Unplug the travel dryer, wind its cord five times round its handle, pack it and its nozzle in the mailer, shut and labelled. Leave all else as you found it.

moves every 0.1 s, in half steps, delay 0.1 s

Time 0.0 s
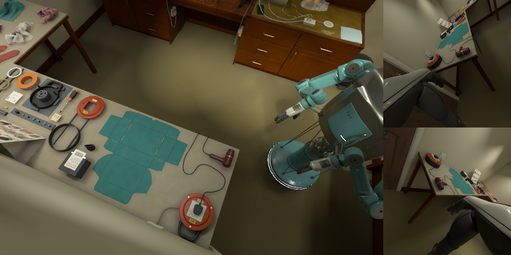C564 R650764395500600500403500478096t515488623i521606624m504606625e692760455 L662759317500600500597500522096t515512623i521394624m504394625e724746270

hold
R500506500e507512491 L500506500e503516510
R500520500e518536477 L500520500e506546527
R500534500e525554468 L500534500e505570537
R500534500e523558464 L500534500e505572539
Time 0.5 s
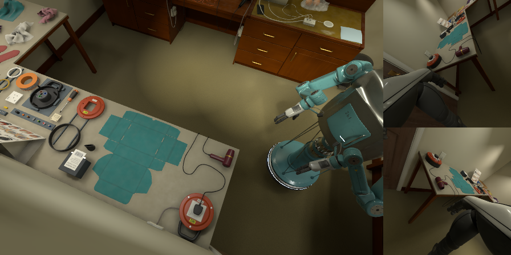C564 R650767395500600500403500477096t515488623i521606624m504606625e694763453 L663762317500600500597500522096t515512623i521394624m504394625e725751273

R500522500e523544464 L500522500e505558539
Re521524470 Le505534533
hold
hold
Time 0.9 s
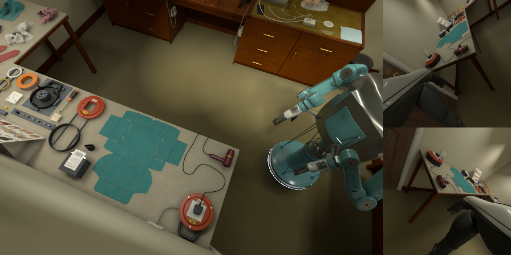C564 R650770395500600500403500477096t515488623i521606624m504606625e699773445 L662766317500600500597500522096t515512623i521394624m504394625e725763280

hold
hold
B503501500
B511503500
B520506500
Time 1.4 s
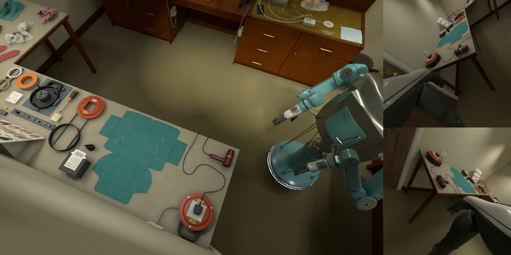C564 R650770394500600500403500478096t515488623i521606624m504606625e699772445 L662766317500600500597500522096t515512623i521394624m504394625e725763281

B529509501
B537512501
B544514500
B550515500
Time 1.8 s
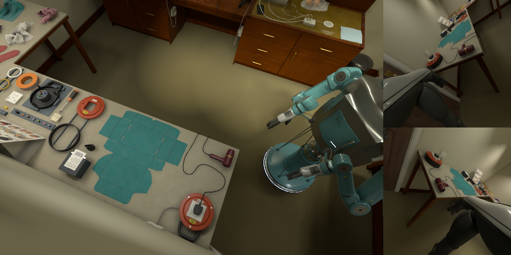C564 R637770387500600500403500477096t515488623i521606624m504606625e689772439 L650766309500600500597500523096t515512623i521394624m504394625e715763274

B555517501
B559518501
B563519501
B565520501
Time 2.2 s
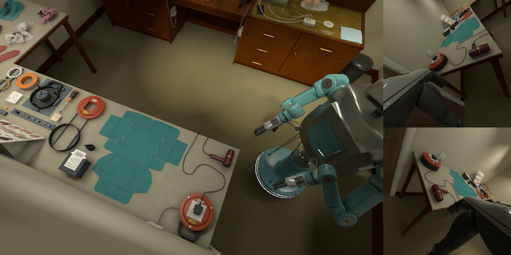C564 R614770374500600500403500477096t515488623i521606624m504606625e667772426 L627766296500600500597500523096t515512623i521394624m504394625e693763262

B565521501
B564520501
B562519501
B559518501
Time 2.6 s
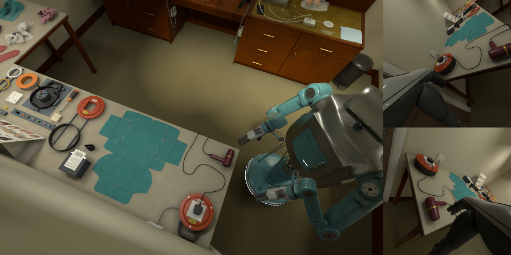C564 R588770358500600500403500477096t515488623i521606624m504606625e641772411 L601766280500600500597500523096t515512623i521394624m504394625e668763246

B555517501
B550516501
B544514500
B537511500
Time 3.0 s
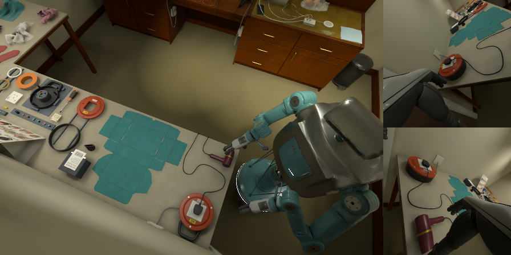C564 R567771345500600500403500477096t515488623i521606624m504606625e618772397 L580766268500600500597500523096t515512623i521394624m504394625e646763233

B529508500
B520506501
B511504500
hold
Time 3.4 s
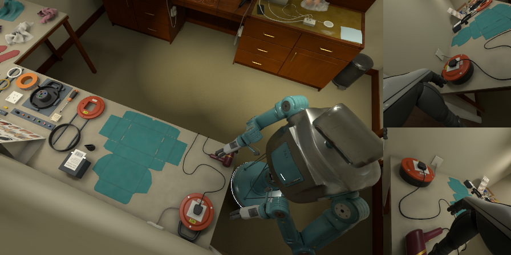C564 R556771339500600500403500476096t515488623i521606624m504606625e606772390 L569766261500600500597500523096t515512623i521394624m504394625e634763226

hold
hold
hold
hold
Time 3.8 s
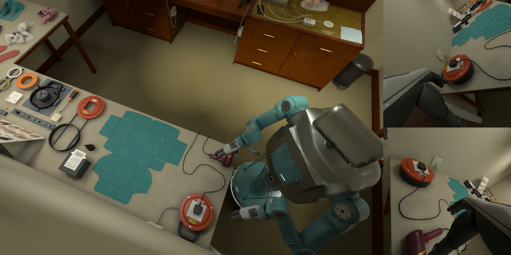C564 R556770339500600500403500477096t515488623i521606624m504606625e605772390 L569766262500600500597500523096t515512623i521394624m504394625e633763226

R473502468486500499500 L457500506502514500500t500496501i500504501m500504500
R447502437474500498500e474494478 L415500511504528500500t500490501i500510501m500510500
R434504422468502497500e457486488 L395502511504534498500t500489501i500512501m500512500
R432504422466502497500e456484494 L394502513506536501500t500487500i500512500m500512500
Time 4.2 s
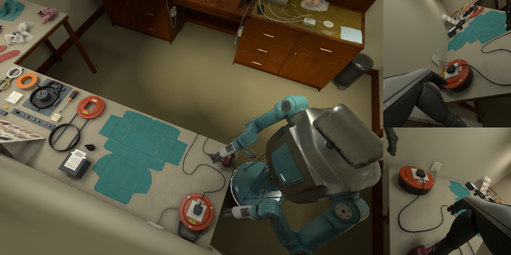C564 R549771330501599489403499477096t515488623i521606624m504606625e603772387 L558766263501600502599499511089t515505624i521402626m504400625e628761226

R436504422466500497500e459482492 L396500515506536501500t500494501i500502500m500502500
R437504420466500497500e459480492 L394498513506534501500t501477500i500514501m500508500
R434504422466502497500e461480491 L394500513506534503500t500498500i500503500m500504500
R434504422466502497500e461478489 L394500515506536503500t500485499i500510500m500506500
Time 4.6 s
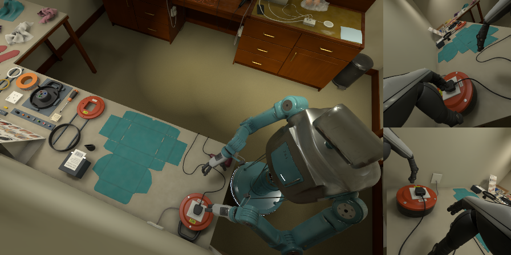C564 R536772312504594466402497478096t515488623i521606624m504606625e594768385 L536766266503600505599498485061t516488625i521414626m504410625e615755228

R437504420466502499500e461476487 L394500515504536502500t499508499i500496499m500501500
R435506420464502499500e463476483 L402500514504532502500
R435506420464502497500e460472480 L439502509504520502500m500499500
R437506420466502497500e454464480 L478500504502508502500
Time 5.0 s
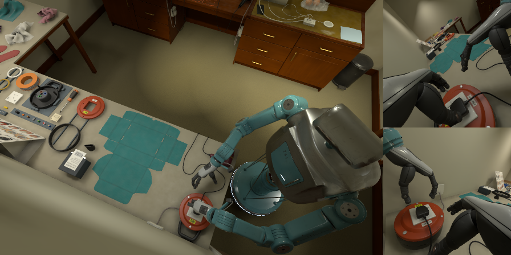C564 R522772295506583444402494481096t515488623i521606624m504606625e585763381 L515767268504600508593499462064t515492624i521413625m504412625e601744234

R436506422466502497500e452460474
R440506429468502499500e465468461
R460504454480502500500
hold
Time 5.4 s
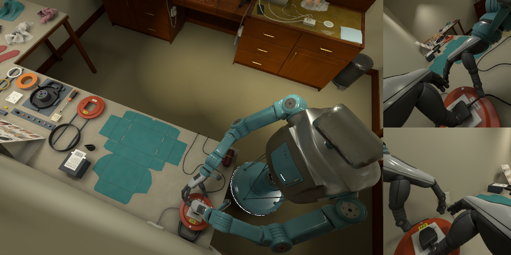C564 R510773278507568427402492483096t515488623i521606624m504606625e576755375 L514767269503600508592500460067t515494624i521412625m504412625e599743236

R498500498498500500500
L500500500
hold
hold
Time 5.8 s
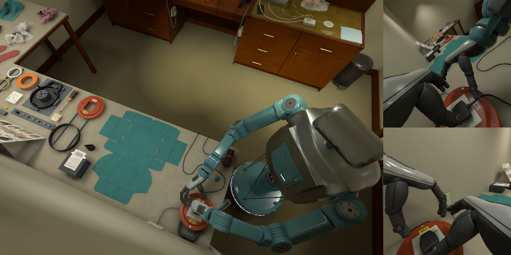C564 R509773277507567426402492483096t515488623i521606624m504606625e575755373 L514767269503600508592500460067t515494624i521412625m504412625e599743236

R505528488 L502530498
R510554479 L504558498
R510560475500498500500 L504568498
R508550481 L504560498500498500500
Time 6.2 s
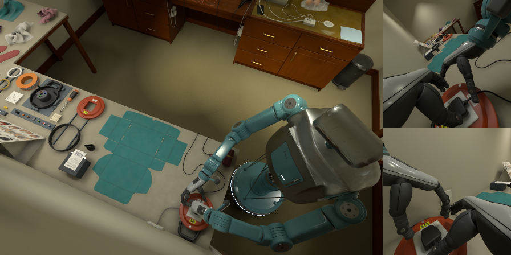C564 R510780274507567426402492483096t515488623i521606624m504606625e577756371 L515775268503600508592500460067t515494624i521412625m504412625e601745236

R505538488 L502550500
R503528494 L502540500t500496500i500503500m500503500
R500520496 L500524500t500494500i500505500m500505500
R502516498 L500510500t500494500i500505500m500505500
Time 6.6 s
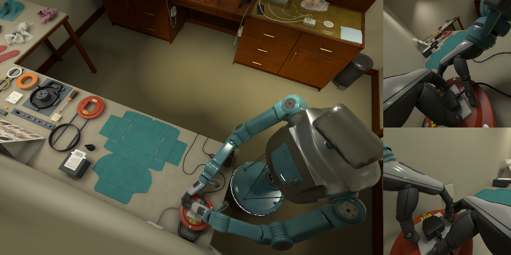C564 R511787272508567426402492483096t516487623i521606624m504606625e578757368 L515784268503600508592500461064t515493624i521413625m504414625e604749237

R502520498 Lt500495500i500505500m500505500
R502524498t497501500 Lt500496500i500505500m500505500
Lt500496500i500505500m500505500
Rt493502500 Lt500496500i500505500m500505500
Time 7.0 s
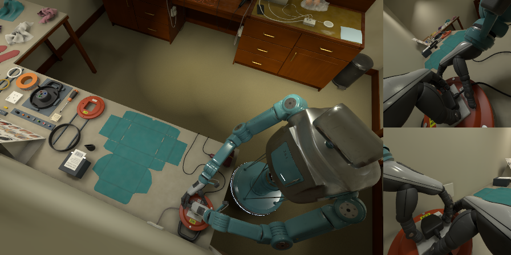C564 R511789272508566426402492482096t521486623i521606624m504607625e578756367 L515785268503600508592500461052t515487624i521420625m504420625e604749237

R504518496t491503500m500498500 Lt500496500i500505500m500505500
Rt490503500 Lt500501500i500505500m500505500
Rt489504501 Li500505500m500505500
Rt488504501m499497501 Lt500499500i500501500m500501500
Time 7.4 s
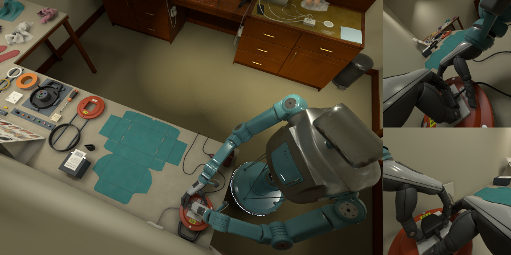C564 R511789272509566426402493482096t520486622i521606624m504608625e578756367 L515785268503600508592500461045t515486624i521425625m504425626e604749237

Rt488505501 Lt501480497i500511498m500506498
Rt487505500 Lt503461489i499523493m500512496
Rt486505500 Lt505449479i499533487m500518493
Rt486505500
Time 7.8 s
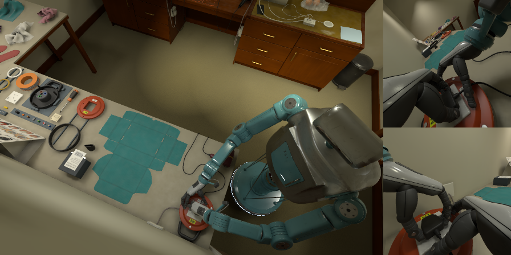C564 R511789272509566426402493482096t519486623i521606624m503608625e578756367 L515785268503600508592500461041t515482624i521427625m504426625e604749237

Rt486506500m501496501 Lt506450478i499534487m501520493
Rt486506500
Rt485506500
Rt485507500
Rt484507500m501495501
R504524498 L498496500
R504526498t484508500 L498492500
R504528500m501495501 L498488500
R504530500t483509500 L498484500
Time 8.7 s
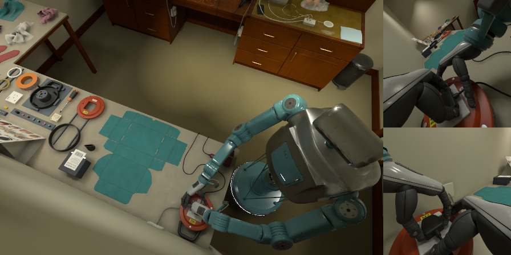C564 R511788272509566425402494483096t518486622i521606624m504607625e578756367 L515785268504600508592500461040t515482624i520427625m504426625e604749237

Rt483510500 L498478500
Rt483511500m500495501 L496474500
Rt484512501 L496468502
Rt484513501 L496464502
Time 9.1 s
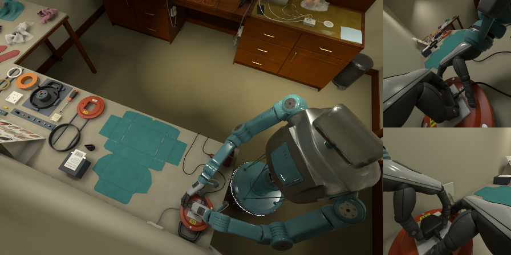C564 R511789272509566425402494483096t518485622i521606624m505606625e578756367 L516784268504600508592499461040t514482624i520427625m504426626e604749237

Rt485512501m499495501 L498466502
R504528500t487510501m499495501 L498476500
Rt489509501 L498476498
Rt491508501 L500476498
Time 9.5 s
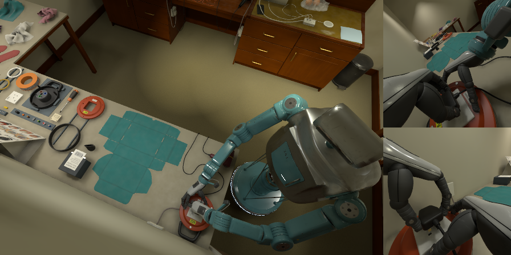C564 R511789272509566425402494482096t519486622i521606624m505607625e578756367 L515778268503600508592501461040t516482624i520427625m504427625e602747236

Rt488508500 L500486498
Rt494507501m498494501
Rt490507500
Rt492507501
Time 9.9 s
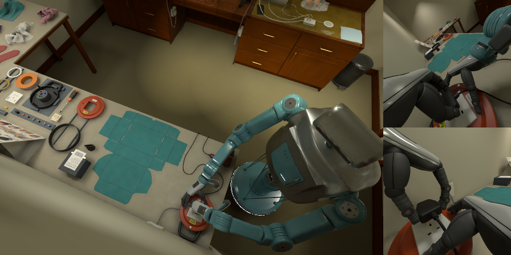C564 R511789272509566425402493482096t520486622i521606624m505607625e578756367 L515774268503600508592500461040t516482624i520428625m504427625e602746236

Lt505449477m500518493
L498502498
L498504498
Rm497494501
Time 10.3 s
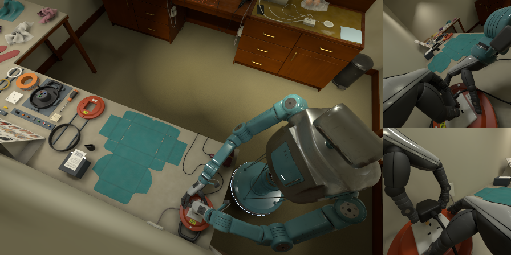C564 R511789272508566425402492482096t521486621i521606624m505607625e578756367 L515774268503600508592500461040t516482624i520427625m503427625e602746236

hold
hold
R503498508
R502470518m497494501
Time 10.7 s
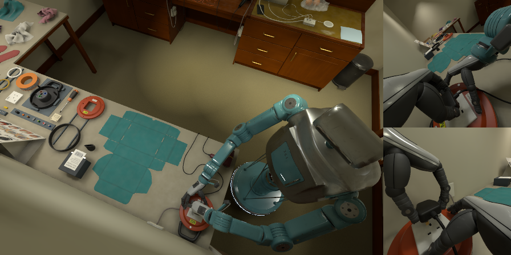C564 R511789272508566425402492482096t521486621i521606624m505607625e578756367 L515774268503600508592500461040t516482624i520427625m503427625e602746236

R498442526 Lt504449477
R497424534t499500501m500499500
R496414544t501497500m502504499e482486547 L500500502
R494408552t501496500m502505499e477480552
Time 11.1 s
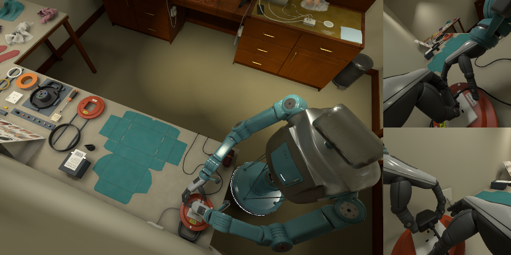C564 R511779277508567426402492483096t513492623i521606624m502601626e578757373 L515774268503600508592500461040t515482624i520427625m503427625e602746236

R493404556e475476552 L497502506
R497408558500498500500t501498500 L497500512
R501422558504494502500 L494500524498500500500
R505440557507486507500 L489500539
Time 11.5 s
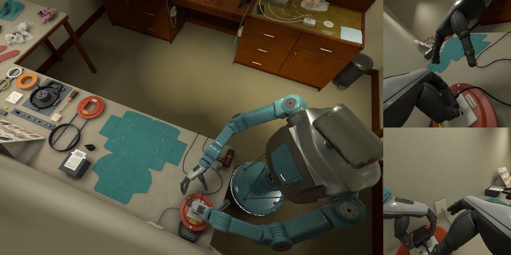C564 R510759289507567426402492482096t514488623i521606624m504606625e573752384 L515775269503600508592500461040t515482624i520427625m503427625e601746237

R509464553509480509500 L483502561496500502500
R514486549513476511500 L477500576494500503500
R518498550515472513500 L477500582494500503500t504449477
R520502550517470514500 L477500582496500504500
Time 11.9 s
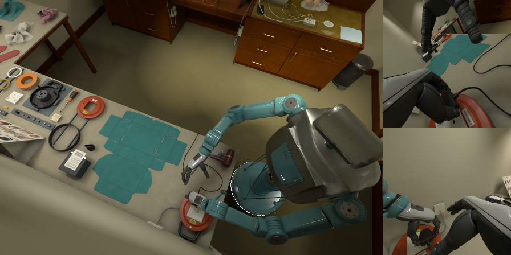C564 R512750300512573433406487469096t515487623i521606624m504606625e570747394 L511775281502600505592500461040t515482624i520427625m503427625e597745244

R522504548517470514500 L479508578496500504500
R522504548519470516500 L480514569496500502500e476472540
R522506550519468516500 L485530555496500502500e480472524
R522504548517468514500 L487544539e486478517
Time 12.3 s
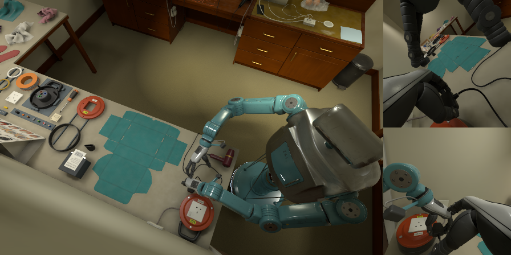C564 R516751312516582446416482448096t515487623i521606624m504606625e570742405 L506776297501600501592500461040t513482624i520427625m503426625e592740255

R524504548517470514500 L494562524e493490511
R524504550519470516500 L497572512e497498508
R524506550519468516500 L500574502e499500508
R522506548517468514500 L500566500e499498510
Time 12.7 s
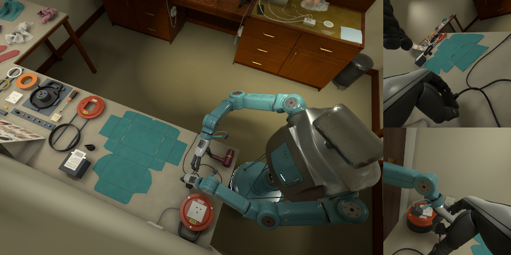C564 R521752323517590461433482428096t515487623i521606624m504606625e571738413 L504788303500600500592500461040t513482624i520427625m503426625e590737258

R522504548517470514500 L500548498e499498510
R524506548519470516500 L500530498t503460487i500526492m502515496e499500510
R524506548519470516500 L500514500t501486498i500509499m501505499e499500506
R524506548519470514500 L500498502t500501500i500499500m499500500e498498498
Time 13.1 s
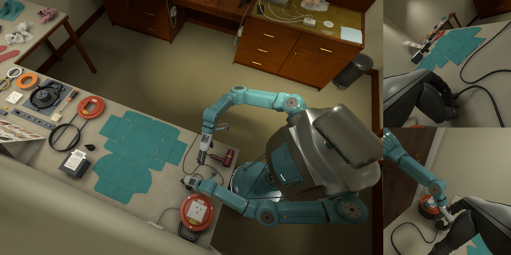C564 R526754334514596476453485413096t515487623i521606624m504606625e573734419 L504799303500600500592500461040t513482624i520427625m503426625e589737261

R524504548519470514500 L500464500t500501500i500499500m499499500e490482475
R524504548517470514500 L500430498t500501500i500498500m500498500e486468457
R526504550517470514500 L509418491498502500500t500501500i500498500m500498500e491468445
R524506546517472514500 L521424484t501505499i500494499m500495499e499478440
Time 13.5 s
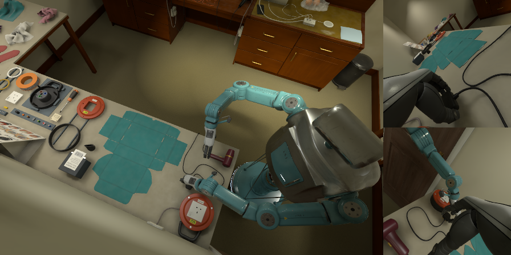C564 R530755345506599491475493403096t515487623i521606624m504606625e575731425 L504792303500600500592500461045t513485625i520425626m503424626e588733256

R514504529511482509500 L541436463500506500500t502509499i500489499m500490499
L561448447500508500500t502511500i501485500m501486500
L572458436500510498500i501490500m501490500
L576462432500510498500t501503500i501496500m501496500
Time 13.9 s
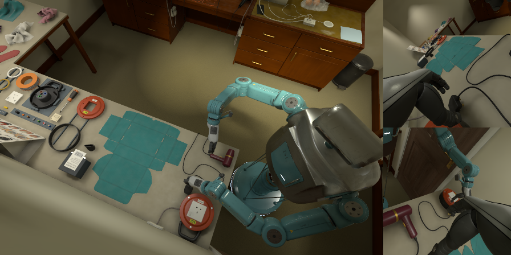C564 R533756352500600500488500401096t515487623i521606624m504606625e577728428 L513778296499600499591501458064t514493624i520414625m503414625e591731239

R500500500 L578462432500512498500
L576462432500512498500
L576462432500510498500e557480417
L576462432500510498500e561474419
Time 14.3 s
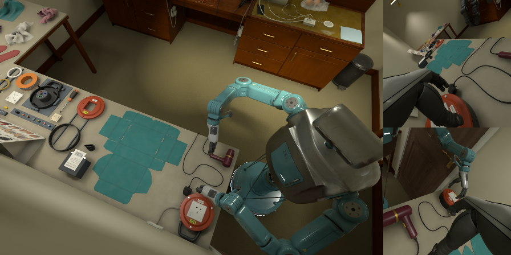C564 R534756352500600500488500401096t515487623i521606624m504606625e577729428 L529770282499600500587501451071t515496624i521410625m504410625e601730219

L578460432500512498500
L576462432500512498500
L576462432500510498500
L572464438500510498500
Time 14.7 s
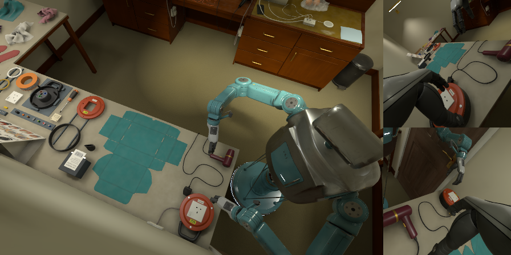C564 R533756352500600500488500401096t515487623i521606624m504606625e577729428 L545761268499600499583501444071t515496624i521410625m504410625e616724203

L543476462
L515492485
hold
hold
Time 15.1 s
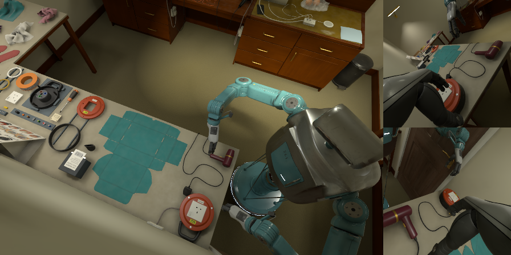C564 R534756352500600500488500401096t515487623i521606624m504606625e577729428 L556756260499600500581500441071t515496624i521410625m504410625e626720196

hold
hold
L498498500
hold
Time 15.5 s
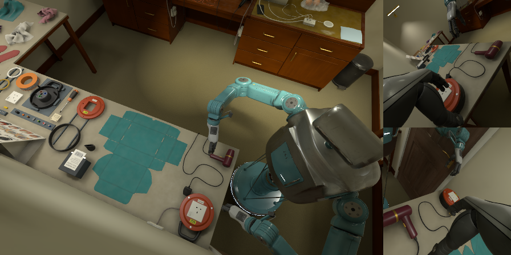C564 R533756352500600500488500401096t515487623i521606624m504606625e577729428 L556756260500600500581500441071t515496624i521410625m504410625e626720196

L500498500
hold
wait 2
B499498502
B496493508
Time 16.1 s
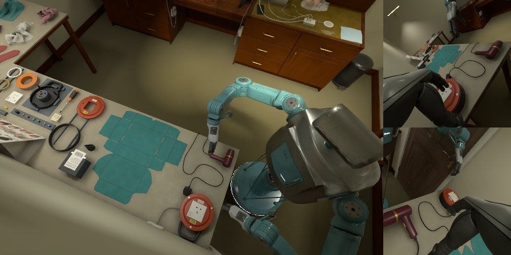C564 R533756352500600500488500401096t515487623i521606624m504606625e577729428 L556756260500600500581500441071t515496624i521410625m504410625e626720196

B493486516
B490478525
B488470533
B485463540
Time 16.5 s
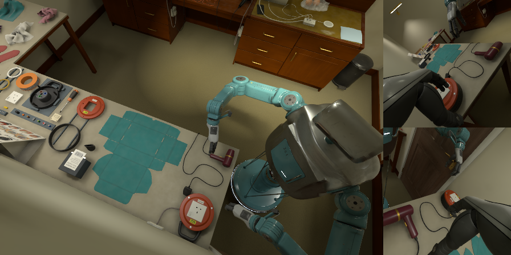C564 R534756352500600500494500400096t515487623i521606624m504606625e573729430 L561756261500600500584500446071t515496624i521410625m504410625e633720201

B482456547
B480451554
B479447559
B478443563
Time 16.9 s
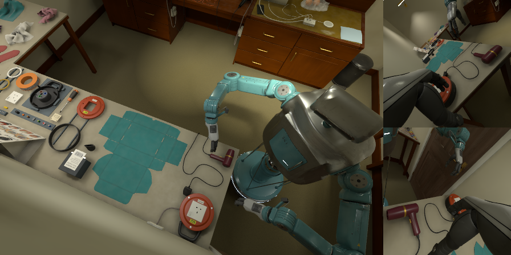C564 R534756355500600500509500400096t515487623i521606624m504606625e562729437 L574756269500600500591500459071t515496624i521410625m504410625e654720218

B477439567
B476436570
B475435571
B475435571
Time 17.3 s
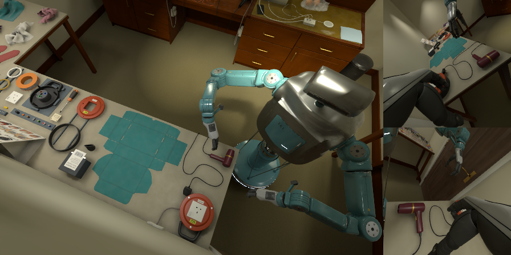C564 R533756357500600500530500405096t515487623i521606624m504606625e544729444 L590756282500600500598500479071t515496624i521410625m504410625e678720248

B475436571
B476437569
B477440566
B478443563
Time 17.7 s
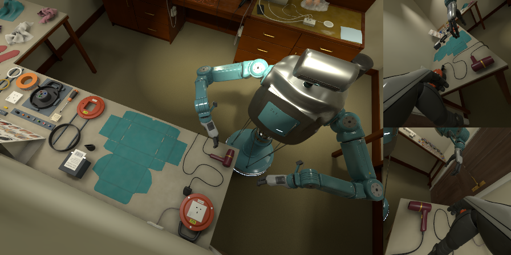C564 R531756360500600500549500413096t515487623i521606624m504606625e523729447 L604756299500600500600500500071t515496624i521410625m504410625e697720285

B479447559
B481452553
B483459546
B486465539
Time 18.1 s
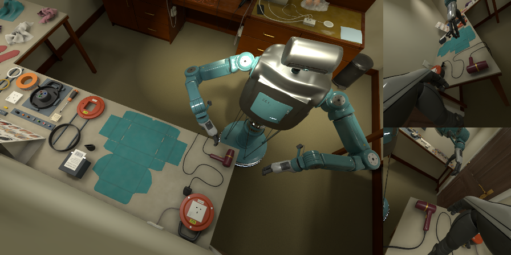C564 R530756362500600500564500423096t515487623i521606624m504606625e506729446 L612756314500600499598500517071t515496624i521410625m504410625e706720318

B488472532
B491479524
B494486515
B497494507
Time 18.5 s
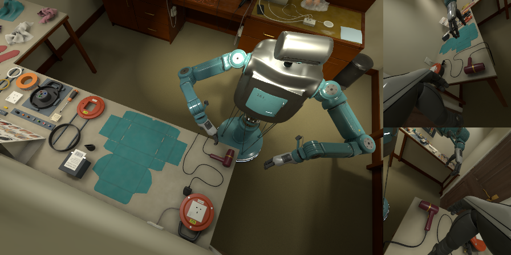C564 R529756362500600500570500429096t515487623i521606624m504606625e497729444 L615756322500600499596500526071t515496624i521410625m504410625e709720337

B500497501
B502493500
B502485500
B503478501
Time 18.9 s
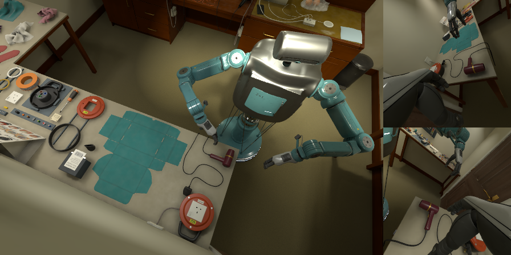C564 R527756362500600500571500430096t515487623i521606624m504606625e494729444 L614756323500600500596500527071t515496624i521410625m504410625e708720339

B505472501
B506466501
B506460502
B507455502
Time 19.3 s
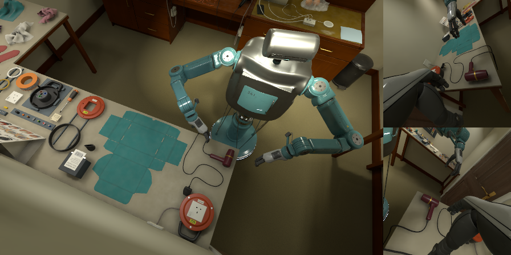C564 R514756366500600500571500430096t515487623i521606624m504606625e483729446 L601756326500600500596500527071t515496624i521410625m504410625e696720342

B509450502
B510446502
B510442502
B510438502
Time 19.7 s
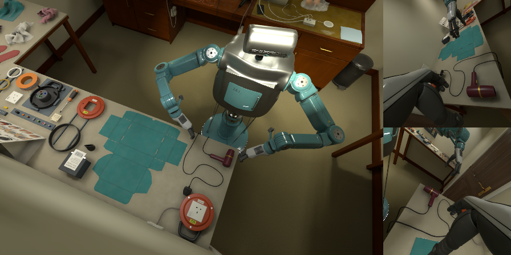C564 R493756371500600500572500430096t515487623i521606624m504606625e462729451 L579756332500600500596500528071t515496624i521410625m504410625e676720348

B511435503
B512433503
B512431503
B512430503
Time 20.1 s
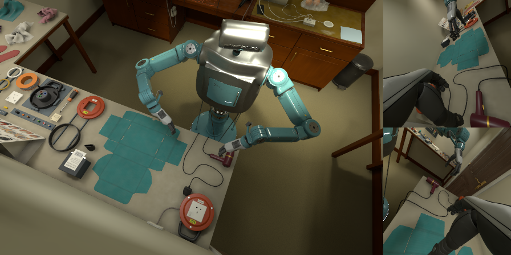C564 R465756377500600500572500431096t515487623i521606624m504606625e434729457 L552756339500600500596500529071t515496624i521410625m504410625e649720356

R500500502 B512430503
B512430502
B512430502
B512431503
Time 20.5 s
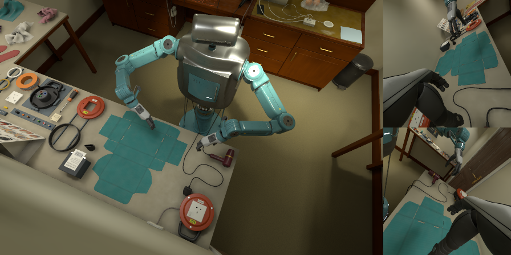C564 R435756384500600500573500431096t515487623i521606624m504606625e403729464 L522756347500600500596500529071t515496624i521410625m504410625e619720365

B511433503
B511436502
B510439502
B510443502
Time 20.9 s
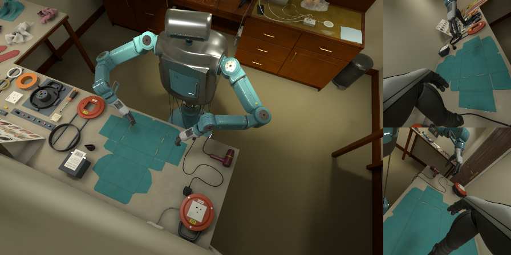C564 R406756391500600500573500432096t515487623i521606624m504606625e374729470 L494756354500600500595500530071t515496624i521410625m504410625e590720372

B509447502
B508451502
B507456502
B507462502
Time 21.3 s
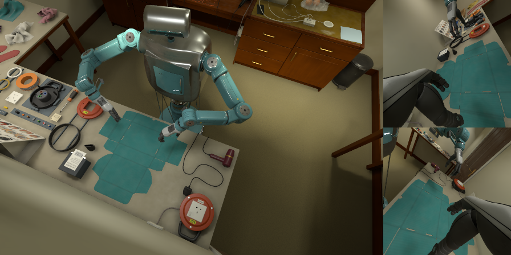C564 R384756395500600500574500432096t515487623i521606624m504606625e350729475 L472756359500600500595500531071t515496624i521410625m504410625e567720378

B506467501
B505473501
B503480501
B502487501
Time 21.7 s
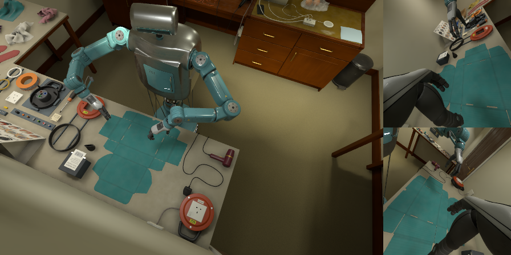C564 R371756398500600500574500433096t515487623i521606624m504606625e335729477 L459756362500600500595500531071t515496624i521410625m504410625e553720382

B501493500
hold
hold
hold
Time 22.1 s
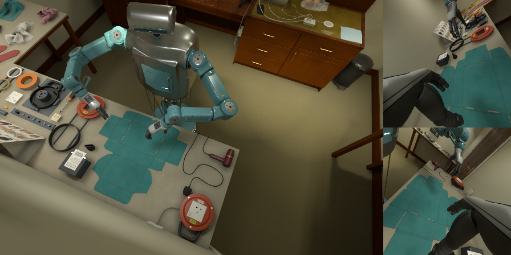C564 R368756398500600500574500433096t515487623i521606624m504606625e332729478 L456756363500600500595500531071t515496624i521410625m504410625e549720383

hold
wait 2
Lt500502501i500498501m500506499
Lt500507501i498493501m500526490
Lt500512500i496488500m501539472
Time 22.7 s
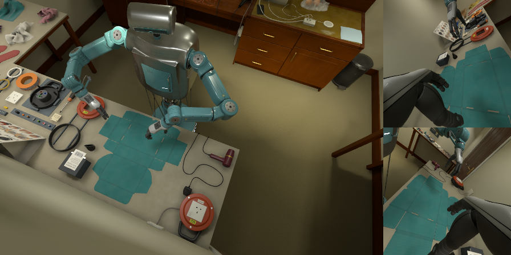C564 R369756398500600500574500433096t515487623i521606624m504606625e332729478 L456756363500600500595500531071t515496624i521410625m504412625e549720383

Lt500513498i495488498m502537458
Lt500509498i496492498m502521465
Lm501507481
Lm501502493
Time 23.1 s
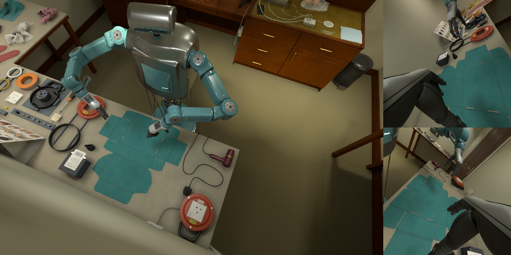C564 R369756398500600500574500433096t515487623i521606624m504606625e332729478 L456756363500600500595500531069t515510623i516396625m506455585e549720383

Lt500501500m500500494
hold
Ri499500500m500493500
Ri497500500m500467495
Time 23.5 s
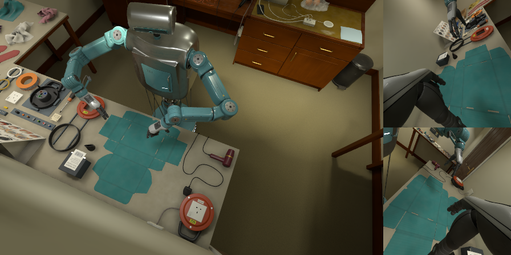C564 R369756398500600500574500433096t515487623i521606624m504606625e332729478 L456756363500600500595500531072t515512623i515394624m506456575e549720383

Ri495500500m501445473
Ri495500500m502449457
Rm502472460
Rm501491477
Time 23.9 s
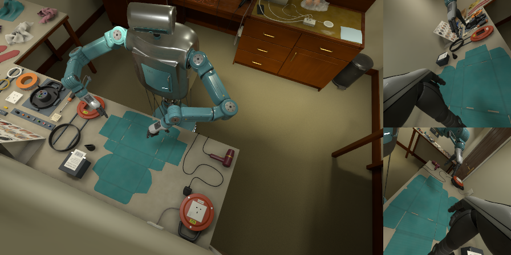C564 R369756398500600500574500433076t515488623i516605624m505552601e332729478 L456756363500600500595500531072t515512623i515394624m506456575e549720383

hold
Rm500499494
R502502502t500502501i500494502 L502502500t500499500i500501500
R513528517498492498500t500507502i500487502 L517522512500512502500t500493502i500507502
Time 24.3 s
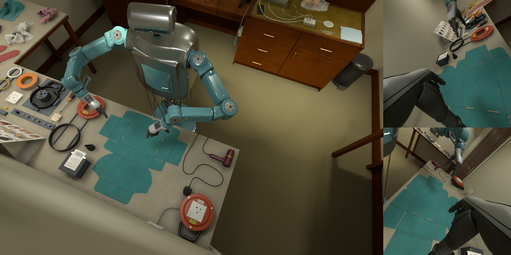C564 R369756398500600500574500433072t515487623i515606624m506543577e332729478 L456756363500600500595500531072t515512623i515394624m506456575e549720383

R529562539496482496500t500512501i500484498 L536548525500528504500t500489501i500512501
R538582551497476494500t500512501i500488496 L549564534501536506500t500486500i500515497
R540584554497476494500t500510500i500490489 L551568537501538506500t500489497i500512494
R540584552497476494500i501489484 L549568536501538506500t500491493i500511487
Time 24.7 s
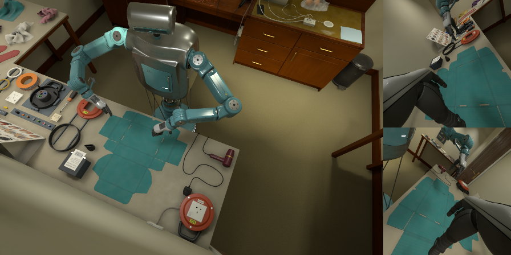C564 R374767405503600498581497441053t515497625i515588623m506543574e332732485 L463765367498600500599502515054t515501625i515408625m506456575e557721388

R540586552497476494500t500502497i501489487 L549568534499538506500t500489486i501512486
R538586551496476496500t500505493i501490493 L549566534499538506500t500490485i501511489
R538582551496476496500t501510486i501491499 L551566535499538506500t501489489i501510495
R527556534498484496500t501511484i501495500 L551568535501538506500t501488495i501508499
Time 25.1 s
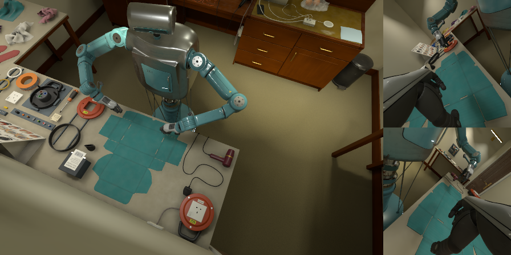C564 R382785416508600497590492456039t515505623i516575608m506543574e334737493 L473779375493600501599507487032t516487612i516424609m506456575e565722396

R511522513t501510488i501497500 L549566532502538504500t500498500i501503499m500500499
Rt500510494i500499500 L532544521500526502500t500501499i500501500
R498500500500500500500t501509498 L511518509t500499499i500501500
Rt500502499i500496498
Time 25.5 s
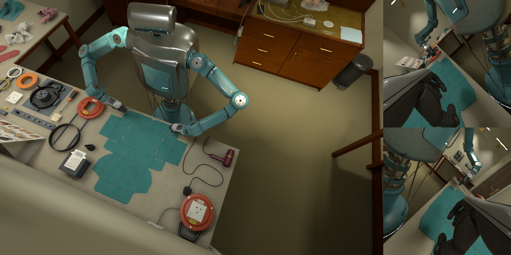C564 R385792421510599496592490463022t516519607i517569608m506543574e336739496 L482792382490599504593511464022t516480608i517430607m506456574e568724400

Rt500496500i500499500 L500500500t500496500m500500501
Rt500502500 Lt500498499i500502499
Rt500505499i500497499m500500499 Lt501492498i501509497m500500498
Rt500501500i500501500m500500501 Lt501498500i500501500m501500500
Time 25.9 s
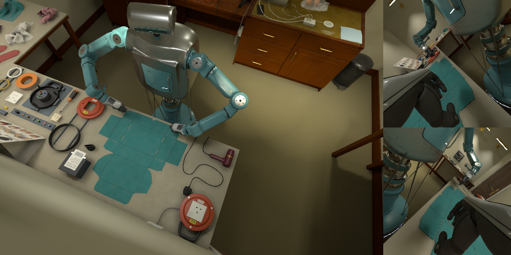C564 R385792421510599496592490463020t517521607i517568608m506543574e336739496 L483792382490599504592510463018t516477606i517431608m506456574e568724400

Rt501502500m500500501 Li500498501m500500501
Lt500502501m500500501
hold
R502502500 L498502500
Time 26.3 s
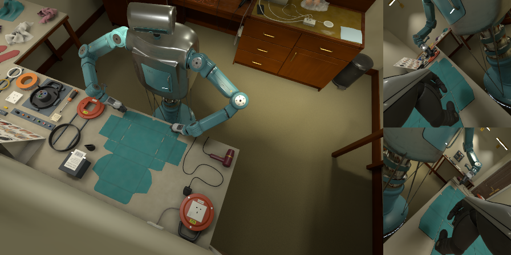C564 R385792421510599496592490463016t517525607i517568607m506543575e336739496 L483792382491599504592510463015t517474606i517432608m506457574e568724400

R502530498 L496524502
R502568496 L494552501
R502578496 L492566501
R502564496 L492568503
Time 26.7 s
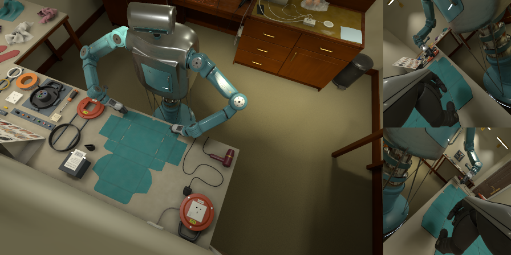C564 R386799420510599496592489463015t518526606i517568608m506543575e337742495 L482797382491599504592510463016t517475606i517432608m506457574e566727400

R502544498 L494552503
R500528500 L498530502e490510497
R498514500 L500516498
L498512498
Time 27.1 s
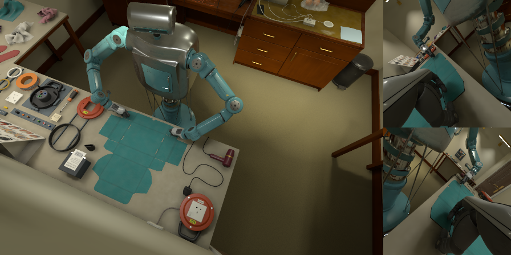C564 R386809420510599496592489463015t518526606i517568608m506543575e341747494 L481808382491599504592510463016t517475606i517432608m506457574e563733399

L500510500
Rt499499500
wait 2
R500502500t499499501
R500504500 Li499500500
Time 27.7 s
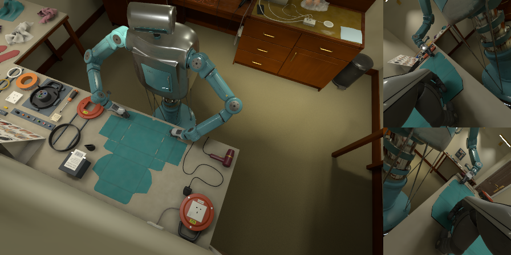C564 R386810420510599496592490463015t517526606i517568607m506543575e341747494 L480810382491599504592510463015t517474606i517432608m506457574e562733399

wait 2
R506504497 L496502502
R510502495 L492502505t500501501
R513502493 L487502507
R512502495t500499501 L488502505
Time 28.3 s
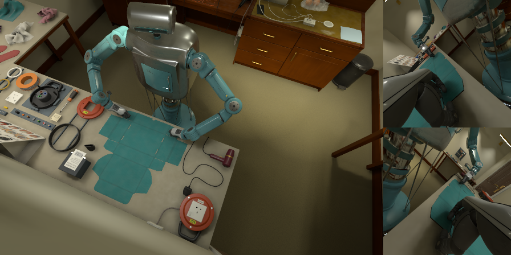C564 R387810419509599496592490463016t517525606i517568608m506543575e341747494 L479810383491599504592510463016t517475606i517432608m506457574e562734399

R510500497 L492498503
R506498499 L496496504
R504494500t501501501 L498494502t500499500
R504492500 L498490502
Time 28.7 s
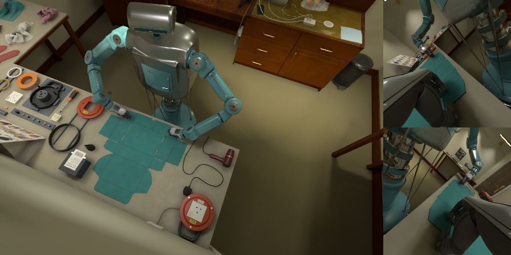C564 R388809419509600496592490463017t517523607i517568608m506543575e341748493 L478809383491600504592510463017t517476607i517432608m506457574e561734398

R504488500498500498500t501502499 L498486502502500504500t500498499
R502482500499500494500t500503499 L496482502501500506500
R504472498495500486500t500504498 L494474503505500512500
R510464495490500477500 L490464505510500521500t500497498
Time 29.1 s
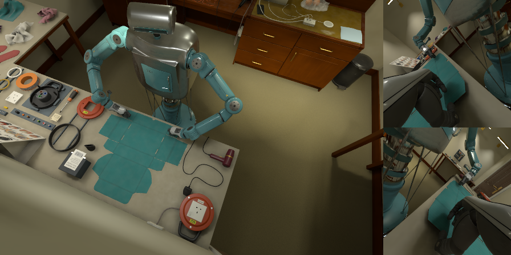C564 R388806419512599495592487463018t517523608i517568608m506543575e341747494 L478806383488599505592513463018t517477608i517432608m506457574e562733399

R519458494488500473500t500505498 L483458507512500527500t500496498
R525458490488498473500t500506497 L477456510512500529500
R535462487490498475500t500507497 L467462515510500525500t499495498
R544470484494500479500 L458470518508502519500
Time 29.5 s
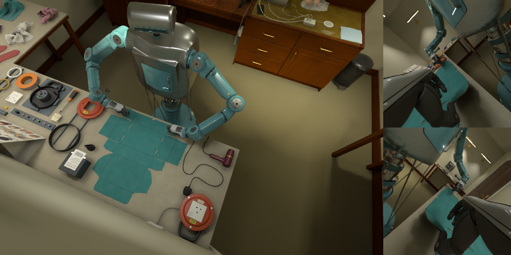C564 R391797417529595488588468465018t517523606i517568608m506543575e340746496 L475797384470595511588532465017t517476606i517432608m506457574e565732401

R552480480495500486500t500506499e509516485 L450478522507502513500t499496500
R556490477t500504501 L444488523505500508500
R562500475498498496500t500501503 L440500525t500499504e471520483
R562508475t500496506 L438508525t500503506
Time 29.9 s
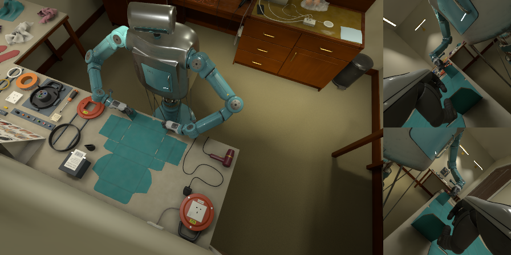C564 R402791414536592485585461466009t517532600i517568608m506543575e342748494 L465791389463592514585540466009t517468601i517432608m506457574e563734400

R561510473500500498500t500496504 L438512525t500504505
R558518477t500496504 L444518525t500504503
R552530480t500496503 L448530522
R544542482 L454542516500500502500t501503501
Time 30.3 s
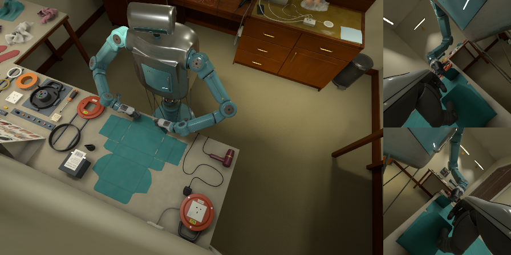C564 R414795409537592485585460466014t517527607i517568608m506543575e347754487 L452795394463591515585540466015t517474608i517432608m506457574e555740397

R531552487498500498500t500497501 L469552513
R517548493 L485548509500500502500t501501499
R498492502503500506500 L502492498497500494500e501484486
R479432506507502517500t501500499 L519432490493500483500t500500499e521438464
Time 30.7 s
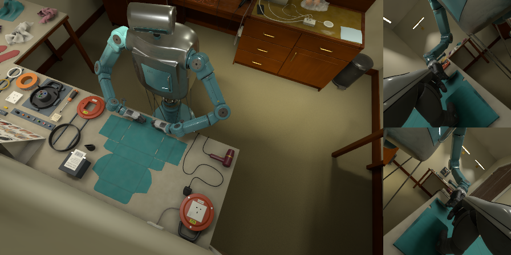C564 R420804406538591485585459466017t517524608i517568608m506543575e354760484 L447804396462591515585541466016t517476607i517432608m506457574e548747398

R455410508508502523500 L536410475490500477500t500500499
R439420509510500523500t500501499 L549420464492500477500t500499499
R423436503510500521500t500501499 L559436449494500479500
R414452497509500517500 L558452437494500481500
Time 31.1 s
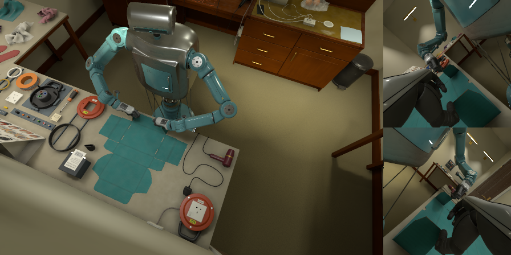C564 R409787408523597491590475464017t517524607i517568608m506543575e344751482 L455787390477597509590525464016t517475606i517432608m506457574e554733392

R412476478505502512500 L545476422495498486500
R411498456503504508500 L532498406497496490500
R411514442503504506500 L525514398497494494500
R413520438503506506500 L519520395497494494500
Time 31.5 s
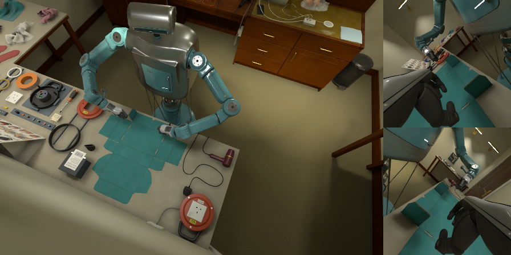C564 R390783402514599494591484461016t517525606i517568608m506543575e339743480 L465783372486599505593515466016t517475606i517432608m506457574e556727390

R417526437503506506500 L513524397499494494500e458506474
R423530433501508506500 L507530398499492494500e448508473
R440544427502512504500 L492544405496488496500e438518475
R455556422500516504500 L478556412498484498500e428526478
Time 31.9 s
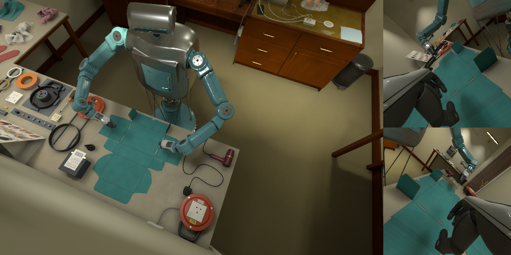C564 R373789388511599495589488456016t517525606i517568608m506543575e341743470 L468789350489599504595511471016t517475606i517432608m506457574e548729385

R465566419500518502500 L469566417498482500500e413530480
R471564423500518502500 L467564423498482500500e407528486
R484540452500512502500 L478542454498488500500
R496516482 L491516485498494498500
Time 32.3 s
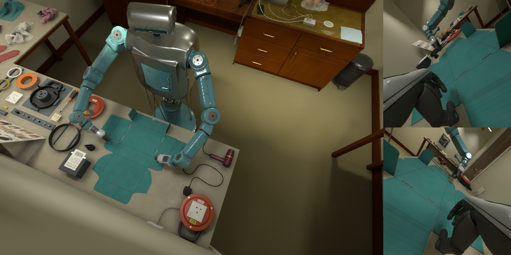C564 R366802372510599495583489446016t517525606i517568608m506543575e351743454 L462801333489599503598511482016t517475606i517432608m506457574e529735381

hold
hold
hold
hold
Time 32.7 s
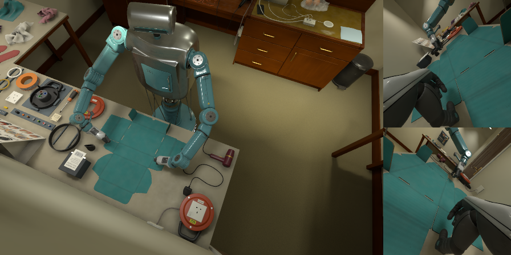C564 R366802371509599494583489445016t517525606i517568608m506543575e352743451 L461802333490599502598510483016t517475606i517432608m506457574e527735380

R500522502 L496522502
R502540500 L494540505
R502536498 L494536503
R500518498 L496520500
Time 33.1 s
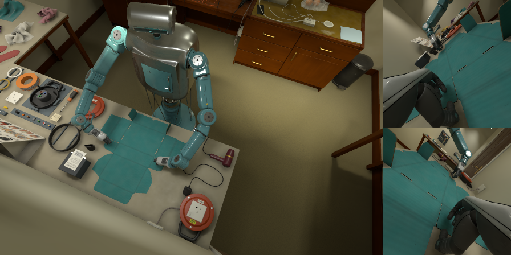C564 R366808371509599495583489445016t517525606i517568608m506543575e354744451 L461807333490599502598510483016t517475606i517432608m506457574e524737381

R500512500 L498512502
R500512500 L500512502
hold
hold
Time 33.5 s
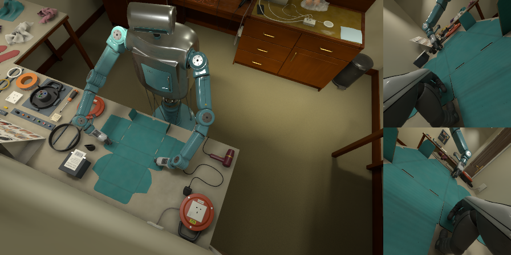C564 R366810371509599494583489445016t517525606i517568608m506543575e356745449 L460810334490599502598510483015t518475606i517432608m506457574e522739381

R504504498 L496502502
R510502497t499500501 L490502503t499500501
R514502495500500500500 L488502505
R512502495 L488502505
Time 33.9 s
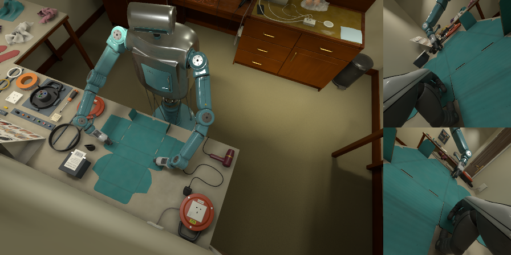C564 R367810370509599494583490445016t517525606i517568608m506543575e356745449 L459810334490599502598510484015t517475606i517432608m506457574e522739381

R508500497 L492500503
R506498497t500501500 L492496503500500502500
R506496499 L494494501
R506492499 L496492502
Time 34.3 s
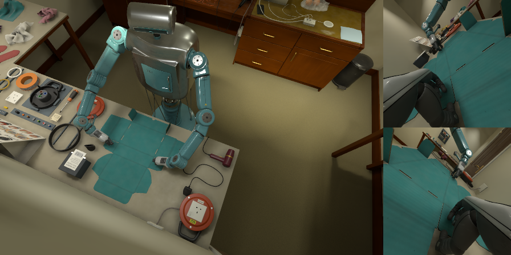C564 R368809370508599494583490445017t516524607i517568608m506543575e356745449 L458809334490599501598510484017t516476608i517432608m506457574e522739381

R504486498498500498500t501503499 L496486502t501498499
R504482498497502494500 L494480501501498506500
R508474497491502487500t502503498 L492472503503498514500t501497498
R512464495488502481500t502504498 L487464507504498524500t501497498
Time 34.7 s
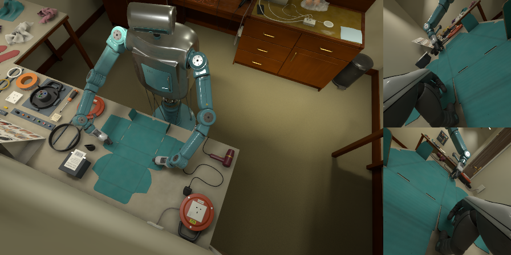C564 R368806370511599493582487444018t516523608i517568608m506543575e355745450 L458806334487599502598513485018t516477608i517432608m506457574e524738381

R521458494484504477500 L481458508506496529500t501496498
R529458490482508476500t501505498 L473458512506494529500t501496498
R537464487484508479500e496516526 L462462517504492526500t502495498e523508510
R546470484487510483500t502505499 L456470518504490522500
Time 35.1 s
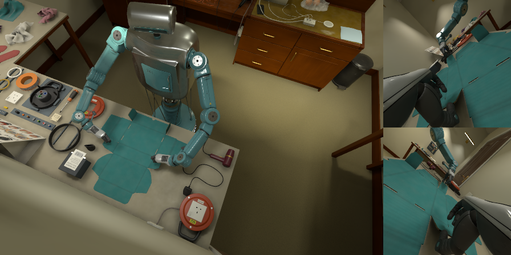C564 R371797368525595480576468444017t516524605i517568608m506543575e353747455 L455797335469595503594532489017t517476606i517432608m506457574e529740383

R552482478493512487500t502504500 L448482522503488514500t501496499
R556492477497514492500t502503502 L444492523501486508500
R562502475498514496500 L440502525502486504500t500500503
R565512473498514498500t500497505 L438510525502486502500t500503505
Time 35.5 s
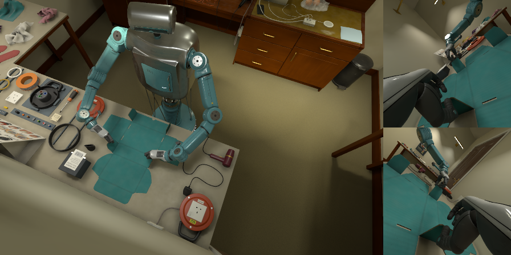C564 R381791364530592473568460439009t518532601i517568608m506543575e353750459 L445791339460592501592540497010t518469601i517432608m506457574e533740385

R563514473498512498500t500496504 L436512525500488502500t500504504
R558516477t500496503 L442516525t500503504
R552532480t500497502 L448530522t500503503e464514501
R544542482t500497501 L456544518500498502500e461518507
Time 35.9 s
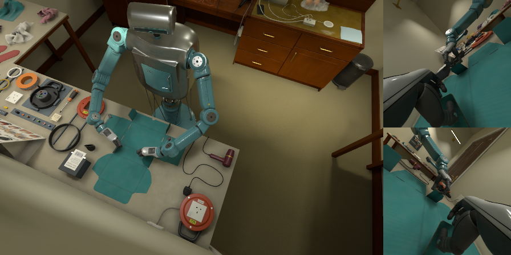C564 R394795359529591471564459435014t518526607i517568608m506543575e358753457 L432795344460591499591540503015t517474607i517432608m506457574e528743385

R531554489498502500500t499498500 L469554513e463528515
R519548494 L483548509500500502500e470528518
R500496502506500505500 L502494500499502494500
R483434511513498511500 L518434496500502482500
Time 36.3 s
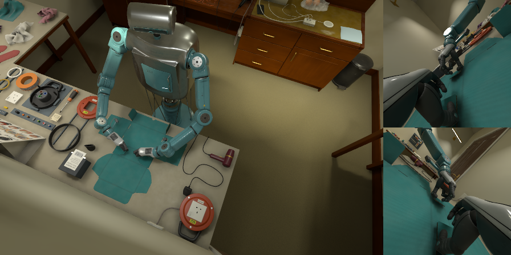C564 R400804357529591471564459435016t517524607i517568608m506543575e366757454 L426804347459591499591541504016t517475608i517432608m506457574e521748387

R466412523515496515500 L541412491500504478500t500500499
R453422532517492517500t500501499e439448505 L557422491500508478500
R442436539515488515500e443448507 L571436488500512478500
R434448548513484513500 L579448489500514480500
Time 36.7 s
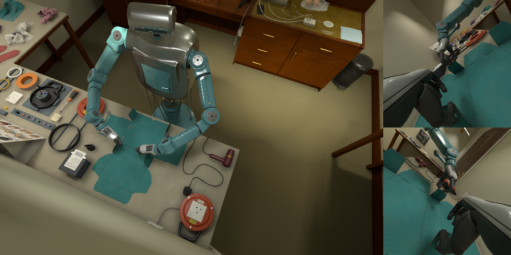C564 R391787362518597482571474434016t517525607i517568608m506543575e355748455 L436787345474596499596526500016t517475607i517432608m506457574e529735381

R433474560511482511500 L589474496501518484500
R434494567507480509500 L594496502501520488500e549478508
R436512573505480506500 L598512504501520492500
R435520575504480504500 L600518509499520494500
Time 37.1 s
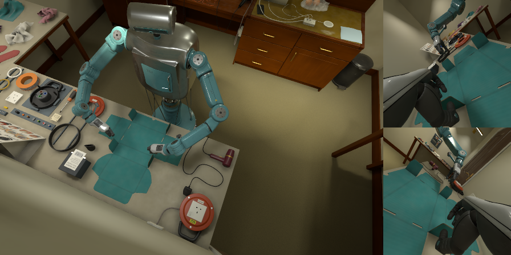C564 R377783375512599490580484443016t517525606i517568608m506543575e345742461 L456783344484599502598516487016t517475607i517432608m506457574e540727381

R435524577504480504500 L601522511499520494500
R435526577504480504500 L599526511500520496500
R441532573504480504500 L591534512500520496500
R452544568504482502500 L581544513500518496500
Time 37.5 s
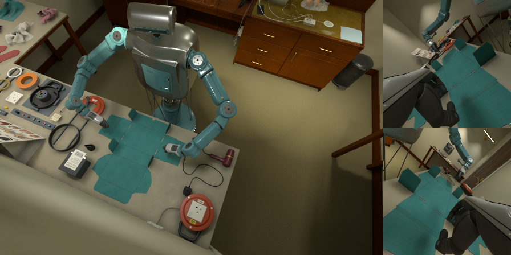C564 R363788392510599494588488455016t517525606i517568608m506543575e339740472 L477788347488599503595513473016t517475607i517432608m506457574e550726386

R467564557502486502500 L563562517500514496500
R482576549502490500500 L546574520500510498500e505516512
R494552528502494500500 L525554516
R499518510
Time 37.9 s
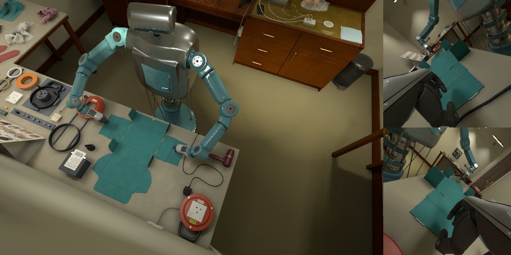C564 R356801404510599496592489463016t517525606i517568608m506543575e339742479 L490801351490599504593511464016t517475607i517432608m506457574e554729389

hold
R500500500
hold
L500500500
R499502494500502500500 L498502496
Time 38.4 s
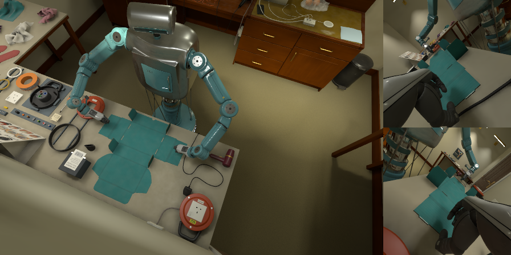C564 R356802404510599496593490464016t517525606i517568608m506543575e339743479 L490802351490599504593511464016t517475607i517432608m506457574e554730390

R490510471500508500500 L486510471500494500500
R481518446500514500500 L475516446500488500500
R476520432500516500500 L470520433500484500500
R475520436500516500500 L471520435500484500500
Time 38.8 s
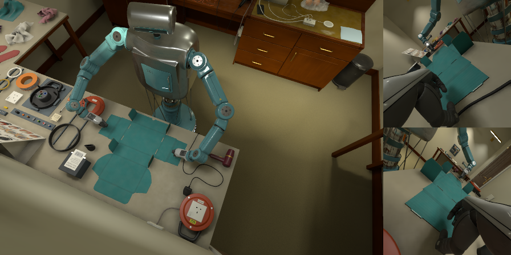C564 R354805396510599496590489457016t517525606i517568608m506543575e341744474 L487804344490599504594511469016t517475607i517432608m506457574e549732387

R484518456500512502500 L480520456498488500500
R492518479500506502500 L488518475
R499516494 L497516490
R500514498498502500500 L498514498
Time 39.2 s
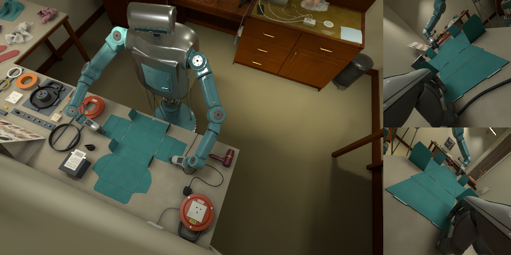C564 R351809388509599496587490451016t517525606i517568608m506543575e346744463 L483808335489599503596511475016t517475607i517432608m506457574e537735384

R500508498 L500510500500498498500
Lt499499499
hold
R500504500
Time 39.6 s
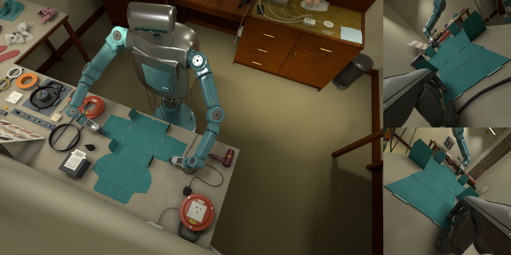C564 R351810388509599495586489450016t517525606i517568608m506543575e346745463 L483809335491600502597510476016t517475607i517432608m506457574e536736383

R502504500
R504504498502500502500 L496504504
R508504497t500500501 L492504505500502498500
R512502495502500502500 L487504507
R512502495 L487504507
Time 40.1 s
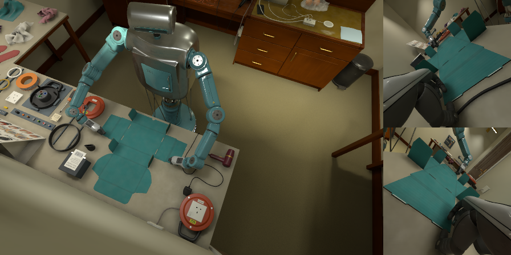C564 R351810388508600495586491450016t517525606i517568607m506543575e346745463 L483809335492600502597509476016t517475606i517432608m506457574e536736383

R508500497 L490502505
R508498499 L492498505
R506496499 L492496505t500498499
R506492499t500502499 L494492503
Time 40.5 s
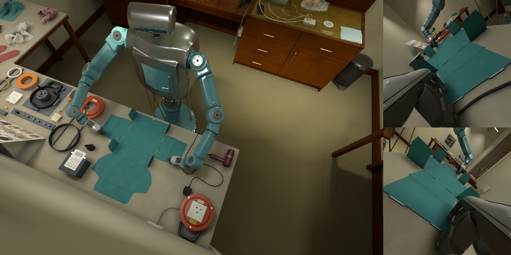C564 R352809387507600496586492450017t517524608i517568608m506543575e346745463 L482809335492600502597508476017t517476607i517432608m506457574e536736383

R506488499498498498500t500503499 L494488503502500504500t500497499
R508482497498498496500t500503498 L492482503t501497498
R510472495497500492500t501504498e489492507 L489474507501500508500t501496498
R517460493493500489500t501505497e487492511 L483462509503500512500e518486500
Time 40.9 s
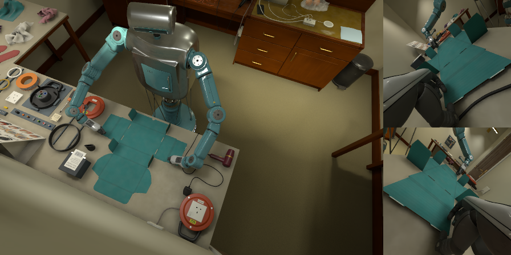C564 R352807387508600495587491451018t516523608i517568608m506543575e346745464 L481807336491600502597509476017t516477607i517432608m506457574e538735383

R527454490493500487500t501506497 L475454512505500514500
R535452487493500485500 L465452515505500516500t501495498
R546458484491500483500t501507497 L456458520505500516500t501494498
R552468480491500483500t501507497 L450466524507502517500t501494498
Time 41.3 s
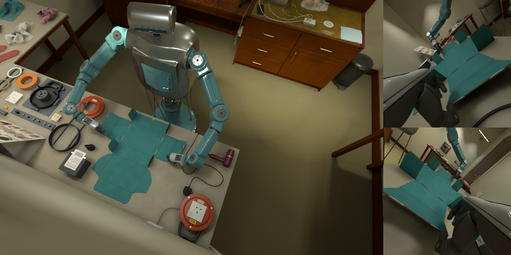C564 R355798386515598491585482451018t516523607i517568608m506543575e343743466 L478798337482598503595518477018t517477607i517432608m506457574e542732384

R556480479493500485500t501507499 L446478525507502517500
R556488479493500485500 L444486525507500517500t501495499
R556496479491500485500 L444496525505498516500
R550496482493500487500t501499503 L450496522505498514500t500500502
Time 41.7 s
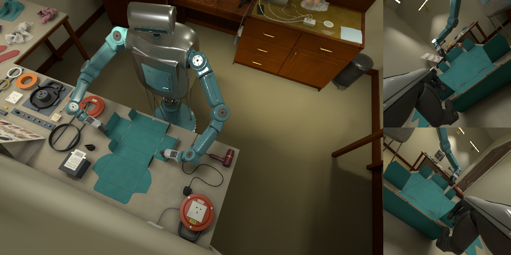C564 R366791382525596485583470452011t517530602i517568608m506543575e344745466 L468790341471595507593530477012t517471603i517432608m506457574e542733384

R516472499500500500500t500497504 L487472511500500500500t500502503
R482444519507498513500t500496503 L526444502497502486500t500504504e533454493
R488440543509494515500t500496502 L540440522495506484500t500504504
R513458561507490513500e466470545 L534458551495510486500t500503502
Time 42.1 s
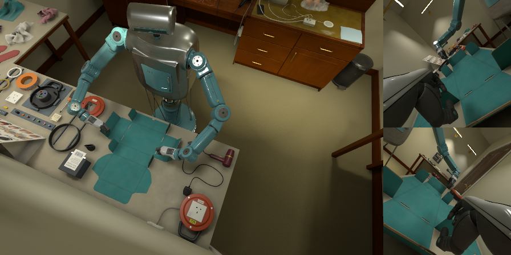C564 R369784381526595485583470453012t518529606i517568608m506543575e343744467 L465784343471595507593530477012t518471605i517432608m506457574e544730384

R538474574505488508500t500498500e471480556 L525474578497512488500
R551480579505488508500e477484556 L520480594499512492500t500501499
R559486581505486506500e481486555 L517484600499514492500
R556486577503488506500 L516486592499514492500
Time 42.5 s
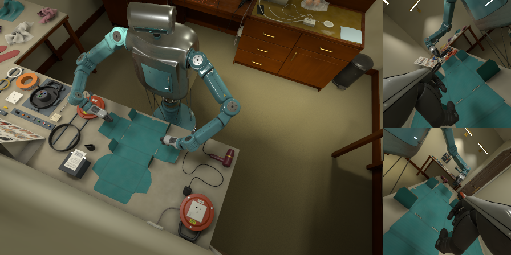C564 R375778396518598491588479458015t518526606i517568608m506543575e337739478 L471777358480598506593521469015t517474607i517432608m506457574e556723388

R534492549504492502500 L509492557
R513498517502496500500 L502498522
L500500502
L500500498
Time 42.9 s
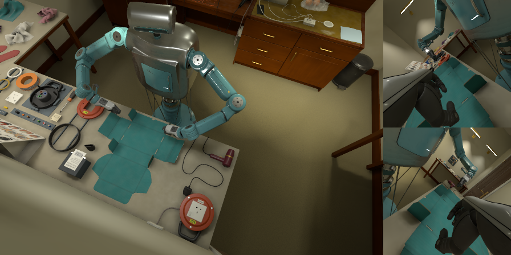C564 R383776407516599493591483463015t518526606i517568608m506543575e334737485 L473775371484599506592517464015t518475606i517432608m506457574e562720392

hold
hold
hold
Lt500504505i499492504m500499505
Lt500521514i499473508m498488524
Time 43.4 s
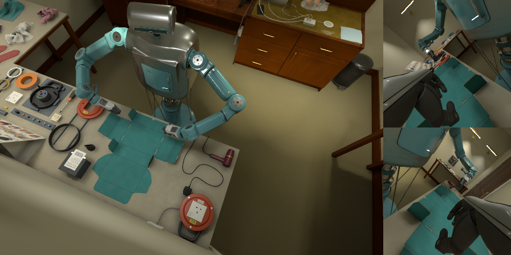C564 R383776407516598494591483463015t518526606i517568608m506543575e335737484 L473775371484598507592517464015t518475606i517432608m506457574e562720392

Lt500541512i501454504m497454540
Lt497551499i504451496m498423530
Lt497541488i505468492m500426508
Lt497523487i504483493m501454493
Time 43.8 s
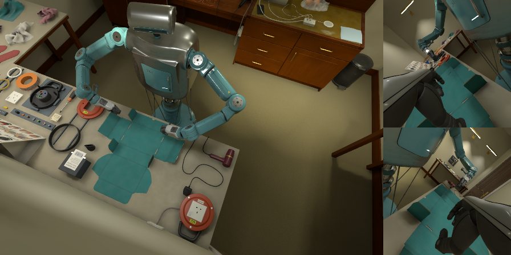C564 R383776407516598494591483463015t518526606i517568608m506543575e335737484 L473775371484598507592517464096t517512620i517387614m503416615e561720392

Lt500509492
Lt500503496
hold
Rt500497504i499504506m500500504
Rt500488513i499515515m499504520
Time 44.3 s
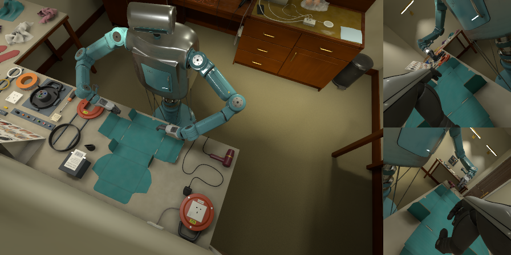C564 R383776407516598494591483463015t518526606i517568608m506543575e335737484 L473775371484598507592517464096t515536606i521370607m504370608e561720392

Rt500476517i501528516m498526542
Rt500470513i503531509m499549544
Rt500474505i502520502m499557529
Rt498485499i504508499m500540509
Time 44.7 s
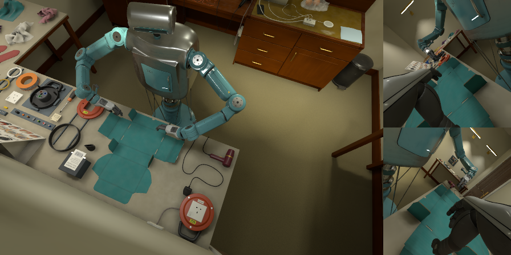C564 R383776407516598494591483463063t518503624i517597625m504565616e335737484 L473775371484598507592517464096t515536606i521370607m504370608e561720392

Rm500520500
Rt498498499i502501500
Rt499504501i500498501m500499500 Lt500499501i500502501m500501501
R519506516493500507500t499510501i500489501m500492500 L492500499504490500500t500494507i500507506m500506506
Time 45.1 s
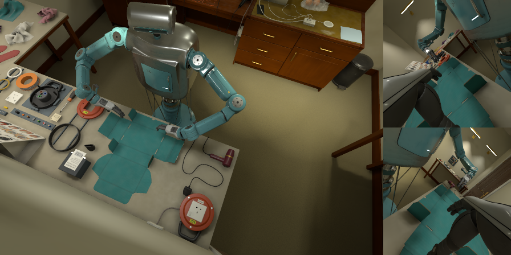C564 R383776407516598494591483463096t516489623i521605624m504606625e335737484 L473775371484598507592517464096t515536606i521370607m504370608e561720392

R549512540484502519500t500515501i500486501m500488500 L478500498508476501500t500488510i500512510m500512510
R567516556480502524500t500513500i500488500m500488500 L472500498510468503500i500512509m500512509
R571516558478502524500t500512500i500490500m500488500 L470500497510466503500t500490506i500513509m500513509
R568520554480502522500t500513500i500489500m500488500 L470500497510464501500i500513508m500512508
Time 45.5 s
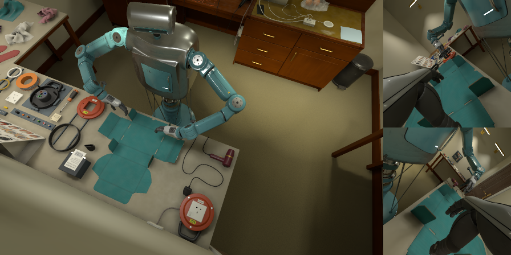C564 R391778414505599484593490464075t515503624i521592625m504594625e334736491 L469775371482598509596520478096t515527615i521381616m504380617e561721392

R562522548480502522500t500514500i500489500m500488500 L470500497512464501500i500512507m500512506
R545522532485502517500t500512500i500489500m500488500 L472500498512464503500t500497502i500514504m500513503
R527526514489502509500t500510500i500488500m500488500 L470500497510464503500t500495503i500513502m500513501
R512532501494500505500t500505500i500492500 L470500497510466501500t500492504i500507500m500510500e493496491
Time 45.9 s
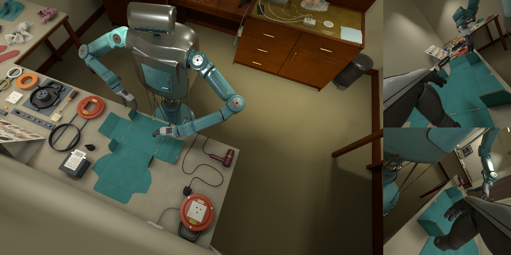C564 R403782423490595471593499463047t515518624i521579626m504580625e336740496 L463775370478597512598521506096t515520619i521397625m504395625e561721392

R501536494t500507499i500494499m500497500 L470500497512466503500t500492504i500504500m500505500e491498491
R495538490t499500500i500497500m500498500 L470500497512464503500t500489503m500503500
R495538488t500501500i500497500 L470500497512464503500t500489502
R497526492t501512497i500490498m500494499 L470500499512464501500t500491501m500501500
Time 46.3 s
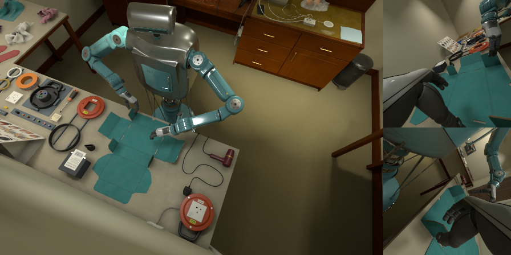C564 R404790422487594468593500463031t515525624i521569625m504572625e339744497 L456775369474596513592521532091t515511623i521405625m504405625e559721390

R498510496t500501500i500499500m500497500 L472500498512464501500t500497500i500501500
Rt501508498i500495499m500497499 L472500498512464503500t500492502i500506501m500503500
R500500500t500495501i500505501m500501500 L470500497512464503500t500498500i501500500m499500500
Rt500496501 L470500497510464501500i500499500m500499500
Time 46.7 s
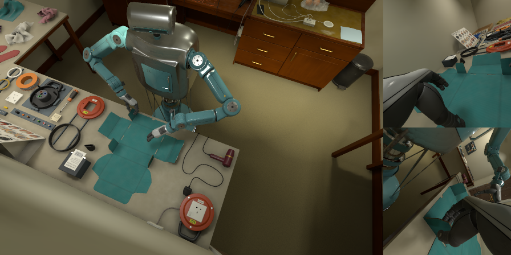C564 R403793421487594468593500463022t515529623i521565625m504568625e339745497 L450775369469594514581518556080t515502625i521407626m504406625e556726390

Rm500501501 L470500497510464501500
L472500498510464503500
L472502498510466503500
L476504498510470501500
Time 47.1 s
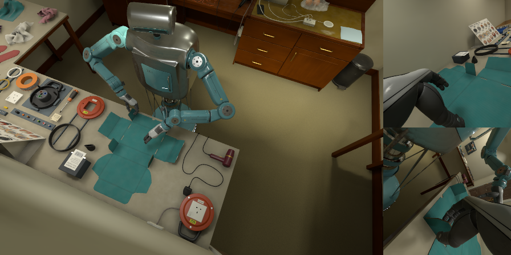C564 R403793421487594468593500463028t515526624i521568625m504569625e339745497 L443775368464592512563514576079t515500624i521406626m504405625e549735389

L478508498510474501500e468524497
L478518498508474501500e468526499
L480530500508474501500
L484550501506482501500
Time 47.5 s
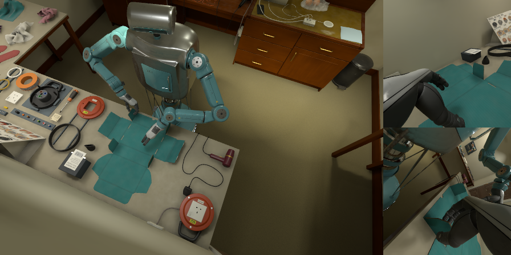C564 R403793421487594468593500463028t515526624i521568625m504569626e339745497 L438777368460591511545509589080t515500624i521406626m504405625e542741389

L492566499502490500500
L498578500
L500580502
L502576500
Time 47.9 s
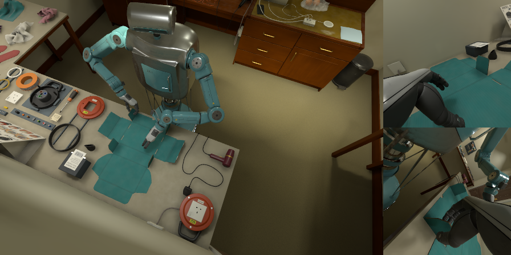C564 R403793421487594468593500463028t515526624i521568625m504569626e339745497 L436790368459591510537506593080t515501624i521406626m504405625e538748393

L502566500e497518516
L500550500
L500532500
L500520502
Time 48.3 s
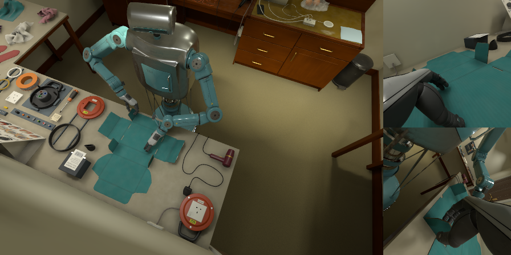C564 R403793421487594468593500463028t515526624i521568625m504569626e339745497 L436804368459591510537507593080t515501624i521406626m504405625e537753396

hold
hold
Lt498498501
Rt500501500i500499500m500498500 Lt498497501
Rt500505500i500495500m500495500
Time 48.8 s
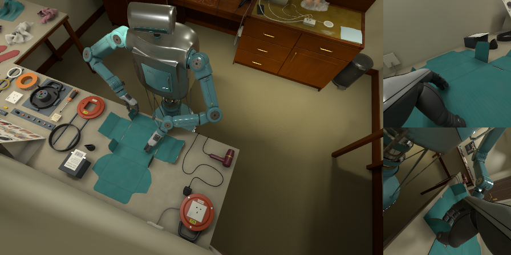C564 R403793421487594468593500463028t515526624i521568625m504569626e339745497 L436804367459591511537506593081t516502624i521406626m504405625e537752396

Rm500495500 Lm500501500
Rt500505500i500495500m500494500 Lt498497500
Rt500504500i500495500m500494500
Rt500503500i500495500m500494500 Lm500501501
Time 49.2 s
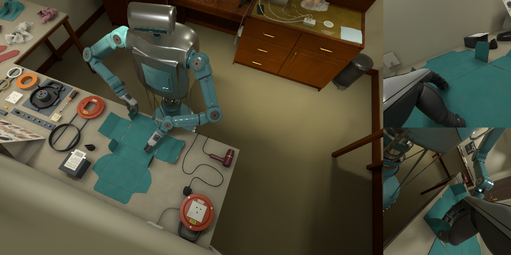C564 R403793421487594468593500463018t515530624i521563625m504563626e339745497 L436804367459591511537506593081t516502625i521406626m504405625e537752396

Rt500504500i500495500m500494500 Lt497496500
Rt500504500i500495500m500494500
Rt500504500i500495500m500494500
Rt500504500i500494500m500495500
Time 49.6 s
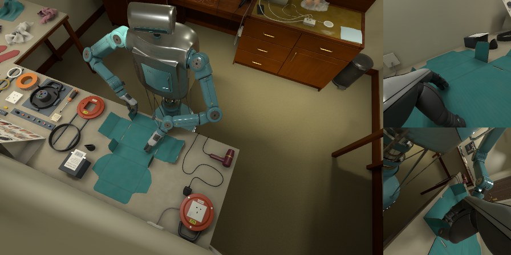C564 R403793421487594468593500463007t515535624i521557626m504556626e339745497 L436804367459591510537506593081t516502624i521406626m504405625e537752396

Rt500504500i500494500 Lt497495501
Rt500501499i500498499m500498499
Rt501510497i500494497m500496498 Lt496495501
Rt502519493i499489494m500493496 Lm500502501
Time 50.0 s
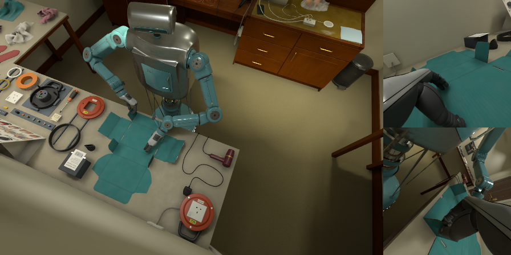C564 R403793421487594468593500463001t515536625i521553626m504552626e339745497 L436804367459591511537506593081t516502624i521406626m504405625e537752396

Rt502524490i499488493m500493496
Lm500502500
Rt502524490i499485493m501491496 Lt496494500
Rt502523491
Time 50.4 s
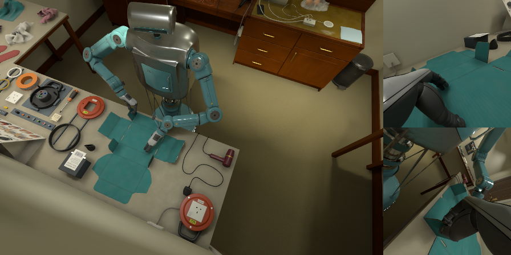C564 R403793421487594468593500463000t516539624i521552625m504551625e339745497 L436804367459591510537506593081t515502624i521406626m504405626e537752396

hold
Lm499502500
hold
L502520502
Lt497494501
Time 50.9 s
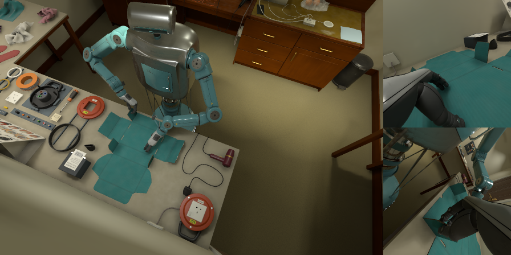C564 R403793421487594468593500463000t517537625i527550625m505549625e339745497 L436804368459591511537506593081t515501624i521406626m504405625e537752396

R495496490506500499500 Lt497493501
R490490473512500497500t502525489i492485493m500493496 Lm500503500
R487486461514500495500
R484488456514500495500
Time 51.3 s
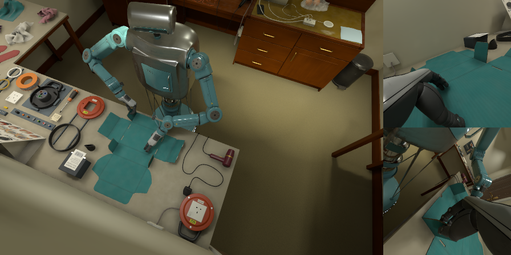C564 R403792418489596473593500462000t517537625i526550625m504550625e339745494 L436804368459591511538506593079t516500625i521406626m504406625e537752396

R484490456514500495500 Lm500502501
R486492455512500495500 Lt493497500
R486496455513500493500i495486493m501489495 L504518502498500500500t492499500
R486500453513500493500 Lt491502500
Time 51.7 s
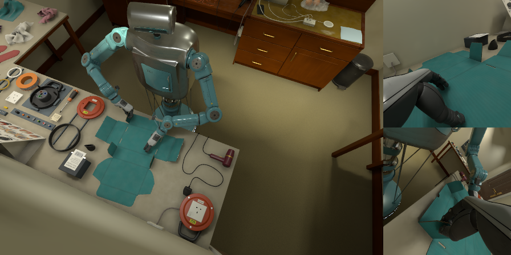C564 R400790410493598484593500463000t515538624i524549625m503552626e340745484 L436804367459590510537506593073t519494625i521406626m504406625e537753396

R486506455512500495500 Lt490504499
R484512454512500495500t505525490m502487493 Lt490507498
R482522456514502495500 Lt490510498m500499500
R480534458514502495500t503524490i495490495m502489494 Lt490512498
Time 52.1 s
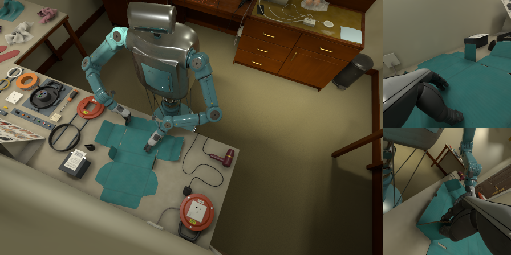C564 R398790403498600493593499464000t515538624i525547624m502552627e342746475 L436804368458590510537507593069t518491625i521406626m504407626e537753396

R481544462514502495500 Lt489514498m500499500
R482548470514502495500 Lt489516497m500498499
R488542481 Lt488517497
R491536493506500501500t505521492m502490495 Lt488518496
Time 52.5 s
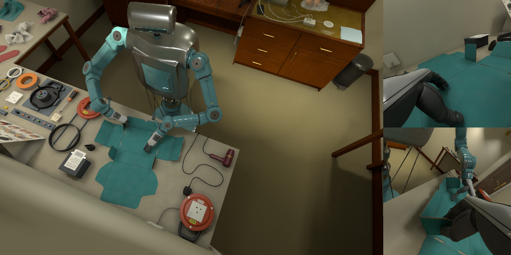C564 R395793395502600502593499463000t512538624i522548624m503553626e345746467 L436804367458590510537507593073t517494625i521406626m504406625e537753396

Rt503509497i499495498m501495498 Lt488518496
R495528506t501499500i501500500m499500500 Lt488517495
R497526506504500500500t501498500i500501500m499501500
Rt501498500i500502500m499502500 Lt488513496
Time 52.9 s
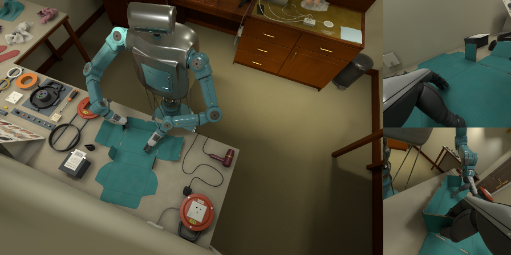C564 R395796395502600504593500463000t512536624i523549625m503553626e347747466 L435804367458590511537506593081t515502624i521406626m504405625e537753396

Rt500499500i500502500m500503500 Lt489511496m500501500
Rt500497500i500503500m500504500 Lt491509497
Rt501492500i500512500m501511499 Lt499499500i500508500m500505500
Rt502487500i500518501m501515499 Lt501482503i500516500m500509500
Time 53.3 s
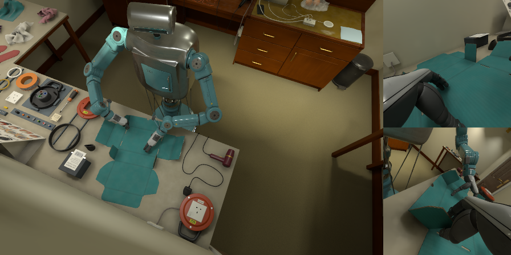C564 R395797395502600505593500463006t512534624i523552624m503557626e347748466 L436804367459590511537506593088t513510623i521406626m504406625e537753396

Rt502483500i500521501m501517499 Lt502470503i500522500m500512500
Rt502482501i499520501m501517500 Lt502464504i500515500m500510500
Rt501481500i498519500m500517500 Lt501472502i500502501m499504501
Rt501481500i498519500m500518500 Lt499485500i500491501m499497501
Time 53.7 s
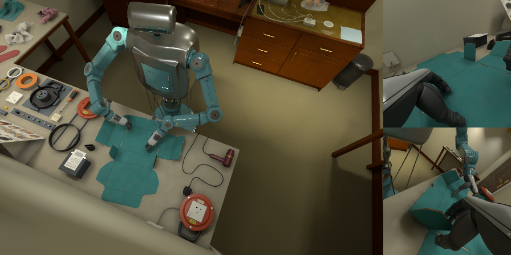C564 R395797396502600504593500463048t514515625i522577626m504578625e347748466 L436804368459590512538505592059t518495626i521428626m505416625e537752396

Rt500481500i499518500m500518500 Lt497496499i500487500m499495501
Rt500482499i500517500m500518500 Lt496502499i500489500m500493501
Ri500512499m500514500 Lt496504499i500492499
Ri500508498 Lt496505499i500494499m500493500
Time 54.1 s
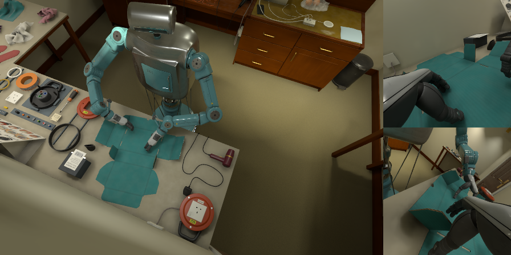C564 R395797395502600504593500463094t515491624i521600626m504600626e347748466 L436804368458590510538507592062t520491626i521414626m505414625e537753397

Lt495506499i500496499m499494500
Li500497500
Lt495506500i500498500m499496501
Lt495506500i500498500
R500484502
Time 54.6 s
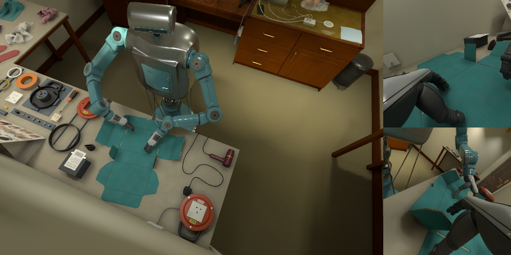C564 R395797395502600505593500463096t515488623i521602626m504606626e347748466 L436804367458590510537507593069t520493625i521408626m505409625e537753397

R502464504498500502500 Lt495506499
R502450504496500502500 Lt495506499
R501448506496500502500
R503448506498504502500 Li500499500
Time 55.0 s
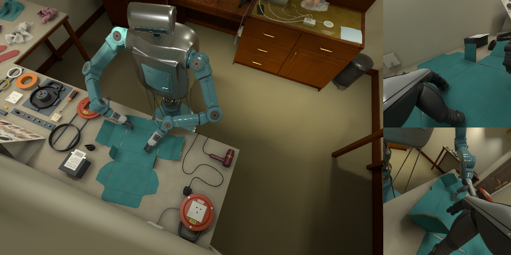C564 R395791396501600503593500463096t515488623i521601626m504606626e345746466 L436804367458590510537507593071t520494625i521407626m505409625e537753397

R506452505498508500500t500501500i500503499m500499499 Lt495506500
R512462505500514500500t501500500i500504499m501500500
R516472505502520498500
R516484505502524498500t500499500m500501500
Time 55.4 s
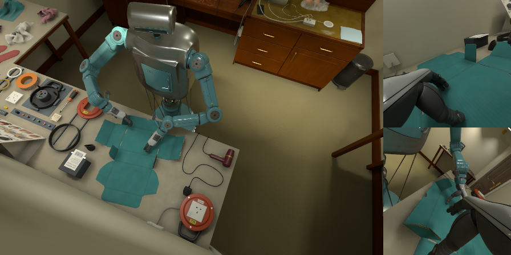C564 R396781398500600501591500458096t515489623i521602625m504605625e342743467 L436804367458590510537507593071t520494625i521407626m505408625e537753397

R516492505502526498500 L504518504
R518496506502528498500
R518498504502530498500
R518500504504532498500
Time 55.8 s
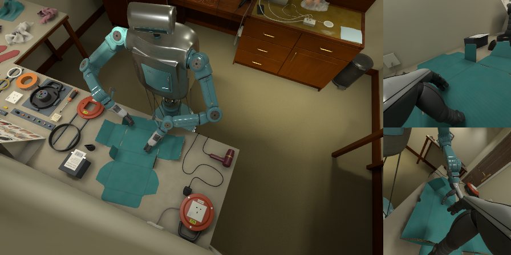C564 R400778399502600502581500441096t515488623i521605624m504606625e342743470 L436804367458590510537507593071t520494625i521407626m505408625e537753397

R522502504504534498500
R524504506504536498500
R522504506504536498500
R522506506504536498500
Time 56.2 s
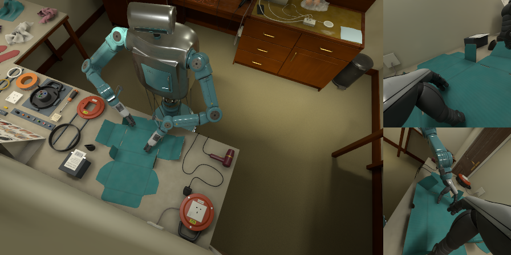C564 R405778400503600504564501423096t515488623i521605624m504606625e344746471 L436804367458590510537507593071t520494625i521407626m505408625e537753397

R522504506504538498500
R524504506504538498500
R524504504504536498500
R524504504504536498500
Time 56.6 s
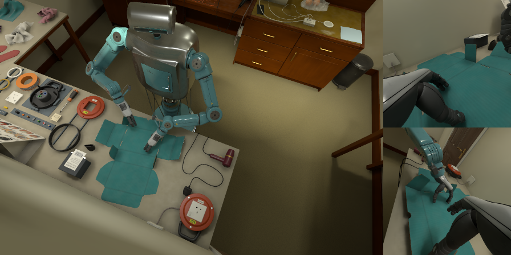C564 R409779402506600506540503409096t515488623i521605624m504606625e348751471 L436804367458590510537507593071t520494625i521407626m505408625e537753397

R522504506504538496500
R522504506504538496500
R522504506504536498500
R522504506504536498500
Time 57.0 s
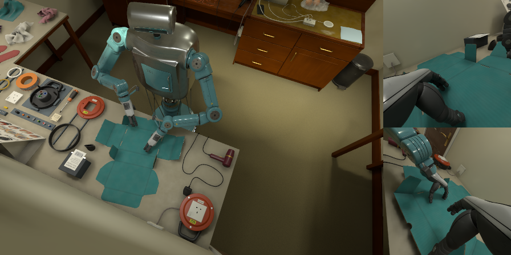C564 R414780403510599507514505401096t515488623i521605624m504606625e355757469 L436804367458590510537507593071t520494625i521407626m505408625e537753397

R522504506504536498500
R522504506504536498500e540520481
R524504506504536498500e542518480
R522502506504536498500e548518482
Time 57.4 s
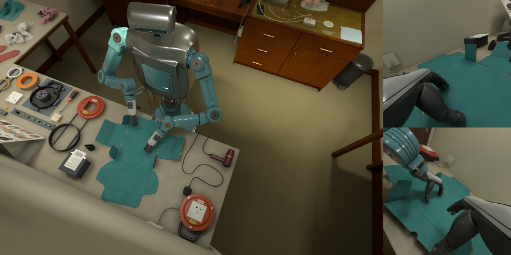C564 R419780405513599507487508401096t515488623i521605624m504606625e363762466 L436804367458590510537507593071t520494625i521407626m505408625e537753397

R522504506504536498500e550518484
R516504503504526500500e537512489
hold
hold
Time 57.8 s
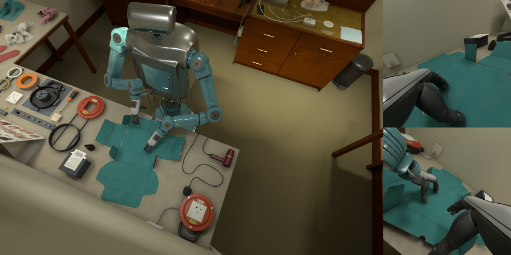C564 R424781406516599506464511408096t515488623i521605624m504606625e372766463 L436804367458590510537507593071t520494625i521407626m505408625e537753397

R498500500500500500500
hold
R500500498
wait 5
R500502498
hold
R500502498
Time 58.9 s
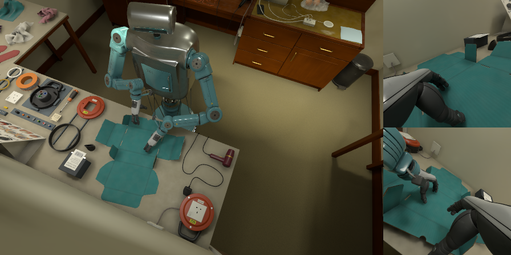C564 R424781406515599506463511408096t515488623i521605624m504606625e373766463 L436804367458590510537507593072t520494625i521407626m505408625e537753397

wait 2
R492500499498486502500t500504501i500494501m500496500
R484498501495470506500t500509501i500489501m500490500
R478498502494464505500t500511501i500486500m500488500
R480498500494464505500t500513500i500489500m500488500
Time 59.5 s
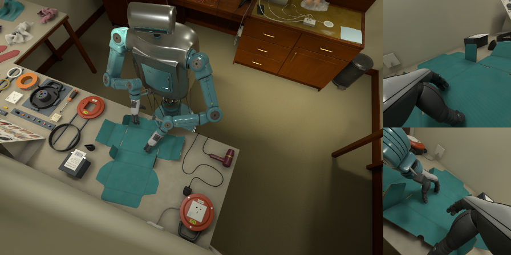C564 R422781406513599506472509404093t515492624i521599626m504602625e369764464 L436804367458590510537507593072t520494625i521407626m505408625e537753397

R480498500494466505500t500512500i500489500m500488500
R480498500493466507500t500512500i500487500m500488500
R480498502493466507500t500513500i500488500m500488500
R482498502494464505500t500512500i500488500m500488500
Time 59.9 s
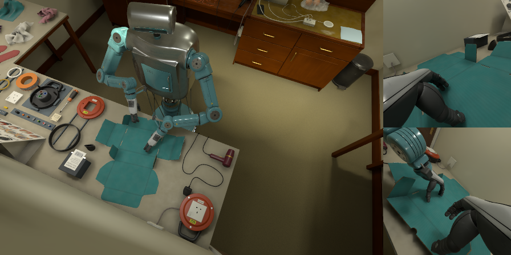C564 R418780406507600503498504400063t515507624i521583625m504586625e360760468 L436804367458590510537507592072t520494625i521407626m505408625e537753397

R482498500495464506500t500510500i500488500m500488500
R480498500495466506500t500509500i500488500m500488500
R480500500494466505500t500509500i500495500m500488500
R480500502494464505500t500510500i500494500m500495500
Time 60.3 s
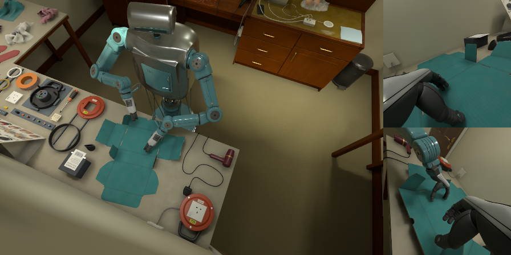C564 R414780407502600500524500403034t515520624i521568626m504571625e351755472 L436804367458590510537507592072t520494625i521407626m505408625e537753397

R480498502494466505500t500506500m500495500e463464515
R480498502494466505500t501502499i500495499m500498499
R480500502495464508500t500501500i500499500m500498500
R480500502495464508500t500502500i500498500
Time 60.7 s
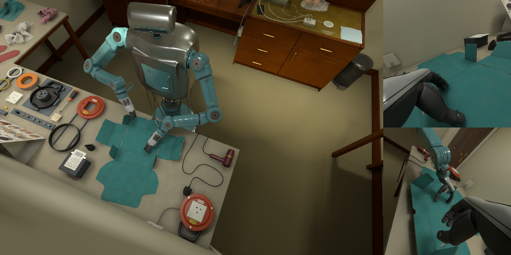C564 R409779407498600495548497412019t515529624i521562625m504564625e343748476 L436804367458590510537507592072t520494625i521407626m505408625e537753396

R480498500494466505500t500507499i500496499m500498500
R480500502494466505500t500501500i501500500m500499500
R480500502494466505500t500501500i500502500
R480498502495466506500
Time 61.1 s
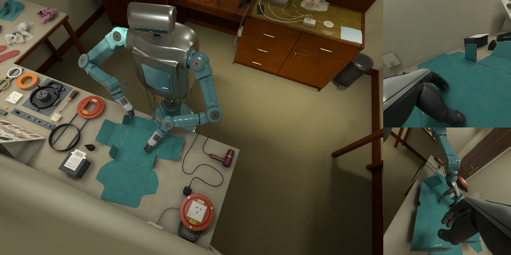C564 R405779408495599490569496428013t515532624i521559625m504562625e338741478 L436804367458590510537507592072t520494625i521407626m505408625e537753396

R480498500495466506500
R480500500494466505500
R482502500494470505500
R484504501495472506500
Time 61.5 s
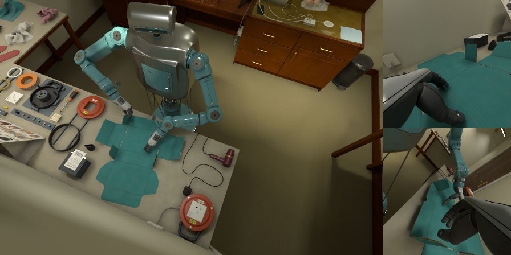C564 R401779408495599484585496448016t515532624i521562625m504562625e335736480 L436804367458590510537507592072t520494625i521407626m505408625e537753396

R486504499497474506500
R486506499497476506500
R484512499495476506500
R482518496496474504500
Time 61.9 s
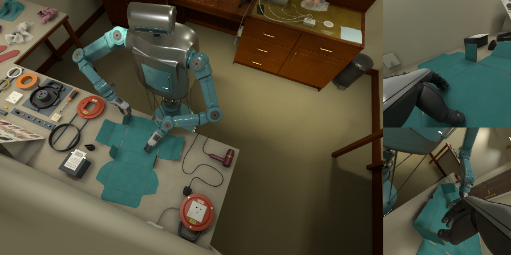C564 R398779408494598480594498465016t515532624i521562625m504562625e333734480 L436804367458590510537507592072t520494625i521407626m505408625e537753396

R486528495496480504500
R491536491498488502500
R495542490
R497540490
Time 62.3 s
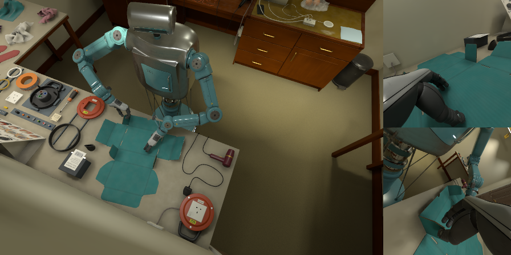C564 R395785407495597476598500479016t515532624i521562625m504562625e334734479 L436804367458590510537507592072t520494625i521407626m505408625e537753396

R499526494
hold
hold
Rt500502500i500498500m500497500
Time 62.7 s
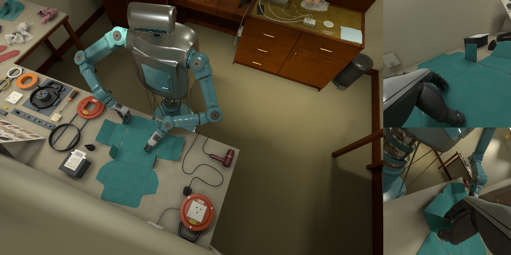C564 R394790405495597476598500479016t515532624i521562625m504562625e335737479 L436804367458590510537507592072t520495625i521407626m505408625e537753396

Rt500504500i500496500m500495500
Ri500496500m500495500
Rt500504500i500495500m500495500
Rt500504500i500495500m500495500
Ri500495500m500495500
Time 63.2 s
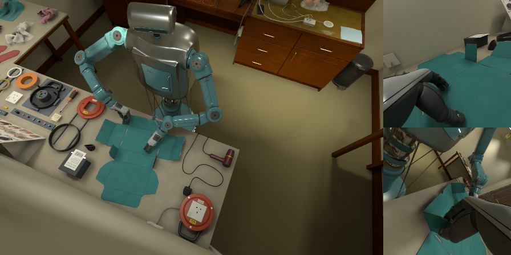C564 R394790405495597476598500479007t515536624i521558625m504557625e335737479 L436804367458590510537507592072t520495625i521407626m505408625e537753396

Rt500504500i500495500m500495500
Rt499500500i500497500m500499500
Rt500506498i500497498m500499499
Rt501511496i499494497m500498498
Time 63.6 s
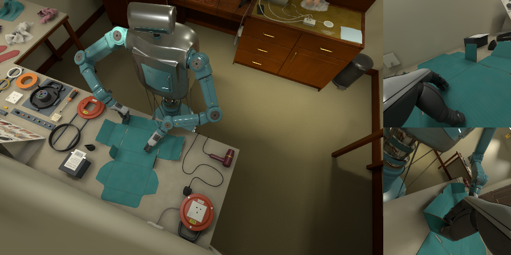C564 R394790406495597476598500479001t515537625i521554626m504552626e335736479 L436804367458590510537507592072t520495625i521407626m505408625e537753396

Rt502515494i499492496m500496497
Rt501513495
Ri500491497m501495498
hold
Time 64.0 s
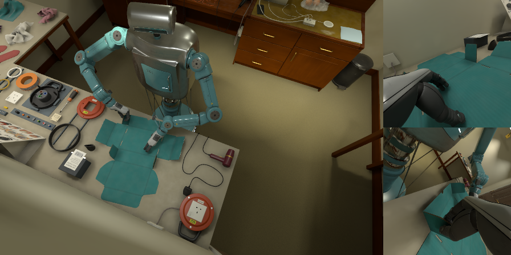C564 R394790405495597476598500479000t516539624i521553625m504552625e335737479 L436804367458590510537507592072t520495625i521407626m505408625e537753396

L504516504
L504508504
L502498504
L502488502
R500500500 L498480502t497503499
R505500506500504502500 L492484503t499503500i500498500m500498500
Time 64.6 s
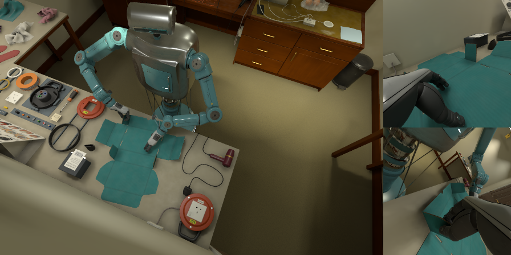C564 R394790405495597476598500479000t516539624i522553625m505552625e335737479 L436803368459591510537506593077t516499625i521407626m504406626e537753396

R513502513500508502500 L488494505t500505500i500496500m500496500
R515502517500510500500 L483500507t500506500i500495500m500495500
R515500517500510498500 L481502508i500496500
R515500515500510500500 L481504508
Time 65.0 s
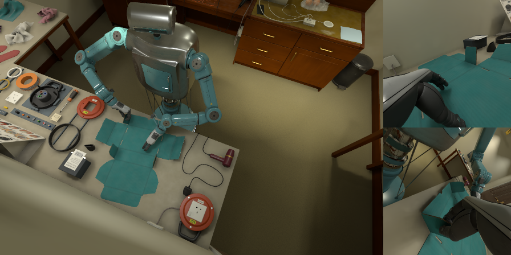C564 R396790408493597476597500475000t515539624i521552625m505552625e335737481 L434801369459591510537507593086t515504625i521403626m504403626e536753396

R515500515500508500500 L481504506
R515500517500508500500 L481504506
R515500515500510500500 L483506507502500500500
R515500515500510500500 L490512505e490500497
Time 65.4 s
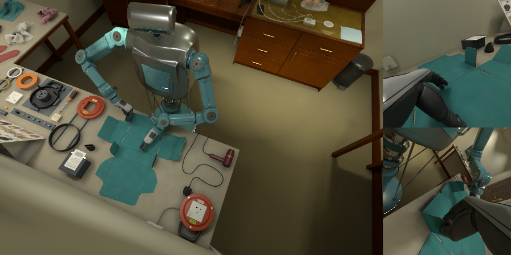C564 R399790411492597476595500468000t516539624i521552625m505552625e335738483 L430802370459591510537507593090t515506625i521400626m504401626e532755397

R515500515502510500500 L496518502
L500522500
L500524502
R500500500 L502524502m500498500
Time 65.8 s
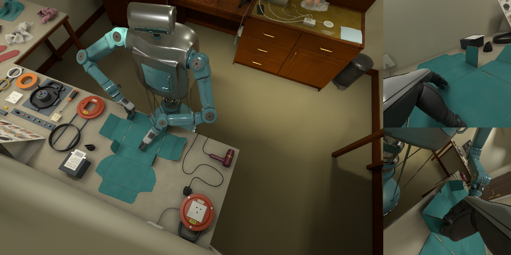C564 R402790414490597477593501462000t515539624i521552625m505552625e336739484 L428804371458590510537506593091t516507624i521401626m504402625e530755397

L502524504500500498500t499497500
R500500500 L502522504m499497500
Rt502514496 Lt498496500m498497500
hold
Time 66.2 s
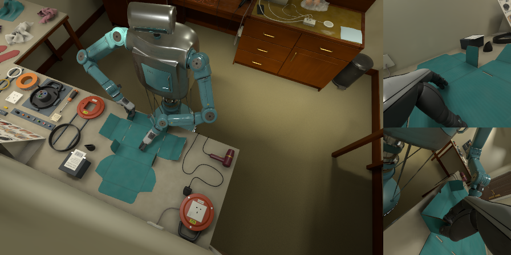C564 R402790414490597477593500462000t515539624i521552625m505552625e336739484 L428804370459590511538506592092t517508624i521401626m505402625e530755396

Lt497495501m498497501
R498500496 Lm498496501
R493502483504494498500 L502526502t497494501
R489502469508490495500 L502528502
R485504461512490495500
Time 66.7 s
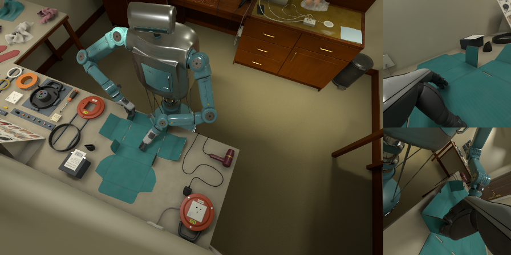C564 R402790413491597478593500464000t516539624i521552625m505552625e336739483 L428804371459590511538506592091t516508624i521401626m505402625e530755396

R486508459514494495500 Lt496494502m498496501
R486512459514498495500
R486516459514500495500 Lt496493502
R485520461512500497500 Lt496493501m497495501
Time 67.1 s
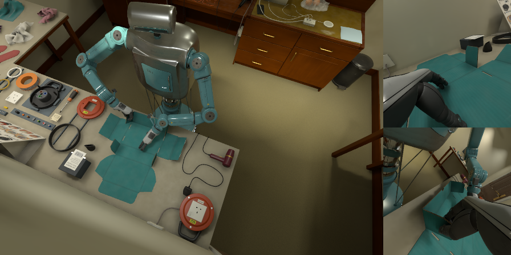C564 R400790406496599487595500468000t516539624i522552625m505552625e337739475 L428804371458590511538506592091t516507625i521401626m505402625e530755396

R485522463512500497500 Lt498496501i500502500m499499500
R485526465514500495500 Lt499491502i500506501m499502500
R487530465514500495500 Lt499485502i500509501m500505500
R489530469512500497500
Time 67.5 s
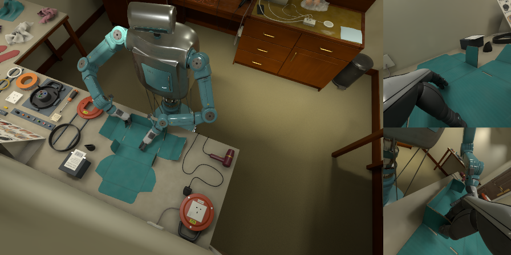C564 R398794399500600498595500469000t517539624i522552625m505552625e341740467 L428804371458590511538506592089t517507625i521403626m505402625e530755396

R490528475510500499500 Lt499486502m499504501
R491520485506500499500e508500483 Lt498488502i500500501m499503501
R495512492t500510496i499494497m500497498 Lt498491502i500497500m499502501
Rt500503499i500498499m500499499 Lt498493501i500496499
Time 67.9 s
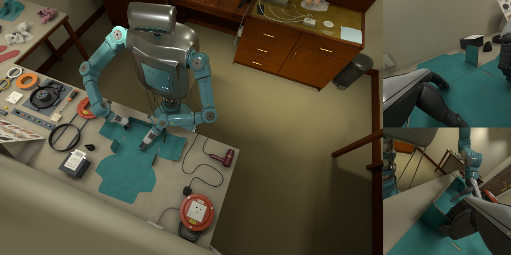C564 R396798395502600505595500469000t517539624i522552625m505552625e344742461 L428804371459590511538506592086t517507625i521409627m505402625e530755396

Rt500499500i500501500m500501500 Li500497499
Rt500499500i500501500m500501500 Lt498489502i500501500m499502501
Rt500498500i500502500m500502500 L500528504t498491502i500500501
Rt500498500i500502500m500503500 Lt498492501i500499500m499501501
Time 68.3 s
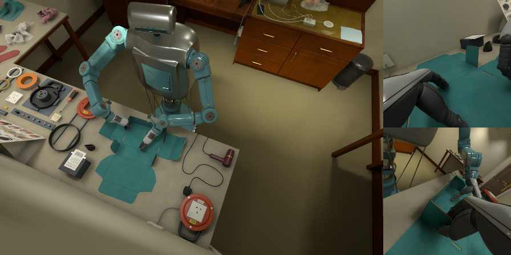C564 R396798395502600505595500469001t517538625i522554625m505553625e344741461 L428804370459590511538506592088t517508624i521406626m506402625e530755396

R498502498t499495500i500506500m500507500 Lt498494501i500497500m499500501
Rt499490500i500511500m500512500 Lt498491502i500500499m499501501
Rt498485500i500516500m500515500 Lt498491502
Rt499482500i500518500m500517500 Lt498493502i500500499m498500501
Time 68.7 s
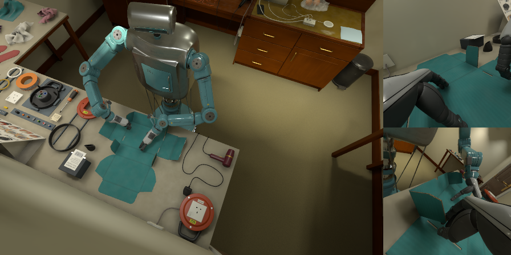C564 R396799395502600505595500469012t517533625i522560625m505560625e344741461 L428804370459590511538506592089t517508624i521405627m506403625e530755396

Rt499482500i500518500m500518500 Lt498494501i500498500
Rt500482500i500518500m500518500 Lt498495501i500497500m499499501
Rt500482500i499518500m500518500 Lt498496501
Rt500481500i499518500m500518500 Lt498495501
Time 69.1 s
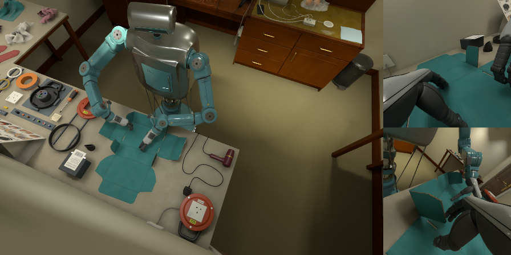C564 R396799395502600505595500469056t515512625i522582625m504582625e344741461 L428804370459590511538506592090t517508624i521404626m505403625e530755396

Rt500482498i500514500m500518500 Lt498494501
Ri500510499m500513500 Lt498491502i500503501m498500501
Ri500506499 Lt498489502m499501501
Lt498491502
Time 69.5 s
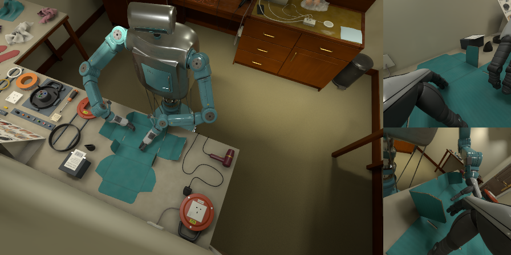C564 R396799395502600505595500469096t515490624i521602625m504604626e344741461 L428804370459590511538506592090t517508624i521403626m506403625e530755396

Lt498490502i500502500
Lt498488502i500502500
Lt498487502i500502500m499502501
hold
Lt498489502i500499500
Lt498491502m498501501
R498498498 Lt498493501i500497499
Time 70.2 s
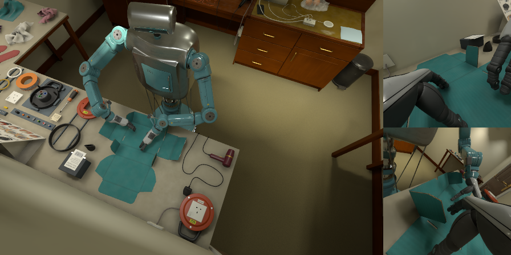C564 R396799395502600505595500469096t515488623i521606624m504606626e344741461 L428804370459590511538506592088t517508624i521407627m506402625e530755396

R500480500498500500500 Lt498494501
R500458502 Lt498493502
R500448504498500502500 Lt498493501m499500501
R500448504496500502500 Lt498494501i500498500
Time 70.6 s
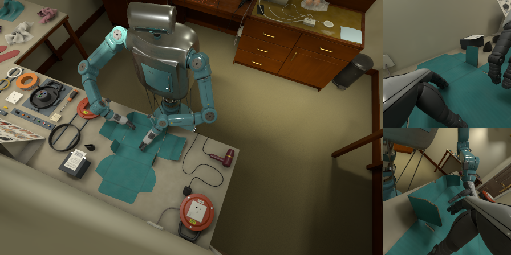C564 R396792395501600504595500469096t515488623i521606624m504606626e343740462 L428804370459590511538506592089t517508624i521405626m505403625e530755396

R504448504496502502500 Lt498495501m499499501
R505452506498506500500m500499500 Lt498496501i500498500
R509462507500516500500
R512474505502524500500
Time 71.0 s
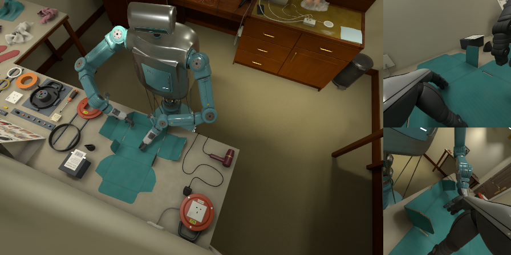C564 R397782397500600501594500465096t515488623i521606624m504606626e340736463 L428804370459590511538506592091t517509624i521402626m505403625e530755396

R514484503502526498500
R514492503502524498500 Lt498495501
R516498505502526498500 Li500501500
R518500506504530498500 Lt498494501
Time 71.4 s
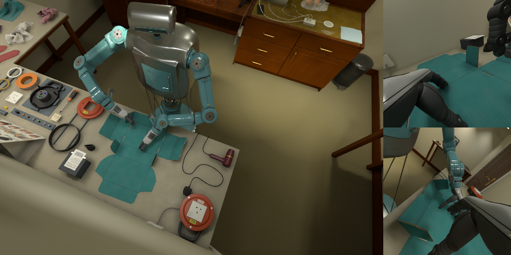C564 R400778398501600502586500449096t515488623i521606624m504606626e338735466 L428804370458590511538506592091t517509624i521402626m506403625e530755396

R520502506504532498500
R520504506504534498500 Lt498495501
R522504506504536498500 Lt498496501i500499500
R522504506504538498500e506510501
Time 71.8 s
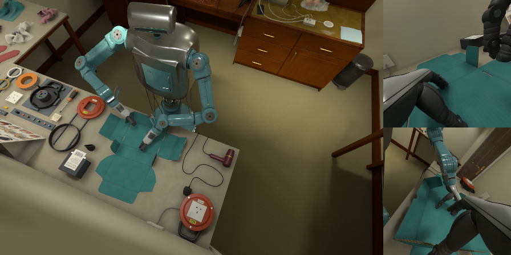C564 R405778400502600505571501429096t515488623i521606624m504606626e339737467 L428804370459590511538506592090t517509624i521403626m506403625e530755396

R522506506504538498500
R520506506504538496500
R522506506504538496500
R522504506504538498500 Lt498495501
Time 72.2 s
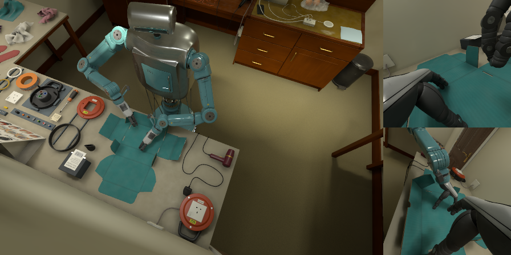C564 R410779402506600506548503413096t515488623i521606624m504606626e341740467 L428804370458590511538506592091t517509624i521402626m506403625e530755396

R522504506506538499500
R522504506506536499500
R520504506504536498500
R520504506504538498500
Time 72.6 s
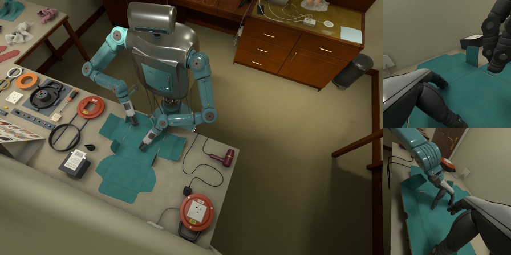C564 R415780403508599508523506403096t515488623i521606624m504606626e346746465 L428804370459590511538506592091t517509624i521402626m506403625e530755396

R521504508504538498500
R522504506504538498500 Lt498496501
R522504506504538498500
R522504506504536498500
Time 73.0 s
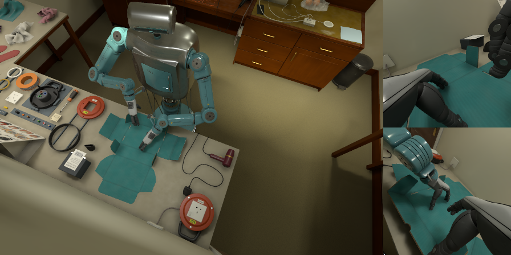C564 R419780405512599508495508400096t515488623i521606624m504606626e353752462 L428804370459590511538506592091t517508624i521402626m506403625e530755396

R521506508504536498500 Lt498495501
R519506508504534498500e542518482 Lt498493501i500502500
R512504503504522498500 Lt498492501m499499500
R502502498502508500500 Lt498493501
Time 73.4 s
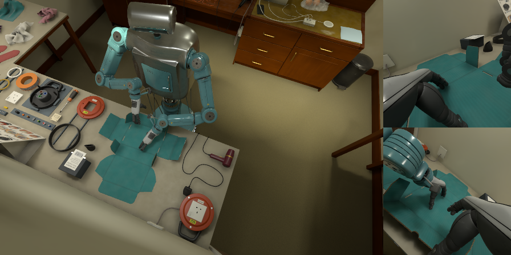C564 R424781407515599507470511405096t515488623i521606624m504606626e362758459 L428804370459590511538506592090t517508624i521403626m506403625e530755396

R498502498 Lt498494501
Li500499500
Lt498495501i500498500
Lm499499501
Lt498496501
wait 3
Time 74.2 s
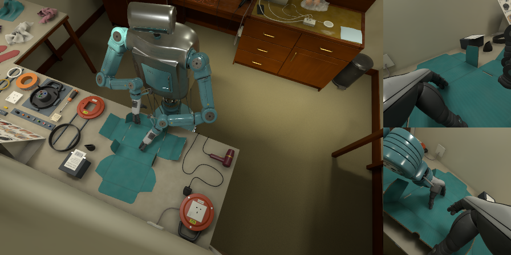C564 R424781407515599507469512406096t515488623i521606624m504606626e364758458 L428804370459590511538506592091t517509624i521402626m506403624e530755396

R498528498
R498556498 Li500499500
R498568500498500500500
R500568500
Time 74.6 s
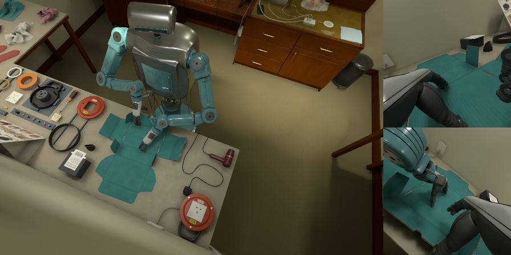C564 R424788407515599507469512406096t515488623i521606624m504606626e363759461 L428804370459590511538506592091t517509624i521402626m506403624e530755396

R500564498
R498560498e499506516
R498548498502500498500
R498532496506500497500t500508502i500498501m500498500
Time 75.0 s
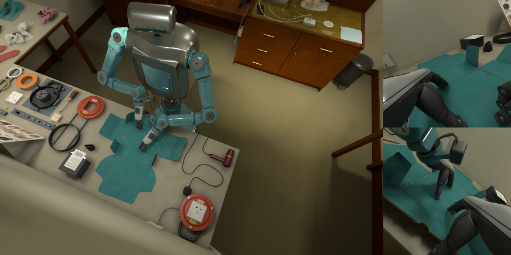C564 R424802407515599507469511406096t515488623i521606624m504606626e363762466 L428804370459590511538506592092t517509624i521401626m506403624e530755396

R497516494508500495500t500510501i500492501m500492499
R497512494513500493500t500509501i500489501m500494500
R495510492515500493500t500501500i500494500m500493501
R495508492517500491500t499503501i500501500m500497502
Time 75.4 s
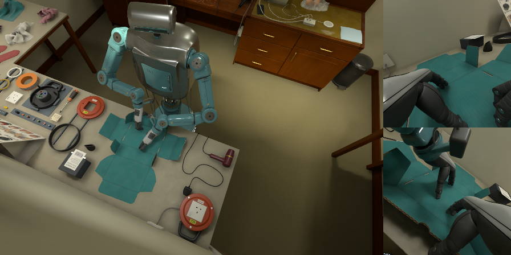C564 R424803406518598510469515406089t516495624i521596626m504602624e363761466 L428804370459590511538506592091t517508624i521401626m506403624e530755396

R495508492517502489500t500511502i500499501m500495502
R495510492519502490500t500520502i500492501m500494501
R495510492519500490500t500524502i500488502m500493502
R493512491519500490500t500521501
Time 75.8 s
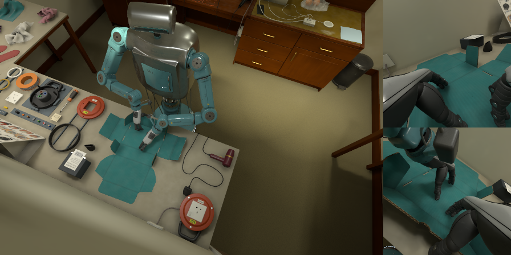C564 R423802404523596518469525408079t516501625i521592626m504598624e363760464 L428804370459590511538506592091t517508624i521401626m506402624e530755396

R495512494519502488500t500517499i500492500m500492501
R495512494521502486500t500512499i500494499m500493501
R496512496521502486500t500512498i500493498m500491500
R494512495521502486500t500513498i500492498m500489501
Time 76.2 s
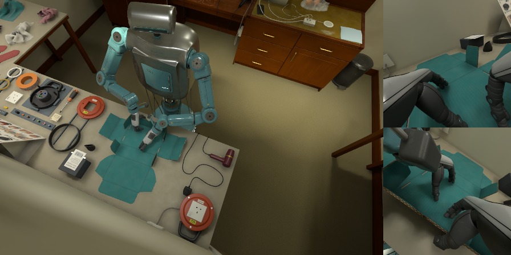C564 R423801402530591527470536412053t517518625i521581627m504590624e363759461 L428804370459590511538506592091t517508624i521401626m506402624e530755396

R494512495521502486500t499510498i500492498m500489500
R493508493519504486500t499506499i500495499m500493501
R493506493521506484500t499499500i500499500m500498501
R493506491522506482500t499492501i500505500m500503501
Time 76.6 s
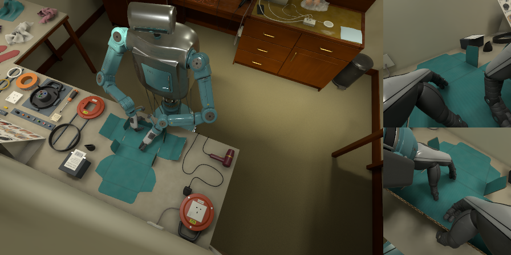C564 R422801401539584537472549418034t517526623i521573625m504576624e363759459 L428804370459590511538506592091t517508624i521401626m506402624e530755396

R493508491522506482500t498488501i500508501m500505502
R493508493519506484500t498489501m499507502
R494510495515506487500t499493500m499509502
Rm499510502
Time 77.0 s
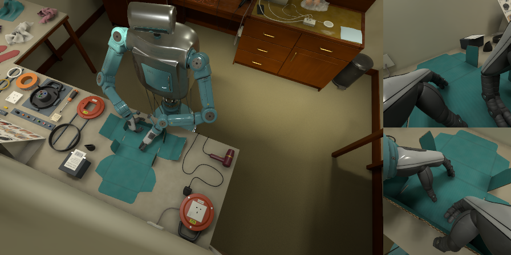C564 R422801400549575545474561425050t515511624i521579625m505574624e364758458 L428804370459590511538506592091t517508624i521401626m506402624e530755396

Ri500502500m499512502
Ri501503500m499514503
Rt500502501m499515503 L502524504t498497501
Rt500503501m498516503 L502496504t498502499i500495498m498494499
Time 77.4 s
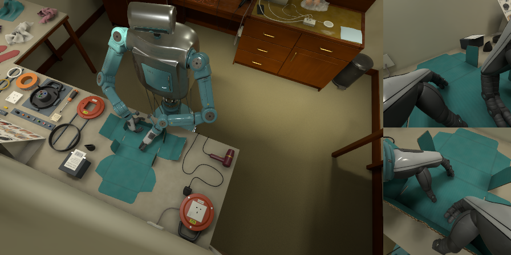C564 R422800400550574545474562426053t515509624i521580625m505574625e364758458 L428804370459590511538506592091t517508624i521401626m506402624e530755396

Rt500504501m498517502 L500460504t498511496i500486494m498484496
Rt500505500i500503500m498518502 L498426498t499519491i500480490m499480492
Rt501506500m498519501 L501418494500498500500t500517491i500483491m500483493e504470474
Rm498520501 L503436484506492501500t500511493m500491495e502472476
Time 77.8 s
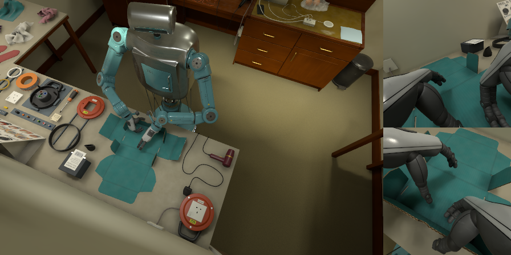C564 R422800400551574545475563426053t515510625i522581625m504575625e364758458 L428794371459591511537506593096t516520619i521385619m504385619e531754395

Rt501505500m498521501 L506458474512486503500t499504497
Rt501505500m498522501 L511480465518482504500t499502498m500499499
Rm498523501 L512494457520478504500
Ri499501500m498524501 L514502453522476504500
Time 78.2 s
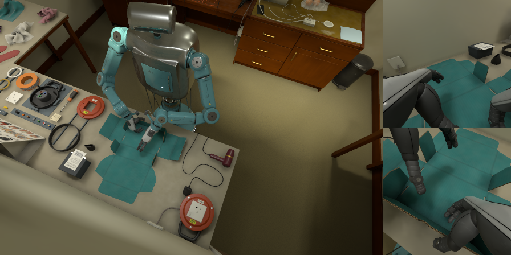C564 R422800400551573545475563426052t515512625i521582625m504576625e364758458 L430786366456589515527498596096t515527614i521379615m504379616e531749391

Rm498525501 L514506451522474504500
Rt501504499m498525500 L514508449522472504500
Rm498526500 L514508451522472504500
Ri501500500m498527500 L514508449524474504500
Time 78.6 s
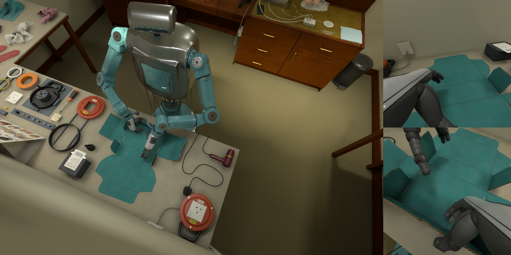C564 R422800400551573545475563426050t515514624i521582625m504576625e364758458 L433786356450584519508482598096t514527614i521379615m504379616e531748390

Ri501500500m498528500 L514508449524474504500
Rm498529500 L514508451522474504500
Rt500501501i500499500 L514508451522472504500
Rt500500501m499530500 L514508451522472504500e487490487
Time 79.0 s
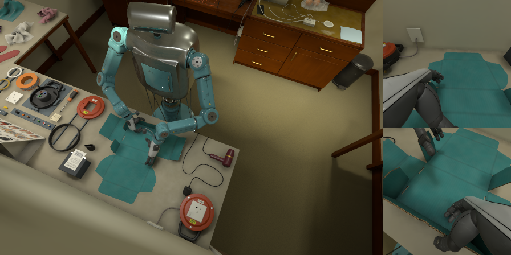C564 R422800400551573545475563426049t515515624i522582625m504577625e364758458 L437787346443579523490466594096t514527614i521379615m504379616e529748389

Rm499531500 L514508453522474502500
L509506467514484501500
Rt501501500m498532499 L501504486506494501500
Rm498533499
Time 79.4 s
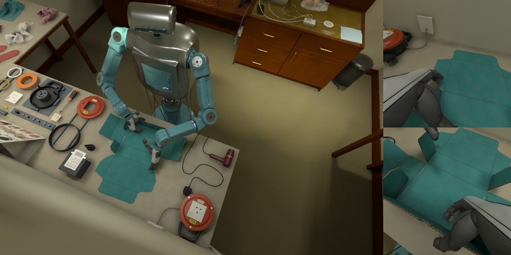C564 R422800400551573545475563426051t515513625i521581625m504577625e364758458 L439788339438574524477454586096t514527614i521379615m504379616e526746387

Rm498534499
L500502498
Rm498534499
Rm498535499
Rm498536499
hold
Rm498537499
Rm498537498
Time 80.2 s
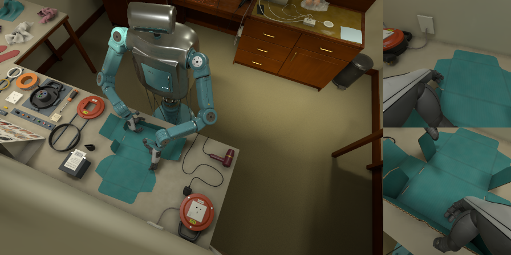C564 R422800400551573545475563426052t515513624i521581625m504578625e364758457 L439788339438575523477454586096t514527614i521379615m504379616e526746387

hold
Rm498538498 L499504494
L499506492
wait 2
Rt501502500m499538498 L501508514492502499500
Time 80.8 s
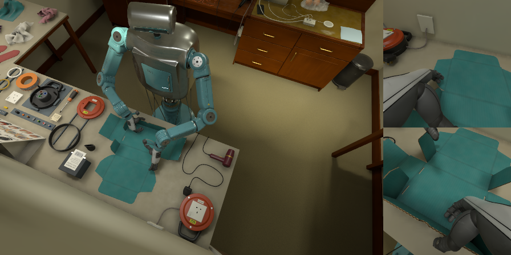C564 R422800400551573545475563427052t515513624i521581625m504578625e364758457 L439789338438575524477454586096t514527614i521379615m504379616e526746387

Rm499539498 L503512530486504497500
L507510533488504497500
L506502527492502499500
L508496527490504499500
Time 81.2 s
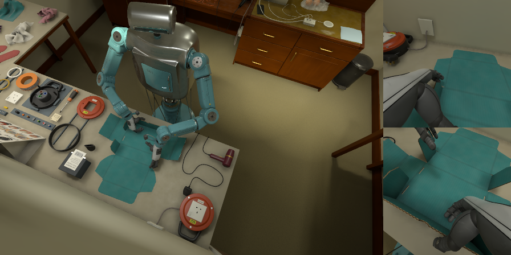C564 R422800400551573545475563427052t515513624i521581625m504579625e364758457 L440790343439577519479461590096t514527614i521379615m504379616e529748389

L507492531484508499500
L509490533482510498500
L509492537482510500500
L511494537484508501500i498502501
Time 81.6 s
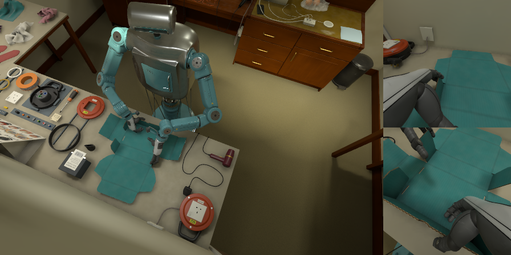C564 R422800400551573545475563427052t515513624i521581625m504578625e364758457 L442788350441579513483471594096t514527614i523377614m504378615e535749392

L511494537488508501500i497503501
L511496537490506499500t501500500i496504501m501503501
Rt501501500 L513498537494506501500
L513502537496504502500i495503501m502504502e527496512
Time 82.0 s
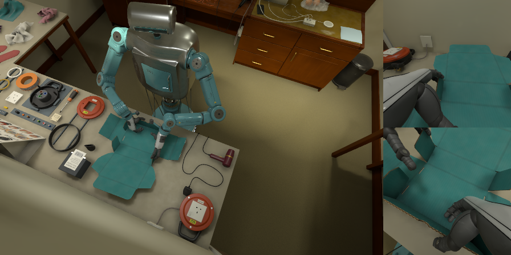C564 R422800400551573545475563427052t515513624i521581625m504578625e364758457 L444786357441580508488482598096t514528614i524378614m503376615e541750396

L515504535498504502500i495503501m502505502
L515506535502504500500i495503501m502506502
L515508535506506501500i494503502
Rt500502500 L515512537510506503500i494502501m502508503
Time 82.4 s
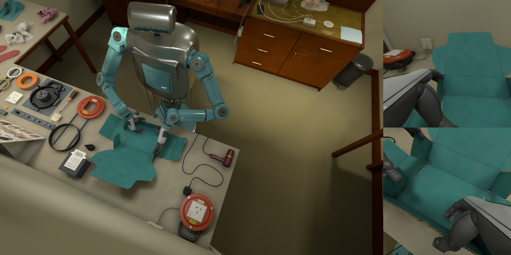C564 R422800400551573545475563427052t516512624i521581625m504578625e364758457 L447785365440580507492486599096t515527614i523380614m503375614e546749398

L515514535514504503500m503508503
L515518533518502502500i494501500m503509504
L513522531520502502500t500504498i494496497m503507502
Rm498538498 L510528529512504501500t500505496i493491493m503504499
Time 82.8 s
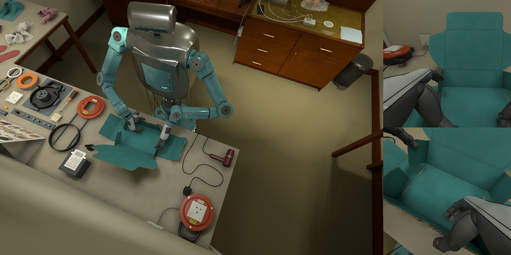C564 R422800400551573545475563427052t515512624i521581625m504579625e364758457 L451785372439578513496481598096t515527614i522383616m503374614e551748401

L508532525500506502500i493489491m503505499
L504536518490508501500t500503497i493488491m503507500
L503536516484508501500t500501499i494491493m503510503
L501534512484508501500m503513505
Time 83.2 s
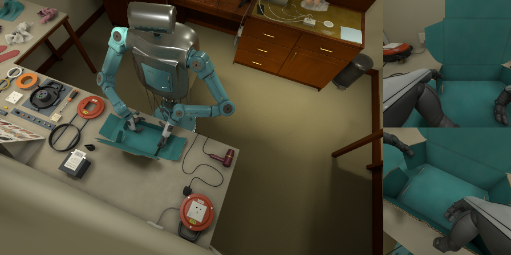C564 R422800400551573545475563427052t515512624i521581625m504579625e364758457 L453789377439578512500484599096t515532610i521377611m503368608e555749405

L499530510488506503500i494494495m504515507
L500526504492504501500t500500501m504516508
L500524502494502501500t500498503i497498499m503510506
L500522500498502502500t500495504i499502503m502511509
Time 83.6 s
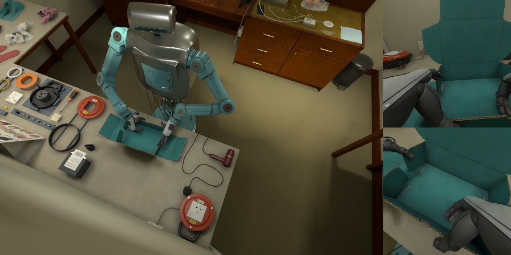C564 R422800400551573545475563427052t515512624i521581625m504579625e364758457 L453793379439579503504499600096t515533610i521375610m503368607e556751410

L498518498502502500500i500503503m502512509
L499514494504500498500i499505504m501507505
L499510492m501509505
L499508490506498501500
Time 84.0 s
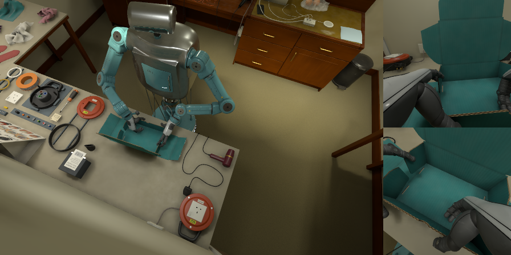C564 R422800400551573545475563426053t515512624i521581625m504579625e364758457 L453795379439579500504504600096t515528614i525379614m503372612e556752412

L499508488504498498500t500499500e497496490
L499510492504498498500m502503501
Li497502501m502504501
Rm499538497 Lt500498501i497503501
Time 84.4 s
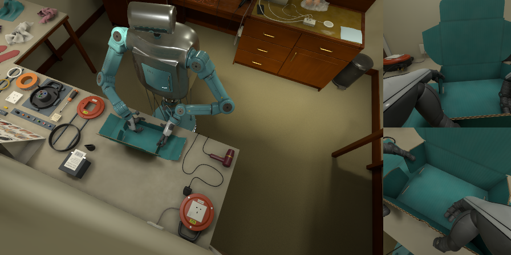C564 R422800400551573545475563426052t515513624i521581625m504579625e364758457 L454794378439579498503504600096t515528613i524381616m502375614e556752411

hold
hold
Rt500501500 L499516492516502499500
L499522488524502498500
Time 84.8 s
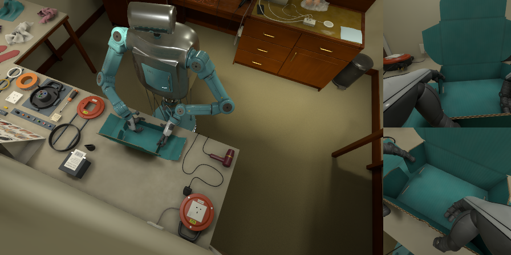C564 R422800400551573545475563427052t515513624i521581625m504579625e364758457 L454794378439579499502504600096t515527614i524384617m502375613e556752411

L499520488
L499516492510500499500
hold
Rm498536498
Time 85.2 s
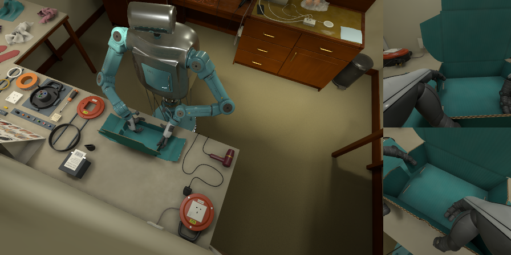C564 R422800400551573545474563426052t515513624i521581625m504580624e364758457 L454796378439579505503495600096t516528614i525386618m502373612e556751409

Rt500499500
hold
R496518500502498500500t500497500i500503500m498538497
R498512504495496508500t500495500i500505500m498541496
R501506506485494517500
R501502506480494520500
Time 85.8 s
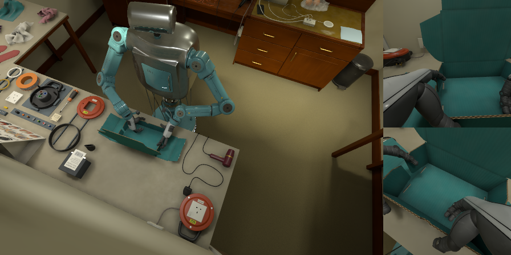C564 R422799400548576544474560425058t515511624i521584625m504583625e364758457 L454796378439579505502495600096t516528614i525386618m502373612e556751409

R501496506480494518500t500501500i500498500m499514500e492496503 L498510498
R502472504483494517500t500506500i500497500m500499501
R502446504485496513500t500512499i499493500m500486500
R502426504485496509500t501518498i499490499m501482500
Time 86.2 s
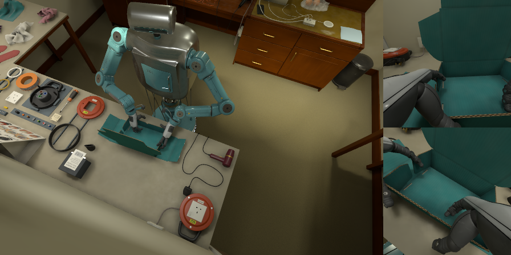C564 R422797401535588533470544415068t515510624i521584625m503602625e362757458 L453796377439579506503494600096t516528614i524386618m502372612e556751409

R498426502485494509500t501513498
R488442501483486507500t500498500i500498500m500499500
R480462502484480505500t499498501i501497500m500497500
R476478504484478503500i501497501m500492501
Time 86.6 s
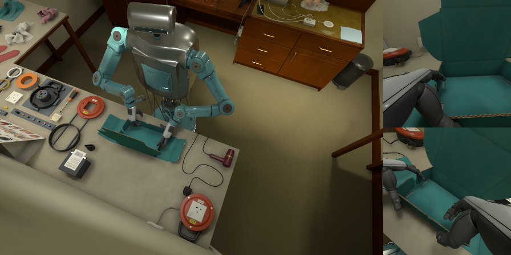C564 R421782401527593523472531409040t516525623i520575625m504585625e360753455 L453796377439579506503494600096t516528614i524386618m502372612e556751409

R474488502484476501500i500496500m500488500
R470494501484472501500t500502500i500496500m500488500
R466498503482470502500t500502500i500496500m500494499
R464498503482470502500t500502500m500495500
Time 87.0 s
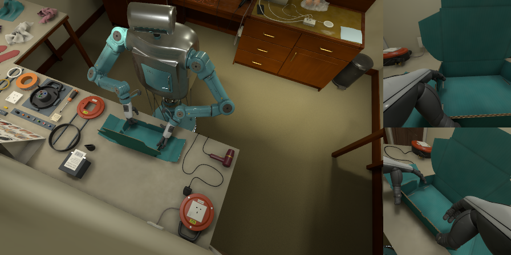C564 R415779402523596516489519402035t515523624i521571625m504574625e352750461 L453796377439579506503494600096t516528614i524386618m502372612e556751409

R462500503482468502500t500502500m500499500
R464500503482468500500t501509498i500495498m500497499
R464500503482468500500t500499500i499500500m499500500
R464500503482470500500t500504500i500496500m500498500
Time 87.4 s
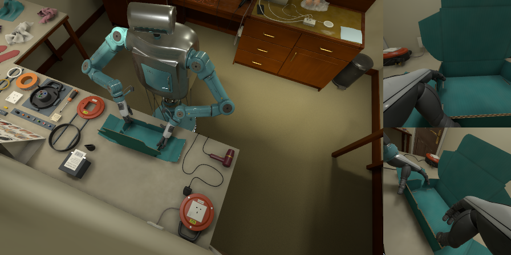C564 R407778402518598507512505401028t515526624i521568625m504570625e343745472 L453796377439579506503494600096t516528614i524386618m502372612e556751409

R464500503482470502500t499497501i500502501m500499501
R464500503482468502500t500503500i500498500m500498500
R462500503482468500500t500498500i500502500m500499500
R462500503482468500500i500502500
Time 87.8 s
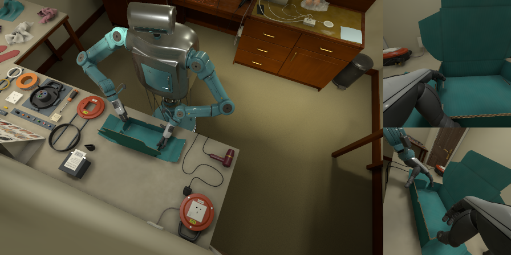C564 R399778402516599498535492407025t515527624i521567625m504568625e336739481 L453796377439579506503494600096t516528614i524386618m502372612e556751409

R464500503482468502500
R464500503482470502500
R462500503482470500500
R462500503480468500500
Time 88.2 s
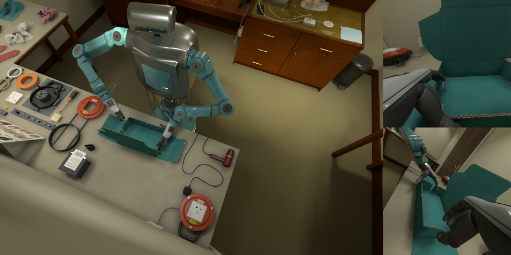C564 R392778403517598488555480419027t515526624i521568625m504568625e332731488 L453796377439579506503494600096t516528614i524386618m502372612e556751409

R462500503480468502500
R462500503482468502500
R462500501482468502500
R462500501482470502500e500500504
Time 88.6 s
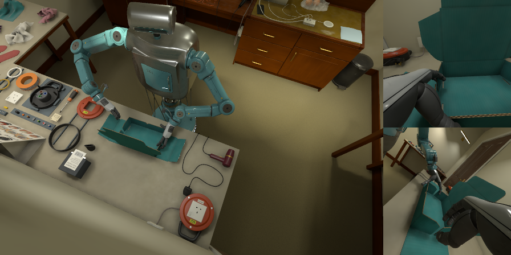C564 R383777403520596479572471437027t515526624i521568625m504568625e330728492 L453796377439579506503494600096t516528614i524386618m502372612e556751409

R464502503482470500500e502504502
R466504503484474501500
R462510503484478499500t500498500i500501500m500501500
R442526503482484494500
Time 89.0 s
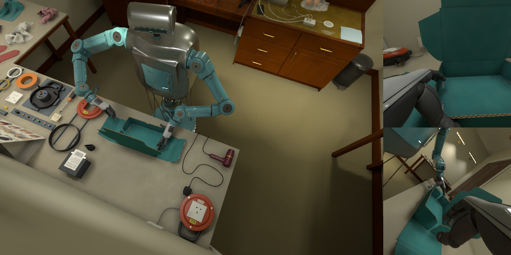C564 R376777403525592471583464457027t515526624i521568625m504568625e330729493 L453796377439579506503494600096t516528614i524386618m502372612e556751409

R421544505481488488500
R411558508483494486500m500501500
R417560507485498485500
R449540504
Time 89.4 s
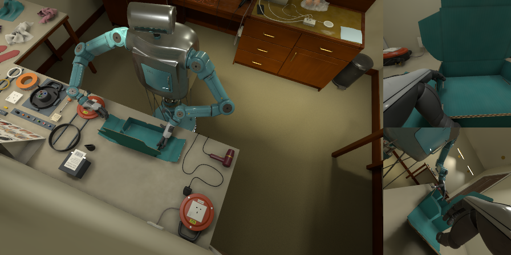C564 R361785404535586462583453470030t515524624i521569625m504569625e333735493 L453796378439579506503494600096t516528614i524386618m502372612e556751409

R482516500498502498500
hold
R500502498t500500501
hold
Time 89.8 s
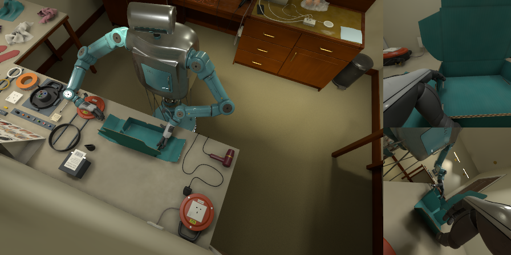C564 R354790405539582459581448472030t515524624i521569625m504569625e335739491 L453796378439579506503494600096t516528614i524386618m502372612e556751409

hold
hold
hold
R503512490498498496500t500503499
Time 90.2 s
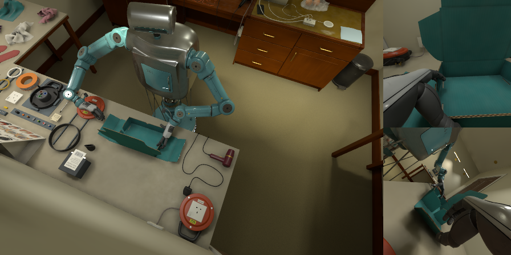C564 R354790405538583459581448471030t515524625i521569625m504569625e335739490 L453796378439579506503494600096t516528614i524386618m502372612e556751409

R510524483497498492500t501510498i500495499m500497499
R520530482t500503499i500499500m500499500
R529528484t501508498i500495499m500497499e509514487
R533528487t499496501i500501501m500500501
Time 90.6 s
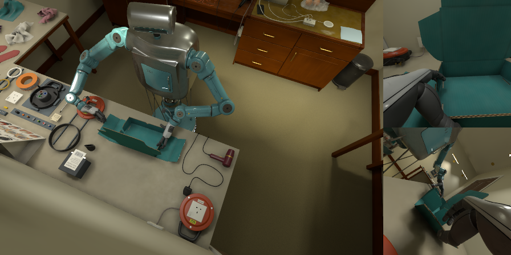C564 R357795402542581458579445473023t516530623i521567625m504568625e338743487 L453796378439579506503494600096t516528614i524386618m502372612e556751409

R531526489t500502500i500498500m500499500
R521518494t499495502i500502501m500500501
Rt500497501
hold
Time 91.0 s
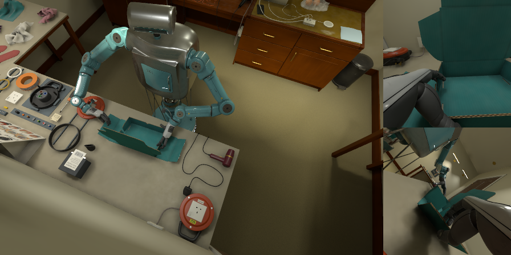C564 R363799400542581458579445473023t515529624i521567625m504567625e340745485 L453796378439579506503494600096t516528614i524386618m502372612e556751409

Rt500503500i500497500m500497500
Rt500506500i500494500m500494500
hold
Rt500505500i500494500m500494500
Rt500505500i500494500m500494500
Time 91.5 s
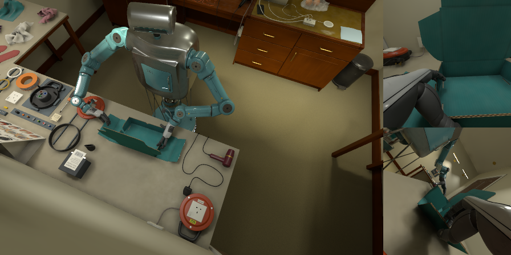C564 R363799400542581458579445473015t515532625i521562626m504562626e340745485 L453796378439579506503494600096t516528614i524386618m502372612e556751409

Rt500505500i500494500m500494500
Rt500505500i500494500m500494500
Rt500505500i500494500m500494500
Rt500505500i500494500
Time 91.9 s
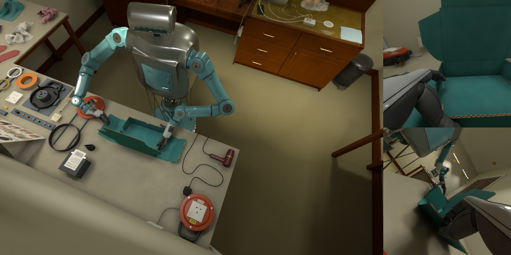C564 R363799400542581458579445473003t515537625i521555626m504555626e340745485 L453796378439579506503494600096t516528614i524386618m502372612e556751409

Rt500505498i500496498m500498499
R500502498t501514494i499491495m500497497
Rt502521491i499487494m501494496
Rt502522491i499487493
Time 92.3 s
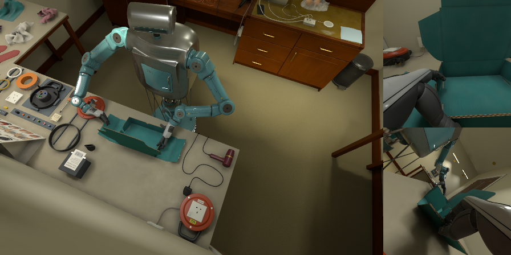C564 R363799400542581458579445473000t516539624i521553626m504553625e340745485 L453796378439579506503494600096t516528614i524386618m502372612e556751409

Rt502520492
R500498498502500502500
R512486495505500514500
R527474490510500529500i497486494
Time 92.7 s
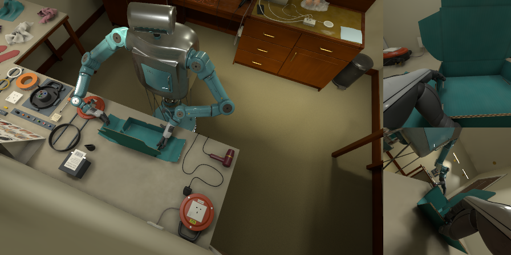C564 R363799400541582459580446473000t516540624i523554625m505553625e340745485 L453796378439579506503494600096t516528614i524386618m502372612e556751409

R535466487513500535500
R535464485513500535500
R537462485513500535500
R539462485513500535500
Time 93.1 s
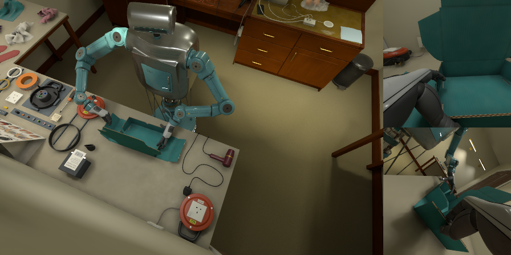C564 R369792398518592466591471469000t515540624i520553625m505553625e334737487 L453796377439579506503494600096t516528614i524386618m502372612e556751409

R542462484513500533500
R546464484513500533500e494470451
R550464482513500533500
R554464479511502531500m500492496
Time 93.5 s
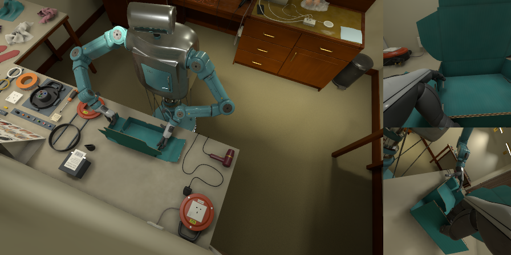C564 R378784395493597475595498468000t515541624i519553625m505554626e332730479 L453796377439579507503494600096t515528614i524386618m502372612e556751409

R560468477512502529500
R562474475510502527500
R566482476510500525500
R566490476508500521500
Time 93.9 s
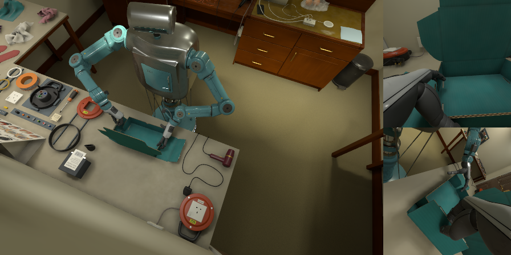C564 R389778391472594481592521468000t514541624i519553625m504554626e336728463 L453796377439579507503494600096t516528614i524386618m502372612e556751409

R558496479507500517500 L500510498
R544500484505500510500t503513495i501490496m500493496
R523502490t501505499i500497499m500498499
Rt500499500i499500500m500501500
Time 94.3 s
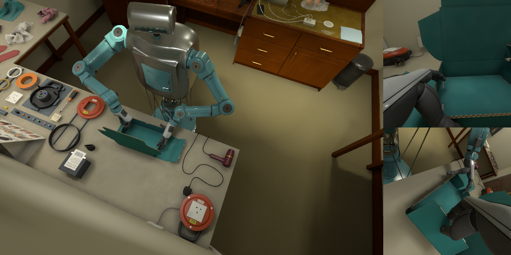C564 R400776387462591485589533469000t514541624i521553625m504555626e344728449 L453796377439579506503494600096t516528614i524386618m502372611e556751409

R500504500500500500500t500499500i499501500
Rt500498500i499502500m500501500
Rt500498500i500502500m500502500
Rt500495499i500506499m500507499
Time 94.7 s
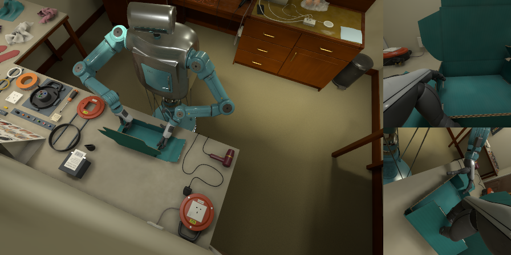C564 R400777387461591485589533469003t514538624i519555626m504556626e345728448 L453796377439579506503494600096t516528614i524386618m502372611e556751409

Rt501488500i501511500m500511499
Rt501484499i501513500m500511499
R500500498t501485500
Rt501490499i501504500
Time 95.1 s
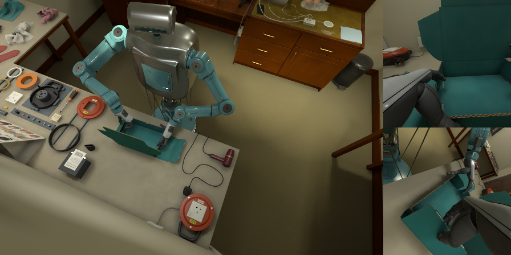C564 R400777387462591485589533469029t515523624i520567625m504567625e345728448 L453796377439579506503494600096t516528614i524386618m502372611e556751409

hold
R498498500t500499500
R488490503496500496500t500502500
R473480508491500489500t500504501
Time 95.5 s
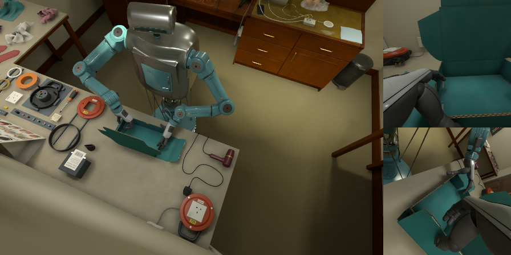C564 R400776387462591485590532469038t515516623i521569625m504569625e345728448 L453796377439579506503494600096t516528614i524386618m502372611e556751409

R455466514484498481500t500505501
R440458519480498472500t500505501
R436466521481498468500t500504500
R440480521483498466500t500504500
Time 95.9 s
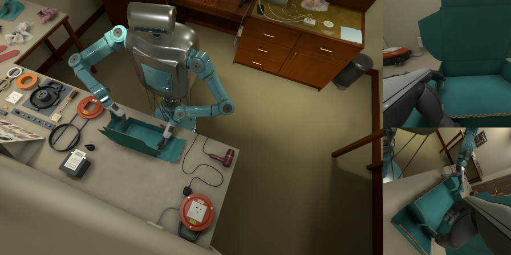C564 R390769390477594474594513467033t516521625i521569625m504569625e336726461 L453796377439579506503494600096t516528614i524386618m502372611e556751409

R442492519485498467500
R442502519487500465500
R442506519487500465500
R442510519487500465500t499499500i500501500m500501500
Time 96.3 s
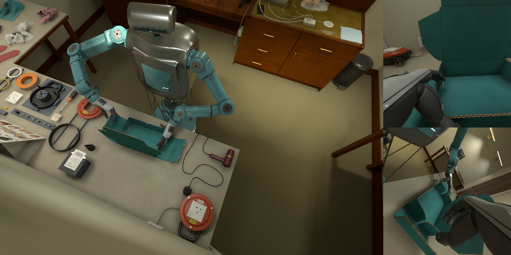C564 R379768394502593464594486468030t516524624i521569625m504569625e330725481 L453796377439579506503494600096t516528614i524386618m502372611e556751409

R444516517487500465500e500506550
R448526516487500465500
R450534516487500465500i500501500
R455536514489500467500
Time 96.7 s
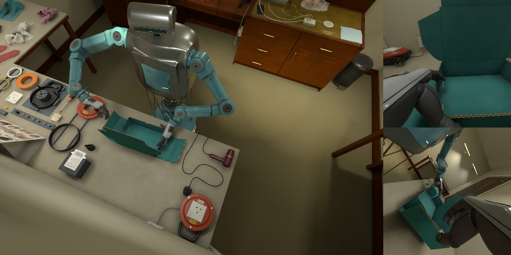C564 R368771398525586455586459470032t515523624i521570625m504570625e330727492 L453796377439579506503494600096t516528614i524386618m502372611e556751409

R473524508492500479500
hold
hold
R500500500500500500500
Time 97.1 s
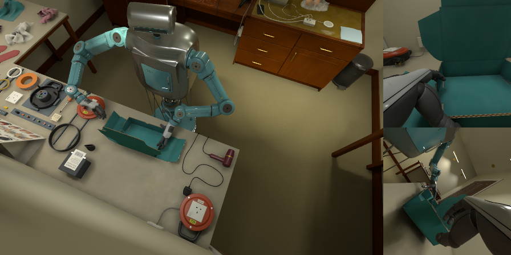C564 R363775399536580451580447472032t515523624i521570625m504570625e332732494 L453796377439579506503494600096t516528614i524386618m502372611e556751409

hold
hold
R492530499497500488500t500497500i500503500m500503500
R486558499492500477500t500492500i500508500m500508500e532562483
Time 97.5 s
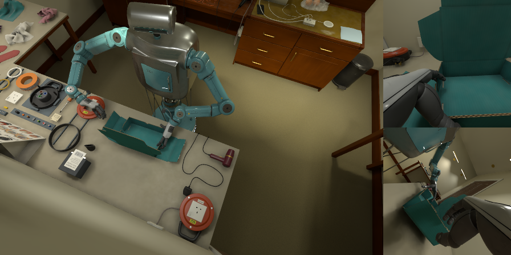C564 R363775399536579451580446473032t515523624i521571625m504570625e332732494 L453796377439579506503494600096t516528614i524386618m502372611e556751409

R494572495492500475500t500487500i500513500m500513500e546580476
R509568491494500481500t500499500i500501500m500501500e547570470
R519558488493500485500t500497500i500502500m500502500e543556472
R523544486493502487500t500494500i500505500m500506500e538546475
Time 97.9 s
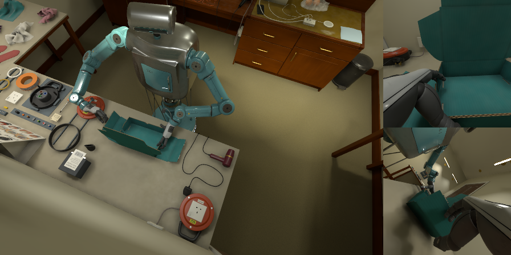C564 R363789398549569447570432476048t515515625i521579626m504578625e340746489 L453796377439579506503494600096t516528614i524387618m502372611e556751409

R529524486495502490500t500491500i500508500e529534488
R537504487497502492500e520520500
R541494486497504494500i500503500m500503500
R541494486495504494500
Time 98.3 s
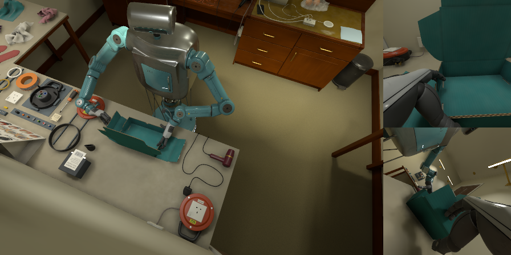C564 R370793395553563444564426478063t515508625i521585626m504586625e347754486 L453796377440579506503494600096t516528614i524387618m502372611e556751409

R541496486495504494500i500502500
R544498484495504494500t500503500i500498500m500497500
R542498484494504495500t500504500m500498500
R541496486494504499500t501514499i500491499m500495499
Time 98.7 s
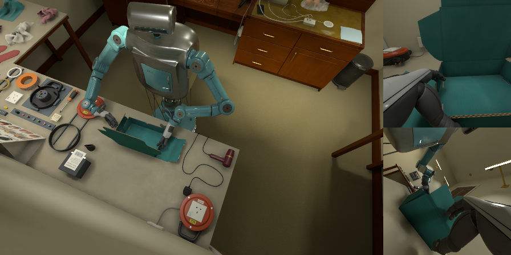C564 R379791392555558439559422479062t515508625i521586625m504585625e350757487 L453796377440579506503494600096t516528614i524387618m502372611e556751409

R541492486496506504500t502526496i500482498m500492498
R542490484497506506500t502529494i500479497m500489498
R542492484497506510500t502525493i500480496m501487498
R542494482499508514500t499483503i501508502m500502502
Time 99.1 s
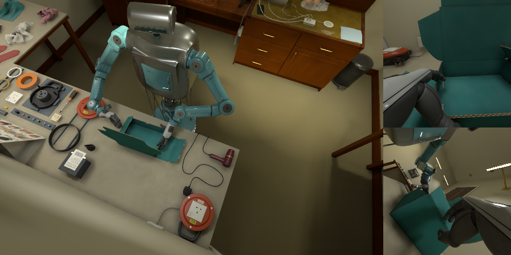C564 R388789389551557435560423480022t517535621i520569623m504575623e353760489 L453796377440579506503494600096t516528614i524387618m502372611e556751409

R544504482502508520500t498476505i501517504m500506502
R542510482504506526500t498481504i502516504m500503501
R530510482503506532500t499492500i502514501m500502500
R517512487505506537500t499500500i502503500m500498500
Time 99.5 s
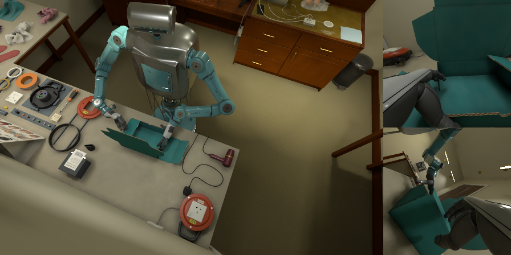C564 R395789385538564433570433476046t515518624i521581626m504577625e353760490 L454797377440580506502494600096t515527614i525386618m500370610e556751409

R509514491505506539500t500501500i501499500
R507516491505506539500i501495500e456454474
R503518490505504537500i500494500e455446466
R499518494503504536500t500502500i500502500m500501500
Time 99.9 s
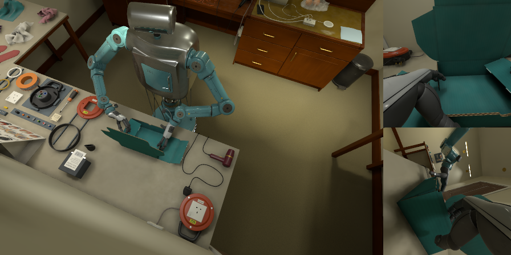C564 R397792383516573434585455471046t515518624i522583626m504576625e345752487 L454797377440579506502494600096t515527614i525386618m500370610e556751409

R496516496501504532500t500504500i499502500m500501500
R498514496502502526500
R496514496502502522500t500503500i499500500
R492516495502502520500t500503500m500500501
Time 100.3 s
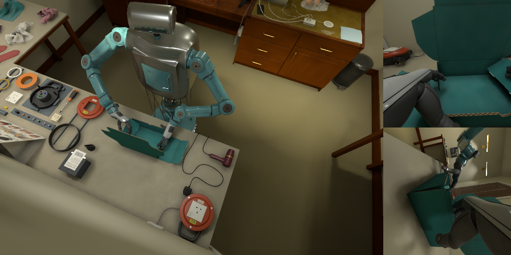C564 R396794383499575434592474469045t515522624i521585626m504578625e340745481 L454797377440579506502494600096t515527614i525386618m500370610e556751409

R490516495502502518500i501500500m501500500
R490516495501502516500t500502500i501500500m500499500
R490514497499502512500t500502500m500499500
R490514497499502510500t500502500m500499500
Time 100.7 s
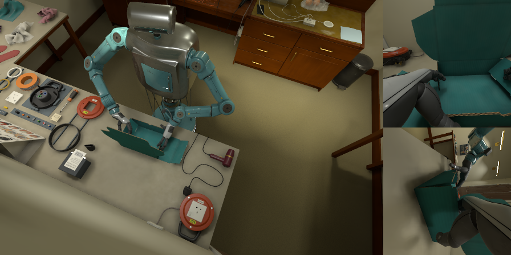C564 R395796382490574433594485468044t515524624i521586626m504580625e343749481 L454797377440579506502494600096t516527614i525386618m500370610e556751409

R490514497499502508500m500499500
R490514497499502508500t500502500m500499500
R488514497499502508500m500499500
R490514497499502506500
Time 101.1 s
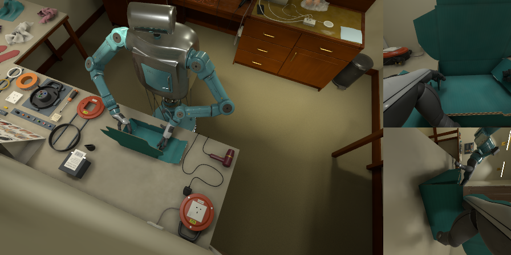C564 R394798381485572432594489468042t516527624i522587625m504581625e344750482 L453797377440579506502494600096t516527614i524386618m501371611e555751409

R490514497499502506500t500502500i499500500m500499500
R490514499499502506500m500499500
R490514499m500499500
Rt499501500i500499500m500499500
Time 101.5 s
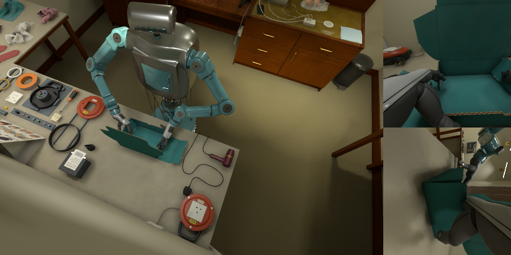C564 R393799381483570431594492468042t516528624i521588625m504583625e345751482 L454797377440579506503494600096t516527614i524386618m501371611e555751409

Rt499501500i501500500m501499500
Rm501499500
Rt500501500i500499500m500499500
R492514499500500504500t500501500i500499500m500499500
hold
Rt500501500
hold
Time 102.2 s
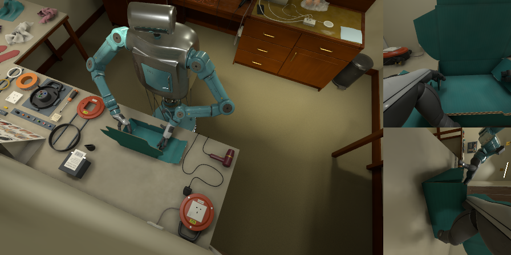C564 R393799381482570431594492468041t515530624i521589625m504584625e345752482 L454797377440579506503494600096t516527614i524386618m501371611e555751409

Rt500501500
Rt500501499i500496500m500498499
Rt501513496i500487500m500494499
Rt503525490i500478499m501489498
Rt504530486i499474497m501487498
R492510501t503521489
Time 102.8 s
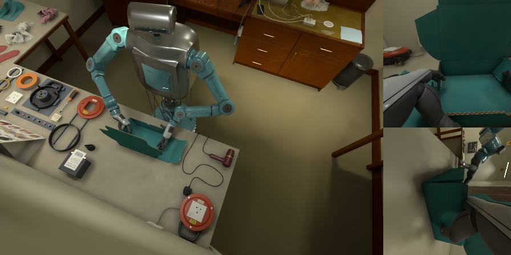C564 R393799381482571431594492468021t516542620i521580626m504577624e345752482 L453797377440579507503494600096t516527614i524386618m501371611e555751409

Rt503524488i499479495m500490498
Ri499480495m500490498
Rt504525487i500479495m500490497
Rt505526487m500489497
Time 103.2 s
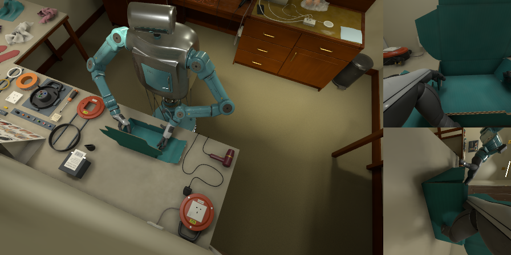C564 R392800381481571432594493467016t515544620i521576625m504574624e346752482 L453797377439579507503494600096t516527614i524386618m501371611e556751409

hold
hold
hold
R500508498
R505508494
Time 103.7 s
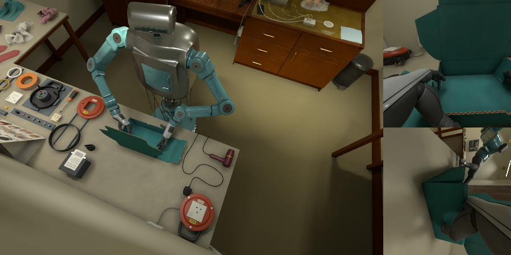C564 R392800381480571432594494466014t515545621i522575625m504573624e346752482 L454797377439579507503494600096t516527614i524386618m501371611e556751409

R509508491498498498500
R511508491
R511508493t505526485
Li497498499
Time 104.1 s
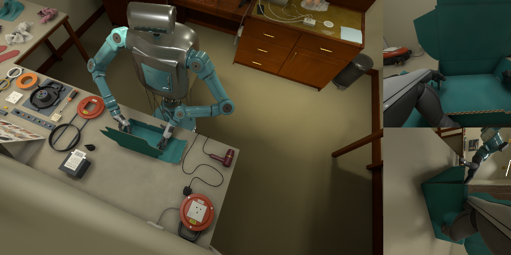C564 R393800380481571432594493466013t515544621i522573625m504572624e347753481 L453797377440579506503494600096t515527614i524386618m500371611e556751409

hold
hold
hold
Rt507526485
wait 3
R504512498t507529482i498481495m500490497
R504518496498496500500t507530482
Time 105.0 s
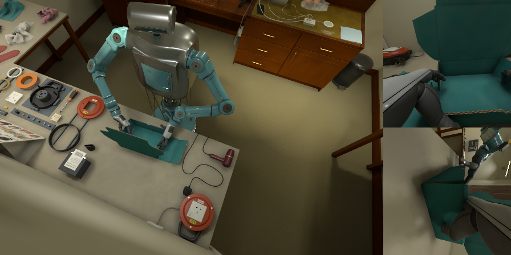C564 R393800379481571432594493466013t515544621i522573625m504572624e347753480 L454797377440580506502494600096t515527614i524387618m500371611e556751409

R502522496t508530481
R500526496500496500500t505529483i500480494m500490497
R500528496
hold
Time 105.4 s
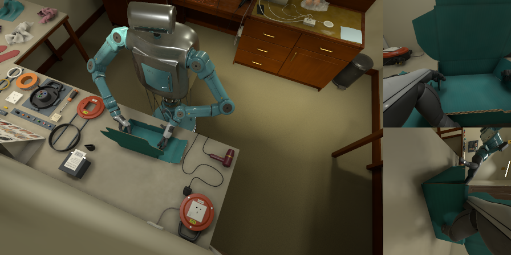C564 R393800379482571432594493467011t514545621i521571625m504571624e346752480 L454797377440580506502494600096t515527614i524387618m500371611e556751409

hold
Lt500499501
hold
R502528496t505522488i499487496m500494498
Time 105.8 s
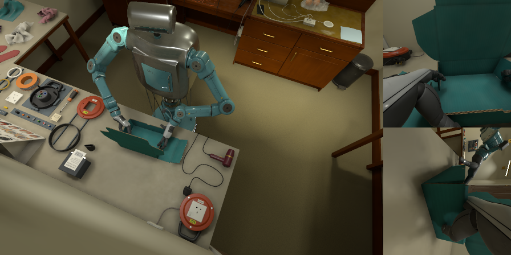C564 R393800379481572433594493467010t514545621i522570624m504570624e347752479 L454797378440580506502494600096t515526614i524387618m500371611e556751409

R503532494t505518491i499491497m500496498 Lt500498501m504508504
R503536494t504515493i499493498m500497499 Lt500497502i497498499m504509505
R503540492t504513495i500495499m500498500 Lt500502499i497492496m503506504
Rt504512495i500497499m500499500 Li497490495m504507504
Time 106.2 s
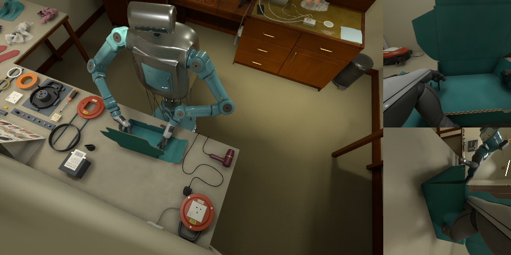C564 R393800379482572433594493467011t513544621i521569624m504569624e347752479 L454797378440580506502494600096t515524616i524387618m500372611e555751409

Rt504512496 Li496489494m504509505
R501538494496496504500t504512496i500499500 Lm505511506
Rt504512496 Li495491494m506512506
Rt504512496m500501500 Lm506514507
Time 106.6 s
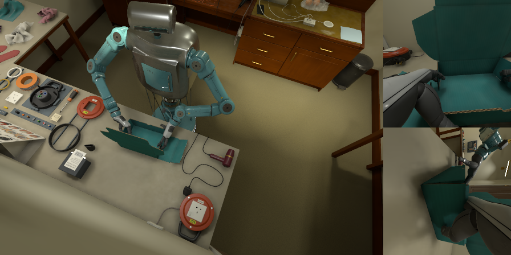C564 R394801378483572433594492468012t513541622i521568624m504569624e346752478 L454797378440580506502494600096t515527615i524382616m499370611e556751409

R498504496500500500500 L498504496502500500500i494491495m507515508
Li493491495m507517508
Rt504514495i500495499m500496500 Li493492494m508519508
Li492494494m508521508
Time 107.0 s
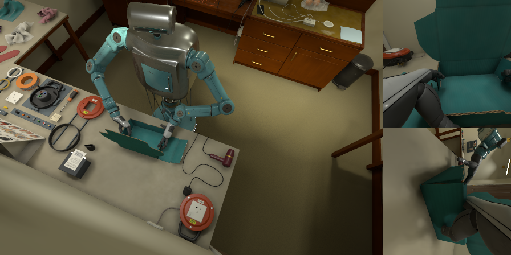C564 R394800378483574435594492467012t513542622i521570624m504570624e346751478 L454796377440580504501496600096t515528614i524379615m499370612e556751409

Li491494495m508523509
Li491492494m509524509
R502512498 Lm509526509
R504516500 Li491492494m511528509
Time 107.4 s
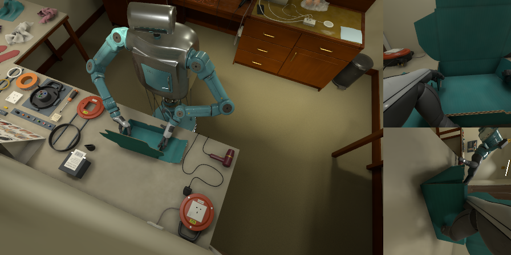C564 R394800378483573434594492467011t514543622i521568624m504568624e346752478 L454796377441580504501496600096t515527614i523381615m499371612e555751409

R504522500496498502500 Li490491494m512530509
R504526500 Li490491493m512531509
R504530500 Li489491493m511533509
R504536502496496504500 Lm511534509
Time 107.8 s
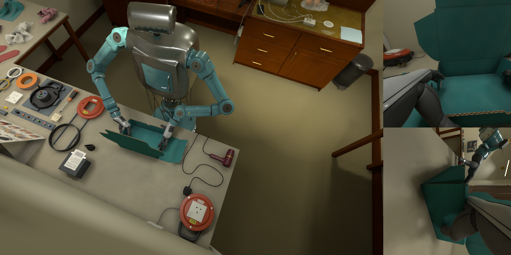C564 R394800378483572433594492467010t513542622i521567624m504568624e347752478 L454796377441580503501496600096t515527614i523381616m499371612e555751409

R504540502t504514495 Li489489492m513536509
R504544502 Li488489492m513537509
R504550502494496503500i500499500 Li488489491m513539508
R504552502492496505500 Li487489491m512540508
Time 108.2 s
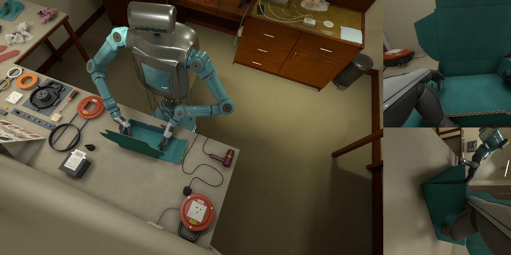C564 R394801378483572433594492467010t512541623i521566624m504566624e347752478 L454796377441581503500496600096t515527614i523381616m499372613e555751409

Lm512541508
Li487487490m513541507
R498502496500500500500 L498502496500500500500i486486489
Lm514541507
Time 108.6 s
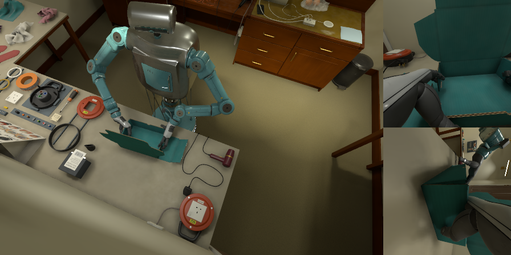C564 R394801378483573433594492467010t512540623i521565624m504566624e347752477 L455796377441581502500497600096t515527614i523383617m499372613e555751409

Rt505516494i500497499m500497499 Li485485488
Rt503514495 Lm514539506
hold
R504510500t502514495 Li484485487m515539506
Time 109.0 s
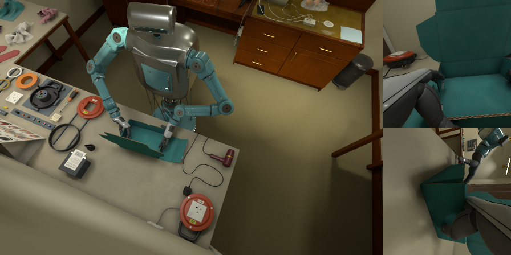C564 R394801377482574435594492466006t514544623i521564623m504566624e347752477 L455796376443582500498499600096t515528614i523382616m499374614e555752410

R506514501 Lt500499500
R506520503496496502500t501514494 Li483485487
R506526503494496501500 Li483485486m517540505
R506530505494496501500t503515494
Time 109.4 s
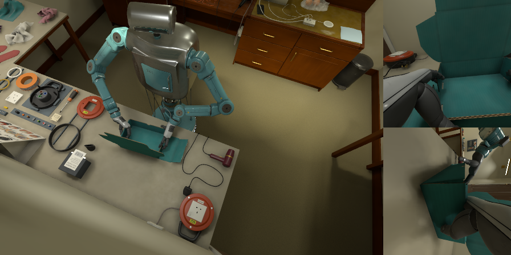C564 R394801377483573434594492467006t514543623i521564623m504565624e347752477 L455796376443582500498499600096t516526614i523381616m499374614e555752410

R506536505 Li483485486m518540506
R506540505494496503500 Lt499501499
R505544506 Lt498502499i482484485m519540505
R505550506492494505500
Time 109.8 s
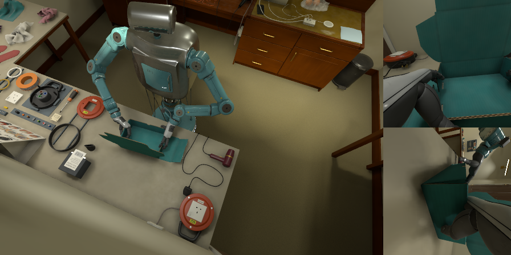C564 R394801377483572433594492467006t513543623i521563623m504564623e347752478 L455796376443582500498499600096t515526615i522381616m499374614e555752410

R505554508 Li482483485
R505556508 Li483483485
R498502496500500500500 L498502496500500500500t501500500
Li484484485m520541506
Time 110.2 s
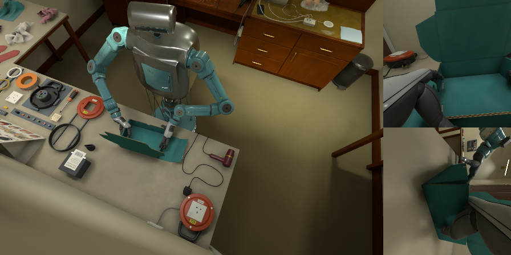C564 R394802377483572433594491467007t511542623i521563623m504564623e347752477 L456796376443582500498499600096t514528614i520380615m498374614e555752410

Rt506516494i500498500m500498500
Rm500496500
Rm500496499 Li486484485
Rt503515494 Lt500503498i486482482m520537505
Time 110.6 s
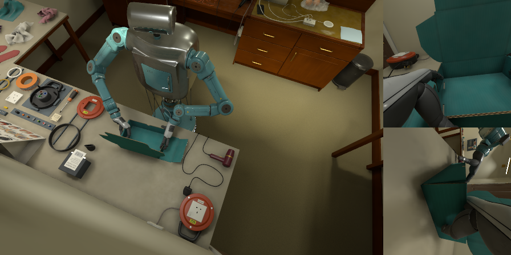C564 R394801377482573434594492466005t513544623i521564624m504565624e347752477 L456796375445584497496500600096t515528614i519379615m498374614e554753410

L494494501t500508493i486477474m522529502
L494488501t500510490i487475472m522527501
L492476501t500507491i487475472m523527502
Rt502515494 L492462501i487479475m523529505
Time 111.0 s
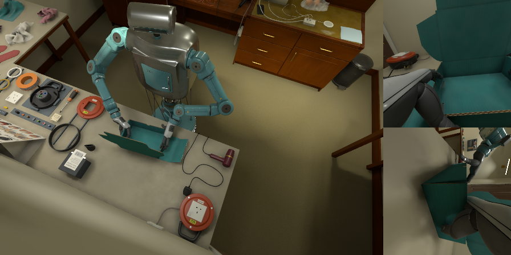C564 R394801377482573434594492466005t513544623i521563624m504565624e347752477 L456796376445584498496500600096t515535608i520374610m498370609e554752410

Rt502514495 L492448499t501502497
Rt501511496 L492438499t501498502i493492492m517518507
R504504498496496502500t500503499i500498500m500499500 L494438499500506504500t501492508i498505505m510508505
R506504497496492502500t500499500i500499500m500501500 L498446498496512504500t501488511i498510510m507506505e512470479
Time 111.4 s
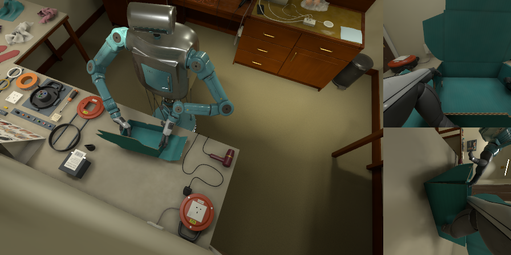C564 R394801377483572433594491467005t513545623i521565624m504565624e347752477 L455786376445584499497500600096t514537605i523371607m498365604e554751407

R508502497496490504500t500499499i500501500m500502500 L505466494490520503500i497509508m506504504
R506500495496490504500t500499499i500502500m500503500 L513484493486528501500t500492506i497511508
R504488496496494502500t500499499i500503500m500503500 L519494492484532497500t500494503i498513508
R504474498500498500500t500494500i500506501m500506501 L521498492482534496500i499513507m501501500
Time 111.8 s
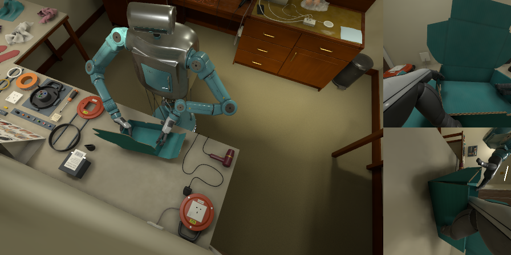C564 R395801376486570430596492473011t513541624i521566624m504567624e346750475 L456778375445584500510506599096t515525616i522383618m503368608e558744404

R504448504508498495500t501479500i500512501m500512501 L521498492480534496500t500497502i499514505
R503428508519498490500t501475501i500517501m500516501 L521498492480532496500t500497502i500513503
R507428511523504486500t501475501i500520501m500518501 L519496490480532496500t500496503
R513440509522510482500t501480500i500518500m500517500 L519498492480534496500t500494503i500510500
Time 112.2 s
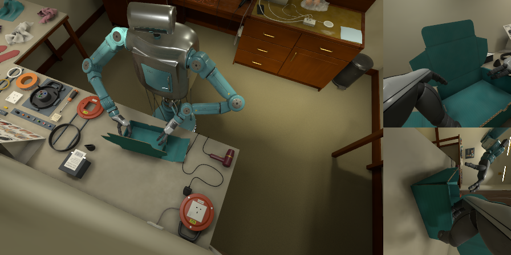C564 R396792377490574434596491474039t514525624i521578625m504578625e342746474 L461777374448586501534519592096t515520619i521400625m504370608e566734405

R516462503518516481500t501487500i500511500m500510500 L521496492482534496500t500494503i500511500
R518482500514522481500i500503499m501503499 L521496492482532496500t500492503i500510499
R522492496512526481500i500498500m501498500 L519496492480532496500t500490503i500511500
R523494494512528481500i500496500m500496500 L519498492480532496500t500490502i500512500
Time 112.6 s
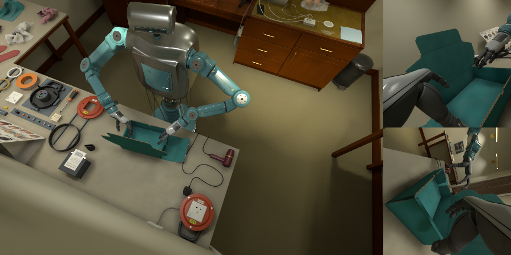C564 R400783378493584446591483462074t515505624i521595626m504594625e342745472 L465777372451587502556530577096t515513622i521413625m504370608e571725405

R522496496512530479500i500496500 L519498492482534494500i500512500
R522496496512530479500i500496500 L519498494482532494500t500498500i500512500
R518498496509524485500m500499500 L515496493484524497500i500505500
R514498497507516489500 L512498497490518497500i500505500
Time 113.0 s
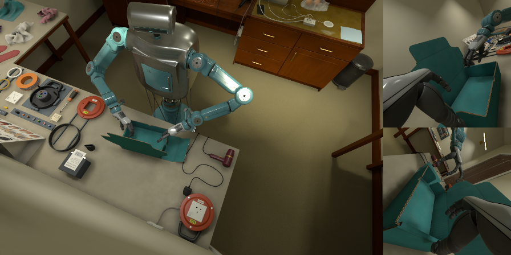C564 R405782378496589455577474442071t515504624i521590626m504590625e348752472 L469776370455589501574537557090t515503624i521427625m504370608e573717404

R510498499505512490500 L510500497492516497500t500496500i500502500
R510498499505512492500 L506500497492516499500t500490500
R510498499505512492500 L504500498492514499500t500488500
R510498499505512492500 L504498498492512497500t500489500
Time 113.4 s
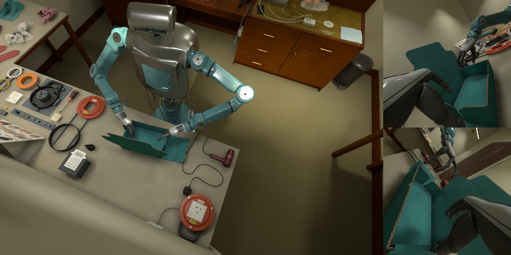C564 R407782377498591460568472433070t515504624i521589626m504589625e352755471 L471776369456590500580540544084t515500625i521431625m504370608e573711402

R508500499503512492500 L508500497494512497500t500488500
R508500499503510492500 L508500497494512497500t500488500
R508498499505510492500 L508498497492510497500t500489500
R508498499505510494500 L508500497494510497500t500491500
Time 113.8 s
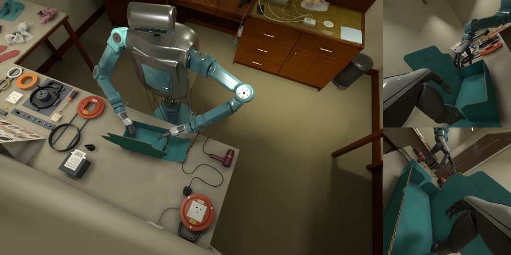C564 R409781377500593462561470426070t515504624i521589626m504589625e355758471 L473775369457590499584541535070t515485625i521432625m504370608e570703397

R510498497505512492500 L510500497492514497500t500502500i500502500m500501501
R514498497507518489500 L512498495488520497500t500498499i500505499m500503502
R516498497509522485500 L514498495486524497500t500499500i500499500m500505505
R520496496510526483500 L517500493484526495500t500499500i500498500m500510508
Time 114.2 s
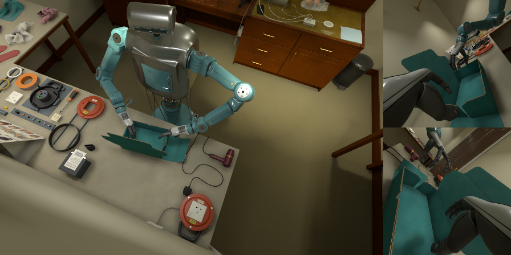C564 R412781377502594466551470419070t515504624i521589626m504589625e359761470 L475775368458591497588541523063t515480624i521433625m504371609e569699396

R522496496512528481500 L519500494484528495500t500500501m500512509
R522496496512530479500 L519500494484528497500t500499500m500512509
R522496496512530479500 L521502492486526497500t500499500i500499500m500512508e504506504
R522496496512530481500 L523504490486524499500t500498499m500512506
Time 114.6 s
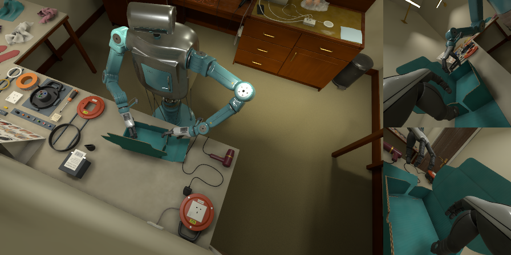C564 R416780376510596473529472409070t515504624i521589626m504589625e368766469 L479775366460591495592540500057t515479625i521432625m504383619e569698396

R522498496512530481500 L529510486484524499500t500498500m500513504
R522498498512528481500e535510489 L546528476486520505500m500512502e505528506
R520498498512528481500e519500484 L567550464489516511500m500510501e505546508
R520500496512526483500e510496483 L582564457493508515500t500499500m500512500e498554502
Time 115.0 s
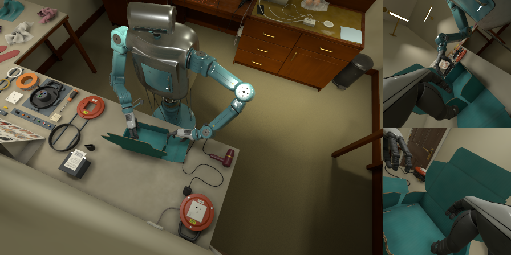C564 R421780376518596479505478403070t515504624i521589626m504589625e378769467 L486777363459591492590539480047t515477624i521431625m504398625e570701397

R518502496509522485500e505496484 L578564457496500518500m500512500
R516508497507522485500e501496486 L549544472499498512500m500512500
R516516499509522485500e501496490 L517518489m500512500
R514534499507518487500e494496495 Lm500512500
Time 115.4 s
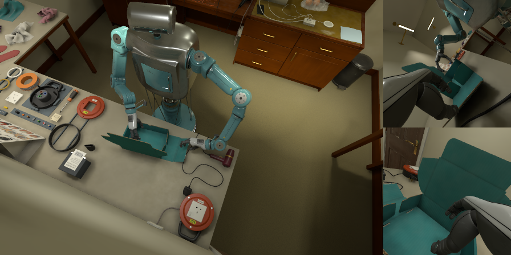C564 R426780376527595482485486402070t515504624i521589626m504589625e379768464 L500789355448585490584548476039t515476624i521431625m504413625e568711396

R512556499505514490500e493500507 Lm500512500
R506576499505508494500 Li500501500m500500499
R502582500 Lt500494499i500504499m500499499
R500576500 Lt499500500i500499500m500505500
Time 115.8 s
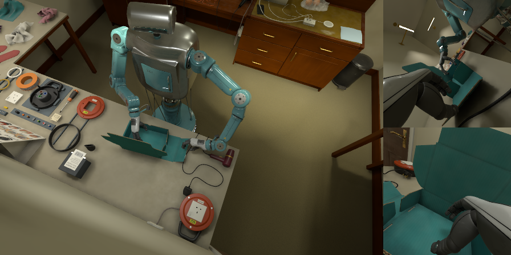C564 R428791375532593483473492404070t515504624i521589626m504589625e379768465 L500790355449585490584548476032t515476624i521431625m504425625e568711396

R500566500 Lt500501500i500499500m500504500
R500550500 Lm500504500
R500532502 Lm500503500
R500526504
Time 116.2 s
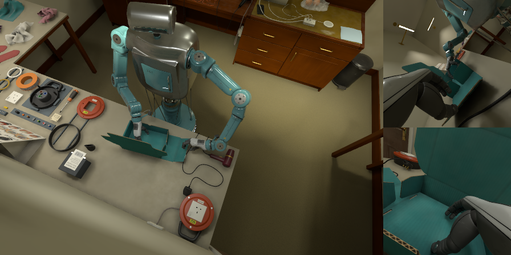C564 R429804375532593483473492404071t515503624i521589626m504589625e381770469 L500789355449585490584548476031t515475624i521431625m504428625e568711396

hold
hold
Rt498502501
hold
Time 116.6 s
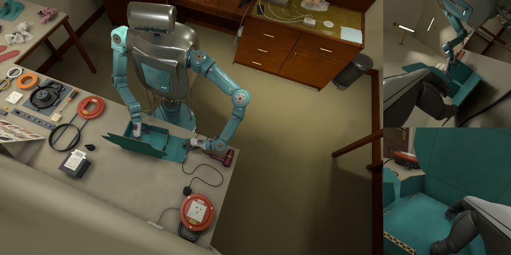C564 R428804375533593485474493404071t516503624i521589626m504589625e380770468 L500789355449585490584548476030t515475624i521431625m504430625e568711396

hold
hold
Rt497502501
L502500500
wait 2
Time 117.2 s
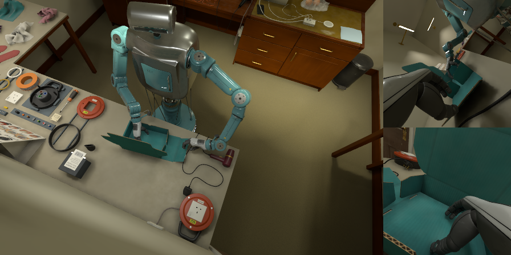C564 R428804375533593485474494404071t516504625i521589626m504589625e380770468 L500789355449585490584548476030t515475624i521431625m504430625e568711396

Rt497502500
hold
L502500498500500502500
L514508499501496510500
Rt496503500 L526518500504494520500t500498500i500501500m500502500
Rt496503499 L518524502502494520500t500496500i500502500m500501500
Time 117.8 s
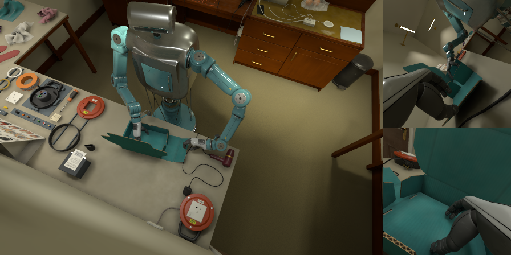C564 R428804375533593485474494404071t516504625i521589626m504589625e380770468 L502790356446584489583551477030t515475624i521431625m504430625e568712396

L498526504501496512500t500499500i500501500m500501500
L479526506t500496499i500502500m500502500
L469526507t500501500i500500501m500501500
L465526507
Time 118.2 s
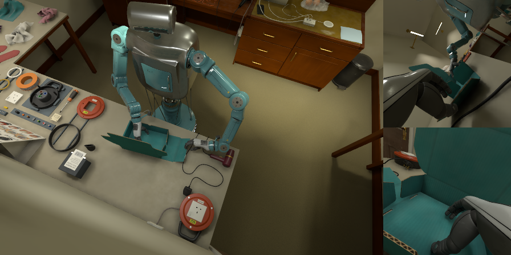C564 R429804375533593485474494404071t515504624i521589626m504589625e381770468 L502795357438578489578559480025t515473624i521433625m504432625e566717395

L467524507
Rt496503501 L480516504i500500499
hold
L498502498
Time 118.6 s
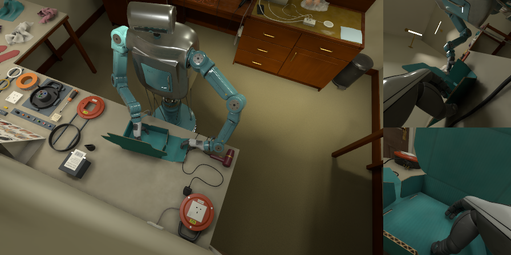C564 R429804375533593485474494404070t515504624i521589626m504589625e381770468 L496799358439578489578559480026t515473624i521433626m504433625e563720393

R500524502 Lt500498500i500502500m500502500
Lt500496500i500503500m500504500
Lt500496500i500504500m500504500
Lt500496500i500504500m500505500
Lt500496500i500504500m500505500
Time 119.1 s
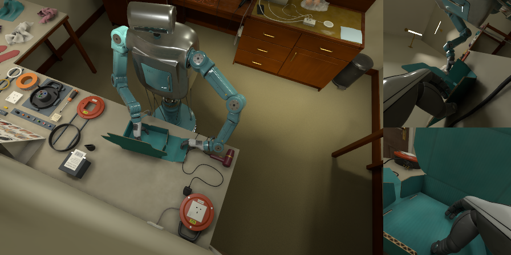C564 R429804375533593485474494404071t515504624i521589626m504589625e381770468 L495799358439578489578559480020t515471624i521436625m504436625e563720393

Rt496504501 Li500504500m500505500
Lt500496500i500504500m500505500
Lt500496500i500504500m500505500
Rt496504500 Lt500496500i500504500m500505500
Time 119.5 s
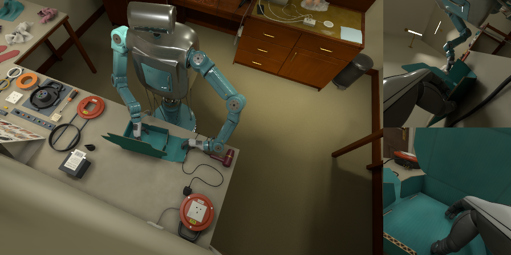C564 R429804375533593485474494404071t515504625i521589626m504589625e381770468 L495799358439578489578559480010t515466624i521440625m504442625e563720393

Lt500496500i500504500m500505500
Lt500496500i500504500m500505500
Lt500499500i500505500m500501500
Lt500501500i500505500
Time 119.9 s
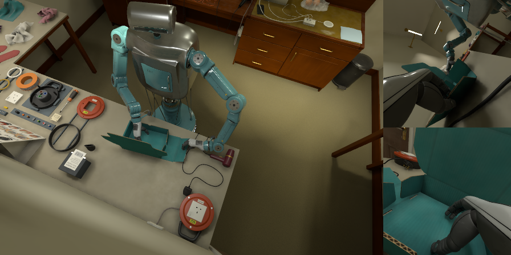C564 R429804375533593485474494404070t515504625i521589626m504589625e381770468 L495799358439578489578559480002t516463625i521445625m504447626e563720393

Lt500492497i500503498m500503498
L500502498t501483494i499507496m500506497
Lt502477491i499511495m500507497
Li499512495
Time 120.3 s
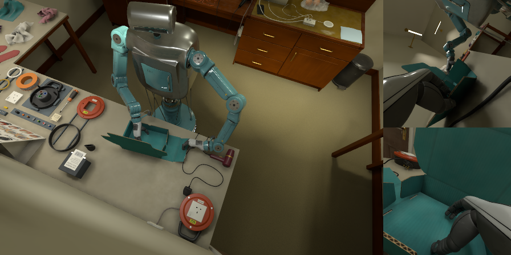C564 R429804375533593485474494404070t515504625i521589626m504589625e381770468 L495799358439578489578559480000t515462624i521447625m504448625e563720393

Rt497504500 Lt502480492m501507496
Lt502481492
hold
Rt496505500
hold
L500500498
L488490501497500488500
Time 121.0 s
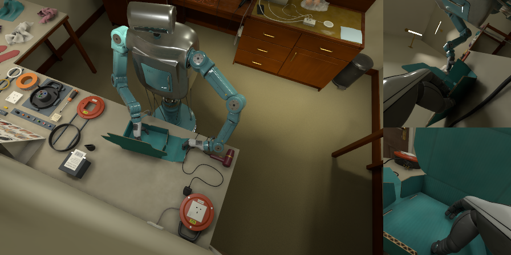C564 R429804375533593485474494404070t515504624i521589626m504589625e381770468 L495799358438578489578559480000t516461624i522447625m504448625e563720393

L475478506494500471500
Rt497505500 L469470509491500465500
L467468509491500465500
L467468509491502465500
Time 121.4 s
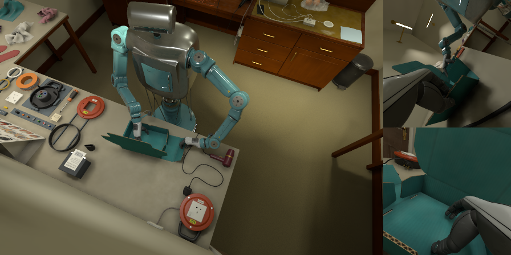C564 R429804375533593485474494404070t515504624i521589626m504589625e381770468 L492795359452586485587545478000t515460624i522447625m504448625e566713395

L465470509493502465500e493456487
L461468509493500465500e480448476
L457466510491500465500e461430463
L461468509493500469500e453432462
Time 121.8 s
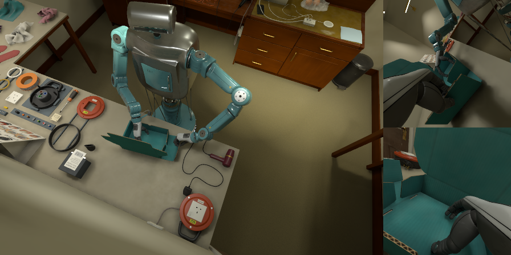C564 R429804375533593485474494404070t515504624i521589626m504589625e381770468 L485789361475595480595520476000t515460623i522447625m504447625e565703392

L467472507494500473500t503482493m500509496e456448470
L469476507496500478500e462464477
L459476509494498475500e446460469
Rt497505501 L447472511494498473500e435462466
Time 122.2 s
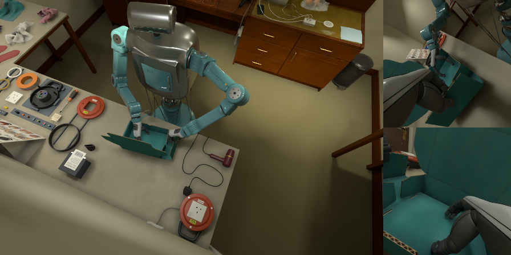C564 R429804375533593485474494404070t515504624i521589626m504589625e381770468 L479783363494597475597499475000t515460623i522447625m504447626e557691386

L439474513492498473500e431480464
Re501504510 L435480514492498473500e429498466
L435488514494498477500m501510494e429516468
Re503508512 L437496515496500480500e442548471
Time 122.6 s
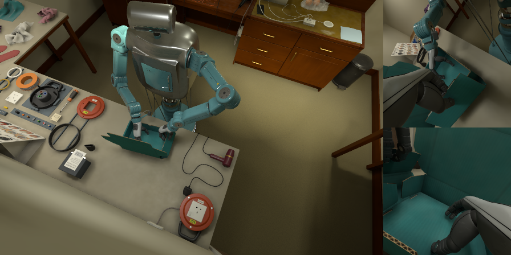C564 R429804375533593485474494404070t515504624i521589626m504589625e380769468 L467777366514594469595479476000t515460623i522448625m503446626e542686378

L451500510497500486500e464560481
L472502504t503485494i499509495m502510495e485546491
L488504499t501494498i499504498m501504498e496528498
L496502498500500500500t500501500i500499500m499500500
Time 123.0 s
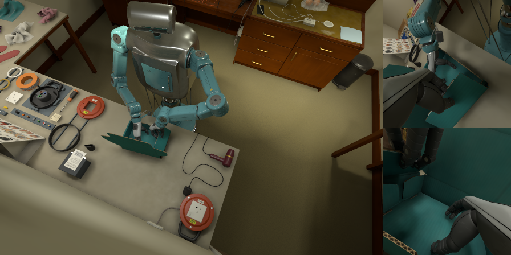C564 R429804375533593485474494404070t515505625i521589626m504589625e380769468 L457776368524591467592468477000t514460623i522448625m503446626e533696374

Li500499500m499499500
Lt500502500i500499500m499499500
Lt500502500i500498500m500498499
Rt497505500 Lt500504500i500495500m500495499
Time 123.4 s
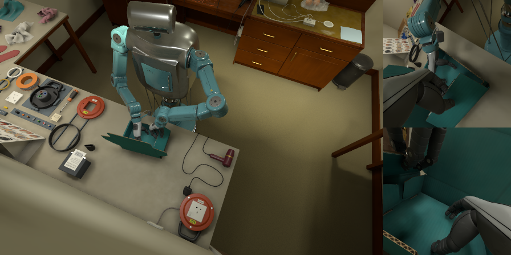C564 R429804375533593485474494404070t515504625i521589626m504589625e380769468 L457776368524591467592467477002t514462624i522446625m503444626e533697374

Lt500511500i500489500m501489499
Lt500516500i500487501m501488500
Lt501515500
Lt501511499
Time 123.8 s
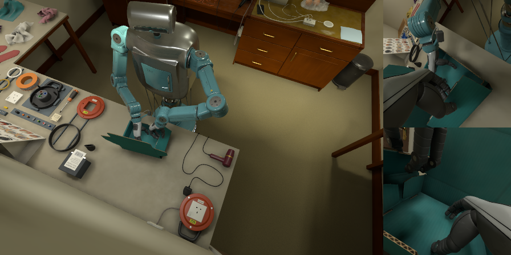C564 R429804375533593485474494404070t515504624i521589626m504589625e380769468 L457776368524591467592468477023t515473624i521436625m503435625e533697374

hold
hold
L515490493499500508500t500499501
L533476489498502518500t500497501
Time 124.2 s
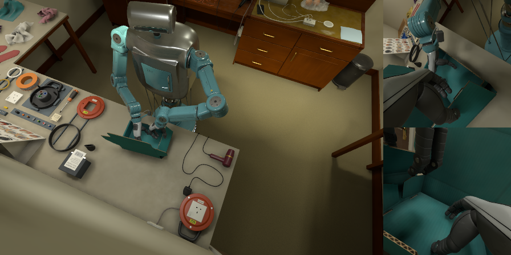C564 R429804375533593485474494404070t515504624i521589626m504589625e380769468 L457776368524591467592468477038t515484623i522431626m504431626e533697374

L552464484498502528500t500495501
L562458481499502536500t500495500
L564468479503502536500t500495500
L560484481505502535500t500495500
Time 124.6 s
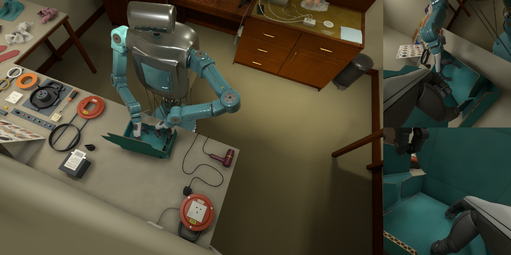C564 R429804375533593485474494404070t515504624i521589626m504589625e380769468 L466769366506594465596485476035t516480624i522431626m504431626e553698383

L556498483507500533500
L554502483509500533500
Rt496505500 L554506483509500535500
L556510483509500535500t499501500i500499500m501499500
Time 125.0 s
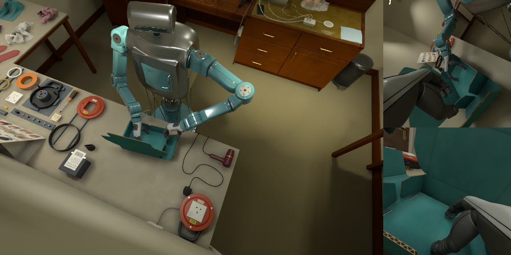C564 R429804375533593485474494404070t515504624i521589626m504589625e380769468 L477767363482594470596511476030t516476624i522431626m504431626e570702397

L554518483509500535500
L552526484509502535500m500499500
L548532484509502537500
L544534484509500537500
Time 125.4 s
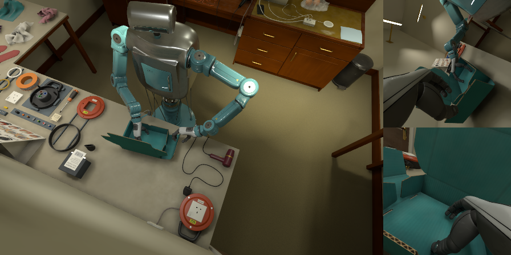C564 R429804375533593485474494404070t515504624i521589626m504589625e380769468 L488770360458588476590537478032t515477624i522430626m504430626e576705406

L529524486506498525500
L511510493
Rt496505501 L498502498500500502500
hold
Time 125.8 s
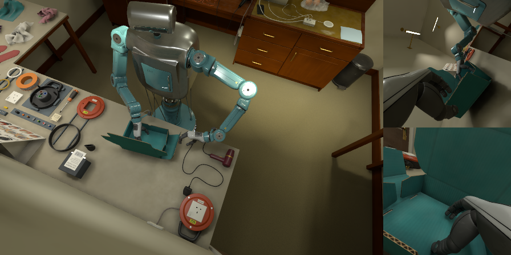C564 R429804375533593485474494404070t515504624i521589626m504589625e380769468 L494775358443580479582553480032t515477624i522430626m504430626e576708406

hold
hold
L504530496503500512500t500501500i500499500m500499500
L508556495506500525500t500507500i500493500m500494500
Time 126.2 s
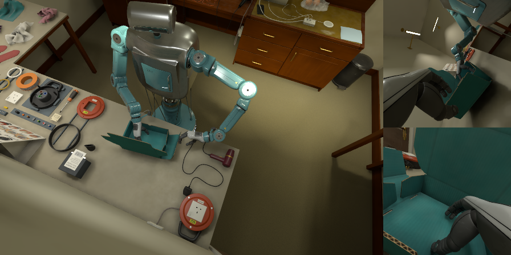C564 R429804375533593485474494404070t515504625i521589626m504589625e380769468 L494775358442579479581554480032t515477624i522430626m504429626e576708406

L501570492506500525500t500512500i500488500m500488500
Rt497504500 L489566493504500518500t500501500i500499500m500499500e457550460
L480558498505500516500t500503500i500497500m500498500
L476546500503498514500t500506500i500494500m500494500
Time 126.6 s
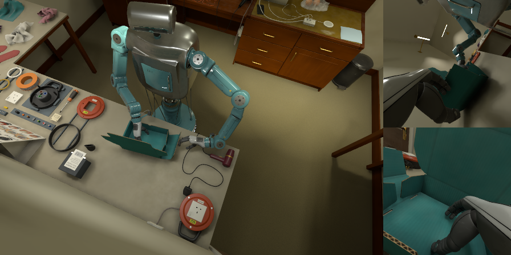C564 R429804375533593485474494404070t515505625i521589626m504589625e380769468 L493788358430569482571568482045t515483624i522423626m504423626e569718398

L469526505501498510500t500510500i500490500m500490500
L461506509501498508500
L457498510501496508500m500496499
L457498510499496508500i499497499
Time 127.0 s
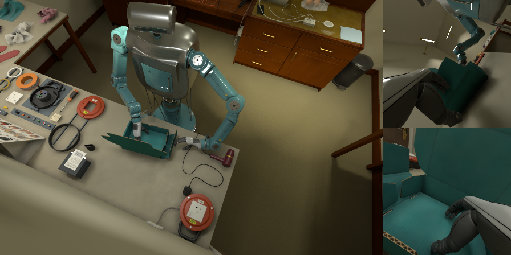C564 R429804375533593485474494404070t515504625i521589626m504589625e380770468 L486792359424563482565574484062t515492624i521415626m504414626e563724395

L457498510499496508500
L457498510499496508500t500496500i500501499m500503500
Rt497504500 L457498510497496508500i500502500m500501500
L457496510495496506500t501486499i500510500m500505500
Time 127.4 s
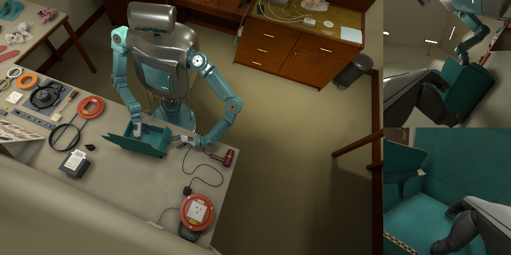C564 R429804375533593485474494404070t515504625i521589626m504589625e380770468 L477791361421558479561578485062t515491624i521413625m504415625e562727395

L457492510496494500500t502474496i500518499m500509499
L457490508494492495500t502471494i500521497m500511498
L457492508493492493500t502475493i500520496m501513498
L457498506491494489500t499517503i501493502m500498502
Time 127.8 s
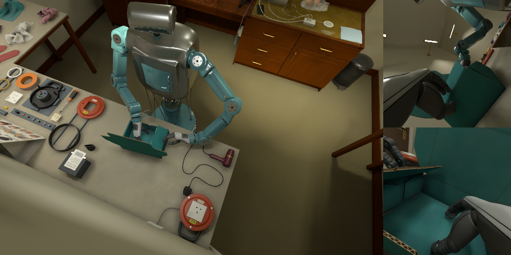C564 R429804375533593485474494404070t515504624i521589626m504589625e380770468 L468788363422556473561577485022t517464620i520431623m504425624e561729395

Rt497504500 L455504504490494481500i501484503m500494502e495496494
L460508503486492475500t498519504i502486503m500497501
L472510502484492471500t499509501i501491501m500498500
L482512498485494469500t499500500i501499501m500502500
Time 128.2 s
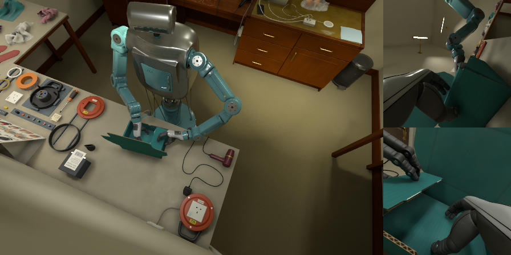C564 R429804375533593485474494404070t515504624i521589626m504589625e380770468 L460789364432564464573566482046t515482624i521419626m504423625e561728395

L484514495483494466500t501495500i500499500m500501500
L487516493483494466500t501489499i500506499m500502500
L490518495483496468500i499507499
L490518495482498470500
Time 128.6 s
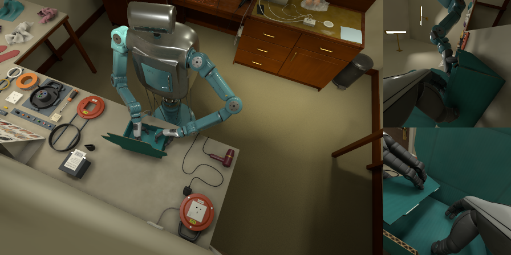C564 R429804375533593485474494404070t515505624i521589626m504589625e380770468 L458791364451573453587544478046t514482624i521419625m504424625e562731398

L493518493484498475500
Rt497504501 L497518490486498479500t503491499
L499516490490496481500t503491499m500501500
L499514490489496485500t502491499i500504500m500502500
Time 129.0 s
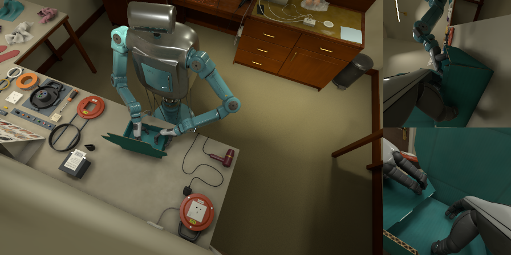C564 R429804375533593485474494404070t515505624i521589626m504589625e380770468 L458794363465575444594525475040t514478624i520422625m504425625e561742406

L501514490491498487500t502491499i500505500
L501514488491498489500t501490498i500506499m500503499
Rt497503500 L501514488493498491500t501490498i500507499m500504499
L501512490494498495500t501490498i500507499m500504499
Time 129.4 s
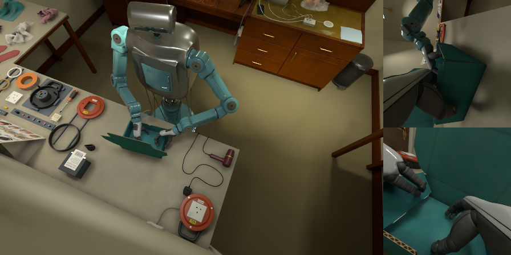C564 R429804375533593485474494404070t515505625i521589626m504589625e380770468 L459796361473574439596514475032t515473623i520426625m504427625e560747409

L501512490494498497500t501490498i500507499
L501512490494498497500t501489498i500507499m500503500
L501512490494500497500t502489498i500506499m500503500
L503512490494500495500t502488497i500507499m500503499
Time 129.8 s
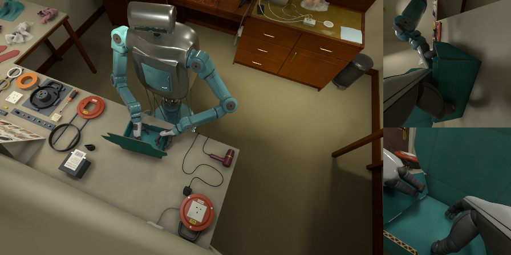C564 R429804375533593485474494404070t515505624i521589626m504589625e380770468 L460797360475572436596511475023t515469623i521430624m504431624e559748410

L503514488496498496500t502487496i500509498m500503499
L501516488496498498500t502487496i500510498m500504499
L501514488t502487496i500511498m500504499
Lt503486496m500504499
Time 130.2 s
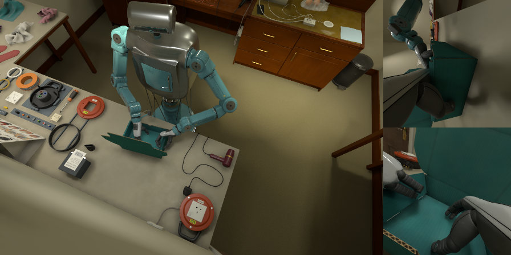C564 R429804375533593485474494404070t515505624i521589626m504589625e380770468 L460798360477571433596508475018t514466622i521432624m504434624e559749411

L501512490500498498500t503485496i500511498m500504499
Lt503484495i499511497m500505499
Lt503483495i499512497m500506499
L499510490t504482494i499513496m500506498
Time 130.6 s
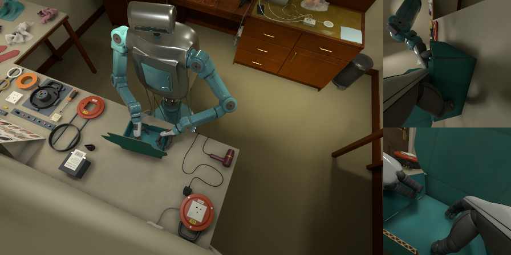C564 R429804375533593485474494404070t515505624i521589626m504589625e380770468 L460798360477571433597507475016t514465622i521433624m504435624e559750411

hold
Rt497502501 Lt505480493i500514497m500507498
hold
Rt497502500 Lt505478492i500514496
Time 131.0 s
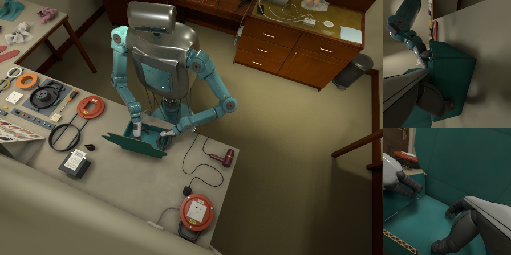C564 R429804375533593485474494404070t515505625i521589626m504589625e380770468 L460798360478571433597507475014t514464622i521434624m504436624e559750411

Lt505478491i499514495m501507497
L499512490t505477491i499515495
L499518490t505479491i499513495
L499522490t505482493i499511496m500506497
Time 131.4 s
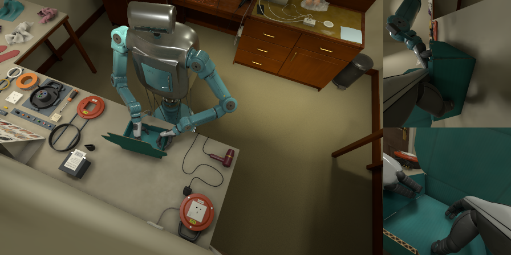C564 R429804375533593485474494404070t515505624i521589626m504589625e380770468 L461799360478570433597507475012t513463622i521435624m505437624e559750411

Rt497501500 L499526490t506484494i499510497m500505498
L499530490t506486495i500508498
L499532492t505485495i500506499m500502500
L501534492t504486495i500505499m500501500
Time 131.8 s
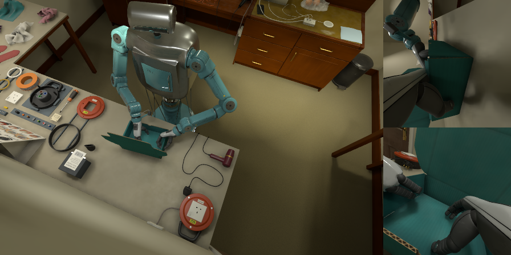C564 R429804375533593485474493404069t515505624i521589626m504589625e380770468 L461800359477570432597508475010t513463622i521438623m504438623e558750412

L501538492i500504499
L503540492
Rt496500501
Lt506486496
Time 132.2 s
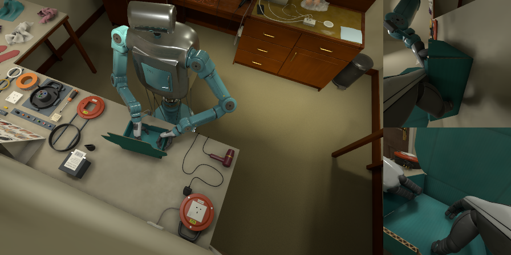C564 R429804375533593485474493404069t515505624i521589626m504589625e380770468 L461801359478572434597508476010t511463622i521439623m504438623e558750411

Lt506487496i500503499
Rt496499500
hold
Rt496499499
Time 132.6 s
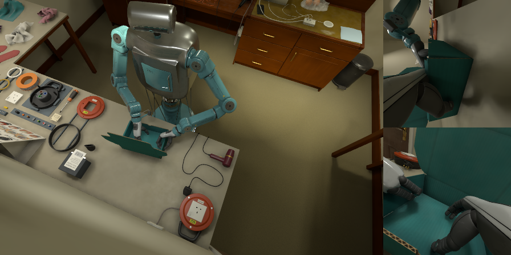C564 R429804375533593485474493404069t515505625i521589626m504589625e380770468 L461801359479572434597508477010t511463622i521439623m504438623e558750411

L503536492t507477490i499509497m500504499
L503540492t508472486i499513495m500506498
L503542492494502501500t508469485i500515494m500508497
Rt496499500 L503544492i500513495m500507498
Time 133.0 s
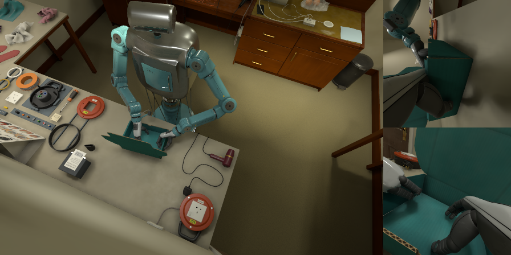C564 R429804375533593485474493404069t515505624i521589626m504589625e380770468 L461801359479573434597507477005t511462621i520443622m504441622e557750411

L501546492
Rt496498500 Lt509469485
hold
hold
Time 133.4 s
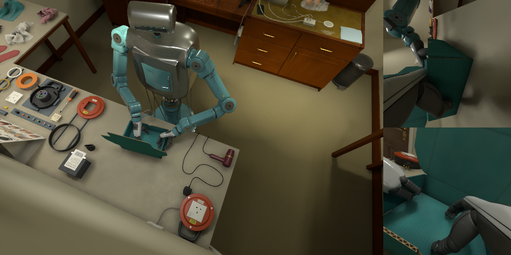C564 R429804375533593484474493404069t515505624i521589626m504589625e380770468 L461801359480573435597507478003t510462622i521445622m504443622e557751411

hold
Lt509472487i500508496m500504498
L501546492t508477491i500505498m500502499
Rt496497500 Lt508480493i500503499m500501500
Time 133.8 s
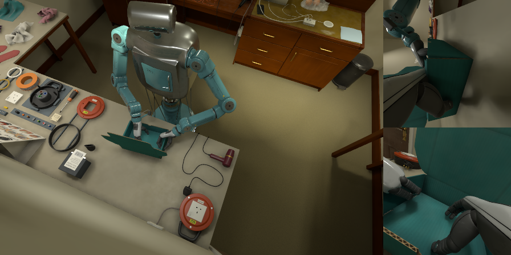C564 R429804375533593484474493404069t515505624i521589626m504589625e380770468 L461801359480573434597507478004t510462622i521444622m504443622e557751411

Lt507483494i500501499m501500500
Lt507484495i499500500m500499500
L503542490t507485495i500499500
Lt507486496
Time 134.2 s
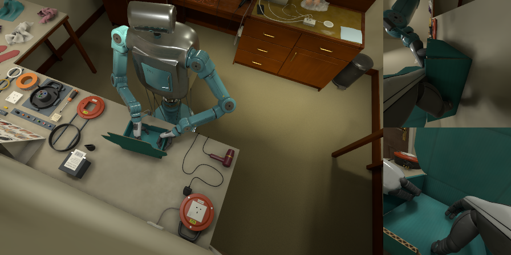C564 R429804375533593484474493404070t515505624i521589626m504589625e380770468 L460802360480573435597507478006t509464622i520444622m504442623e557751411

Li500499500m500499500
Lt507487497m500499501
Rt495497500 Li500499501
Lt507487496
L505536490t507487496i500499501m500499500
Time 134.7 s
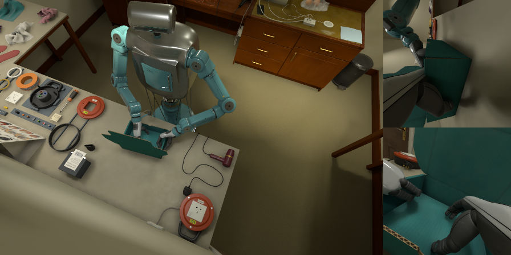C564 R429804375533593484474493404070t515505624i521589626m504589625e380770468 L460802360479573435597507477008t510464623i520442623m504441624e557751411

L505526490t506494498i500496501m500497500
L503514490t505505501i500492502m500493502
L503504492t505511501i501490502m500491502
L503492492t503511501
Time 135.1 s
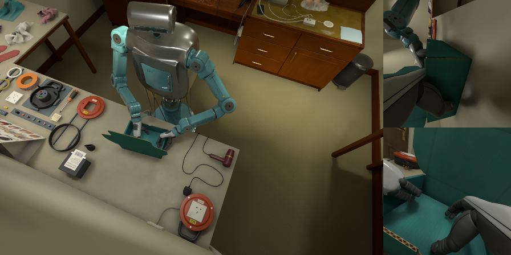C564 R428804375533593485474493404071t515504625i521589626m504589625e380770468 L460802359480573435597506477016t513467624i521436625m504436625e557751411

L501482492
L498470496500502504500t500503500
L500448502510502501500
L503432506520502502500t500495500i500504500m500505500
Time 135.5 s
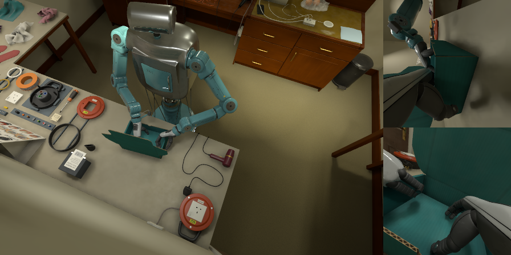C564 R429804375533593485474494404071t515503625i521589626m504589625e380770467 L461796359478572434597508476030t515476624i521431625m504431626e559749410

L510432505528502506500i500505500
Rt495499500 L512444499527502512500i500505500m500506500
Rt495500499 L515466491523500518500t500496500i500505500m500505500
L515486487520500524500i500504500m500504500e520466498
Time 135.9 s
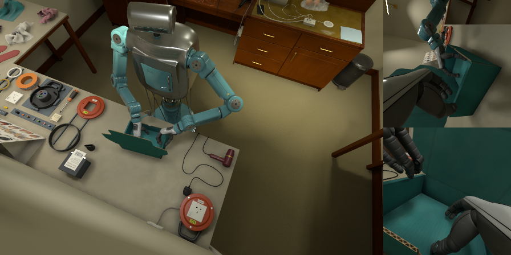C564 R429804375533593485474494404071t515503625i521589626m504589625e380770468 L462783360472581448596518477020t515471624i521436625m504436626e563737404

L517496483518498526500t500497500e518478504
L518500481516496525500t500499500e513492509
Rt496500500 L518502479516496525500t500499500
L520500478518496530500t500497499i500503499m500502499
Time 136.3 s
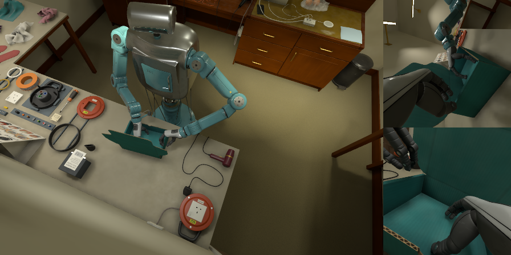C564 R429804375533593485474494404071t515503624i521589626m504589625e380770468 L466782357459581458591537482014t515468624i521439625m504439626e567732404

Rt496501501 L520498480519496532500t501491497i499507498m500503498
L522498480519496534500t500498500i500501500m500501500
L522498478519496534500t500495499i500503499m500501500
L520500478519496532500t500492497i500505498m500503499
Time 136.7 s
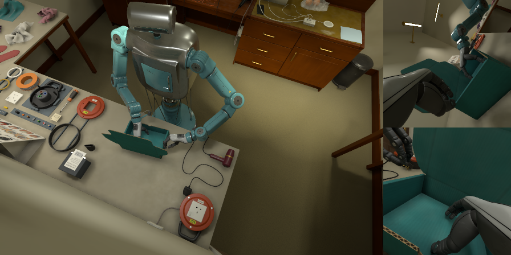C564 R429804375533593485474494404071t515504624i521589626m504589625e380770468 L470781354441574467580559491006t516464623i521443624m504441625e566742412

L520500478517496532500t499503501i500497501m500498500
Rt496501500 L518500477516496529500e466548525
L516502479516496525500i500494502m500497501e462546521
L514502479516496523500e461540513
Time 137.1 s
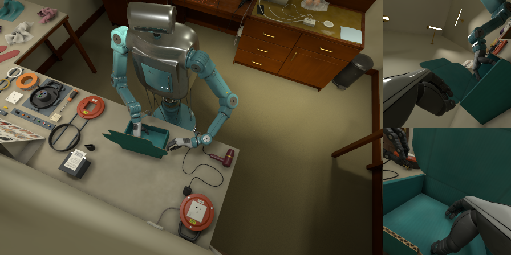C564 R429804375533593485474494404071t515504625i521589626m504589625e380770468 L474780349427562473564576501009t515465624i521441625m504440625e561752418

L511502467514496523500e454536500
L508502449514496523500e441530481
Rt496501500 L497502440512498519500e435524464
L479502438e440510453
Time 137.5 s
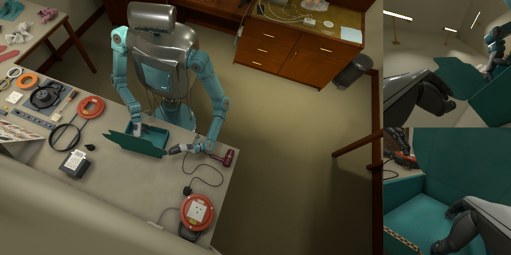C564 R429804375533593485474494404071t515504624i521589626m504589625e380770468 L476779342417551477550586511012t515466624i521440625m504440625e550760418

Rt496502500 L464502457
L457502486
L468502521
L486500547500502496500
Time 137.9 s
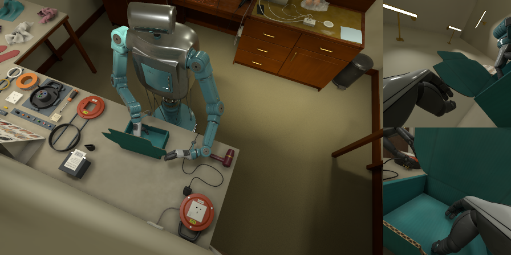C564 R429804375533593485474494404068t514506624i521589626m504589625e380770467 L469780335416549478548587513010t515466624i521443625m504440625e541762411

Rt498498500 L497500562501502494500i501496501
L498498564501504492500i501495501
Rt498496500 L489498559501504492500i501495501
Rt498496500 L475500552501506492500e528492523
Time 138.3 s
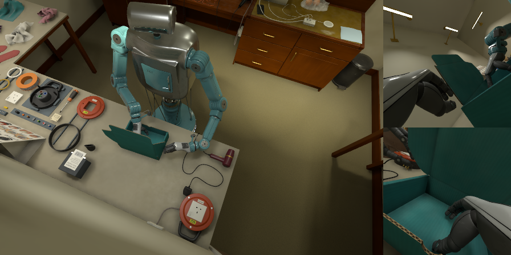C564 R428804375533593485474493404067t514508624i521589626m504589625e380770467 L468779347418553480552585513011t515466624i521440625m504440625e546763419

Rt499495500 L458500541503506490500i501497500
L446500521503506490500
Rt499494500 L440500501501506492500
L441498481501506492500i500498501
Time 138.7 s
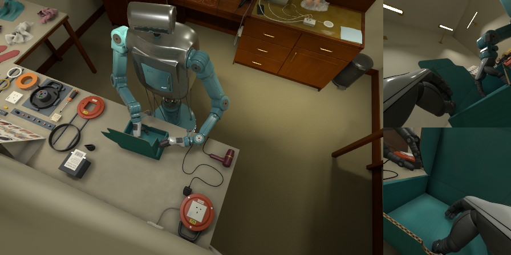C564 R428804375533593485474493404067t514507624i521589626m504589625e380770468 L459779354421559484558581512012t515466624i522439625m504440625e549762421

Rt499493500 L448500469503504492500
Rt499492500 L459502464503504494500i499501500
L469502463501502494500i499503500
L475500462501502494500m500498501
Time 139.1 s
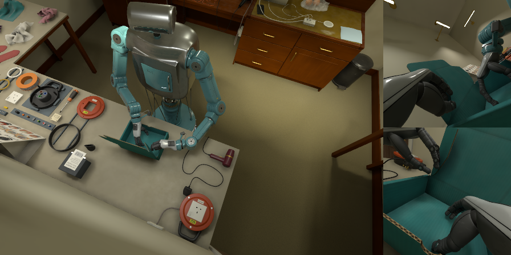C564 R428804375533593484474493404068t515507625i521589626m504589625e380770468 L449779349423562488562578510012t515467624i521438626m504441624e542762412

Rt499491499 L493500485
L518500524m500497502e531496517
Rt499491499 L538500551m500496502e557496539
Rt499491499 L543500558
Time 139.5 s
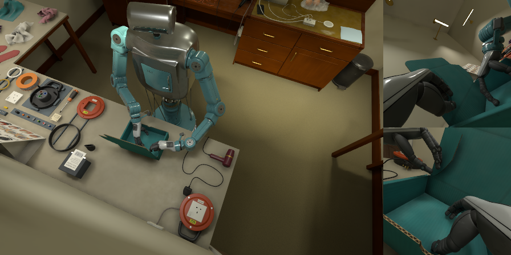C564 R428804374533593484474493404068t515506624i521589626m504589625e380770467 L450779349424564488563577510012t515467624i521440626m504440625e542760410

Rt499490499 L550496550
L559490539m499499500
L567486534m500501499
L572484530
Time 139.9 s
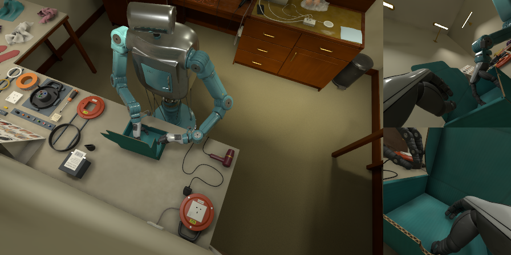C564 R428804374533593484474493404069t515505624i521589626m504589625e380770467 L461777360424564488563577510013t515467624i521440626m504438626e554758420

Rt499491500 L554488521
Rt499492500 L525496508m500501500
hold
hold
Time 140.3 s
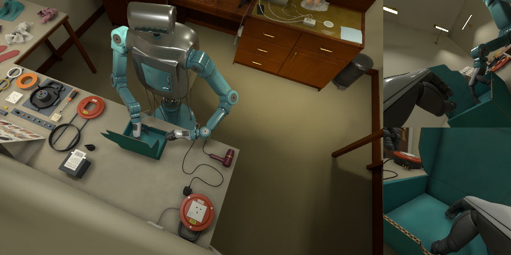C564 R428804374533593484474493404069t515506624i521589626m504589625e380770467 L470775364424564488563577510012t515467624i521440626m504439625e562755427

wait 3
R505522508t499490499i500501500m500501500
R505512508
R503500506t499489499
R502498504t498491499 Le490510505
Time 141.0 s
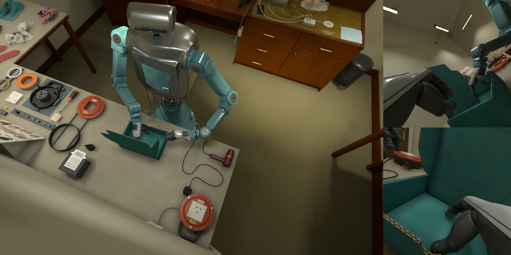C564 R428804375532593485474493404071t516504624i521590626m504590625e380770468 L470775364424564488563577510012t515467624i521440626m504439625e562755426

Le474526518
R500498500t500504501 Le464536525
Rt500507501 Le458538524
R500494500t501505501i500499500m500498500 L498502500t500502500i500498500m500498500e456536524
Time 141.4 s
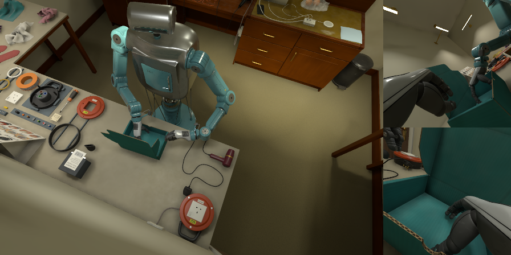C564 R428804375532593484473492404079t514496624i521590626m504590625e380770469 L470775364424564488563577510012t515467624i521440626m504439625e557759430

R494462501t501508500i500493500m500492500 L488502503507490493500t500508500i500492500m500492500e478520522
R486426505t500512500i500489500m500488500 L475502508515478485500t500513500i500487500m500487500
R479408506498500500500t500512500i500489500m500488500 L467502511519474484500t500517500i500483500m500484500
R475410506496498500500t500511500i500489500m500488500 L467500511517472483500t500518500i500482500m500483500
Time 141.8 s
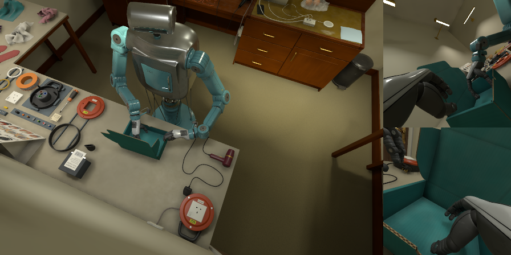C564 R427796376532593483473492404063t515506624i521584626m504583625e378769467 L468776364429569486566573519026t515473624i521433626m504432625e553764434

R469432505490492501500t500511500i500488500m500488500 L467500511517472483500t500517500i500483499m500483500
R466458503484488503500t500510500i500487500m500488500e451484514 L465498513517472485500
R460480503478484502500t500510500i500487500m500488500 L465496511517472485500
R456492500474482502500t500510500i500493500m500494500 L465498509519472484500e438546521
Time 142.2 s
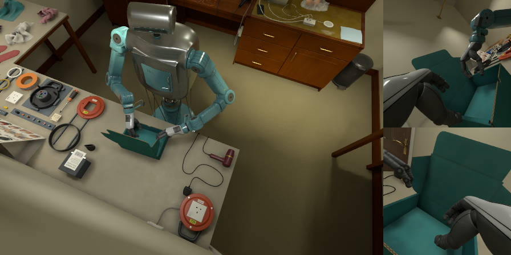C564 R421781377532592478478485404034t515520625i521569626m504568626e371766467 L461776366440578483568561541066t515493624i521412625m504412626e558760432

R454500500472480504500t500511500i500495500m500496500 L467500507519472484500e422550521
R452502500470478503500t500503499i500495499m500498499 L467502507517470483500e412546520
R452504502470478501500t500501500i500498500m500499500 L467502507517470483500e406540516
R452502502470478501500t500501500 L467500507520472482500
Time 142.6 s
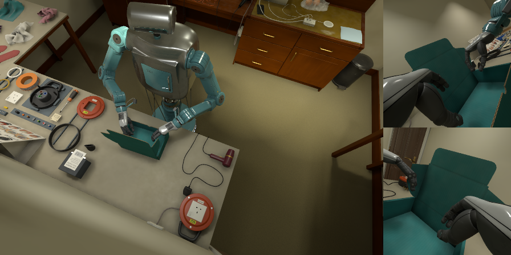C564 R411780376534587464493465407015t515531624i521560626m504561625e359762477 L454776368453587484563546562070t515495624i521410625m504410625e542770437

R452504500470478503500t500508498i500497498m500498499 L467502507520472482500
R452502498468478503500t500501500i500501500m500499500 L467500507517472483500e417514489
R452502498468478501500t500501500 L467502507517472483500e432506476
R450502498470478501500t500499501 L467502507517474483500e441500463
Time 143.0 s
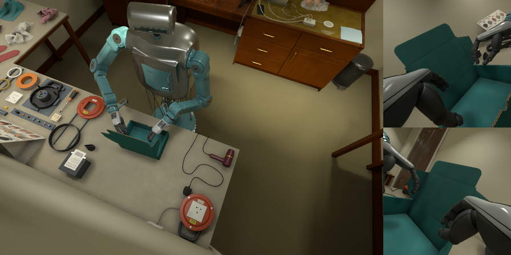C564 R401780376540578452508445417009t515534623i521558625m504560625e347754483 L447776370467594488553529580070t515495624i521410625m504410625e523775436

R450502498470480503500m500501500 L469504505515476485500e451496462
R450502498470480501500 L473508506515478485500e461492463
R452502500468478501500 L475518506513480487500e469490467
R450502500470478503500 L477528506513480489500e476492472
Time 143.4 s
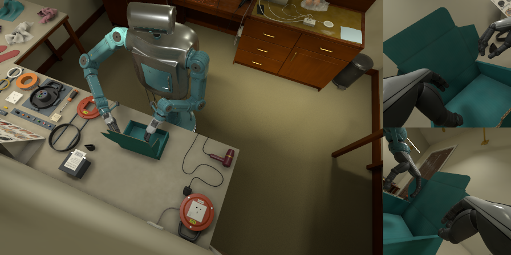C564 R391780375546567442520428434012t515533624i521560626m504560625e338742480 L441778372479598495539513591070t515495624i521410625m504410625e512774429

R454502496472478504500 L484548505509486491500e502494476
R459502490474480502500 L492566501505494494500e530494477
R460502478478484502500 L498578500e543496486
R459502464482486502500 L500580500e536500501
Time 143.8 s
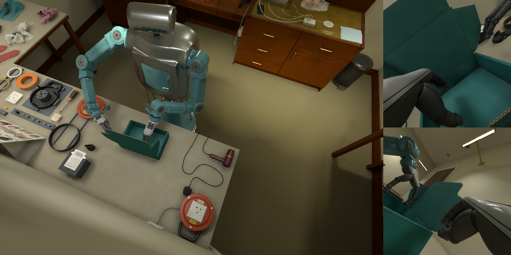C564 R380780373555554436530416455012t515533624i521560626m504561625e338739473 L438787373486599500530504595070t515495624i521410625m504410625e512773423

R468500447488492501500 L500574500e523504514
R487502439 L500564500e515504517
R512500451500500500500 L500546502e509502513
R532500473 L502530502
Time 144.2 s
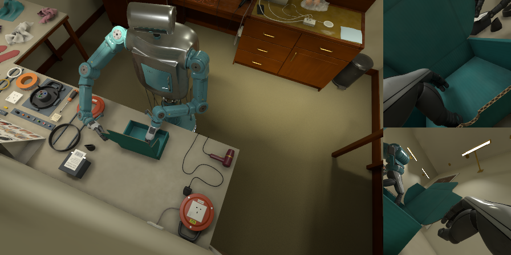C564 R375780363559549435534413465012t515533624i521560626m504561625e346741459 L438803373487599500530504595070t515495624i521410625m504410625e518773425

R538500507502500500500i500501500 L502522502t501500500
R533500537502498502500
R532500553504498504500i500504501 L504520504500498500500t503502501
R538498553506496505500i500505501 Lt504502501
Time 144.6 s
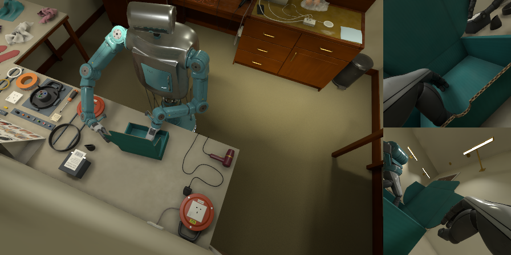C564 R381780364559550436534413464011t515533624i521557625m504560625e345741460 L437804372486599501531504595069t513495624i521410625m504410625e518773424

R545498542505494506500i500501500
R554498525505494506500 Lt504502501
R558498503507494507500i500499500 Lt504503501
R560500485507492507500 Lt505503501
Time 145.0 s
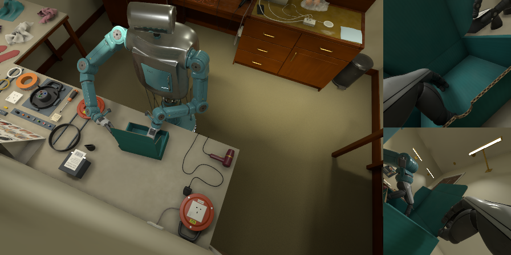C564 R389780372558554440539416462012t515533624i522561625m503559624e340740469 L438804372486599501530503595069t513495624i521410625m504410625e517773425

R549498462505494506500m501501501 Lt505503500
R539500447505494506500 Lt505504500
R523500446506496505500
R512500449506496505500 Lt505504500
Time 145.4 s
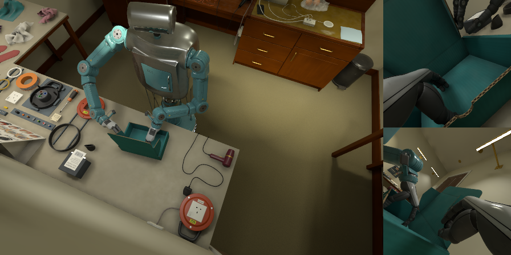C564 R400780367558559445545420461012t515533624i521560625m504560625e343739461 L438804372486599501530503595069t514494625i521410625m504410625e517773424

R504500454506498505500m500501501
R499500460504498504500
R498500498m500502501 Lt505505500
R498500542
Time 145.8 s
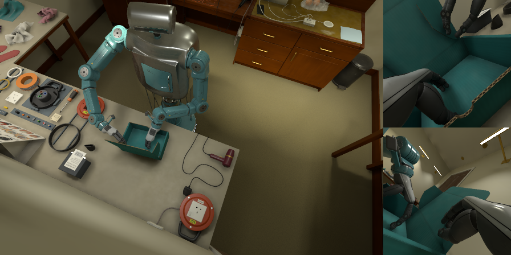C564 R402780358558563448548422459012t515533624i521560625m505559625e348737452 L438804372486599501530503595069t515495625i521410625m504410625e517773424

R496500568 Lt505504499
R494498572m499502501
R482492567
R468488566m499501500e463476557 Lt505504500
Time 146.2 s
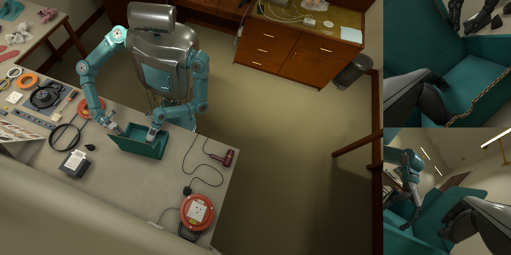C564 R401779369557563448548423459013t515533624i521560625m505561626e341737462 L438804372486599501530503595070t515496624i521410625m504410625e518773424

R458486565m500499499
R457486560 Lt506504501
R470490540
hold
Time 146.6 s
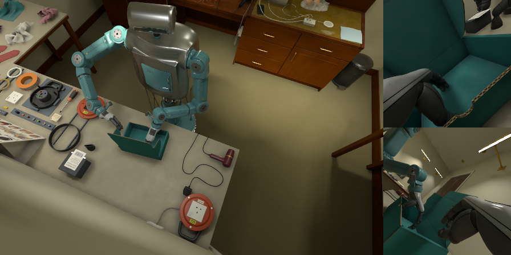C564 R393776383557563448548423459013t515533624i521560625m504561626e334732475 L438804372486599501530504595070t515496624i521410625m504410625e518773424

hold
hold
hold
Lt505505500
hold
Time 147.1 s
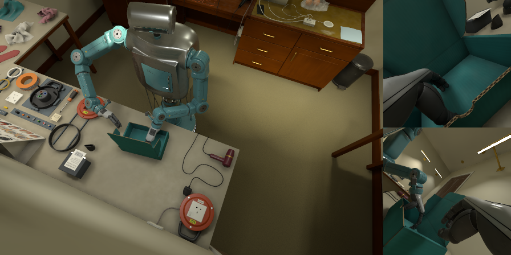C564 R392776385558563448548422459013t515533624i521560625m504561625e333731477 L438804372486599501530503595070t515496624i521410625m504411625e518773424

Lm500501500
R498502500
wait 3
R490496497502516500500t500495500i500505500m500505500 L499508508t506506500m499500500
R480490498504532502500t500490500i500511500m500510500 L499492508
R472488504506536505500t500485500i500516500m500515500 L493464507t504505500
R469488507510536505500t500482500i500517500m500517500 L492434505t497502500i500496500m500497500
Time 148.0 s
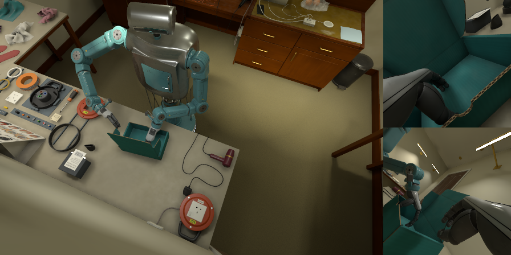C564 R389775384551564443544423453021t515529624i521565625m504565625e332732481 L438804373487599501530503595075t520500624i521410625m504410625e518773425

R467490509514534503500t500481500i500518500m500518500 L497418514t495499500m501496500
R467492515518532504500t500481500i500517500m500518500 L506416527e492492477
R468494521522530506500i500512500 L519422538500504500500t497498500e502490476
R470498523524528506500 L529428537500506498500e508492483
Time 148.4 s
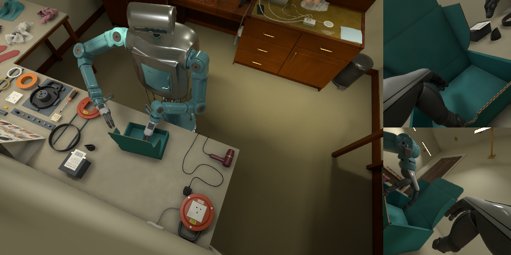C564 R382773386534572439532430436065t515507625i521587626m504587626e332733493 L437788376486599500530504595078t516500624i521407625m504407625e514773422

R474500526526526506500 L540446524498512496500t499500500e521492484
R475502528530524507500 L548464504499520494500e547486472
R481504529531520509500 L557482487499526494500e569478468
R487504529531516509500 L564492475499530492500
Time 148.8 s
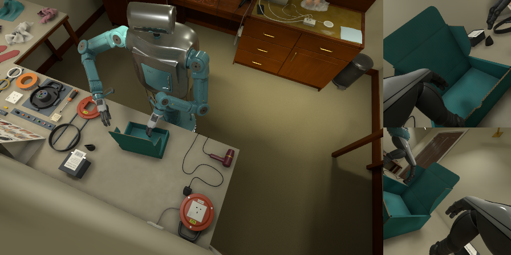C564 R376773392519584449521446419078t515500625i521593626m504593625e335736503 L445776381488599500538505592078t515500624i521407625m504407625e520770417

R493504534533514509500 L569498472499532492500
R497504536535512509500 L569498472499534492500
R503504536535508511500 L569498470499534492500
R505504539535506511500 L569498470499534492500
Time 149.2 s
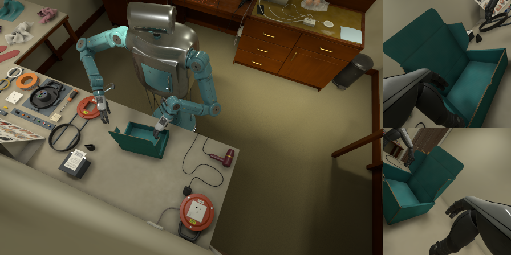C564 R373775400509595470515469406078t515500625i521593626m504593625e333733503 L460775376494600501559503581078t515500624i521407625m504407625e538764413

R508502543537504511500 L567498470499534494500
R508502543535502511500 L563498473499532494500
R506500527521500508500 L540500481498520496500
L515500493
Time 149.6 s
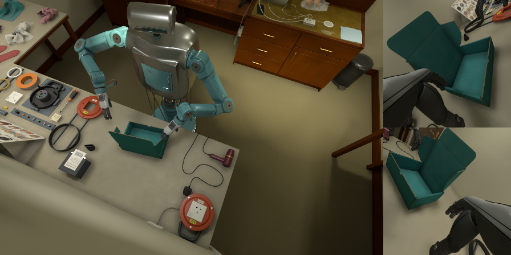C564 R374775410500600495513495401078t515500625i521593626m504593625e332732498 L474775370499600500577500564078t515500624i521407625m504407625e555753412

R500500500502500500500
hold
hold
hold
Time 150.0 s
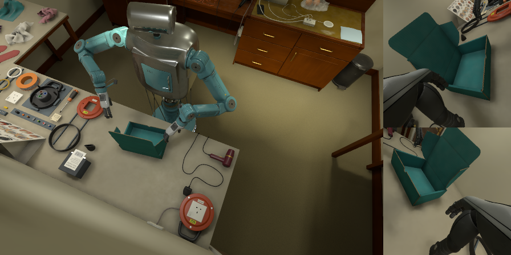C564 R375775411498600498514499401078t515500625i521593626m504593625e332732497 L476774369500600500579500561078t515500624i521407625m504407625e557751412

hold
hold
L500500502
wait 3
B500501500
B498504498
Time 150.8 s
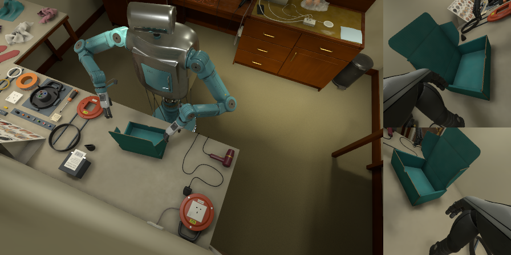C564 R375775411499600498514499401078t515500625i521593626m504593625e332732497 L476774369500600500579500561078t515500624i521407625m504407625e557751412

B496509496
B495515494
B493520492
B491524490
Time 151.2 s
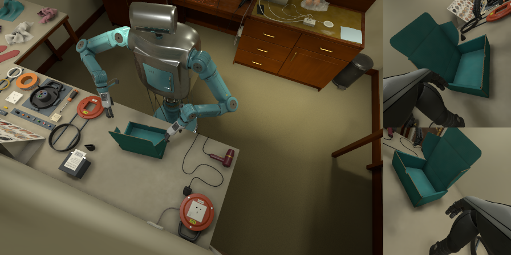C564 R378775412499600498512499401078t515500625i521593626m504593625e336732498 L479774369500600500580500561078t515500624i521407625m504407625e560751411

B490529489
L500500502 B488533487
B487538485
B485542483
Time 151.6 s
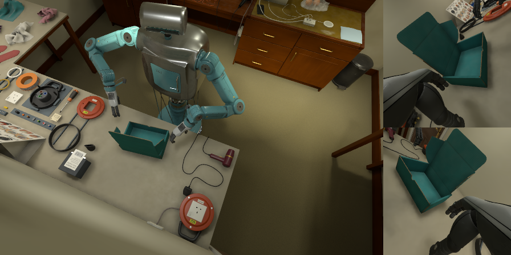C564 R388775414499600498509499400078t515500625i521593626m504593625e350732502 L488774368500600500582500558078t515500624i521407625m504407625e571751407

B484545482
B483549480
B482553479
B481556478
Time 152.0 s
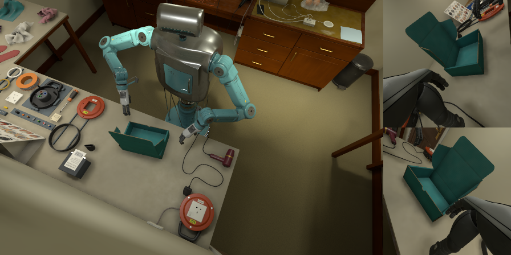C564 R406775417498600498503499400078t515500625i521593626m504593625e372732507 L502774366500600500585500553078t515500624i521407625m504407625e587751400

B480558477
B479561475
B478563474
B477565474
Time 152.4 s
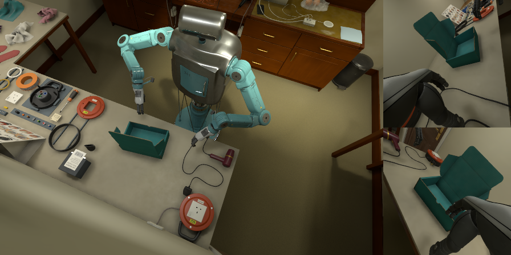C564 R428775420498600499496499400078t515500625i521593626m504593625e401732512 L521774361500600500588500547078t515500624i521407625m504407625e608751389

B477567473
B477568473
B477569473
B476569472
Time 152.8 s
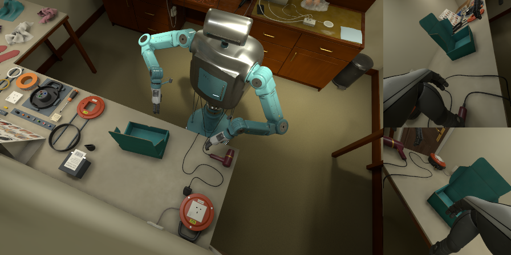C564 R454775421498600499488499401078t515500625i521593626m504593625e435732514 L542774355500600500592500540078t515500624i521407625m504407625e631751375

B476570472
B476569472
B477569472
B477568473
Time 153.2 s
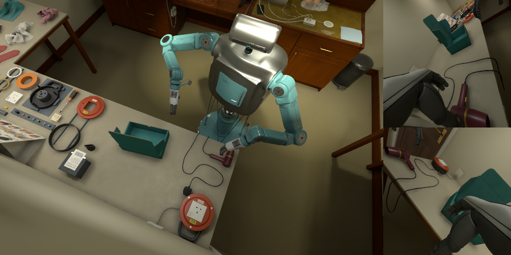C564 R481775419498600499480499402078t515500625i521593626m504593625e470732514 L563774346500600500595500531078t515500624i521407625m504407625e653751359

B477566474
B478564474
B479563475
B479561476
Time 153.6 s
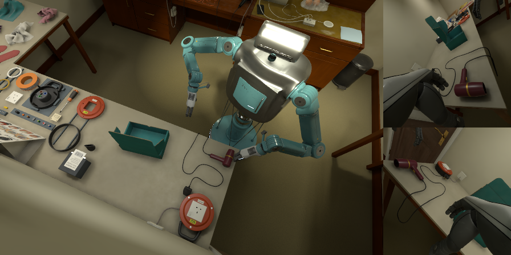C564 R507775416498600499472498404078t515500625i521593626m504593625e503732511 L582774336500600500597500524078t515500624i521407625m504407625e673751341

B480558477
B481555478
B482551479
B483548480
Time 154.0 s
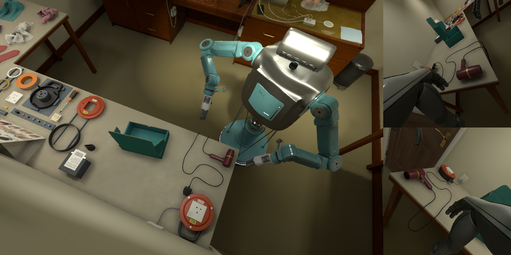C564 R529775410498600499465499406078t515500625i521593626m504593625e533732506 L599774325500600500599500517078t515500624i521407625m504407625e690751324

B484545482
B486541484
B487536485
L498500500 B489532487
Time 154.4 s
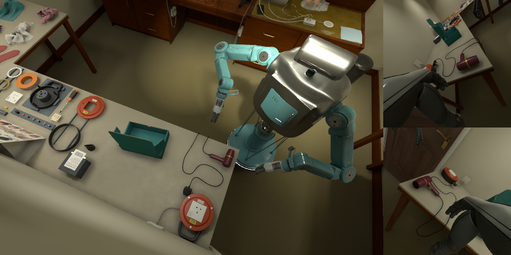C564 R546775406498600499460499409078t515500625i521593626m504593625e555732501 L611775317500600500599500511078t515500624i521407625m504407625e702751311

B490527489
B492523491
B493518493
B495513495
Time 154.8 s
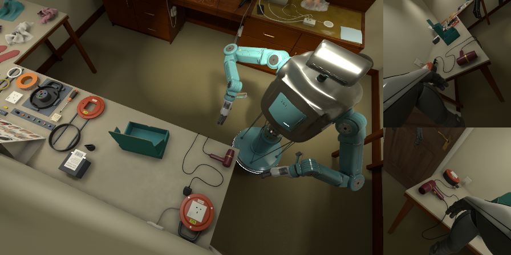C564 R557775402498600500456499410078t515500625i521593626m504593625e569732497 L618775311500600500600500507078t515500624i521407625m504407625e709751302

B497508496
hold
hold
hold
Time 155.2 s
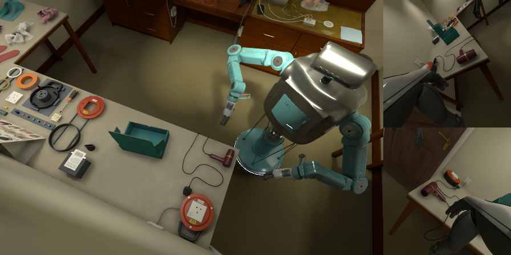C564 R560775401498600500455499411078t515500625i521593626m504593625e573732496 L620775309500600500600500506078t515500624i521407625m504407625e711751299

hold
hold
R502504480500516500500 L508488481500486500500
R503506462500530500500 L513478463500470500500
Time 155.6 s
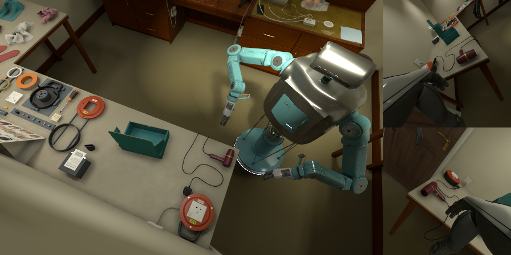C564 R560775401498600500455499411078t515500625i521593626m504593625e573732496 L620775309500600500600500506078t515500624i521407625m504407625e711751299

R504506452500536500500 L516474455500464500500
R502506452500538500500 L518472455500464500500
R502506454500538500500 L518472455500464500500
R504506454500538500500 L516474455500464500500
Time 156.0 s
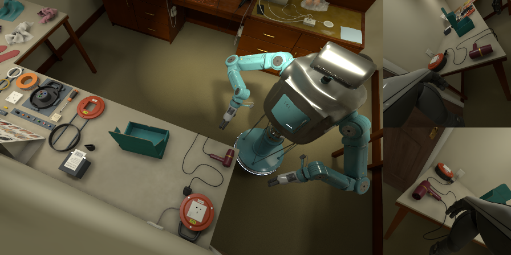C564 R560777392498600500435499424078t515500625i521593626m504593625e572744482 L623769301500600500596500529078t515500624i521407625m504407625e713750298

R504506452500538500500 L516474455500464500500
R504506452500538500500 L516474457500468500500
R504506454500536500500 L510484475500480500500
R504508454500536500500 L505494490
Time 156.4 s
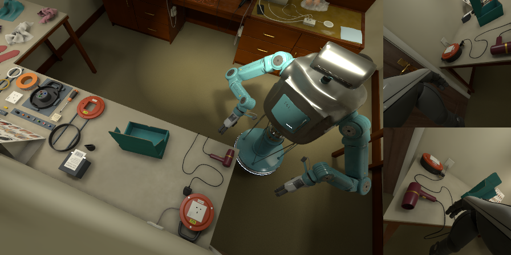C564 R561778382499600500416499446078t515500625i521593626m504593625e574753465 L627764291499600500585500553078t515500624i521407625m504407625e713748296

R504506454498536500500
R504506454498538500500
R504506454500538500500
R504506454500536500500e513498425
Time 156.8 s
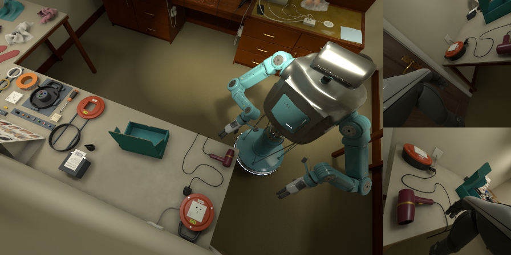C564 R562779373499600500404499470078t515500625i521593626m504593625e578758448 L627763290499600500583500556078t515500624i521407625m504407625e713748296

R504506458500532500500e497484438
R510502457498524500500e454442448
R505504462498524500500e422398453
R497506468500532500500e445410445
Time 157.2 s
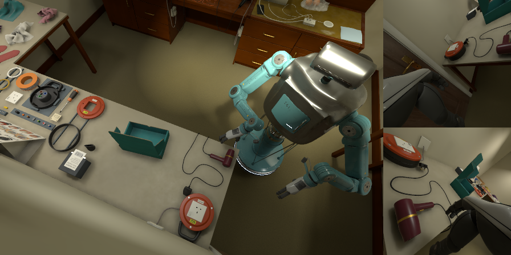C564 R564780363499600500400499493078t515500625i521593626m504593625e576753433 L627763290499600500583500555078t515500624i521407625m504407625e713748296

R497508464502538498500e482436434
R504508456500538498500e504452428 L500500500
R504504454498538498500e516460429
R504506454498536498500e526470432
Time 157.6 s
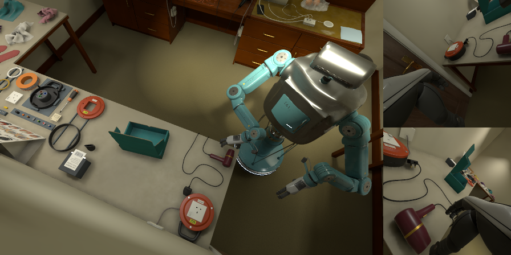C564 R564782355499600501402499519078t515500625i521593626m504593625e569737420 L627763290499600500583500555078t515500624i521407625m504407625e713748296

R504506458500532500500e529476438
R502502474500520500500e519486462
hold
hold
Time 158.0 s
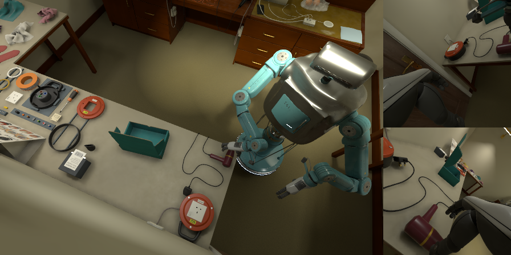C564 R565783347500600500409500540078t515500625i521593626m504593625e575732408 L627763290499600500583500555078t515500624i521407625m504407625e713748296

hold
hold
hold
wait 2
R500500502
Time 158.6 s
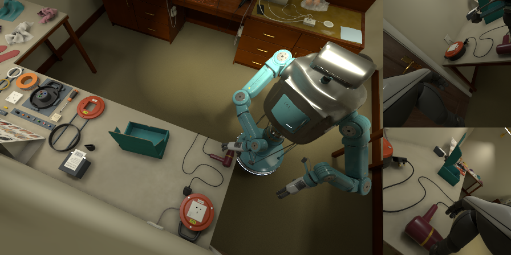C564 R565783347500600500409500541078t515500625i521593626m504593625e575732408 L627763290499600500583500555078t515500624i521407625m504407625e713748296

hold
hold
R502504500
R504522498e504500498
R506544499t500502500i500499500m500497500e506500495
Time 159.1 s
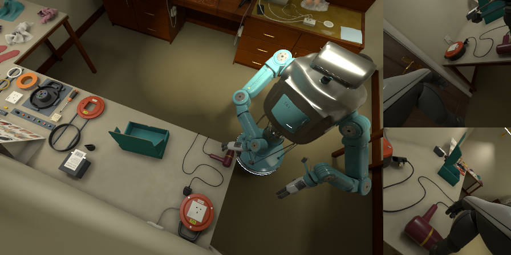C564 R565783347500600500409500541078t515500625i521593626m504593625e575733408 L627763290499600500583500555078t515500624i521407625m504407625e713748296

R506552499500502500500t500504500i500498500m500499500e507502493
R506552499t501521500i500487500m500493499e507504493
R504544498t500503500i500497500m500497500e508506495
R500536500t500514500i500491500m500493500
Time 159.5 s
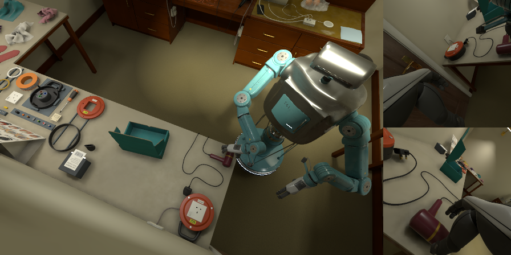C564 R566793347500600500409500541069t515506625i521589626m504591625e576733407 L627763290499600500583500555078t515500624i521407625m504407625e713748296

R500534500t499492499i500504499m500501500
R500532500
R500520500m500503500
R500506500
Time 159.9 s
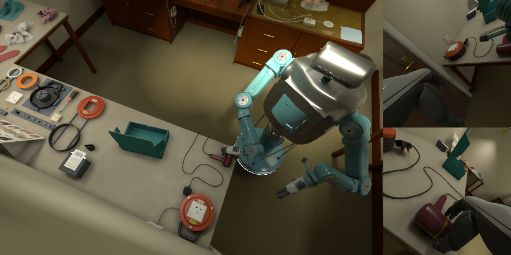C564 R566801347500600500409500541064t515508624i521587625m504588625e579736406 L627763290499600500583500555078t515500624i521407625m504407625e713748296

hold
Rt501505500i500495500m500497500
Rt501507500i500493500m500495500
Rt501507500m500495500
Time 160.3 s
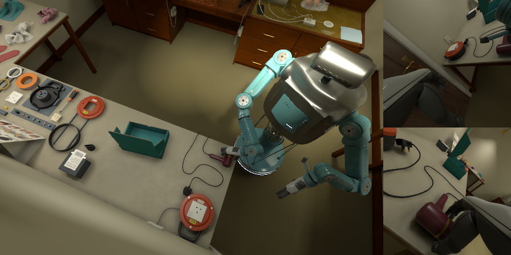C564 R566801347500600500409500541065t515507624i521586625m504588625e579736406 L627763290499600500583500555078t515500624i521407625m504407625e713748296

Rt500506500i500494500m500495500
Rt500505500i500495500m500495500
Rt500504500i500495500m500495500
Rt500499500i500496500m500495500
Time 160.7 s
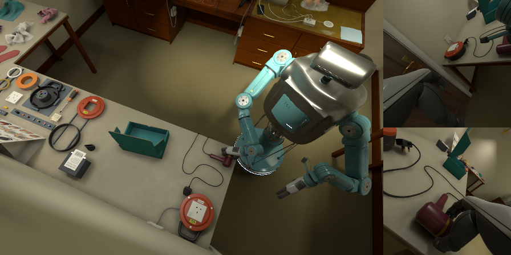C564 R566801347500600500409500541052t515513624i521579625m504581625e579736406 L627763290499600500583500555078t515500624i521407625m504407625e713748296

Ri500496500m500495500
Ri500496500m500495500
Ri500501500m500495500
Rm500495500
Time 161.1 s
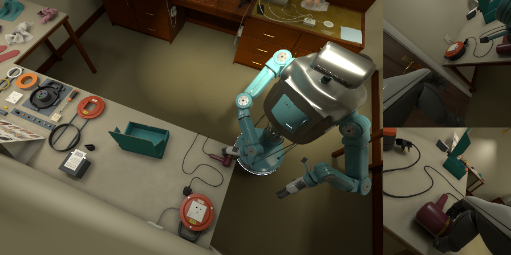C564 R566801347500600500409500541048t515512624i521575625m504575625e579736406 L627763290499600500583500555078t515500624i521407625m504407625e713748296

Rm500495500
Rt500511499i500494499m500497499
Rt502531494i499481496m500492497
Rt504547485i499471492m501486495
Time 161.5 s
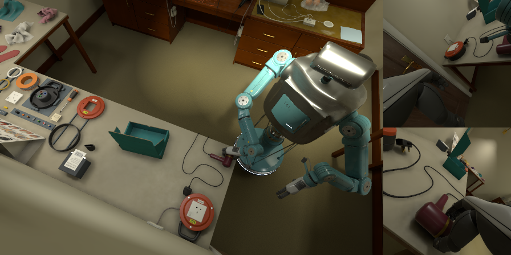C564 R566801347500600500409500541045t515513624i521574625m504573625e579736406 L627763290499600500583500555078t515500624i521407625m504407625e713748296

Rt505548482i499470490m501483494
Rt505549481i499468489m501481493
hold
Ri501468489
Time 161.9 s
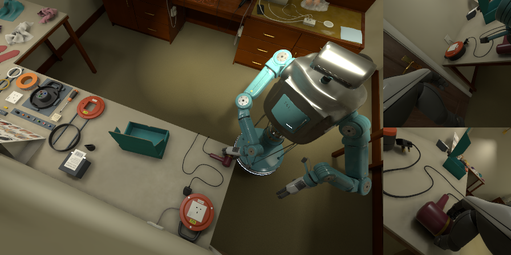C564 R566802347500600500409500541042t516516624i518573625m504573625e579736406 L627763290499600500583500555078t515500624i521407625m504407625e713748296

hold
hold
hold
hold
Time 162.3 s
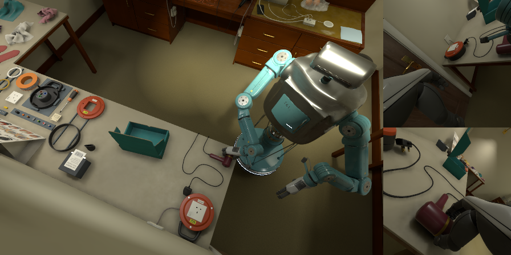C564 R566801347500600500409500541042t516516624i522573625m505573625e579736406 L627763290499600500583500555078t515500624i521407625m504407625e713748296

hold
hold
hold
hold
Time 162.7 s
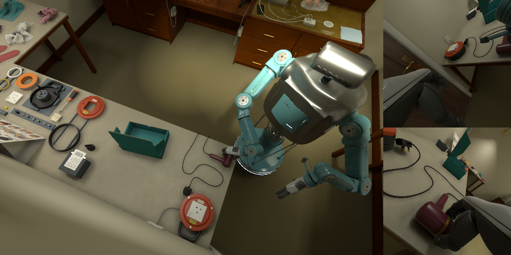C564 R566801347500600500409500541042t516516624i522573625m505573625e579736406 L627763290499600500583500555078t515500624i521407625m504407625e713748296

hold
Lt505497501i500497500
Lt532479500i501488498m500491500
Lt554453487i503466486m500473498
Lt551430468i505458476m500451485
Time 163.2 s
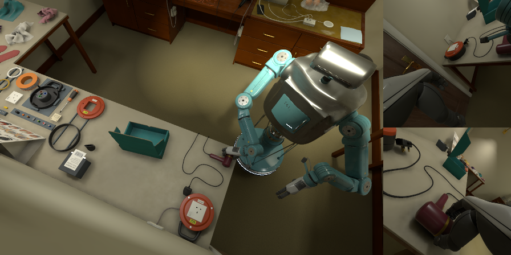C564 R566801347500600500409500541042t516516624i522573625m505573625e579736406 L627763290499600500583500555077t524495626i521402625m504405625e713748296

Lt518421454i504470480m500457482
Lt488438460i503485488m500473484
Lt479465478i501492492m500489491
Lt491489493i501497497m500496497
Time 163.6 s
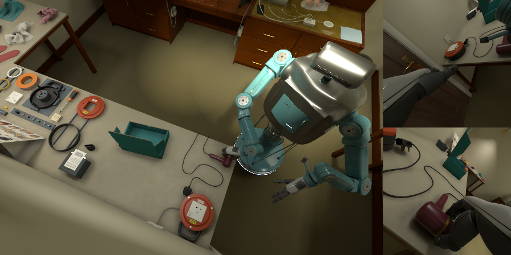C564 R566801347500600500409500541042t516516624i522573625m505573625e579736406 L627763290499600500583500555037t571410582i526362603m504354609e713748296

Lt496498500i499515509m500509505
Lt502503502i497541514m500533514
Lt502504503i497552506m501553508
Lt503504503i498542495m501551498
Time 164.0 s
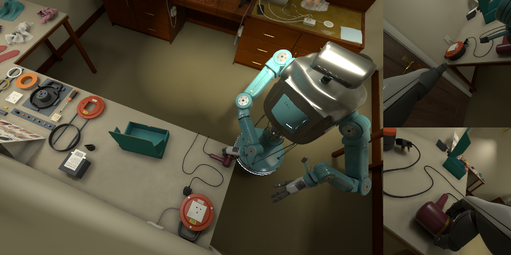C564 R566801347500600500409500541042t516516624i522573625m505573625e579736406 L627763290499600500583500555014t560399576i525377610m504364614e713748296

Lt504504502i499520494m500530493
Li500508496m500512495
Lm500504497
hold
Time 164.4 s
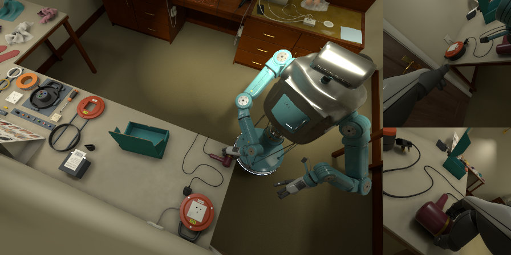C564 R566801347500600500409500541042t516516624i522573625m505573625e579736406 L627763290499600500583500555000t563404579i523418606m505413613e713748296

R500496500 L500496500
R500486500e512504505 L500486500e498488500
R500472500500500502500e521500510 L500472500498500500500e500472500
R500458500e527488510 L502460502e502458500
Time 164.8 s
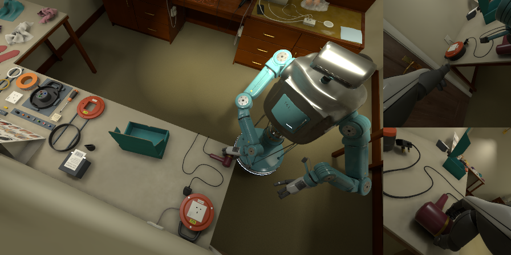C564 R566800347500600500409500541042t516516624i522573625m505572625e579736406 L627761290499600500583500555000t564404579i523419605m505416611e712747296

R500446500e525480508 L502452502e500452498
R500444500e521474508 L500448500e498452498
R500452500e520472506 L500454500e498456500
R500460500e520470504 L500462500e502460504
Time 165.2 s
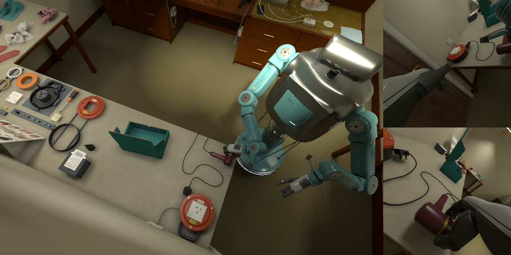C564 R566790347500600500409500541042t516516624i522573625m505572625e585733408 L627751290500600499583501555000t564404579i523419605m505416611e712737296

R500460500e520468504 L500462500e502460504
R500458500e520468504 L500460500e502458504
R500456500e520466504 L500458500e502456502
R500458500e518466502 L500460500e502456502
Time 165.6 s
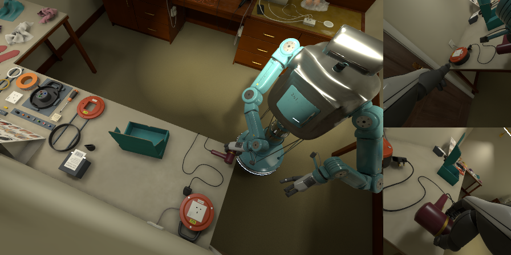C564 R566781347500600500409500541042t516516624i522573625m505572625e589726409 L627743290500600500583501555000t564404579i523419605m505416611e712728296

R502460498e518466502 L500460500e502458502
R502458498e518468502 L500460500e500458502
R500458500e520468502 L500460500e500458502
R500458502e520468502 L500460500e502458502
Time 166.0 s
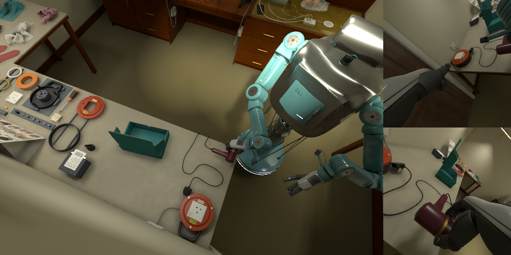C564 R566773346500600500409500541042t516516624i522573625m505572625e593719409 L627734290500600500583501555000t564404579i523419605m505416611e713719297

R500460500e524468500 L500462500e502458502
R500468498e526470498 L500470500e504460504
R500480500t506549480m499482494e526478498 L500482500e506470505
Re520494498
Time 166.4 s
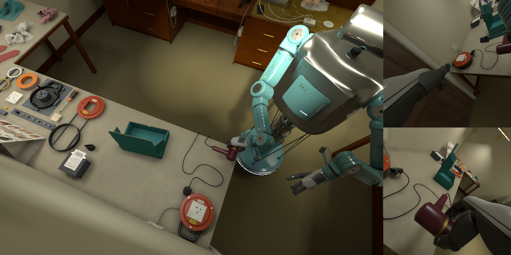C564 R566765347500600500409500541042t516516624i522573625m505573625e598712409 L627726290500600500583500555000t564404579i523419605m505416611e713710297

hold
hold
hold
hold
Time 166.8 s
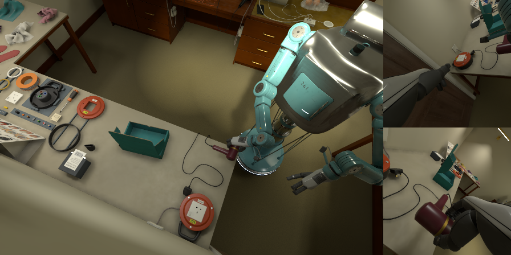C564 R566764347500600500409500541042t516516624i522573625m504572625e600711408 L627726290500600500583500555000t564404579i523419605m505416611e714709298

R500482502497490512500e486510521 L488496505516498503500
R500470504494480522500e470516540 L473492512532498507500
R501466506492474525500e462512545 L467490515537498509500
R501464506492474525500e460504543 L467492515535498509500
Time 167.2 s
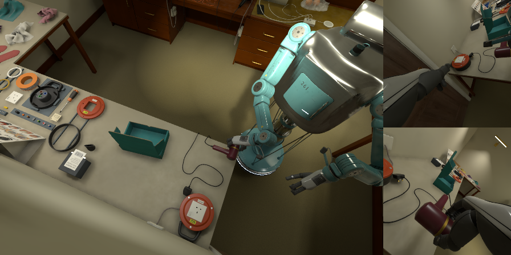C564 R566761347492600498406494535042t516516624i522573625m504572625e597713412 L624725292497599511583496556000t564404579i523419605m505416611e711710298

R503464506494474526500e466502539 L467492515535498509500
R501466506494476526500e473506538 L467494515537498509500
R499466506494476528500e481510538 L467494513537498511500
R499464506494474528500 L467494515535498511500
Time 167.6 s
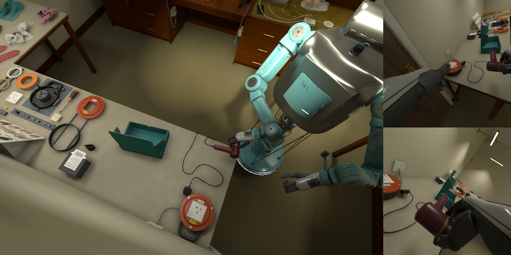C564 R565754348475596489404477517042t516516624i522573625m504572625e590714421 L617723296490593537583487555000t564404579i523419605m505416611e704713299

R501464506494474526500 L467494515535498509500
R501466506492476525500 L467494515535498509500
R499468506492476525500 L467496515535498509500
R499466506492474525500 L469496515535498509500
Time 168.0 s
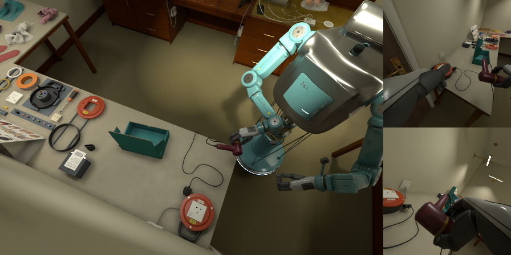C564 R565747349460589478409460501042t516516624i522573625m504572625e586715429 L609721300483579560583479551000t564404579i523419605m505416611e698716302

R499466508494474526500 L468496517535496509500
R499466508494476526500 L466496517535496511500
R499468508492476525500 L466496517537498511500
R499468506492474527500 L466498517537498509500
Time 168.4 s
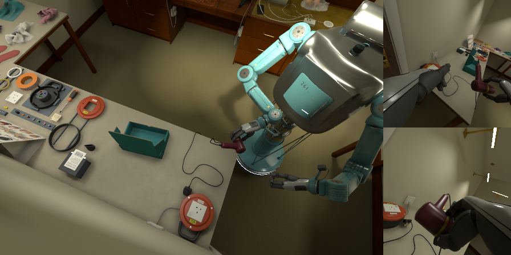C564 R564740350450579466419443487042t516516624i522573625m504572625e580713437 L602720304477559577584472546000t564404579i523419605m505416611e692719306

R499468506492474527500e471478536 L466498517535498509500
R497466508492474525500 L466498517535498509500
R497466508494476526500 L466496519535498509500
R497468508494476526500t504550480m501483495 L466496519535496509500
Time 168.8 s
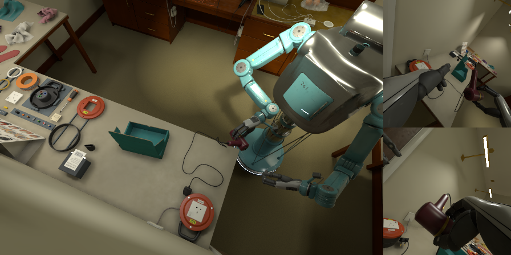C564 R564732351444566451435428477042t516516624i522573625m504572625e574709445 L594718308473534590586467539000t564404579i523419605m505416611e686722310

R497468508492474525500 L466498519535496509500
R497468508492474525500 L466498519535498509500
R497468508492476525500 L466498521535498509500
R497468508492476525500e481468531 L466498521537498509500
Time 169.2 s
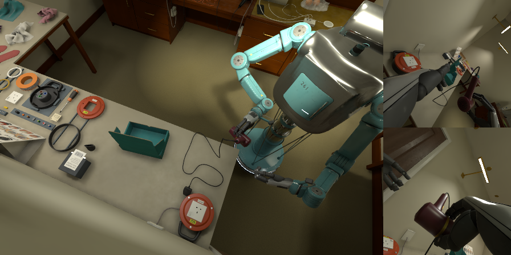C564 R563725352443553437455416471042t514516624i522572625m505573626e570704453 L587717312469507595588464531000t564404579i523419605m505416611e680724316

R497468506492474525500 L466498521537498509500
R495470506494476524500 L466498521535498509500e480504520
R497482506497486514500 L466498523535498509500e485502513
R500492502t508549480m500482494 L466498521535498509500e483502515
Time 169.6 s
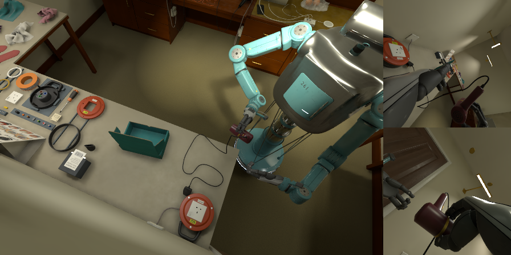C564 R563718352447539425477408469042t514516624i523572625m505573626e566698459 L579715317469479593590463522000t564404579i523419605m505416611e674725322

L466498521535498509500e478500518
L466498523537496509500e476500522
L464496525537496509500
L468496523534498507500
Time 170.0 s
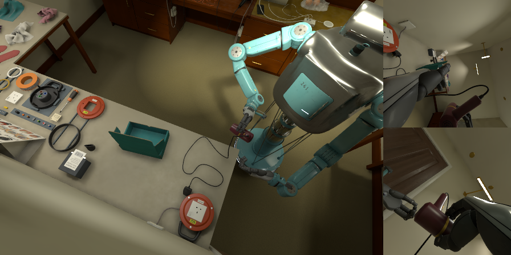C564 R563717353448538423479407469042t514516624i523572625m505573626e566697460 L572714321470453583593465514000t564404579i523419605m505416611e669725326

L481498514520500504500
hold
Rt508550480 L500500500
L500500500500500500500
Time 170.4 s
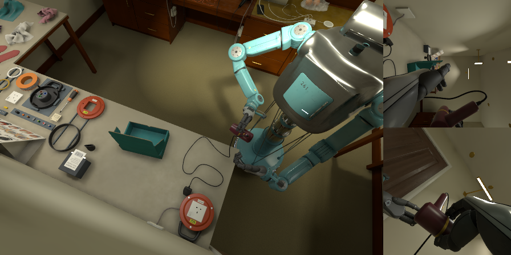C564 R562718353448538423479407469042t514516624i523572625m505573626e566697460 L567713324471440574594466509000t564404579i523419605m505416611e664725330

hold
hold
hold
B502496502
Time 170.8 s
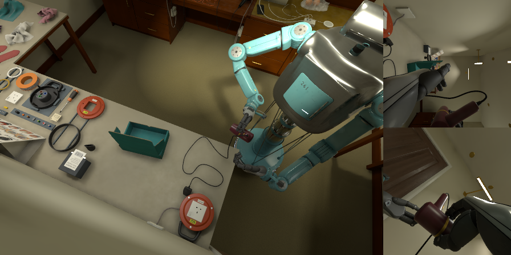C564 R562718353448538424479407469042t516516624i523572625m505572626e566697460 L567713324471440574594466509000t564404579i523419605m505416611e664725330

B508488506
L498500502 B515477512
B521467517
B526459521
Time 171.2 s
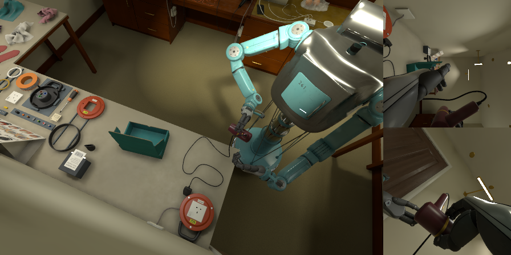C564 R559717353449538423480407468042t516515624i523572625m505572626e559697460 L564712324470440574594467511000t564404579i523419605m505416611e660725332

Rt508550479 B530453524
B533449526
B534447527
B534448527
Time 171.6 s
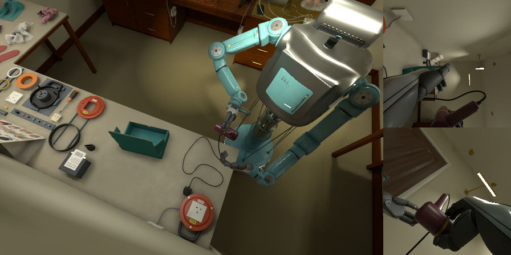C564 R541717354455538419482407467042t517515624i523572625m505572626e534697462 L548713326465440572593466517000t564404579i523419605m505416611e644725341

B532451526
B529456523
B524463519
B518472515
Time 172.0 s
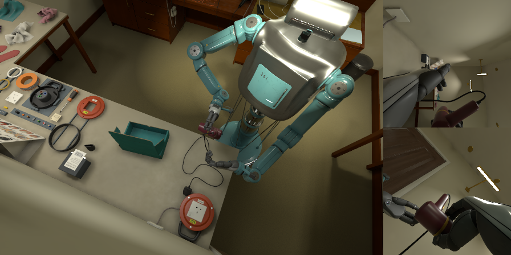C564 R521718354461538416484407466042t518515625i523572625m505572626e507697460 L531713326459440569591466525000t564404579i523419605m505416611e626725349

B511482510
B504493504
hold
hold
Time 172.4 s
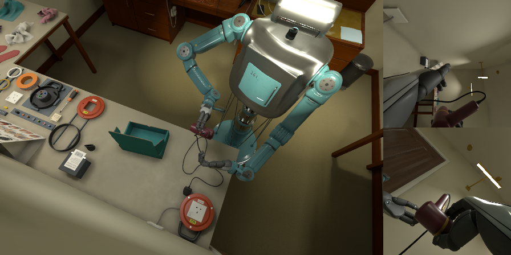C564 R513718353464538415485407465042t518515625i523572625m505572626e496697459 L524713326457440567590466527000t564404579i523419605m505416611e618725352

hold
hold
hold
hold
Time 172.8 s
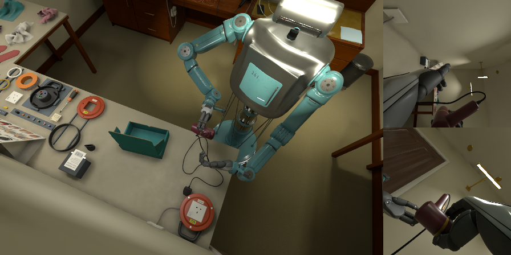C564 R514718353464538415486407465042t518515625i523572625m505572626e496697459 L525713326457440567590466527000t564404579i523419605m505416611e619725351

hold
Rt504550479
hold
hold
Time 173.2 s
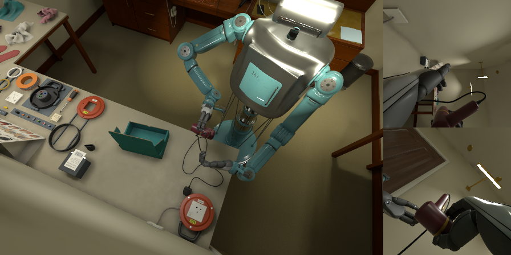C564 R514718353464538415486407465042t518515624i523572625m505572626e496697459 L525713326457440567590466527000t564404579i523419605m505416611e619725351

hold
hold
hold
hold
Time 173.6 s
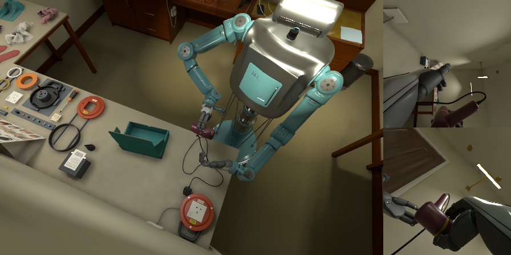C564 R514718353464538415486407465042t517515624i523572625m505572626e496697459 L525713326457440567590466527000t564404579i523419605m505416611e619725352

hold
hold
hold
hold
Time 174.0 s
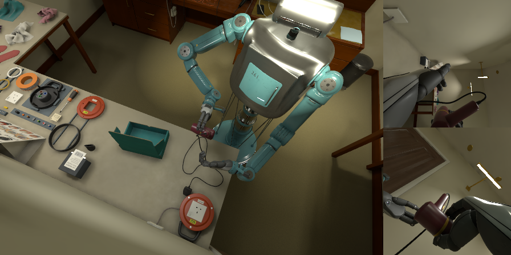C564 R514718353464538415486407465042t517515624i523572625m505572626e496697459 L525713326457440567590466527000t564404579i523419605m505416611e619725352

hold
hold
L498482520498500500500
L495462538496502498500e521516514
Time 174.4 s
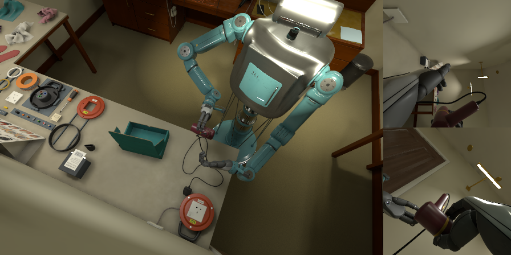C564 R514718353464538415486407465042t517515624i523572625m505572626e496697459 L525713326457440567590466527000t564404579i523419605m505416611e619725352

L490456545496502498500e528514502
L488458545e527508490
L484462543498500500500e523502488
L480464542e515496483
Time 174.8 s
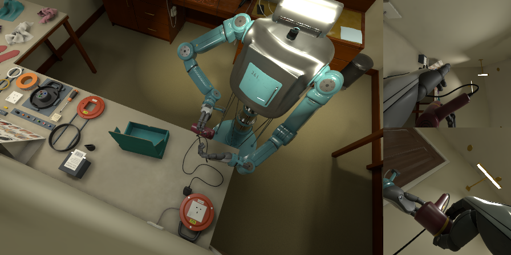C564 R514718353464538415486407465042t517515624i523572625m505572626e496697459 L523704335457442569590466527000t564404579i523419605m505416611e624727352

L478464544e507494485
L478466542
L485470535
L491474529
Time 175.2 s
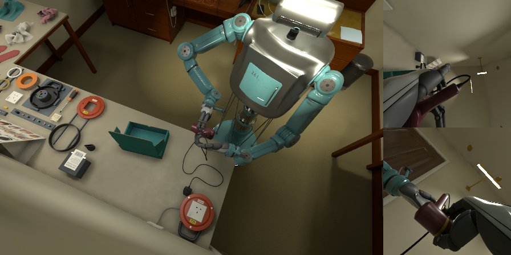C564 R514718353464538415486407465042t517515624i523572625m505572626e496697459 L518697344457442570590466528000t564404579i523419605m505416611e625727350

L494478528
L496480524
L499488514
L499496506
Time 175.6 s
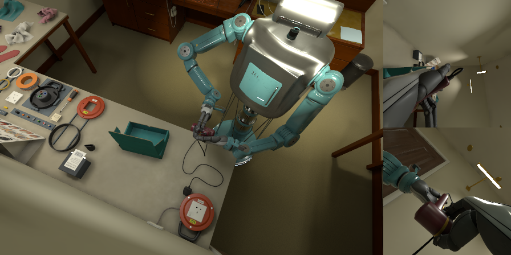C564 R514718353464538415486407465042t517515624i523572625m505572626e496697459 L516692349457442569590466528000t564404579i523419605m505416611e625727351

Lt500500501
L500498502i499508496m500509496
Li499513493m500515493
Li499512493m500515492
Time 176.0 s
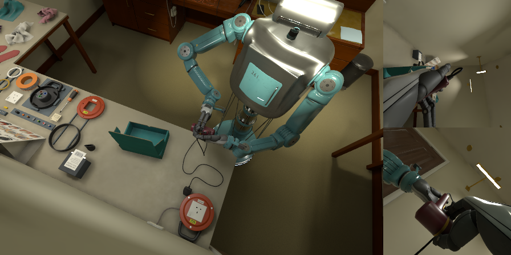C564 R514717354464537414485407466042t517515624i522572625m505572626e496697459 L516691350457442570590466528000t565405580i523424603m505420608e625727351

Rt504554477i498465487m499478492 Li500511492m500513491
Li500510491m500511490
Li500508490m500499501
Li500502498m500502498
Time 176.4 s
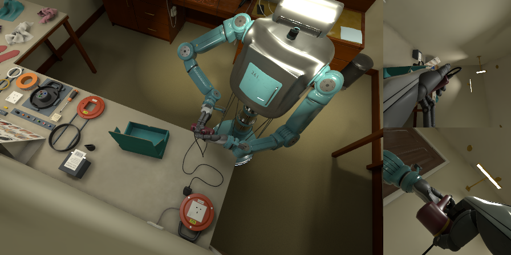C564 R515718353464537414486407465041t516515625i516572625m502570626e496697459 L516691350457442570590466527000t565404580i522438593m505437597e625727351

Li500503497m500503496
Li500504495m500505495
Li500505494m500506493
Li500506492m500506492
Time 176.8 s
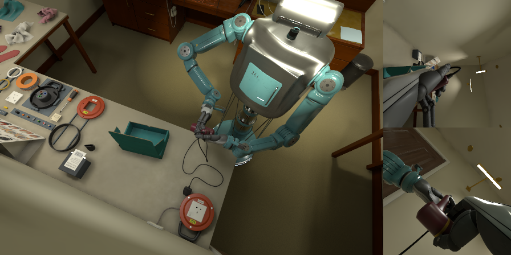C564 R514718353464538415486407465041t516515625i515572625m502570626e496697459 L516691350457442570590466527000t565404580i522441590m505440594e625727351

Li500505492m500506491
Li500505492m500505492
Li500504493m500504492
Li500504493m500503492
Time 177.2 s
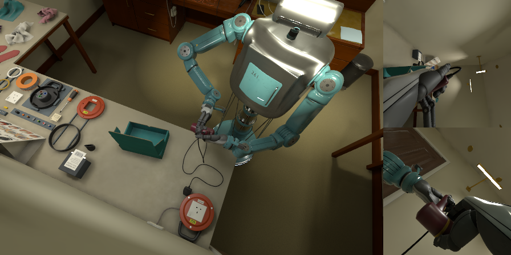C564 R515717353464537414486407465041t515515625i515571625m502570626e496697459 L516691350457442570590466527000t565404580i522446586m505446584e625727351

Li500504493m500503492
Li500504492m500502492
Li500504492m500502492
Lm500502492
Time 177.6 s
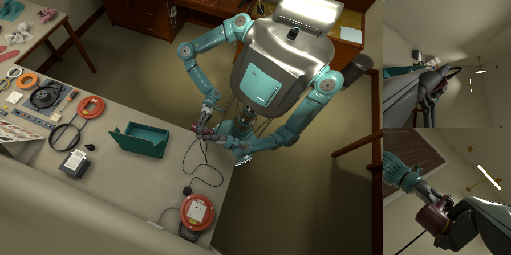C564 R515717353464537414487407465041t514514625i516571625m502571626e496697459 L516691350457442570590466527000t565404580i522450583m505449580e625727351

Li500503492
Li500503492m500502492
R500498500500500500500t510556476
Li500502492m500501492
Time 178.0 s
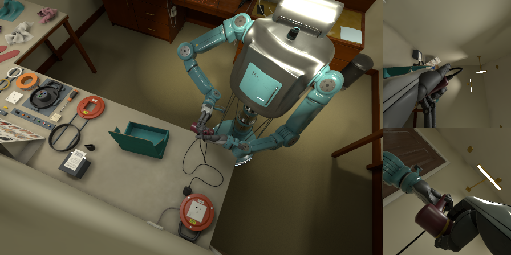C564 R515717353464537414487407465042t512514625i516571625m502571626e496697459 L516691350457442570590466528000t565404580i522454580m505452578e625727351

Li500502492m500501492
Li500502492m500501492
Li500502492m500501492
R498502500t506534492i503481495m501488497 Lm500501492
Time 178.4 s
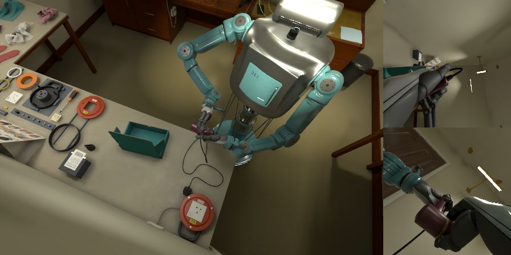C564 R515717353464536414489407465042t513514625i516571625m502571626e496697459 L516691350457443570590466528000t565404580i521456578m505454576e625727351

Rt501503500i500498500m500499500 L502498502502502500500i501502492m500501492
Rt500499500i499501500m500501500 Lm500501491
Rt500499500i498502500m500502500 Li501502492
Ri499502500m500502500 Li500501492m500500491
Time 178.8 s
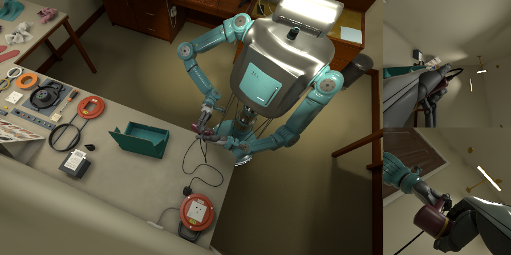C564 R515717354464537414488407466046t512511625i516572625m502572626e496697459 L516692350457443570590466527000t565404580i522458577m505456574e625727350

Rt500499500i500503500m500503500 Li500501492m500500491
Rt501496499i501508500m500507500 Li500501493m500500492
Rt502494499i503513500m501511499 Lt499500500m500500493
Rt502491499i504517500m501515499
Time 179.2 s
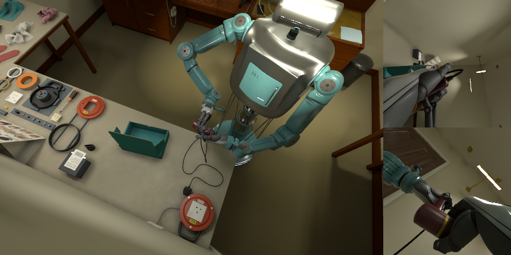C564 R515717353464537414487407465053t513509624i516578625m502577626e496697459 L517691350457442570590466527000t565404579i522460576m505458573e625727351

Rt502494500m501511500 Lm500499493
Ri502505500
Rt501500500i502500500m501502500
hold
Rt500501500
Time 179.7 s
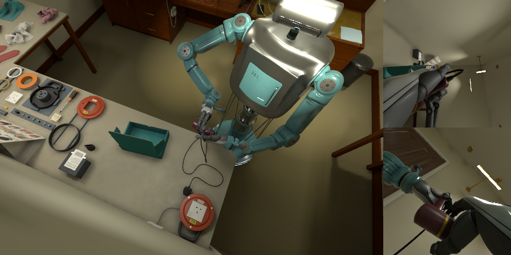C564 R515717353464537414487407465073t515503624i521591625m504590625e496697459 L517691350457442570590466527000t563403579i522460576m505459573e625727351

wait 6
R508492523500502498500
R518482546
R519478556500498496500
R516480552501496492500t500505500i500497500m500497500
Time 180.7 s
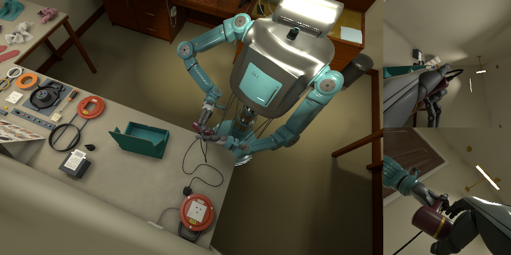C564 R516715358464538415486407465072t515503624i521591625m504590625e496697463 L517691350457442570590466527000t563403579i522460576m505459573e625727351

R507488541502492482500t500506500i500494500m500495500e488478541
R496494528502488476500m500495500
R489500515502486476500t500506500m500498500
R489502509504488476500t501517499i500490500m500495499 L500494504498500500500
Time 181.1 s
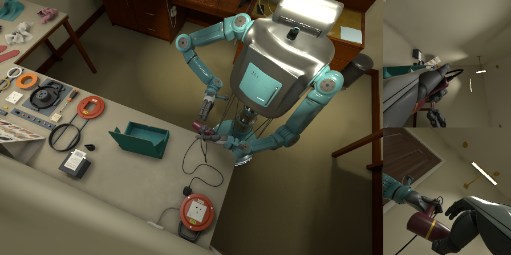C564 R518713367473542413477410463063t515508624i521586625m504586625e493693472 L517691350457442570590466527000t563403579i522460576m505459573e625727351

R487504507504488476500t500500501i500499500m500499500 L502476518488504501500
R486506505502488476500 L505456533478510502500e501478464
R482508504502486472500t499492500 L506446543474512502500e498470454
R480510502505484470500 L506444545474512502500i500500494m501499495e492466457
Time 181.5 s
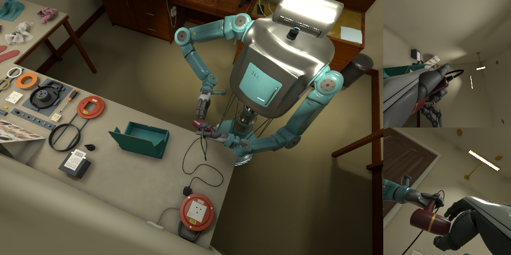C564 R516713368489547413465416459056t515513625i521583625m504585625e492689478 L517687354460448575591469527000t563404579i522460576m505459573e625725347

R476516500507484468500 L506438549476514504500m501499494e485466461
R476520498507484466500t500499500m498493500 L506434549476516504500i501500492m501499493
R478524498507482464500m498491500 L506434551478516504500t496498500i501501492
R478514496505484466500m500497500 L506444551480516504500t495498499i501501490m500499490
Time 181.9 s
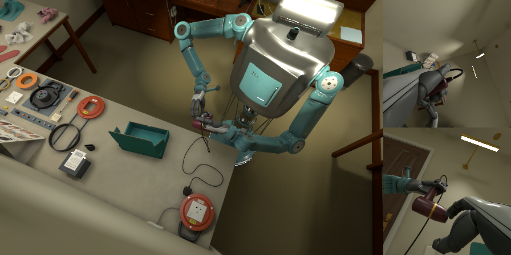C564 R512715369510550414453426452060t515510624i521583625m504586625e492685484 L518677362467465588593475525000t564404579i521460577m505459573e624717337

R480510498504486472500i500503500m500501500 L503468530488510501500t498499500
R488508497504488478500e507512513 L501486510t502501501i500500491m500498491
R492506497504490480500e522544524 Li500500491m500498491
R492506497502490482500e538572529 Li501500491m500498491
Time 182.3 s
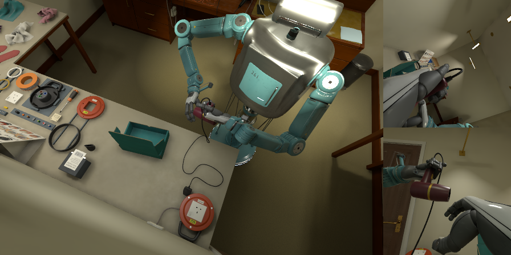C564 R509718369529548418444438444060t515509624i521584625m504584625e492685486 L519670369474474593595478521000t562403579i521462574m505461570e620712334

R488506501501492484500e550586528 Li501500491m500498490
R486506503501492484500e554584521 Li501499490
R484506503501492484500e553576511 Li500499490m501497490
R480508502504492480500e552572497 Lm501497490
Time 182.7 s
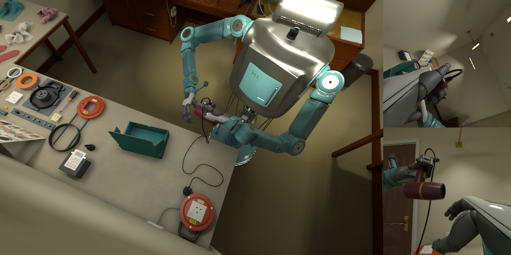C564 R508719369541545421441447439061t515509624i521585625m504584625e502702492 L519670369474473593595478521000t566404579i522464572m505463568e620712334

R478510502502488474500e545558486 Lt499500501i501499490
R476514502505486468500 L500498500498500500500m500497490
R480510500503484468500 L500500500
R480512498503484468500e494506475 Lm500496490
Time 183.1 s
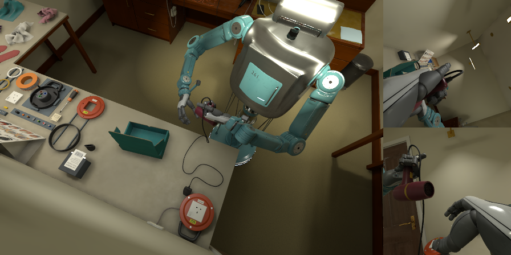C564 R504721369556539427438460432061t515509624i521585625m504584625e510713490 L519670369474473593595478521000t566404579i522465571m505464567e620712334

R480514498503484468500e486496475 Li500499490
R480514500505484468500e482492472
R480512500505484468500e482490470 Lm500496490
R480514498503484468500e485492465
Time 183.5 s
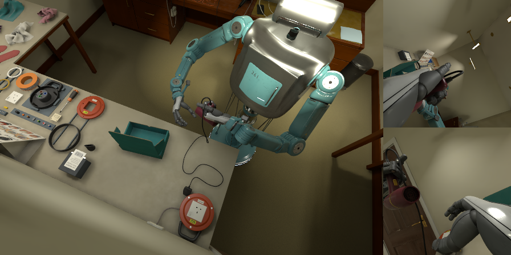C564 R500724369572525435439477424061t515509624i521585625m504584625e509714484 L519670369474473593595478521000t567404579i521466570m505465566e620712334

R480514498503484468500e489496461 Li501498491
R480514498505484468500e494500457 Lm501496490
R482514498505484468500
R486510499504488476500
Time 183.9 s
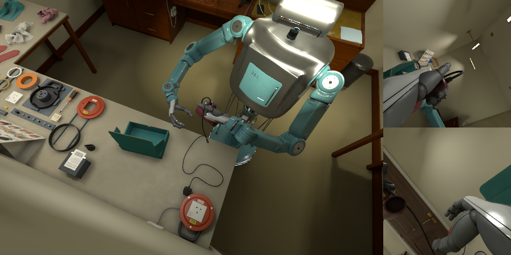C564 R497726370583508445446493416061t515509624i521585625m504584625e506713476 L519670369474474593595478521000t567404579i521466570m505465565e620712334

R494506499 Lm500496490
hold
hold
hold
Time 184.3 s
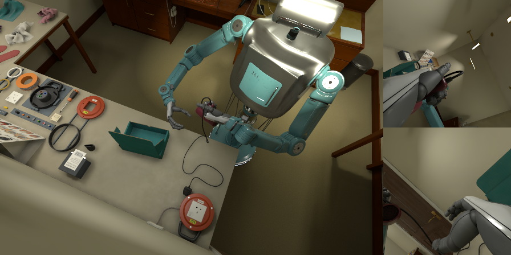C564 R495727370587500450450500413061t515509624i521585625m504584625e506713471 L519670369474474593595478521000t567404579i521466570m505466565e620712334

R504500496t500501500i500499500
R528500478t500503500i500498500m500499500
R556500457t501512500i500493500m500496500
R569498446t500503500i500498500m500499500e501502486
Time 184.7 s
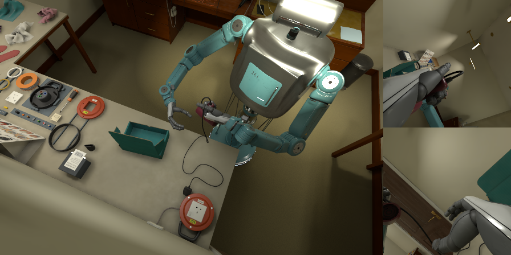C564 R497727368586500450450500414059t515510624i521584625m504584625e506713471 L519670369474474593595478521000t567404579i521466570m505466565e620712334

R571498444t500510499i500493500m500496500e492492481
R569500446t499500500i500498500m500498500e490488477
R569502448t500503500i500495500m500495500e494492471
R566500454t500503500i500495500m500495500e502500472
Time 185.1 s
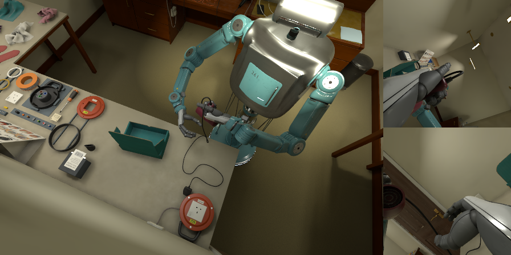C564 R512727356587500450450500413045t515519624i521577625m504581625e506713467 L519670369474473593595478521000t567404579i521466570m505466565e620712334

R564498459m500495500e506504474
R559498463t500503500i500495500m500495500e506504474
R555500467t500503500i500495500m500495500e508506475 L500498502498500500500
R536500481t500503500i500495500m500495500e507506485
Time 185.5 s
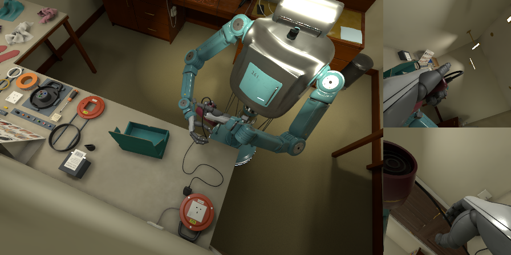C564 R526727347586500450450500414038t515521624i521572625m504575625e507713461 L519670369474473593595478521000t567404579i521466570m505466565e620712334

R515500493t500503500i500495500m500496500e503502494
Rt500503500i500495500m500496500
Rt500503500i500495500m500496500
Rt500504500i500495500m500496500
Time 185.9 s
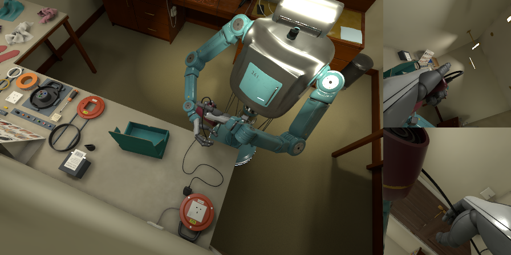C564 R530727345586500450450500414028t515524624i521566625m504569625e508714459 L519670369474474593595478521000t567404579i521466570m505466565e620712334

Rt500504500i500495500m500495500
Rt500504500i500495500m500496500
Rt500504500i500495500m500495500
Rt500504500i500495500m500495500
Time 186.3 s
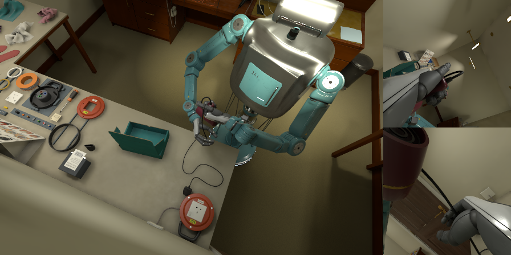C564 R530727345586500450450500414018t516529624i521560625m504564625e508714459 L519670369474474593595478521000t567404579i521466570m505466565e620712334

Rt499504500i500495500m500495500
Rt499504500i500494500m500495500
Rt500504500i500495500m500495500
Rt500504500m500495500
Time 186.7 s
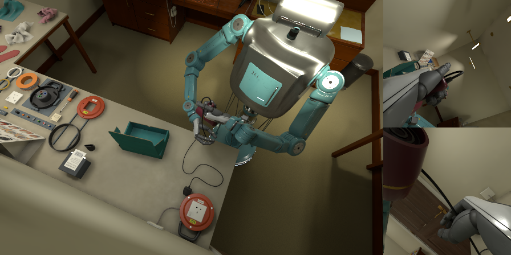C564 R530727345586500450450500414008t515533624i521554626m504558625e508714459 L519670369474474593595478521000t567404579i521466570m505466565e620712334

Rt500505500m500495500
Rt500505500m500496500
Rt500505500m500497500
R496500502t500505500 L504500500
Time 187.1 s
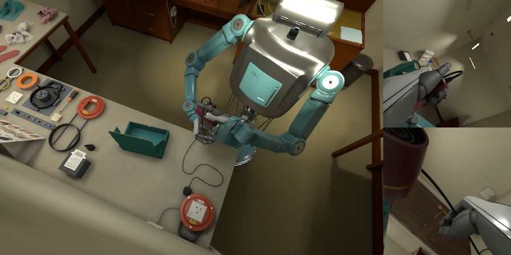C564 R530727345586500450450500414000t515538624i521551626m504552625e508714459 L519670369474474593595478521000t567404579i521466570m505466565e620712334

R476498504500500502500t501509497i499494497m500497498 L516502503496500496500
R453496506497500506500t502517493i499488495m501494497 L528504504495500492500
R443496507497500508500t502518492i499487494 L534504507493502489500
R441496509499500508500i498485494m500494498 L534506505493502489500
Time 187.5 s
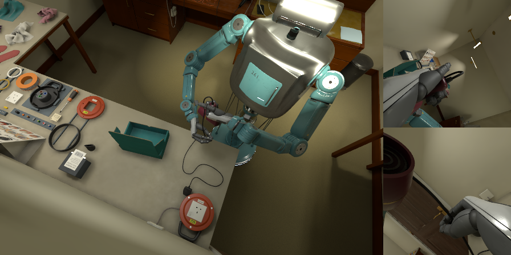C564 R525727345586502450450499414000t515542624i521551625m504549624e506712459 L522671370473476593595476521000t567404579i521466570m505466565e623712332

R446492517501500508500t503523489i496481491m500493496 L534510497491502491500
R449486528503500508500t503522489 L535518489489502493500
R451484534503500508500i496483492 L537520485486502495500
R453482536503500506500m501494497 L537520485486502495500
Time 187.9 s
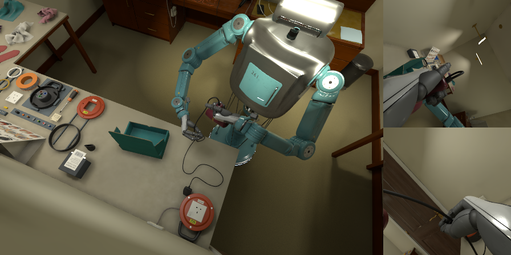C564 R513725349586507450450496414000t514545623i522548625m504547624e502708461 L530673370473483595593471522000t567404579i521466570m505466565e630710328

R462480541505500506500t504521490 L532524479486502497500
R470476548506500505500i498482491 L527526470486504499500
R473476552508500505500 L523528468484504501500
R477474552508500505500 L521528466484502501500
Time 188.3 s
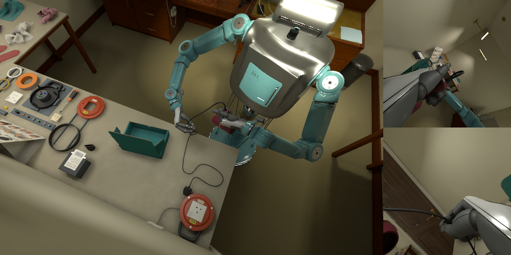C564 R505721357585513450450497414000t513544623i521549625m504548624e498701468 L537679365474493596593471523000t567404579i521466570m505466565e637710326

R492478551506500501500e484458551 L509526465486502503500
R507480553506500499500e485456553 L497522462485504507500
R513482555508500497500e491460555 L491520461485504509500
R517482558508500495500e497462556 L485520461485502509500
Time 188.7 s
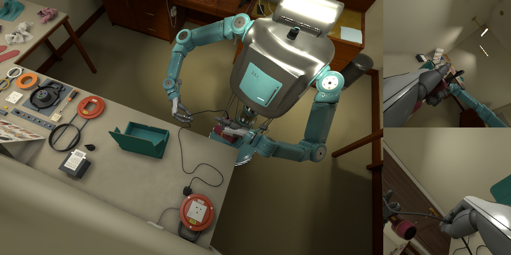C564 R503717369585517450449501414000t513544623i521549625m505548624e494692480 L539685357476502597594476524000t567404579i521466570m505466565e640710325

R543482560507500493500e503462562 L468520455483504515500
R573484563507500489500e510466569 L448520449482506523500
R594490550507500485500e513476557 L433516458484506527500
R604494533503500484500e513494537 L424508471487504529500
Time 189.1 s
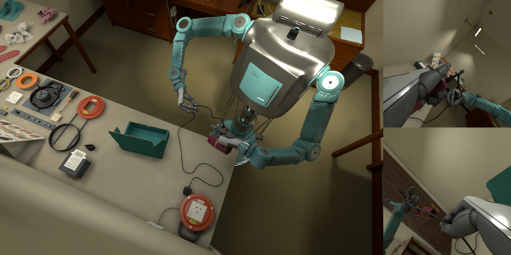C564 R512713381586515450449509414000t513544623i521549625m505548624e494685494 L533690347478510597597489523000t566404579i521466570m505466565e632709327

R609496511497500486500 L421502489493504532500
R611500494491500487500 L419498503499504530500
R607500473487500493500 L422494517504504528500
R602502461484500497500 L427492530508502527500
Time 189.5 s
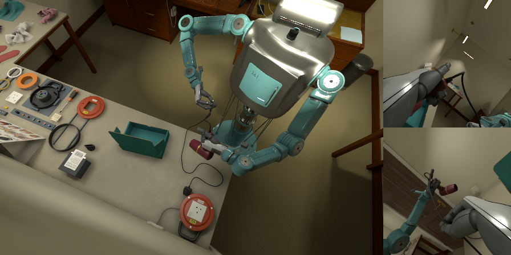C564 R534712385586505450450513415000t513544623i521549625m505548624e498689498 L516691344480509598597512519000t566404579i521466570m505466565e612706333

R593504444484500499500 L436488543512504525500
R582508429486500503500 L445482553516504523500m500496490e438466543
R564518415490500505500 L460472565520504520500e465484535
R542528407494500505500 L478462568523502514500e492512523
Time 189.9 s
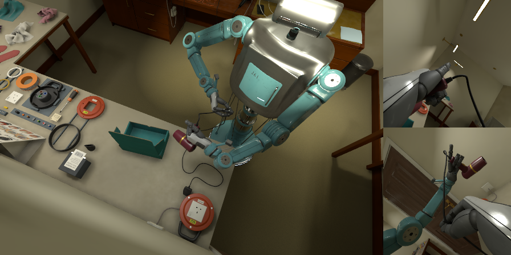C564 R554712374586499450450504414000t513544623i521549625m505548624e505708487 L502688353483496598594528518000t566404579i521466569m505466564e596699342

R508542410497500506500 L508450565523502510500e526542506
R475550420 L539442558521504508500e548562498
R443550441 L567444542516504503500e567566490
R421544463 L582448527512502501500e576558482
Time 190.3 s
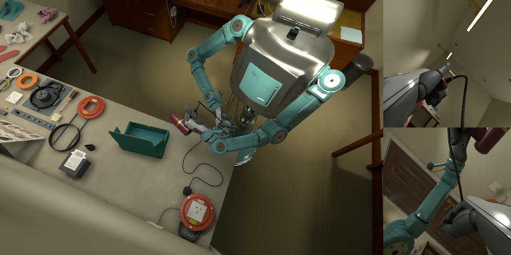C564 R557721355587500450450500413000t513544623i521549625m505548624e509716469 L503678366486478597592533521000t566404579i521467569m505466564e599706345

R418532479 L579460515514502501500e567542486
R431520486 L559472509516504501500e547530496
R486516471 L511472517520506502500e502514518
R543520445 L467470529526506500500e463502537
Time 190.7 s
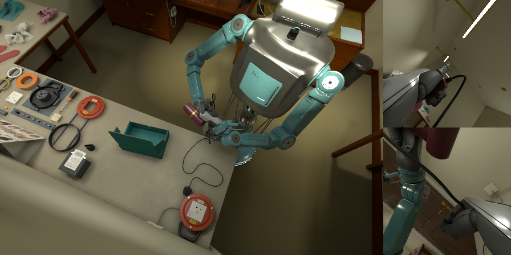C564 R542728349587500450450500413000t513544623i521549625m505548624e506713463 L518669370487467594592530523000t566404579i521467569m505466564e613716343

R550512430 L460474541530506497500
R522500428 L476486544531506491500
R485492437 L501496540529506486500
R460492450 L522500530530508480500
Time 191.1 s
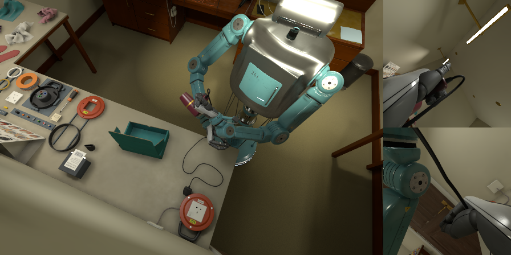C564 R548730336587500450450500413000t513544623i521549625m505548624e512715450 L512664377490448585594522525000t566404579i521467569m505466564e607718351

R443490465 L532504519524508474500
R438488473 L535508515519508469500
R431484480e492474475 L535514517511508467500
R427476486e490472477 L536522519503510464500
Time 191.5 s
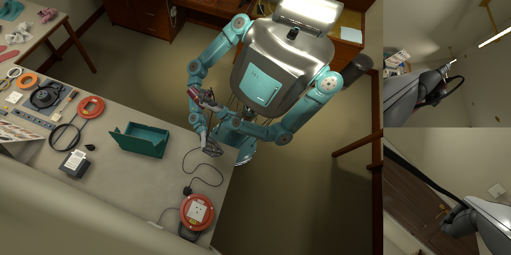C564 R538728327587500450450500413000t513544623i521549625m505548624e511709440 L517664381483436575598500522000t566404579i521467569m505466564e616722350

R422468495498500500500e483468483 L541532516495510465500
R417462503496500502500 L545542510489508465500
R416460519496500504500 L550546500483508466500
R417460535495500506500 L551548488478508470500
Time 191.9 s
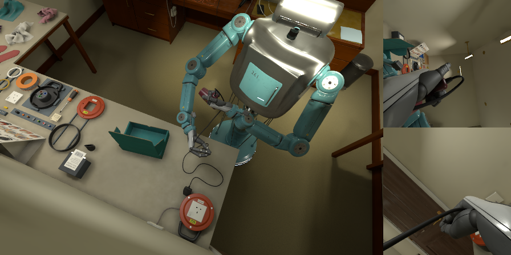C564 R521722326587500450450498413000t513544623i521549625m505548624e508703437 L526671385472442577595475516000t566404579i521467569m505466564e628713331

R423460552497500508500 L546550476472510474500
R432458562497500510500 L541552465468510477500
R445460574499500512500 L536550455465508483500
R461462583503500512500 L528546450463508489500
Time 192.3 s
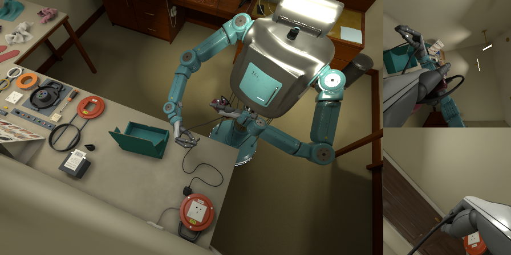C564 R505713335586504450450494414000t513544623i521549625m505548624e500696444 L535683381467463587590459516000t566404579i521467569m505466564e640696317

R476472590507500511500 L517540445462510493500
R490480591509500509500 L505532440462510499500
R506486589512500505500 L493524439461508505500
R523488586514500501500 L483520440461508511500
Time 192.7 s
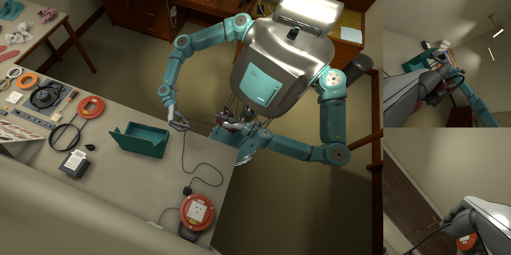C564 R499707354585513449450493414000t513544623i521549625m505548624e492688465 L540693369471489595589459522000t566404579i521467569m505466564e646687313

R539490580514500497500 L475516444465508515500
R548494570513500493500 L468514451470506520500
R534498545508498495500e502472546 L477508470481504514500
L491502489
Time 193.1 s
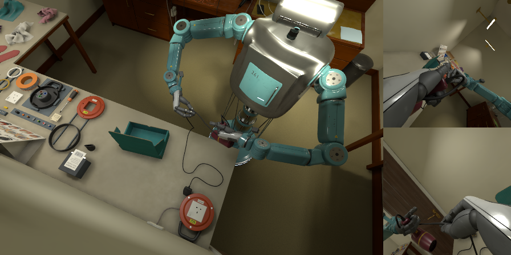C564 R506705371585517450449503414000t513544623i521549625m505548624e491681484 L535698357476510597593475525000t566404579i521467569m505466564e642688313

R502498500
L500500498
hold
R500500502
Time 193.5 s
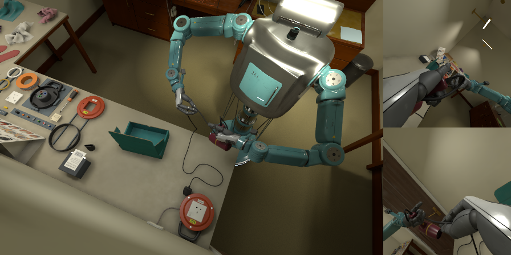C564 R507705373585517451450504414000t513544623i521549625m505548624e491679485 L534699356477513597594478525000t566404579i521467569m505466564e641689314

hold
R511500509502500496500 L493498493494500503500
R540500528503502492500 L474500478486504517500
R569502540503502488500 L455500468483506529500
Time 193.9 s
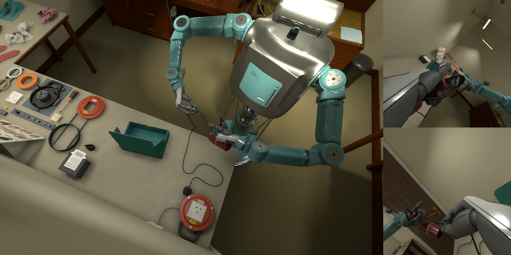C564 R508705373586516451450505414000t513544623i521549625m505548624e491679486 L533699355477513596594479526000t566404579i521467569m505466564e640689314

R587504538501502484500 L442498471487508533500
R596506524495500486500 L436492476493506536500
R602512507489500489500 L431486486499506536500
R605518489485500491500 L428476496505504537500
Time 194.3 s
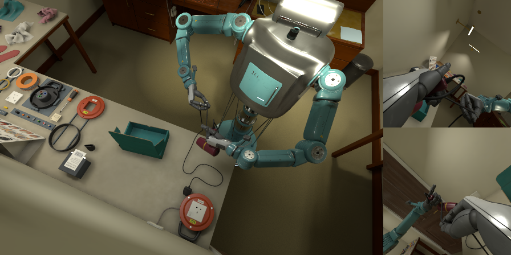C564 R525706380586508450449511415000t514545623i521551626m505548624e494682494 L522698350479516597598503520000t566404578i521467569m505466564e627697320

R603524473484498497500 L431468512509504535500
R596530456486500501500 L437460527513504531500
R588536439488500503500 L446452540520506528500
R573542426i498481491 L459446553524506526500
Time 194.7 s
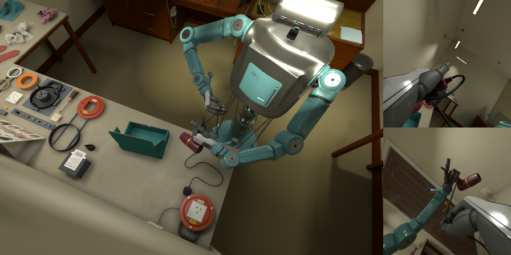C564 R546710375587501450450504413000t514545623i521550625m505548624e500701489 L508692353480504598595526518000t566404578i521467569m505466564e608700332

R554548414 L475440562526506522500
R536550411 L491436563528506521500
R516548409500502502500 L505436561531508517500
R498544411 L517442558533508509500e508536527
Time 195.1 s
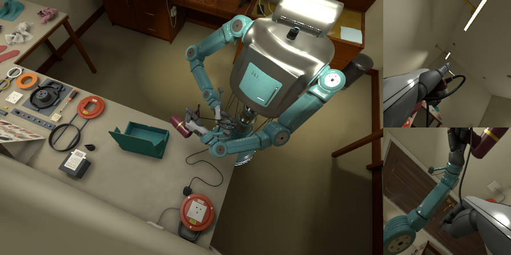C564 R558720358587499450450501413000t514545623i522549625m505548624e509716471 L502679365486481597590538520000t566404578i521467569m505466564e598702342

R483538420 L526448550536508503500e520542522
R472530429 L533456541536508497500e526548526
R461522438 L535466531535508493500
R454512448 L536476525533508487500e534550529
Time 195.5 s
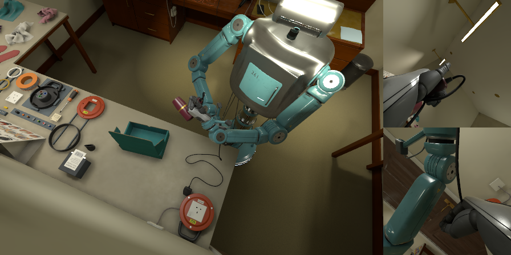C564 R556728341587500450450500413000t514545623i522549625m505548624e512717455 L507667375492456590590535525000t566404578i521467569m505466564e602711348

R452506456 L532484521530510480500e536546525
R447500461 L530492521524510476500e539538511
R443494467 L529500519521508472500e545524488
R438486471e493474467 L531508519515508467500e551512470
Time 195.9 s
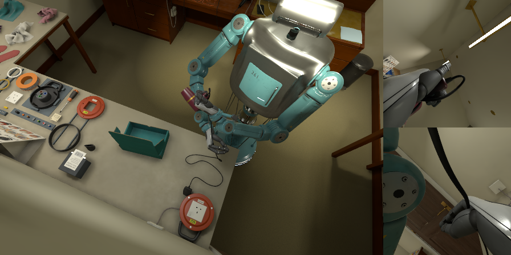C564 R545730331586500450450500414000t514545623i522549625m505548624e511712444 L514663379490439578595516525000t566404578i521467569m505466564e610720353

R436482478500500500500 L532514519509510467500
R431478486 L535520517503510466500
R422472491498500502500 L539528517497510464500e555464416
R418466499 L545536514493510463500
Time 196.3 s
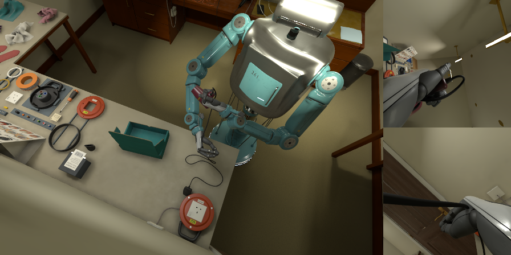C564 R532726326587500450450500413000t514545623i522549625m505548624e509706438 L520666383479436574598490519000t566404578i521467569m505466564e621720343

R417460513496500502500 L550544504487508467500
R417458527496500504500 L551548494481508468500
R422458543495500508500 L548550482474510472500
R429458558497500510500 L545552470470510475500
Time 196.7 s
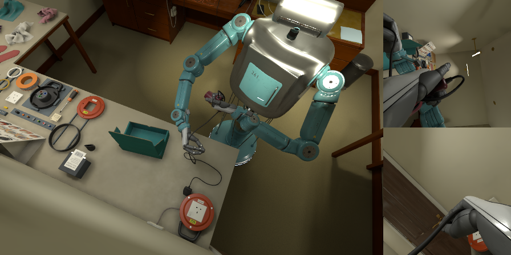C564 R514718328586500450450497414000t514545623i522549625m505548624e504699438 L530676384469449580593467515000t566404578i521467569m505466564e634707324

R440458571499500512500 L538552459468508481500
R453462580503500512500 L530548452465508487500
R470470588505500510500 L521542446463510491500
R486476591509500509500 L509534441460508497500
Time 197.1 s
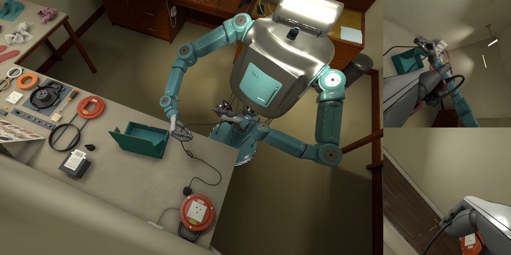C564 R501710342586507449450492414000t514545623i522549625m505548624e495691452 L538688377468473591589458518000t566404578i521467569m505466564e644693315

R500482590511500507500 L497528440462508501500
R517488588514500503500 L489524441463508507500
R531492583514500497500 L479518442463508513500
R546494576514498495500 L470514447466508519500
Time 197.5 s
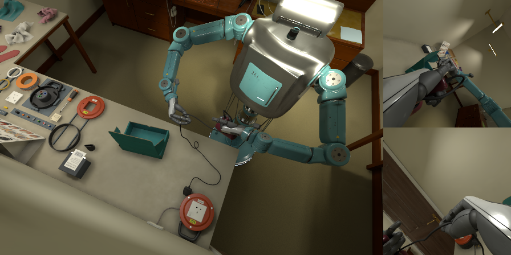C564 R500706361585516449449497414000t514545623i522549625m505548624e490683473 L539696364474498596590464524000t566404578i521467569m505466564e646688313

R558496567511498491500 L460510452470508523500
R569500558507500489500 L454508456475506528500
R580502547503500484500 L447502463481506532500
R589504534499500484500 L442496471487506535500e433530528
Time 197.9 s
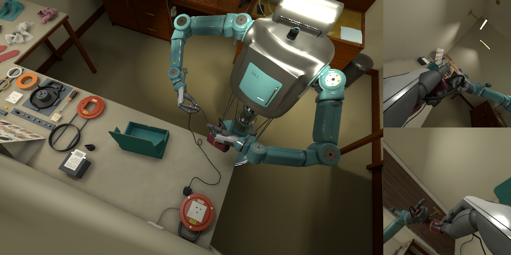C564 R512705376585515450449507414000t514545623i522549625m505548624e491679489 L531699354478515596596485524000t566404578i521467569m505466564e638692316

R597508518495500486500 L434490478495506536500e422526537
R602512503489498489500 L431484490501506536500e414522545
R606518485485498493500 L430476500505504537500e409514552
R603524469484500499500 L431466510509502535500e408510560
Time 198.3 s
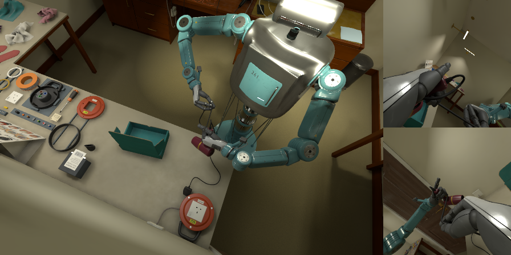C564 R532707380586505450449510414000t514546622i522552626m505548624e495686494 L518697350480513597598511518000t566404578i521467569m505467564e621699324

R600530454484498503500 L438456521515502531500
R592538440488498503500 L447450534520504528500
R577544426492500503500 L460440545522506526500
R561550417 L473434556524508524500
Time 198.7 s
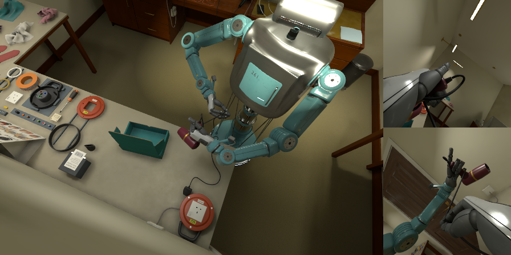C564 R550713370586500450450502414000t515547622i522552626m505548624e503706484 L505689356482496598594530519000t565403578i522468568m505468563e604701336

R538552409 L491434563526508520500
R512548407 L507436563531508515500e498524528
R494544411 L521440554535508509500e512534519
R481538420 L530448549536508503500e522542520
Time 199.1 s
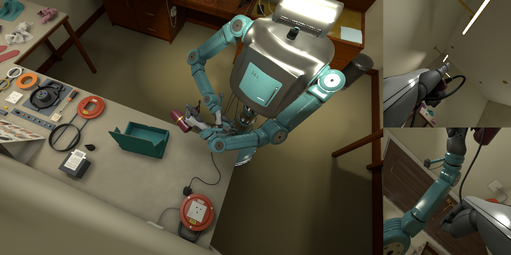C564 R559723352587500450450500413000t514547622i522549625m505548625e510717466 L503675368488474596590539522000t565403578i521467569m505468563e598704345

R470526431 L535460541536508497500e528550526
R461516442t504519491i497484492m500494496 L535470531535510491500e532550529
R454510452t504517492i498485493 L534478523531510485500e534550529
R449506457t502509495i498491496m500497498 L532484519528508480500e538544525
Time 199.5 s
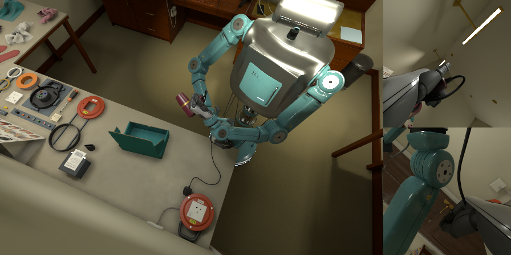C564 R553729337587500450450500413000t514547622i522549625m504548624e512716451 L509665377493449586592530526000t565403578i521467569m505467563e604714350

R445498461t502505497m500498499 L531492519524508474500e543536512
R443492467t504515493i500483493m501494498 L529500519519508471500e547522486
R440486473t505520491i498481491m501493496 L531510519515510469500
R434482478i498481491m501493496 L532516519509510465500
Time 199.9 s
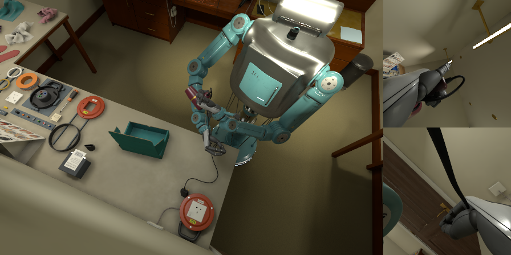C564 R542729329586500450450500414000t513545622i521549625m504549624e511710442 L516663380487436576597508524000t565403578i521467569m505467563e613721352

R427476484 L536522519503510464500e554480428
R422472493 L541528518497510464500e555464420
R419464503498500502500 L545536514491510465500
R416460515496498504500 L548544504485508467500
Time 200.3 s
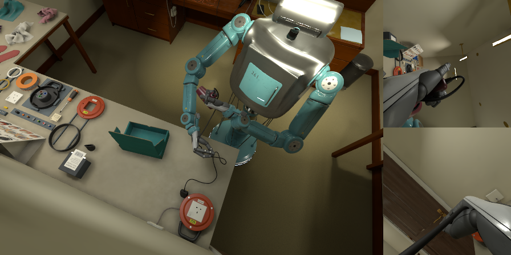C564 R526724325586500449449500414000t513546622i521548625m503548624e507703437 L523669384476439575597482517000t566404578i521467569m505467563e625718338

R417460531496498504500 L551550492481508468500
R433466536496500504500 L544542484480506474500
R464480523t505519491 L523522490487504487500
hold
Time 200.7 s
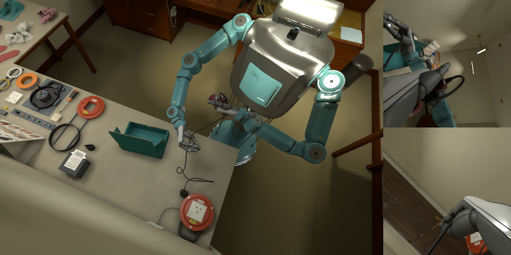C564 R510716330586501449450496414000t513546622i521548625m503548624e502696439 L533679383468454583592463515000t566404578i521467569m505467563e637702321

hold
hold
L500500500500500498500
hold
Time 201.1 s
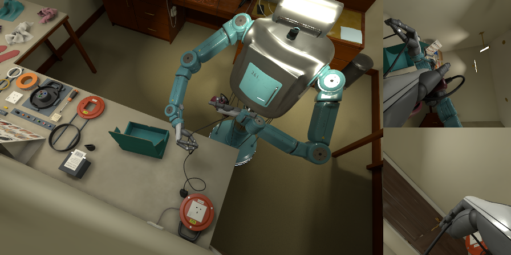C564 R508715331586501449450495414000t513546622i521548625m503548624e501696440 L533680383468456584591462515000t566404578i521467569m505467563e637701320

hold
L500498500
hold
R491494511500500504500 L506506495494502495500
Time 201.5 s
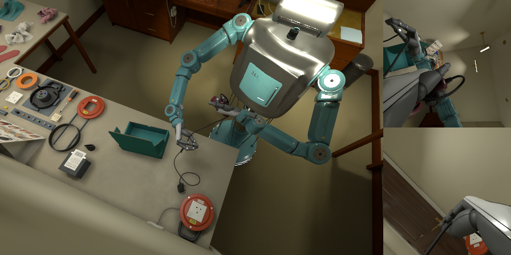C564 R508715331586501449450495414000t513546622i521548625m503548624e501696440 L533680383468456584591461515000t566404578i521467569m505467563e637700320

R469478537499500508500 L520528478483504488500
R452464564501500512500e464476565 L529544462471506485500
R457462581503500512500e461470585 L528546452465508487500
R471468586505500510500 L521540448463508491500
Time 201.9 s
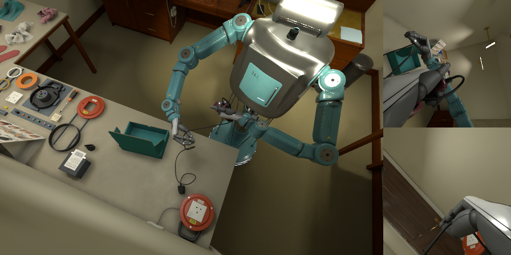C564 R503712338586505449450493414000t513546622i521548625m503548624e497693448 L537686379468468589589458517000t566404578i521467569m505467563e642694316

R486478589509500509500 L509534443462508495500
R500486588512500505500 L499526440464508501500
R515488586514500501500 L489522441463508507500
R529492581514498499500 L479518444465506513500
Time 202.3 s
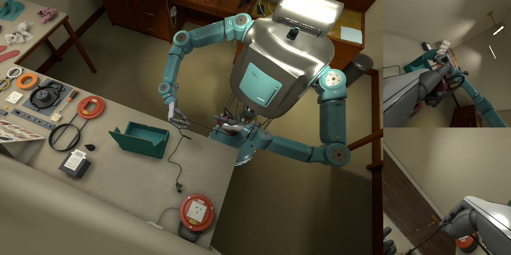C564 R499707356585514449449494414000t513546622i521548625m503548624e490685468 L540694367473493596589460522000t566404578i521467569m505467563e646687313

R544494574512498495500 L470514449468506517500
R554496567513500491500 L464512453472506522500
R565500560509500489500 L456508456476506526500
R576502549505500486500 L449502461481506531500
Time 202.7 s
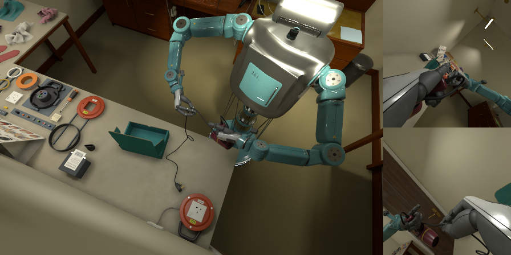C564 R507705372585516450449505414000t513546622i521548625m503548624e490678485 L534698356477512597594477525000t566404578i521467569m505467563e641690314

R587504536499500484500 L442498471487506533500
R595506520495500486500 L437492481493506536500
R600510505491500489500 L433484490499506536500
R601516489487500493500 L431478504503506534500
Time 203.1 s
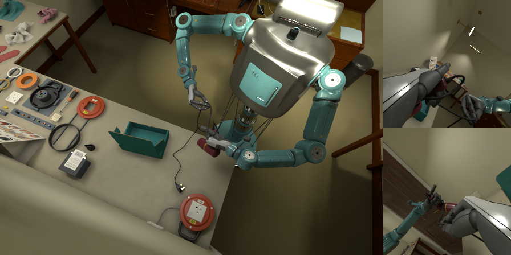C564 R525706381586508450449510415000t513546622i521548625m503548624e494682494 L522698349479516596598503521000t566404578i521467569m505467563e627697320

R599524472484498497500 L434470518509506533500
R592528458486500501500 L441462529513504531500
R581534443490500503500 L448456540518504528500
R570540430494500503500 L460450549522506524500
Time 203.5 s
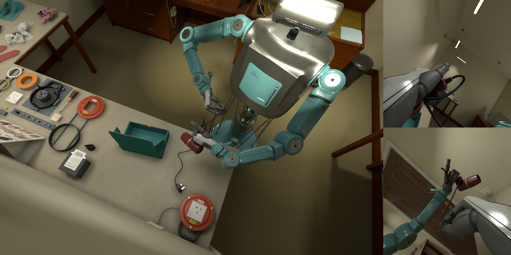C564 R546710375586500450450503414000t513546622i521548625m503548624e500701489 L508692352481504598595525518000t565403578i521467569m505467563e608700332

R557546419 L471444556524506522500
R539550415 L485440561526506520500
R520550411 L501438560529506517500
R501544414 L515442558533506511500e506532523
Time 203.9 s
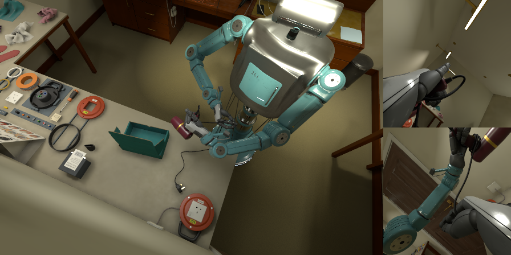C564 R558719359587500450450500413000t513547622i521548625m503548624e508715472 L502680364486483598591537520000t565403578i521467569m505467563e598701342

R487538421 L526448550534508505500e519536518
R474532429 L530456543534508499500e522544522
R467524439 L533464533535508495500e526550528
R460516446 L534472529533508491500e529548531
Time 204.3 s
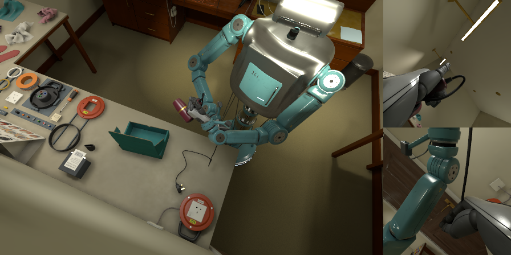C564 R556728342587500450450500413000t513547622i521548625m503549624e512717456 L506668374491459591590535525000t565403578i521467569m505467563e601710347

R454508454 L532478523531508485500e534544525
R449504461e499482460 L531486519528510478500e537538515
R447496465e497480464 L529498519522510474500e542530502
R444490469 L529504519517508471500e546518482
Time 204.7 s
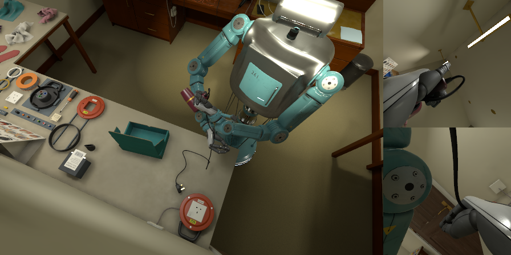C564 R547730332587500450450500413000t513547622i521548625m503549624e511713445 L513663379490439579595518526000t565403578i521467569m505467563e609719352

R440486475 L531510519511508469500e550506458
R433482482 L533516517505510466500e551492442
R429476488498500500500 L535522517501510466500
R424470493 L539530515497510466500
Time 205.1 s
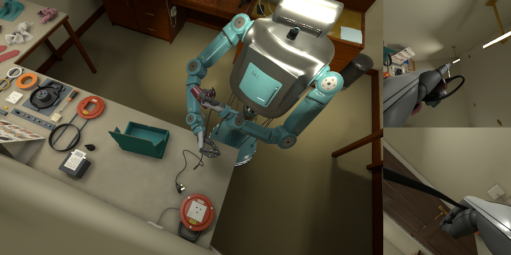C564 R534727326586500450450500414000t513547622i521548625m503549624e509707439 L519665382480436574598493520000t565403578i521467569m505467563e619721345

R421464503498500502500 L545540512491508465500
R418460515496500504500 L548544502485508467500
R419460531496500504500 L549546490478508470500
R433466534498500504500 L541540486480508476500e547432442
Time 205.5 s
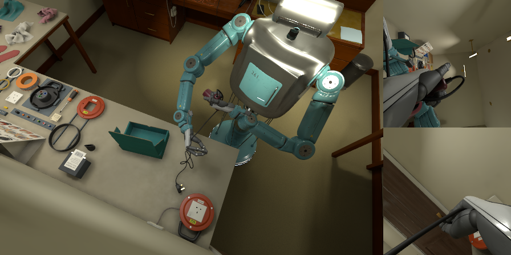C564 R517720327586500450450497414000t513547622i521548625m503549624e505699437 L528674385470446579594470515000t565404578i521467569m505467563e631709327

R464482523 L523522492489504487500e526464472
L506506499
R500500500
L498498500498500498500
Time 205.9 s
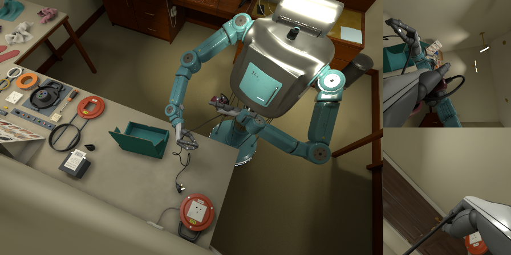C564 R508715331586501450450496414000t513547622i521548625m503549624e501696440 L533680383467456584591462515000t566404578i521467569m505467563e638701320

hold
hold
hold
R475482530499500506500 L517522483487504493500
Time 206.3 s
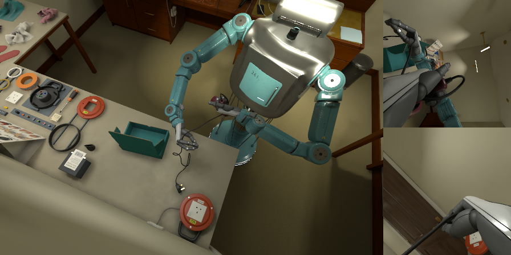C564 R508715331586501450450496414000t513547622i521548625m503549624e501696440 L533680383467457584591461515000t566404578i521467569m505467563e637700319

R453466560499500512500 L531542465473506486500
R451460578501500514500 L532548453467508485500
R467468583505500512500 L522544450465508489500
R482476589507500509500 L511536443462508495500
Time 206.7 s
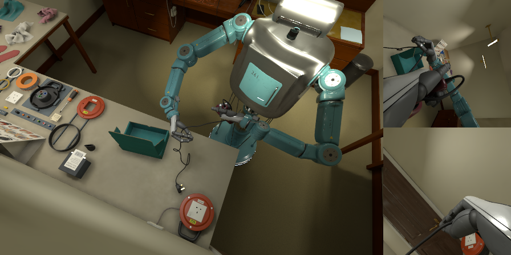C564 R501710341586507449450492414000t513547622i521548625m503549624e495691451 L538687377468472591588457518000t566404578i521467569m505467563e644693315

R496482590510500505500 L501528440462508499500
R513486587514500503500 L491522441463508505500
R527490583514498499500 L483520442465508511500
R540494576514498495500 L472516447466508517500
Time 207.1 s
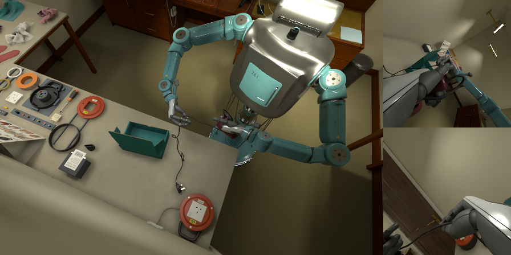C564 R500706360585515449449496414000t513547622i521548625m503549625e490683471 L539695365473497596589462524000t566404578i521467569m505467563e646688313

R552496569513500493500 L464512451468506521500
R563498560509500491500 L458508456474506526500
R572500552505500486500 L453504460479506530500
R581504539501500484500 L447498465485506533500e442528525
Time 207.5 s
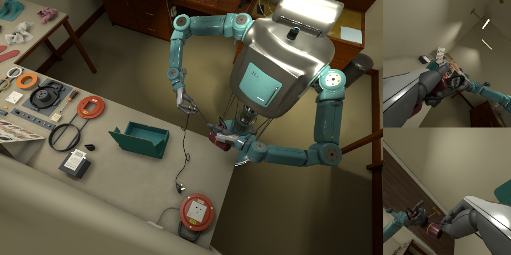C564 R510705375585516450449506414000t513547622i521548625m503549624e491678487 L532699355478514596595482524000t565404578i521467569m505467563e639692315

R590506528497500486500 L440494471491504533500e431526530
R597510512491500487500 L433486480497504536500e420524539
R603514497487498491500 L431480490503504536500e412518547
R602522481484498495500 L430470502509502535500e409512554
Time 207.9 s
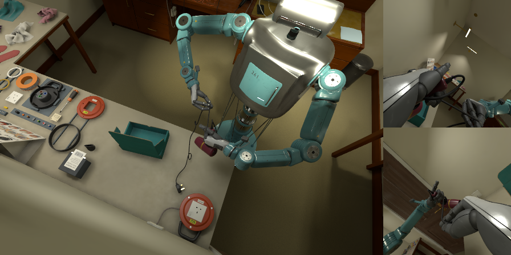C564 R529706380586506449449510415000t513548622i521551626m503549625e494684494 L520698351480515597598507519000t565403578i521467569m505467563e624698322

R599528466484500499500 L435462512511502531500e410506561
R591532450486500503500 L444456525516502527500e419500557
R584538437490500503500 L453448536520504526500e429492554
R569546424494500501500 L464438547522506526500e442492549
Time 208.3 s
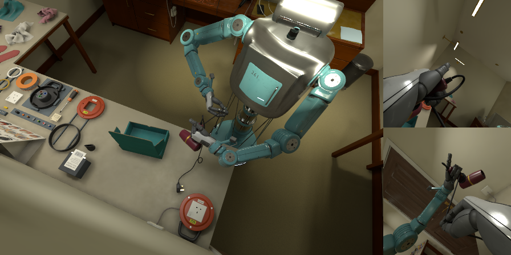C564 R548711373586501450450503414000t513548622i521552626m503549625e501703487 L507691355481501598595527518000t565403578i521467568m505468563e606701334

R552552414 L479432556524508524500e458500545
R528550410 L495436562529508519500e481516536
R510546411 L509440559533508513500e500526526
R493540417 L521444554534508507500e514536519
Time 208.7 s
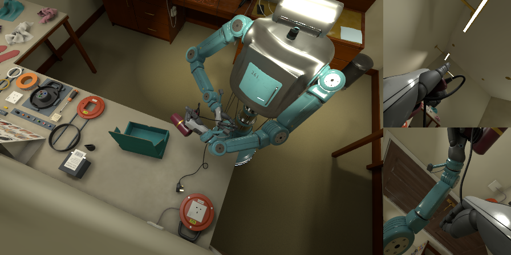C564 R559721356587499450450501413000t513548622i521548625m503549625e509716469 L502678366487479597590538521000t565403578i521467569m505468563e598703344

R480536424 L530450547534508501500e522544522
R468526433 L533462537535508495500e528546523
R461516442 L534470529535508491500
R456510452 L534478523531508487500
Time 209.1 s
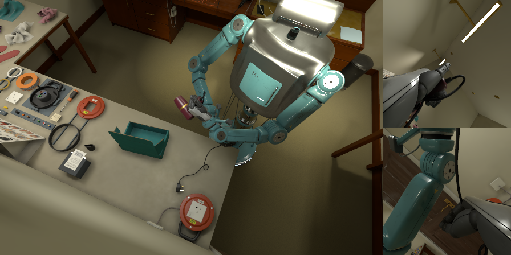C564 R555728340587499450450500413000t513548622i521548625m503549625e512717453 L508667375492455589591533525000t565403578i521467569m505468563e602711348

R451506460 L532486519528508480500e536540519
R447498463 L529494519524510474500e539536511
R445492467 L527500518519510471500e543524494
R442488473 L529508519513508469500e547512470
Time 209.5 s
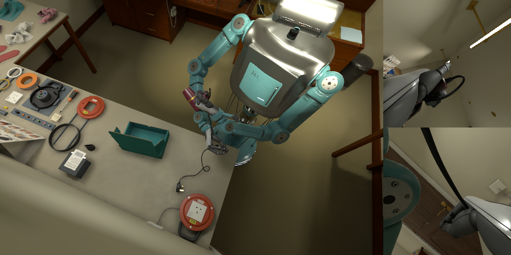C564 R545730330587500450450500413000t513548622i521548625m503549625e511711444 L514663379489438577596514525000t565403578i521467569m505468563e611720352

R435482480 L533514517509508467500e550498452
R431478486 L537522517503510466500e552482434
R426472492498500502500 L539526517497510466500e553464420
R422468501496500502500 L543536514491510465500e554446412
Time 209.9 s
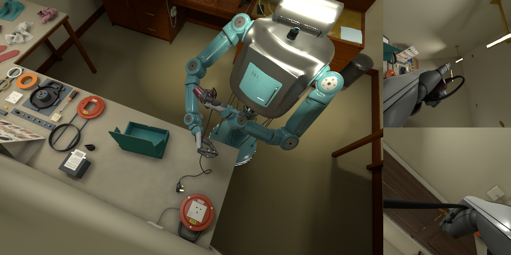C564 R531726326586500450450500414000t513548622i521548625m503549625e508705438 L520666383478436574598489519000t565403578i521467569m505468563e621720342

R419462511496500502500 L548542506487508467500e556428408
R419460527498500504500 L549548494482508470500e556416412
R427462536497500506500 L545546486480508474500e548416428
R454476526 L527528488485506483500e530444456
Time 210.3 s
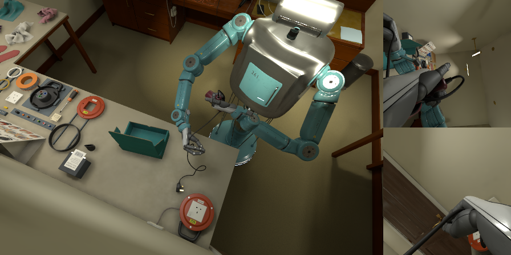C564 R514718328586500450450497414000t513548622i521548625m503549625e504697437 L530676384469449580593467515000t565403578i521467569m505467563e633707325

R485490511498500502500 L508508495e510476483
R500500502
L500498500498500500500
hold
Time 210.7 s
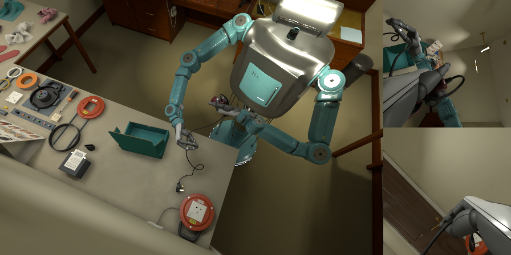C564 R508715331586501450450495414000t513548622i521548625m503549625e501695440 L533680383467456584591461515000t565404578i521467569m505467563e637700319

hold
hold
hold
R475482530499500506500 L515522485487504491500
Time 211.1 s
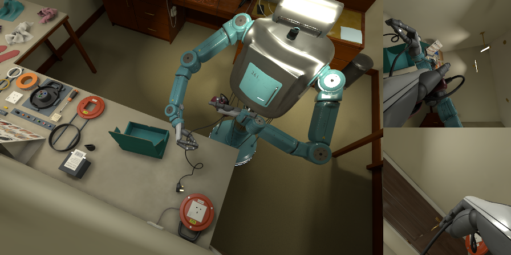C564 R508715331586501450450495414000t513548622i521548625m503549625e501695440 L533680383467457584591461515000t565403578i521467569m505467563e637700319

R455466560499500510500 L531542467473508484500
R451460580501500512500 L530548450465508485500
R467466585505500512500 L523544446463508491500
R482476589509500511500 L511536441462508495500
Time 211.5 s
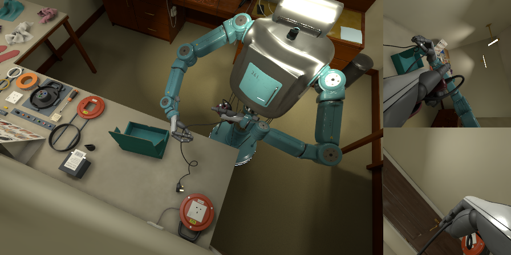C564 R501710341586506449450492414000t513548622i521548625m503549625e495691451 L538687377468473591588457518000t565404578i521467569m505467563e643692315

R496482590511500507500 L501528440462508501500
R512486589514500503500 L489524441463508507500
R527490585514500499500 L481520442465508511500e484492499
R544494576514498495500 L472516447466508517500e474500502
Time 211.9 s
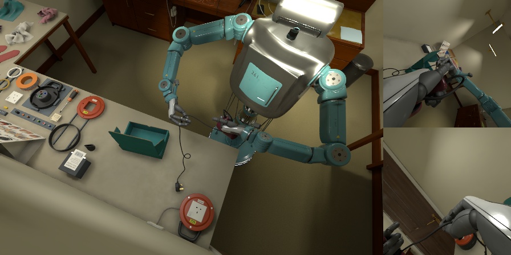C564 R500706360585516449449496414000t513548622i521548625m503549625e490682472 L539695365474498596590463524000t565403578i521467569m505467563e645688313

R554496567513498491500 L464510451468506521500e465512507
R565498558509500489500 L456508456474506526500e457524514
R574500551505500486500 L449504459479506530500e448528520
R585504539499500486500 L443498467487506535500e437532527
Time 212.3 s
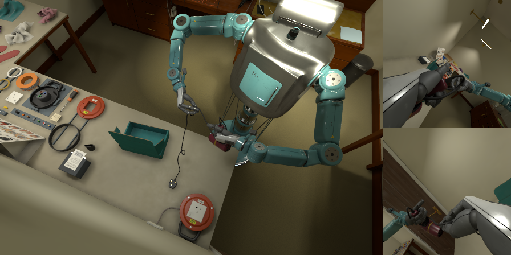C564 R511705375585515450449507414000t513548622i521548625m503549625e491677487 L532699354478515596595483524000t565403578i521467569m505467563e638691315

R592506526495500486500 L438492475493506536500e429532536
R600510509491500487500 L433486484499504536500e418528543
R605516493485498491500 L428478492503502536500e411524553
R605524475482498496500 L432470502509502533500e408518560
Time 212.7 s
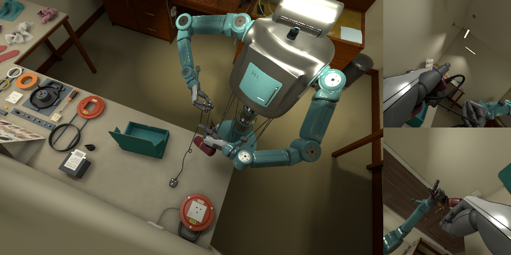C564 R530706380586506449449510415000t513548621i521551626m503549625e494684494 L519697351480514597598509518000t565403578i521467569m505467563e622698322

R602528461482498500500 L437460515513502531500e411502559
R595532446486500503500 L444452525516502529500
R584540433 L453444536518504528500
R571546422496500502500 L468436547522506526500
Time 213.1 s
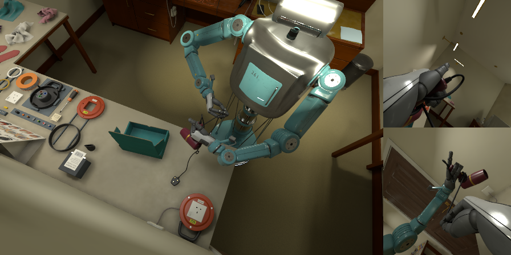C564 R548712371586500450450502414000t514549621i521553626m503549625e501704485 L506690356481498598594527519000t564402578i522468568m505469562e606701335

R559554417 L481430555524508526500m500491492
R536554411 L499428560526512522500e473508538
R506548410 L513436561531512515500e496522526
R487538417 L526444552536510507500e514538523
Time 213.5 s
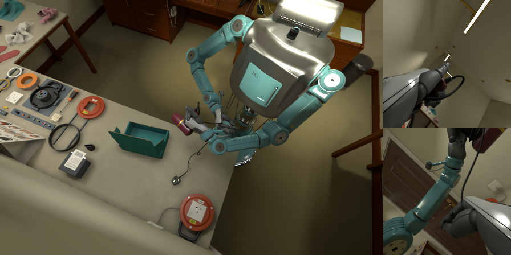C564 R559722354587500450450501413000t513548621i521548625m503549625e509716467 L502677367487476596590538522000t565403578i521467568m505469562e598703344

R474530426 L532454543536508499500
R465522437 L535462533535508493500
R458516446 L536472527533510489500e529548531
R452510454 L532482523529510484500e534546529
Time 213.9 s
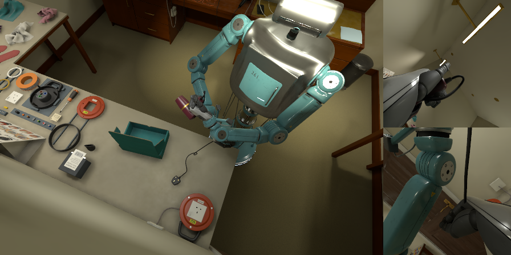C564 R554729339587500450450500413000t513548621i521548625m503549625e511716452 L508666376492452587591531526000t565403578i521467568m505469562e603713348

R449502459 L530488521526508478500e537536515
R447496465 L528496521521508472500e545526496
R442490471 L531502519517510469500e546516478
R436488478 L531508517509510467500e548500452
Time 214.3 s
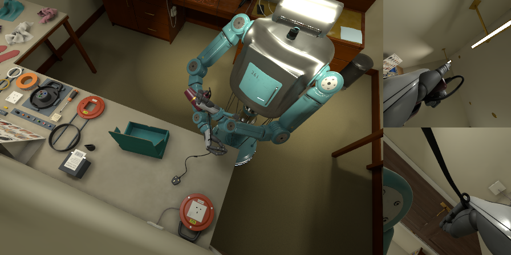C564 R543729330586500450450500414000t513548621i521548625m503549625e510710442 L515663380488437577596511524000t565403578i521467568m505468562e612721352

R435490486 L531510513505508468500
R458494494 L522504506502504480500
R486498499 L508500503
hold
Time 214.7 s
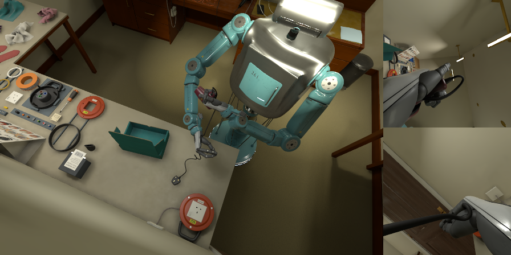C564 R532728326586500449449500414000t513548621i521548625m503549625e508704438 L520665382478437574598490519000t565403578i521467568m505468562e621719341

hold
hold
hold
L500498502500500498500
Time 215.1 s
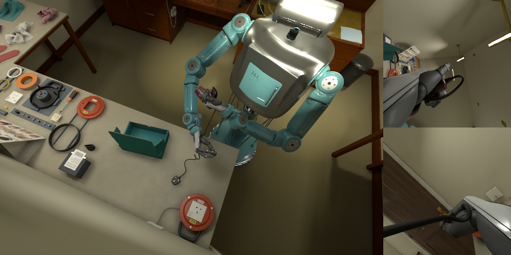C564 R531727326586500449449500414000t513548621i521548625m503549625e508704438 L520665382479437575598490519000t565403578i521467568m505468562e621719341

hold
R502500500
hold
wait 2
R477500506 L514500501495502488500
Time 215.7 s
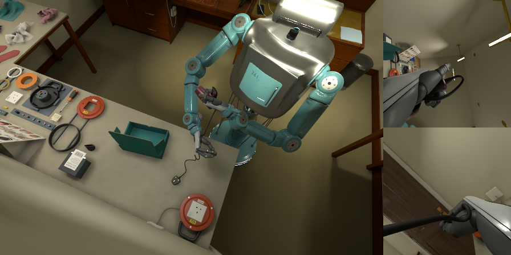C564 R532727326586500449449500414000t513548621i521548625m503549625e508704438 L520665382478437575598489519000t565403578i521467568m505468562e621719341

R453500512 L526502500488504479500e531444424
R442502519e491492507 L532502497480506478500
R447506528t505516492i498484492 L531502495473506484500
R455508536t504502499i499498499m501504500 L527498488471502489500
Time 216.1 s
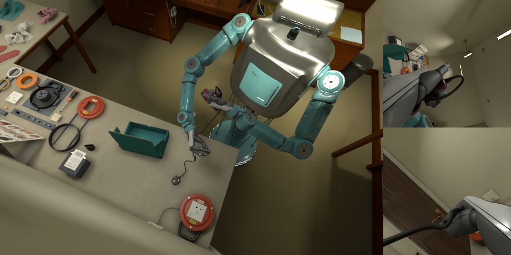C564 R523728329586500449449500414000t513548621i521548625m503549625e506703439 L525666382474448582596479518000t565403578i521467568m505468562e626709329

R464510541t502474505i501525504m499525503 L523496484470502495500
R478512544t502455503i503542501m499539502 L518494479470502503500
R488512543t502454502i500536500m501537500 L512494481471502510500
R494508528t501472499i499525497m501523498 L505494486481500508500
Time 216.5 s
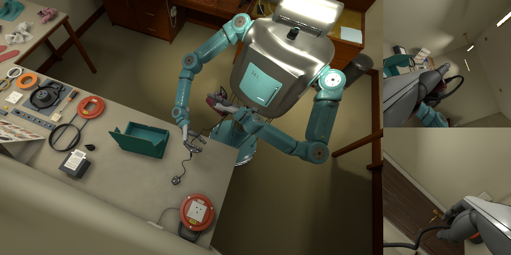C564 R516730338586500449449500414044t514519626i523577628m502578628e503703445 L530666379475467591596483520000t565403578i521467569m505468562e631696318

L501496494492500503500
hold
R498500502 L500500500
R479500514
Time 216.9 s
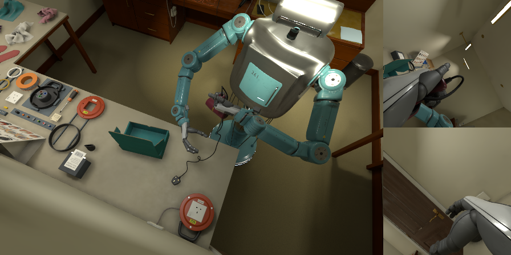C564 R515731340586500449449500414078t515500625i521593625m504594626e503703448 L530666378476472593597486521000t565403578i521467569m505468562e632695318

R458500526
R447500532
R445498533
R449496536502502504500
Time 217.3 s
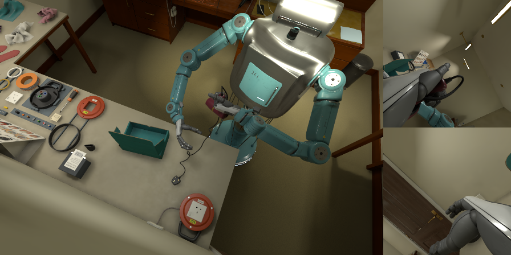C564 R506731345586500449449500414079t515500625i521594625m504594626e501702450 L530666378476471593597486521000t565403578i521467569m505468562e632695318

R452492540503504510500
R459486551506508519500
R467482553508512525500 L500500500
R480482544508512525500 L497504488502500496500
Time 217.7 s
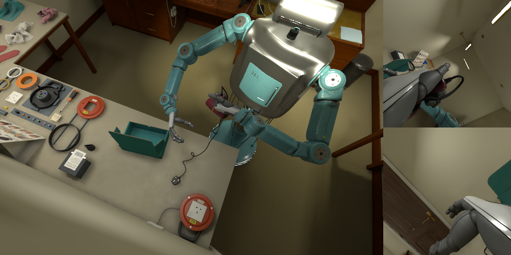C564 R496729355583510446446498416079t515500625i521594625m504594626e497698457 L530666378476471593597486521000t565403578i521467569m505468562e632695318

R489484531506510521500 L496508476506500495500
R494486524507508517500 L495512467509500493500
R496484520507508517500 L493514465511500491500
R505480516508510523500 L490516455515500487500
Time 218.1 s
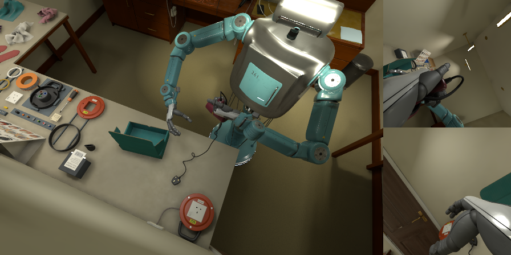C564 R494726361576525441440494420079t515500625i521594625m504594626e493692470 L529668373474467591596481520000t565403578i521467569m505468562e633697319

R515474513512514529500 L491522445517500483500
R524470504511514531500 L489524439520500482500
R532470497511514531500 L489524437520500482500e503518508
R539470487511514531500 L487524437519500484500e499522514
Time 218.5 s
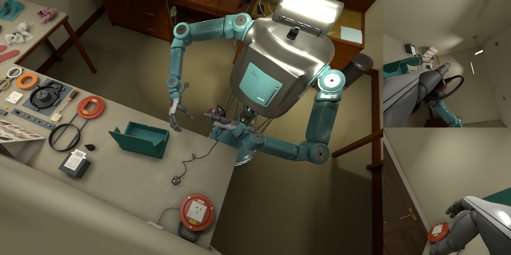C564 R497722363563545436435486426079t515500625i521594625m504594626e491684479 L527672361470458586593467516000t565403578i521467569m505468562e635700320

R544468482511514531500 L487526439520500482500
R548466480509516531500 L487524439522500482500
R550468480511516533500 L489524437522500482500e493510507
R550468478511516533500 L489524439520500482500
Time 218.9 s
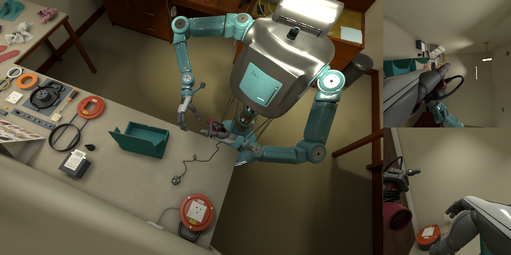C564 R506715359543562434431476432079t515500625i521594625m504594626e488674476 L524678347465449579588454510000t565403578i521467569m505468562e634703322

R550470478511516531500 L487524439520500482500
R550470478513516531500e500462428 L487522439520500482500e483504507
R548470478513516533500e505460416 L489524439520500482500e481502506
R548468478511516533500e512460409 L489524439522500482500
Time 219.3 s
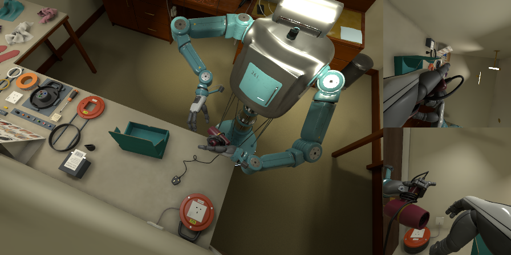C564 R515709355519575437430465437079t515500625i521594625m504594626e487666464 L521683333458443570582442502000t565403578i521467569m505468562e631705323

R550470478511516533500 L489520441519498484500e478494502
R550470478511516533500 L493514465513500489500
R550470476511516533500 L497504488505500494500
R550472478513516531500
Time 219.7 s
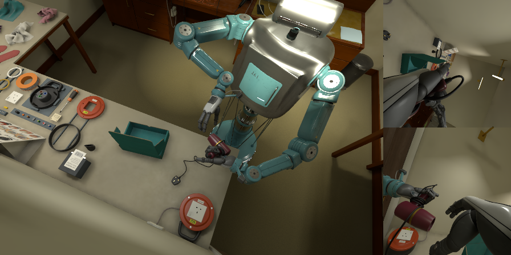C564 R525703350493581442434453442079t515500625i521594625m504594626e492658444 L520687323453439564576436494000t565403578i521467569m505468562e627704324

R550470478513516531500
R550470476511516533500e566470407 L500498502
R550472476511516533500e578470410
R550474478511516533500e579478421
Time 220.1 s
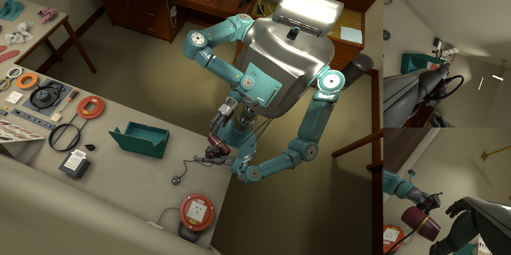C564 R535697346467581452440443445079t515500625i521594625m504594626e504653423 L520687323453439564576435495000t565403578i521467569m505468562e627704324

R546474480510514529500e574496434
R529482486506510519500
hold
hold
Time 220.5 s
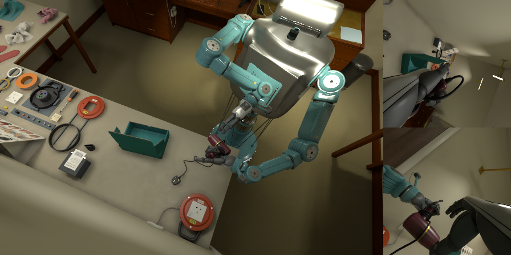C564 R542692343449577460445436446079t515500625i521594625m504594626e518650410 L520687323453439564576435495000t565403578i521467569m505468562e627704324

hold
hold
R502500500
hold
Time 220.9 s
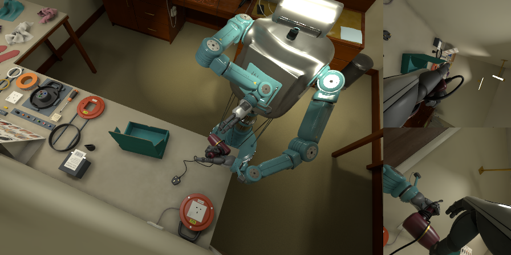C564 R542692343450577460445436446079t515500625i521594625m504594626e519650409 L520687323453439564576435495000t565403578i521467569m505468562e627704324

hold
R489510513495494488500t500504500i500495500m500495500
R476520524490486473500t500510500i500489500m500489500
R469526529489484467500t500510500i500489500m500489500
R469526529489484467500t500502500i500499500m500499500
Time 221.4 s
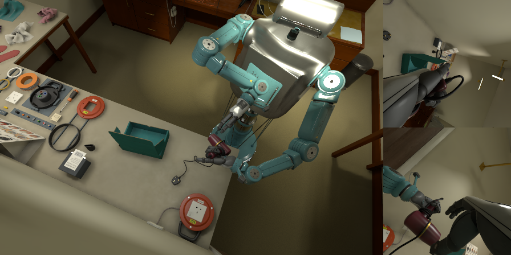C564 R540695345459579455442439446070t515504625i521589625m504589626e512652414 L520687323453439564576435495000t565403578i521467569m505468562e627704324

R474526528489484467500t500510499i500494499m500497499
R474526526487484467500t500502500i500498500m500498500e441526583 L502498500502500498500
R472526528487484467500t500502500e446524590 L500498500
R470528527489484467500t500499500
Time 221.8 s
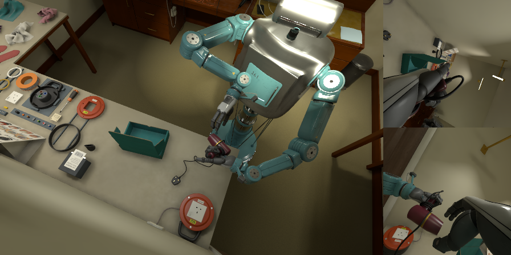C564 R535700350485582445435450443054t515513624i521581625m504583625e498658430 L520687323453439563576435494000t565403578i521467569m505468562e627704324

R470528527489484467500
R472526526489484467500
R472528526489484467500
R472528526487484467500
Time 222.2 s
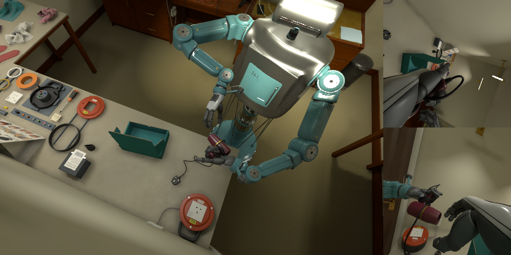C564 R529706356511578438431461439055t515512624i521582625m504582626e490665450 L520687323452439563576435494000t565403578i521467569m505468562e627704324

R474528522487484467500e493528586
R476528518489484469500
R481528512489484469500
R485528507488486471500
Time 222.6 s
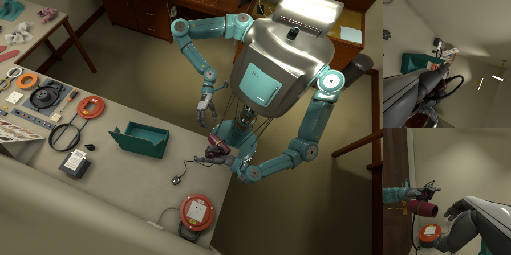C564 R525712360536566435430473434055t515512624i521582625m504582626e488671468 L520687323452439563576435494000t565403578i521467569m505468562e627704324

R490524503492488475500
R492520497494490479500
R494518495493490483500
R497518494493492483500
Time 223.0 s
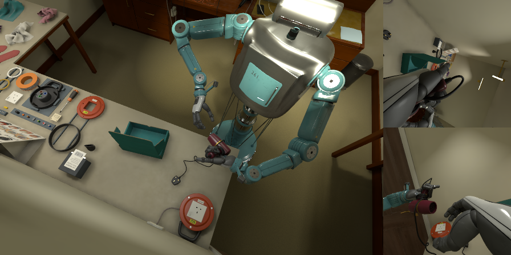C564 R523716361554554435432482429055t515512624i521582625m504582626e489679475 L520687323452439563576435494000t565403578i521467569m505468562e627704324

R499520490493492483500
R501520486494492481500
R501520484494492481500
R504522480492490481500
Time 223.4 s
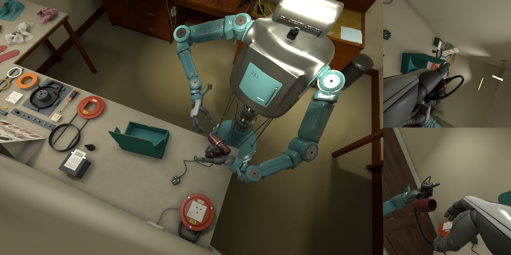C564 R523720359564543437435487425055t515512624i521582625m504582626e491687475 L520687323452439563576435494000t565403578i521467569m505468562e627704324

R507530468490488477500
R512536455491486469500
R515540447489486467500
R517542447489486467500
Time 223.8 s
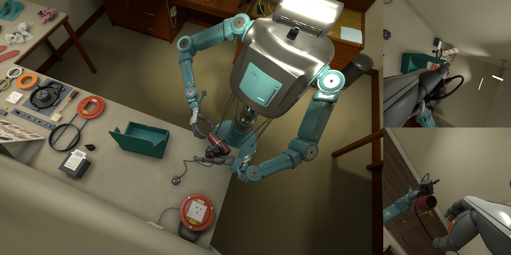C564 R525726352576527441440493420055t515512624i521582625m504582626e497700470 L520687323452439563576435494000t565403578i521467569m505468562e627704324

R520540450489486469500
R528532450490488473500
R546522450493492483500
R563512449497496492500t500503500i500497500m500497500
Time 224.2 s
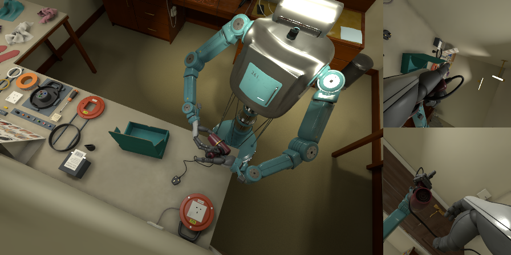C564 R530733342586504449449499414055t515512624i521582625m504582626e508713455 L520687323452439563576435494000t565403578i521467569m505468562e627704324

R570504454t500505500i500495500m500495500
R568502460i500495500m500495500
R566500462t500504500i500495500m500494500
R559500465t500504500i500495500m500494500
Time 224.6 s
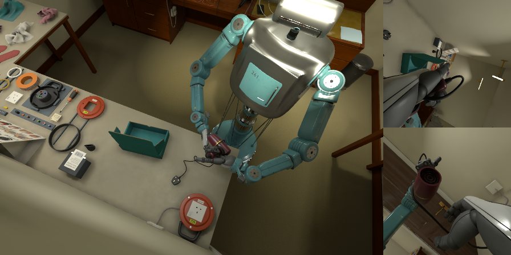C564 R544734332587499450450500413047t515516624i521577625m504578626e516717445 L520687323453439563576435494000t565403578i521467569m505468562e627704324

R538498477t500504500i500495500m500494500
Rt500504500i500495500m500494500
Rt500504500i500495500m500494500
Rt499504500i500495500m500494500
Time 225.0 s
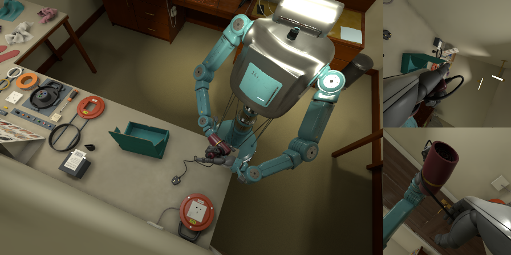C564 R552734327587500450450500413036t516520624i521571625m504570626e520718441 L520687323453439563576435494000t565403578i521467569m505468562e627704324

Rt499505500i500495500m500494500
Rt500505500i500494500m500494500
Rt500505500i500494500m500494500
Rt500505500i500494500m500494500
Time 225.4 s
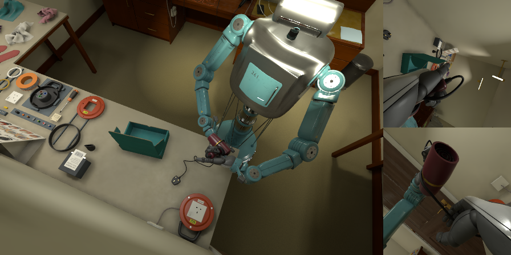C564 R552734327587500450450500413024t515525625i521565626m504563626e520718441 L520687323453439563576435494000t565403578i521467569m505468562e627704324

Rt500505500i500494500m500494500
Rt500505500i500494500m500494500
Rt500505500i500494500m500494500
Rt500506500i500494500m500495500
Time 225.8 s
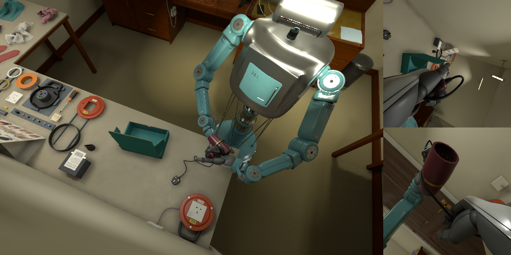C564 R552734327587500450450500413011t515531625i521558626m504556626e520718441 L520687323452439563576435494000t565403578i521467569m505468562e627704324

Rt500506500i500494500
Rt500506499m500498499
Rt500506499
Rt500505500
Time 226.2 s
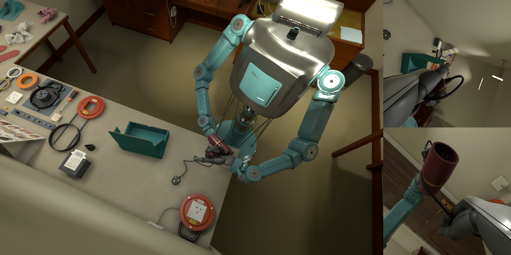C564 R552734327587500450450500413000t515538625i521551626m504551626e520718441 L520687323452439563576435494000t565403578i521467569m505468562e627704324

hold
Rt500503499i500496499m500499500
Ri500497499
hold
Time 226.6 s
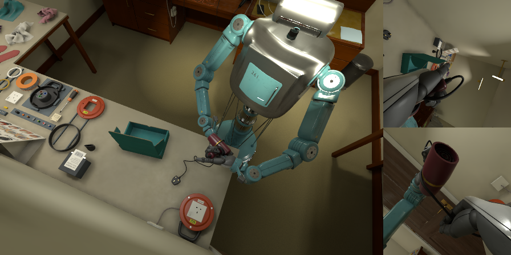C564 R552734327587500450450500413000t515541625i521552626m504550625e520718441 L520687323452439563576435494000t565403578i521467569m505468562e627704324

Rt500503499i499498499
Rt501504499i499498499
hold
R505498512 L495498510492500505500
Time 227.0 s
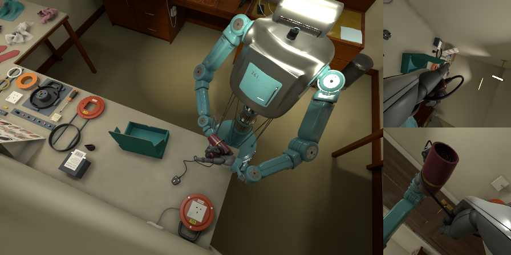C564 R552734327587500450450500413000t515539625i521549625m504549625e520718441 L520687323452439563576435494000t565403578i521467569m505468562e627704324

R511494531 L488498521481498516500
R512490543t501506498i500496498m500498499 L483498529476498522500
R512488545t502516495i499489496m501495498 L483498531476498524500
R512486543t503525489i498484492m501492496 L483498531474498524500
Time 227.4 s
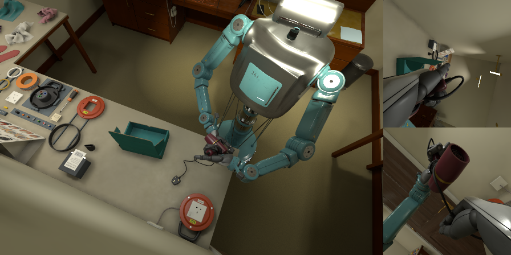C564 R554733332587500450450500413000t514539625i521548625m504549625e518719447 L518687327458442570582443502000t565403578i521467569m505468562e624705327

R512486541t504527488i498483492m501492496 L483498529474498524500
R509484541 L483498531474500524500
R507484541 L485498531474500524500
R505484541 L485498531474498524500
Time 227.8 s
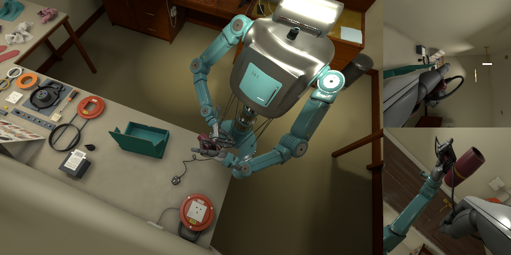C564 R556730341586500450450500414000t514542624i522547624m505547624e515720456 L515687333467449580591460512000t565403578i521467569m505468562e618707331

R505482541 L485498529474498524500
R505482541 L483496531474498524500
R503480540 L483496531474498524500
R499478538 L485496531474500524500
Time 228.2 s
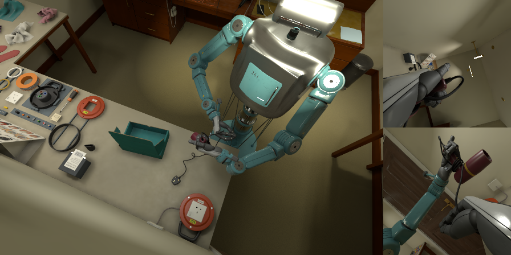C564 R557726350587500450450500413000t514542624i522547624m505547624e512719464 L511687340475460588596480519000t565403578i521467569m505468562e612707334

R499478538 L485496531474500524500
R499478538 L485496531474498524500
R497476538 L485498531474498526500
R495474538 L485496531474498526500
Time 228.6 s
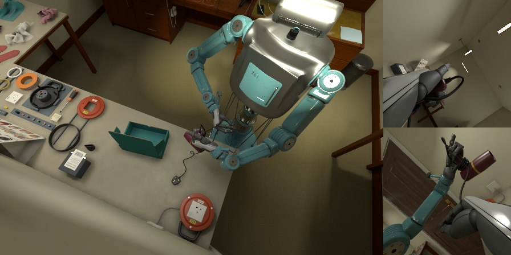C564 R556722358587500450450500413000t514542624i522547624m505547624e509716472 L508687347480474594598501522000t565403578i521467569m505468562e607706338

R495474538 L485496531472500524500e477484508
R495474538 L485496531472500524500e477482506
R493474534 L485494529472498526500e477484510
R506494501 L485480537488500525500e476490518
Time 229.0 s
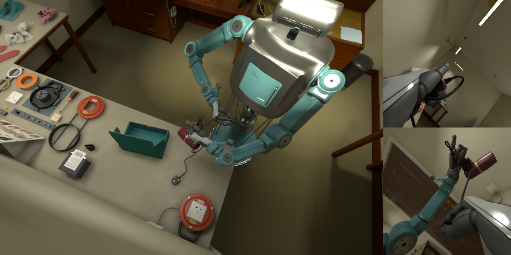C564 R554716366587500450450501413000t514542624i522547624m505547624e506712480 L505688354482489598595523520000t564403578i521467569m505468562e602704340

R526522456 L484458549508504523500e474492524
R533540425 L489446555522506520500e482502525
R524546412 L499440556529506517500e494512522
R510544412 L511444555531508511500e505524516
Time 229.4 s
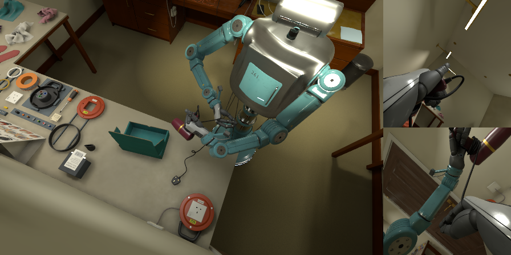C564 R558719360587500450450500413000t514542624i522547624m505547624e508715473 L502680363485483597591537520000t564403578i521467569m505468562e598703345

R495536415 L519448554534510507500e513528515
R483530422 L526458546536510501500e521532512
R472524429 L531464539536508497500e529538515
R467518439 L533472535533510491500e530544523
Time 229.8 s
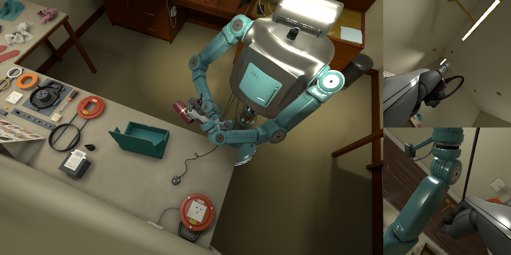C564 R556726342587500450450500413000t513542624i522547624m505547624e513718457 L506669374491459591590535525000t564403578i521467569m505468562e601710348

R462514447 L535474533531512487500e529546531
R456510452 L533480531530512482500e534542529
R446496455 L530494527524510476500e541536516
R439488465 L532506521519508471500e549524488
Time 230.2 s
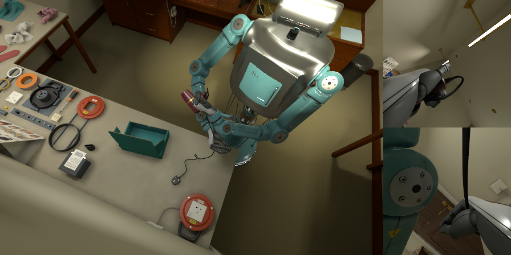C564 R548729331587500450450500413000t513542624i522546624m505547624e514715445 L512664380490440579595518525000t564403578i521467569m505468562e608719353

R436484470 L534512521513508469500e554508460
R427480480 L538518521507510466500e555490439
R423474487498500500500 L541524518501510464500e557474423
R418468499 L545534510495510463500e560458413
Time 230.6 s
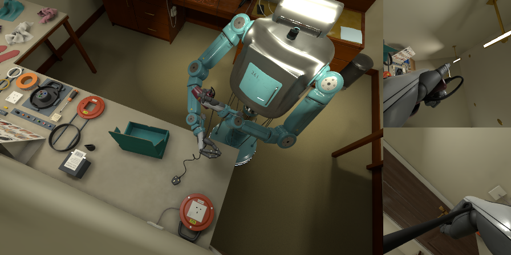C564 R534726325587500450450500413000t513542624i522546624m505547624e511708438 L519667384480436574598493520000t564403578i521467569m505468562e620721345

R415462509498500502500 L550540504489508465500e560442409
R416460525496500504500 L551542496483508466500
R418464539495500506500 L549544486478508470500
R423466554497500508500 L544544474474508474500
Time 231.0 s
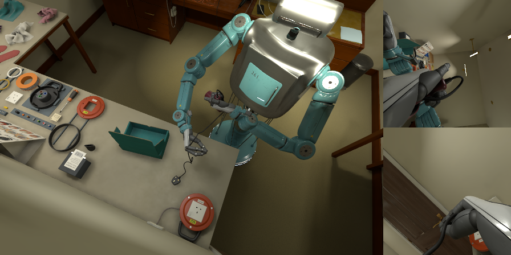C564 R516718326586500450450497414000t513542624i522546624m505547624e506701437 L529676385470448580594470515000t564403578i521467569m505468562e632710327

R434468565499500508500 L541542463472508477500
R455498554 L524530450486504481500
R477540534 L505512440505498486500
R496566518502498498500 L492502433517494487500
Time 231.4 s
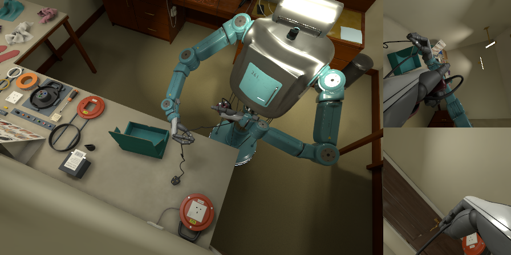C564 R502713338586504449449494414000t513542624i522546624m505547624e499697447 L537685378467466588589457517000t564403578i521467569m505468562e643696316

R509572511502498496500 L488498431521492488500e517516508
R524578502 L490498433521490488500e515520511
R541582491500500496500 L490498435521492490500e511516509
R553578487 L490498433521492490500e507512507
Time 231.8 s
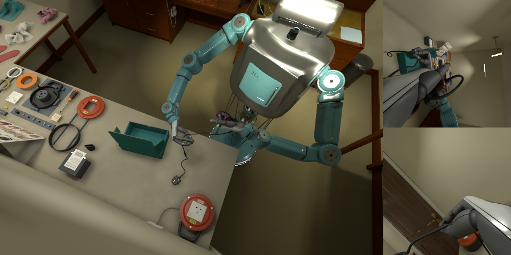C564 R504728340587503450450496413000t513542624i522546624m505547624e505704444 L535685363460456580584448514000t564403578i521467569m504468562e647700318

R559572489502500498500 L490498433521492490500e506510505
R562560497502500498500 L490498435523492488500e503510506
R566550504502500496500 L489496437523492488500e499508506
R570536508502500496500 L489498437521490488500e498504502
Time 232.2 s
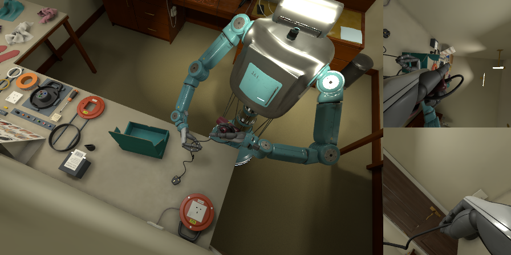C564 R516744338587501450450498413000t513542624i522546624m505547624e513712439 L533684349452447570580440509000t564403578i521467569m504468562e648703320

R569526512 L490498435521490490500e496504502
R549514510502500498500 L492498453515494493500
R522506506 L496498482506498497500
L498498498
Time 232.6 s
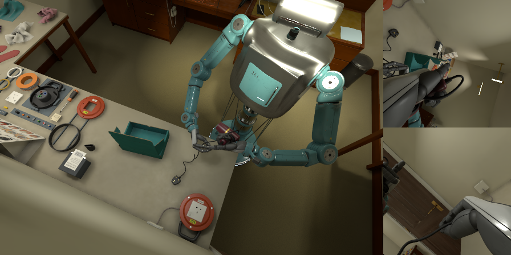C564 R529750340586500450450500414000t513542624i522546624m505547624e516717445 L530684336445441559575434505000t564403578i521467569m504468562e647704321

hold
hold
R500498500 L500498502502500498500
hold
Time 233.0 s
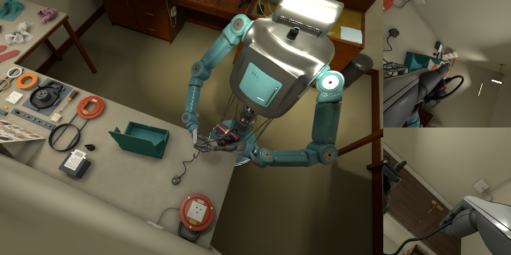C564 R530750341587500450450500413000t513542624i522546624m505547624e516718446 L530684335445441559575434505000t564403578i521467569m504468562e647704321

hold
hold
hold
hold
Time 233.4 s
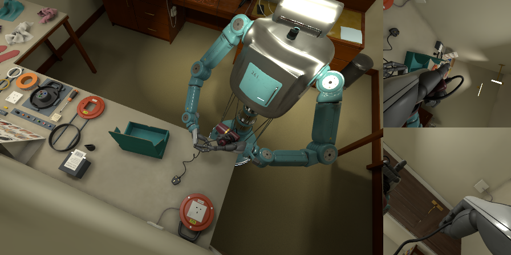C564 R530750341587500450450500413000t513542624i522546624m505547624e516718446 L530684335445441558575434504000t564403578i521467569m504468562e647704321

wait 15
R525508488 L495468506503500510500
R552514474 L489438513504500520500
R571512466 L482430523500500522500
R577504465 L477434528496500518500
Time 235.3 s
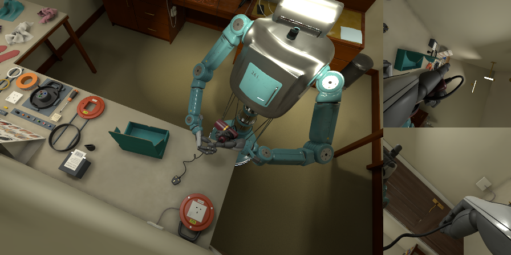C564 R537752337587500450450500413000t513542624i522546624m505547624e519719444 L529675337451435557581442503000t564403578i521467569m504468562e644706322

R581494465 L473442536495504514500
R577488467 L470452542497506514500
R562484477 L470464542504508518500
R543484490 L471472538514508521500
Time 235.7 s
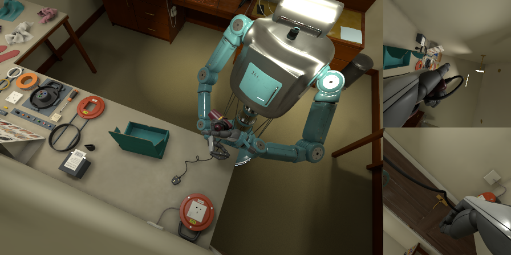C564 R553750330587500450450500413000t513542624i522546624m505547624e526722440 L523664345461431561588452502000t564403578i521467569m504468562e635706324

R526486498 L475480534518506524500
R516486501t503514495i498493497m500498499 L479484528518504524500e443548573
R508488505t502509496i499497498m499500499 L480490522520504520500e447542576
R503490506t501504498i500500499m499502500 L478496520525502516500e454532570
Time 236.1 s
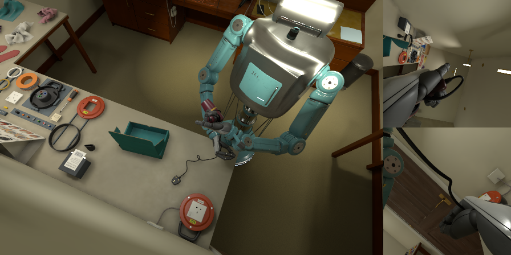C564 R559747330587500450450500413000t513542624i521548625m505548625e527723441 L519660351477418553595469493000t564403578i521467569m504468562e622715336

R498492504t501501499i501501500m499502500 L477500514529500509500e467524559
R494494503 L477502508532496503500e475522552
R494496501 L480504502532494499500e484520549
R494498501 L484508497532494499500e488520547
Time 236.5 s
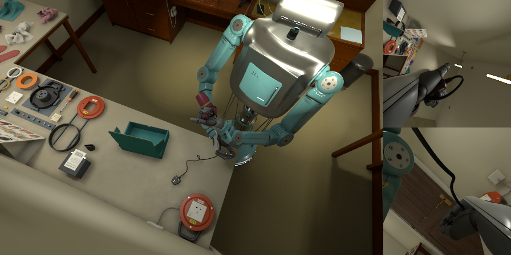C564 R558746331587500450450500413000t514541623i522551625m503550625e526723442 L514660353482408535597477488000t564403578i521467569m504468562e614721349

R494500497 L491508491532496497500e495516540
R498504496i500498499 L497508490531496495500e506516529
R503506492m501499500 L505506494525498486500
R505508490 L508506501522500480500
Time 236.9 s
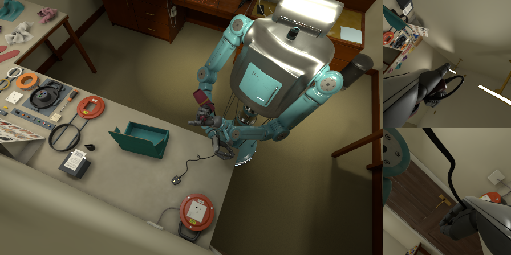C564 R557746330587500450450500413000t514541623i522550625m503550625e525722442 L512662350479403514596477487000t564403578i521467569m504468562e613724357

R503506488 L512504505516502473500
R505504488 L513504511511504471500
R503506488t502511496i498490496m500495498 L515504513507504470500
R501506488t503520491i497484493m500492496 L515504515503506470500
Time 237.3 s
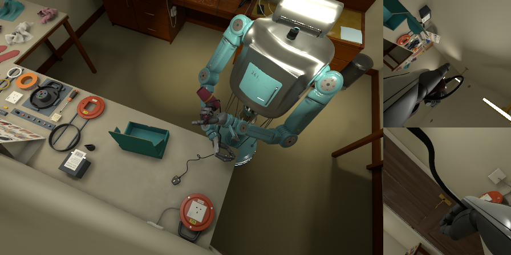C564 R558747328587500450450500413000t514541623i522550625m504549625e527722439 L514663351461408505590460482000t564403578i521467569m504468562e621724349

R501504488t504524490i497482492m501491496 L517502517497506470500e538418385
R497504488t504523490m501492496 L521502516493508469500e536394383
R489508487i497483492 L533502515490510473500e541386395
R481512488 L545502516488514475500e545388416
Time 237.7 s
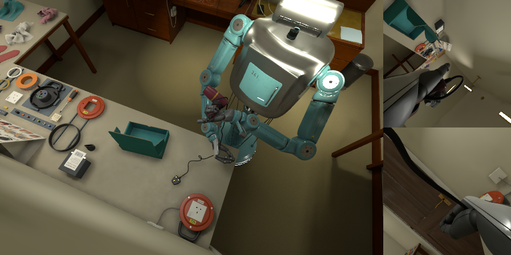C564 R558748325587500450450500413000t513544623i521548625m505548625e529721435 L518665355443419511579442480000t565403578i521467569m504468562e630710328

R469512491t505522490 L555500513486518479500e556396433
R458510494 L561498511483520483500e563402447
R448510503 L562498505479518484500e564408461
R443506511 L554498497477516484500e559412473
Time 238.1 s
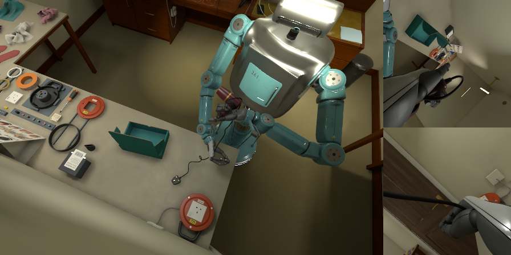C564 R550751323587500450450500413000t513544623i522547624m504548625e530719430 L529666359435430527567429479000t565403578i521467569m504468562e641689314

R440504521 L539500487475512486500e550420480
R439500529 L526502480473508488500e535430489
R441496531 L518502477470506493500
R447490532 L516500475470504499500
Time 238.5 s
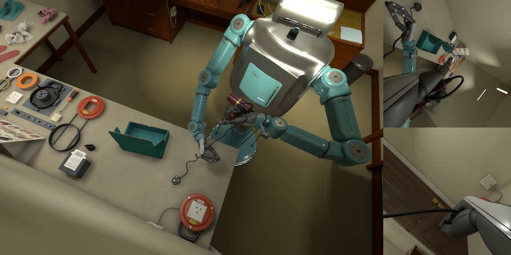C564 R537751328587500450450500414000t513544623i522547624m504548625e526716430 L537667356432442545560421489000t565403578i521467569m504468562e652674310

R455486528 L514500473471500506500e522492502
R462484525 L511498471475498512500e524522504
R470488527 L498500456477498516500e515562509
R481494532 L485500439484500519500e497586516
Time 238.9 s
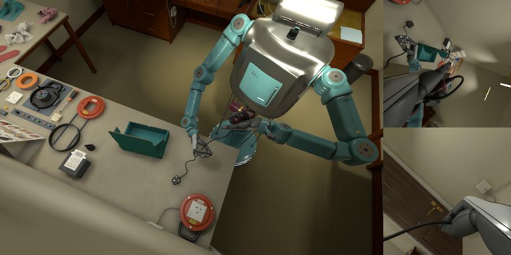C564 R528748334587500450450500413000t513544623i522547624m504548625e520715436 L540667351435448556565424505000t565403578i521467569m504468562e657672310

R499502536 L470502429496504518500e474588520
R511504535 L462502430505504514500
R512504523 L474500456505502508500
R505502508 L489498485
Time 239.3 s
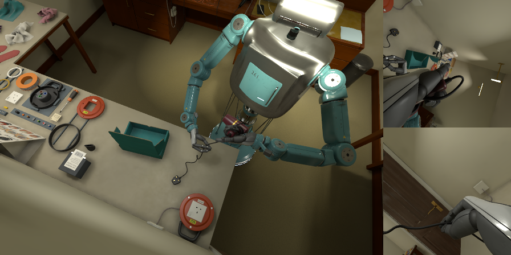C564 R528749341587500450450501413000t513544623i522547624m504548625e515716445 L534668337443443559573432505000t565403578i521467569m504468562e653689314

R502500502
hold
hold
hold
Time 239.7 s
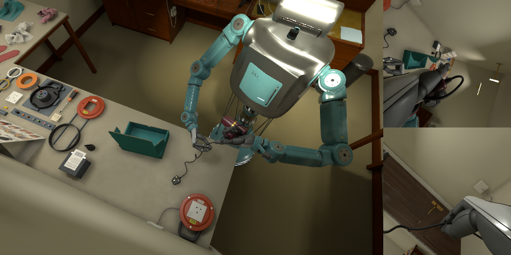C564 R528749341587500450450500413000t513544623i522547624m504548625e515717446 L534668336444442559574433505000t565403578i521467569m504468562e651691314

hold
hold
Rt505519491i498486493m501494496
Rt504507497i499499499m500503499
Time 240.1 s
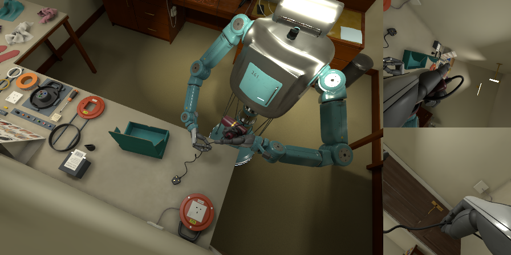C564 R528749341587500450450500413000t513544623i521547624m504548625e515717446 L534667336444442559574433505000t565403578i521467569m504468562e651691314

Rt503490501i500513501m500513501
Rt502483502i500516501m500513501
Rt502484502i500517501m500514501
Ri500509500
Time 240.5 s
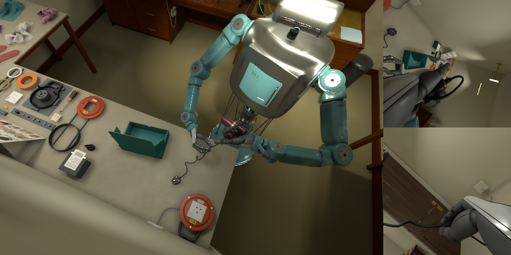C564 R528749341587500450450500413012t515533624i521560626m504560626e515717446 L534667336444442559574433505000t565403578i521467569m504468562e651691314

L500500500
hold
hold
hold
R498498502500500504500
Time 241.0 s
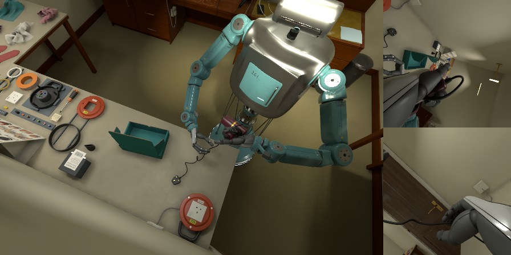C564 R528749341587500450450500413023t515528625i521566625m504566626e515717446 L534668336444442559574433505000t565403578i521467569m504468562e651691314

R496496504501500514500
R493492507502498522500e482492521
R493490507502498526500
R493490507502498526500
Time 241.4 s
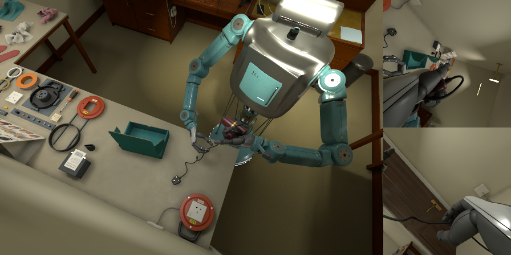C564 R527748342586510451451495413024t515528625i521566625m504566626e513716449 L534668336444442559574433505000t565403578i521467569m504468562e651691314

R493492507502496526500
R493492507502496524500
R493492507502498524500
R493490507502498524500
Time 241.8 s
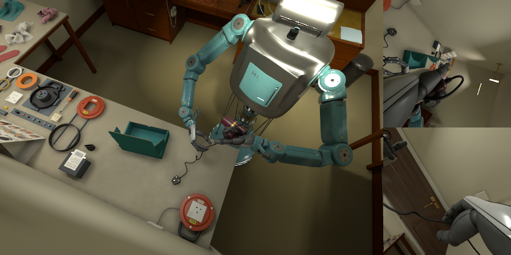C564 R526747344584527453454487412024t515528625i521566625m504566626e508712452 L534668336444442559574433505000t565403578i521467569m504468562e651691314

R493490509502498524500
R495492508502498520500
hold
hold
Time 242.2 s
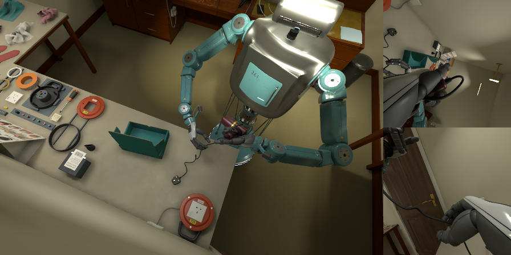C564 R524746345579541454458482411024t515528625i521566625m504566626e504708455 L534668336444442559574433505000t565403578i521467569m504468562e651691314

hold
Rt500506500i500495500m500494500
hold
Rt500506500i500495500m500494500
Rt500505500i500495500m500494500
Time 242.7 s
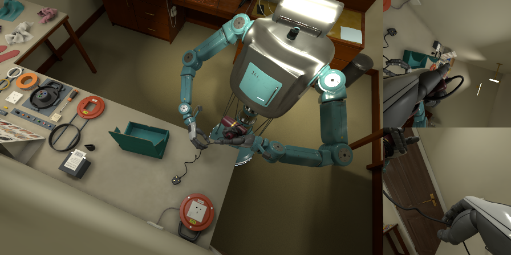C564 R524746345579541454458482411016t515531625i521562626m504562626e503707455 L534668336444442559574433505000t565403578i521467569m504468562e651691314

Rt500505500i500495500m500494500
R500500500500500502500t500505500i500494500m500494500
Rt500505500i500494500m500494500
Rt500505500i500494500m500494500
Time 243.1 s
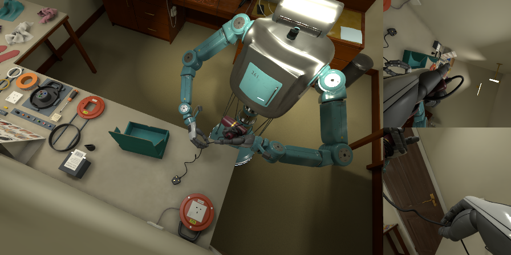C564 R524746345579541454458481411004t516537625i521557626m504555626e503707455 L534668336444442559574433505000t565403578i521467569m504468562e651691314

Rt500505500i500494499m500493499
Rt499507499i500492498
Rt499506499i500496499m500498499
Rt500509497i499492497m501497498
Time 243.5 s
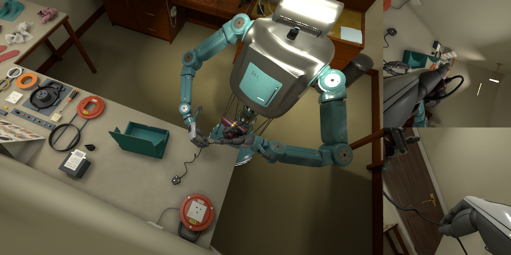C564 R524746345579541454458481411000t516539626i521553626m504549626e503707455 L534668336444442559574433505000t565403578i521467569m504468562e651691314

Rt500513496i499490497m501496498
hold
hold
Rm500496498
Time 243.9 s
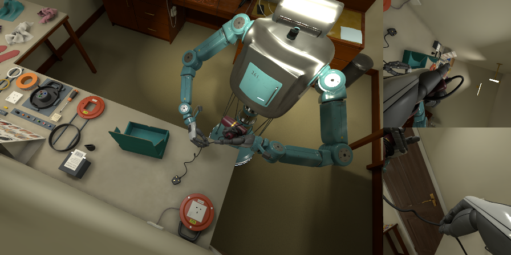C564 R524746345579541454458481411000t516540626i522552626m504548626e503707455 L534668336444442559574433505000t565403578i521467569m504468562e651691314

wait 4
Rt500514495i498490496m500496498
Rt501522491i498485493m501493496 Lm501494493
Rt502529487i497480491m501491495 Li501498493
Rt502528487 Lm501495493
hold
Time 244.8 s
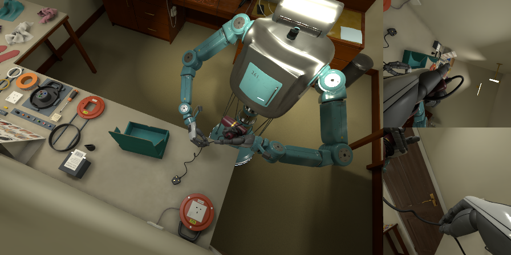C564 R524746345579541454458481411000t516541625i524551626m505546624e503707455 L534668336444442559574433505000t565403578i521467569m504468562e651691314

R502500500498500498500 L500496500500500500500
R513506493497500486500 L494482501503500508500
R525512484498500474500 L488468501509500517500e472544520
R532514481497502470500 L486464503508500519500e466548523
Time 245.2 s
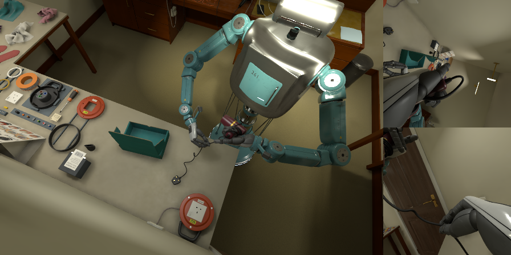C564 R526747344581535454457483411000t515541625i522551626m505545624e505709454 L533665336446439558577436504000t565403578i521467569m504468562e650692315

R534512481497502470500 L486468503507500517500e468532517
R538510481497502470500 L485468507505500514500e469518511
R540506481495502467500 L483470511505500514500e467516511
R542504482495504467500 L483472513503500514500e467514511
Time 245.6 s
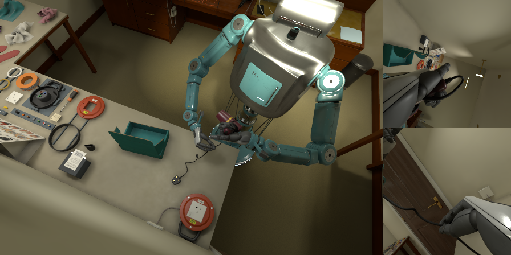C564 R534748340587515452453492412000t515541625i522551626m505545624e513716449 L530658337455430555585447501000t565403578i521467569m504468562e643700319

R544502482495504469500 L483474517503500512500e467514513
R546500482492502471500 L482474523505502514500e460520521
R550496484490502471500 L479476528506504519500
R547492488488502475500 L479476532508504523500
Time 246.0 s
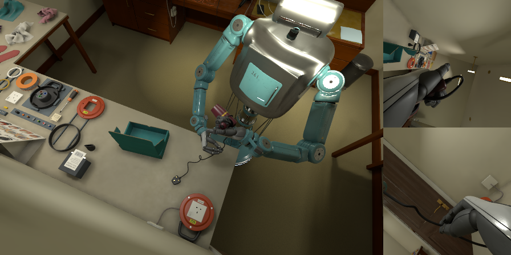C564 R543747336587492451450498413000t515541625i522551626m505545624e522722444 L527652341464424554590457499000t565403579i521467569m504468562e635705322

R541488491488500479500 L479478534510504527500
R531490495489500483500 L483482533510506529500
R520490498493500487500 L487486529512506529500
R514494501495500492500 L492490523512506529500
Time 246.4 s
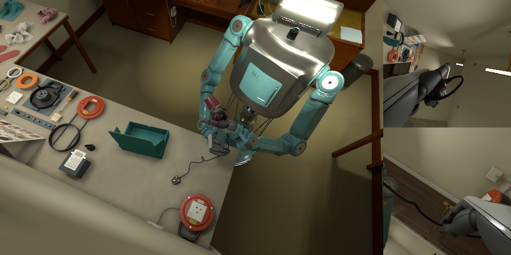C564 R551745335584475451450499414000t515541625i522551626m505545624e531725441 L524648347483415550597476493000t564403579i521467569m504468562e622713334

R506494503495500494500 L494494520512506527500
R504498502496500496500 L497496512509504517500
R502500500498500498500
hold
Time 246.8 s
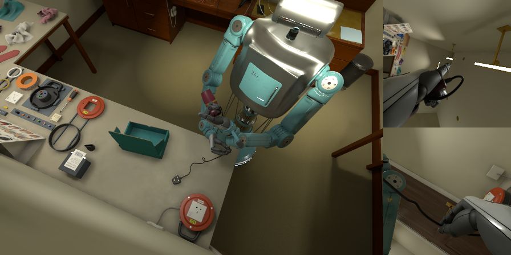C564 R552743335583470452450499414000t515541625i522551626m505545624e533726440 L523647350498411546599493489000t564403579i521467569m504468562e612718346

hold
hold
hold
hold
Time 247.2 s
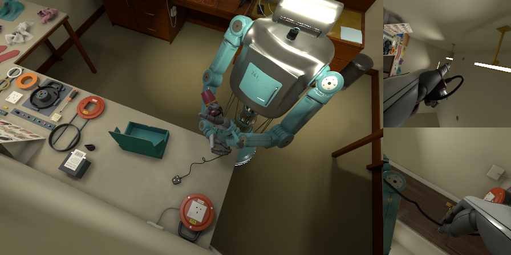C564 R552743335583470452450499414000t515541625i522551626m505545624e533726440 L523647350498411545599492489000t564403579i521467569m504468562e612718346

hold
hold
L500496502
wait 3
L494500499514498497500i501499496m501498497
L486504501527498494500i501498494m501497495
L482506502533500493500i501498493
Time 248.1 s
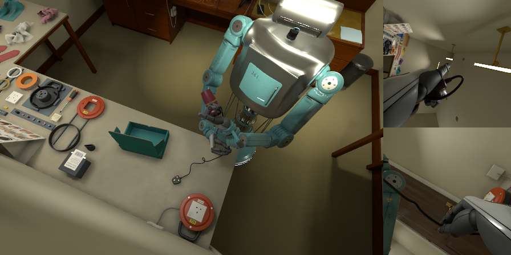C564 R552743335583470452450499414000t515541625i522551626m505545624e533726440 L523648350497410543599492489000t564403579i521467569m505468562e612718347

L482506502533500493500
L484504503533498491500i501497491m501493492
L486500503533498491500e500512528
L490496503523500494500
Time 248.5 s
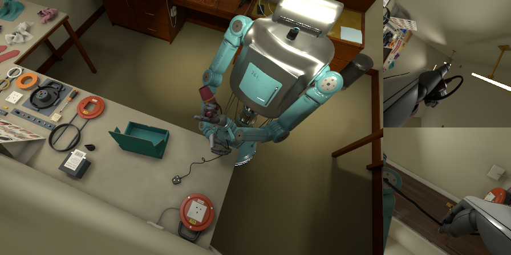C564 R552743335583470452450499414000t515541625i522551626m505545624e533726440 L519650349492403522599489488000t564403579i521467569m505469562e611722355

hold
L498492504
hold
hold
R506510499
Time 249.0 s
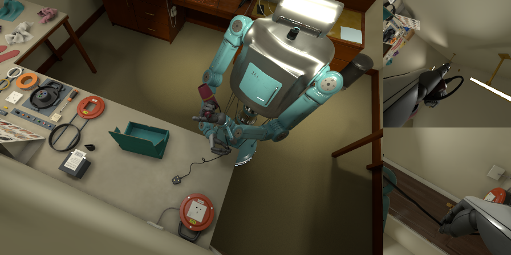C564 R552743335583470452450498414000t515541625i522551626m505545624e533726440 L517651349490402515598488486000t564403579i521467569m505469561e611723356

R506514497
R506516497
R500498502 L500496500502500500500
hold
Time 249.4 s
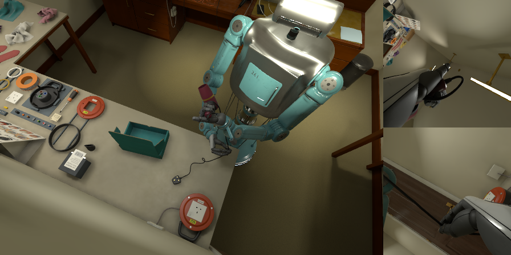C564 R552744335583470452450498414000t515541625i523551626m505545624e534726439 L517651348490402516598488486000t564403579i521467569m505469561e612723356

hold
hold
hold
hold
R496500500496500500500 L496502502511500489500
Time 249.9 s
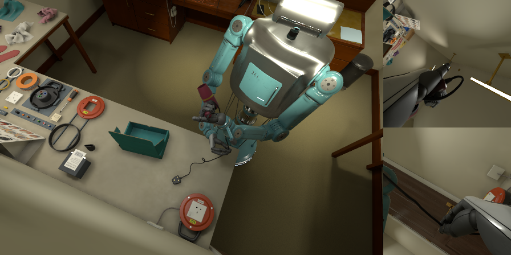C564 R552743335583470452450499414000t515541625i522551626m505545624e533726440 L517651348490402515598488486000t565403579i521467569m505469561e611723356

R492500499492502499500 L494506501520500478500e518510498
R492500495490502501500 L494508501521502472500
R492500495490502503500 L496506504519504471500
R490502495492502503500 L497504508515504469500
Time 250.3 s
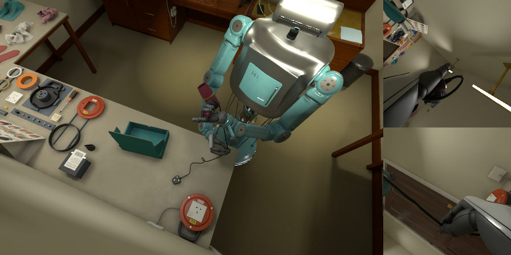C564 R551743335582468453449495414000t515541625i522551626m505545624e535725437 L516653348478403507596477483000t565403579i521467569m505469561e615724354

R490500495494502505500 L499506512511504467500
R490500495495502508500 L503506514507506466500e537432393
R490502495495502510500 L507504517503508466500e536406383
R488502495495502510500 L511502515499508468500e532386388
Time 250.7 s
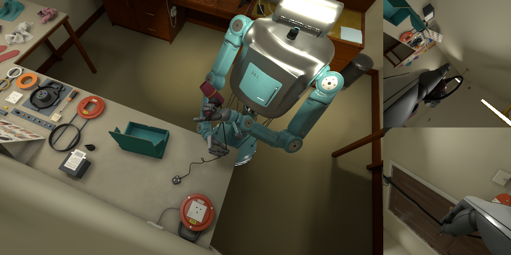C564 R549742334583468454448488415000t515541625i522551626m505545624e536723432 L515655351457410502588457478000t565403579i521467569m505469561e623716337

R489502493495502512500 L515504517495510467500e531374400
R486504495497502516500e494480477 L527502518493512469500e537370417
R484506499498504520500e485484489 L541502518490514471500e546372434
R480508502500504524500e475492508 L551502514486516473500e557376449
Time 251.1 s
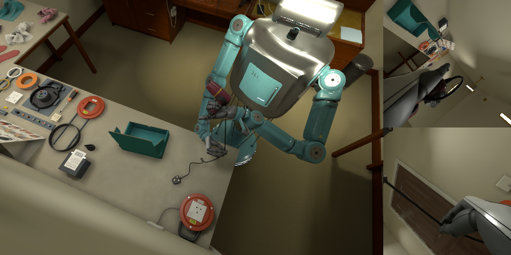C564 R546742332585474454448480417000t515541625i522551626m505545624e536720427 L518658355439421511575439475000t565403579i521467569m505468561e631694318

R475508506502504526500e468498523 L557502513484516475500e562382461
R467506507506504527500 L556504507480516478500e563394473
R457502510508506529500 L552504500478516480500e562402483
R444500515512506529500 L543506492476514480500
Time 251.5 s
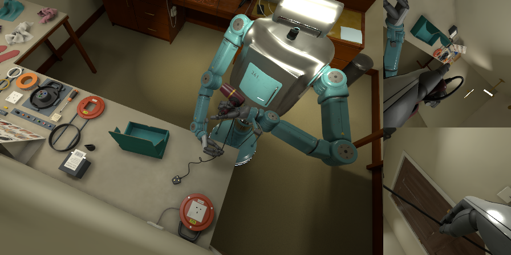C564 R541743333587489452451472418000t515541625i522551626m505545624e529719431 L530660358431434529562425476000t565403579i521467569m505468561e644674310

R438500517514506527500 L531506485477510482500
R455502512511504517500 L517502487487506487500
hold
R492510501502502502500 L500496502501500492500
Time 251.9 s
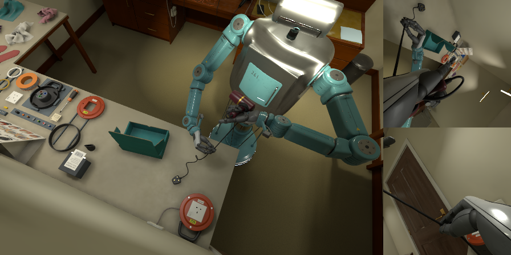C564 R532743336586507449453469417000t515541625i523551626m505545624e518716439 L537663356430444544555418484000t565403579i521467569m505468561e653665309

hold
hold
R494508503
hold
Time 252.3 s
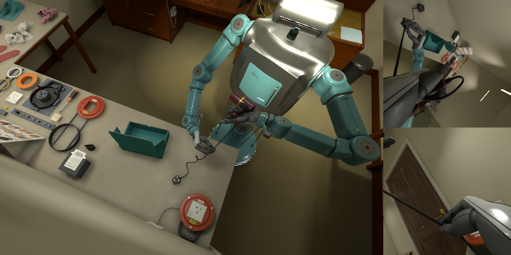C564 R531743336586508449454469417000t515541625i523551626m505545624e518716439 L537663356430444545555418484000t565403579i521467569m505468561e653666309

R494508501
R490506501502502502500 L500498502499500490500
R473496508507502511500 L508502495489500489500
R456484520515504517500 L521506486479502490500
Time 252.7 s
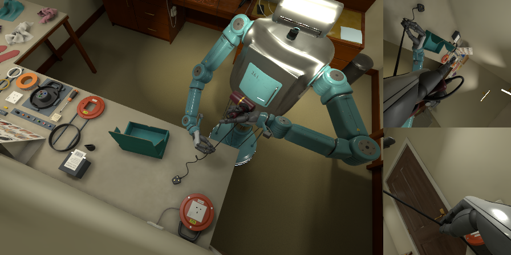C564 R531743336586508449453469417000t515541625i523551626m505545624e518716440 L538663356430445545555418485000t565403579i521467569m505468561e653665309

R448478540520506520500 L528510482477504490500e534462505
R451478558522506520500 L528516482479506492500e532488505
R458476571525506516500 L528522480478506494500
R465472575527506512500 L526524476480504494500
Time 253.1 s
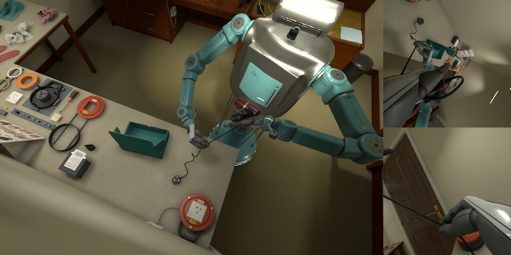C564 R522739343582525449455473415000t515541625i523551626m505545624e506709452 L543666353431453555554416496000t565403579i521467569m505468561e660663310

R469468578528506506500 L519526469480502496500
R472464574528506502500 L511532463480502498500
R478464564526506498500 L504538450476498498500
R484466549523506492500 L497540438474492500500
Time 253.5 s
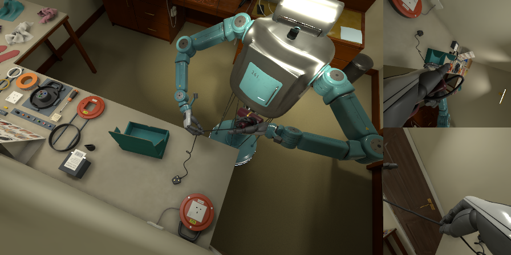C564 R516733358578540452452487413000t515541625i522551626m505545624e494693469 L547672348433461563555417507000t565403579i521467569m505468562e665667311

R485476529517504489500 L484534430478490504500
R483488509513504489500 L474524431483490507500
R484508497507502489500 L467508441495496512500
R491526491505502488500 L466494453507504517500
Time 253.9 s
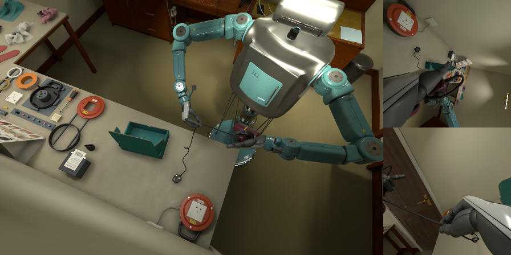C564 R514727364579541454449502414000t515541625i523551626m505545624e490681473 L544679335431467564558422523000t565403579i521467569m505468562e665672311

R501542488501502488500 L465490467517510515500
R511554487499502486500 L466492475521512512500e449562510
R525564484495502484500 L465496483520514506500e447552511
R534564481493502483500 L467500491518512500500e449536510
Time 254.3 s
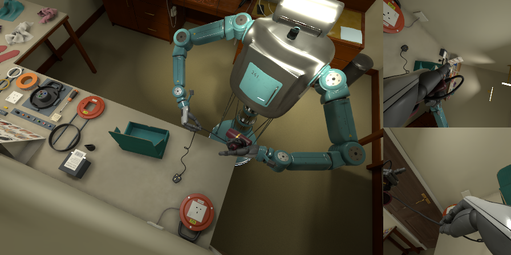C564 R514735362582535454449508414000t515541625i522551626m505545624e492688470 L537677328440452564569429512000t565403579i521467569m505468562e655686313

R525540486 L478498496510508497500
L492502499504502496500
R500500500 L500498500
hold
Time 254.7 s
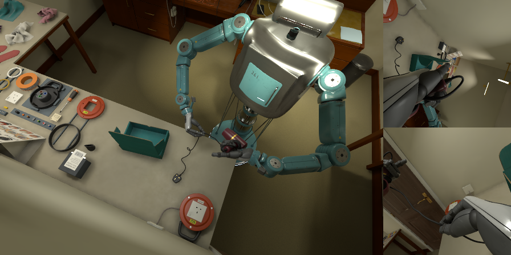C564 R519744359584527453449509415000t515541625i522551626m505545624e496698466 L533677326444447563570428501000t565403579i521467569m505468562e648691314

hold
hold
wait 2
L500500500
hold
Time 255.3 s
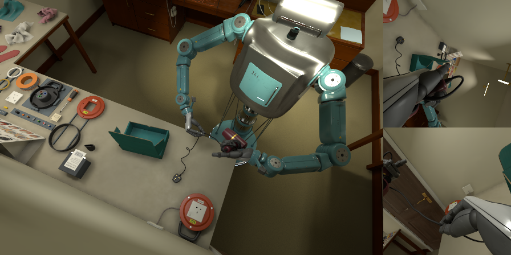C564 R519744359584527453449509415000t515541625i522551626m505545624e496698466 L533677326443447563570428502000t565403579i521467569m505468562e648691314

hold
hold
R503508488496500496500 L486510499500500500500
R506518474493500493500 L472522496500498502500e469532515
R507524468491500491500 L464528493500498504500e460544523
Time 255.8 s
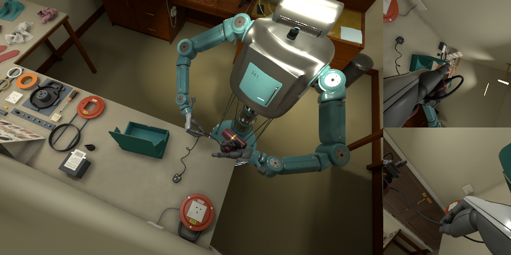C564 R519744358584526452449509415000t515541625i522551626m505545624e497699466 L532678326444446563570428502000t565403579i521467569m505468562e647691314

R507524468489500491500 L464526493502496504500e460540523
R507522468489500491500 L464524495502496504500e460528519
R506520472491500493500t503528487i497481491m500495497 L464526495502496504500e460520517
R504512482494502495500t502513494i498495497m499507501 L464526493502496504500
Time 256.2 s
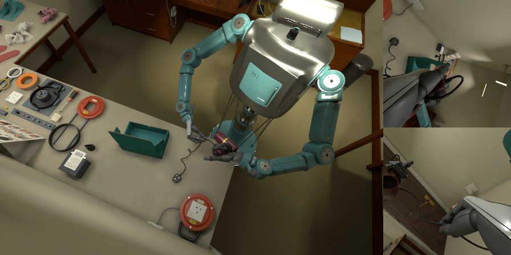C564 R521749351586517451450506414000t515541625i522551626m505545624e503707457 L525683324445444562573431503000t565403579i521467569m505468562e639700319

Rt501483501i500522502m499531504 L466524493
R500500500500500500500t501461500i500537500m499542503 L480514498500498500500
Rt502455500i500537500m501538500 L492502501500498500500
R502500500t500471499i500525498m501523498 L500498500
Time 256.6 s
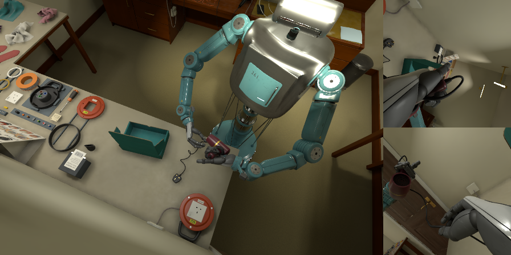C564 R521750349586514450449505414027t515528626i522569628m503571627e505710454 L518688323445442560574433504000t565403579i521467569m505468562e631703322

R498498502t500489498
R479492512i500504499
R458486524
R449482532
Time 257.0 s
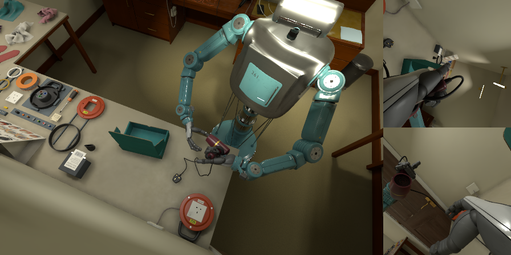C564 R520750350586514450449505414078t515500624i521593626m504593625e504709455 L518688323445442560575434504000t565403579i521467569m505468562e631703322

R453478534500500502500
R464468541503504508500
R478454548506508519500
R491442555508512527500
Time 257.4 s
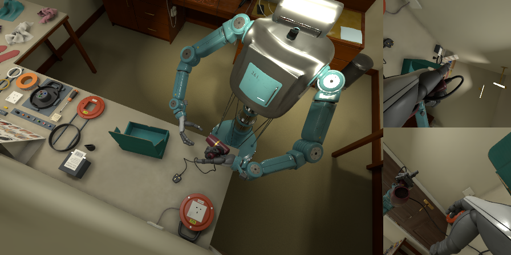C564 R510745357585516449448504415078t515500624i521593625m504593625e499704462 L518688322445442560575434504000t565403579i521467569m505468562e631703322

R501438556508514529500
R509448541506512527500
R512460521506508523500 L500500500
R513468511506506519500
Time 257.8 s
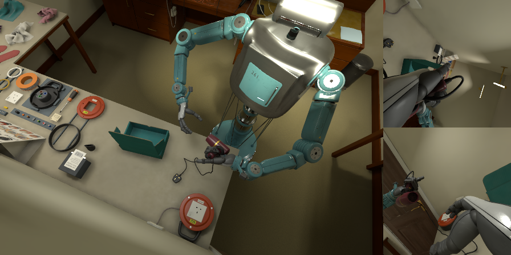C564 R509734368574535443440497420078t515500624i521593625m504593625e494692480 L518688323445442560575434504000t565403579i521467569m505468562e631703322

R511468509504508518500
R516466505506510523500
R522462498508510527500
R527462488508512529500
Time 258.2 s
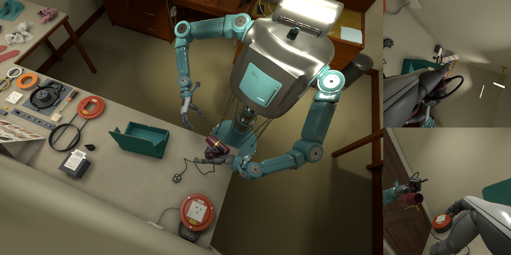C564 R511728370564549440436491424078t515500624i521593625m504593625e492684484 L518688323445442560575434504000t565403579i521467569m505468562e631703322

R530464480508514529500
R532464477509514531500e486458455
R534462475509514533500e487458441
R535462471509514533500
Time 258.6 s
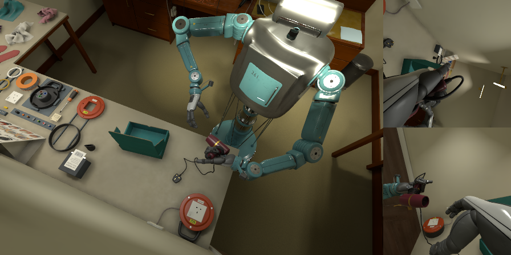C564 R516720366546564438432481430078t515500624i521593625m504593625e489675479 L518688323445442560575434504000t565403579i521467569m505468562e631703322

R535466471511514531500
R535466471511516533500
R534464473509516533500
R535464471509516533500
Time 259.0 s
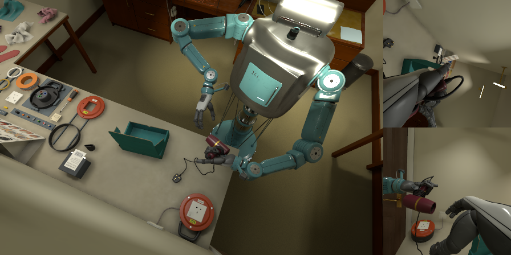C564 R523713360522577440430469435078t515500624i521593625m504593625e488668463 L518688323445442560575434504000t565403579i521467569m505468562e631703323

R533466471509514533500e525466396
R535466471509514533500
R535466471509516533500
R535466471509516533500
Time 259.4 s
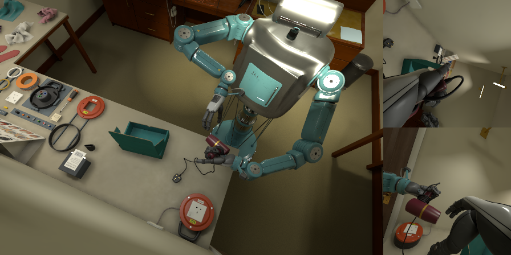C564 R529706354496583444433456440078t515500624i521593625m504593625e493662441 L518688323445442560575434504000t565403579i521467569m505468562e631703322

R535466471509516533500
R535466471509516533500e564470413
R535466469509514533500e567464421
R535468469509514533500e570472430
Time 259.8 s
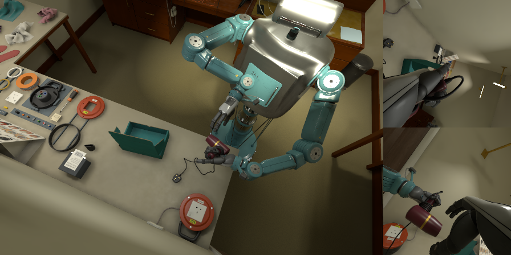C564 R536699348470582452438445444078t515500624i521593625m504593625e505656422 L518688323445442560575434504000t565403579i521467569m505468562e631703322

R532470473509514531500e565492439
R521482484504508518500e541500465
R508494495501502506500
hold
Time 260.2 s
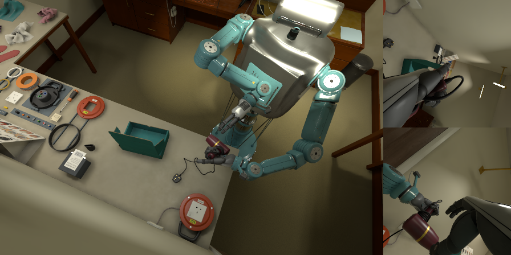C564 R542693343450577460446436446078t515500624i521593625m504593625e517653410 L518688322445442560575434504000t565403579i521467569m505468562e631703322

hold
hold
hold
hold
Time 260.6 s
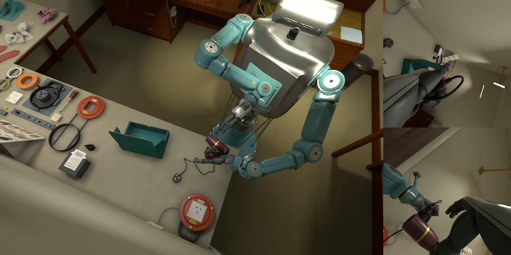C564 R541692343450576460446436446078t515500624i521593625m504593625e518653410 L518688323445442560575434504000t565403579i521467569m505468562e631703322

R487524489500504502500e500534496
R476546474498506502500e494568497
R471558467498508502500e498582498
R471556469498508502500t500504500i500497500m500497500e500578502
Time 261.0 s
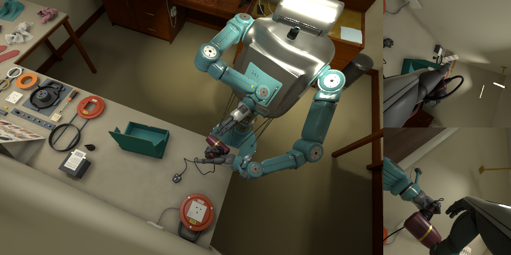C564 R539697340448576461445435447078t515500624i521593625m504593625e517660409 L518688323445442560575434504000t565403579i521467569m505468562e631703323

R474548476t500507501m500499500e499562506
R476540480500502502500t501519501i500489501m500494500e499552508
R477534484t500504500i500498500m500499500
R479530486t500496500m500498500
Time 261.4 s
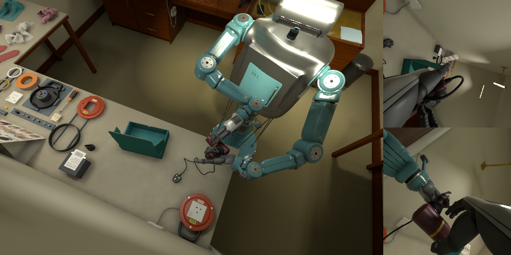C564 R533708335446575462444434450067t515508625i521589626m504591625e517674410 L518688323445442560575434504000t565403579i521467569m505468562e631703322

R487518491
hold
hold
Rt500501500i500497500m500497500
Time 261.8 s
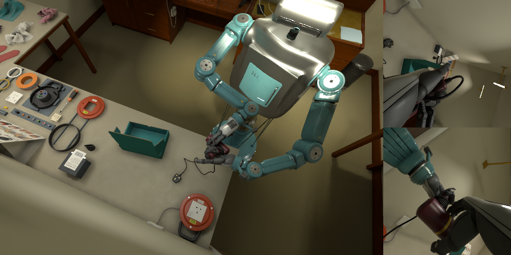C564 R530712333445575462444434450070t515505625i521589625m504589625e517676411 L518688323445442560575434504000t565403579i521467569m505468562e631703322

Rt500503500i500494500m500495500
Rm500495500
Rt500503500i500495500m500495500
Rt500503500i500495500m500495500
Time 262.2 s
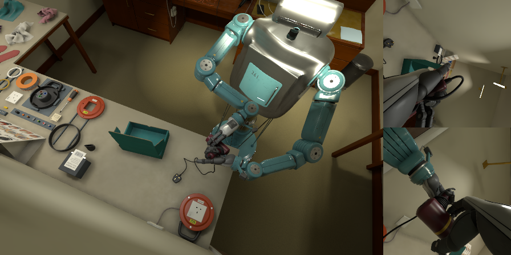C564 R530712333445575462444434450063t515507625i521584625m504585625e517676411 L518688323445442560575434504000t565403579i521467569m505468562e631703322

Rt500503500i500495500m500495500
Rt500503500i500495500m500495500
Rt500503500i500495500m500495500
Rt500504500i500495500m500495500
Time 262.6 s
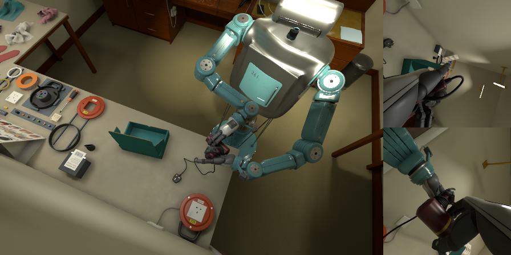C564 R530712333445575462444434450053t515510625i521578625m504578626e517676411 L518688323445442560575434504000t565403579i521467569m505468562e631703322

Rt500504500i500495500m500495500
Rt500504500i499500500m500495500
Rt500505500i500501500m500499500
Rt500501500i500499500m500499500
Rt501518497i500487498m500493498
Rt503536489i499475493m500486495
Rt505548481i499468489m500481493
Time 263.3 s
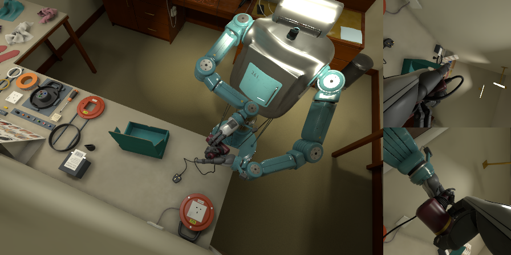C564 R530712333445575462444434450042t516516625i521573625m504574626e517676411 L518688323445442560575433504000t565403579i521467569m505468562e631703322

hold
Rt505547480i499467487m501479493
hold
hold
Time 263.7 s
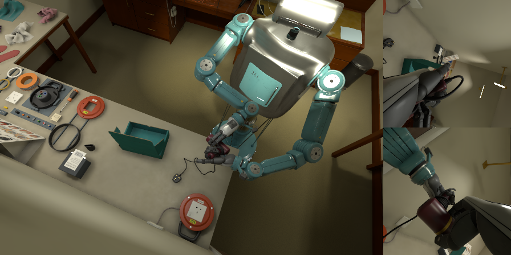C564 R530712333445575462444434450040t515518624i516573625m504573625e517676411 L518688323445442560574433504000t564403579i521467569m505468562e631703322

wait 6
Rt505547481i504466488m501480493
hold
hold
Li501498493m501496495
Li500490514m500491518
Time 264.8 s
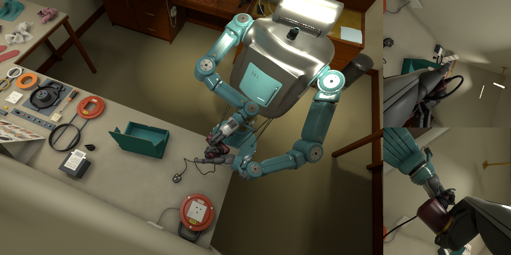C564 R530712333445575462444434450040t514518624i517573625m503573625e517676411 L518688323445442560574433504000t564403579i521467569m505468562e631703322

Li501469531m500472540
Li502458532m500450546
Rt503544481 Li502457522m500453531
Rt502541482i503467486m501480493 L500500502i501469509m500472511
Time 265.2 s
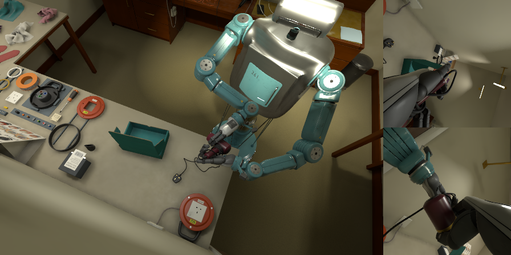C564 R530712333445575462444434450029t516525623i516568624m504569625e517676411 L518688322445442560574433504000t564404580i522435601m505434607e631703322

Li500489502m500490501
Li500501500m500498500
Rt504545479i499467486 Lt500501500i500505499
hold
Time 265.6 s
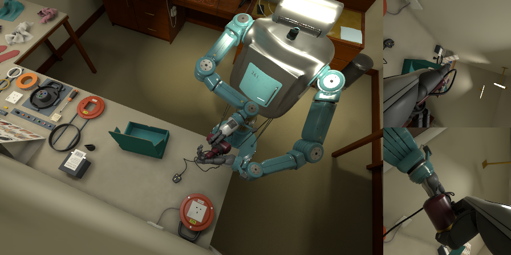C564 R530712333445575462444434451029t517524623i522568625m504568626e517677411 L518688322444442560574433504000t565404580i523417605m505416611e632703322

hold
hold
L500500502500500502500
hold
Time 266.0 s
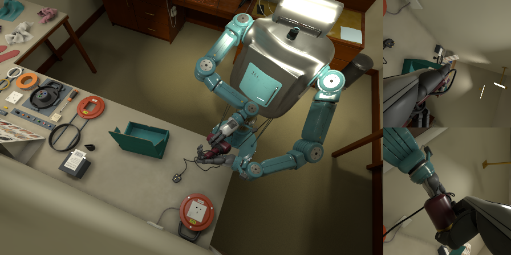C564 R530712333445575462444434450030t518524623i520568625m504568626e517677411 L518688322445442560574433504000t564405579i523419605m505416611e631703322

Lt499500501
hold
L502506496
L509516487
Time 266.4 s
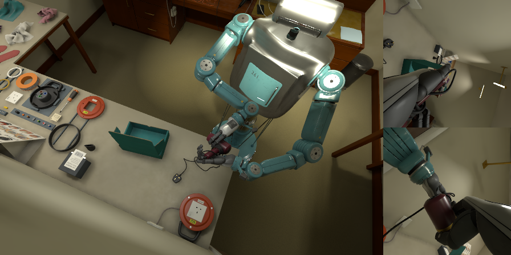C564 R530712333445575462444434450030t518524623i520568625m504568626e517677411 L518688322445442560575434504000t564405580i523419605m505416611e631703322

L516524481t500499500
L518526477
L518528473
L521532472e499516512
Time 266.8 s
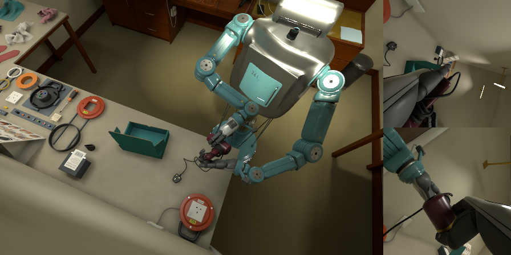C564 R530712333445575463444434450029t517524623i520568625m504569626e517677411 L521693318445442560575434504000t564404580i523419605m505416611e632704323

R497492506 L523536468e497518514
R493484511 L525540466
R488478517 L520530474
R486476519 L509514489
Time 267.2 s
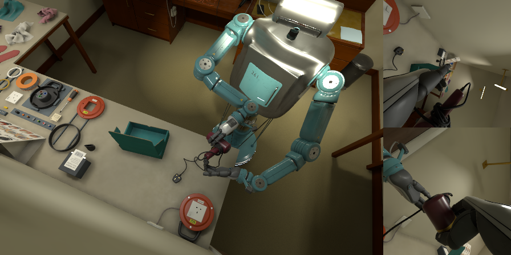C564 R529710334445575462444434450029t517524623i520568625m504569626e516676412 L526701311445442560575434504000t564404580i523419605m505416611e632707325

R486476521
R486476521 L500500500
R491480515
hold
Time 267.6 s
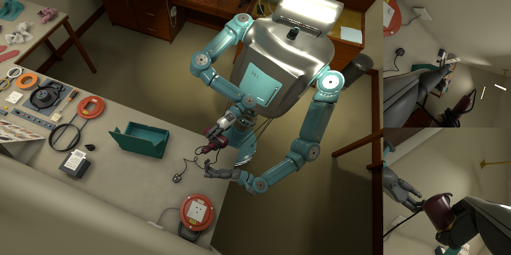C564 R526705338445575462444434450029t517524623i520568625m504569626e512673415 L527702311445442560575434504000t564404580i523419605m505416611e632708325

hold
hold
R500498500498500500500
Lt501501500
Lt509511506i500497507m500499501
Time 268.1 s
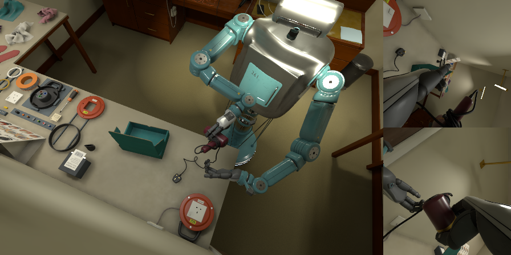C564 R526705338445575462444434450029t517524623i520568625m504569626e511673415 L527702311445442560575434504000t564404580i523419605m505416611e632707325

Lt511540526i499489517m500493507
Lt493570540i498480518m500486511
Lt453589537i498483511m499481511
Lt447571521m499488507
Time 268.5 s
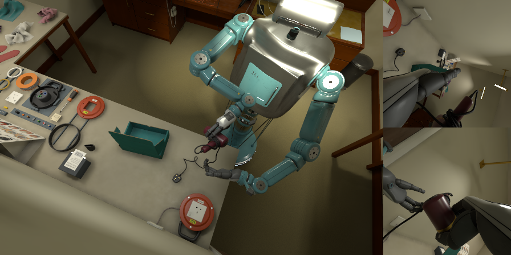C564 R526705338445575462444434450029t517524623i520568625m504569626e511673415 L527702311445442560575434504016t575439604i522406622m505408618e632707325

Lt456543503i500495500m500492503
Lt479519497m500497501
Lt490508498
hold
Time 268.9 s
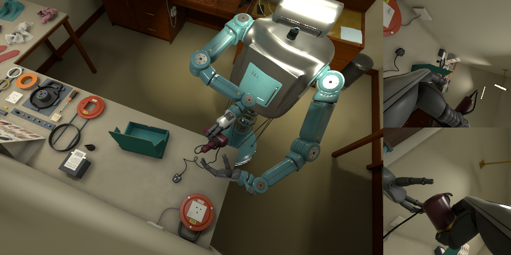C564 R526705339445575462444434450029t517524623i520568625m504569626e511673415 L527702311445442560575434504096t519509624i521394624m504394625e632707325

R476478498496496500500
R443452491492488499500e456464542 Lt499495501i500501500m500501500
R419434487488484499500e442454563 L507498511490504499500t500489501i500506501m500507500
R415432487488482499500e448458566 L516494521476510500500t500485501i500512501m500512500
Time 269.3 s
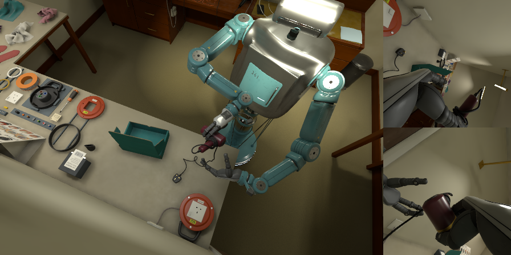C564 R520700337447574458446433450029t517524623i520568625m504569626e506669419 L527702311445442560575434504096t515511623i521395624m504394625e632708325

R417430487488482499500e454464568 L526492528466514501500t500487500i500515501m500512500
R419432487488482499500e460470567 L530494529464516501500t500495500i500512500m500512500
R417430487488482499500e469472562 L528494528464516501500t500497500i500505500m500505500
R417432487488484497500e475476556 L528498528464514501500i500502500m500505500
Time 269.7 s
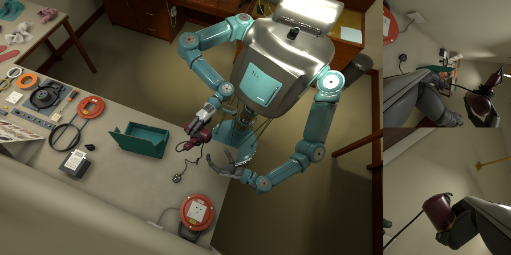C564 R503686333454570446452429449029t517524623i520568625m504569626e496661433 L532701316451456575575435512071t515495624i521410626m504408625e636705323

R423426487488484499500e482476547 L530496529464514501500t500494500i500501500m500499500
R435426490488486499500e489474533 L534500527464514501500t500499500i500501500m500501500
R451424492490490499500 L532500525464514501500m500501500
R464424493492494499500 L532502523464512499500m500502500
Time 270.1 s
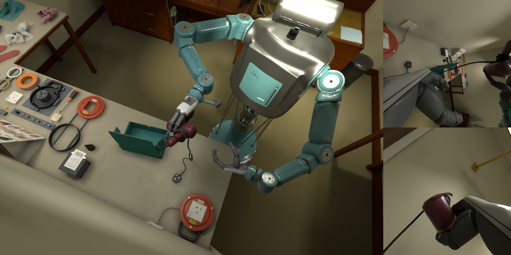C564 R487671330461566436457425449029t516524623i520568625m504569626e492656443 L538702323460479589577440521066t515492624i521412625m504410625e642701320

R478428494494496501500 L532506521464512499500
R486422495 L534504519464512499500
R494420497496500502500e510456495 L535506517464512499500
R498418498494502501500e513454493 L535508515464512499500
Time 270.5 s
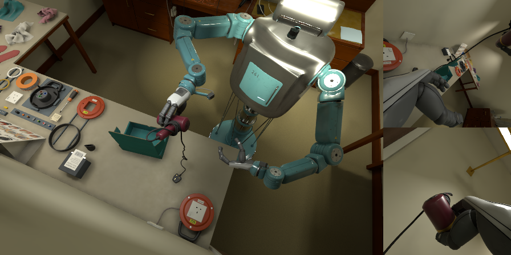C564 R481655328463563432459423451029t516524623i520568625m504569626e492650445 L545704328467504594579446529066t515493624i521412625m504412625e648697317

R500420498t505546478i500466485m501479491 L533508513464512499500
R498414498496502502500 L533506511464512499500
R498420498496500502500 L535510509464512497500
R500420498496500502500 L534508507464512497500
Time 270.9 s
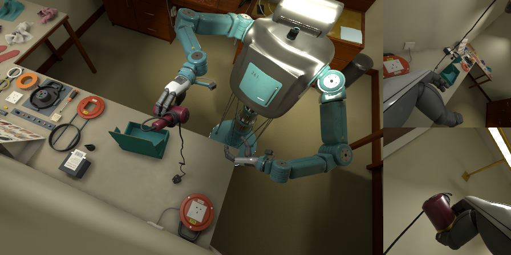C564 R480638328462561431459421453029t516524623i520568625m504569626e495641444 L553707331476529592581454536066t515493624i521412625m504412625e654693315

R506424505496502502500e516460497 L534508505462510499500
R513430511496502502500e514464505 L534508503462510499500
R522440522496502502500e509470513 L534508501464510497500
R531450531496500502500e504474520 L532508499464510497500
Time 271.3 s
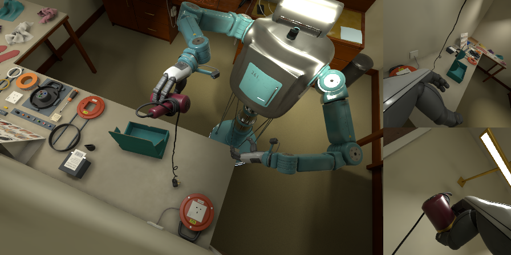C564 R481622328461559429460420456029t516524623i520568625m504569626e498633443 L560710331483554582583463541066t515493624i521412625m504412625e660688314

R539458539e502476528 L532504497464510497500
R546462546498500500500e501478532 L534504497462508497500
R550464548496502500500e503478532 L535502495462508497500
R552466549 L533500495464508497500
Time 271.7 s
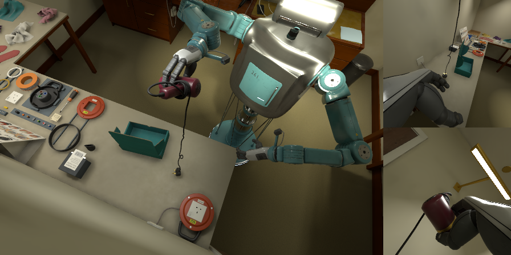C564 R489613336460557428461419457029t516524623i520568625m504569626e499628449 L568712330490575566585472545066t515493624i521412625m504412625e666684314

R550466548498500502500 L533500493464508497500
R548466546498500502500t507546478m500479492 L531498491462508497500
R548466548 L531496491462508497500
R550466548498500500500e512472527 L533494491462508497500
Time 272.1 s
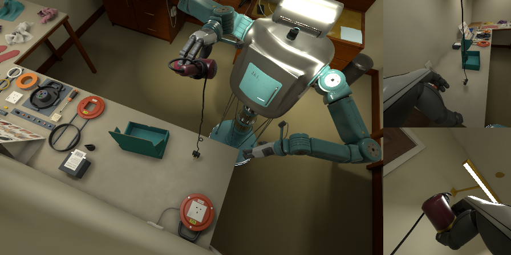C564 R499606346459555427462417459029t516524623i520568625m504569626e500624455 L575712328495590543587483546066t515493624i521412625m504412625e671680314

R550466548e514470527 L533492491464508497500
R550466546498502500500e514474523 L531490491464506497500
R550466546498502500500e516476521 L529488490462506497500
R548466546498500500500e516476521 L529486490462506497500
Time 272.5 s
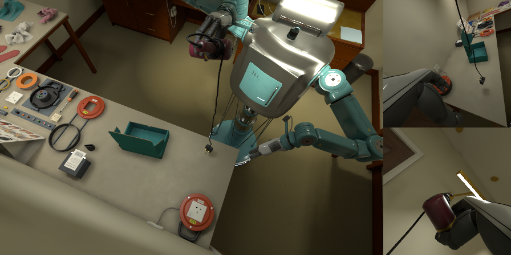C564 R510599356458554427462416461029t518524623i520568625m503568626e502619460 L582711325499599517589493545066t515493624i521412625m504412625e675676315

R548464548496500500500e516476521 L523490494474504498500
R550464548e518474520 L510496499490502499500
R550466546498502502500e520474520
R548468546e523476518
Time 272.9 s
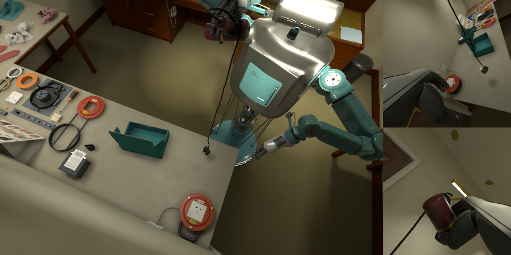C564 R520592367458552426462415462029t518524623i520568625m503568626e505614465 L586709323500600498591500543066t515493624i521412625m504412625e678674316

R535476533498500500500e517484514 L500500500500500500500
hold
hold
hold
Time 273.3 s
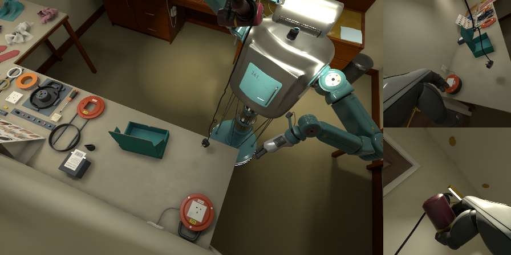C564 R527587374457551425463415463029t518524623i520568625m503568626e509610468 L586709323500600498591500542066t515493624i521412625m504412625e678674316

R500498500
L500500500
R502496502
hold
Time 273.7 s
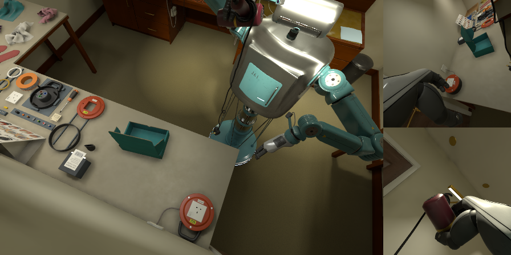C564 R527587373457551426463415463029t518524623i520568625m503568626e509610468 L586709323501600498591500542066t515493624i521412625m504412625e678674316

hold
hold
Rt504546478
hold
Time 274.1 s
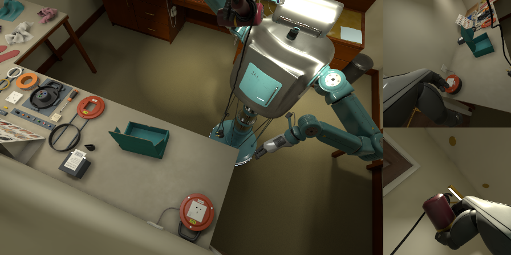C564 R527587373457551425463415463029t518524623i520568625m503568626e509610468 L586709323501600498591500542066t515493624i521412625m504412625e678674316

hold
hold
hold
hold
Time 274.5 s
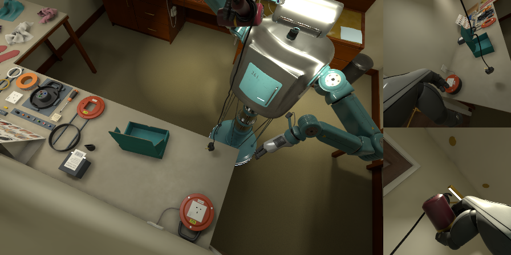C564 R527587373457551425463415463029t517524623i520568625m503568626e509610468 L586709323501600498591500542066t515493624i521412625m504412625e678674316

hold
hold
hold
hold
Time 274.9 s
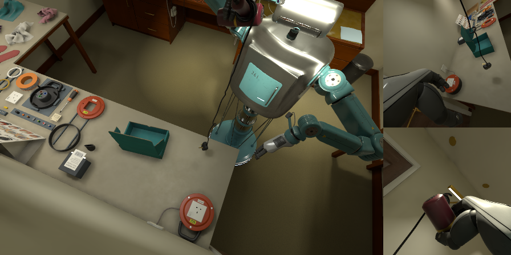C564 R527587373457551426463415463029t517524623i520568625m503568626e509610468 L586709323501600498591500542066t515493624i521412625m504412625e678674316

hold
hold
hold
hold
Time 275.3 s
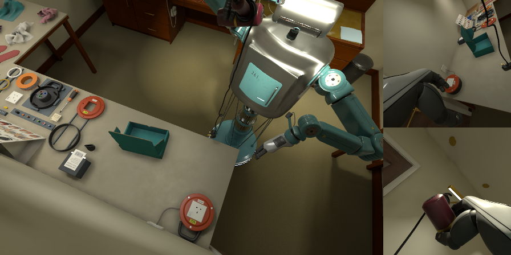C564 R527587373457551425463415463029t517524623i520568625m503568626e509610468 L586709323501600498591500542066t515493624i521412625m504412625e678674316

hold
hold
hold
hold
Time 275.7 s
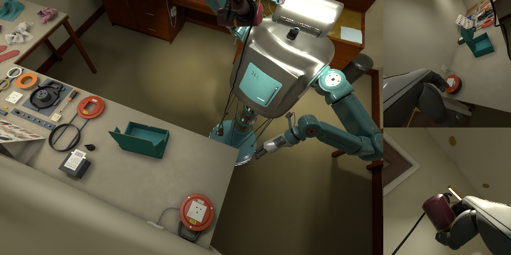C564 R527587373457551425463415463029t517524623i520568625m503568626e509610468 L586709323501600498591500542066t515493624i521412625m504412625e678674316

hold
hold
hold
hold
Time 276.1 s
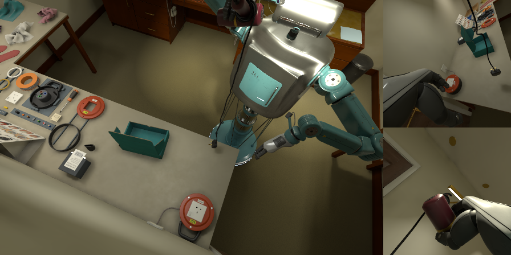C564 R527587373457551425463415463029t517524623i520568625m503568626e509610468 L586709323501600498591500542066t515493624i521412625m504412625e678674316

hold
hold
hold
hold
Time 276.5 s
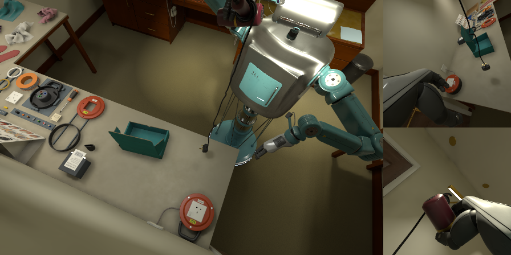C564 R527587373457551426463415463029t517524623i520568625m503568626e509610468 L586709323501600498591500542066t515493624i521412625m504412625e678674316

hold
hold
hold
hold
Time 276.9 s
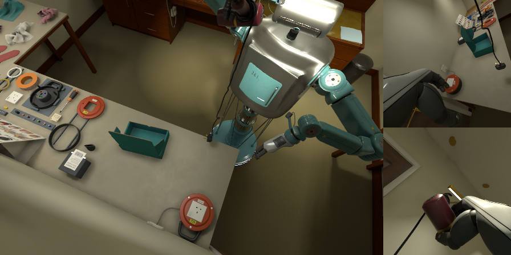C564 R527587373457551425463415463029t517524623i520568625m503568626e509610468 L586709323501600498591500542066t515493624i521412625m504412625e678674316

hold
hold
B501497502
B502491504
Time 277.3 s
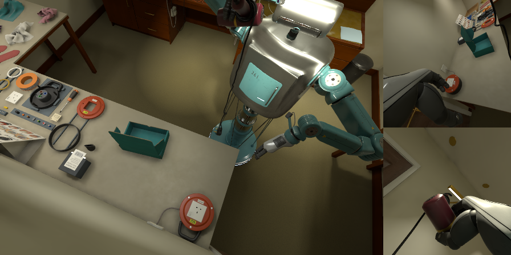C564 R527587373457551425463415463029t517524623i520568625m503568626e509610468 L586709323501600498591500542066t515493624i521412625m504412625e678674316

B503483508
B504477511
B506471514
B507465517
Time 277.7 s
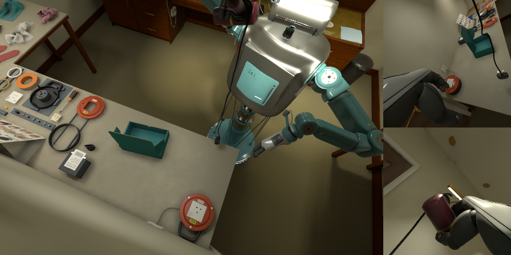C564 R523587375459551425464415462029t517524623i520568625m503568626e503610469 L583709326500600498590500544066t515493624i521412625m504412625e675674321

B509459520
B510453522
B511449524
B512445527
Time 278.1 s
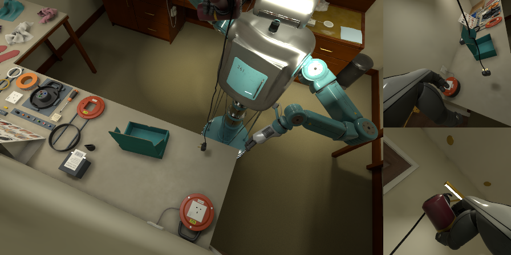C564 R512587379463551422466415460029t517524623i520568625m503568626e485610472 L575709334500600498587500550066t515493624i521412625m504412625e667674335

R500498502 B513441529
B513437530
B514435531
B515433532
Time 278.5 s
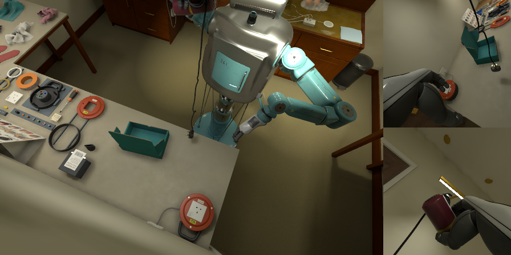C564 R494587385470551419469415457029t517524623i520568625m503568626e460610475 L561709345501600498582500557066t515493624i521412625m504412625e652674354

B515431533
B515430534
B516430534
B516431534
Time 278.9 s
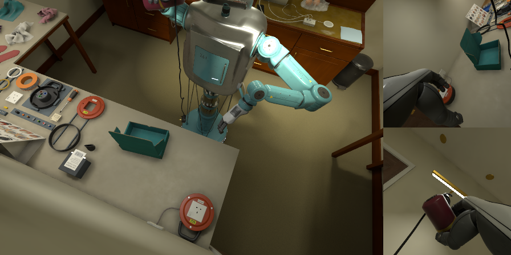C564 R473587390478551417474415455029t517524623i520568625m503568626e430610476 L543709357501600498576500565066t515493624i521412625m504412625e634674375

B515432533
B514434532
Rm502479490 B514436531
B514438530
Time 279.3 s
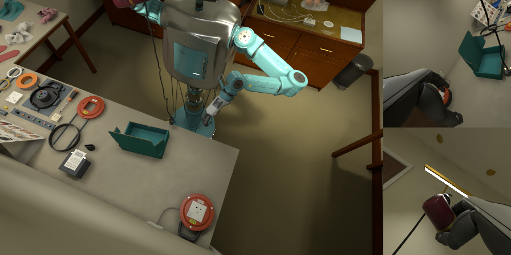C564 R451587392487551415478415452029t517524623i520568625m503568626e400610473 L525709366501600498569500572066t515493624i521412625m504412625e613674393

B513441528
B511446526
B510451524
B509456522
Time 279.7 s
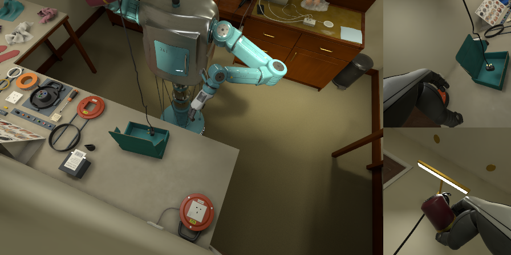C564 R432587392495551414483415450029t516524623i521568625m506568626e375610469 L508709373501600499562500578066t515493624i521412625m504412625e594674408

B508461519
B507466516
B506472513
B505479510
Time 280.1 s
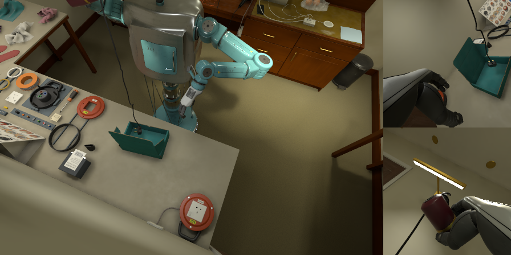C564 R420587391500551414486415450029t516524623i521568625m506568626e358610464 L497709377501600499558500582066t515493624i521412625m504412625e580674417

B503486507
B501492504
Rt507546478m499479491
hold
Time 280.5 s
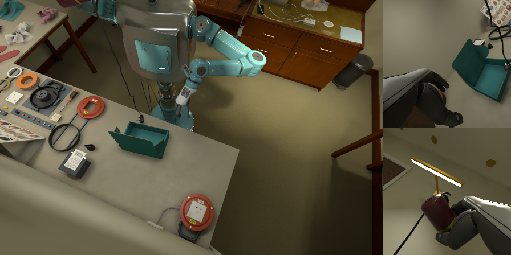C564 R415587391502551414487415449029t516524623i521568625m506568626e351610462 L492709378502600499556500583066t515493624i521412625m504412625e575674420

hold
hold
hold
hold
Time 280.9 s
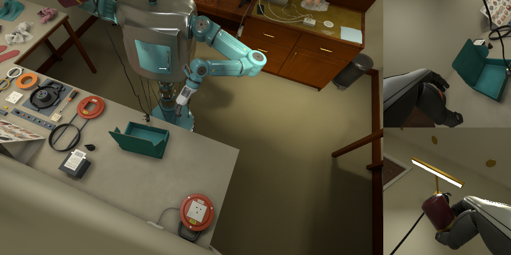C564 R416587391502551414487415449029t517524623i521568625m506568626e351610462 L492709378501600499556500583066t515493624i521412625m504412625e575674420

hold
hold
Rt505536482i499475489m499489496
Rt507534483m499494498
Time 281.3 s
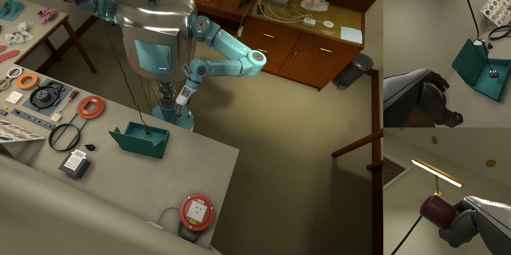C564 R415587391502551414487415449006t516535620i521557621m505554621e351610462 L492709378501600499556500583066t515493624i521412625m504412625e575674420

hold
Rt509536482
hold
hold
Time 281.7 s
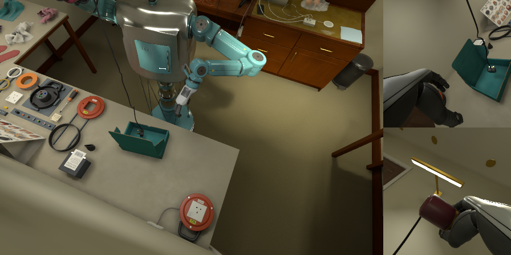C564 R415587391502551414487415449007t515534621i522558622m504553621e351610462 L492709378501600499556500583066t515493624i521412625m504412625e575674420

hold
Rt509536481i498475489m501496498
hold
hold
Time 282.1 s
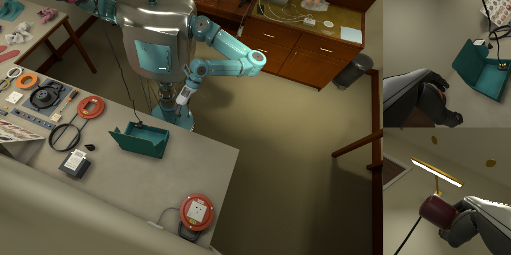C564 R415587391502551414487415449007t516534621i522558622m504553621e351610462 L492709378501600499556500583066t515493624i521412625m504412625e575674420

hold
hold
hold
hold
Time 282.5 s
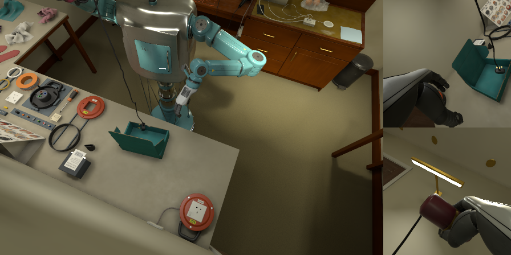C564 R415587391502551414487415449007t517534621i521558622m505553621e351610462 L492709378501600499556500583066t515493624i521412625m504412625e575674420

hold
Rt509536481m500497499
hold
hold
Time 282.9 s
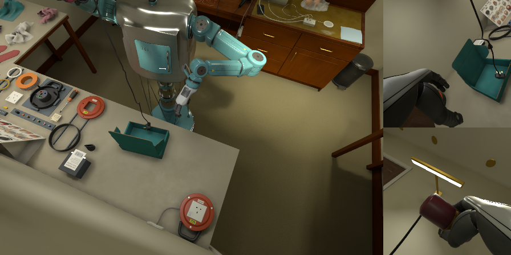C564 R415587391502551414487415449007t517534621i521558622m505553622e351610462 L492709378501600499556500583066t515493624i521412625m504412625e575674420

hold
hold
hold
hold
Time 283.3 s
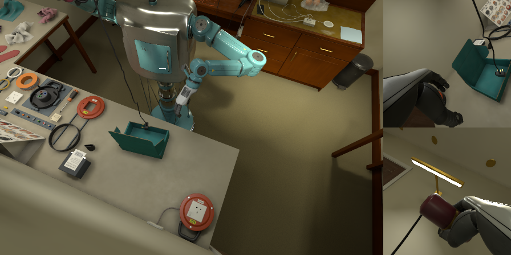C564 R415587391502551414487415449007t518534621i521558622m505553622e351610462 L492709378501600499556500583066t515493624i521412625m504412625e575674420

hold
hold
hold
hold
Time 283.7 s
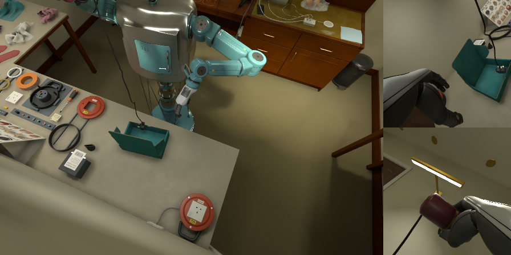C564 R415587391502551414487415449007t518534621i521558622m505553622e351610462 L492709378501600499556500583066t515493624i521412625m504412625e575674420

hold
hold
hold
hold
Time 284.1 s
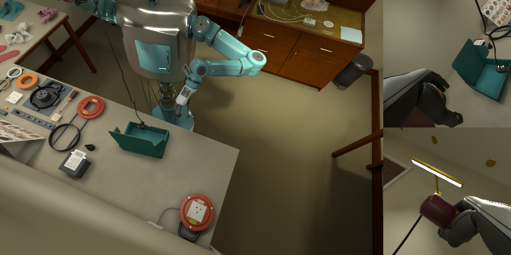C564 R415587391502551414487415449007t518534621i521558622m505553622e351610462 L492709378501600499556500583066t515493624i521412625m504412625e575674420

Rt508537480m500498499
hold
hold
hold
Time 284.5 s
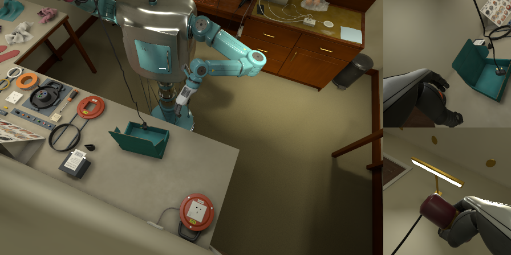C564 R415587391502551414487415449007t518534621i521558622m505553622e351610462 L492709378501600499556500583066t515493624i521412625m504412625e575674420

hold
hold
hold
hold
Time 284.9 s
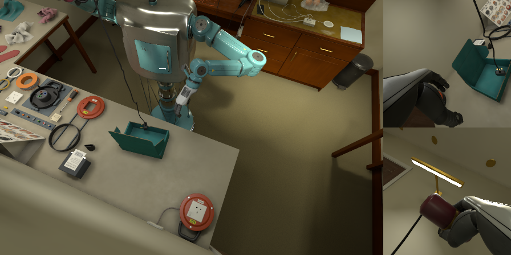C564 R415587391502551414487415449007t518534621i521558622m505553622e351610462 L492709378501600499556500583066t515493624i521412625m504412625e575674420

hold
hold
hold
hold
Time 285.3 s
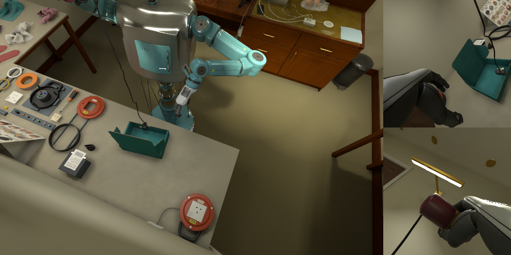C564 R415587391502551414487415449007t518534621i521558622m505553622e351610462 L492709378501600499556500583066t515493624i521412625m504412625e575674420

R507496491500500496500
R514494479503502494500
R517492471503502492500
R516492473501502492500t508537479m500499499
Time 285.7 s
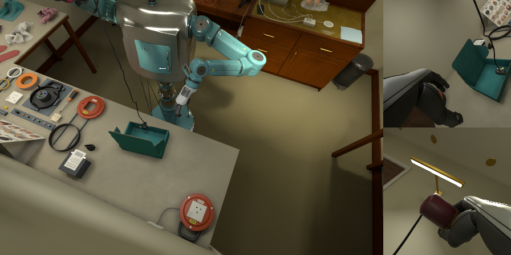C564 R417587389502551414485415449007t518534621i521558622m505553622e353609460 L492709378501600499556500583066t515493624i521412625m504412625e575674420

R516492475501502492500
R516492475503504492500
R516492473503504490500
R516492473501502492500
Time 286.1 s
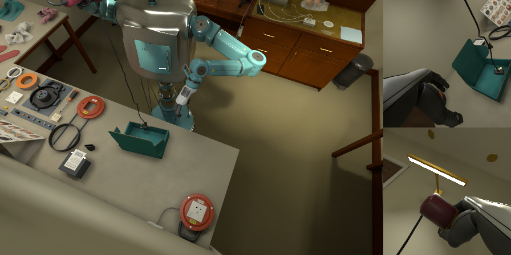C564 R420585383503553415480417448007t518534621i521559622m505554622e358608456 L492709378501600499556500583066t515493624i521412625m504412625e575674420

R516492475501502492500
R514492475501502492500
R514492475501502492500
R516492475503502492500
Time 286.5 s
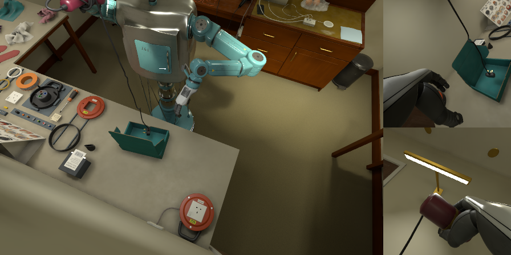C564 R424584377505554416474419447007t518534621i521559622m505554622e363607452 L492709378501600499556500583066t515493624i521412625m504412625e575674420

R516492475503502492500
R516492475501502492500e527494490
R516492475501502492500
R516490475501502492500m500499500
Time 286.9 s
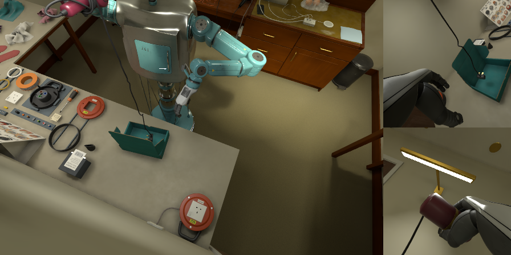C564 R427583371506555417469422446007t518534621i521559622m505554622e369606449 L492709378501600499556500583066t515493624i521412625m504412625e575674420

R516490473501502492500
R514492475501502492500
R509496487
hold
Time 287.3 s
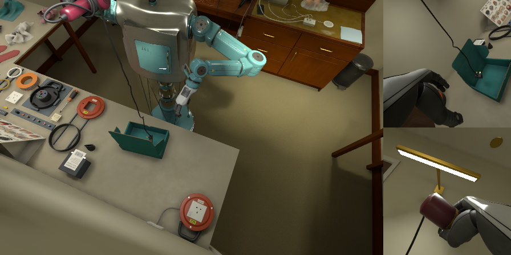C564 R431581366508555417464424446007t518534621i521559622m505554622e375606446 L492709378501600499556500583066t515493624i521412625m504412625e574674420

R500498502
hold
hold
hold
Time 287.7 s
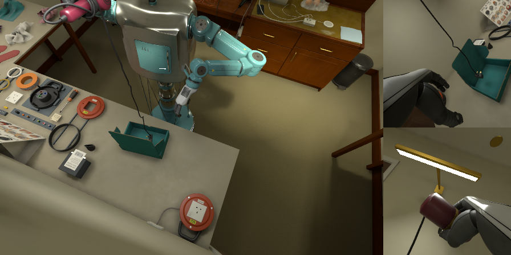C564 R431581365508555417464424446007t518534621i521559622m505554622e376606446 L492709378501600499556500583066t515493624i521412625m504412625e575674420

hold
R500498500
hold
hold
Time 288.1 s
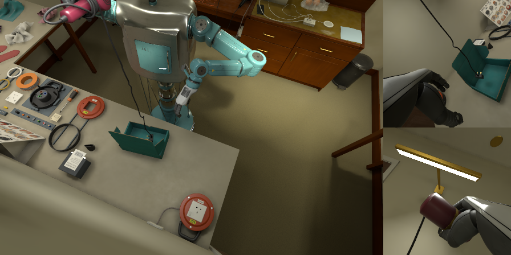C564 R431581365508555417464424446007t518534621i521559622m505554622e376606446 L492709378501600499556500583066t515493624i521412625m504412625e575674420

hold
R500500502
R500506502e501516486 L500506500e498512500
R500518500e503540470 L500520500e498528498
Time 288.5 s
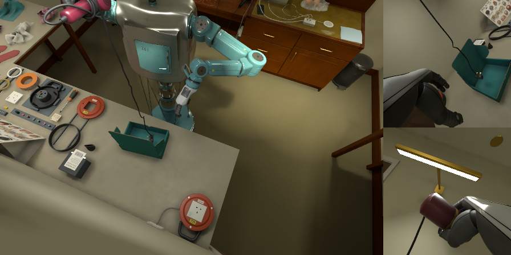C564 R431582365508555417464424446007t518534621i521559622m505554622e376606446 L492709378501600499556500583066t515493624i521412625m504412625e575674420

R500532498502500498500e505560462 L500534500e498544498
R498542496t509537479m500499500e505572460 L500544498e498552498
R498550498e503578460 L500552500e498558498
R500554500e503576462 L500556500e498558498
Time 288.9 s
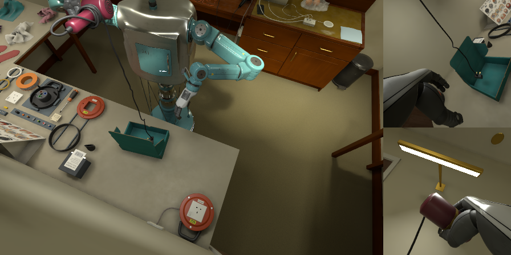C564 R431588364508556418463425445007t518534621i521559622m505554622e376618439 L492716378501600499556500583066t515493624i521412625m504412625e574682419

R500548502e505566470 L500548500e498552498
R500540502e506558476 L500542500e498546496
R502538502e508556479 L500542502e498546496
R500540500e510556479 L500542500e500546496
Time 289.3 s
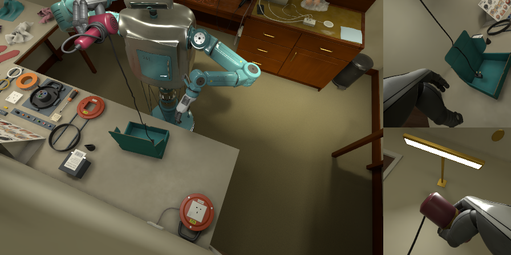C564 R431599364508556418463425445007t519534621i521559622m505554623e377633432 L492727378501600499556500583066t515493624i521412625m504412625e574694419

R500544500e508558477 L500544500e500548496
R500542500e510556477 L500542500e500546496
R500538500e512556477 L500540500e500544496
R500536502e512554479 L500538500e501544494
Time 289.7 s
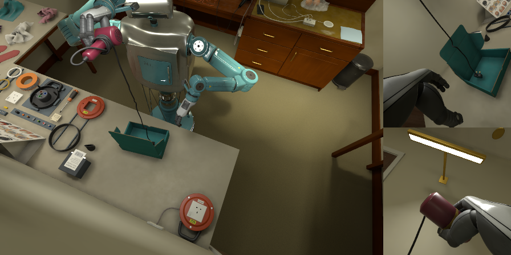C564 R431609364508556418463425445007t519534621i521559622m505554623e379645427 L492736378501600499556500583066t515493624i521412625m504412625e574704418

R502540502e514558475 L500544500502500500500e499548494
R502538504e518558475 L500546498e499546492
R502530504e522552478 L500538498502500498500e497542490
R502514504e524538482 L500522498e497528490
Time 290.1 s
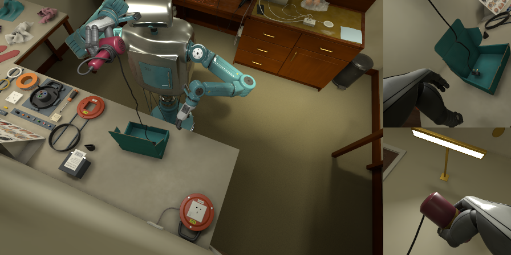C564 R431617364508556418463425445007t520534621i521559622m505554623e381658422 L492745377501600500556500583066t515493624i521412625m504412625e574713417

R502502504e519522488
Rt506538479i499475489
hold
hold
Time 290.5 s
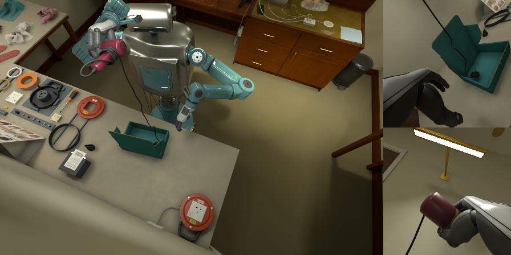C564 R431619365508556417464425445007t519534621i521559622m505554623e385663419 L492748377502600500556499583066t515493624i521412625m504412625e574717416

hold
hold
hold
hold
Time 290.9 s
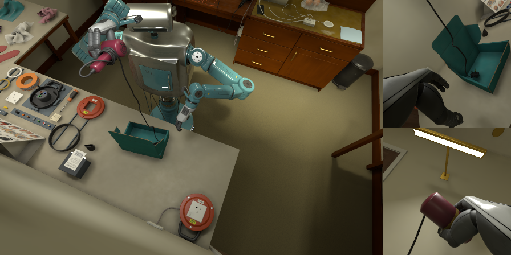C564 R431619365508556418463425445007t519534621i520559622m505554623e385663419 L492748377502600500556499583066t515493624i521412625m504412625e574717416

hold
hold
hold
hold
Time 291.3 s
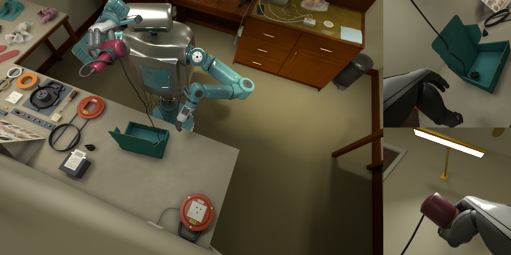C564 R431619365508556418463425445007t519534621i520559622m505554623e385663419 L492748377502600500556499583066t515493624i521412625m504412625e574717416

hold
hold
hold
hold
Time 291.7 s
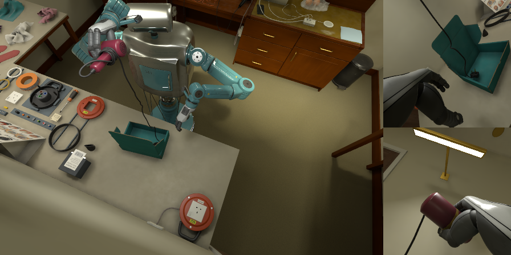C564 R431619365508556418463425445007t519534621i520559622m505554623e385663419 L492748377502600500556499583066t515493624i521412625m504412625e574717416

hold
Rt506538478i500476489m500501500
hold
hold
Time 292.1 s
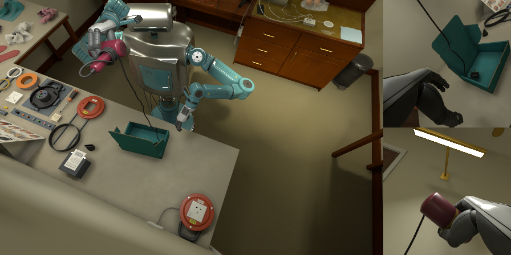C564 R431619365508556418463425445007t518535621i520559622m505554623e385663419 L492748377502600500556499583066t515493624i521412625m504412625e574717416

hold
Rt507537479i499476490m500492495
hold
hold
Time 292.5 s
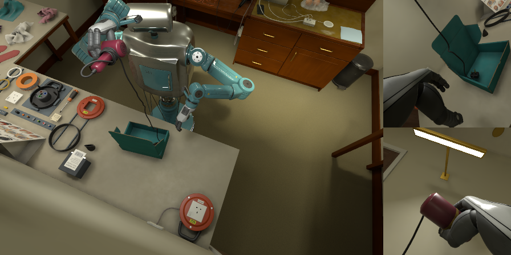C564 R431619365508556418463425445006t517535620i521559622m505554622e385663419 L492748377502600500556499583066t515493624i521412625m504412625e574717416

Ri499475489m500496498
hold
hold
hold
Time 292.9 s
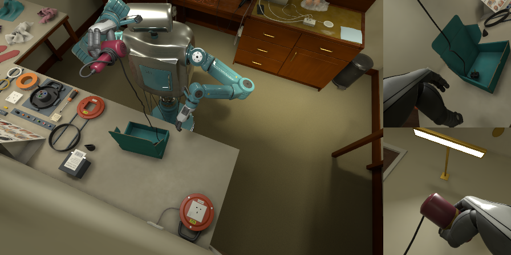C564 R431619365508556418463425445006t517535621i520559622m504552621e385663419 L492748377502600500556499583066t515493624i521412625m504412625e574717416

Ri501476490
hold
hold
hold
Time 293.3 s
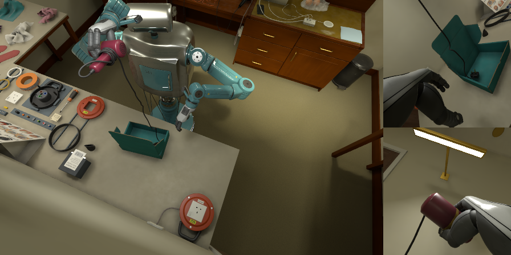C564 R431619365508556418463425445006t517535621i519559622m504552621e385663419 L492748377502600500556499583066t515493624i521412625m504412625e574717416

Rm501495497
hold
hold
hold
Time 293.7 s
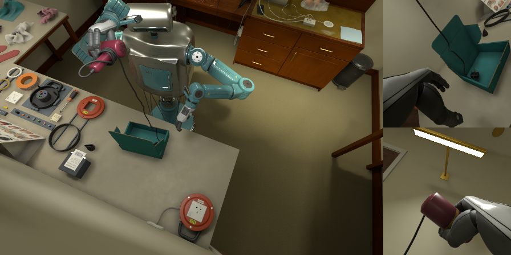C564 R431619365508556418463425445006t517535621i519559622m505552621e385663419 L492748377502600500556499583066t515493624i521412625m504412625e574717416

R485530509504500502500e465504505
R473562516508498505500e429508512
R462578519512498505500e416508519
R462576521512498505500e420506525
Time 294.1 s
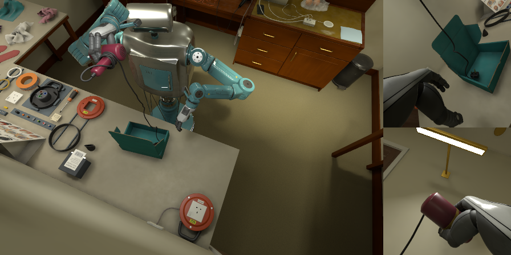C564 R429626366507558419465425443006t518535621i519559622m505552621e378664420 L492748377502600500556499583066t515493624i521412625m504412625e574717416

R460572523512498505500e428516522
R454568522512496501500
R450566522512496501500
R450564524510498501500e435528527
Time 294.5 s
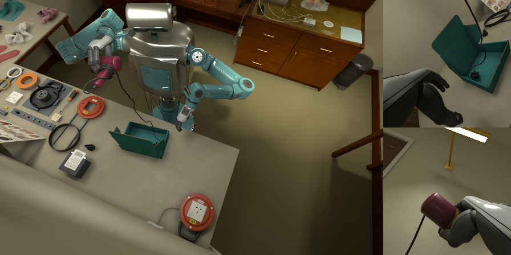C564 R420642371507564424469429437006t518535621i519559622m505552621e362669424 L492748377502600500556499583066t515493624i521412625m504412625e574717416

R452566522510498501500e433526534
R454568520510496501500e439542527
R458572516510494503500e446552523
R461574513510494503500i501476491m500494496e447552528
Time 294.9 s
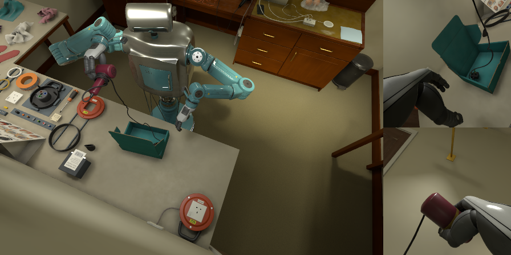C564 R409657376508569428471433432006t518535621i519559622m505552621e349677429 L492748377502600500556499583066t515493624i521412625m504412625e574717416

R467576507508492503500e451554532
R474576500508490505500
R483580488510488505500
R490582479512486505500
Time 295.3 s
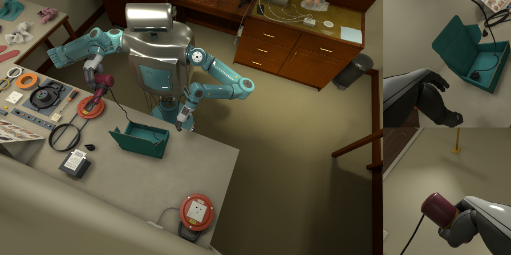C564 R402674377510573433478436427006t518535621i519560623m505552621e338689435 L492748377502600500556499583066t515493624i521412625m504412625e574717416

R498582476509486507500
R502580476509484507500
R512580479509480507500
R518580481509478509500t505536479i501476490
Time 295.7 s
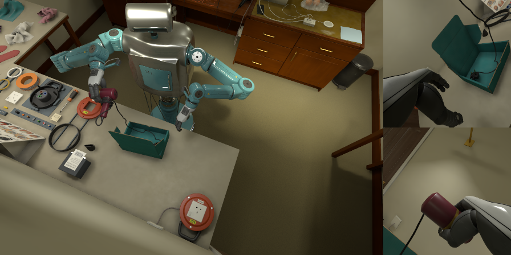C564 R401692373513579440489441420006t518535621i518560623m505552621e334700439 L492748377502600500556499583066t515493624i521412625m504412625e574717416

R521580484509476511500
R523580488509476511500t505536480i500475489
R525582494509474511500
R524580500509472513500
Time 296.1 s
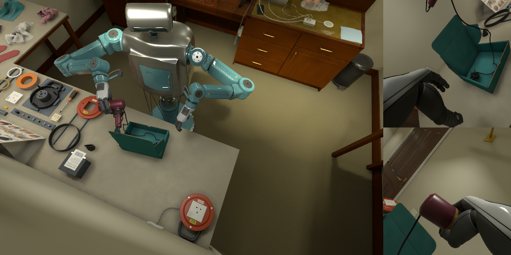C564 R406710369517584448508447416005t516535620i522559622m505552621e333710441 L492748377502600500556499583066t515493624i521412625m504412625e574717416

R524580504509470515500
R524576506509472515500
R516548505505482508500
hold
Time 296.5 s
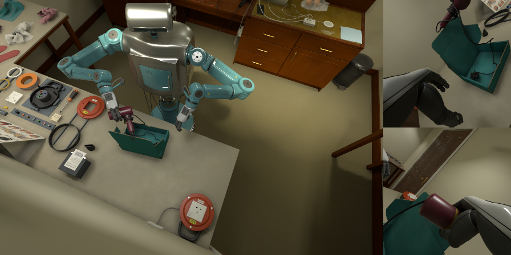C564 R411727370517589457531454417005t516536620i522559622m505552621e333716444 L492748377502600500556499583066t515493624i521412625m504412625e574717416

hold
hold
Rt508535481
hold
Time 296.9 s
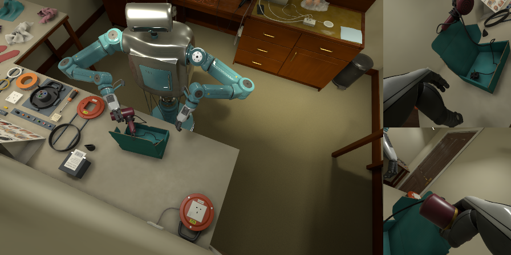C564 R412729370518589458533454418003t516536620i522558622m505551620e332717444 L492748377502600500556499583066t515493624i521412625m504412625e574717416

hold
hold
hold
R502500500504496502500 L502500500500502500500
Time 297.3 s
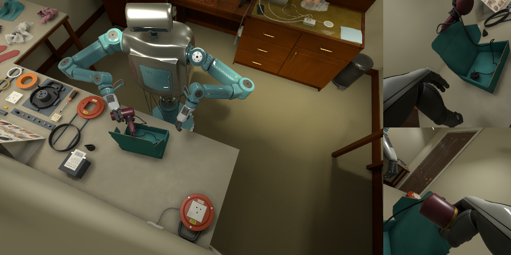C564 R412729370518589458533454417003t518536620i522558622m505551620e332717444 L492748377502600500556499583066t515493624i521412625m504412625e574717416

R512496505504484502500 L516508499502512500500
R519492508502470502500 L532516497502522502500
R525490508502462502500 L540520497500528502500
R527492508502462502500 L540518497500530500500
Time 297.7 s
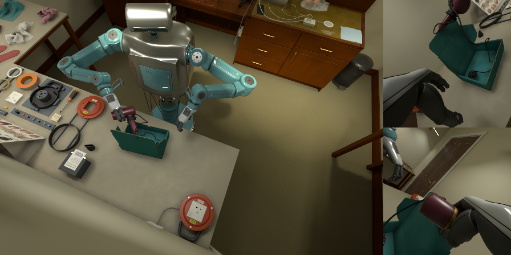C564 R414728371522589460542455421003t519536620i522558622m505550620e332716445 L495750377502600501562498578066t515493624i521412625m504412625e578713421

R528494506502464502500 L539518495500530500500
R528496502500464504500e505478484 L539520493500528502500
R532500497499464508500 L541520495500528502500
R539504493497464512500 L538518497500526500500
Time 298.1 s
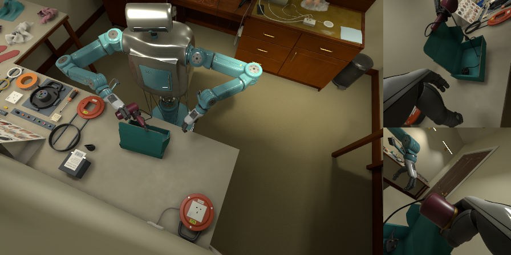C564 R420727373530589467562455436003t518536620i522558622m505550620e332712444 L504754376501600500578499563066t515493624i521412625m504412625e583702430

R543510490495466514500 L524510496500518500500
R545518486493466515500
R546524482490468519500
R546524482488468519500
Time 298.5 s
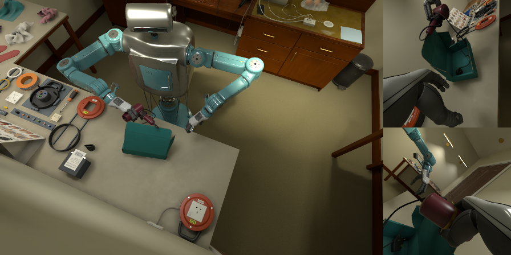C564 R429729371531590470579458456002t519537620i522558622m505549619e337711436 L509756376501600500585499552066t515493624i521412625m504412625e584698433

R540522483491472515500
R533528485493476511500
R527542486493482509500
R521554488495488506500e521522488
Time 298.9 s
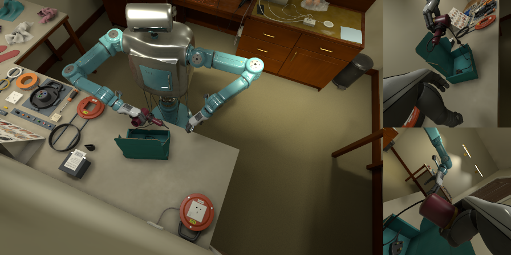C564 R437735367527591470591466476002t518537620i522558622m505549619e346713428 L509756376501600500585499552066t515493624i521412625m504412625e584698433

R513564491500492504500e516528495
R509566493500494502500e514532499
R508570495502494502500e514534499
R506564495502496502500e514532499
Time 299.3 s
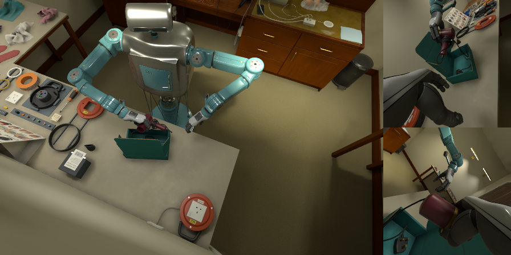C564 R441749365526592470594469484002t518537620i522558622m505549619e350719426 L509756376501600500585499552066t515493624i521412625m504412625e584698433

R504540496e508520501
R502512500500498500500e502506502
hold
hold
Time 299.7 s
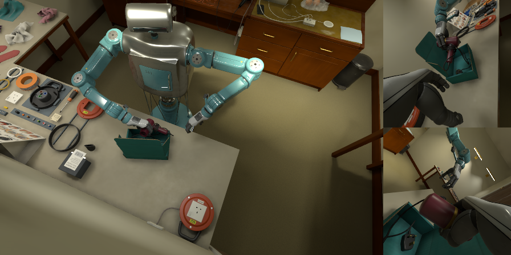C564 R442758364525592471594470486002t518537620i522558622m505549619e352723426 L509756376501600500585499552066t515493624i521412625m504412625e584698433

hold
hold
hold
hold
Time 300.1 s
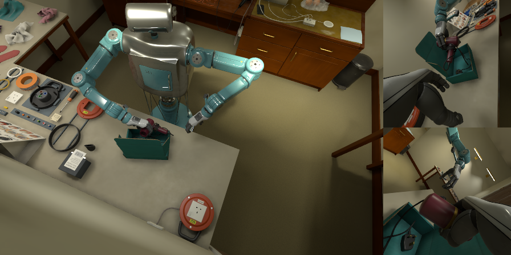C564 R442758364525592471594470486002t518537620i522558622m505549619e352723426 L509756376501600500585499552066t515493624i521412625m504412625e584698433

R487520483501492506500
R475540470503484512500
R466548471503484514500
R462544481501490514500
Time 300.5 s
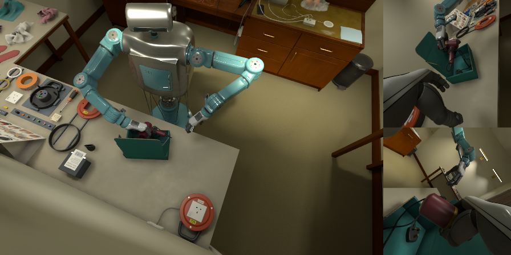C564 R438764360522594473597475493002t518537620i522558622m505549619e355724424 L509756376501600500585499552066t515493624i521412625m504412625e584698433

R454540494501498512500
R451538504501504512500
R453540508499508510500
R459542509499510510500
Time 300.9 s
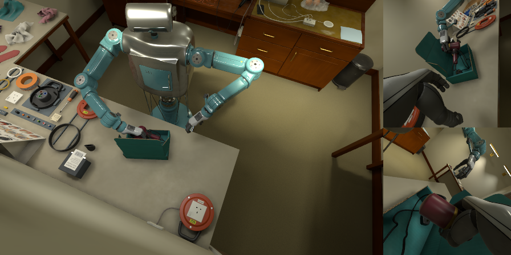C564 R428773359513595473599485494002t518537620i522558622m505549619e354726425 L509756376501600500585499552066t515493624i521412625m504412625e584698433

R473540508501508506500e485504513
R485538507502504504500
R492538505502502504500
R495540506
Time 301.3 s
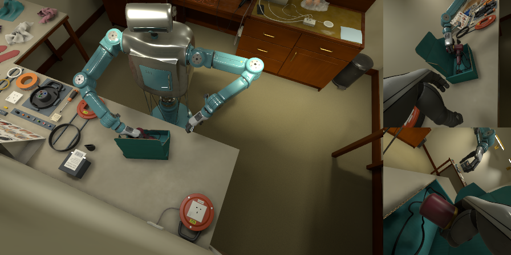C564 R423782361508596473599489489002t518537620i522558622m505549619e351728428 L509756376501600500585499552066t515493624i521412625m504412625e584698433

R497540506500502502500
R497540506500504502500
R500522502
R500506502
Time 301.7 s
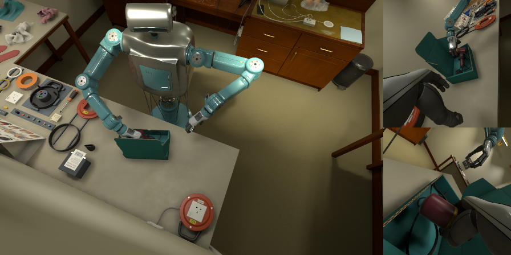C564 R422791362506596473599491487002t518537620i522558622m505549619e352732430 L509756376501600500585499552066t515493624i521412625m504412625e584698433

Ri498475489m500498499
hold
Ri498477491
hold
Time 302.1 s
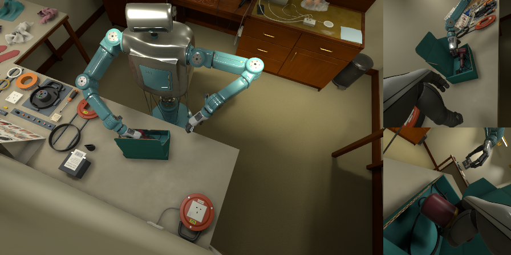C564 R422791362506596473599490487002t518537620i520558622m505549619e352733430 L509756376501600500585499552066t515493624i521412625m504412625e584698433

Rt506532482i499479492m500499499
Rt506527488i498482494m500501501
R500500500t505520492i497485495m500503502
R500510500t504514496i496489497m499505503
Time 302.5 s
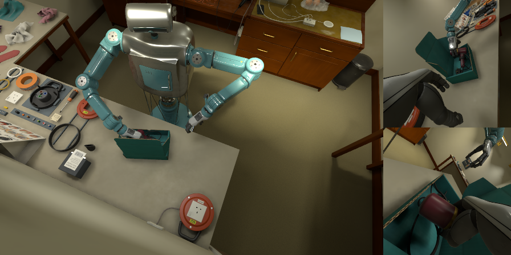C564 R422791362506596473599490487003t519536620i522559623m505550620e352733430 L509756376501600500585499552066t515493624i521412625m504412625e584698433

R500518500t502508499i500494500m499506503
R498524500t501506500i500496500m499506503
R498526500502500502500t497507499i500493499m500502501
R500524500t497506499m500500501
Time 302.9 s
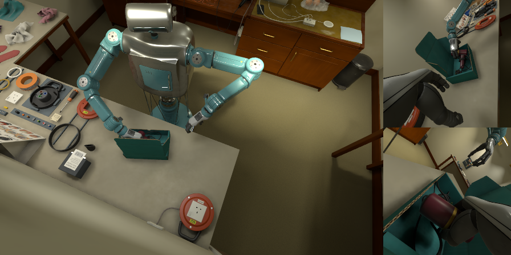C564 R421795362506596473599490487011t519533622i520560624m504557623e353734431 L509756376501600500585499552066t515493624i521412625m504412625e584698433

R498522500t497505499i500494499
R498522500
R498522500t500505499
R498522500
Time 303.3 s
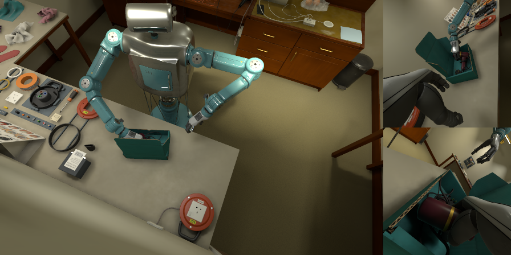C564 R421800361505596473599491487010t515532623i521559624m504556624e355737431 L509756376501600500585499552066t515493624i521412625m504412625e584698433

R498524502i500496499
R498516502t501504500
hold
hold
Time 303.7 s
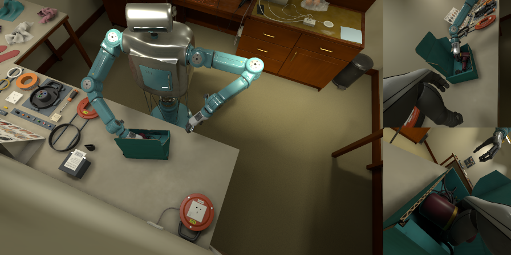C564 R421803361505596473599491487009t515533623i521558624m504556624e356739431 L509756376501600500585499552066t515493624i521412625m504412625e584698433

R500504500i500497500
R502504500t500497500i500504501m500507501
Rt500485501i501516501m500519502
R502502500498500500500t500478501i500524500m500523501
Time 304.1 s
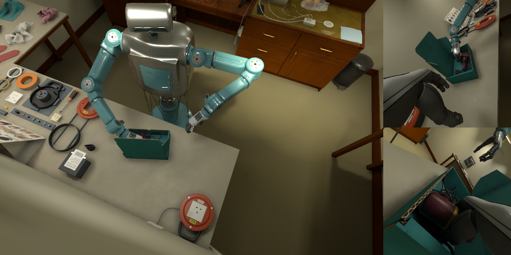C564 R421804361505596474599491487015t515531623i521561625m504560624e356739431 L509756376501600500585499552066t515493624i521412625m504412625e584698433

Rt500479500i500521500m500521500
Rt500482500
R498500500t500486499m500506500
Rt501489499i500502500 L500500500
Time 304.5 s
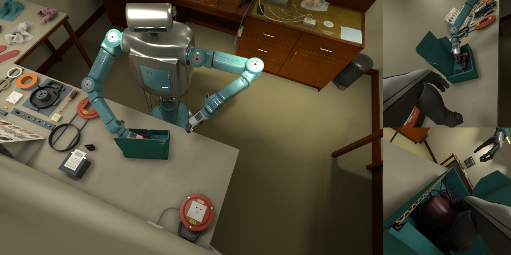C564 R422804361505596473599491487058t515511624i521583625m504584625e357739431 L509756376501600500585499552066t515493624i521412625m504412625e584698433

Ri500502500
Rt501495500
Rt501505501i500496500m500498500
Rt501516500i500490499m500495499
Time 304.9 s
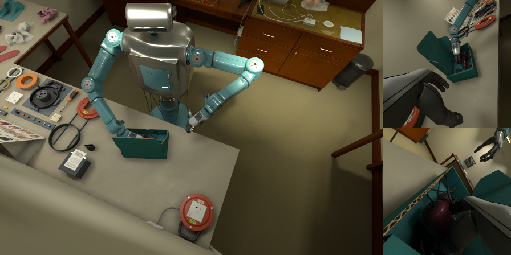C564 R421804361505596473599491487066t515504624i521585625m504584625e356739431 L509756376501600500585499552066t515493624i521412625m504412625e584698433

Rt501526498i500484498m500492498
Rt501524498i500486499m500492499
Rt501514499m500493500
R504496500t500485501i501515501m500507501
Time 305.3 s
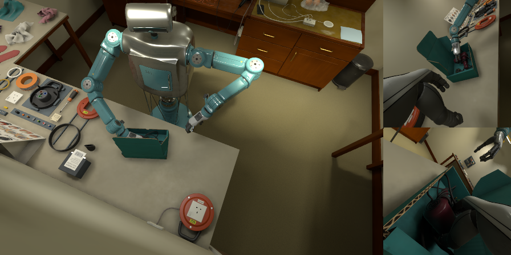C564 R421804361505596473599491487035t515524623i521571624m504576624e356739431 L509756376501600500585499552066t515493624i521412625m504412625e584698433

R502478502t500481501i501518501m500510501e490482495
R501458506t500480500i501519500m500511501
R499448508t500494500i500508500m500504501
R499446512t500501500i500499500
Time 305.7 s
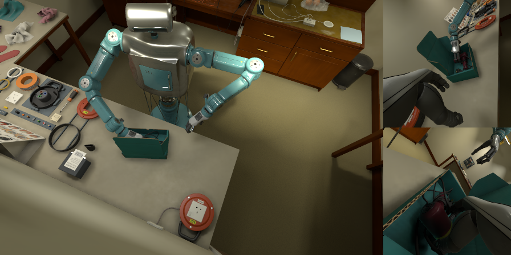C564 R422798362505596473599491487068t515505624i522589625m504586625e354736431 L509756376501600500585499552066t515493624i521412625m504412625e584698433

R500438520t500504500i500495500m500498500
R501428530
R503424538
R501428538e467460511
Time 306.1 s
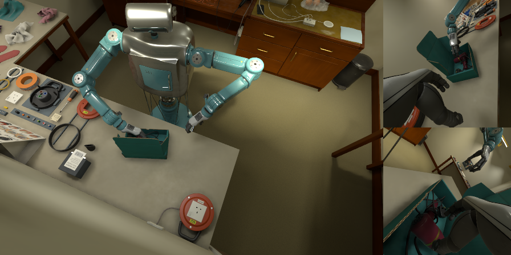C564 R422784367505596473599491487062t515508624i522586625m504585626e348730432 L509756376501600500585499552066t515493624i521412625m504412625e584698433

R500456524
hold
R500500500
hold
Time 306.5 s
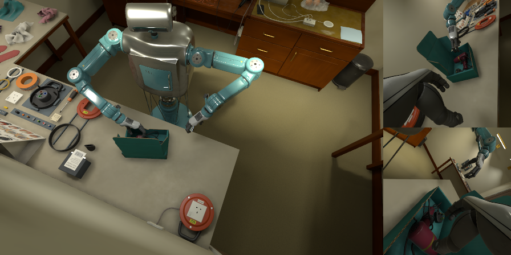C564 R422777372505596473599491487062t515508624i522585625m504585626e343725434 L509756376501600500585499552066t515493624i521412625m504412625e584698433

hold
R459490511502508500500t500498500i500502500m500503500 L487518509500512500500t500495500i500505500m500505500
R418480521502516502500 L473538516500526500500
R399476527502520502500 L464548521500532502500i500505500m500505500
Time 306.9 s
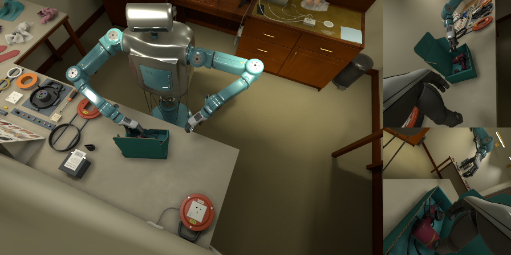C564 R416775373504596473598491483064t515508624i522586625m504586626e341724436 L507759377501600500588499547062t516491624i521415625m504415625e583699432

R401478528504520500500 L468544519502528502500t500496500i500505500m500505500
R401478528504520500500 L481528512502518500500t500495500m500502500
R401480526504520500500e458470569 Lt501479497i500514498m500507499
R402484520504520502500 Lt500499500i500501500m500501500
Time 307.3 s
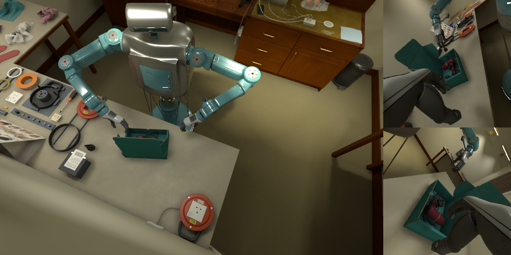C564 R394770379499597475595492469066t515506624i522587625m504587626e329719451 L502766380500600501595500531050t516486624i521421625m504419625e582708428

R405490510504522502500
R408502494504524502500 Lt499509501
R412516478504526500500
R415528463504530502500 Li500499500
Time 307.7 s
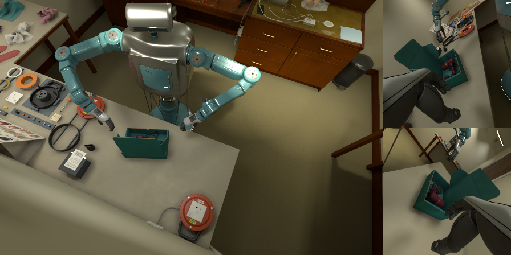C564 R374769379494597478588494453066t515506624i522587625m504587626e324715462 L502766380500600501595500531049t515485624i521422625m504421625e581708428

R420536453504532502500
R422540445504532502500
R421542443504532502500e513510467
R421542443504532502500
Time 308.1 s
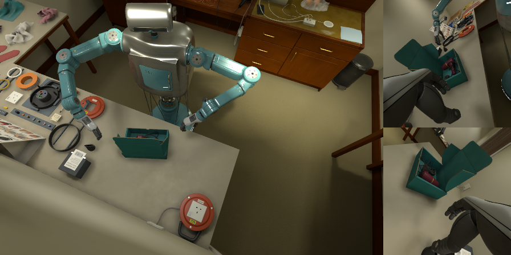C564 R357777369489598483575497434066t515506624i522587625m504587626e325717460 L502766380500600501595499532050t515485624i521421625m504421625e581708428

R426538445504532502500
R455526466502520502500
hold
hold
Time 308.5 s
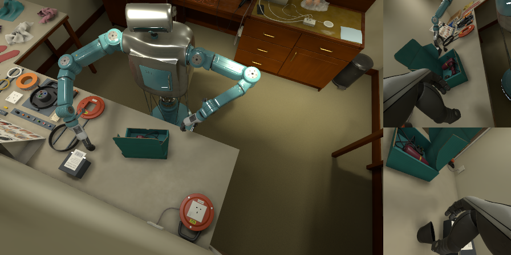C564 R344784360486598488562499422066t515506624i522587625m504588626e328720453 L502766380500600501595499532050t515485624i521421625m504421625e582708428

hold
hold
R498526496
R495552494
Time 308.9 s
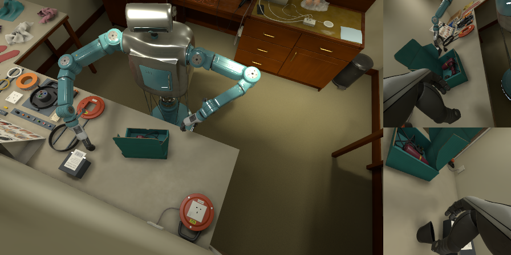C564 R344784360485598487562499422066t515506624i522587625m504588626e328720453 L502766380500600501595499532050t515485624i521421625m504421625e582708428

R494566495
R496564496t500503500i500497500m500497500
R496556496t500504500m500499499
R498546498t500509500i499494500m500497499
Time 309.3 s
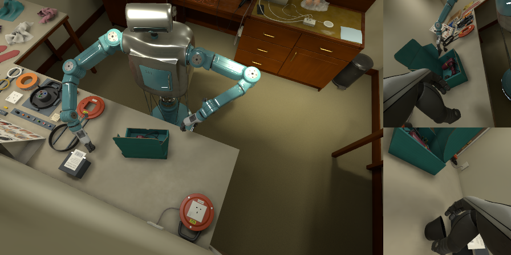C564 R343797359485598487562499422064t515508624i522586625m504586626e332726450 L502766380500600501595499532050t515485624i521421625m504421625e582708428

R498536500t500502500i500498500m500499500
R500528500t500499500i500501500
R500516500i500502500
R500506500
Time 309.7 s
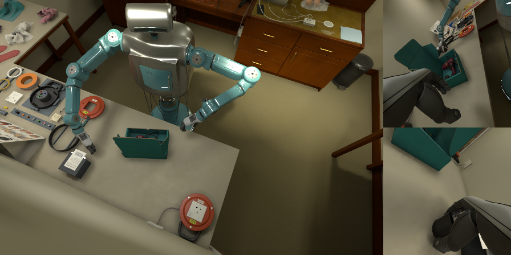C564 R343805359485598487562499422059t515511624i521584625m504585625e335731448 L502766380500600501595499532050t515485624i521421625m504421625e582708428

hold
R500500500500498500500t500503500i500497500m500497500
Rt500505500i500495500m500495500
Rt500505500i500495500m500495500
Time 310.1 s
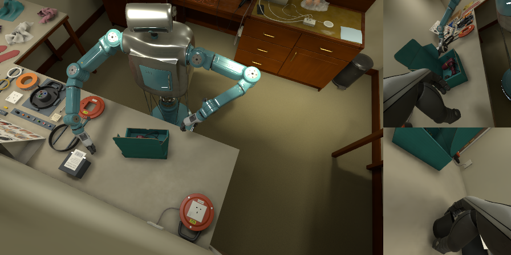C564 R343805359485598487563499422057t515511624i521583625m504583625e335731448 L502766380500600501595499532050t515485624i521421625m504421625e582708428

Rt500504500i500495500m500495500
Rt500504500i500495500m500495500
Rt500504500i500495500m500495500
Rt500504500i500495500m500495500
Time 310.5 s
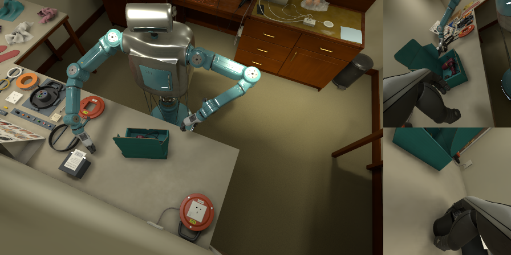C564 R343805359485598487563499422046t515516624i521576625m504577625e335731448 L502766380500600501595499532050t515485624i521421625m504421625e582708428

Rt500504500i500495500m500495500
Rt500499500i500501500m500495500
Rt500501500i500499500m500499500
Rt500508499i500495499m500499499
Rt501515498i500491499m500497499
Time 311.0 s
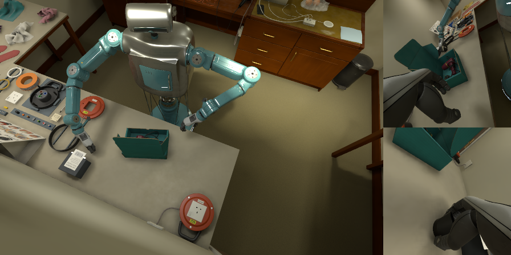C564 R343805359485598487563499422043t515516625i521575626m504572626e335731448 L502766380500600501595499532050t515485624i521421625m504421625e582708428

Rt501518497i500489498m500495498
Rt501516497
Rt501517497i499488498m500494499
Rm500494499
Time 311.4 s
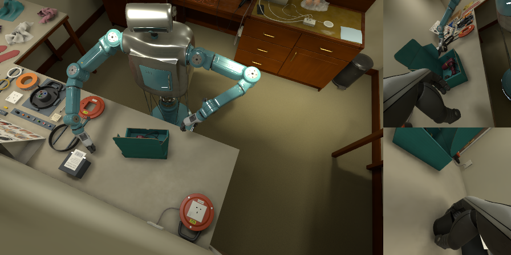C564 R343805359485598487563499422039t515519624i522574626m504573625e335731448 L502766380500600501595499532050t515485624i521421625m504421625e582708428

hold
hold
hold
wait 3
R499474508
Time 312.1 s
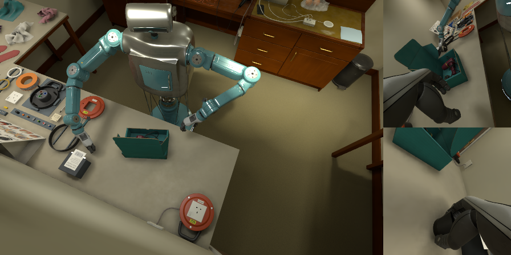C564 R343805359485598487563499422039t515518624i521573626m504572625e335731448 L502766380500600501595499532050t515485624i521421625m504421625e582708428

R502448518500502500500e470460525
R516436525498508500500
R533440531496516500500
R553444535494526497500e472478550
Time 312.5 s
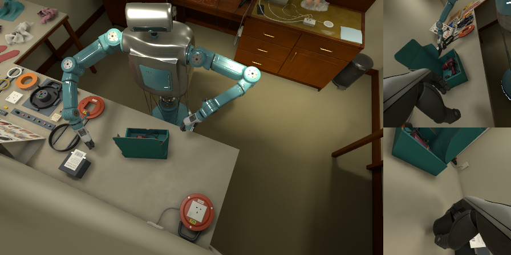C564 R345795363484598487560499420039t515518625i521573626m504572625e330725453 L502766380500600501595499532050t515485624i521421625m504421625e581708428

R567444536492532495500e480494548
R575448537490536495500
R577452535490536497500
R580460531490536497500
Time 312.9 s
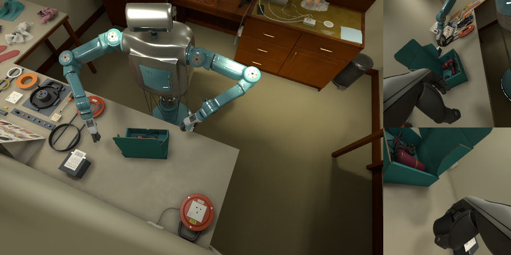C564 R359783371483597485540492409039t515518625i521573626m504572625e325722462 L502766380500600501595499532050t515485624i521421625m504421625e581708428

R582468529490536495500
R584478527490536495500
R586484524490536497500
R588488522490538497500
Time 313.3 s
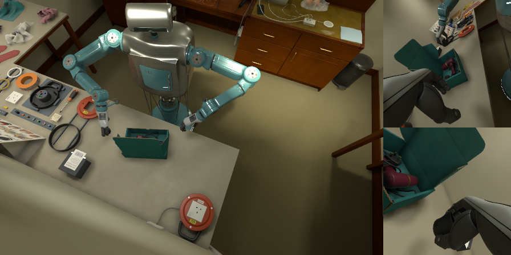C564 R376777377481597482514485402039t515518625i521573626m504572625e328728461 L502766380500600501595499532050t515485624i521421625m504421625e581708428

R589492520490536497500e559558439
R587496516490534497500e572556434
R586500505492534497500e586554431
R589502490492534497500e605552427
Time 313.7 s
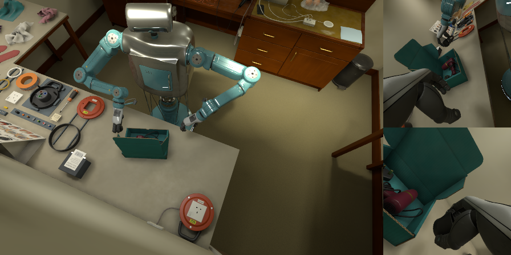C564 R395775381479596480488477403039t515518625i521573626m504572625e340740449 L502766380500600501595499532050t515485624i521421625m504421625e581708428

R591506474492534497500e617542428
R590510460492534497500e622530434
R591512448492532497500e625518443
R592512440492530497500e629508451
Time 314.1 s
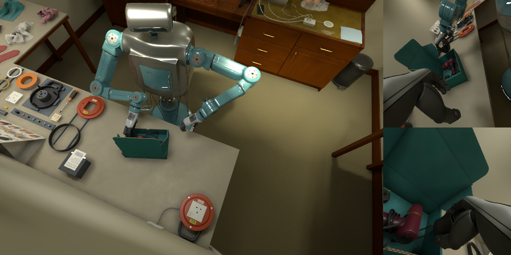C564 R414777375476595480464473411039t515518625i521573626m504572625e364749435 L502766380500600501595499532050t515485624i521421625m504421625e581708428

R590514439492530499500e625490453
R577522444492526499500e606472457
R562532451492520497500e585464465
R538544459494512497500e556470477
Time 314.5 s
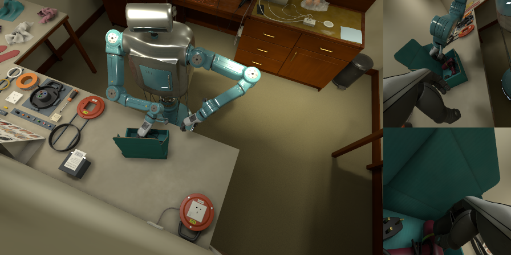C564 R432781363472594481446468422039t515518625i521573626m504572625e390748425 L502766380500600501595499532050t515485624i521421625m504421625e582708428

R517556469e535486491
R506562476
R504558482
R501548488
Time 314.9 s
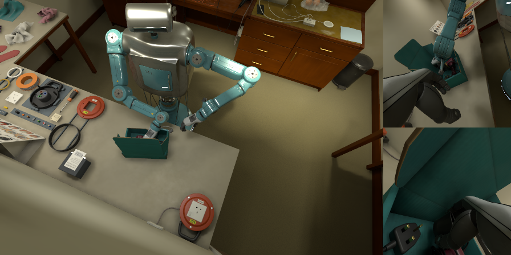C564 R435793356472594480443467425039t515518625i521573626m504572625e401744422 L502766380500600501595499532050t515485624i521421625m504421625e581708428

R501536492
R499530492
R501528494
R500518498
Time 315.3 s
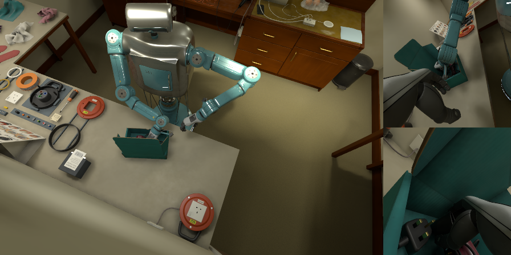C564 R435801354473594480443467425039t515518625i521573626m504572625e404746424 L502766380500600501595499532050t515485624i521421625m504421625e581708428

R500506500
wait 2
Rt501509499i500494499m500497499
Rt501500500i500499500m500499500
Rt500499500i500501500m500501500
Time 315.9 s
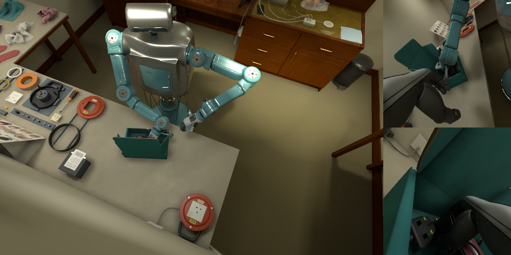C564 R436802354473594480443468425040t515518625i521573626m504572625e405747425 L502766380500600501595499532050t515485624i521421625m504421625e581708428

Rt500499500i500502500m500502500
Rt500498500i500502500m500503500
Rt500497500i500503500m500503500
Rt500493500i500506500m500507500
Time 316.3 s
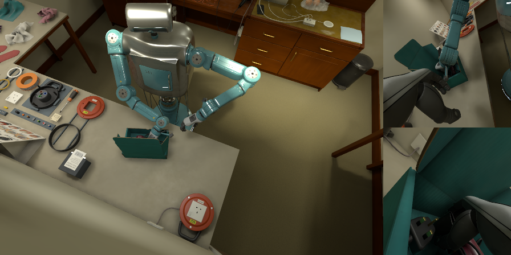C564 R436802354473594480443468425044t515516625i521576626m504575626e405747425 L502766380500600501595499532050t515485624i521421625m504421625e581708428

hold
R500502500t500494500
Rt500495500i500501500
hold
Rt500495500
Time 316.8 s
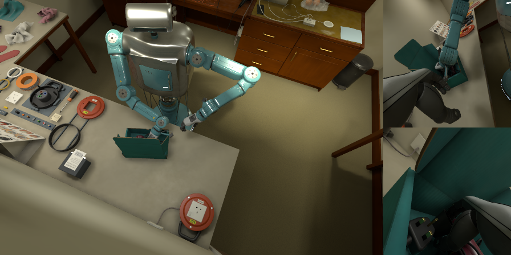C564 R436802354473594480443468425053t515513624i521581626m504581626e405747425 L502766380500600501595499532050t515485624i521421625m504421625e581708428

hold
Rt500494499
R500490504
R501468510
R501450514t500501500
R501444516t500504501e475484486
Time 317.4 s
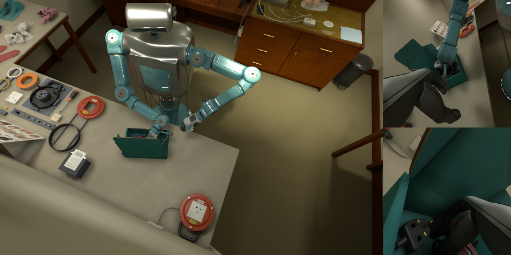C564 R436797356473594480443468424059t515507624i521581626m504581626e404746424 L502766380500600501595499532050t515485624i521421625m504421625e582708428

R500436518t500505501
R500424522
R498420526500498498500t500506500i500494500m501494500e467476483
R494422526497492494500t500510500i500489500m501488500e454466478
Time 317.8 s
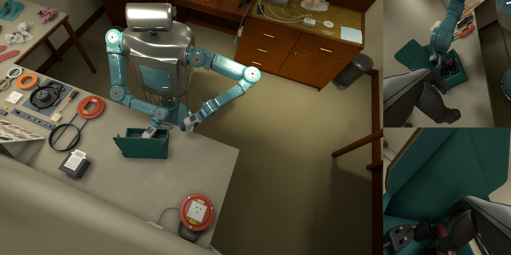C564 R436783360473594480443468424054t515512625i521581626m504581626e398743421 L502766380500600501595500532050t515485624i521421625m504421625e581708428

R486432519495486492500t500511500i500489500e441470485
R481442512493482487500t500505499i500497499m500498499e434482496
R477448510491478483500t500500499i500497500m500498500e427488506
R473450508490474481500t500499500i500498500m500499500
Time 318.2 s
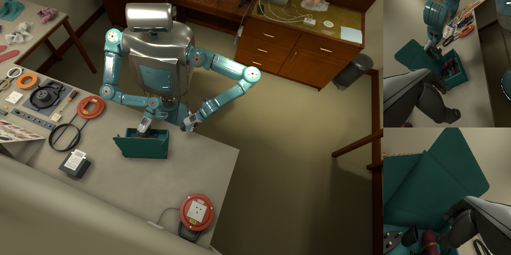C564 R433769364484595473449468420034t515522624i521571625m504571625e386738419 L502766380500600501595500532050t515485624i521421625m504421625e581708428

R473450506490472481500t500505499i500494499m500496499
R473450506490472481500t500501501i500499500m500499500
R473450506490474481500t500501500i500499500m500499500
R473450506490474481500t501506499i500497499m500498499
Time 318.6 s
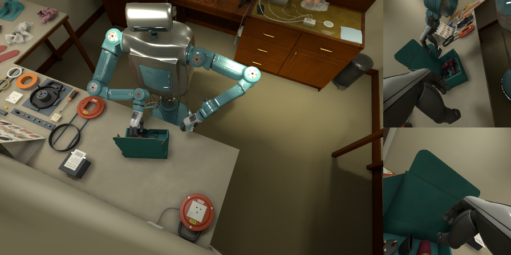C564 R428758365504593464462468413030t515523624i521568625m504569625e369735422 L502766380500600501595500532050t515485624i521421625m504421625e581708428

R474450504489476483500t500501500i500500499m499500500
R474448500491478483500i500502500m500501500
R474438494491478483500t500498501
R471420489491478483500
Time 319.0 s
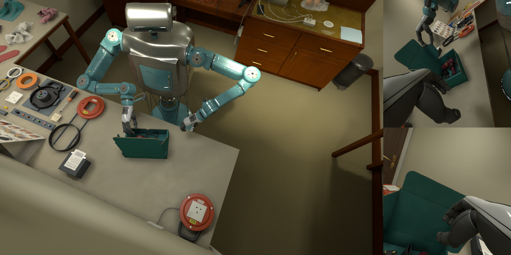C564 R423747365522589460473466410029t515525624i521568625m504569625e354733429 L502766380500600501595500532050t515485624i521421625m504421625e581708428

R467406483491480485500
R470402477491482487500
R475416468493486489500
R480440452497490492500e488466495
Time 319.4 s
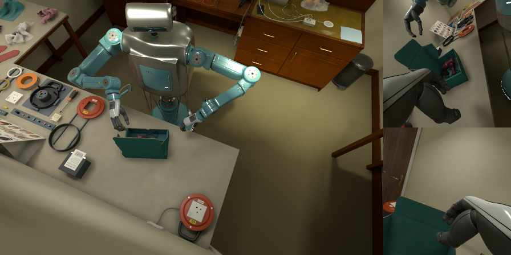C564 R418727361537583459483463409030t515524624i521569625m504569625e344725434 L502766380500600501595500532050t515485624i521421625m504421625e581708428

R486468455498494496500
R494488475
hold
R500500502
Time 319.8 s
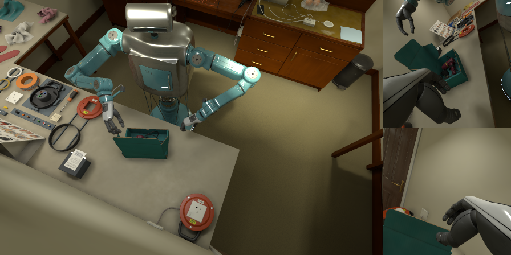C564 R416721354541582460486463408030t515524624i521569625m504569625e343720432 L502766380500600501595499532050t515485624i521421625m504421625e582708428

hold
hold
hold
B501498505
B504493519
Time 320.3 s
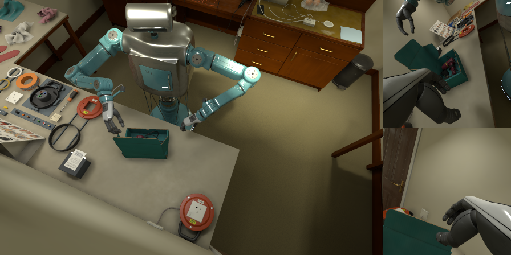C564 R416721354541582460485462409030t515524624i521569625m504569625e343720433 L502766380500600501595499532050t515485624i521421625m504421625e582708428

B508488536
B510485545
B510486541
B506491526
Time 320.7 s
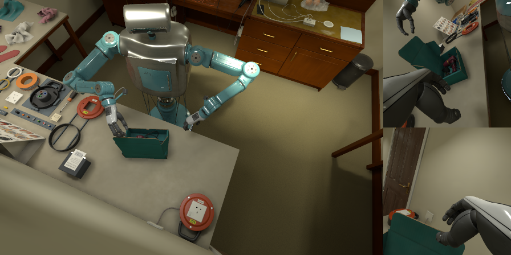C564 R423721349544582464494462408030t515524624i521569625m504569625e343720420 L506766383500600501592500540050t515485624i521421625m504421625e581708438

hold
hold
hold
hold
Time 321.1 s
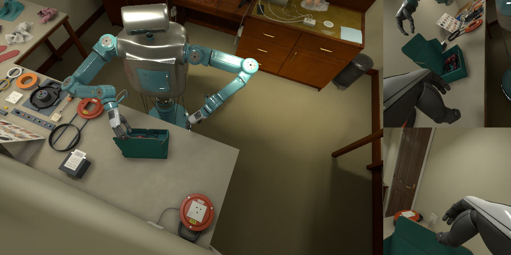C564 R427721347546582466498462407030t515524624i521569625m504569625e344720414 L508766384500600501590500544050t515485624i521421625m504421625e581708443

hold
hold
R500524496
R501546492500502500500
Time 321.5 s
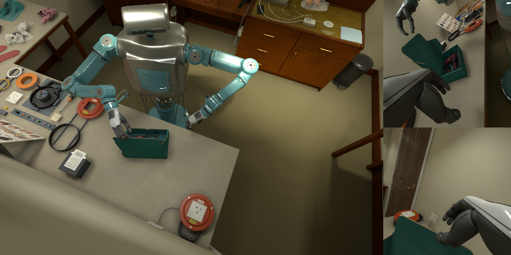C564 R427721347546582466498462407030t515524624i521569625m504569625e344720414 L508766384500600501590499544050t515485624i521421625m504421625e581708442

R501554494
R502546496
R500528498
hold
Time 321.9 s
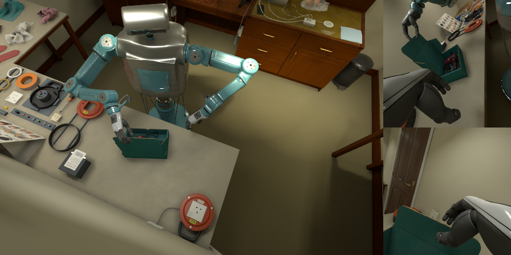C564 R427731345545582465497462407030t515524624i521569625m504569625e344726416 L508766384500600501590499544050t515485624i521421625m504421625e581708442

hold
Rt500504500i500498500m500498500
Rt500506500i500496500m500496500
Ri500496500m500496500
Rt500505500i500496500m500496500
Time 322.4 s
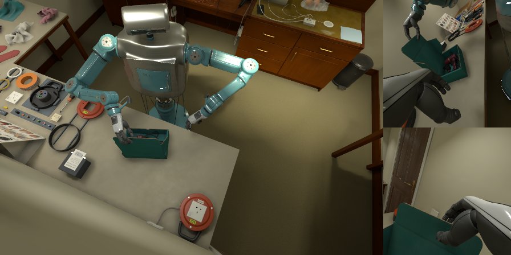C564 R427732345546582465497462407025t515527625i521567625m504568625e344727417 L508766384500600501590499544050t515485624i521421625m504421625e581708442

Rt500504500i500496500m500496500
Rt500504500i500495500m500496500
Rt500504500i500495500m500495500
Rt500505500i500495500m500495500
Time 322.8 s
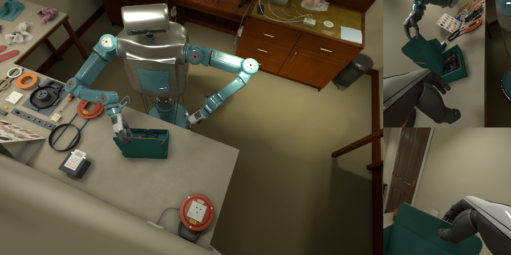C564 R427732345545582465497462407015t516533625i521562625m504563625e344727417 L508766384500600501590499544050t515485624i521421625m504421625e581708442

Rt500505500i500495500m500495500
Rt499505500i500495500m500495500
Rt499505500i500495500m500495500
Ri500497500m500495500
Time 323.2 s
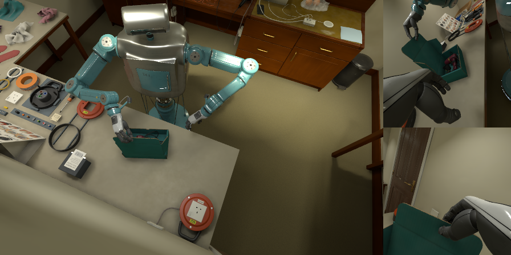C564 R427732345545582465497462407004t516538625i521556626m504557625e344727417 L508766384500600501590499544050t515485624i521421625m504421625e581708442

Rt500502499m500498500
Rt501509497i499494498m500499499
Rt501516494i499489496m500497498
Rt502520492i499486494m500496497
Rm500495497
Ri498486494
hold
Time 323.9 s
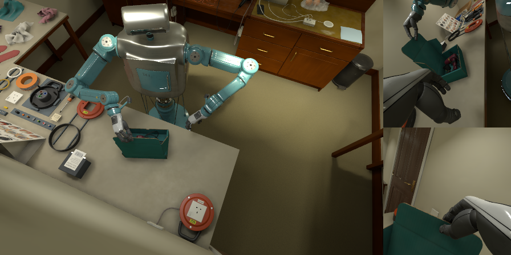C564 R427732345546582465497463407000t516541624i521555626m504553625e344727417 L508766384500600501590499544050t515485624i521421625m504421625e581708442

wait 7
R501506516484500501500
R501510532470500499500
R501516538466500501500
R501520532466500501500e488546541
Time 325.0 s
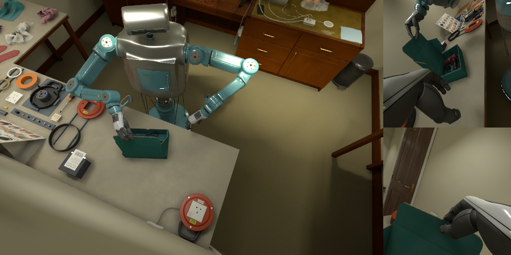C564 R427732348546578457497453412000t515541624i520555626m504553625e342731420 L508766384500600501590500544050t515485624i521421625m504421625e581708442

R502526528466500501500t500517494i499485494e490548545
R502532524466500503500e498554548
R500538520466500503500e504558551
R501546512466500501500e507560555
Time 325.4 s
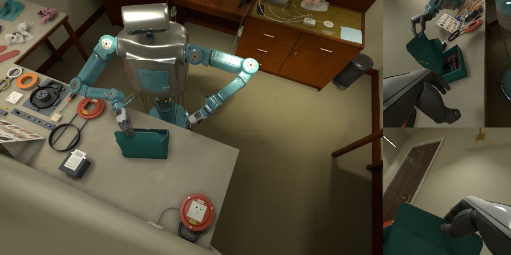C564 R427734354545564438497431427000t516543624i520557626m504555625e340740429 L508766384500600501590500544050t515485624i521421625m504421625e581708442

R501552506468502501500t501515493
R500554502468502503500
R500556498468500503500
R501554494468500501500i501484494
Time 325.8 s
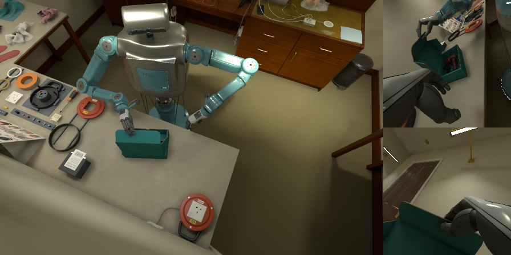C564 R427739356545546423498415448000t516545623i519557627m504557626e343752440 L508766384500600501590500544050t515485624i521421625m504421625e581708442

R499552488468502501500e541548540
R498554482468502503500t502517493i500487495
R500554476468500503500
R500548478472498502500
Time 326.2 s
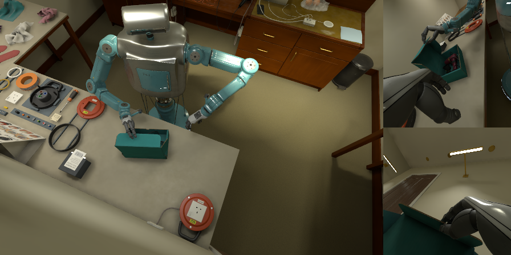C564 R427747354544525413498404472000t516542624i522555626m504558626e350762448 L508766384500600501590500544050t515485624i521421625m504421625e581708442

R501520494498498500500
R501492510526500500500
R500476522538500499500
R500470524536498497500t503516493i499490496m500490496
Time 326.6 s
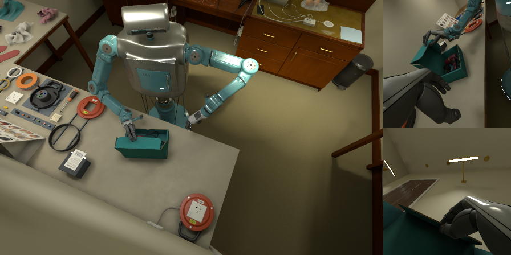C564 R427750353543520412499403477000t515542624i521555626m504559626e352763448 L508766384500600501590499544050t515485624i521421625m504421625e581708442

R501472516536498497500t501507498i500496499m500496499
R502474504538498499500t500499500i500501500m500502500
R502476498538498499500i500502500m500503500
R500476496538498499500t500498500i500502500m500504500
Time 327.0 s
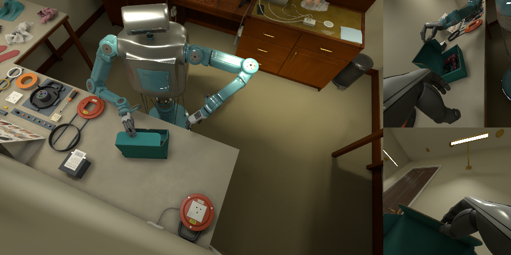C564 R427744356544542421498412452001t516541624i522555626m504558626e348760448 L508766384500600501590499544050t515485624i521421625m504421625e581708442

R486480497534496497500t500498500i500502500m500503500
R468484499529492492500t500495500i500505500m500505500
R448486502525490488500t500489500i500510499m500508500e435436506
R434486502521488486500t500486500i500511499m500510500e430430524
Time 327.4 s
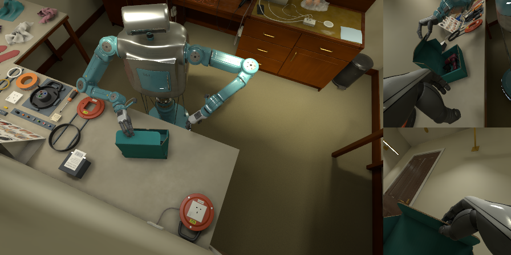C564 R424740356547559434498426432008t515538624i522559626m504563626e340749439 L508766384500600501590500544050t515485624i521421625m504421625e581708442

R428488502519488486500m500506500e431430536
R428492502519486486500i500503500m500501499e438430541
R422496499520486482500e444424541
R418498499522486480500i499500500e450418540
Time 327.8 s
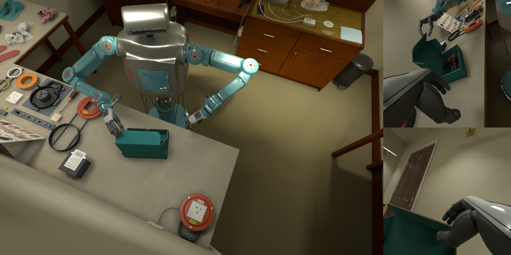C564 R410738357559563449498438422030t515525624i522569625m504571626e326734446 L508766384500600501590500544050t515485624i521421625m504421625e581708442

R434500500519488484500t500493500i499506500m500505500
R456502500515490491500t500488500i500512500m500511500
R472506502510490495500t500484500i500516500m500516500
R478506502510490497500t500486500i500513500m500513500
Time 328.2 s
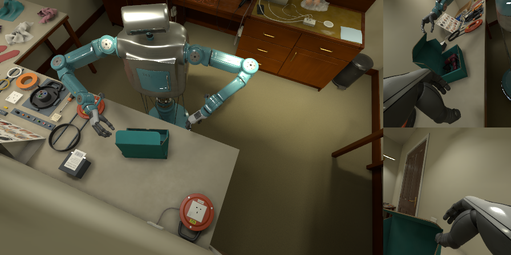C564 R396738358570561463499449414041t515519624i521575625m504575625e317719452 L508766384500600501590499544050t515485624i521421625m504421625e581708442

R476508502510492497500
R482508500508492497500t500496500 L495496494502500502500t500506500i500494500m500494500
R490510501508490499500 L487490483506498505500t500510500i500490500m500490500
R486510503508490503500 L482486474509496507500
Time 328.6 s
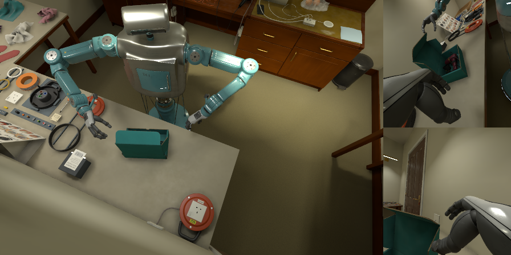C564 R392739358574561471503455411066t515506624i521587625m504587625e316708451 L508766384500600501590500544052t515486624i521420625m504419625e581708442

R480510502506492505500e506434482 L480484472511496507500
R482510502506492503500 L478482472509498507500
R484512501508490503500 L477482470511498507500
R480520504511482507500e519452469 L466472453517494512500
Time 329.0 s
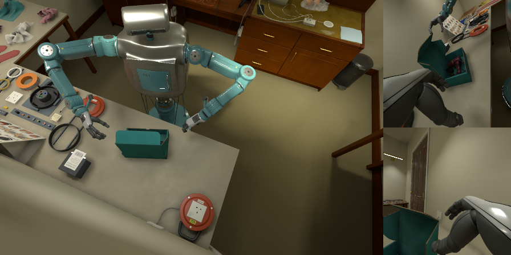C564 R388741359575563479509459409067t515506624i521588625m504588625e317695447 L504762378494599509589501546069t515495624i521411625m504411625e578716435

R474528504515476509500e519460468 L451462436525492516500
R474534502519472512500e522476460 L444460425529492519500
R480534496521470510500e526488450 L444464427529492519500
R489530487521470510500e533496439 L454478434527492518500
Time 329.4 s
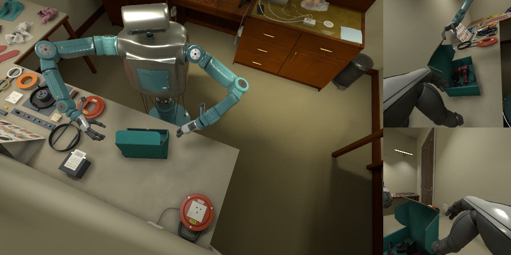C564 R383746360573569497526469409067t515506624i521588625m504588625e321687441 L494755366483595524586502551069t515495624i521411625m504411625e567725420

R498528478519470512500e540506429 L465494441527490518500
R507526468519468512500 L475508446527490518500
R513524461519468510500e564530413 L480518450527490518500
R520522454517470510500e571544418 L482524450527490518500
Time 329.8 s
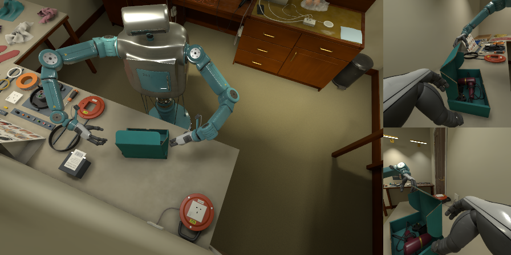C564 R382753357565573524549485414067t515506624i521588625m504588625e330688426 L485753354468585542582503557069t515495624i521411625m504411625e554730407

R520522458515474509500e577552422 L484526456527492516500
R514514473510484505500 L490518473517496510500
R505504490504494502500
R498498500500500500500 L500500500
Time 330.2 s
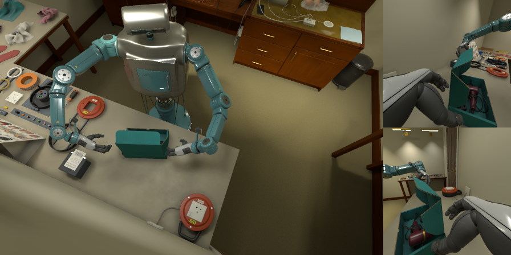C564 R386757349554572543565497424067t515506624i521588625m504588625e344697411 L482756346457572554579502561069t515495624i521411625m504411625e543731401

L500500502498498500500
hold
hold
R524500482502494500500t500501500 L475502488502506500500t500499500
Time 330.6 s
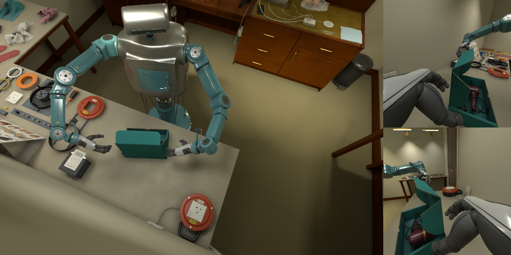C564 R385757349554572543565498424067t515506624i521588625m504588625e345697411 L482757346456572553579502562069t515495624i521411625m504411625e544731401

R547502468504488500500t500505500i500497500m500498500e562548459 L448502477504512500500t500495500i500503500m500502500
R563504469504488500500t500501500i500499500m500499500e559546467 L434504478504510498500t500499500i500501500m500501500
R562504483502494500500t500504500i500497500m500498500e536524483 L435502490t500498500i500502500m500503500
R558498499498498500500t500502500m500498500e506498497 L444500503498496500500t500494500i500507500m500507500
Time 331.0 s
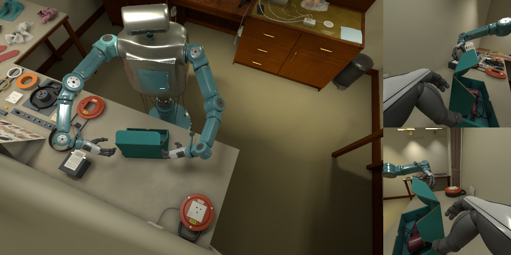C564 R393757345551571548569499428063t515508624i521586625m504587625e354704405 L473757342460571558582501557065t515492624i521413625m504412625e533729395

R548500506496504500500t500504500i500495500m500495500 L457500510496488502500t500499500i500502500m500504500
R528502506494508499500t500504500i500495500m500495500 L475504514494478501500t500495500i500503500m500501500
R511502511492510499500t500507500i500493500m500493500 L488502517492472501500t500499500i500502500m500502500
R503502516490510499500t500510500i500490500m500489500 L496502522490474503500t500493500i500508500m500508500
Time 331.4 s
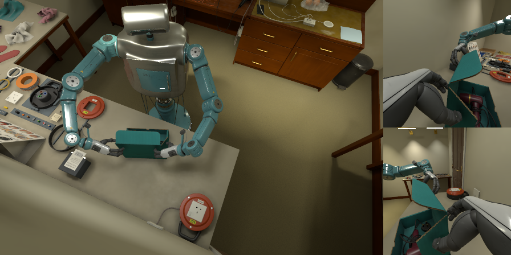C564 R403757345552572546568498427056t515512624i521582625m504582625e352702406 L463757344455573552577502563058t515490625i521416625m504416625e534733397

R502502518486510499500t500503500i500498500m500499500 L496502522488478503500t500490500i500511500m500512500
R502504520484510499500t500504499i500497499m500500499 L498502522484482503500t500497500i500501500m500499500
R502504522482510498500 L498504524482488502500t500497500i500499500m500496500
R502504526478508500500t500506499i500495499m500497499 L500506528480492502500
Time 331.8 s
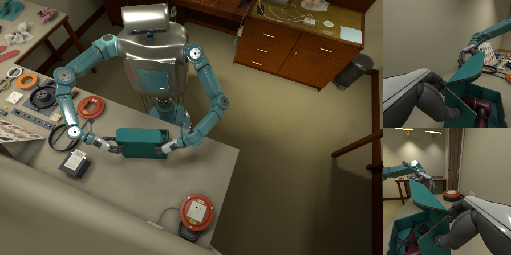C564 R404758348555576535563490423044t515517624i521576625m504577625e343699412 L462758347447576537565510575043t515483625i521424626m504425625e545738405

R501506532474506500500m500497500 L499508530476494504500t501493499i500506499m500504499e539508537
R503510536470504499500i500496500 L501512536470496503500
R502516542466502501500i500496500m500498501 L501516540464498501500
R502520544462500501500t500503500i500496500 L502520542462500501500t500496499i500505499m500503500
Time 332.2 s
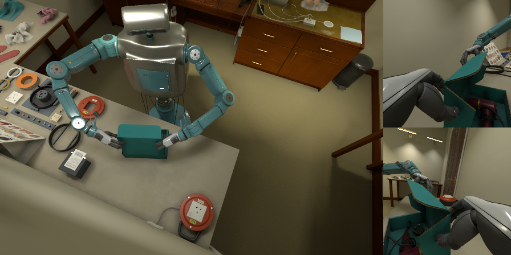C564 R405760354557580517559475423038t515521624i521574625m504575624e333699421 L462760353444580519561525575041t515479624i521424625m504423625e553740413

R500522542462498501500t500503500i500496500m500498500 L502522542462502501500i500505500
R499524538464496503500t500504500i500495500m500498500 L501524538464504499500
R499526534463492507500m500498500 L501526534464508495500t500498500i500505500m500501500
R499528532465490509500t501504500i500495500m500498500 L503526532464510493500t500498500m500502500
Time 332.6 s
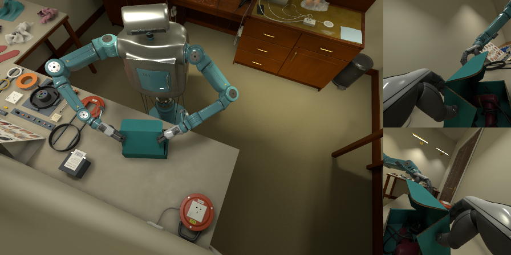C564 R405764362556583495560456433034t515523624i521572625m504573625e324708432 L462764361444583496562545565036t515477623i521426625m504426625e559742424

R500528528467490509500m500497500 L504526528469510491500t500497500
R498518518479492506500i500496499 L503518516480508494500t500497500i500504499m500502500
Rt500501500m500498500 Lt500497500
Li500504500m500502500
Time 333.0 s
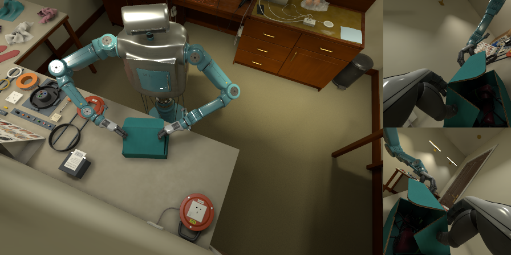C564 R404769367552583480566446448029t516526624i521570625m504570625e322716439 L463769366447583482568554549031t515475623i521428625m504428625e562743429

Ri500498500 L500500500t500499500i500503500m500501500
Rt500499500 Li500502500
Ri500499500 Lt500501500
R498498500 Li500501500
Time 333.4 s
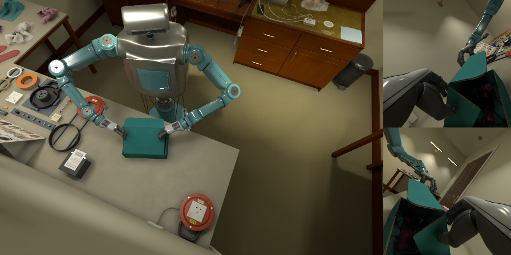C564 R404769367552583480567446449029t515525624i521569625m504569625e322716439 L463769366447583482568554549029t515474624i521430625m504429625e562743429

R488488497500502500500t500501500i500499500 Lt500501500
R474478496500504498500t500501500i500501500m500501500 Lt500501500
R472468496501514494500t500496500i500505500m500504500 Li500501500
R478462498501524490500t500490500i500511500m500510500
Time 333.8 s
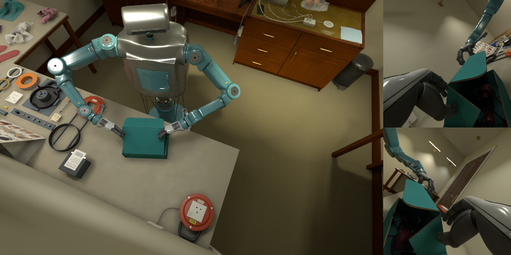C564 R401766366552583479565445447029t516526624i521569625m504569625e321714440 L463769366447583482568554549030t515475624i521429625m504429625e562743429

R486456499501530488500t500484500i500515500m500514500
R494452499503534488500t500482500i500517500m500517500
R506446499507534491500t500483500i500516500m500516500 Lt500501501
R524442500510530495500t500488500m500511500
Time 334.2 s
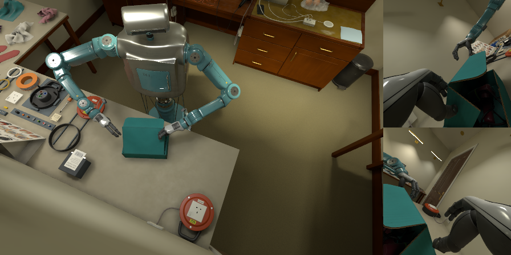C564 R398756366552579468546442433063t515508624i521587625m504586625e317712448 L463769366447583482568554549031t515475624i521429625m504429625e562743429

R550450502518522500500e509438461
R571464510526514506500e523434438
R573486518531504513500e534426429
R566500526533496517500e546420428
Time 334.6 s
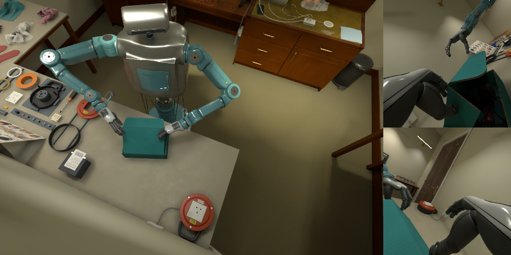C564 R410747367547584473537454419080t515499624i521594625m504594625e319700441 L463769366447583482568554549032t515476625i521429625m504429625e562743429

R556508525532492519500e554416434 Li500501500e500498498
R550510522531490519500e561410441
R542514520531490517500e569418448
R539516515531490515500e572426454
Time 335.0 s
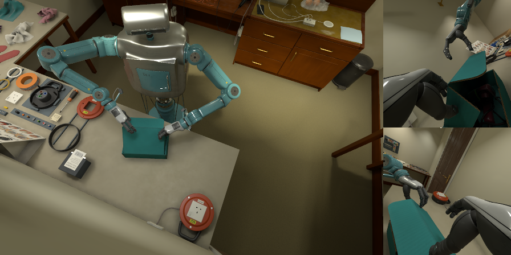C564 R421749373535593496546479414080t515499624i521594625m504594625e330683427 L463769366447583482568554549032t515476625i521429626m504429625e562742429

R535516513531490513500e582428459
R533516511529490513500e587432463
R536524505525492510500e572472462
R540536501521494508500e542526457
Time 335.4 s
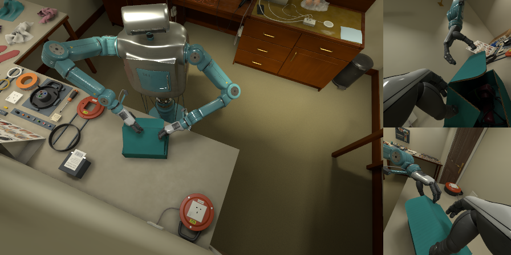C564 R428753377525595519553502416080t515499624i521594625m504594625e347668418 L463769366447583482568554549032t515476625i521429626m504429625e563742429

R530542501516496503500e515554463 L508494497t500501500i500499500m500498501
R514538495e500552476 L521484490500502498500t500505500i500496500m500495501
R505524494e493534489 L526484476499508490500t500508500i500493500m500492501
L520490460498516482500t500508500i500493500m500493500
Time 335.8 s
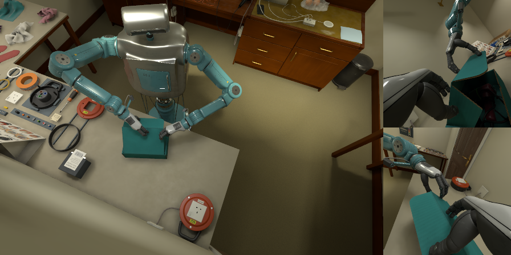C564 R433761377522593528555511418081t516499624i521594625m504594625e353675411 L466767365448584483570553548037t515479625i521426626m504426625e564740428

L512498451498522476500
R498502500t499501500 L506500448498526474500
Rt499502500 L500504450498526472500
L492508453496524472500
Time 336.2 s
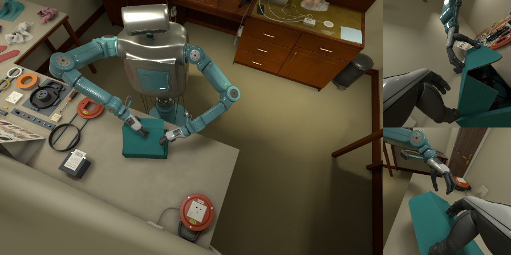C564 R433761377522594527555511417081t516498624i521595625m504594625e352677411 L469767355462592489585540535049t515485625i521421626m504421625e560737419

L481512462496520476500
L474514472498516482500
L470516477499514484500
L468516477499514484500
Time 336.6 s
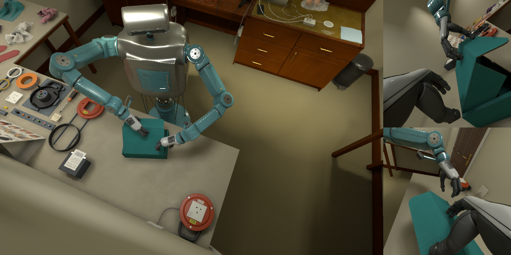C564 R433761377522594527555511417080t516499624i521595625m504594625e352677411 L465770347476597492594526521050t515485625i521421626m504420625e549736407

Rt498501500i500499500 L454524472498518480500
Rt498501501 L434534468496522476500
Ri500498501 L421544467496522474500
L420548469498520476500
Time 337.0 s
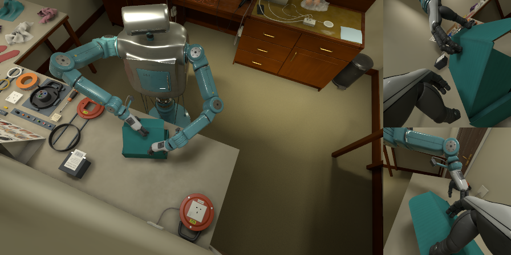C564 R433761377522594527555511417080t515499625i521595625m504594625e352677411 L455776341490599494599511507050t515485625i521421626m504420625e534734397

L431564480497514484500
Rm500499500 L444582493499508492500
Rt500505500i500496500m500498500 L465572505
Rt501509500i500493500m500496500 L485542513
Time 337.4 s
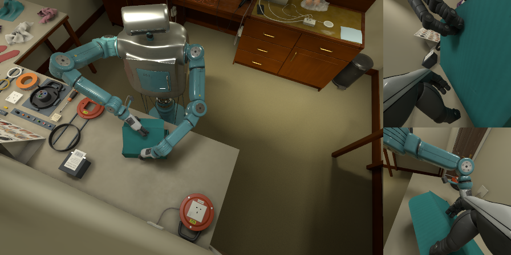C564 R433761377522594527555511417080t515500625i521594626m504594625e352677411 L441791338500600494600500497050t515485625i521421626m504420625e510734392

Rt501510500i500493500 L497516510498498500500
Rt500508500
Rt500502500i500499500m500501500 L500502504
Rt499498500i500501500m500502500
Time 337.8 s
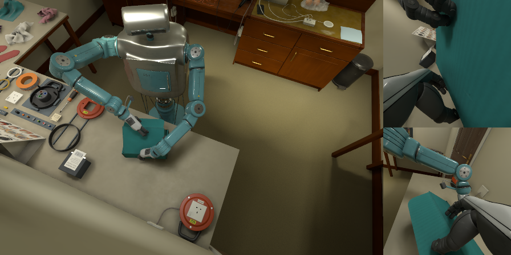C564 R433761377522594528555511417067t516508625i521589626m504590625e352677411 L440794339500600493600500498050t515485625i521421626m504420625e509737393

Rt499496500i500502500
Rt499496500i500502500m500502500
Rt500496500i500502500
R500504500494500501500e498502500
R502512502482500502500i500501500e490518499
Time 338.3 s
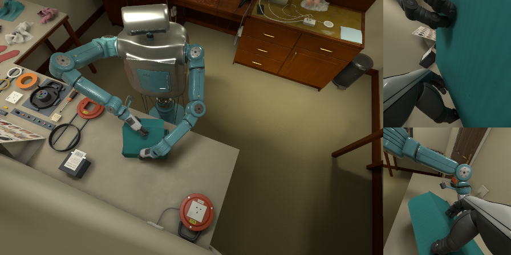C564 R433761377522594527555511417073t515504625i521591626m504593625e352677411 L440794339500600493600500498050t515485625i521421626m504420625e509737393

R504518504472498502500t499498499i500501500e472544500
R502518500466498501500e466566503
R500514496464500501500t499499500i500501500 Li501500499
R499512494464502499500
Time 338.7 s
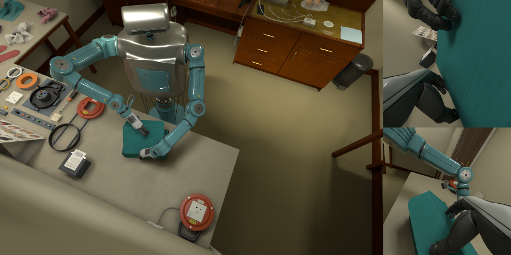C564 R433765377521597511556497417077t516500624i521593626m504593625e348685411 L440794339500600493600500498050t515485625i521421626m504420625e509736393

R499512494464500499500t499505500i500497500m500496500
R497514494464500501500t499505500 Li502499500
R496516496464500501500i500497500m500496500
R496518498464500501500t498503500i500501500m500500501e489562511
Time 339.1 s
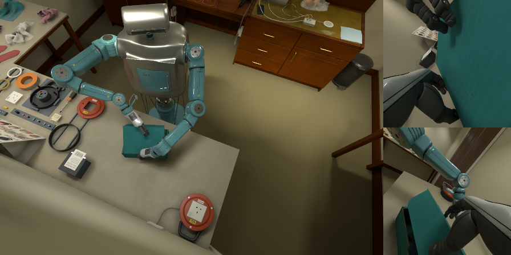C564 R433767375521597486555476420076t517500624i521591626m504590625e342699413 L440794339500600493600500498050t515486625i521422625m504420625e509736393

R496520500464500503500t498507501i500499500m500499500 L500502502
R495526506464500503500t498508501i500498500 Li501499501
R495530508464500501500
R495530510470500501500
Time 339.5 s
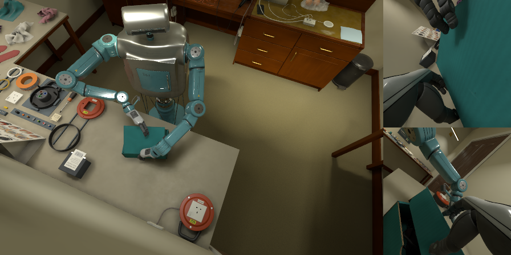C564 R432770375520590462556458428072t517502625i521589626m504589625e340712415 L440794339500600493600500498050t515486625i521421625m504420625e509736393

R497530510478500502500
R497528508484500501500
R497526508490500501500t498505500i500497500m500497500e503524508
R497524508494500501500e504518504
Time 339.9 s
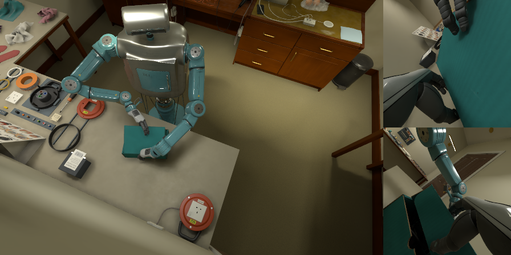C564 R432775377520583448555446436068t517506625i521588626m504589625e340723419 L440794339500600493600500498050t515486625i521420626m504420625e509736393

R499522506494500501500i500496500e504516502
Rt499504500i500495500m500498500e502512502
hold
hold
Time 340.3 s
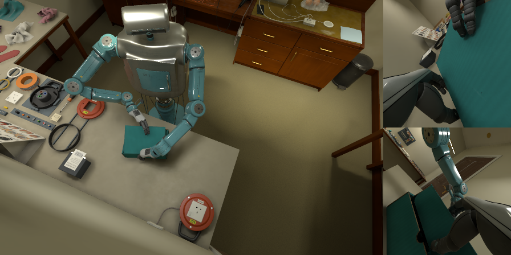C564 R432779379520581444555444438066t517507625i521589625m504586625e340726419 L440794339500600493600500498050t515486625i521420626m504420625e509736393

R498506500506498503500
R498508502512498501500
R498508502514500501500
R498506502516500501500t498503500i500496500
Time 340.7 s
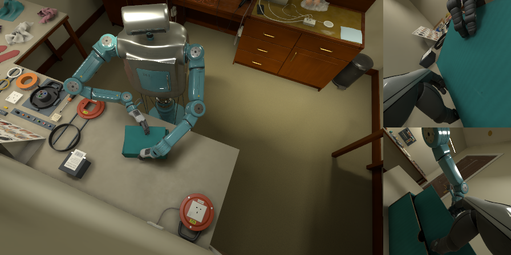C564 R432779379521583448555446437066t517507625i521589625m504585625e340725419 L440794339500600493600500498050t515486625i521420626m504420625e509736393

R499506508520500502500t499501500i500498500
R499506512526500502500t500499500i500501500m500501500
R499504514528500500500t500499500m500501500
R501502516530498501500t500498500i500501500m500501500e501464488
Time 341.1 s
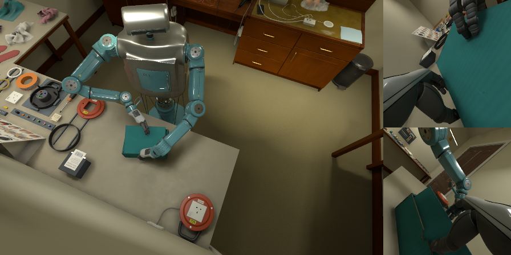C564 R432780381520589459555455429068t517506625i520591625m504587625e340722418 L440794339500600493600500498050t515486625i521420626m504420625e509736393

R502502518530498501500t500497500i500501500m500501500e503462486 Li500501500
R502504518530498499500t500493500i500504500m501505500e505464486
R501512514534500499500t499489500i501509501m501512500e505468486
R499518510534500501500t498491500i501510500m502512500e509470485 Li500500499
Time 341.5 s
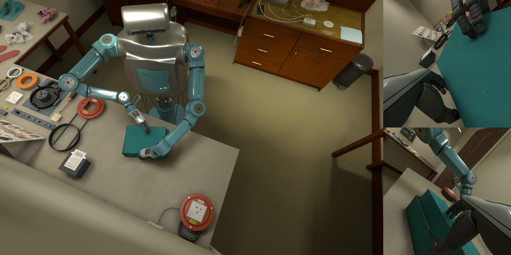C564 R432781385521595479555471422076t517503625i520594625m503592625e340715416 L440794340500600493600500498050t515486625i522421626m504420625e509736393

R501520506528498500500i501505500m501509500
R502522502520498500500i500499500m501504500 L502496498t500497500i500503500m500503500
R500522502512500499500i500497500 L505480494t500495500i500504501m500509500
R500518500506500501500m501499500 L509458491i500504501m500505500
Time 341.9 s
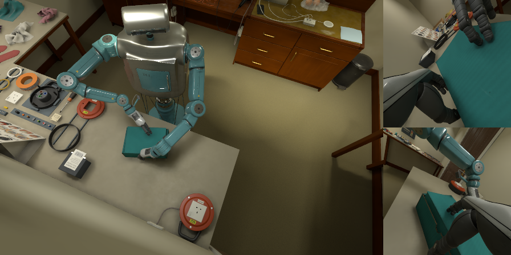C564 R432784387522598498555486418095t516494625i521602625m504605625e341711414 L440794340500600493600500498049t515485625i521422625m504421625e509737393

R500516500m501497501 L526436496t500495500i500505500m500505500e539470487
R502516500m500496501 L546426506500500498500t500495500i500506500m500504500
R502516500m500495501 L564438526502500496500t500495500
R500518500m500495501 L575458543505500492500t500497499m500501499
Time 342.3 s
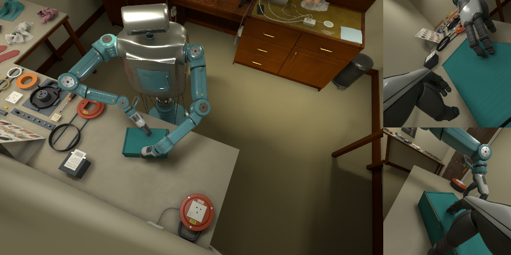C564 R432787387522598500555488417094t516494625i521600625m505605625e342712414 L446782339501600493600499498036t515479625i521428626m504428625e517731392

R500522500m500494501 L584472551505500490500t501493498i499505499m500503499
R500524502m500493502 L588476554507500491500t500499500i499500500m500501500
Rm500493502 L590478556507500491500i500499500m500500501
R498522504m500493503 L588478556507500491500
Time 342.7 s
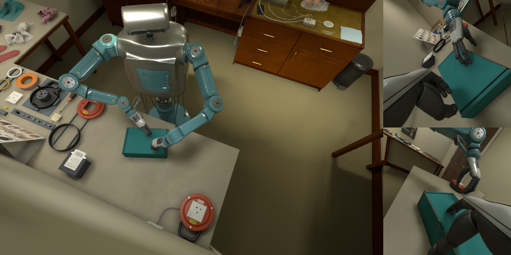C564 R432788387523597498555485418093t516494625i521600625m505604624e341714415 L463774350507600495600493498026t515473624i521433625m504432625e536729396

Rm500492503 L588478556507500491500
Rm499491503 L582480551507500491500
Rm499490503 L554488531
Rm499489503
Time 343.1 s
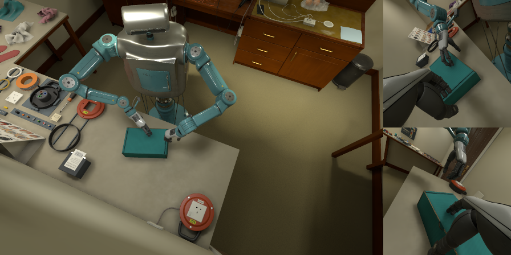C564 R432788387523597497555484418093t516494625i521600625m505604624e341715415 L481769362513599499599487498030t515476625i521431626m504431626e552726405

hold
Rm499488503 L498502498
hold
Rm499487503
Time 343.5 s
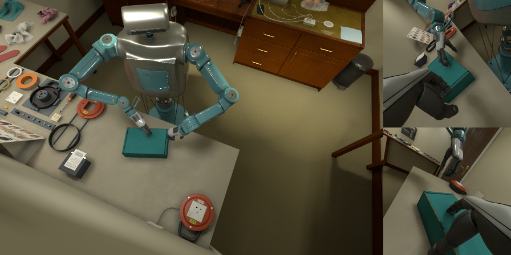C564 R432788387523597497555484418093t516494625i521600625m504603624e341715415 L484768364514599500599486498030t515476625i521430626m504431626e554726406

Rm499487503
Rm499487503 L500500498
Rm499486503 L500500496
hold
hold
Rm499485502
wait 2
R498496504t500503499i500493500m500491500 L458506502
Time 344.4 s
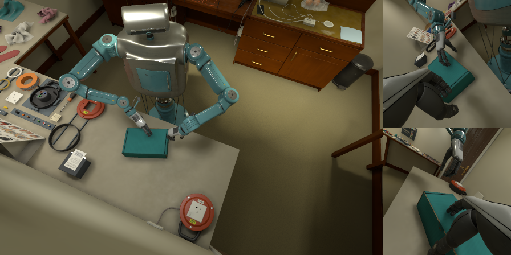C564 R432787387523597496555484418092t516494625i521600625m504602625e341715415 L484768363514599500599486498030t515476625i521430626m504431626e554726406

R496470504510502505500t500509499i500488500m500489500e505454488 L423510505e455508468
R484454495504506504500t500510499i500487500m500489499 L437506505
R469452485494510503500t499511500i500488500m500490500 L478500502
R450466476486518503500t499513500i500487500m500488500
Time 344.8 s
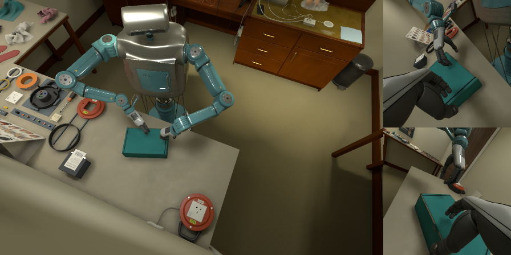C564 R430781386521598497553486416071t516503624i521587625m504590625e340709414 L473770364514599500599486498030t515476625i521430626m504431626e548727401

R433480466480524502500t500513500i500488500m500488500
R423488463476528502500t500511500i500488500m500488500e458512547
R423488463476528504500t500510500i500495500m500488500
R425488463476528504500t500509500i500495500m500495500
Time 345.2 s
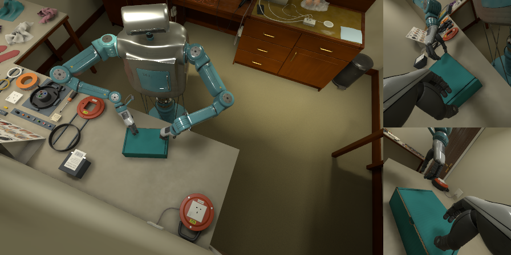C564 R415776379518596479538474411042t515517624i521572625m504575625e332709423 L473769364514599500599486498030t515476625i521430626m504431626e547727401

R425490461476528502500t500503500i500497500m500495500
R423490461474528502500t500503500i500497500
R423490463474528504500e483512531
R425492467476528504500t500506499i500496499m500497499
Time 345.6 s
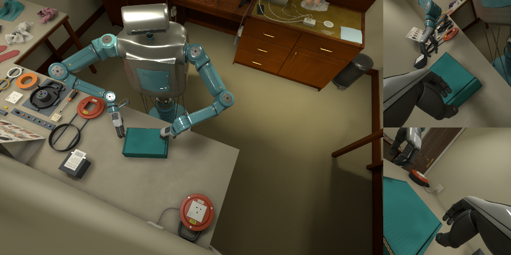C564 R399773370510591459520458412031t515523624i521569625m504569625e325712432 L473770364514599500599486498030t515476625i521430626m504431626e547727401

R426496472476528502500t500501500i500499500m500499500
R422504477476528502500t500501500
R417510485476528504500m500501500e492520525
R414518491476528504500i500501500e494520522
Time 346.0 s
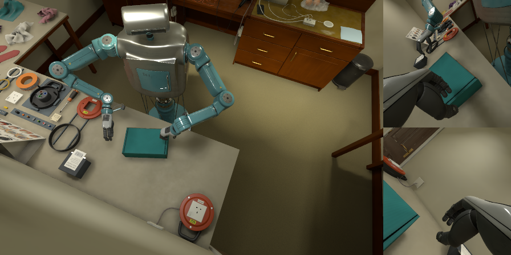C564 R382773363498582443503443418027t515526624i521567625m504568625e322716438 L473770364514599500599486498030t515476625i521430626m504431626e548727401

R412524498474528502500e496524522
R409530504474528502500e498526520
R409532508476530504500e503528514
R411534508476530504500e505530508
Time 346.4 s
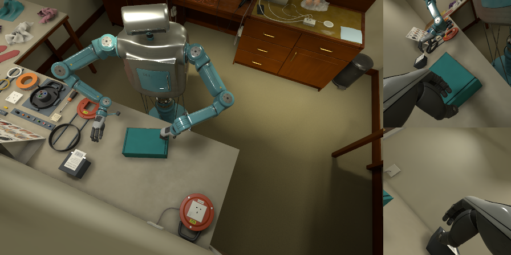C564 R362778363484570430488428431028t515526624i521568625m504568625e321720443 L473769364514599500599486498030t515476625i521430626m504431626e548727401

R413536505478526502500e510530503
R425542483482520502500e515530489
R441542465488514501500e522530476
R466528471
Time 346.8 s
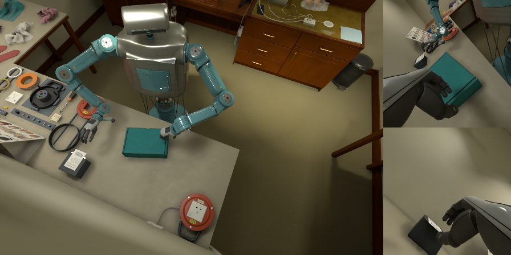C564 R345785361470558424479419446028t515526624i521568625m504568625e323726443 L473770364514599500599486498030t515476625i521430626m504431626e547727401

R489510489500504500500
hold
hold
hold
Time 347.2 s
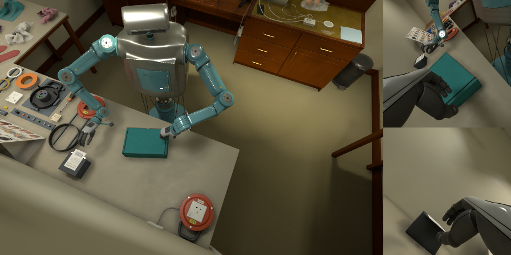C564 R342788358469557424478418447028t515526624i521568625m504568625e325729441 L473770364514599500599486498030t515476625i521430626m504431626e547727401

hold
hold
hold
L498500502
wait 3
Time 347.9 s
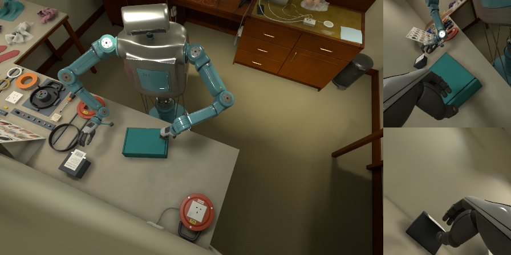C564 R342788358468558425478418447028t515526624i521568625m504568625e325729441 L473770364514599500599486498030t515476625i521430626m504431626e547727401

R496502482500498500500
R489504465
R488506457500498500500
R489506459500498500500
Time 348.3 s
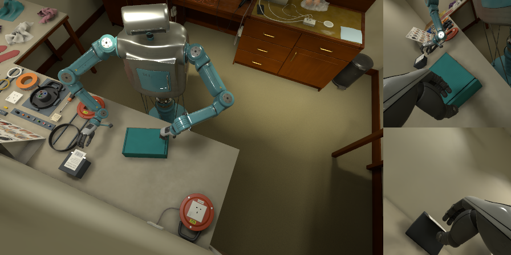C564 R341788354469557424478418447028t515526624i521568625m504568625e326729440 L473770364514599500599486498030t515476625i521430626m504431626e547727401

R489504465500498500500
R491502469500498500500
R490502475
R492500479
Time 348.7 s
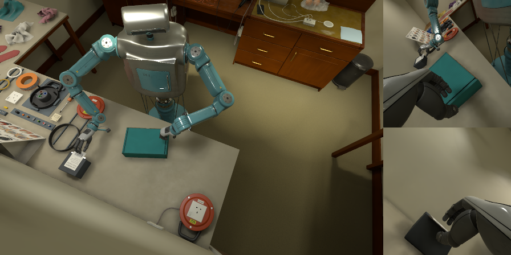C564 R339789347470557424479418447028t515526624i521568625m504568625e328730437 L473770364514599500599486498030t515476625i521430626m504431626e547727401

R497500488
hold
hold
Rt500503500i500498500m500498500
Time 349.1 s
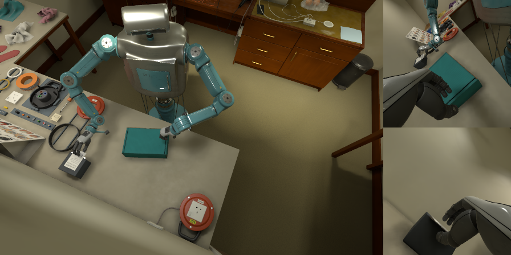C564 R338789344470557424479418447028t515526624i521568625m504568625e329731435 L473770364514599500599486498030t515476625i521430626m504431626e547727401

Rt500505500i500496500m500496500
Ri500496500m500496500
Rt500504500i500496500m500495500
Rt500504500i500496500m500495500
Rt500504500i500496500m500495500
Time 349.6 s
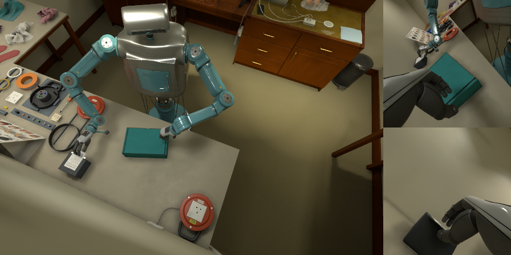C564 R338789344470557424479418447017t515531624i521563625m504563625e329731435 L473770364514599500599486498030t515476625i521430626m504431626e547727401

Rt500504500i500496500m500495500
Rt500504500i500495500m500495500
Rt500504500i500495500m500495500
Rt500504500i500495500m500495500
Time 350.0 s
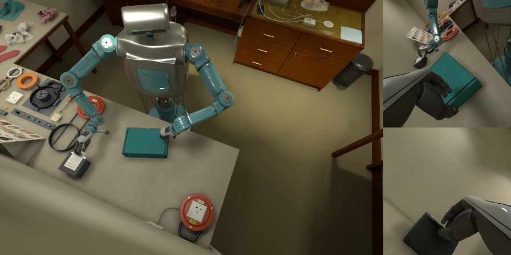C564 R338789344470557424479418447007t515536624i521558625m504557625e329731435 L473770364514599500599486498030t515476625i521430626m504431626e547727401

Rt500504500i500495500m500495500
Rt499500500i500495500m500500499
Rt500503499i500498499m500498499
Rt501508497i499496498m500497498
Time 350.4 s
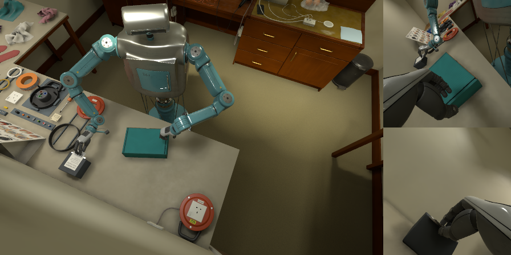C564 R338789344470557424479418447003t515537625i521554626m504555625e329730435 L473770364514599500599486498030t515476625i521430626m504431626e547727401

Rt502514495i499494496m500495498
Ri499492497
Rm501494498
Rt501509497
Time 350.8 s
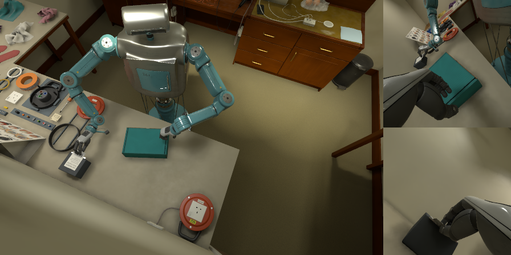C564 R338789344470557423479418447000t515541623i521554625m504555625e329730435 L473770364514599500599486498030t515476625i521430626m504431626e547727401

hold
Rm500494497
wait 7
Re499514516
Re497526530
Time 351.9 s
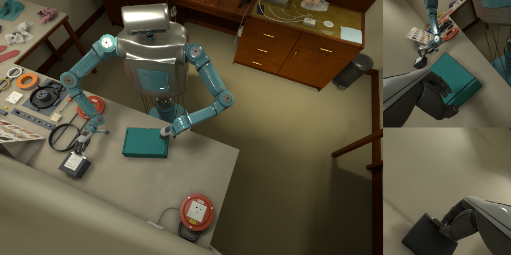C564 R338788344470557423479418447000t515541623i521553625m504554625e329730435 L473770364514599500599486498030t515476625i521430626m504431626e547727401

Re497532534 L500502500
Re499532534
Re503532532
Re505532533
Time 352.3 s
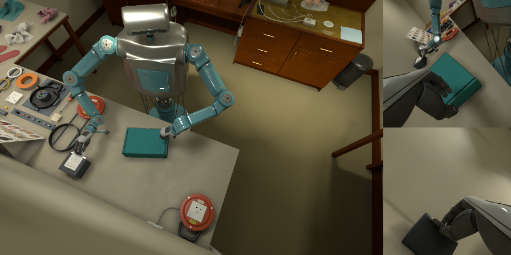C564 R338789344470557423479418447000t515541623i521553625m504554625e328736442 L473770364514599500599486498030t515476625i521430626m504431626e547727401

Re507532531
Re509534531
Re513534531
Re516534529
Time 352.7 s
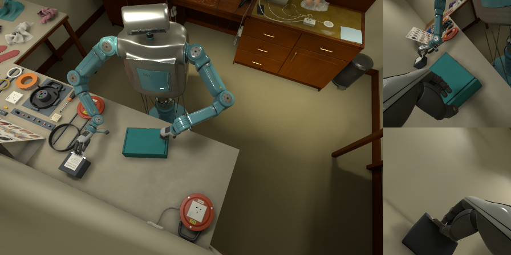C564 R338788344470557423479418447000t515541623i521553625m504554625e330743448 L473770364514599500599486498030t515476625i521430626m504431626e547727401

Re518536530
Re522538530
Re525538530
Re530538529
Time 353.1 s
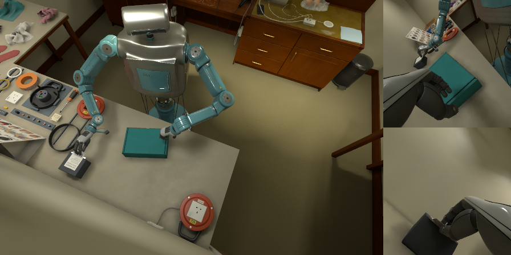C564 R338788343470557423479418447000t515541623i521553625m504554625e333750454 L473770364514599500599486498030t515476625i521430626m504431626e547727401

Re534538527
Re536540525
Re542540524
Re546540522
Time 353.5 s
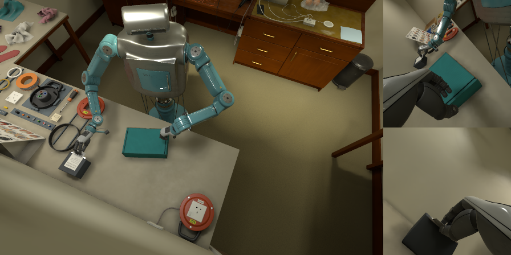C564 R338788343470557423479418447000t515541623i521553625m504554625e340758460 L473770364514599500599486498030t515476625i521430626m504431626e547727401

R498500500e535528515
R496490500e515512507
R496482498
R496478496
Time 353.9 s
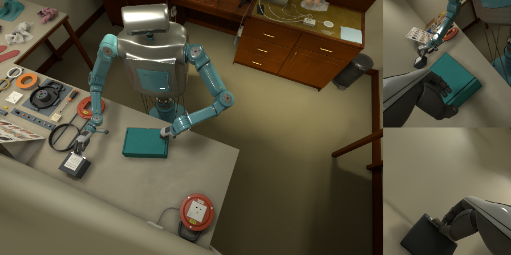C564 R338787343471557424479418447000t515541623i521553625m504553625e346764463 L473770364514599500599486498030t515476625i521430626m504431626e547727401

R496476496
R496476496i500493497 L500500500
R497476494
R497474492
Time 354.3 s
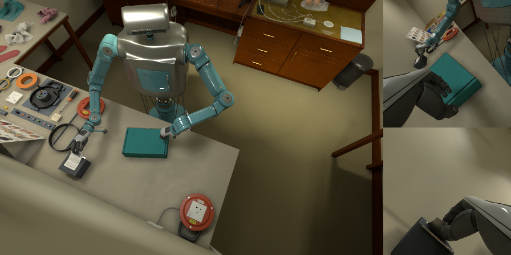C564 R337782342470558424479418446000t515541623i521552625m504552625e345763463 L473770364514599500599486498030t515476625i521430626m504431626e547727401

R497472492
R497472492
R497470492t501506498i499494497
R495468492t500504499i499495498m500497499
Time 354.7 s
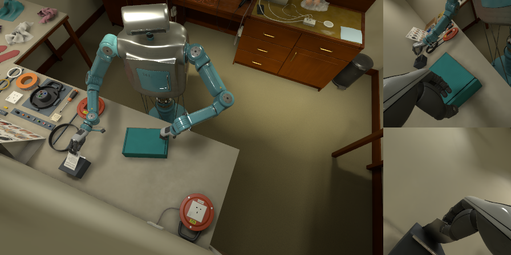C564 R337776340470558424479418446000t515541623i521552625m504552625e343761462 L473770364514599500599486498030t515476625i521430626m504431626e547727401

R497466492
R499464494
R498460496m500498499
R498458498e476478496
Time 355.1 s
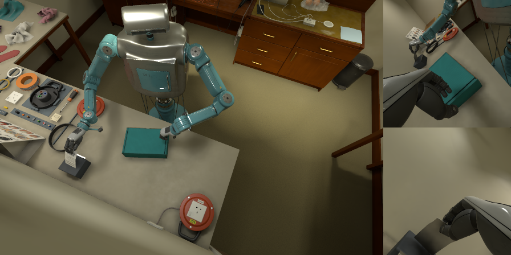C564 R336769339470558424479418446000t515541624i521552625m504552625e341759460 L473770364514599500599486498030t515476625i521430626m504431626e547727401

R512464503500492500500
R529474511500482500500
R543484516500472500500
R551492518500466500500
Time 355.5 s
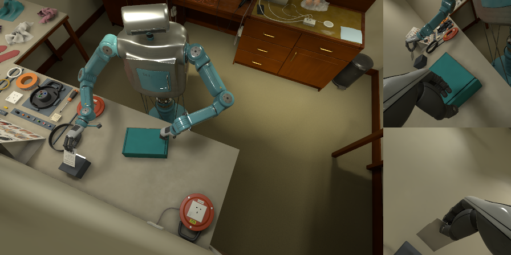C564 R340762340477558421484418445000t515541624i521552625m504552625e335754461 L473770364514599500599486498030t515476625i521430626m504431626e547727401

R557494519500462500500
R558496521500460500500
R556494521500460500500
R555496519500462500500
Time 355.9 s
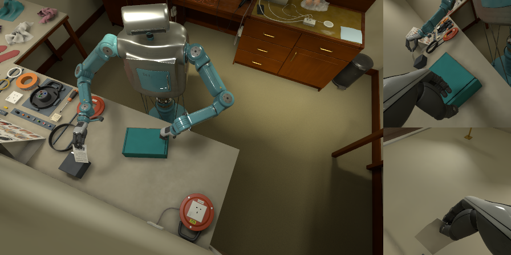C564 R353761344499558418500418442000t515541624i521552625m504552625e331751466 L473770364514599500599486498030t515476625i521430626m504431626e547727401

R557496517500462500500t501506498
R559494517500462500500
R557494519500462500500
R557496519500462500500
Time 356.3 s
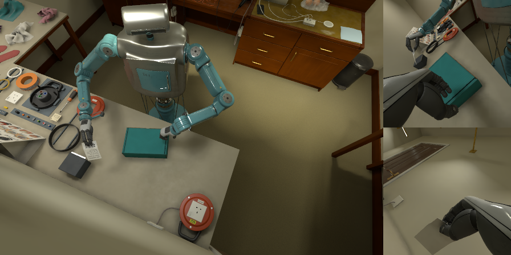C564 R366759348522558421516418445000t515541624i521552625m504552625e330750468 L473770364514599500599486498030t515476625i521430626m504431626e547727401

R557496517500462498500
R557496515500462498500e511512485
R559498515500462500500
R559500515500462500500
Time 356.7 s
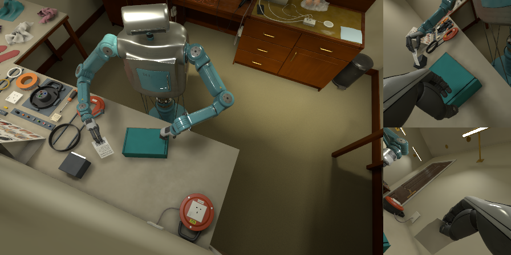C564 R379759353543557430530418451000t515541624i521552625m504552625e332751466 L473770364514599500599486498030t515476625i521430626m504431626e547727401

R561500513500462500500
R563502513500462500500
R563504513500462500500
R563506513500462500500
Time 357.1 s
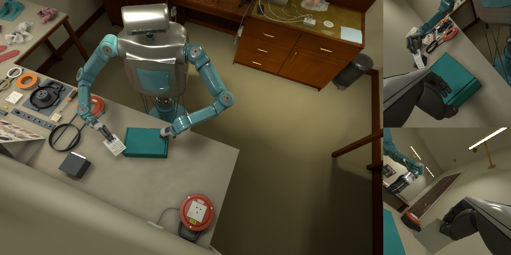C564 R393759356560557445543418461000t515541624i521552625m504552625e334753460 L473770364514599500599486498030t515476625i521430626m504431626e547727401

R565506512500462500500
R565508512500462500500
R565508512500462500500
R567508512500462500500
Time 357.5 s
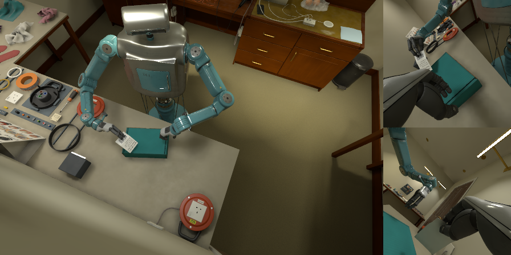C564 R407761360574557464551418475000t515541624i521552625m504552625e339754450 L473770364514599500599486498030t515476625i521430626m504431626e547727401

R567508510500462500500
R567508510502462500500
R567508510502462500500 L488506503
R567508512500462500500t501506498i500494497m500497498 L469516509500498500500
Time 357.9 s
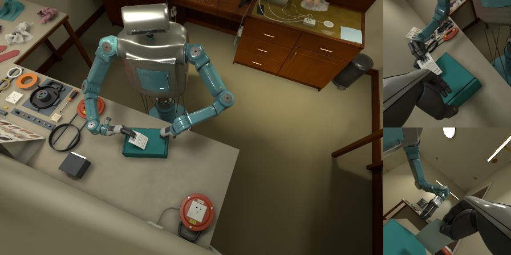C564 R422762363581557486556418490000t515541624i521552625m504552625e347754438 L473770364514599500599486498030t515476625i521430626m504431626e547727401

R549506508500472500500 L467518511500496500500
R522502504500486502500i500494498 L481508506
Rt501505498i499495498m501498499
hold
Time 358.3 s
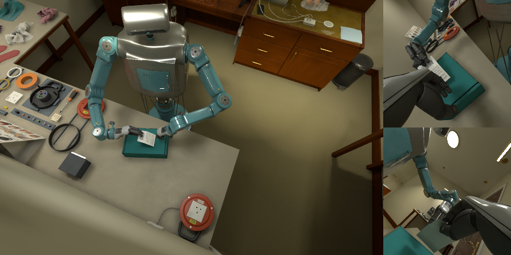C564 R430763365582558500558418500000t515541624i522552625m504552624e355753429 L468772366514599500599486499030t515476625i521430626m504431626e544729400

Ri499495498
hold
hold
R500510500
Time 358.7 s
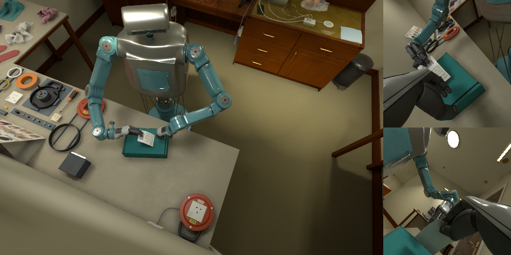C564 R430763365582558500558418500000t515540623i521552624m505552625e354753429 L468772366514599500599486499030t515476625i521430626m504431626e544729400

R500524500
R500532500e516514503
R498532500e516512503
R494528499
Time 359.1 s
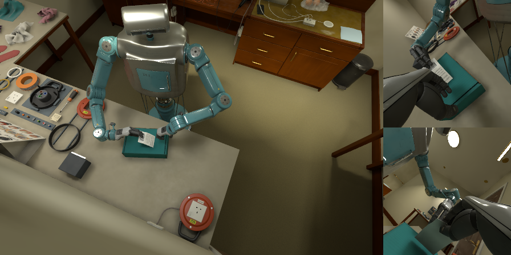C564 R430768365582557500557418499000t515540623i521552624m505552625e356754429 L468772366514599500599486499030t515476625i521430626m504431626e544729400

R488526499
R484524501
R482524500
R482524500 L492506499
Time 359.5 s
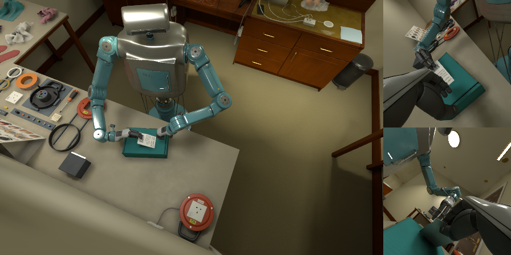C564 R427774365582558499558418500000t515540623i521552624m505552625e358755429 L468772366514599500599486499030t515476625i521430626m504431626e545729400

R484522501 L478516500
R486522501 L466522501
R488524501 L464522501
R490524499 L466522501
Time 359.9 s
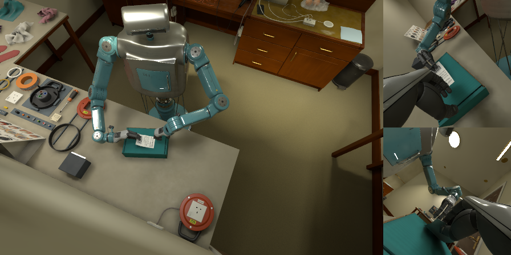C564 R424779366582558499558418500000t515540623i521552624m505552625e358755429 L462776366514599500599486499030t515476625i521430626m504431626e541730399

R492522499500500500500 L466522501
R494516499 L474516500
L488506501
R500502500
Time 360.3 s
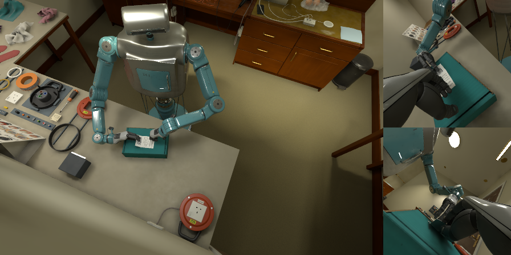C564 R422783366582557499557418499000t515540623i521552624m505552625e359756429 L456779366514599500599486499030t515476625i521430626m504431626e536733398

hold
hold
L488506499
L472512500
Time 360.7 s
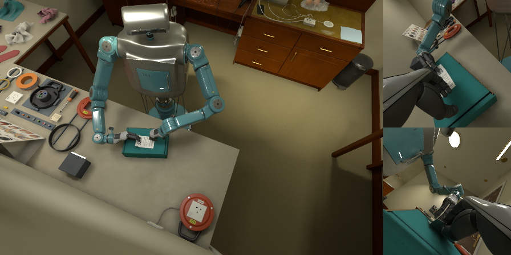C564 R422783366582557499557418499000t515540623i521552624m505552625e360755428 L456779366514599500599486499030t515476625i521430626m504431626e535733398

L466516501
L470516501
L480518500
L488518501
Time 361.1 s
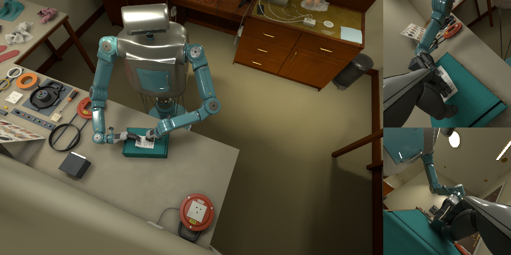C564 R422783366582558499558418499000t515540623i521552624m505552625e360755428 L450783366514599500599486499030t515476625i521430626m504431626e530735396

L492518499
L494520499
L496520500
hold
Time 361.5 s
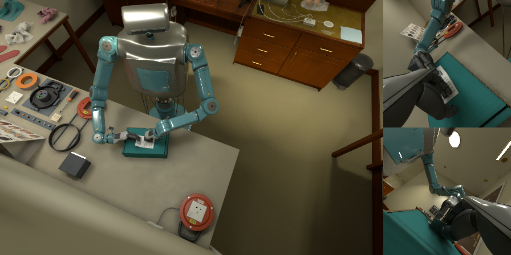C564 R422783366582558499558418500000t515540623i521552624m505552625e360755428 L448785366513599500599487499026t515476625i521435624m504434624e528736396

Li500493502m499496501
Li500492502m499495502
Li500491502m499494502
Rt501503499i500498499m500499499 Li500490502m500493502
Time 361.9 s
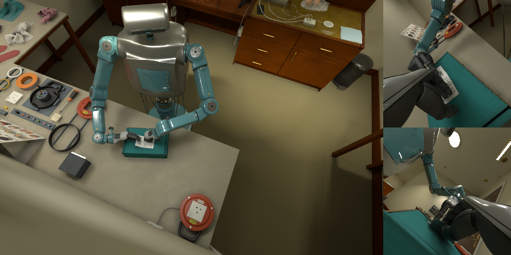C564 R422783366582558499558418500000t515540623i521552624m505552625e360755428 L447785366513599500599487499026t515476625i521436624m504434624e528736396

Rt500499500i500501500m500501500 Li500488503
Li500488503m500492503
Rt500498500i500502500m500502500 Li500487503
Rt500497500i500502500m500503500 Li500486503
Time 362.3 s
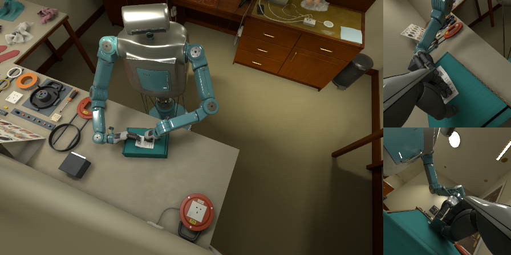C564 R423783366582558499558418500000t515539623i521553625m505553625e360755428 L448785366513599500599487499027t515476625i521435625m504432624e528736396

Rt500496500i500504500m500504500 Li499485502m500493502
Rt500493501i500506501m500506501
Rt500493501i500506501m500505501 Li499484502m499493502
Rt500493501m500504501 Li500484502
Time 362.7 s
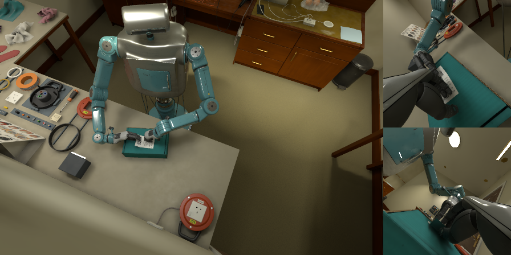C564 R423783366582558499558418500009t515534624i521558625m505558625e360755428 L448785366513599500599487499028t515476625i521434625m504431625e528736396

Li500483502m500493503
Rt501497500i500501500 Lm500493503
Li500482502
R488502499
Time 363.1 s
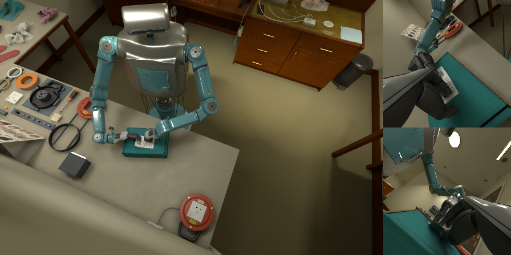C564 R423783366582558499558418500016t515530624i521561625m504561626e360755428 L448785366513599500599487499029t515476625i521432625m504431625e528736396

R476502498 Li501483502
R464502499 Lm499494502
R460502499t500498501
R452500500499500506500t500498501 Li501491500m499500501
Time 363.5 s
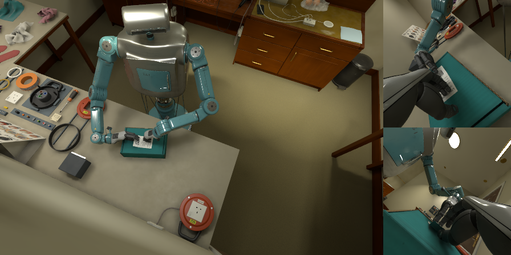C564 R419783366582557500557418500016t515531624i521561625m504561626e359755428 L447784366511599500599489499037t515476625i521423627m504424627e528736396

R442496499501500516500t500498501 Li501496500m500502500
R434494498502500526500 Li500502500m500504500
R426490500501502532500 Li500511501m501505499
R436492502501500534500t500501500 Li500515501m501505499
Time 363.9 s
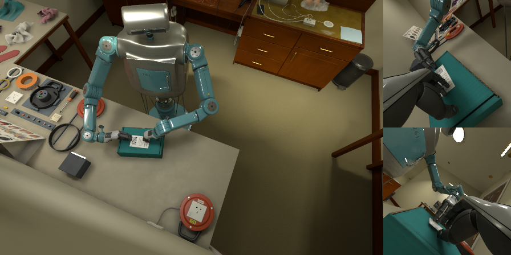C564 R407782366574568500567426499016t515530625i521561625m504561626e352752429 L446784366510599500599490499042t515476625i522411626m503426627e528736396

R438494501501500536500t500502500 Li500517500
R442496501501500534500 Li500519500m500502499
R446502501501500532500t500502500 Li500521499
R464528499500500524500 Li499521498
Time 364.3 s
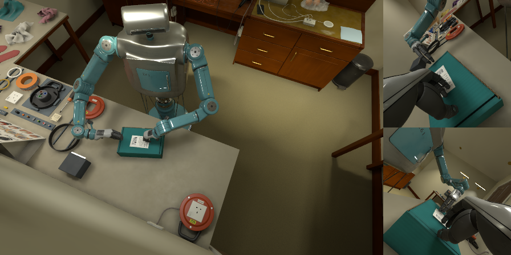C564 R393782367554584500584446499015t516531625i521561625m504561626e341744432 L446784366510600500600490500037t515476625i522417627m504431626e528737397

R490564499 Li499521497
R508572499500500504500 L504522500i499518496
R512560499 L488518501
R514560499m499500503 L472516500i500503499
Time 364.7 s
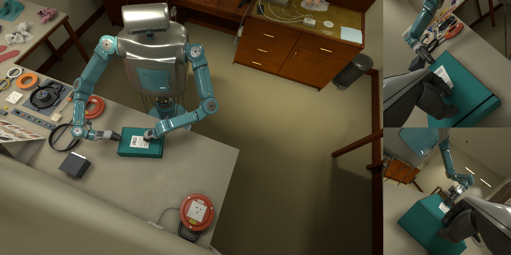C564 R390788366549587498587451500014t516532625i521561625m505562622e341744431 L446785366512599500599488500024t515476625i521440624m504433624e527737397

R512560501505500506500 L464512497i500492502m500496502
R499504494502500500500t499499499i500503501m499501505 L511502491500500500500i500489503m500493503
Rm499502506 Li500487503m500491504
Ri500502501m499502505 Li500488502m500492503
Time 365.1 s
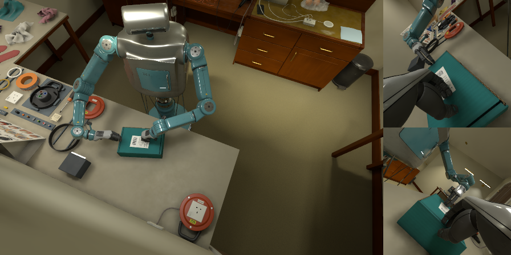C564 R390788366551586498586449500015t515532624i521562625m504562625e342744431 L444785366512599499599488500027t515476625i521436624m504432624e524737396

R504506498m499501502 Li500491501
Li500492501
R496506498t500501500i501500500m500500499 Li500493501
R486500499
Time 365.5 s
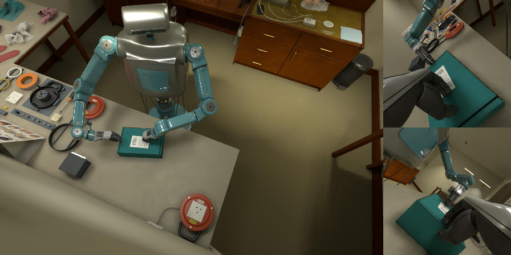C564 R390788366550586498586450500015t515532624i521562626m504562626e342744431 L445785366512599499599488500030t515476625i521431625m504430625e526737396

R469506505502502504500i500499500 Li500493502m499497502
R451522514503508506500
R452538516503508508500m501494498
R477550512i500491498m501489497 Lm500501501
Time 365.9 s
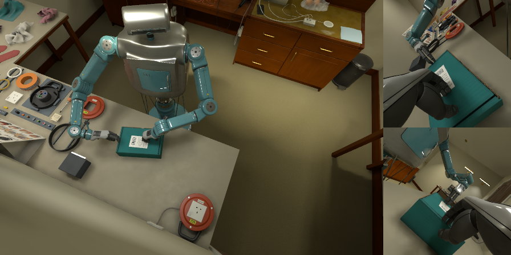C564 R384789367549587497587451497025t515532624i521571628m503574629e340743432 L445784365511599499599489500035t515476625i521426626m504427627e526737396

R497556508503502506500i500486497m501483496 L504518498502502496500i501501500m500502500
R507558507i499482496m501480495 L502526496503508494500i501502500m500503500
R509558507i499479495m501477494 L492528495503508492500i501503499m500503499
R507558507i499477494m501476492 L480528496i501503500
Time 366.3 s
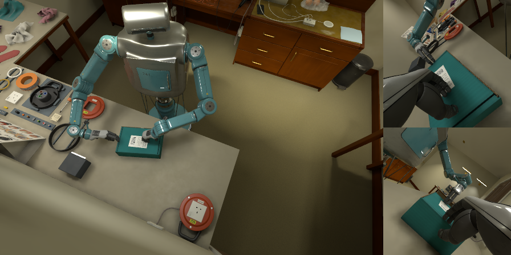C564 R384789367552585495585448497026t515532624i522573627m504575629e340744433 L444785365511599499599489497032t515476625i521427626m504430626e525736396

R497504494502500500500t500497500i499480494m501478490 L503502494500498500500i501501500
Ri499480494m501478490 L514500495500498502500m500497501
Rm501481490 Li500497501
hold
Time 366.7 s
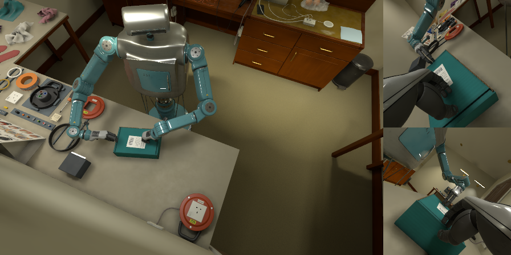C564 R385788366554584497584446497015t515530624i521559623m504561624e340744432 L444785365510599499599490497030t515476625i522430625m504431626e525737396

R494514501i499493498m501489493 L500504500
Ri499495499m500493497
R496510502t500503500i500501501m500505504 L500502500i500499500
R498500502i500501501m499510507 L500496500i500499500
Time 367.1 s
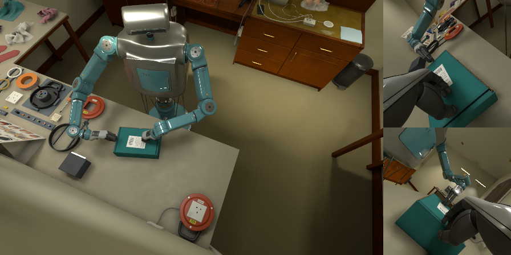C564 R384788366553585496585447497011t515530624i521560624m505551618e340744433 L444784365511599499599489497030t515476625i521430626m504431626e525737396

R500490500t501506499i500499500m500508505 L500488500
R502480500t501504499 L500484500i500501500
R500478500t500500501i500501500m500503501 L500486500
R500488500i500501501
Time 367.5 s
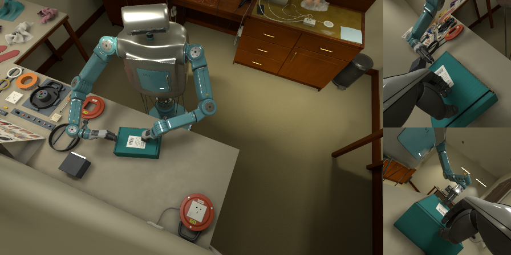C564 R384785366552585496585448496010t516535623i521560625m505559624e338743433 L444782365511599499599489497030t515476625i521430626m504431626e525736395

R500496500 L500498500
Rt500499500
hold
hold
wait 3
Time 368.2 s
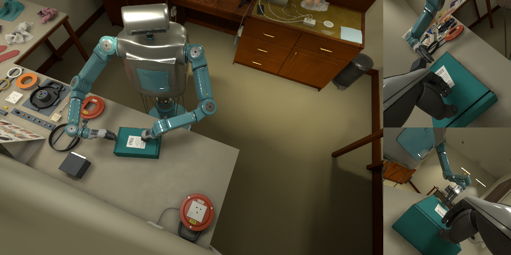C564 R384784366552585496585448496014t515532624i521561626m504561625e338742434 L444781365511599499599489497030t515476625i521431626m504431626e525735395

R498502500
hold
hold
R480500500
R462500503
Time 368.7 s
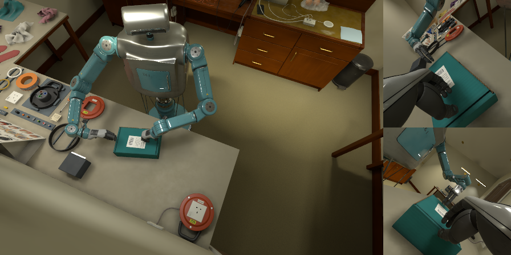C564 R383784366552585496585448496014t515532624i521561626m504561625e338742434 L444781365511599499599489497030t515476625i521431626m504431626e525735395

R459508505500500502500
R471518506502500504500 L498502500
R485532507501500508500 L490502499500502498500
R497542508501500508500 L480504500500502496500
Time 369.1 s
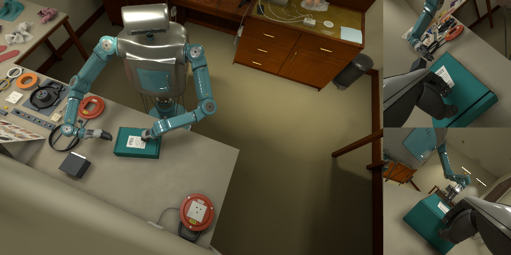C564 R376787367550586496586450496014t515532624i521561626m504561625e337741434 L444782365511599499599489497030t515476625i521431626m504431626e525735395

R504544504501500506500 L476506500501502494500
R510536501 L478508500500502496500
R516522499 L486512501500502498500
R518510500 L492518501
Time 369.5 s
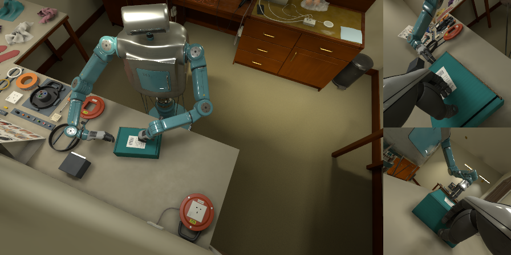C564 R377795368547588497588453496014t515532624i521561626m504561625e339743433 L439783365514599500599486495030t515476625i521431626m504431626e519735394

L494522499
R504502500 L492520499
L484520501m500499500
L472518502i500495501
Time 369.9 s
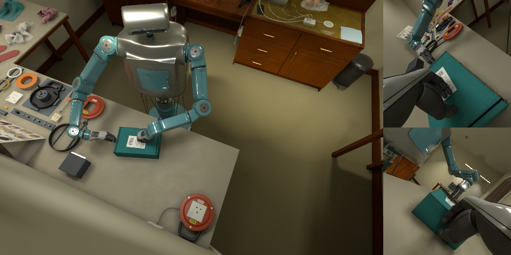C564 R379796368547588497588453496014t515532624i521561626m504561625e340744433 L437785365514599499599486494025t515476625i521437624m504434624e517736394

Rm500501501 L462514503i500490502m500495502
L457514504i500487503m500493503
L457514504i500485503m500492503
L459514505i500484503m500491503
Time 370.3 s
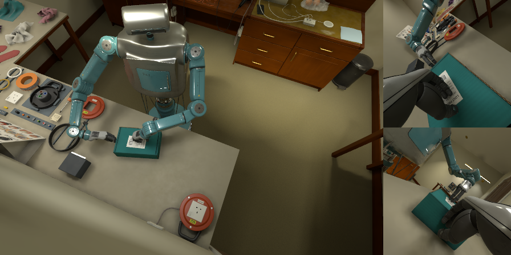C564 R379796368547588497588453496014t515532624i521561626m504561625e340744433 L429785365514599499599486495023t515476625i521439623m504436623e511736393

L459514505i500482503m500490504
L459514505i500482503m500490504
L459514505i500481503m500490504
Rm499502500 L460516503i500482503m500490504
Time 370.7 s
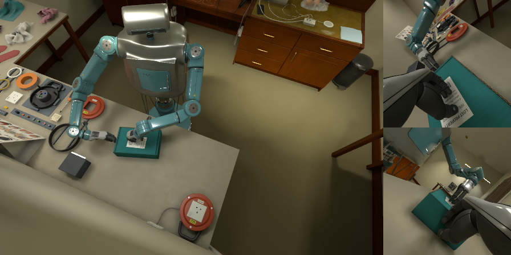C564 R379796368547588497588453496014t515532624i521561626m504561625e340744433 L421785366514599499599486494027t515476625i521434624m504433624e503735393

L458516502m500490503
L460518503i501483502
L476518504m499491503
Lm499491502
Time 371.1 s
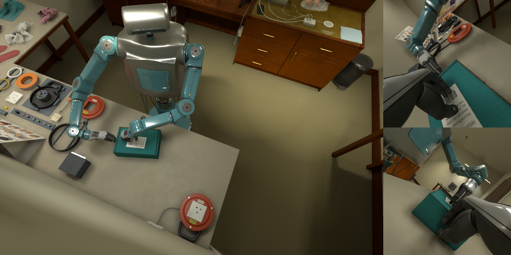C564 R379796368547588497588453496013t515532624i521561626m504560625e340744433 L413785366514599499599486494030t515476625i521431625m504431625e494734394

Rm500504501
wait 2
L500500502i501486501m500493502
R498498498m500504502 L500480502m500494502e501482492
R482482498 L502466500i501492501
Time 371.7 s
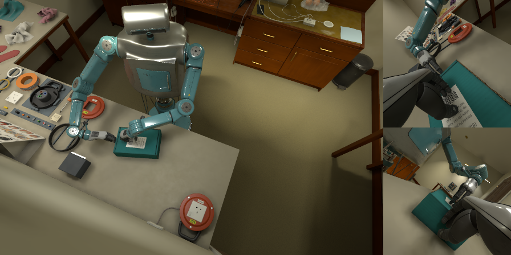C564 R379796368547588497588453496014t515532624i521561626m504560625e340744433 L413784366514599499599486494035t515476625i521425626m504426626e493734394

R464462503t500497500i500503500m500506501 L512458499500498500500i500508500m500504499
R461440515t500492500i500508500m500508500 L546458504500494502500i499513499m500507498
R466422523m500505499 L580460507500490504500i499512498
R473410530 L601464511499486506500
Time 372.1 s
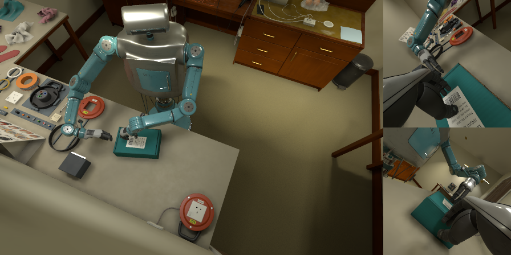C564 R373788369547588497588453496021t515529624i521564626m504567626e335740435 L416776366514599499599486496035t515476625i522424627m504427626e499731391

R477406532 L607466511501486508500
R479404532 L607466511501486508500m500501500
R481410531 L607468511501486506500
R488444519 L607468511501486506500
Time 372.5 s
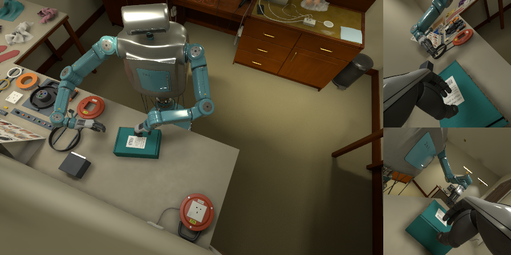C564 R368768375547588497588453496030t515525624i521569626m504570626e325732444 L438768369508600500599492507030t515476625i521430625m504430625e524732393

R495480508 L607468511499486506500e609482540
L607468511499486506500
R500502498 L599468511501486506500
L562480507502492504500
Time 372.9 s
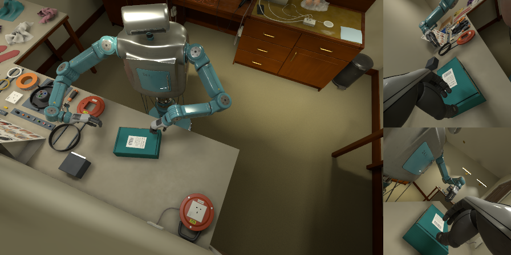C564 R366761378547588497588453496030t515525624i521569626m504570626e322729447 L461762372503600500598497517030t515476625i521430625m504431625e547729402

L520494502
L500500498
hold
hold
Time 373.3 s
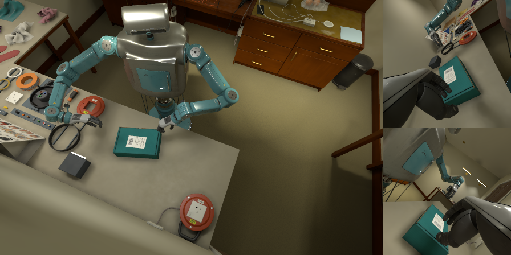C564 R366761378547588497588453496030t515525624i521569626m504570626e323729447 L469759373501600500598499521030t515476625i521430625m504431625e554727407

hold
hold
hold
L498500498
hold
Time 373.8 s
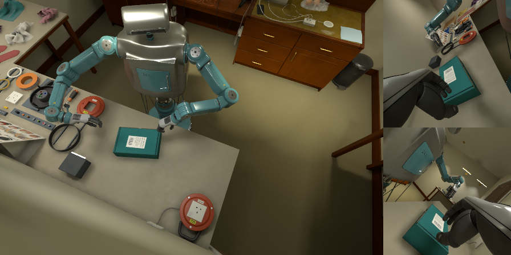C564 R366761378547588497588453496030t515525624i521569626m504570626e323729446 L469759373501600500598499521030t515476625i521430625m504431625e554727407

hold
hold
hold
hold
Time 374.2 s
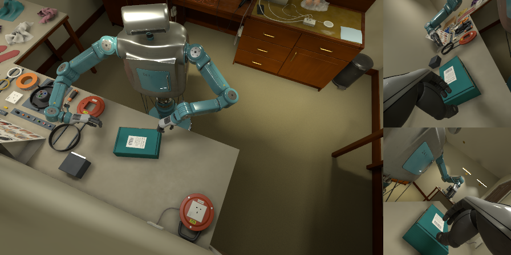C564 R366761378547588497588453496030t515525624i521569626m504570626e323729446 L468759372501600500598499521030t515476625i521430625m504431625e554727406

hold
hold
hold
hold
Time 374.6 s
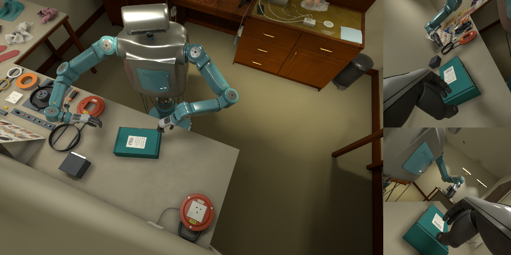C564 R366761378547588497588453496030t515525624i521569626m504570626e323729446 L468759372501600500598499521030t515476625i521430625m504431625e554727406

done
